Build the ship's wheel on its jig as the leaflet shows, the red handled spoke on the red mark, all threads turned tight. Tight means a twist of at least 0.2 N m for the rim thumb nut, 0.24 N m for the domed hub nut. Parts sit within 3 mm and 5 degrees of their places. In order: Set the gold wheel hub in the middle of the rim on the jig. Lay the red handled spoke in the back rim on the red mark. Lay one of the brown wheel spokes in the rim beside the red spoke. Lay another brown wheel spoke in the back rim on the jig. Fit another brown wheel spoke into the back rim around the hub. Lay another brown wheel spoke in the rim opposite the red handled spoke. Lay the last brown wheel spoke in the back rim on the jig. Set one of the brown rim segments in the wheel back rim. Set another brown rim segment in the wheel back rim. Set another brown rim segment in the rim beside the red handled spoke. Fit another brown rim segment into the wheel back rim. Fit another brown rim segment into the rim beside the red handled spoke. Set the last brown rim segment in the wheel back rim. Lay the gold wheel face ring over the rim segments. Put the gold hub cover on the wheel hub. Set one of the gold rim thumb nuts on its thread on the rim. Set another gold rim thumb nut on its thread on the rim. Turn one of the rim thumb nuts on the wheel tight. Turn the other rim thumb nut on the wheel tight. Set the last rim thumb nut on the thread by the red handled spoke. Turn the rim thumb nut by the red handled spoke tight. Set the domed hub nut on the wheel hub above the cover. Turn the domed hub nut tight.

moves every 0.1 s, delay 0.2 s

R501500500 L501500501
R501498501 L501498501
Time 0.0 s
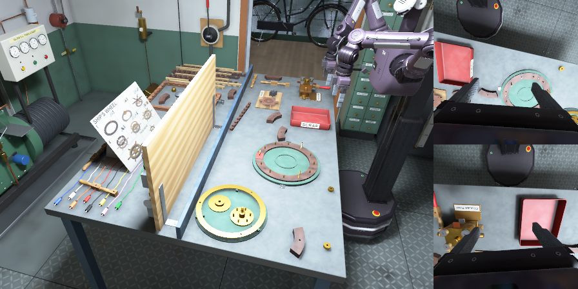C536 R663696678500600500487500401110e708581725 L642674577500600500487500401110e708594542

R501493501e500493500 L501493500e500493500
R501486501e499485500 L502486500e500485500
R501480500e499480500 L502480500e500480500
R501476500e502479500 L501475501e500478501
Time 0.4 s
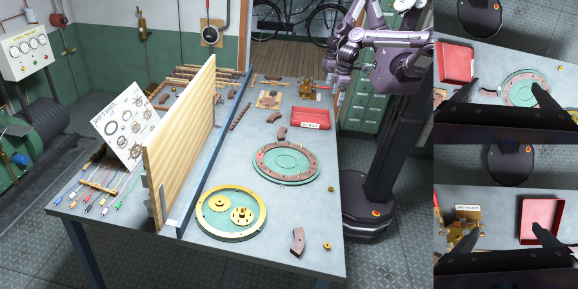C536 R663693678500600500487500401110e708580725 L642672577500600500487500401110e708592542

R501476500e502479500 L501476501e500478502
R502478501e501480501 L501478500e500479501
R502480501e500480500 L501479500e500480500
R501481500e499480499 L501480501e499480500
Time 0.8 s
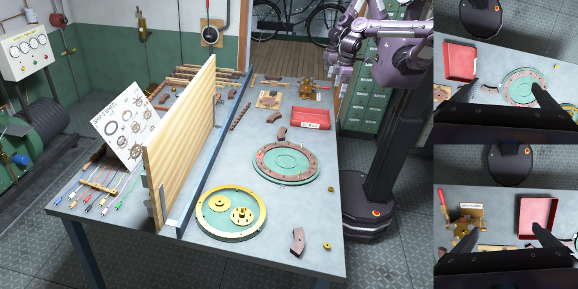C536 R663683678500600500487500401110e709571725 L642662577500600500487500401110e709583543

R501482500e499480499 L502481501e499480500
R501481500e499480500 L502481500e500480500
R501480501e500480500 L501480500e500480500
R501481501e499481500 L501481501e499480500
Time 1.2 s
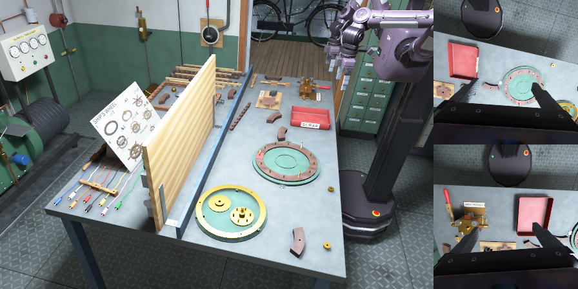C536 R663674678500600500487500401110e709562725 L642652577500600500487500401110e709574543

R502481501e499481500 L501481501e499480500
R502483500e498481500 L501482500e499481500
R501487500e495482498 L501487500e498483498
R501494500e496490498 L502494500e498490499
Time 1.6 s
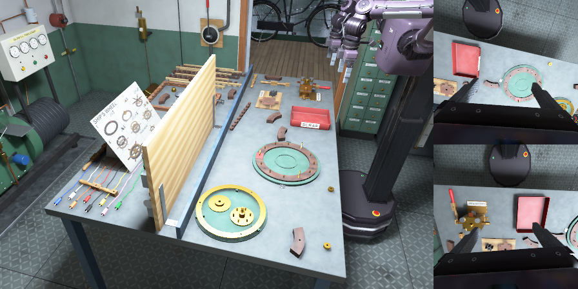C536 R663665678500600500487500401110e709553725 L642644577500600500487500401110e709565543

hold
hold
hold
hold
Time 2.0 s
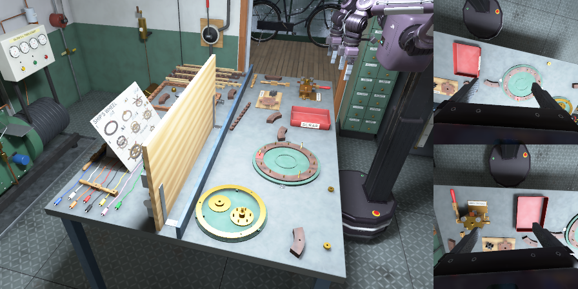C536 R663663678500600500487500401110e707548724 L642642577500600500487500401110e708560542

R503506508500509500460e493508514
R504513516500519500460e487518528
R505518522500526500460e484526537
R507520525500529500500e485532541
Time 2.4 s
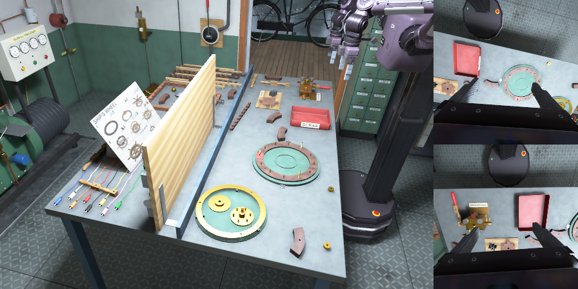C536 R663665681500600500473500404110e705552731 L642641577500600500487500401110e708560542

R508521526500531501500e488537541
R507522526500532501460e492540540
R507522526500531500460e496542537
R507522526500531500468e501544534
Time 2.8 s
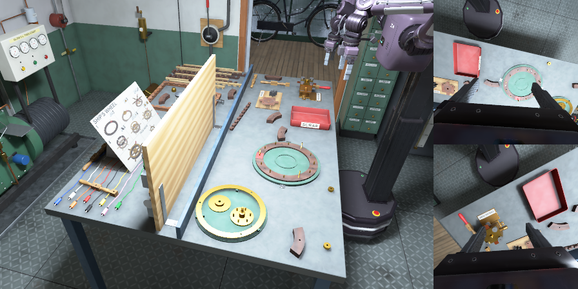C536 R665673691500600499436500423076e700564745 L642641577500600500487500401110e708560542

R507522526501531500500e505539529 L501500501
R507522526501531500500e509527522
R507521525500531500500e513519517
R507521524500531500500e514524518
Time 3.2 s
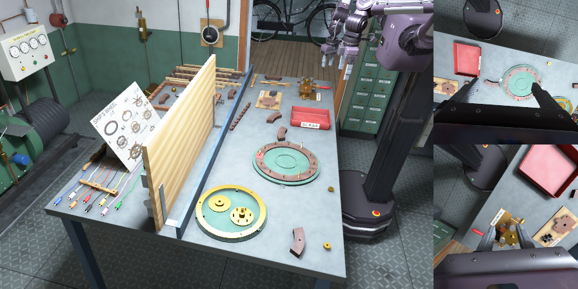C536 R668683703500600500408500462038e701582760 L642641577500600500487500401110e708560542

R507522525500532500500e516528519
R507522526500532500500
R507522526500531501500e520522514
R506521525501531501500e521524514
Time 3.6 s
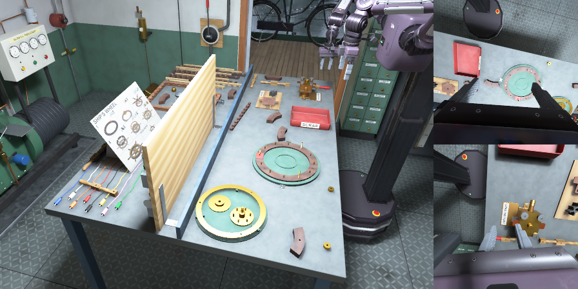C536 R670693714501600499401501511038e707593769 L642641577500600500487500401110e708560542

R507521525501531500500
R507522525500531500500e523521511
R506522525500531500500e522520509
R506522526500531500500e519517506
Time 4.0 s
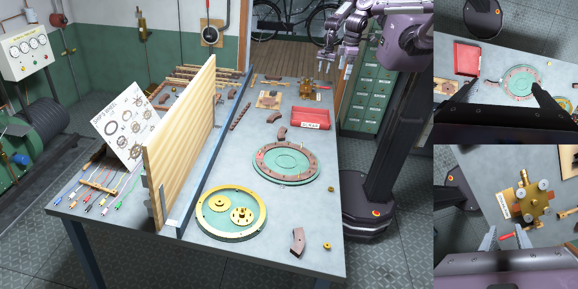C536 R673703726500600500417500556038e716603775 L642641577500600500487500401110e708560542

R507521525500531500500e519513505
R507521525500532501500e518510505
R506522525500532501500e518510503
R506522525500531500500e515510502
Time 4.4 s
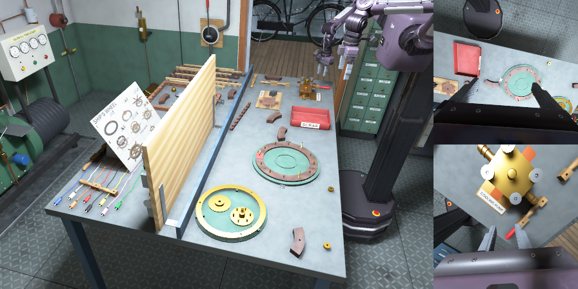C536 R675713737500600500453501588038e726610778 L642641577500600500487500401110e708560542

R507521524500530500500
R506519523501529500500
R505516518501523500500
R504511513500516501500
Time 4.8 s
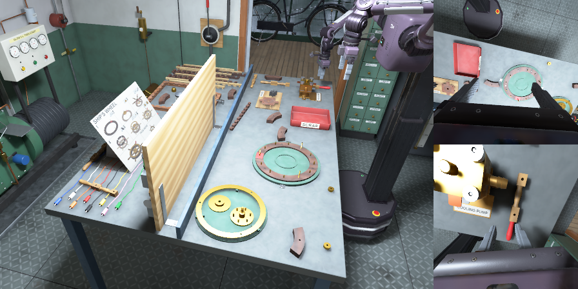C536 R678722749500600500500500600038e733615779 L642641578500600500487500401110e708561542

R503506507500508501500
R501501501500502500500
hold
hold
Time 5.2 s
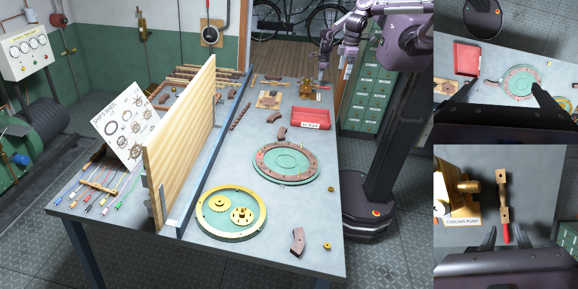C536 R679727754500600500521500598038e735616780 L642641578500600500487500401110e708561542

hold
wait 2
R502500499
hold
hold
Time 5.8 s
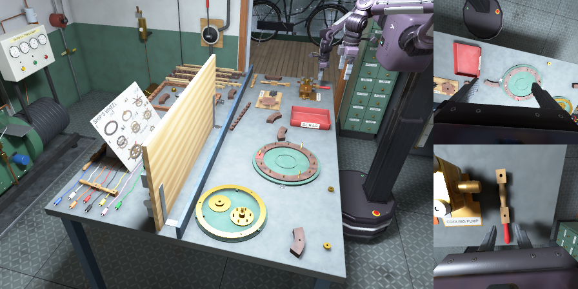C536 R679726753500600500521500598038e735616779 L642641578500600500487500401110e708561542

hold
R501511500
R500522500
R500524500
R500521500
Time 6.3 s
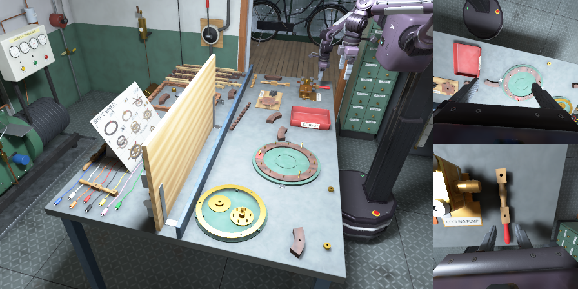C536 R679728753500600500521500598038e734616779 L642641577500600500487500401110e708561542

R501519499
R501517499
R501516500
R501515500
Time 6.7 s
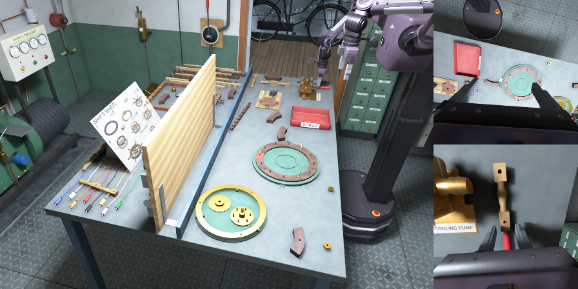C536 R679739753500600500520500598038e727619778 L642641578500600500487500401110e708561542

R501509500
hold
hold
R501500499500500500462
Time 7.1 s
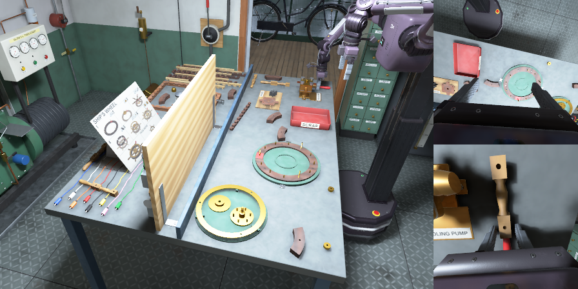C536 R679744753500600500520500598038e725621778 L642641578500600500487500401110e708561542

hold
R500500500
hold
hold
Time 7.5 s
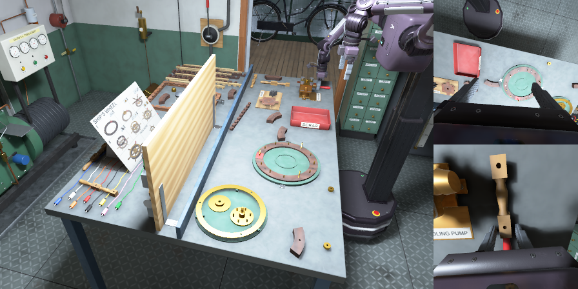C536 R679744753500600500520500598033e724621778 L642641577500600500487500401110e708561542

hold
R501498500
R501485500
R501469500
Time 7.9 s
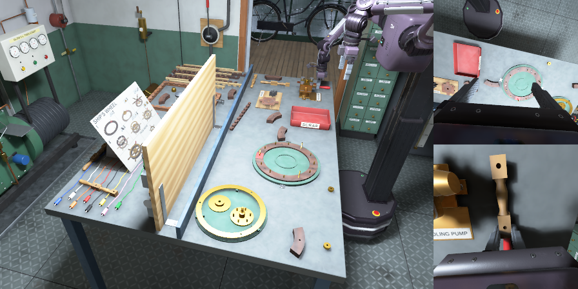C536 R679744753500600500520500598021e724621778 L642641578500600500487500401110e708561542

R501457499
R502451499500501500500
R502449498500502500500
R502450495500506500500
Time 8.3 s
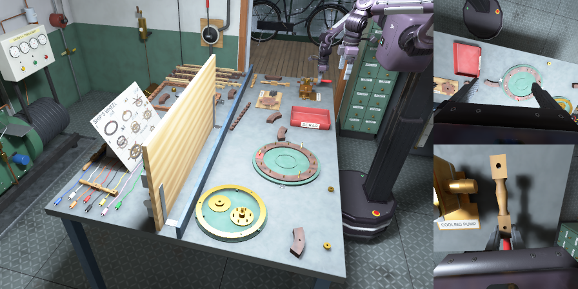C536 R679729753500600500521500598021e732617779 L642641578500600500487500401110e708561542

R505458485500516499500
R508468476500526499500
R509481472500530500500
R509491472500531500500
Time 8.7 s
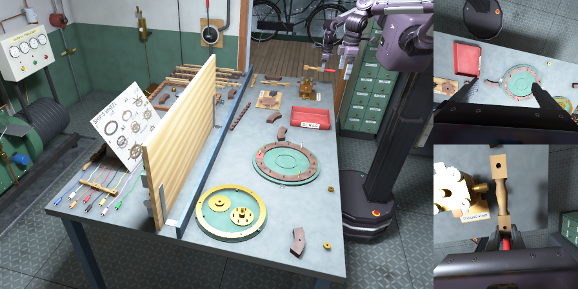C536 R680709749500600500538500593021e742615780 L642641578500600500487500401110e708561542

R510497472500532499500
R509499473500530500500
R507500478500524500500
R505501485499517500500
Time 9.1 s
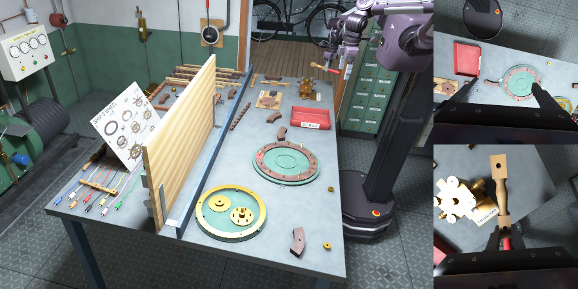C536 R684705737500600500576500565021e739614780 L642641577500600500487500401110e708561542

R503501493499509500500
R502500498
hold
hold
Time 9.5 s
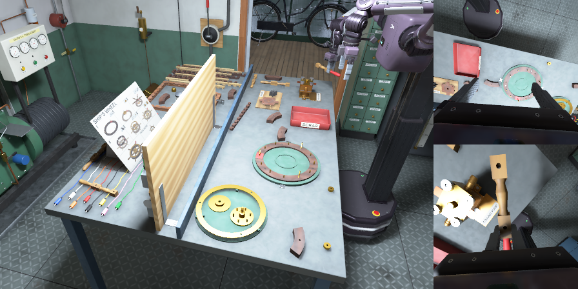C536 R686705731500600500588500547021e736614780 L642641577500600500487500401110e708561542

hold
B501505497
B502513491
B503523485
B505531479
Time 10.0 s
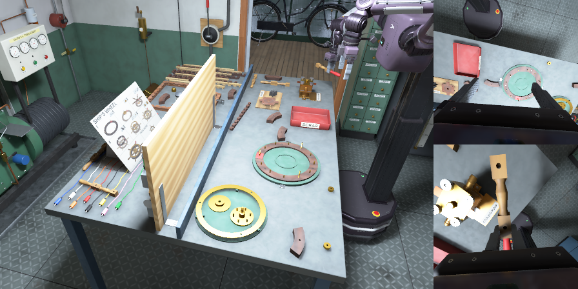C536 R686705731500600499589500546021e736614779 L641641578500600500486500401110e708561542

R501499496501500500500 B507539474
B508545469
B509551466
B510555463
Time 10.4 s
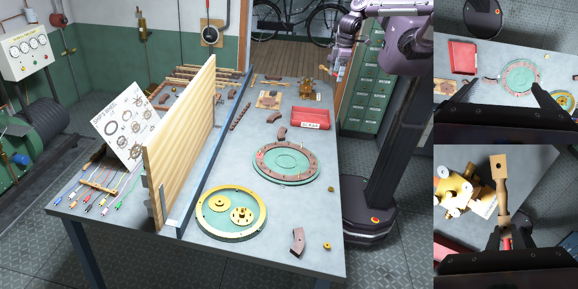C536 R688705720500600500592500540021e740614767 L632641570500600500479500402110e697561532

B510558460
B511559459
B511560460
B510558461
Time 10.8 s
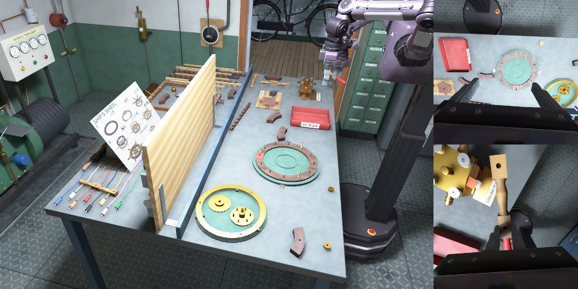C536 R689705701500600500596500527021e747614738 L613641560500600500466500406110e670561512

B510555462
B509552464
B508547468
B507540472
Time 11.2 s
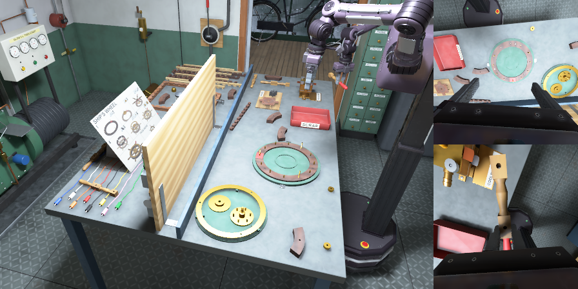C536 R687705685500600500599500517021e749614719 L597641553500600500456500410110e652561501

B506533477
B504525483
B502516489
B501507496
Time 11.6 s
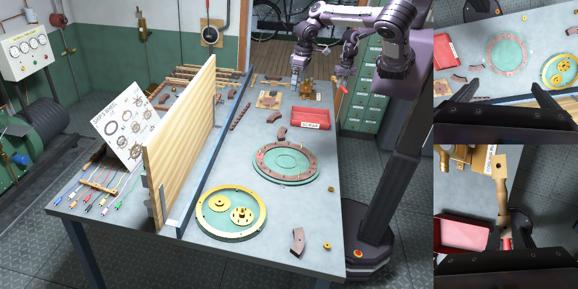C536 R685705673500600500600500508021e750614698 L584641549500600500449500414110e631561491

B504505504
B513510514
B523518524
B532526534
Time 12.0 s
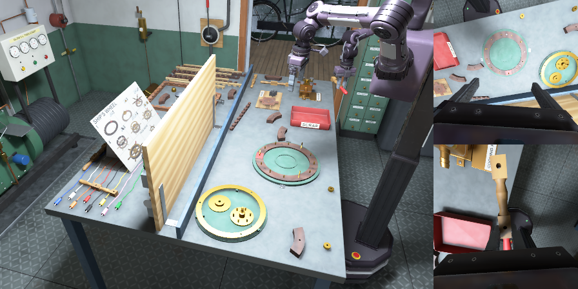C536 R683705672500600500600500509021e748614697 L583641548500600500449500414110e629561490

B539533541
B543536545
B543537547
B541536545
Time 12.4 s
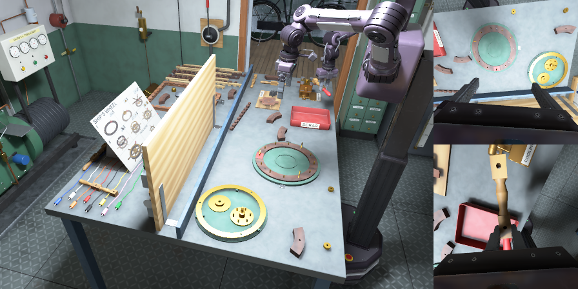C536 R651705665500600500598500520021e719614697 L565641530500600500459500409110e620561480

B537532541
B532526535
B524519526
B514512515
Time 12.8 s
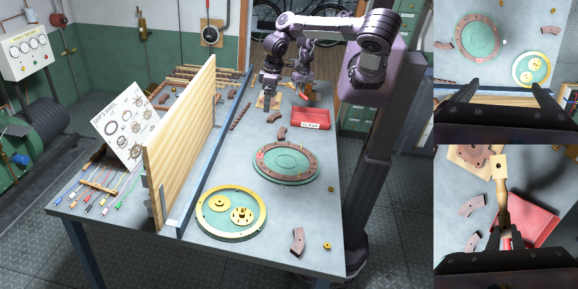C536 R616705651500600500594500533021e677614693 L548641506500600500472500404110e610561463

hold
hold
hold
hold
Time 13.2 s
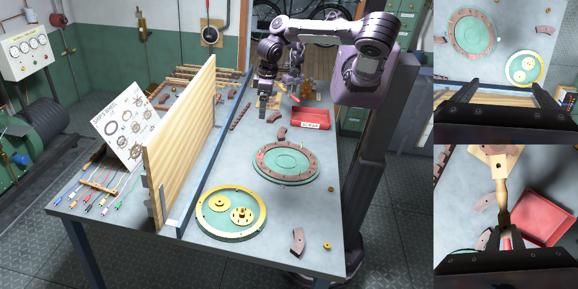C536 R606705646500600500593500536021e661614689 L544641499500600500475500403110e607561456

hold
hold
hold
hold
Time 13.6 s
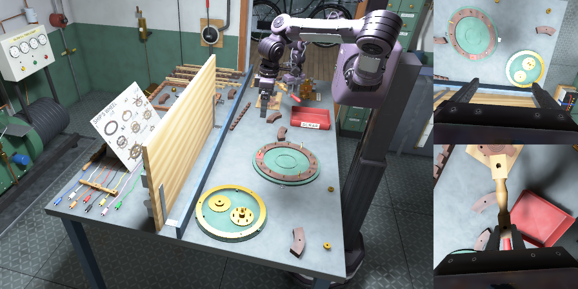C536 R606705647500600500593500536021e662614689 L545641500500600500475500403110e607561457

hold
hold
hold
L500500498
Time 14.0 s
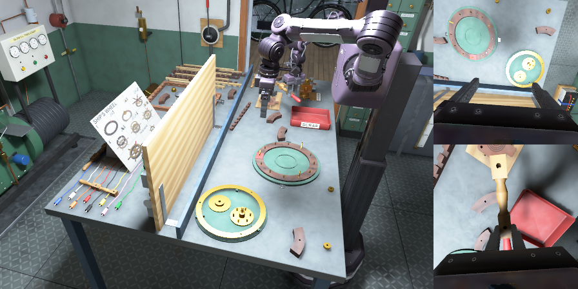C536 R607705647500600500593500536021e662614689 L545641500500600500475500403110e607561457

L500500495501499501500
L499499492501497501500
L497499488502496502500
L495500484503495502500e508504492
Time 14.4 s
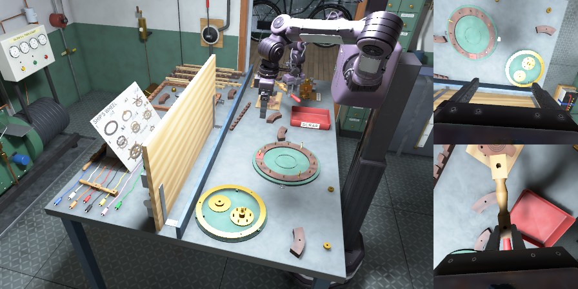C536 R606705647500600500593500536021e661614689 L544641498499600501476501403110e607561456

L495501481503493502500e510504492
L494501478503492503500e511507490
L494502475504492503500e512510487
L495504473504492503500e512512486
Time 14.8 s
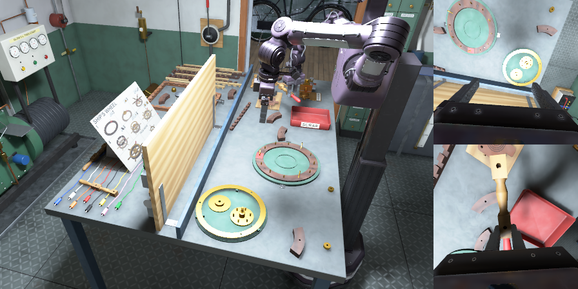C536 R606705647500600500593500536021e662614689 L542641491496600505485504401110e610563453

L495507471505491503500e512514485
L496510470505490503500e513516484
L497514470506490503500e512519484
L498518471506490502500e511522484
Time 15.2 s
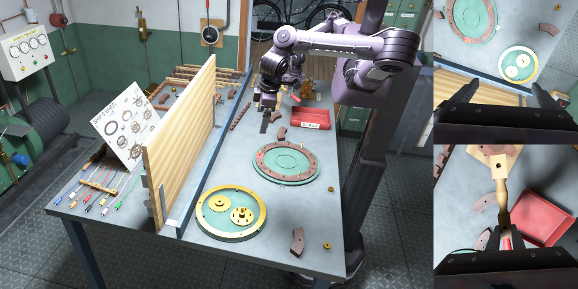C536 R606705647500600500593500536021e662614689 L539643479490599512499511401110e616569446

L499521472506490501500e509523485
L500525475506491501500e508525486
L500529478506492501500e506527487
L501533482506493500500e503529488
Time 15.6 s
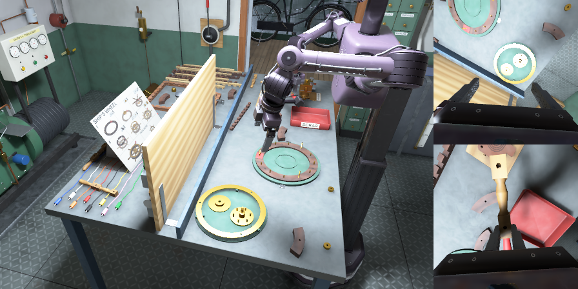C536 R606705647500600500593500536021e661614689 L538652466486597519513521403110e621578439

L501536487506494499500e499530490
L500539492505495498500e495530492
L500541497504497498500e493529494
L500541502504498497500e491529495
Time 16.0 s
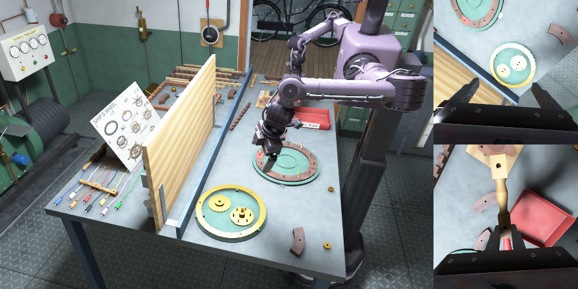C536 R606705647500600500593500536021e661614689 L537670458485595528524531408110e622594433

L500540506503499497500e489526497
L500539508501501497500e488523498
L500538510500502497500e484522501
L498535512499503497500e481518503
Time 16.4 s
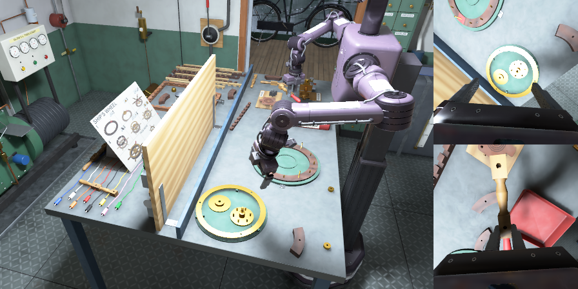C536 R606705647500600500593500536021e661614689 L537686460488594532527534410110e618604432

L498533512498504497500e480515504
L498530510497504497500
L497526508496505498500
L497523506494506499500e482509506
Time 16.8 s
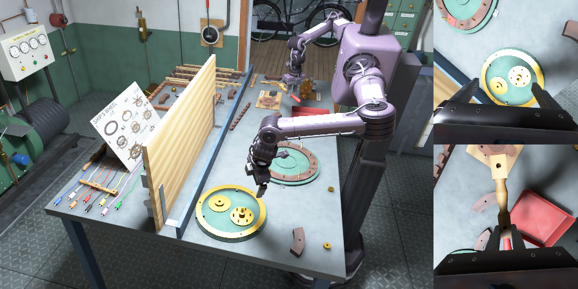C536 R606705647500600500593500536021e662615689 L535703466495595530523531408110e608614433

L496519503493506499500
L494515501493505499500e483506507
L495513499493505499500e484501507
L493509496493505500500
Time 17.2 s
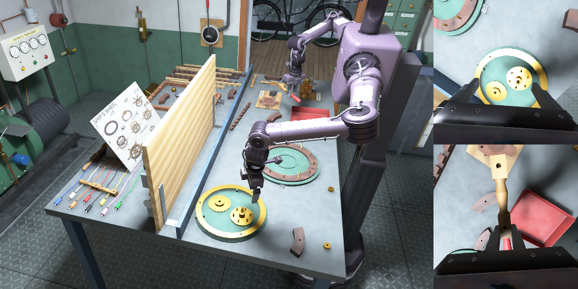C536 R606705647500600500593500536021e661614689 L533711467499597523516522404110e602617436

L493507494493505501500
L495505493493504501500
L495503491493503500500e489496505
L495501492494503500500
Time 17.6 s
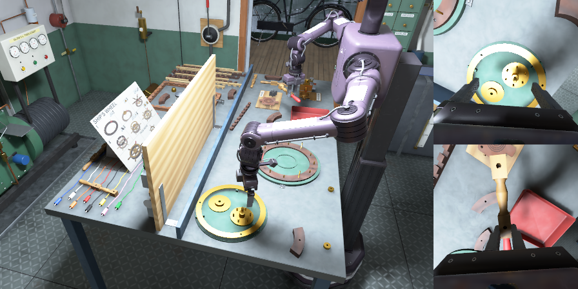C536 R606705647500600500593500536021e661614689 L530715465500599512508512401110e595618439

L494499493495503501500
Re498500500 L497500493495502501500e489481506
L497500495496501501500e490479507
L497498494
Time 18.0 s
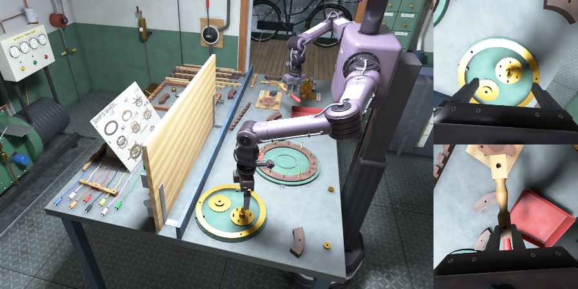C536 R606705647500600500593500536021e661614689 L527716462501600503504503400110e592617441

hold
hold
hold
hold
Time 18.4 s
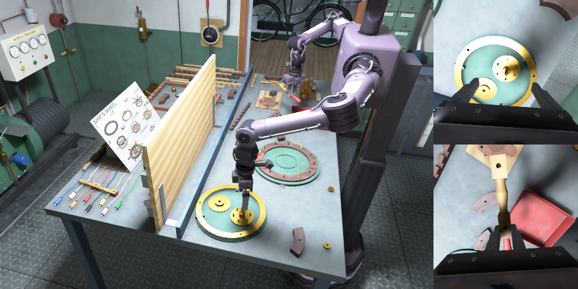C536 R606705647500600500593500536021e662614689 L526715461500600501503501400110e589612442

L501500500499500500500
L501501500499500500460
L501505500500501500460
L501507499500501500460
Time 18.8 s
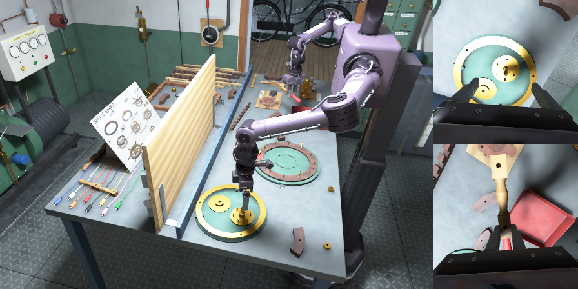C536 R606705647500600500593500536021e662614689 L526715461500600500503500400110e589612442

L501508500500500500500
L501508500500500500460
L502509500500500500460
L501514500500500500467
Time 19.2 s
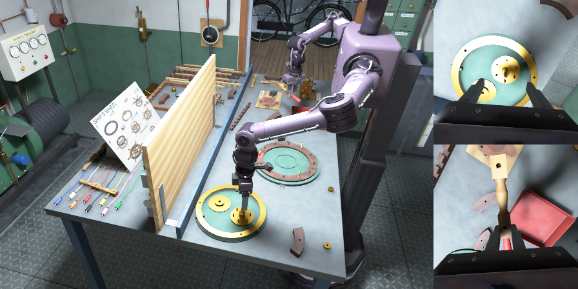C536 R606705647500600500593500536021e662614689 L526719460500600500503500400080e588613443

L501522500
L501526500
L501524500
L501520499
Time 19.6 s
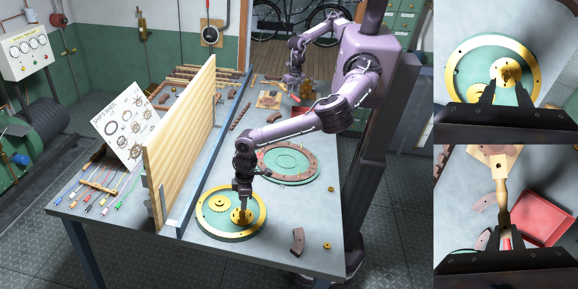C536 R606705647500600500593500536021e662614689 L526726460501600500503500400040e586615445

L501518499
L501517500
L501517500
L501513500
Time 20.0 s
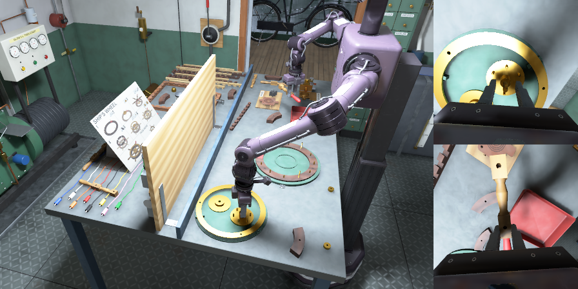C536 R606705647500600500593500536021e662614689 L526737460501600500503500400040e582619448

L501506501
L501501500
hold
hold
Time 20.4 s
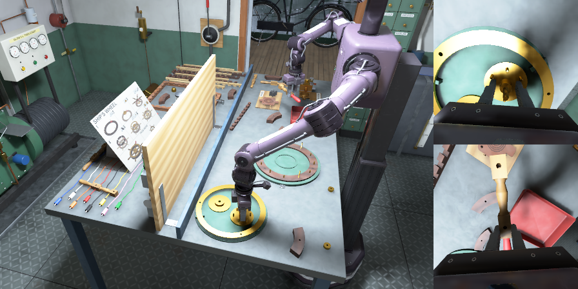C536 R606705647500600500593500536021e662614689 L526740460500600500503500400040e581621449

hold
hold
L502500500
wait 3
L501499500500500500460
hold
hold
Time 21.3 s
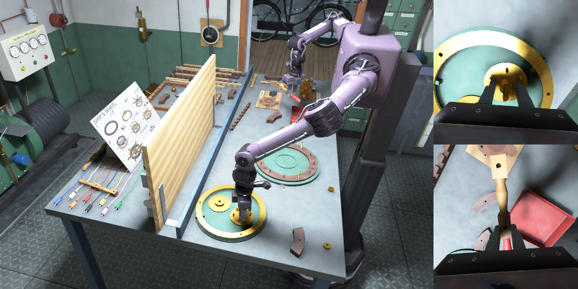C536 R606705647500600500593500536021e662614689 L527740460500600500503500400040e581621449

hold
hold
hold
hold
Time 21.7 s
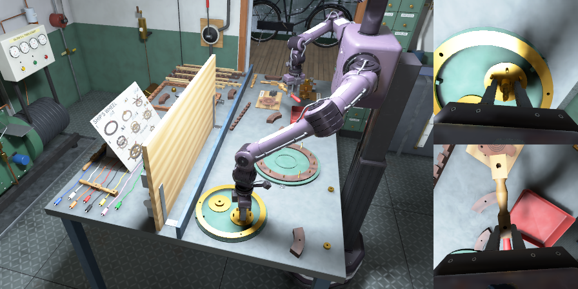C536 R606705647500600500593500536021e662614689 L527740460500600500503500400023e581620449

hold
L501493500
L501479500
L503465505500502501500
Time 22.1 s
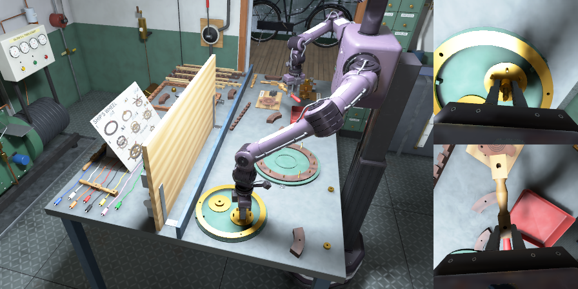C536 R606705647500600500593500536021e662614689 L527739460501600500503500400023e581620448

L511459515500507500500
L519466527500512500500
L526483536500516500500
L530495542500518500500
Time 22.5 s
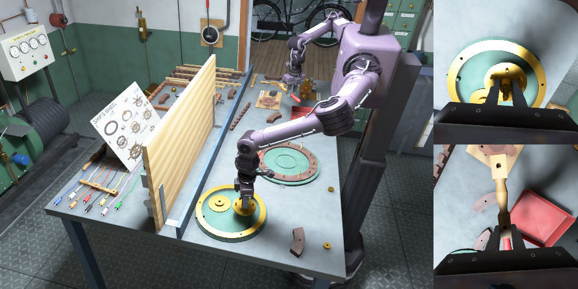C536 R606705647500600500593500536021e662614689 L530726464500600500495500400023e587616444

L531499543500519500500
L531499543500519500500
L531498543501519499500e490497506
L532498543501519499500
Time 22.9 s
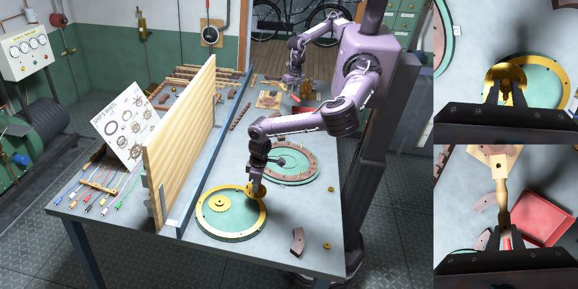C536 R606705647500600500593500536021e662614689 L542724483500600499468499405023e590615442

L531499543500519500500
L531499543500519500500
L531498543501519500500
L531499542500519500500e474501523
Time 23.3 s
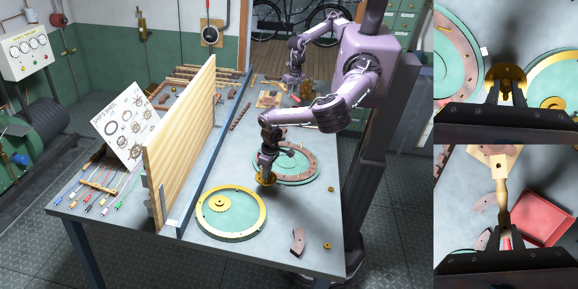C536 R606705647500600500593500536021e661614689 L556724502500600499441499419023e584615446

L532499542500519500500e471501530
L531498543500519500500
L531499543500519499500
L531500542501518499500
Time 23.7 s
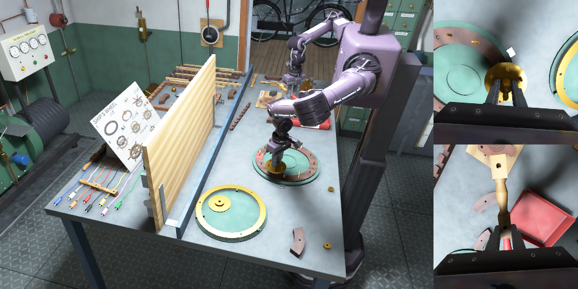C536 R606705647500600500593500536021e661614689 L569724521500600499420499440023e573616456

L531501542501518500500e477509550
L527506536500517500500e481511548
L520515526500512500500e489514538
L513521516501507500500
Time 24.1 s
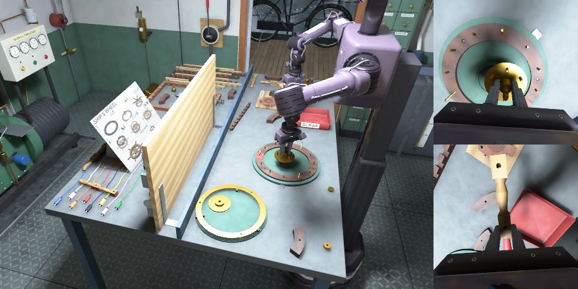C536 R606705647500600500593500536021e661614689 L584725542500600499405500468023e559622482

L507523507501504500500
L503518501
L501507499500500500500
hold
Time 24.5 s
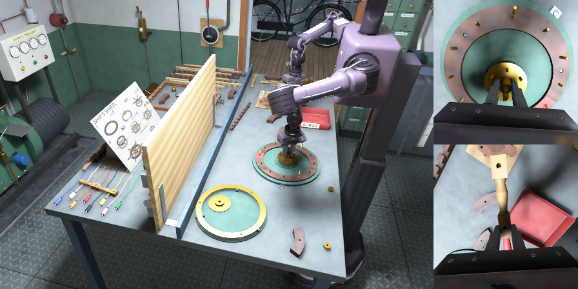C536 R606705647500600500593500536021e662614689 L587734547500600500403500475023e558628489

hold
hold
L499500499
L497502500
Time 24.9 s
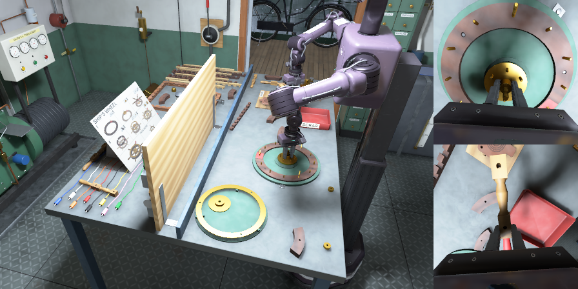C536 R606705647500600500593500536021e662614689 L587735547500600500403500475023e558629489

L498503500
L501504500
L502505499
L501505499
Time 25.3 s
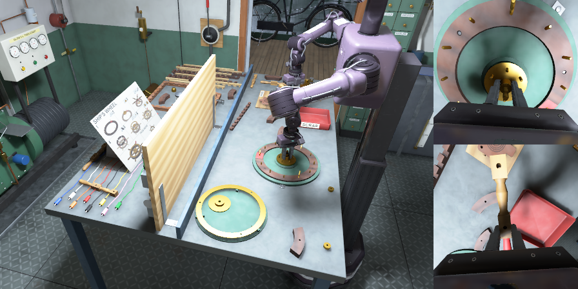C536 R606705647500600500593500536021e662614689 L586737547500600500403500475023e558630489

hold
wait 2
L501503500500500500517
hold
hold
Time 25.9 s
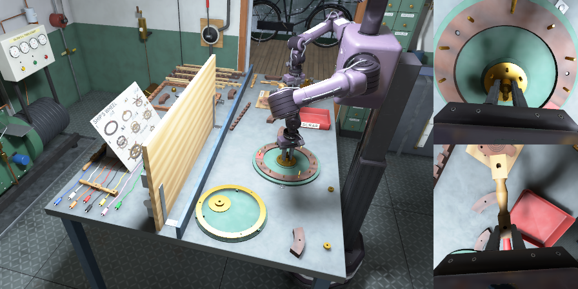C536 R606705647500600500593500536021e662614689 L586738547500600500403500475023e559631489

hold
hold
L501500499
R497501492500505500500 L501492499
R489504479500514500500 L501478499
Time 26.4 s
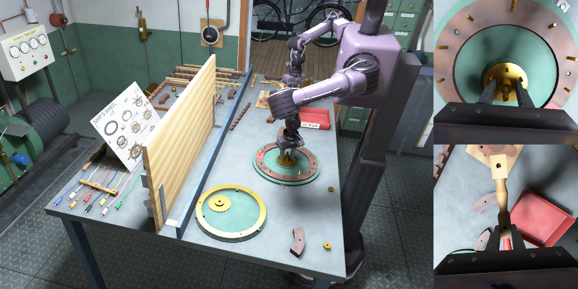C536 R606705647500600500593500536021e661614689 L586739547500600499403500475040e559631490

R481506467500522500500 L499466497e497478493
R475508459500528500500 L498458493e498472489
R473509455500531500500 L496460483e502472475
R474508454500531501500e437503479 L493468469e511475460
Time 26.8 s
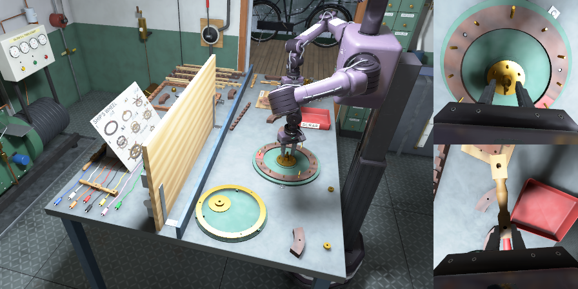C536 R600707637500600500599500512021e642615688 L586728546500600500403500475040e558623486

R474508454500531501500e440499474 L491480458e520481448
R474508454500532500500e445503469 L490492453e528488445
R474508455500532500500e449502464 L488498452e536493445
R474509456500532500500e455503462 L488500452
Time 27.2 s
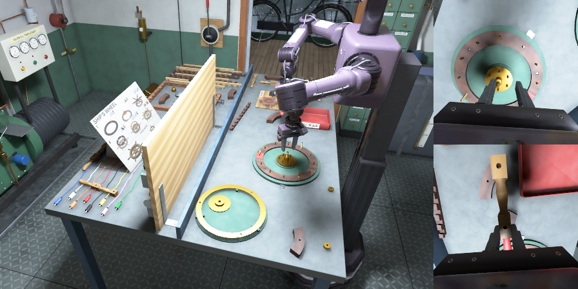C536 R589711619500600500596500470021e621616680 L583716535500600500403500475040e563615471

R474509456500532501500e462509461 L489500452e550504451
R474509455499531501500e468514460 L489500452
R474508455499531501500e471508458 L488500451
R474509457500532500500e474506456 L488500452
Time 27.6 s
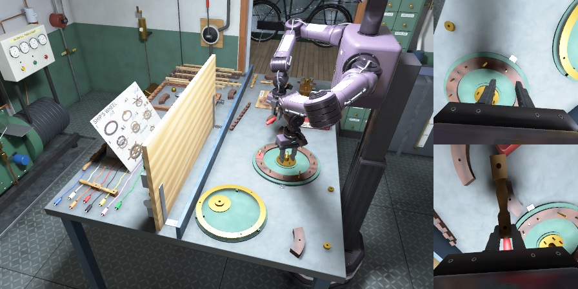C536 R577715599500600501570500429021e600618662 L577715513500600500403500475040e582614447

R473509457500532500500e478509454 L488500452
R474509456500531501500e483514454 L488500452
R474508456499531501500e487515453 L488500453
R474509457499531500500 L489500454
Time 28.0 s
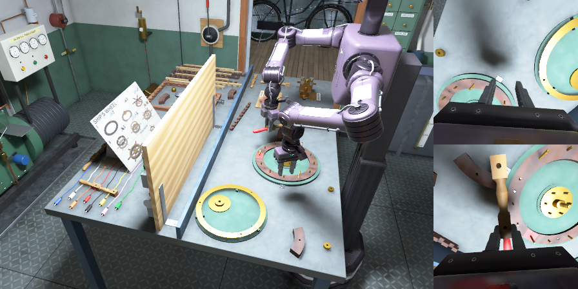C536 R565719579501600500528500404021e589623642 L572715491501600500403501475040e606615434

R478511464500526500500 L491500460
R485514476500518501500 L493500470
R492512488500511502500 L496499482
R498506497 L499499494
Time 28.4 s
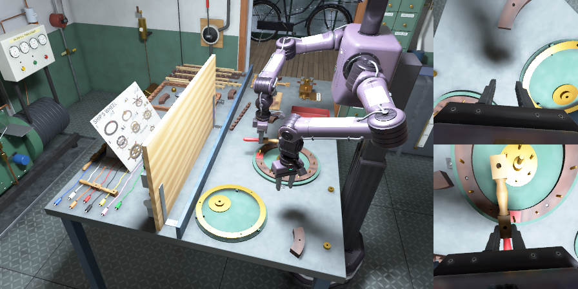C536 R554723560501600500484500401021e585629621 L567715471501600500403501475040e620617431

hold
hold
R501500501
hold
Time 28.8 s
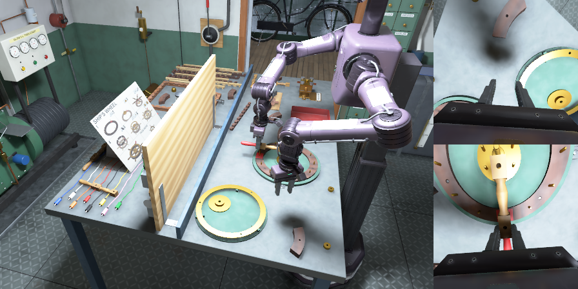C536 R552726556500600500474500403021e585632616 L565715466500600500403500475040e622617431

hold
R501500502
L501500502
hold
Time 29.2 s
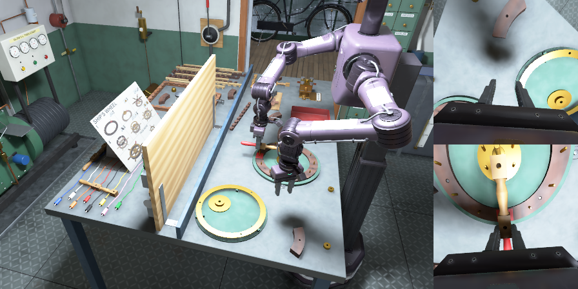C536 R552726556500600500474500403021e585632616 L565715466500600500403500475040e622617431

R501500501
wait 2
R501502501499501499500
R501503501
R502505501
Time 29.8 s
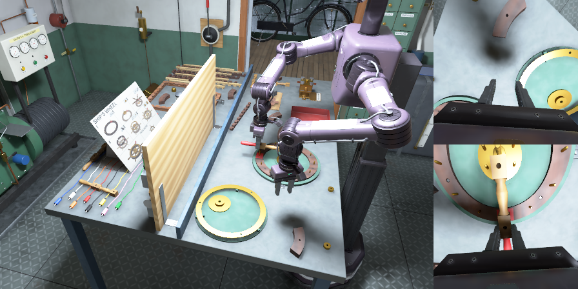C536 R551727557500600500474500403021e585632617 L565715466500600500403500475040e622617431

R502508500
R501508500
R501507500
R501508501
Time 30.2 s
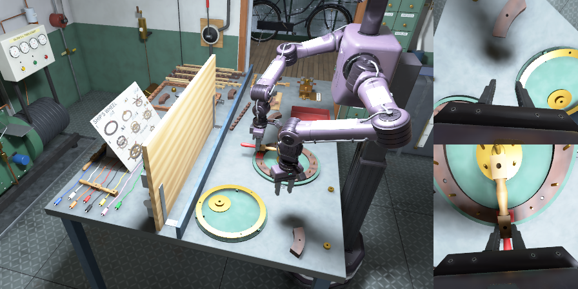C536 R552730557501600499473500404021e585633616 L565715467500600500403500475040e622617431

R501511501
R502512500
R501511500
R501511501
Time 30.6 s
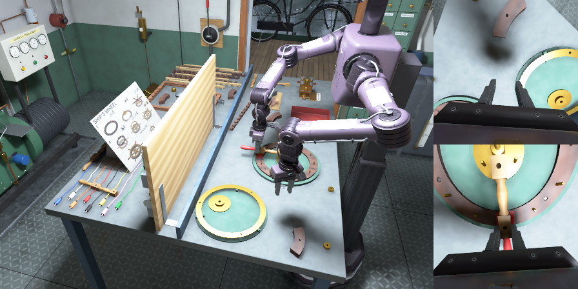C536 R552734557501600499473500404021e586635615 L565715467500600500403500475040e622617431

R501511501
R501509501
R501505501e502507498
Re502506500
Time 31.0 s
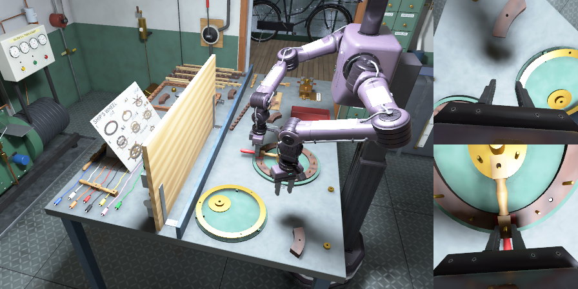C536 R551739557501600499473500404021e587638613 L565715467500600500403500475040e622617431

hold
hold
R501502500500500500517
hold
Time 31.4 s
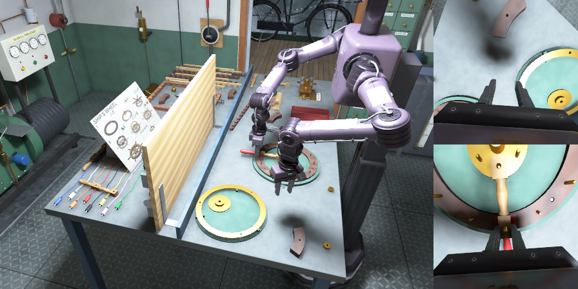C536 R551739557500600500473500404021e588640613 L565715467500600500403500475040e622617431

hold
hold
hold
hold
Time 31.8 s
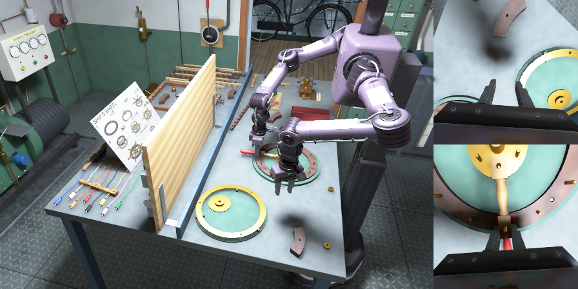C536 R551739557500600500473500404025e588640613 L565715467500600500403500475040e622617431

R502500501
hold
R501491501 L502492501
R501475501 L502478501
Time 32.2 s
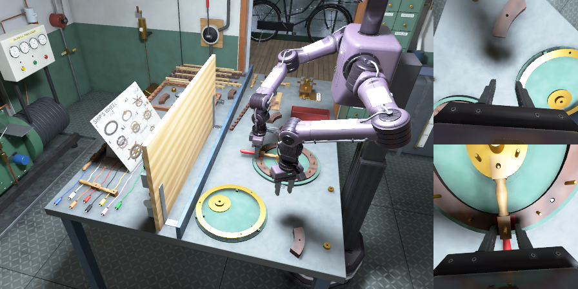C536 R552740557500600500473500404038e588640613 L565715466500600500403500475040e622617431

R501461501 L500467506500501500500
R502452501 L496463517500504500500
R502447502e493472510 L492471529500507500500
R501447504500498500500e492461509 L488486540500509500500
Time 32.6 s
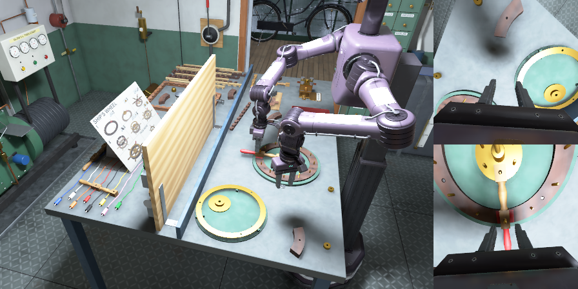C536 R552727557500600500473500404038e586636617 L565704468500600500403500476040e624617430

R504452513500493500500e495453517 L486496547500511500500
R509460526500485500500e500450527 L486500549500511500500e471493508
R514472539500477499500e506454535 L487500549500511500500e447494521
R519487548500472499500e512468541 L487499550499511499500e443494527
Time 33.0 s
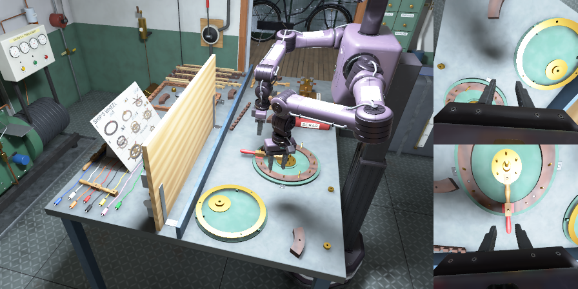C536 R552704561500600499481499402038e583619623 L558699486500600500400500491040e609614433

R518497551500470500500e516481545 L486501550500511500500e450495530
R518501552500469500500e519488544 L486501548500511500500e456491533
R518500551500469500500e523489543 L489500541500510500500e462485532
R519500551500470500500e526490541 L492499531500508501500e474485526
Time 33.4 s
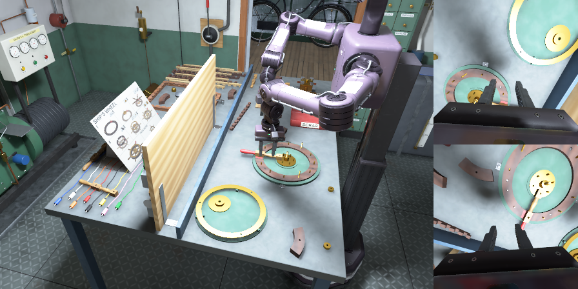C536 R559699582500600500524500403038e588604641 L552699508500600500400500508040e587612444

R519500551500469500500e529490539 L495499519500505501500e485489517
R519500551500469500500e532491536
R518500551500469500500e535497535
R517501551501469500500
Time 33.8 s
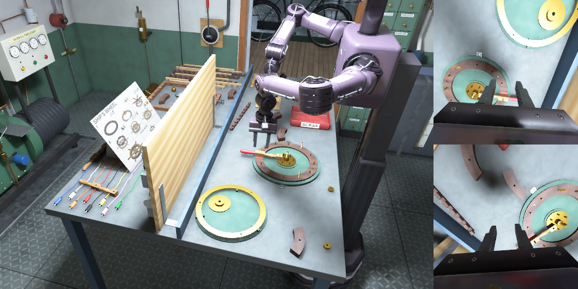C536 R568699608500600499571499429038e604598664 L548699520500600499402500518040e574606456

R517501551501469500500 L501500500
R518501550500470500500
R516500544500473500500
R513500535501479500500
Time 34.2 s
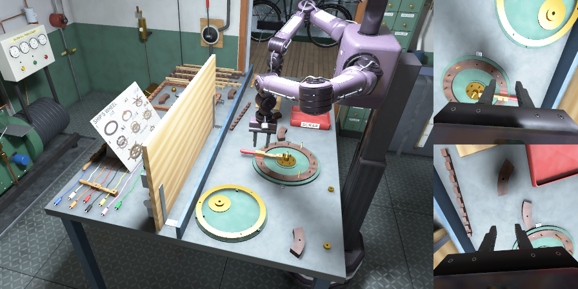C536 R575699630500600499595500469038e622598679 L548699520500600499402500518040e574606456

R509500521501486500500
R504500508
hold
hold
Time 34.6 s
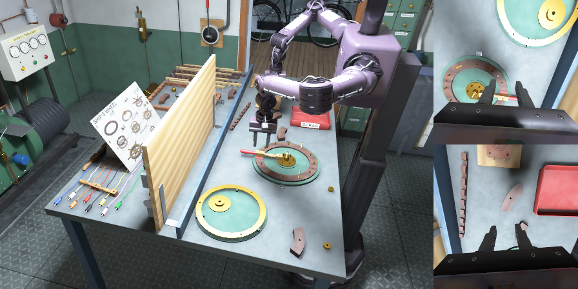C536 R579699641500600499600500490038e631599683 L548699520500600499402500518040e574606456

hold
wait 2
L501500499
hold
hold
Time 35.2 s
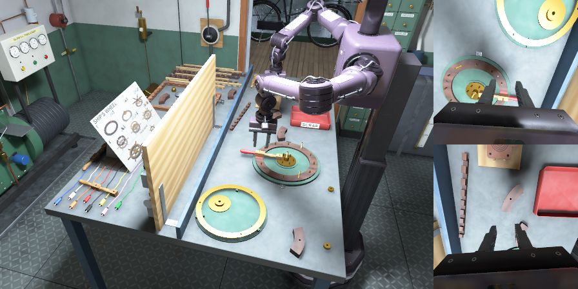C536 R579699641500600500600500490038e631599683 L548699520500600499402500518040e574606456

hold
B500499500
B498496500
B496492501
B494488501
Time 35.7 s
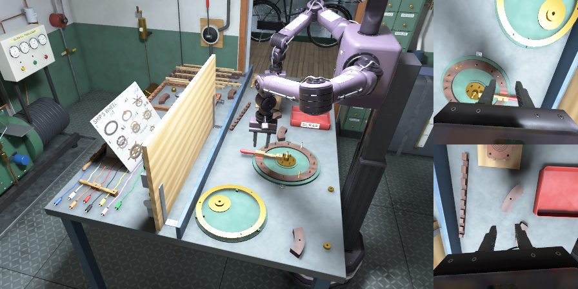C536 R579699641500600500600500490038e631599683 L548699520500600499402500518040e574606456

R502500501 L502499501500500500500 B493484502
B491480502
B489476502
B487472503
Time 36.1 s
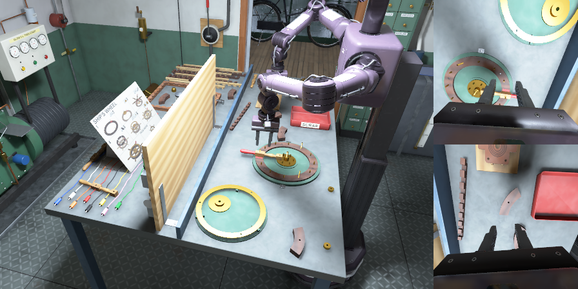C536 R582699644500600500600500491038e634599687 L552699523500600499402500518040e578606460

B485469503
B483465503
B482462504
B481458505
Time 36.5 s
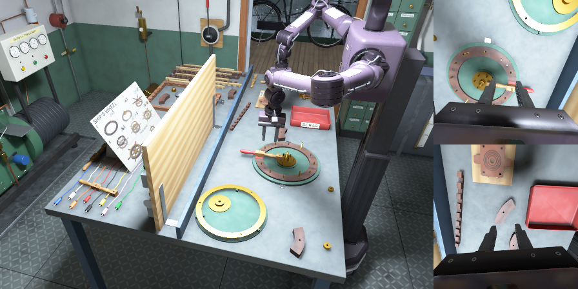C536 R590699654500600500600500492038e641599697 L561699533500600499401500517040e587606469

B479456504
B478453504
B477450505
B475447505
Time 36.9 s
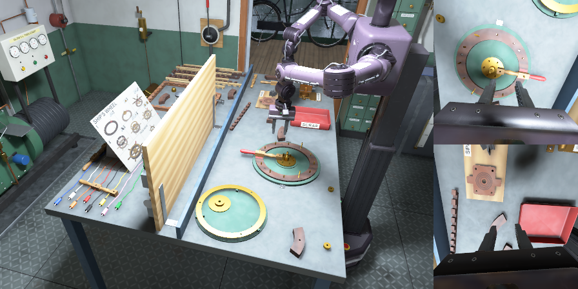C536 R603699671500600500600500493038e656599717 L576699549500600499401500515040e605606489

B474444505
B473442506
B473441506
B472439506
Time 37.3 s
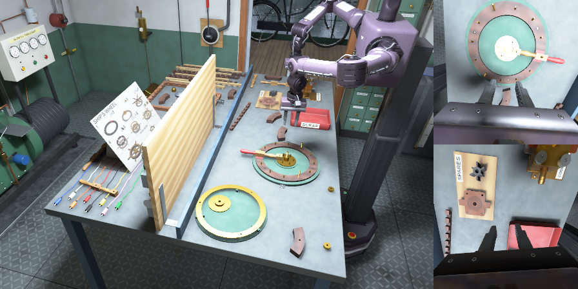C536 R616699688500600500600500494038e666599733 L590699566500600499401500514040e619606504

B471437506
B470436506
B470436506
B470435507
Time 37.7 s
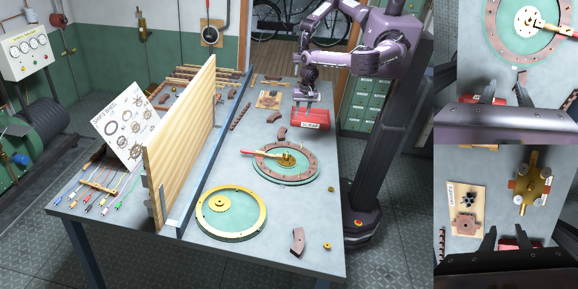C536 R633699711500600500600500496038e682599756 L609699588500600499401500512040e639606526

B469434507
B469433507
B469434506
B470434506
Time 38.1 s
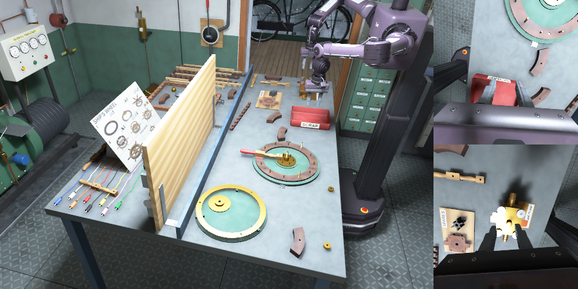C536 R650699735500600500600500498038e698599782 L629699612500600499401500510040e660606551

B470435506
B470435507
B470436506
B471438506
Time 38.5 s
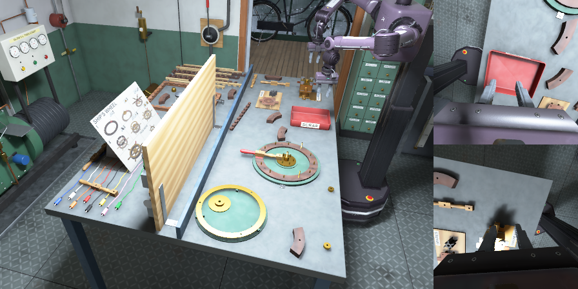C536 R667699761500600500600500500038e714599808 L648699637500600499400500508040e680606576

B472440506
B472441506
B473442506
B475445505
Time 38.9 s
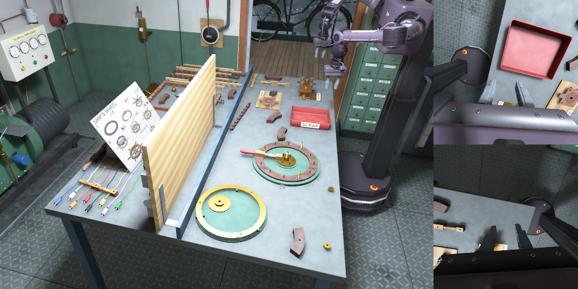C536 R683699785500600500600500502038e729599833 L666699661500600499400500506040e699606601

B476447505
B477450505
B478453505
B479456504
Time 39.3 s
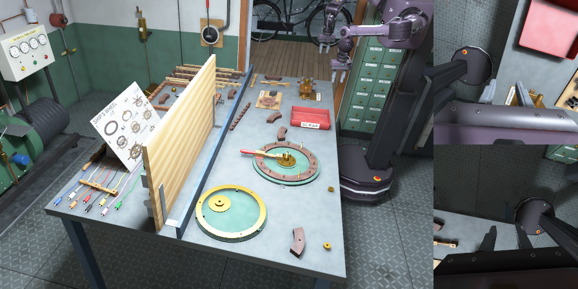C536 R696699807500600500600500504038e741599856 L682699683500600499400500505040e716606623

B480459504
B482462504
B484465503
B486469503
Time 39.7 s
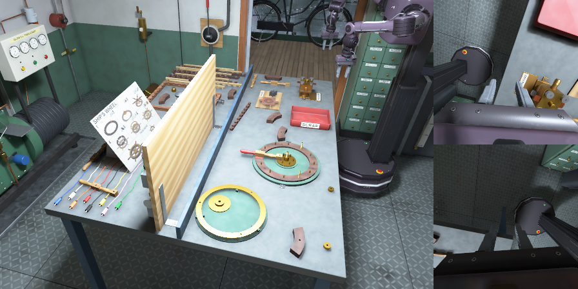C536 R707699825500600500600500505038e751599874 L694699700500600499400500503040e729606641

B487473503
B489477502
B491480502
B493484502
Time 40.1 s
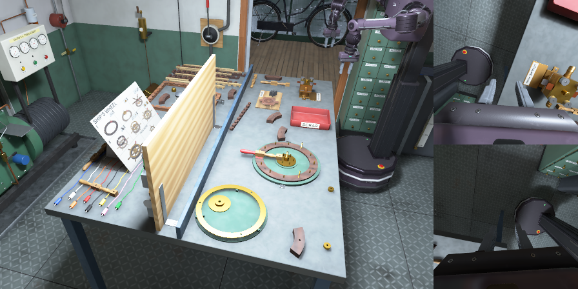C536 R714699838500600500600500506038e759599889 L703699714500600499400500502040e740606656

B494488501
B496493500
B499497500
B501498502
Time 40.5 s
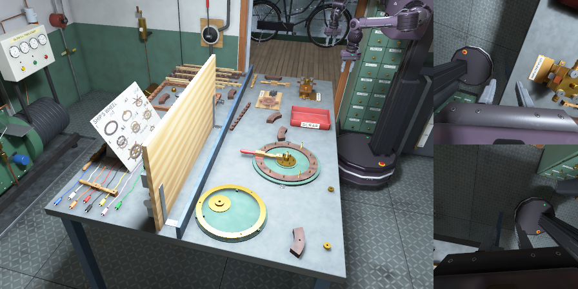C536 R718699844500600500600500507038e762599894 L707699719500600499400500502040e743606660

B503494506
B505489510
B508483514
B511478519
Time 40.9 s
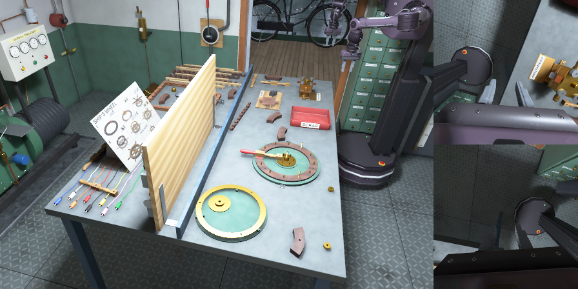C536 R717699844500600500600500508038e761599895 L707699719500600500400500501040e744606662

B514474524
B516470528
B519466532
B521461536
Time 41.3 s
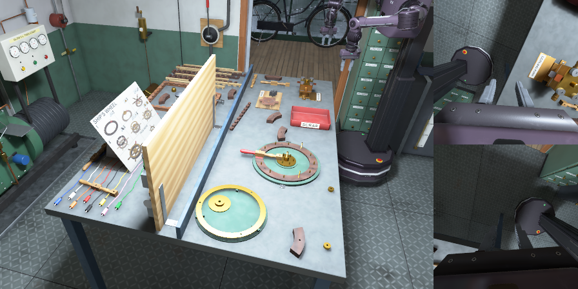C536 R709699848500600500599500513038e750599901 L707699723500600499400500495040e746606667

B523457539
B525454543
B527451546
B529448548
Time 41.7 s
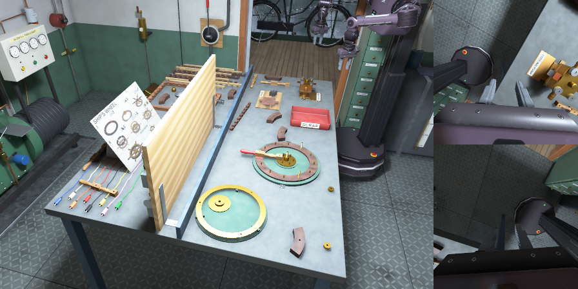C536 R693699854500600500597500524038e728599911 L705699730500600500401500484040e750606678

B531445551
B532443553
B533442555
B534440556
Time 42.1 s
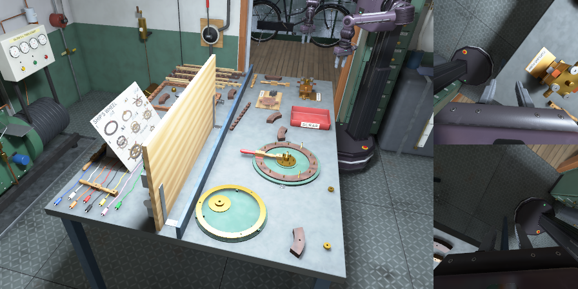C536 R671699859500600500592500538038e697599921 L701699738500600500405500470040e754606694

B535439558
B536438559
B536438558
B535438558
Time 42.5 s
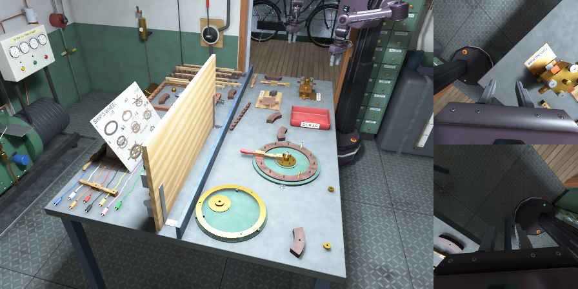C536 R644699861500600500584500554038e659599926 L695699746500600500412500453040e755606712

B535438558
B535439557
B534440556
B532442554
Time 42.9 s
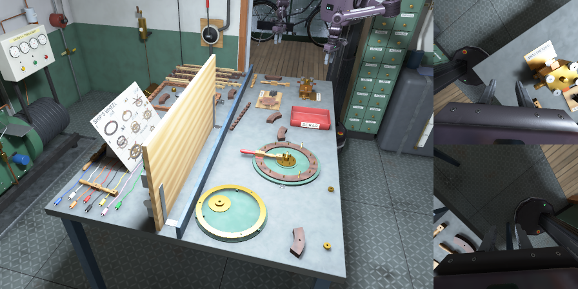C536 R617699857500600500573500568038e619599924 L687699754501600500422500438040e752606731

B531444552
B530446550
B529449548
B527452545
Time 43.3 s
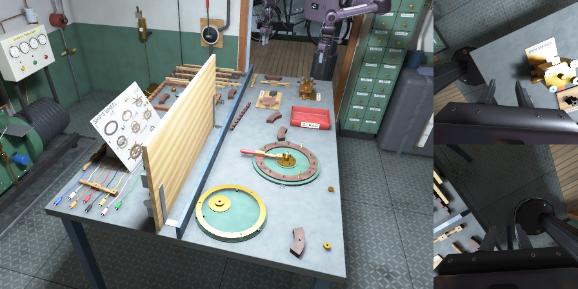C536 R592699850500600500560500580038e583599916 L679699760501600500433500426040e747606749

B524456541
B522459538
B520463534
B518467531
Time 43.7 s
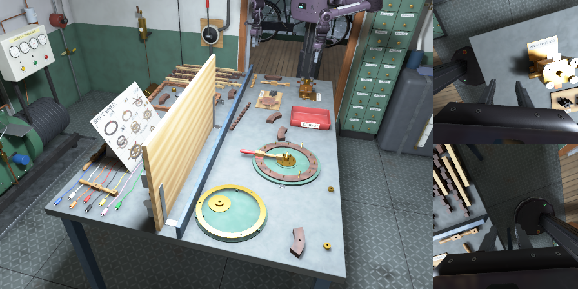C536 R570699839500600500547500588038e549599901 L670699764501600500446500416040e739606765

B515472526
B512476522
B510481517
B507486513
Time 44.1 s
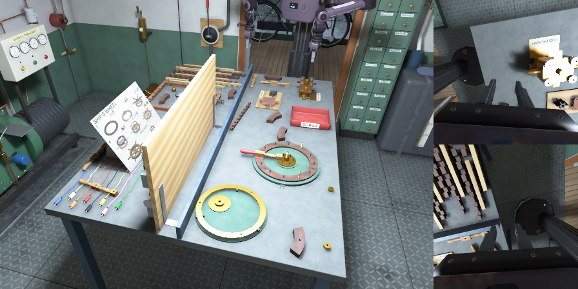C536 R560699832500600500540500592038e536599894 L666699766501600500453500412040e735606770

B504491508
B502496504
hold
hold
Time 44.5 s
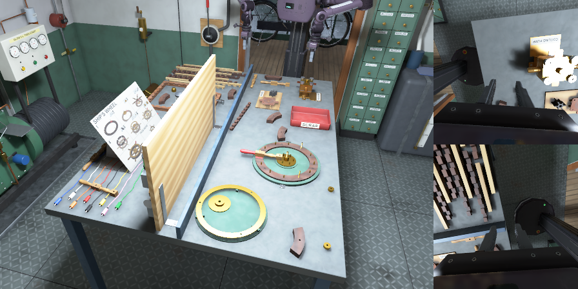C536 R555699828500600500536500593038e528599889 L663699766501600500457500410040e732606774

hold
hold
hold
R503505492500491500493 L485507502500498500497
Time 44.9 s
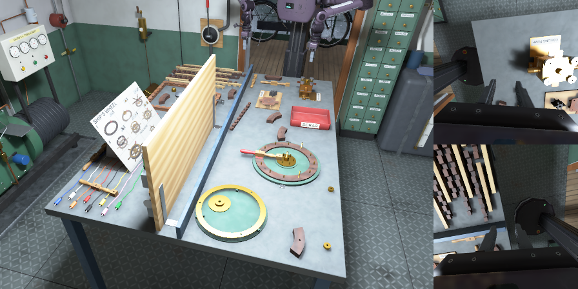C536 R555699828500600500536500593038e528599889 L664699766501600500457500410040e732606774

R506509482500482500500 L469514502500496500500
R506513474500476500500 L459519502500496500500
R507515469500471500500 L453521502500495500500
R509515469499469500500e512500462 L451522503499494500500
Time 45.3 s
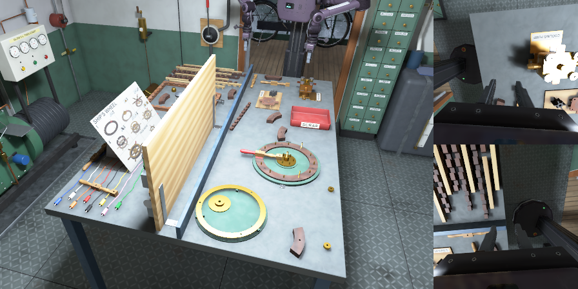C536 R557702822500600500518500598033e529599879 L655703766501600500460500408037e719608769

R510515470499469500500e514500463 L450522504499494501500
R509515470499470500500e514505466 L451521504500495501500
R509515469500470500500e514513468 L451521503500495501500
R509515468499469500500e515514470 L451522503499494500500
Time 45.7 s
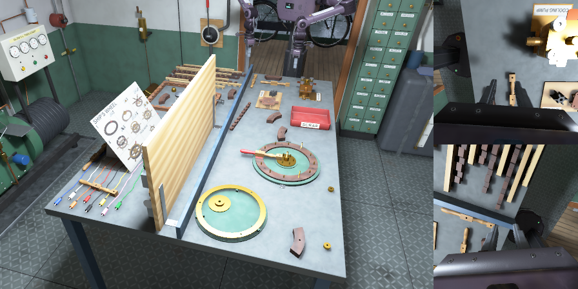C536 R560708810500600500476500597031e534599867 L635712767501600500467500405037e701613766

R509516469499469500500 L453522503499494500500
R509515469499470500500 L464522503500496501500
R509515469499470500500 L478520502500498501500
R510515469500469500500e521516474 L491512500
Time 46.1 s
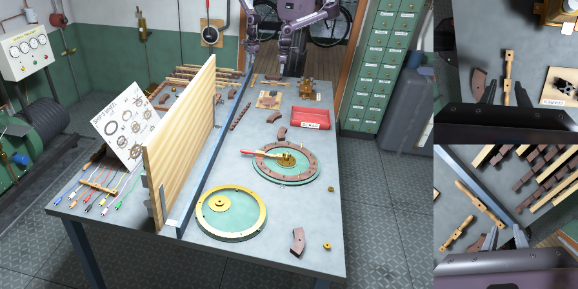C536 R563715795500600500434500575031e541604853 L613721768501600500476500403037e678620769

R509515470500471501500e520523476
R507517478499478500500e518520482
R505517486499485500500e515515487
R502511494499492501500
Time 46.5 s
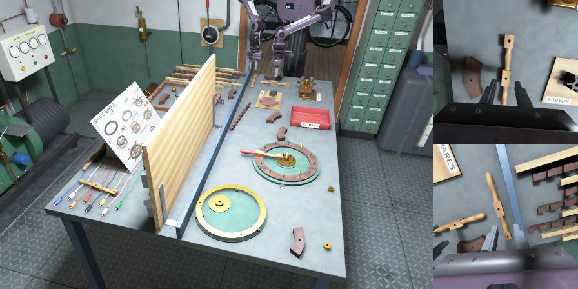C536 R567722781500600501408500538031e551611841 L607727768501600500477500403037e672624772

hold
hold
hold
R500510502500501500497 L501511501
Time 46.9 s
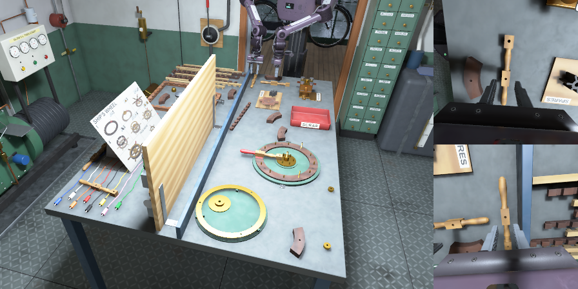C536 R569727777500600500403500524031e555615838 L607727768501600500477500403037e672624772

R501521502e503522499 L501521500500499501500
R501523502 L501523500
R500520502 L501520501e494508504
R501518501500500500500 L501517501
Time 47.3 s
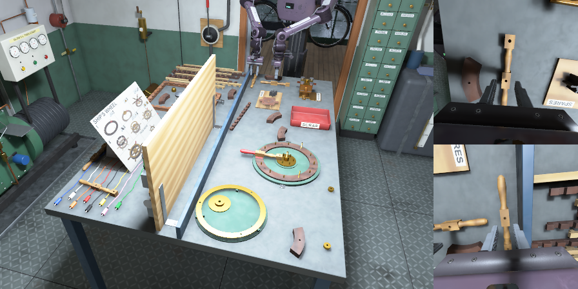C536 R569731777500600500403500525031e556619837 L607732768500600500478500402037e671627773

R501517501 L501517501
R500516501 L501517501
R501515501 L501515500
R501508501 L501508501
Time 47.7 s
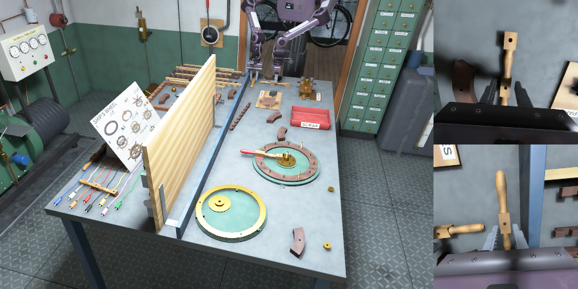C536 R569740777500600500403500526028e558626837 L607740768500600500478500402037e669631774

R501502501 L500502501
hold
hold
R500500501500500500472 L501500501500500500463
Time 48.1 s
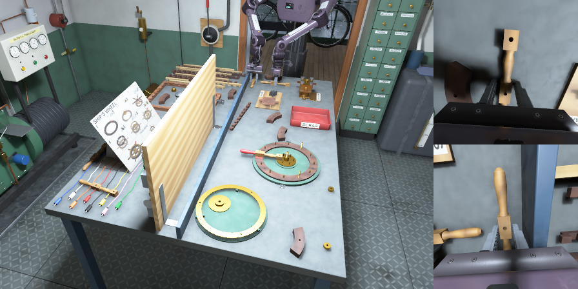C536 R569744778500600500403500525028e560629836 L607744768500600500478500402037e668633776

hold
hold
hold
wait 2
R501497501 L500497501
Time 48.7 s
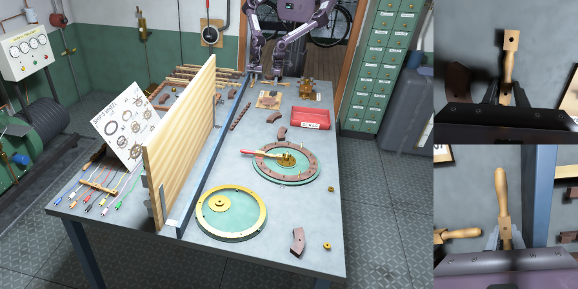C536 R569744778500600500403500525021e560629836 L607744768500600500478500402024e668633776

R501485501 L500484501
R500470501 L500469501
R500459501 L501457500
R501452501 L501450501
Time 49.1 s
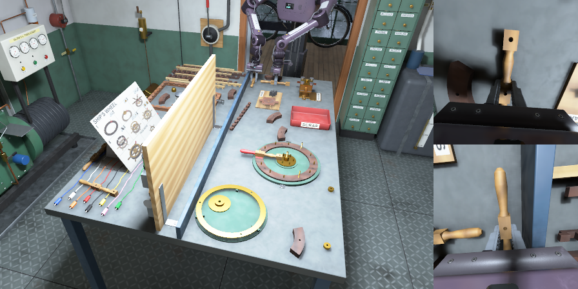C536 R569739777500600500403500525021e557624837 L607739768500600500478500402021e670630774

R501450501 L501447501e508468493
R500450502 L502448501e508466495
R498451507500498500500 L508450501
R497454514500495499500 L518455501e517461496
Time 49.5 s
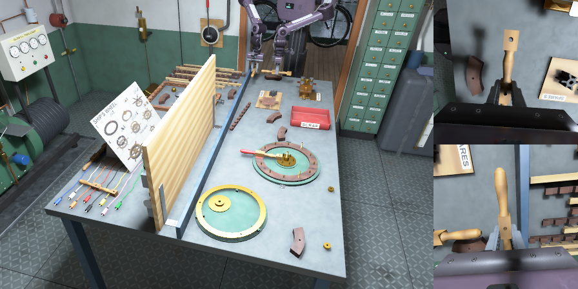C536 R569718777500600500403500525021e551610841 L607717768499600500478500402021e675616770

R494464527500490500500 L533467499e529463495
R491477540500486500500 L546481499e542479494
R488490547501484500500 L552492499e548492495
R487497548501482500500 L552497498e549496498
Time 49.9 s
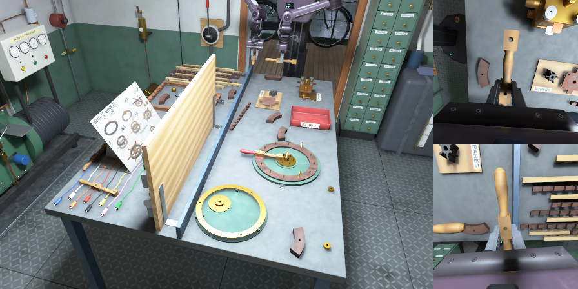C536 R567701784500600500401500517021e545601848 L615701767500600499478499402021e684604768

R487500549500482500500 L553500498500500499500e549499501
R487500549500482500500 L553500499e548499505
R488500549500483500500 L552500499e548499509
R488501547501484500500e486508544 L550500499
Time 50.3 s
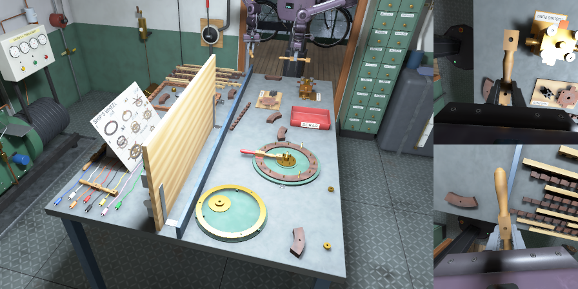C536 R560698808500600499401500487021e533595871 L641698767500600500478500402021e712601768

R490500537501486500500 L541500499
R493500526501490500500 L529501499
R496501514500495500500 L515501499
hold
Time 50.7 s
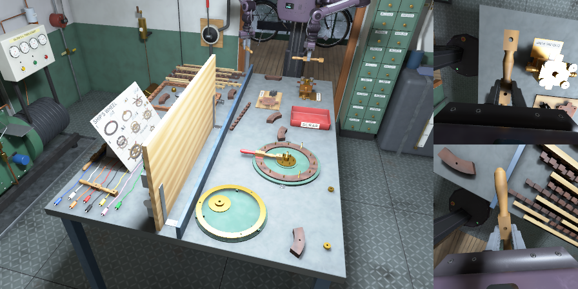C536 R556698824500600500406500466021e529598885 L659698766500600500478500402021e727602773

hold
hold
hold
B499503498
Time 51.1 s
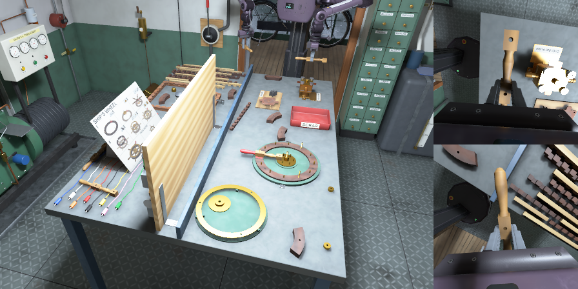C536 R554699828500600500408500462021e528598889 L663699766500600500478500402021e731603774

B496508494
B494515489
B491521485
B489526482
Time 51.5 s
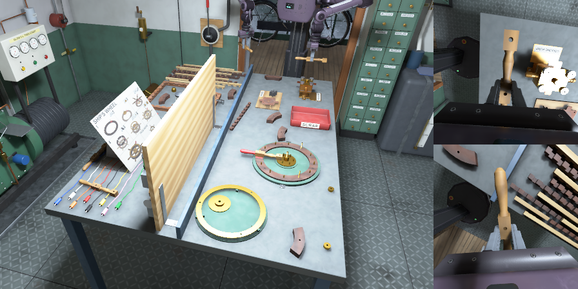C536 R555699828501600500407501463021e530598890 L663698766501600500477500403021e731602773

B487531478
B485537474
B483541470
B482545468
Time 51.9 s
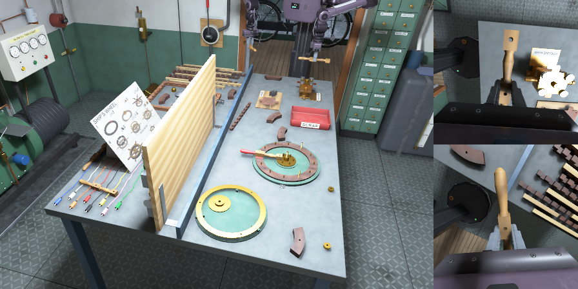C536 R565699833501600500405500468021e542598896 L669698764500600500472500404021e737602768

B480550465
B479554462
B478557459
B476559457
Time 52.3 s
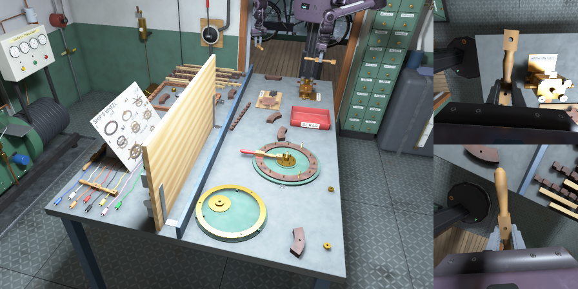C536 R581699839501600500403500478021e566598904 L678698760501600500463500407021e747602757

B475561456
B475563455
B475565454
B475566453
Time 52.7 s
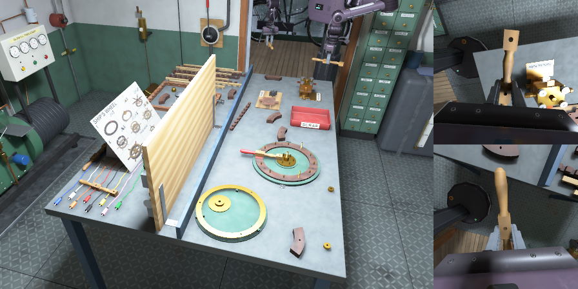C536 R607699846500600500400500493021e606598913 L692698753500600500449500414021e760602738

B475566453
B475565454
B475564455
B475562455
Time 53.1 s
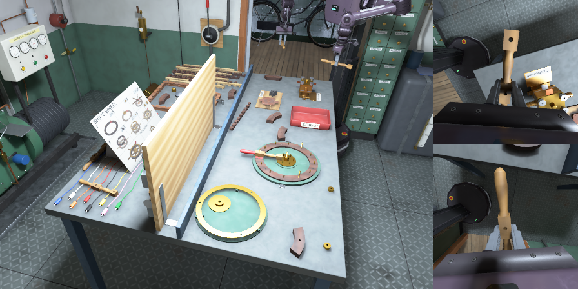C536 R630699848500600500400500505021e633598914 L702698745500600500438500421021e766602724

B476560456
B477558459
B479555461
B480551463
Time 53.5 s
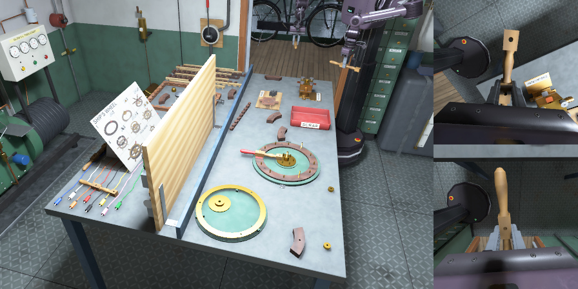C536 R655699847500600500402500519021e667598913 L712698736500600500428500431021e772603705

B481547466
B482543469
B484538473
B486533476
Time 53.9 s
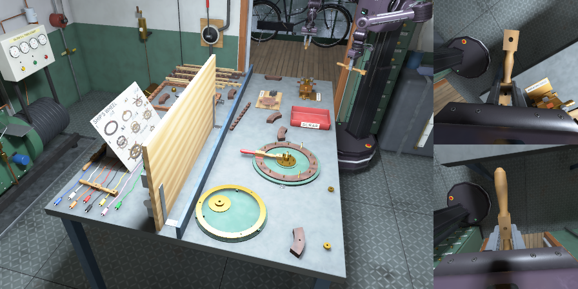C536 R675699843500600500405500531021e695598907 L719699726500600500420500439021e775603689

R500500501 B488528480
B491523484
B493517488
B495511492
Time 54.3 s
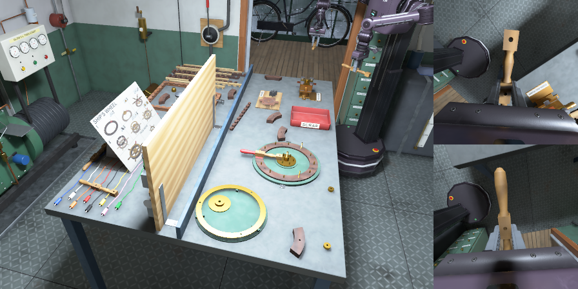C536 R689698840500600500407500538021e713598902 L723699720500600500416500446021e777603678

hold
B500502499
B502504499
B504509497
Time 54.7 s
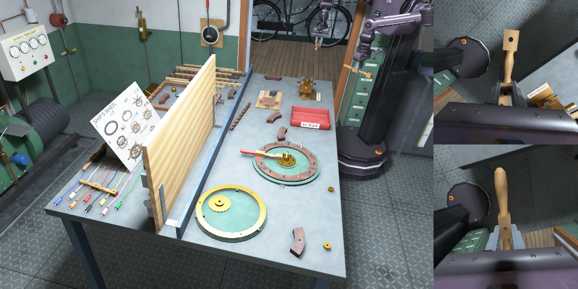C536 R693698838500600500408500540021e719598900 L724699717500600500415500448021e777603674

B505513496
B507517495
B509521495
B510524493
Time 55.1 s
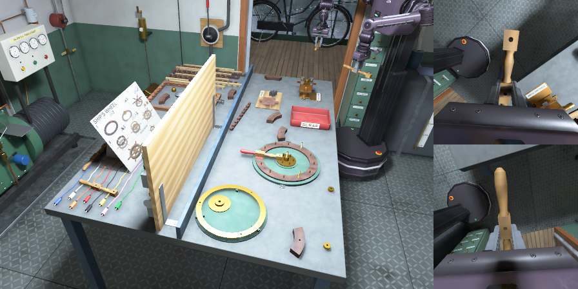C536 R693699836500600499409501541021e719598897 L723698715500600499414500448021e775602671

B511527492
B513531491
B515535490
B516538489
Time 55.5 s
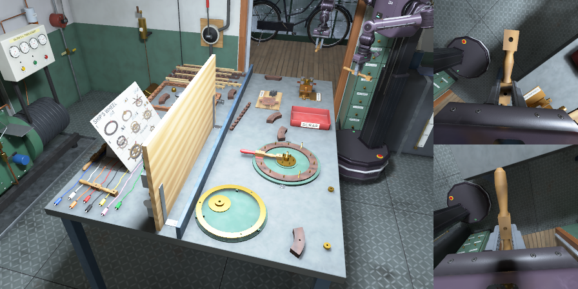C536 R692699827500600500410500543021e719598888 L719698705500600499413500450021e771602661

B517541489
B519544488
B520547487
B521550486
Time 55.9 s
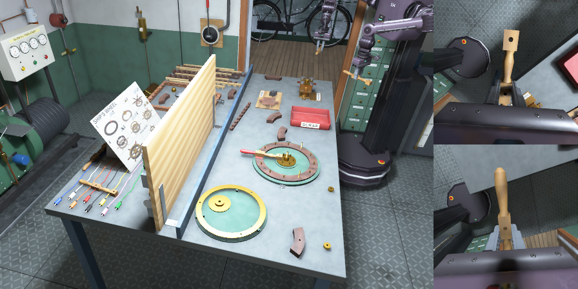C536 R690699813500600500411500546021e719598872 L713698690500600500412500453021e763602644

B522553485
B523555485
B524557484
B526558483
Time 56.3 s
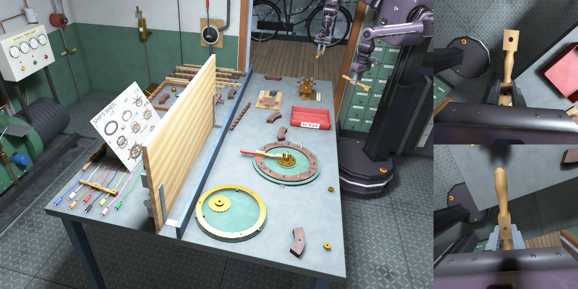C536 R687699794500600500413500550021e719598852 L705698670500600499410500457021e753602622

B526560483
B527562483
B527563482
B528564482
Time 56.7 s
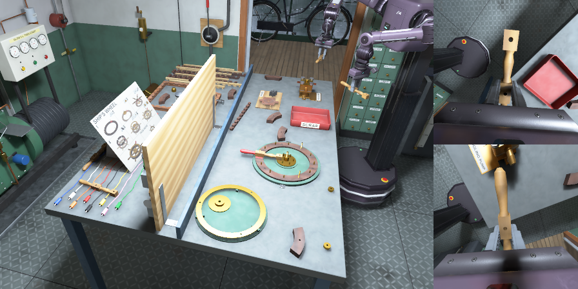C536 R682699772500600500416500554021e717598829 L693698647500600500408500462021e739602597

B528565482
B528566481
L501500500 B528566481
B529566481
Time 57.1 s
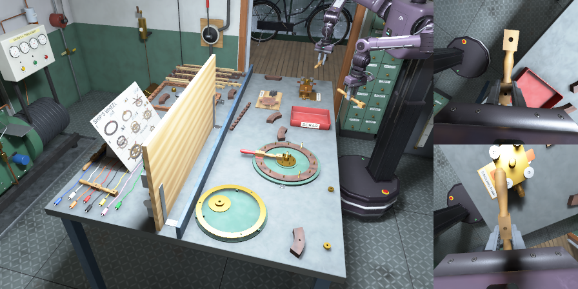C536 R675699748500600500419500559021e713598803 L680698623500600500406500467021e722602570

B529566482
B528566482
B527565482
B527564482
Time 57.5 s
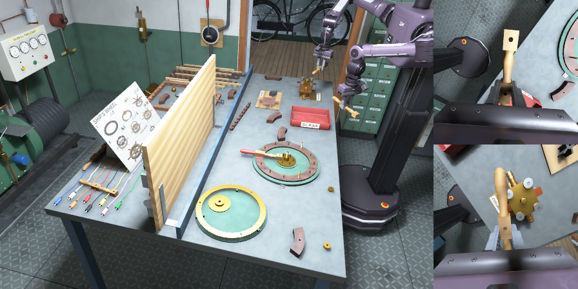C536 R666698724500600500423500563021e708598776 L664698599500600500404500473021e703602543

B528563482
B527562482
B526560483
B525559483
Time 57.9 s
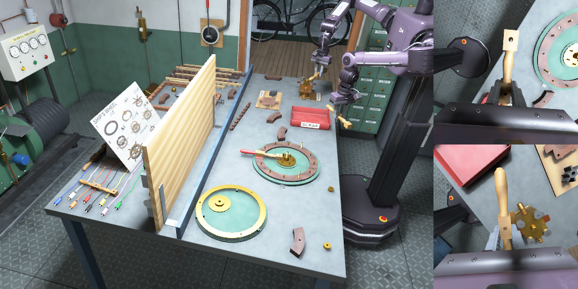C536 R657698701500600500426500568021e701598751 L647698576500600500402500478021e683602519

B524557484
B523555485
B523552486
B522549486
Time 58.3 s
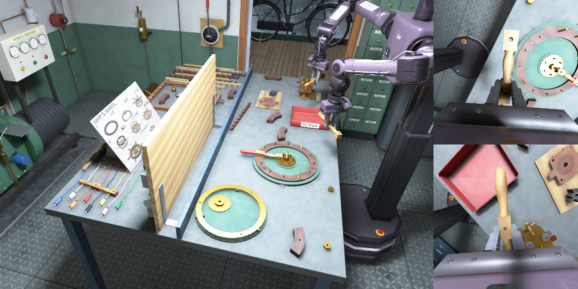C536 R647699680500600500430500571021e694598728 L631698556500600500401500483021e664602497

B520547486
B518544487
B517541488
B516538490
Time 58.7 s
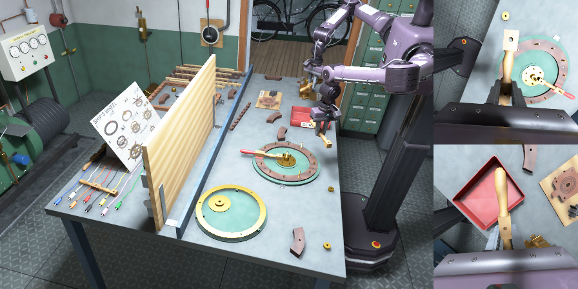C536 R637699663500600500433500574021e687598709 L616699540500600500401500488021e646602479

B515535491
B513532491
B512528492
B510524493
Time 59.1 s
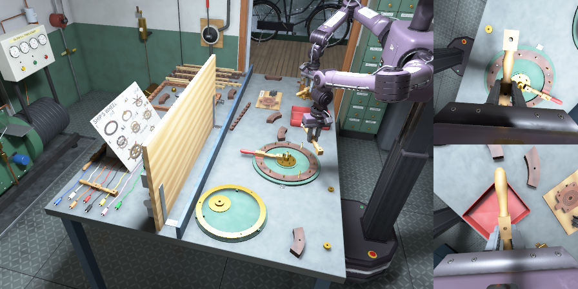C536 R630698650500600500436500577021e681598694 L604698528500600500400500491021e633602466

B508520494
B507516495
B505512497
B504509498
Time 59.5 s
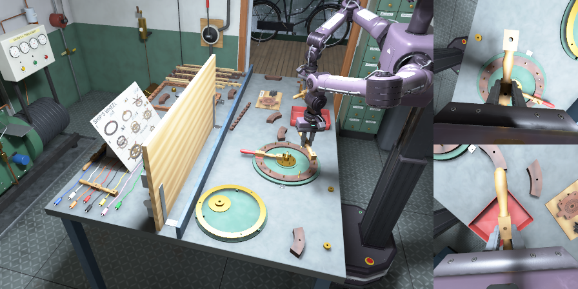C536 R625699642500600500437500578021e677598685 L597699521500600500400500493021e624602458

hold
hold
hold
hold
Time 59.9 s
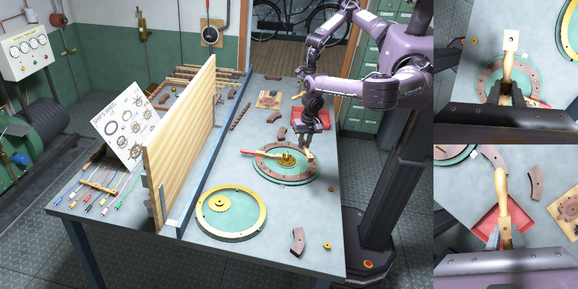C536 R623698639500600500438500579021e675598682 L594699518500600500400500494021e620602455

hold
hold
L497506514500499500500
L493513530500497500500
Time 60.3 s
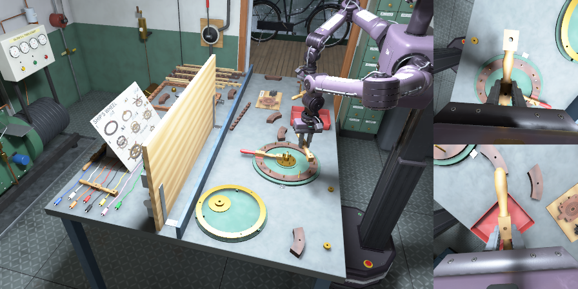C536 R623699640500600500438500578021e675598682 L594698518500600499400500494021e620602456

L491518541500496500500
L489520546500495500500
L489520548500495501500e476509549
L489520548501495501500e481511548
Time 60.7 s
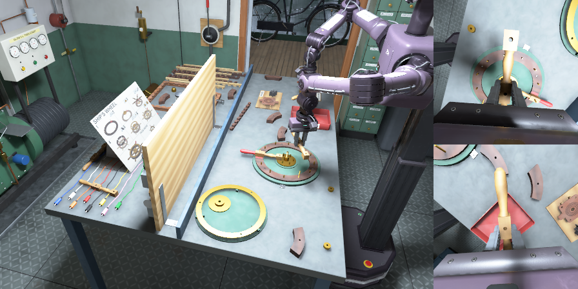C536 R623699640500600500438500578021e675598682 L590705532501600499401500489021e609606472

L489520547501495500500e485514547
L489520547501496500500
L489521547500496501500
L489522546500495501500
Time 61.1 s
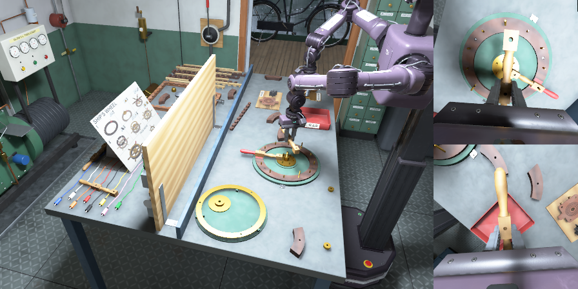C536 R623698640500600500438500578021e675598682 L585713551501600499402500482021e603610488

L490523539501496501500
L493525530501497501500
L496525517
L498523506500499500500
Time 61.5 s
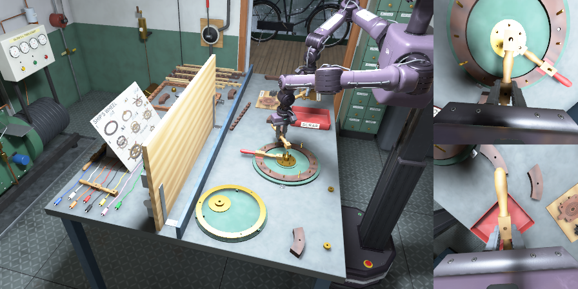C536 R623699640500600500438500578021e675598682 L580723571500600500403500476021e601618510

L499514500
L501504499
hold
hold
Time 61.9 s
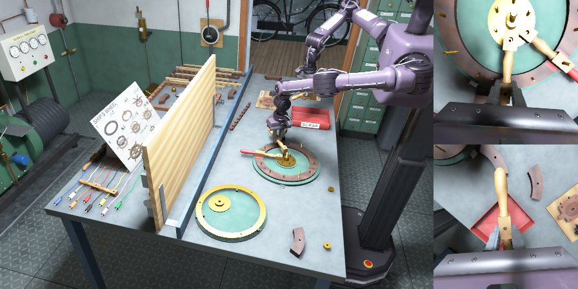C536 R623699640500600500438500578021e675598682 L578732576500600500404500474021e603625518

L501501499
L501503499
L501504499
L501505499
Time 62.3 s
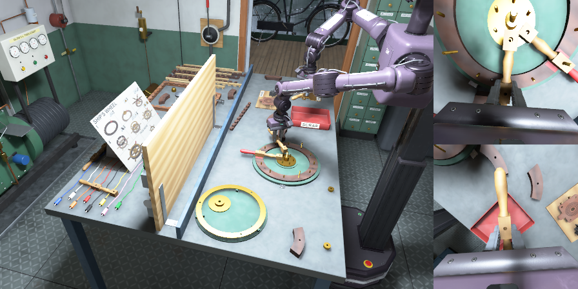C536 R623699640500600499438500578021e675598682 L578733576500600500403500474021e603626518

L501506499
L501506499501500501500e499502503
L501506499e499501503
L501506499
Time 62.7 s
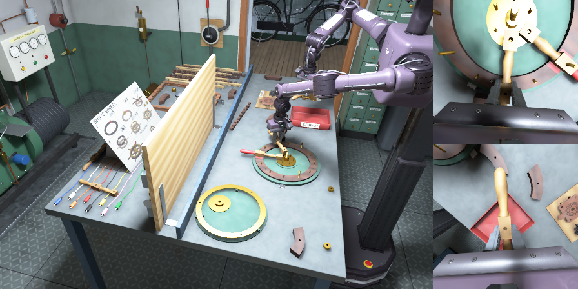C536 R623699640500600500438500578021e675598682 L578735576500600500403500474021e604627518

L500507499500500500500
L500507499
L501505500
L501503499
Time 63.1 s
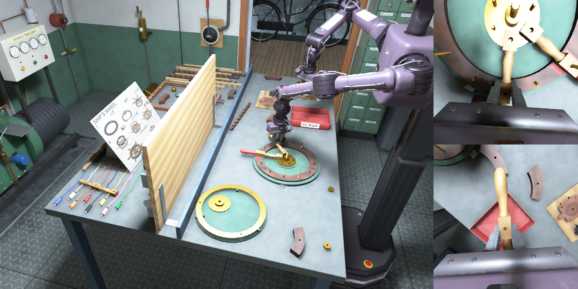C536 R623699640500600500438500578021e675598682 L578738576500600500403500474021e604628519

L501502499
hold
L501501499
hold
L501501499500500500517
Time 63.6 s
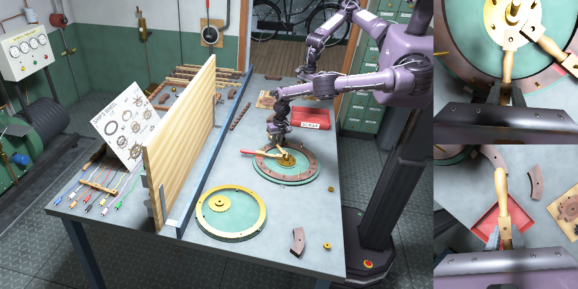C536 R623699640500600500438500578021e675598682 L578739576500600500403500474021e604629520

hold
hold
hold
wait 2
R501500498500502500500 L501497499
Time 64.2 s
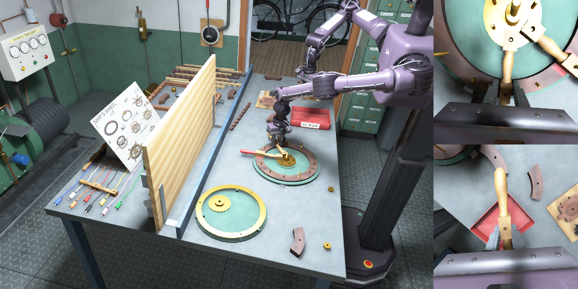C536 R623699640500600500438500578021e675598682 L578739576500600500403500474036e604629520

R500502491500509500500 L501484499
R498505484500518500500 L500469498
R495507478500525500500 L501458494
R495508474500530500500 L503454487
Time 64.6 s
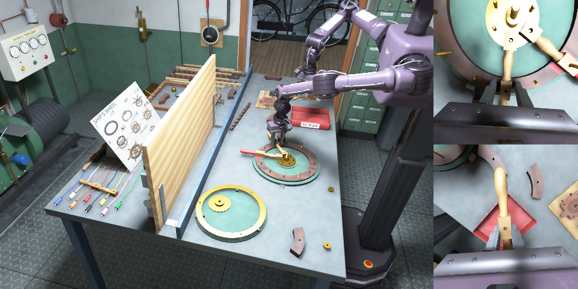C536 R623699638500600499446501584021e674598682 L578734576500600500403500474038e604627519

R495509472500532500500 L504462472e496473465
R495509473500532500500 L506475458e498478457
R495509473500532501500 L508488450e501486452
R495509472500532501500 L508496447
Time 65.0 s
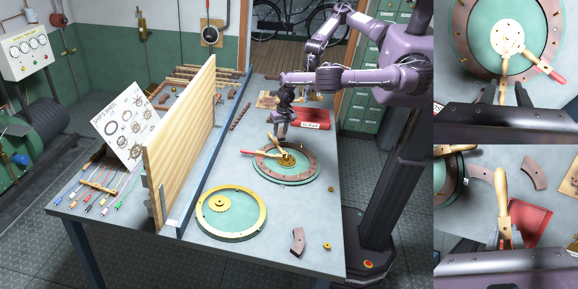C536 R620703627500600499489501599021e664601677 L579717567499600500403499474038e601616507

R495509473500532500500 L508500447
R495508473500533500500e479509484 L508501447
R495508473500533500500e479509482 L508501447
R495509474500532500500e481511483 L508500447
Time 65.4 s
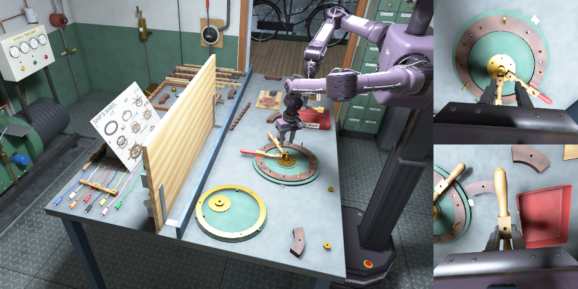C536 R618707615500600499538501592021e655606671 L583715544499600500403500474038e604611485

R495509474500532500500e482513482 L508500448
R495509474500532500500e483515481 L508500448
R495509474500532500500e484514481 L508500448
R495509474500532500500e485513480 L508500451e530506465
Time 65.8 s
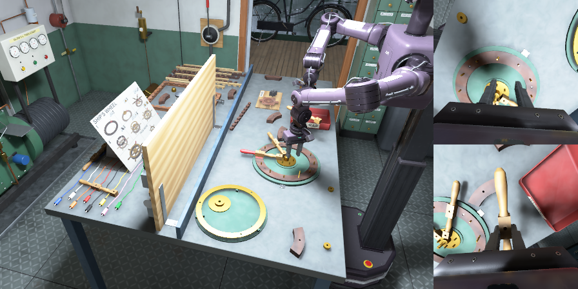C536 R615711603500600500578500563021e646610663 L586715521500600501403500474038e613610464

R496509474500532500500 L507500460
R496509474500532500500 L505500471
R495509475500533500500 L503500485
R494509475500533501500 L501500496
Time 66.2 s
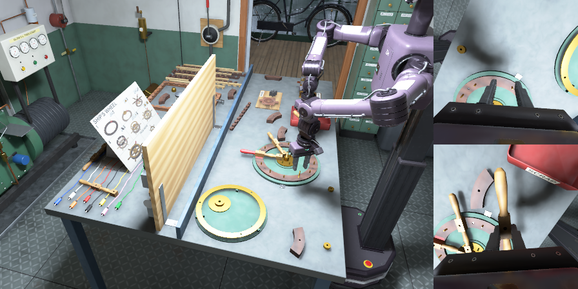C536 R613715591500600500598500518021e639617654 L589715501500600501403500474038e626611449

R495510475499532501500
R496509475499532500500e492512478
R496509474500532500500e490502474
R496509475500530500500e491504473
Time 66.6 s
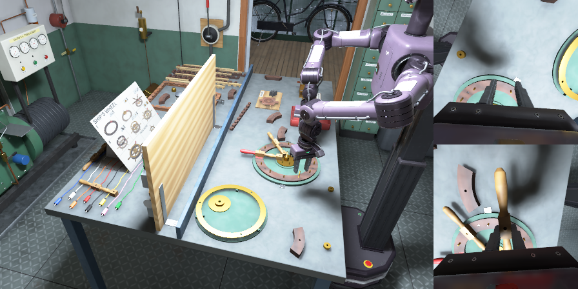C536 R610720578500600499593500462021e634626642 L589715498500600500403500474038e629611446

R496513481500524500500e496511481
R498516488500517500500e499513487
R500510494500509501500
hold
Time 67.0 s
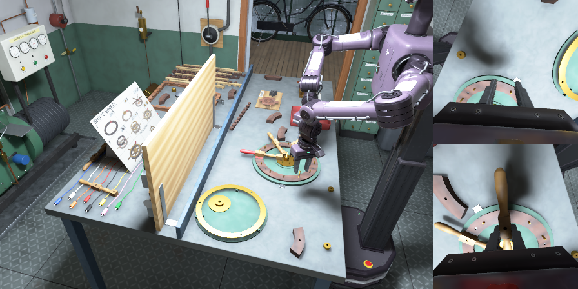C536 R608726569500600500572500431021e632629632 L589715498500600500403500474038e629611446

R501500501
hold
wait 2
R501500502 L501500501
hold
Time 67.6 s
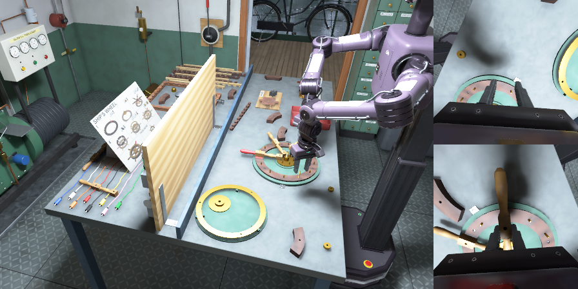C536 R608727568500600500571500429021e632630632 L589715498500600500403500474038e629611446

hold
hold
R501501501500500499500 L501500501
R501503502
R501505501
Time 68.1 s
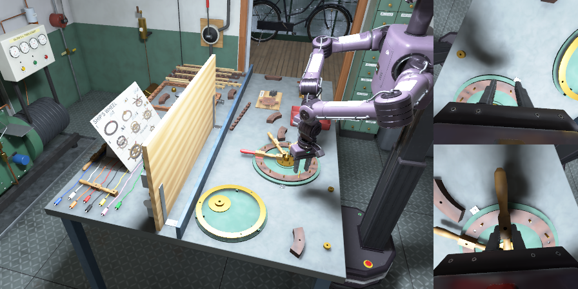C536 R607727568500600500571500430021e632630632 L589715499500600500403500474038e629611446

R501506501
R501507500
R501507500
R501509500
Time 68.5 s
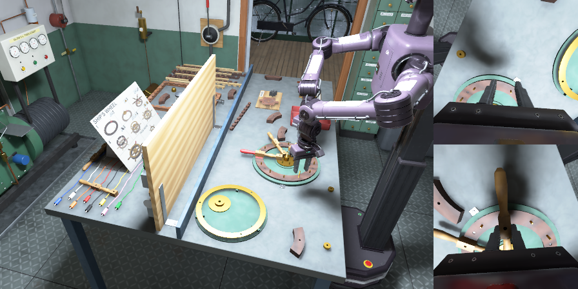C536 R607730569501600500571500430021e632631631 L589715499500600500403500474038e628611447

R501511501
R502512501
R502512501
R501511500
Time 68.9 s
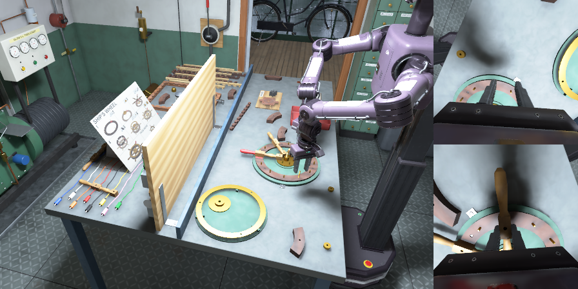C536 R607734569501600500571500430021e632634630 L589715499500600500403500474038e628611447

R501511501
R501509500
R501505500
R501502501
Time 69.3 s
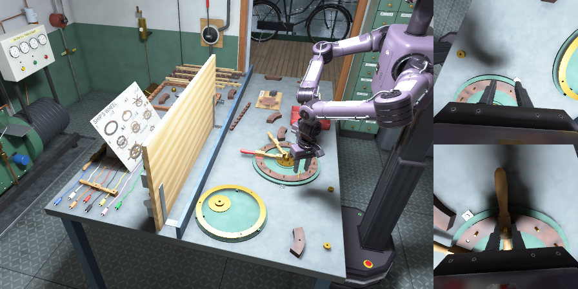C536 R607739569501600500571500430021e633636629 L589715499500600500403500474038e628611447

hold
hold
R501502501500501500517
hold
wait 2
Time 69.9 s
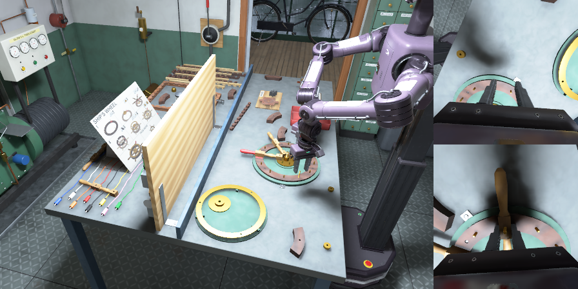C536 R607739568500600500571500429021e633637629 L589715499500600500403500474038e628611447

hold
hold
R502499501
hold
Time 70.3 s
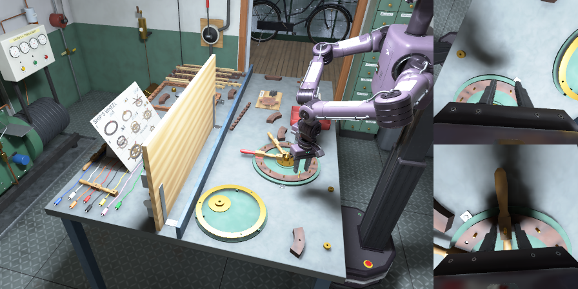C536 R607740569500600500570500429038e633637629 L589715499500600500403500474038e628611447

R501491501 L502492501
R500477501 L501479501
R501464501e496480508 L502468506500503500500
R502455501e495472508 L505463514499509500500
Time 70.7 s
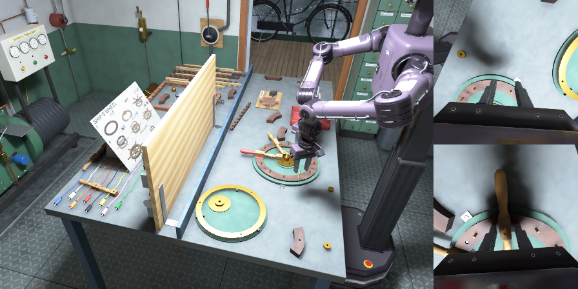C536 R608738569500600500570500429038e633636630 L589714499500600500403500474038e629611446

R501450501e494462505 L508470525499516500500
R500449501e495452503 L510485536500523500500
R501450501 L511496537500524499500
R502449501e502441499 L509500530500519500500
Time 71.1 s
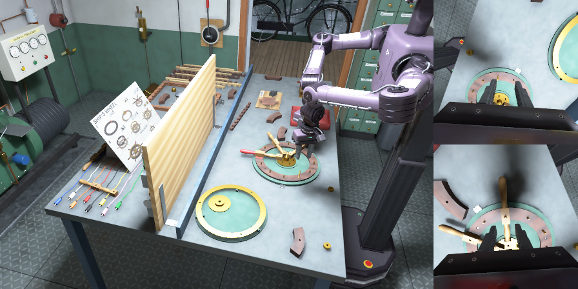C536 R607716569500600500570500429038e630618633 L591699507499600500400499492038e626606449

R502449502e506433496 L506500519500512500500
R502449503500498500500e510450502 L504500507500505500500
R505455511500495499500e514462511
R507462526500492499500e520464521
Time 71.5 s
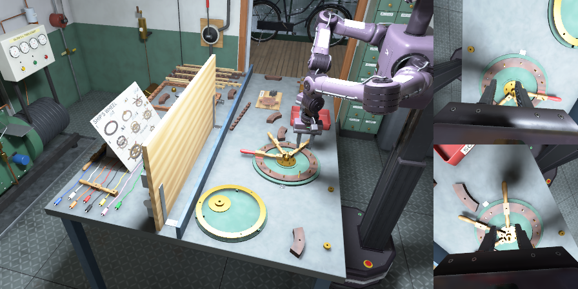C536 R607696569500600500570500429038e632598633 L594698518500600500401500517038e621605454

R509474539500488500500e523474531
R511487546500485500500e525485539
R513496550500484500500e526493539
R513500550500483500500e528497538
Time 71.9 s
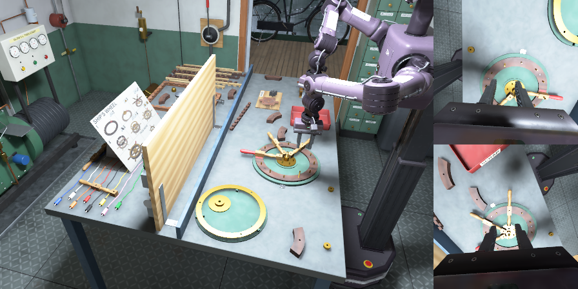C536 R610679579500600500579500438038e640583642 L594699518500600500402500517038e621605455

R512501550500483500500e530498536
R512501550500484500500e532500534
R513500550501484500500e534501532
R513500550501483500500
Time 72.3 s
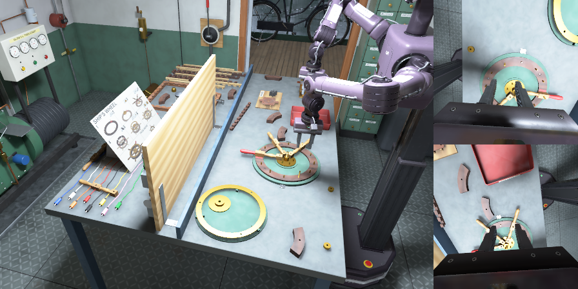C536 R615678602500600499592500460038e653581660 L594699518500600500401500517038e621605455

R513501550500483500500
R512501549500484500500
R511500543501486500500
R509500533501489500500
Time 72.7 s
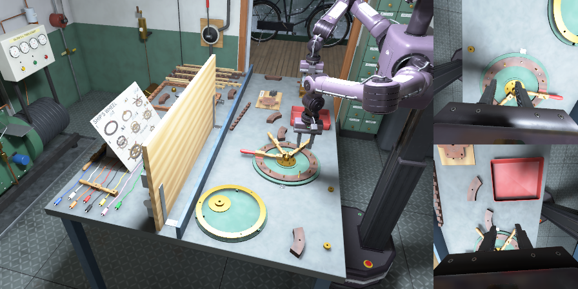C536 R620678624500600499599500485038e669583674 L594699518500600500401500517038e621605455

R506500520501492500500
hold
hold
hold
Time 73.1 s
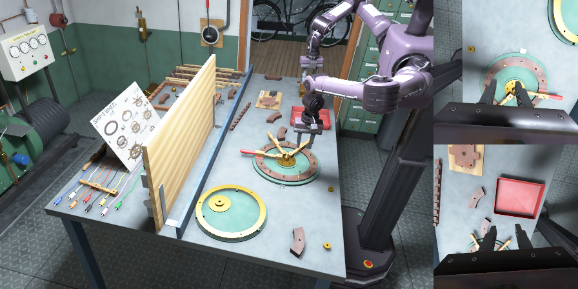C536 R623678639500600499600500502038e680587681 L594698518500600500401500517038e621605455

hold
hold
hold
hold
hold
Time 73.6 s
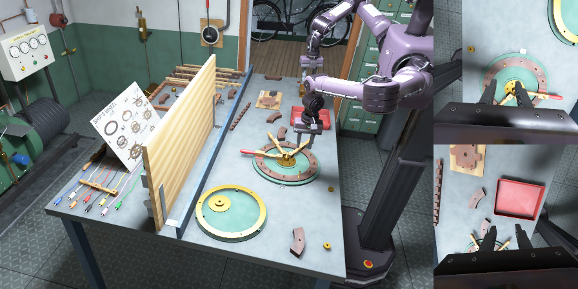C536 R623678639500600500600500503038e680587681 L594699518500600500401500517038e621605455

B500501500
B498504498
B496508496
B494513494
B492517492
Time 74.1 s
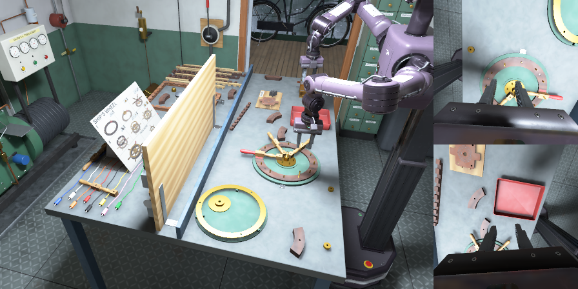C536 R624678639500600500600500502038e681587680 L594699518500600500402500518038e621605454

B490522489
B489526487
B488529486
B486533484
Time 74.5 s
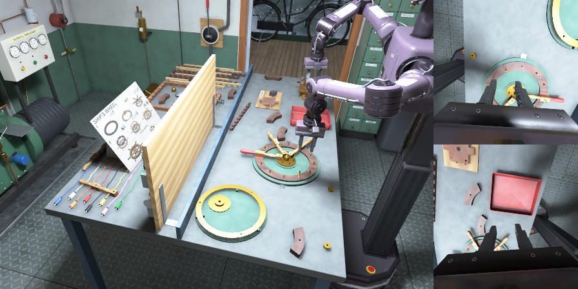C536 R628678632500600500600500499038e685587673 L595698512500600500402500520038e620605448

B484537482
B482540480
B481543479
B479547477
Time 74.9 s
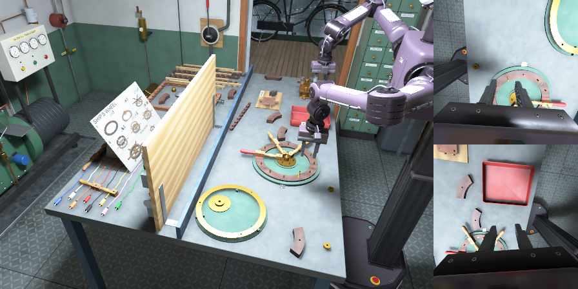C536 R635678620500600500600500494038e694587658 L595699501500600500403500526038e617605437

B478550476
B477553475
B477556473
B476558472
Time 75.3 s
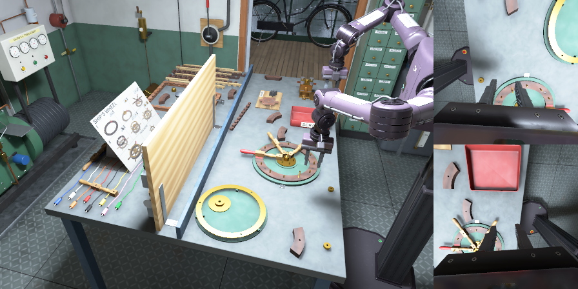C536 R644678601500600500599500487038e705587636 L595698486500600500405500532038e612605421

B475560471
B474561470
B473563469
B473565469
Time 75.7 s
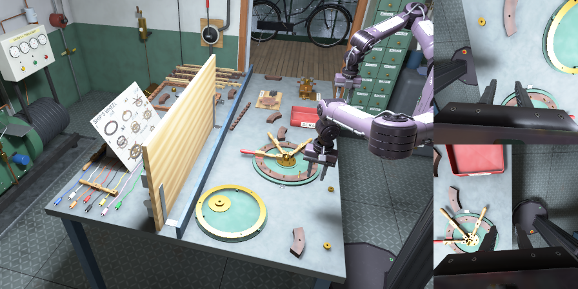C536 R652678578500600500598500478038e716587608 L594699468500600500409500541038e605605402

B472566469
B472566468
B472567468
B472567468
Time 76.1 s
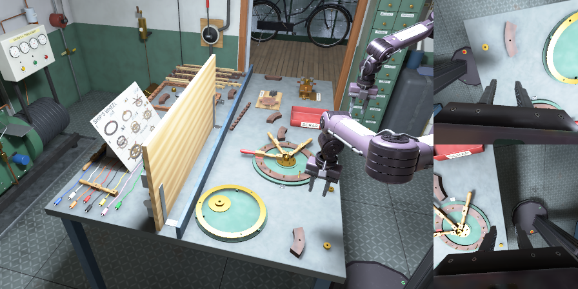C536 R659678552500600500595500469038e725587576 L590699448500600500413500549038e595605382

B472566468
B472566468
B473565468
B473565468
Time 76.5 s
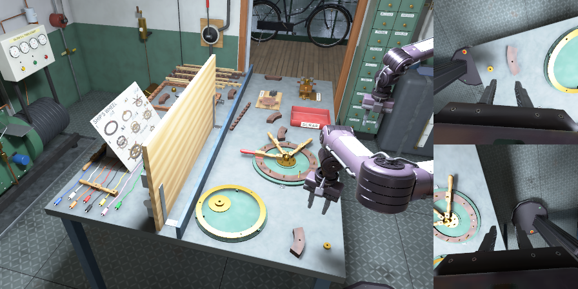C536 R663678525500600500591500459038e732587541 L584699428500600500419500558038e583605361

B473563470
B474562471
B475560471
B476557472
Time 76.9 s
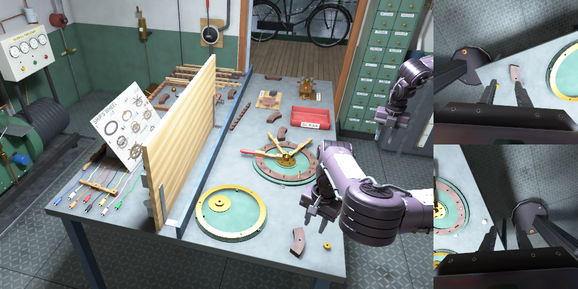C536 R665678498500600500587500451038e735587508 L577699409500600500425500566038e569605343

B476555473
B477553474
B479550476
B480546478
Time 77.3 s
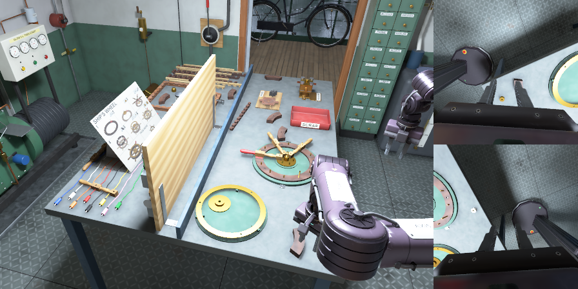C536 R664678472500600500582500442038e734587471 L568699392500600500431500573038e551605325

B481543479
B482540480
B484537482
B486533484
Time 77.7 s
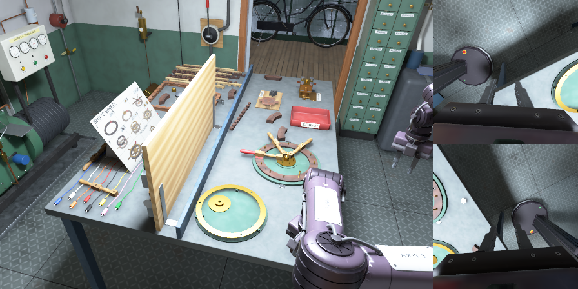C536 R662678455500600500578500438038e733587453 L561699381500600500436500577038e543605317

B488529486
B489525488
B490521490
B492516492
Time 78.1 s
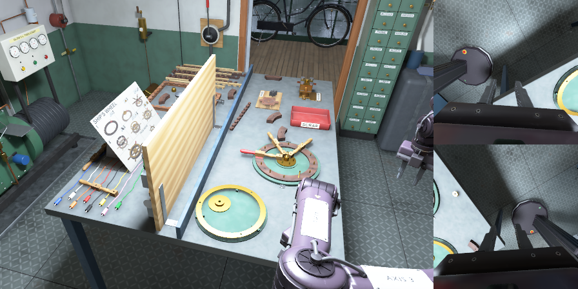C536 R660678442500600500575500434038e730587436 L556699373500600500439500580038e533605309

B495512494
B497508496
B498504498
hold
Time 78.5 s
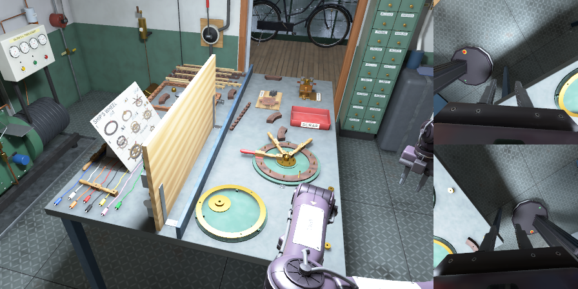C536 R659678436500600500574500432038e728587427 L553698369500600500441500581038e528605306

hold
hold
hold
hold
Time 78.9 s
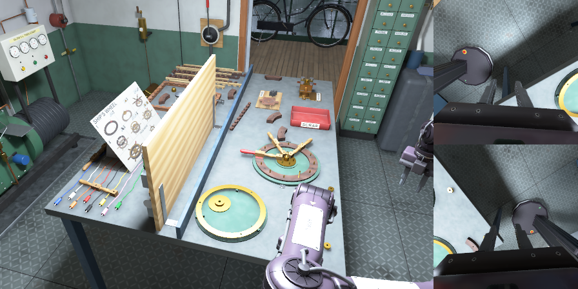C536 R659678436500600500574500432038e728587425 L553699369500600500441500581038e528605305

hold
B501503499
B501507497
B502511494
B503515492
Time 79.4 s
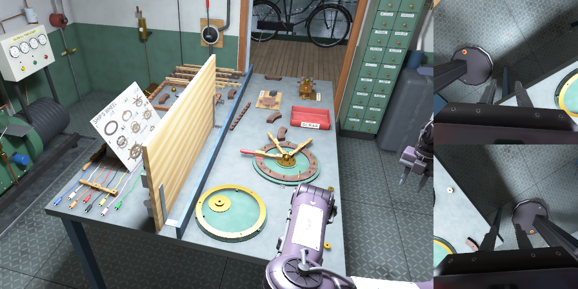C536 R659678436500600500573500432038e728587425 L553698369500600500442500581038e527605305

B505519491
B506523489
B506527487
B507530485
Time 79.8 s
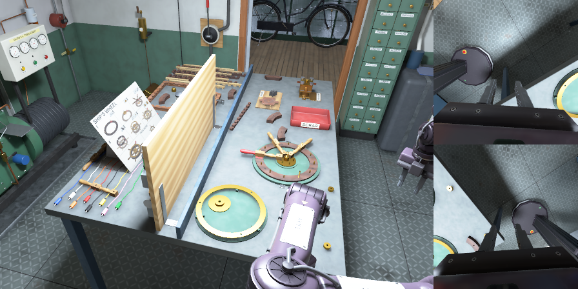C536 R655678433500600500572500430038e724587421 L548698369500600500443500582038e521605306

B508534484
B508537482
B509540480
B510543479
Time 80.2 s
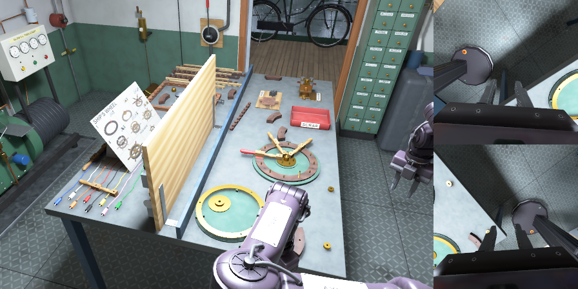C536 R647678429500600500569500427038e716587414 L537698370500600500447500585038e508605308

B511547477
B512550476
B513552474
B513554473
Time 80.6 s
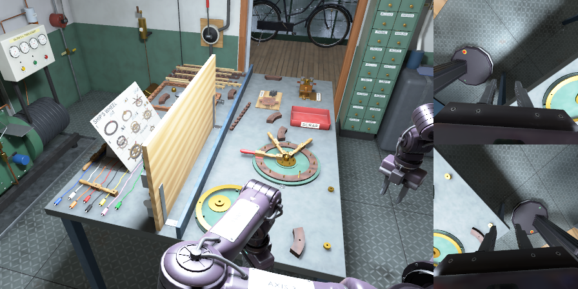C536 R636678423500600500564500423038e703587404 L522698372500600500453500588038e488605312

B514557472
B514559472
B515560471
B515561470
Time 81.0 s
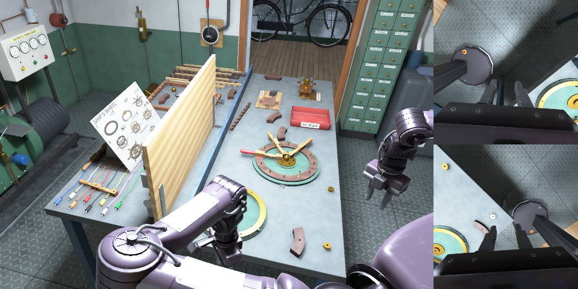C536 R621678417500600500557500418038e686587392 L503698376500600500460500592038e465605319

B515563469
B516564468
B516565468
B516565468
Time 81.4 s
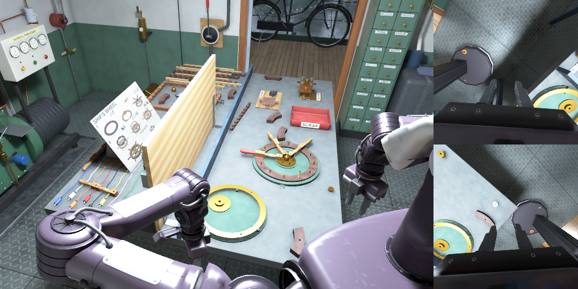C536 R603678412500600500549500413038e666587381 L482699382500600500469500595038e438605328

B516566468
B517566468
B516566467
B516565467
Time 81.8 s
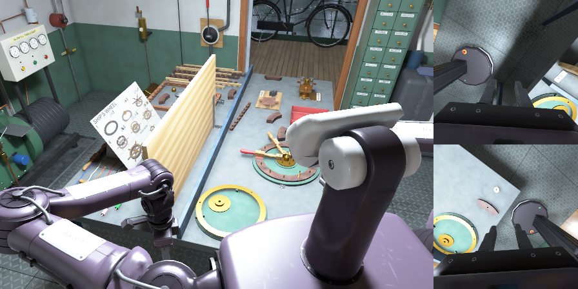C536 R584678408500600500540500408038e644587371 L461699390500600500479500598038e412605342

B516564468
B516563469
B515562470
B515561470
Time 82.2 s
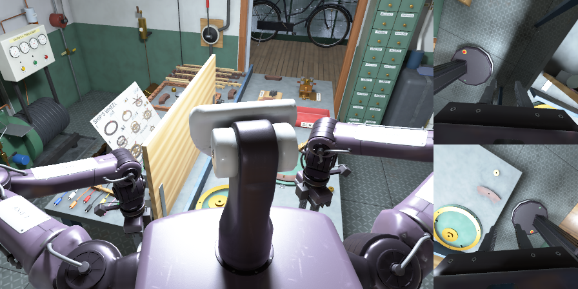C536 R565678407500600500531500405038e620587363 L440699401500600500489500599038e387605358

B514559471
B514557472
B513555473
B513553474
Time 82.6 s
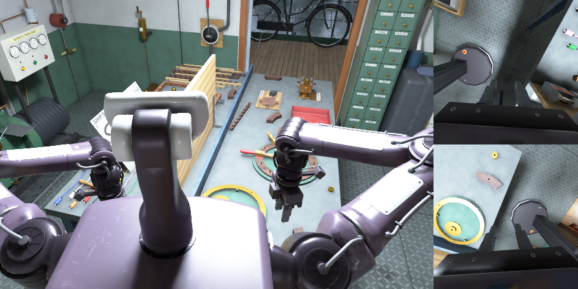C536 R547678407500600500521500402038e598587359 L422699413500600500498500600038e365605375

B512550476
B511547477
B510545478
B510542479
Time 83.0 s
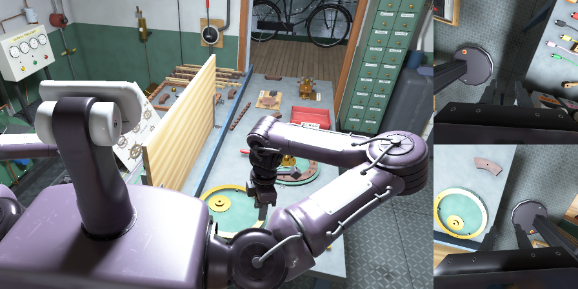C536 R531678408500600500513500401038e578587356 L407699425500600500507500600038e347605391

B509538481
B508534483
B507531485
B506528486
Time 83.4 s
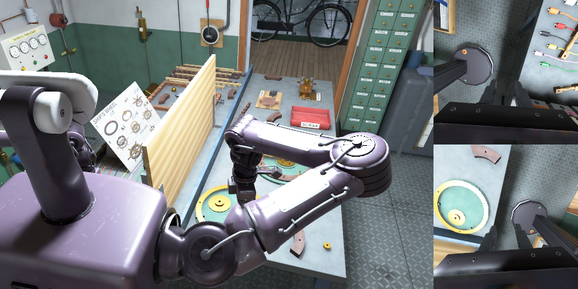C536 R518678410500600500507500400038e562587355 L396699435500600500513500599038e334605405

B505524488
B505520490
B504516493
B503512494
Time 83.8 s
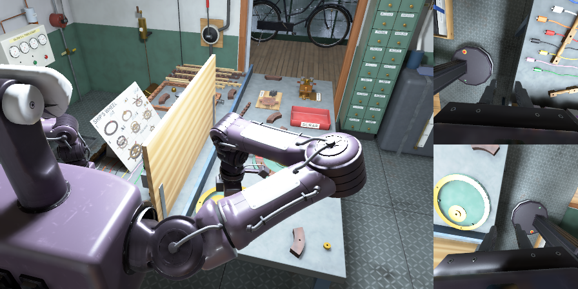C536 R510678412500600500503500400038e552587355 L389699442500600500517500598038e326605415

B502508496
B501504498
B500503499
B499505498
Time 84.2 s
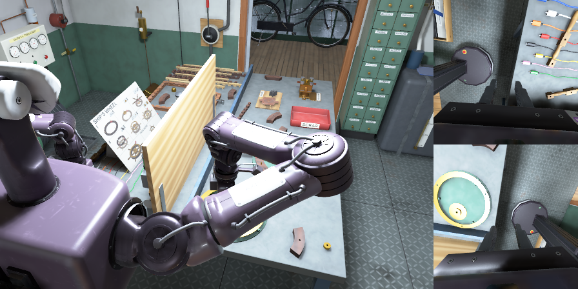C536 R507678413500600500501500400038e547587355 L386699445500600500519500598038e322605420

B499510495
B498515492
B498521490
B498526488
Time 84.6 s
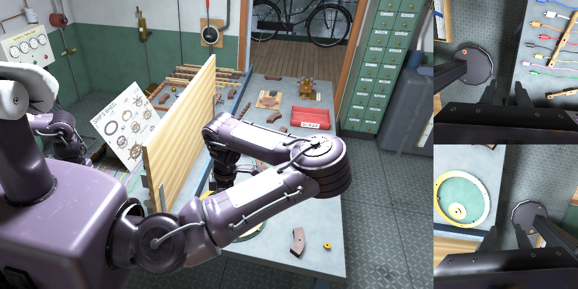C536 R505678412500600500500500400038e543587354 L385698446500600500520500598038e319605422

B497530486
B497534484
B497538482
B497542479
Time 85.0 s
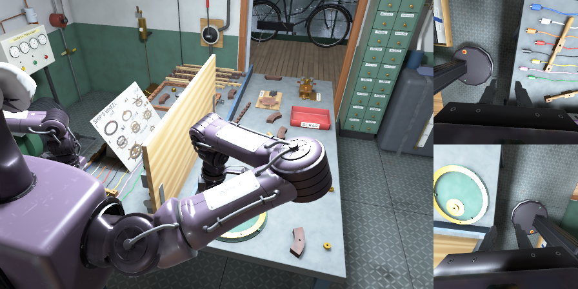C536 R498678411500600500496500400038e535587352 L378699449500600500524500597038e313605426

B496545478
B496549476
B495553475
B495555473
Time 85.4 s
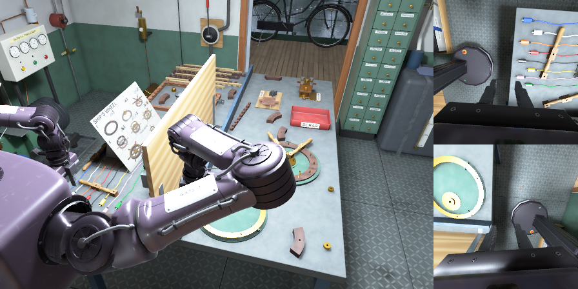C536 R484678410500600500490500401038e517587348 L367698455500600500530500595038e301605436

B496557472
B496560471
B495562470
B495563469
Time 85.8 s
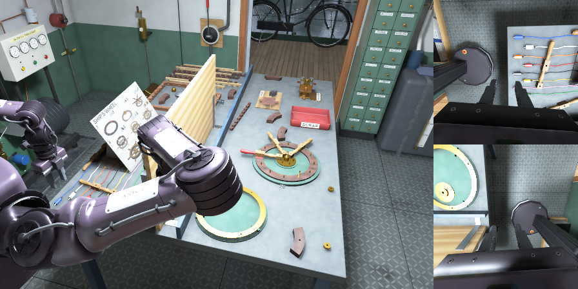C536 R466678409500600500482500402038e494587345 L353698463500600500538500593038e286605451

B495564469
B495565469
B495565469
B495565469
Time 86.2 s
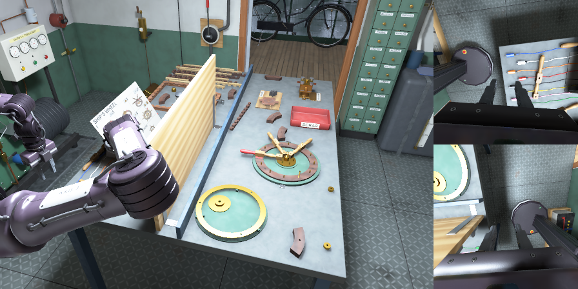C536 R445678410500600500472500404038e467587343 L338698475500600500546500589038e270605469

B496564469
B496563469
B495562469
B495560470
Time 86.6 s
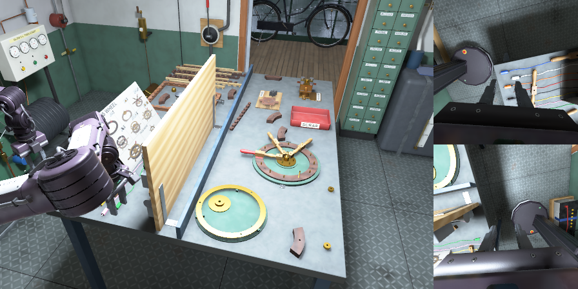C536 R424678413500600500463500407038e440587345 L324699488500600500555500584038e256605489

B495559472
B496556473
B496553474
B496550476
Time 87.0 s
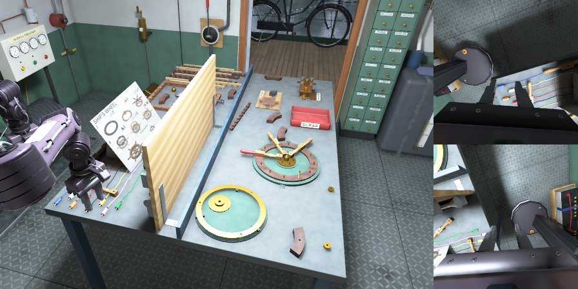C536 R405678418500600500455500411038e414587349 L312698502500600500562500578038e244605509

B496547477
B496543479
B496539481
B497535483
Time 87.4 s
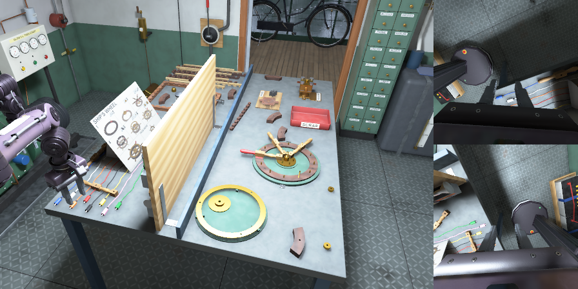C536 R389678424500600500448500415038e393587353 L303699515500600500568500573038e236605527

B497531485
B498527487
B498522490
B498517492
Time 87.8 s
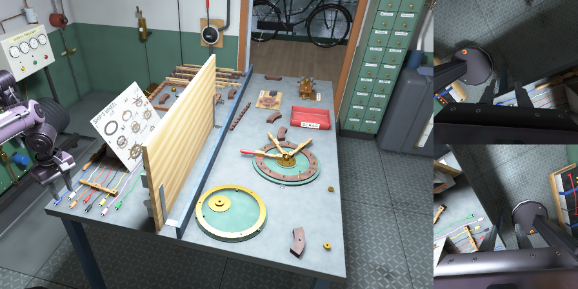C536 R378678428500600500443500418038e378587358 L298699523500600500572500569038e231605539

B499512494
B500507496
B500504498
B502509495
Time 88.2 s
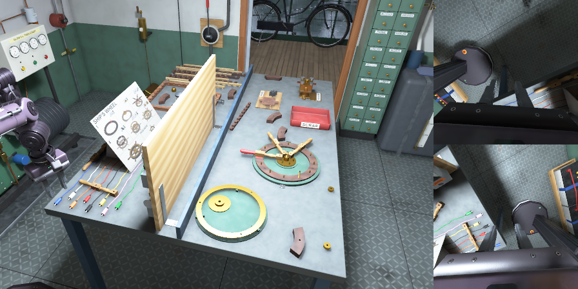C536 R373678431500600500441500419038e370587361 L295699528500600500574500567038e228605546

B506522488
B509536480
B511545476
B513550474
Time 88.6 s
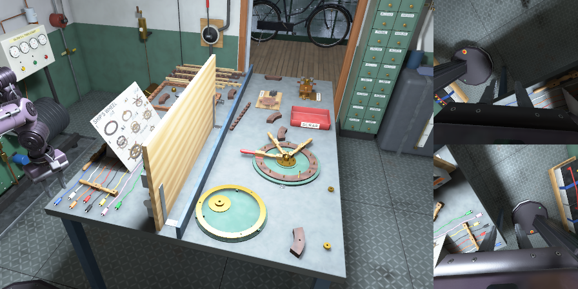C536 R372678431500600500439500420038e368587363 L296698531500600501575500566038e229605551

B514550473
B512544475
B509535480
B506524486
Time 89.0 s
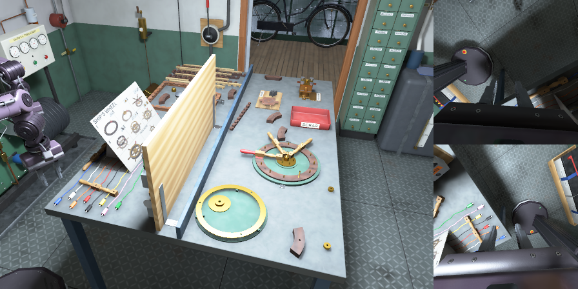C536 R363678444500600500433500425038e354587374 L295699549500600500580500560038e231605573

B503511493
hold
hold
hold
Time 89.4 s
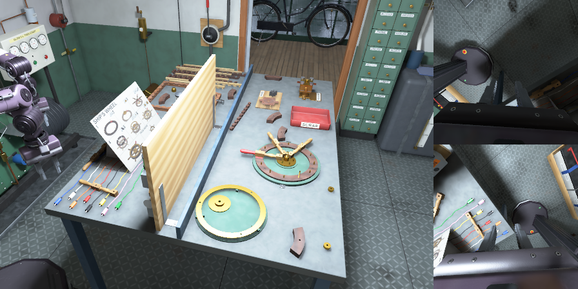C536 R359678450500600499430500429038e347587380 L296699558500600500583500556038e233605585

hold
hold
hold
hold
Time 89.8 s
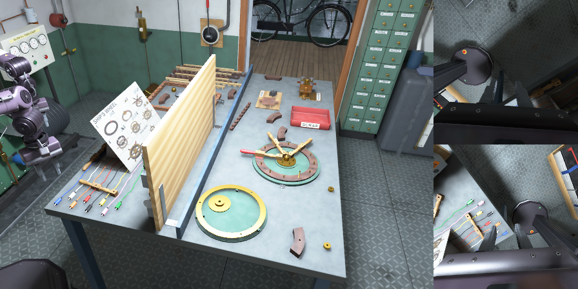C536 R360678449500600500430500429038e348587380 L297698557500600500583500556038e233605584

hold
R501511510500498500500 L512510499500509500500
R503522523500495500500 L527521499500519500500
R507529532500494500500 L537528499500526500500
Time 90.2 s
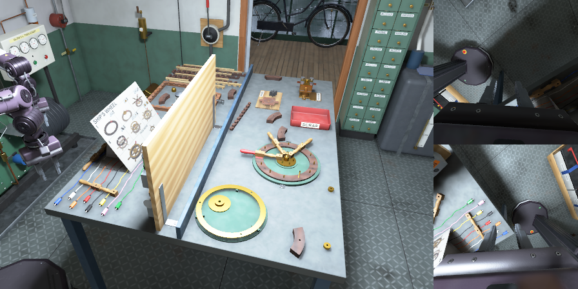C536 R360678450500600500430500428038e349587383 L297699557500600500584500554038e236605584

R508533536500493500500 L542531498500529500500
R506534536500492500500e516517542 L543532497500530500500
R505534536501492499500e513522541 L542530497500530499500e547509481
R505535536501493499500 L540527496501527499500
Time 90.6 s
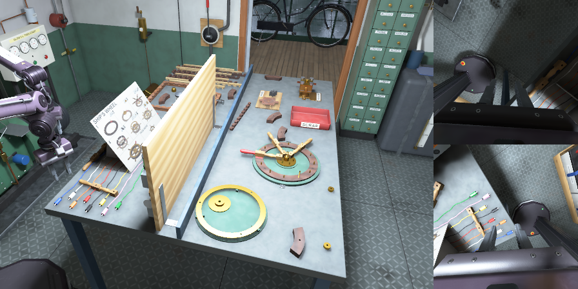C536 R363690463499600499437499423038e354589397 L312710557499600500597501523038e251608581

R506534537501493500500 L537524496501521499500
R507534537501492500500 L532518495500514499500
R506534537501492499500 L527513495500508499500
R506534536500493499500 L525510493500504499500
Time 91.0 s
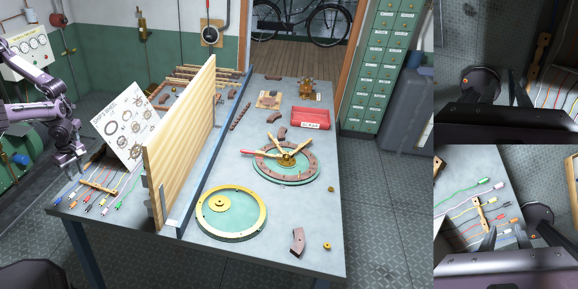C536 R365706479499600499446499416038e359599416 L330723556499600501598501482038e270613572

R506532534500493500500 L525508492
R505526528501494500500 L524507493
R504519520501496499500e493521521 L521506494
R501509510e497514510 L511503495
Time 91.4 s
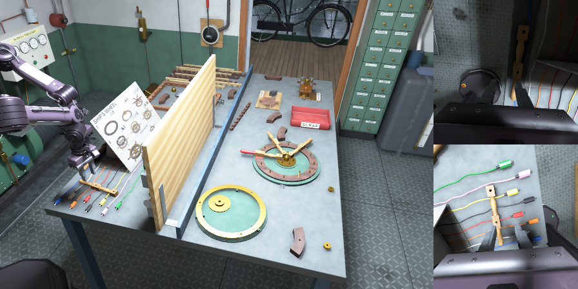C536 R369722497499600499458499409038e356612438 L344728553500600500597500474038e283619561

hold
R499499499
L499500500
hold
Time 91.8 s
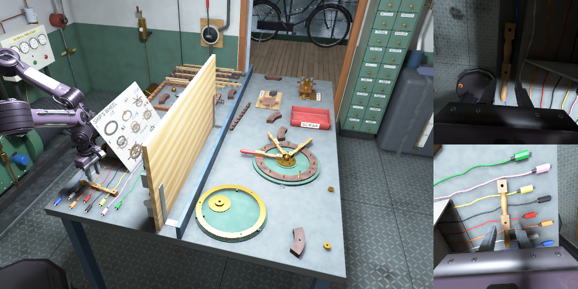C536 R369726501500600500460500408038e355615441 L348729551500600500597500475038e285620558

hold
hold
hold
L498500500
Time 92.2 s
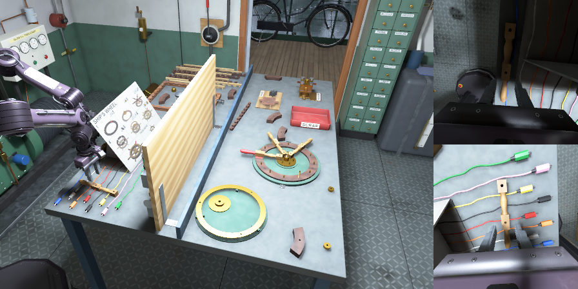C536 R369726501500600500460500409038e355615440 L349730551500600500597500475038e285620558

hold
hold
hold
R500511500 L499509500
R500521500 L499519500500501501500
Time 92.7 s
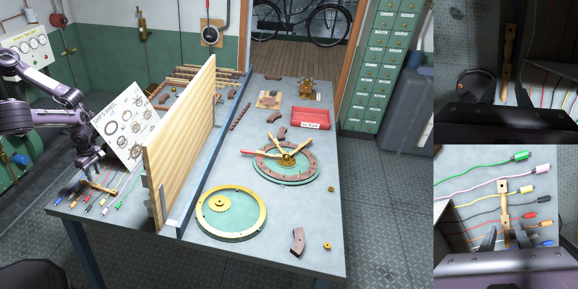C536 R369726501500600500460500409038e355615440 L348730552500600500597500475038e285620558

R500523500 L499522500
R500520500 L500520499
R499518499 L499519499
R499517499 L499517500
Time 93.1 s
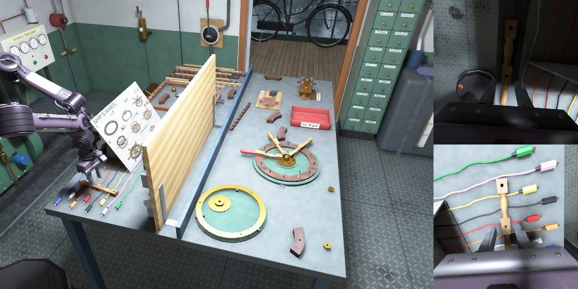C536 R370733502500600500460500409038e354620443 L348736552499600500597501474038e287625556

R499516500 L499510500
R499515500
R499509499
hold
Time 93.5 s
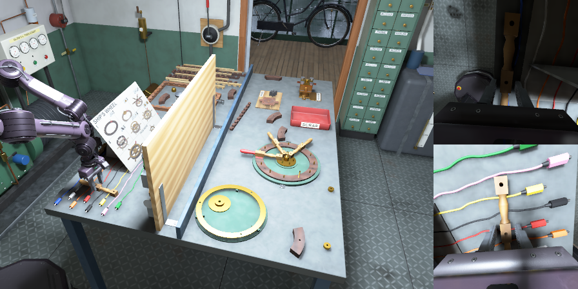C536 R370741501500600500460500409038e352626445 L348743552499600500597501474038e288630552

hold
hold
R499499500500500500462 L499500499500500500462
hold
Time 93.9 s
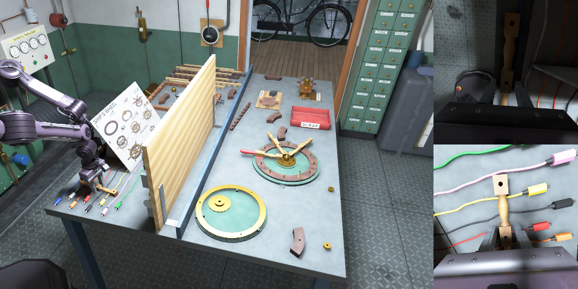C536 R370743501500600500460500409038e351627445 L348743552499600500597501474038e288630553

hold
hold
hold
hold
hold
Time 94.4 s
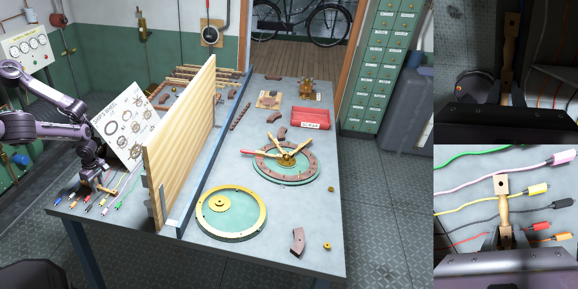C536 R370743501500600500460500409025e351627445 L348743552499600500597501474021e288630553

hold
R500498499 L499498500
R500486499 L499489500
R499471500 L497479500
R499458499 L490474501
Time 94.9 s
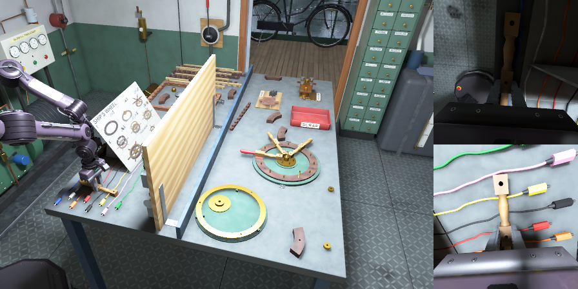C536 R370743501500600500460500409021e352627445 L348743552499600500597501474021e288630553

R499452499 L482475504e486478521
R499449500 L472478507e478478526
R498450498 L465480509500501500500e472478528
R497452492499497500500 L462479508500506500500
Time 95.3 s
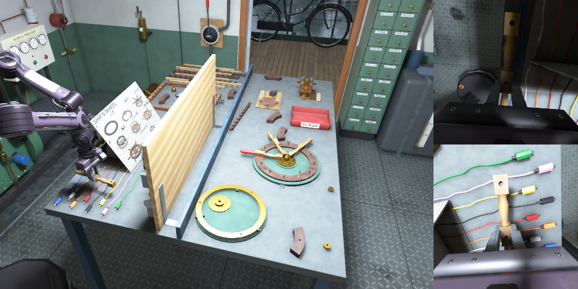C536 R370726501500600500460500409021e355616440 L345733553499600500596501474021e283622560

R496455484500493500500 L461477506500512500500
R494466471500488500500 L462475504500520500500
R492479459500483501500 L465475502500526501500
R491491452500480501500 L467475500500529501500e470485514
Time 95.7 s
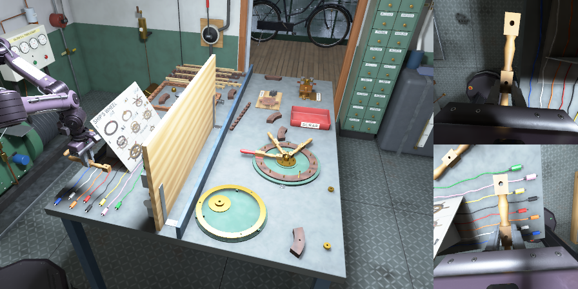C536 R369704498500600500464500407021e357603432 L328723557500600501594500465021e269612573

R491498450500479500500 L469476499500530501500e469489513
R490500450499479500500 L470477500500530500500
R489500450499480500500 L470477501500530500500e468492509
R490500451500480500500e493505452 L470477501500529501500e467495508
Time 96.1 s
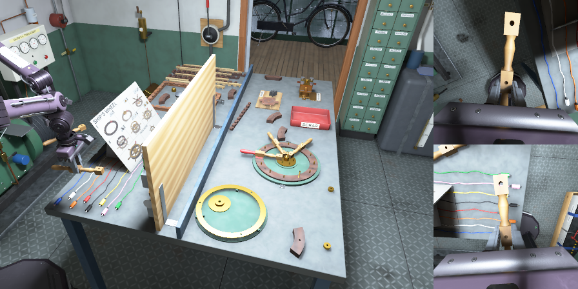C536 R366699478500600500493500400021e358596412 L314712557500600501570500429021e255604579

R490500453500480500500e490509453 L471478500500528501500e471493505
R492501461500484500500 L478483499500522501500e477492503
R495501473500489500500 L484489499500515500500
R498500487499494500500 L491495500500508500500
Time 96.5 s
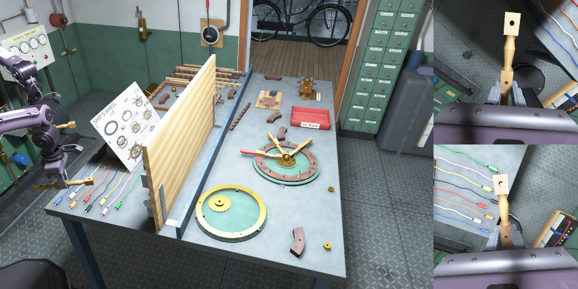C536 R362698457500600500524500403021e355597391 L301702557500600501532501405021e240600583

L497499501
R499500500
hold
L499500499500500500500
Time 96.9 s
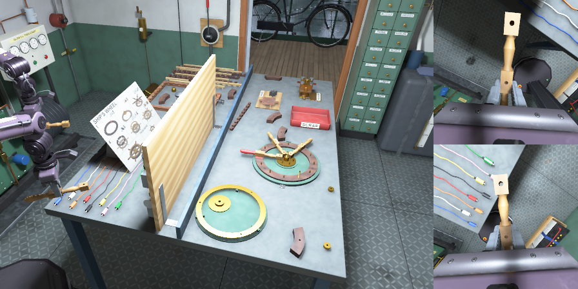C536 R360699450500600500535500406021e353597384 L297698557500600501518501402021e235599583

B500495502
B500487505
B500478509
B500470512
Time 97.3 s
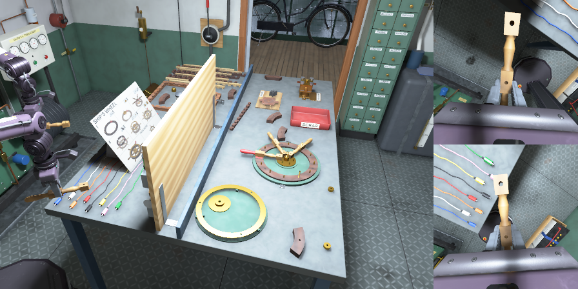C536 R360698449500600499535499406021e353597383 L297699557500600500518500402021e235599583

B500462514
L500499497 B501456517
B501451520
B501446522
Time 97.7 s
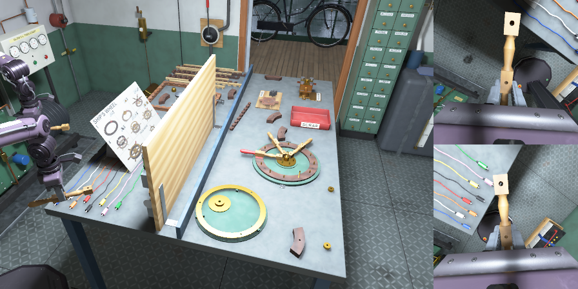C536 R368698441500600499539499408021e366597374 L300699546500600500522500402021e238599567

B501442523
B501440523
B501440524
B502441524
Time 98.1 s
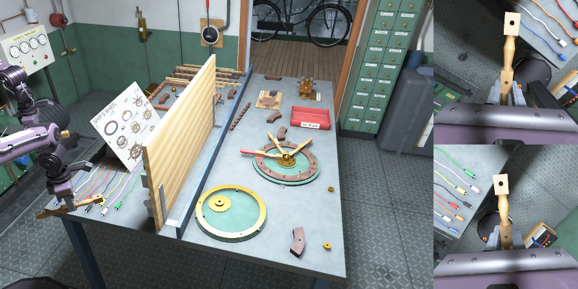C536 R380698431500600499544499410021e379597365 L306699532500600500528500404021e242599551

B502442523
B501445522
B500449520
B500455518
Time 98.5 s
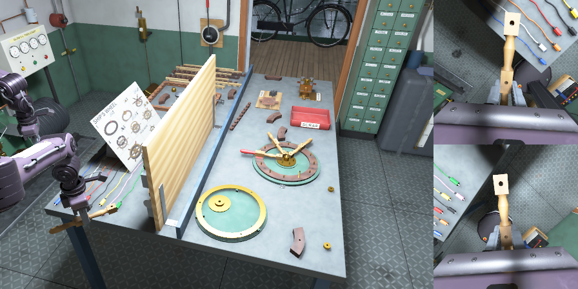C536 R396699418500600500551500414021e400597353 L315698513500600500535501406021e249599528

B501461515
R498499501500500500500 B501468513
B500476510
B500485506
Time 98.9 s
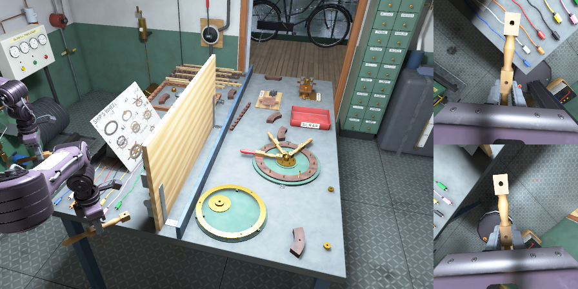C536 R409699409500600500555500417021e416597344 L322698499500600501540501408021e256599511

B500493503
B501495503
R498500501 B504488508
B508478515
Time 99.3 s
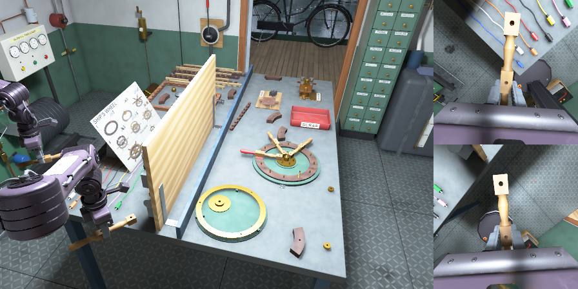C536 R414699406500600500557500418021e423597341 L325698495500600501542501409021e258599504

B511467522
B514459527
B516452532
B518448536
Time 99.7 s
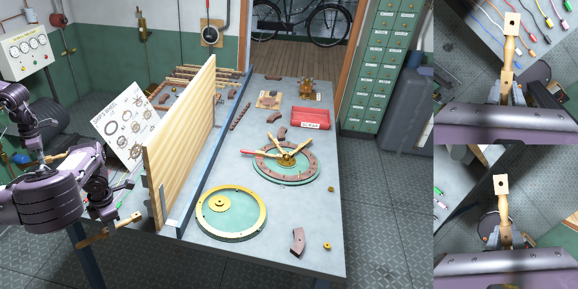C536 R420698408500600499561499421021e433597343 L327699493500600500546500411021e261599499

B520445539
B521443540
B520442540
B519444538
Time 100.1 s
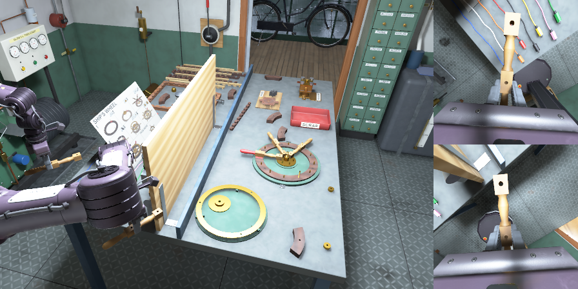C536 R441698412500600500570500429021e465597350 L339698484500600500557500418021e274599480

B519448536
B517453532
B514460528
B511468522
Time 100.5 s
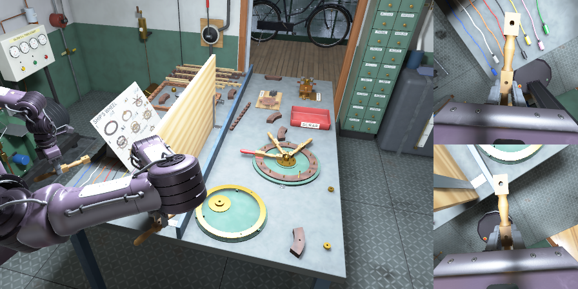C536 R459699417500600500577500436021e485597356 L350698477500600500565501424021e283599469

B508477516
B504486510
hold
B499498501
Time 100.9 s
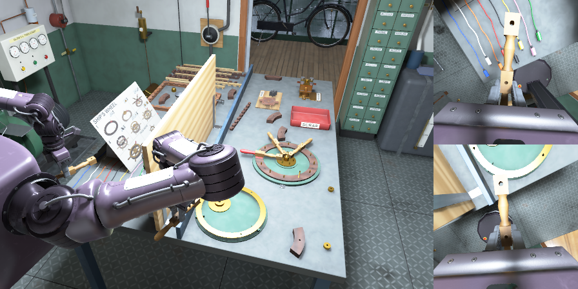C536 R470699422500600500582500442021e501597363 L357698474499600500570501429021e291599461

B499496502
B499492504
B498489506
B497486507
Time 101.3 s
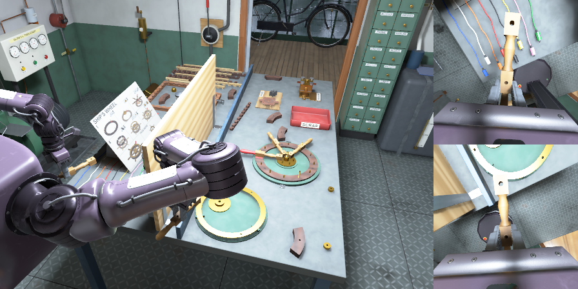C536 R470698422500600500582500443021e502597363 L356699474500600500571500430021e292599459

B497483508
B497480510
B496478512
B496475513
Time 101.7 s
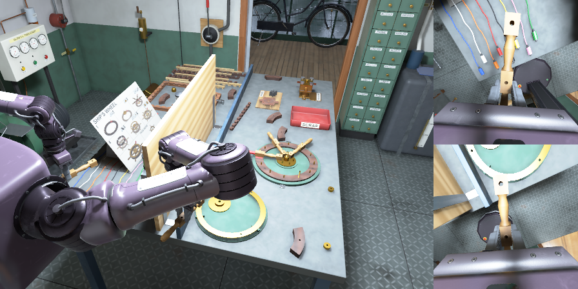C536 R474699420500600500583500445021e507597363 L359699470500600500572500431021e295599454

B495473514
B495470516
B494467517
B494465518
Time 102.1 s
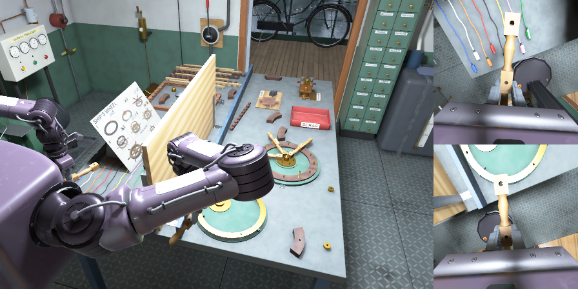C536 R481699418500600500585500448021e516597362 L364699463500600500575500434021e300599445

B493463519
B493460521
B493457522
B493455523
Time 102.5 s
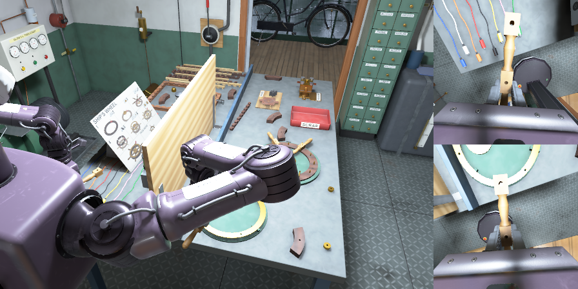C536 R490699416500600500588500453021e528597361 L371698454500600500579500438021e308599432

B492453525
B492451526
B491450526
B491448527
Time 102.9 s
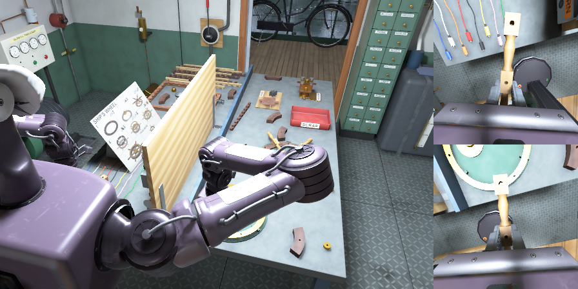C536 R503699413500600500591500460021e545597362 L381699442500600500583500444021e320599416

B491445529
B491443530
B491442530
B491441530
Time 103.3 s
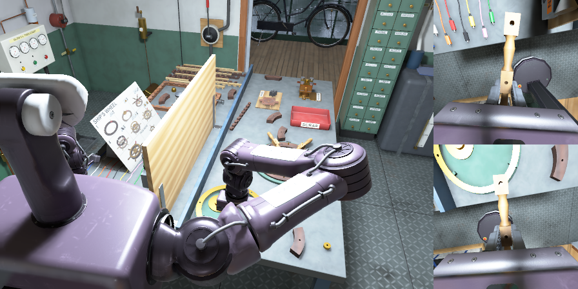C536 R517698411500600500595500468021e564597363 L393698429500600500587500452021e335599398

B490440531
B490439532
B490437533
B490436534
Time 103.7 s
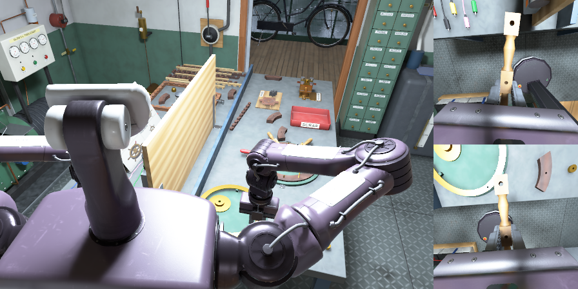C536 R534699410500600500597500477021e585597367 L409699417500600500592500460021e354599380

B489435534
B489434534
B489434534
B490433535
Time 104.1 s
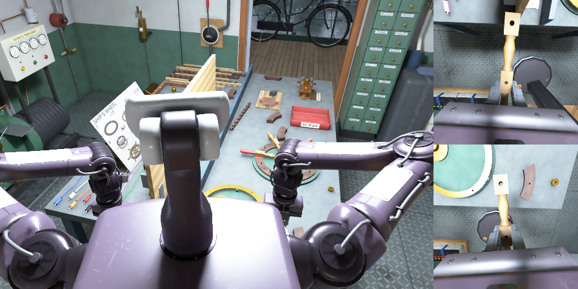C536 R552699411500600500599500487021e607597374 L427698405500600500595500470021e376599362

B490433535
B489432535
B489432535
B489432535
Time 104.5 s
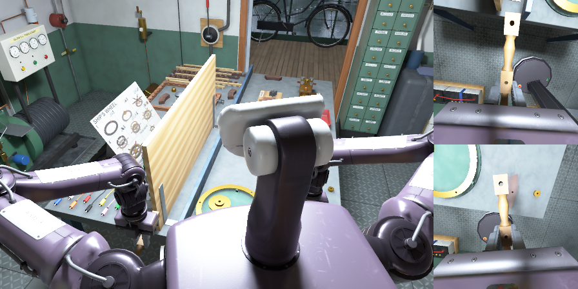C536 R571698414500600500600500498021e629597383 L447698394500600500598500481021e401599346

B489433535
B489433535
B490433535
B490434535
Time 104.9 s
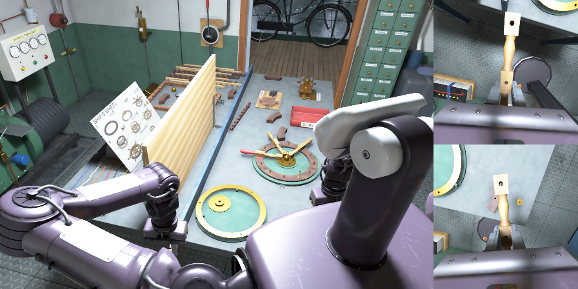C536 R590699419500600500600500509021e651597394 L469698386500600500600500491021e428599333

B490434534
B489435534
B489436534
B490437533
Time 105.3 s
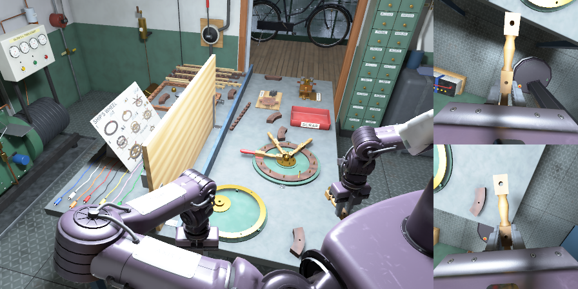C536 R607699426500600500598500520021e670597408 L491698380500600500600500502021e455599323

B490438532
B490439531
B490440531
B491442530
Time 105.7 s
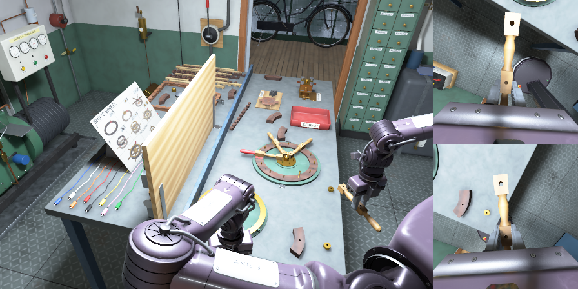C536 R623698434500600500595500530021e688597424 L512698376500600500599500513021e483599316

B491443530
B491445529
B491447528
B491449526
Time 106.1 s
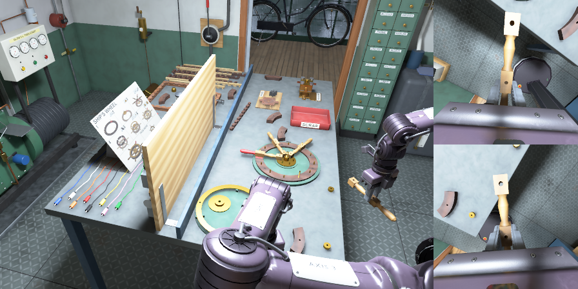C536 R637699444500600500592500539021e702597439 L532698375500600500598500522021e509599313

L500500499 B492451525
B492453525
B492455524
B493457522
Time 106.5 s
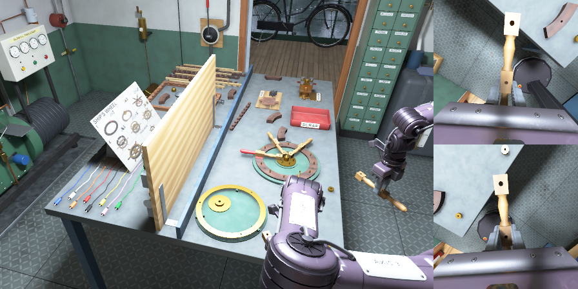C536 R648699453500600500589500546021e714597454 L549698376500600500595500530021e531599311

B493459521
B493462520
B494464519
B495467517
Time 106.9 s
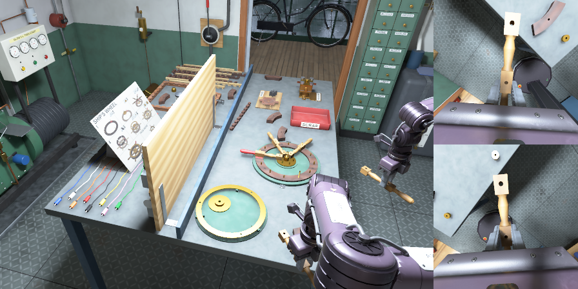C536 R657699461500600500585500552021e723597467 L564698378500600500593500537021e551599312

B495470516
B495472515
B495474513
B495477511
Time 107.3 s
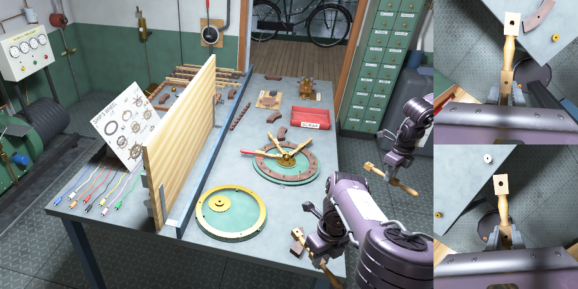C536 R663699468500600500582500557021e729597477 L575698380500600500591501542021e565599313

B496481510
B497483509
B498486508
B498489506
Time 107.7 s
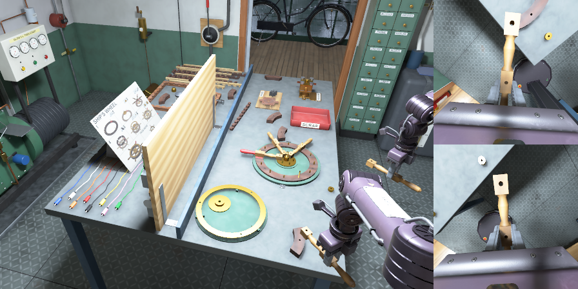C536 R668699474500600500580500560021e733597486 L584698381499600500589501546021e578599315

B498492504
B499494503
hold
B502497502
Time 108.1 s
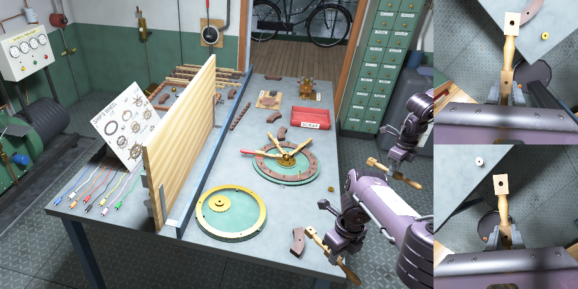C536 R670699476500600500579500562021e735597488 L587698382500600500588500547021e581599315

B505493505
B510485509
B515478513
B520472518
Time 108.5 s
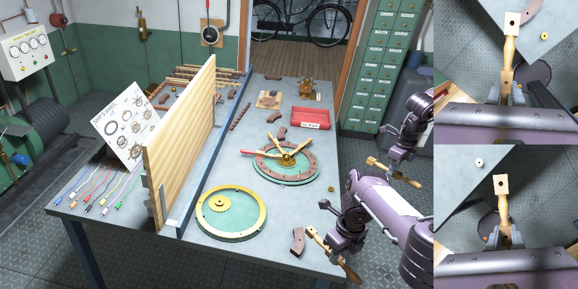C536 R669698477500600500578500562021e734597491 L587698383500600500588500548021e582599316

B524466522
B527461525
B531456527
B534453530
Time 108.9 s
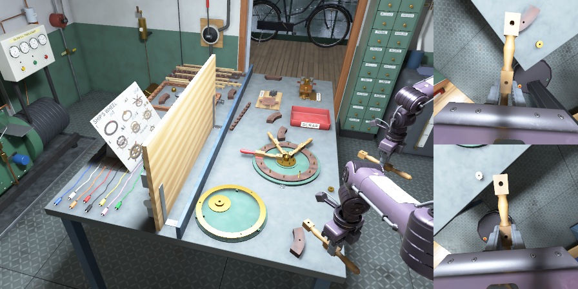C536 R665699490500600500575500566021e728597507 L588698391500600500585500552021e586599325

B536450533
B538447534
B539445535
B540445535
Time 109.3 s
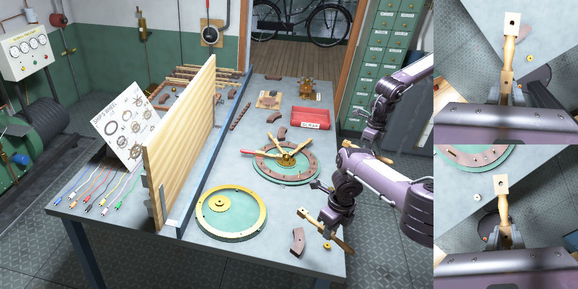C536 R655699511500600500568500573021e717597534 L588698406500600500580500560021e592599339

B540445535
B539446535
B538448534
B536450532
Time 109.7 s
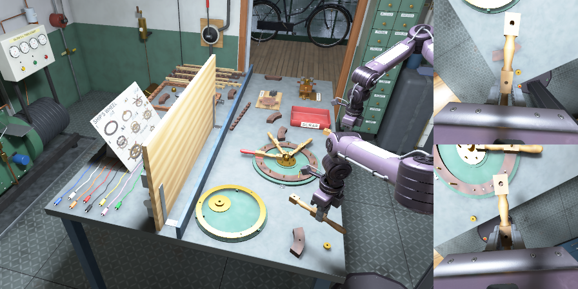C536 R642699536500600500560500580021e701597565 L586698424500600500573501569021e598599358

B533453530
B530458527
B526463524
B523467521
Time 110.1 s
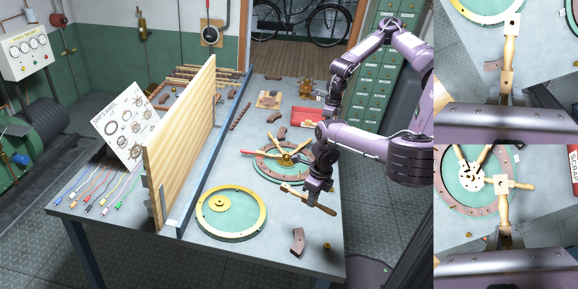C536 R626699556500600500551500586021e682597591 L582698439500600500565501576021e601599375

B519473517
B514480513
B509487508
B504493504
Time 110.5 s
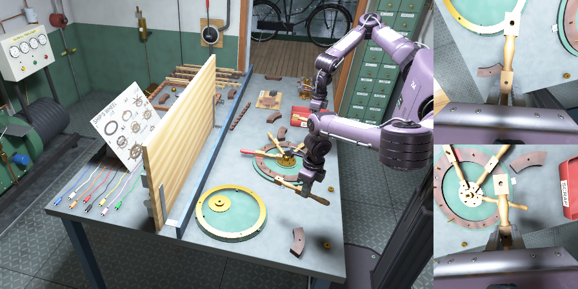C536 R615699569500600500546500589021e669597608 L579698449500600499560501580021e602599386

hold
hold
hold
hold
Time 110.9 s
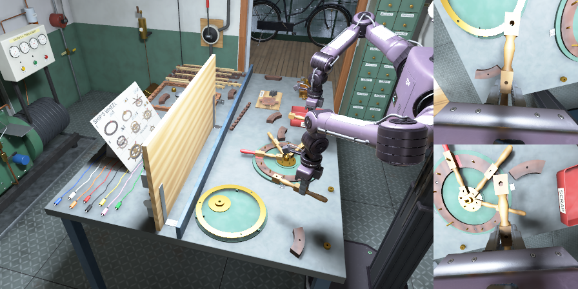C536 R613699572500600500544500590021e666597612 L579698452500600499559501581021e603599389

hold
hold
hold
R502501501500501500500 L502501502500501500500
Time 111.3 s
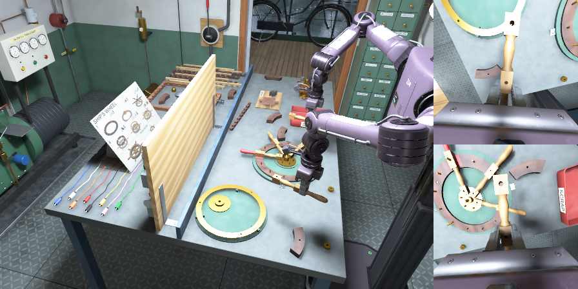C536 R613699572500600500544500590021e666597611 L579698451500600500559500581021e603599389

R504510511500508500500e507513505 L505506513500504500500
R508520523500515500500e517522510 L508512526500508500500
R511527534500520501500e524525511 L510516537500511500500
R512530537501523501500e524523509 L513518543500513500500
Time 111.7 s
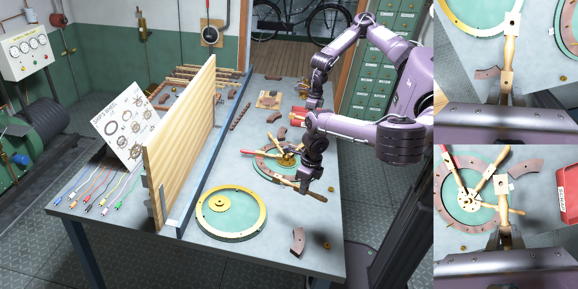C536 R613700573500600500549500587021e667600612 L580700453500600500561500579021e601599391

R511526531501520500500e516518505 L514519545501514501500
R508518521500514500500e511514503 L513520544501514501500
R504508510500508501500e506507501 L513520543500515500500
Re501502500 L513520543500515500500
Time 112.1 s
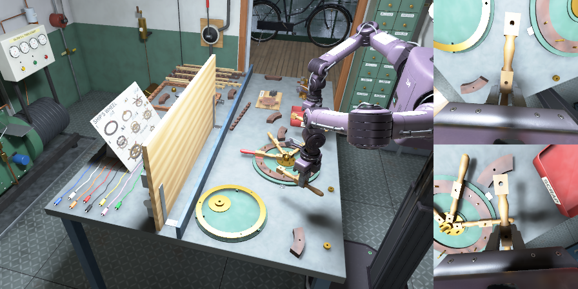C536 R618712588500600500573499568021e677610616 L584708472500600499575501566021e591601409

L513520544501514500500
L513520544501513500500
L513519542500514500500
R501500499 L513518541501514501500
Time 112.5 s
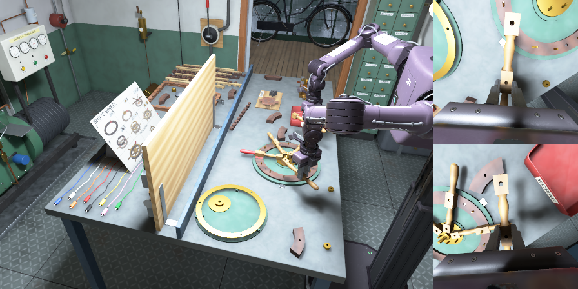C536 R619715591500600500578500562021e679611617 L590718494500600499589500545021e586609436

L510515533501511501500
L507510523500507500500
L504505511
L502501502501501500500
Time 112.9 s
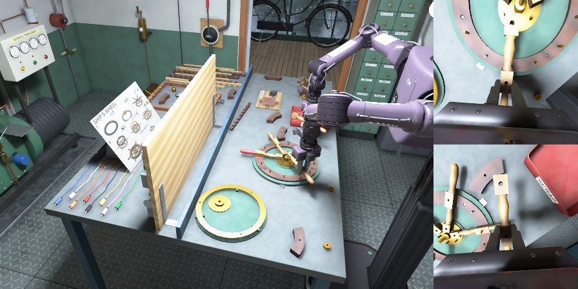C536 R619715591500600500578500563021e679611617 L595725510499600499596501529021e587613450

hold
L500500498
hold
hold
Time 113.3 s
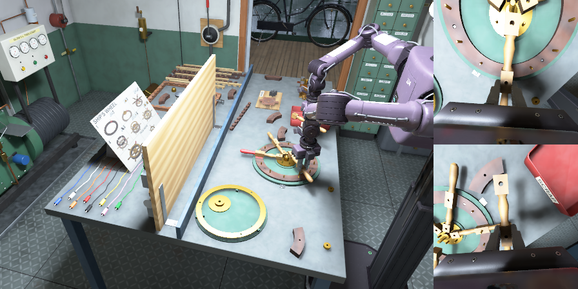C536 R619715591500600500578500563021e679611617 L596726513500600500597500526021e588615453

R500500498
L500500498
R500499498
hold
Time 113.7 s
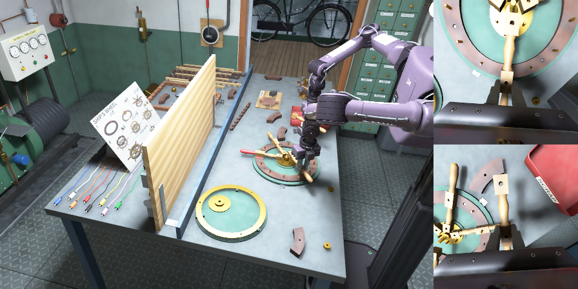C536 R619715591500600500578500563021e679611617 L595726513500600500597500526021e588615453

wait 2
L501501499
L502503499
L502505499
L501505499
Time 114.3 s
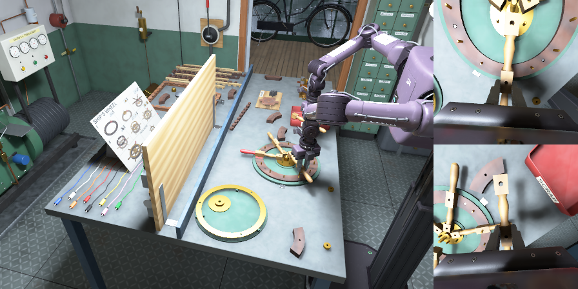C536 R618715591500600500578500563021e679611617 L595727513500600500597500526021e588615452

L500506499
L500507499
L501509499
L501511499
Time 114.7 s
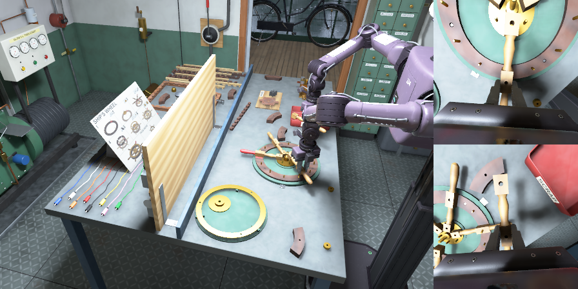C536 R618715591500600500578500563021e679611617 L595729513500600500597500526021e588616453

L501512498
L500511499
L500511499
L501512499
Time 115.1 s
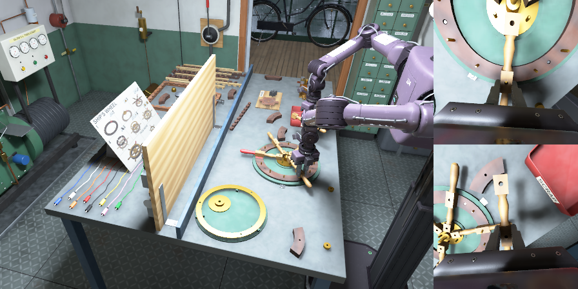C536 R618715591500600500578500563021e679611617 L595734513500600500597500526021e588619454

L501509499
L501504499
L501502499
hold
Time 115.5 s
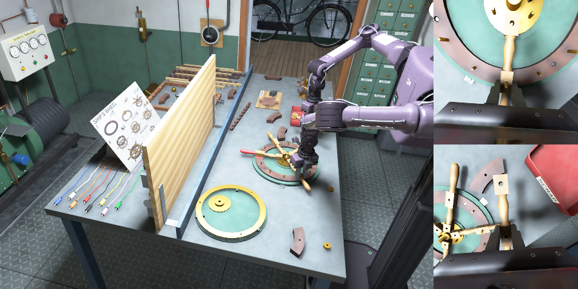C536 R618715591500600500578500563021e679611617 L595738513500600500597500526021e589622455

hold
L501502499500500500517
hold
hold
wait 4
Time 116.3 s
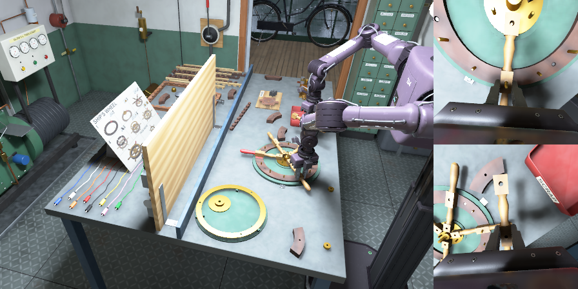C536 R618715591500600500578500563021e679611617 L595738513500600500597500526029e589623455

hold
R500501491500497500500 L500491499
R499504476500492500500 L500476499
R499506463501487500500 L499463495e495474491
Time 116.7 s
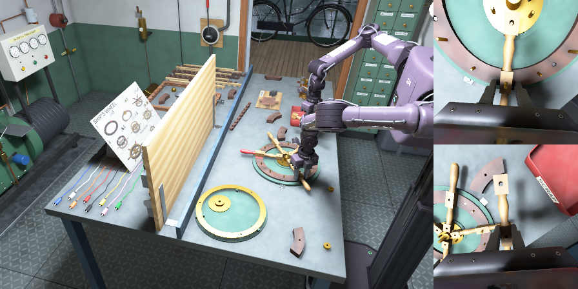C536 R618715590500600500577500564021e678611617 L596737513500600500597500526038e589622455

R498508454501484500500 L498456490500498500500e496468485
R497508449500483500500 L494459479500496500500
R497508448499482500500 L489471465500493500500
R498509448500482500500e459504482 L486484455500491500500
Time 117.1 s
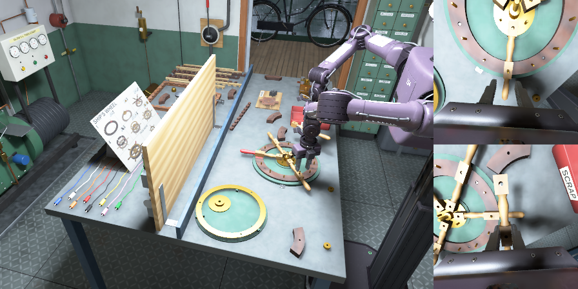C536 R617718574500600501563499578021e669612614 L594721510499600500596501528038e587612450

R498509448500482500500e457503477 L484494450500491500500
R498510452500483500500e461507475 L483499449500490499500
R499514458500485500500 L483500450500490500500
R499518468499489500500 L484500452500490500500e509504453
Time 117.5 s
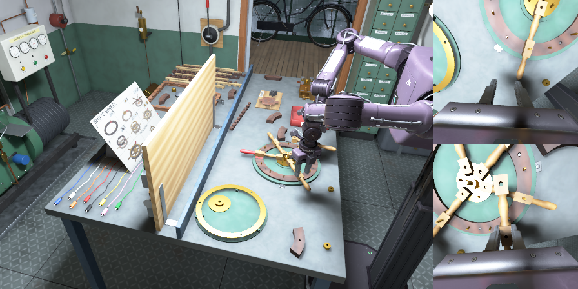C536 R616722548500600501536499593021e647615603 L587715487500600500591500542038e586605426

R500521483499494500500 L484501451499490500500e513510450
R501517494 L483500451499490500500e516507453
R501508499 L484500451499491500500e519507455
L486500457500492500500e518508465
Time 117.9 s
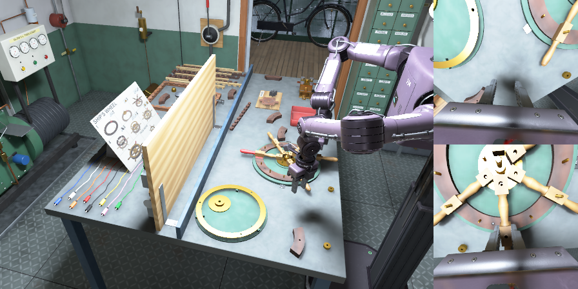C536 R616730539501600500525500597021e640620597 L580715468500600500584500554038e590606409

L490501467500493500500
L494500480
L498500492499498500500
hold
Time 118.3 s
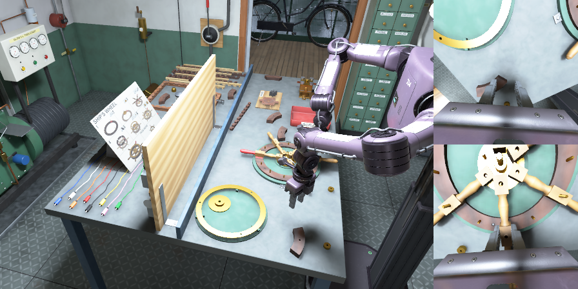C536 R616731539500600500525500597021e640622597 L574715451500600500577500564038e598609393

hold
hold
hold
hold
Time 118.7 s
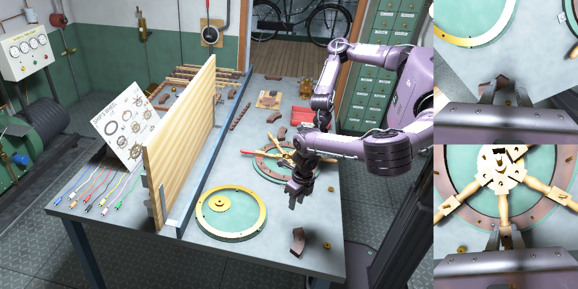C536 R616731539500600500525500597021e640622597 L574715450500600500576500564038e599609392

L501499501
hold
hold
R502500500
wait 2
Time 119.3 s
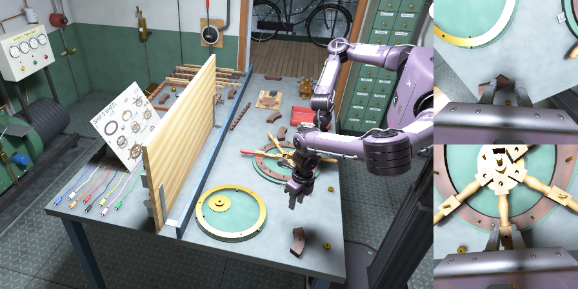C536 R616731539500600500525500597021e640622597 L574715450500600500576500564038e599609392

R500502501
R500503501
R501504500
R501505500
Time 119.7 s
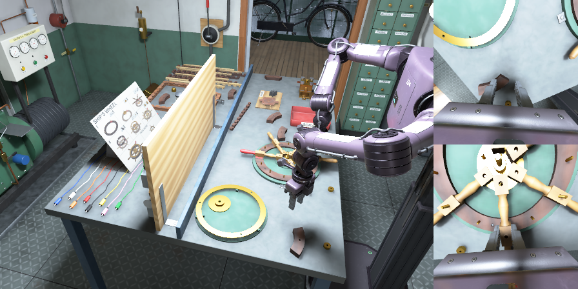C536 R616732540500600500526500597021e640622597 L574715450500600500576500564038e599609392

R501506500
R501507500
R501507500
R501507500
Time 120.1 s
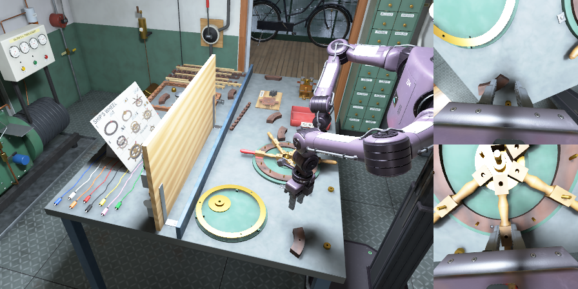C536 R616734540500600500526500597021e640624596 L574715450500600500576500564038e599609392

R501507500
R501506500
R501505500501500500500
R501504500
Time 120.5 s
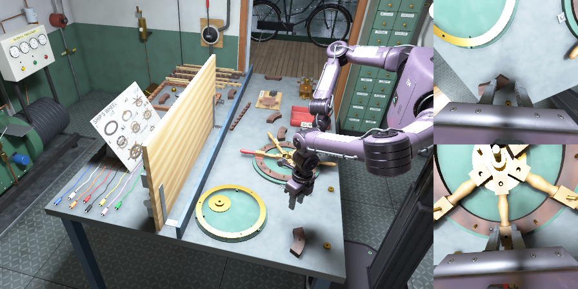C536 R615737540500600500525500597021e639625596 L574715450500600500576500564038e599609392

hold
hold
R501502500500500501517
hold
hold
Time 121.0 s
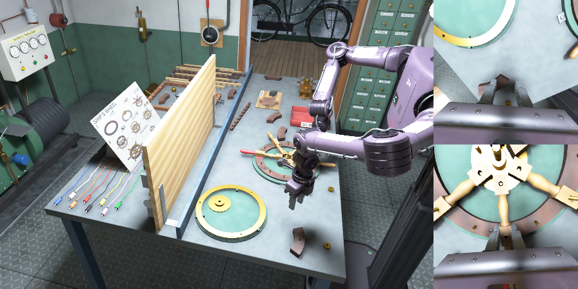C536 R615738540500600501525499597021e639626595 L574715450500600500576500564038e599609392

hold
hold
R501501500500500500500
hold
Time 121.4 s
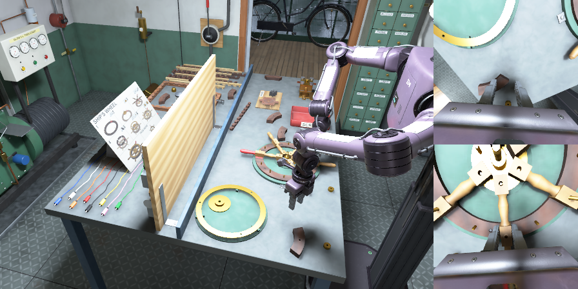C536 R615738540500600501525499597032e639626595 L574715450500600500576500564038e599609392

hold
R501491500 L501492500
R501476500e501484504 L501477500
R501462500e503476507 L502462500
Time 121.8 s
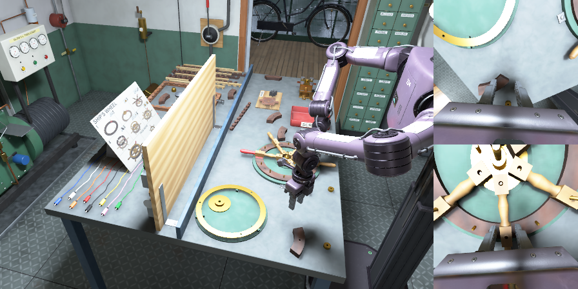C536 R616738540500600501525499597038e639626595 L574714450500600499576500564038e599609392

R501453500e505473507 L502453500
R501448500 L502449500
R501447500 L501448500500500500500e509476496
R501448500 L501448501e510467499
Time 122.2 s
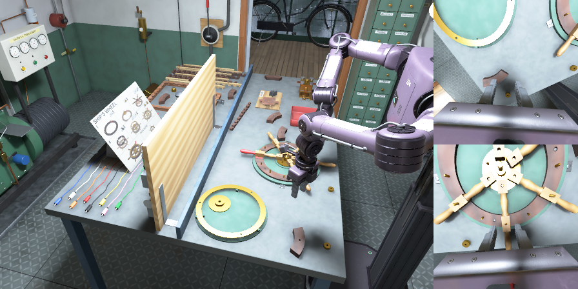C536 R615720539499600501525500597038e641617598 L574697450500600500576501564038e602603388

R501448500e508465502 L502448501e511462503
R501448499e509454497 L503455500500495500500e511468503
R501448499e512452495 L503466500500485500500e510476503
R501448501500502499500e517455496 L503479500500476500500e507484503
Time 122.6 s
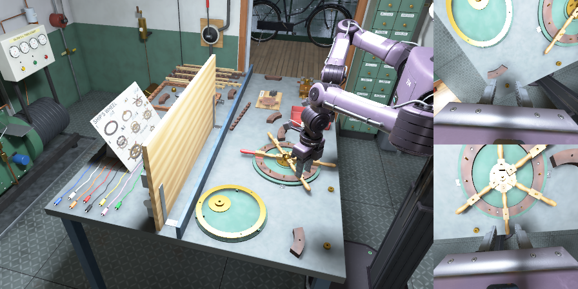C536 R615696540499600501525500597038e645603601 L574673451499600500576501565038e607590387

R500448504500506499500e523458496 L503489500500471500500e503491502
R500455510500514500500e526467499 L504495501500469500500e503491503
R500467518500524500500e527478504 L505497501500468500500e502493502
R500479524500530500500e525487506 L504497501500467500500e500499500
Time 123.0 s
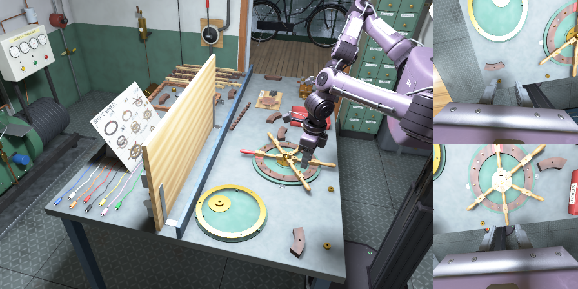C536 R615673541500600501532499595038e653582599 L575665450499600500546500589038e611582387

R499488525500532500500e520497508 L504499501500467500500e499502499
R499494525500533500500e516503509 L504499500500468500500e500502499
R499498525500533500500e515499506 L504499500500468500500e500502499
R499500525500532500500e514499505 L505500501500467500500e501497500
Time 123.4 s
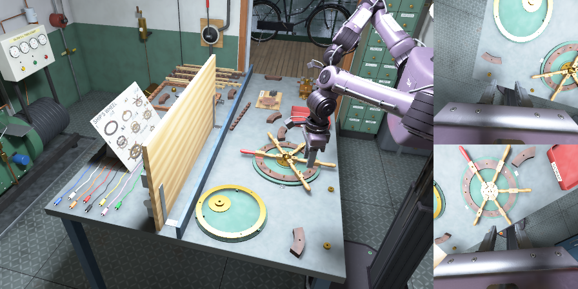C536 R615664551500600500571500570038e664576602 L577664451499600500497500600038e612581388

R500500525500532500500e512505507 L505500500500467500500e503494501
R500500525501532500500e510508508 L504499500500468500500e502497500
R500500524501532500500e509508507 L504499501500468500500e500501499
R499501521500528500500e508507506 L504501500500471500500e499502499
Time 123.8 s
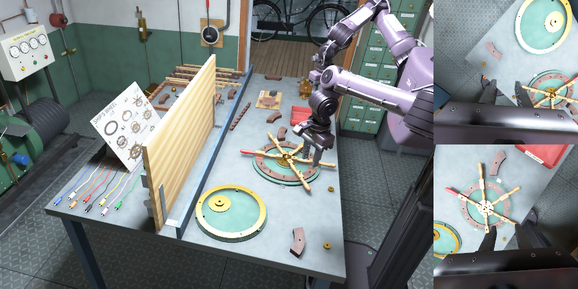C536 R614664564500600500598500521038e672578606 L578663451500600500444500583038e613580387

R500500515500521500500 L503501500500478500500e500500499
R500500509501512500500 L503500500500487500500
R501500504501505500500 L502500500500495500500
hold
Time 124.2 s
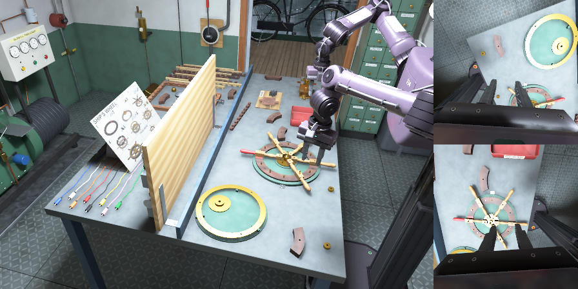C536 R613664571501600500599500488038e675581608 L579664451500600500420500559038e612581387

R501500499
hold
B499502499
B496506495
B492513490
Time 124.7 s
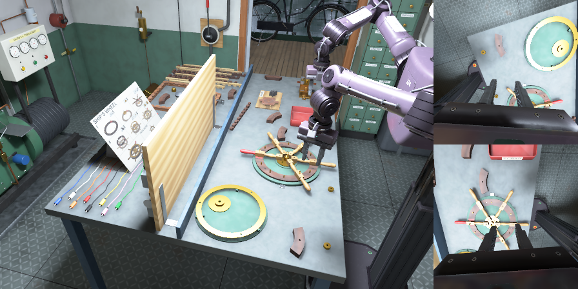C536 R613664571501600501599499486038e675581608 L579664451500600500419500559038e612581387

B488520485
B484526480
B481532476
L501500498 B478537472
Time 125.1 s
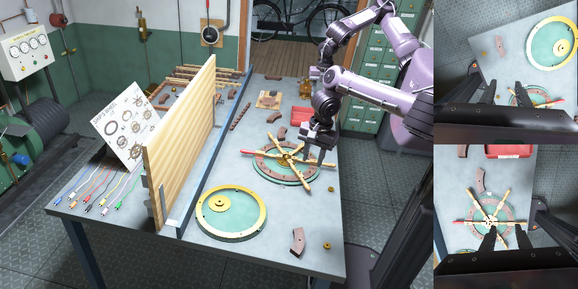C536 R617664568501600500599499484038e680581603 L580664449500600499421500561038e611581384

B475542468
B473547464
B471551461
B469554459
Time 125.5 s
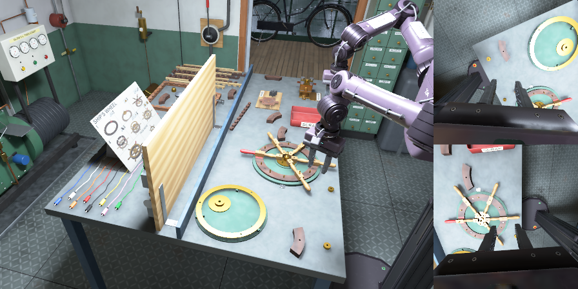C536 R629664556501600500597499475038e695581585 L582664441500600499426500568038e608581373

B467557457
B467559456
B466560455
B466560454
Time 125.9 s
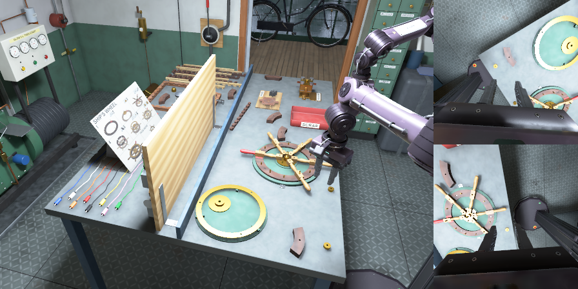C536 R645664536501600500593500463038e714581557 L583664428500600499436500577038e600581357

B466559454
B467558456
B468556458
B469553459
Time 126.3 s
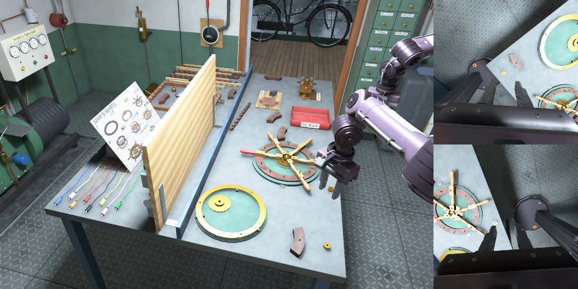C536 R659664512501600500587500450038e730581523 L583664413500600500447500585038e589581342

B471550462
B473546465
B476542468
B479536472
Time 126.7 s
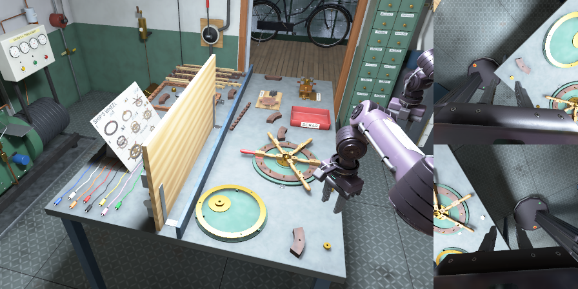C536 R669664488501600500580500440038e741581490 L581664401500600500458500591038e578581329

B482530477
B485524482
B489518486
B493512490
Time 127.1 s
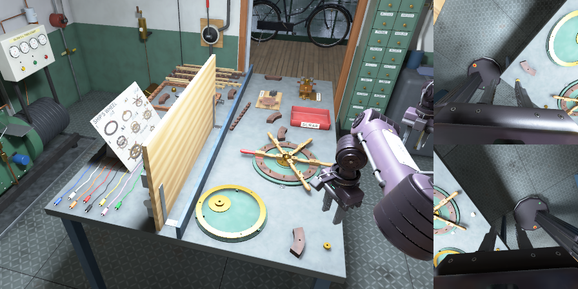C536 R674664472501600500574500433038e746581467 L578664392500600500467500594038e569581321

B497506496
B499502499
B500503498
B501507496
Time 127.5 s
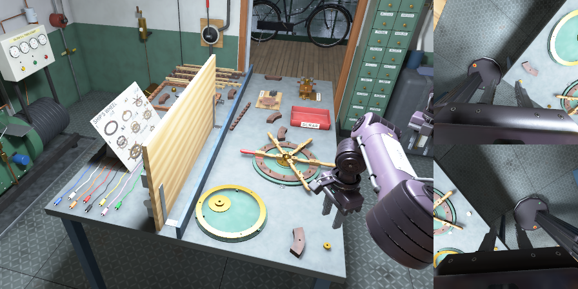C536 R675664466501600500572500431038e747581459 L577664389500600500470500595038e566581318

B501511494
B500514493
B500517491
B501520489
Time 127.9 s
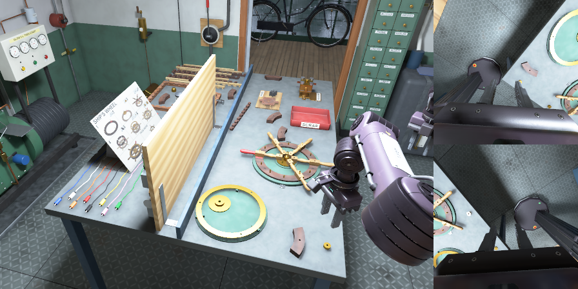C536 R675664465501600500571500430038e746581457 L576663390499600500471500596038e563581318

B502523487
B502526486
B502529484
B502532483
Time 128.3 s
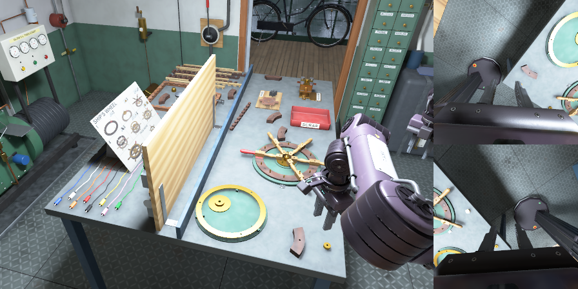C536 R671664460501600500569500427038e742581450 L570663388500600500474500597038e555581317

B502535481
B502537480
B502539478
B503542477
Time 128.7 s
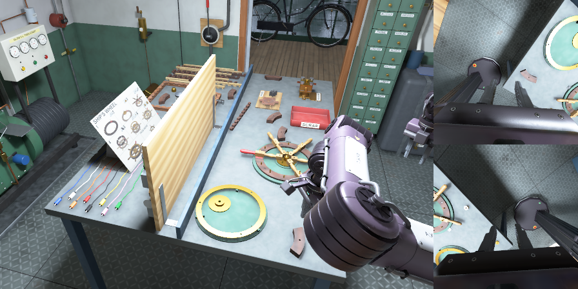C536 R665664453501600500565500424038e736581439 L560664386500600500479500598038e542581316

B503545476
B503547475
B504549473
B504552472
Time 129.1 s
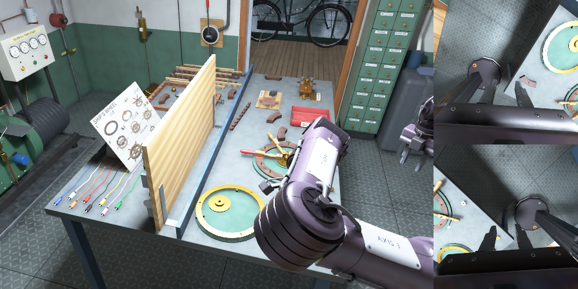C536 R657664444501600500559500419038e726581425 L548663385499600500486500599038e524581317

B504554471
B504555470
B504557469
B504559468
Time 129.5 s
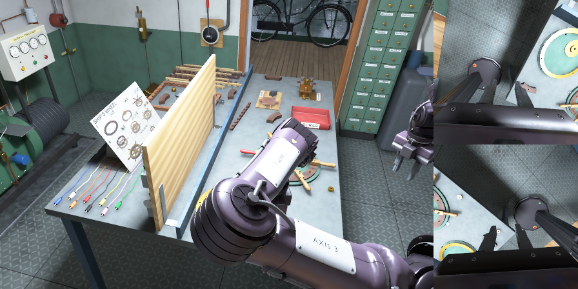C536 R646664434501600500552500415038e714581409 L532664385500600500495500600038e503581319

B505560467
B505561466
B505562466
B505563466
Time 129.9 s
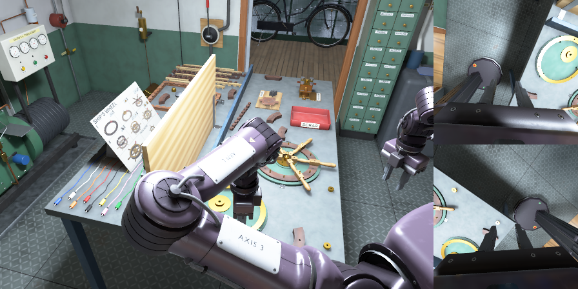C536 R633664423501600500543500410038e697581392 L514664386500600500505500600038e478581323

B505564465
B505565464
B505566464
B505566464
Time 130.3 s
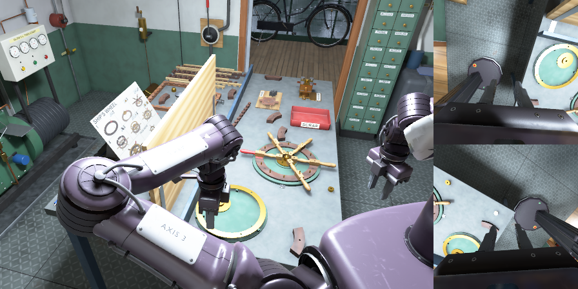C536 R617664414501600500533500406038e678581376 L495664390500600500515500599038e453581331

B505567464
B505567464
B506566464
B506566464
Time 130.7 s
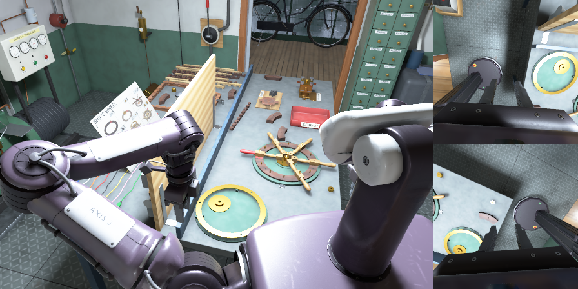C536 R600664406501600500522500402038e656581361 L475664395500600500527500596038e427581342

B505566464
B505565464
B505565465
B505564465
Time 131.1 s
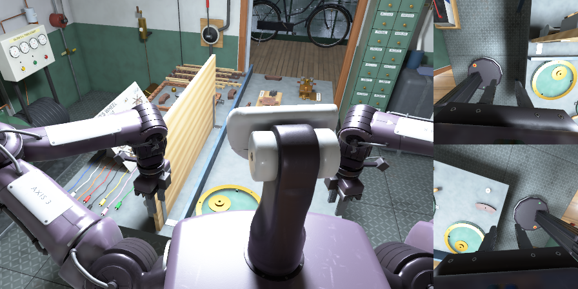C536 R579664399501600500510499400038e626581346 L454664405500600500539500592038e397581360

B505563465
B505561466
B504560468
B504559468
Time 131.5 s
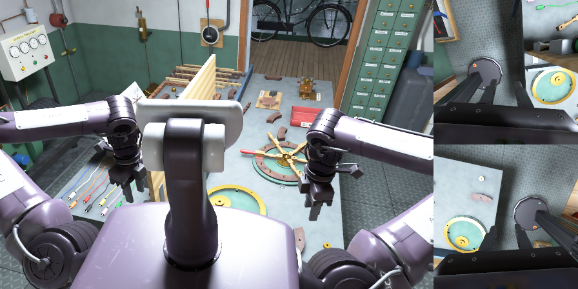C536 R561664395501600500499500400038e602581338 L438664414500600500548500587038e376581376

B504558469
B504556470
B504554471
B504552471
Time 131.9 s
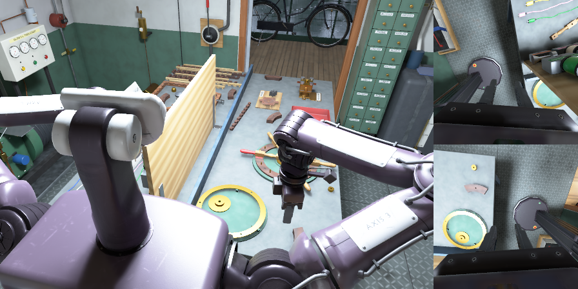C536 R546664394501600499490500401038e585581334 L425664423500600500556500583038e362581388

B504550472
B504548474
B503545475
B503543477
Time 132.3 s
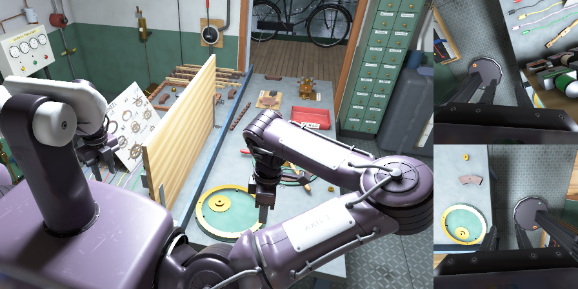C536 R530664394501600499481500402038e564581330 L413664434500600500563500578038e347581405

B502541478
B502538479
B502535480
B502533482
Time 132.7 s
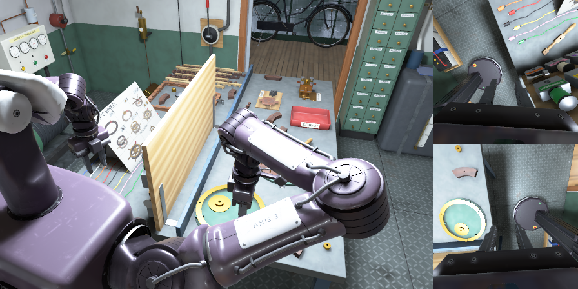C536 R518664395501600499474499403038e547581329 L403664444500600500569500573038e336581419

B502530484
B502527486
B502524487
B501521488
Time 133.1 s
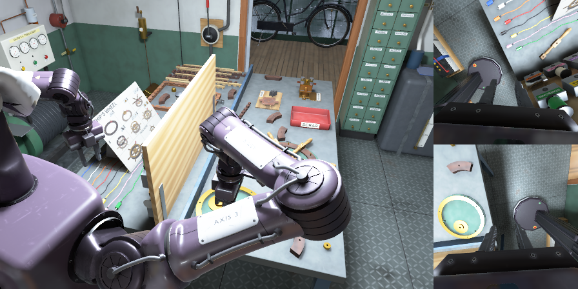C536 R508664396501600499468500405038e533581329 L397664452500600500573500569038e328581431

B501517490
B501514493
B501511494
B500508495
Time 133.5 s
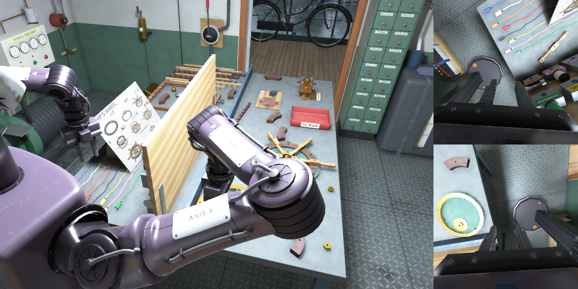C536 R502664397501600499465499406038e525581329 L393664457500600500575500566038e323581438

B500505497
hold
hold
hold
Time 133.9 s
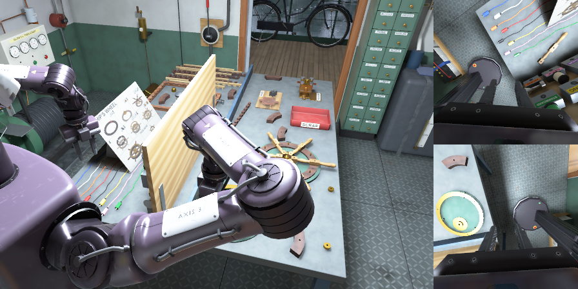C536 R500664398501600499464499407038e521581329 L391664459500600500576500565038e321581442

hold
hold
hold
B500501500
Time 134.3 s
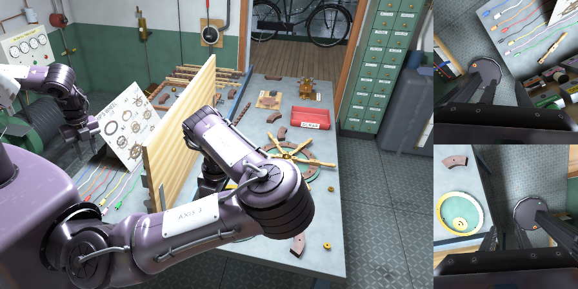C536 R500664398500600499464499407038e521581329 L392664459500600500576500565038e321581442

B499504499
B499509497
B498514496
B497519495
B497524493
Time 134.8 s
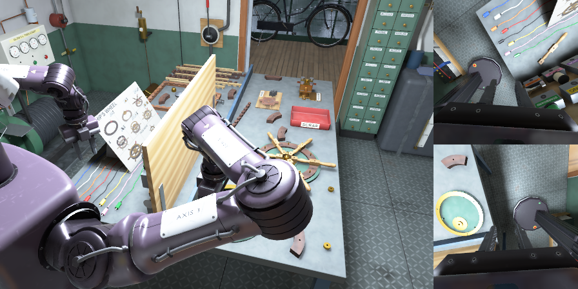C536 R499664398500600499463499407038e520581329 L391664459499600500576500565038e320581443

B497528492
B496531491
B495535490
B495539488
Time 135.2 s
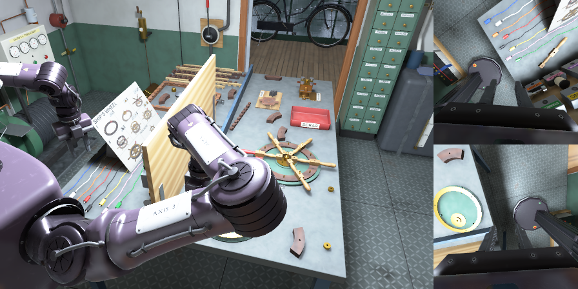C536 R490664400500600499461500408038e510581331 L383664463499600500578500563038e313581448

B494543487
B494547487
B493550486
B493553485
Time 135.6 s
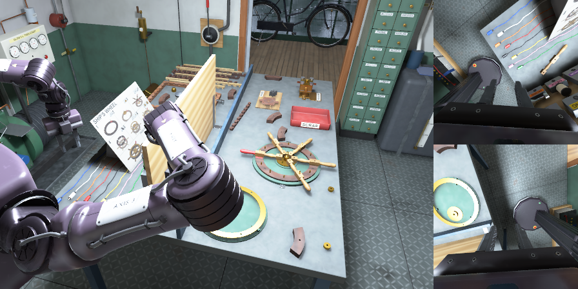C536 R476664403500600499458500409038e493581333 L372664470499600500580500560038e300581458

B493555484
B493558483
B492560482
B492561482
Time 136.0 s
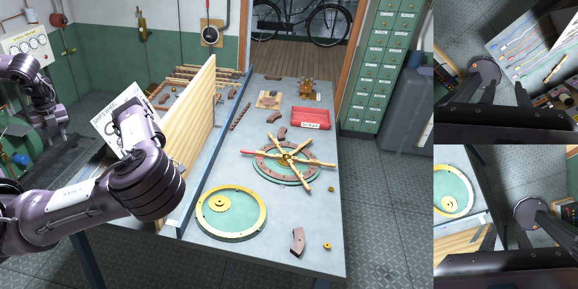C536 R454664409500600499453500412038e465581339 L354664482500600500583500556038e280581475

B492562482
B492564482
B492565481
B492565481
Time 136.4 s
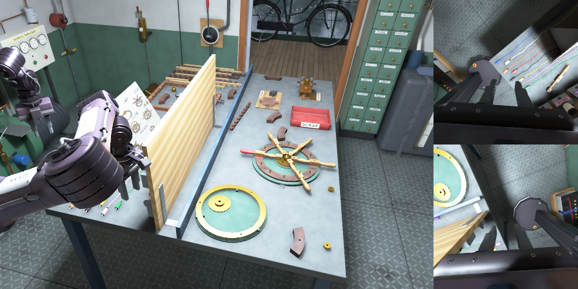C536 R435664415500600499449500414038e445581344 L338664493500600500586500552038e266581488

B492566481
B492565481
B492564481
B492563482
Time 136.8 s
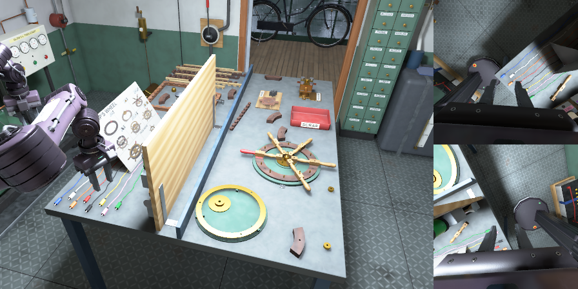C536 R412664425500600499444500417038e418581353 L320664508500600500589500546038e248581507

B492563482
B492561482
B493559483
B493556484
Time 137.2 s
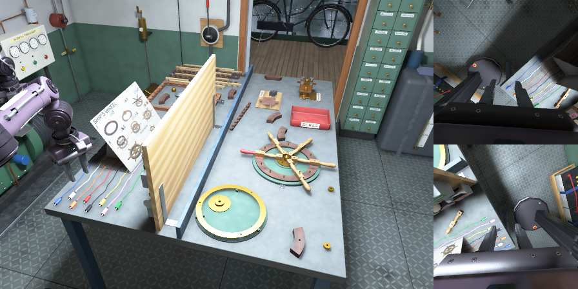C536 R390664435500600499439500421038e392581363 L303664524500600500591500541038e231581527

B493554484
B493551485
B494548486
B494545487
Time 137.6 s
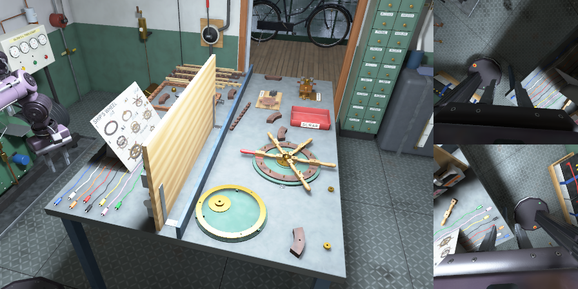C536 R372664445500600499435499424038e370581373 L289664539500600500593500536038e217581545

B494541488
B495538489
B496534490
B496529492
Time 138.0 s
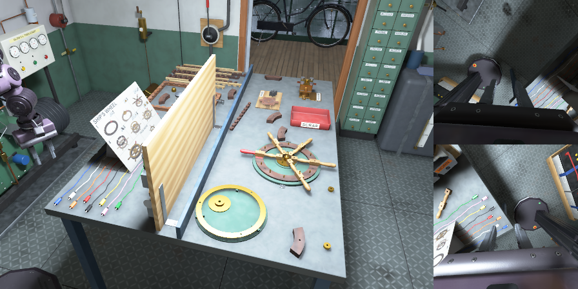C536 R357664454500600499432499427038e352581382 L278664551500600500595500533038e207581560

B496525493
B497521494
B498516495
B499511497
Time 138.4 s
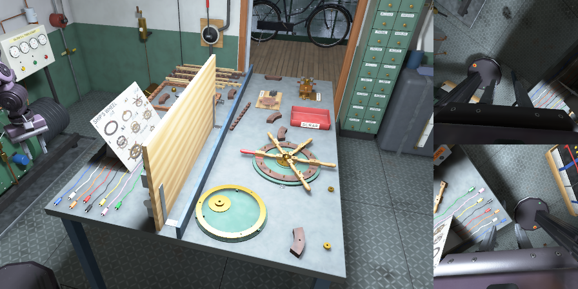C536 R347664461500600499430499428038e340581389 L271664559500600500595500530038e200581570

B499507498
hold
B502503498
B507507495
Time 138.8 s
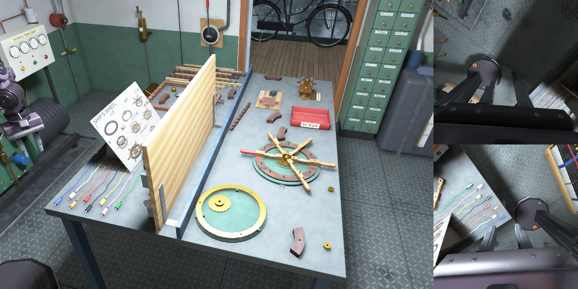C536 R343664463500600499429499429038e336581391 L269664563500600500596500529038e198581575

B512512491
B516516488
B520521485
B524525482
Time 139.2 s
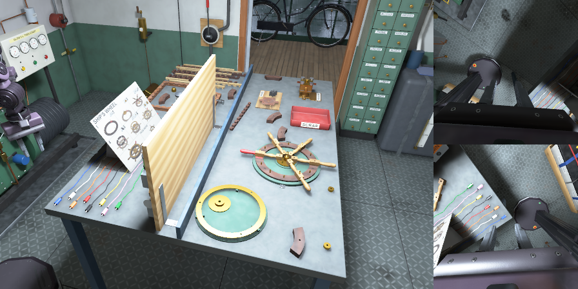C536 R344664464500600500428500430038e335581394 L271663565500600501596500527038e200581579

B528528479
B532531477
B535535474
B538538471
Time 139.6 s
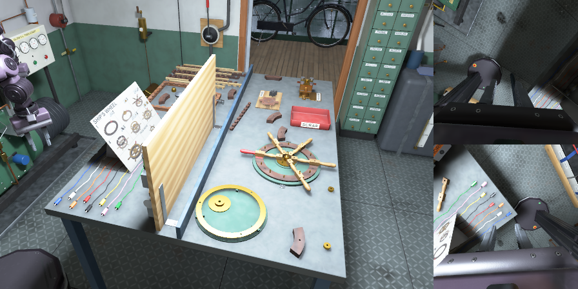C536 R347664473500600499425500434038e334581403 L279664577500600500598500522038e209581595

B541541469
B544543468
B546545467
B548546465
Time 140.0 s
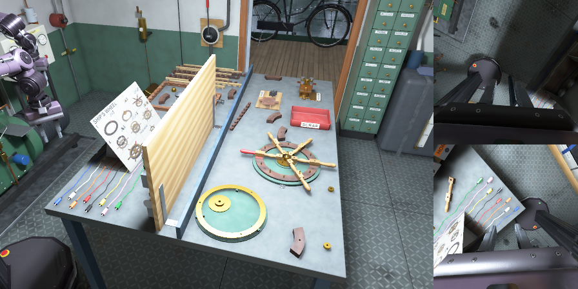C536 R352664486500600499419500441038e333581417 L294664596500600500599500513038e226581619

B549548464
B550549463
B550549463
B551549463
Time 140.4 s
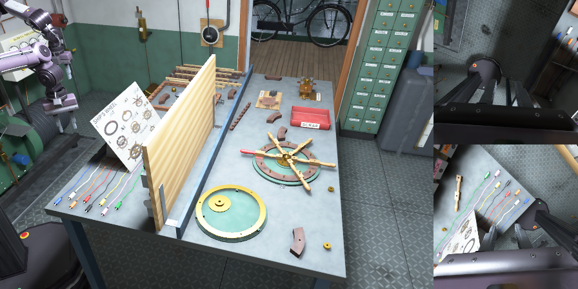C536 R360664501500600499413500450038e334581435 L314664617500600500600500503038e249581648

B551549463
B550548463
B548547464
B547546465
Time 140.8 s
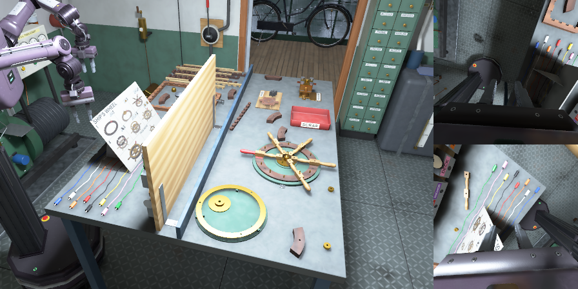C536 R372664519500600499407500462038e338581458 L342664639500600500599500489038e285581681

B545545467
B543542468
B540539470
B537537472
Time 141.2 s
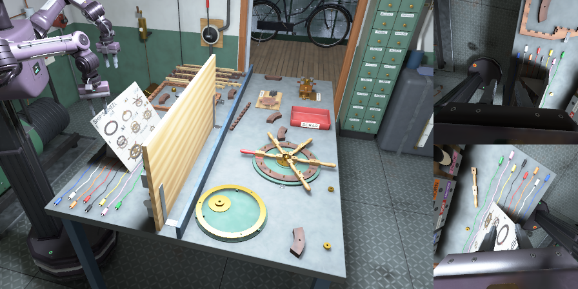C536 R382664530500600499404500471038e342581471 L363664653500600500598500480038e307581697

B534534475
B530530478
B526526481
B522523483
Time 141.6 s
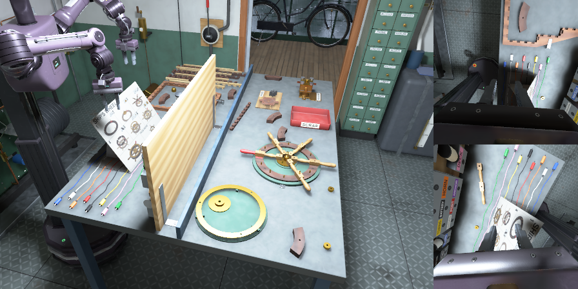C536 R392664539500600499402499480038e347581484 L385664664500600500596500472038e332581713

B518519486
B514514489
B510510493
B505506496
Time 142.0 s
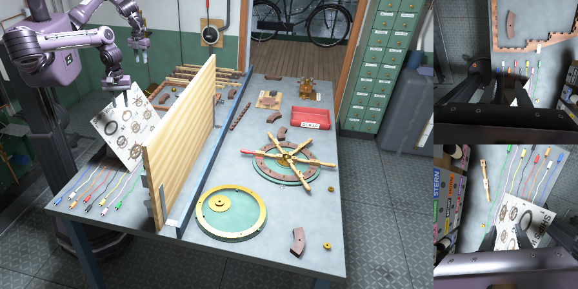C536 R399664545500600499401499485038e350581492 L398664669500600500594500466038e348581721

hold
hold
hold
hold
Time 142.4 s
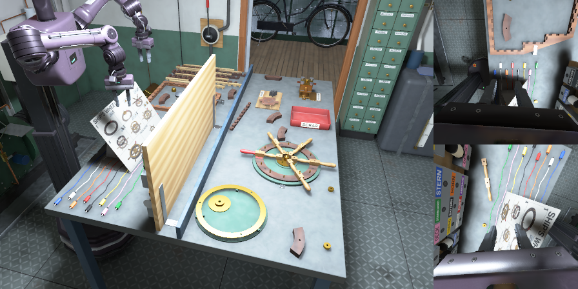C536 R401664546499600499401499486038e351581494 L402664671500600500594500465038e352581723

hold
hold
hold
hold
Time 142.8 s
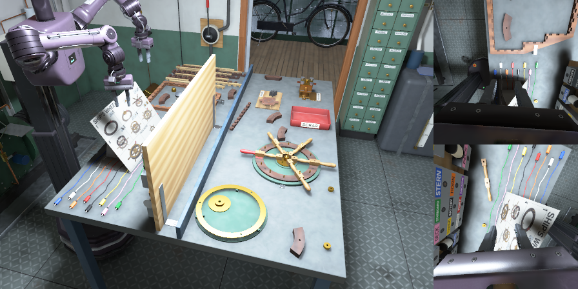C536 R401664546500600499401499486038e351581494 L401664670500600500594500465038e352581723

R504514494 L501513509500499500518
R510528489 L505528518
R515538485 L508538524500499500500
R517543483 L508542528500498500500
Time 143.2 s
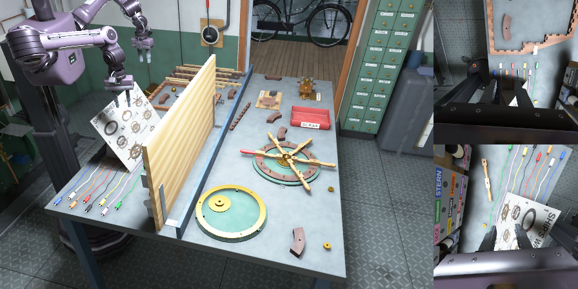C536 R401666545500600499401500486038e352582494 L401666672500600500594500466038e352582724

R517545482 L507544529500498499500
R516545482e513524499 L507544529500498499500e500525509
R516545482e512531498 L508544529e501530509
R517546481e511534498 L509544528500498499500e501533507
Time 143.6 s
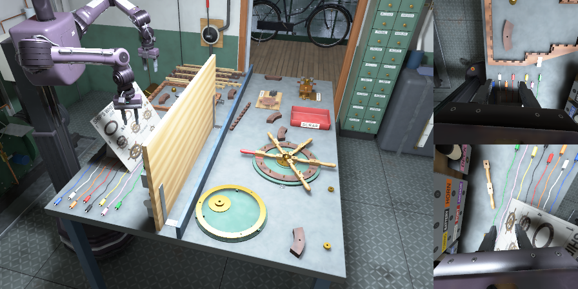C536 R409685538499600499401499486038e357589493 L405684684500600500595500468056e352591728

R518546481e511532501 L508544528e500530506
R517545482e512528504 L507543529500498500500e501526503
R516544482 L507543529500498500500e506522499
R516542483 L508542527500498499500e507519498
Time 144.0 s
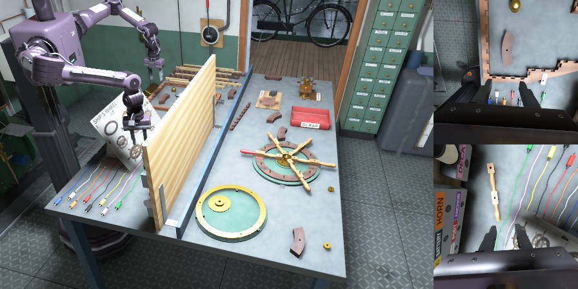C536 R417705530499600499401499486038e363603493 L409704697500600500595500470056e352605731

R513534486 L506537520e507517497
R509524490e507518506 L503529512501499499500e507515496
R504512495 L501514505
L499503501
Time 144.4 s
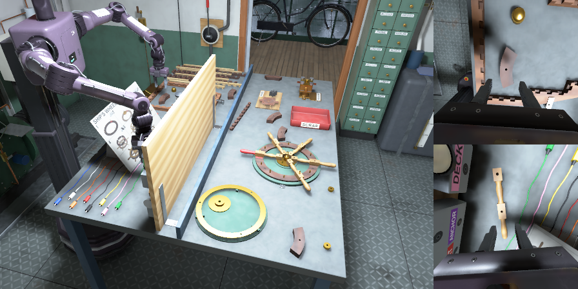C536 R424724522499600499401499486038e369612498 L413723708499600500596501473056e355613731

hold
hold
R500511501 L500511500499500500500
R501521501501499499500 L499522500
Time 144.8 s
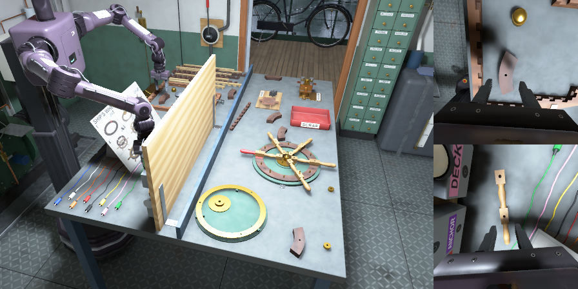C536 R425727521500600499401499486038e369615498 L413726710500600501596500473056e355615730

R501523501 L499524500
R500520501 L499520500500500500500
R499518500 L499518500
R499517500 L499517500
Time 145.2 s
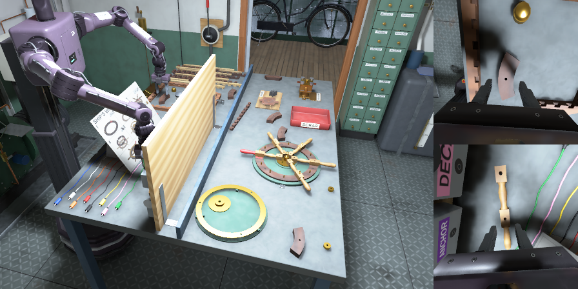C536 R426735521500600500401500486038e371620500 L413735710500600500596500473056e358619728

R499516500 L499517500
R499515500 L499515500
R499509500 L499509499
hold
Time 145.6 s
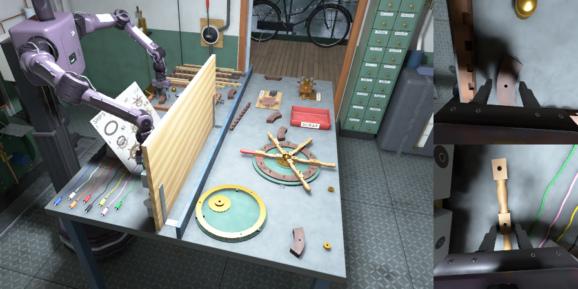C536 R426742521500600500401500486038e373623502 L413742710500600500596500474056e360622727

hold
L499499500
hold
hold
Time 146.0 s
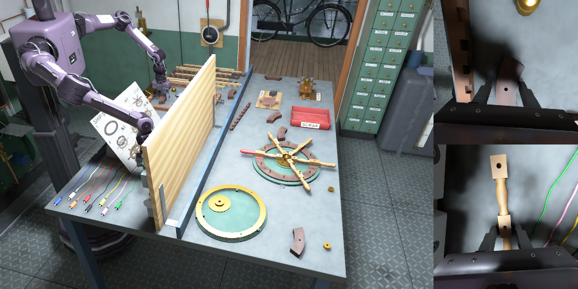C536 R426744521500600500401500486038e373625503 L413744710500600500596500474056e361623726

R499500500500500500462 L499500500500500500460
L499500500500500500460
L499500500500500500460
hold
L499500500500500500460
L499500500500500500462
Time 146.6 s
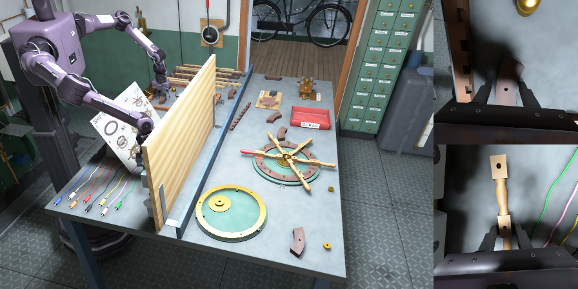C536 R426744521500600500401500486038e373624503 L413744710500600500596500474052e361623726

hold
hold
R499493500 L499492499
R499479500 L499477499
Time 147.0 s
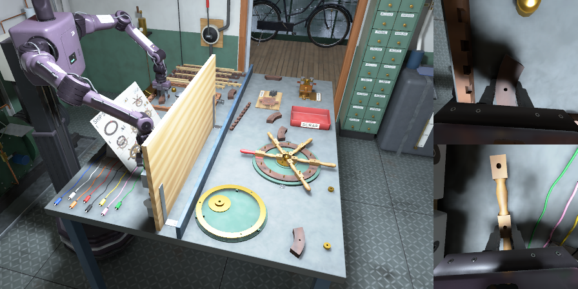C536 R426744521500600500401500486021e373624503 L413744710500600500596500474038e361623726

R498466501 L499463500e489480509
R495461503e493477490 L499455500
R492457507 L499451500
R489454510 L499450500
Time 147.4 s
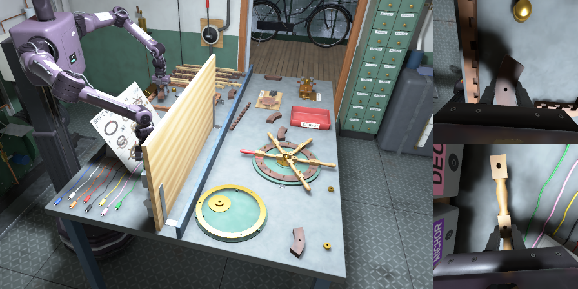C536 R426733522501600500401501486021e371620500 L413732710500600500596500473038e358619729

R487452512 L499449500
R486451513 L499449500
R485452513500501501500 L499450500
R485452514500502501500e489480495 L499450500
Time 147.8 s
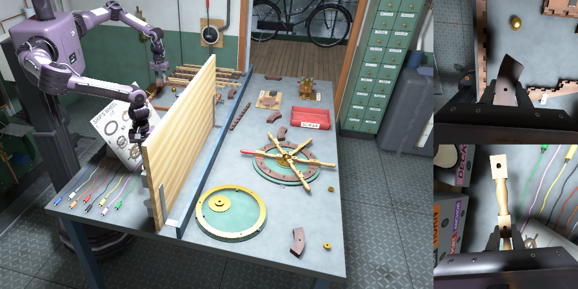C536 R421712526501600500401501486021e365610494 L413709710500600500596500474038e351611733

R485455514500504501500 L499452499e496485500
R485458514500507501500 L499455499e497479499
R485460514500510500500e493480500 L500456498500501500500e498472496
R482460516500514500500e492472503 L498456494500505500500e498464493
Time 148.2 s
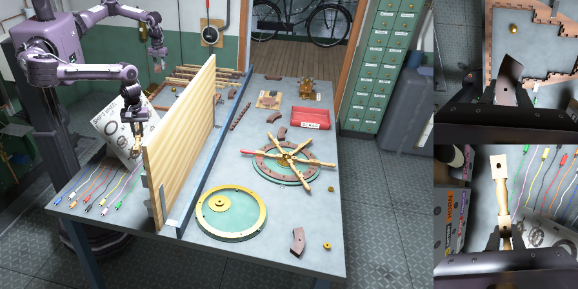C536 R415691533500600500400500490021e359602491 L413688710500600500596500474038e346606734

R480457519500518501500e491467505 L495455488500510500500e497460490
R479457519500520501500e490465508 L492463478500519500500e498467491
R480460518500519501500e489466509 L489475468500527500500e501478491
R484468514500516500500e490472508 L488488463500530500500e504486493
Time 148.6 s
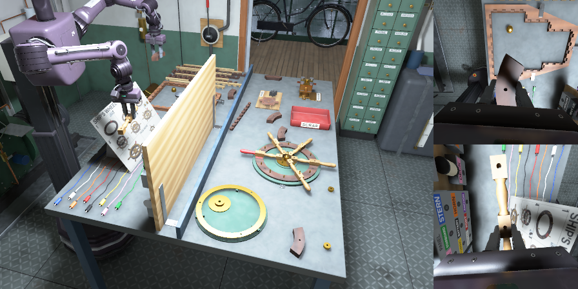C536 R407673540500600500401500514021e354590491 L412668706500600500593500462038e344591732

R488478510500512500500e492480507 L489496462500531500500e506490493
R494489506e497489505 L489500463500531500500e508491492
L488500463500531500500e509491491
L488500463500530500500e510490490
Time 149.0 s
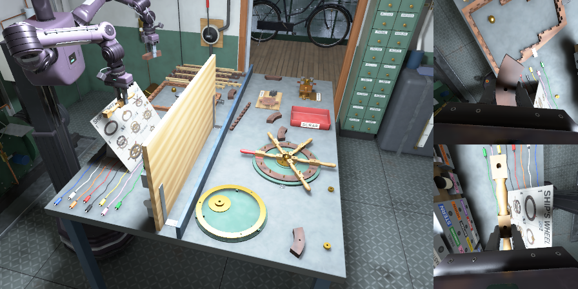C536 R401660546500600499406501535021e350578494 L407664690500600500565501424038e346584728

L489500465499528500500e510490490
L490500473499522500500e508492491
R498500500 L493500482500515500500
L496500491500508500500
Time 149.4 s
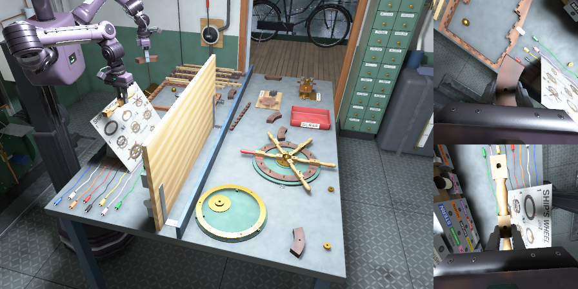C536 R401660546500600500406500535021e349577495 L403664674500600501526501404038e350579724

hold
hold
hold
B499499501
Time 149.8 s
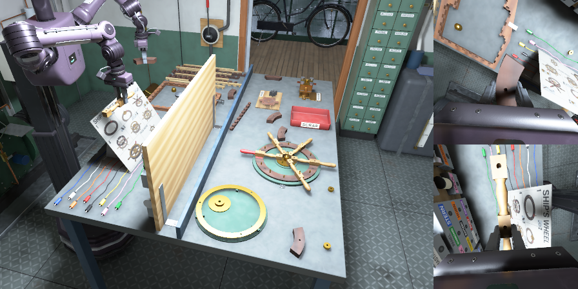C536 R401660546500600500406500535021e349578495 L402664670500600501516501401038e352578722

B496495503
B491490506
B487485509
B483480512
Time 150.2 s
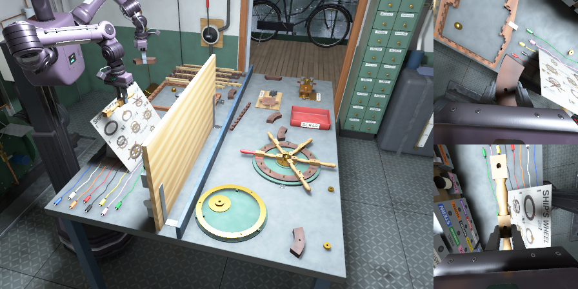C536 R400660545500600499406500534021e349578493 L400664670499600500517500402038e349578720

B479475515
B475471518
B472468520
B469464522
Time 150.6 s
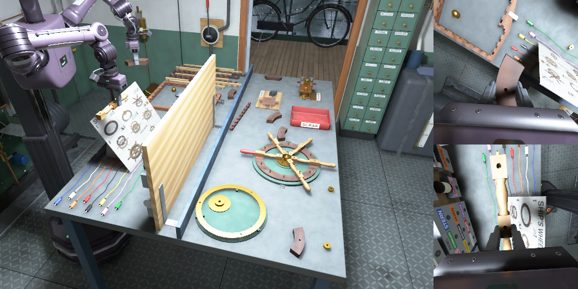C536 R394660540500600499405500531021e346578487 L389664664500600500521501402038e339578715

B466460524
B464457527
B461454529
B459451530
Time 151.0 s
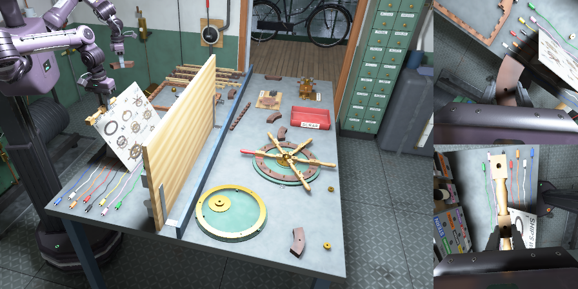C536 R383660528500600499403500522021e339578471 L368664652500600500529501404038e312578696

B458449530
B457447532
B456447533
B455446533
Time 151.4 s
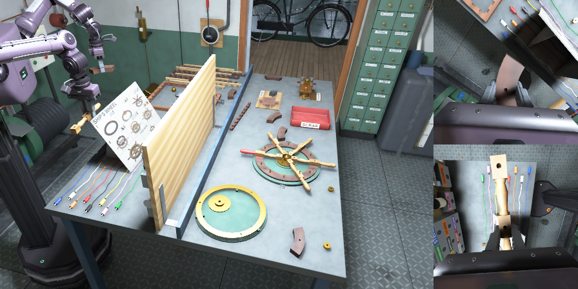C536 R373660516500600499401500514021e335578457 L348664638500600500537501407038e291578680

B455446533
B455445533
B455446533
B456447532
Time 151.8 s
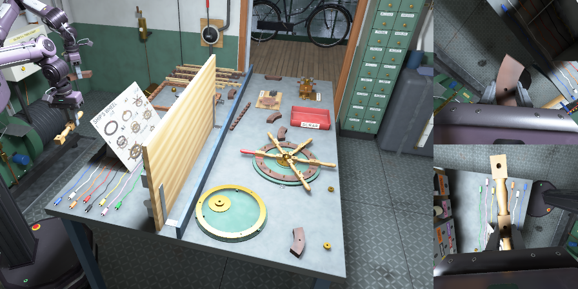C536 R362660497500600499400500503021e330578432 L322664615500600500548501412038e258578647

B458449531
B459451530
B461454529
B463457527
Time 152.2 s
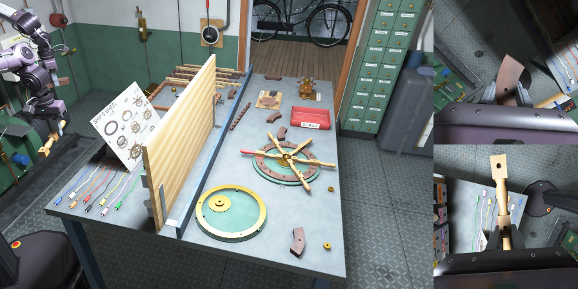C536 R354660480500600500400500493021e328578412 L302664594500600501556501417038e236578620

B466460524
B469463522
B472467520
B475471518
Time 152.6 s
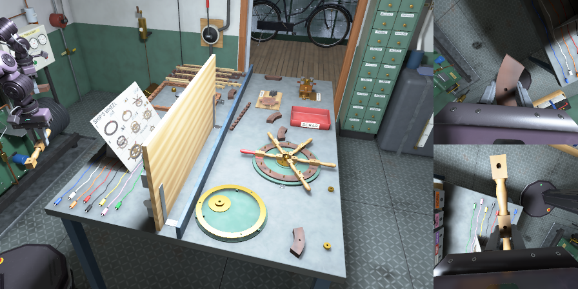C536 R348660466500600500401500485021e328578396 L288664575500600501562501422038e220578596

B479475516
B483480513
B487485509
B491490506
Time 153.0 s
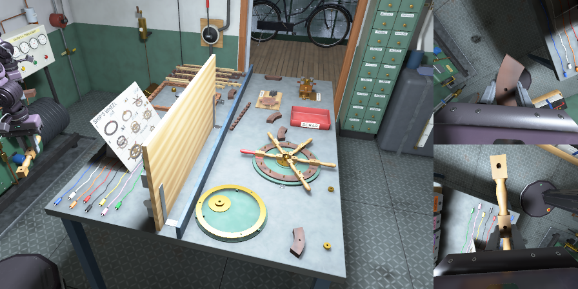C536 R346660458500600500402500481021e329578388 L281664564499600501566501425038e212578584

B495494504
hold
B500496501
B501492503
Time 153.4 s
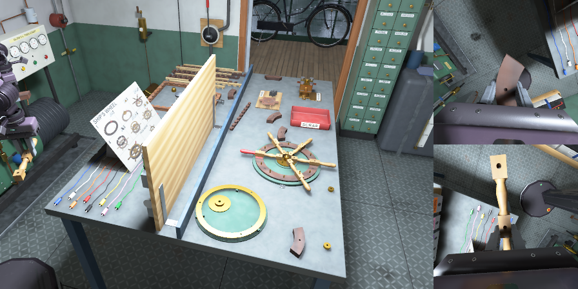C536 R345660455500600500402500479021e329578384 L278664560499600501567501426038e209578577

B502486506
B503482507
B503477509
B504473511
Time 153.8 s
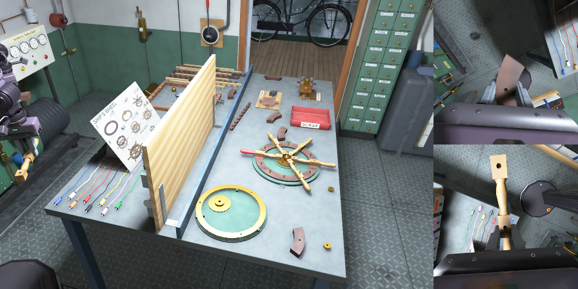C536 R347660454501600499403500478021e332577383 L279664558500600500568500427038e209578574

B504469512
B505465514
B506461516
B507457517
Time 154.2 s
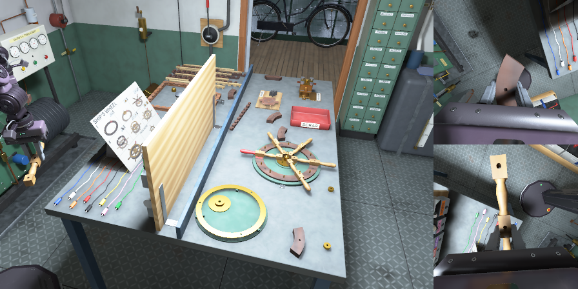C536 R356660448500600500403500474021e342578377 L284664550500600500570501429038e213578564

B507454518
B507451519
B508448521
B509445522
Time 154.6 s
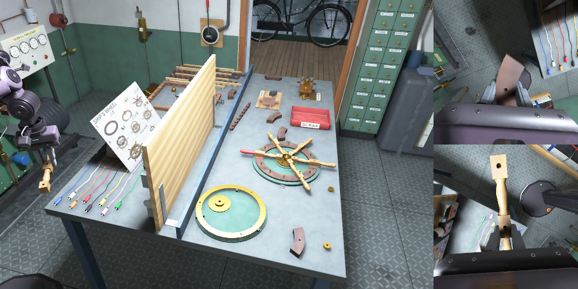C536 R369660440500600500405500469021e359578369 L292664538499600500574501433038e220578549

B509443523
B509441523
B509439524
B510438525
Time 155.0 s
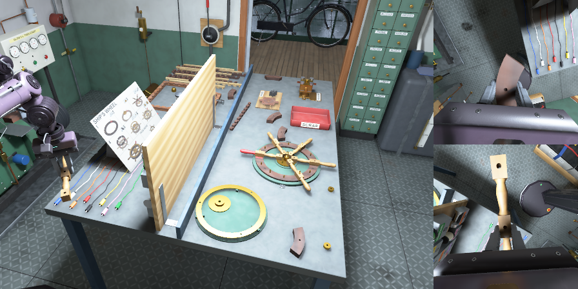C536 R387660431500600500407500463021e381578360 L303664523499600500579501438038e230578530

B510437526
B510436526
B510435526
B510435525
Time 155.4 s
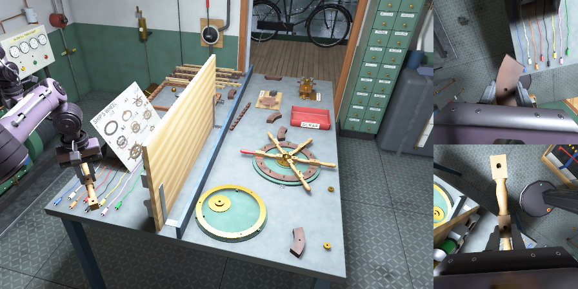C536 R407660423500600500411500455021e406578351 L317664508499600500583501445038e243578509

B510435525
B510436526
B510437526
B510438525
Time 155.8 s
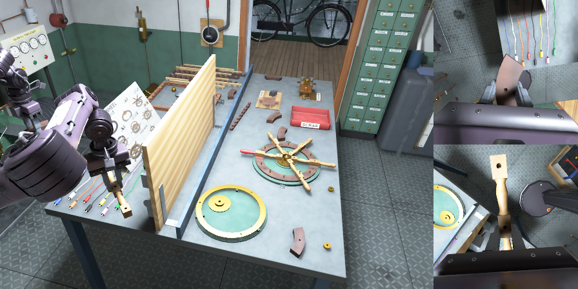C536 R432660414500600500415500447021e441578343 L334664491499600500588501453038e262578484

B510440524
B509442523
B509444522
B508446521
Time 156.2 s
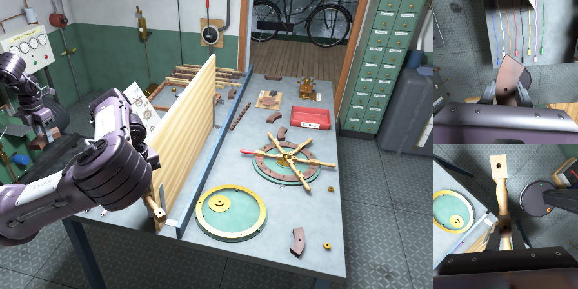C536 R450660410500600500419500442021e461578340 L347664481499600500591501459038e274578470

B508449520
B507452519
B507455518
B506459517
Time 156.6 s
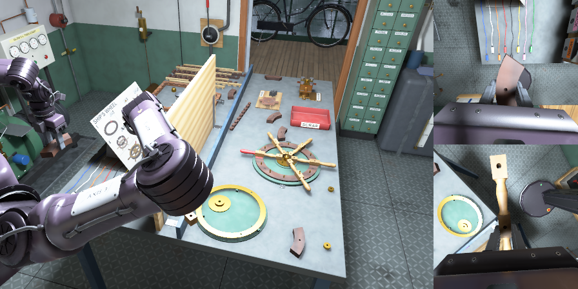C536 R469660407500600500423500437021e484578337 L361664470499600500594501465038e290578455

B506463515
B505467513
B504470512
B503475510
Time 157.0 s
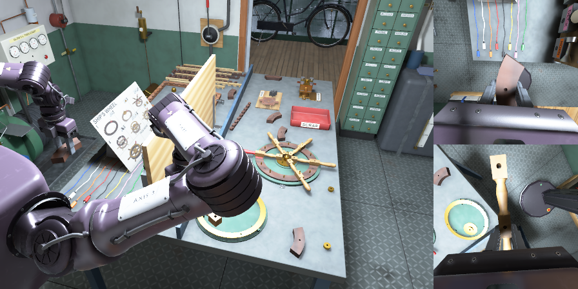C536 R483660406500600500426500433021e503578337 L372664464499600500595501469038e302578444

B503479508
B503484506
B502488505
B501493503
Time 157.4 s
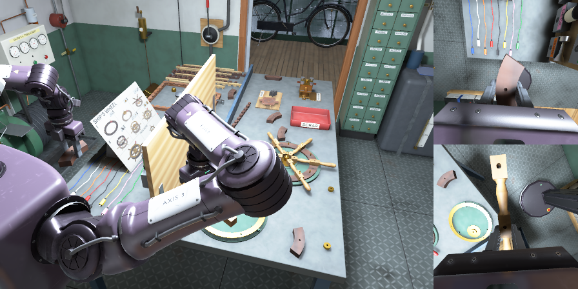C536 R491660405500600500428500431021e514578337 L379664460499600500596501472038e310578438

hold
hold
hold
hold
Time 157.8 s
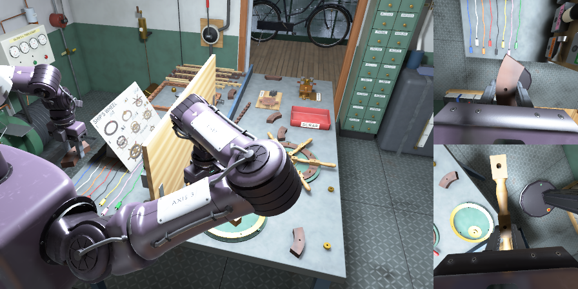C536 R493660405500600500428500430021e517578337 L381664459499600500596501473038e313578436

hold
hold
hold
hold
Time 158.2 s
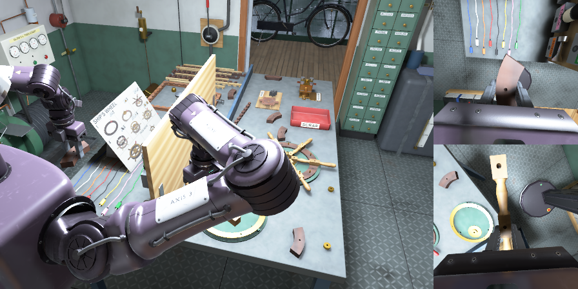C536 R493660405500600500428500430021e517578337 L380664459499600500596501473038e312578436

hold
B500498501
B500495503
B499492504
B499489506
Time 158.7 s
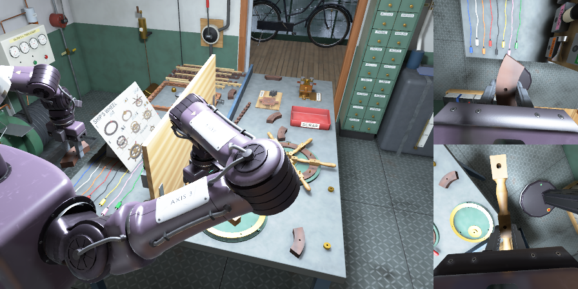C536 R493660405501600500429500430021e518578337 L380664459499600500596501473038e313578436

B498486507
B498483509
B498480511
B498477513
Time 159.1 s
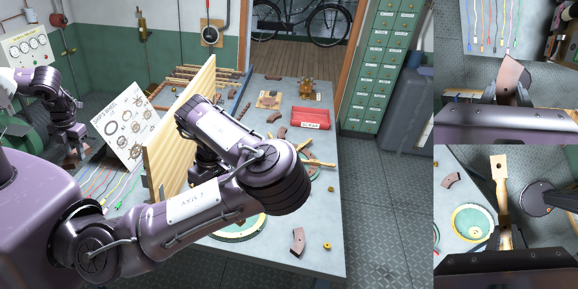C536 R496660405501600500430500429021e522578337 L383664456499600500597501475038e315578432

B498474514
B498472515
B498469517
B497466518
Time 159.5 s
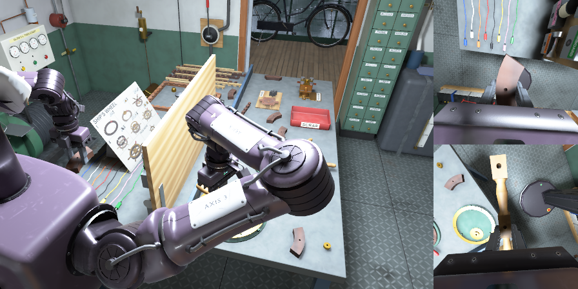C536 R503660403501600500433500426021e530578337 L387664450499600500598501479038e320578423

B497463520
B497461521
B497459523
B496456524
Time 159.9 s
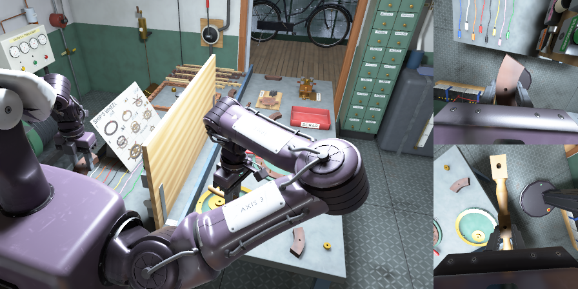C536 R513660402501600500437500422021e544578337 L395664442499600500599501485038e329578412

B496454525
B497451526
B497449527
B496448529
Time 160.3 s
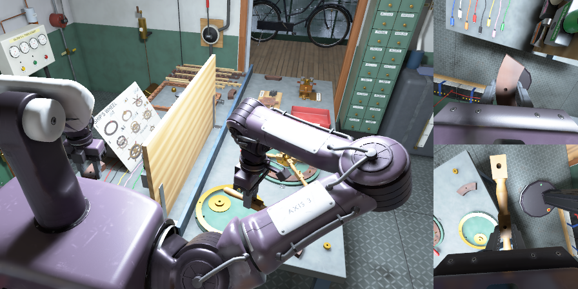C536 R525660401501600500444500417021e561578338 L405664431499600500600501492038e341578397

B496446530
B496444530
B496442531
B496441532
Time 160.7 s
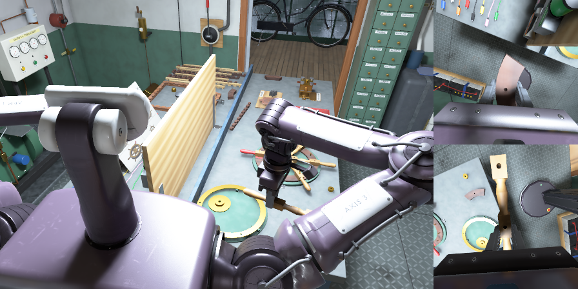C536 R541660401501600500451500413021e581578342 L417664421499600500600501501038e357578381

B496439533
B496438534
B496437535
B496436535
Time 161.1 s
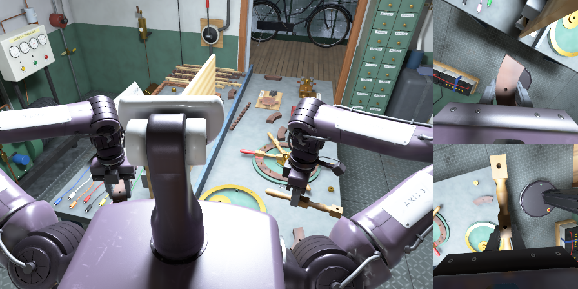C536 R558660403501600500460500408021e603578348 L433664410499600500599501512038e377578365

B495435535
B495435535
B496434536
B496433536
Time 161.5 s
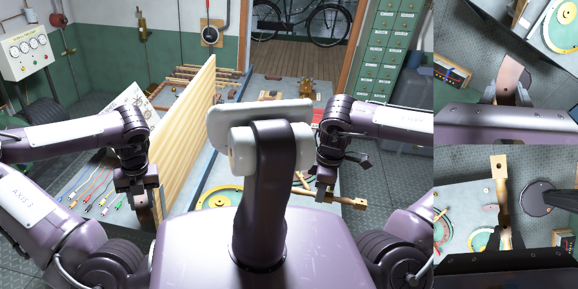C536 R575660407501600500471500404021e627578358 L451664400499600500597501522038e400578349

B496433536
B496433536
B496433537
B495433536
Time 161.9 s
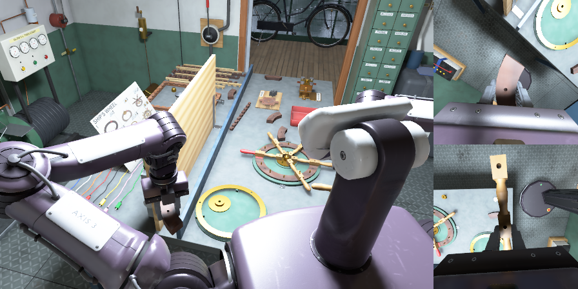C536 R593660413500600500482500402021e650578370 L471664393499600500594501533038e425578336

B495434536
B496434536
B496434536
B496435535
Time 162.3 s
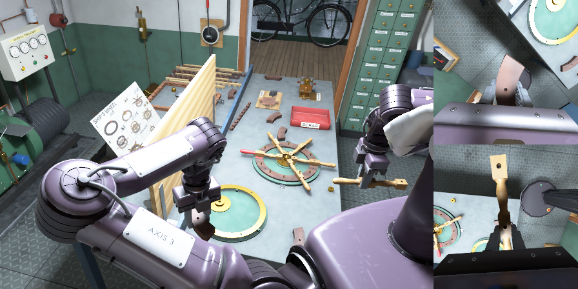C536 R612660422500600500495500400021e677578389 L493664386499600500589501545038e459578323

B496436535
B496437534
B495438534
B495439533
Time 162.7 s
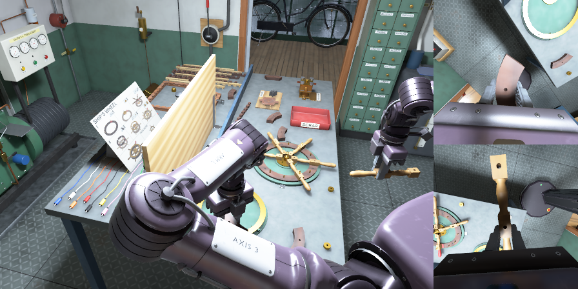C536 R628660433500600500505500400021e695578406 L513664383499600500584501555038e486578317

B496440532
B496442532
B496444531
B496445530
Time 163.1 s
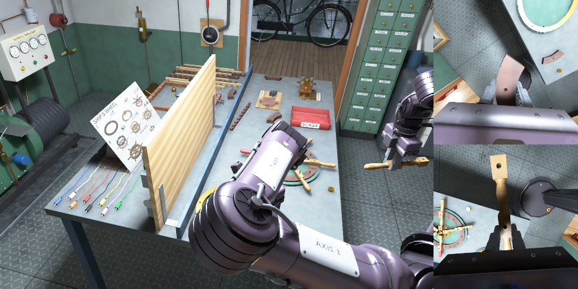C536 R640660442500600500514500401021e707578419 L530664382499600500579501562038e506578314

B497447529
B497449528
B496451526
B496453525
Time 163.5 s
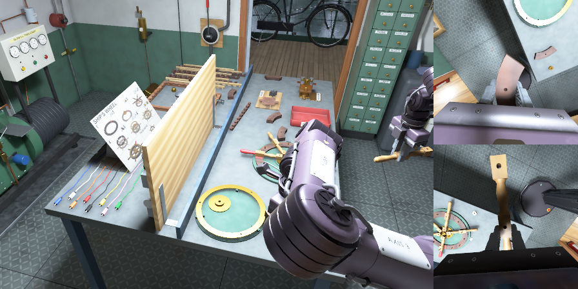C536 R652660454500600500525500403021e723578441 L549664383500600499572501570038e535578313

B496456524
B497458523
B497460521
B497463520
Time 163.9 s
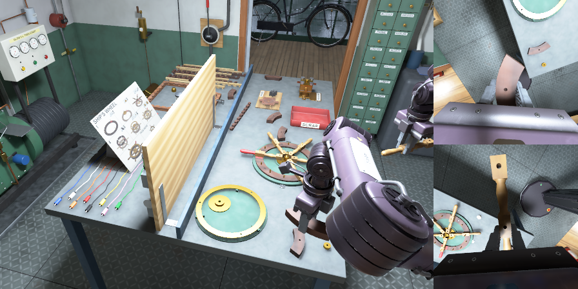C536 R660660462500600500531500405021e730578452 L562664385500600499567501574038e550578314

B497466519
B498468518
B498471516
B498474514
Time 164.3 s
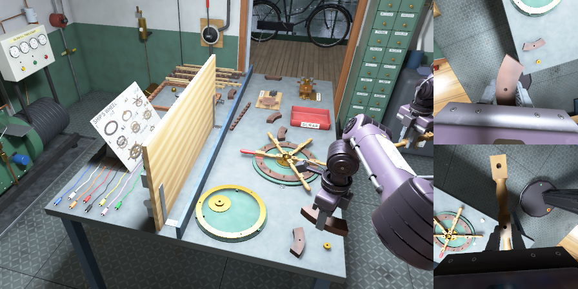C536 R666660471500600500537500407021e739578468 L574664388500600499562501579038e569578316

B498476512
B498479511
B498483510
B498486508
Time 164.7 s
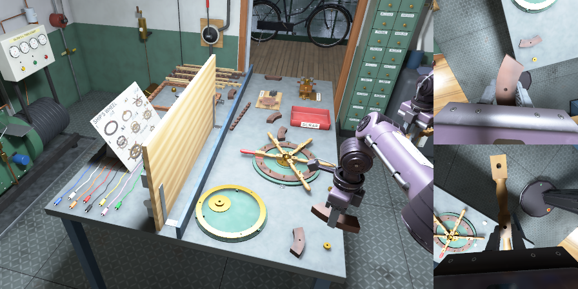C536 R670660477500600500541500409021e742578475 L580664390500600499559501581038e578578318

B499488506
B499491505
B500495503
hold
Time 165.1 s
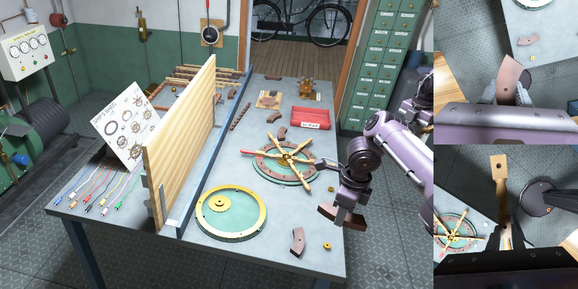C536 R672660480500600500543500410021e744578480 L585664391500600499557501582038e584578319

B502497502
B505493505
B510487509
B516482512
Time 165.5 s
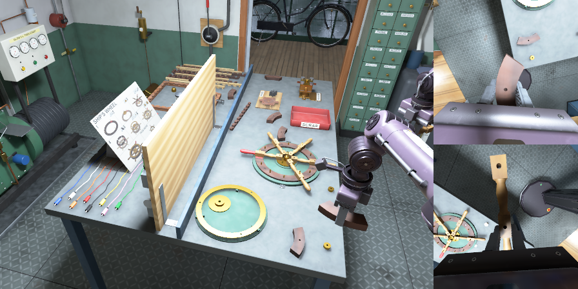C536 R671660480500600501544500410021e744578482 L585664391500600500556501583038e585578319

B521476515
B525472519
B528468522
B532463525
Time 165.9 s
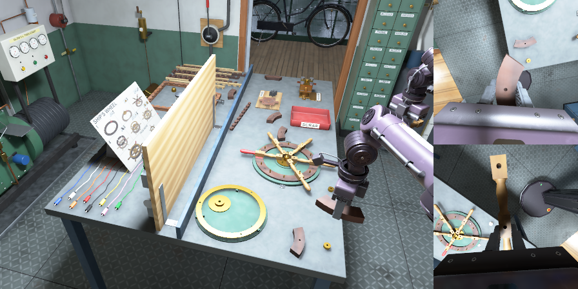C536 R666660493500600500548500412021e739578498 L584664399500600499552501585038e589578328

B536459527
B539457530
B541454532
B543452533
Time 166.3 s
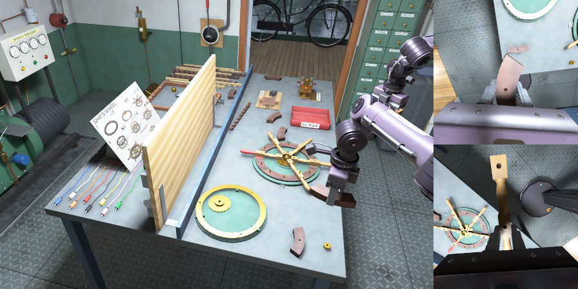C536 R658660511500600501554500416021e732578518 L583664411500600500546501589038e592578338

B545450534
B546449535
B546448536
B546449536
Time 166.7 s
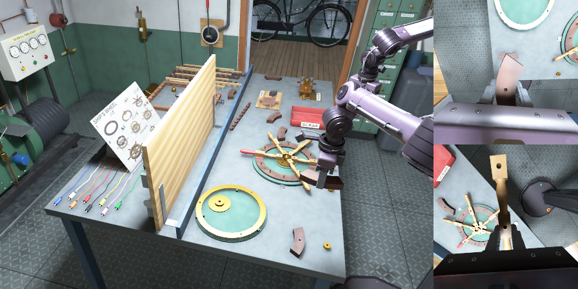C536 R644660535500600501563500422021e716578549 L580664428500600499536501593038e596578356

B546449535
B545450534
B543452533
B541454532
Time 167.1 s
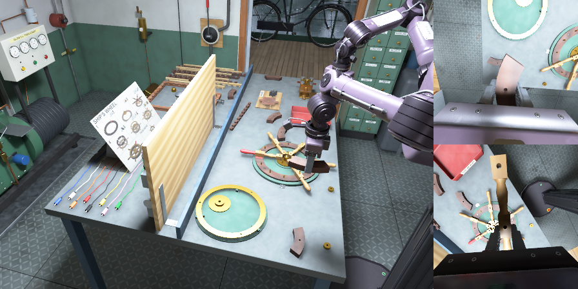C536 R626660559500600500571500430021e696578581 L574664446500600499526501597038e598578375

B538457530
B535460527
B532464524
B528468522
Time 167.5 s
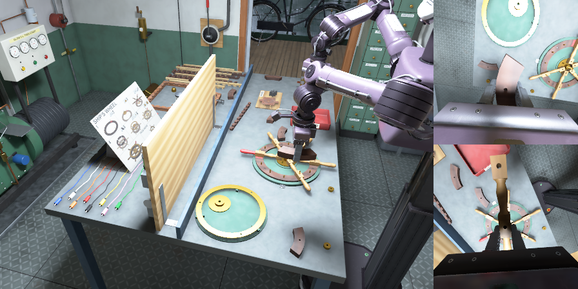C536 R608660578500600500577500437021e676578607 L567664460500600499516501599038e598578393

B524473519
B520478515
B515483511
B510488508
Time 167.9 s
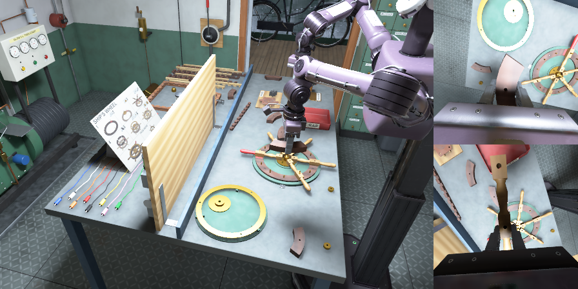C536 R595660590500600500581500442021e660578624 L562664469500600499510501600038e597578405

B506493505
hold
hold
hold
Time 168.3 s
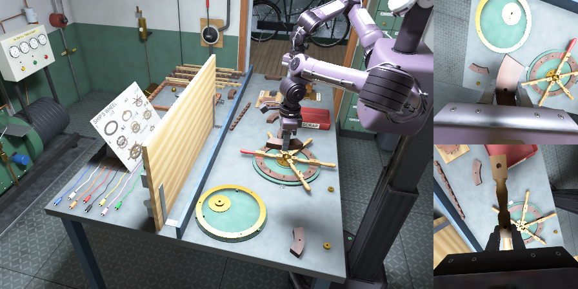C536 R591660593500600500583500444021e653578630 L560664472500600499508501600038e597578410

hold
hold
R496511489500501500500 L503513491
R491521476500502500500 L505527481
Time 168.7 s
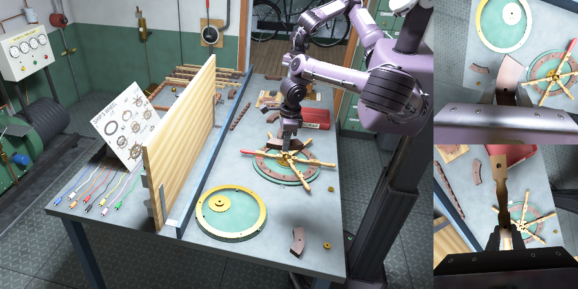C536 R591660593500600501583500444021e653578630 L560664472500600499508501600038e597578410

R487528467500502500500 L505537473
R485531462500503501500 L505542469
R485533462500503501500e458504480 L507544469e510535477
R485534463500503500500e458507476 L507543469e511541476
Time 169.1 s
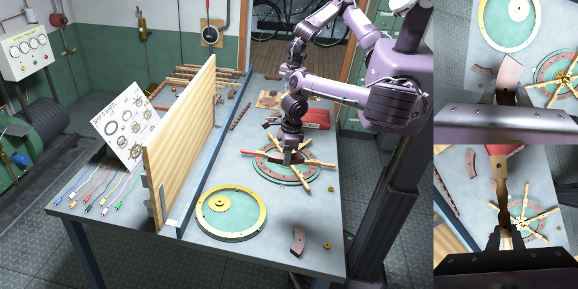C536 R585672580500600501580500441021e638578625 L562679461500600499508500600038e599588402

R485534463499503500500e459512475 L507543469e515542479
R485534462499503501500e461516474 L507543469e518538482
R485534462500503501500e462518471 L506543470e519531485
R486534463500503501500e465521469 L506541471e518524489
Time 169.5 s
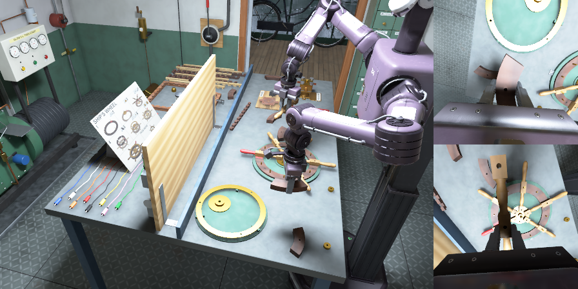C536 R579685565501600500578500437021e624581617 L565696449501600499508501600038e604602394

R485533463e468523468 L506533476e514516492
R485533463499502500500e471524466 L505523483e509509496
R485534464499503500500e474526463 L503512492e504505498
R485534464500504501500 Le500502500
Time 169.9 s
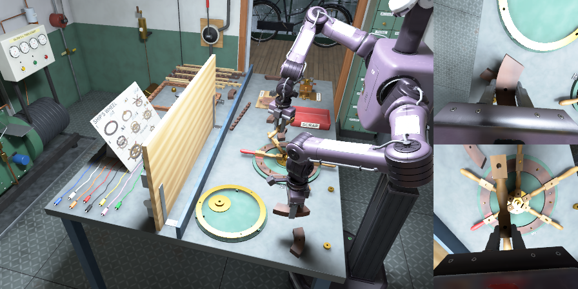C536 R572700548500600501576500435021e608591602 L567713437500600499508501600038e612613389

R485533463500503501500 L501499501
R486533464500502501500
R489533471500502501500
R491532479500502501500
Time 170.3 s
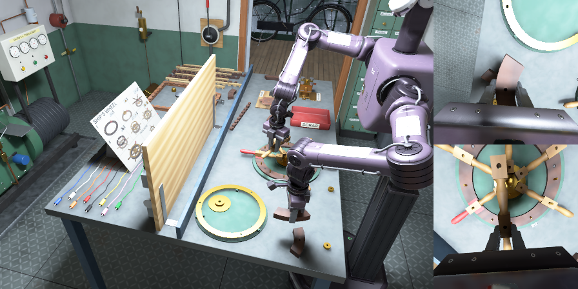C536 R565716531501600501572500431021e598603585 L567715436500600499508501600038e613614388

R495530488
R499525495
R500513500e500507494
R501504501
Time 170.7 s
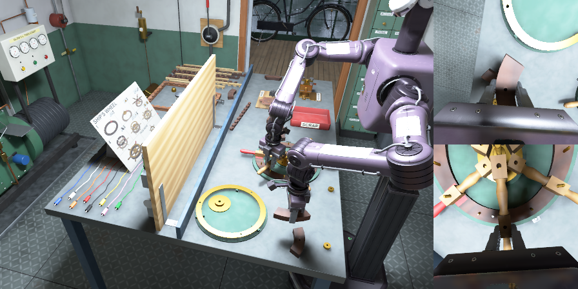C536 R561730522500600501571501429021e595615572 L567715436500600499508501600038e613614388

hold
hold
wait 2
R501499502 L501500501
R501499503 L501500502
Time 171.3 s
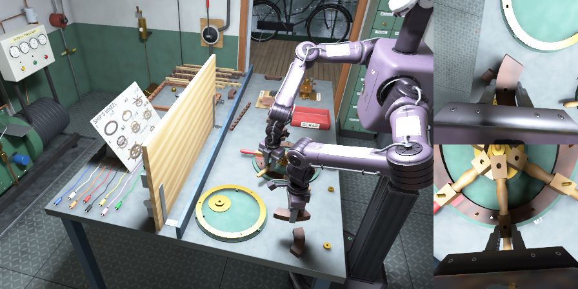C536 R561732522500600501571501429021e595617571 L567715436500600499508501600038e613614388

hold
hold
hold
R501501499499501499500
R501503497
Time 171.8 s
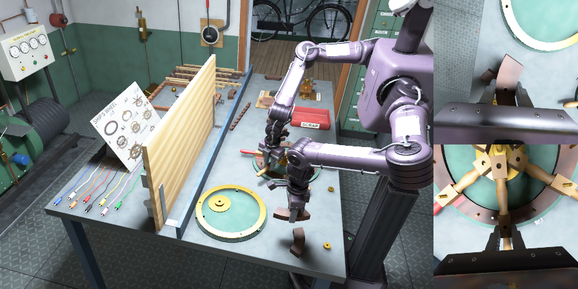C536 R561732523500600501571501429021e595617571 L567715436500600499508501600038e613614389

R501505498
R502506500
R502506501e501510502
R501506501e501512502
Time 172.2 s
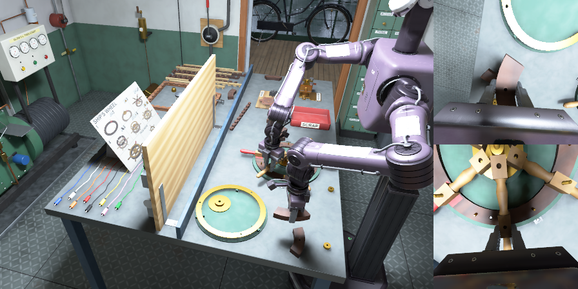C536 R561733522501600500570499429021e595619570 L567715436500600499508501600038e613614389

R501507501
R501507501
R501507500
R502506501
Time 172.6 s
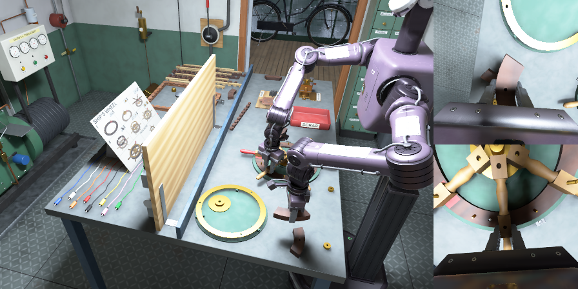C536 R561736522501600500570499429021e595622571 L567715436500600499508501600038e613614389

R502505501
R501504500
hold
hold
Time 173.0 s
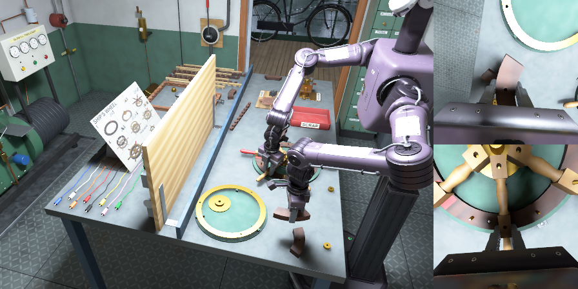C536 R561739522501600500570500429021e596624570 L567715436500600499508501600038e613614389

R501502500499500500517
hold
hold
hold
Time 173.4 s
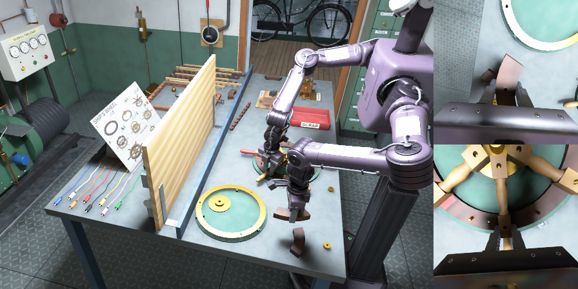C536 R561739522501600500570499429021e596625570 L567715436500600499508501600038e613614389

hold
hold
R502491501 L505500508500498500500
R501477501 L511501520500494500500
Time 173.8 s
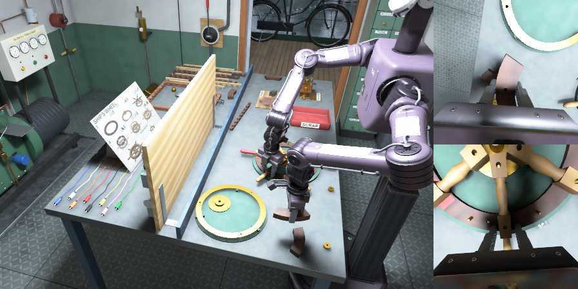C536 R561740522501600499570499429038e596625570 L567715436500600499508501600038e613614389

R503468508500499500500 L517503533500491500500
R508466520500497500500 L522504542500489500500
R512474533500495500500 L524504546500488500500
R516488542500493500500e508479537 L524504547500487500500
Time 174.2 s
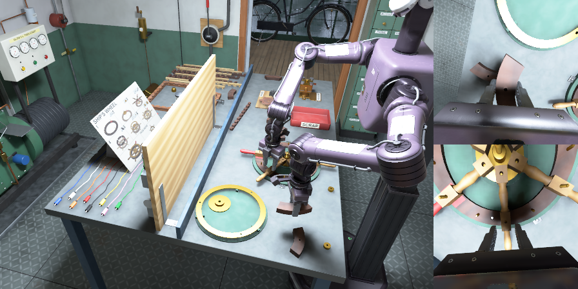C536 R562729524500600499571499430038e595619574 L572716447500600499497501600038e608614391

R518498547500492500500e511483536 L524505546500487500500
R518500549500492500500 L524505545500487500500
R518500549500492500500 L524504545500487500500
R518500548500492500500e521498541 L524504546500487500500
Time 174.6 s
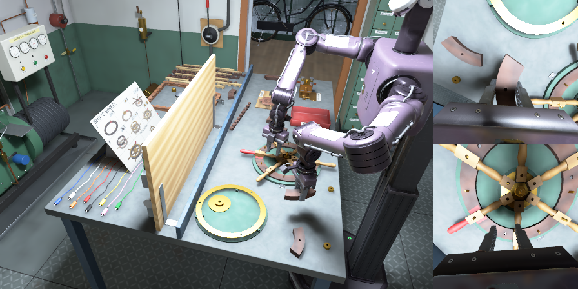C536 R568724543500600500578500438038e599610591 L582718467500600499478501598038e593615401

R518501548501493500500e525507542 L524505546501487500500
R518501548501493500500e530511543 L524505546501487501500e472509554
R518500548500492500500e536514542 L524504545500487500500e476509557
R518500548500492500500e537510538 L524504545500487500500e483513558
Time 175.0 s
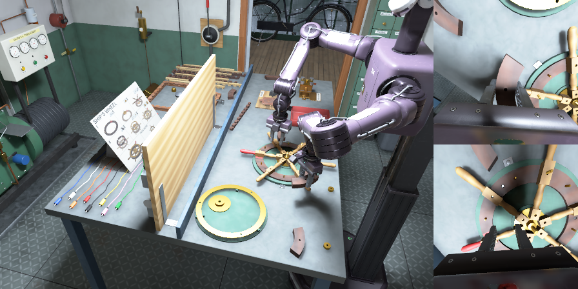C536 R575724564500600500585500448038e608609610 L592720488500600500459500591038e577619421

R518501548500492500500e537507532 L524505545500487500500e489515557
R518500548500492500500e538505528 L524505545500487500500e495516557
R518500548501492500500e537502523 L523507542500487500500e499512554
R517500547501492500500e537504520 L520511536501489500500e504512546
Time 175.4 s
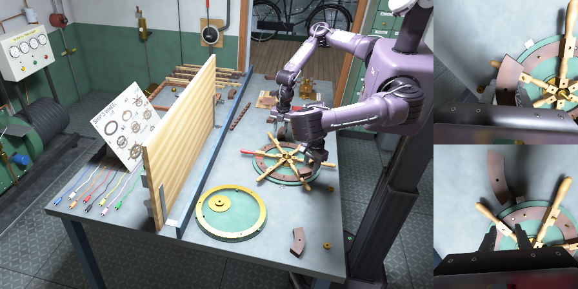C536 R584724589500600499592500460038e630613630 L604723511500600499440501580038e569627453

R514503539500493500500 L515516526501492500500
R511509527500495500500 L508520514
R506509515 L502517504500498501500
R502504505501499500500 L500509499
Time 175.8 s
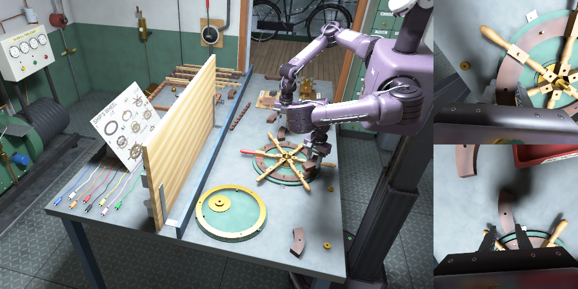C536 R590725606500600500595500469038e642614636 L610728523501600499431501572038e570631467

L501502499501500500500
hold
hold
hold
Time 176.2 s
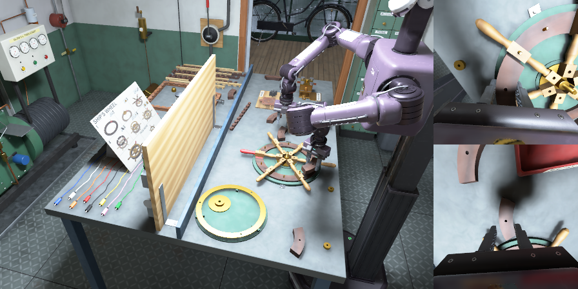C536 R590727608500600500596500471038e644615637 L610732524500600500430500571038e571634469

hold
R500500497 L500500497
hold
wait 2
R501500499 L500501500
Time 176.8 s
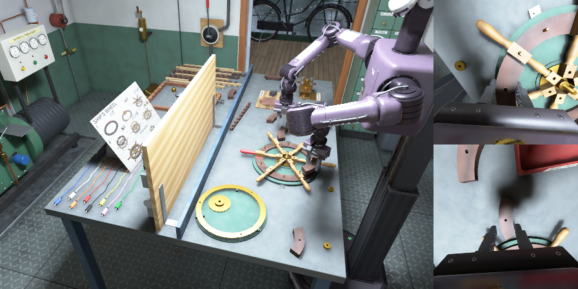C536 R590727608500600500596500471038e643615637 L610732523500600500430500571038e571634468

L500503500
L500506500
L500508500
L500507500
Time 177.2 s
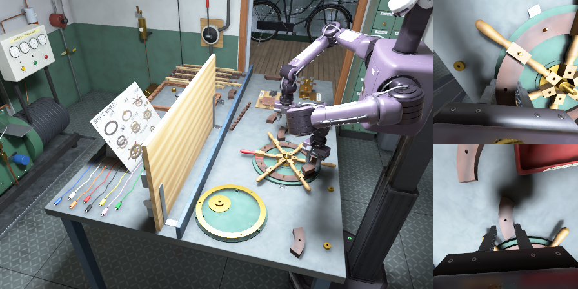C536 R590727608500600500596500471038e643615637 L610732523500600500430500571038e571634468

L499505501
L499503501
L500502500
L501504499
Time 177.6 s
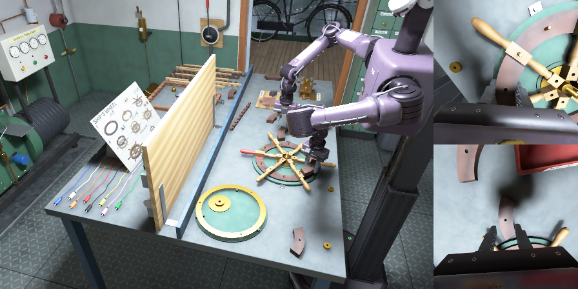C536 R590727608500600500596500471038e643615637 L609735524500600500430500571038e571636468

L501506499
L501507499
L500507499
L500506499
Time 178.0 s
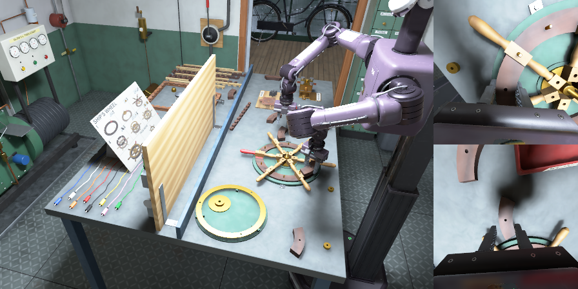C536 R590727608500600500596500471038e643615637 L609737524500600500430500571038e572637469

L501504499
L501502499
L501502499
hold
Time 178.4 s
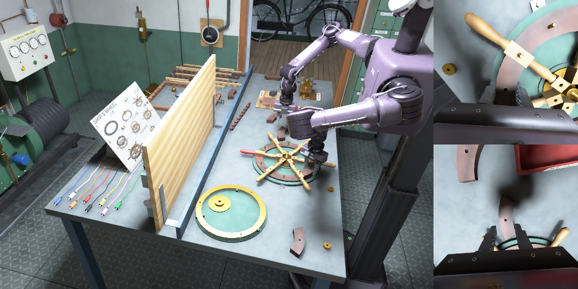C536 R590727608500600500596500471038e643615637 L609739524500600500430500571038e572638469

hold
R501511499500500500518e494503497
R501521499e492510496
R500522499e495514497
R501520500
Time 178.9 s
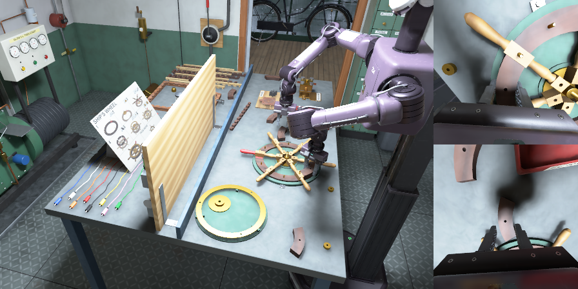C536 R590732607500600500596500471040e641617636 L609739524500600500430500571038e573637469

R500518500
R500517499
R501516499500501500500
R501514499
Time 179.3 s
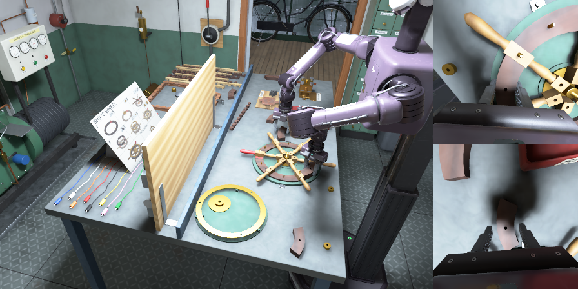C536 R590739608500600500596500471056e640621635 L609739524500600500430500571038e572637469

R501508499
hold
hold
hold
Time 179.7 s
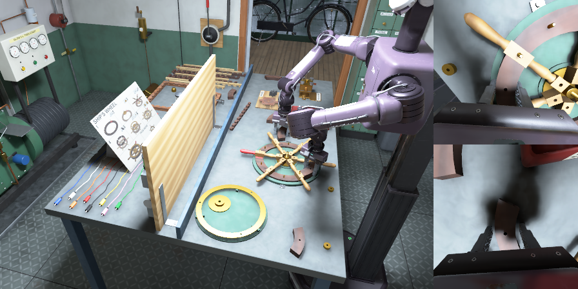C536 R590744608500600500595500470056e638624634 L609739524500600500430500571038e572637469

hold
R500500499500500500460 L501502499500499500518
R500500499500500500460
R501500499500500500460
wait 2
R501500500500500500460
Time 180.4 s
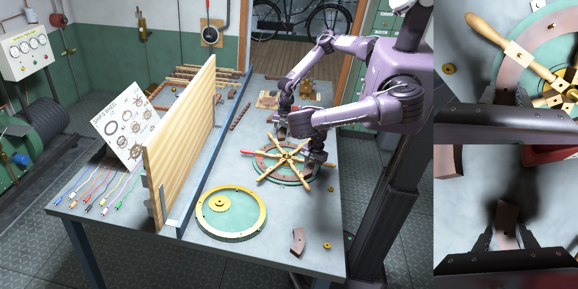C536 R590744607500600500595500470056e638624634 L609739524500600500430500571042e572638469

R501500500500500500490
R501500499500500500490
R501491499500500500490 L501491499
R500476499 L501475499
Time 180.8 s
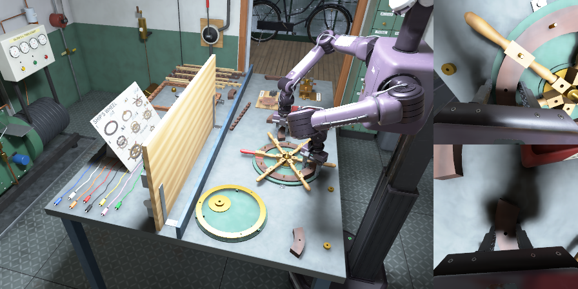C536 R590744608500600500595500470038e638624634 L609740524500600500429500571056e573638469

R500464495500505500500 L498466491500499500500
R503460489500515500500 L493467477500497500500
R503466483501524500500e506487504 L488476462500495500500
R503478479501530500500 L484489452500493500500
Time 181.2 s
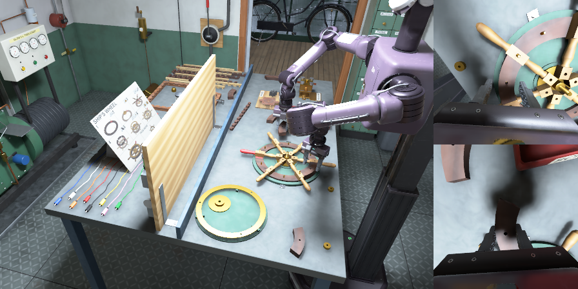C536 R590733606500600499593500464038e642620636 L608728522500600500429500570056e571633466

R504489478500532500500 L482498448499493500500e502486442
R504495478500533500500 L483501447499493500500e509487441
R504498479500533500500 L484501448500492500500e516486437
R504499479499533500500 L483500448500492500500
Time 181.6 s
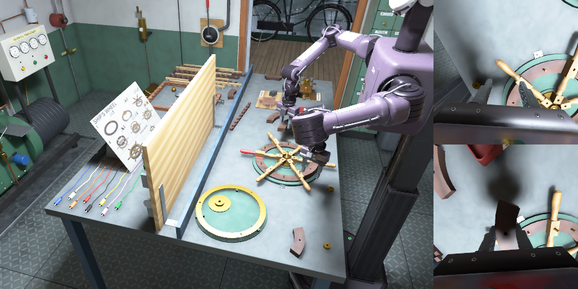C536 R592724598500600500567500426038e643618637 L601724501500600500422500562056e570626444

R505500479500533500500 L482500448500493500500
R504501479500533500500 L483500448500493500500
R504503479500532500500 L483500448499492500500
R504507480500532500500e489508494 L483500448499492500500
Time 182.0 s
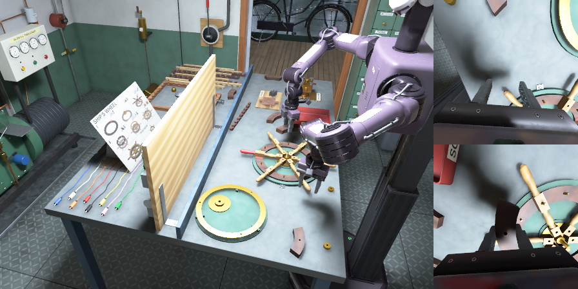C536 R594724589500600500523500403038e640620635 L593724477500600500415500553056e580620416

R504512483500527500500e489509493 L483501448500492500500
R503519489500518500500e492511494 L483501448500492500500
R502517494499509501500 L483500448499493500500
R502508498499503501500 L483500449499493501500
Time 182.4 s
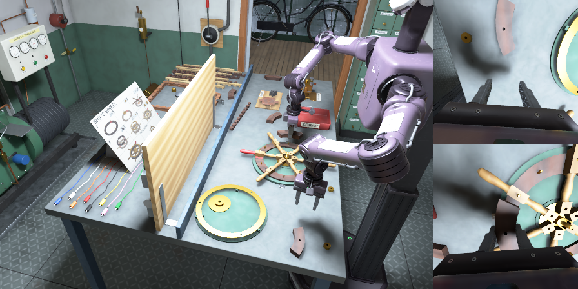C536 R595728580500600500480500402038e636625632 L585724454501600500409501542056e601616395

R501502501500501500500 L486503456500493501500
L490508468500495500500
L494509481499497500500
L498505493
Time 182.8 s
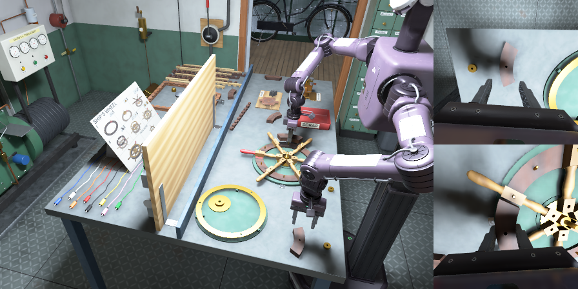C536 R595731580500600500474500403038e635627631 L578725433500600500405500532056e618615387

L500501499
L501500500
hold
hold
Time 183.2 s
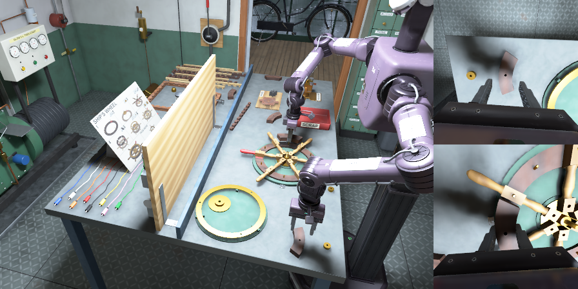C536 R595731580500600500474500403038e635627631 L577727430500600499405501531056e619615386

hold
R501500501 L501500501
L501500502
hold
hold
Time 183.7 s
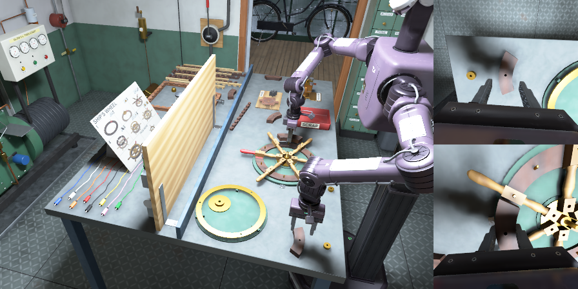C536 R595731580500600500474500403038e635627631 L577727430500600499405501531056e619615386

hold
R501502500500501500500
R501504500
R501506500
R501507500
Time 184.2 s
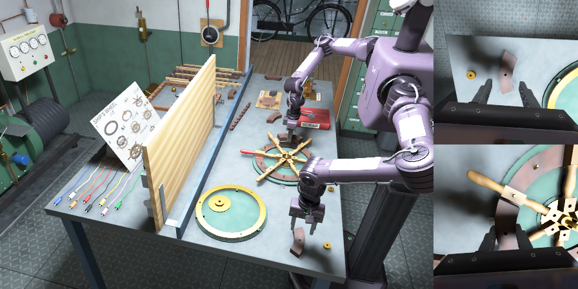C536 R595732580500600500473500404038e635627631 L577727431500600499405501531056e619615386

R500507499
R500505498
R501503498
R501503498
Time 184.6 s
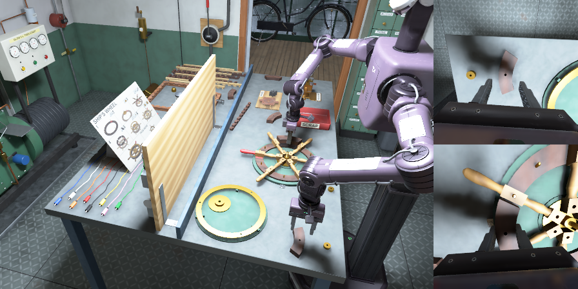C536 R595735580500600500473500404038e634629631 L577727431500600499405501531056e619615386

R501504499
R501506500
R501507500
R501507500
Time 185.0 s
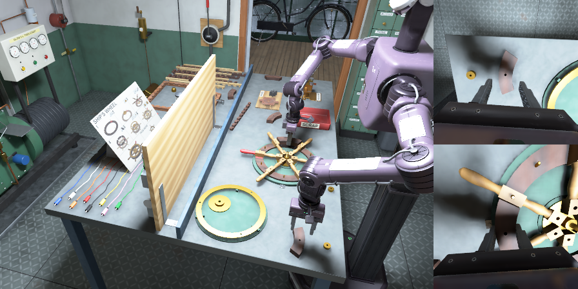C536 R595736579500600500474500404038e633630630 L577727431500600499405501531056e619615386

R501506500
R501504500
R501502500
hold
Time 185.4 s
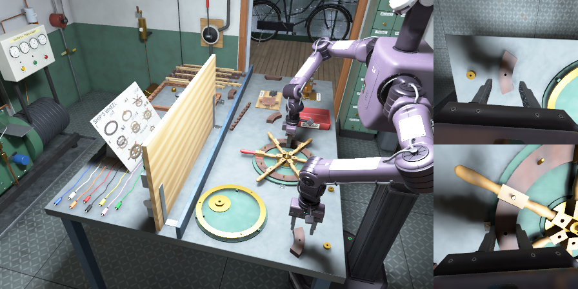C536 R595739579500600500474500404038e633631629 L577727431500600499405501531056e619615386

hold
L501511499501500500500
L501521498
L502523498
L501520499
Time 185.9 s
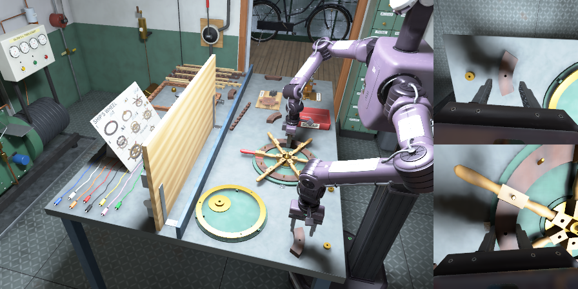C536 R595739579500600500474500404038e633631629 L577730430500600500405500530056e618615387

L501518500500499501500
L502517500
L501517500e494507503
L500515501e493508504
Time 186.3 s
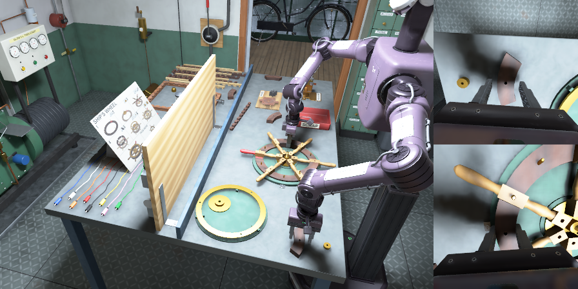C536 R595739579500600500474500404038e633631629 L577739430500600500405500530056e613617389

L501509500e495502502
Le498500501
hold
hold
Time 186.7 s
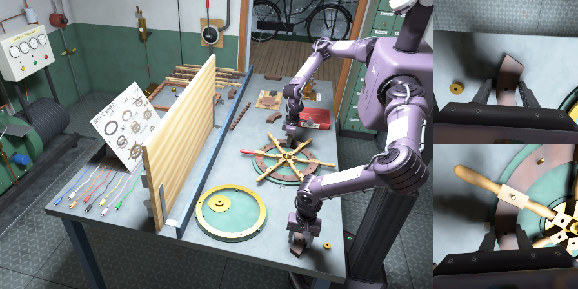C536 R595739579500600500474500404038e633631629 L577744430500600500405500530056e610620390

R501502500500500500518 L501500500500500500460
L501500500500500500460
L501500500500500500460
hold
L501500500500500500460
hold
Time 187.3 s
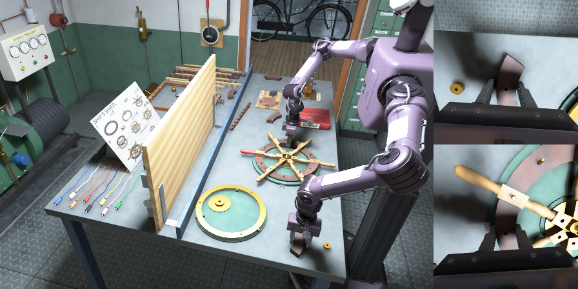C536 R595739579500600500474500404040e633631629 L577744430500600500405500530040e610620390

R501497500 L501497500
R501484500 L501484501
R500470503500499500500e504483507 L500470502500501500500
R499465516500494500500 L499461509500506500500
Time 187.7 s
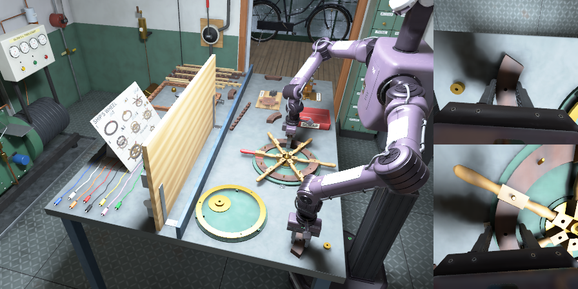C536 R595739579500600500474500404056e633631629 L577744430500600500405500530038e610619390

R498469530501488500500 L498458518500512500500
R497482542500482500500 L495470532500521500500
R495495550500478500500 L492485543500529500500
R494501554500477500500 L490495548500532500500
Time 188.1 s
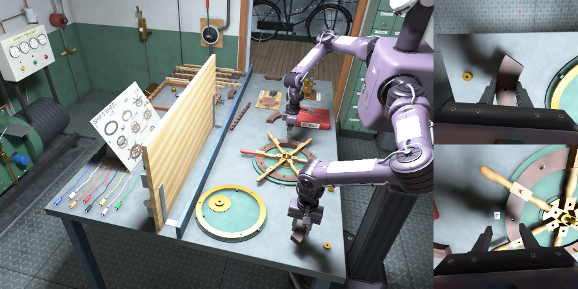C536 R594724588500600500487500401056e641622636 L576726435499600500409499542038e614616388

R494501554500477500500e517490506 L490499548500532500500e455503527
R495500553500477500500 L492500547500532500500
R495499552500477500500 L492500546500531500500
R496500552501477500500 L492501547500531500500
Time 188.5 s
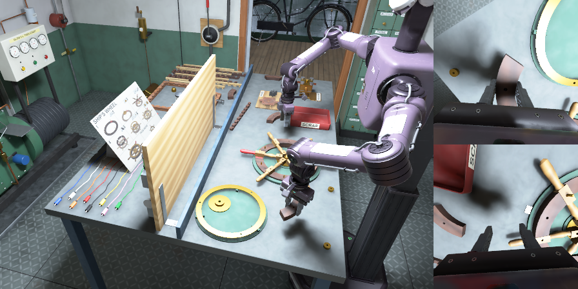C536 R591724609500600500517500401056e648619638 L572724454500600500436500576038e600617396

R495500553501476500500 L491500547500532500500
R495500553500476500500 L491500547500532500500e469501541
R495501550500478501500e493496498 L491500547501532501500e472498545
R496506538501483501500 L491500546501532501500
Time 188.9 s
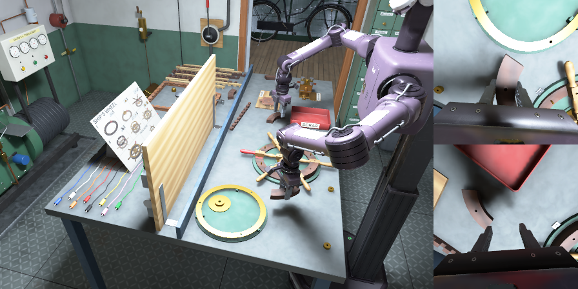C536 R588724633501600500551500414056e651617639 L568724475500600499480501598038e583619412

R498509525501488500500 L491500545500531500500
R500507511 L491500546500531500500
L491500546500532500500
R501500499 L491500546501532500500
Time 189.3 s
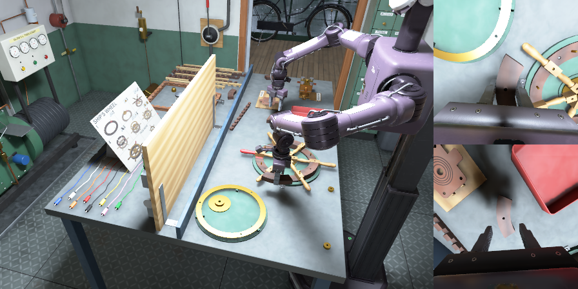C536 R586726650500600500572500430056e648617638 L563724496500600499529500596038e572619432

L491500546501532500500
R501500499 L491500546500532500500
L491500545500531500500
L492504542500529501500
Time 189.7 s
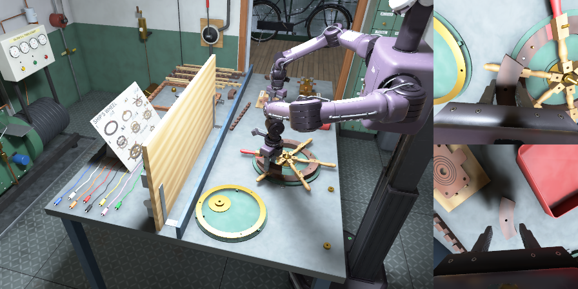C536 R586727651500600500572500431056e647617638 L559724517500600500571500570038e568619454

L493509536501525501500
L496516522501516500500
L499520509500508500500
L500513502
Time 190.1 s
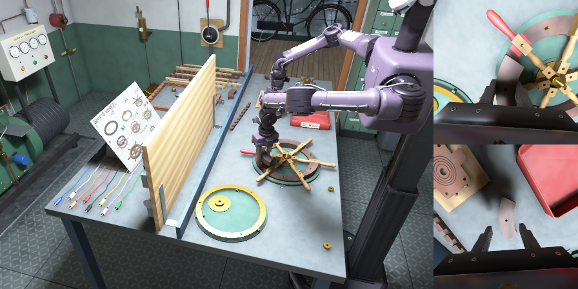C536 R586727651500600500572500431056e647617638 L555726536500600499594500533038e570619475

hold
L501500498501500500500
L501500498
hold
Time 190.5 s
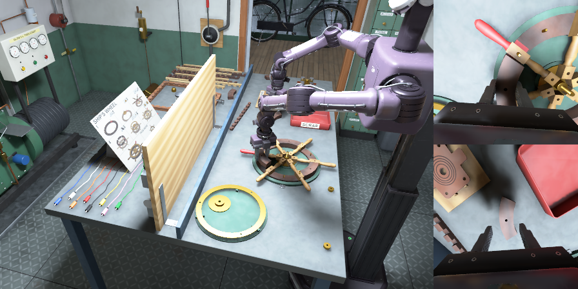C536 R586727651500600500572500431056e647617638 L554732539500600499597500526038e571622479

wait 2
R501500498
L500499497
R501499498
hold
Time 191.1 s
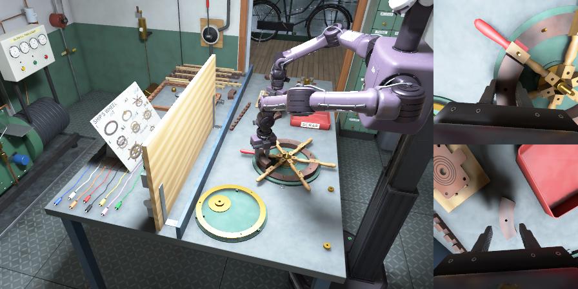C536 R586727651500600500572500431056e647617638 L554732539500600500597500526038e571622479

hold
hold
L501501500500501500500
L500503500
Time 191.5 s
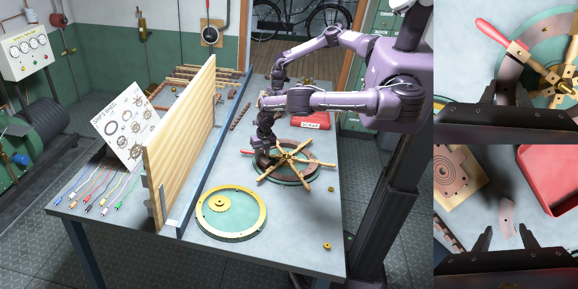C536 R586727651500600500572500431056e647617638 L554732539500600500597500526038e571622478

L500506499500501501500
L501507499
L503506499
L504505499
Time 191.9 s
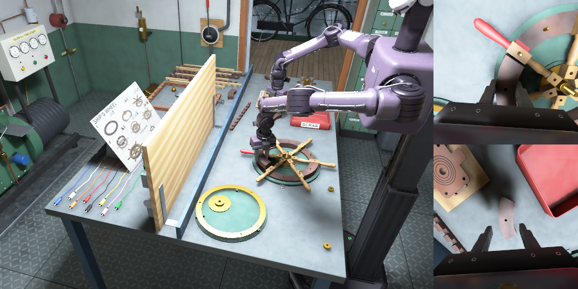C536 R586727651500600500572500431056e647617638 L554733539500600500597500524038e571623479

L503504499
L502503500
L501503499
L501505499
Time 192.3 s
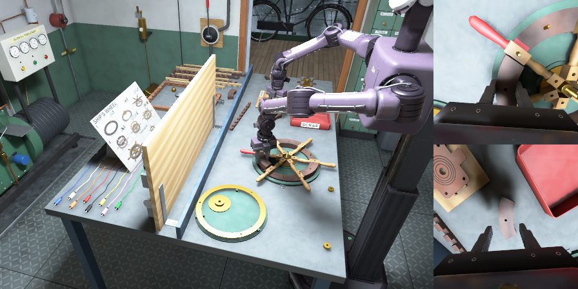C536 R586727651500600500572500431056e647617638 L555736539500600500597500524038e572625480

L501506499
L501507499
L501506499
L501504499
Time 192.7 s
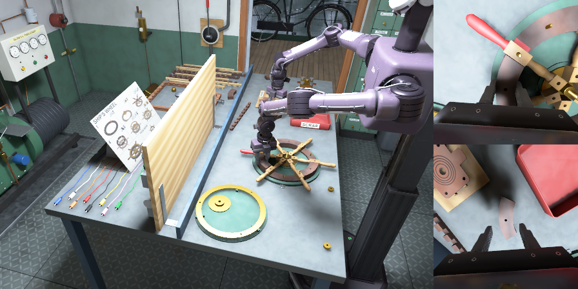C536 R586727651500600500572500431056e647617638 L555738539500600499597501524038e572626480

L501502499
hold
hold
R501511499500499500500
R501521499
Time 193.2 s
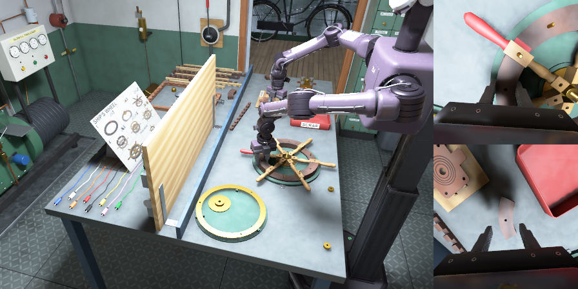C536 R586727651500600500572500431056e647617638 L555739539500600500597500524038e573627481

R501522498
R501519499500500501500
R501517499
R501517499
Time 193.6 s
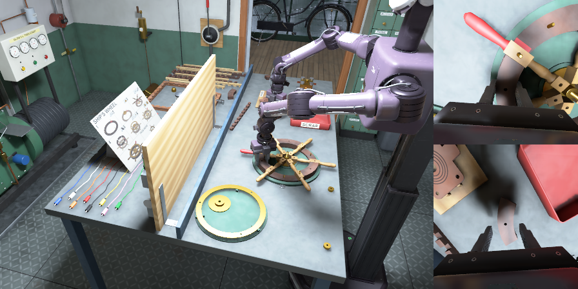C536 R586734651501600500573500432056e645620637 L555739539500600500597500524038e573627481

R500516499
R500514499
R501508499
R500502499
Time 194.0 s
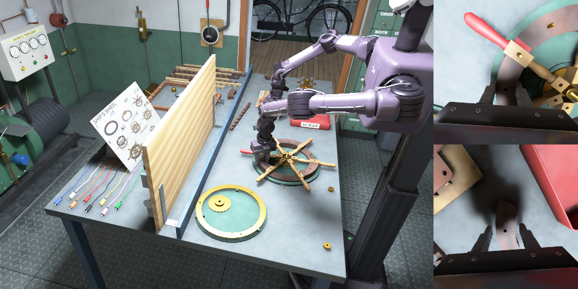C536 R586742651500600500573500432056e642625635 L555739539500600500597500524038e573627481

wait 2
R501500499500500500460 L501502499500500500518
R501500499500500500460
R501499499500500500460
hold
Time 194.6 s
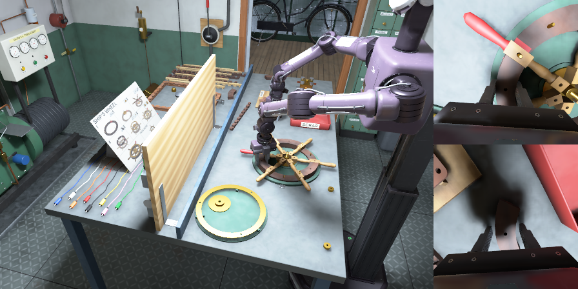C536 R586744651500600500573500432055e641626635 L555739539500600499597500524038e573627481

R501500499500500500460
hold
R501497499 L501497498
R501483499 L500484499e497486497
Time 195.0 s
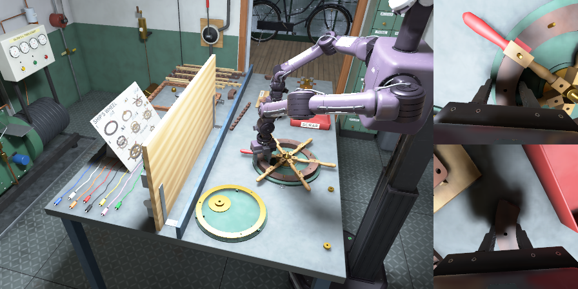C536 R586744651500600500573500432038e641626635 L555740539500600499597500524056e573627481

R500467498501498500500 L500468498
R503458490500490500500e516475508 L501457492500498500500
R507459482500480500500 L501453484500494500500
R509471476500473500500 L501462470500489500500
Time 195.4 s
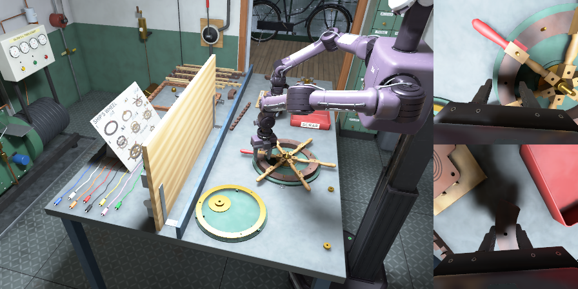C536 R586735650500600500575500434038e645622637 L555730539500600499597500525056e571622479

R509485474500469500500 L501476456500485500500
R509494473500467499500 L500489449500482499500
R509498472500466500500 L500498446500480499500
R510500472500466500500 L500501445500480500500
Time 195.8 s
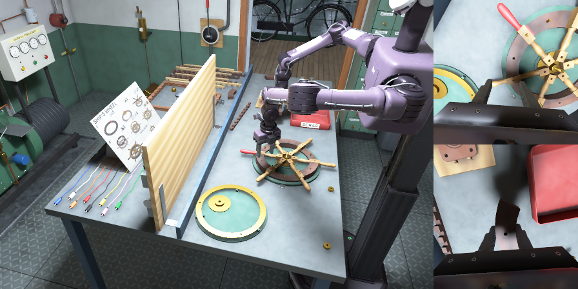C536 R590724640500600500596500472038e652614640 L555715524499600500591501542056e568611463

R510500472500467500500 L501500445500480500500
R510500473500467500500 L501500445500480500500e512496452
R510500473500467500500 L501500445500481500500
R510500473500467500500 L501500446500481500500
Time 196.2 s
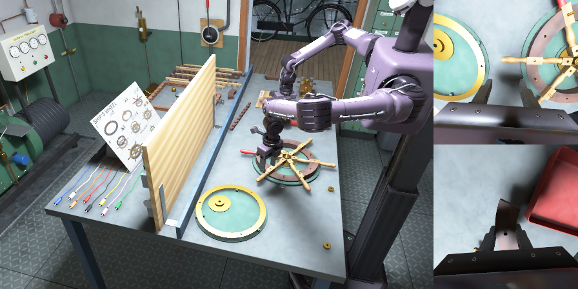C536 R594724628500600500597500524038e655613640 L555715500500600500573500568056e570611439

R510500472500466500500e503506500 L501501448499481500500
R510499473500466500500e502506500 L501501458499485500500
R510500474500467500500 L501500470500489500500
R509500473500467500500 L500499485500494500500
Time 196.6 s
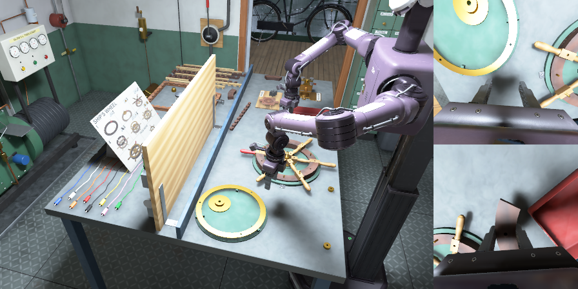C536 R598724616500600500572500569038e655614640 L555715477500600499550501586056e578611419

R510501473500466500500 L501501495
R510500474499466500500
R510500473499467500500
R510500473500467500500
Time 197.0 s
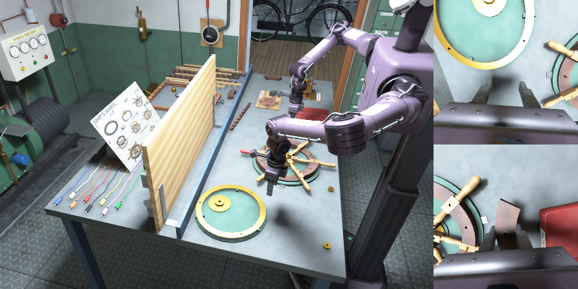C536 R602724604500600500528500596038e654615640 L555715471500600500544500590056e582610413

R510500473500467500500
R510500473500467500500
R510500473500466500500
R510500473500466500500
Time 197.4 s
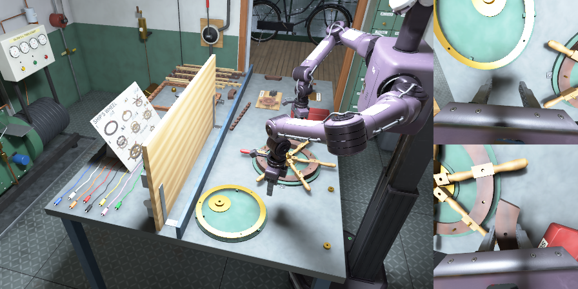C536 R606724592500600500476500597038e649615639 L555715471500600499544501590056e582610413

R510500473500467500500
R510500473500467500500
R510500473500467500500
R510500473500467500500
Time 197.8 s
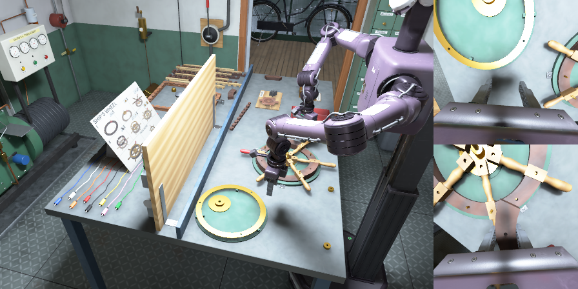C536 R611724579500600500426500568038e640616635 L555715471500600499544501590056e582610413

R510500473500467500500
R511501473500467500500
R510501474500466500500
R509504474499467500500
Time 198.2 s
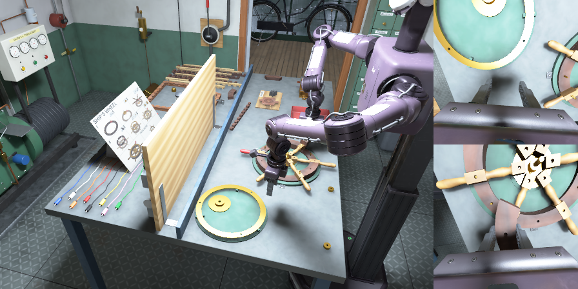C536 R615724568500600500404500528038e632617631 L555715471500600499544501590056e582610413

R509508476499470500500
R507516483500479500500e480509481
R504520491500489500500
R502514496500495500500
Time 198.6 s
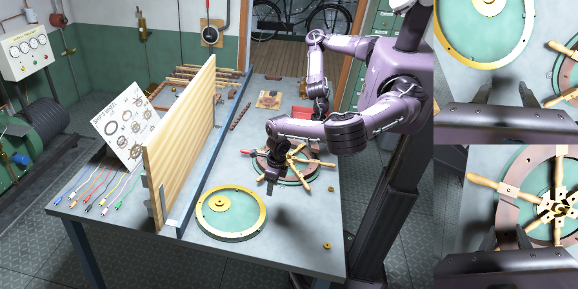C536 R619726557500600500402500481038e621620623 L555715471500600499544501590056e582610413

hold
hold
hold
hold
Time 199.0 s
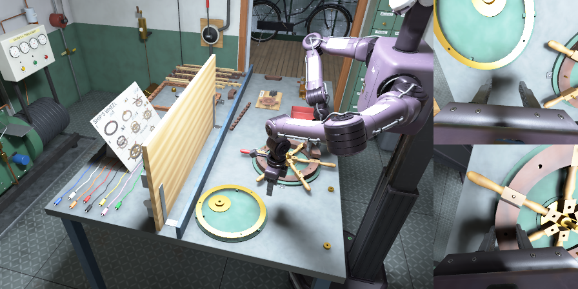C536 R619731556500600500404500474038e617623619 L555715471500600499544501590056e582610413

hold
R501500501
L501500501
R501500501
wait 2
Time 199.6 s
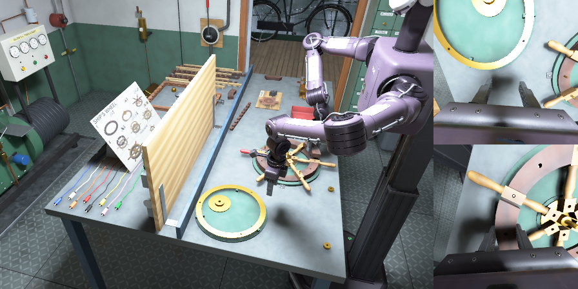C536 R619731556500600500403500474038e618623620 L555715471500600499544501590056e582610413

hold
R501502500
R501505499
R501507499
R501507500e504509502
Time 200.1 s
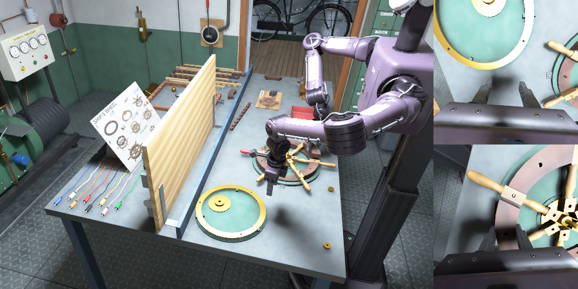C536 R619732556500600500403500474038e618623620 L555715471500600499544501590056e582610413

R499506500e506511503
R498505500e505509502
R499504499
R500503499
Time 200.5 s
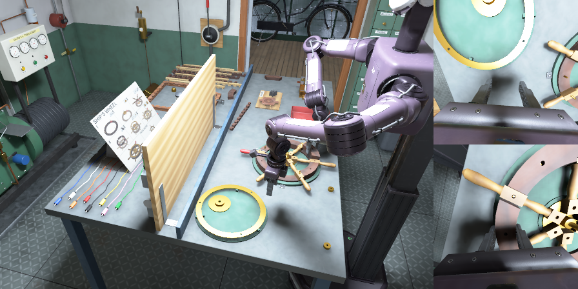C536 R618735556500600500403500474038e619627620 L555715471500600499544501590056e582611413

R500504499
R500506500
R501507500
R502507500
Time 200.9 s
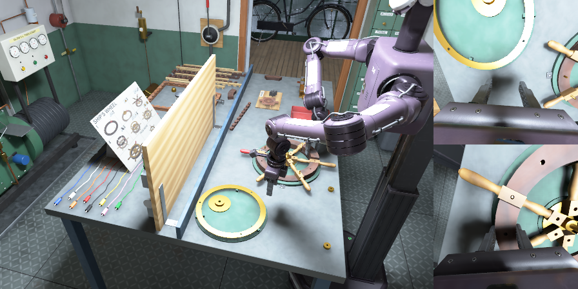C536 R618737556500600500403500474038e619628620 L555715471500600499544501590056e582610413

R501506500
R501504500
R501502500
hold
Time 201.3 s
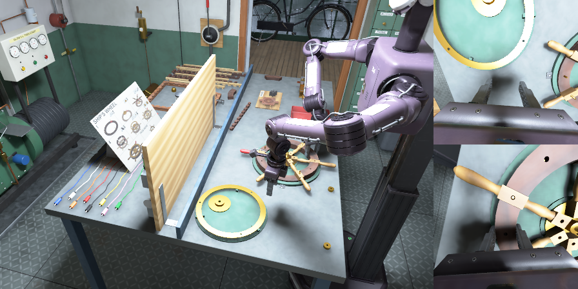C536 R618739556500600500403500474038e619630619 L555715471500600499544501590056e582610413

hold
R501502500500499500518
hold
hold
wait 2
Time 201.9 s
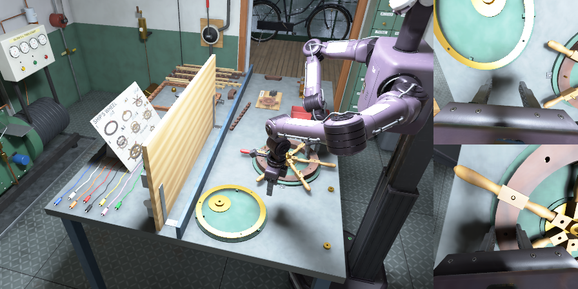C536 R618739556500600500404500473038e619630619 L555715471500600499544501590056e582610413

hold
R501492500 L501491500
R501478500 L501476500
R501465500 L502468500500494500500
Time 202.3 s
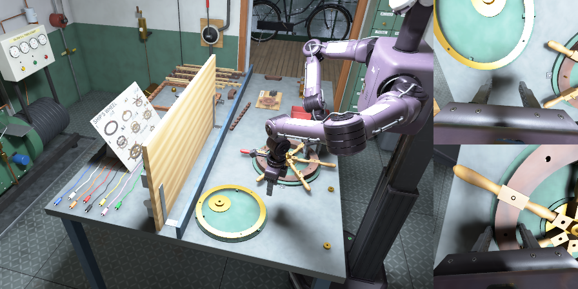C536 R618739556500600500404500473056e619630619 L555715471500600499544501590056e582610412

R501456500 L504469500500484500500
R501452501500501500500 L505477500500476500500
R500451501 L505488500500471500500
R497454505500507500500 L505495501500468500500e501498499
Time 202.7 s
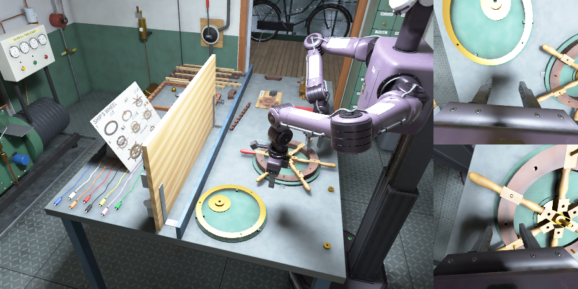C536 R618725556500600500404500473056e620622622 L555703471500600500533500594056e585607410

R492459512500517500500 L506497501500467500500e500498501
R488469519500525500500e520473513 L506498501500467500500
R486481522500529500500e520476511 L506499501500467500500
R485491523500530499500e520487511 L506499500500467500500
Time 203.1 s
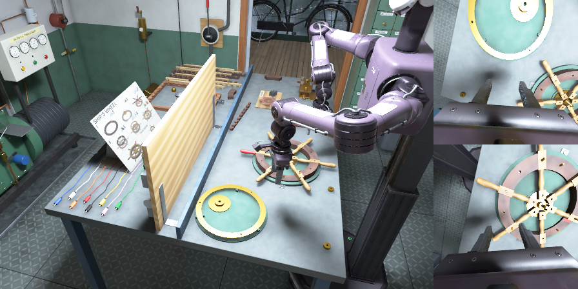C536 R616705558500600500401500486056e624610626 L557699471500600500486500599056e586606409

R484496523500530499500 L506499500500467500500
R484499523500531500500 L505500501500471500500e499499502
R484500523501531501500 L504500501500478500500e499494502
R485501523501530500500 L503500501500486500500e499495502
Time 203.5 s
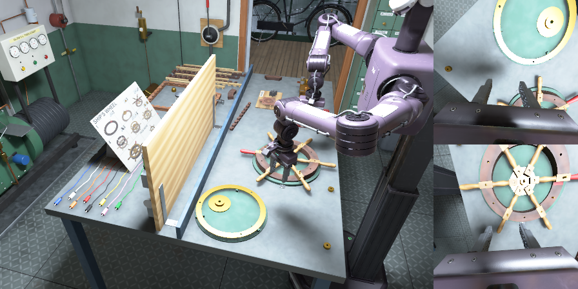C536 R609699568500600500405501531056e634604632 L559699472500600500439500579056e587607408

R485500523500530500500 L502500500500494500500
R484500523500531501500 L501500499
R485500523500531500500
R485500522500530500500 L501500500500500500500
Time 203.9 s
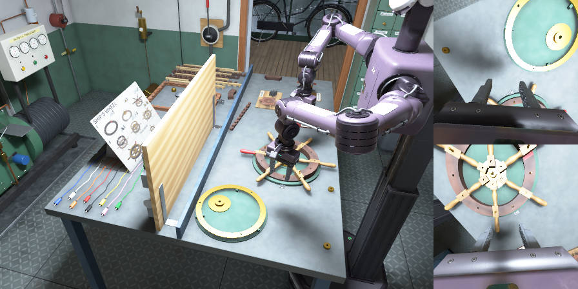C536 R600699580500600500435500576056e641605636 L560699472500600500422500563056e586605408

R485500522500529500500
R488500519501525500500
R491500514501518500500e501498501
R495500508500511501500e501497500
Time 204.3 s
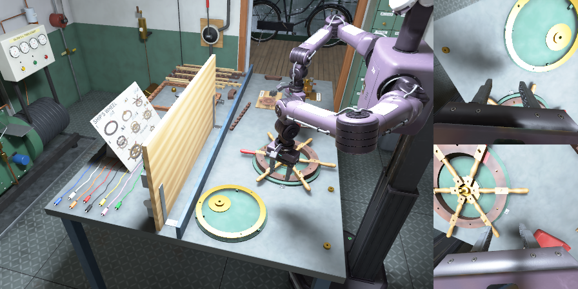C536 R593699590500600500475500597056e644607637 L560699472500600500422500563056e586605408

R499500503
hold
R500500500500500500500
hold
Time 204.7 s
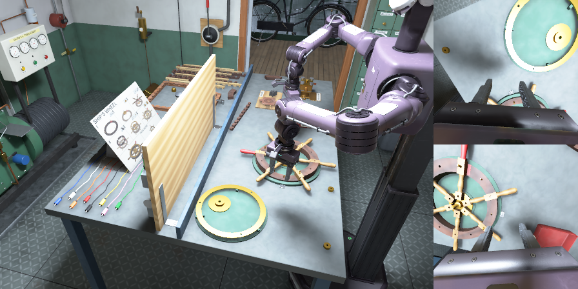C536 R591699593500600500489500599056e644606637 L560699472500600500422500563056e586605408

hold
hold
B498497501
B496493502
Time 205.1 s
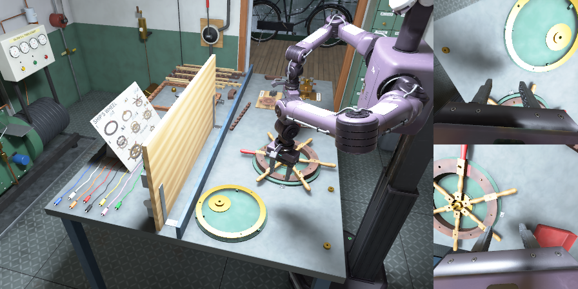C536 R591699593500600500490500599056e644606637 L560699472500600500423500563056e586605408

L502500500 B495490503
B493487504
B491483505
B490480506
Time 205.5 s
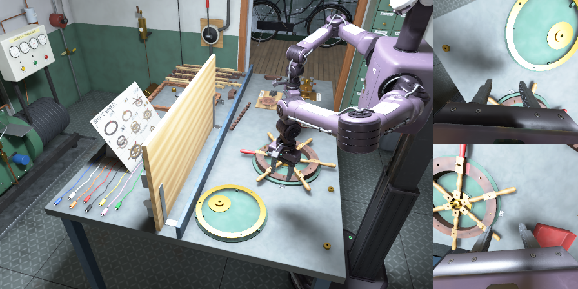C536 R592699594500600500489500599056e645606639 L562699473500600500422500563056e589605410

B489477507
B487474509
B485470510
B484467510
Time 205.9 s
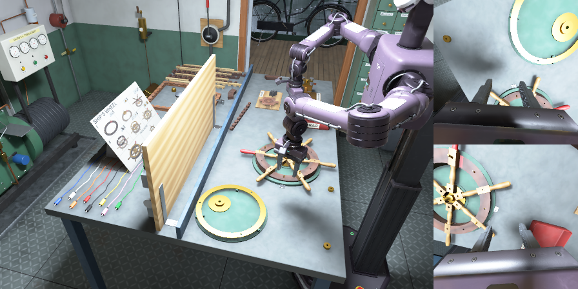C536 R597699600500600500487500599056e649606646 L569699479500600500421500561056e597605416

B482465511
B481463512
B480459512
B478456513
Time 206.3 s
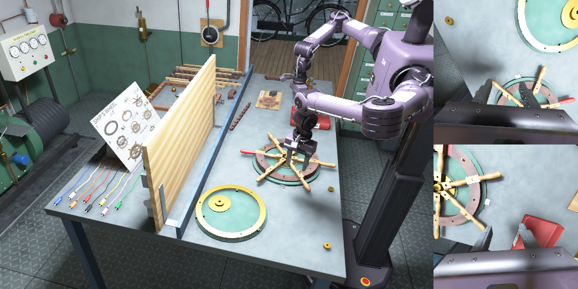C536 R605699610500600500484500599056e655606657 L581699488500600500419500559056e611605425

R502501501 B477454514
B476452515
B475449516
B474447517
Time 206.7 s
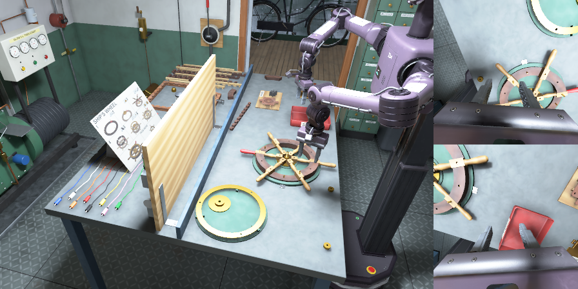C536 R614699624500600500480500598056e663606673 L596699500500600500417500555056e628605439

B473446517
B472444517
R501500500 B471442518
B470440519
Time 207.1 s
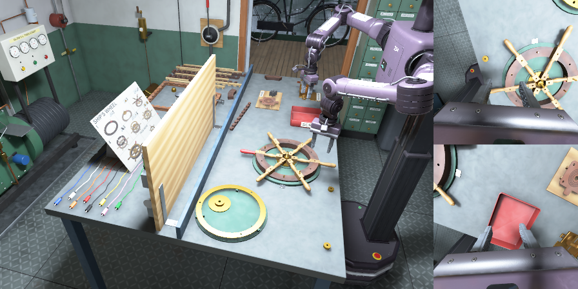C536 R625699641500600500475500597056e672606692 L613699516500600500414500551056e648605457

B470438519
B470437520
B469437520
B468436520
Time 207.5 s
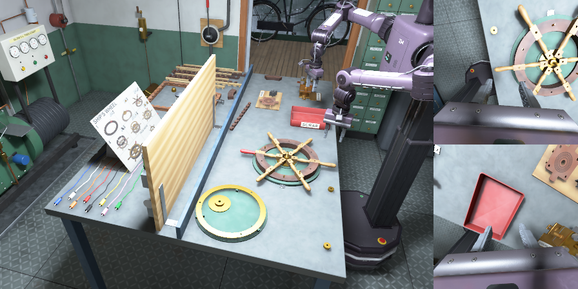C536 R637699661500600500469500595056e680606715 L632699536500600500411500546056e671605479

B468435520
B468434521
B467434521
B467433520
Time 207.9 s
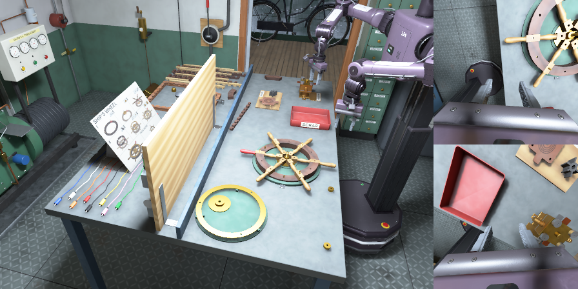C536 R648699683500600500463500593056e687606740 L651699558500600500408500540056e693605504

B467434520
B468434521
B468434521
B468434520
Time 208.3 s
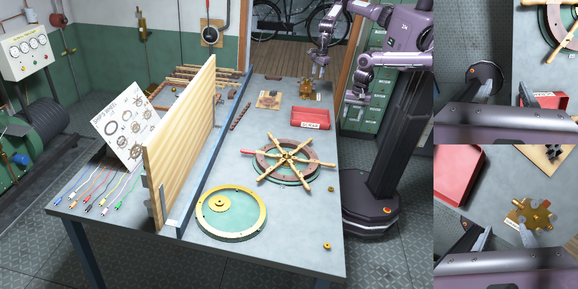C536 R659699710500600500457500590056e695606772 L671699585500600500406500533056e719605537

B468435520
B468436520
B469437520
B470439519
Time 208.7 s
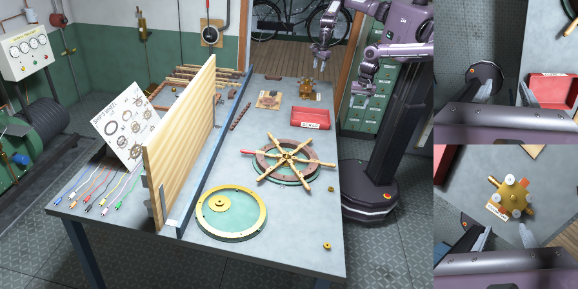C536 R666699731500600500452500588056e698606792 L685699607500600500404500528056e734605559

B470440519
B471441518
B472443518
B473445517
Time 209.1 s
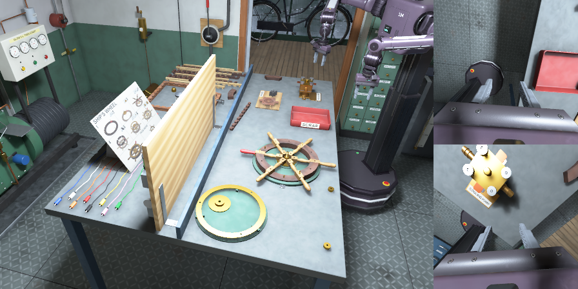C536 R672699754500600500446500584056e701606817 L699699631500600500402500522056e750605586

B473447516
B474448516
B476451516
B477453515
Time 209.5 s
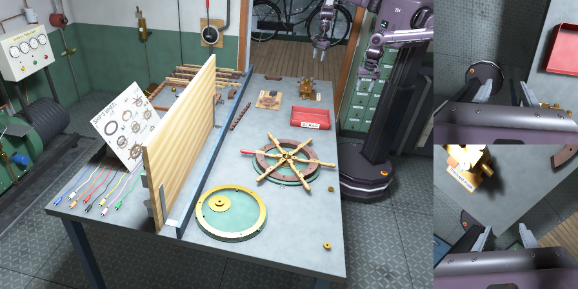C536 R677699777500600500441500581056e702606844 L711699657500600500401500516056e767605617

B478456513
B479458513
B481461512
B482464511
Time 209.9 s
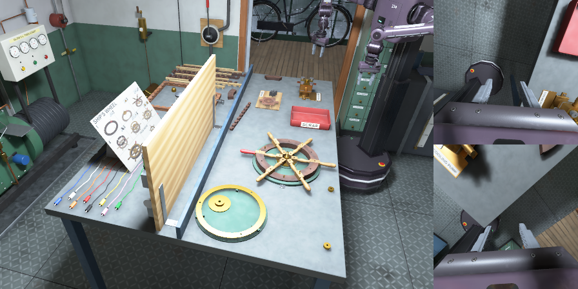C536 R680699793500600500438500579056e701606858 L718699674500600500401500512056e774605634

B483467510
B484470510
B486473509
B488476508
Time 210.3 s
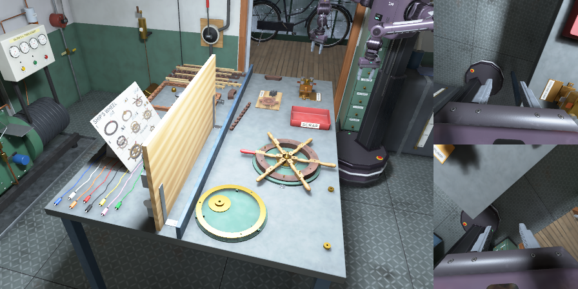C536 R681699807500600500435500576056e701606873 L724699690500600500400500509056e781605651

B490479506
B491483505
B493486505
B494489504
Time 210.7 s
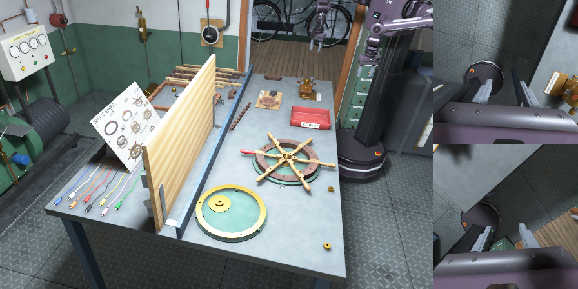C536 R682699816500600500434500575056e700606883 L728699700500600500400500506056e786605663

B496492502
B498496501
B500498501
B501497503
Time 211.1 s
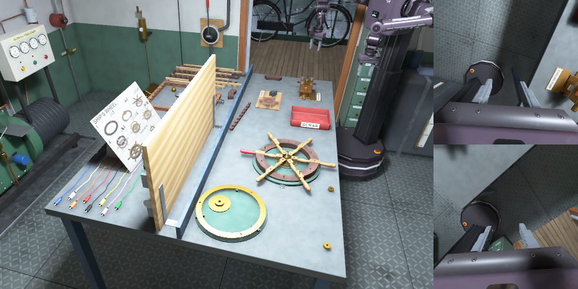C536 R683699821500600500433500574056e700606888 L730699705500600500400500505056e788605669

B502493506
B503488509
B504483513
B505479516
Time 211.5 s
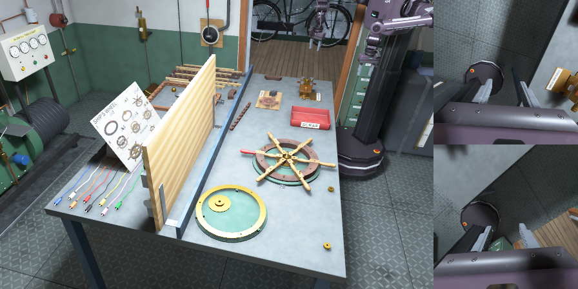C536 R682699821500600500432500573056e698606888 L730699705500600500400500504056e789605670

B506475519
B508472522
B509468526
B510465529
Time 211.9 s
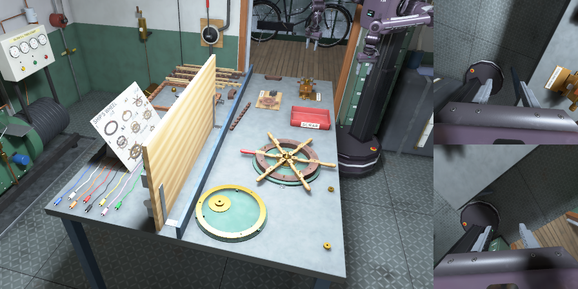C536 R675699823500600500429500570056e688606891 L729699710500600500400500499056e789605677

B511461531
B512457534
B512454537
B513452539
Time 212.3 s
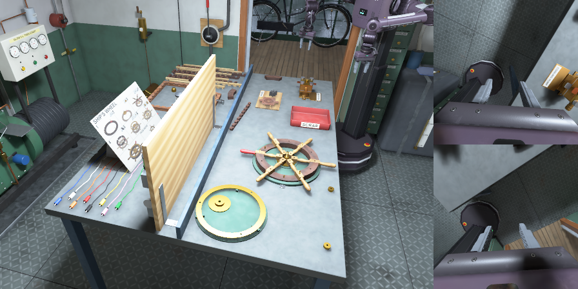C536 R664699824500600500423500563056e671606893 L727699716500600500400500491056e790605689

B515449541
B516446543
B516444545
B517442547
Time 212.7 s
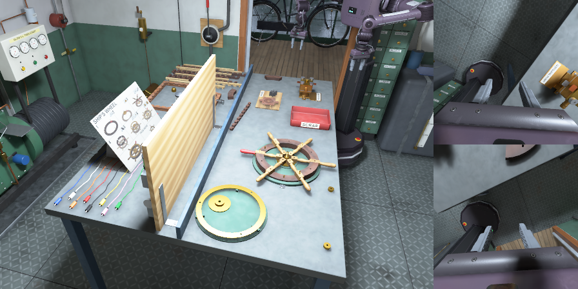C536 R648699825500600500416500554056e646606894 L724699726500600500402500479056e790605707

B518440548
B518438550
B518437551
B519436552
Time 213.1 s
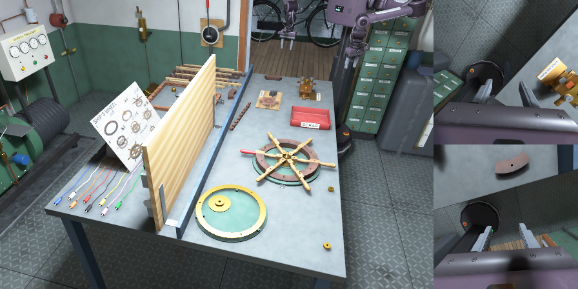C536 R628699824500600500409500541056e617606892 L718699737500600500406500465056e786605727

B520435552
B520435552
B519435553
B519435553
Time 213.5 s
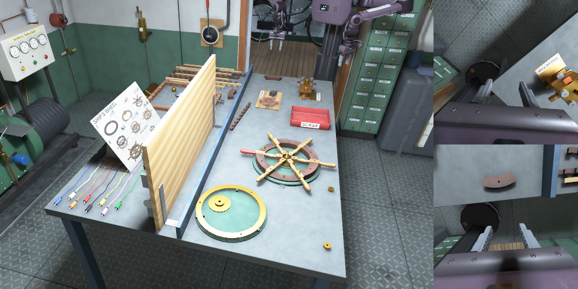C536 R607699819500600500403500525056e585606884 L710699747500600500413500450056e779605749

B519434552
B519435552
B519437551
B519438550
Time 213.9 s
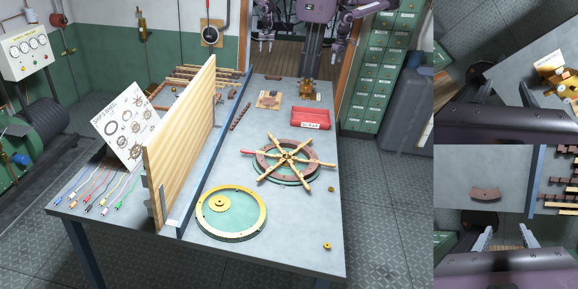C536 R585699809500600500400500507056e547606867 L699699757500600500424500435056e764605774

B518439549
B517441548
B517442546
B516444545
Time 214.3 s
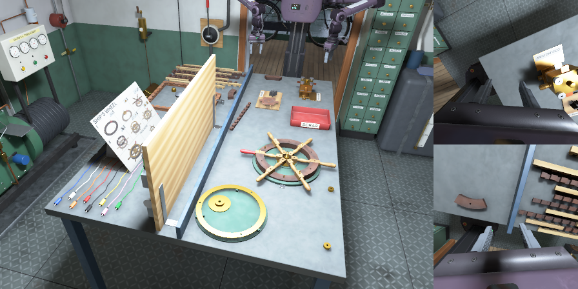C536 R567699797500600500400500492056e522606849 L688699764500600500435500424056e750605791

B515447543
B514450540
B513453538
B513456536
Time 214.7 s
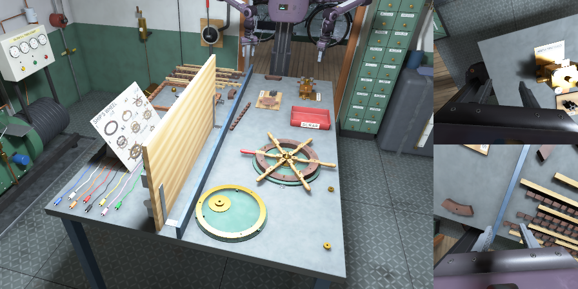C536 R555699787500600500402500479056e506606835 L678699768500600500445500417056e740605801

B512459533
B510462530
B509466527
B508469525
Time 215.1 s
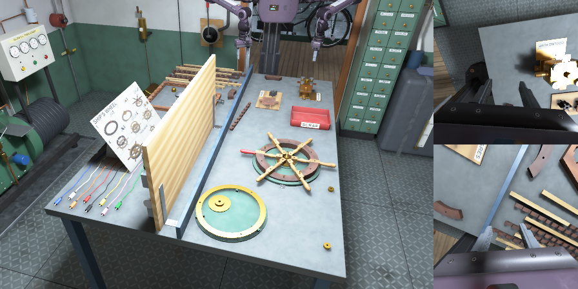C536 R545699775500600500405500469056e491606818 L670699771500600500455500411056e727605810

B507473522
B506477518
B505482514
B504486511
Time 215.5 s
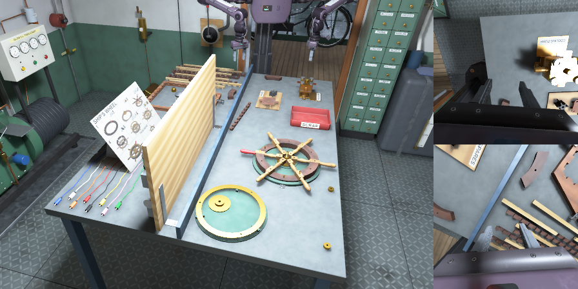C536 R539699767500600500408500461056e481606805 L664699773500600500462500408056e717605816

B503490508
B501494505
hold
hold
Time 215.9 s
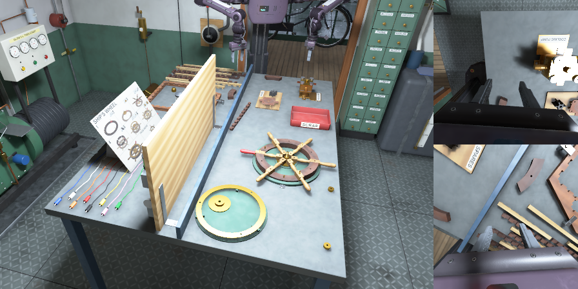C536 R536699763500600500409500458056e477606799 L661699773500600500465500406056e713605818

hold
hold
hold
hold
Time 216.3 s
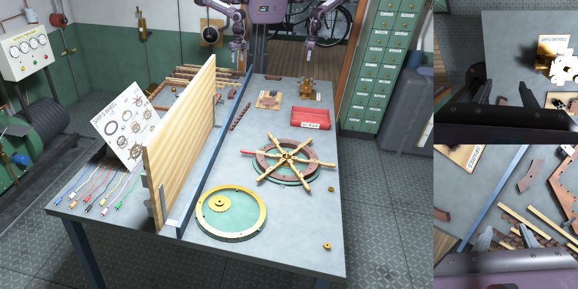C536 R536699763500600500409500458056e477606799 L661699773500600500465500406056e712605819

hold
R496508489500507500500 L489505506500499500500
R493517476500514500500 L476511510500498500500
R490524467500518500500 L466516512500498500500
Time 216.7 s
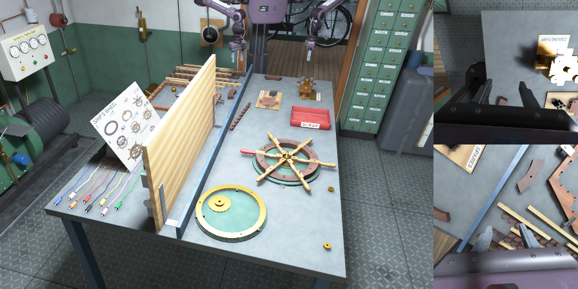C536 R536699763500600500409500458056e477606799 L661699773500600500465500406056e712605819

R488526462500521500500 L461518513500498500500
R487527460499522500500 L459519516500497500500
R488527460499522500500 L459519517500497500500e475511471
R489527461499522500500 L460518517500497500500e472511471
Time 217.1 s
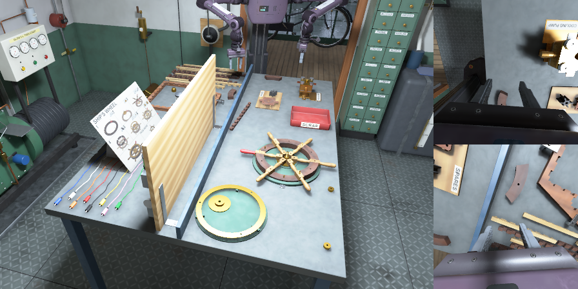C536 R531710746500600501401500487056e484611791 L645706779500600500469501405056e704610806

R489526463499521500500 L460518516500497500500
R492525472499516500500 L459519515499497501500
R495522484499510500500 L459519516500498501500
R497512494 L461518516500498500500e462516479
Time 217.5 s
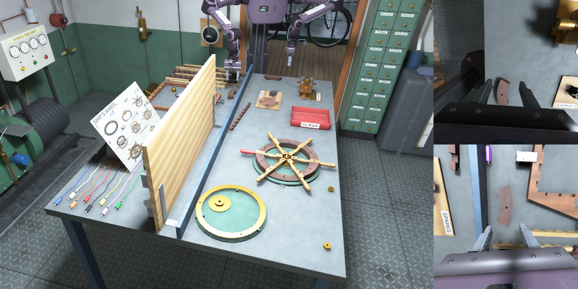C536 R527721731500600500401500517056e491617785 L629713785501600500473501404056e694614797

R499503499500501500500 L463518515500497500500
L473519511
L484518507
L494511504
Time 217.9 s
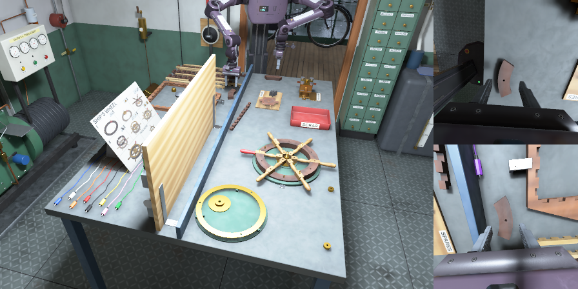C536 R525727726501600500403500526056e495621783 L611722791500600500477500403056e677622787

L499503502
hold
hold
hold
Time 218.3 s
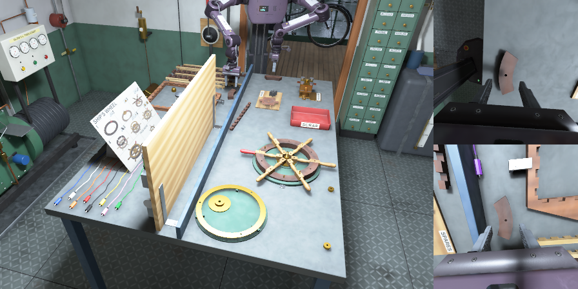C536 R525727726500600500403500526056e495621783 L606727793500600500478501403056e672627786

R501510501 L501511501
R501520501 L502521501499500500500
R500523501499500501500 L502523500
R500519501 L501520500
R500518502 L501518501
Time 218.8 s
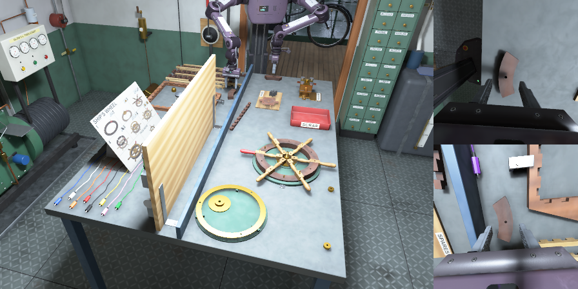C536 R525732726500600500403500526056e497624782 L607732793500600500477500403056e672630787

R501517501 L501517502
R501516501 L500517502
R500514501 L501515500e498506501
R500509501 L500509501e497503500
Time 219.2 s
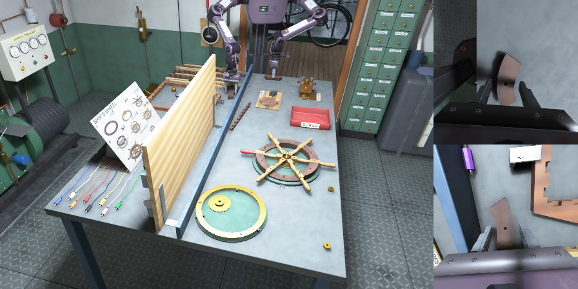C536 R525740726500600499403500526056e500629781 L607741793500600500477500403056e671635788

Le499499499
L500500501
hold
hold
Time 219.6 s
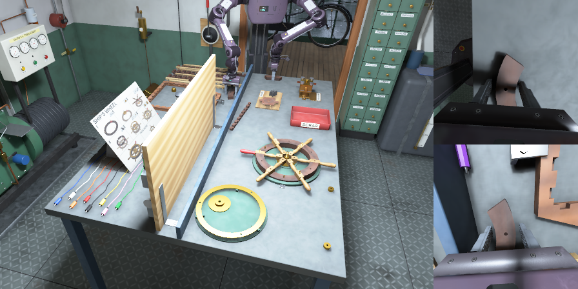C536 R525744726500600499403500526056e501630781 L607744793500600500477500403056e670636788

hold
R501499501500500500460 L500500501500500500460
R501499501500500500460 L500500501500500500460
R501500501500500500460 L501500501500500501460
R500500501 L501500501
hold
R500500501500500500460 L500500501500500500460
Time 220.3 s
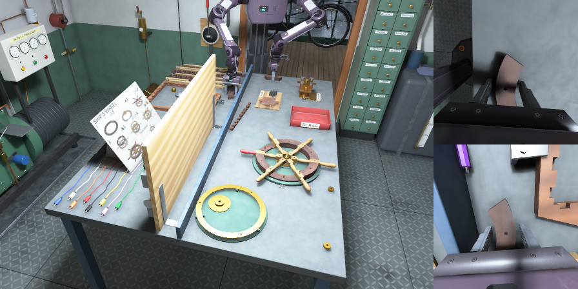C536 R525744726500600499403500526056e501630781 L607744793500600500477500403056e670635788

R500500501500500500490 L500500501500500499490
R500500501500500500490 L500500501500500500490
R500492501500500500490 L500492501500500500490
R500478501e493485500 L501477501
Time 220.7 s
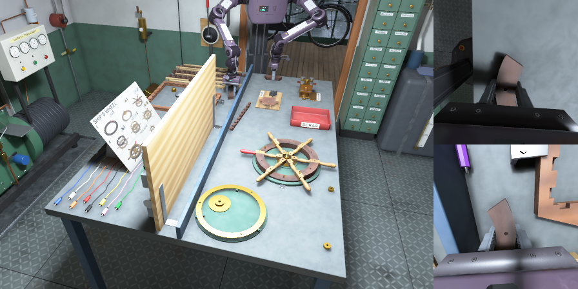C536 R525744726500600500403500526038e501630781 L607744793500600500477500403038e670635788

R501464501e489477501 L500462501
R501455502 L500453501
R500451502 L500449501
R500450501 L501448501500500500500e504462496
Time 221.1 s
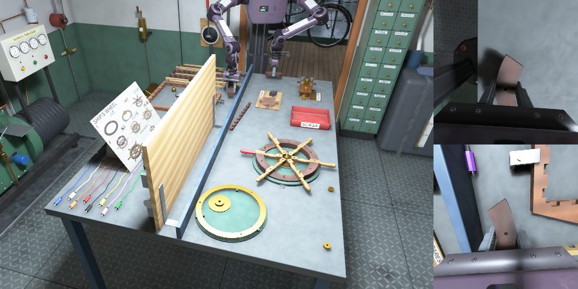C536 R525735726500600499403500526038e498624782 L607734792500600500478500403038e672630787

R501450504500498500500 L506449499500503500500e506453498
R503452509500495500500 L513452496500508500500e513451505
R506459520501488500500 L525462493500515500500e522456513
R510470533501478500500 L538475488500523499500e535469521
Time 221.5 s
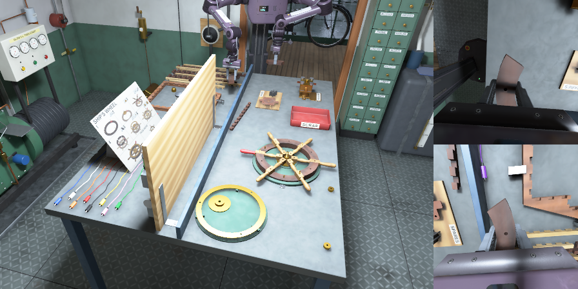C536 R525713726500600499403500525038e491613785 L608711792500600499476499403038e675614786

R513483541500472500500e485481515 L546488484500529500500e540482527
R514494545501470500500e486485515 L549497483501531500500
R514498545501470500500e488493513 L550499482500531500500e536499531
R513501544500471500500e489499512 L549500483499532500500e533502532
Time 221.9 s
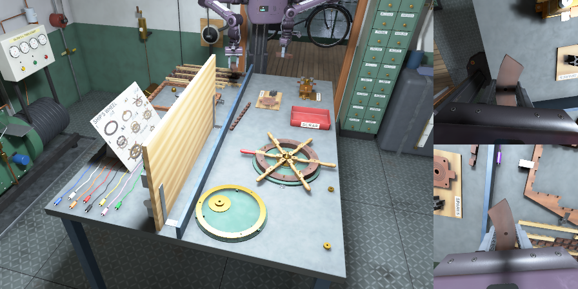C536 R529699739500600499400500495038e484605792 L623699787500600500445500416038e689599795

R511500539500475500500e491500510 L549500483499532499500
R509500530501480500500e494501506 L549500483500531499500
R506500518501487500500e498500502 L543500485500528500500
R502501508e499499501 L533501488500522500500
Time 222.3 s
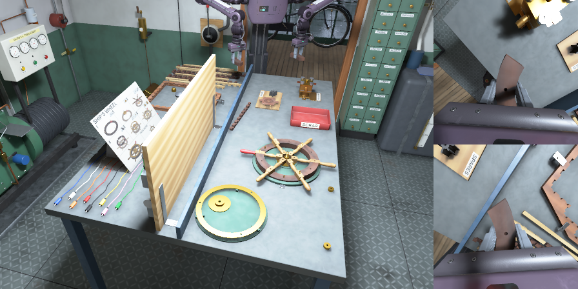C536 R534698758500600499412499453038e478603798 L645698779500600500413500451038e705599809

Re500499500 L520500493500514499500
L508500498
hold
hold
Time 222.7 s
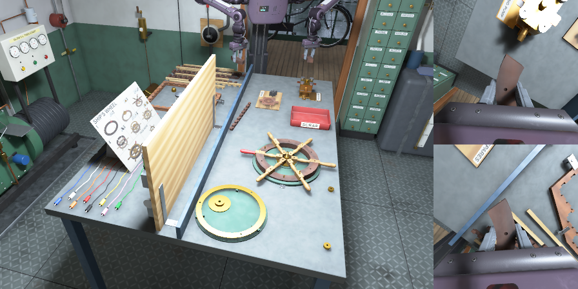C536 R536699763500600500418500443038e478603798 L660699773500600501402500482038e710598817

hold
B500501499
B499504497
B498508494
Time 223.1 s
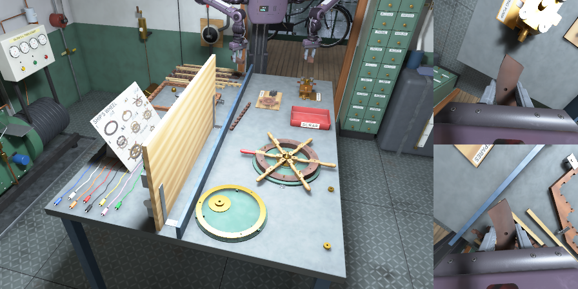C536 R536699763500600500418500443038e478603798 L660699773500600500401500483038e710598817

B496513490
B495517487
B494521484
R501499501 B494525481
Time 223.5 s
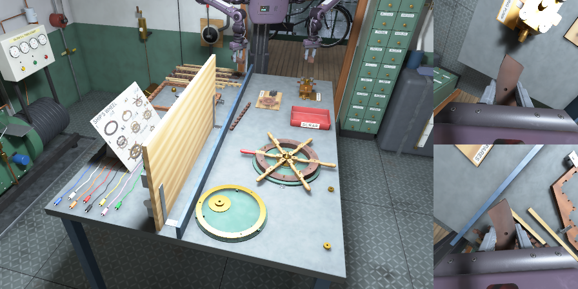C536 R537699765500600500417500445038e480603801 L661699773500600500401501485038e712598816

B493529477
B492532474
B491536471
B490539469
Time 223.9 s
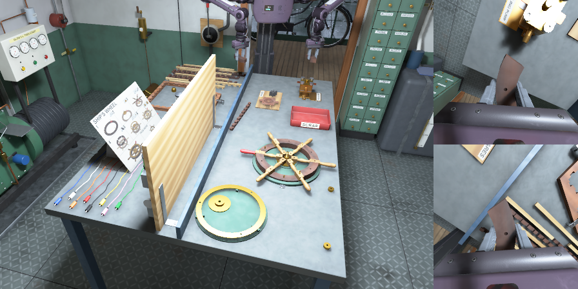C536 R542699772500600500414500450038e487603812 L666699772500600500400500491038e720598812

B489543467
B489546464
L501500501 B489549461
B488552459
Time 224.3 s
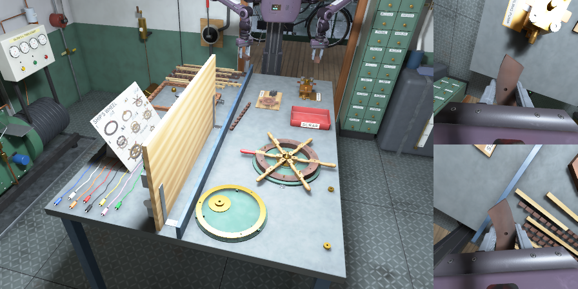C536 R551699784500600500409500459038e503603832 L675699771500600500400500502038e734598803

B487555457
B486557455
B486559454
B486561452
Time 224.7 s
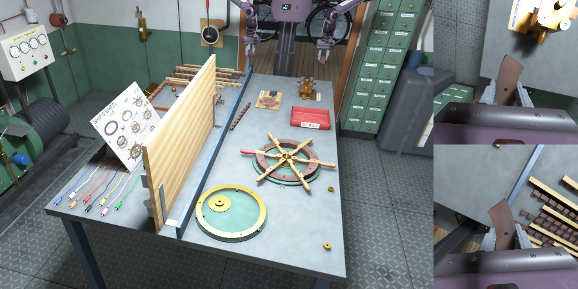C536 R564699796500600500404500472038e523603851 L685699767500600500401500515038e748598792

B486563451
B485564450
B485565449
B485566448
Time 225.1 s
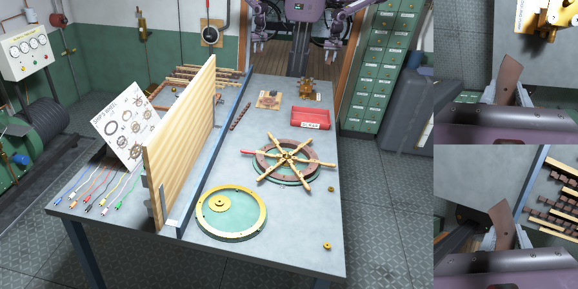C536 R578699808500600500401500485038e542603865 L695698763500600500404500528038e759598780

R501500501 B485567447
B485568447
B485568447
B485567448
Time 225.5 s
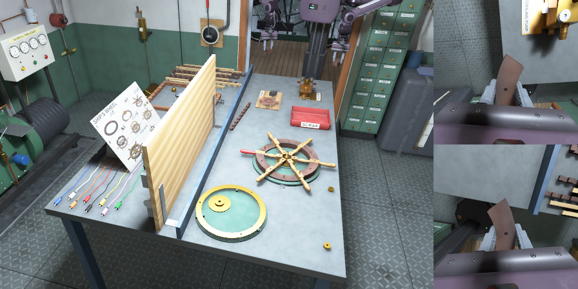C536 R598699819500600500400500501038e571603881 L706699756500600500410500543038e772598763

B485566448
B485565448
B485565449
B485564450
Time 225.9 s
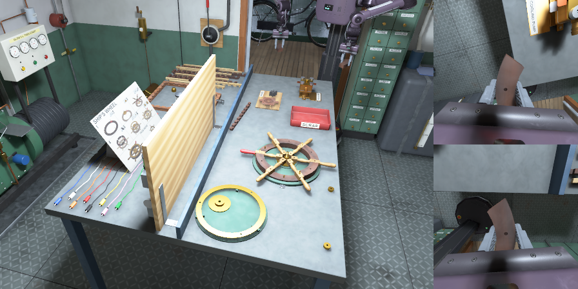C536 R620698826500600500402500517038e603603892 L716699746500600500418500557038e782598742

B486562451
B486560452
B486558454
B487556456
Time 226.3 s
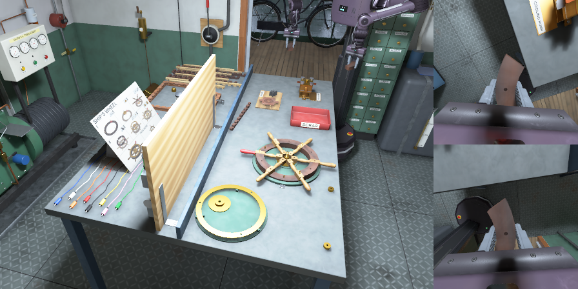C536 R641698830500600500405500533038e635603898 L723699736500600500428500569038e788598722

B488554458
B488551460
B488548463
B489545465
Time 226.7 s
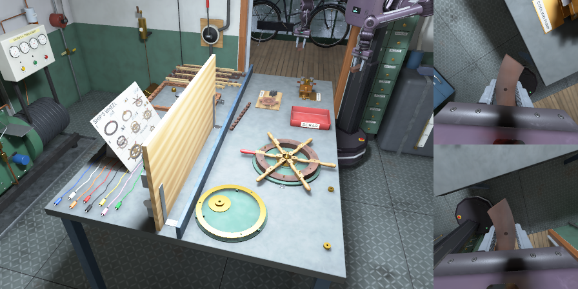C536 R660698831500600500411500545038e664603899 L728699726500600500438500579038e790598703

B490541467
B490538469
B491535473
B492531476
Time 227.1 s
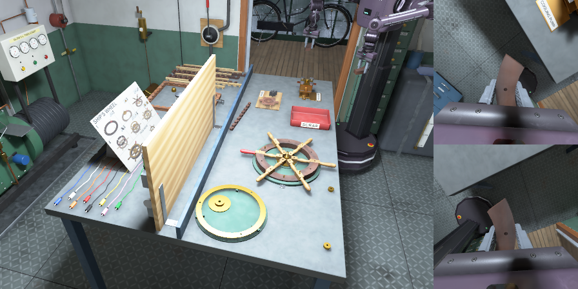C536 R676698829500600500417500555038e687603896 L732699718500600500447500585038e791598688

B493527479
B494523481
B495519485
B496515488
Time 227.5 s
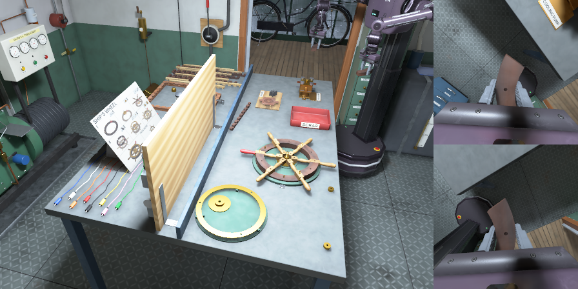C536 R686698827500600500421500561038e703603893 L734699711500600500454500589038e790598677

B497511491
B498507495
hold
B501501499
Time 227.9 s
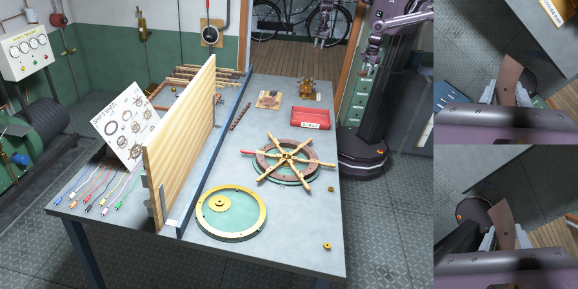C536 R691698826500600500424500564038e711603891 L734699708500600500458500591038e789598672

B503504499
B505508498
B507511497
B509514497
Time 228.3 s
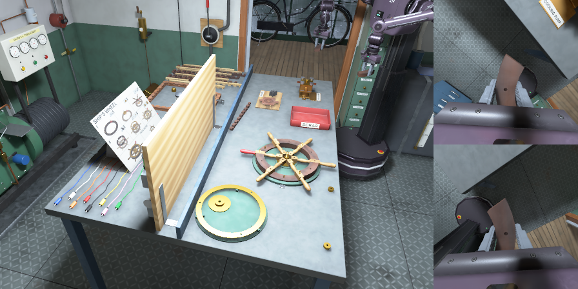C536 R692699826500600500424500565038e711603890 L734698708500600500458500591038e789598671

B510517497
B512520495
B514523494
B516526494
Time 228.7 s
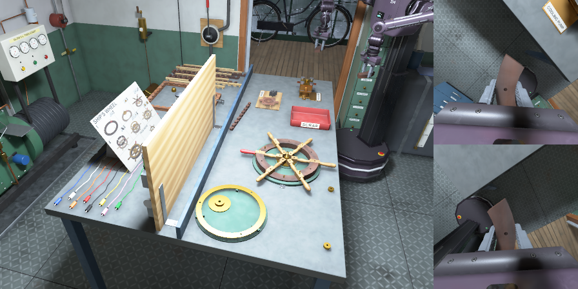C536 R690699818500600500425500566038e710603882 L731699700500600500459500591038e785598661

B517529494
B519531493
B521534492
B523537491
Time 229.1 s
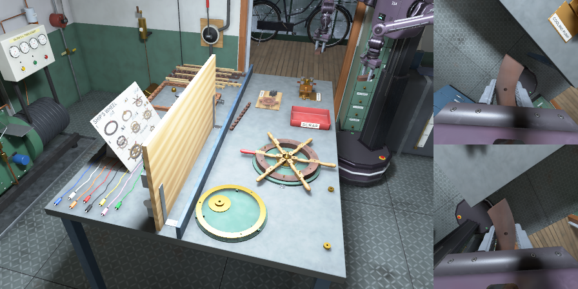C536 R688699808500600500426500567038e709603873 L727699690500600500461500592038e781598651

B524539491
B525541491
B527543490
B529546489
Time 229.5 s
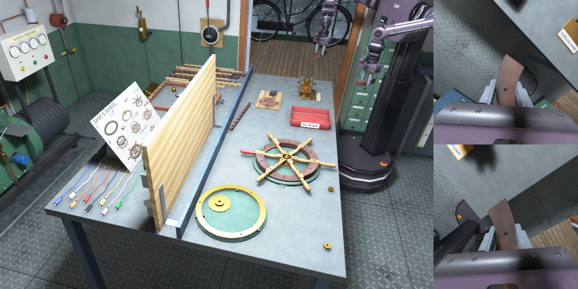C536 R684699791500600500428500569038e707603852 L719699671500600500463500593038e771598628

B530548488
B531550488
B532552488
B533554488
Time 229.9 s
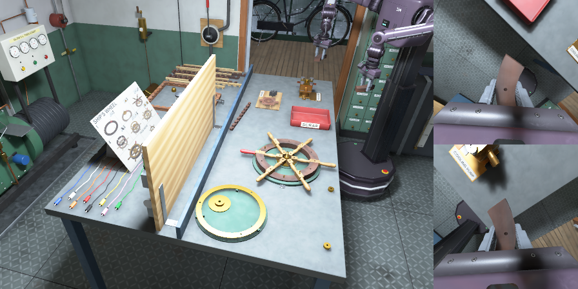C536 R679699774500600500430500571038e704603837 L711699653500600500466500594038e762598611

B534555487
B535556487
B536557487
B537559486
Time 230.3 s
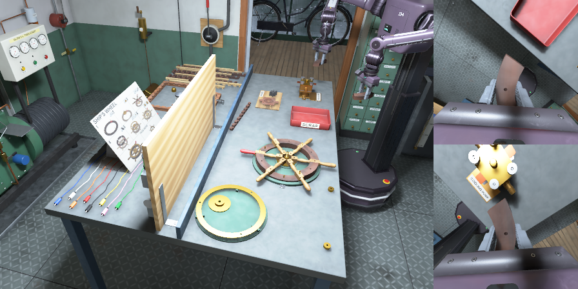C536 R671699748500600500433500574038e698603807 L697699626500600500471500596038e745598579

B537560486
B537561486
B538562486
B539562485
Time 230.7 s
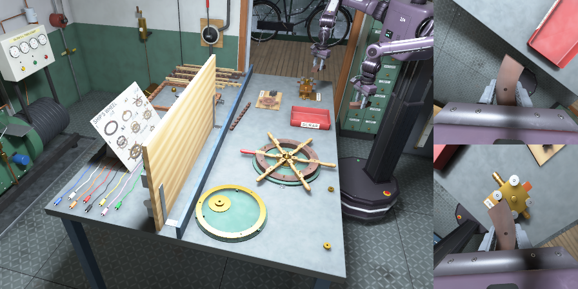C536 R662699723500600500436500577038e692603781 L683699600500600500475500597038e729598551

B539562485
B539563485
B539563486
B539563486
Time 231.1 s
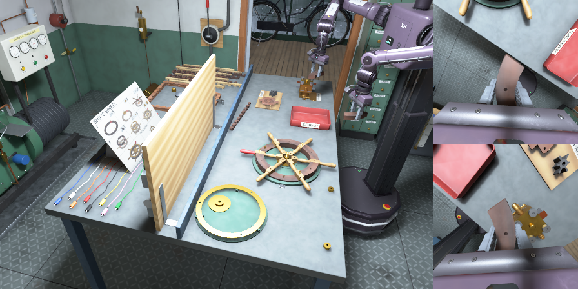C536 R653699701500600500440500580038e686603761 L669699577500600500479500598038e715598529

B539562485
B539562485
B539562486
B538561486
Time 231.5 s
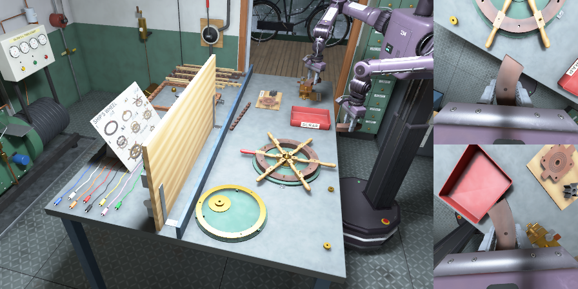C536 R641698676500600500443500582038e677603734 L652699551500600500483500599038e695598502

B538560486
B537559486
B536558486
B535557486
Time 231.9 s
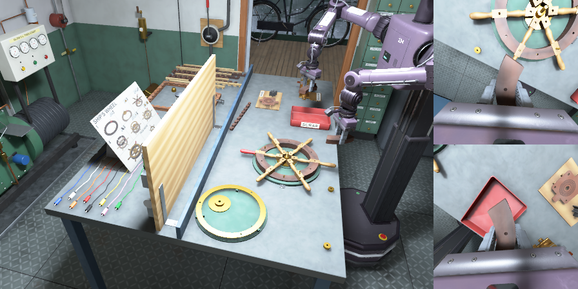C536 R627698649500600500447500585038e664603702 L631699524500600500488500599038e670598469

B535556487
B534554488
B532552488
B531551488
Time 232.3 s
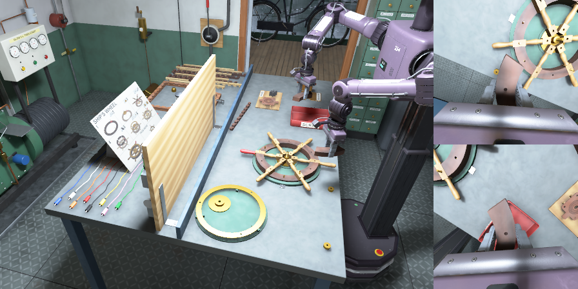C536 R616699630500600500451500587038e656603685 L615699505500600500492500600038e655598452

B530549488
B529547489
B528544490
B526542490
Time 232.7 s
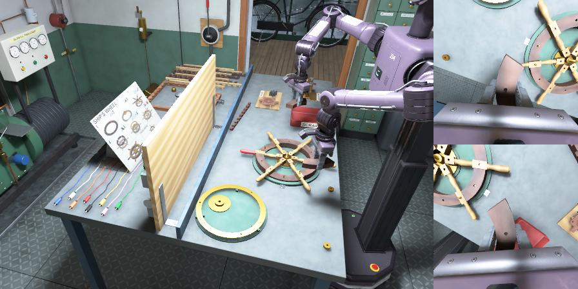C536 R604699611500600500454500589038e646603664 L599699486500600500495500600038e636598431

B525540491
B523538491
B521535492
B520533492
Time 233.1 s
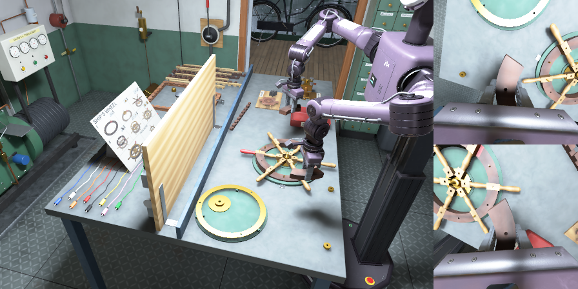C536 R593699595500600500457500590038e637603647 L584699471500600500499500600038e620598415

B519530493
B517527494
B514524495
B512521495
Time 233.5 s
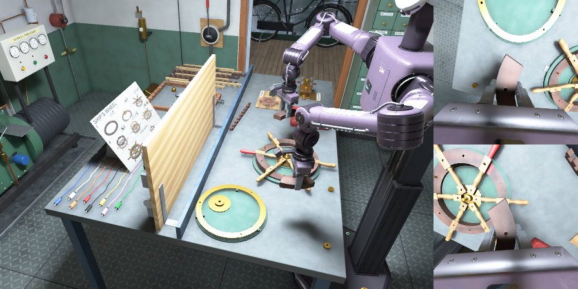C536 R585698583500600500459500591038e630603634 L573699459500600500501500600038e607598402

B511518496
B510515496
B508512497
B505509498
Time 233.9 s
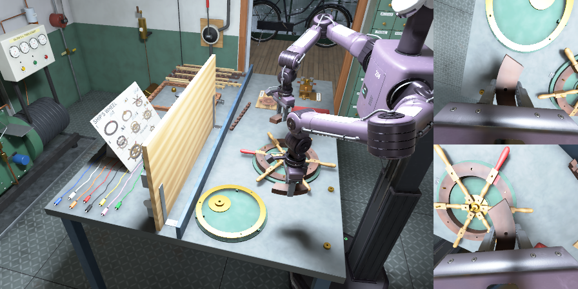C536 R579698576500600500460500592038e625603626 L565699452500600500502500600038e598598394

B503506499
hold
hold
hold
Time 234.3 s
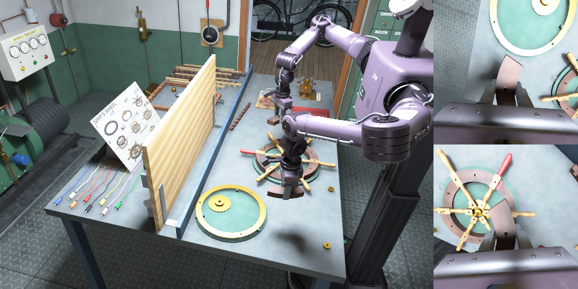C536 R576699572500600500461500592038e623603622 L561699448500600500503500600038e594598391

hold
hold
hold
B502500500
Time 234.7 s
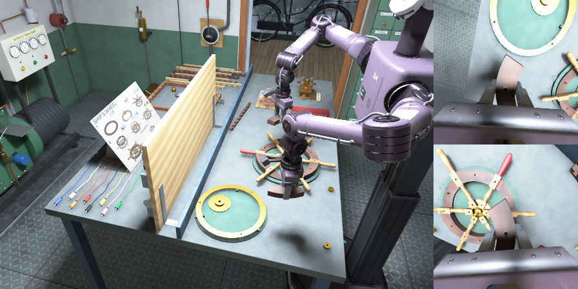C536 R576699573500600500461500592038e623603622 L562699449500600500503500600038e594598391

B509502498
B519504496
B527506495
B528506495
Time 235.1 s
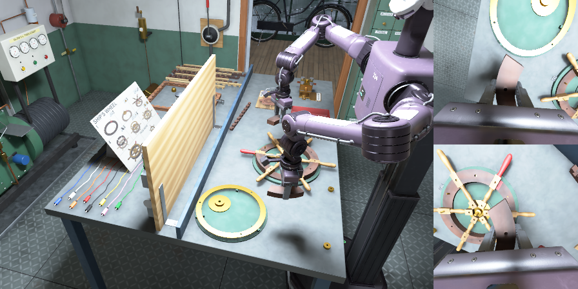C536 R576698573500600500461500592038e622603622 L561698449500600500503500600038e593598391

B522504496
B510502498
hold
hold
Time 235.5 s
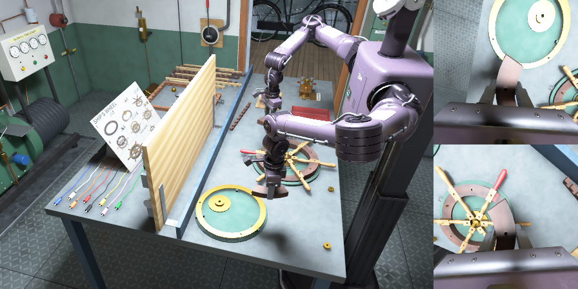C536 R563699573501600500462500593038e612603622 L546699449501600500505500600038e579598391

hold
hold
hold
hold
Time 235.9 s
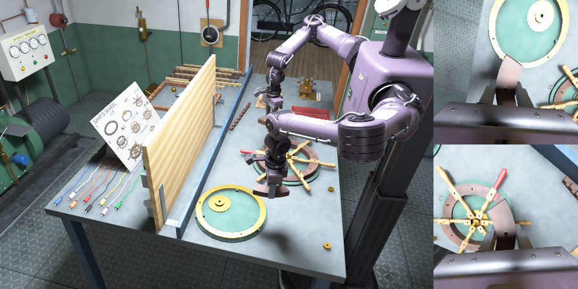C536 R565698573500600500462500593038e612603622 L548698449500600500505500600038e580598391

hold
hold
hold
R499514499500493500500
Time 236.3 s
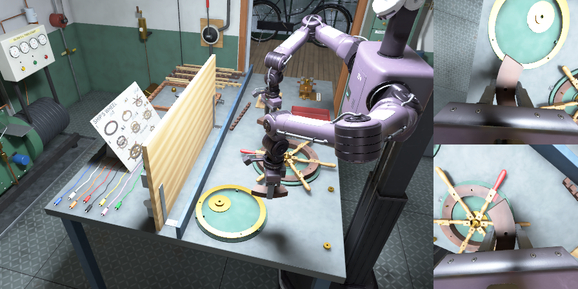C536 R564699573500600500462500593038e612603622 L548699449500600500505500600038e579598391

R498530497500486500500
R497541496500482501500
R496545496499480501500
R498543497499482501500
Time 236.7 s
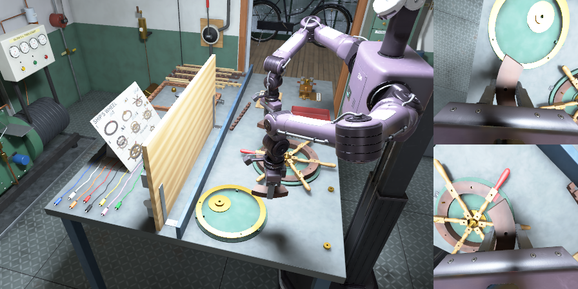C536 R564707572500600500450500586038e608607620 L547699449500600500505500600038e579598391

R499538498500486501500e490521494 Le500499500
R499531498500492501500
R500524499500497501500
R501513500500499500500
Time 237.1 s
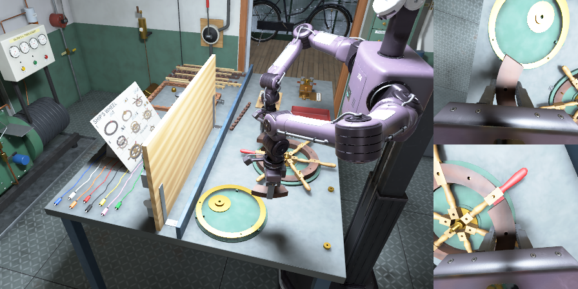C536 R562724571500600500431500573038e603614617 L547699449500600500505500600038e579598391

hold
hold
hold
R501500500
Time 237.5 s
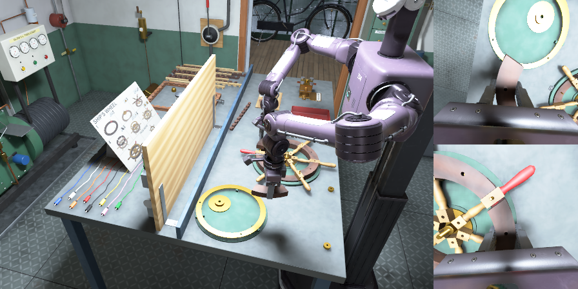C536 R562731571500600500429500570038e602617616 L548699449500600500505500600038e579598391

R501501500
R501503499500500501500
R501505499
R501507500
R502507500
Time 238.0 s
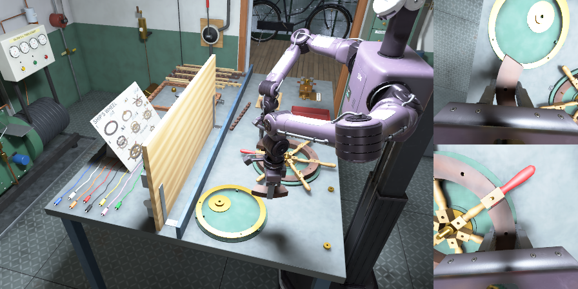C536 R562731571499600500429500570038e602617616 L547699449500600500505500600038e579598391

R503506499
R503504498
R502503498
R502503499
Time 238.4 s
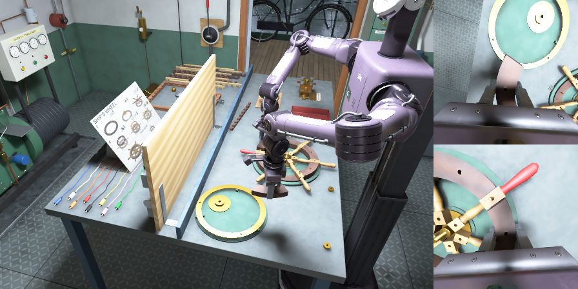C536 R562734571499600500429499570038e601619616 L547699449500600500505500600038e579598391

R501504500
R501506500
R501507500
R501507500
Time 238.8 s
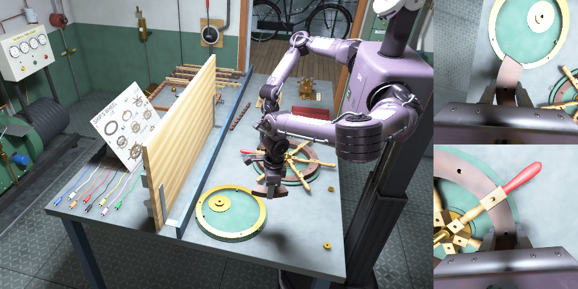C536 R563736570499600500429499570038e601620615 L548699449500600500505500600038e579598391

R501505500
R501503500
hold
hold
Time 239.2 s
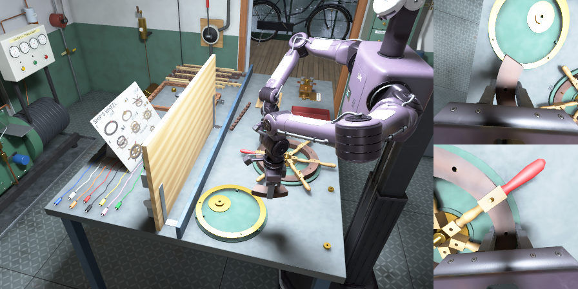C536 R563739570499600500429500570038e600621614 L548699449500600500505500600038e579598391

R501502500500500500518
hold
hold
hold
hold
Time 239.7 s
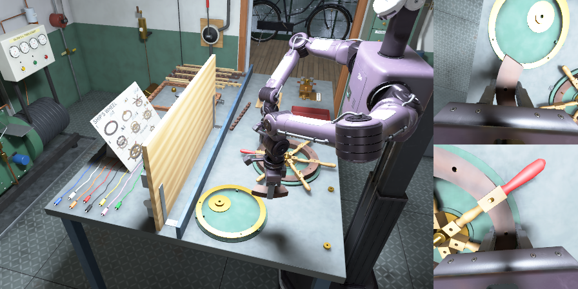C536 R563739570499600500429500570045e600621614 L548699449500600500505500600038e579598391

hold
R501498500 L503500502
R501487500 L507505513500501500500
R501474500 L513510526500503500500
R501464503500502501500 L518514537500504500500
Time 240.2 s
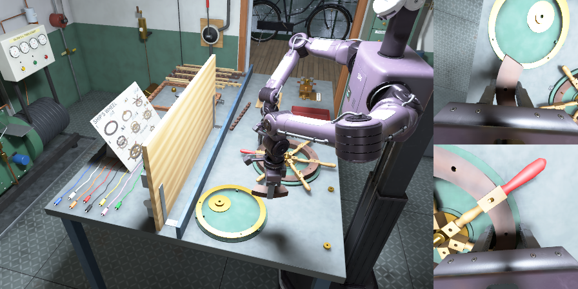C536 R563739570499600500429500570056e600622614 L548699450500600500505500600038e579598391

R502460507500504500500 L521516543500504500500
R505464518500510499500 L522517545500504500500
R507471528500516499500 L521517544500504500500e475509541
R509482536500520499500 L521517544501504501500e478510545
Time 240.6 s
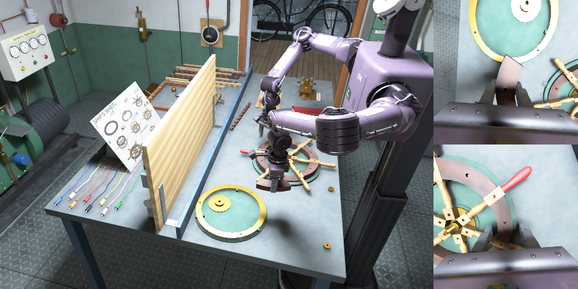C536 R563724572499600500431499573056e605615619 L554705465501600499510501599038e569600402

R509492539500521499500 L522517545501505501500
R508499532500518500500 L522517545501505500500
R505500522501513500500 L521517544500504500500
R503500511 L520517543500504500500
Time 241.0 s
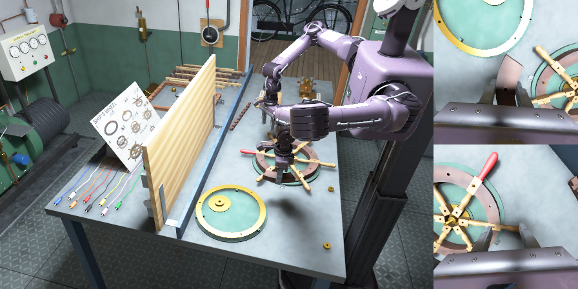C536 R566715587500600500455500589056e618611626 L564712485500600499517501599038e559605422

L520517542501504500500
R501500500500500500500 L519519538501504500500e501517544
R501500499 L516521531500503500500e503515538
L510523519500502500500
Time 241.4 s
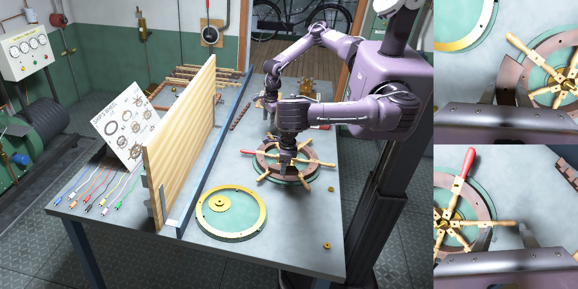C536 R567715593500600500465500594056e623612627 L573720505500600499523500597038e556614444

L505522508
L502513501
L501504499
hold
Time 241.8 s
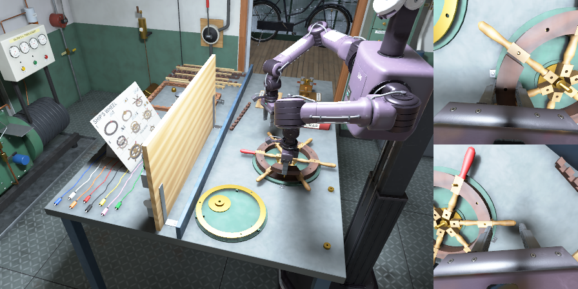C536 R567715593500600500465500594056e623612627 L577730515501600499526501596038e557621456

hold
hold
hold
hold
R501499498 L500500498
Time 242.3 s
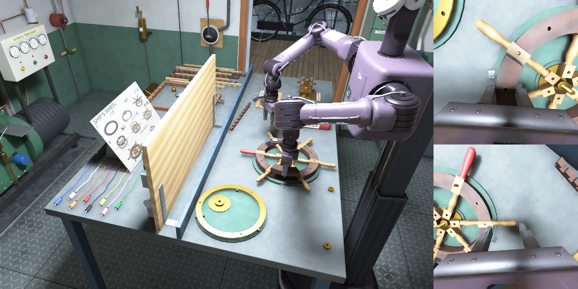C536 R567715593500600500465500594056e623612627 L577731515501600499526500596038e557622456

hold
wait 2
L501501500501500501500
L502503500
L502505499
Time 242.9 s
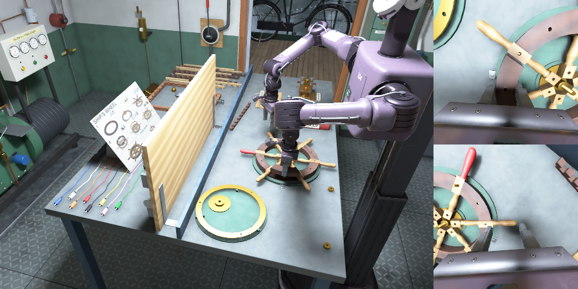C536 R567715593500600500465500594056e623612627 L577731515500600500526500596038e557622456

L501507499
L501507501
L501505502
L501503501
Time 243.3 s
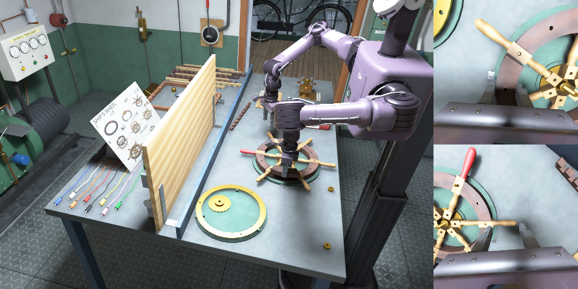C536 R567715593500600500465500594056e623612627 L577734515500600500526500596038e558624457

L502503501
L501504500
L501505499
L501507499
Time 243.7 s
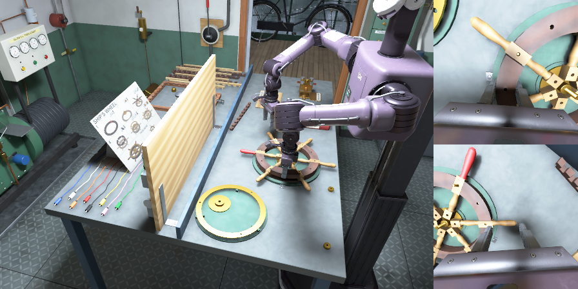C536 R567715593500600500465500594056e623612627 L578735516500600500526500596038e558625458

L500507499
L501506499
L501504499
L501502499
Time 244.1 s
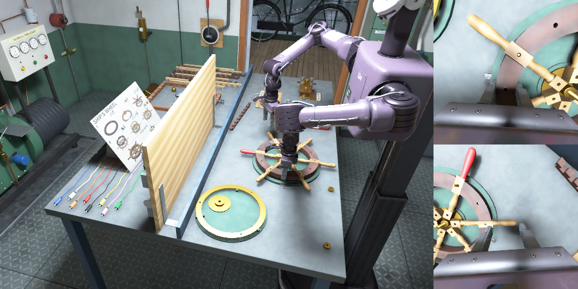C536 R567715593500600500465500594056e623612627 L577738516500600500526500596038e558626458

hold
hold
R500500499500500500484 L501502499500501500518
hold
R501500499
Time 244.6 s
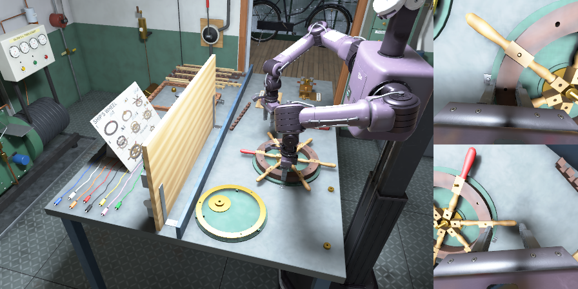C536 R567715593500600500465500594056e623612627 L578739516500600500526500596038e558627458

hold
hold
hold
R498500492500502500500 L500491499
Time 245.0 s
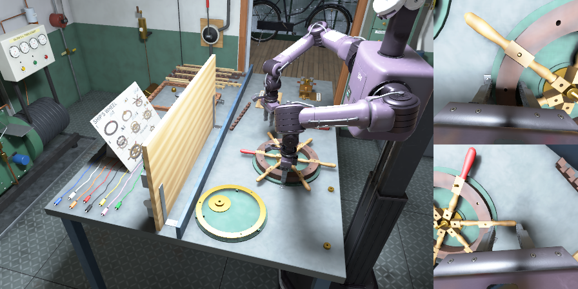C536 R567715593500600500465500594040e623612627 L578739516500600500527500596056e558627458

R493502478500506500500 L500476499
R488504465500509500500e468500488 L494467493
R485504457501511500500e461501483 L484468482500501500500
R483504453501512500500e459504478 L474477473500502500500
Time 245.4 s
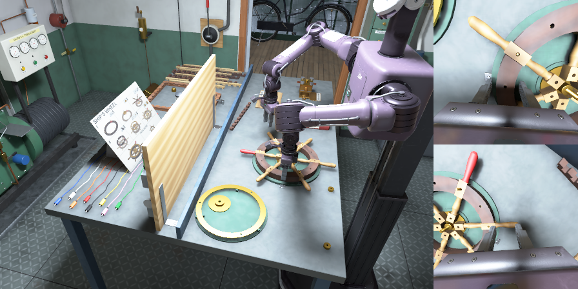C536 R565716587500600500471500596040e615612624 L577732516500600500527500596056e557621455

R483505451500512500500e462508476 L467490467500503500500
R483505452500512501500e464507474 L463499463500504500500
R484505453500513501500 L462502462500504500500e501489466
R484504453500513500500 L463501463500504500500e503488471
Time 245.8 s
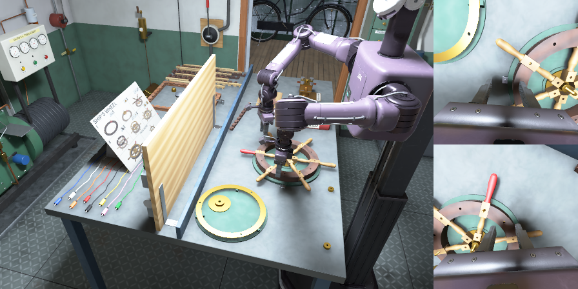C536 R557718566501600500489500599040e598615613 L564724503500600500531500595056e556614440

R483505452500512500500 L463501463500503500500
R483506453500512500500 L463501462500503500500e506503468
R483504452499512501500 L462501462500504500500e506504471
R484505453500512501500 L463502462499504500500
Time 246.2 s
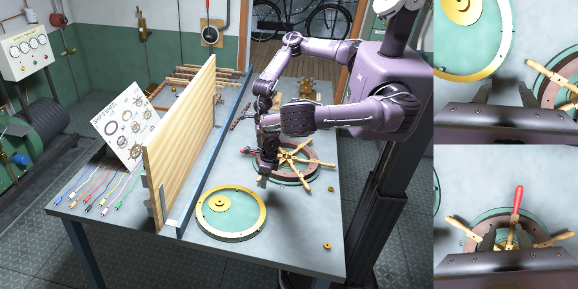C536 R550721545501600501508499600040e584619597 L547725487500600500536499593056e558611426

R484505454500512500500 L463501463499504501500
R484505454500513500500 L462500464500503501500e505502484
R483505453500513501500 L462501464500503500500e504507488
R483505454500512501500 L463501463500504500500
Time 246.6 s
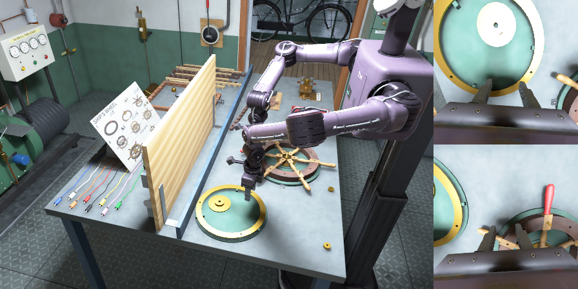C536 R543722526501600500525499597040e577622583 L532725472500600500541500591056e560610420

R484504454500511500500 L463500464500504501500e501506496
R487504461500510500500 L463500464500503501500e499510499
R490503470500508501500 L463501464500503500500e498514505
R494502482499505501500 L468501469499503500500e498514509
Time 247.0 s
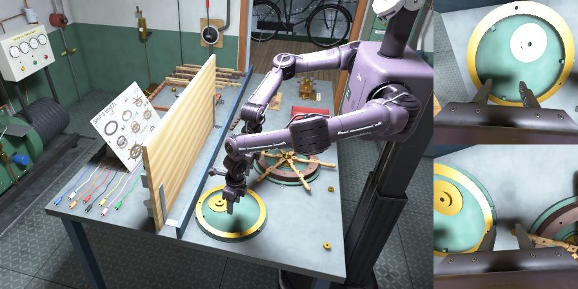C536 R535725505501600501543499590040e573627561 L515725455500600500546500589056e561613415

L476500477499503500500
R500500501 L486499487
L495499495
L500500499500500501500
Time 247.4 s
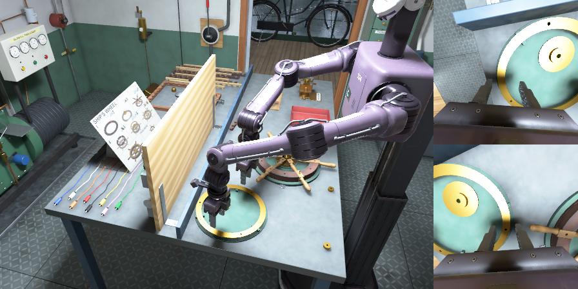C536 R532726496500600500550500586040e573629550 L500726441501600500550500587056e560618418

hold
L501499501
hold
hold
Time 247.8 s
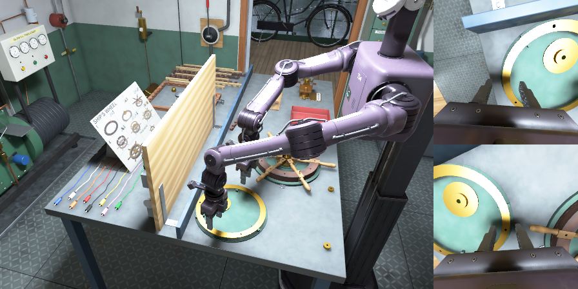C536 R532726496500600500550500587040e573629551 L499726439500600500550500586056e560618419

R501500502 L502499503
R501501503
L502500502
R502500501
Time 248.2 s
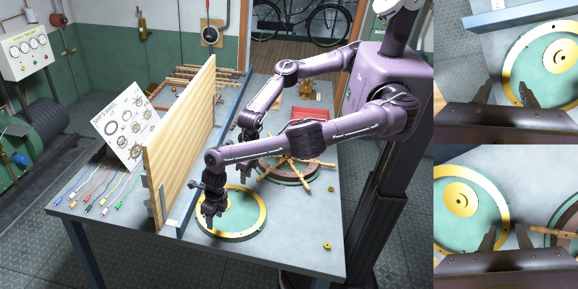C536 R532726496500600500550500587040e573629551 L499726440500600500550500586056e560618419

hold
hold
R502510500 L501510500500500500484
R502520500 L500519500
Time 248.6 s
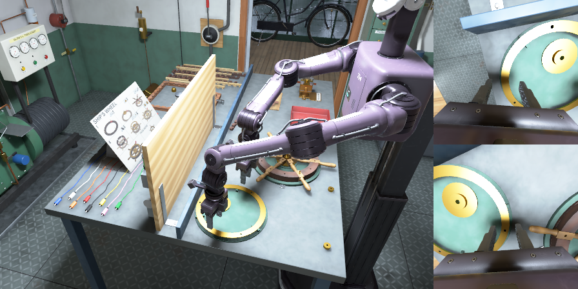C536 R532726497500600500550500587040e573629551 L499726440500600500550500586056e560618419

R502521500501501500500 L500520500
R501516500 L501516500
R502514500 L502514500
R501513501 L502513500
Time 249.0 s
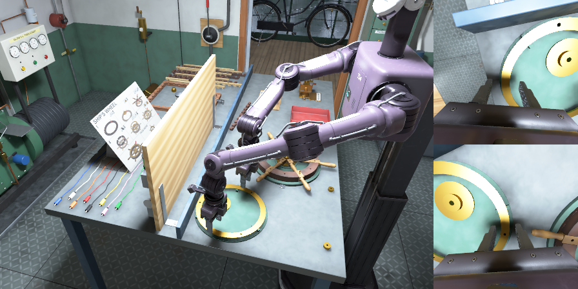C536 R532732497500600501551499586040e574633548 L499732440500600500550500586056e560622422

R501513501 L501513501
R501512501 L501512501
R501507501 L501507500
hold
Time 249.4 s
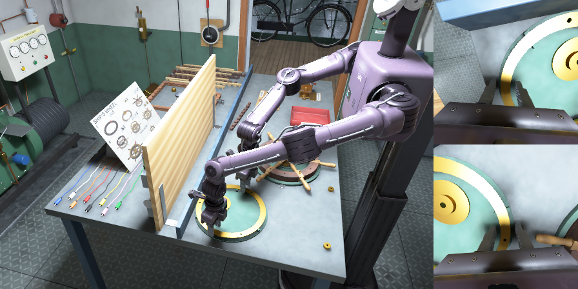C536 R532739496500600501551499586040e575636545 L499739440500600500550500586040e560627425

hold
hold
R501500501
hold
hold
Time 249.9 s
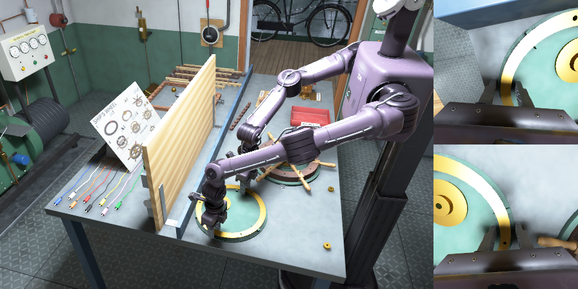C536 R532740497500600501551499586040e576637545 L499740440500600500550500586040e560628426

L501499500
hold
hold
L502500500
hold
R501500501500500500460 L501500500500500500460
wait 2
L502499501
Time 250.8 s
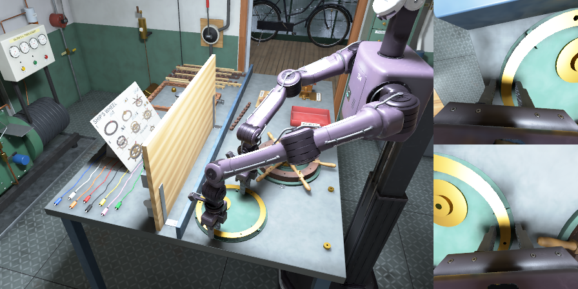C536 R532740497500600501551499586040e576637545 L499740439500600500550500586040e560628426

hold
hold
hold
hold
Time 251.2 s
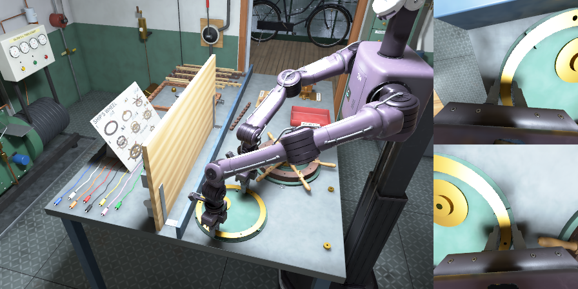C536 R532740496500600501551499586022e576637544 L499741440500600500550500586022e560628426

R502493501 L501492499
R502480501500500500500 L501480499
R502470502 L501470500
R503467503 L502466501
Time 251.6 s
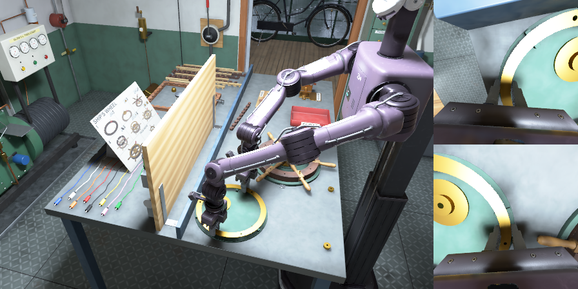C536 R532737496500600501551499586022e575635546 L499737440501600500550499586022e560626423

R507469507 L506467505
R513472514 L511471512
R519479522 L518478520
R526488529 L525486527
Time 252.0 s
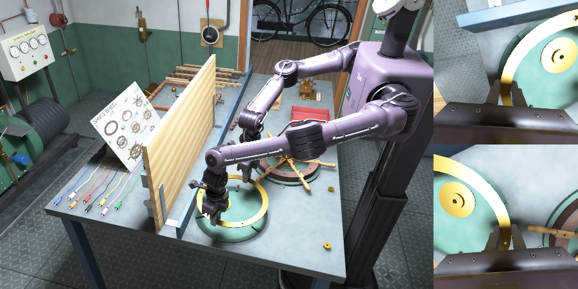C536 R534725498500600501551499586022e573630552 L501725442500600500551500586022e560618419

R530495532e505494542 L529493530
R531498533e506488538 L530497532
R531500533e508488536 L530498532
R531500533e511493536 L530499531
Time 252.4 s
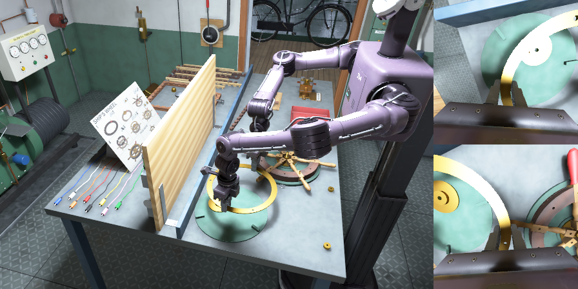C536 R544720510499600500551500586022e574626570 L511721454500600500550500586022e562614414

R531500533e513497534 L530499532
R530500534e515497533 L530498532
R531500533 L530498532
R531500533 L530499531
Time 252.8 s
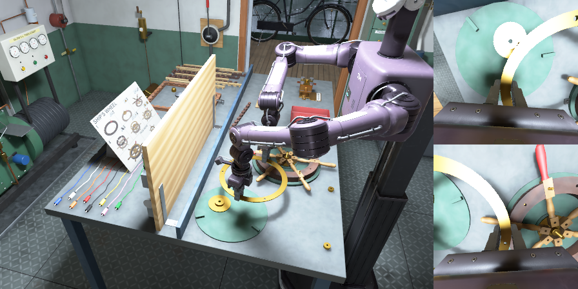C536 R557720524499600500551501586022e578623587 L524721468500600500550500587022e561614415

R530500533 L529499531e494501517
R530500533 L529499531
R530500533 L529499531
R531500533 L530499531
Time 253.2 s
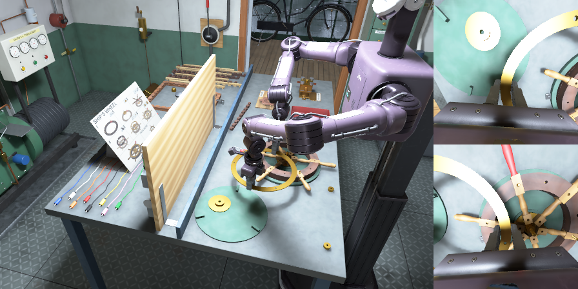C536 R570720539499600499551501586022e588622602 L537721482500600500550500587022e559616421

R531500532 L530498530
R530501532 L529498530
R530501533 L529499531
R531500533 L530499531
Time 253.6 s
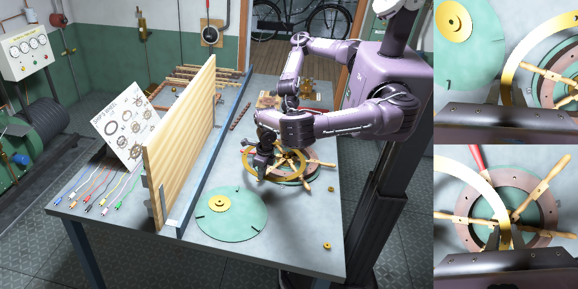C536 R583720553499600499551501586022e602621616 L550721496500600500550500586022e557618430

R531500533 L530499531
R530500532 L529499530
R526504528 L526502526
R520509522 L520507520
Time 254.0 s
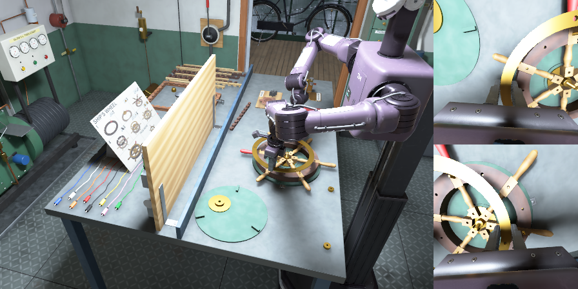C536 R596720567500600499551501586022e622619627 L563721511500600500550500586022e556621443

R513514514 L512513512
R506517506 L505516504e502505509
R502514502 L501513499e501503503
L500506498
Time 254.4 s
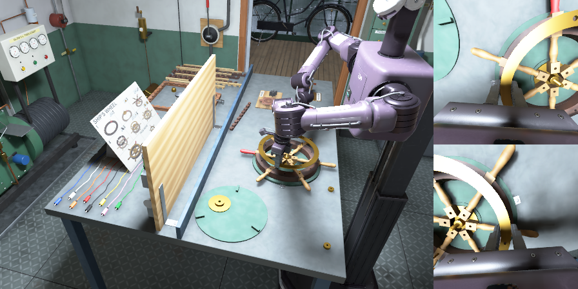C536 R603725575500600499551501586022e638618630 L570725519500600500550500586022e557626453

hold
R501500500
hold
R500502501
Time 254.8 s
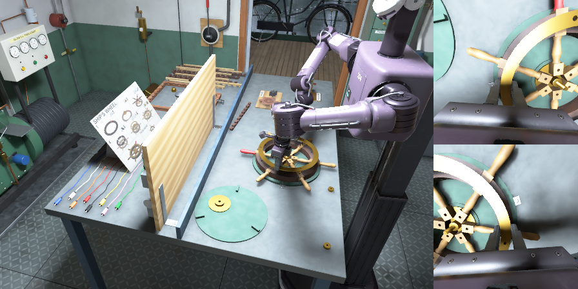C536 R603727576500600500551500586022e637619630 L570728519501600500550500586022e558627454

R499504501501499500500 L499499498500499501500
R499505501 L500500498
R500504500 L500501498
R501504500 L500501498
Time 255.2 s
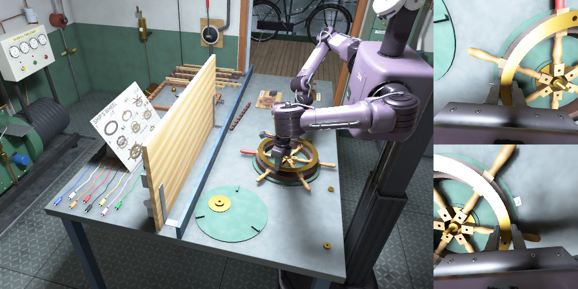C536 R603728576499600499550501587022e637619630 L570728519500600500550500587022e558627454

R501504500 L500502498
R501504500 L500502498
R500504500 L500503498
R500505501 L500504499
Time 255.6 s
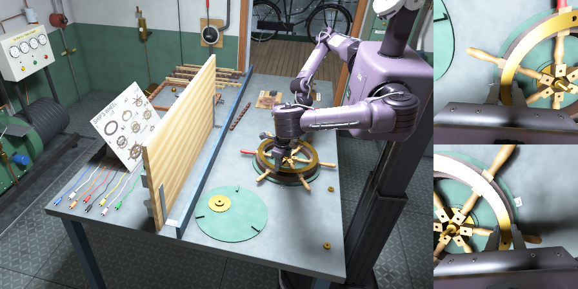C536 R603730576499600500550501587022e636620630 L570730519500600500550500587022e558627454

R501506501 L500505499
R501507500 L500506498
R501507500 L500505498
R501505500 L500504498
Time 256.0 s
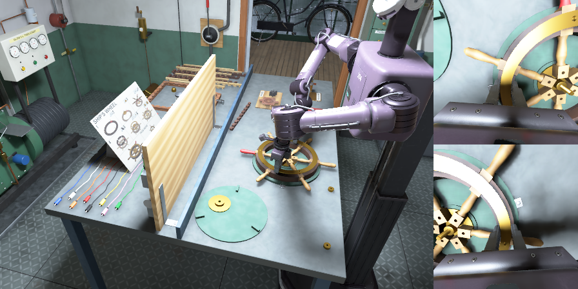C536 R603733576499600500550501587022e635621629 L570732519500600500550500587022e558629455

R501504500 L500503498
R500503500 L499502498
hold
hold
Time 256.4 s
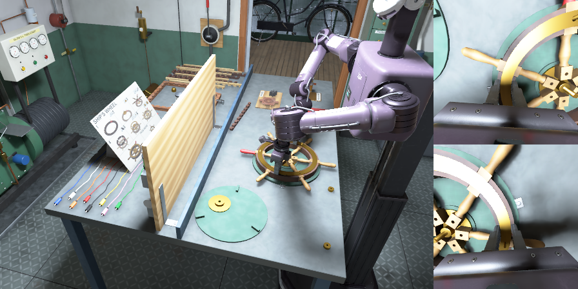C536 R603734576500600500550500587022e633621629 L570734519500600500550500587022e558630455

hold
R500503500500500500518 L500499498499500500518
hold
hold
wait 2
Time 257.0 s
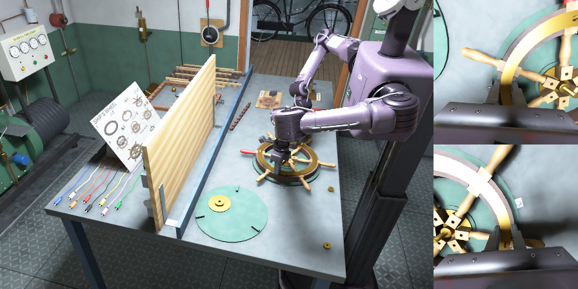C536 R603734576500600500550500587027e633621629 L570734519500600500550500587022e559630455

hold
R500495499 L500492499
R500481499 L500476499
R499467502 L491472493500502500500
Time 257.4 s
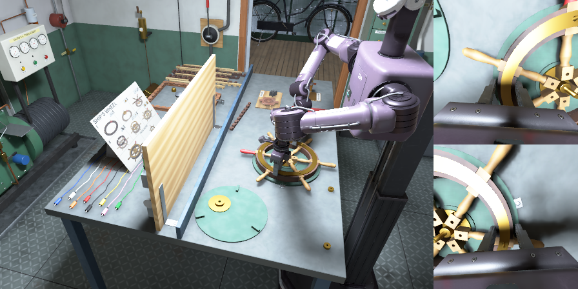C536 R603734576500600500550500587040e634621629 L570734519500600500550500587040e558629455

R500459508 L475481483500506500500
R500464520 L462491475500509500500
R499476534 L456498472500510500500
R499488544 L454501471500511500500
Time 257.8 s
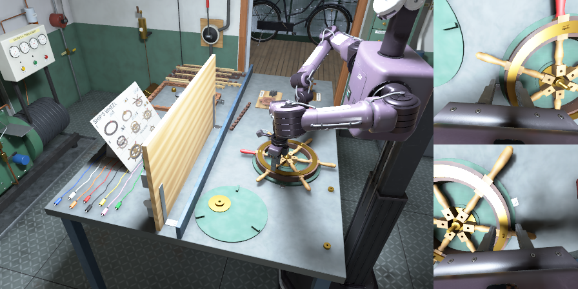C536 R603721578500600500550500587040e642617630 L564724515500600500554500584040e557624450

R500496548 L455501472500511500500
R500499549 L455500472500510500500
R499500547e519501496 L455500472500510500500e500496492
R499500541e513503497 L455501471500511501500e500493494
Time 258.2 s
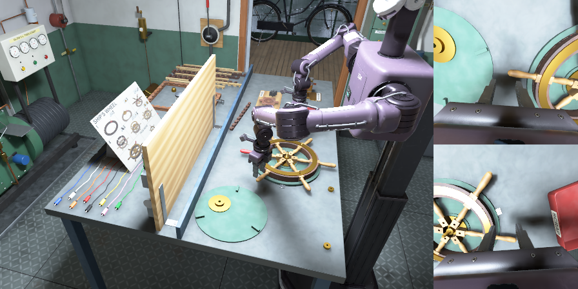C536 R602715596500600500550500587040e660614629 L544724503500600499567500575040e556619440

R500500531 L455501471501511501500e499491497
R501500518 L455500472500510500500
R501500507 L456500472500510500500
L461500476500510501500
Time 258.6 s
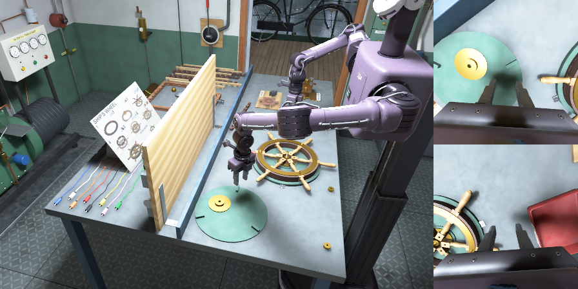C536 R601715615500600500550500587040e667614628 L521724489500600500579500561040e556615437

L470500480500507501500
L482500488500504500500
L493500495500502500500
hold
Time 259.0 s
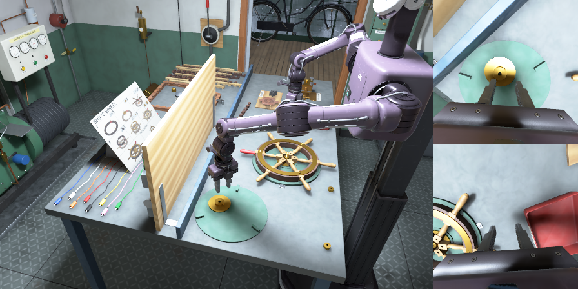C536 R601715616500600500550500587040e667614628 L506724480500600500586500552040e556616440

hold
hold
L501500499
R500500498 L501501498
R500499497
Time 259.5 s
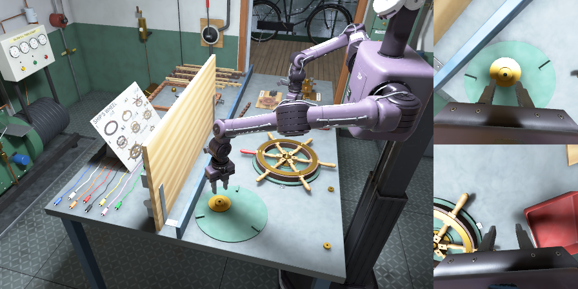C536 R601715616500600500550500587040e667614628 L504724479500600500587500550040e556616441

L501501498
hold
hold
L501510499500500500516
L501520499501501500500
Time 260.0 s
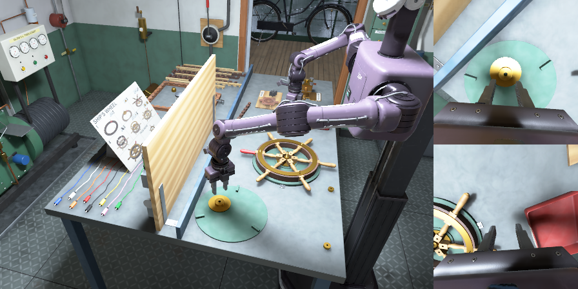C536 R601714616500600500550500587040e667614628 L504725478500600500587500550040e556616441

L502523499e502521504
L501520499500500501500e502520504
L501518499
R501500499 L500517500
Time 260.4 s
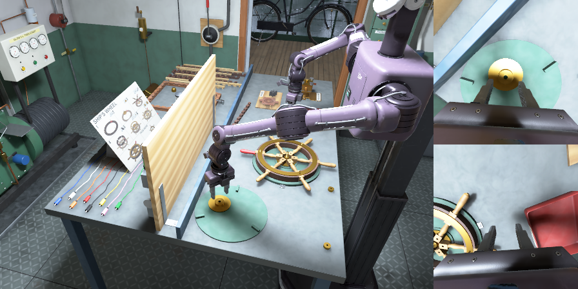C536 R601714616500600500550500587040e667614628 L504733478500600500587499549056e557624443

L501516500
L502515499
L501509498
hold
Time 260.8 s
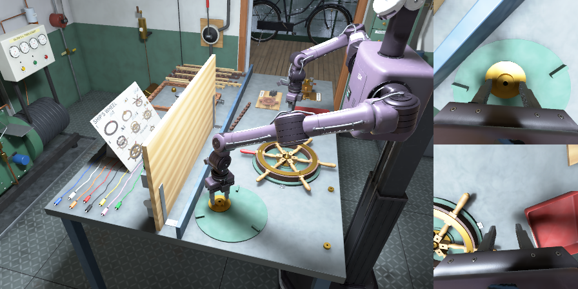C536 R601714616500600500550500587040e667614628 L504739479500600500587500550056e557628445

hold
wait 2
L500499499
hold
hold
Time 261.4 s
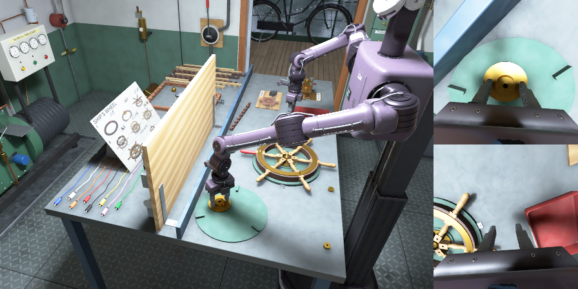C536 R601714616500600500550500587040e667614628 L504742478500600500587500550056e558630446

L501500500
hold
hold
L501500499500500500460
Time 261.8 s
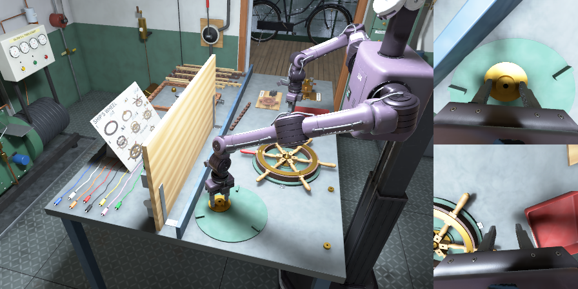C536 R601714616500600500550500587040e667614628 L504741478500600500587500550056e558630446

L501500499500500500460
L501500499500500500460
hold
L501500499500500500460
L501500499501500500490
L501500499501500500490
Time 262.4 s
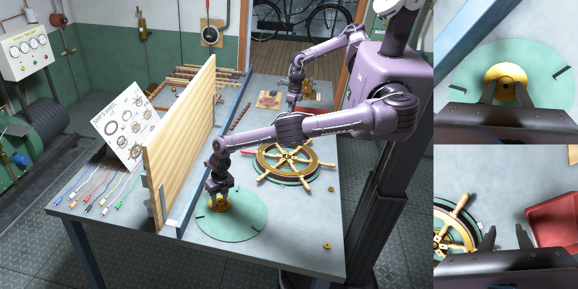C536 R601714616500600500550500587040e667614628 L504741478500600500587500550040e558630447

L501500499500500500490e502506500
Le503510499
Le503510498
L501498499
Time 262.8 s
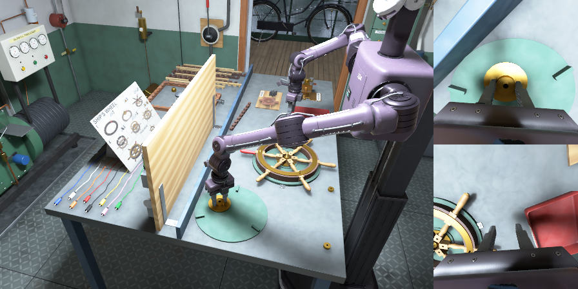C536 R601714616500600500550500587040e667614628 L504741478500600500587500550039e558631446

R500500500 L501485499e499497491
R500501500 L502469500500501500500
R501501500 L509459506500505500500
L518458514500509500500
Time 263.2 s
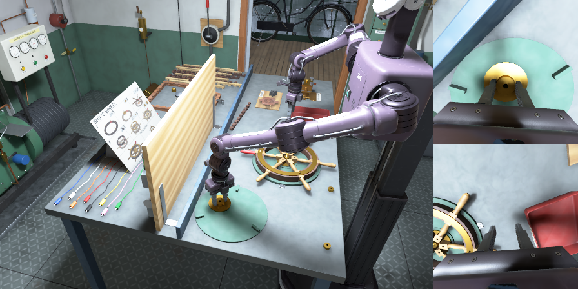C536 R601715616500600500550500587040e667614628 L504739478500600500587500550039e558633443

L529472523500515500500
L538488530500520500500
L543497533500522500500
L542499534500522499500
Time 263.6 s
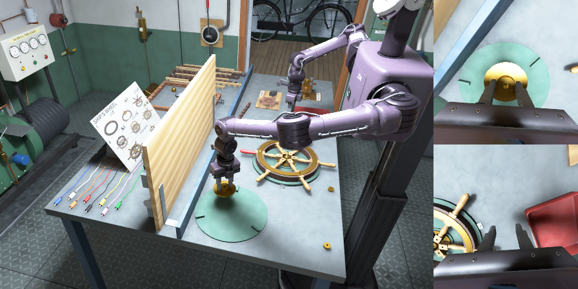C536 R601715616500600500550500587040e667614628 L511723485499600500593500537039e557623435

L542500533500522499500
L542499533500523500500
L542499533500523500500
L542499533501522500500
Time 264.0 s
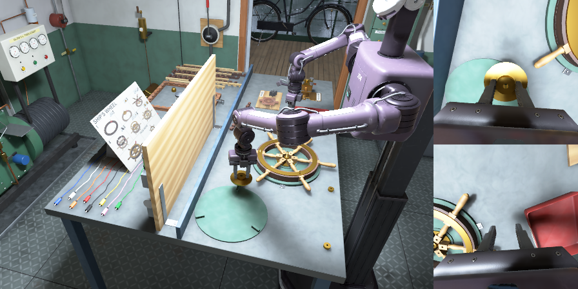C536 R601715616500600500550500587040e667614628 L530723500500600500600500503039e556622439

L542499533501522500500
L542499533500522499500
L542499533500522499500
L542499533500522500500
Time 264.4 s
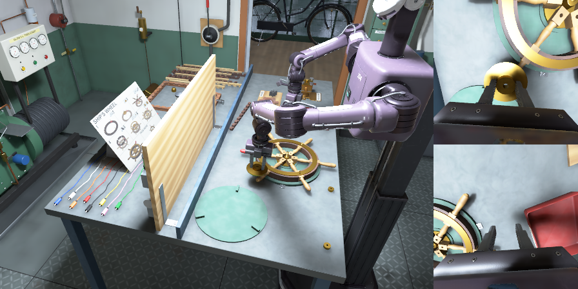C536 R601715616500600500550500587040e667614628 L548723515500600500595501468039e556622449

L542499533500522500500
L542499532500522500500
L542499532501522500500
L540498532501522500500e516503536
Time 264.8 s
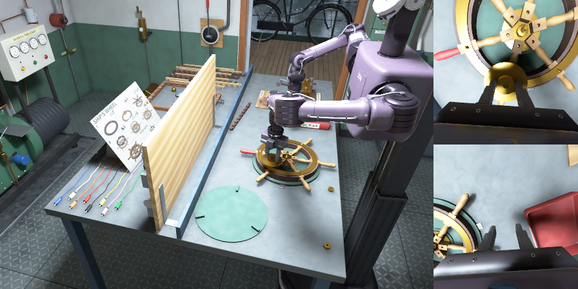C536 R601715616500600500550500587040e667614628 L566723531500600500578500438039e559622465

L533498526500518500500e516505531
L525499518500513500500e513503523
L513499509e507500512
L504499502501502500500
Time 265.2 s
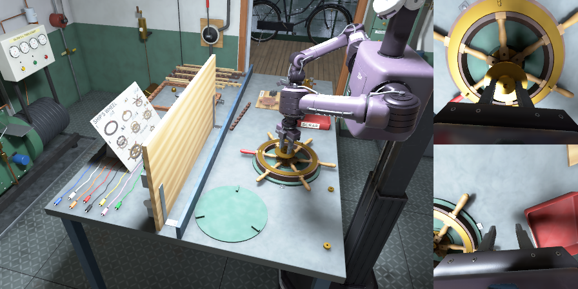C536 R601715616500600500550500587040e666614628 L583723545500600499555500416039e566623480

hold
hold
L501500499500499499500
L501502499
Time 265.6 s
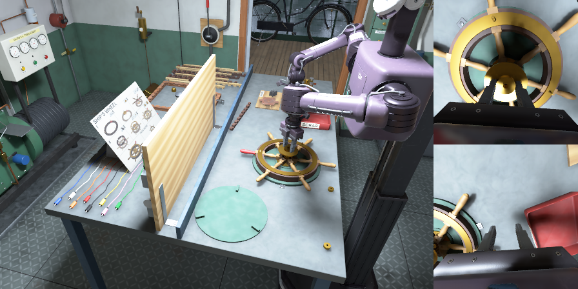C536 R601715616500600500550500587040e666614628 L586723547500600500549500413039e567624483

L501503499501500499500
L501504499
L501505499
L501506499
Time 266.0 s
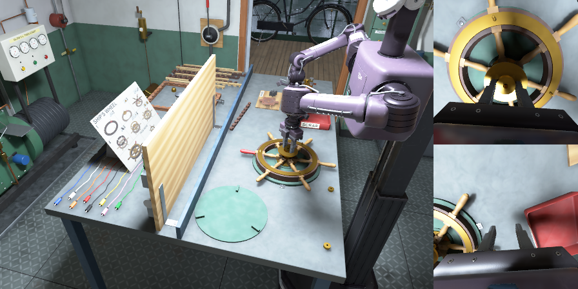C536 R601715616500600500550500587040e666614628 L586725547502600501550500413039e567625482

L501508499
L501510499e502511499
L501510499e503514500
L500510498e503513500
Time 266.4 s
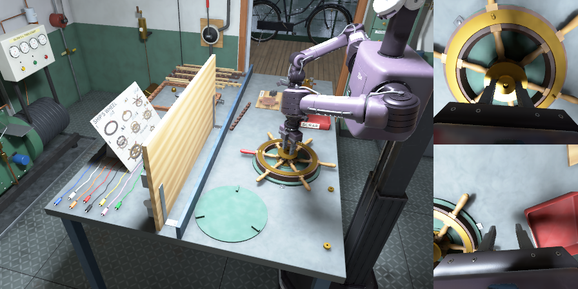C536 R601715616500600500550500587040e666614628 L586728547502600501550500413039e568626483

L501507498
L500504499
hold
hold
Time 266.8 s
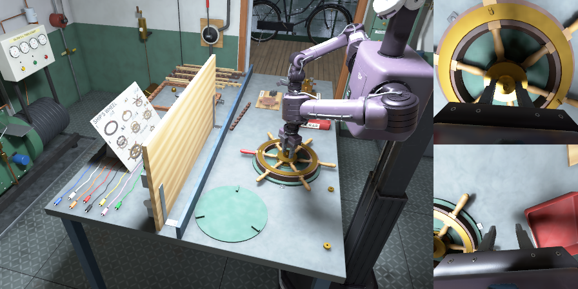C536 R601715616500600500550500587040e666614628 L586732547502600501550500413039e569631482

hold
L501502499500500500516
hold
hold
L501501499
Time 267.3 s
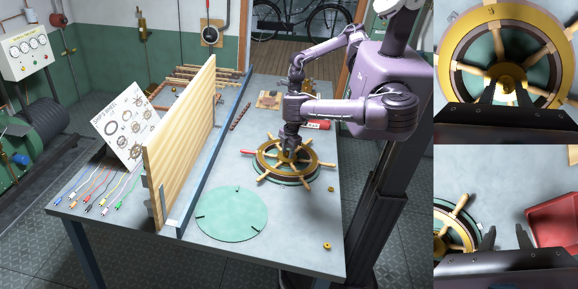C536 R601715616500600500550500587040e666614628 L586732547501600501550500413039e569631482

L501497499
L501484499
L500470497500499500500
L496463488500493500500
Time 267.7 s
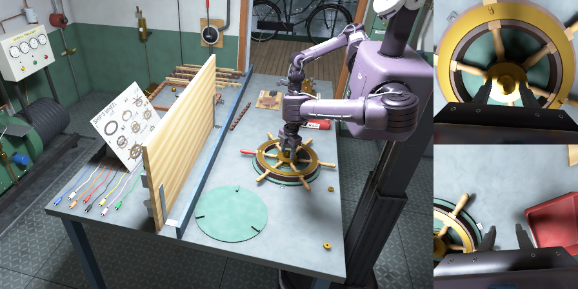C536 R601715616500600500550500587040e666614628 L586732547502600501550500413055e569631482

L492464476499486500500
L487477463499478500500e482481468
L483491454500471500500e482481461
L481498451500469500500e485487457
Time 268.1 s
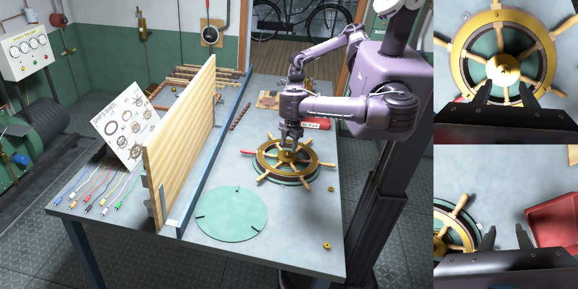C536 R601715616500600500550500587040e666614628 L584716541501600501562500422055e561622472

L482500450499469500500e489496454
L482500450499469500500e492499450
R501500499 L482501451499469500500
L481501451500469500500
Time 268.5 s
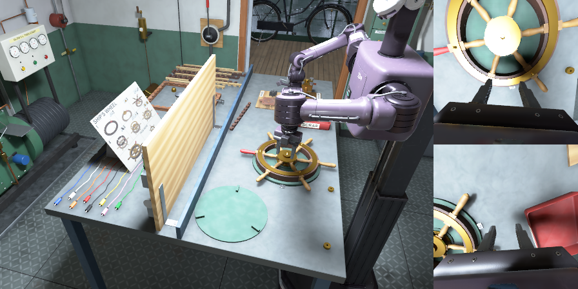C536 R601715616500600500550500587040e666614628 L575715519501600500591499459055e556618450

L481500451500469500500
L482500450499469500500
L482500450499469500500
L482501451500469500500
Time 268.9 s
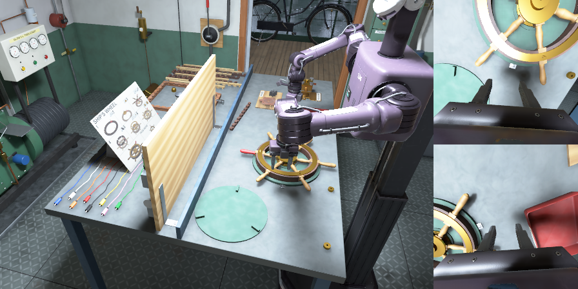C536 R601715616500600500550500587040e667614628 L567715500501600501600499501055e557619432

L481501451500469500500
L481500451499469500500
L482500451499469500500
L482500452499469501500e524494464
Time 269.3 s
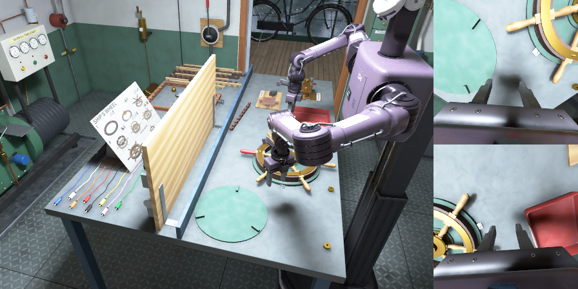C536 R601715616500600500550500587040e667614628 L559715478501600501588499548055e564618410

L482500454500471501500
L486500463500477500500
L491501473500483500500
L495500486499491500500
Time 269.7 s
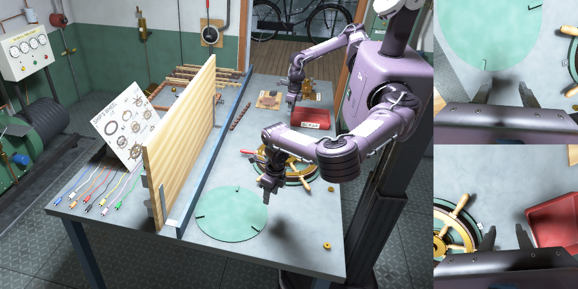C536 R601715616500600500550500587040e666614628 L550715457500600500556500583055e575617394

L499500496
hold
hold
hold
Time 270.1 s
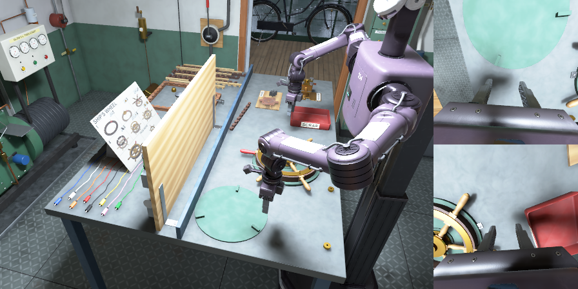C536 R601715616500600500550500587040e666614628 L548715449501600500542500591055e579617390

hold
B497500499
B487500495
B472501491
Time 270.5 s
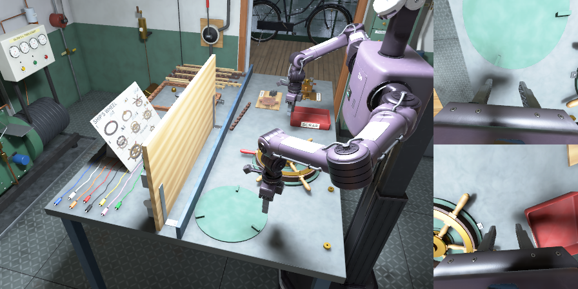C536 R601715616500600500550500587040e666614628 L548715449501600500542500591055e579617390

B459501486
B449502483
B443502481
B441502480
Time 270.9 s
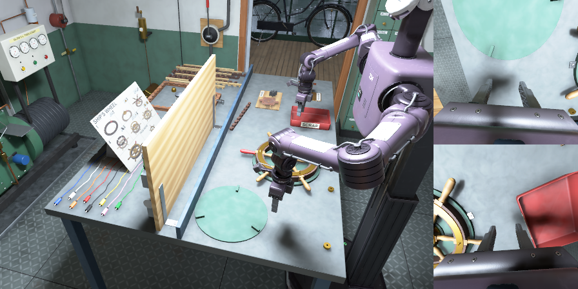C536 R623715615500600500554500584040e689614624 L563715451501600499546500589055e591617390

B443502480
B448502482
B457502485
B468501488
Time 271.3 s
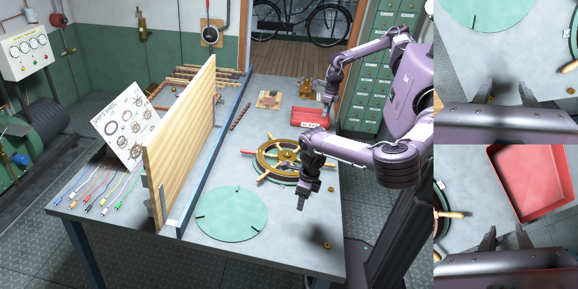C536 R652715613500600500558500581040e714614619 L583715452500600499551500586055e606617390

B481501493
B493500498
hold
hold
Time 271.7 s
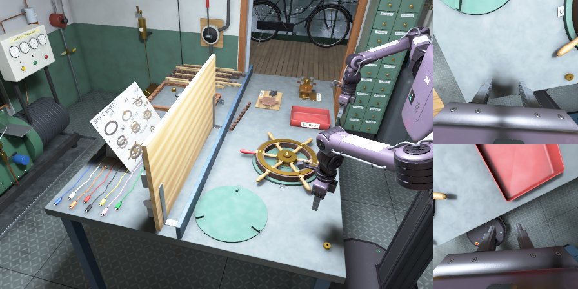C536 R668715610499600500560500580040e733614614 L595715452500600499554500584055e617617389

hold
hold
R497501484500504500500 L506503488500510500486
R490502469500508500500 L509508476500521500500
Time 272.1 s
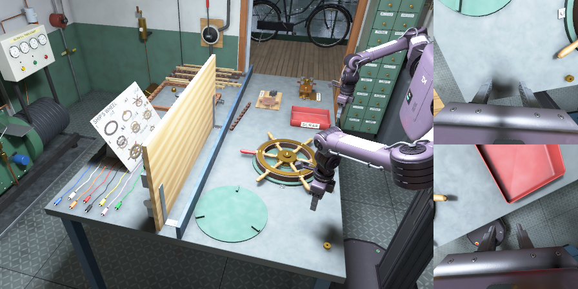C536 R666715611500600500560500580040e733614615 L593715452501600499553500585055e617617389

R485503458500510500500 L511511467501528500500
R483504451500512500500 L512512462501532500500
R483504449500513500500 L513512462500533500500
R483504450500513501500 L513512464500532500500
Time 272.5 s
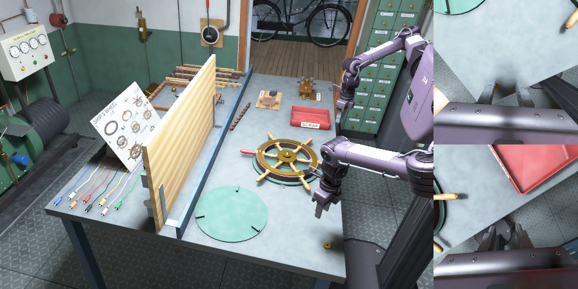C536 R662716597500600500570500571040e726614617 L597718441500600500578500562041e623617383

R483504451500513501500 L511515472500525500500
R483504450500513500500e439506500 L508517481500517500500
R483504450500513500500e434504494 L504512490500509500500
R482503451500513500500e436507488
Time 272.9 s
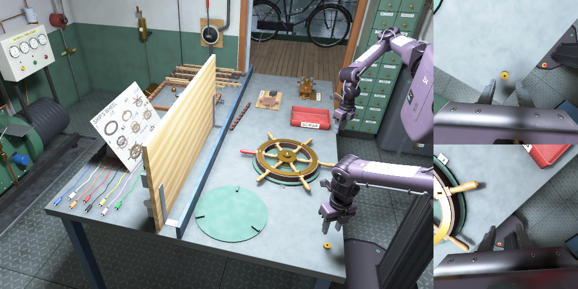C536 R654718574500600500583500556040e705617620 L602725427500600500597500524041e634617374

R483504451499514500500e441512482
R484504450499514500500e442513475
R484504450500513500500
R483504450500513500500
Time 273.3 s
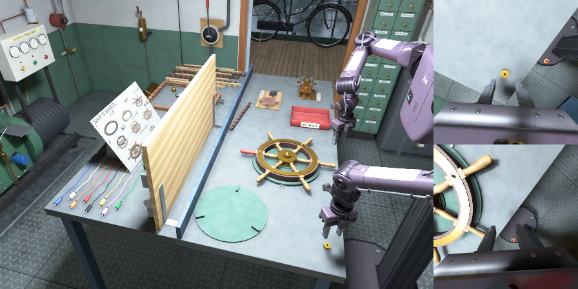C536 R646719552500600500592500538040e677620615 L602727426500600500598500519041e635617373

R483504450500513501500e451507460
R483504450500513501500e454501457
R483504451500513500500e461503455
R484503451499513500500e466498452
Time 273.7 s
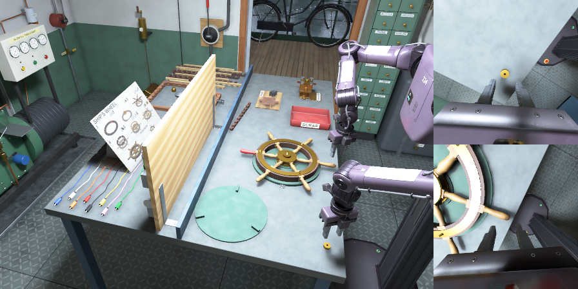C536 R637721527500600501599500517040e648625593 L602727426500600500598500520041e635617373

R484503451499513501500e472500452
R484505454500512501500
R489510465500509500500
R493512478499506500500
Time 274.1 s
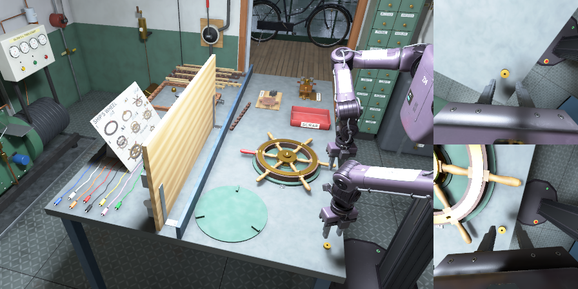C536 R630723507500600501600500499040e638625577 L602727425500600500598500520041e635617373

R497509490
hold
R501500501500500501500
hold
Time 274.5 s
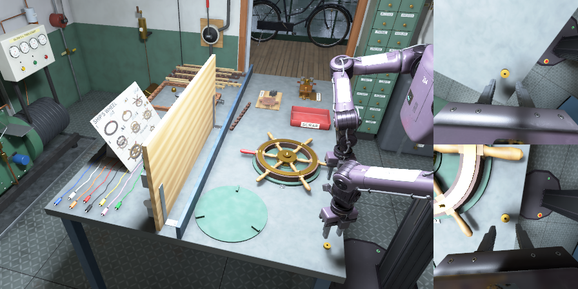C536 R627727499500600500600500491040e634630566 L602727426500600500598500520041e635617373

hold
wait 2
R501501502 L501500501
R501501503 L501500502
hold
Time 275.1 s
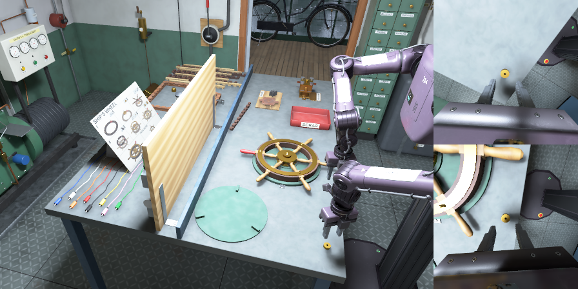C536 R627727499499600500600501491040e634630566 L602727425500600500598500520041e635617373

L501500502
hold
hold
R502511501 L500511500
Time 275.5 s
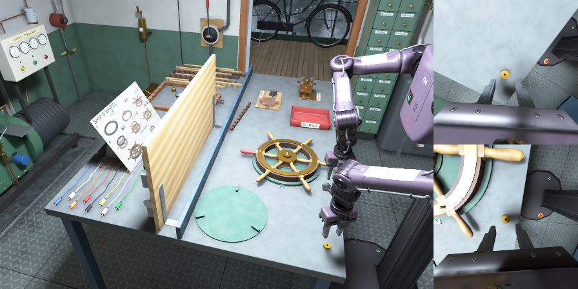C536 R627727499499600500600501491040e634630567 L602727426500600500598500520041e635617373

R502521501500499499500 L500521499500501501500
R501523500 L500523499
R500520500500499500500 L500520500e490504508
R501519500 L500518500
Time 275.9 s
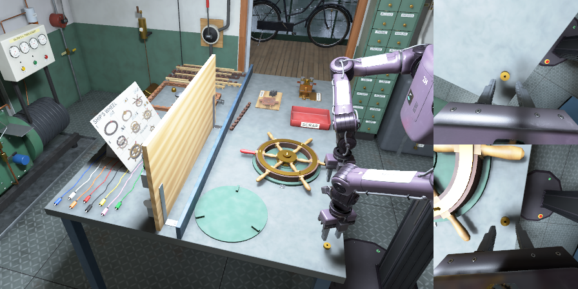C536 R627732500500600500600500492040e635633566 L602732426500600500598500519041e633619374

R502518500 L500517501
R501517501 L502517501
R501515501 L501515500
R501509500 L501509500
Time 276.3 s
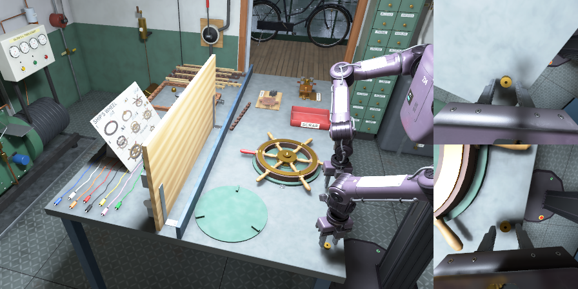C536 R627740499500600501600500493040e636637564 L602740426500600500598500519041e629621377

hold
hold
hold
R501500501500500500460 L501499501500500500460
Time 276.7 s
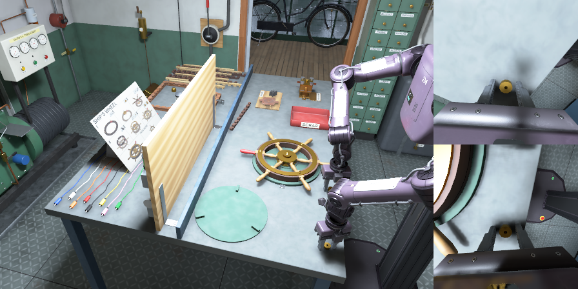C536 R627744499500600500600500493040e636640563 L602745426500600500598500519041e628623379

L501500501500500500460
L501500501500500500460
hold
hold
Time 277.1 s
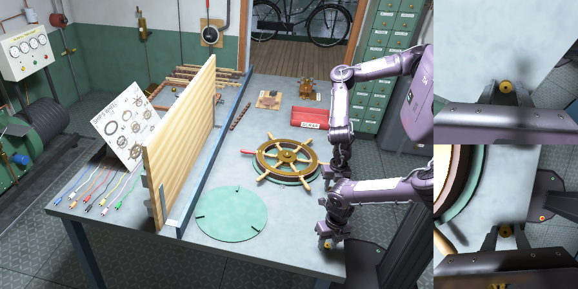C536 R627744499501600501600500493026e636640563 L602745426500600500598500519041e628623379

L501500500500500500474
hold
hold
R501492500e498493502 L501492500
R501477500e496485505 L501477500
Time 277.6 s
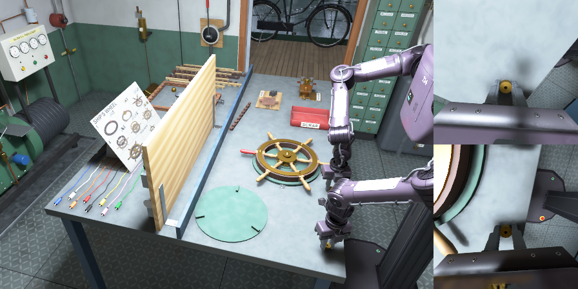C536 R627744499500600501600500493023e636640563 L602744426500600500598500519024e628623379

R500465504500494500500e495478510 L501464505500494500500
R499458511500484500500e496471516 L501457513500484500500
R497463521500472500500e499468521 L500463521499472500500
R495476528500461500500e502469523 L498476529499460500500
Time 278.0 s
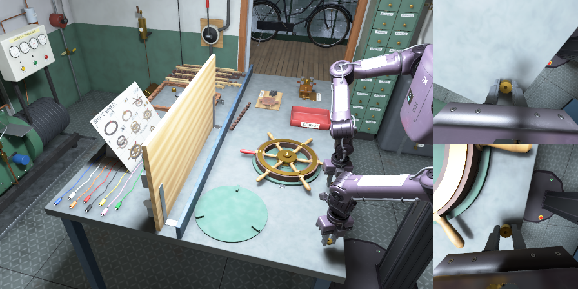C536 R627735500500600500600500497023e635634565 L602735426500600500597500522024e631620376

R493489532500454500500e505474523 L498489534500453500500
R493496533500452499500e506476520 L498496535500451500500
R494499532500452499500 L499499535500451500500
R493499532500452500500 L499500534501451500500
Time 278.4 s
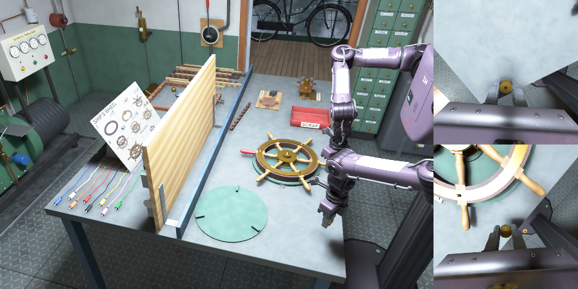C536 R624724511500600500587500550023e636621575 L601724438500600500570501571024e627618379

R493500532500451501500 L499500534501451500500
R494500532500452500500 L499500534500451500500e480507527
R494500533500452500500e513491520 L499500534500451500500
R493500533500451500500e516500524 L498500534500451501500
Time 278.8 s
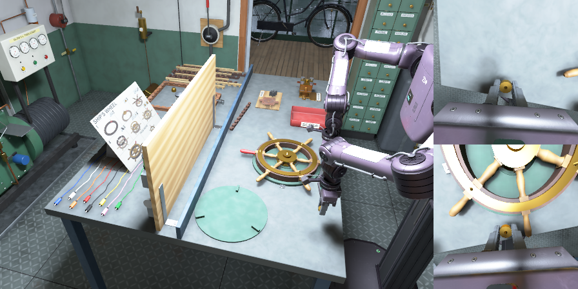C536 R621723525500600500529500596023e639612583 L599724453500600500503500600024e618623389

R493500533500451500500e517505523 L499500534500451500500
R493500532500452500500e516503520 L499500533500451500500
R494500532500452500500e516503518 L499500533500451500500
R493499532500451500500e516502517 L498499534500451500500e487502534
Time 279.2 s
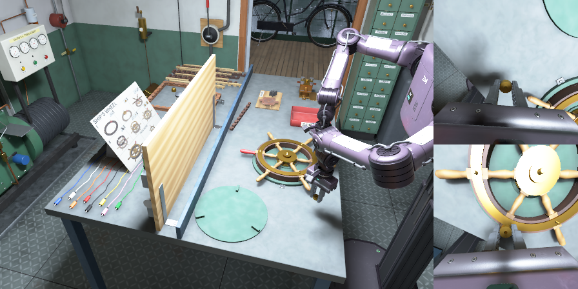C536 R617723540500600500457500590023e646610592 L598724468500600500434500575024e610626402

R494500532500451500500e516505516 L499500533500451500500e487496536
R493500532500452500500e515504514 L498499534500451501500e489494535
R494501532500452500500e514502512 L499500533500452500500e492499534
R493500531500452500500 L498500533500451500500e495502532
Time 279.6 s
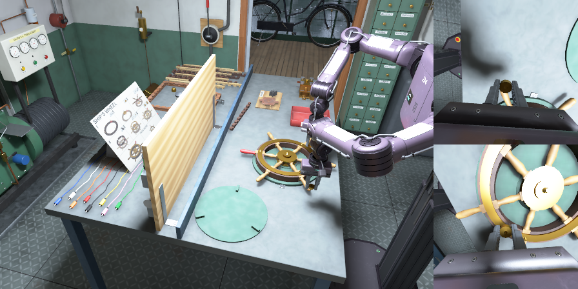C536 R614723554500600500407500537023e653611600 L597723484500600500400500509024e605628416

R494503527501458501500 L499500533501451500500e496500534
R496509519501469501500 L499500533501451501500e499504532
R498510511500482500500 L498500532500451501500e502511531
R500506503500493500500 L499500532500452500500e504513532
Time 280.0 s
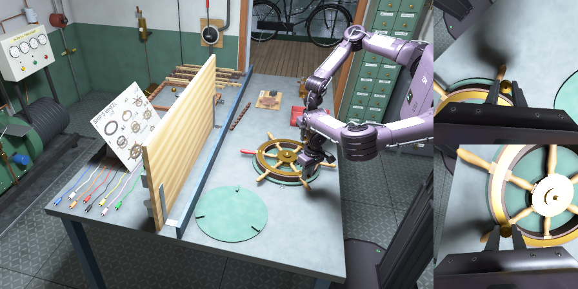C536 R610724568500600500405500469023e658610604 L596724499500600500421500439024e602628431

L499504528500459500500
L500510520501470500500
R501499499500500500500 L500511511501482500500
L500506503500493501500
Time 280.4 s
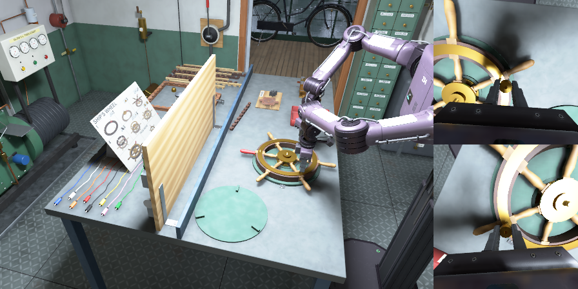C536 R610727571499600500411500454023e657610604 L595724513500600499479499402024e603633444

L501501499500498501500
hold
hold
hold
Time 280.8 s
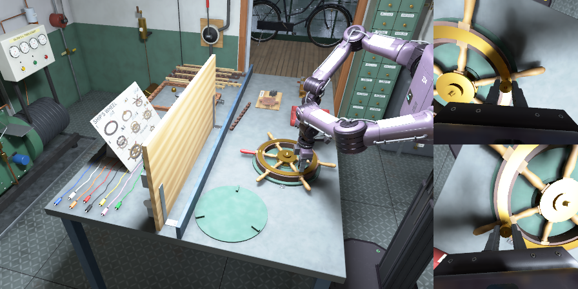C536 R610727571500600500411500454023e657610604 L595727516500600500496500400024e605636447

L500500499
R501500498 L500500498
L500500498
hold
hold
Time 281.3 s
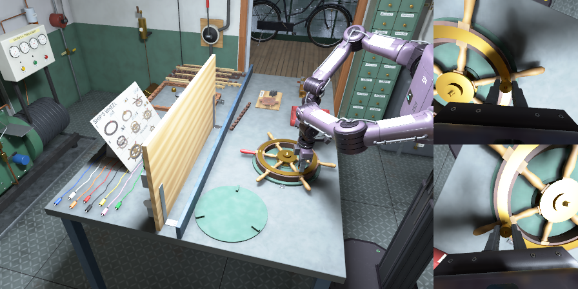C536 R610727571500600500411500454023e657610604 L595727516500600500496500400024e605636447

hold
R500502498500499500500 L501501499
R499504497 L502503499500500499500
R500506498500499499500 L502504499
R500506499 L501505499
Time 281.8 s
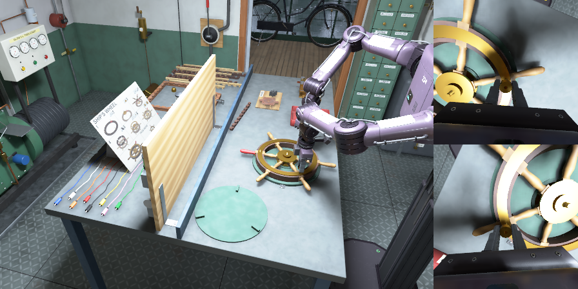C536 R610727570500600500412500453023e657610603 L595728516500600500496500400024e605636447

R501506500 L501506499
R501506499 L501506499
R501506499 L501507499
R501506499 L501507499
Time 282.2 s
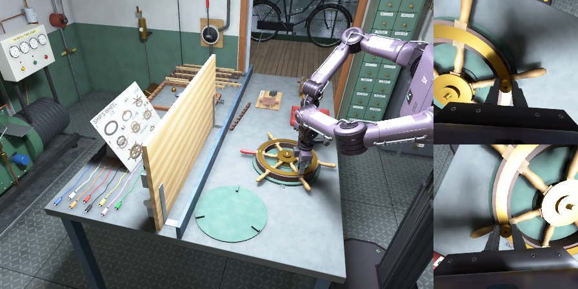C536 R609730570501600500412501453023e655612602 L595730516501600500496500400023e605637447

hold
L501501499
R500501499
hold
R500501499500504501500 L501501499501504500500
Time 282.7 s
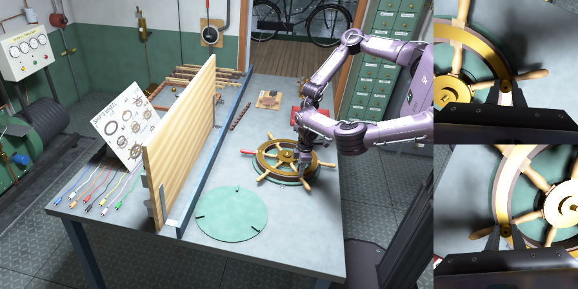C536 R609732570501600500412501453023e655613602 L595732516501600500496500400023e606638448

R500501499500525501500 L501501499501525500500
R500501499500547501500 L501501499500547500500e497488505
R500501499500556501500 L501501499500556500500
R500501499500558501500 L501501499501558500500e496483506
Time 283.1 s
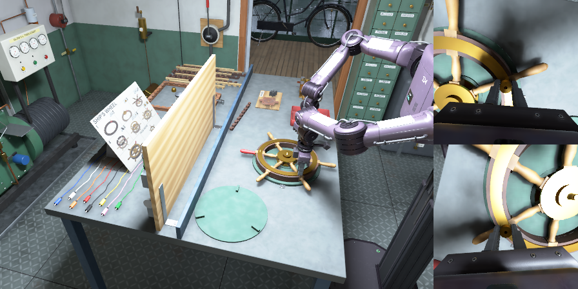C536 R609732570501600500401501488023e656616603 L595732516501600500460500408023e605636448

R499501499500559501500 L501501499501558500500
R499501499500558500500 L501501499501557500500
R500501500500558500500 L501501499501557500500e498485508
R500501500501558501500 L501501500500558500500
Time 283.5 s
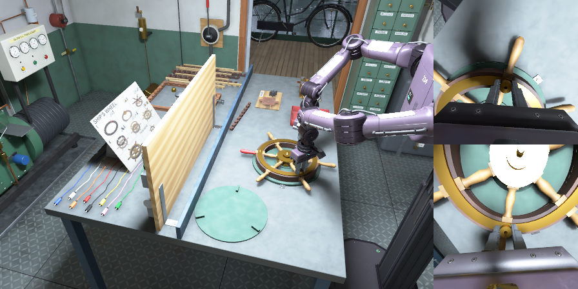C536 R609732570501600500420501561023e659620604 L595732515501600500407500462023e604630450

R500501500501558500500 L502501500500558500500e500482510
R500501500500559500500 L502501499501558500500
R500501500500559500500 L502501499501558500500e500482512
R500501500501558500500 L502502499500557500500
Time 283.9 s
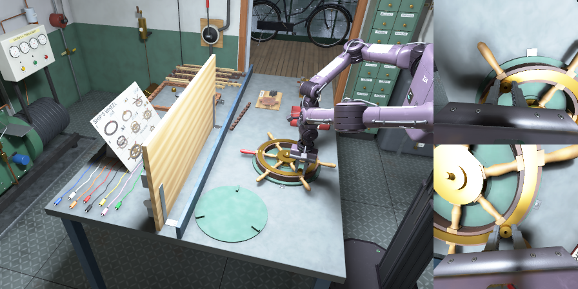C536 R609732570501600500497500600023e662625606 L595732515500600500412500548023e603623454

R501501500501558500500e503509500 L502502499500557500500
R501501500500558500500 L502501499500558500500e501495506
R501501500501558500500 L502502499500558500500e501501502
R501501500501558500500 L502502499501558500500e499502501
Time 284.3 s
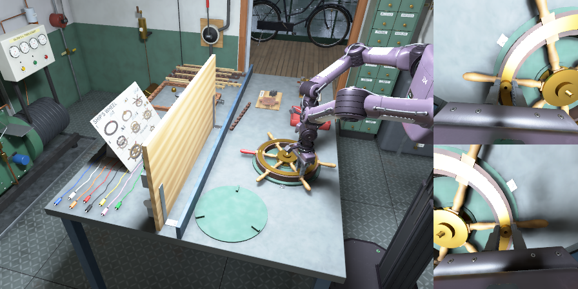C536 R609732571500600499582500557023e665631607 L595732516500600500493500600023e604614459

R501501500500558500500 L502502499501558500500e500500501
R501500500500557500500 L502502499500557500500e500503500
R501500499501557500500 L502502499500557500500e500504499
R501500499500558500500 L502502499501558500500e500501498
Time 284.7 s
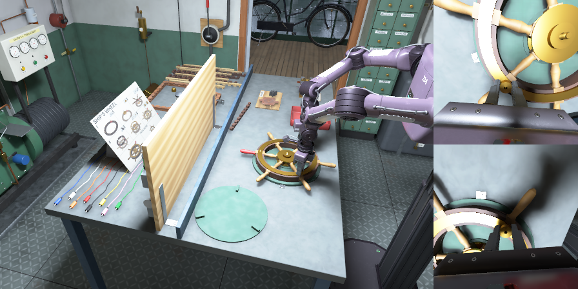C536 R609732571500600500596500472023e667635607 L595732516500600500573500568023e604614460

R501500499500558500500 L502502499500558500500e500502502
R501500499500557500500 L502502499500557500500e500503501
R501500499500557500500 L501502499500557499500e501501502
R501500498500558500500 L501502499500558500500e500503501
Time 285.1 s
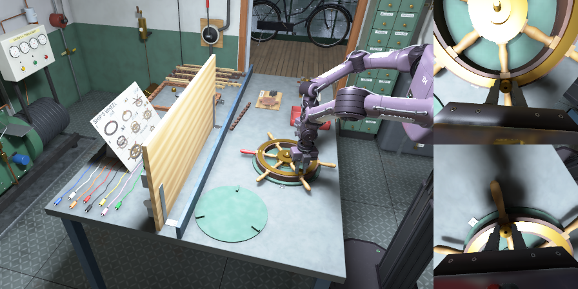C536 R610732570500600500549500413023e669638606 L595732516500600500600500498023e604614459

R501500498500558500500e499503499 L501502499500558500500e500502500
R501500498500553500500 L501502499500553500500
R501500499500533500500 L501502499500533500500
hold
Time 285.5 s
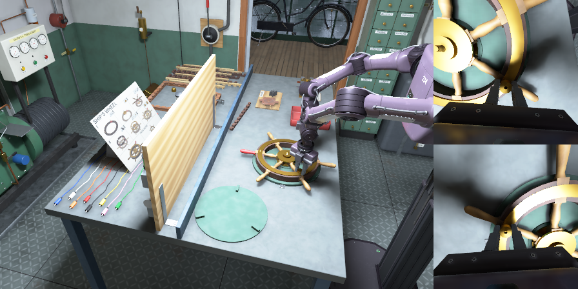C536 R610732570500600500464500407023e670641606 L595732516500600500562500422023e604614460

R501500499
hold
R501500499500500500511 L501502499500500500511
hold
hold
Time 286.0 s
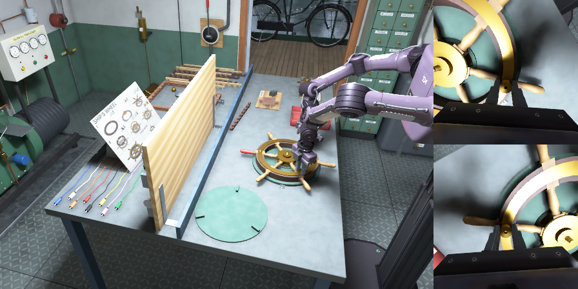C536 R610732570500600500447500415023e670641605 L595732516500600500546500411023e604612461

hold
hold
hold
R500500499500496500500 L501499500500495500500
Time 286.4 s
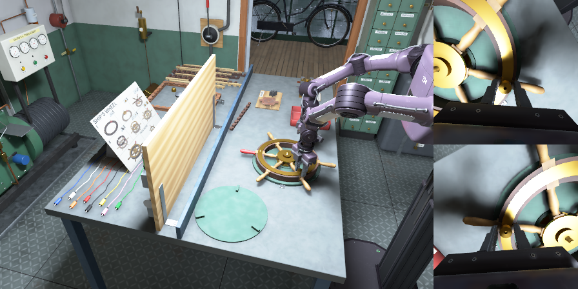C536 R610732570500600500447500415034e670641605 L595733515500600500545500411034e604612461

R500500499500477500500 L501499499500476500500
R501500499500456500500e495491501 L500500499500456500500
R500500499500447500500 L500501499500447500500
R500500500500445500500 L501500499500445500500
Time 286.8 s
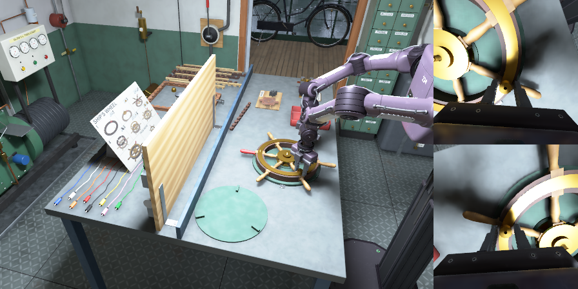C536 R610732570500600500469500405034e670641605 L595733516500600500566499425034e604614460

R501500500500445500500 L501500499500445501500
R501499500500445500500 L501500499500446501500
R501500499500445501500e495490501 L501500499500446500500
R501500499500445501500 L500500499500445500500
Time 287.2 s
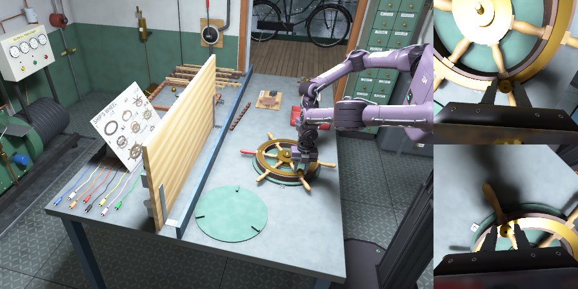C536 R609732570500600500559500420034e667636606 L595733516500600500599500510034e603623454

R501499500501445500500 L500500499500445500500
R501499500501445500500 L501500499500445500500
R501500499500445500500e495490500 L501500499500445501500
R500500499500446500500 L501500499499446501500
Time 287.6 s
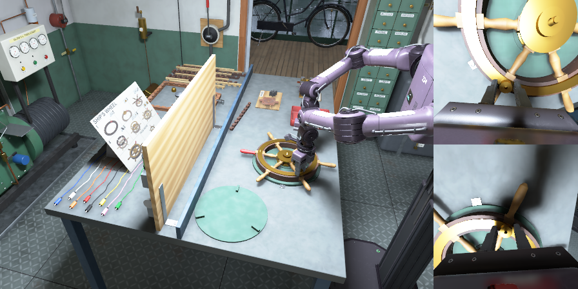C536 R609732571500600500600500491034e666632607 L595733515501600500558500582034e604631450

R500500499500446500500 L501500499500446500500
R501500499500445500500 L501500500500445500500
R501499499500445500500e494489499 L501500500500445500500
R501499499500445500500 L501500500500445500500e501503501
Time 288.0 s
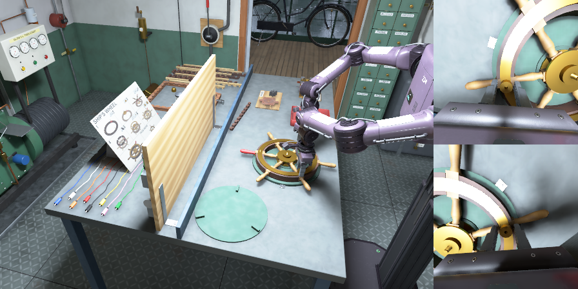C536 R609732570500600500573500569034e664628606 L595732515500600500477500597034e605638448

R501500500501445500500 L501500499500445500500
R501500499500446500500 L501500499500446500500e500500501
R501500499500445500500 L501501498500445500500e499498501
R500500500500445500500 L501500500500445501500e500499501
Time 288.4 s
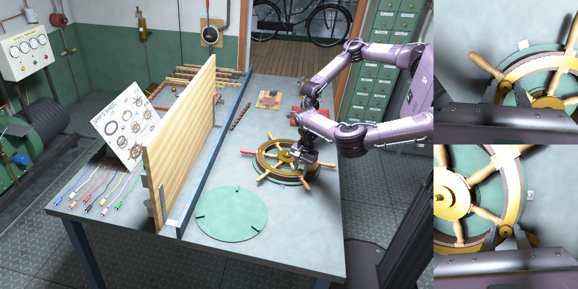C536 R609732570500600500507500600034e661624606 L595732516501600500418500557034e606640447

R501500500500446500500 L501500500500445500500e500499502
R501499499500445500500 L501499500500445500500
R501500499500445500500 L500499499500446500500e500500501
R501500499500446500500e496495498 L501501498500446500500e499496501
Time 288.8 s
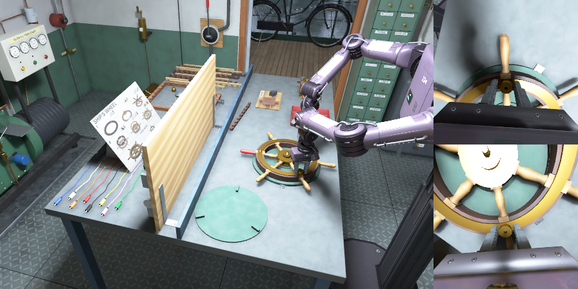C536 R609732571500600500430500572034e659620605 L595732516500600500403500476034e606639447

R501500499500445500500 L501500499500445500500e500499501
R501500500500449500500 L501500500500449500500
R500499499500469500500 L501500499500468500500
R501500499500490500500
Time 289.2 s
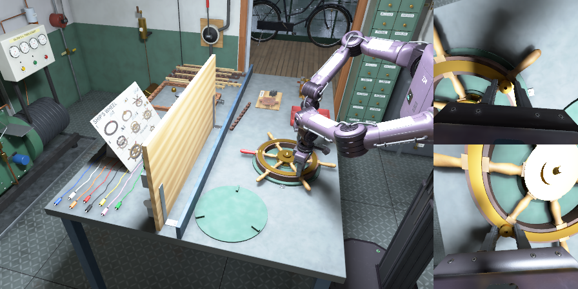C536 R610732570500600500400500496034e657616603 L595732516500600500453500412034e606639447

hold
hold
R501500500500500500466 L501500500500500500466
hold
hold
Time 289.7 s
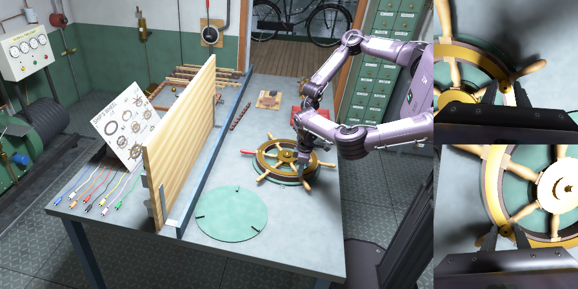C536 R609732570500600500402500478034e656614603 L595732515500600500469500405034e607641447

R500499499
hold
hold
R501500499500504500500 L501500499500504500500
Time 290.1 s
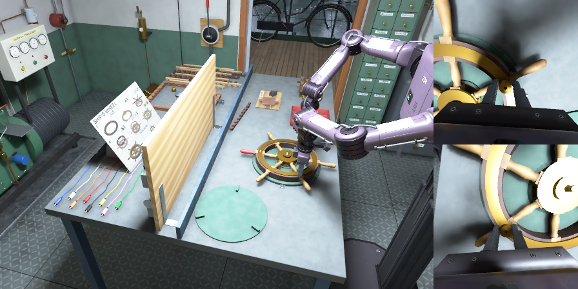C536 R609732570500600500402500478023e656614603 L595732515501600500470500405024e607641447

R501500499500525500500 L501500499500525500500
R501500499500546500500 L501500499500547500500
R501500499500555500500 L501500499500556500500e495484504
R501500499500557500500 L501500499501557500500
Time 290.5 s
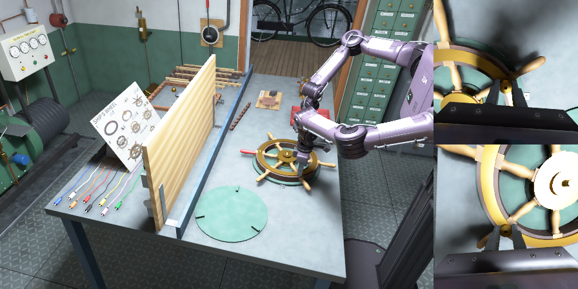C536 R609732570500600500400500504023e658617604 L595732515500600500445500416023e606639448

R500500499500558500500 L501500499500557500500
R500500499500558500500 L501500499500557500500e497485507
R500500499500557500500 L501500500500557500500
R500500499500558500500 L501500500500558500500
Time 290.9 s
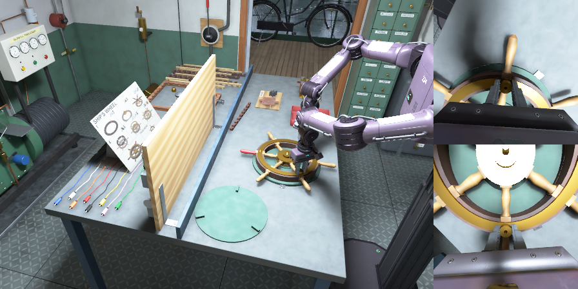C536 R609732570500600500431500573023e660621605 L595732515500600499403500478023e604634449

R500500499500558500500 L501500499500558500500e498483507
R500500500500557500500 L502499499500557500500
R500500500500557500500e503508500 L502499499500557499500e499481511
R500500500500558500500 L502499499500557499500
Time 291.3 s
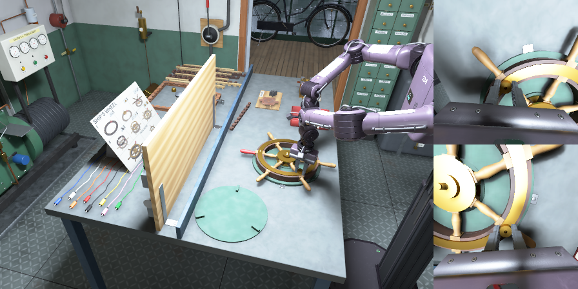C536 R610732570500600500513500599023e663627606 L595733515500600500421500562023e603626452

R500500500500558501500 L502499499500557500500
R500500500500557501500 L502499499500558500500
R500500500500557500500e502508499 L502499499500558500500
R501500500500558500500 L502499498500557500500e500494506
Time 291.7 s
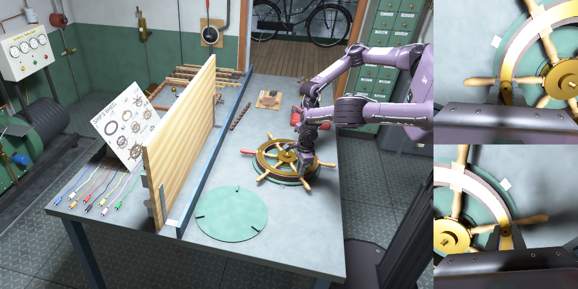C536 R609732570500600500585500553023e665631607 L595733516500600500497500600023e603618457

R501500500500558500500 L502499498500557500500e499500501
R501500500500557500500 L502499498500558500500e499500502
R501500500500557500500 L501499498500558500500e500499501
R501500500500558500500 L501499498500557500500e499501501
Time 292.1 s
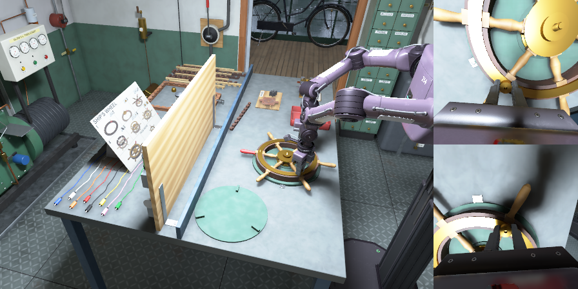C536 R609732570500600500595500468023e667635606 L595733516500600500576500565023e604615459

R501500500500558500500 L501499498500557500500e499502500
R501500500500557500500 L501499498500557500500e499502500
R501500500500557500500 L501499498500557500500e500500500
R501500500500558500500 L501499498500557500500e500496504
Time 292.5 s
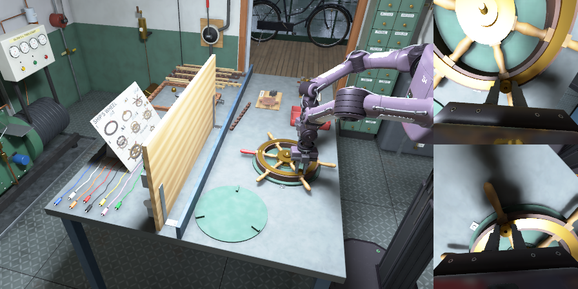C536 R609732570500600500524500403023e669639606 L595733516500600500596500472023e604614459

R501500499500558500500 L501499498500558500500
R501500499500553500500 L501499498500553500500
R501500499500533500500 L500499498500532500500
L500499498500511500500
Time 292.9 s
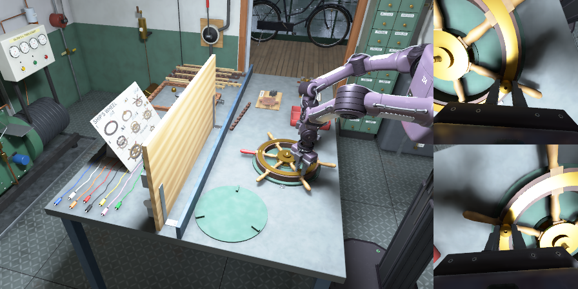C536 R609732571500600500441500419023e671643605 L595733516500600500539500408023e605610463

hold
hold
R501500499500500500511 L500499498500499500511
hold
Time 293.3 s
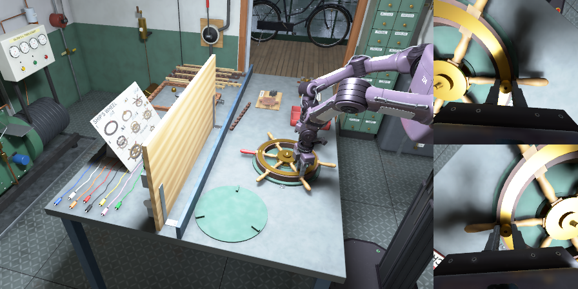C536 R609732571500600500427500432023e671644605 L595733516501600500521500402023e605609464

hold
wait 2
L501499500
R501500499500496500500 L501500501500496500500
R501500499500477500500 L501500500500477501500
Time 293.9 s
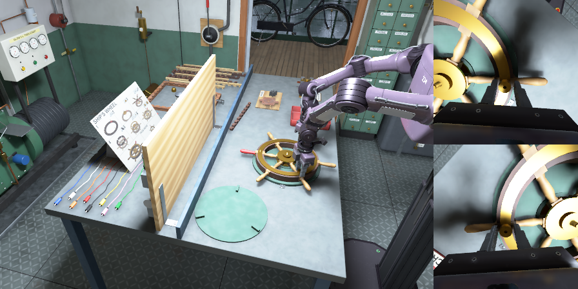C536 R609732570500600500427500432034e671644605 L595732515501600500521500402034e605609463

R500500499500456500500 L501500499500456501500
R500499499501447500500e495490502 L501500499500447500500
R501499499501445500500 L500500499500445500500
R501500500500445500500 L500500499500445500500
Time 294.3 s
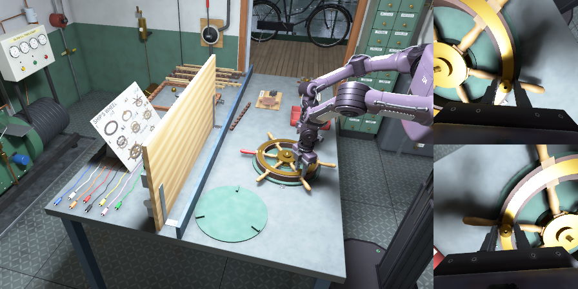C536 R609732571500600500454500411034e670643605 L595732516500600500554500416034e604612461

R501500500500445500500 L501500500500445500500
R501500499500445500500 L501500499500445500500
R501500499500445500500e494490501 L501500499500445501500
R501500499500445500500 L501500499500446501500
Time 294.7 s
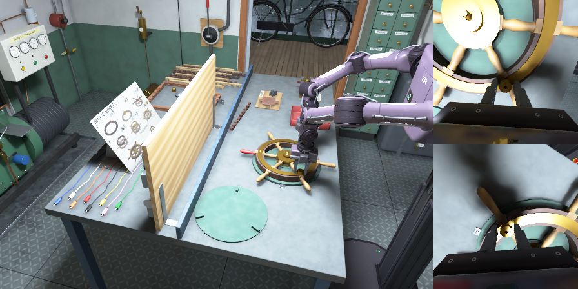C536 R609732571500600500546500411034e669638606 L595732516500600500600499495034e603622454

R500499499500445500500 L501500499500446500500
R501500499500446500500 L501500500500445500500
R501500499500446500500 L500500500500445500500
R501500499501445500500e494489500 L501500499500446500500
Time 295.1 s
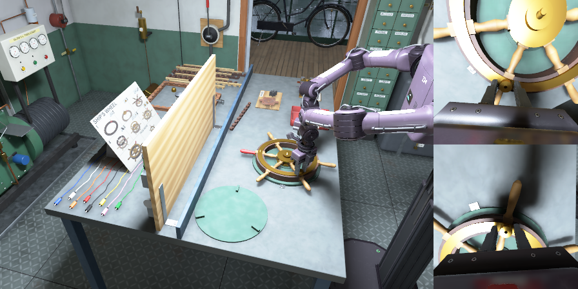C536 R609732571500600500594500466034e667635606 L595732515500600500577500564034e603628451

R501499499501445500500 L501500499500446500500
R500499499500445500500 L501500499500445501500
R501500500500445500500 L501500499500445501500
R501500500500445500500 L501500500500445500500e503508499
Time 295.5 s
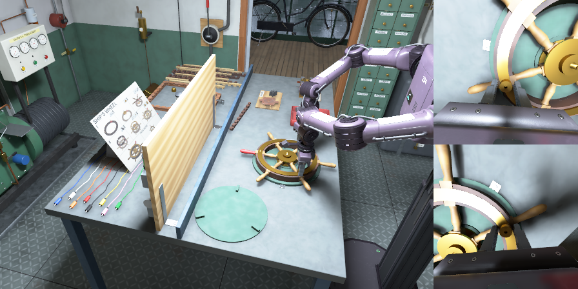C536 R609732571500600501588500547034e665631606 L595732516501600500504500600034e605635449

R501500499500445500500 L501500500500445500500e501501501
R500500499500445500500 L501500500500446500500e500498502
R501500500500446500500 L501500499500446500500e500500501
R501500499500446500500 L500500499500445500500e500500501
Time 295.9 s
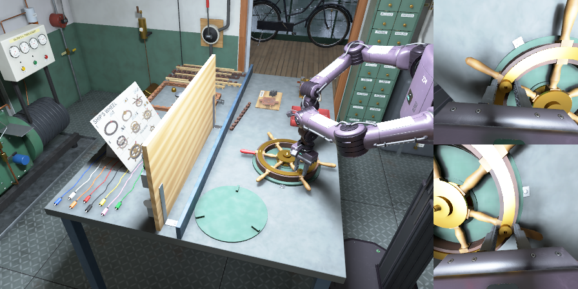C536 R609732571500600500522500597034e663627606 L595732516500600500427500569034e606639447

R501500499500445500500 L501500499500445500500e500501501
R500499499500445500500e492487496 L501499500500445500500e500500501
R501500500500446500500 L501500499500445500500e499497501
R501500499500445500500 L501500499500445501500e500499501
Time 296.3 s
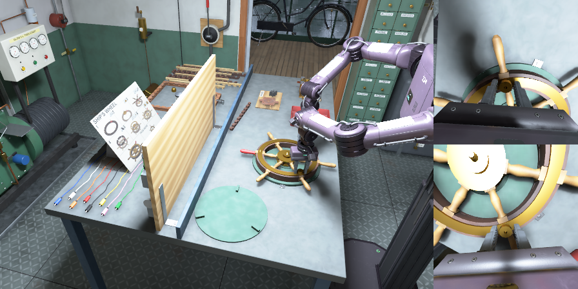C536 R609732570500600500442500581034e660622605 L595732516500600500400500491034e606639447

R501500499500449500500 L501500499500449501500e500500501
R501499499500469500500 L501500499500469500500
R501500499500490500500
L501500500500499500500
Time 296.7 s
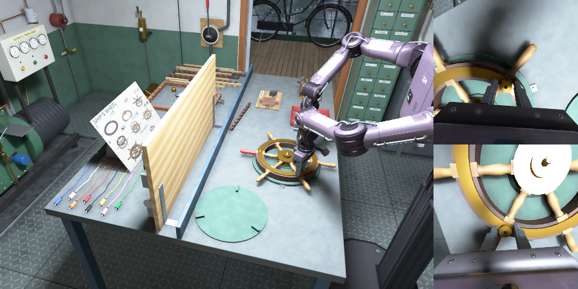C536 R609732571500600500400500508034e657616604 L595732515500600500443499418034e606638448

hold
R501499500500500500466 L501500499500500500466
hold
R501500499
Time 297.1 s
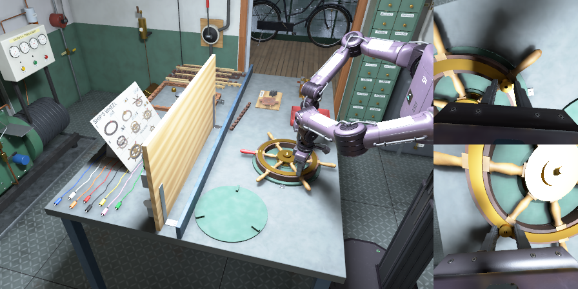C536 R609732571500600500400500504034e657616604 L595732516500600500446500416034e606639448

hold
hold
hold
R500500499501504500500 L501500499500504500500
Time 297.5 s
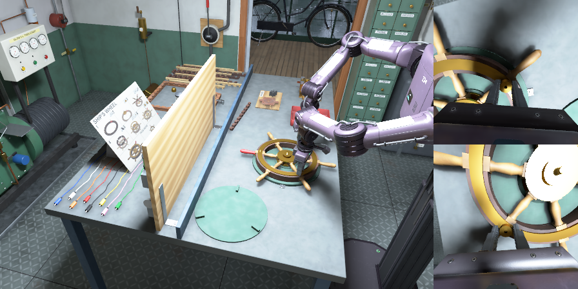C536 R609732571500600500400500504023e657616604 L595732516500600499446499416023e606639448

R500500499500524500500 L501500499500524500500
R500500499500545501500 L501500499500545500500e496487504
R500500499500553501500 L501500500500553500500
R500500499500555501500 L501500500500555500500
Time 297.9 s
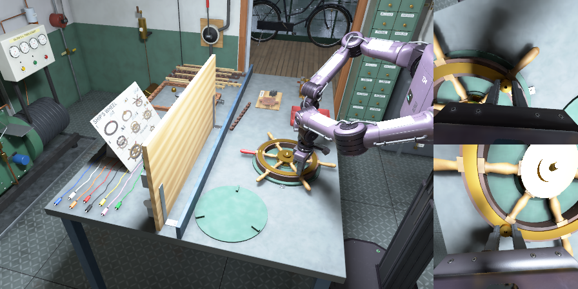C536 R609732571500600500402500520023e658618604 L595732516500600499433499426023e605638448

R500500499500556501500 L501500500500555499500e497483508
R500500499500555501500 L501501499500555499500
R500500500500555501500e504508501 L501501499500555500500
R500500500500556501500 L501501499500555500500
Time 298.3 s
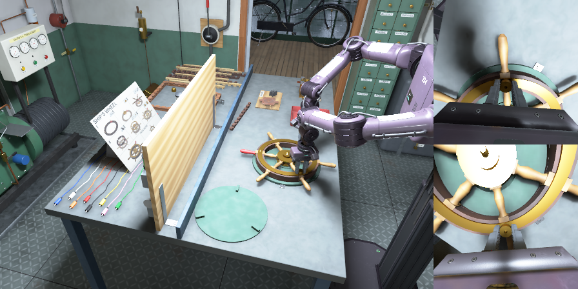C536 R610732571500600500449500586023e661623606 L595732516500600500400500500023e604631450

R500500500500556501500 L501501499500555500500
R500500500500555501500 L501501499500556500500
R500500500501555500500 L501501499500556500500e500484511
R500500500501555500500 L501501499500555500500
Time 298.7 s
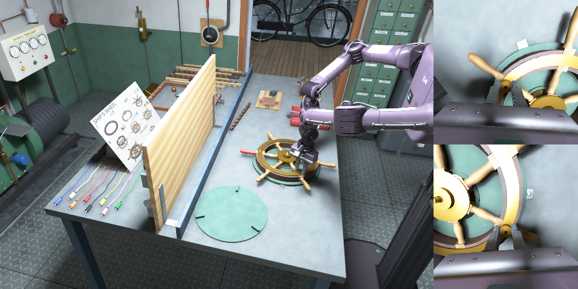C536 R610732570500600500532500595023e663627606 L595732516500600500434500575023e603624453

R500500500500555501500e503506500 L501501499500555500500
R500500500500556501500 L501501499500555500500e502488510
R500500500500556500500 L501501499500555500500e501497503
R500500500500555500500 L501501499500555500500e500501501
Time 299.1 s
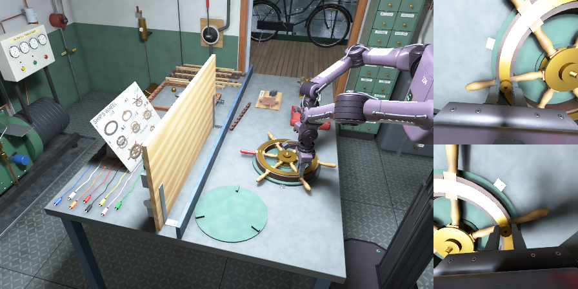C536 R609732570500600500592500539023e665631606 L595732516500600500513500599023e603616458

R500500500500555500500 L501501499500555500500e500500503
R501500500500555500500 L501501499500555500500e501499501
R501500500500555500500 L501501499500555500500e500502500
R501500500500556500500 L501501499500556500500e500503499
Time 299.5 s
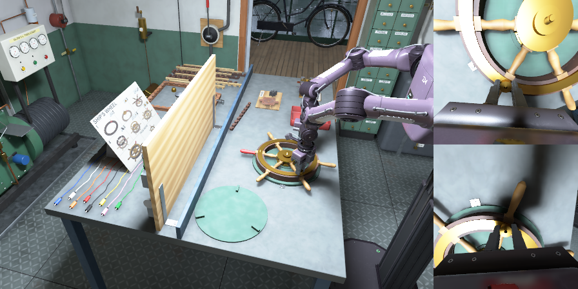C536 R609732570500600500590500456023e667635606 L595732516500600500583500556023e604614459

R501500500500556500500 L501501499500556500500e500502501
R501500500500555500500 L501502499500555500500e500503501
R501500500500555500500 L501502499500555500500e500503501
R501500500500555500500 L501502499500555500500e501499503
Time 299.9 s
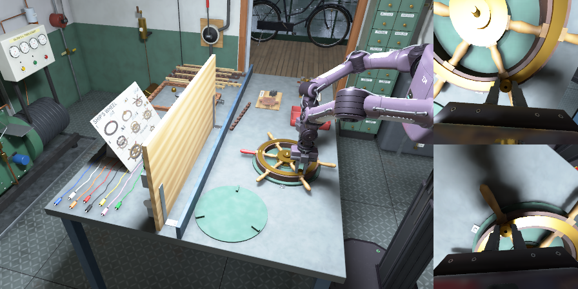C536 R609733570500600500526500403023e669639606 L595732516500600500596500474023e604615459

R501500500500555500500 L501502499500555500500
R501500500500552500500 L501502499500552500500
R501500500500532500500 L501502499500532500500
R501500499500510500500
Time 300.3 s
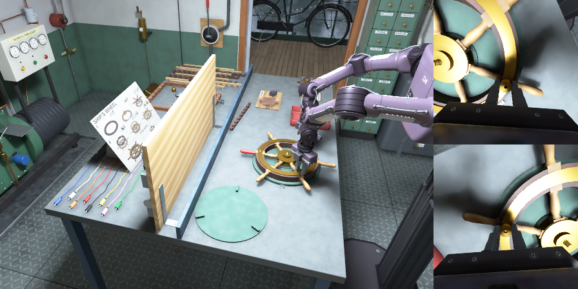C536 R609733571500600500445500417023e670642605 L595732516500600500544500410023e604613461

L501502499500501500500
R501500499500500500500
hold
R501500499500500500511 L501502499500500500511
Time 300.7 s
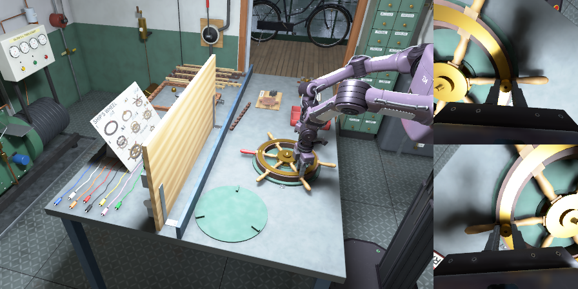C536 R609733571500600500423500436023e671644605 L595732516500600500517500401023e605610463

hold
hold
hold
R501500499500496500500 L500500500500495501500
R501500499500476500500 L500499500500476501500
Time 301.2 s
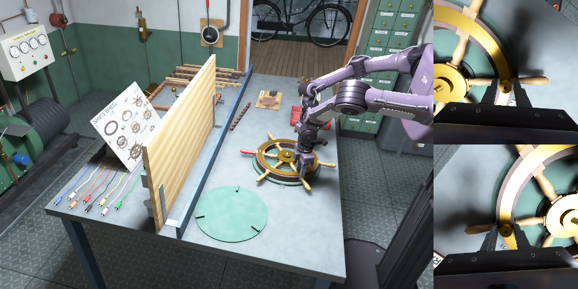C536 R609733571500600500423500436034e671644605 L595733516500600500516500401034e605610463

R500500500500456500500 L501499500500456500500
R500500499500447500500 L500500499500447500500
R501500499500445500500 L500501499500445500500
R501500499500445500500e495490502 L501500498500445500500
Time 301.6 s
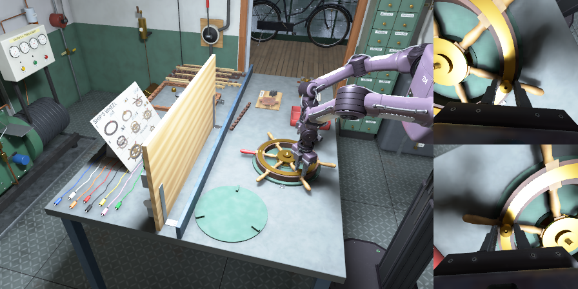C536 R609733571500600500470500405034e670642605 L595733516500600500567500426034e604616459

R501500499500445500500 L501500499500445501500
R501499499500445501500 L501500499500445501500
R501500500500445501500 L501500499501446500500
R501500500501445500500 L501500499501446500500
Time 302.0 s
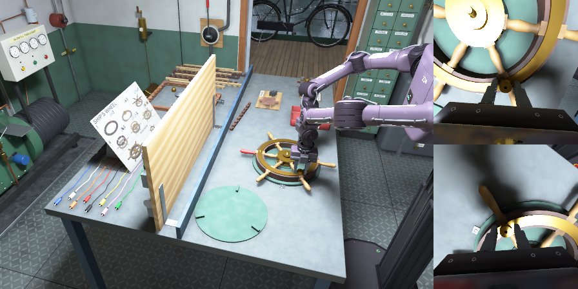C536 R609733570500600500542500409034e669639606 L595733516500600499600500491034e603621455

R500500499501446500500e493490500 L501501499500445500500
R501500498500446500500 L500501499500445500500
R501499499500445500500 L501500500500445500500
R501500500501445500500 L501500500500445500500
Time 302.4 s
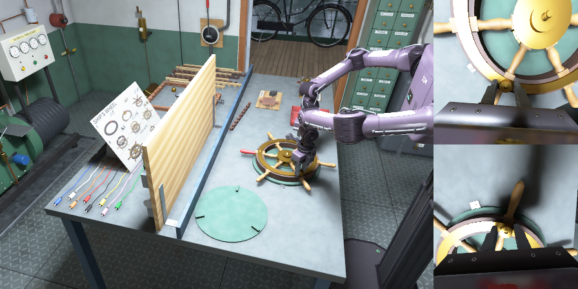C536 R609733571500600500598500481034e667634606 L595733515500600500565500576034e604631450

R501500499500445500500 L501500499500446500500
R501500499500445500500e493489499 L501500499500446500500
R500500499501445500500 L501501499500445500500
R500500499500445500500 L501501499499445500500e503507501
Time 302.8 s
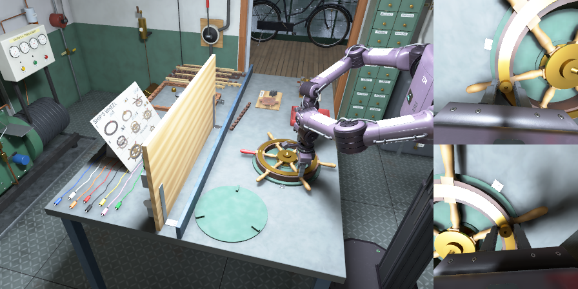C536 R609733571500600500585500553034e665632606 L595733515500600500498500600034e605636448

R501500500500446500500 L501500500500445500500e500500502
R501499500500446500500 L501500500500446500500e499498502
R502500499500445500500 L501500499500446500500e500500501
R501500498500445500500 L501500499500445500500e501501501
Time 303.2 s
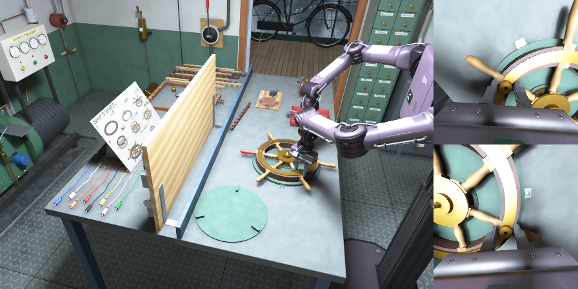C536 R609733571500600500517500599034e663627606 L595733516500600500423500564034e606640447

R500500499500445500500 L501500499500445500500e500499501
R500500500500445500500 L501500499500445500500
R501500500500445500500 L501500500500445500500e500501501
R501499499500446500500 L501501499500445500500e500499502
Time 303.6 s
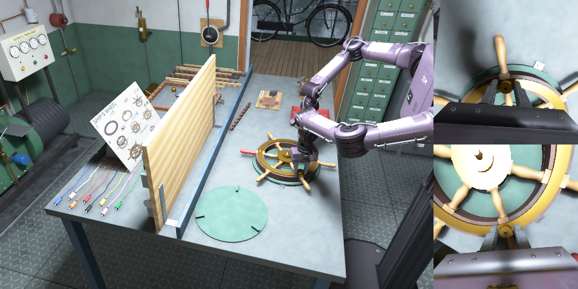C536 R609733570500600500437500578034e660622605 L595733515500600500401500486034e606640447

R501499499500449500500 L500499500500449500500e500498502
R501500499500468500500 L501500499500469500500
L501500499500490500500
L501501499500498500500
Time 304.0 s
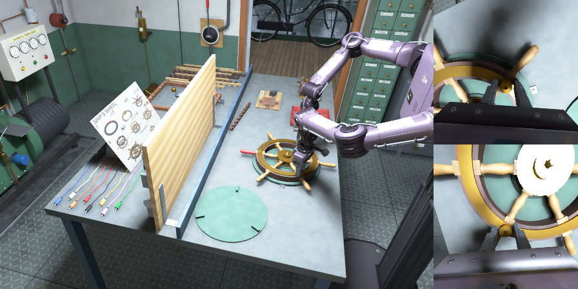C536 R609733571500600500400500509034e657617604 L595733516500600500441500419034e606640447

hold
R501500500501500500466 L501500499500501500466
hold
hold
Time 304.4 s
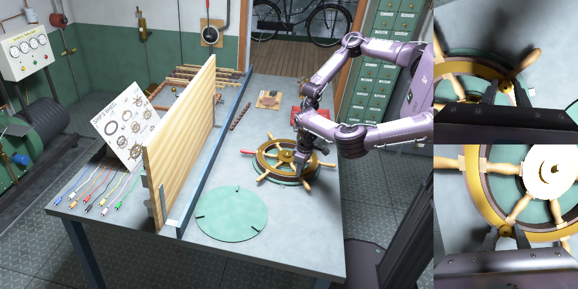C536 R609733571500600500400500509034e657617604 L595733516500600500443500418034e606640447

hold
hold
hold
R500500499500504501500 L501500499500503500500
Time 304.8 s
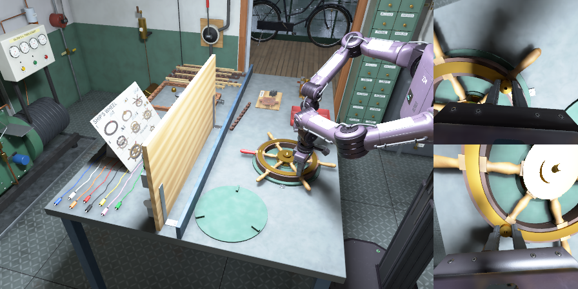C536 R609733571500600501400500508023e657617603 L595733516500600500442500419023e606640447

R500500499500524501500 L501500499500523500500
R500500499500544501500 L501500499500545500500e496488504
R500500499500553501500 L501500500500553500500
R500500499500555501500 L501500500500554500500
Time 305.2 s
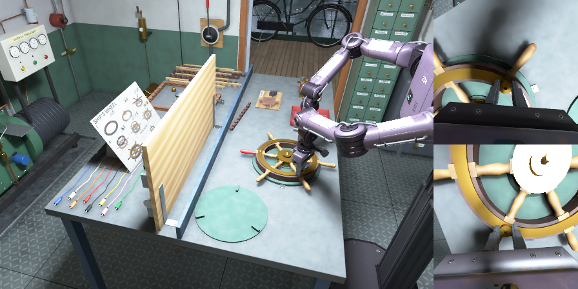C536 R609733571500600501406500533023e658618604 L595733516500600500424500436023e606639448

R500500499500555501500e506509503 L501500500500555500500e496482506
R500500499500555501500 L501499500500555500500
R500500499500555501500 L501499500500555500500
R500500500500555501500 L501499500500555500500
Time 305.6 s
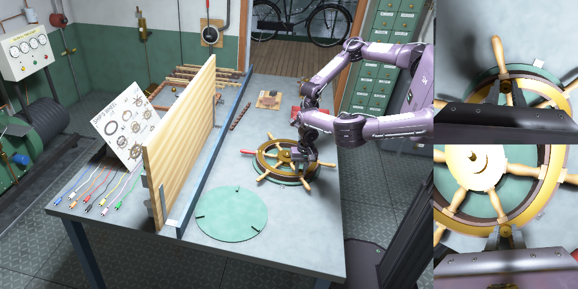C536 R610733571501600500462500592023e660623605 L595733515500600500401500514023e604633450

R500500500501554501500 L501499500500555500500e499483508
R500500500501554501500 L502499499500554500500
R500500500501555501500 L502499499500554500500
R500500500501556501500 L502499499500555500500e500483512
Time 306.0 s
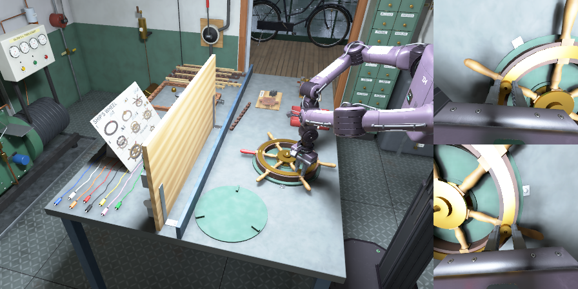C536 R610733570500600500543500590023e663628606 L595733516500600500445500583023e603626453

R500500500501555501500e503507500 L502499499500555500500
R500500500500555501500 L502499499500555500500
R500500500500555500500 L502499499500555500500e501491507
R500500500500555500500 L502499499500555500500e500498503
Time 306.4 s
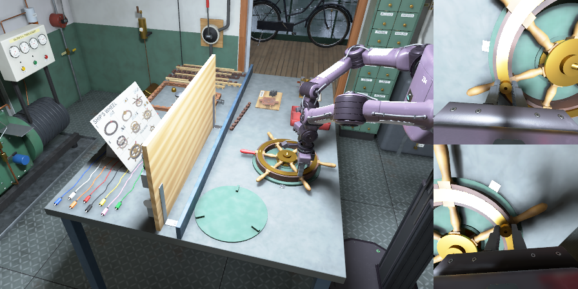C536 R609733570500600500596500527023e665632606 L595733516500600500526500597023e603618457

R501500500500555500500 L502499499500555500500e500499502
R501500500500555500500 L501499498500555500500e499502500
R501500500500555500500 L501499498500555500500e499502499
R501500500500554500500 L501499498500555500500e500500499
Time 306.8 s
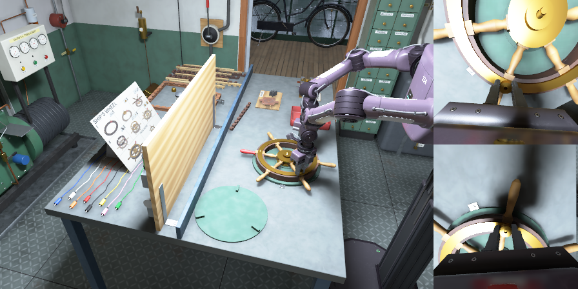C536 R609733570500600500584500445023e667636606 L595733516500600500589500545023e604615459

R501500500500554500500 L501499498500555500500e500498502
R501500500500555500500 L501499498500555500500e500498502
R501500500500555500500 L501499499500555500500e500502498
R501500500500555500500 L501499499500555500500
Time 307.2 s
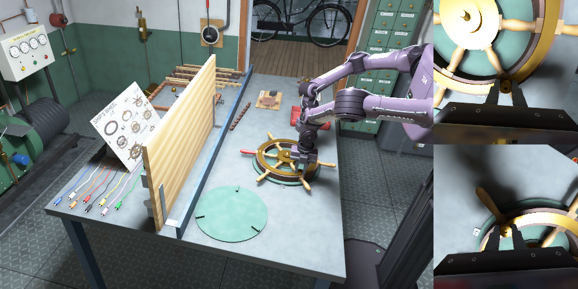C536 R609733570500600500515500401023e669640606 L595733516500600500593500463023e604615459

R501500500500555500500 L501499499500555500500
R501500500500551500500 L501499499500551500500
R501500499500531500500 L501499499500531500500
R501500499500511500500 L501499499500511500500
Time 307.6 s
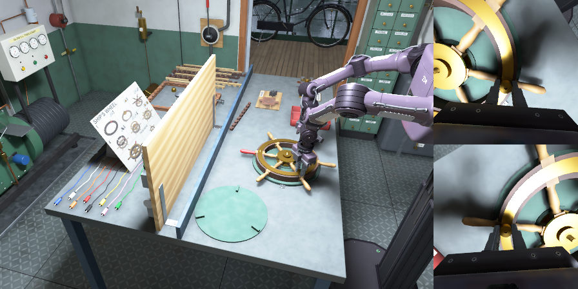C536 R609733571500600500437500423023e671643605 L595733516500600500535500406023e604612462

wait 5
L501498499
hold
hold
R501500499500500500511 L501498499500500500511
hold
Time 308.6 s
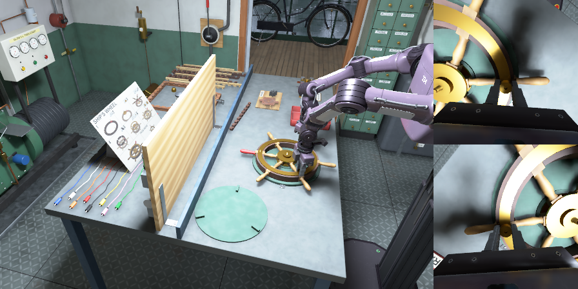C536 R609733571500600500423500436023e671645604 L595733516500600500517500401023e605610464

hold
hold
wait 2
R501500499500487500500 L501500499500487500500
R501500500500463500500e496493502 L501500499500463500500
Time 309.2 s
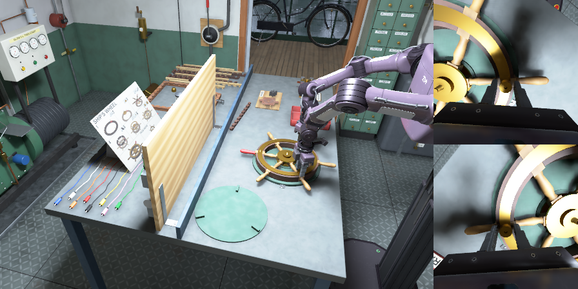C536 R609733571500600500423500436034e671645604 L595733516500600500517500401034e605610464

R501500500501448500500 L501501498500448500500
R501499499501444500500 L500501498500444500500
R501499498500444500500 L500500499500444500500
R501500499500444500500e495490502 L501500499500444500500
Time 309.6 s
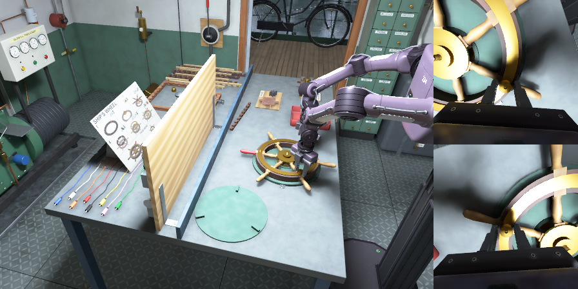C536 R609733571500600501472501404034e670642605 L595733516500600500569500427034e604614460

R501500500500443500500 L501500499500444500500
R500500499500443500500 L501500499500443500500
R501500499500443500500 L501500500500443500500
R501499499500444500500 L501500499500444500500
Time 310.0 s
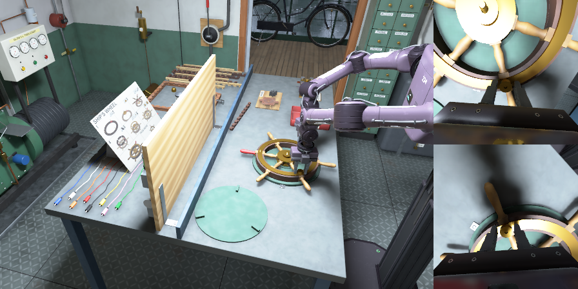C536 R609733571500600500555500417034e669639606 L595733516500600500600500505034e603622454

R501499499501444500500e493489500 L501500499500444500500
R501500499501443500500 L501500499500443500500
R500500499500443500500 L501500499500444500500
R501500499500444500500 L501500499499444500500
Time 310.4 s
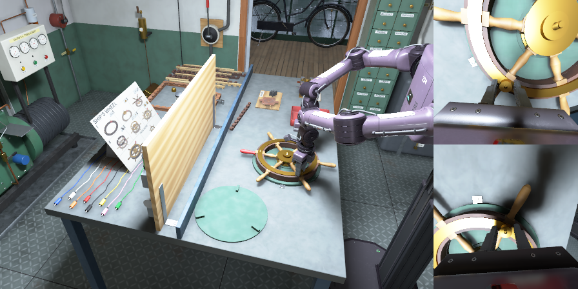C536 R609733571500600500599500489034e667635606 L595733516500600500560500580034e603630450

R501499499500444500500 L501499500499444500500
R501499500500443500500e493489499 L501499500500444501500
R501500500500443500500 L501500499500443501500e502507498
R501500499501444500500 L501500499500443500500e501502500
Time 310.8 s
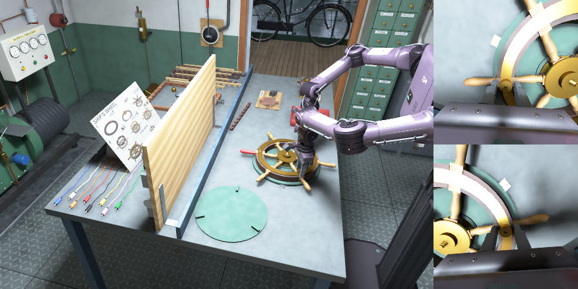C536 R609733571500600500573500569034e665631606 L595732516500600500477500597034e605637448

R501500499500457500500 L501499500500457500500e500499501
R501500500500480500500 L501500499500480500500
R501500500500495500500
R501500499
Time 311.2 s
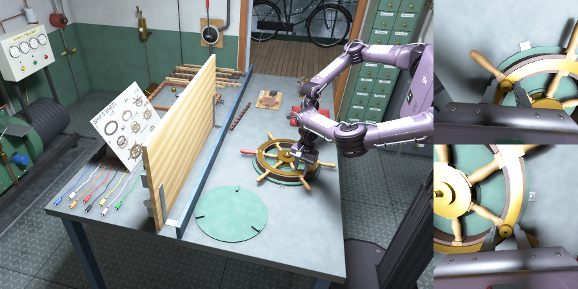C536 R609733571500600500510500600034e662626606 L595732515500600500419500559034e606639447

hold
hold
hold
L501501500
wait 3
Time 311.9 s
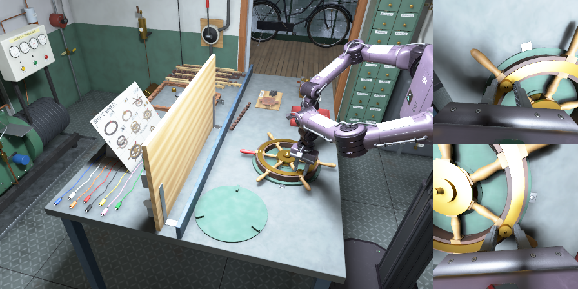C536 R609733571500600500508500600034e662626606 L595732516500600500419500558034e606639447

R501500499500500500466 L500500499500500500466
hold
hold
hold
hold
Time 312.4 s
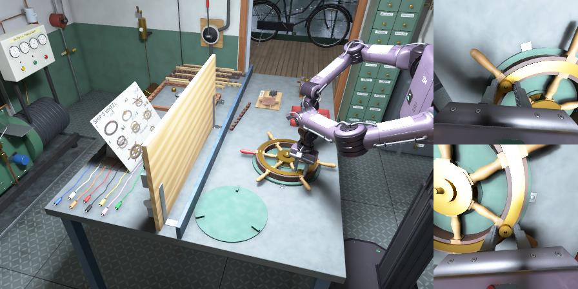C536 R609733571500600500508500600034e662626606 L595733516500600500419500558023e606639448

hold
hold
hold
R501499500500513500500 L502500499500513500500
R501499500500537501500 L502500499500536500500
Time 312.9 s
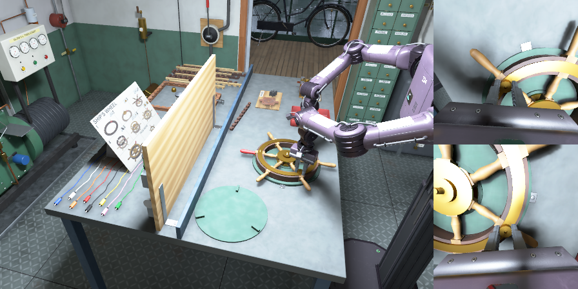C536 R609733570500600500508500600023e662626606 L595733516500600500419500558023e606639448

R501499500500553501500 L502500499500552500500
R501499500500557500500 L502500499500557500500e496483506
R501499500500557500500 L502500499500558500500
R501499500500557500500 L502500499500558500500
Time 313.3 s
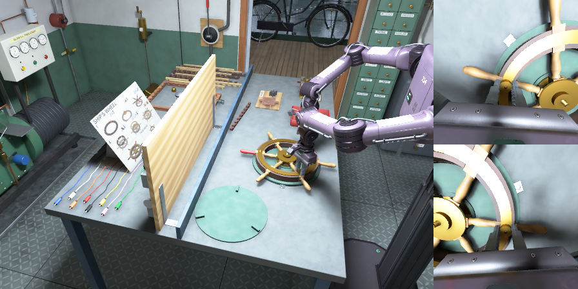C536 R609733570500600500563500578023e664629606 L595733516500600500464500593023e605636448

R501499500500558500500e504508500 L502500499500557500500
R501500500500558500500 L502500499500558500500
R501500500500558500500 L502501499500558500500
R501500500500558500500 L502501499500557500500
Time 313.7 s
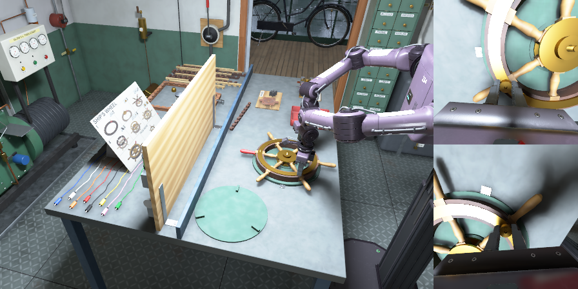C536 R609733570500600500599500490023e667635606 L595733516500600500559500580023e603627452

R501500500500558500500e503507499 L502501499500558500500e500480512
R501500500500557500500 L502501499500558500500
R501500500500557500500 L502501499500557500500
R501500500500558500500 L501501499500557500500
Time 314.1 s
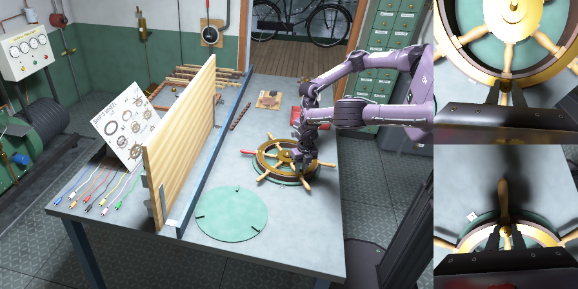C536 R609733570500600500555500416023e668638606 L595733516500600500600500505023e603618457

R501500500500545500500 L501501499500545500500e501495506
R501500500500522500500 L501501499500522500500
L502501499500507500500
hold
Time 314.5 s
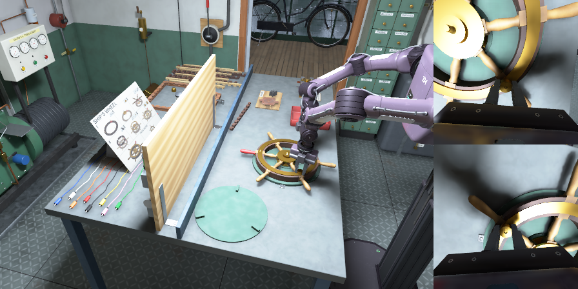C536 R610733570500600500497500400023e670642605 L595733516500600500585500447023e604615459

hold
R500500500501502501519 L502501499500502500519
hold
hold
R500500500500501500500
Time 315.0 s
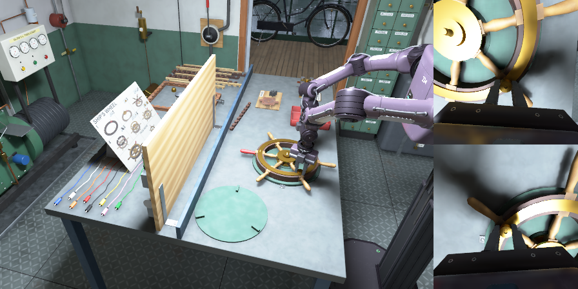C536 R610733570500600500496500400023e670642605 L595733516500600500584500446023e604615459

hold
hold
hold
hold
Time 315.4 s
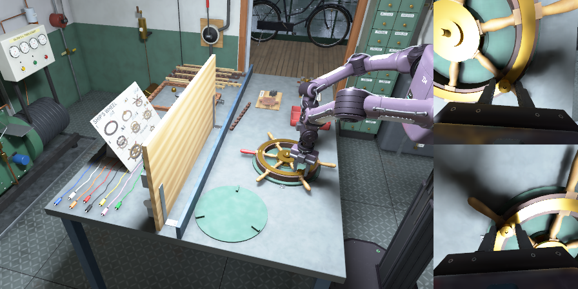C536 R609733571500600500495500400042e670642605 L595733515500600500583500445042e604615459

R501491499e496490502 L500491500
R501476499e495479506 L500477500
R501461499e494470508 L501464499
R501453499e495464509 L501455498
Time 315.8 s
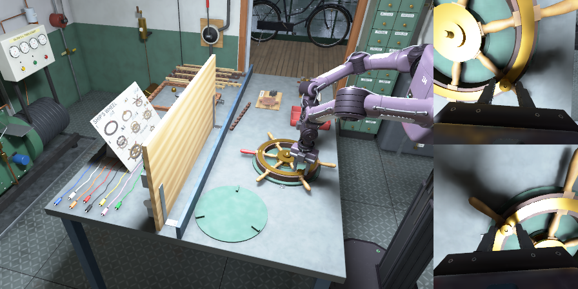C536 R609730571500600500495500400042e670640606 L595730516500600500583500445042e603614459

R501448499e495461507 L501450499
R502447499e496459505 L501449499
R501447499e497458503 L501450499
R501448499e499457501 L501450499e503483495
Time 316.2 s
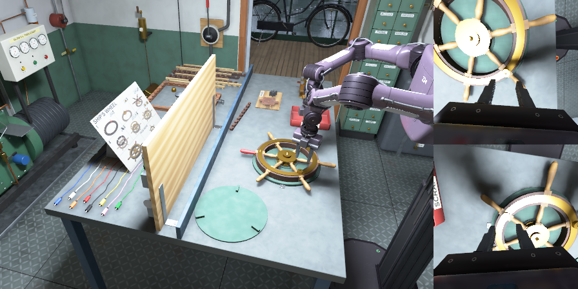C536 R609706570499600500495500400042e668620611 L595707516500600501583501445042e603597452

R501448499e501457499 L501450499e506475491
R501447499e503458497 L501450499
R505448499500496500500e507459496 L501449496500498500500
R514451500500489500500e515460497 L501451491499495500500
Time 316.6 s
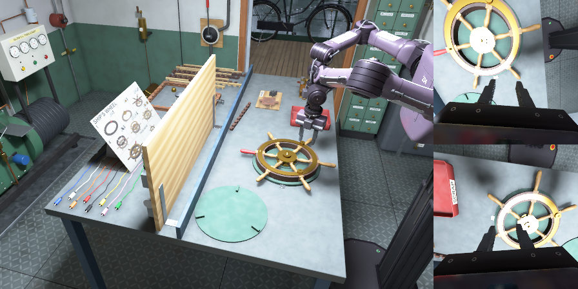C536 R609685571500600500495500400042e669605611 L595687516500600500583500445042e605589449

R523460502500481500500e524463499 L500458480500489500500
R530474503500474500500e529470501 L500470466500481500500e509480466
R530487502501474500500e528480502 L500483455500475499500e508486459
R524495501501479500500e521488501 L499493450500471499500e505498454
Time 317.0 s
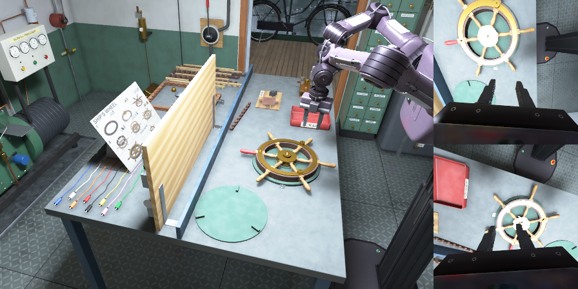C536 R619665572499600500522500403042e680585611 L595666507499600500592501460042e610575437

R514499501500487499500e512493500 L498499448500470500500e508499454
R505500500500495499500 L498501448499471500500e513497456
L499501449499471500500e514502456
R502500500500500500500 L500500449500470500500e514509455
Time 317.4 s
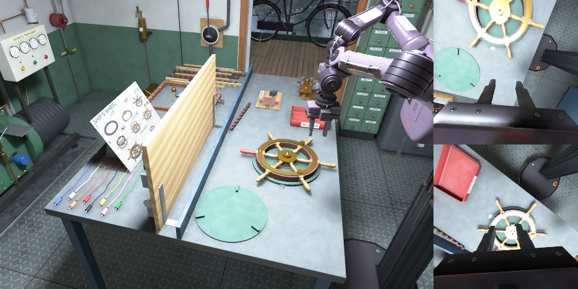C536 R625663572500600500542500409042e686582611 L594664487500600500600500499042e613574421

L500500449500471500500e516511456
R501500499 L500500449499471500500e519511459
L499500456499475500500e520506468
L500500466500481500500e518503477
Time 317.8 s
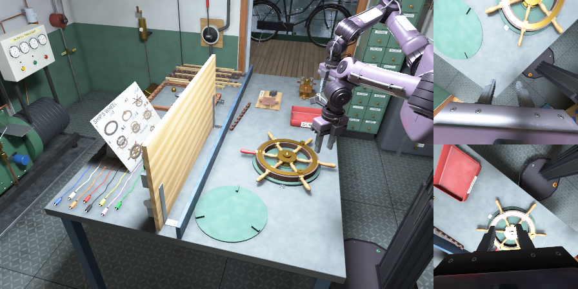C536 R626663572500600500543500410042e687581612 L594664465500600500590500543042e620577400

L501500480500488500500
L501500492
L500500499499499500500
hold
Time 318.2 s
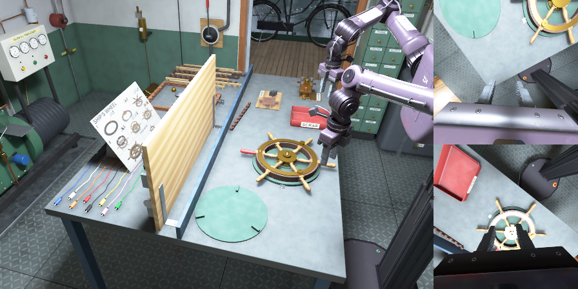C536 R626663572500600500543500410042e686581611 L593664452500600501576499565042e628580388

hold
L502500499
hold
R502500500
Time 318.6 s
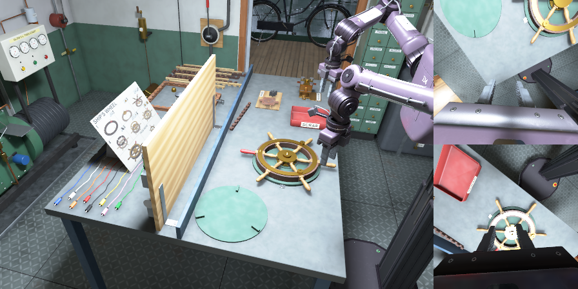C536 R625664572500600500543500410042e686581611 L593664452500600500576500565042e628579388

R502500500
hold
hold
B500501499
B499506496
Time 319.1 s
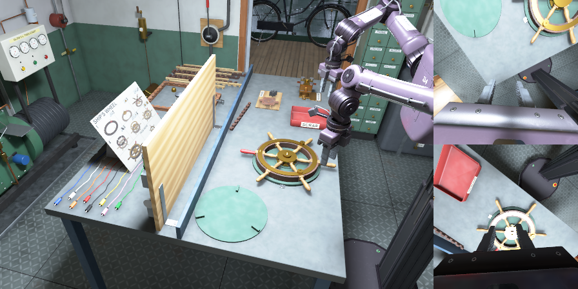C536 R626664572500600500543500410042e687581611 L593664452500600500576500565042e628579388

B496512492
B493518488
B490524484
B488530480
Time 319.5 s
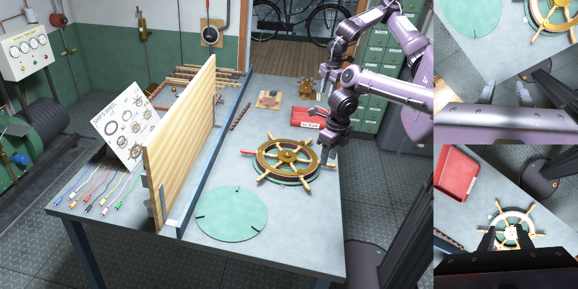C536 R627664572500600500541500409042e688581609 L593664451500600500577500564042e626579387

B487536476
B486541473
B484545470
B482549467
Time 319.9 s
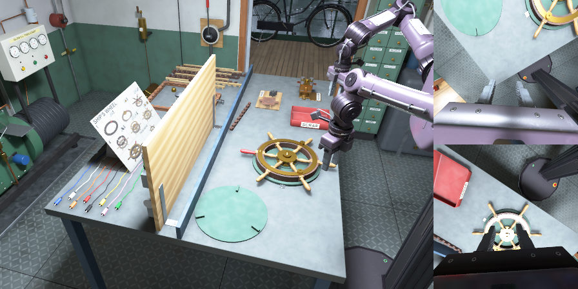C536 R634663562500600500536500407042e697582596 L593663444500600500581500559042e622579378

B481553464
B480556462
B479559460
L500501499 B478561459
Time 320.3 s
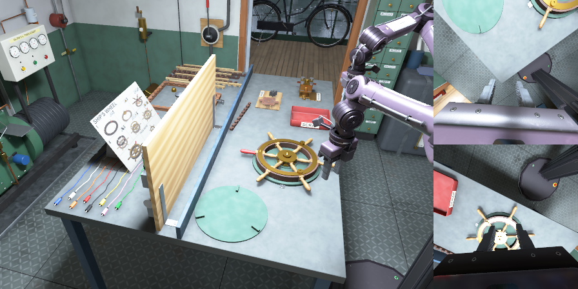C536 R643664546500600500526500403042e710581573 L590664433500600500586500551042e613579364

B478563458
B478564457
B478564456
B478564457
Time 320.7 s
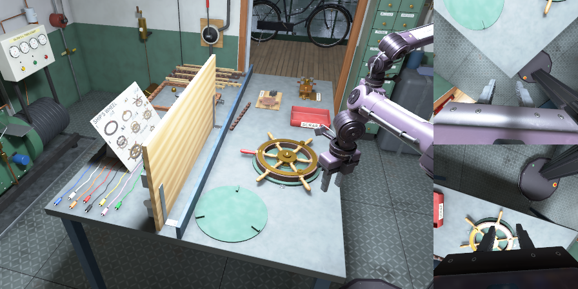C536 R653663524500600500514500401042e723581543 L586664419500600500592500539042e599579348

B478563458
B478562459
B479559460
B480557461
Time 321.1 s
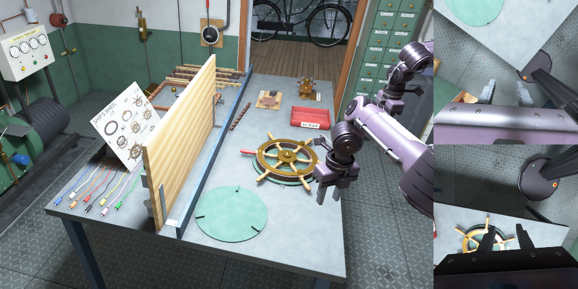C536 R660663501500600500500500400042e731581510 L579664405500600500596500527042e583579334

B481554463
B481550466
B483545469
B485541472
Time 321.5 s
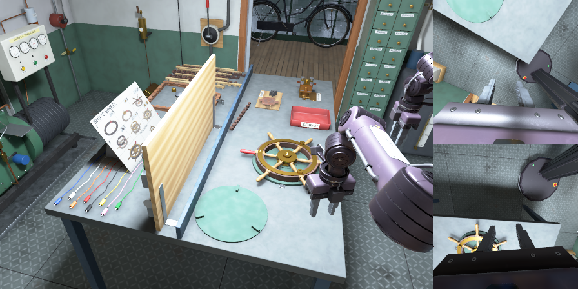C536 R663663479500600500488500401042e736581480 L572664394500600500599500515042e567579322

B487536476
B488531479
B490525483
B493520487
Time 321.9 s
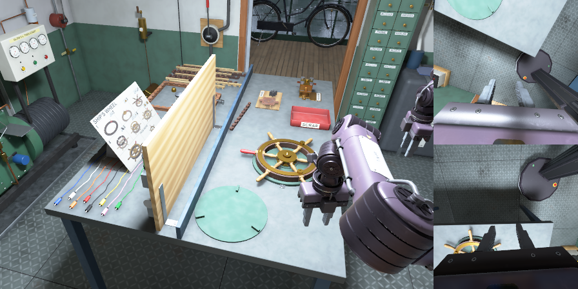C536 R664663463500600500479500402042e737581457 L566664386500600500600500506042e555579315

B495513491
B497507495
B499503498
B501503499
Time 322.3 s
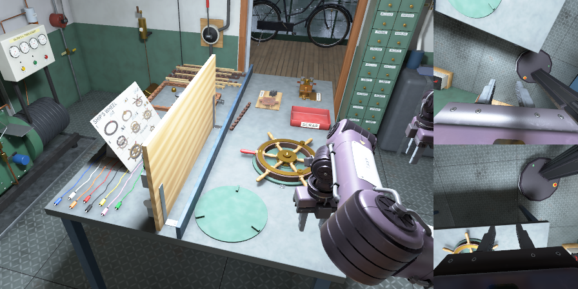C536 R664663455500600500475500403042e736581446 L562664383500600500600500501042e548579312

B501506497
B502511495
B502515493
B503518491
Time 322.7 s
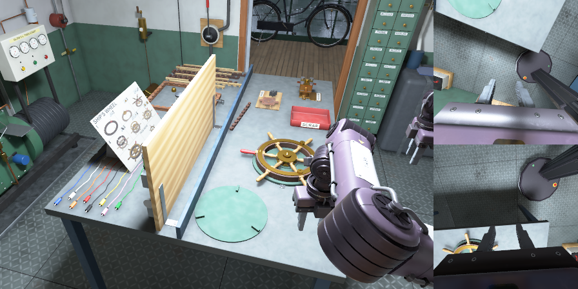C536 R664664454500600500474500403042e735581445 L562664383500600500600500501042e547579312

B504521489
B504525488
B505528486
B505531485
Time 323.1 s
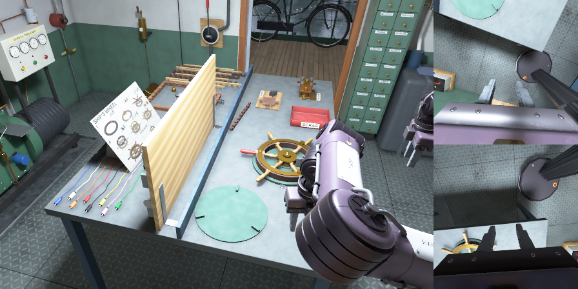C536 R660663451500600500472500404042e731581440 L555664382500600500600500498042e539579312

B506534483
B507537482
B508540480
B508543479
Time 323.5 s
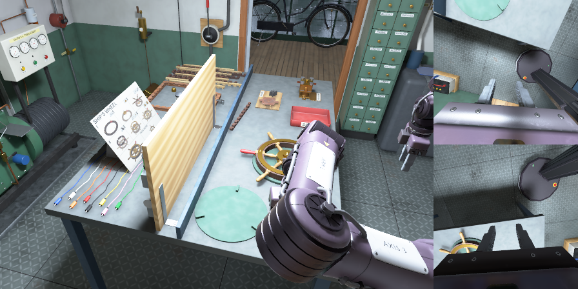C536 R653664445500600500467500405042e723581431 L545664382500600500600500493042e525579312

B508546477
B508548476
B509551475
B510553474
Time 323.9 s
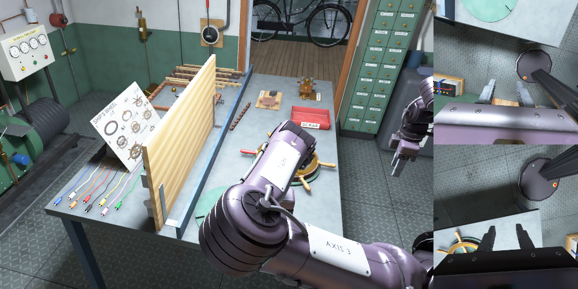C536 R642664439500600500461500408042e712581419 L531664382500600500599500487042e506579314

B511555472
B511557472
B511559471
B511560470
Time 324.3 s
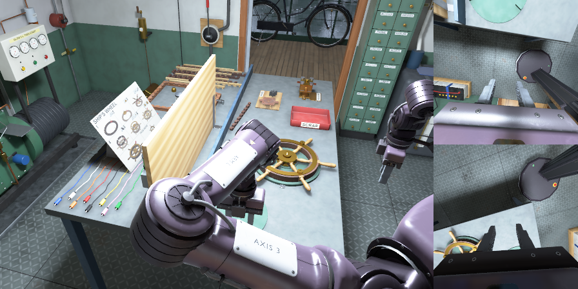C536 R628663431500600500454500411042e696581406 L513664384500600500598500479042e483579318

B511561469
B512563469
B512564468
B512565468
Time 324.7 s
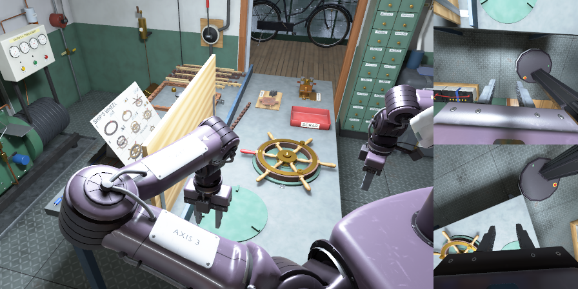C536 R612663423500600500446500416042e678581392 L493664387500600500595500470042e457579325

B513565468
B513566468
B513566467
B512566467
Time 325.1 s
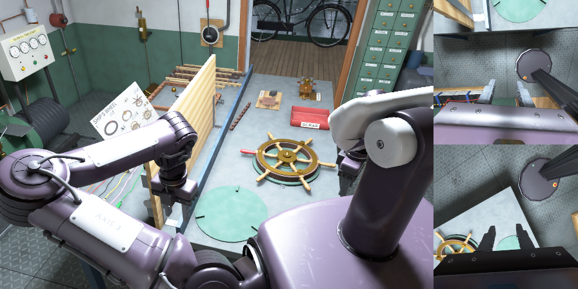C536 R594663417500600500437500422042e656581380 L471664393500600500592500460042e430579335

B512565467
B512565468
B513565468
B512564468
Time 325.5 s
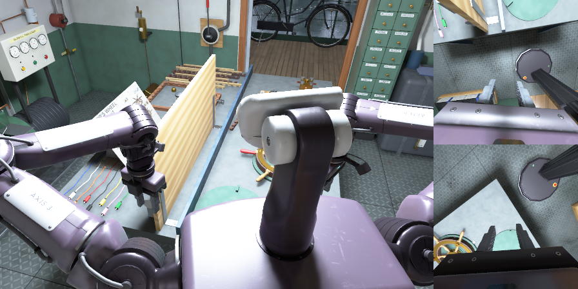C536 R575663413500600500430500429042e633581369 L451664402500600500587500451042e403579348

B512562469
B512561470
B512560470
B511559471
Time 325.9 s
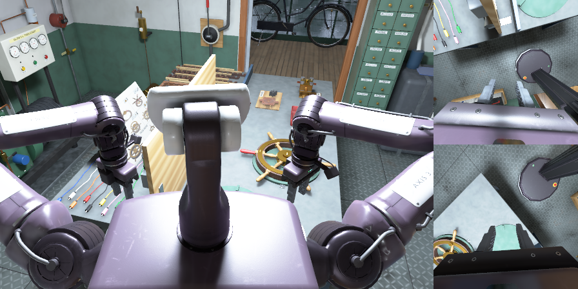C536 R556663411500600500423500436042e609581361 L431664412500600500582500443042e379579363

B510557472
B510555473
B510553474
B509550475
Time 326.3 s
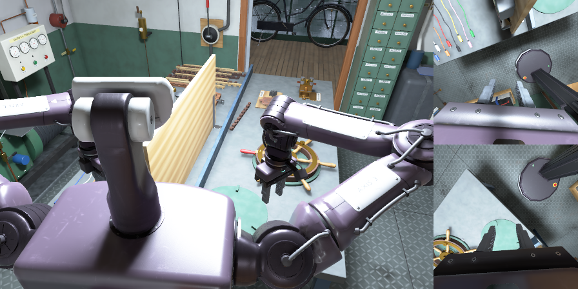C536 R539663410500600500418500443042e587581356 L414664423500600500576500435042e357579379

B509548476
B508545477
B508543479
B507540480
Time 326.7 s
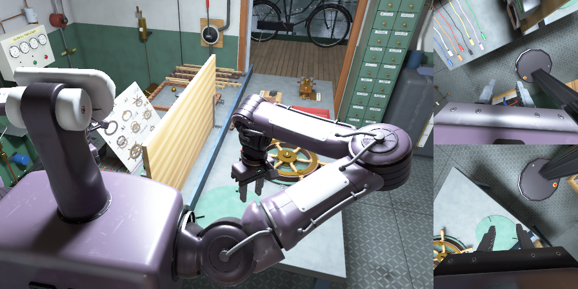C536 R523663411500600500413500450042e568581353 L401664433500600500571500430042e340579394

B507537481
B506534483
B505531485
B504527487
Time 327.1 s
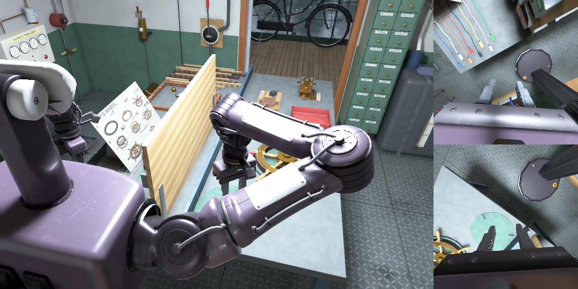C536 R512663412500600500410500456042e552581352 L390664443500600500566500425042e328579407

B504524488
B504521490
B503518491
B502514493
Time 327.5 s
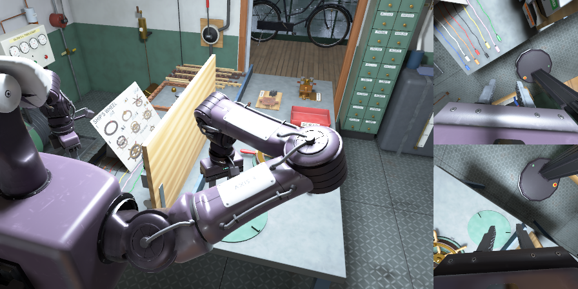C536 R503663414500600500408500460042e539581352 L383664450500600500563500422042e318579418

B502510495
B501506497
hold
hold
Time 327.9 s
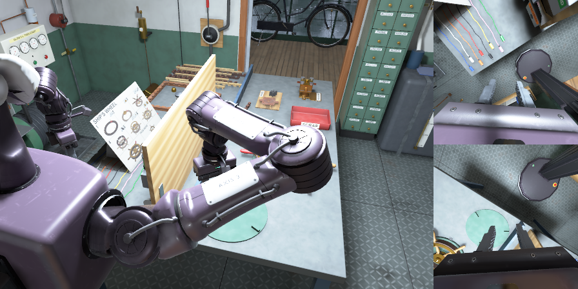C536 R499663415500600500408500462042e536581352 L380664453500600500561500421042e316579422

hold
B500502499
B499506498
B499511496
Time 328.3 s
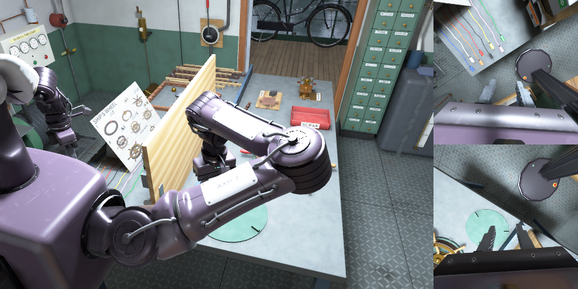C536 R499663415500600500408500462042e535581352 L380664453500600500561500421042e315579422

B498516494
B498520492
B497524490
B497528488
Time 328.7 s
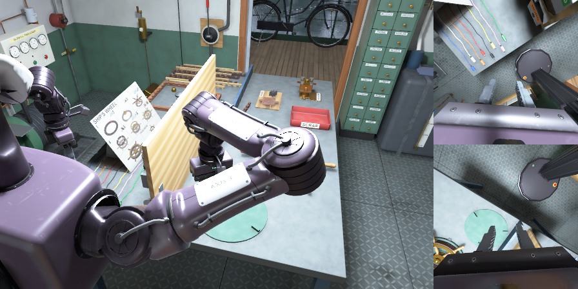C536 R496664414500600500407500463042e531581351 L378664454500600500560500420042e312579424

B496533486
B496537485
B496540484
B496544483
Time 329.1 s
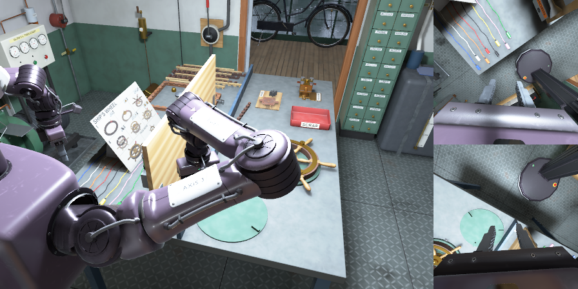C536 R487664414500600500406500466042e519581349 L370664458500600500557500418042e303579430

B495547481
B494550479
B494553478
B494556477
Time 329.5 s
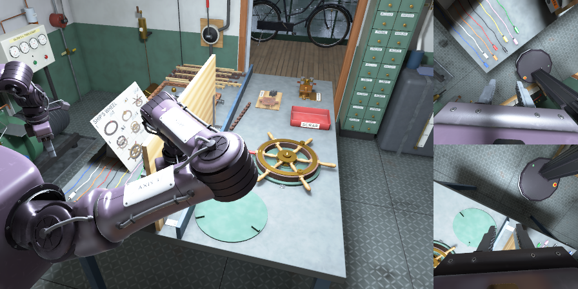C536 R469664414500600500404500472042e495581347 L355664465500600500552500415042e285579443

B494558477
B494560476
B494562475
B494563474
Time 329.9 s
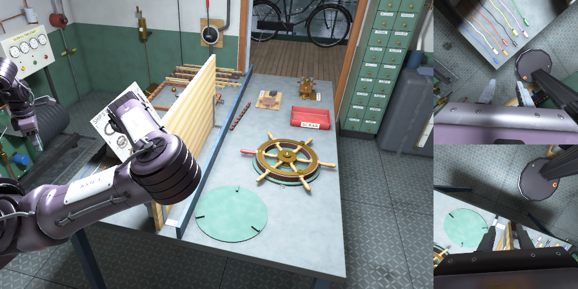C536 R452663414500600500402500478042e476581346 L342664473500600500547500412042e272579453

B494564474
B494565474
B494565473
B494565473
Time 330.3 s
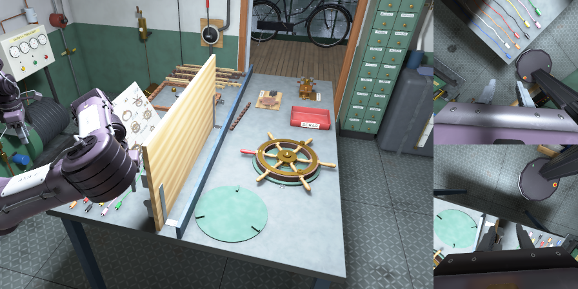C536 R427663418500600500401500487042e442581348 L323664486500600500538500408042e250579475

B493565474
B493564474
B494563474
B494562475
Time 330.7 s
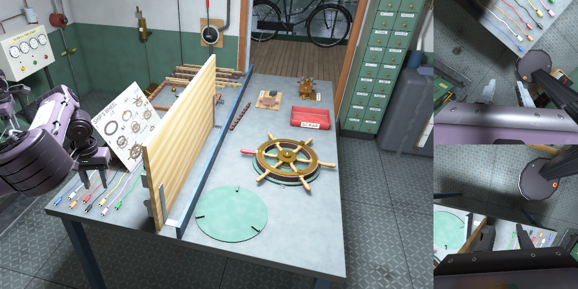C536 R408663422500600500400500495042e421581351 L309664498500600500532500405042e237579490

B494560476
B494558476
B494556477
B494554478
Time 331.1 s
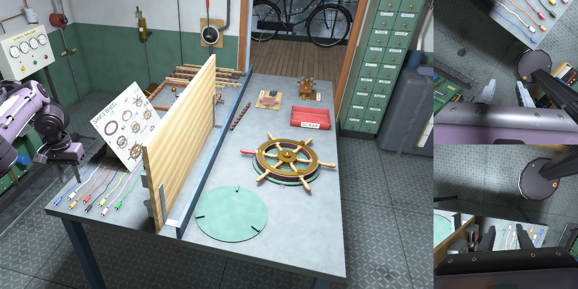C536 R387663428500600500400500503042e395581356 L294664511500600500524500403042e222579509

B495551480
B495547481
B495544482
B496541483
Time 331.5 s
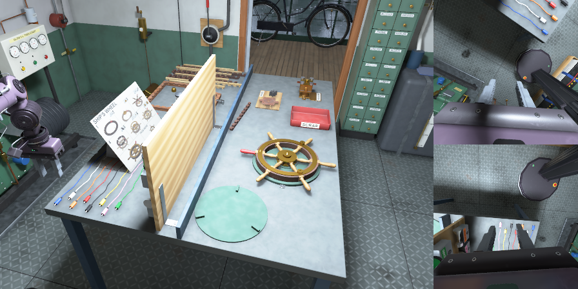C536 R369663435500600500400500509042e372581362 L282664524500600500517500401042e210579527

B496537485
B496533487
B497528488
B498524490
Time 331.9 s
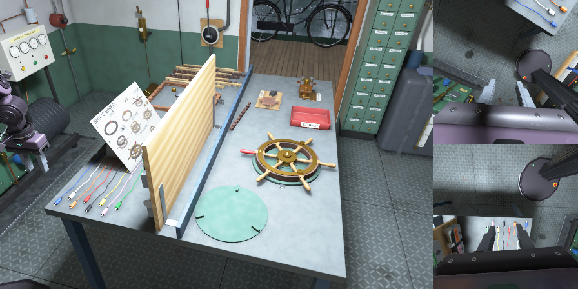C536 R356663441500600500401500515042e355581368 L274664535500600500512500401042e203579541

B498520492
B498516494
B498511495
B499506497
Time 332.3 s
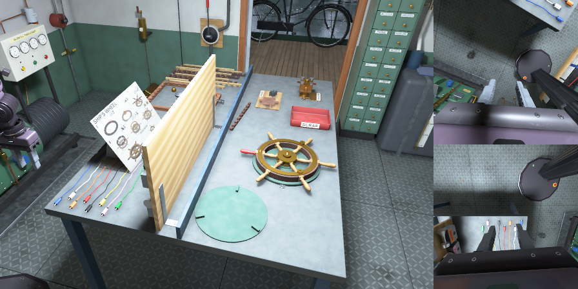C536 R349663445500600500402500518042e345581372 L270664541500600500509500400042e198579550

B500503499
B502503499
B505506497
B509509495
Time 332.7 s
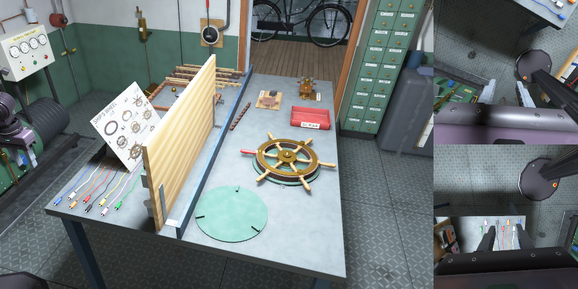C536 R346663446500600500402500519042e342581374 L268664543500600500508500400042e197579553

B512513494
B515517492
B518521490
B521524489
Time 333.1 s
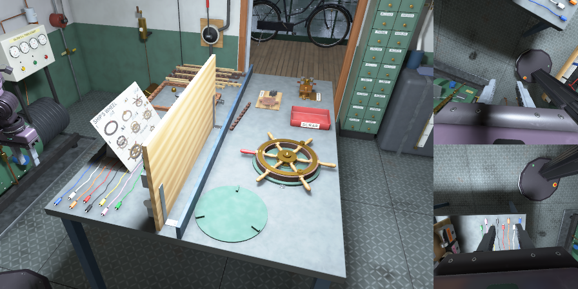C536 R347663449500600500402500520042e342581377 L270664547500600500507500400042e199579558

B524526487
B526529485
B529532484
B532535483
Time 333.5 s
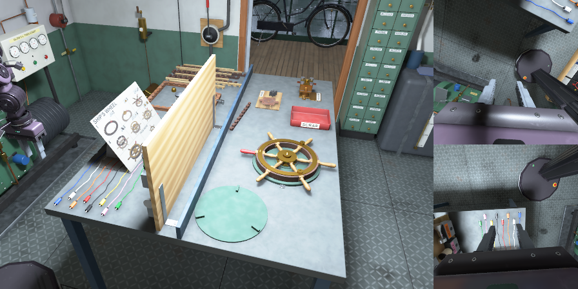C536 R348663459500600500403500523042e341581387 L275664560500600500503500400042e204579573

B535538482
B536541480
B538543479
B541544478
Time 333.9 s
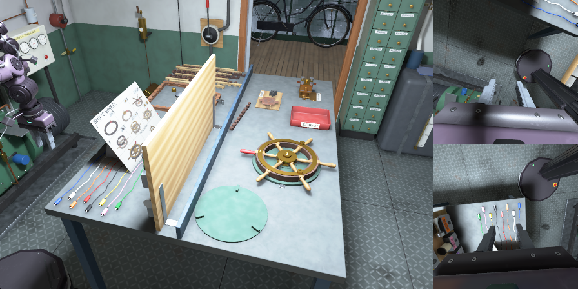C536 R352663476500600500404500529042e339581407 L284664581500600500497500400042e216579602

B543546477
B544548476
B545550475
B546551475
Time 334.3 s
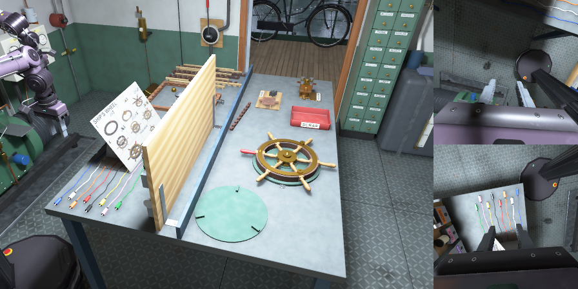C536 R356663492500600500406500535042e339581422 L295664601500600500491500400042e226579623

B547552475
B548552474
B549553474
B550554474
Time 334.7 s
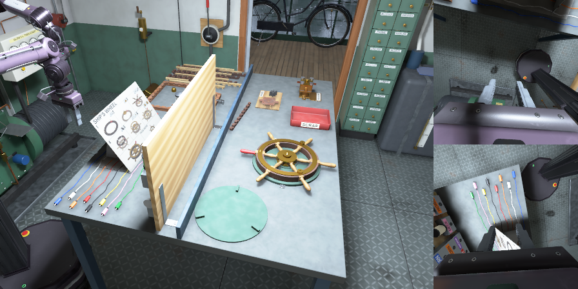C536 R363663516500600500410500543042e341581450 L312664630500600500482500402042e248579661

B550554473
B549553473
B548552474
B548552474
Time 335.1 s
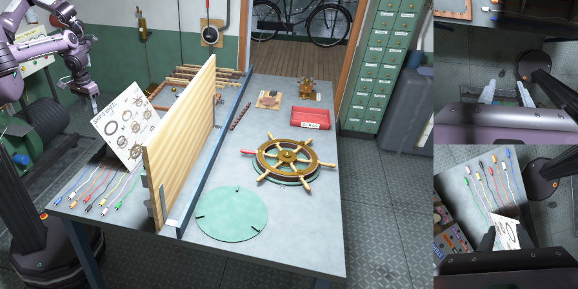C536 R371663534500600500413500550042e344581467 L329664652500600500475500403042e265579684

B547552474
B546551475
B545549476
B544547477
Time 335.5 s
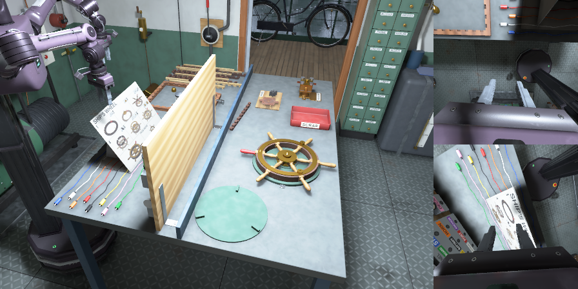C536 R382663554500600500418500557042e349581489 L349664674500600500467500406042e287579712

B542546477
B540544478
B538542479
B536540481
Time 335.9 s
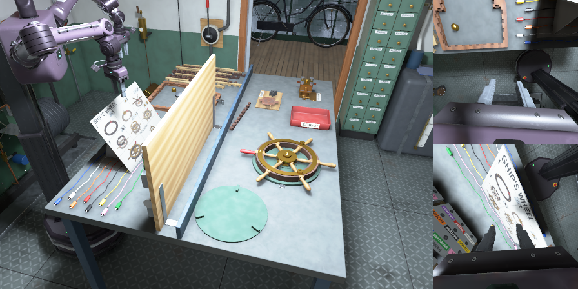C536 R393663572500600500422500563042e355581510 L369664694500600500460500408042e310579736

B533537482
B531534483
B529532484
B526529486
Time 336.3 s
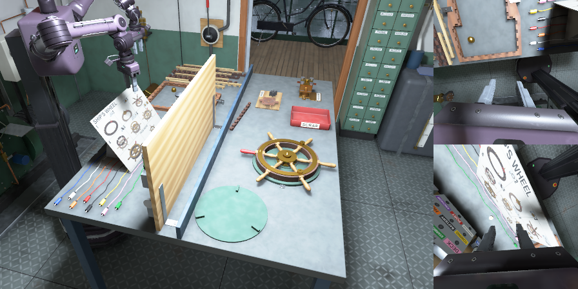C536 R403663586500600500426500567042e361581526 L387664709500600500455500411042e331579755

B523526488
B520522489
B517519491
B514515492
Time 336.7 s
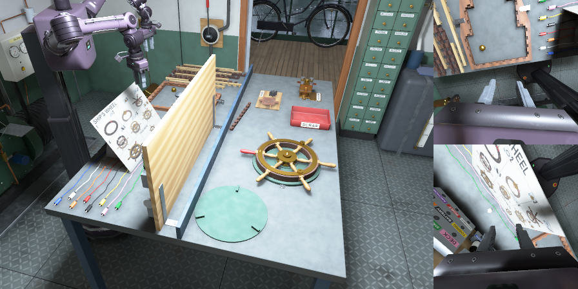C536 R411663595500600500429500570042e366581538 L400664720500600500451500413042e346579768

B510512494
B507509496
B504505498
hold
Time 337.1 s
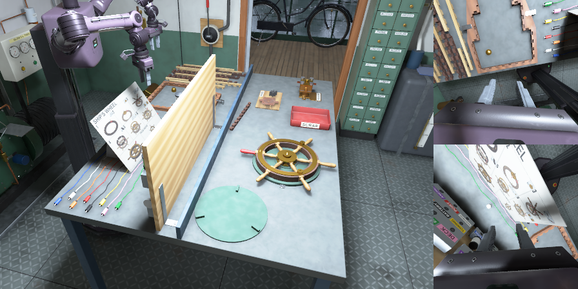C536 R415664600500600500431500572042e369581544 L408664725500600500448500414042e355579774

hold
R503514494500505500500 L503513502500491500508
R507528491500511500500 L507528507500481500500
R511538489500515500500 L511538511500474500500
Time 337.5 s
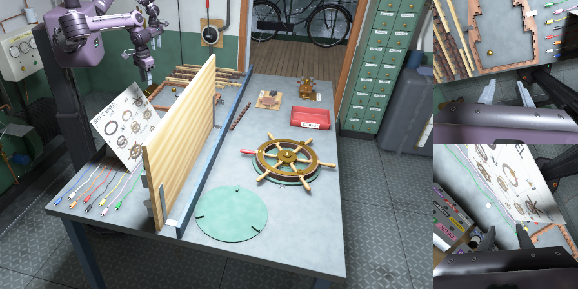C536 R416663601500600500431500573042e370581545 L409664726500600500448500414042e356579775

R513543487500517500500 L513543512500470500500
R512545485500518500500e509516499 L513545512500468499500
R512544485500519499500e509520499 L512544511500468499500e514524500
R512545485500519499500e509526498 L512544511500469499500e513530501
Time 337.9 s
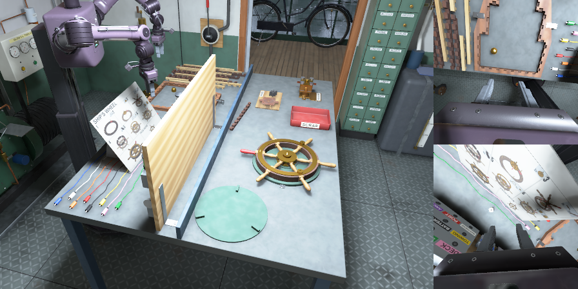C536 R420679596499600500448500585042e374588544 L414679730499600500483500401050e361586776

R512545485500518499500e509530499 L512544512500469500500e513532500
R513545485500518499500e509528501 L513544512500468500500e513528498
R513545486500518500500e508528501 L513544512501468499500e511529498
R512544486500518500500 L513544512501469499500
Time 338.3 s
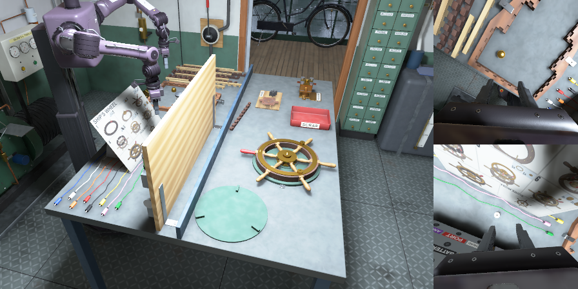C536 R427702589500600500478500598042e379602544 L420702736499600500538500407050e369601776

R511543487500517499500 L511543511500471499500
R508535491500512499500 L508536508500479499500
R504526495500506499500 L504527505500488499500
R501514498 L501514502500495499500
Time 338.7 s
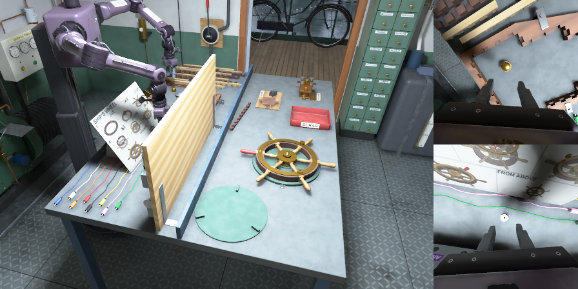C536 R432720583500600500502500600042e382611546 L425719740499600500572501431050e373611774

L499504500
hold
L499500500500500500500
hold
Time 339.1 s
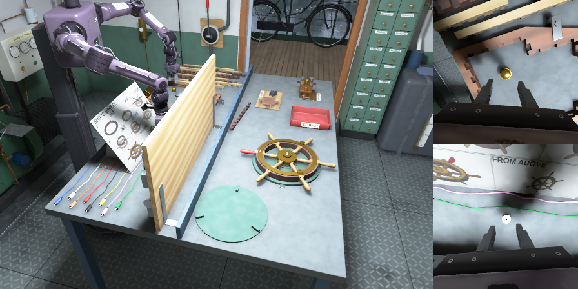C536 R434727582500600500508500600042e384614547 L427727742500600500580500439050e374615772

R499502500 L499502500
R500511501501501500500 L499510501
R500520502 L500520502
R501522501500500500500 L500523502500499500500
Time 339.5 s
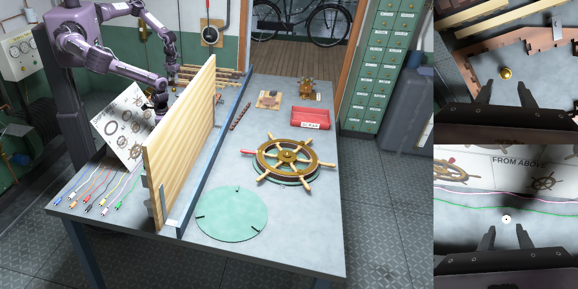C536 R434727582500600500508500600042e384614548 L427727742500600500580500440050e374615772

R500520501e510509510 L500520501
R499519501e508506509 L499518501
R499517500e504508506 L498517500
R499516499 L499516500
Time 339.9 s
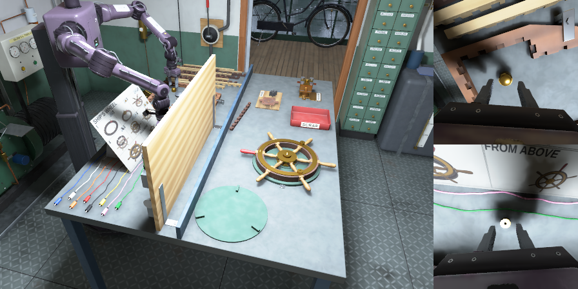C536 R434736582500600500508500600042e387619551 L427736742500600500580500440050e376620770

R499515500 L499515499
R499509500 L499509500
L500503500
R499500500
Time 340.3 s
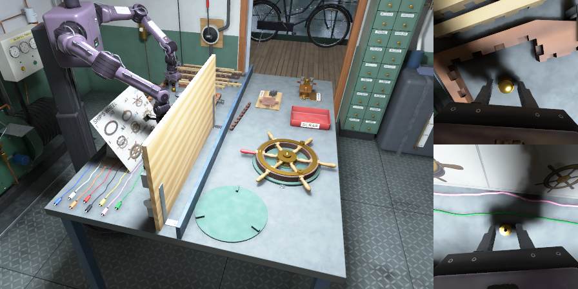C536 R434744582500600500508500600042e389622553 L427744742500600500580501440050e378624768

hold
R499500500500500500460 L499500500499500500460
R499500500500500500460 L499500500499500500460
R499500500500500500460 L499500500500500500460
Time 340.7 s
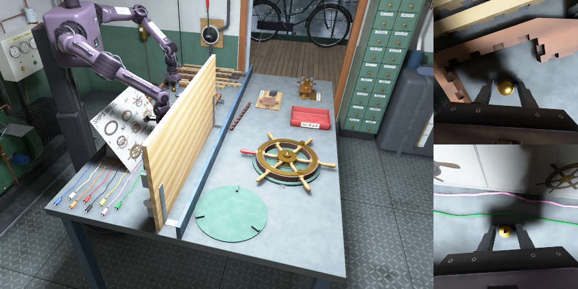C536 R434744582500600500508500600042e389623554 L427744742500600500580500440050e378624767

hold
L499500500500500500463
R499500500500500500466
hold
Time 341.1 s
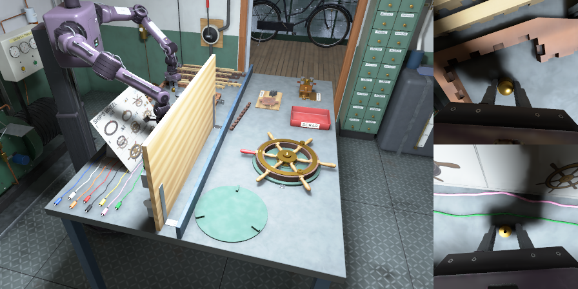C536 R434744583500600500508500600034e389623554 L427744742500600500580500440032e378624767

hold
R499497500 L499497501
R499483500 L499484500
R500467500 L499468500
R499455500e491476488 L499455500e492475511
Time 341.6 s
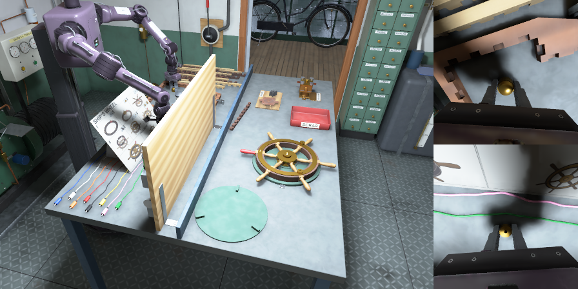C536 R434744582500600500508500600024e389623553 L427744743499600499580500440032e378624768

R498448500e490474488 L499449499e490472511
R499446500e488475489 L499447499e490475510
R499446499e488478490 L499447500e489477508
R499445500e488481491 L499447500
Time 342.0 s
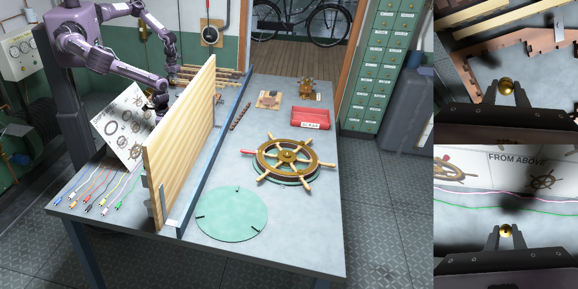C536 R434725583500600500508500600024e384613548 L427726742500600499580500440032e374614773

R499446500e490482494 L499447500
R499446500e491481496 L499447500
R499446500e492481498 L499447500e492479502
R499446501500499501500e494474501 L500447499e494473498
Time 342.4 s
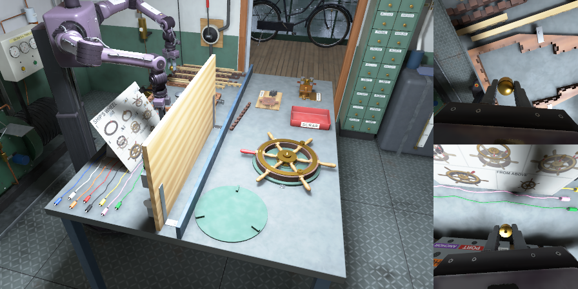C536 R434701582500600500508500600024e378604543 L427702742500600499580500440032e368604777

R497448502500496501500e494468504 L498448499501498500500e494468495
R492453507500487500500e492468505 L493451494501490500500e492466494
R486460513500476500500e491471505 L487456489500481500500e490468494
R482474517500470500500e492475506 L482469485500474500500e490476496
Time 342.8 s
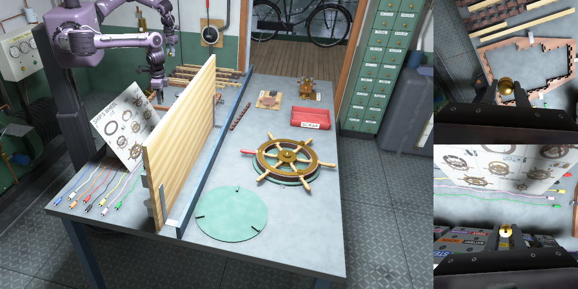C536 R434677583500600501506499600024e374593543 L427678742500600500581500441032e364593777

R480486519500467500500e495482505 L480483483500469500500e492485497
R481494519500467500500e497491503 L479493482500467501500e494494500
R482498519500467500500e499495502 L480496482500467500500e495495500
R482500519500467500500e500496502 L480498482500468500500e495493499
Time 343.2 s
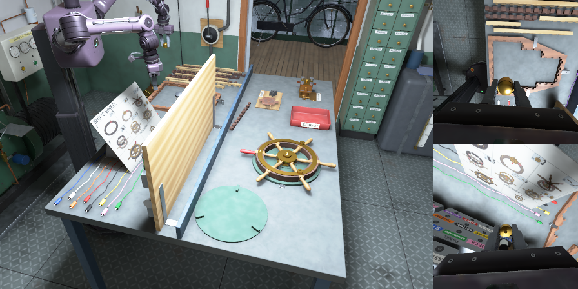C536 R427664590500600500463500593024e370582545 L420664736500600500597500475032e359582775

R481500518500469500500e500496502 L480499483499470500500e497496500
R484500514500475500500e500497502 L484500486499475500500e499500501
R489500510500482500500e500497502 L489500491500482500500
R495500505500491500500 L494500495500491500500
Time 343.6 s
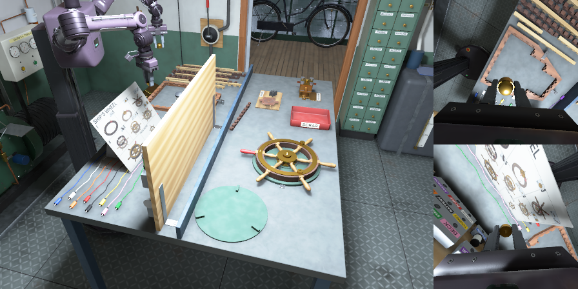C536 R419664598500600500423500564024e370580545 L412663728500600500597500524032e357580775

R498500501 L498500498
hold
R498500500500500500500
hold
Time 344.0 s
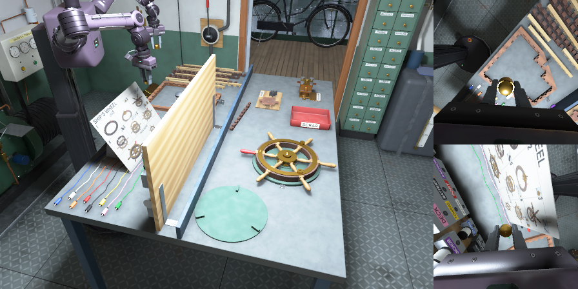C536 R416663601500600500413500550024e369579546 L409663725500600500592500540032e357580775

R499500500 B499499501
B496495502
B492491504
B489488506
B486484508
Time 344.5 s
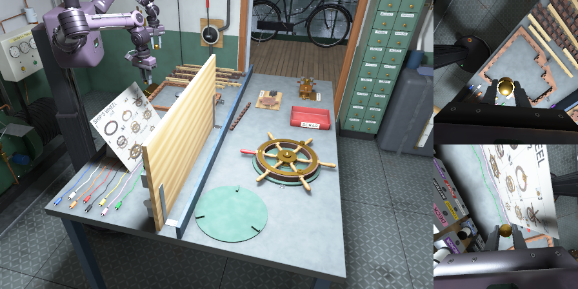C536 R416663601500600500413500549024e369579545 L409664725500600500592500540032e356580775

B483481510
B481478512
B479475513
B476471514
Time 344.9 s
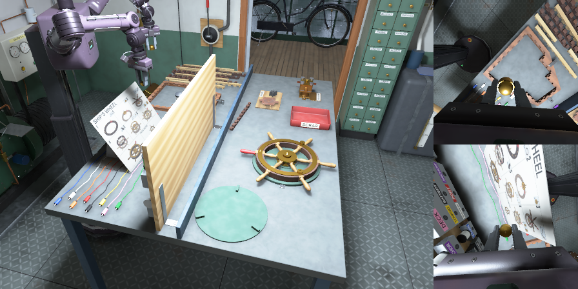C536 R412663596500600500412500547024e366579539 L401663720500600500591500542032e347580769

B473468516
B470466518
B468463519
B466460520
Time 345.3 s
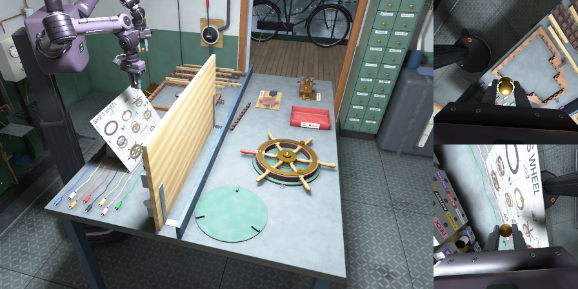C536 R403664586500600500410500543024e360579525 L386664709500600500588500547032e328580753

B465458521
B463456522
B461453524
B459451525
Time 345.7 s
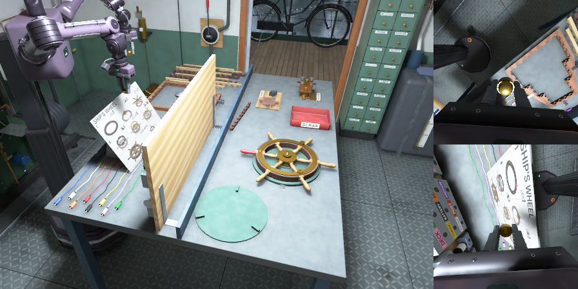C536 R394663573500600500407500537024e354579509 L369663695500600500585500552032e307580734

B458450525
B456448526
B455447527
B455446527
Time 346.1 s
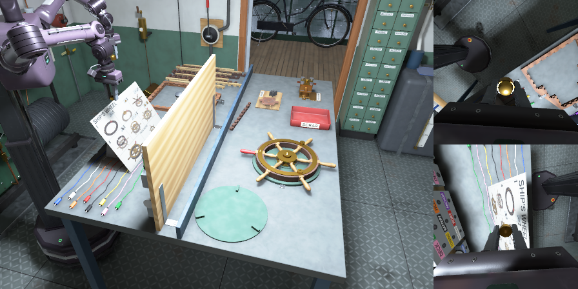C536 R384663558500600500405500530024e350579494 L351663678500600500582500558032e290581716

B455446527
B454445528
B453444528
B453444528
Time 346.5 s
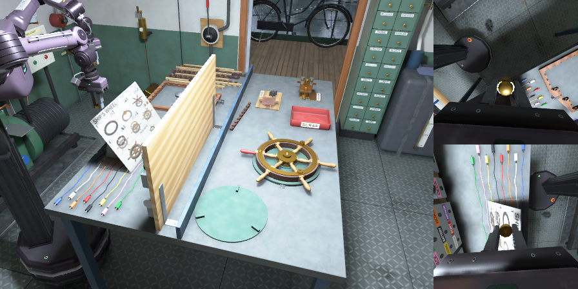C536 R374663539500600500402500522024e346579473 L331663656500600500576500564032e266580688

B453444528
B454444528
B454445528
B455446528
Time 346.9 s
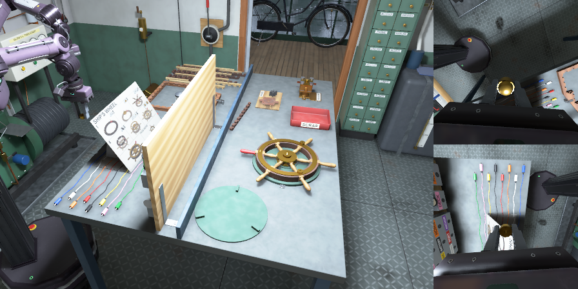C536 R364663515500600500401500512024e342579444 L310663627500600500570500572032e240580649

B456447527
B457448526
B458450525
B459451525
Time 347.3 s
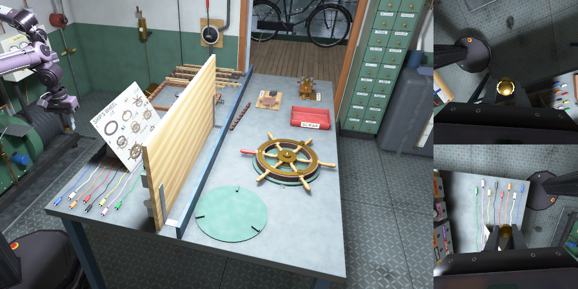C536 R359663497500600500400500505024e342579427 L296663605500600500564500577032e226580626

B460453524
B462455522
B464458521
B466460520
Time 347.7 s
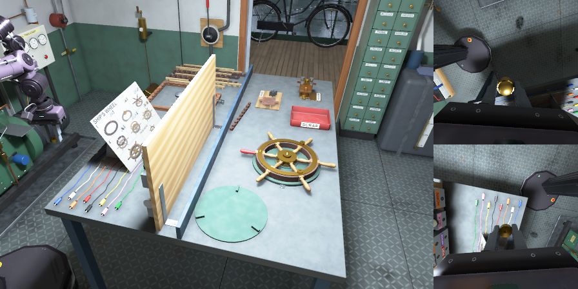C536 R354663478500600500400500497024e343579407 L283663581500600500558500582032e212580596

B468462519
B471465518
B473468517
B475471515
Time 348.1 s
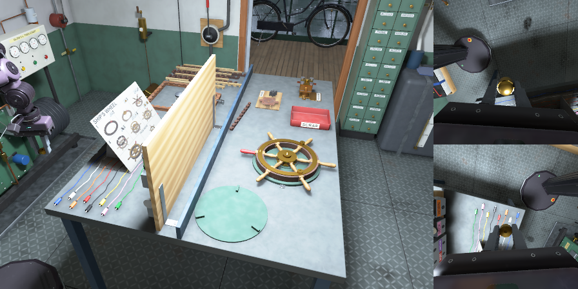C536 R352663462500600500400500491024e345579390 L274663560500600500553500585032e203580570

B477475513
B480478511
B484481510
B487484508
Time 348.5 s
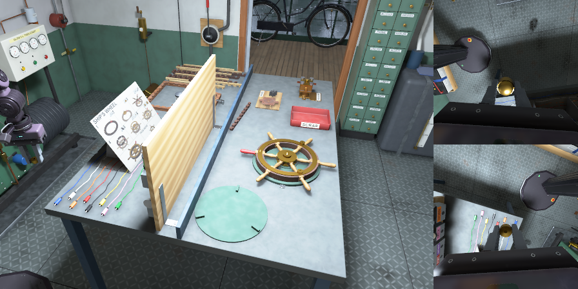C536 R350664450500600500401500486024e347579378 L268663544500600500548500587032e196580551

B489487506
B492491505
B495495503
hold
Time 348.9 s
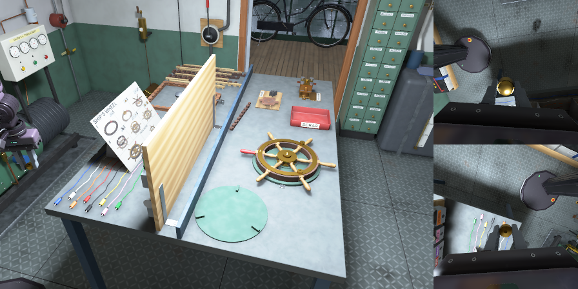C536 R350664443500600500401500483024e349579371 L266663535500600500546500589032e193580541

B500497501
B502493503
B503487505
B503482506
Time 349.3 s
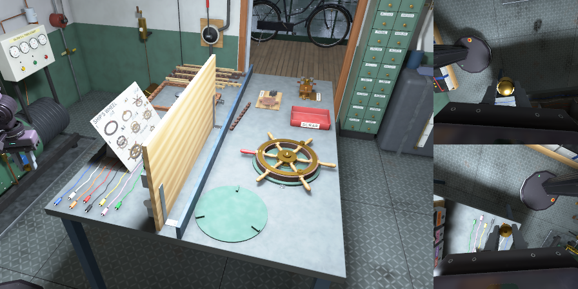C536 R350663442500600500402500483024e350579370 L265664534500600500546500589032e193580538

B504476508
B505472510
B506468512
B507464513
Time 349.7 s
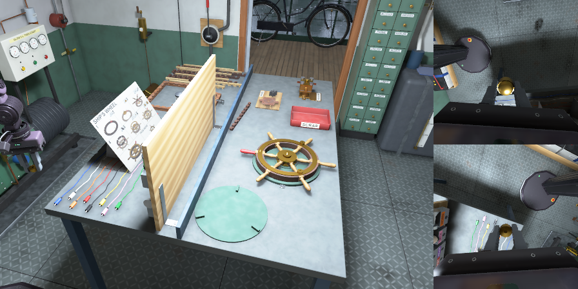C536 R357663439500600500402500481024e360579367 L270663529500600500544500590032e199580531

B508459515
B508456516
B509452518
B510449519
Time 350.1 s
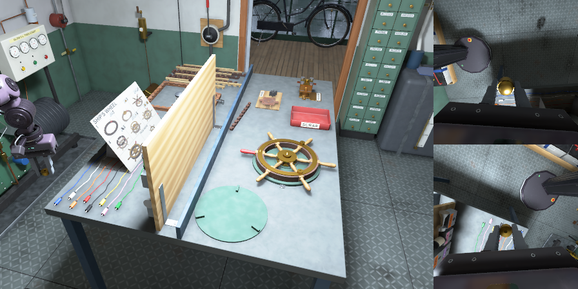C536 R368663435500600500403500477024e372579363 L277664521500600500540500592032e205580522

B511446520
B511443521
B512441522
B513439522
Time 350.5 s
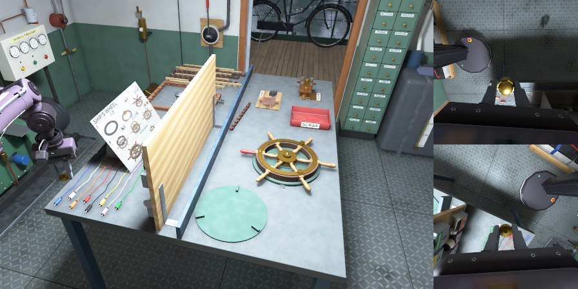C536 R386663429500600500404500471024e394579358 L290663510500600500535500594032e218580507

B513438522
B512436523
B512436524
B513436524
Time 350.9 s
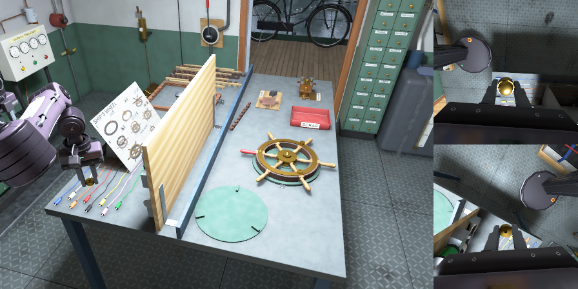C536 R408663424500600500406500465024e420579353 L307663498500600500528500596032e235580490

B513436523
B513437523
B513438523
B512439522
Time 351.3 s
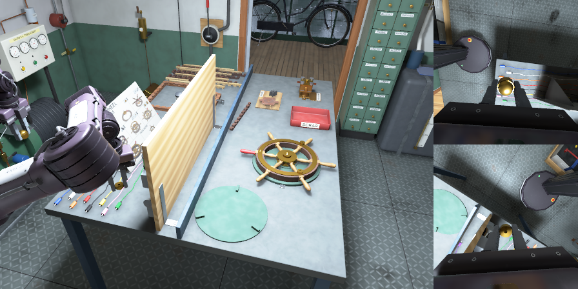C536 R434663420500600500410500457024e456579350 L327663485500600500520500598032e259580469

B511441521
B511443521
B511446520
B510449519
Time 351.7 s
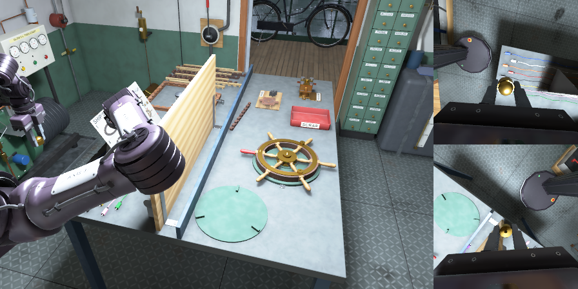C536 R454664418500600500412500452024e476579349 L343663477500600500514500599032e273580458

B509452518
B509455516
B508459515
B507464513
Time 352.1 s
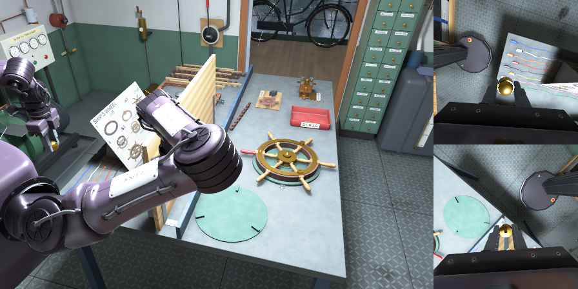C536 R473664417500600500416500446024e499579350 L359663469500600500508500600032e290580446

B506468512
B505473510
B504477508
B503482506
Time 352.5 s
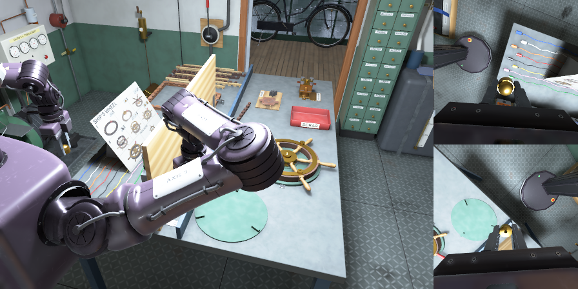C536 R486664417500600500418500443024e516579352 L371663465500600500504500600032e303580439

B503487505
B502493503
hold
hold
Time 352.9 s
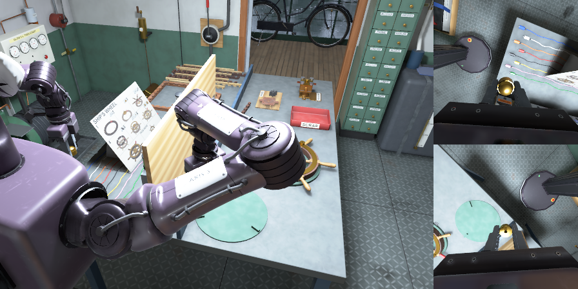C536 R493664418500600500419500441024e524579353 L377663462500600500502500600032e309580435

hold
hold
hold
hold
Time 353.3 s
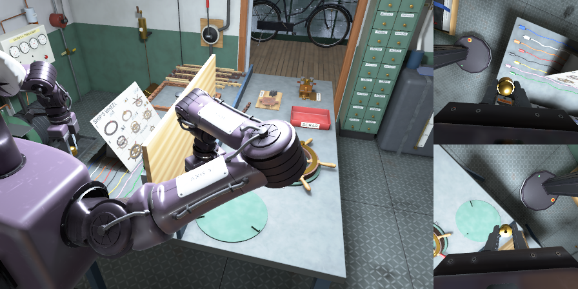C536 R493663418500600500419500441024e524579353 L376663463500600500502500600032e310580435

hold
hold
hold
B500498501
B499495502
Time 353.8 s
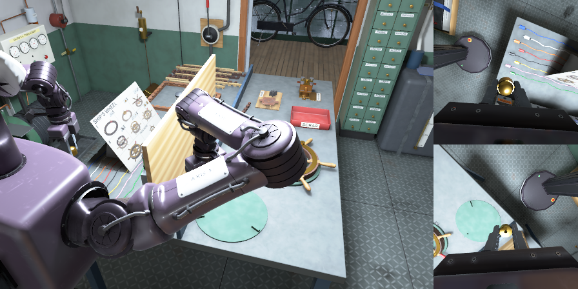C536 R493663418500600500419500441024e524579353 L377663463500600500502500600032e310580435

B499492504
B499489505
B498486506
B497482508
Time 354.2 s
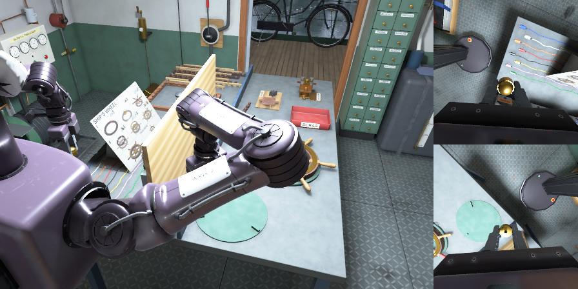C536 R494663418500600500420500441024e526579353 L377664462500600500501500600032e311580434

B497479510
B497477511
B497474512
B497471513
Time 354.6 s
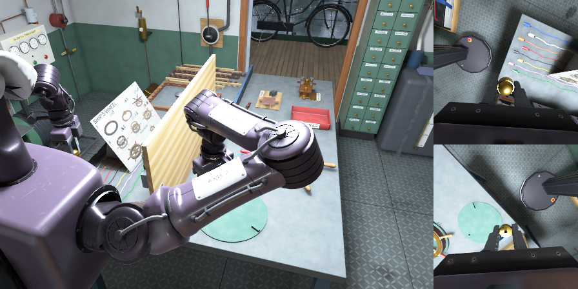C536 R499663416500600500421500439024e533579352 L381663457500600500499500600032e315580428

B496468515
B496466516
B495463518
B495460519
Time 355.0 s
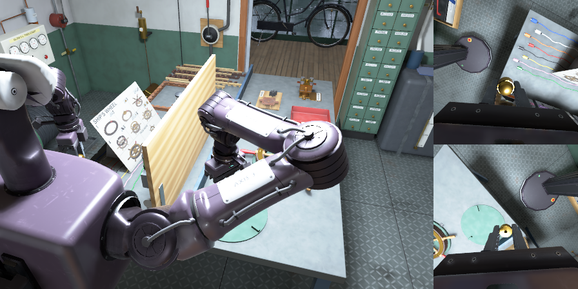C536 R509663415500600500424500435024e547579352 L389664450500600500494500600032e326580415

B495457520
B495455520
B494453522
B494451523
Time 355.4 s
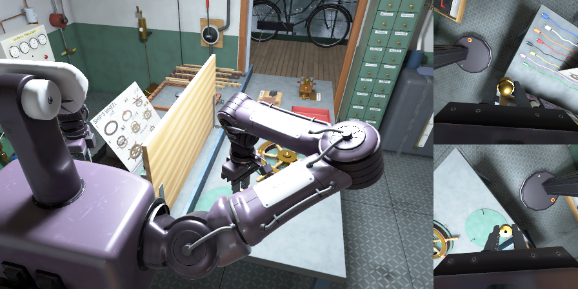C536 R519663413500600500428500431024e559579352 L398663441500600500489500599032e335580406

B494449524
B494447525
B494445526
B494443526
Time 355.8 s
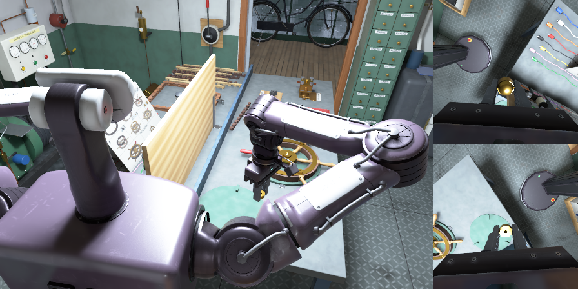C536 R534663411500600500433500426024e578579354 L411663431500600500482500598032e351580391

B493441527
B493440528
B493439529
B493438529
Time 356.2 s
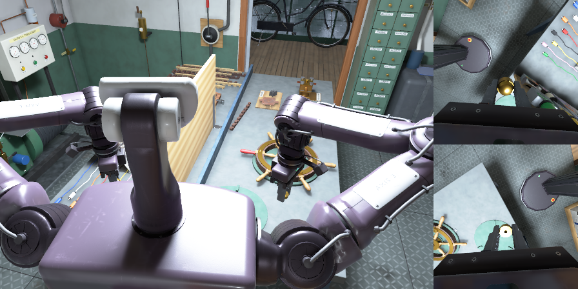C536 R551663411500600500439500421024e600579357 L427663421500600500473500596032e370580376

B493436529
B493435530
B493435531
B493434531
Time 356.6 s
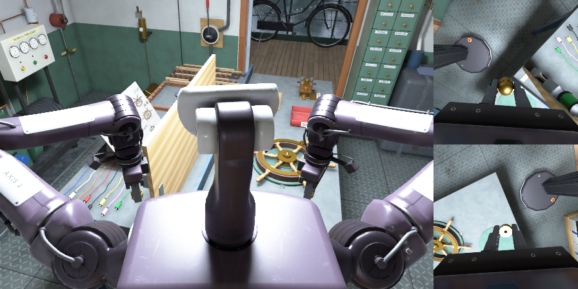C536 R570663412500600500446500416024e623579363 L445663410500600500465500594032e393580360

B493434531
B493433531
B493433531
B492433531
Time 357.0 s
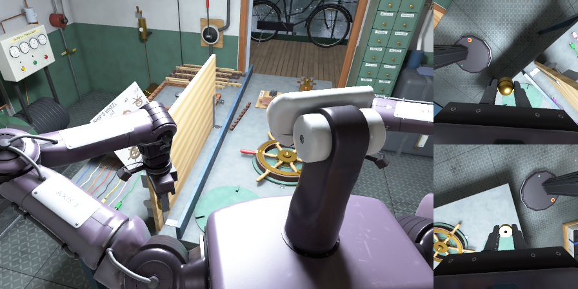C536 R590663415500600500455500411024e647579371 L466663402500600500456500590032e419580347

B492433531
B493433531
B493434531
B493435530
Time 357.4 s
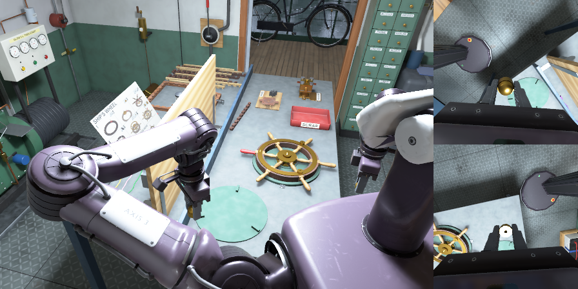C536 R610663420500600500464500407024e671579382 L487663395500600500447500585032e446580335

B493435530
B493436530
B493437530
B493438529
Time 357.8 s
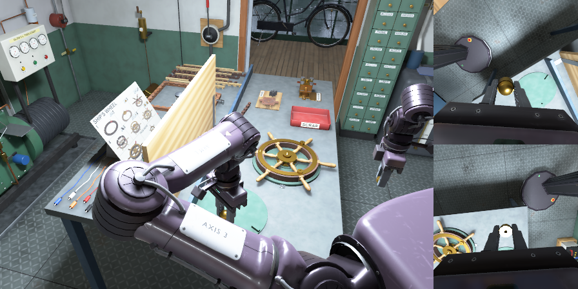C536 R628663427500600500473500404024e693579395 L509663390500600500440500580032e473580327

B493439528
B493440528
B494442527
B494444526
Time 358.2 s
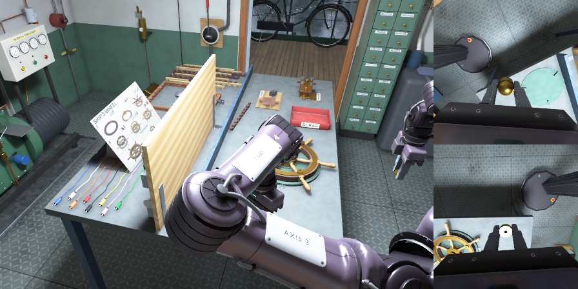C536 R645663435500600500482500402024e712579409 L530663387500600500432500574032e500580321

B494446525
B494447525
B494449524
B494452522
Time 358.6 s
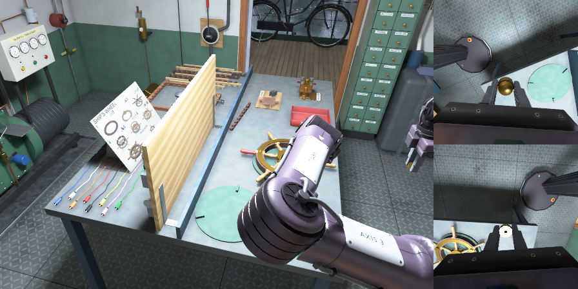C536 R660664444500600500490500401024e729579424 L549663387500600500427500568032e524580319

B494454521
B495456520
B495459520
B495462518
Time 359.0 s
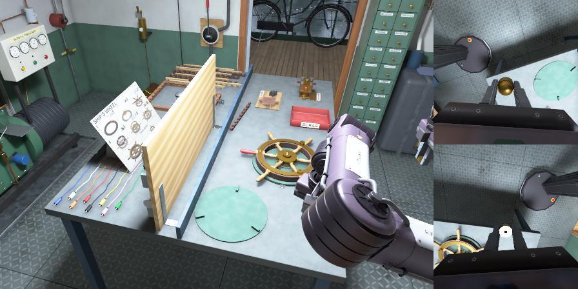C536 R672663453500600500497500400024e742579437 L566663388500600500422500563032e546580318

B495464517
B496466516
B497469514
B497472513
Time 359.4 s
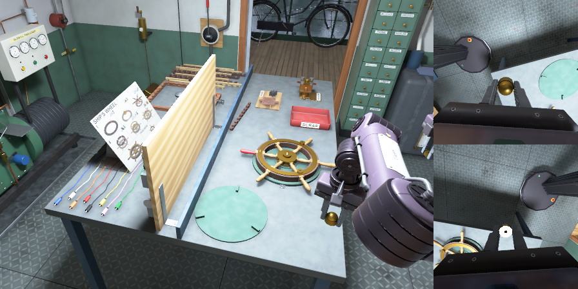C536 R681664460500600500503500400024e752579449 L579663389500600500419500558032e563580318

B497475512
B497478510
B497481509
B497484508
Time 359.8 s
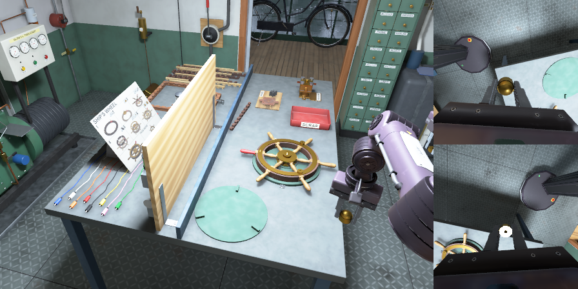C536 R688664467500600500507500400024e760579459 L589663391500600500416500554032e578580319

B498487506
B499490504
B499493503
B500496502
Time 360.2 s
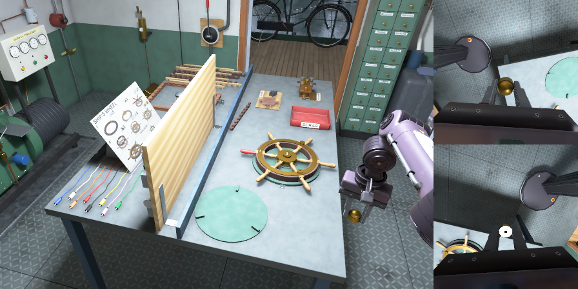C536 R692663469500600500509500400024e763579462 L594663391500600500415500552032e583580320

B501498501
B504496503
B508491506
B513486510
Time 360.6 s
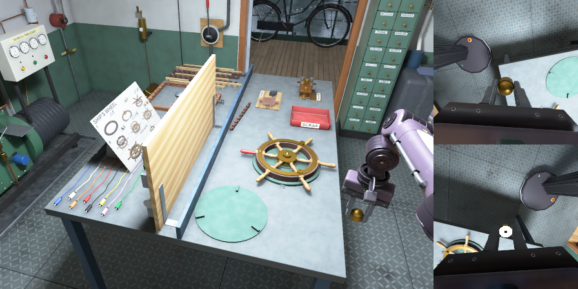C536 R692663470500600500510500401024e764579464 L595663392500600500415500552032e585580320

B518481513
B523476517
B527472520
B530469522
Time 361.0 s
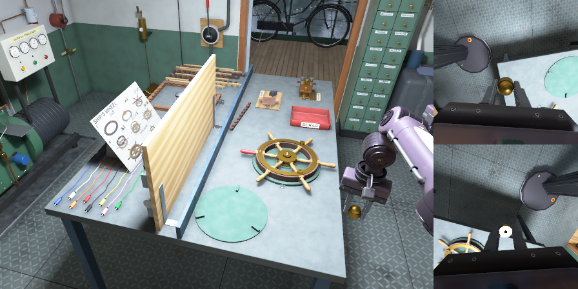C536 R690663477500600500513500401024e762579474 L595663396500600500413500549032e587580325

B533466525
B537462528
B541459530
B543456531
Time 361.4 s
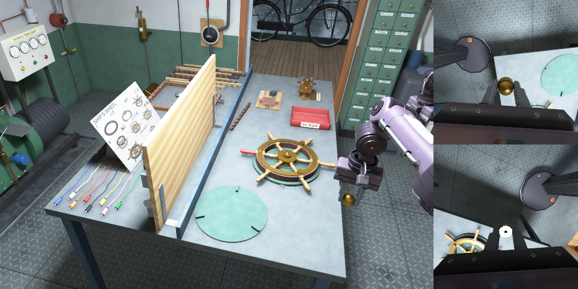C536 R683663495500600500520500402024e755579496 L594663407500600500410500543032e591580335

B545454533
B547452534
B548451535
B549451536
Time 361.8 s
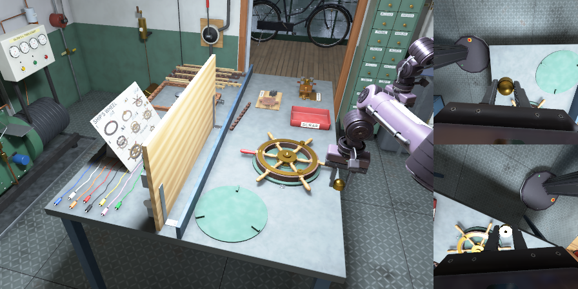C536 R670664523500600500531500405024e740579536 L592663426500600500406500533032e597580356

B550451537
B550450536
B549450536
B548452535
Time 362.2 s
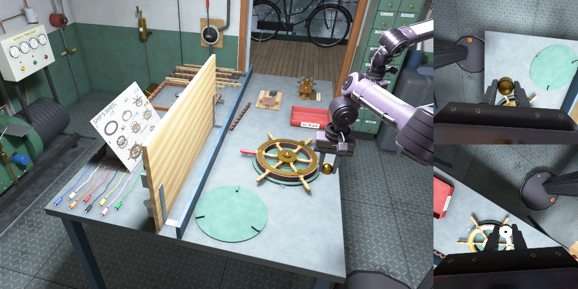C536 R656663546500600500540500408024e726579561 L588663441500600500403500523032e599580370

B546454534
B544455532
B542457531
B539460529
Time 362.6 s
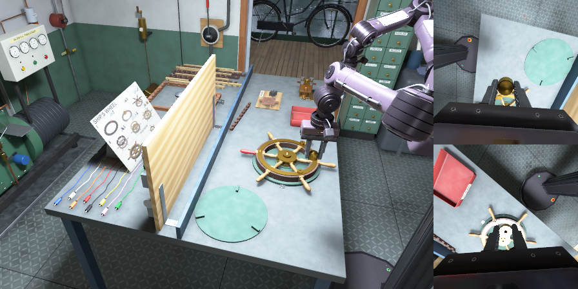C536 R638664570500600500550500413024e706579593 L581663459500600500401500513032e601580389

B536463526
B532466524
B529470522
B525475518
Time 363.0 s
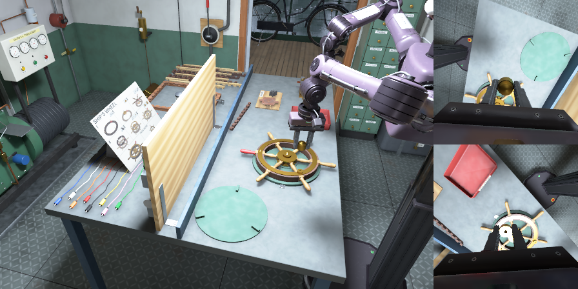C536 R621664588500600500557500418024e687579617 L574663472500600500400500504032e600580404

B520479515
B515483512
B511488509
B507493505
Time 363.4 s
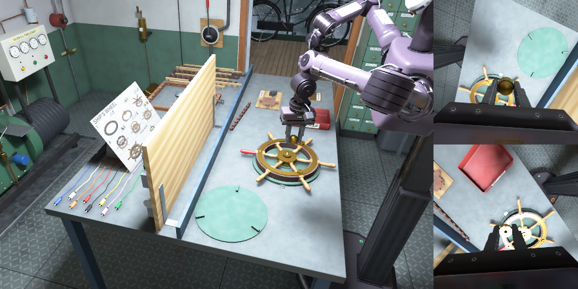C536 R609664599500600500562500422024e673579632 L569663480500600500400500498032e600580414

hold
hold
hold
hold
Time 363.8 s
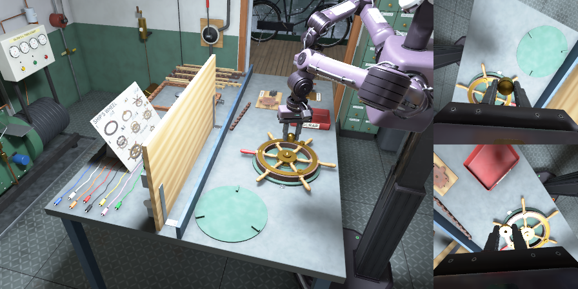C536 R606664602500600500563500423024e669579636 L568663483500600500400500496032e599580417

hold
R500501500500497500500
R495507495500485500500
R490513489500470500500
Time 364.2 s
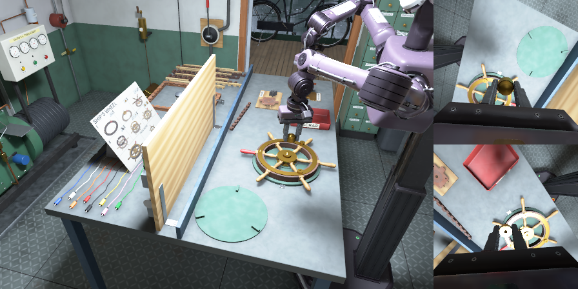C536 R606663601500600500563500423024e669579636 L568663482500600500400500496032e599580417

R485518486500459500500e476495491
R482521484500452501500e474494488
R482522483500449501500e472499488
R483521483500449500500e471508491
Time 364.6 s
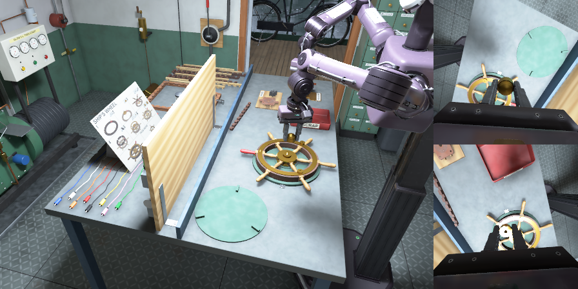C536 R601669597501600500589499455024e662578633 L568663482500600500400500496032e599580417

R483521484499449500500e471514492
R483522484499449500500e472513491
R482522483500449501500e473513489
R482522483500449501500e473513487
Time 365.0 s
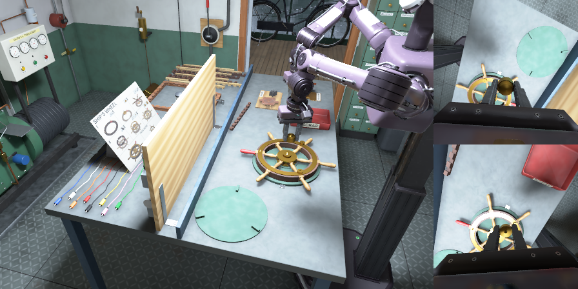C536 R592680589501600500591499541024e646582627 L568663482500600500400500496032e599580417

R482522484500448500500e474509484
R482522484499448500500e475510483
R483522484499449501500e477512483
R482522483500449501500e477511481
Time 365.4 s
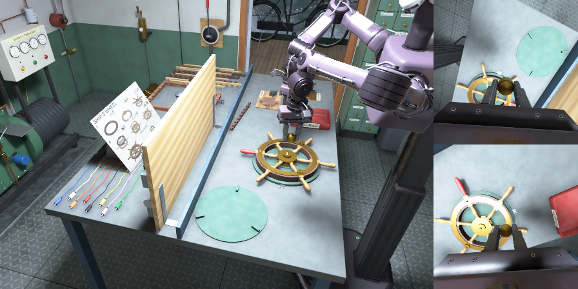C536 R583690582501600501535499594024e634587620 L568663482500600500400500496032e599580417

R482522483500449501500e478514481
R482521484500448500500e480514481
R483521484500448500500e481515480
R483522484500449500500e482518480
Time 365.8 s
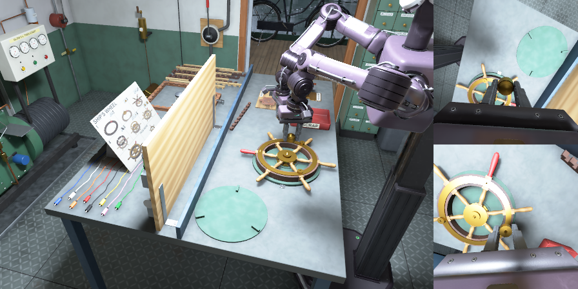C536 R575700574500600500458500591024e624593612 L568664482500600500400500496032e599580417

R482522484500449500500e482519477
R482521484499449500500e484519477
R482522484499448500500e486521478
R483522484500448501500e486519472
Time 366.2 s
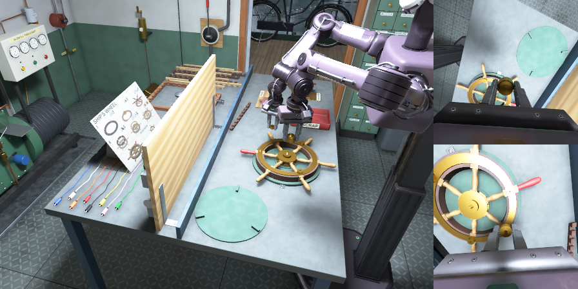C536 R567709568501600501410500543024e618599604 L568663482500600500400500496032e599580417

R483522484500449501500e487511467
R483521484500451500500
R487522488500462500500
R493521492499475501500
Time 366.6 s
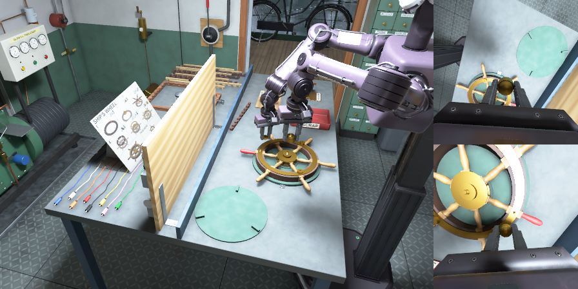C536 R559719560501600501406501465024e612606592 L568664482500600500400500496032e599581417

R497513497499488501500
hold
R502500501500500500500
hold
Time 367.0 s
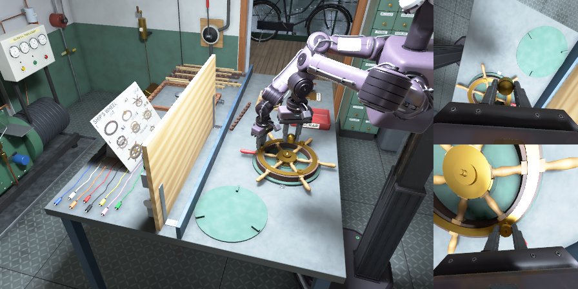C536 R554727556500600500428500430024e609611582 L568663482500600500400500496032e599581417

hold
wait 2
R502500501
hold
hold
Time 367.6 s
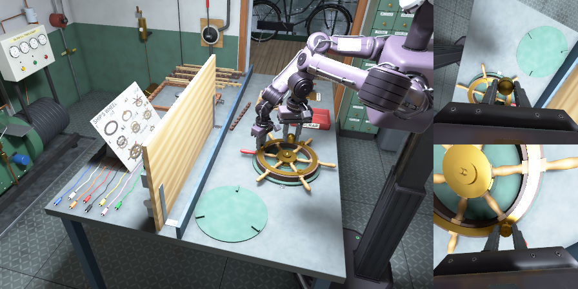C536 R555727556500600500428500430024e609611582 L568663482500600500400500496032e599581417

hold
R501501500500499500500
R500503499
R501504499
R501505500500500501500
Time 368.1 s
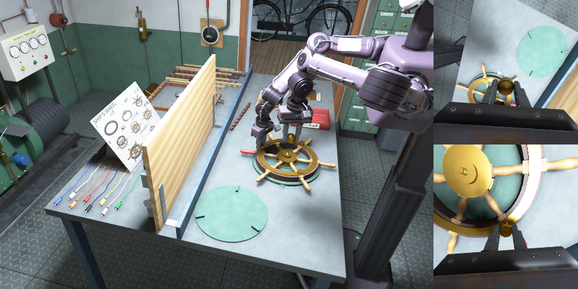C536 R555728556500600500429500430024e609611582 L568663482500600500400500496032e599581417

R501506500
R502506501
R502506501
R501507501
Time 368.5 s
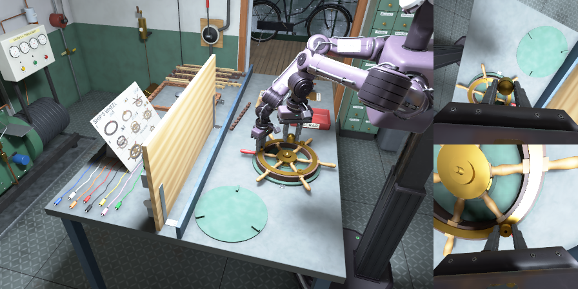C536 R555731556500600500429500430024e609613581 L568663482500600500400500496032e599581417

hold
R501502501
hold
hold
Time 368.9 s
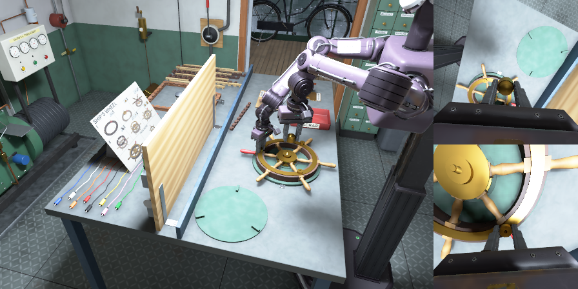C536 R555732556500600500429500430024e609614581 L568663482500600500400500496032e599581417

R501502501500524500500
R501502501500549500500
R501502500500558500500e503524510
R501502501500559500500
R500502501500558500500
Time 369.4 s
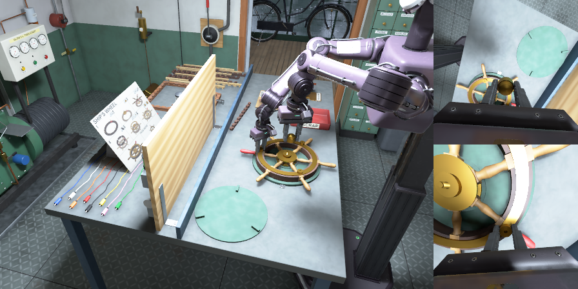C536 R555732556500600500409500459024e609617583 L568663482500600500400500496032e599581417

R500502501500558500500
R500502501500559500500
R500502501500559500500
R500502501500558501500
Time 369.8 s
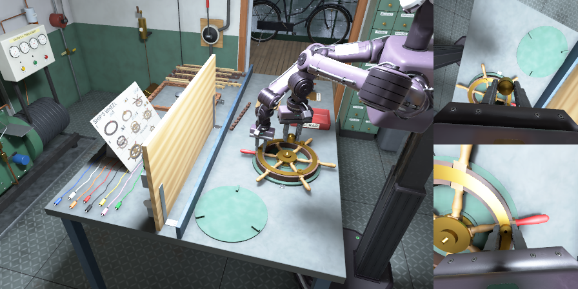C536 R555732556500600501417500555024e612627587 L568663482500600500400500496032e599580417

R500502501500558501500
R500502501500559501500
R500502502500559501500
R500502502500559501500
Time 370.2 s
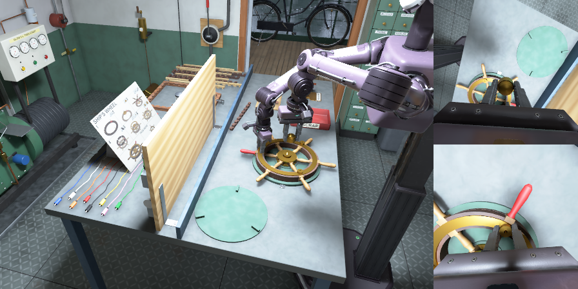C536 R555732556500600500479500598024e613632588 L568663482500600500400500496032e599580417

R500501502500559501500
R500501502500559501500
R500501502500558501500
R500501502500558501500
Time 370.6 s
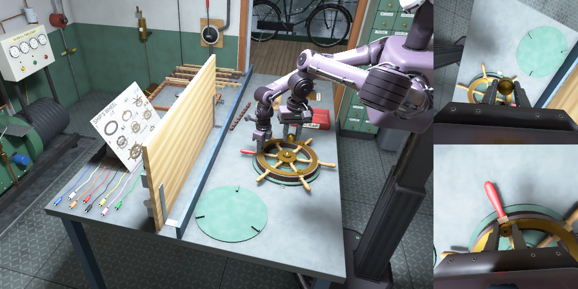C536 R555732556500600500563500578024e615637589 L568663482500600500400500496032e599580417

R501501502500559500500
R501501502500559500500e503507499
R501501502500559501500
R501501502500559500500
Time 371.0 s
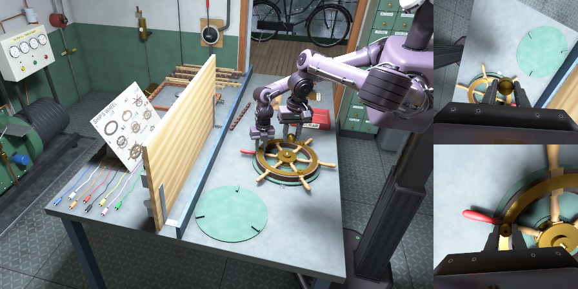C536 R555732556500600500600500500024e617642588 L568663482500600500400500496032e599580417

R501501502500558500500
R501501502500558500500
R501501502500559500500
R501501502500559500500
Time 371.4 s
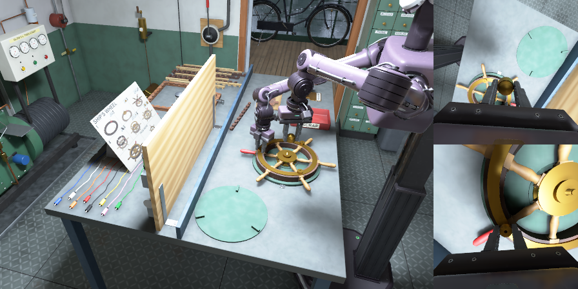C536 R555732556500600500563500423024e618645588 L568663482500600500400500496032e599581417

R501501501500554500500
R501501501500534500500
hold
hold
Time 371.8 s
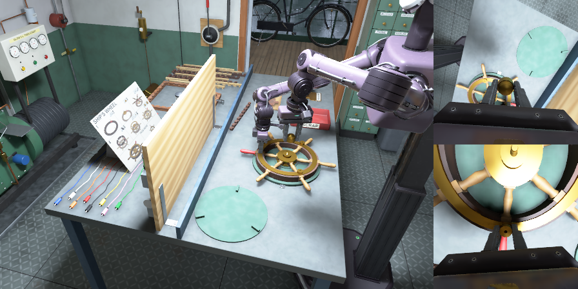C536 R554732556500600500477500403024e620650587 L568663482500600500400500496032e599581417

hold
R501501501500501500510
hold
hold
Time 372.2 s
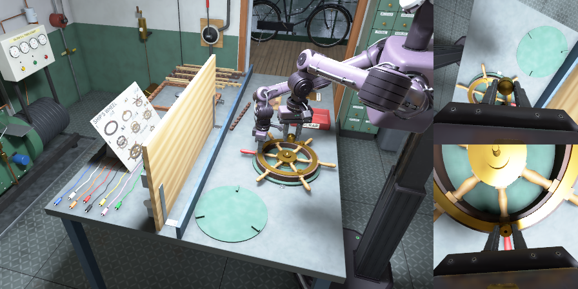C536 R554732556500600500472500404024e620650587 L568663482500600500400500496032e599581417

hold
hold
hold
R502500500500487500500
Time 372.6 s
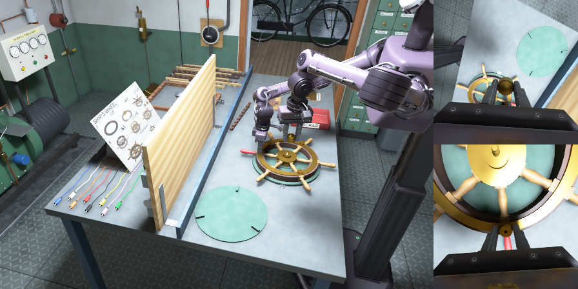C536 R554733556500600500471500404034e620650586 L568664482500600500400500496032e599581417

R502499501500464500500
R501499501500450500500
R501500501500446500500
R501500500500445500500
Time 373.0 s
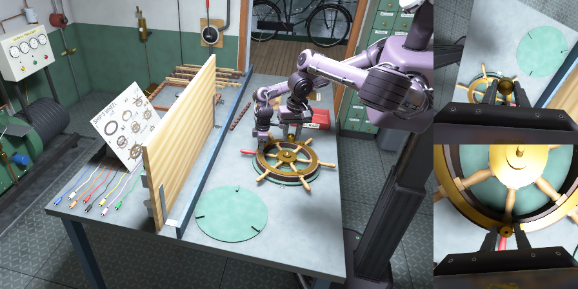C536 R555732556500600500507500400034e620649587 L568663482500600500400500496032e599581417

R501499501500445500500e495488502
R502499501500445500500
R501499501500445500500
R501500500500445500500
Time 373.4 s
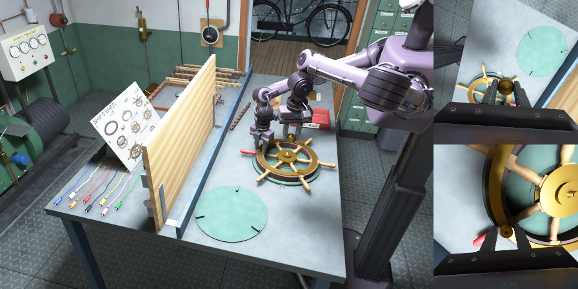C536 R555732557500600500585500448034e617644588 L568663482500600500400500496032e599580417

R501500500500444500500
R501500500499445500500
R501500500499445500500
R502499500500445500500
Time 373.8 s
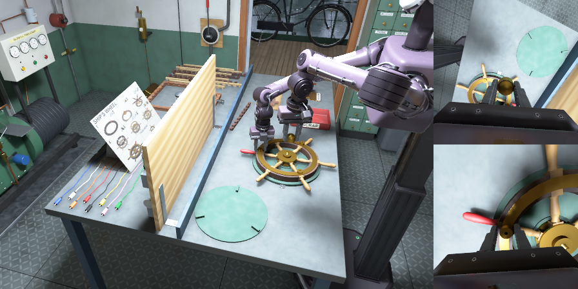C536 R554732556500600500595500530034e616640588 L568663482500600500400500496032e599580417

R502499500500445500500
R501500500500445500500
R501500500500445500500
R501499500500445500500
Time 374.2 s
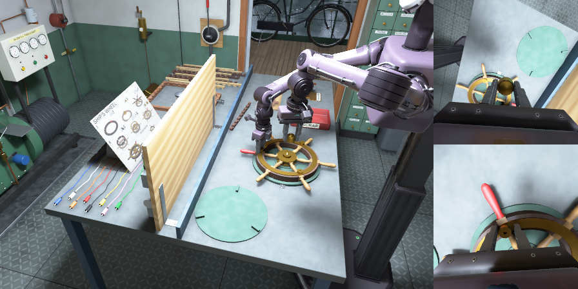C536 R555732556501600500550499587034e615637589 L568663482500600500400500496032e599580417

R501499501500445500500
R501500501499445500500e496485498
R502500500499445500500
R501499500500445500500
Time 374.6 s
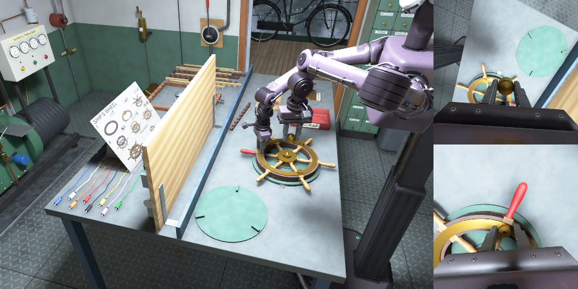C536 R554732556500600501468500595034e613632588 L568663482500600500400500496032e599580417

R501500500500445500500
R501500501500445500500
R502500500499445500500
R501499500499458500500
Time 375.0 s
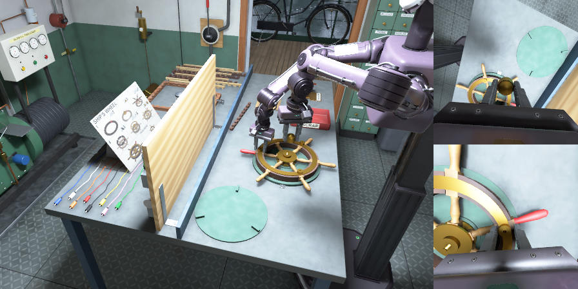C536 R554732556500600501407500538034e611625586 L568663482500600500400500496032e599580417

R501499501500480500500
hold
hold
R501500500500501500466
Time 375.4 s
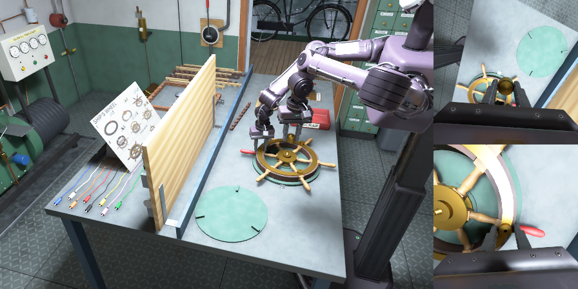C536 R554732557501600500401501489034e610621585 L568663482500600500400500496032e599580417

hold
hold
hold
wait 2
R501500500500504501500
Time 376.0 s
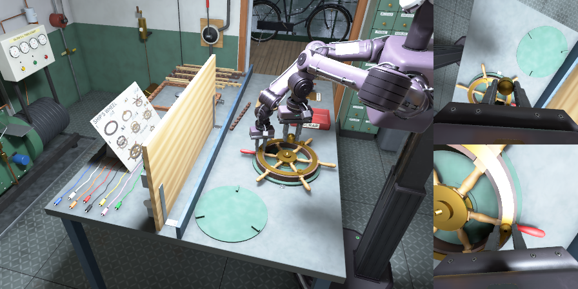C536 R555732556501600500401501489023e610621584 L568663482500600500400500496032e599580417

R501500500500523501500
R501500500500544501500
R501500500500553501500
R500500500500555501500
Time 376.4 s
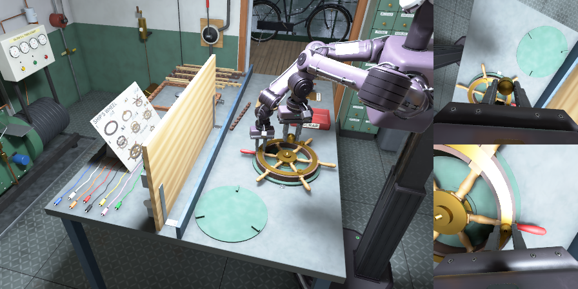C536 R555732556501600500400501505023e610622585 L568663482500600500400500496032e599580417

R500500501500555501500
R499500501500555501500
R499500501500555501500
R499500501501555501500
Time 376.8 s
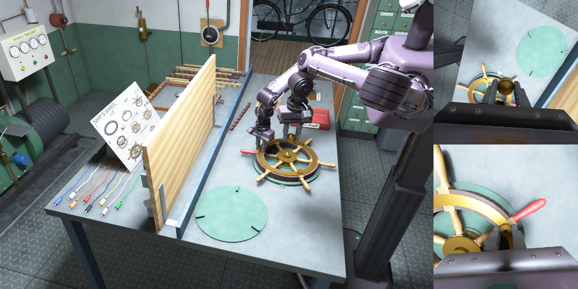C536 R555732556501600500436500577023e612628588 L568663482500600500400500496032e599580417

R499500502501555501500
R499500502501555501500
R499500503501555501500
R499500503501555501500
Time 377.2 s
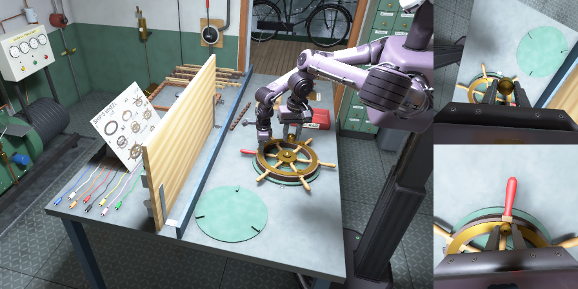C536 R555732556501600500525500597023e614635589 L568663482500600500400500496032e599580417

R499500503501555500500
R499500504501555500500
R500500504501555500500
R500500504501555500500
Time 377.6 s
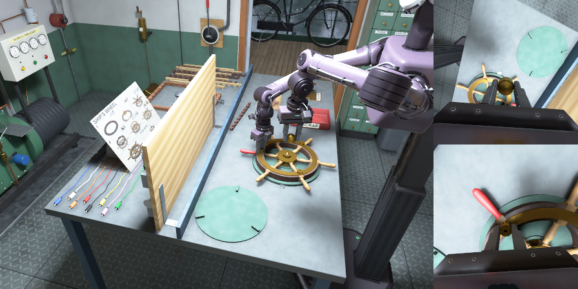C536 R555732555501600499584500555023e615639589 L568663482500600500400500496032e599580417

R501500504501555500500
R501500504501555500500
R502500504501555500500
R502500504501555500500
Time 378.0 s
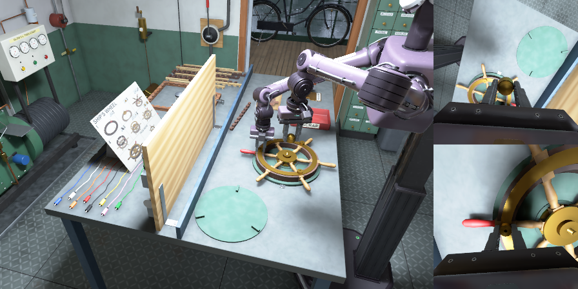C536 R554732555500600499593500464023e618644588 L568664482500600500400500496032e599580417

R502500504501555499500
R503500503501555499500
R503500503501554500500
R503501503500554500500
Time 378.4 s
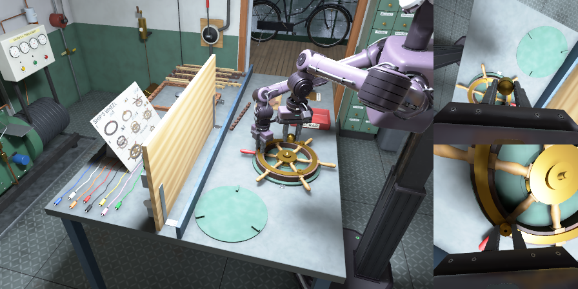C536 R554732556500600500544500410023e619647587 L568664482500600500400500496032e599580417

R503501502500555500500e501504497
R503501502500555500500
R503501502500555500500
R503501501500551500500
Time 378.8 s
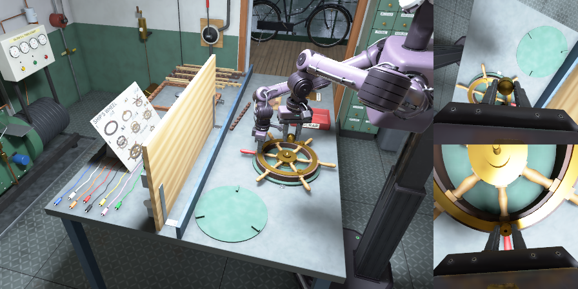C536 R554732556500600500463500407023e620650587 L568663482500600500400500496032e599580417

R503501501500531500500
R502501501500510500500
hold
hold
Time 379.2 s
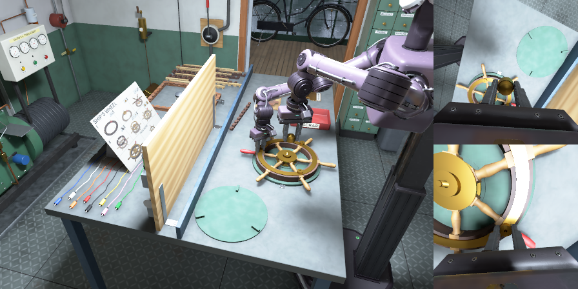C536 R554732556500600500412500452023e622653585 L568663482500600500400500496032e599580417

R502501501500499500511
hold
hold
hold
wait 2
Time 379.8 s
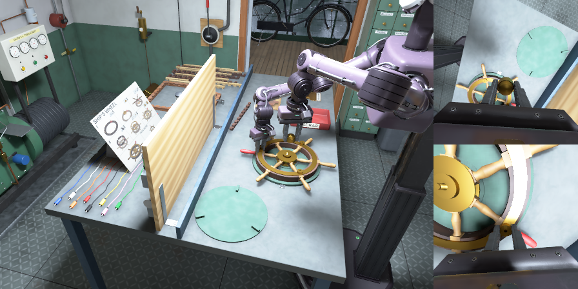C536 R554732556500600500412500453024e622653585 L568664482500600500400500496032e599580417

R501499499500487500500
R501499499500465500500
R501499500500451500500
R502500500500447500500
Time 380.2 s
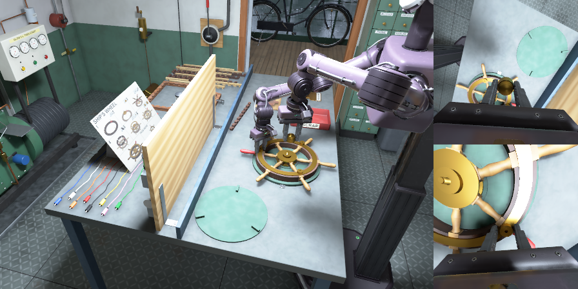C536 R554733556500600500420500440034e622652585 L568663482500600500400500496032e599580417

R501500500500446500500
R501500501500445500500
R501499501500446500500
R502499500500446500500
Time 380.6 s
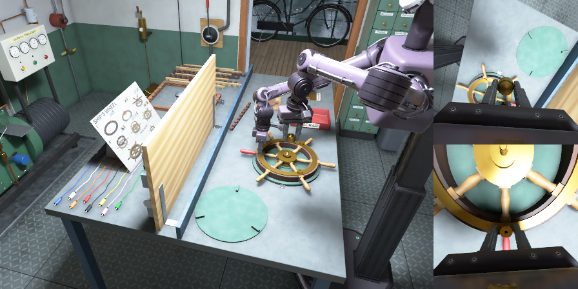C536 R555733556500600500490500401034e620649587 L568663482500600500400500496032e599580417

R502500500500446500500
R501500500500446500500
R501500500500445500500
R501499500500446500500
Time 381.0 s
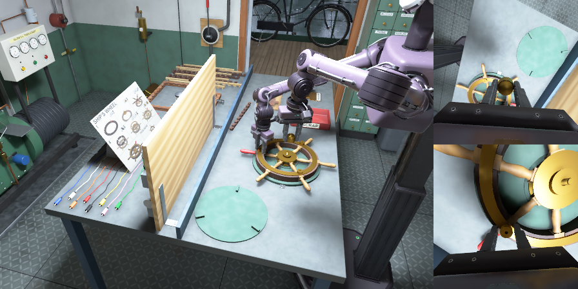C536 R555733556500600500567500426034e619646588 L568663482500600500400500496032e599580417

R501500500500446500500
R501500500500446500500e494487499
R502500500500446500500
R501499500500446500500
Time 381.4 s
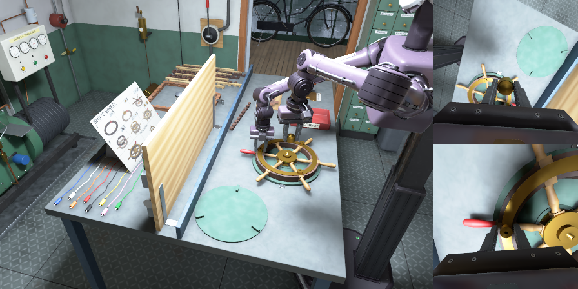C536 R555733556500600500600500500034e617643588 L568663482500600500400500496032e599580417

R502500500500446500500
R501499500500446500500
R501500501500446500500
R501500500500446500500
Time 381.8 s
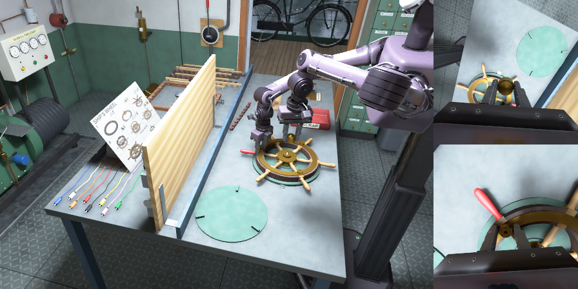C536 R555733556500600500567500574034e615638588 L568664482500600500400500496032e599580417

R502500500500445500500
R501499501500446500500
R501500501500446500500
R501500500499446500500
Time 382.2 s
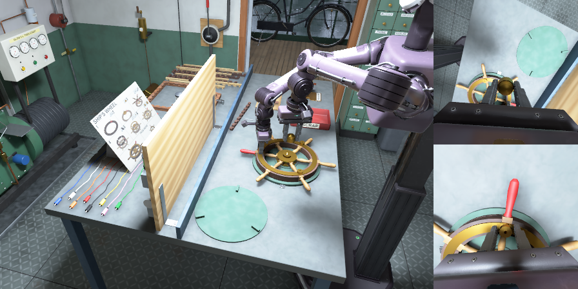C536 R555733556500600501489499599034e613633588 L568663482500600500400500496032e599580417

R501499500499446500500
R502500500500446500500
R502500500500446500500
R501499501500446500500
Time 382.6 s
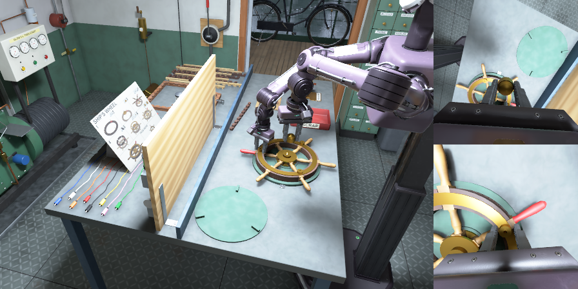C536 R555732556500600500419500559034e612628587 L568663482500600500400500496032e599580417

R501499501500446500500
R502500500500446500500
R501500500500458500500
R501500500500480500500
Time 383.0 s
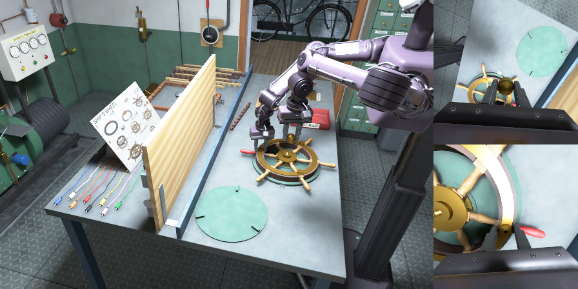C536 R555732556500600500402500479034e610622585 L568663482500600500400500496032e599580417

hold
hold
R501500501500501500466
hold
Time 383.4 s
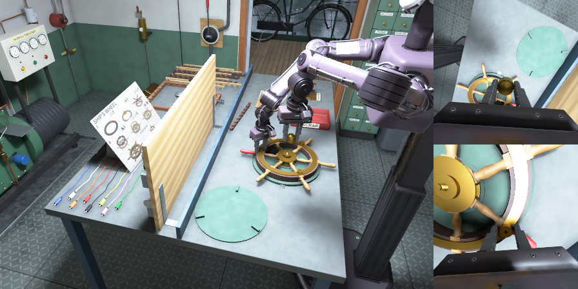C536 R555733556500600500412500453034e610619583 L568663482500600500400500496032e599580417

hold
hold
hold
hold
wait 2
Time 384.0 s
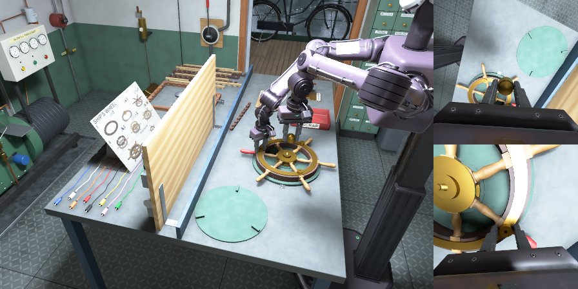C536 R555733556500600500412501453026e610619583 L568663482500600500400500496032e599580417

R502499501500504500500
R502499500500525500500
R502499500500547500500
R501499500500556501500
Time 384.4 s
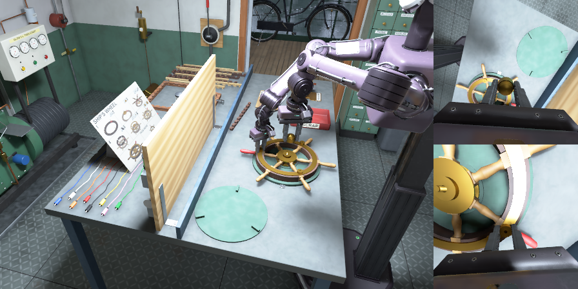C536 R555733556500600500405501469023e610620584 L568664482500600500400500496032e599580417

R501499500500557501500
R501499500500558501500
R501499500500558501500
R501499501500557501500
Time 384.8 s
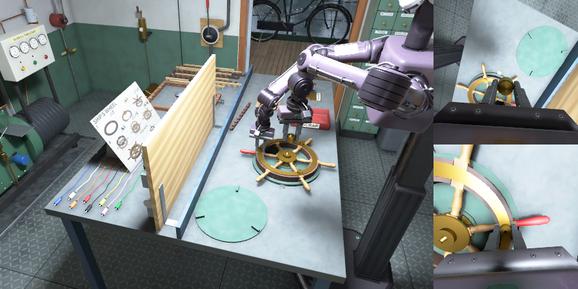C536 R555733556501600500410500543023e611625586 L568663482500600500400500496032e599580417

R501499501500558501500
R501499501500558501500
R500499501500558501500
R500499501500558501500
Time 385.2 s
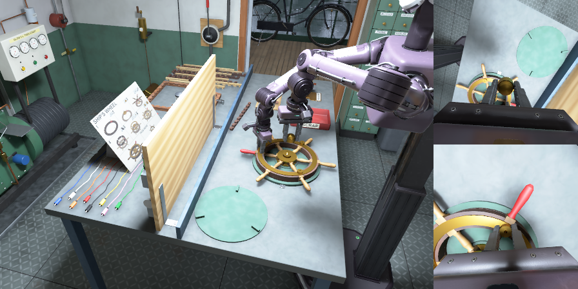C536 R555733556501600500477500597023e613631588 L568663482500600500400500496032e599580417

R500499501500557501500
R500499501500558500500
R501499502501558500500
R501499502501558500500
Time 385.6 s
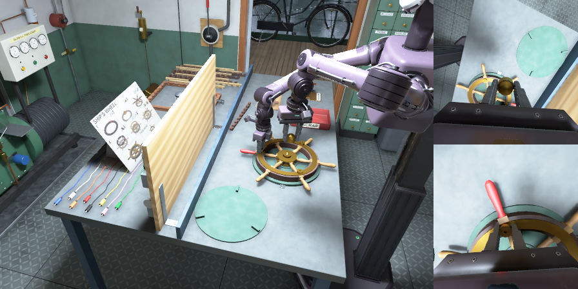C536 R555733556500600500561500579023e615637589 L568663482500600500400500496032e599580417

R501499502501558500500
R501499502501558500500
R501499502500557500500
R501499502500557500500
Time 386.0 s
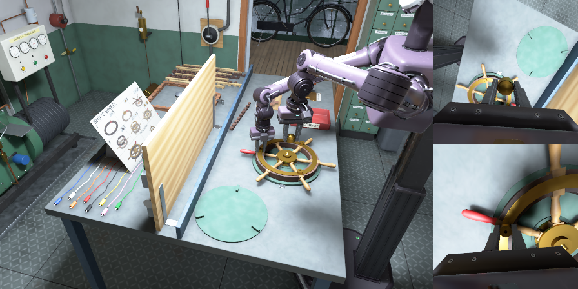C536 R555733556500600500600500502023e617642588 L568664482500600500400500496032e599580417

R502499502500558500500
R502499502501558500500e501504497
R502499502500558500500
R502499502500558500500
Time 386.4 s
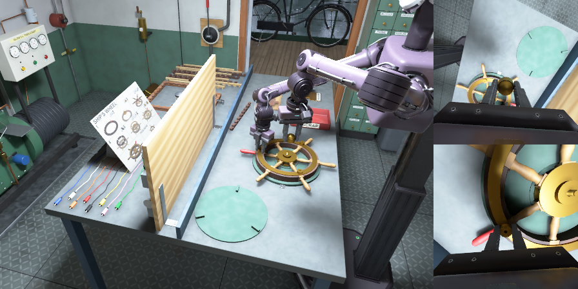C536 R554733556500600500564500423023e619646588 L568664482500600500400500496032e599580417

R502499502500558500500
R502499501500558500500
R502499501500558500500
R502499501500557500500
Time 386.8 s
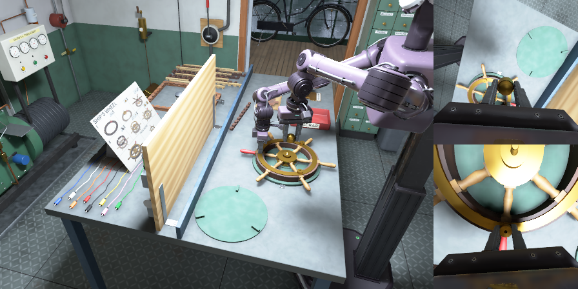C536 R554733556500600500470500405023e620650587 L568664482500600500400500496032e599580417

R502499501500553500500
R502499501500533500500
R502499501500511500500
hold
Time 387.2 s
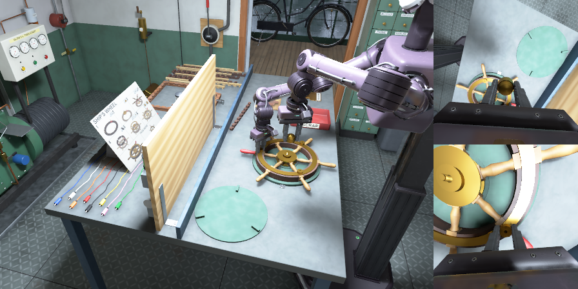C536 R554733556500600500415500447023e622653585 L568664482500600500400500496032e599580417

hold
R502499501500500500511
hold
hold
hold
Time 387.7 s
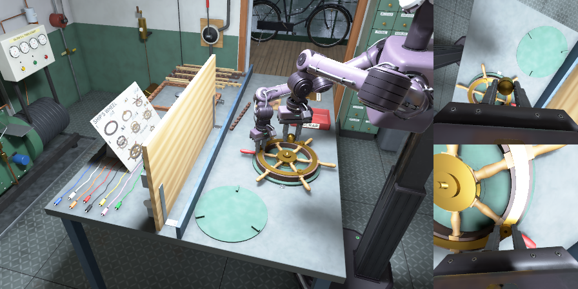C536 R554733556500600500413500451023e622653585 L568664482500600500400500496032e599580417

hold
R501499499500499500500
R501499499500487500500
R501500499500465500500
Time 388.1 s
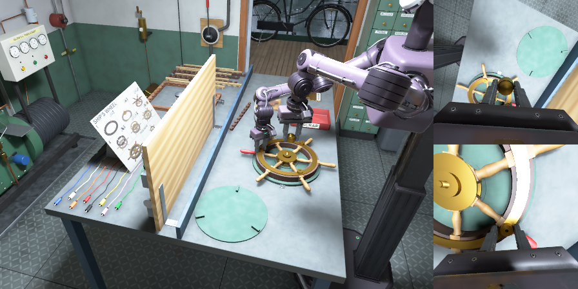C536 R555733557500600500413500451034e622653585 L568663482500600500400500496032e599580417

R501500500500450500500
R501499500500446500500
R501499500500446500500
R501500501500446500500
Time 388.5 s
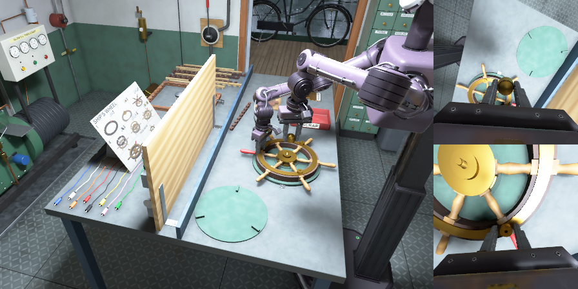C536 R555733556500600500444500417034e621651586 L568664482500600500400500496032e599580417

R502500501500446500500
R501499500500446500500e495489503
R501500500500446500500
R501499501500445500500
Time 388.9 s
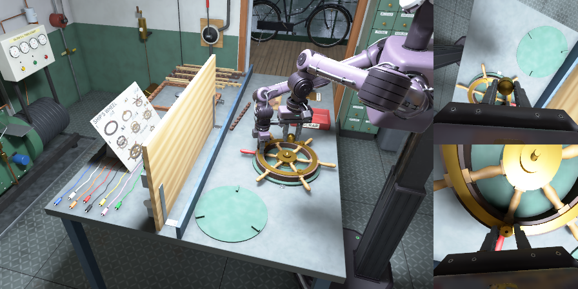C536 R555732556500600500524500403034e620648587 L568664482500600500400500496032e599580417

R502499500500445500500
R502500500500446500500
R501500501500446500500
R501500501500446500500
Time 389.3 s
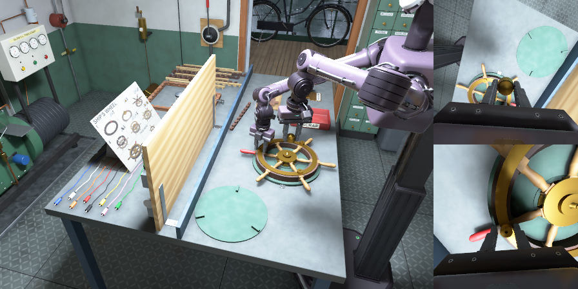C536 R555732556500600500588500453034e618644588 L568663482500600500400500496032e599581417

R501499500500446500500
R501500500500446500500
R501499500500446500500
R502499500500446500500
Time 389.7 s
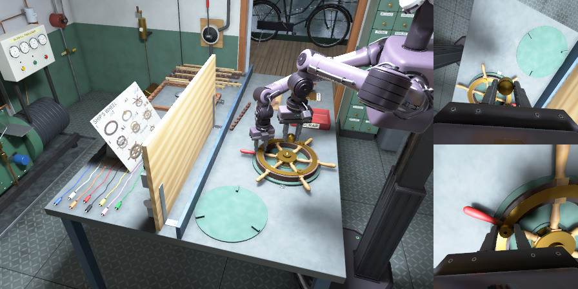C536 R555732556500600500594500534034e616640589 L568663482500600500400500496032e599581417

R501500500500446500500
R501500500500446500500
R501499500499446500500e495486498
R502499501500446500500
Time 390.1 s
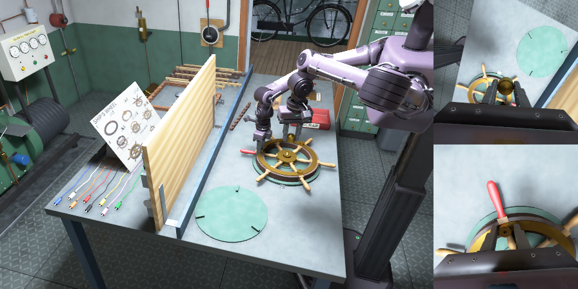C536 R555732556500600501538499593034e614636589 L568663482500600500400500496032e599581417

R502500501500445500500
R501500500500446500500
R501499500500446500500
R501500500500446500500
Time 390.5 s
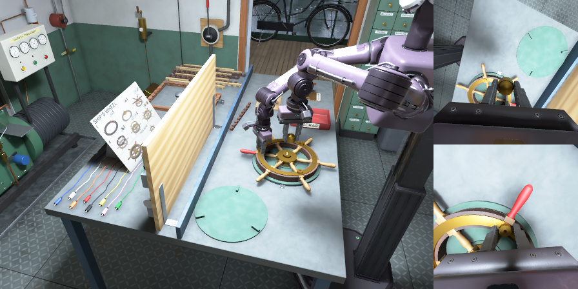C536 R555732556500600500456500590034e613630588 L568663482500600500400500496032e599580417

R501500500500446500500
R502499500500446500500
R501499501500446500500
R501500501499446500500
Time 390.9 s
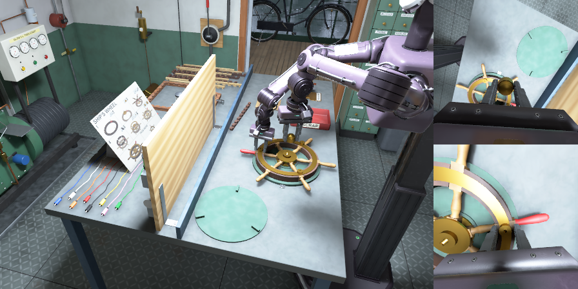C536 R555732556500600501404500528034e611624586 L568664482500600500400500496032e599580417

R501500501499458500500
R502500500500481500500
hold
R501500500500500500500
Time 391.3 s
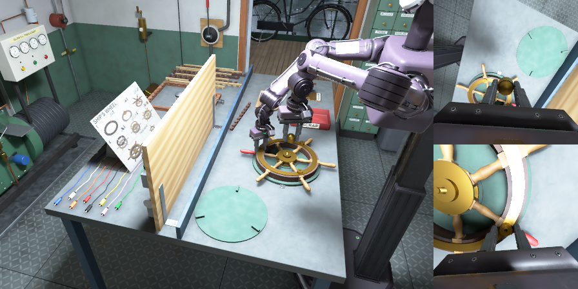C536 R555732556500600500412500453034e610619584 L568663482500600500400500496032e599580417

hold
hold
R502500501500500500466
hold
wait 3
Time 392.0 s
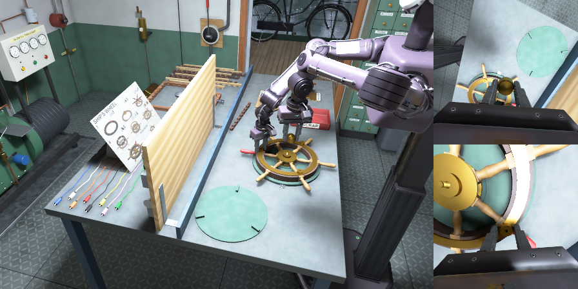C536 R555732556500600500413500450034e610618584 L568663482500600500400500496032e599580417

hold
hold
hold
R502500501500514500500
R502500501500538500500
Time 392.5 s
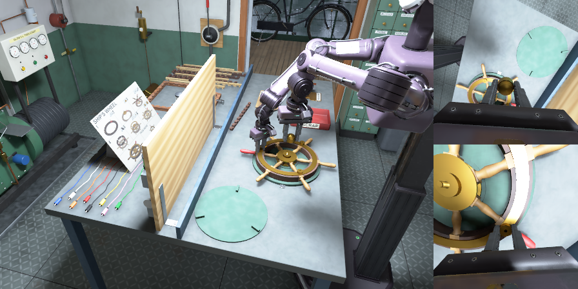C536 R554732556500600500413500450023e610618584 L568664482500600500400500496032e599580417

R502500501500553500500
R501500501500557500500
R501500501500558500500
R501500501500558500500
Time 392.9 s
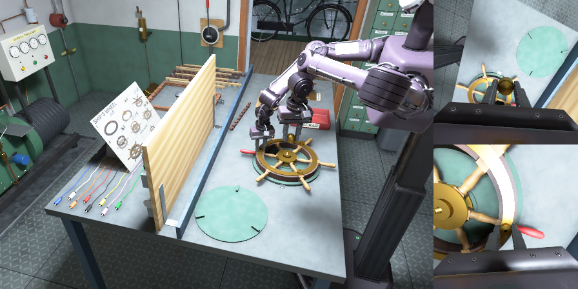C536 R555732556500600500400500497023e610622586 L568664482500600500400500496032e599580417

R501500501500558500500
R501500501500558500500
R500500501500558500500
R500500501500558500500
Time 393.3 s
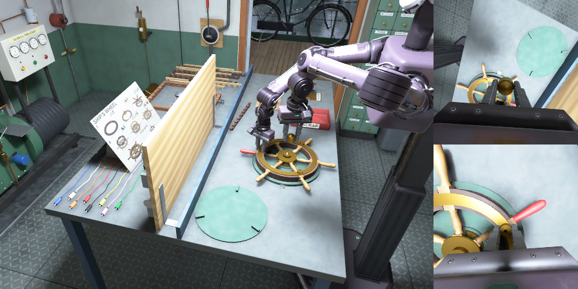C536 R555732556500600500444500583023e613630588 L568663482500600500400500496032e599580417

R500501501500558500500
R500501502500558500500
R500501502500558500500
R500501502500559500500
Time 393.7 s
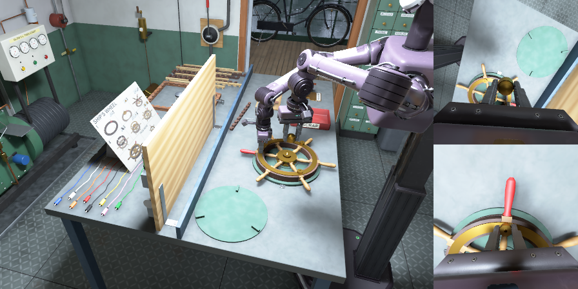C536 R555732556500600500518500598023e614635589 L568663482500600500400500496032e599580417

R500501502500559500500
R501501503501558500500
R501501503501558500500
R501501503501558500500
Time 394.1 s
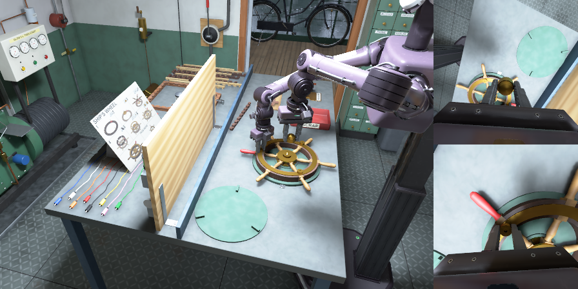C536 R555732556500600500588500547023e616640589 L568663482500600500400500496032e599580417

R501501503500558500500
R501501503500558500500
R502501503501558500500
R502501503500559500500
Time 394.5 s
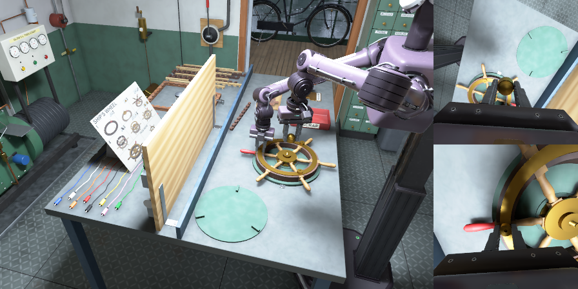C536 R554732556500600500592500460023e618644588 L568664482500600500400500496032e599580417

R502501502500559500500
R502501502500558500500e501505496
R502501502500558500500
R502502502500558500500
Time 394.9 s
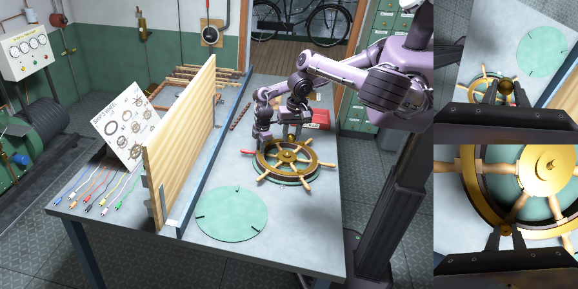C536 R554732556500600500526500403023e620648587 L568664482500600500400500496032e599580417

R502502502500558500500
R502502501500558500500
R502502501500545500500
R502502501500521500500
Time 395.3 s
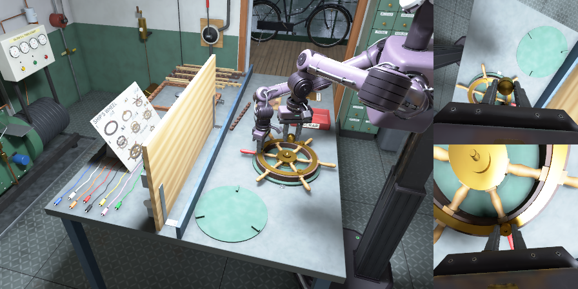C536 R554732556500600500441500420023e621651586 L568663482500600500400500496032e599580417

hold
hold
R502502501500500500511
hold
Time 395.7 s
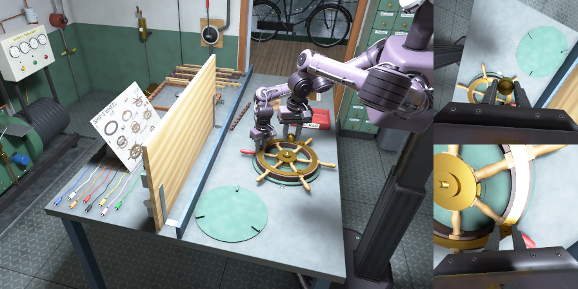C536 R554732556500600500413500450023e622653585 L568663482500600500400500496032e599580417

hold
hold
hold
hold
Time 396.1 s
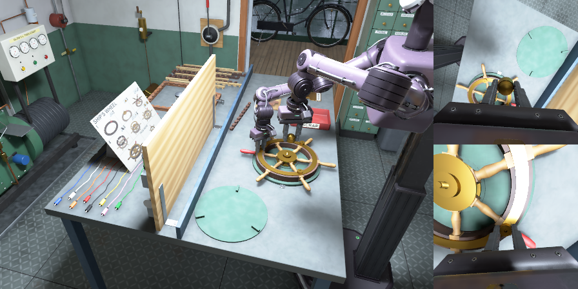C536 R555733556500600500413500451030e622653585 L568664482500600500400500496032e599580417

R501499499500495500500
R501499499500477500500
R501499499500459500500
R501500500500451500500
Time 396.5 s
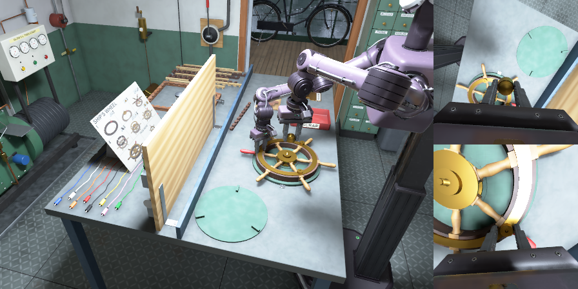C536 R555733556500600500422500437034e622653585 L568663482500600500400500496032e599580417

R501500500499449500500
R501500500499449500500
R501500501500450500500
R502500501500450500500
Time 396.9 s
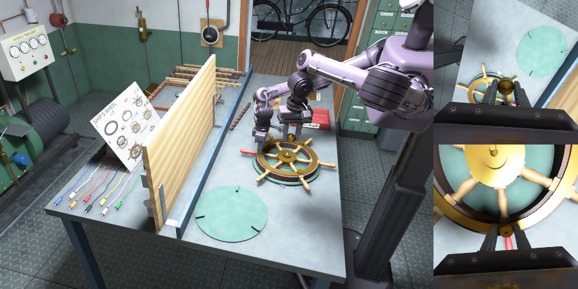C536 R555733556500600500478500402034e621651586 L568663482500600500400500496032e599580417

R501499500500449500500
R501500500500449500500
R501500500500449501500e495489503
R502500501500449500500
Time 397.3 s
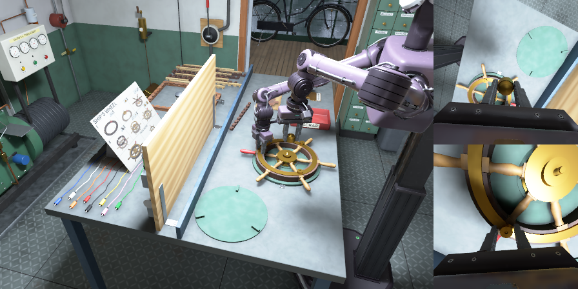C536 R555733556500600500553500415034e619647587 L568663482500600500400500496032e599580417

R501500501500453500500
R501500500500471500500
hold
hold
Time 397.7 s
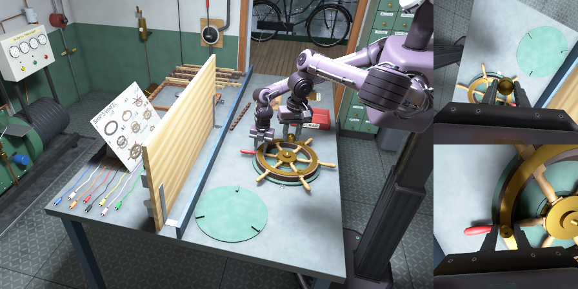C536 R554733556500600500596500471034e617643588 L568663482500600500400500496032e599580417

hold
R502500500500500500466
hold
hold
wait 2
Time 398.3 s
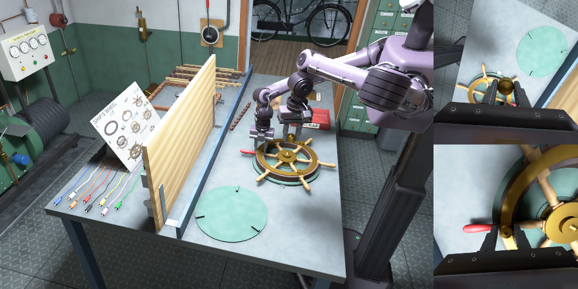C536 R555733556500600500597500474031e617643588 L568663482500600500400500496032e599580417

hold
R501500500500511501500
R501500500500530501500
R501500500500543501500
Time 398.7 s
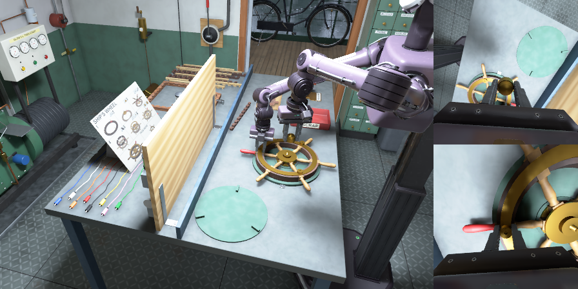C536 R555733556500600500597500474023e617643588 L568663482500600500400500496032e599580417

R501499500500547501500
R501499500500547501500
R500499500500547501500
R500499501500548501500
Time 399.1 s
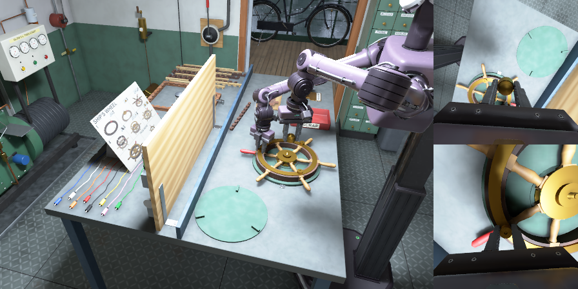C536 R555733556500600500567500426023e618646588 L568663482500600500400500496032e599580417

R500499501500548501500
R500499501500537500500
R500499502500518500500
hold
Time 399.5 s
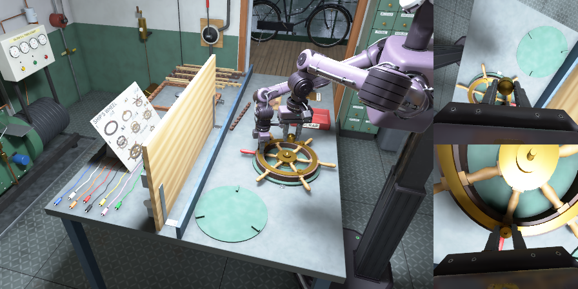C536 R555733556500600500495500400023e620649586 L568663482500600500400500496032e599580417

R500499502500503501500
hold
hold
R501499502500502500519
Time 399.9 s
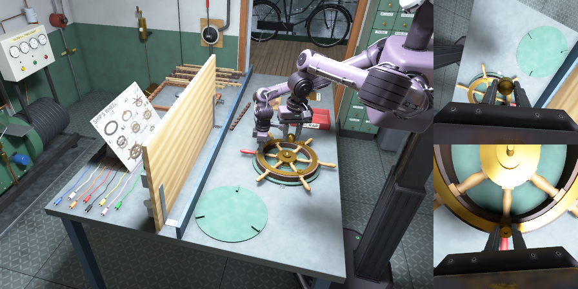C536 R555733556500600500487500401023e620650586 L568663482500600500400500496032e599580417

hold
hold
hold
hold
R501500500
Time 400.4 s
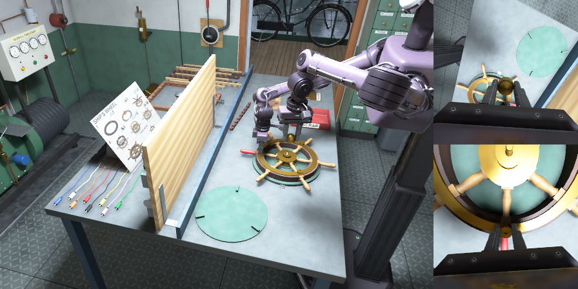C536 R555733556501600500486500401024e620650586 L568664482500600500400500496032e599580417

R501493500 L503504505500498500500
R501479500500499501500e497492507 L505512513500494500500
R501469502500498501500e492476517 L507518521500491500500
R509464510500492500500e491459531 L509524528500489500500
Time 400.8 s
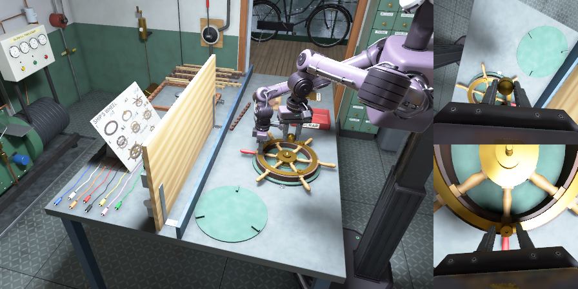C536 R555730556500600500485500401042e620648588 L568665484500600500400500493032e597580419

R519464520500485499500e500457542 L510530533500487500500
R531478531500478499500e511465548 L512532536500485500500
R537492538500471499500e520471549 L512532537501485501500
R539498541500468499500e524469546 L512532537501485501500
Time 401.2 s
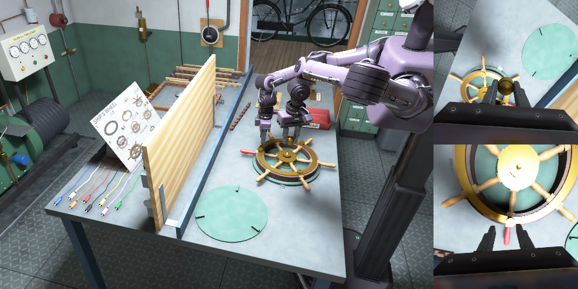C536 R558717560499600500497500400042e618635600 L571675494500600499402500478031e590581428

R539500540500468499500e526470540 L511532536500484500500
R539501540500468499500e530478536 L511533535500484500500
R538500540500468500500e535485534 L511533535501485500500
R538500540500468500500 L511533535501485500500
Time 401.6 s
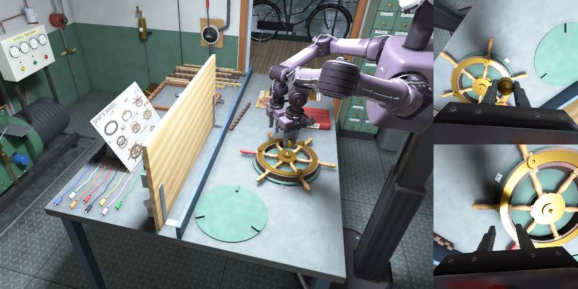C536 R574715578500600501542501409042e628622621 L576690511500600499411500455031e581587445

R538500539500468500500 L511532535500484501500
R538500539500468499500 L511533535500484501500
R537500540500468499500 L511533535501485500500e500527541
R537500539500468500500 L510532534501485500500
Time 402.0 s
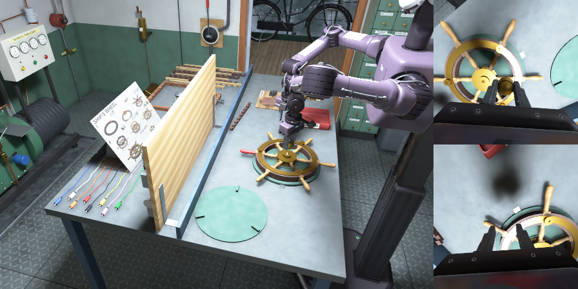C536 R591715596499600500580501441042e646616635 L580705527500600499424499435031e576598464

R535500537500469500500 L509530533501486501500
R529500530500475500500 L509524526501489501500e505529526
R521500521501482500500 L506517518500492500500e505526515
R511500510501490500500 L502509508500496500500e503517507
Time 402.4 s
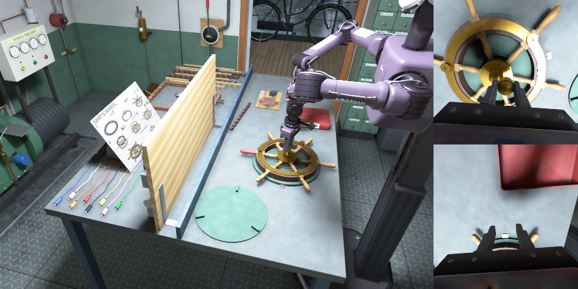C536 R608715616500600499599500489042e670614644 L585721544500600500443499418031e577614483

Le501505502
R501500499
hold
hold
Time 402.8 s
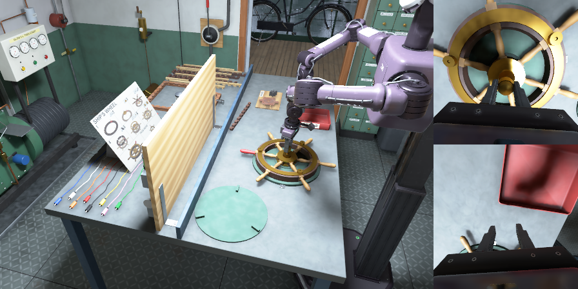C536 R612715620500600500600500502042e674613645 L586725548500600499447499415031e578618485

hold
R500499498
L502499498
R500499498
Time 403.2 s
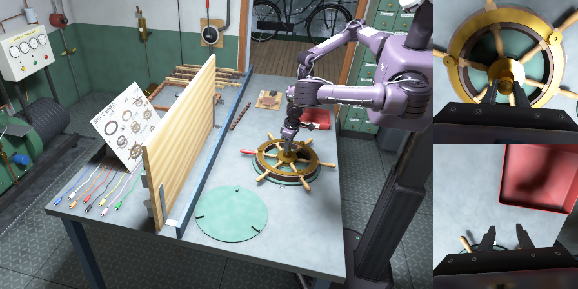C536 R612715620500600500600500502042e674613645 L586725548500600500447499415031e578618485

hold
L500500499
hold
L501501498
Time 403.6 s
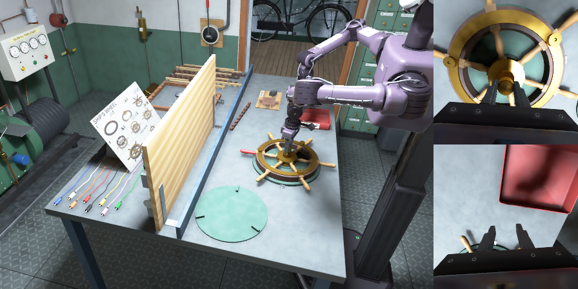C536 R612714620500600500600500502042e673613645 L586725548500600500447499415031e578618485

L502502498501499499500
L502504498e499508494
L501505498e500512496
L500505498e501511499
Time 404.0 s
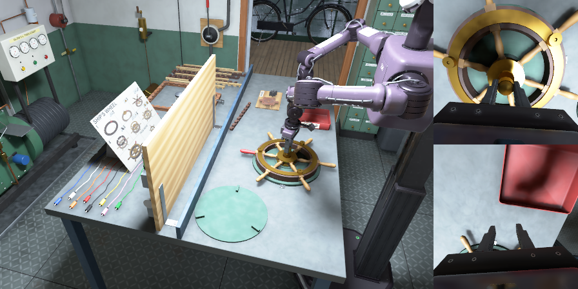C536 R612714620500600500600500502042e674613645 L586725547500600500448500415031e578620484

L501506499
L501506500
L501505499
L500503499
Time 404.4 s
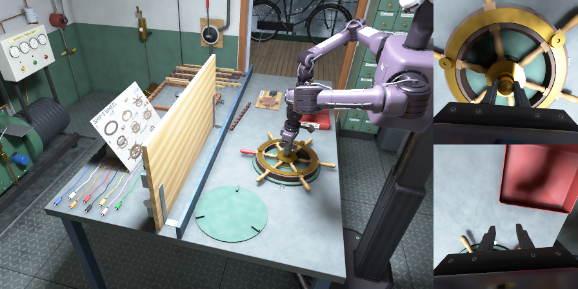C536 R612714620500600500600500502042e673613645 L586728547501600500448500415031e578623483

hold
hold
L500503499500524500500
L500503499501548500500e500485508
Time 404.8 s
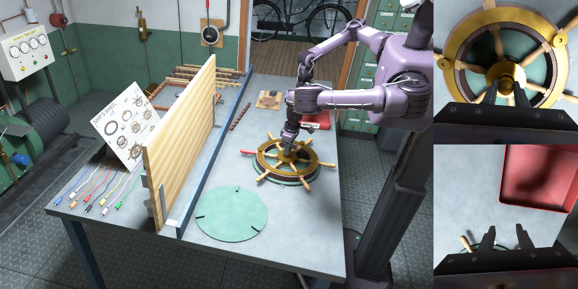C536 R612714620500600500600500502042e673613645 L586729547500600500448500415031e578624483

L500503499501556500500
L500503499501557501500
L500503500501557501500e503482514
L500503500500557500500
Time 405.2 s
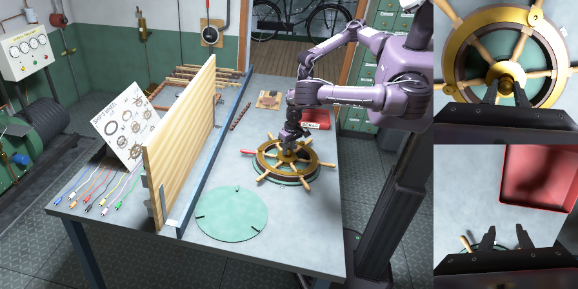C536 R612715620500600500600500502042e673613645 L586729547501600500410501457031e578618486

L500503500500557500500
L501502500501557500500e503490507
L501502500501557500500e501499502
L501502500501557500500e500502500
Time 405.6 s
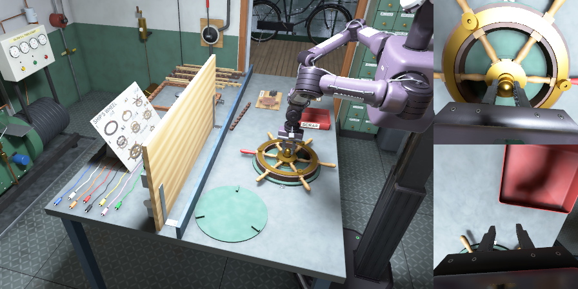C536 R612714620500600500600500502042e673613645 L586729547500600500409500541031e580610491

L501502500501557500500e500502500
L501502500501557500500e500502500
L501502500501557500500e501499502
L501502500501556500500e501499502
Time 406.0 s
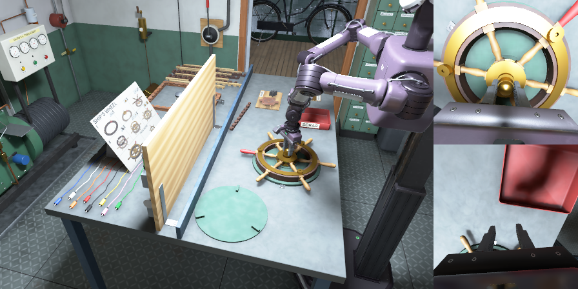C536 R612714620500600500600500502042e673613645 L586729547500600500483500598031e580610492

L501502500501557500500e500502500
L501502499501557500500e499503498
L501502499501557500500e500500500
L501502499501557500500e500500500
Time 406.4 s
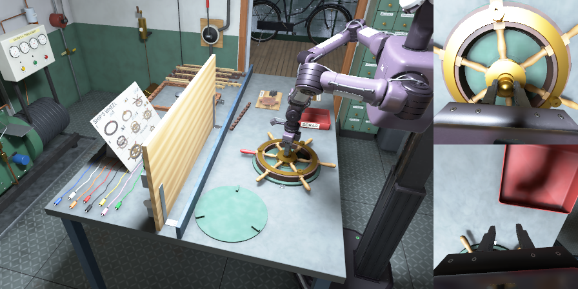C536 R612714620500600500600500502042e673613645 L586729547500600500555500584031e580609492

L501502499501557500500e499503498
L501502499501556500500e499503498
L501502499501556500500e500500500
L501502499501557500500e500500500
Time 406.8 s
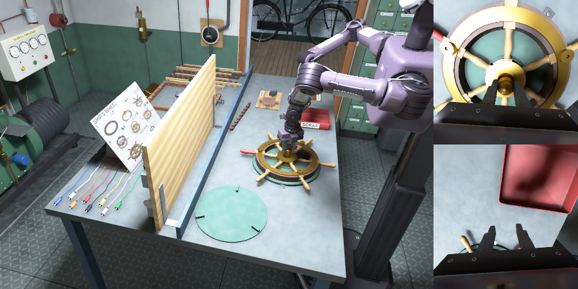C536 R612714620500600500600500502042e674613645 L586729547500600500599500512031e580609493

L501502499500557500500e499501499
L501502499500557500500e500503500
L501502499500557499500
L501502499500553500500
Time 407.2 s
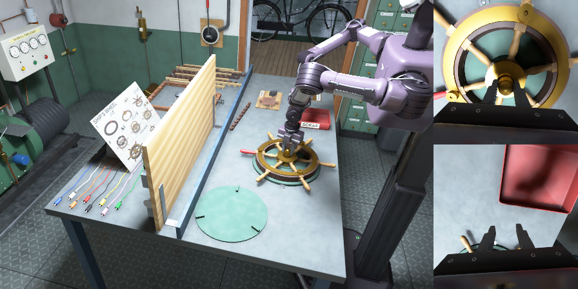C536 R612714620500600500600500502042e673613645 L586729547500600500574500433031e580609493

L501501499500533500500
L500501499500512500500
hold
hold
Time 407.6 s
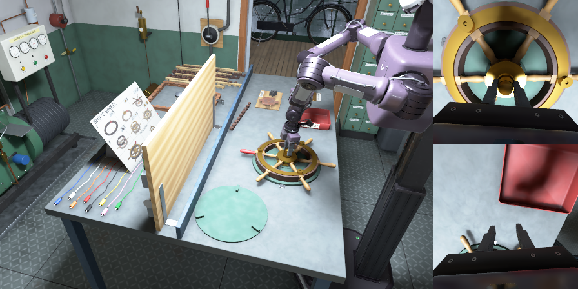C536 R612714620500600500600500502042e673613645 L586729547500600500513500401031e582605495

L501502499500500500511
hold
hold
hold
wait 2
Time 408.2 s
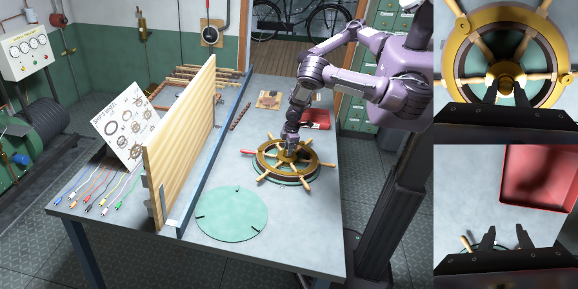C536 R612714620500600500600500502042e673613645 L586729547500600500511500401036e582605496

L500500499500496500500
L500500499500477500500
L500500499500456500500
L501500498500447500500
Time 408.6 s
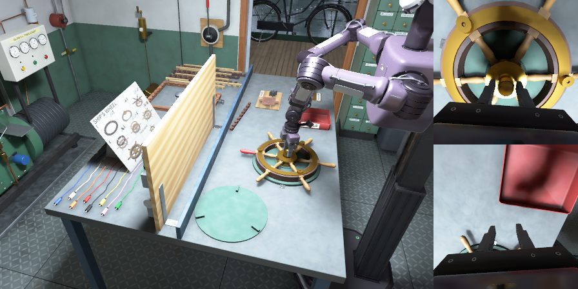C536 R612714620500600500600500502042e674613645 L586729548500600500518500402042e582606496

L501500498500445500500
L500500499500445500500
L500500499500445500500
L501500499500445501500
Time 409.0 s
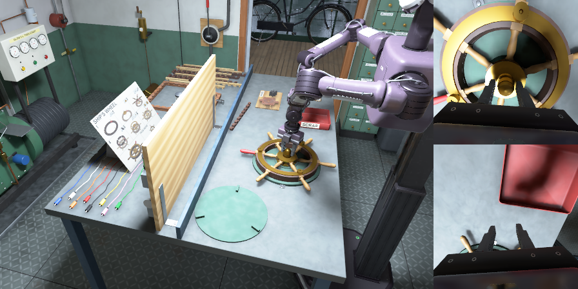C536 R612714620500600500600500502042e674613645 L586729547500600500584500445042e579613490

L500500499500445501500
L500500499500446500500
L501500499500446500500
L501500499500445501500
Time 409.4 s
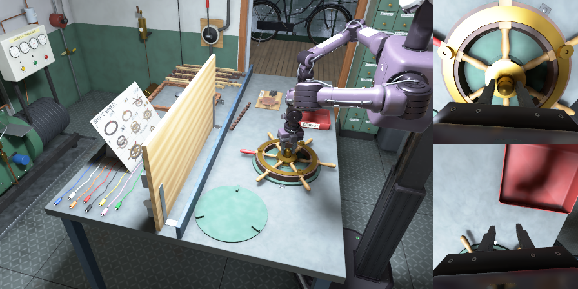C536 R612714620500600500600500502042e674613645 L586729547500600500596500526042e578621485

L500500499500445501500
L501500499500445500500
L501501499501445500500e502513495
L501501499501446500500
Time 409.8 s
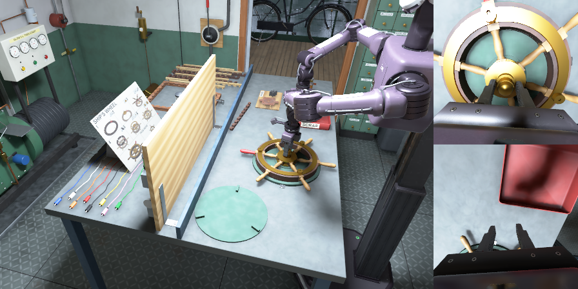C536 R612714620500600500600500502042e674613645 L586729547500600500544500590042e579629481

L501500499500446500500e501504499
L501500499500445500500e500499502
L501499500500445500500e500500501
L501500499500445500500e500499501
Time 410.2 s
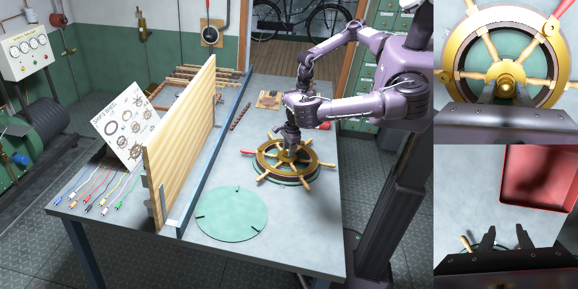C536 R612714620500600500600500502042e674613645 L586729547500600500453500588042e579633479

L500500499500445500500e501502501
L500500499500445500500e500499501
L501500498500445500500e500499501
L501500499500446500500e500500500
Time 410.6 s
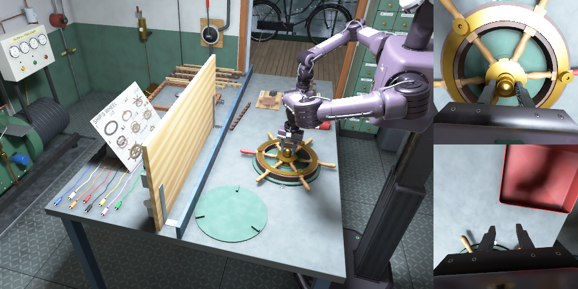C536 R612714620500600500600500502042e674613645 L586729548500600500406500533042e579634479

L501500499500446500500e500500501
L501500499500445500500e500501500
L501500499500449500500
L500500499500468500500
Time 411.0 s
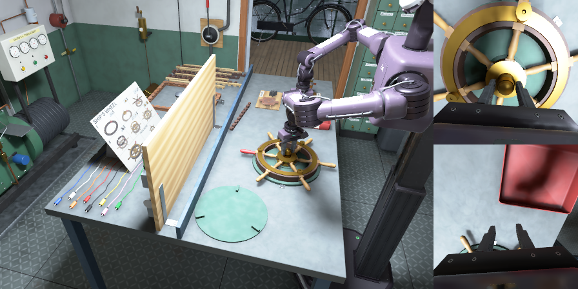C536 R612715620500600500600500502042e674613645 L586729547500600500412500452042e579634480

hold
hold
hold
L501500498500500501460
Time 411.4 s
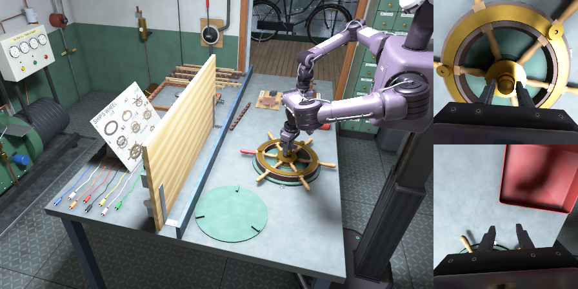C536 R612714620500600500600500502042e674613645 L586729547500600500437500422042e580636479

L501500498500500501460
L501500499500500500460
L501500499500500500462
hold
hold
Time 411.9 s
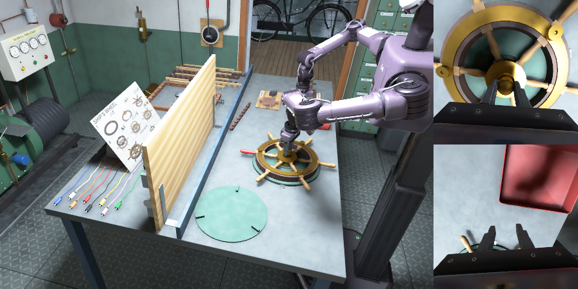C536 R612714620500600500600500502042e674613645 L586729547500600500437499422031e580636479

L501500499500513500500
L501500499500536500500
L501500499500551500500e497484506
L501500499500555500500
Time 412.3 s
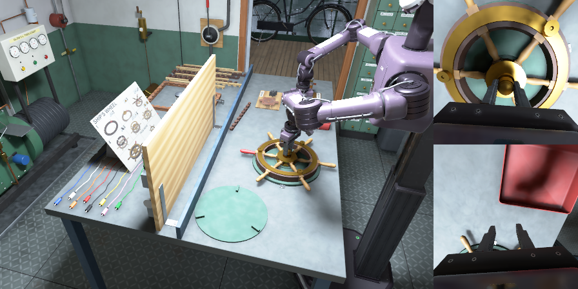C536 R612714620500600500600500502042e674613645 L586729547500600500426499433031e580635479

L501500499500555500500
L501500499500555500500e498482507
L501500499500555500500
L500500499499556500500
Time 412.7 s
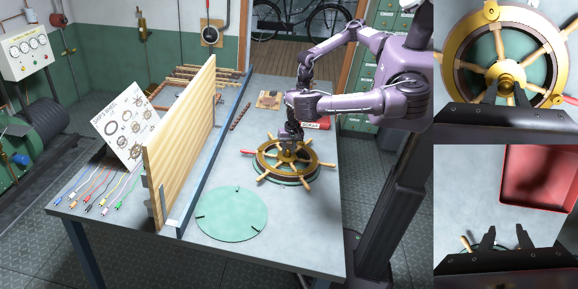C536 R612714620500600500600500502042e673613645 L586729547500600500401500511031e578629481

L500500499499556500500
L500500499500555500500e501481511
L500500499500555500500
L500500499499555500500
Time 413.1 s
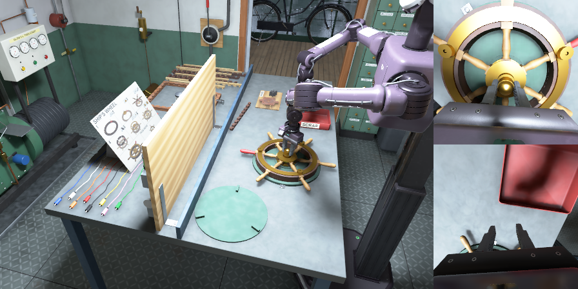C536 R612714620500600500600500502042e673613645 L586729547500600500443500582031e578621485

L500500499499556500500e505481515
L500500499500556500500
L500500499500555500500e504488509
L500500499499555500500e501498503
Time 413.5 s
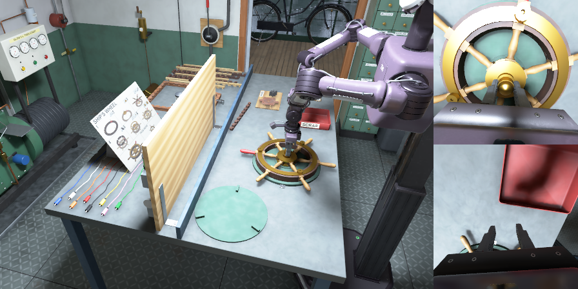C536 R612714620500600500600500502042e674613645 L586729547500600500525500597031e579612490

L500500499500555500500e501499502
L500500499500555501500e502497504
L500500499500556501500e501500502
L500500499500556500500e500502500
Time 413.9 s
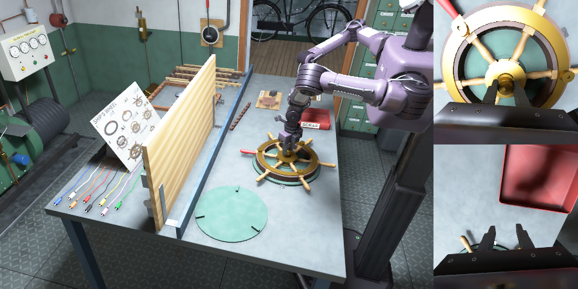C536 R612714620500600500600500502042e674613645 L586729547500600500589500545031e580609492

L500500499500555501500e500502500
L500500499500555501500e500502500
L500500499500556500500e501499502
L500500499500556500500e501499502
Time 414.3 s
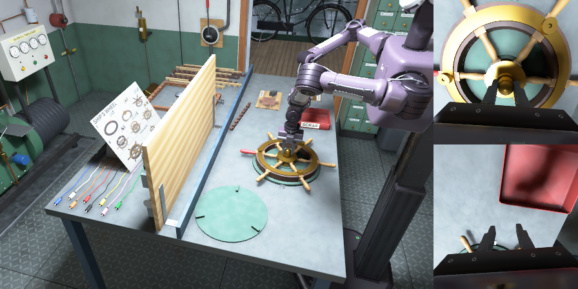C536 R612715620500600500600500502042e673613645 L586729547500600500593500462031e580609492

L501500500500556501500
L501500500500555500500
L501500499500543500500
L500500499500520500500
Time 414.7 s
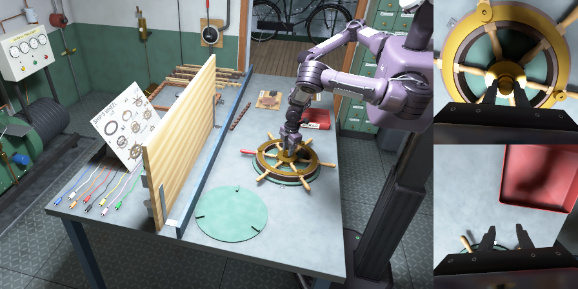C536 R612714620500600500600500502042e674613645 L586729547500600500522500402031e582606496

hold
hold
L500500499500500500511
hold
hold
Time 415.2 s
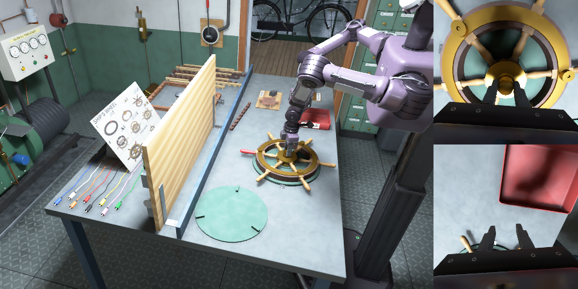C536 R612714620500600500600500502042e674613645 L586729547500600500504500400031e583604497

hold
hold
L502500499
L502500499500496500500
L502500499500477500500
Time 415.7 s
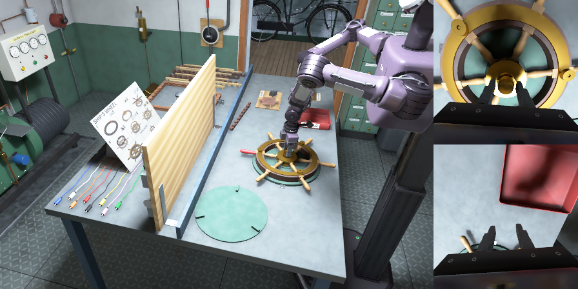C536 R612714620500600500600500502042e674613645 L586729547500600500504500400042e583604497

L501501499500456501500
L500500498501447501500
L500500498501445500500
L501500499500445500500
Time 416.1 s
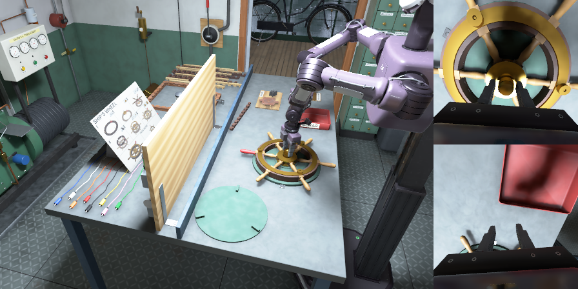C536 R612714620500600500600500502042e674613645 L586729548500600499539500408042e581608494

L501500499500445500500
L501500499500445500500
L501500499500446500500
L501500498500446501500
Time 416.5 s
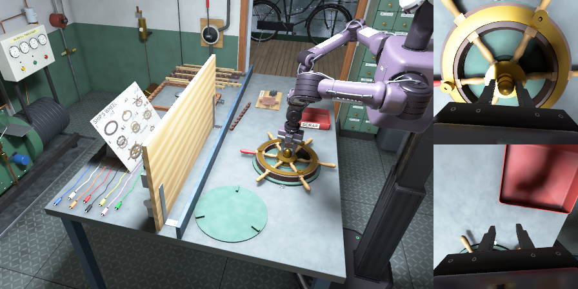C536 R612714620500600500600500502042e674613645 L586729547500600500595500468042e579616488

L501500498500445501500
L501501499501445500500
L501501499501445500500
L501500499500445500500
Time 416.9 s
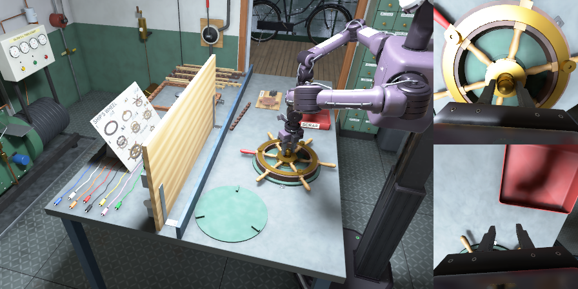C536 R612714620500600500600500502042e674613645 L586729547500600499587501550042e578624484

L500500499500446500500
L500500499500446500500e503513497
L501500499500445500500e502506500
L501500499500445500500e501503500
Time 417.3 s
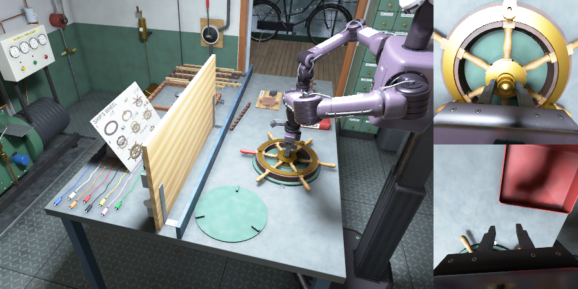C536 R612714620500600500600500502042e674613645 L586729547500600500521500598042e579632480

L501500499500445500500e500499501
L501500499500445501500e500500501
L501500499500446501500e500500501
L501500499500445500500e500499501
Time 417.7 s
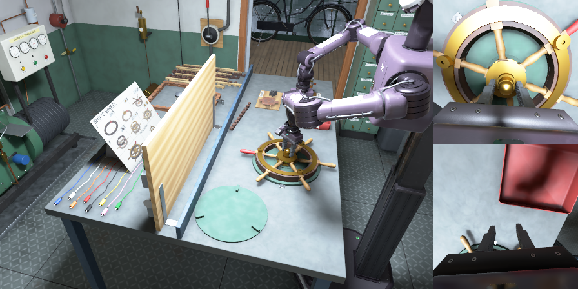C536 R612714620500600500600500502042e673613645 L586729547500600500440500580042e579634479

L501499499501445500500e500500500
L501500499501445500500e500500501
L501500499500445500500e500500499
L500500499500445500500e500499501
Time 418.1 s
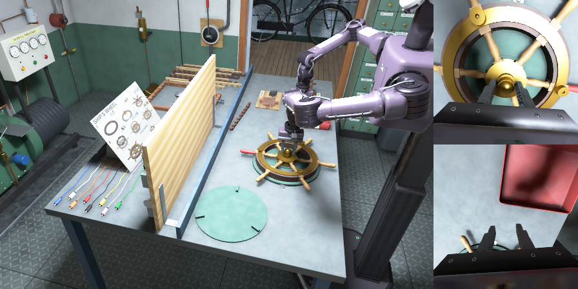C536 R612714620500600500600500502042e674613645 L586729547499600500400500509042e579634479

L501500499500449500500
L501500499500469500500
hold
hold
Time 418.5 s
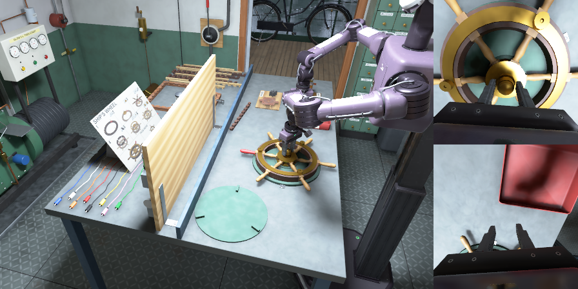C536 R612714620500600500600500502042e673613645 L586729547500600500426499433042e579635479

L500500499500500500500
L500500499500500500460
L501500499501500500460
L501500499501500500460
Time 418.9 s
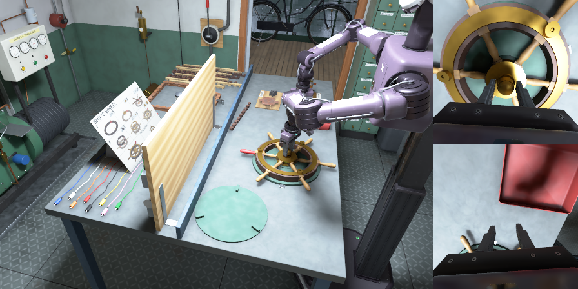C536 R612714620500600500600500502042e673613645 L586729547500600499432499426042e580635479

hold
hold
hold
L501500499500500500460
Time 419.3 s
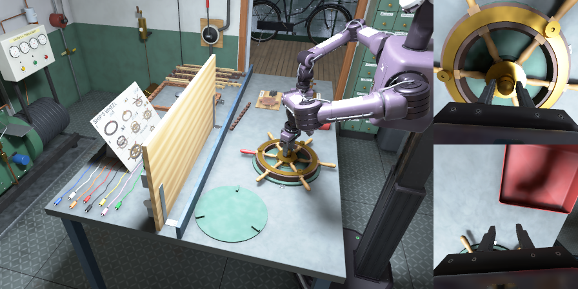C536 R612714620500600500600500502042e673613645 L586729547500600500432500426042e580635478

hold
L501500499500504500500e499495503
L501500499500524500500
L501500499500545500500
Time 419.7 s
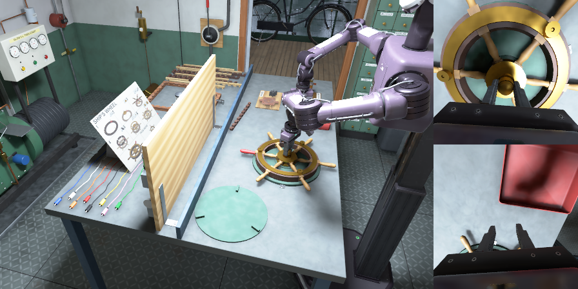C536 R612714620500600500600500502042e673613645 L586729547500600500432500426031e580635478

L501500499500555500500
L501500500500556500500e498482509
L501500500500556500500
L501500500500556500500
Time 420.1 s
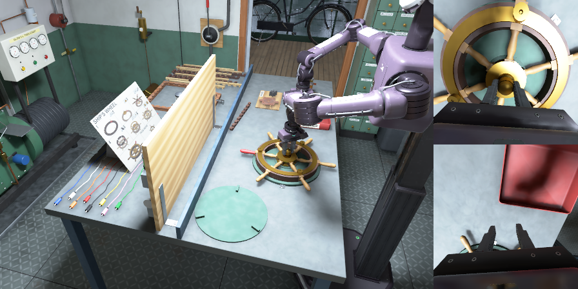C536 R612714620500600500600500502042e673613645 L586729547500600500403500475031e579631480

L501500500500557500500
L502500499500557500500e501481512
L502500499500556501500
L502500499500556500500
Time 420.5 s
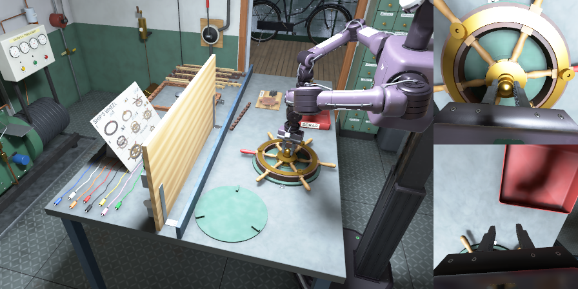C536 R612714620500600500600500502042e673613645 L586729547500600500419500558031e578623484

L502500499500556500500e503482512
L502500499500556500500
L502500499500557500500
L502500499500557500500e504489509
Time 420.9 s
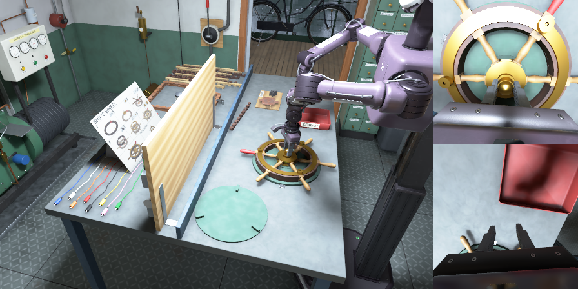C536 R612715620500600500600500502042e673613645 L586729547500600500491500600031e579614489

L502500499500556500500e501496503
L502500498500556500500e500501500
L502500498500556500500e500501500
L502500498500556500500e501498502
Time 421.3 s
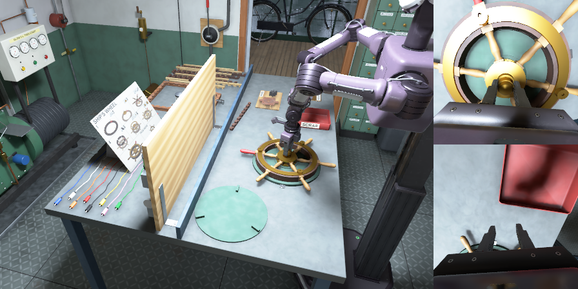C536 R612714620500600500600500502042e674613645 L586729547500600500571500571031e580609492

L501500498500556500500e501498502
L501500498500556500500e500501500
L501500498500557500500e499504498
L501500498500556500500e500500500
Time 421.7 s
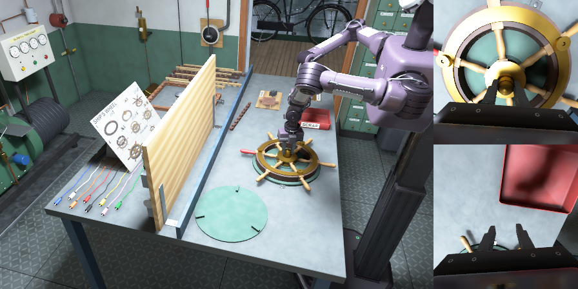C536 R612715620500600500600500502042e674613645 L586729547500600500600500492031e581609493

L501500498500556500500e501497502
L501500498500556500500
L501500498500556500500
L501500499500553500500
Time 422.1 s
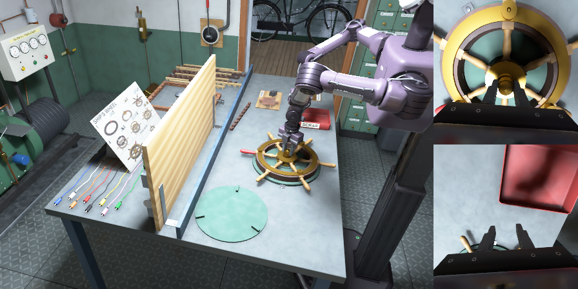C536 R612715620500600500600500502042e674613645 L586729547500600500558500419031e581609493

L500500499500532500500
L500500499500511500500
hold
hold
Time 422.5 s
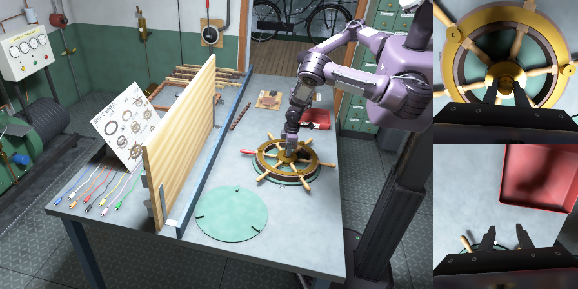C536 R612714620500600500600500502042e673613645 L586729547500600500492500400031e584603498

L500500499500499500511
hold
hold
hold
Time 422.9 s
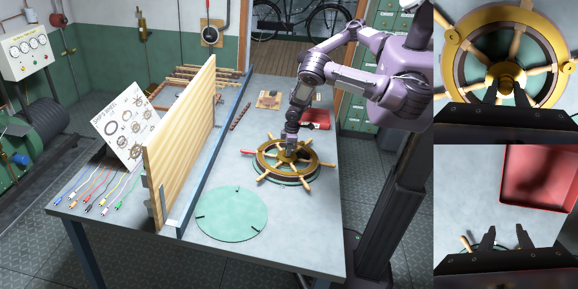C536 R612714620500600500600500502042e673613645 L586729547500600500490500401031e584603498

hold
hold
L501500499500496500500
L501500499500477500500
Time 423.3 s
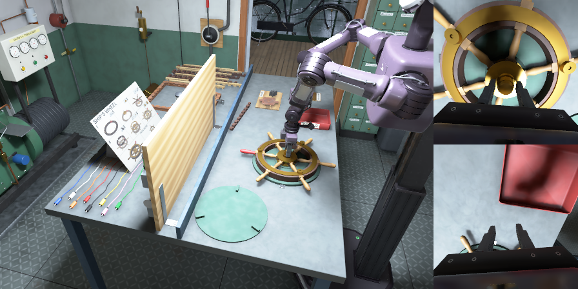C536 R612714620500600500600500502042e673613645 L586729547500600500490500400042e584603498

L501500499500456500500
L501500498500447500500
L501500498500446501500
L501500499500445501500
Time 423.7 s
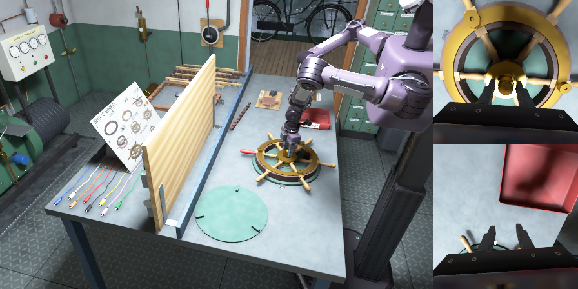C536 R612714620500600500600500502042e673613645 L586729547500600500545500411042e581608494

L501500499500445500500
L500501499501445500500
L500501499501446500500
L500500499500446500500
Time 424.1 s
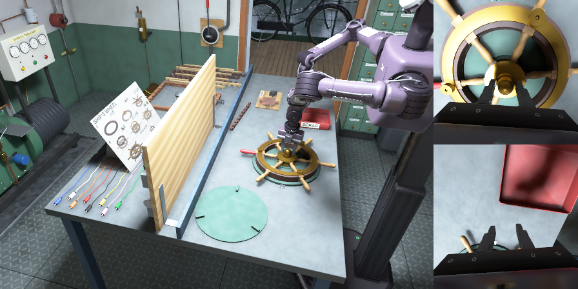C536 R612714620500600500600500502042e674613645 L586729547500600500594500465042e579614489

L501500499500445500500
L501500499500445500500
L501500499500446500500
L501500499500446500500
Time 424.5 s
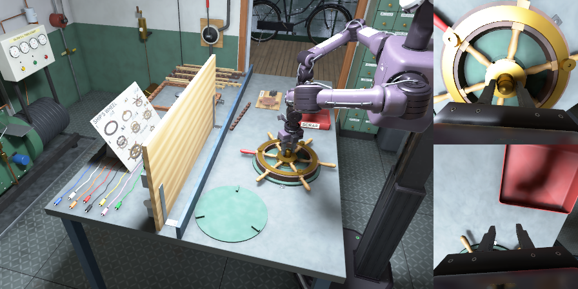C536 R612714620500600500600500502042e674613645 L586729547500600500589500546042e578623484

L501500499500445500500
L500500499500445501500e502513496
L501501499500445501500
L501501499500445500500e502507499
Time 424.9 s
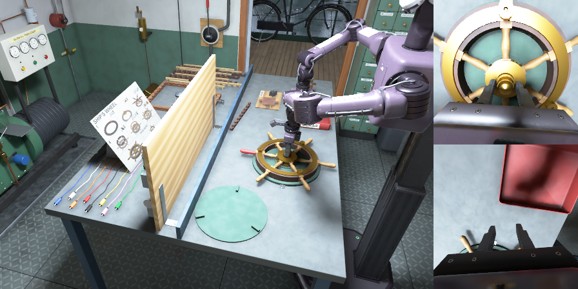C536 R612714620500600500600500502042e674613645 L586729547500600500524500597042e579631480

L501500499500445500500e501503500
L501500499500446500500e500499501
L501500499500446500500e500500500
L500499499500445500500e500500500
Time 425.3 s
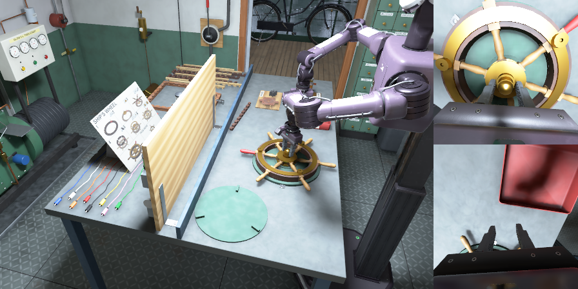C536 R612715620500600500600500502042e674613645 L586730547500600500435500576042e579634479

L501500499500445500500e500499500
L501500499500445500500e500500500
L501500499500445500500e500499500
L500501499500445500500e500500499
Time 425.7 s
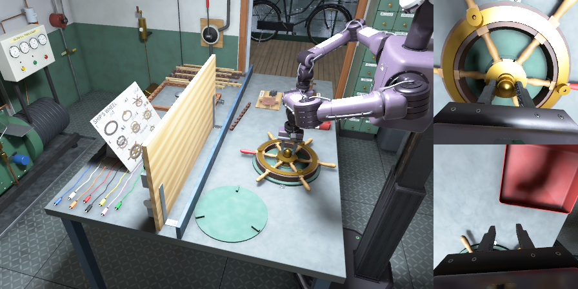C536 R612714620500600500600500502042e674613645 L586729547500600500401500512042e579634479

L500500499500449501500e500499501
L501500499500469500500
L501500499501490500500
hold
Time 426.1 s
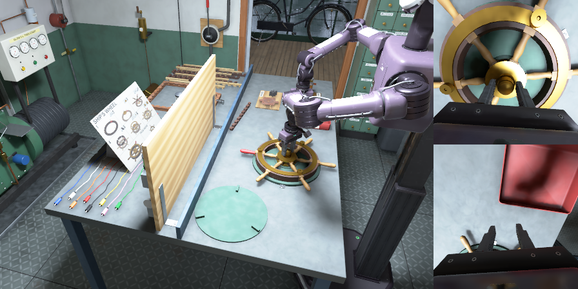C536 R612714620500600500600500502042e673613645 L586729547500600499420499440042e579634480

L501500499500500500500
hold
L501500499500500500460
L500500499500500500460
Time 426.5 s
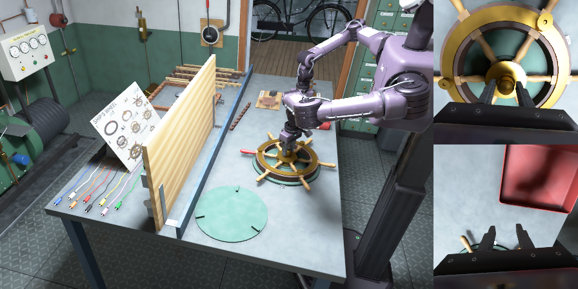C536 R612714620500600500600500502042e673613645 L586729547500600500423500437042e579634479

L500500499500500500460
hold
L501500499500500500469
hold
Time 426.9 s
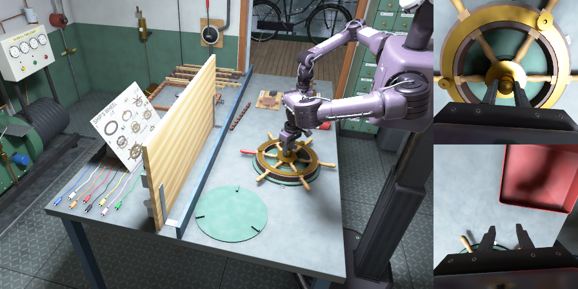C536 R612714620500600500600500502042e673613645 L586729547500600500423500436031e579634479

L501500499500504500500
L501500499500524500500e498490504
L501500499500545500500
L501500499500553500500
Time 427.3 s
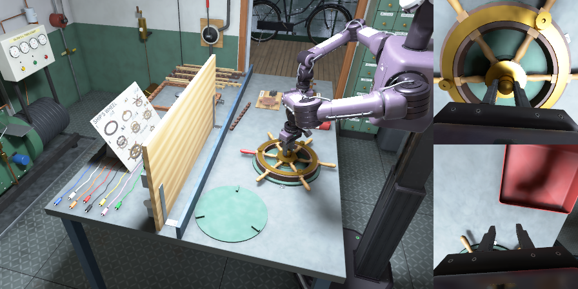C536 R612714620500600500600500502042e673613645 L586729547500600500418500442031e579634479

L501500499500555500500e498483506
L501500499500555500500
L501500499500555500500
L501500499500555500500e500482509
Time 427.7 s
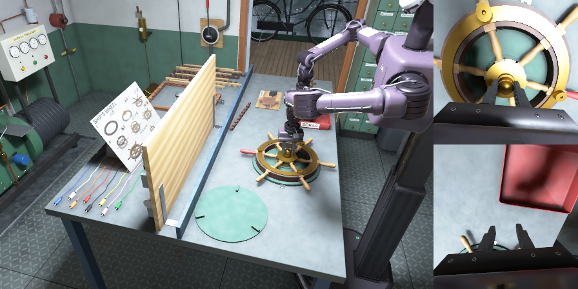C536 R612714620500600500600500502042e674613645 L586729547500600500402500520031e578627482

L501500499500555500500
L501500499500555500500
L501500499500555500500e503481513
L501500499500555500500
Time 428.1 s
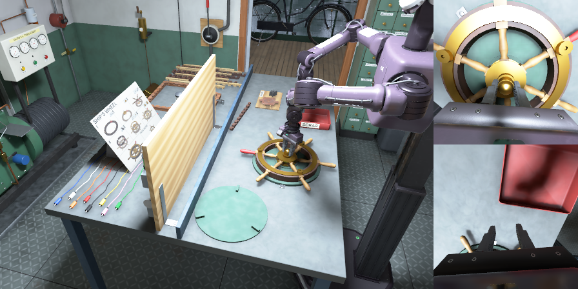C536 R612714620500600500600500502042e674613645 L586730547500600500459500591031e578618487

L501500499500555500500
L501500499500555500500e503488508
L501500499500555500500e502493505
L501500499500555500500e502497504
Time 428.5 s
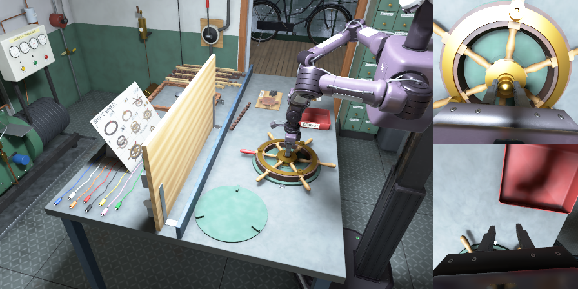C536 R612715620500600500600500502042e673613645 L586730547500600500532500595031e580611491

L501500499500555500500e501499502
L501500499500555500500e500502500
L501500499500555501500e500502500
L501500499500555501500e500502500
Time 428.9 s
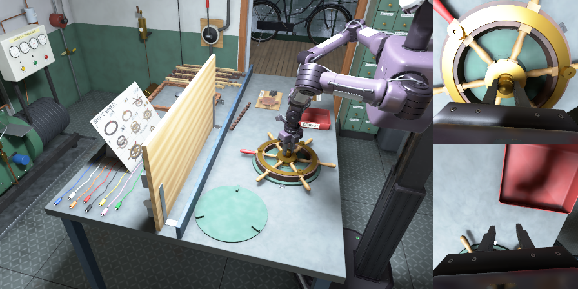C536 R612715620500600500600500502042e674613645 L586730547500600500592500539031e580609492

L501500499500555501500e501499502
L501500499500555501500e501500502
L501500499500555501500e499501499
L501500499500555500500e501500502
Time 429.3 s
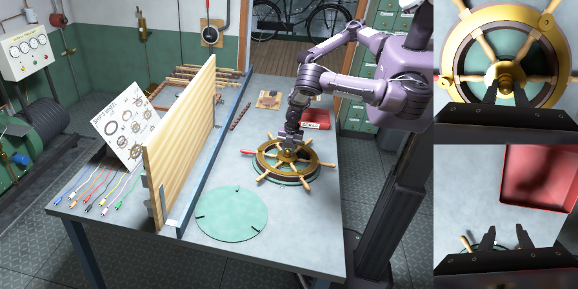C536 R612714620500600500600500502042e674613645 L586730547500600500590500456031e580610492

L501500499500555500500e502497504
L501500499500555501500
L501500499500551500500
L501500499500532500500
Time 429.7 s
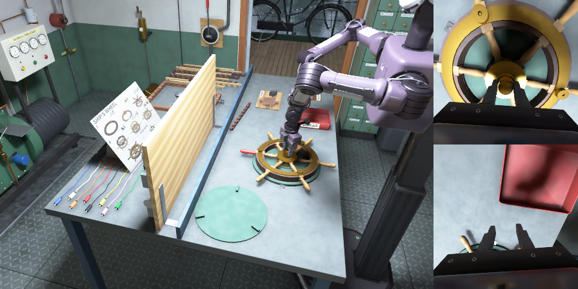C536 R612715620500600500600500502042e674613645 L586730547500600500517500401031e581607494

hold
hold
hold
L501500499500500500511
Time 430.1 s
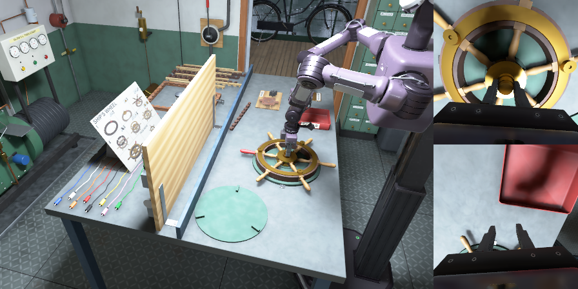C536 R612714620500600500600500502042e673613645 L586730547500600500488500401031e583605496

hold
hold
hold
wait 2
L500500499500496500500
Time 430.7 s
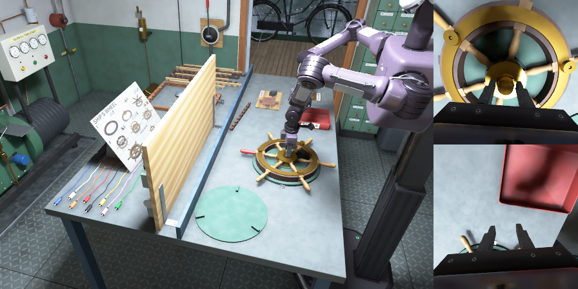C536 R612714620500600500600500502042e674613645 L586730547500600500488500401042e583605497

L500500499500476501500
L501500499500455501500
L501500499501446500500
L500500499501445500500
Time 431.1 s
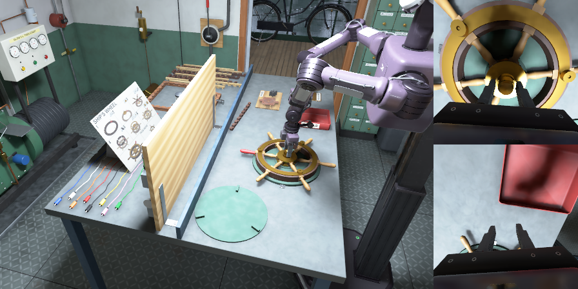C536 R612714620500600500600500502042e673613645 L586730547500600499514500401042e582606496

L500500498500445500500
L501500499500445500500
L501500499500445500500
L501501499500444500500
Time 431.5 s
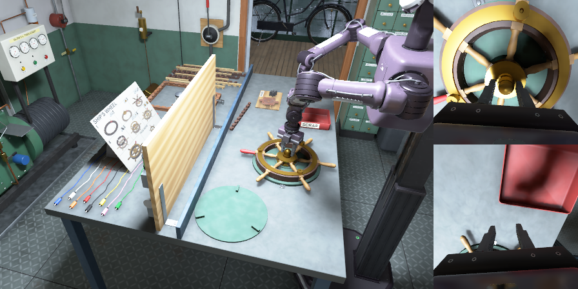C536 R612714620500600500600500502042e673613645 L586730547500600500584500445042e579615489

L500501499500444501500
L500500499500445501500
L501500499501445500500
L501500499501444500500
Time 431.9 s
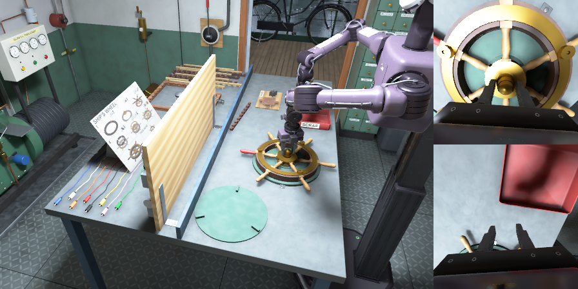C536 R612714620500600500600500502042e674613645 L586730547500600500596500528042e578623484

L501500499500445500500
L501500499500445500500e503514498
L501500499500444500500
L501500499500445500500e501505499
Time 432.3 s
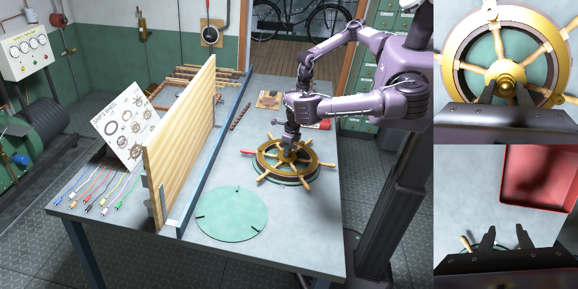C536 R612714620500600500600500502042e673613645 L586730547500600500542500591042e579631480

L500501499500445500500e501503502
L500500500500444500500e500500501
L501500499500444500500e500499501
L501500499500445501500e500500500
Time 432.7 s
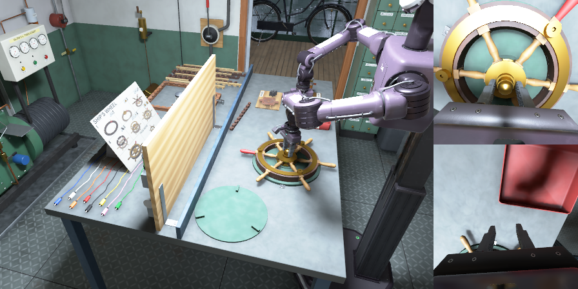C536 R612714620500600500600500502042e673613645 L586730547500600500459500591042e579634479

L501500499500445500500e500500501
L501500499500448500500e500500499
L500500499500468500500
L501500499500489500500
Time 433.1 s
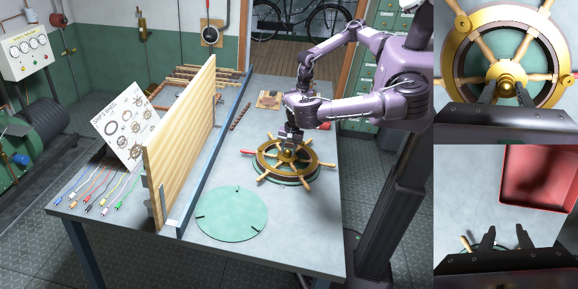C536 R612714620500600500600500502042e674613645 L586730547500600500405500530042e579634479

hold
hold
L501500499500501500460
L501500499500501500460
L500500498500500500460
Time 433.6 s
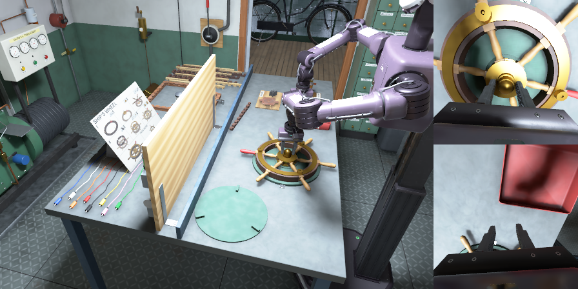C536 R612714620500600500600500502042e674613645 L586730548500600500401500511042e580635479

hold
L501500499500500500462
hold
L501500499500504500500
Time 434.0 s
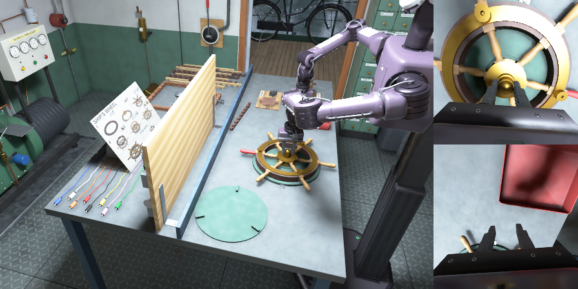C536 R612714620500600500600500502042e674613645 L586730547500600500401500511031e580635479

L501500499500523500500
L501501499500544500500
L501501499500553500500
L501501499500554500500e498484508
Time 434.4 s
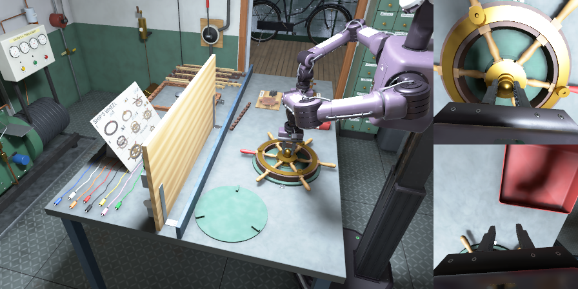C536 R612714620500600500600500502042e674613645 L586730547500600500404500526031e579634480

L501501499500554500500
L501501499500554500500
L501501499500554500500e500484510
L501501499500554500500
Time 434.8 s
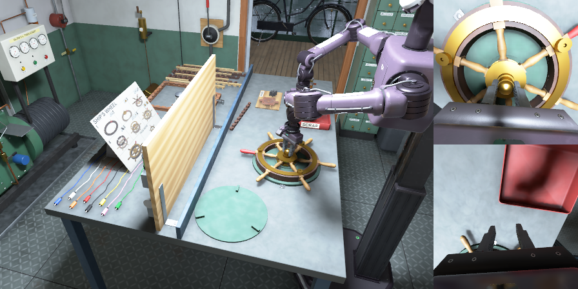C536 R612714620500600500600500502042e673613645 L586730547500600500454500589031e578627482

L501501499500554500500
L501501500500554500500e502483512
L501501500500554500500
L501501500500554500500
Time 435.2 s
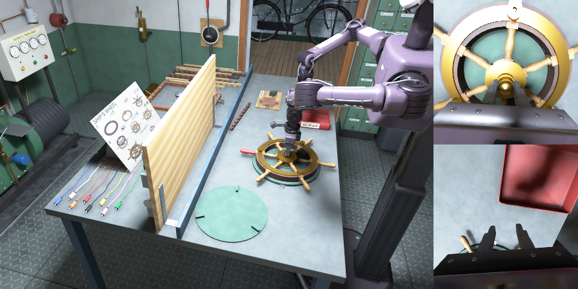C536 R612715620500600500600500502042e673613645 L586730547500600500544500590031e578617487

L501501500500554500500e506481515
L501501499499554500500e505485513
L501501499500554500500e503495506
L501501499500550500500e501500502
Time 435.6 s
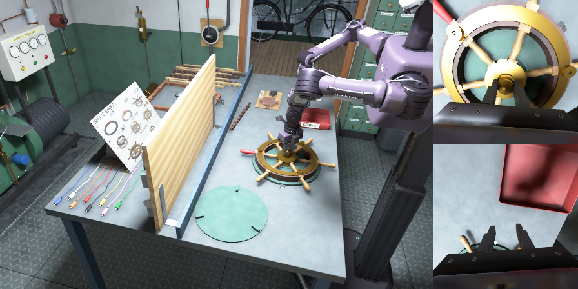C536 R612714620500600500600500502042e673613645 L586730547500600500593500538031e580611491

L501501499500531501500
L501501500500512500500
hold
hold
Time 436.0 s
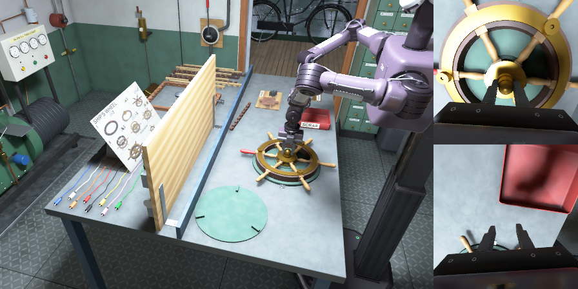C536 R612714620500600500600500502042e673613645 L586730547500600500596500473031e581609493

L501501499500502500519
hold
hold
hold
hold
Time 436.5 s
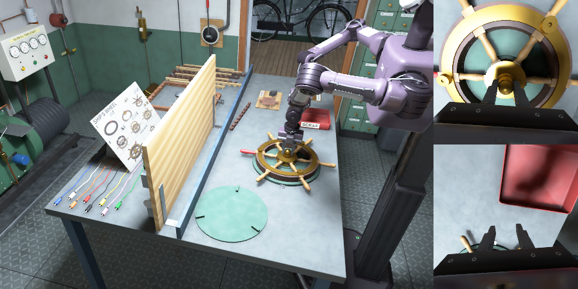C536 R612714620500600500600500502042e673613645 L586730547500600500596500471035e581609493

hold
L500497500
L500485500
L500470497500499501500
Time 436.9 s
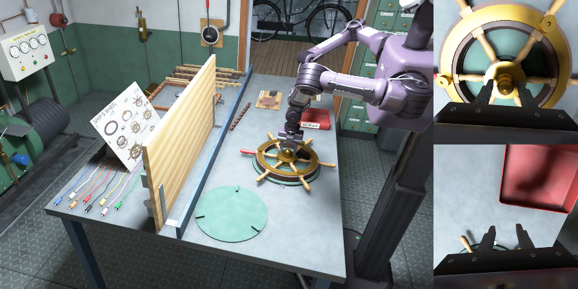C536 R612714620500600500600500502042e673613645 L586730547500600500595500470050e581609493

L499461489500495500500
L496459480500489500500
L492471467500481500500
L488486455500475500500
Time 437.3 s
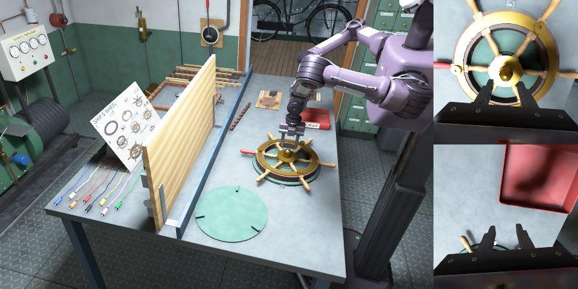C536 R612715620500600500600500502042e673613645 L586716545500600500597500475050e580601489

L487496450500472500500
L487500449500471500500
L487501449500471500500
L487500449500472499500e503508445
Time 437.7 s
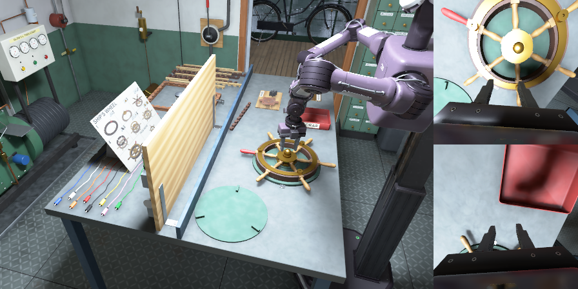C536 R612714620500600500600500502042e673613645 L580710525499600500599500514050e576596469

L487500449500472499500e507517442
L487501449500471500500e512519444
L487501450500472501500e517514449
L489500453500473500500e520514454
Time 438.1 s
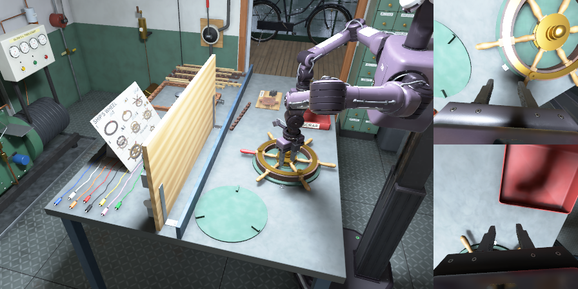C536 R612714620500600500600500502042e673613645 L574710503500600500583499555050e578600444

L490500461499478500500e518512464
L493501471499485500500
L497500486500492500500
L499500496
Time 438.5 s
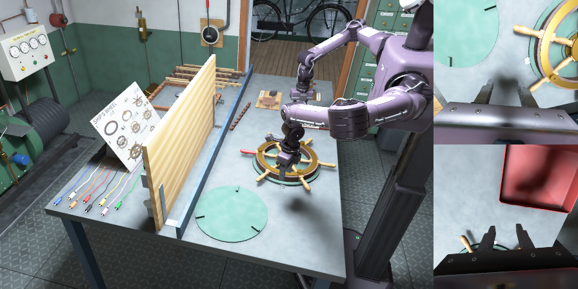C536 R612714619500600500600500502042e673613645 L569710484500600500558500582050e586606423

hold
hold
hold
hold
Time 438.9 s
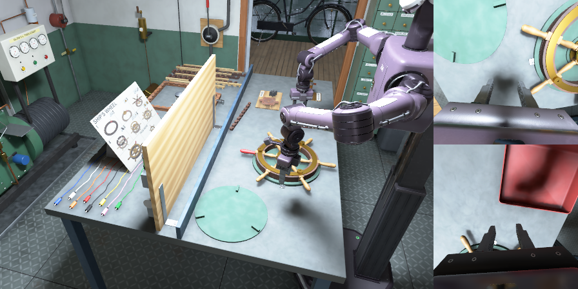C536 R612714620500600500600500502042e673613645 L568710482500600500554500584050e588607419

hold
hold
hold
hold
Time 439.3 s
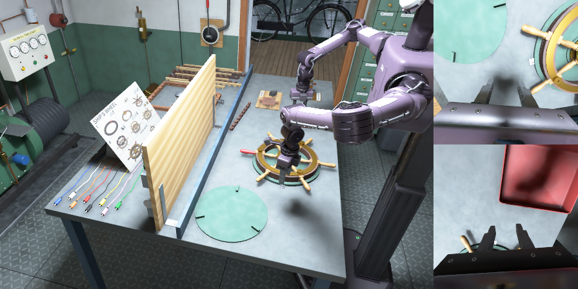C536 R612714620500600500600500502042e673613645 L568710482500600500554500584050e588607420

hold
hold
hold
hold
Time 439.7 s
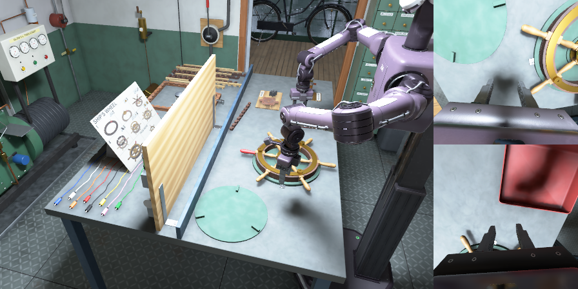C536 R612714620500600500600500502042e673613645 L568710482500600500554500584050e588607420

done
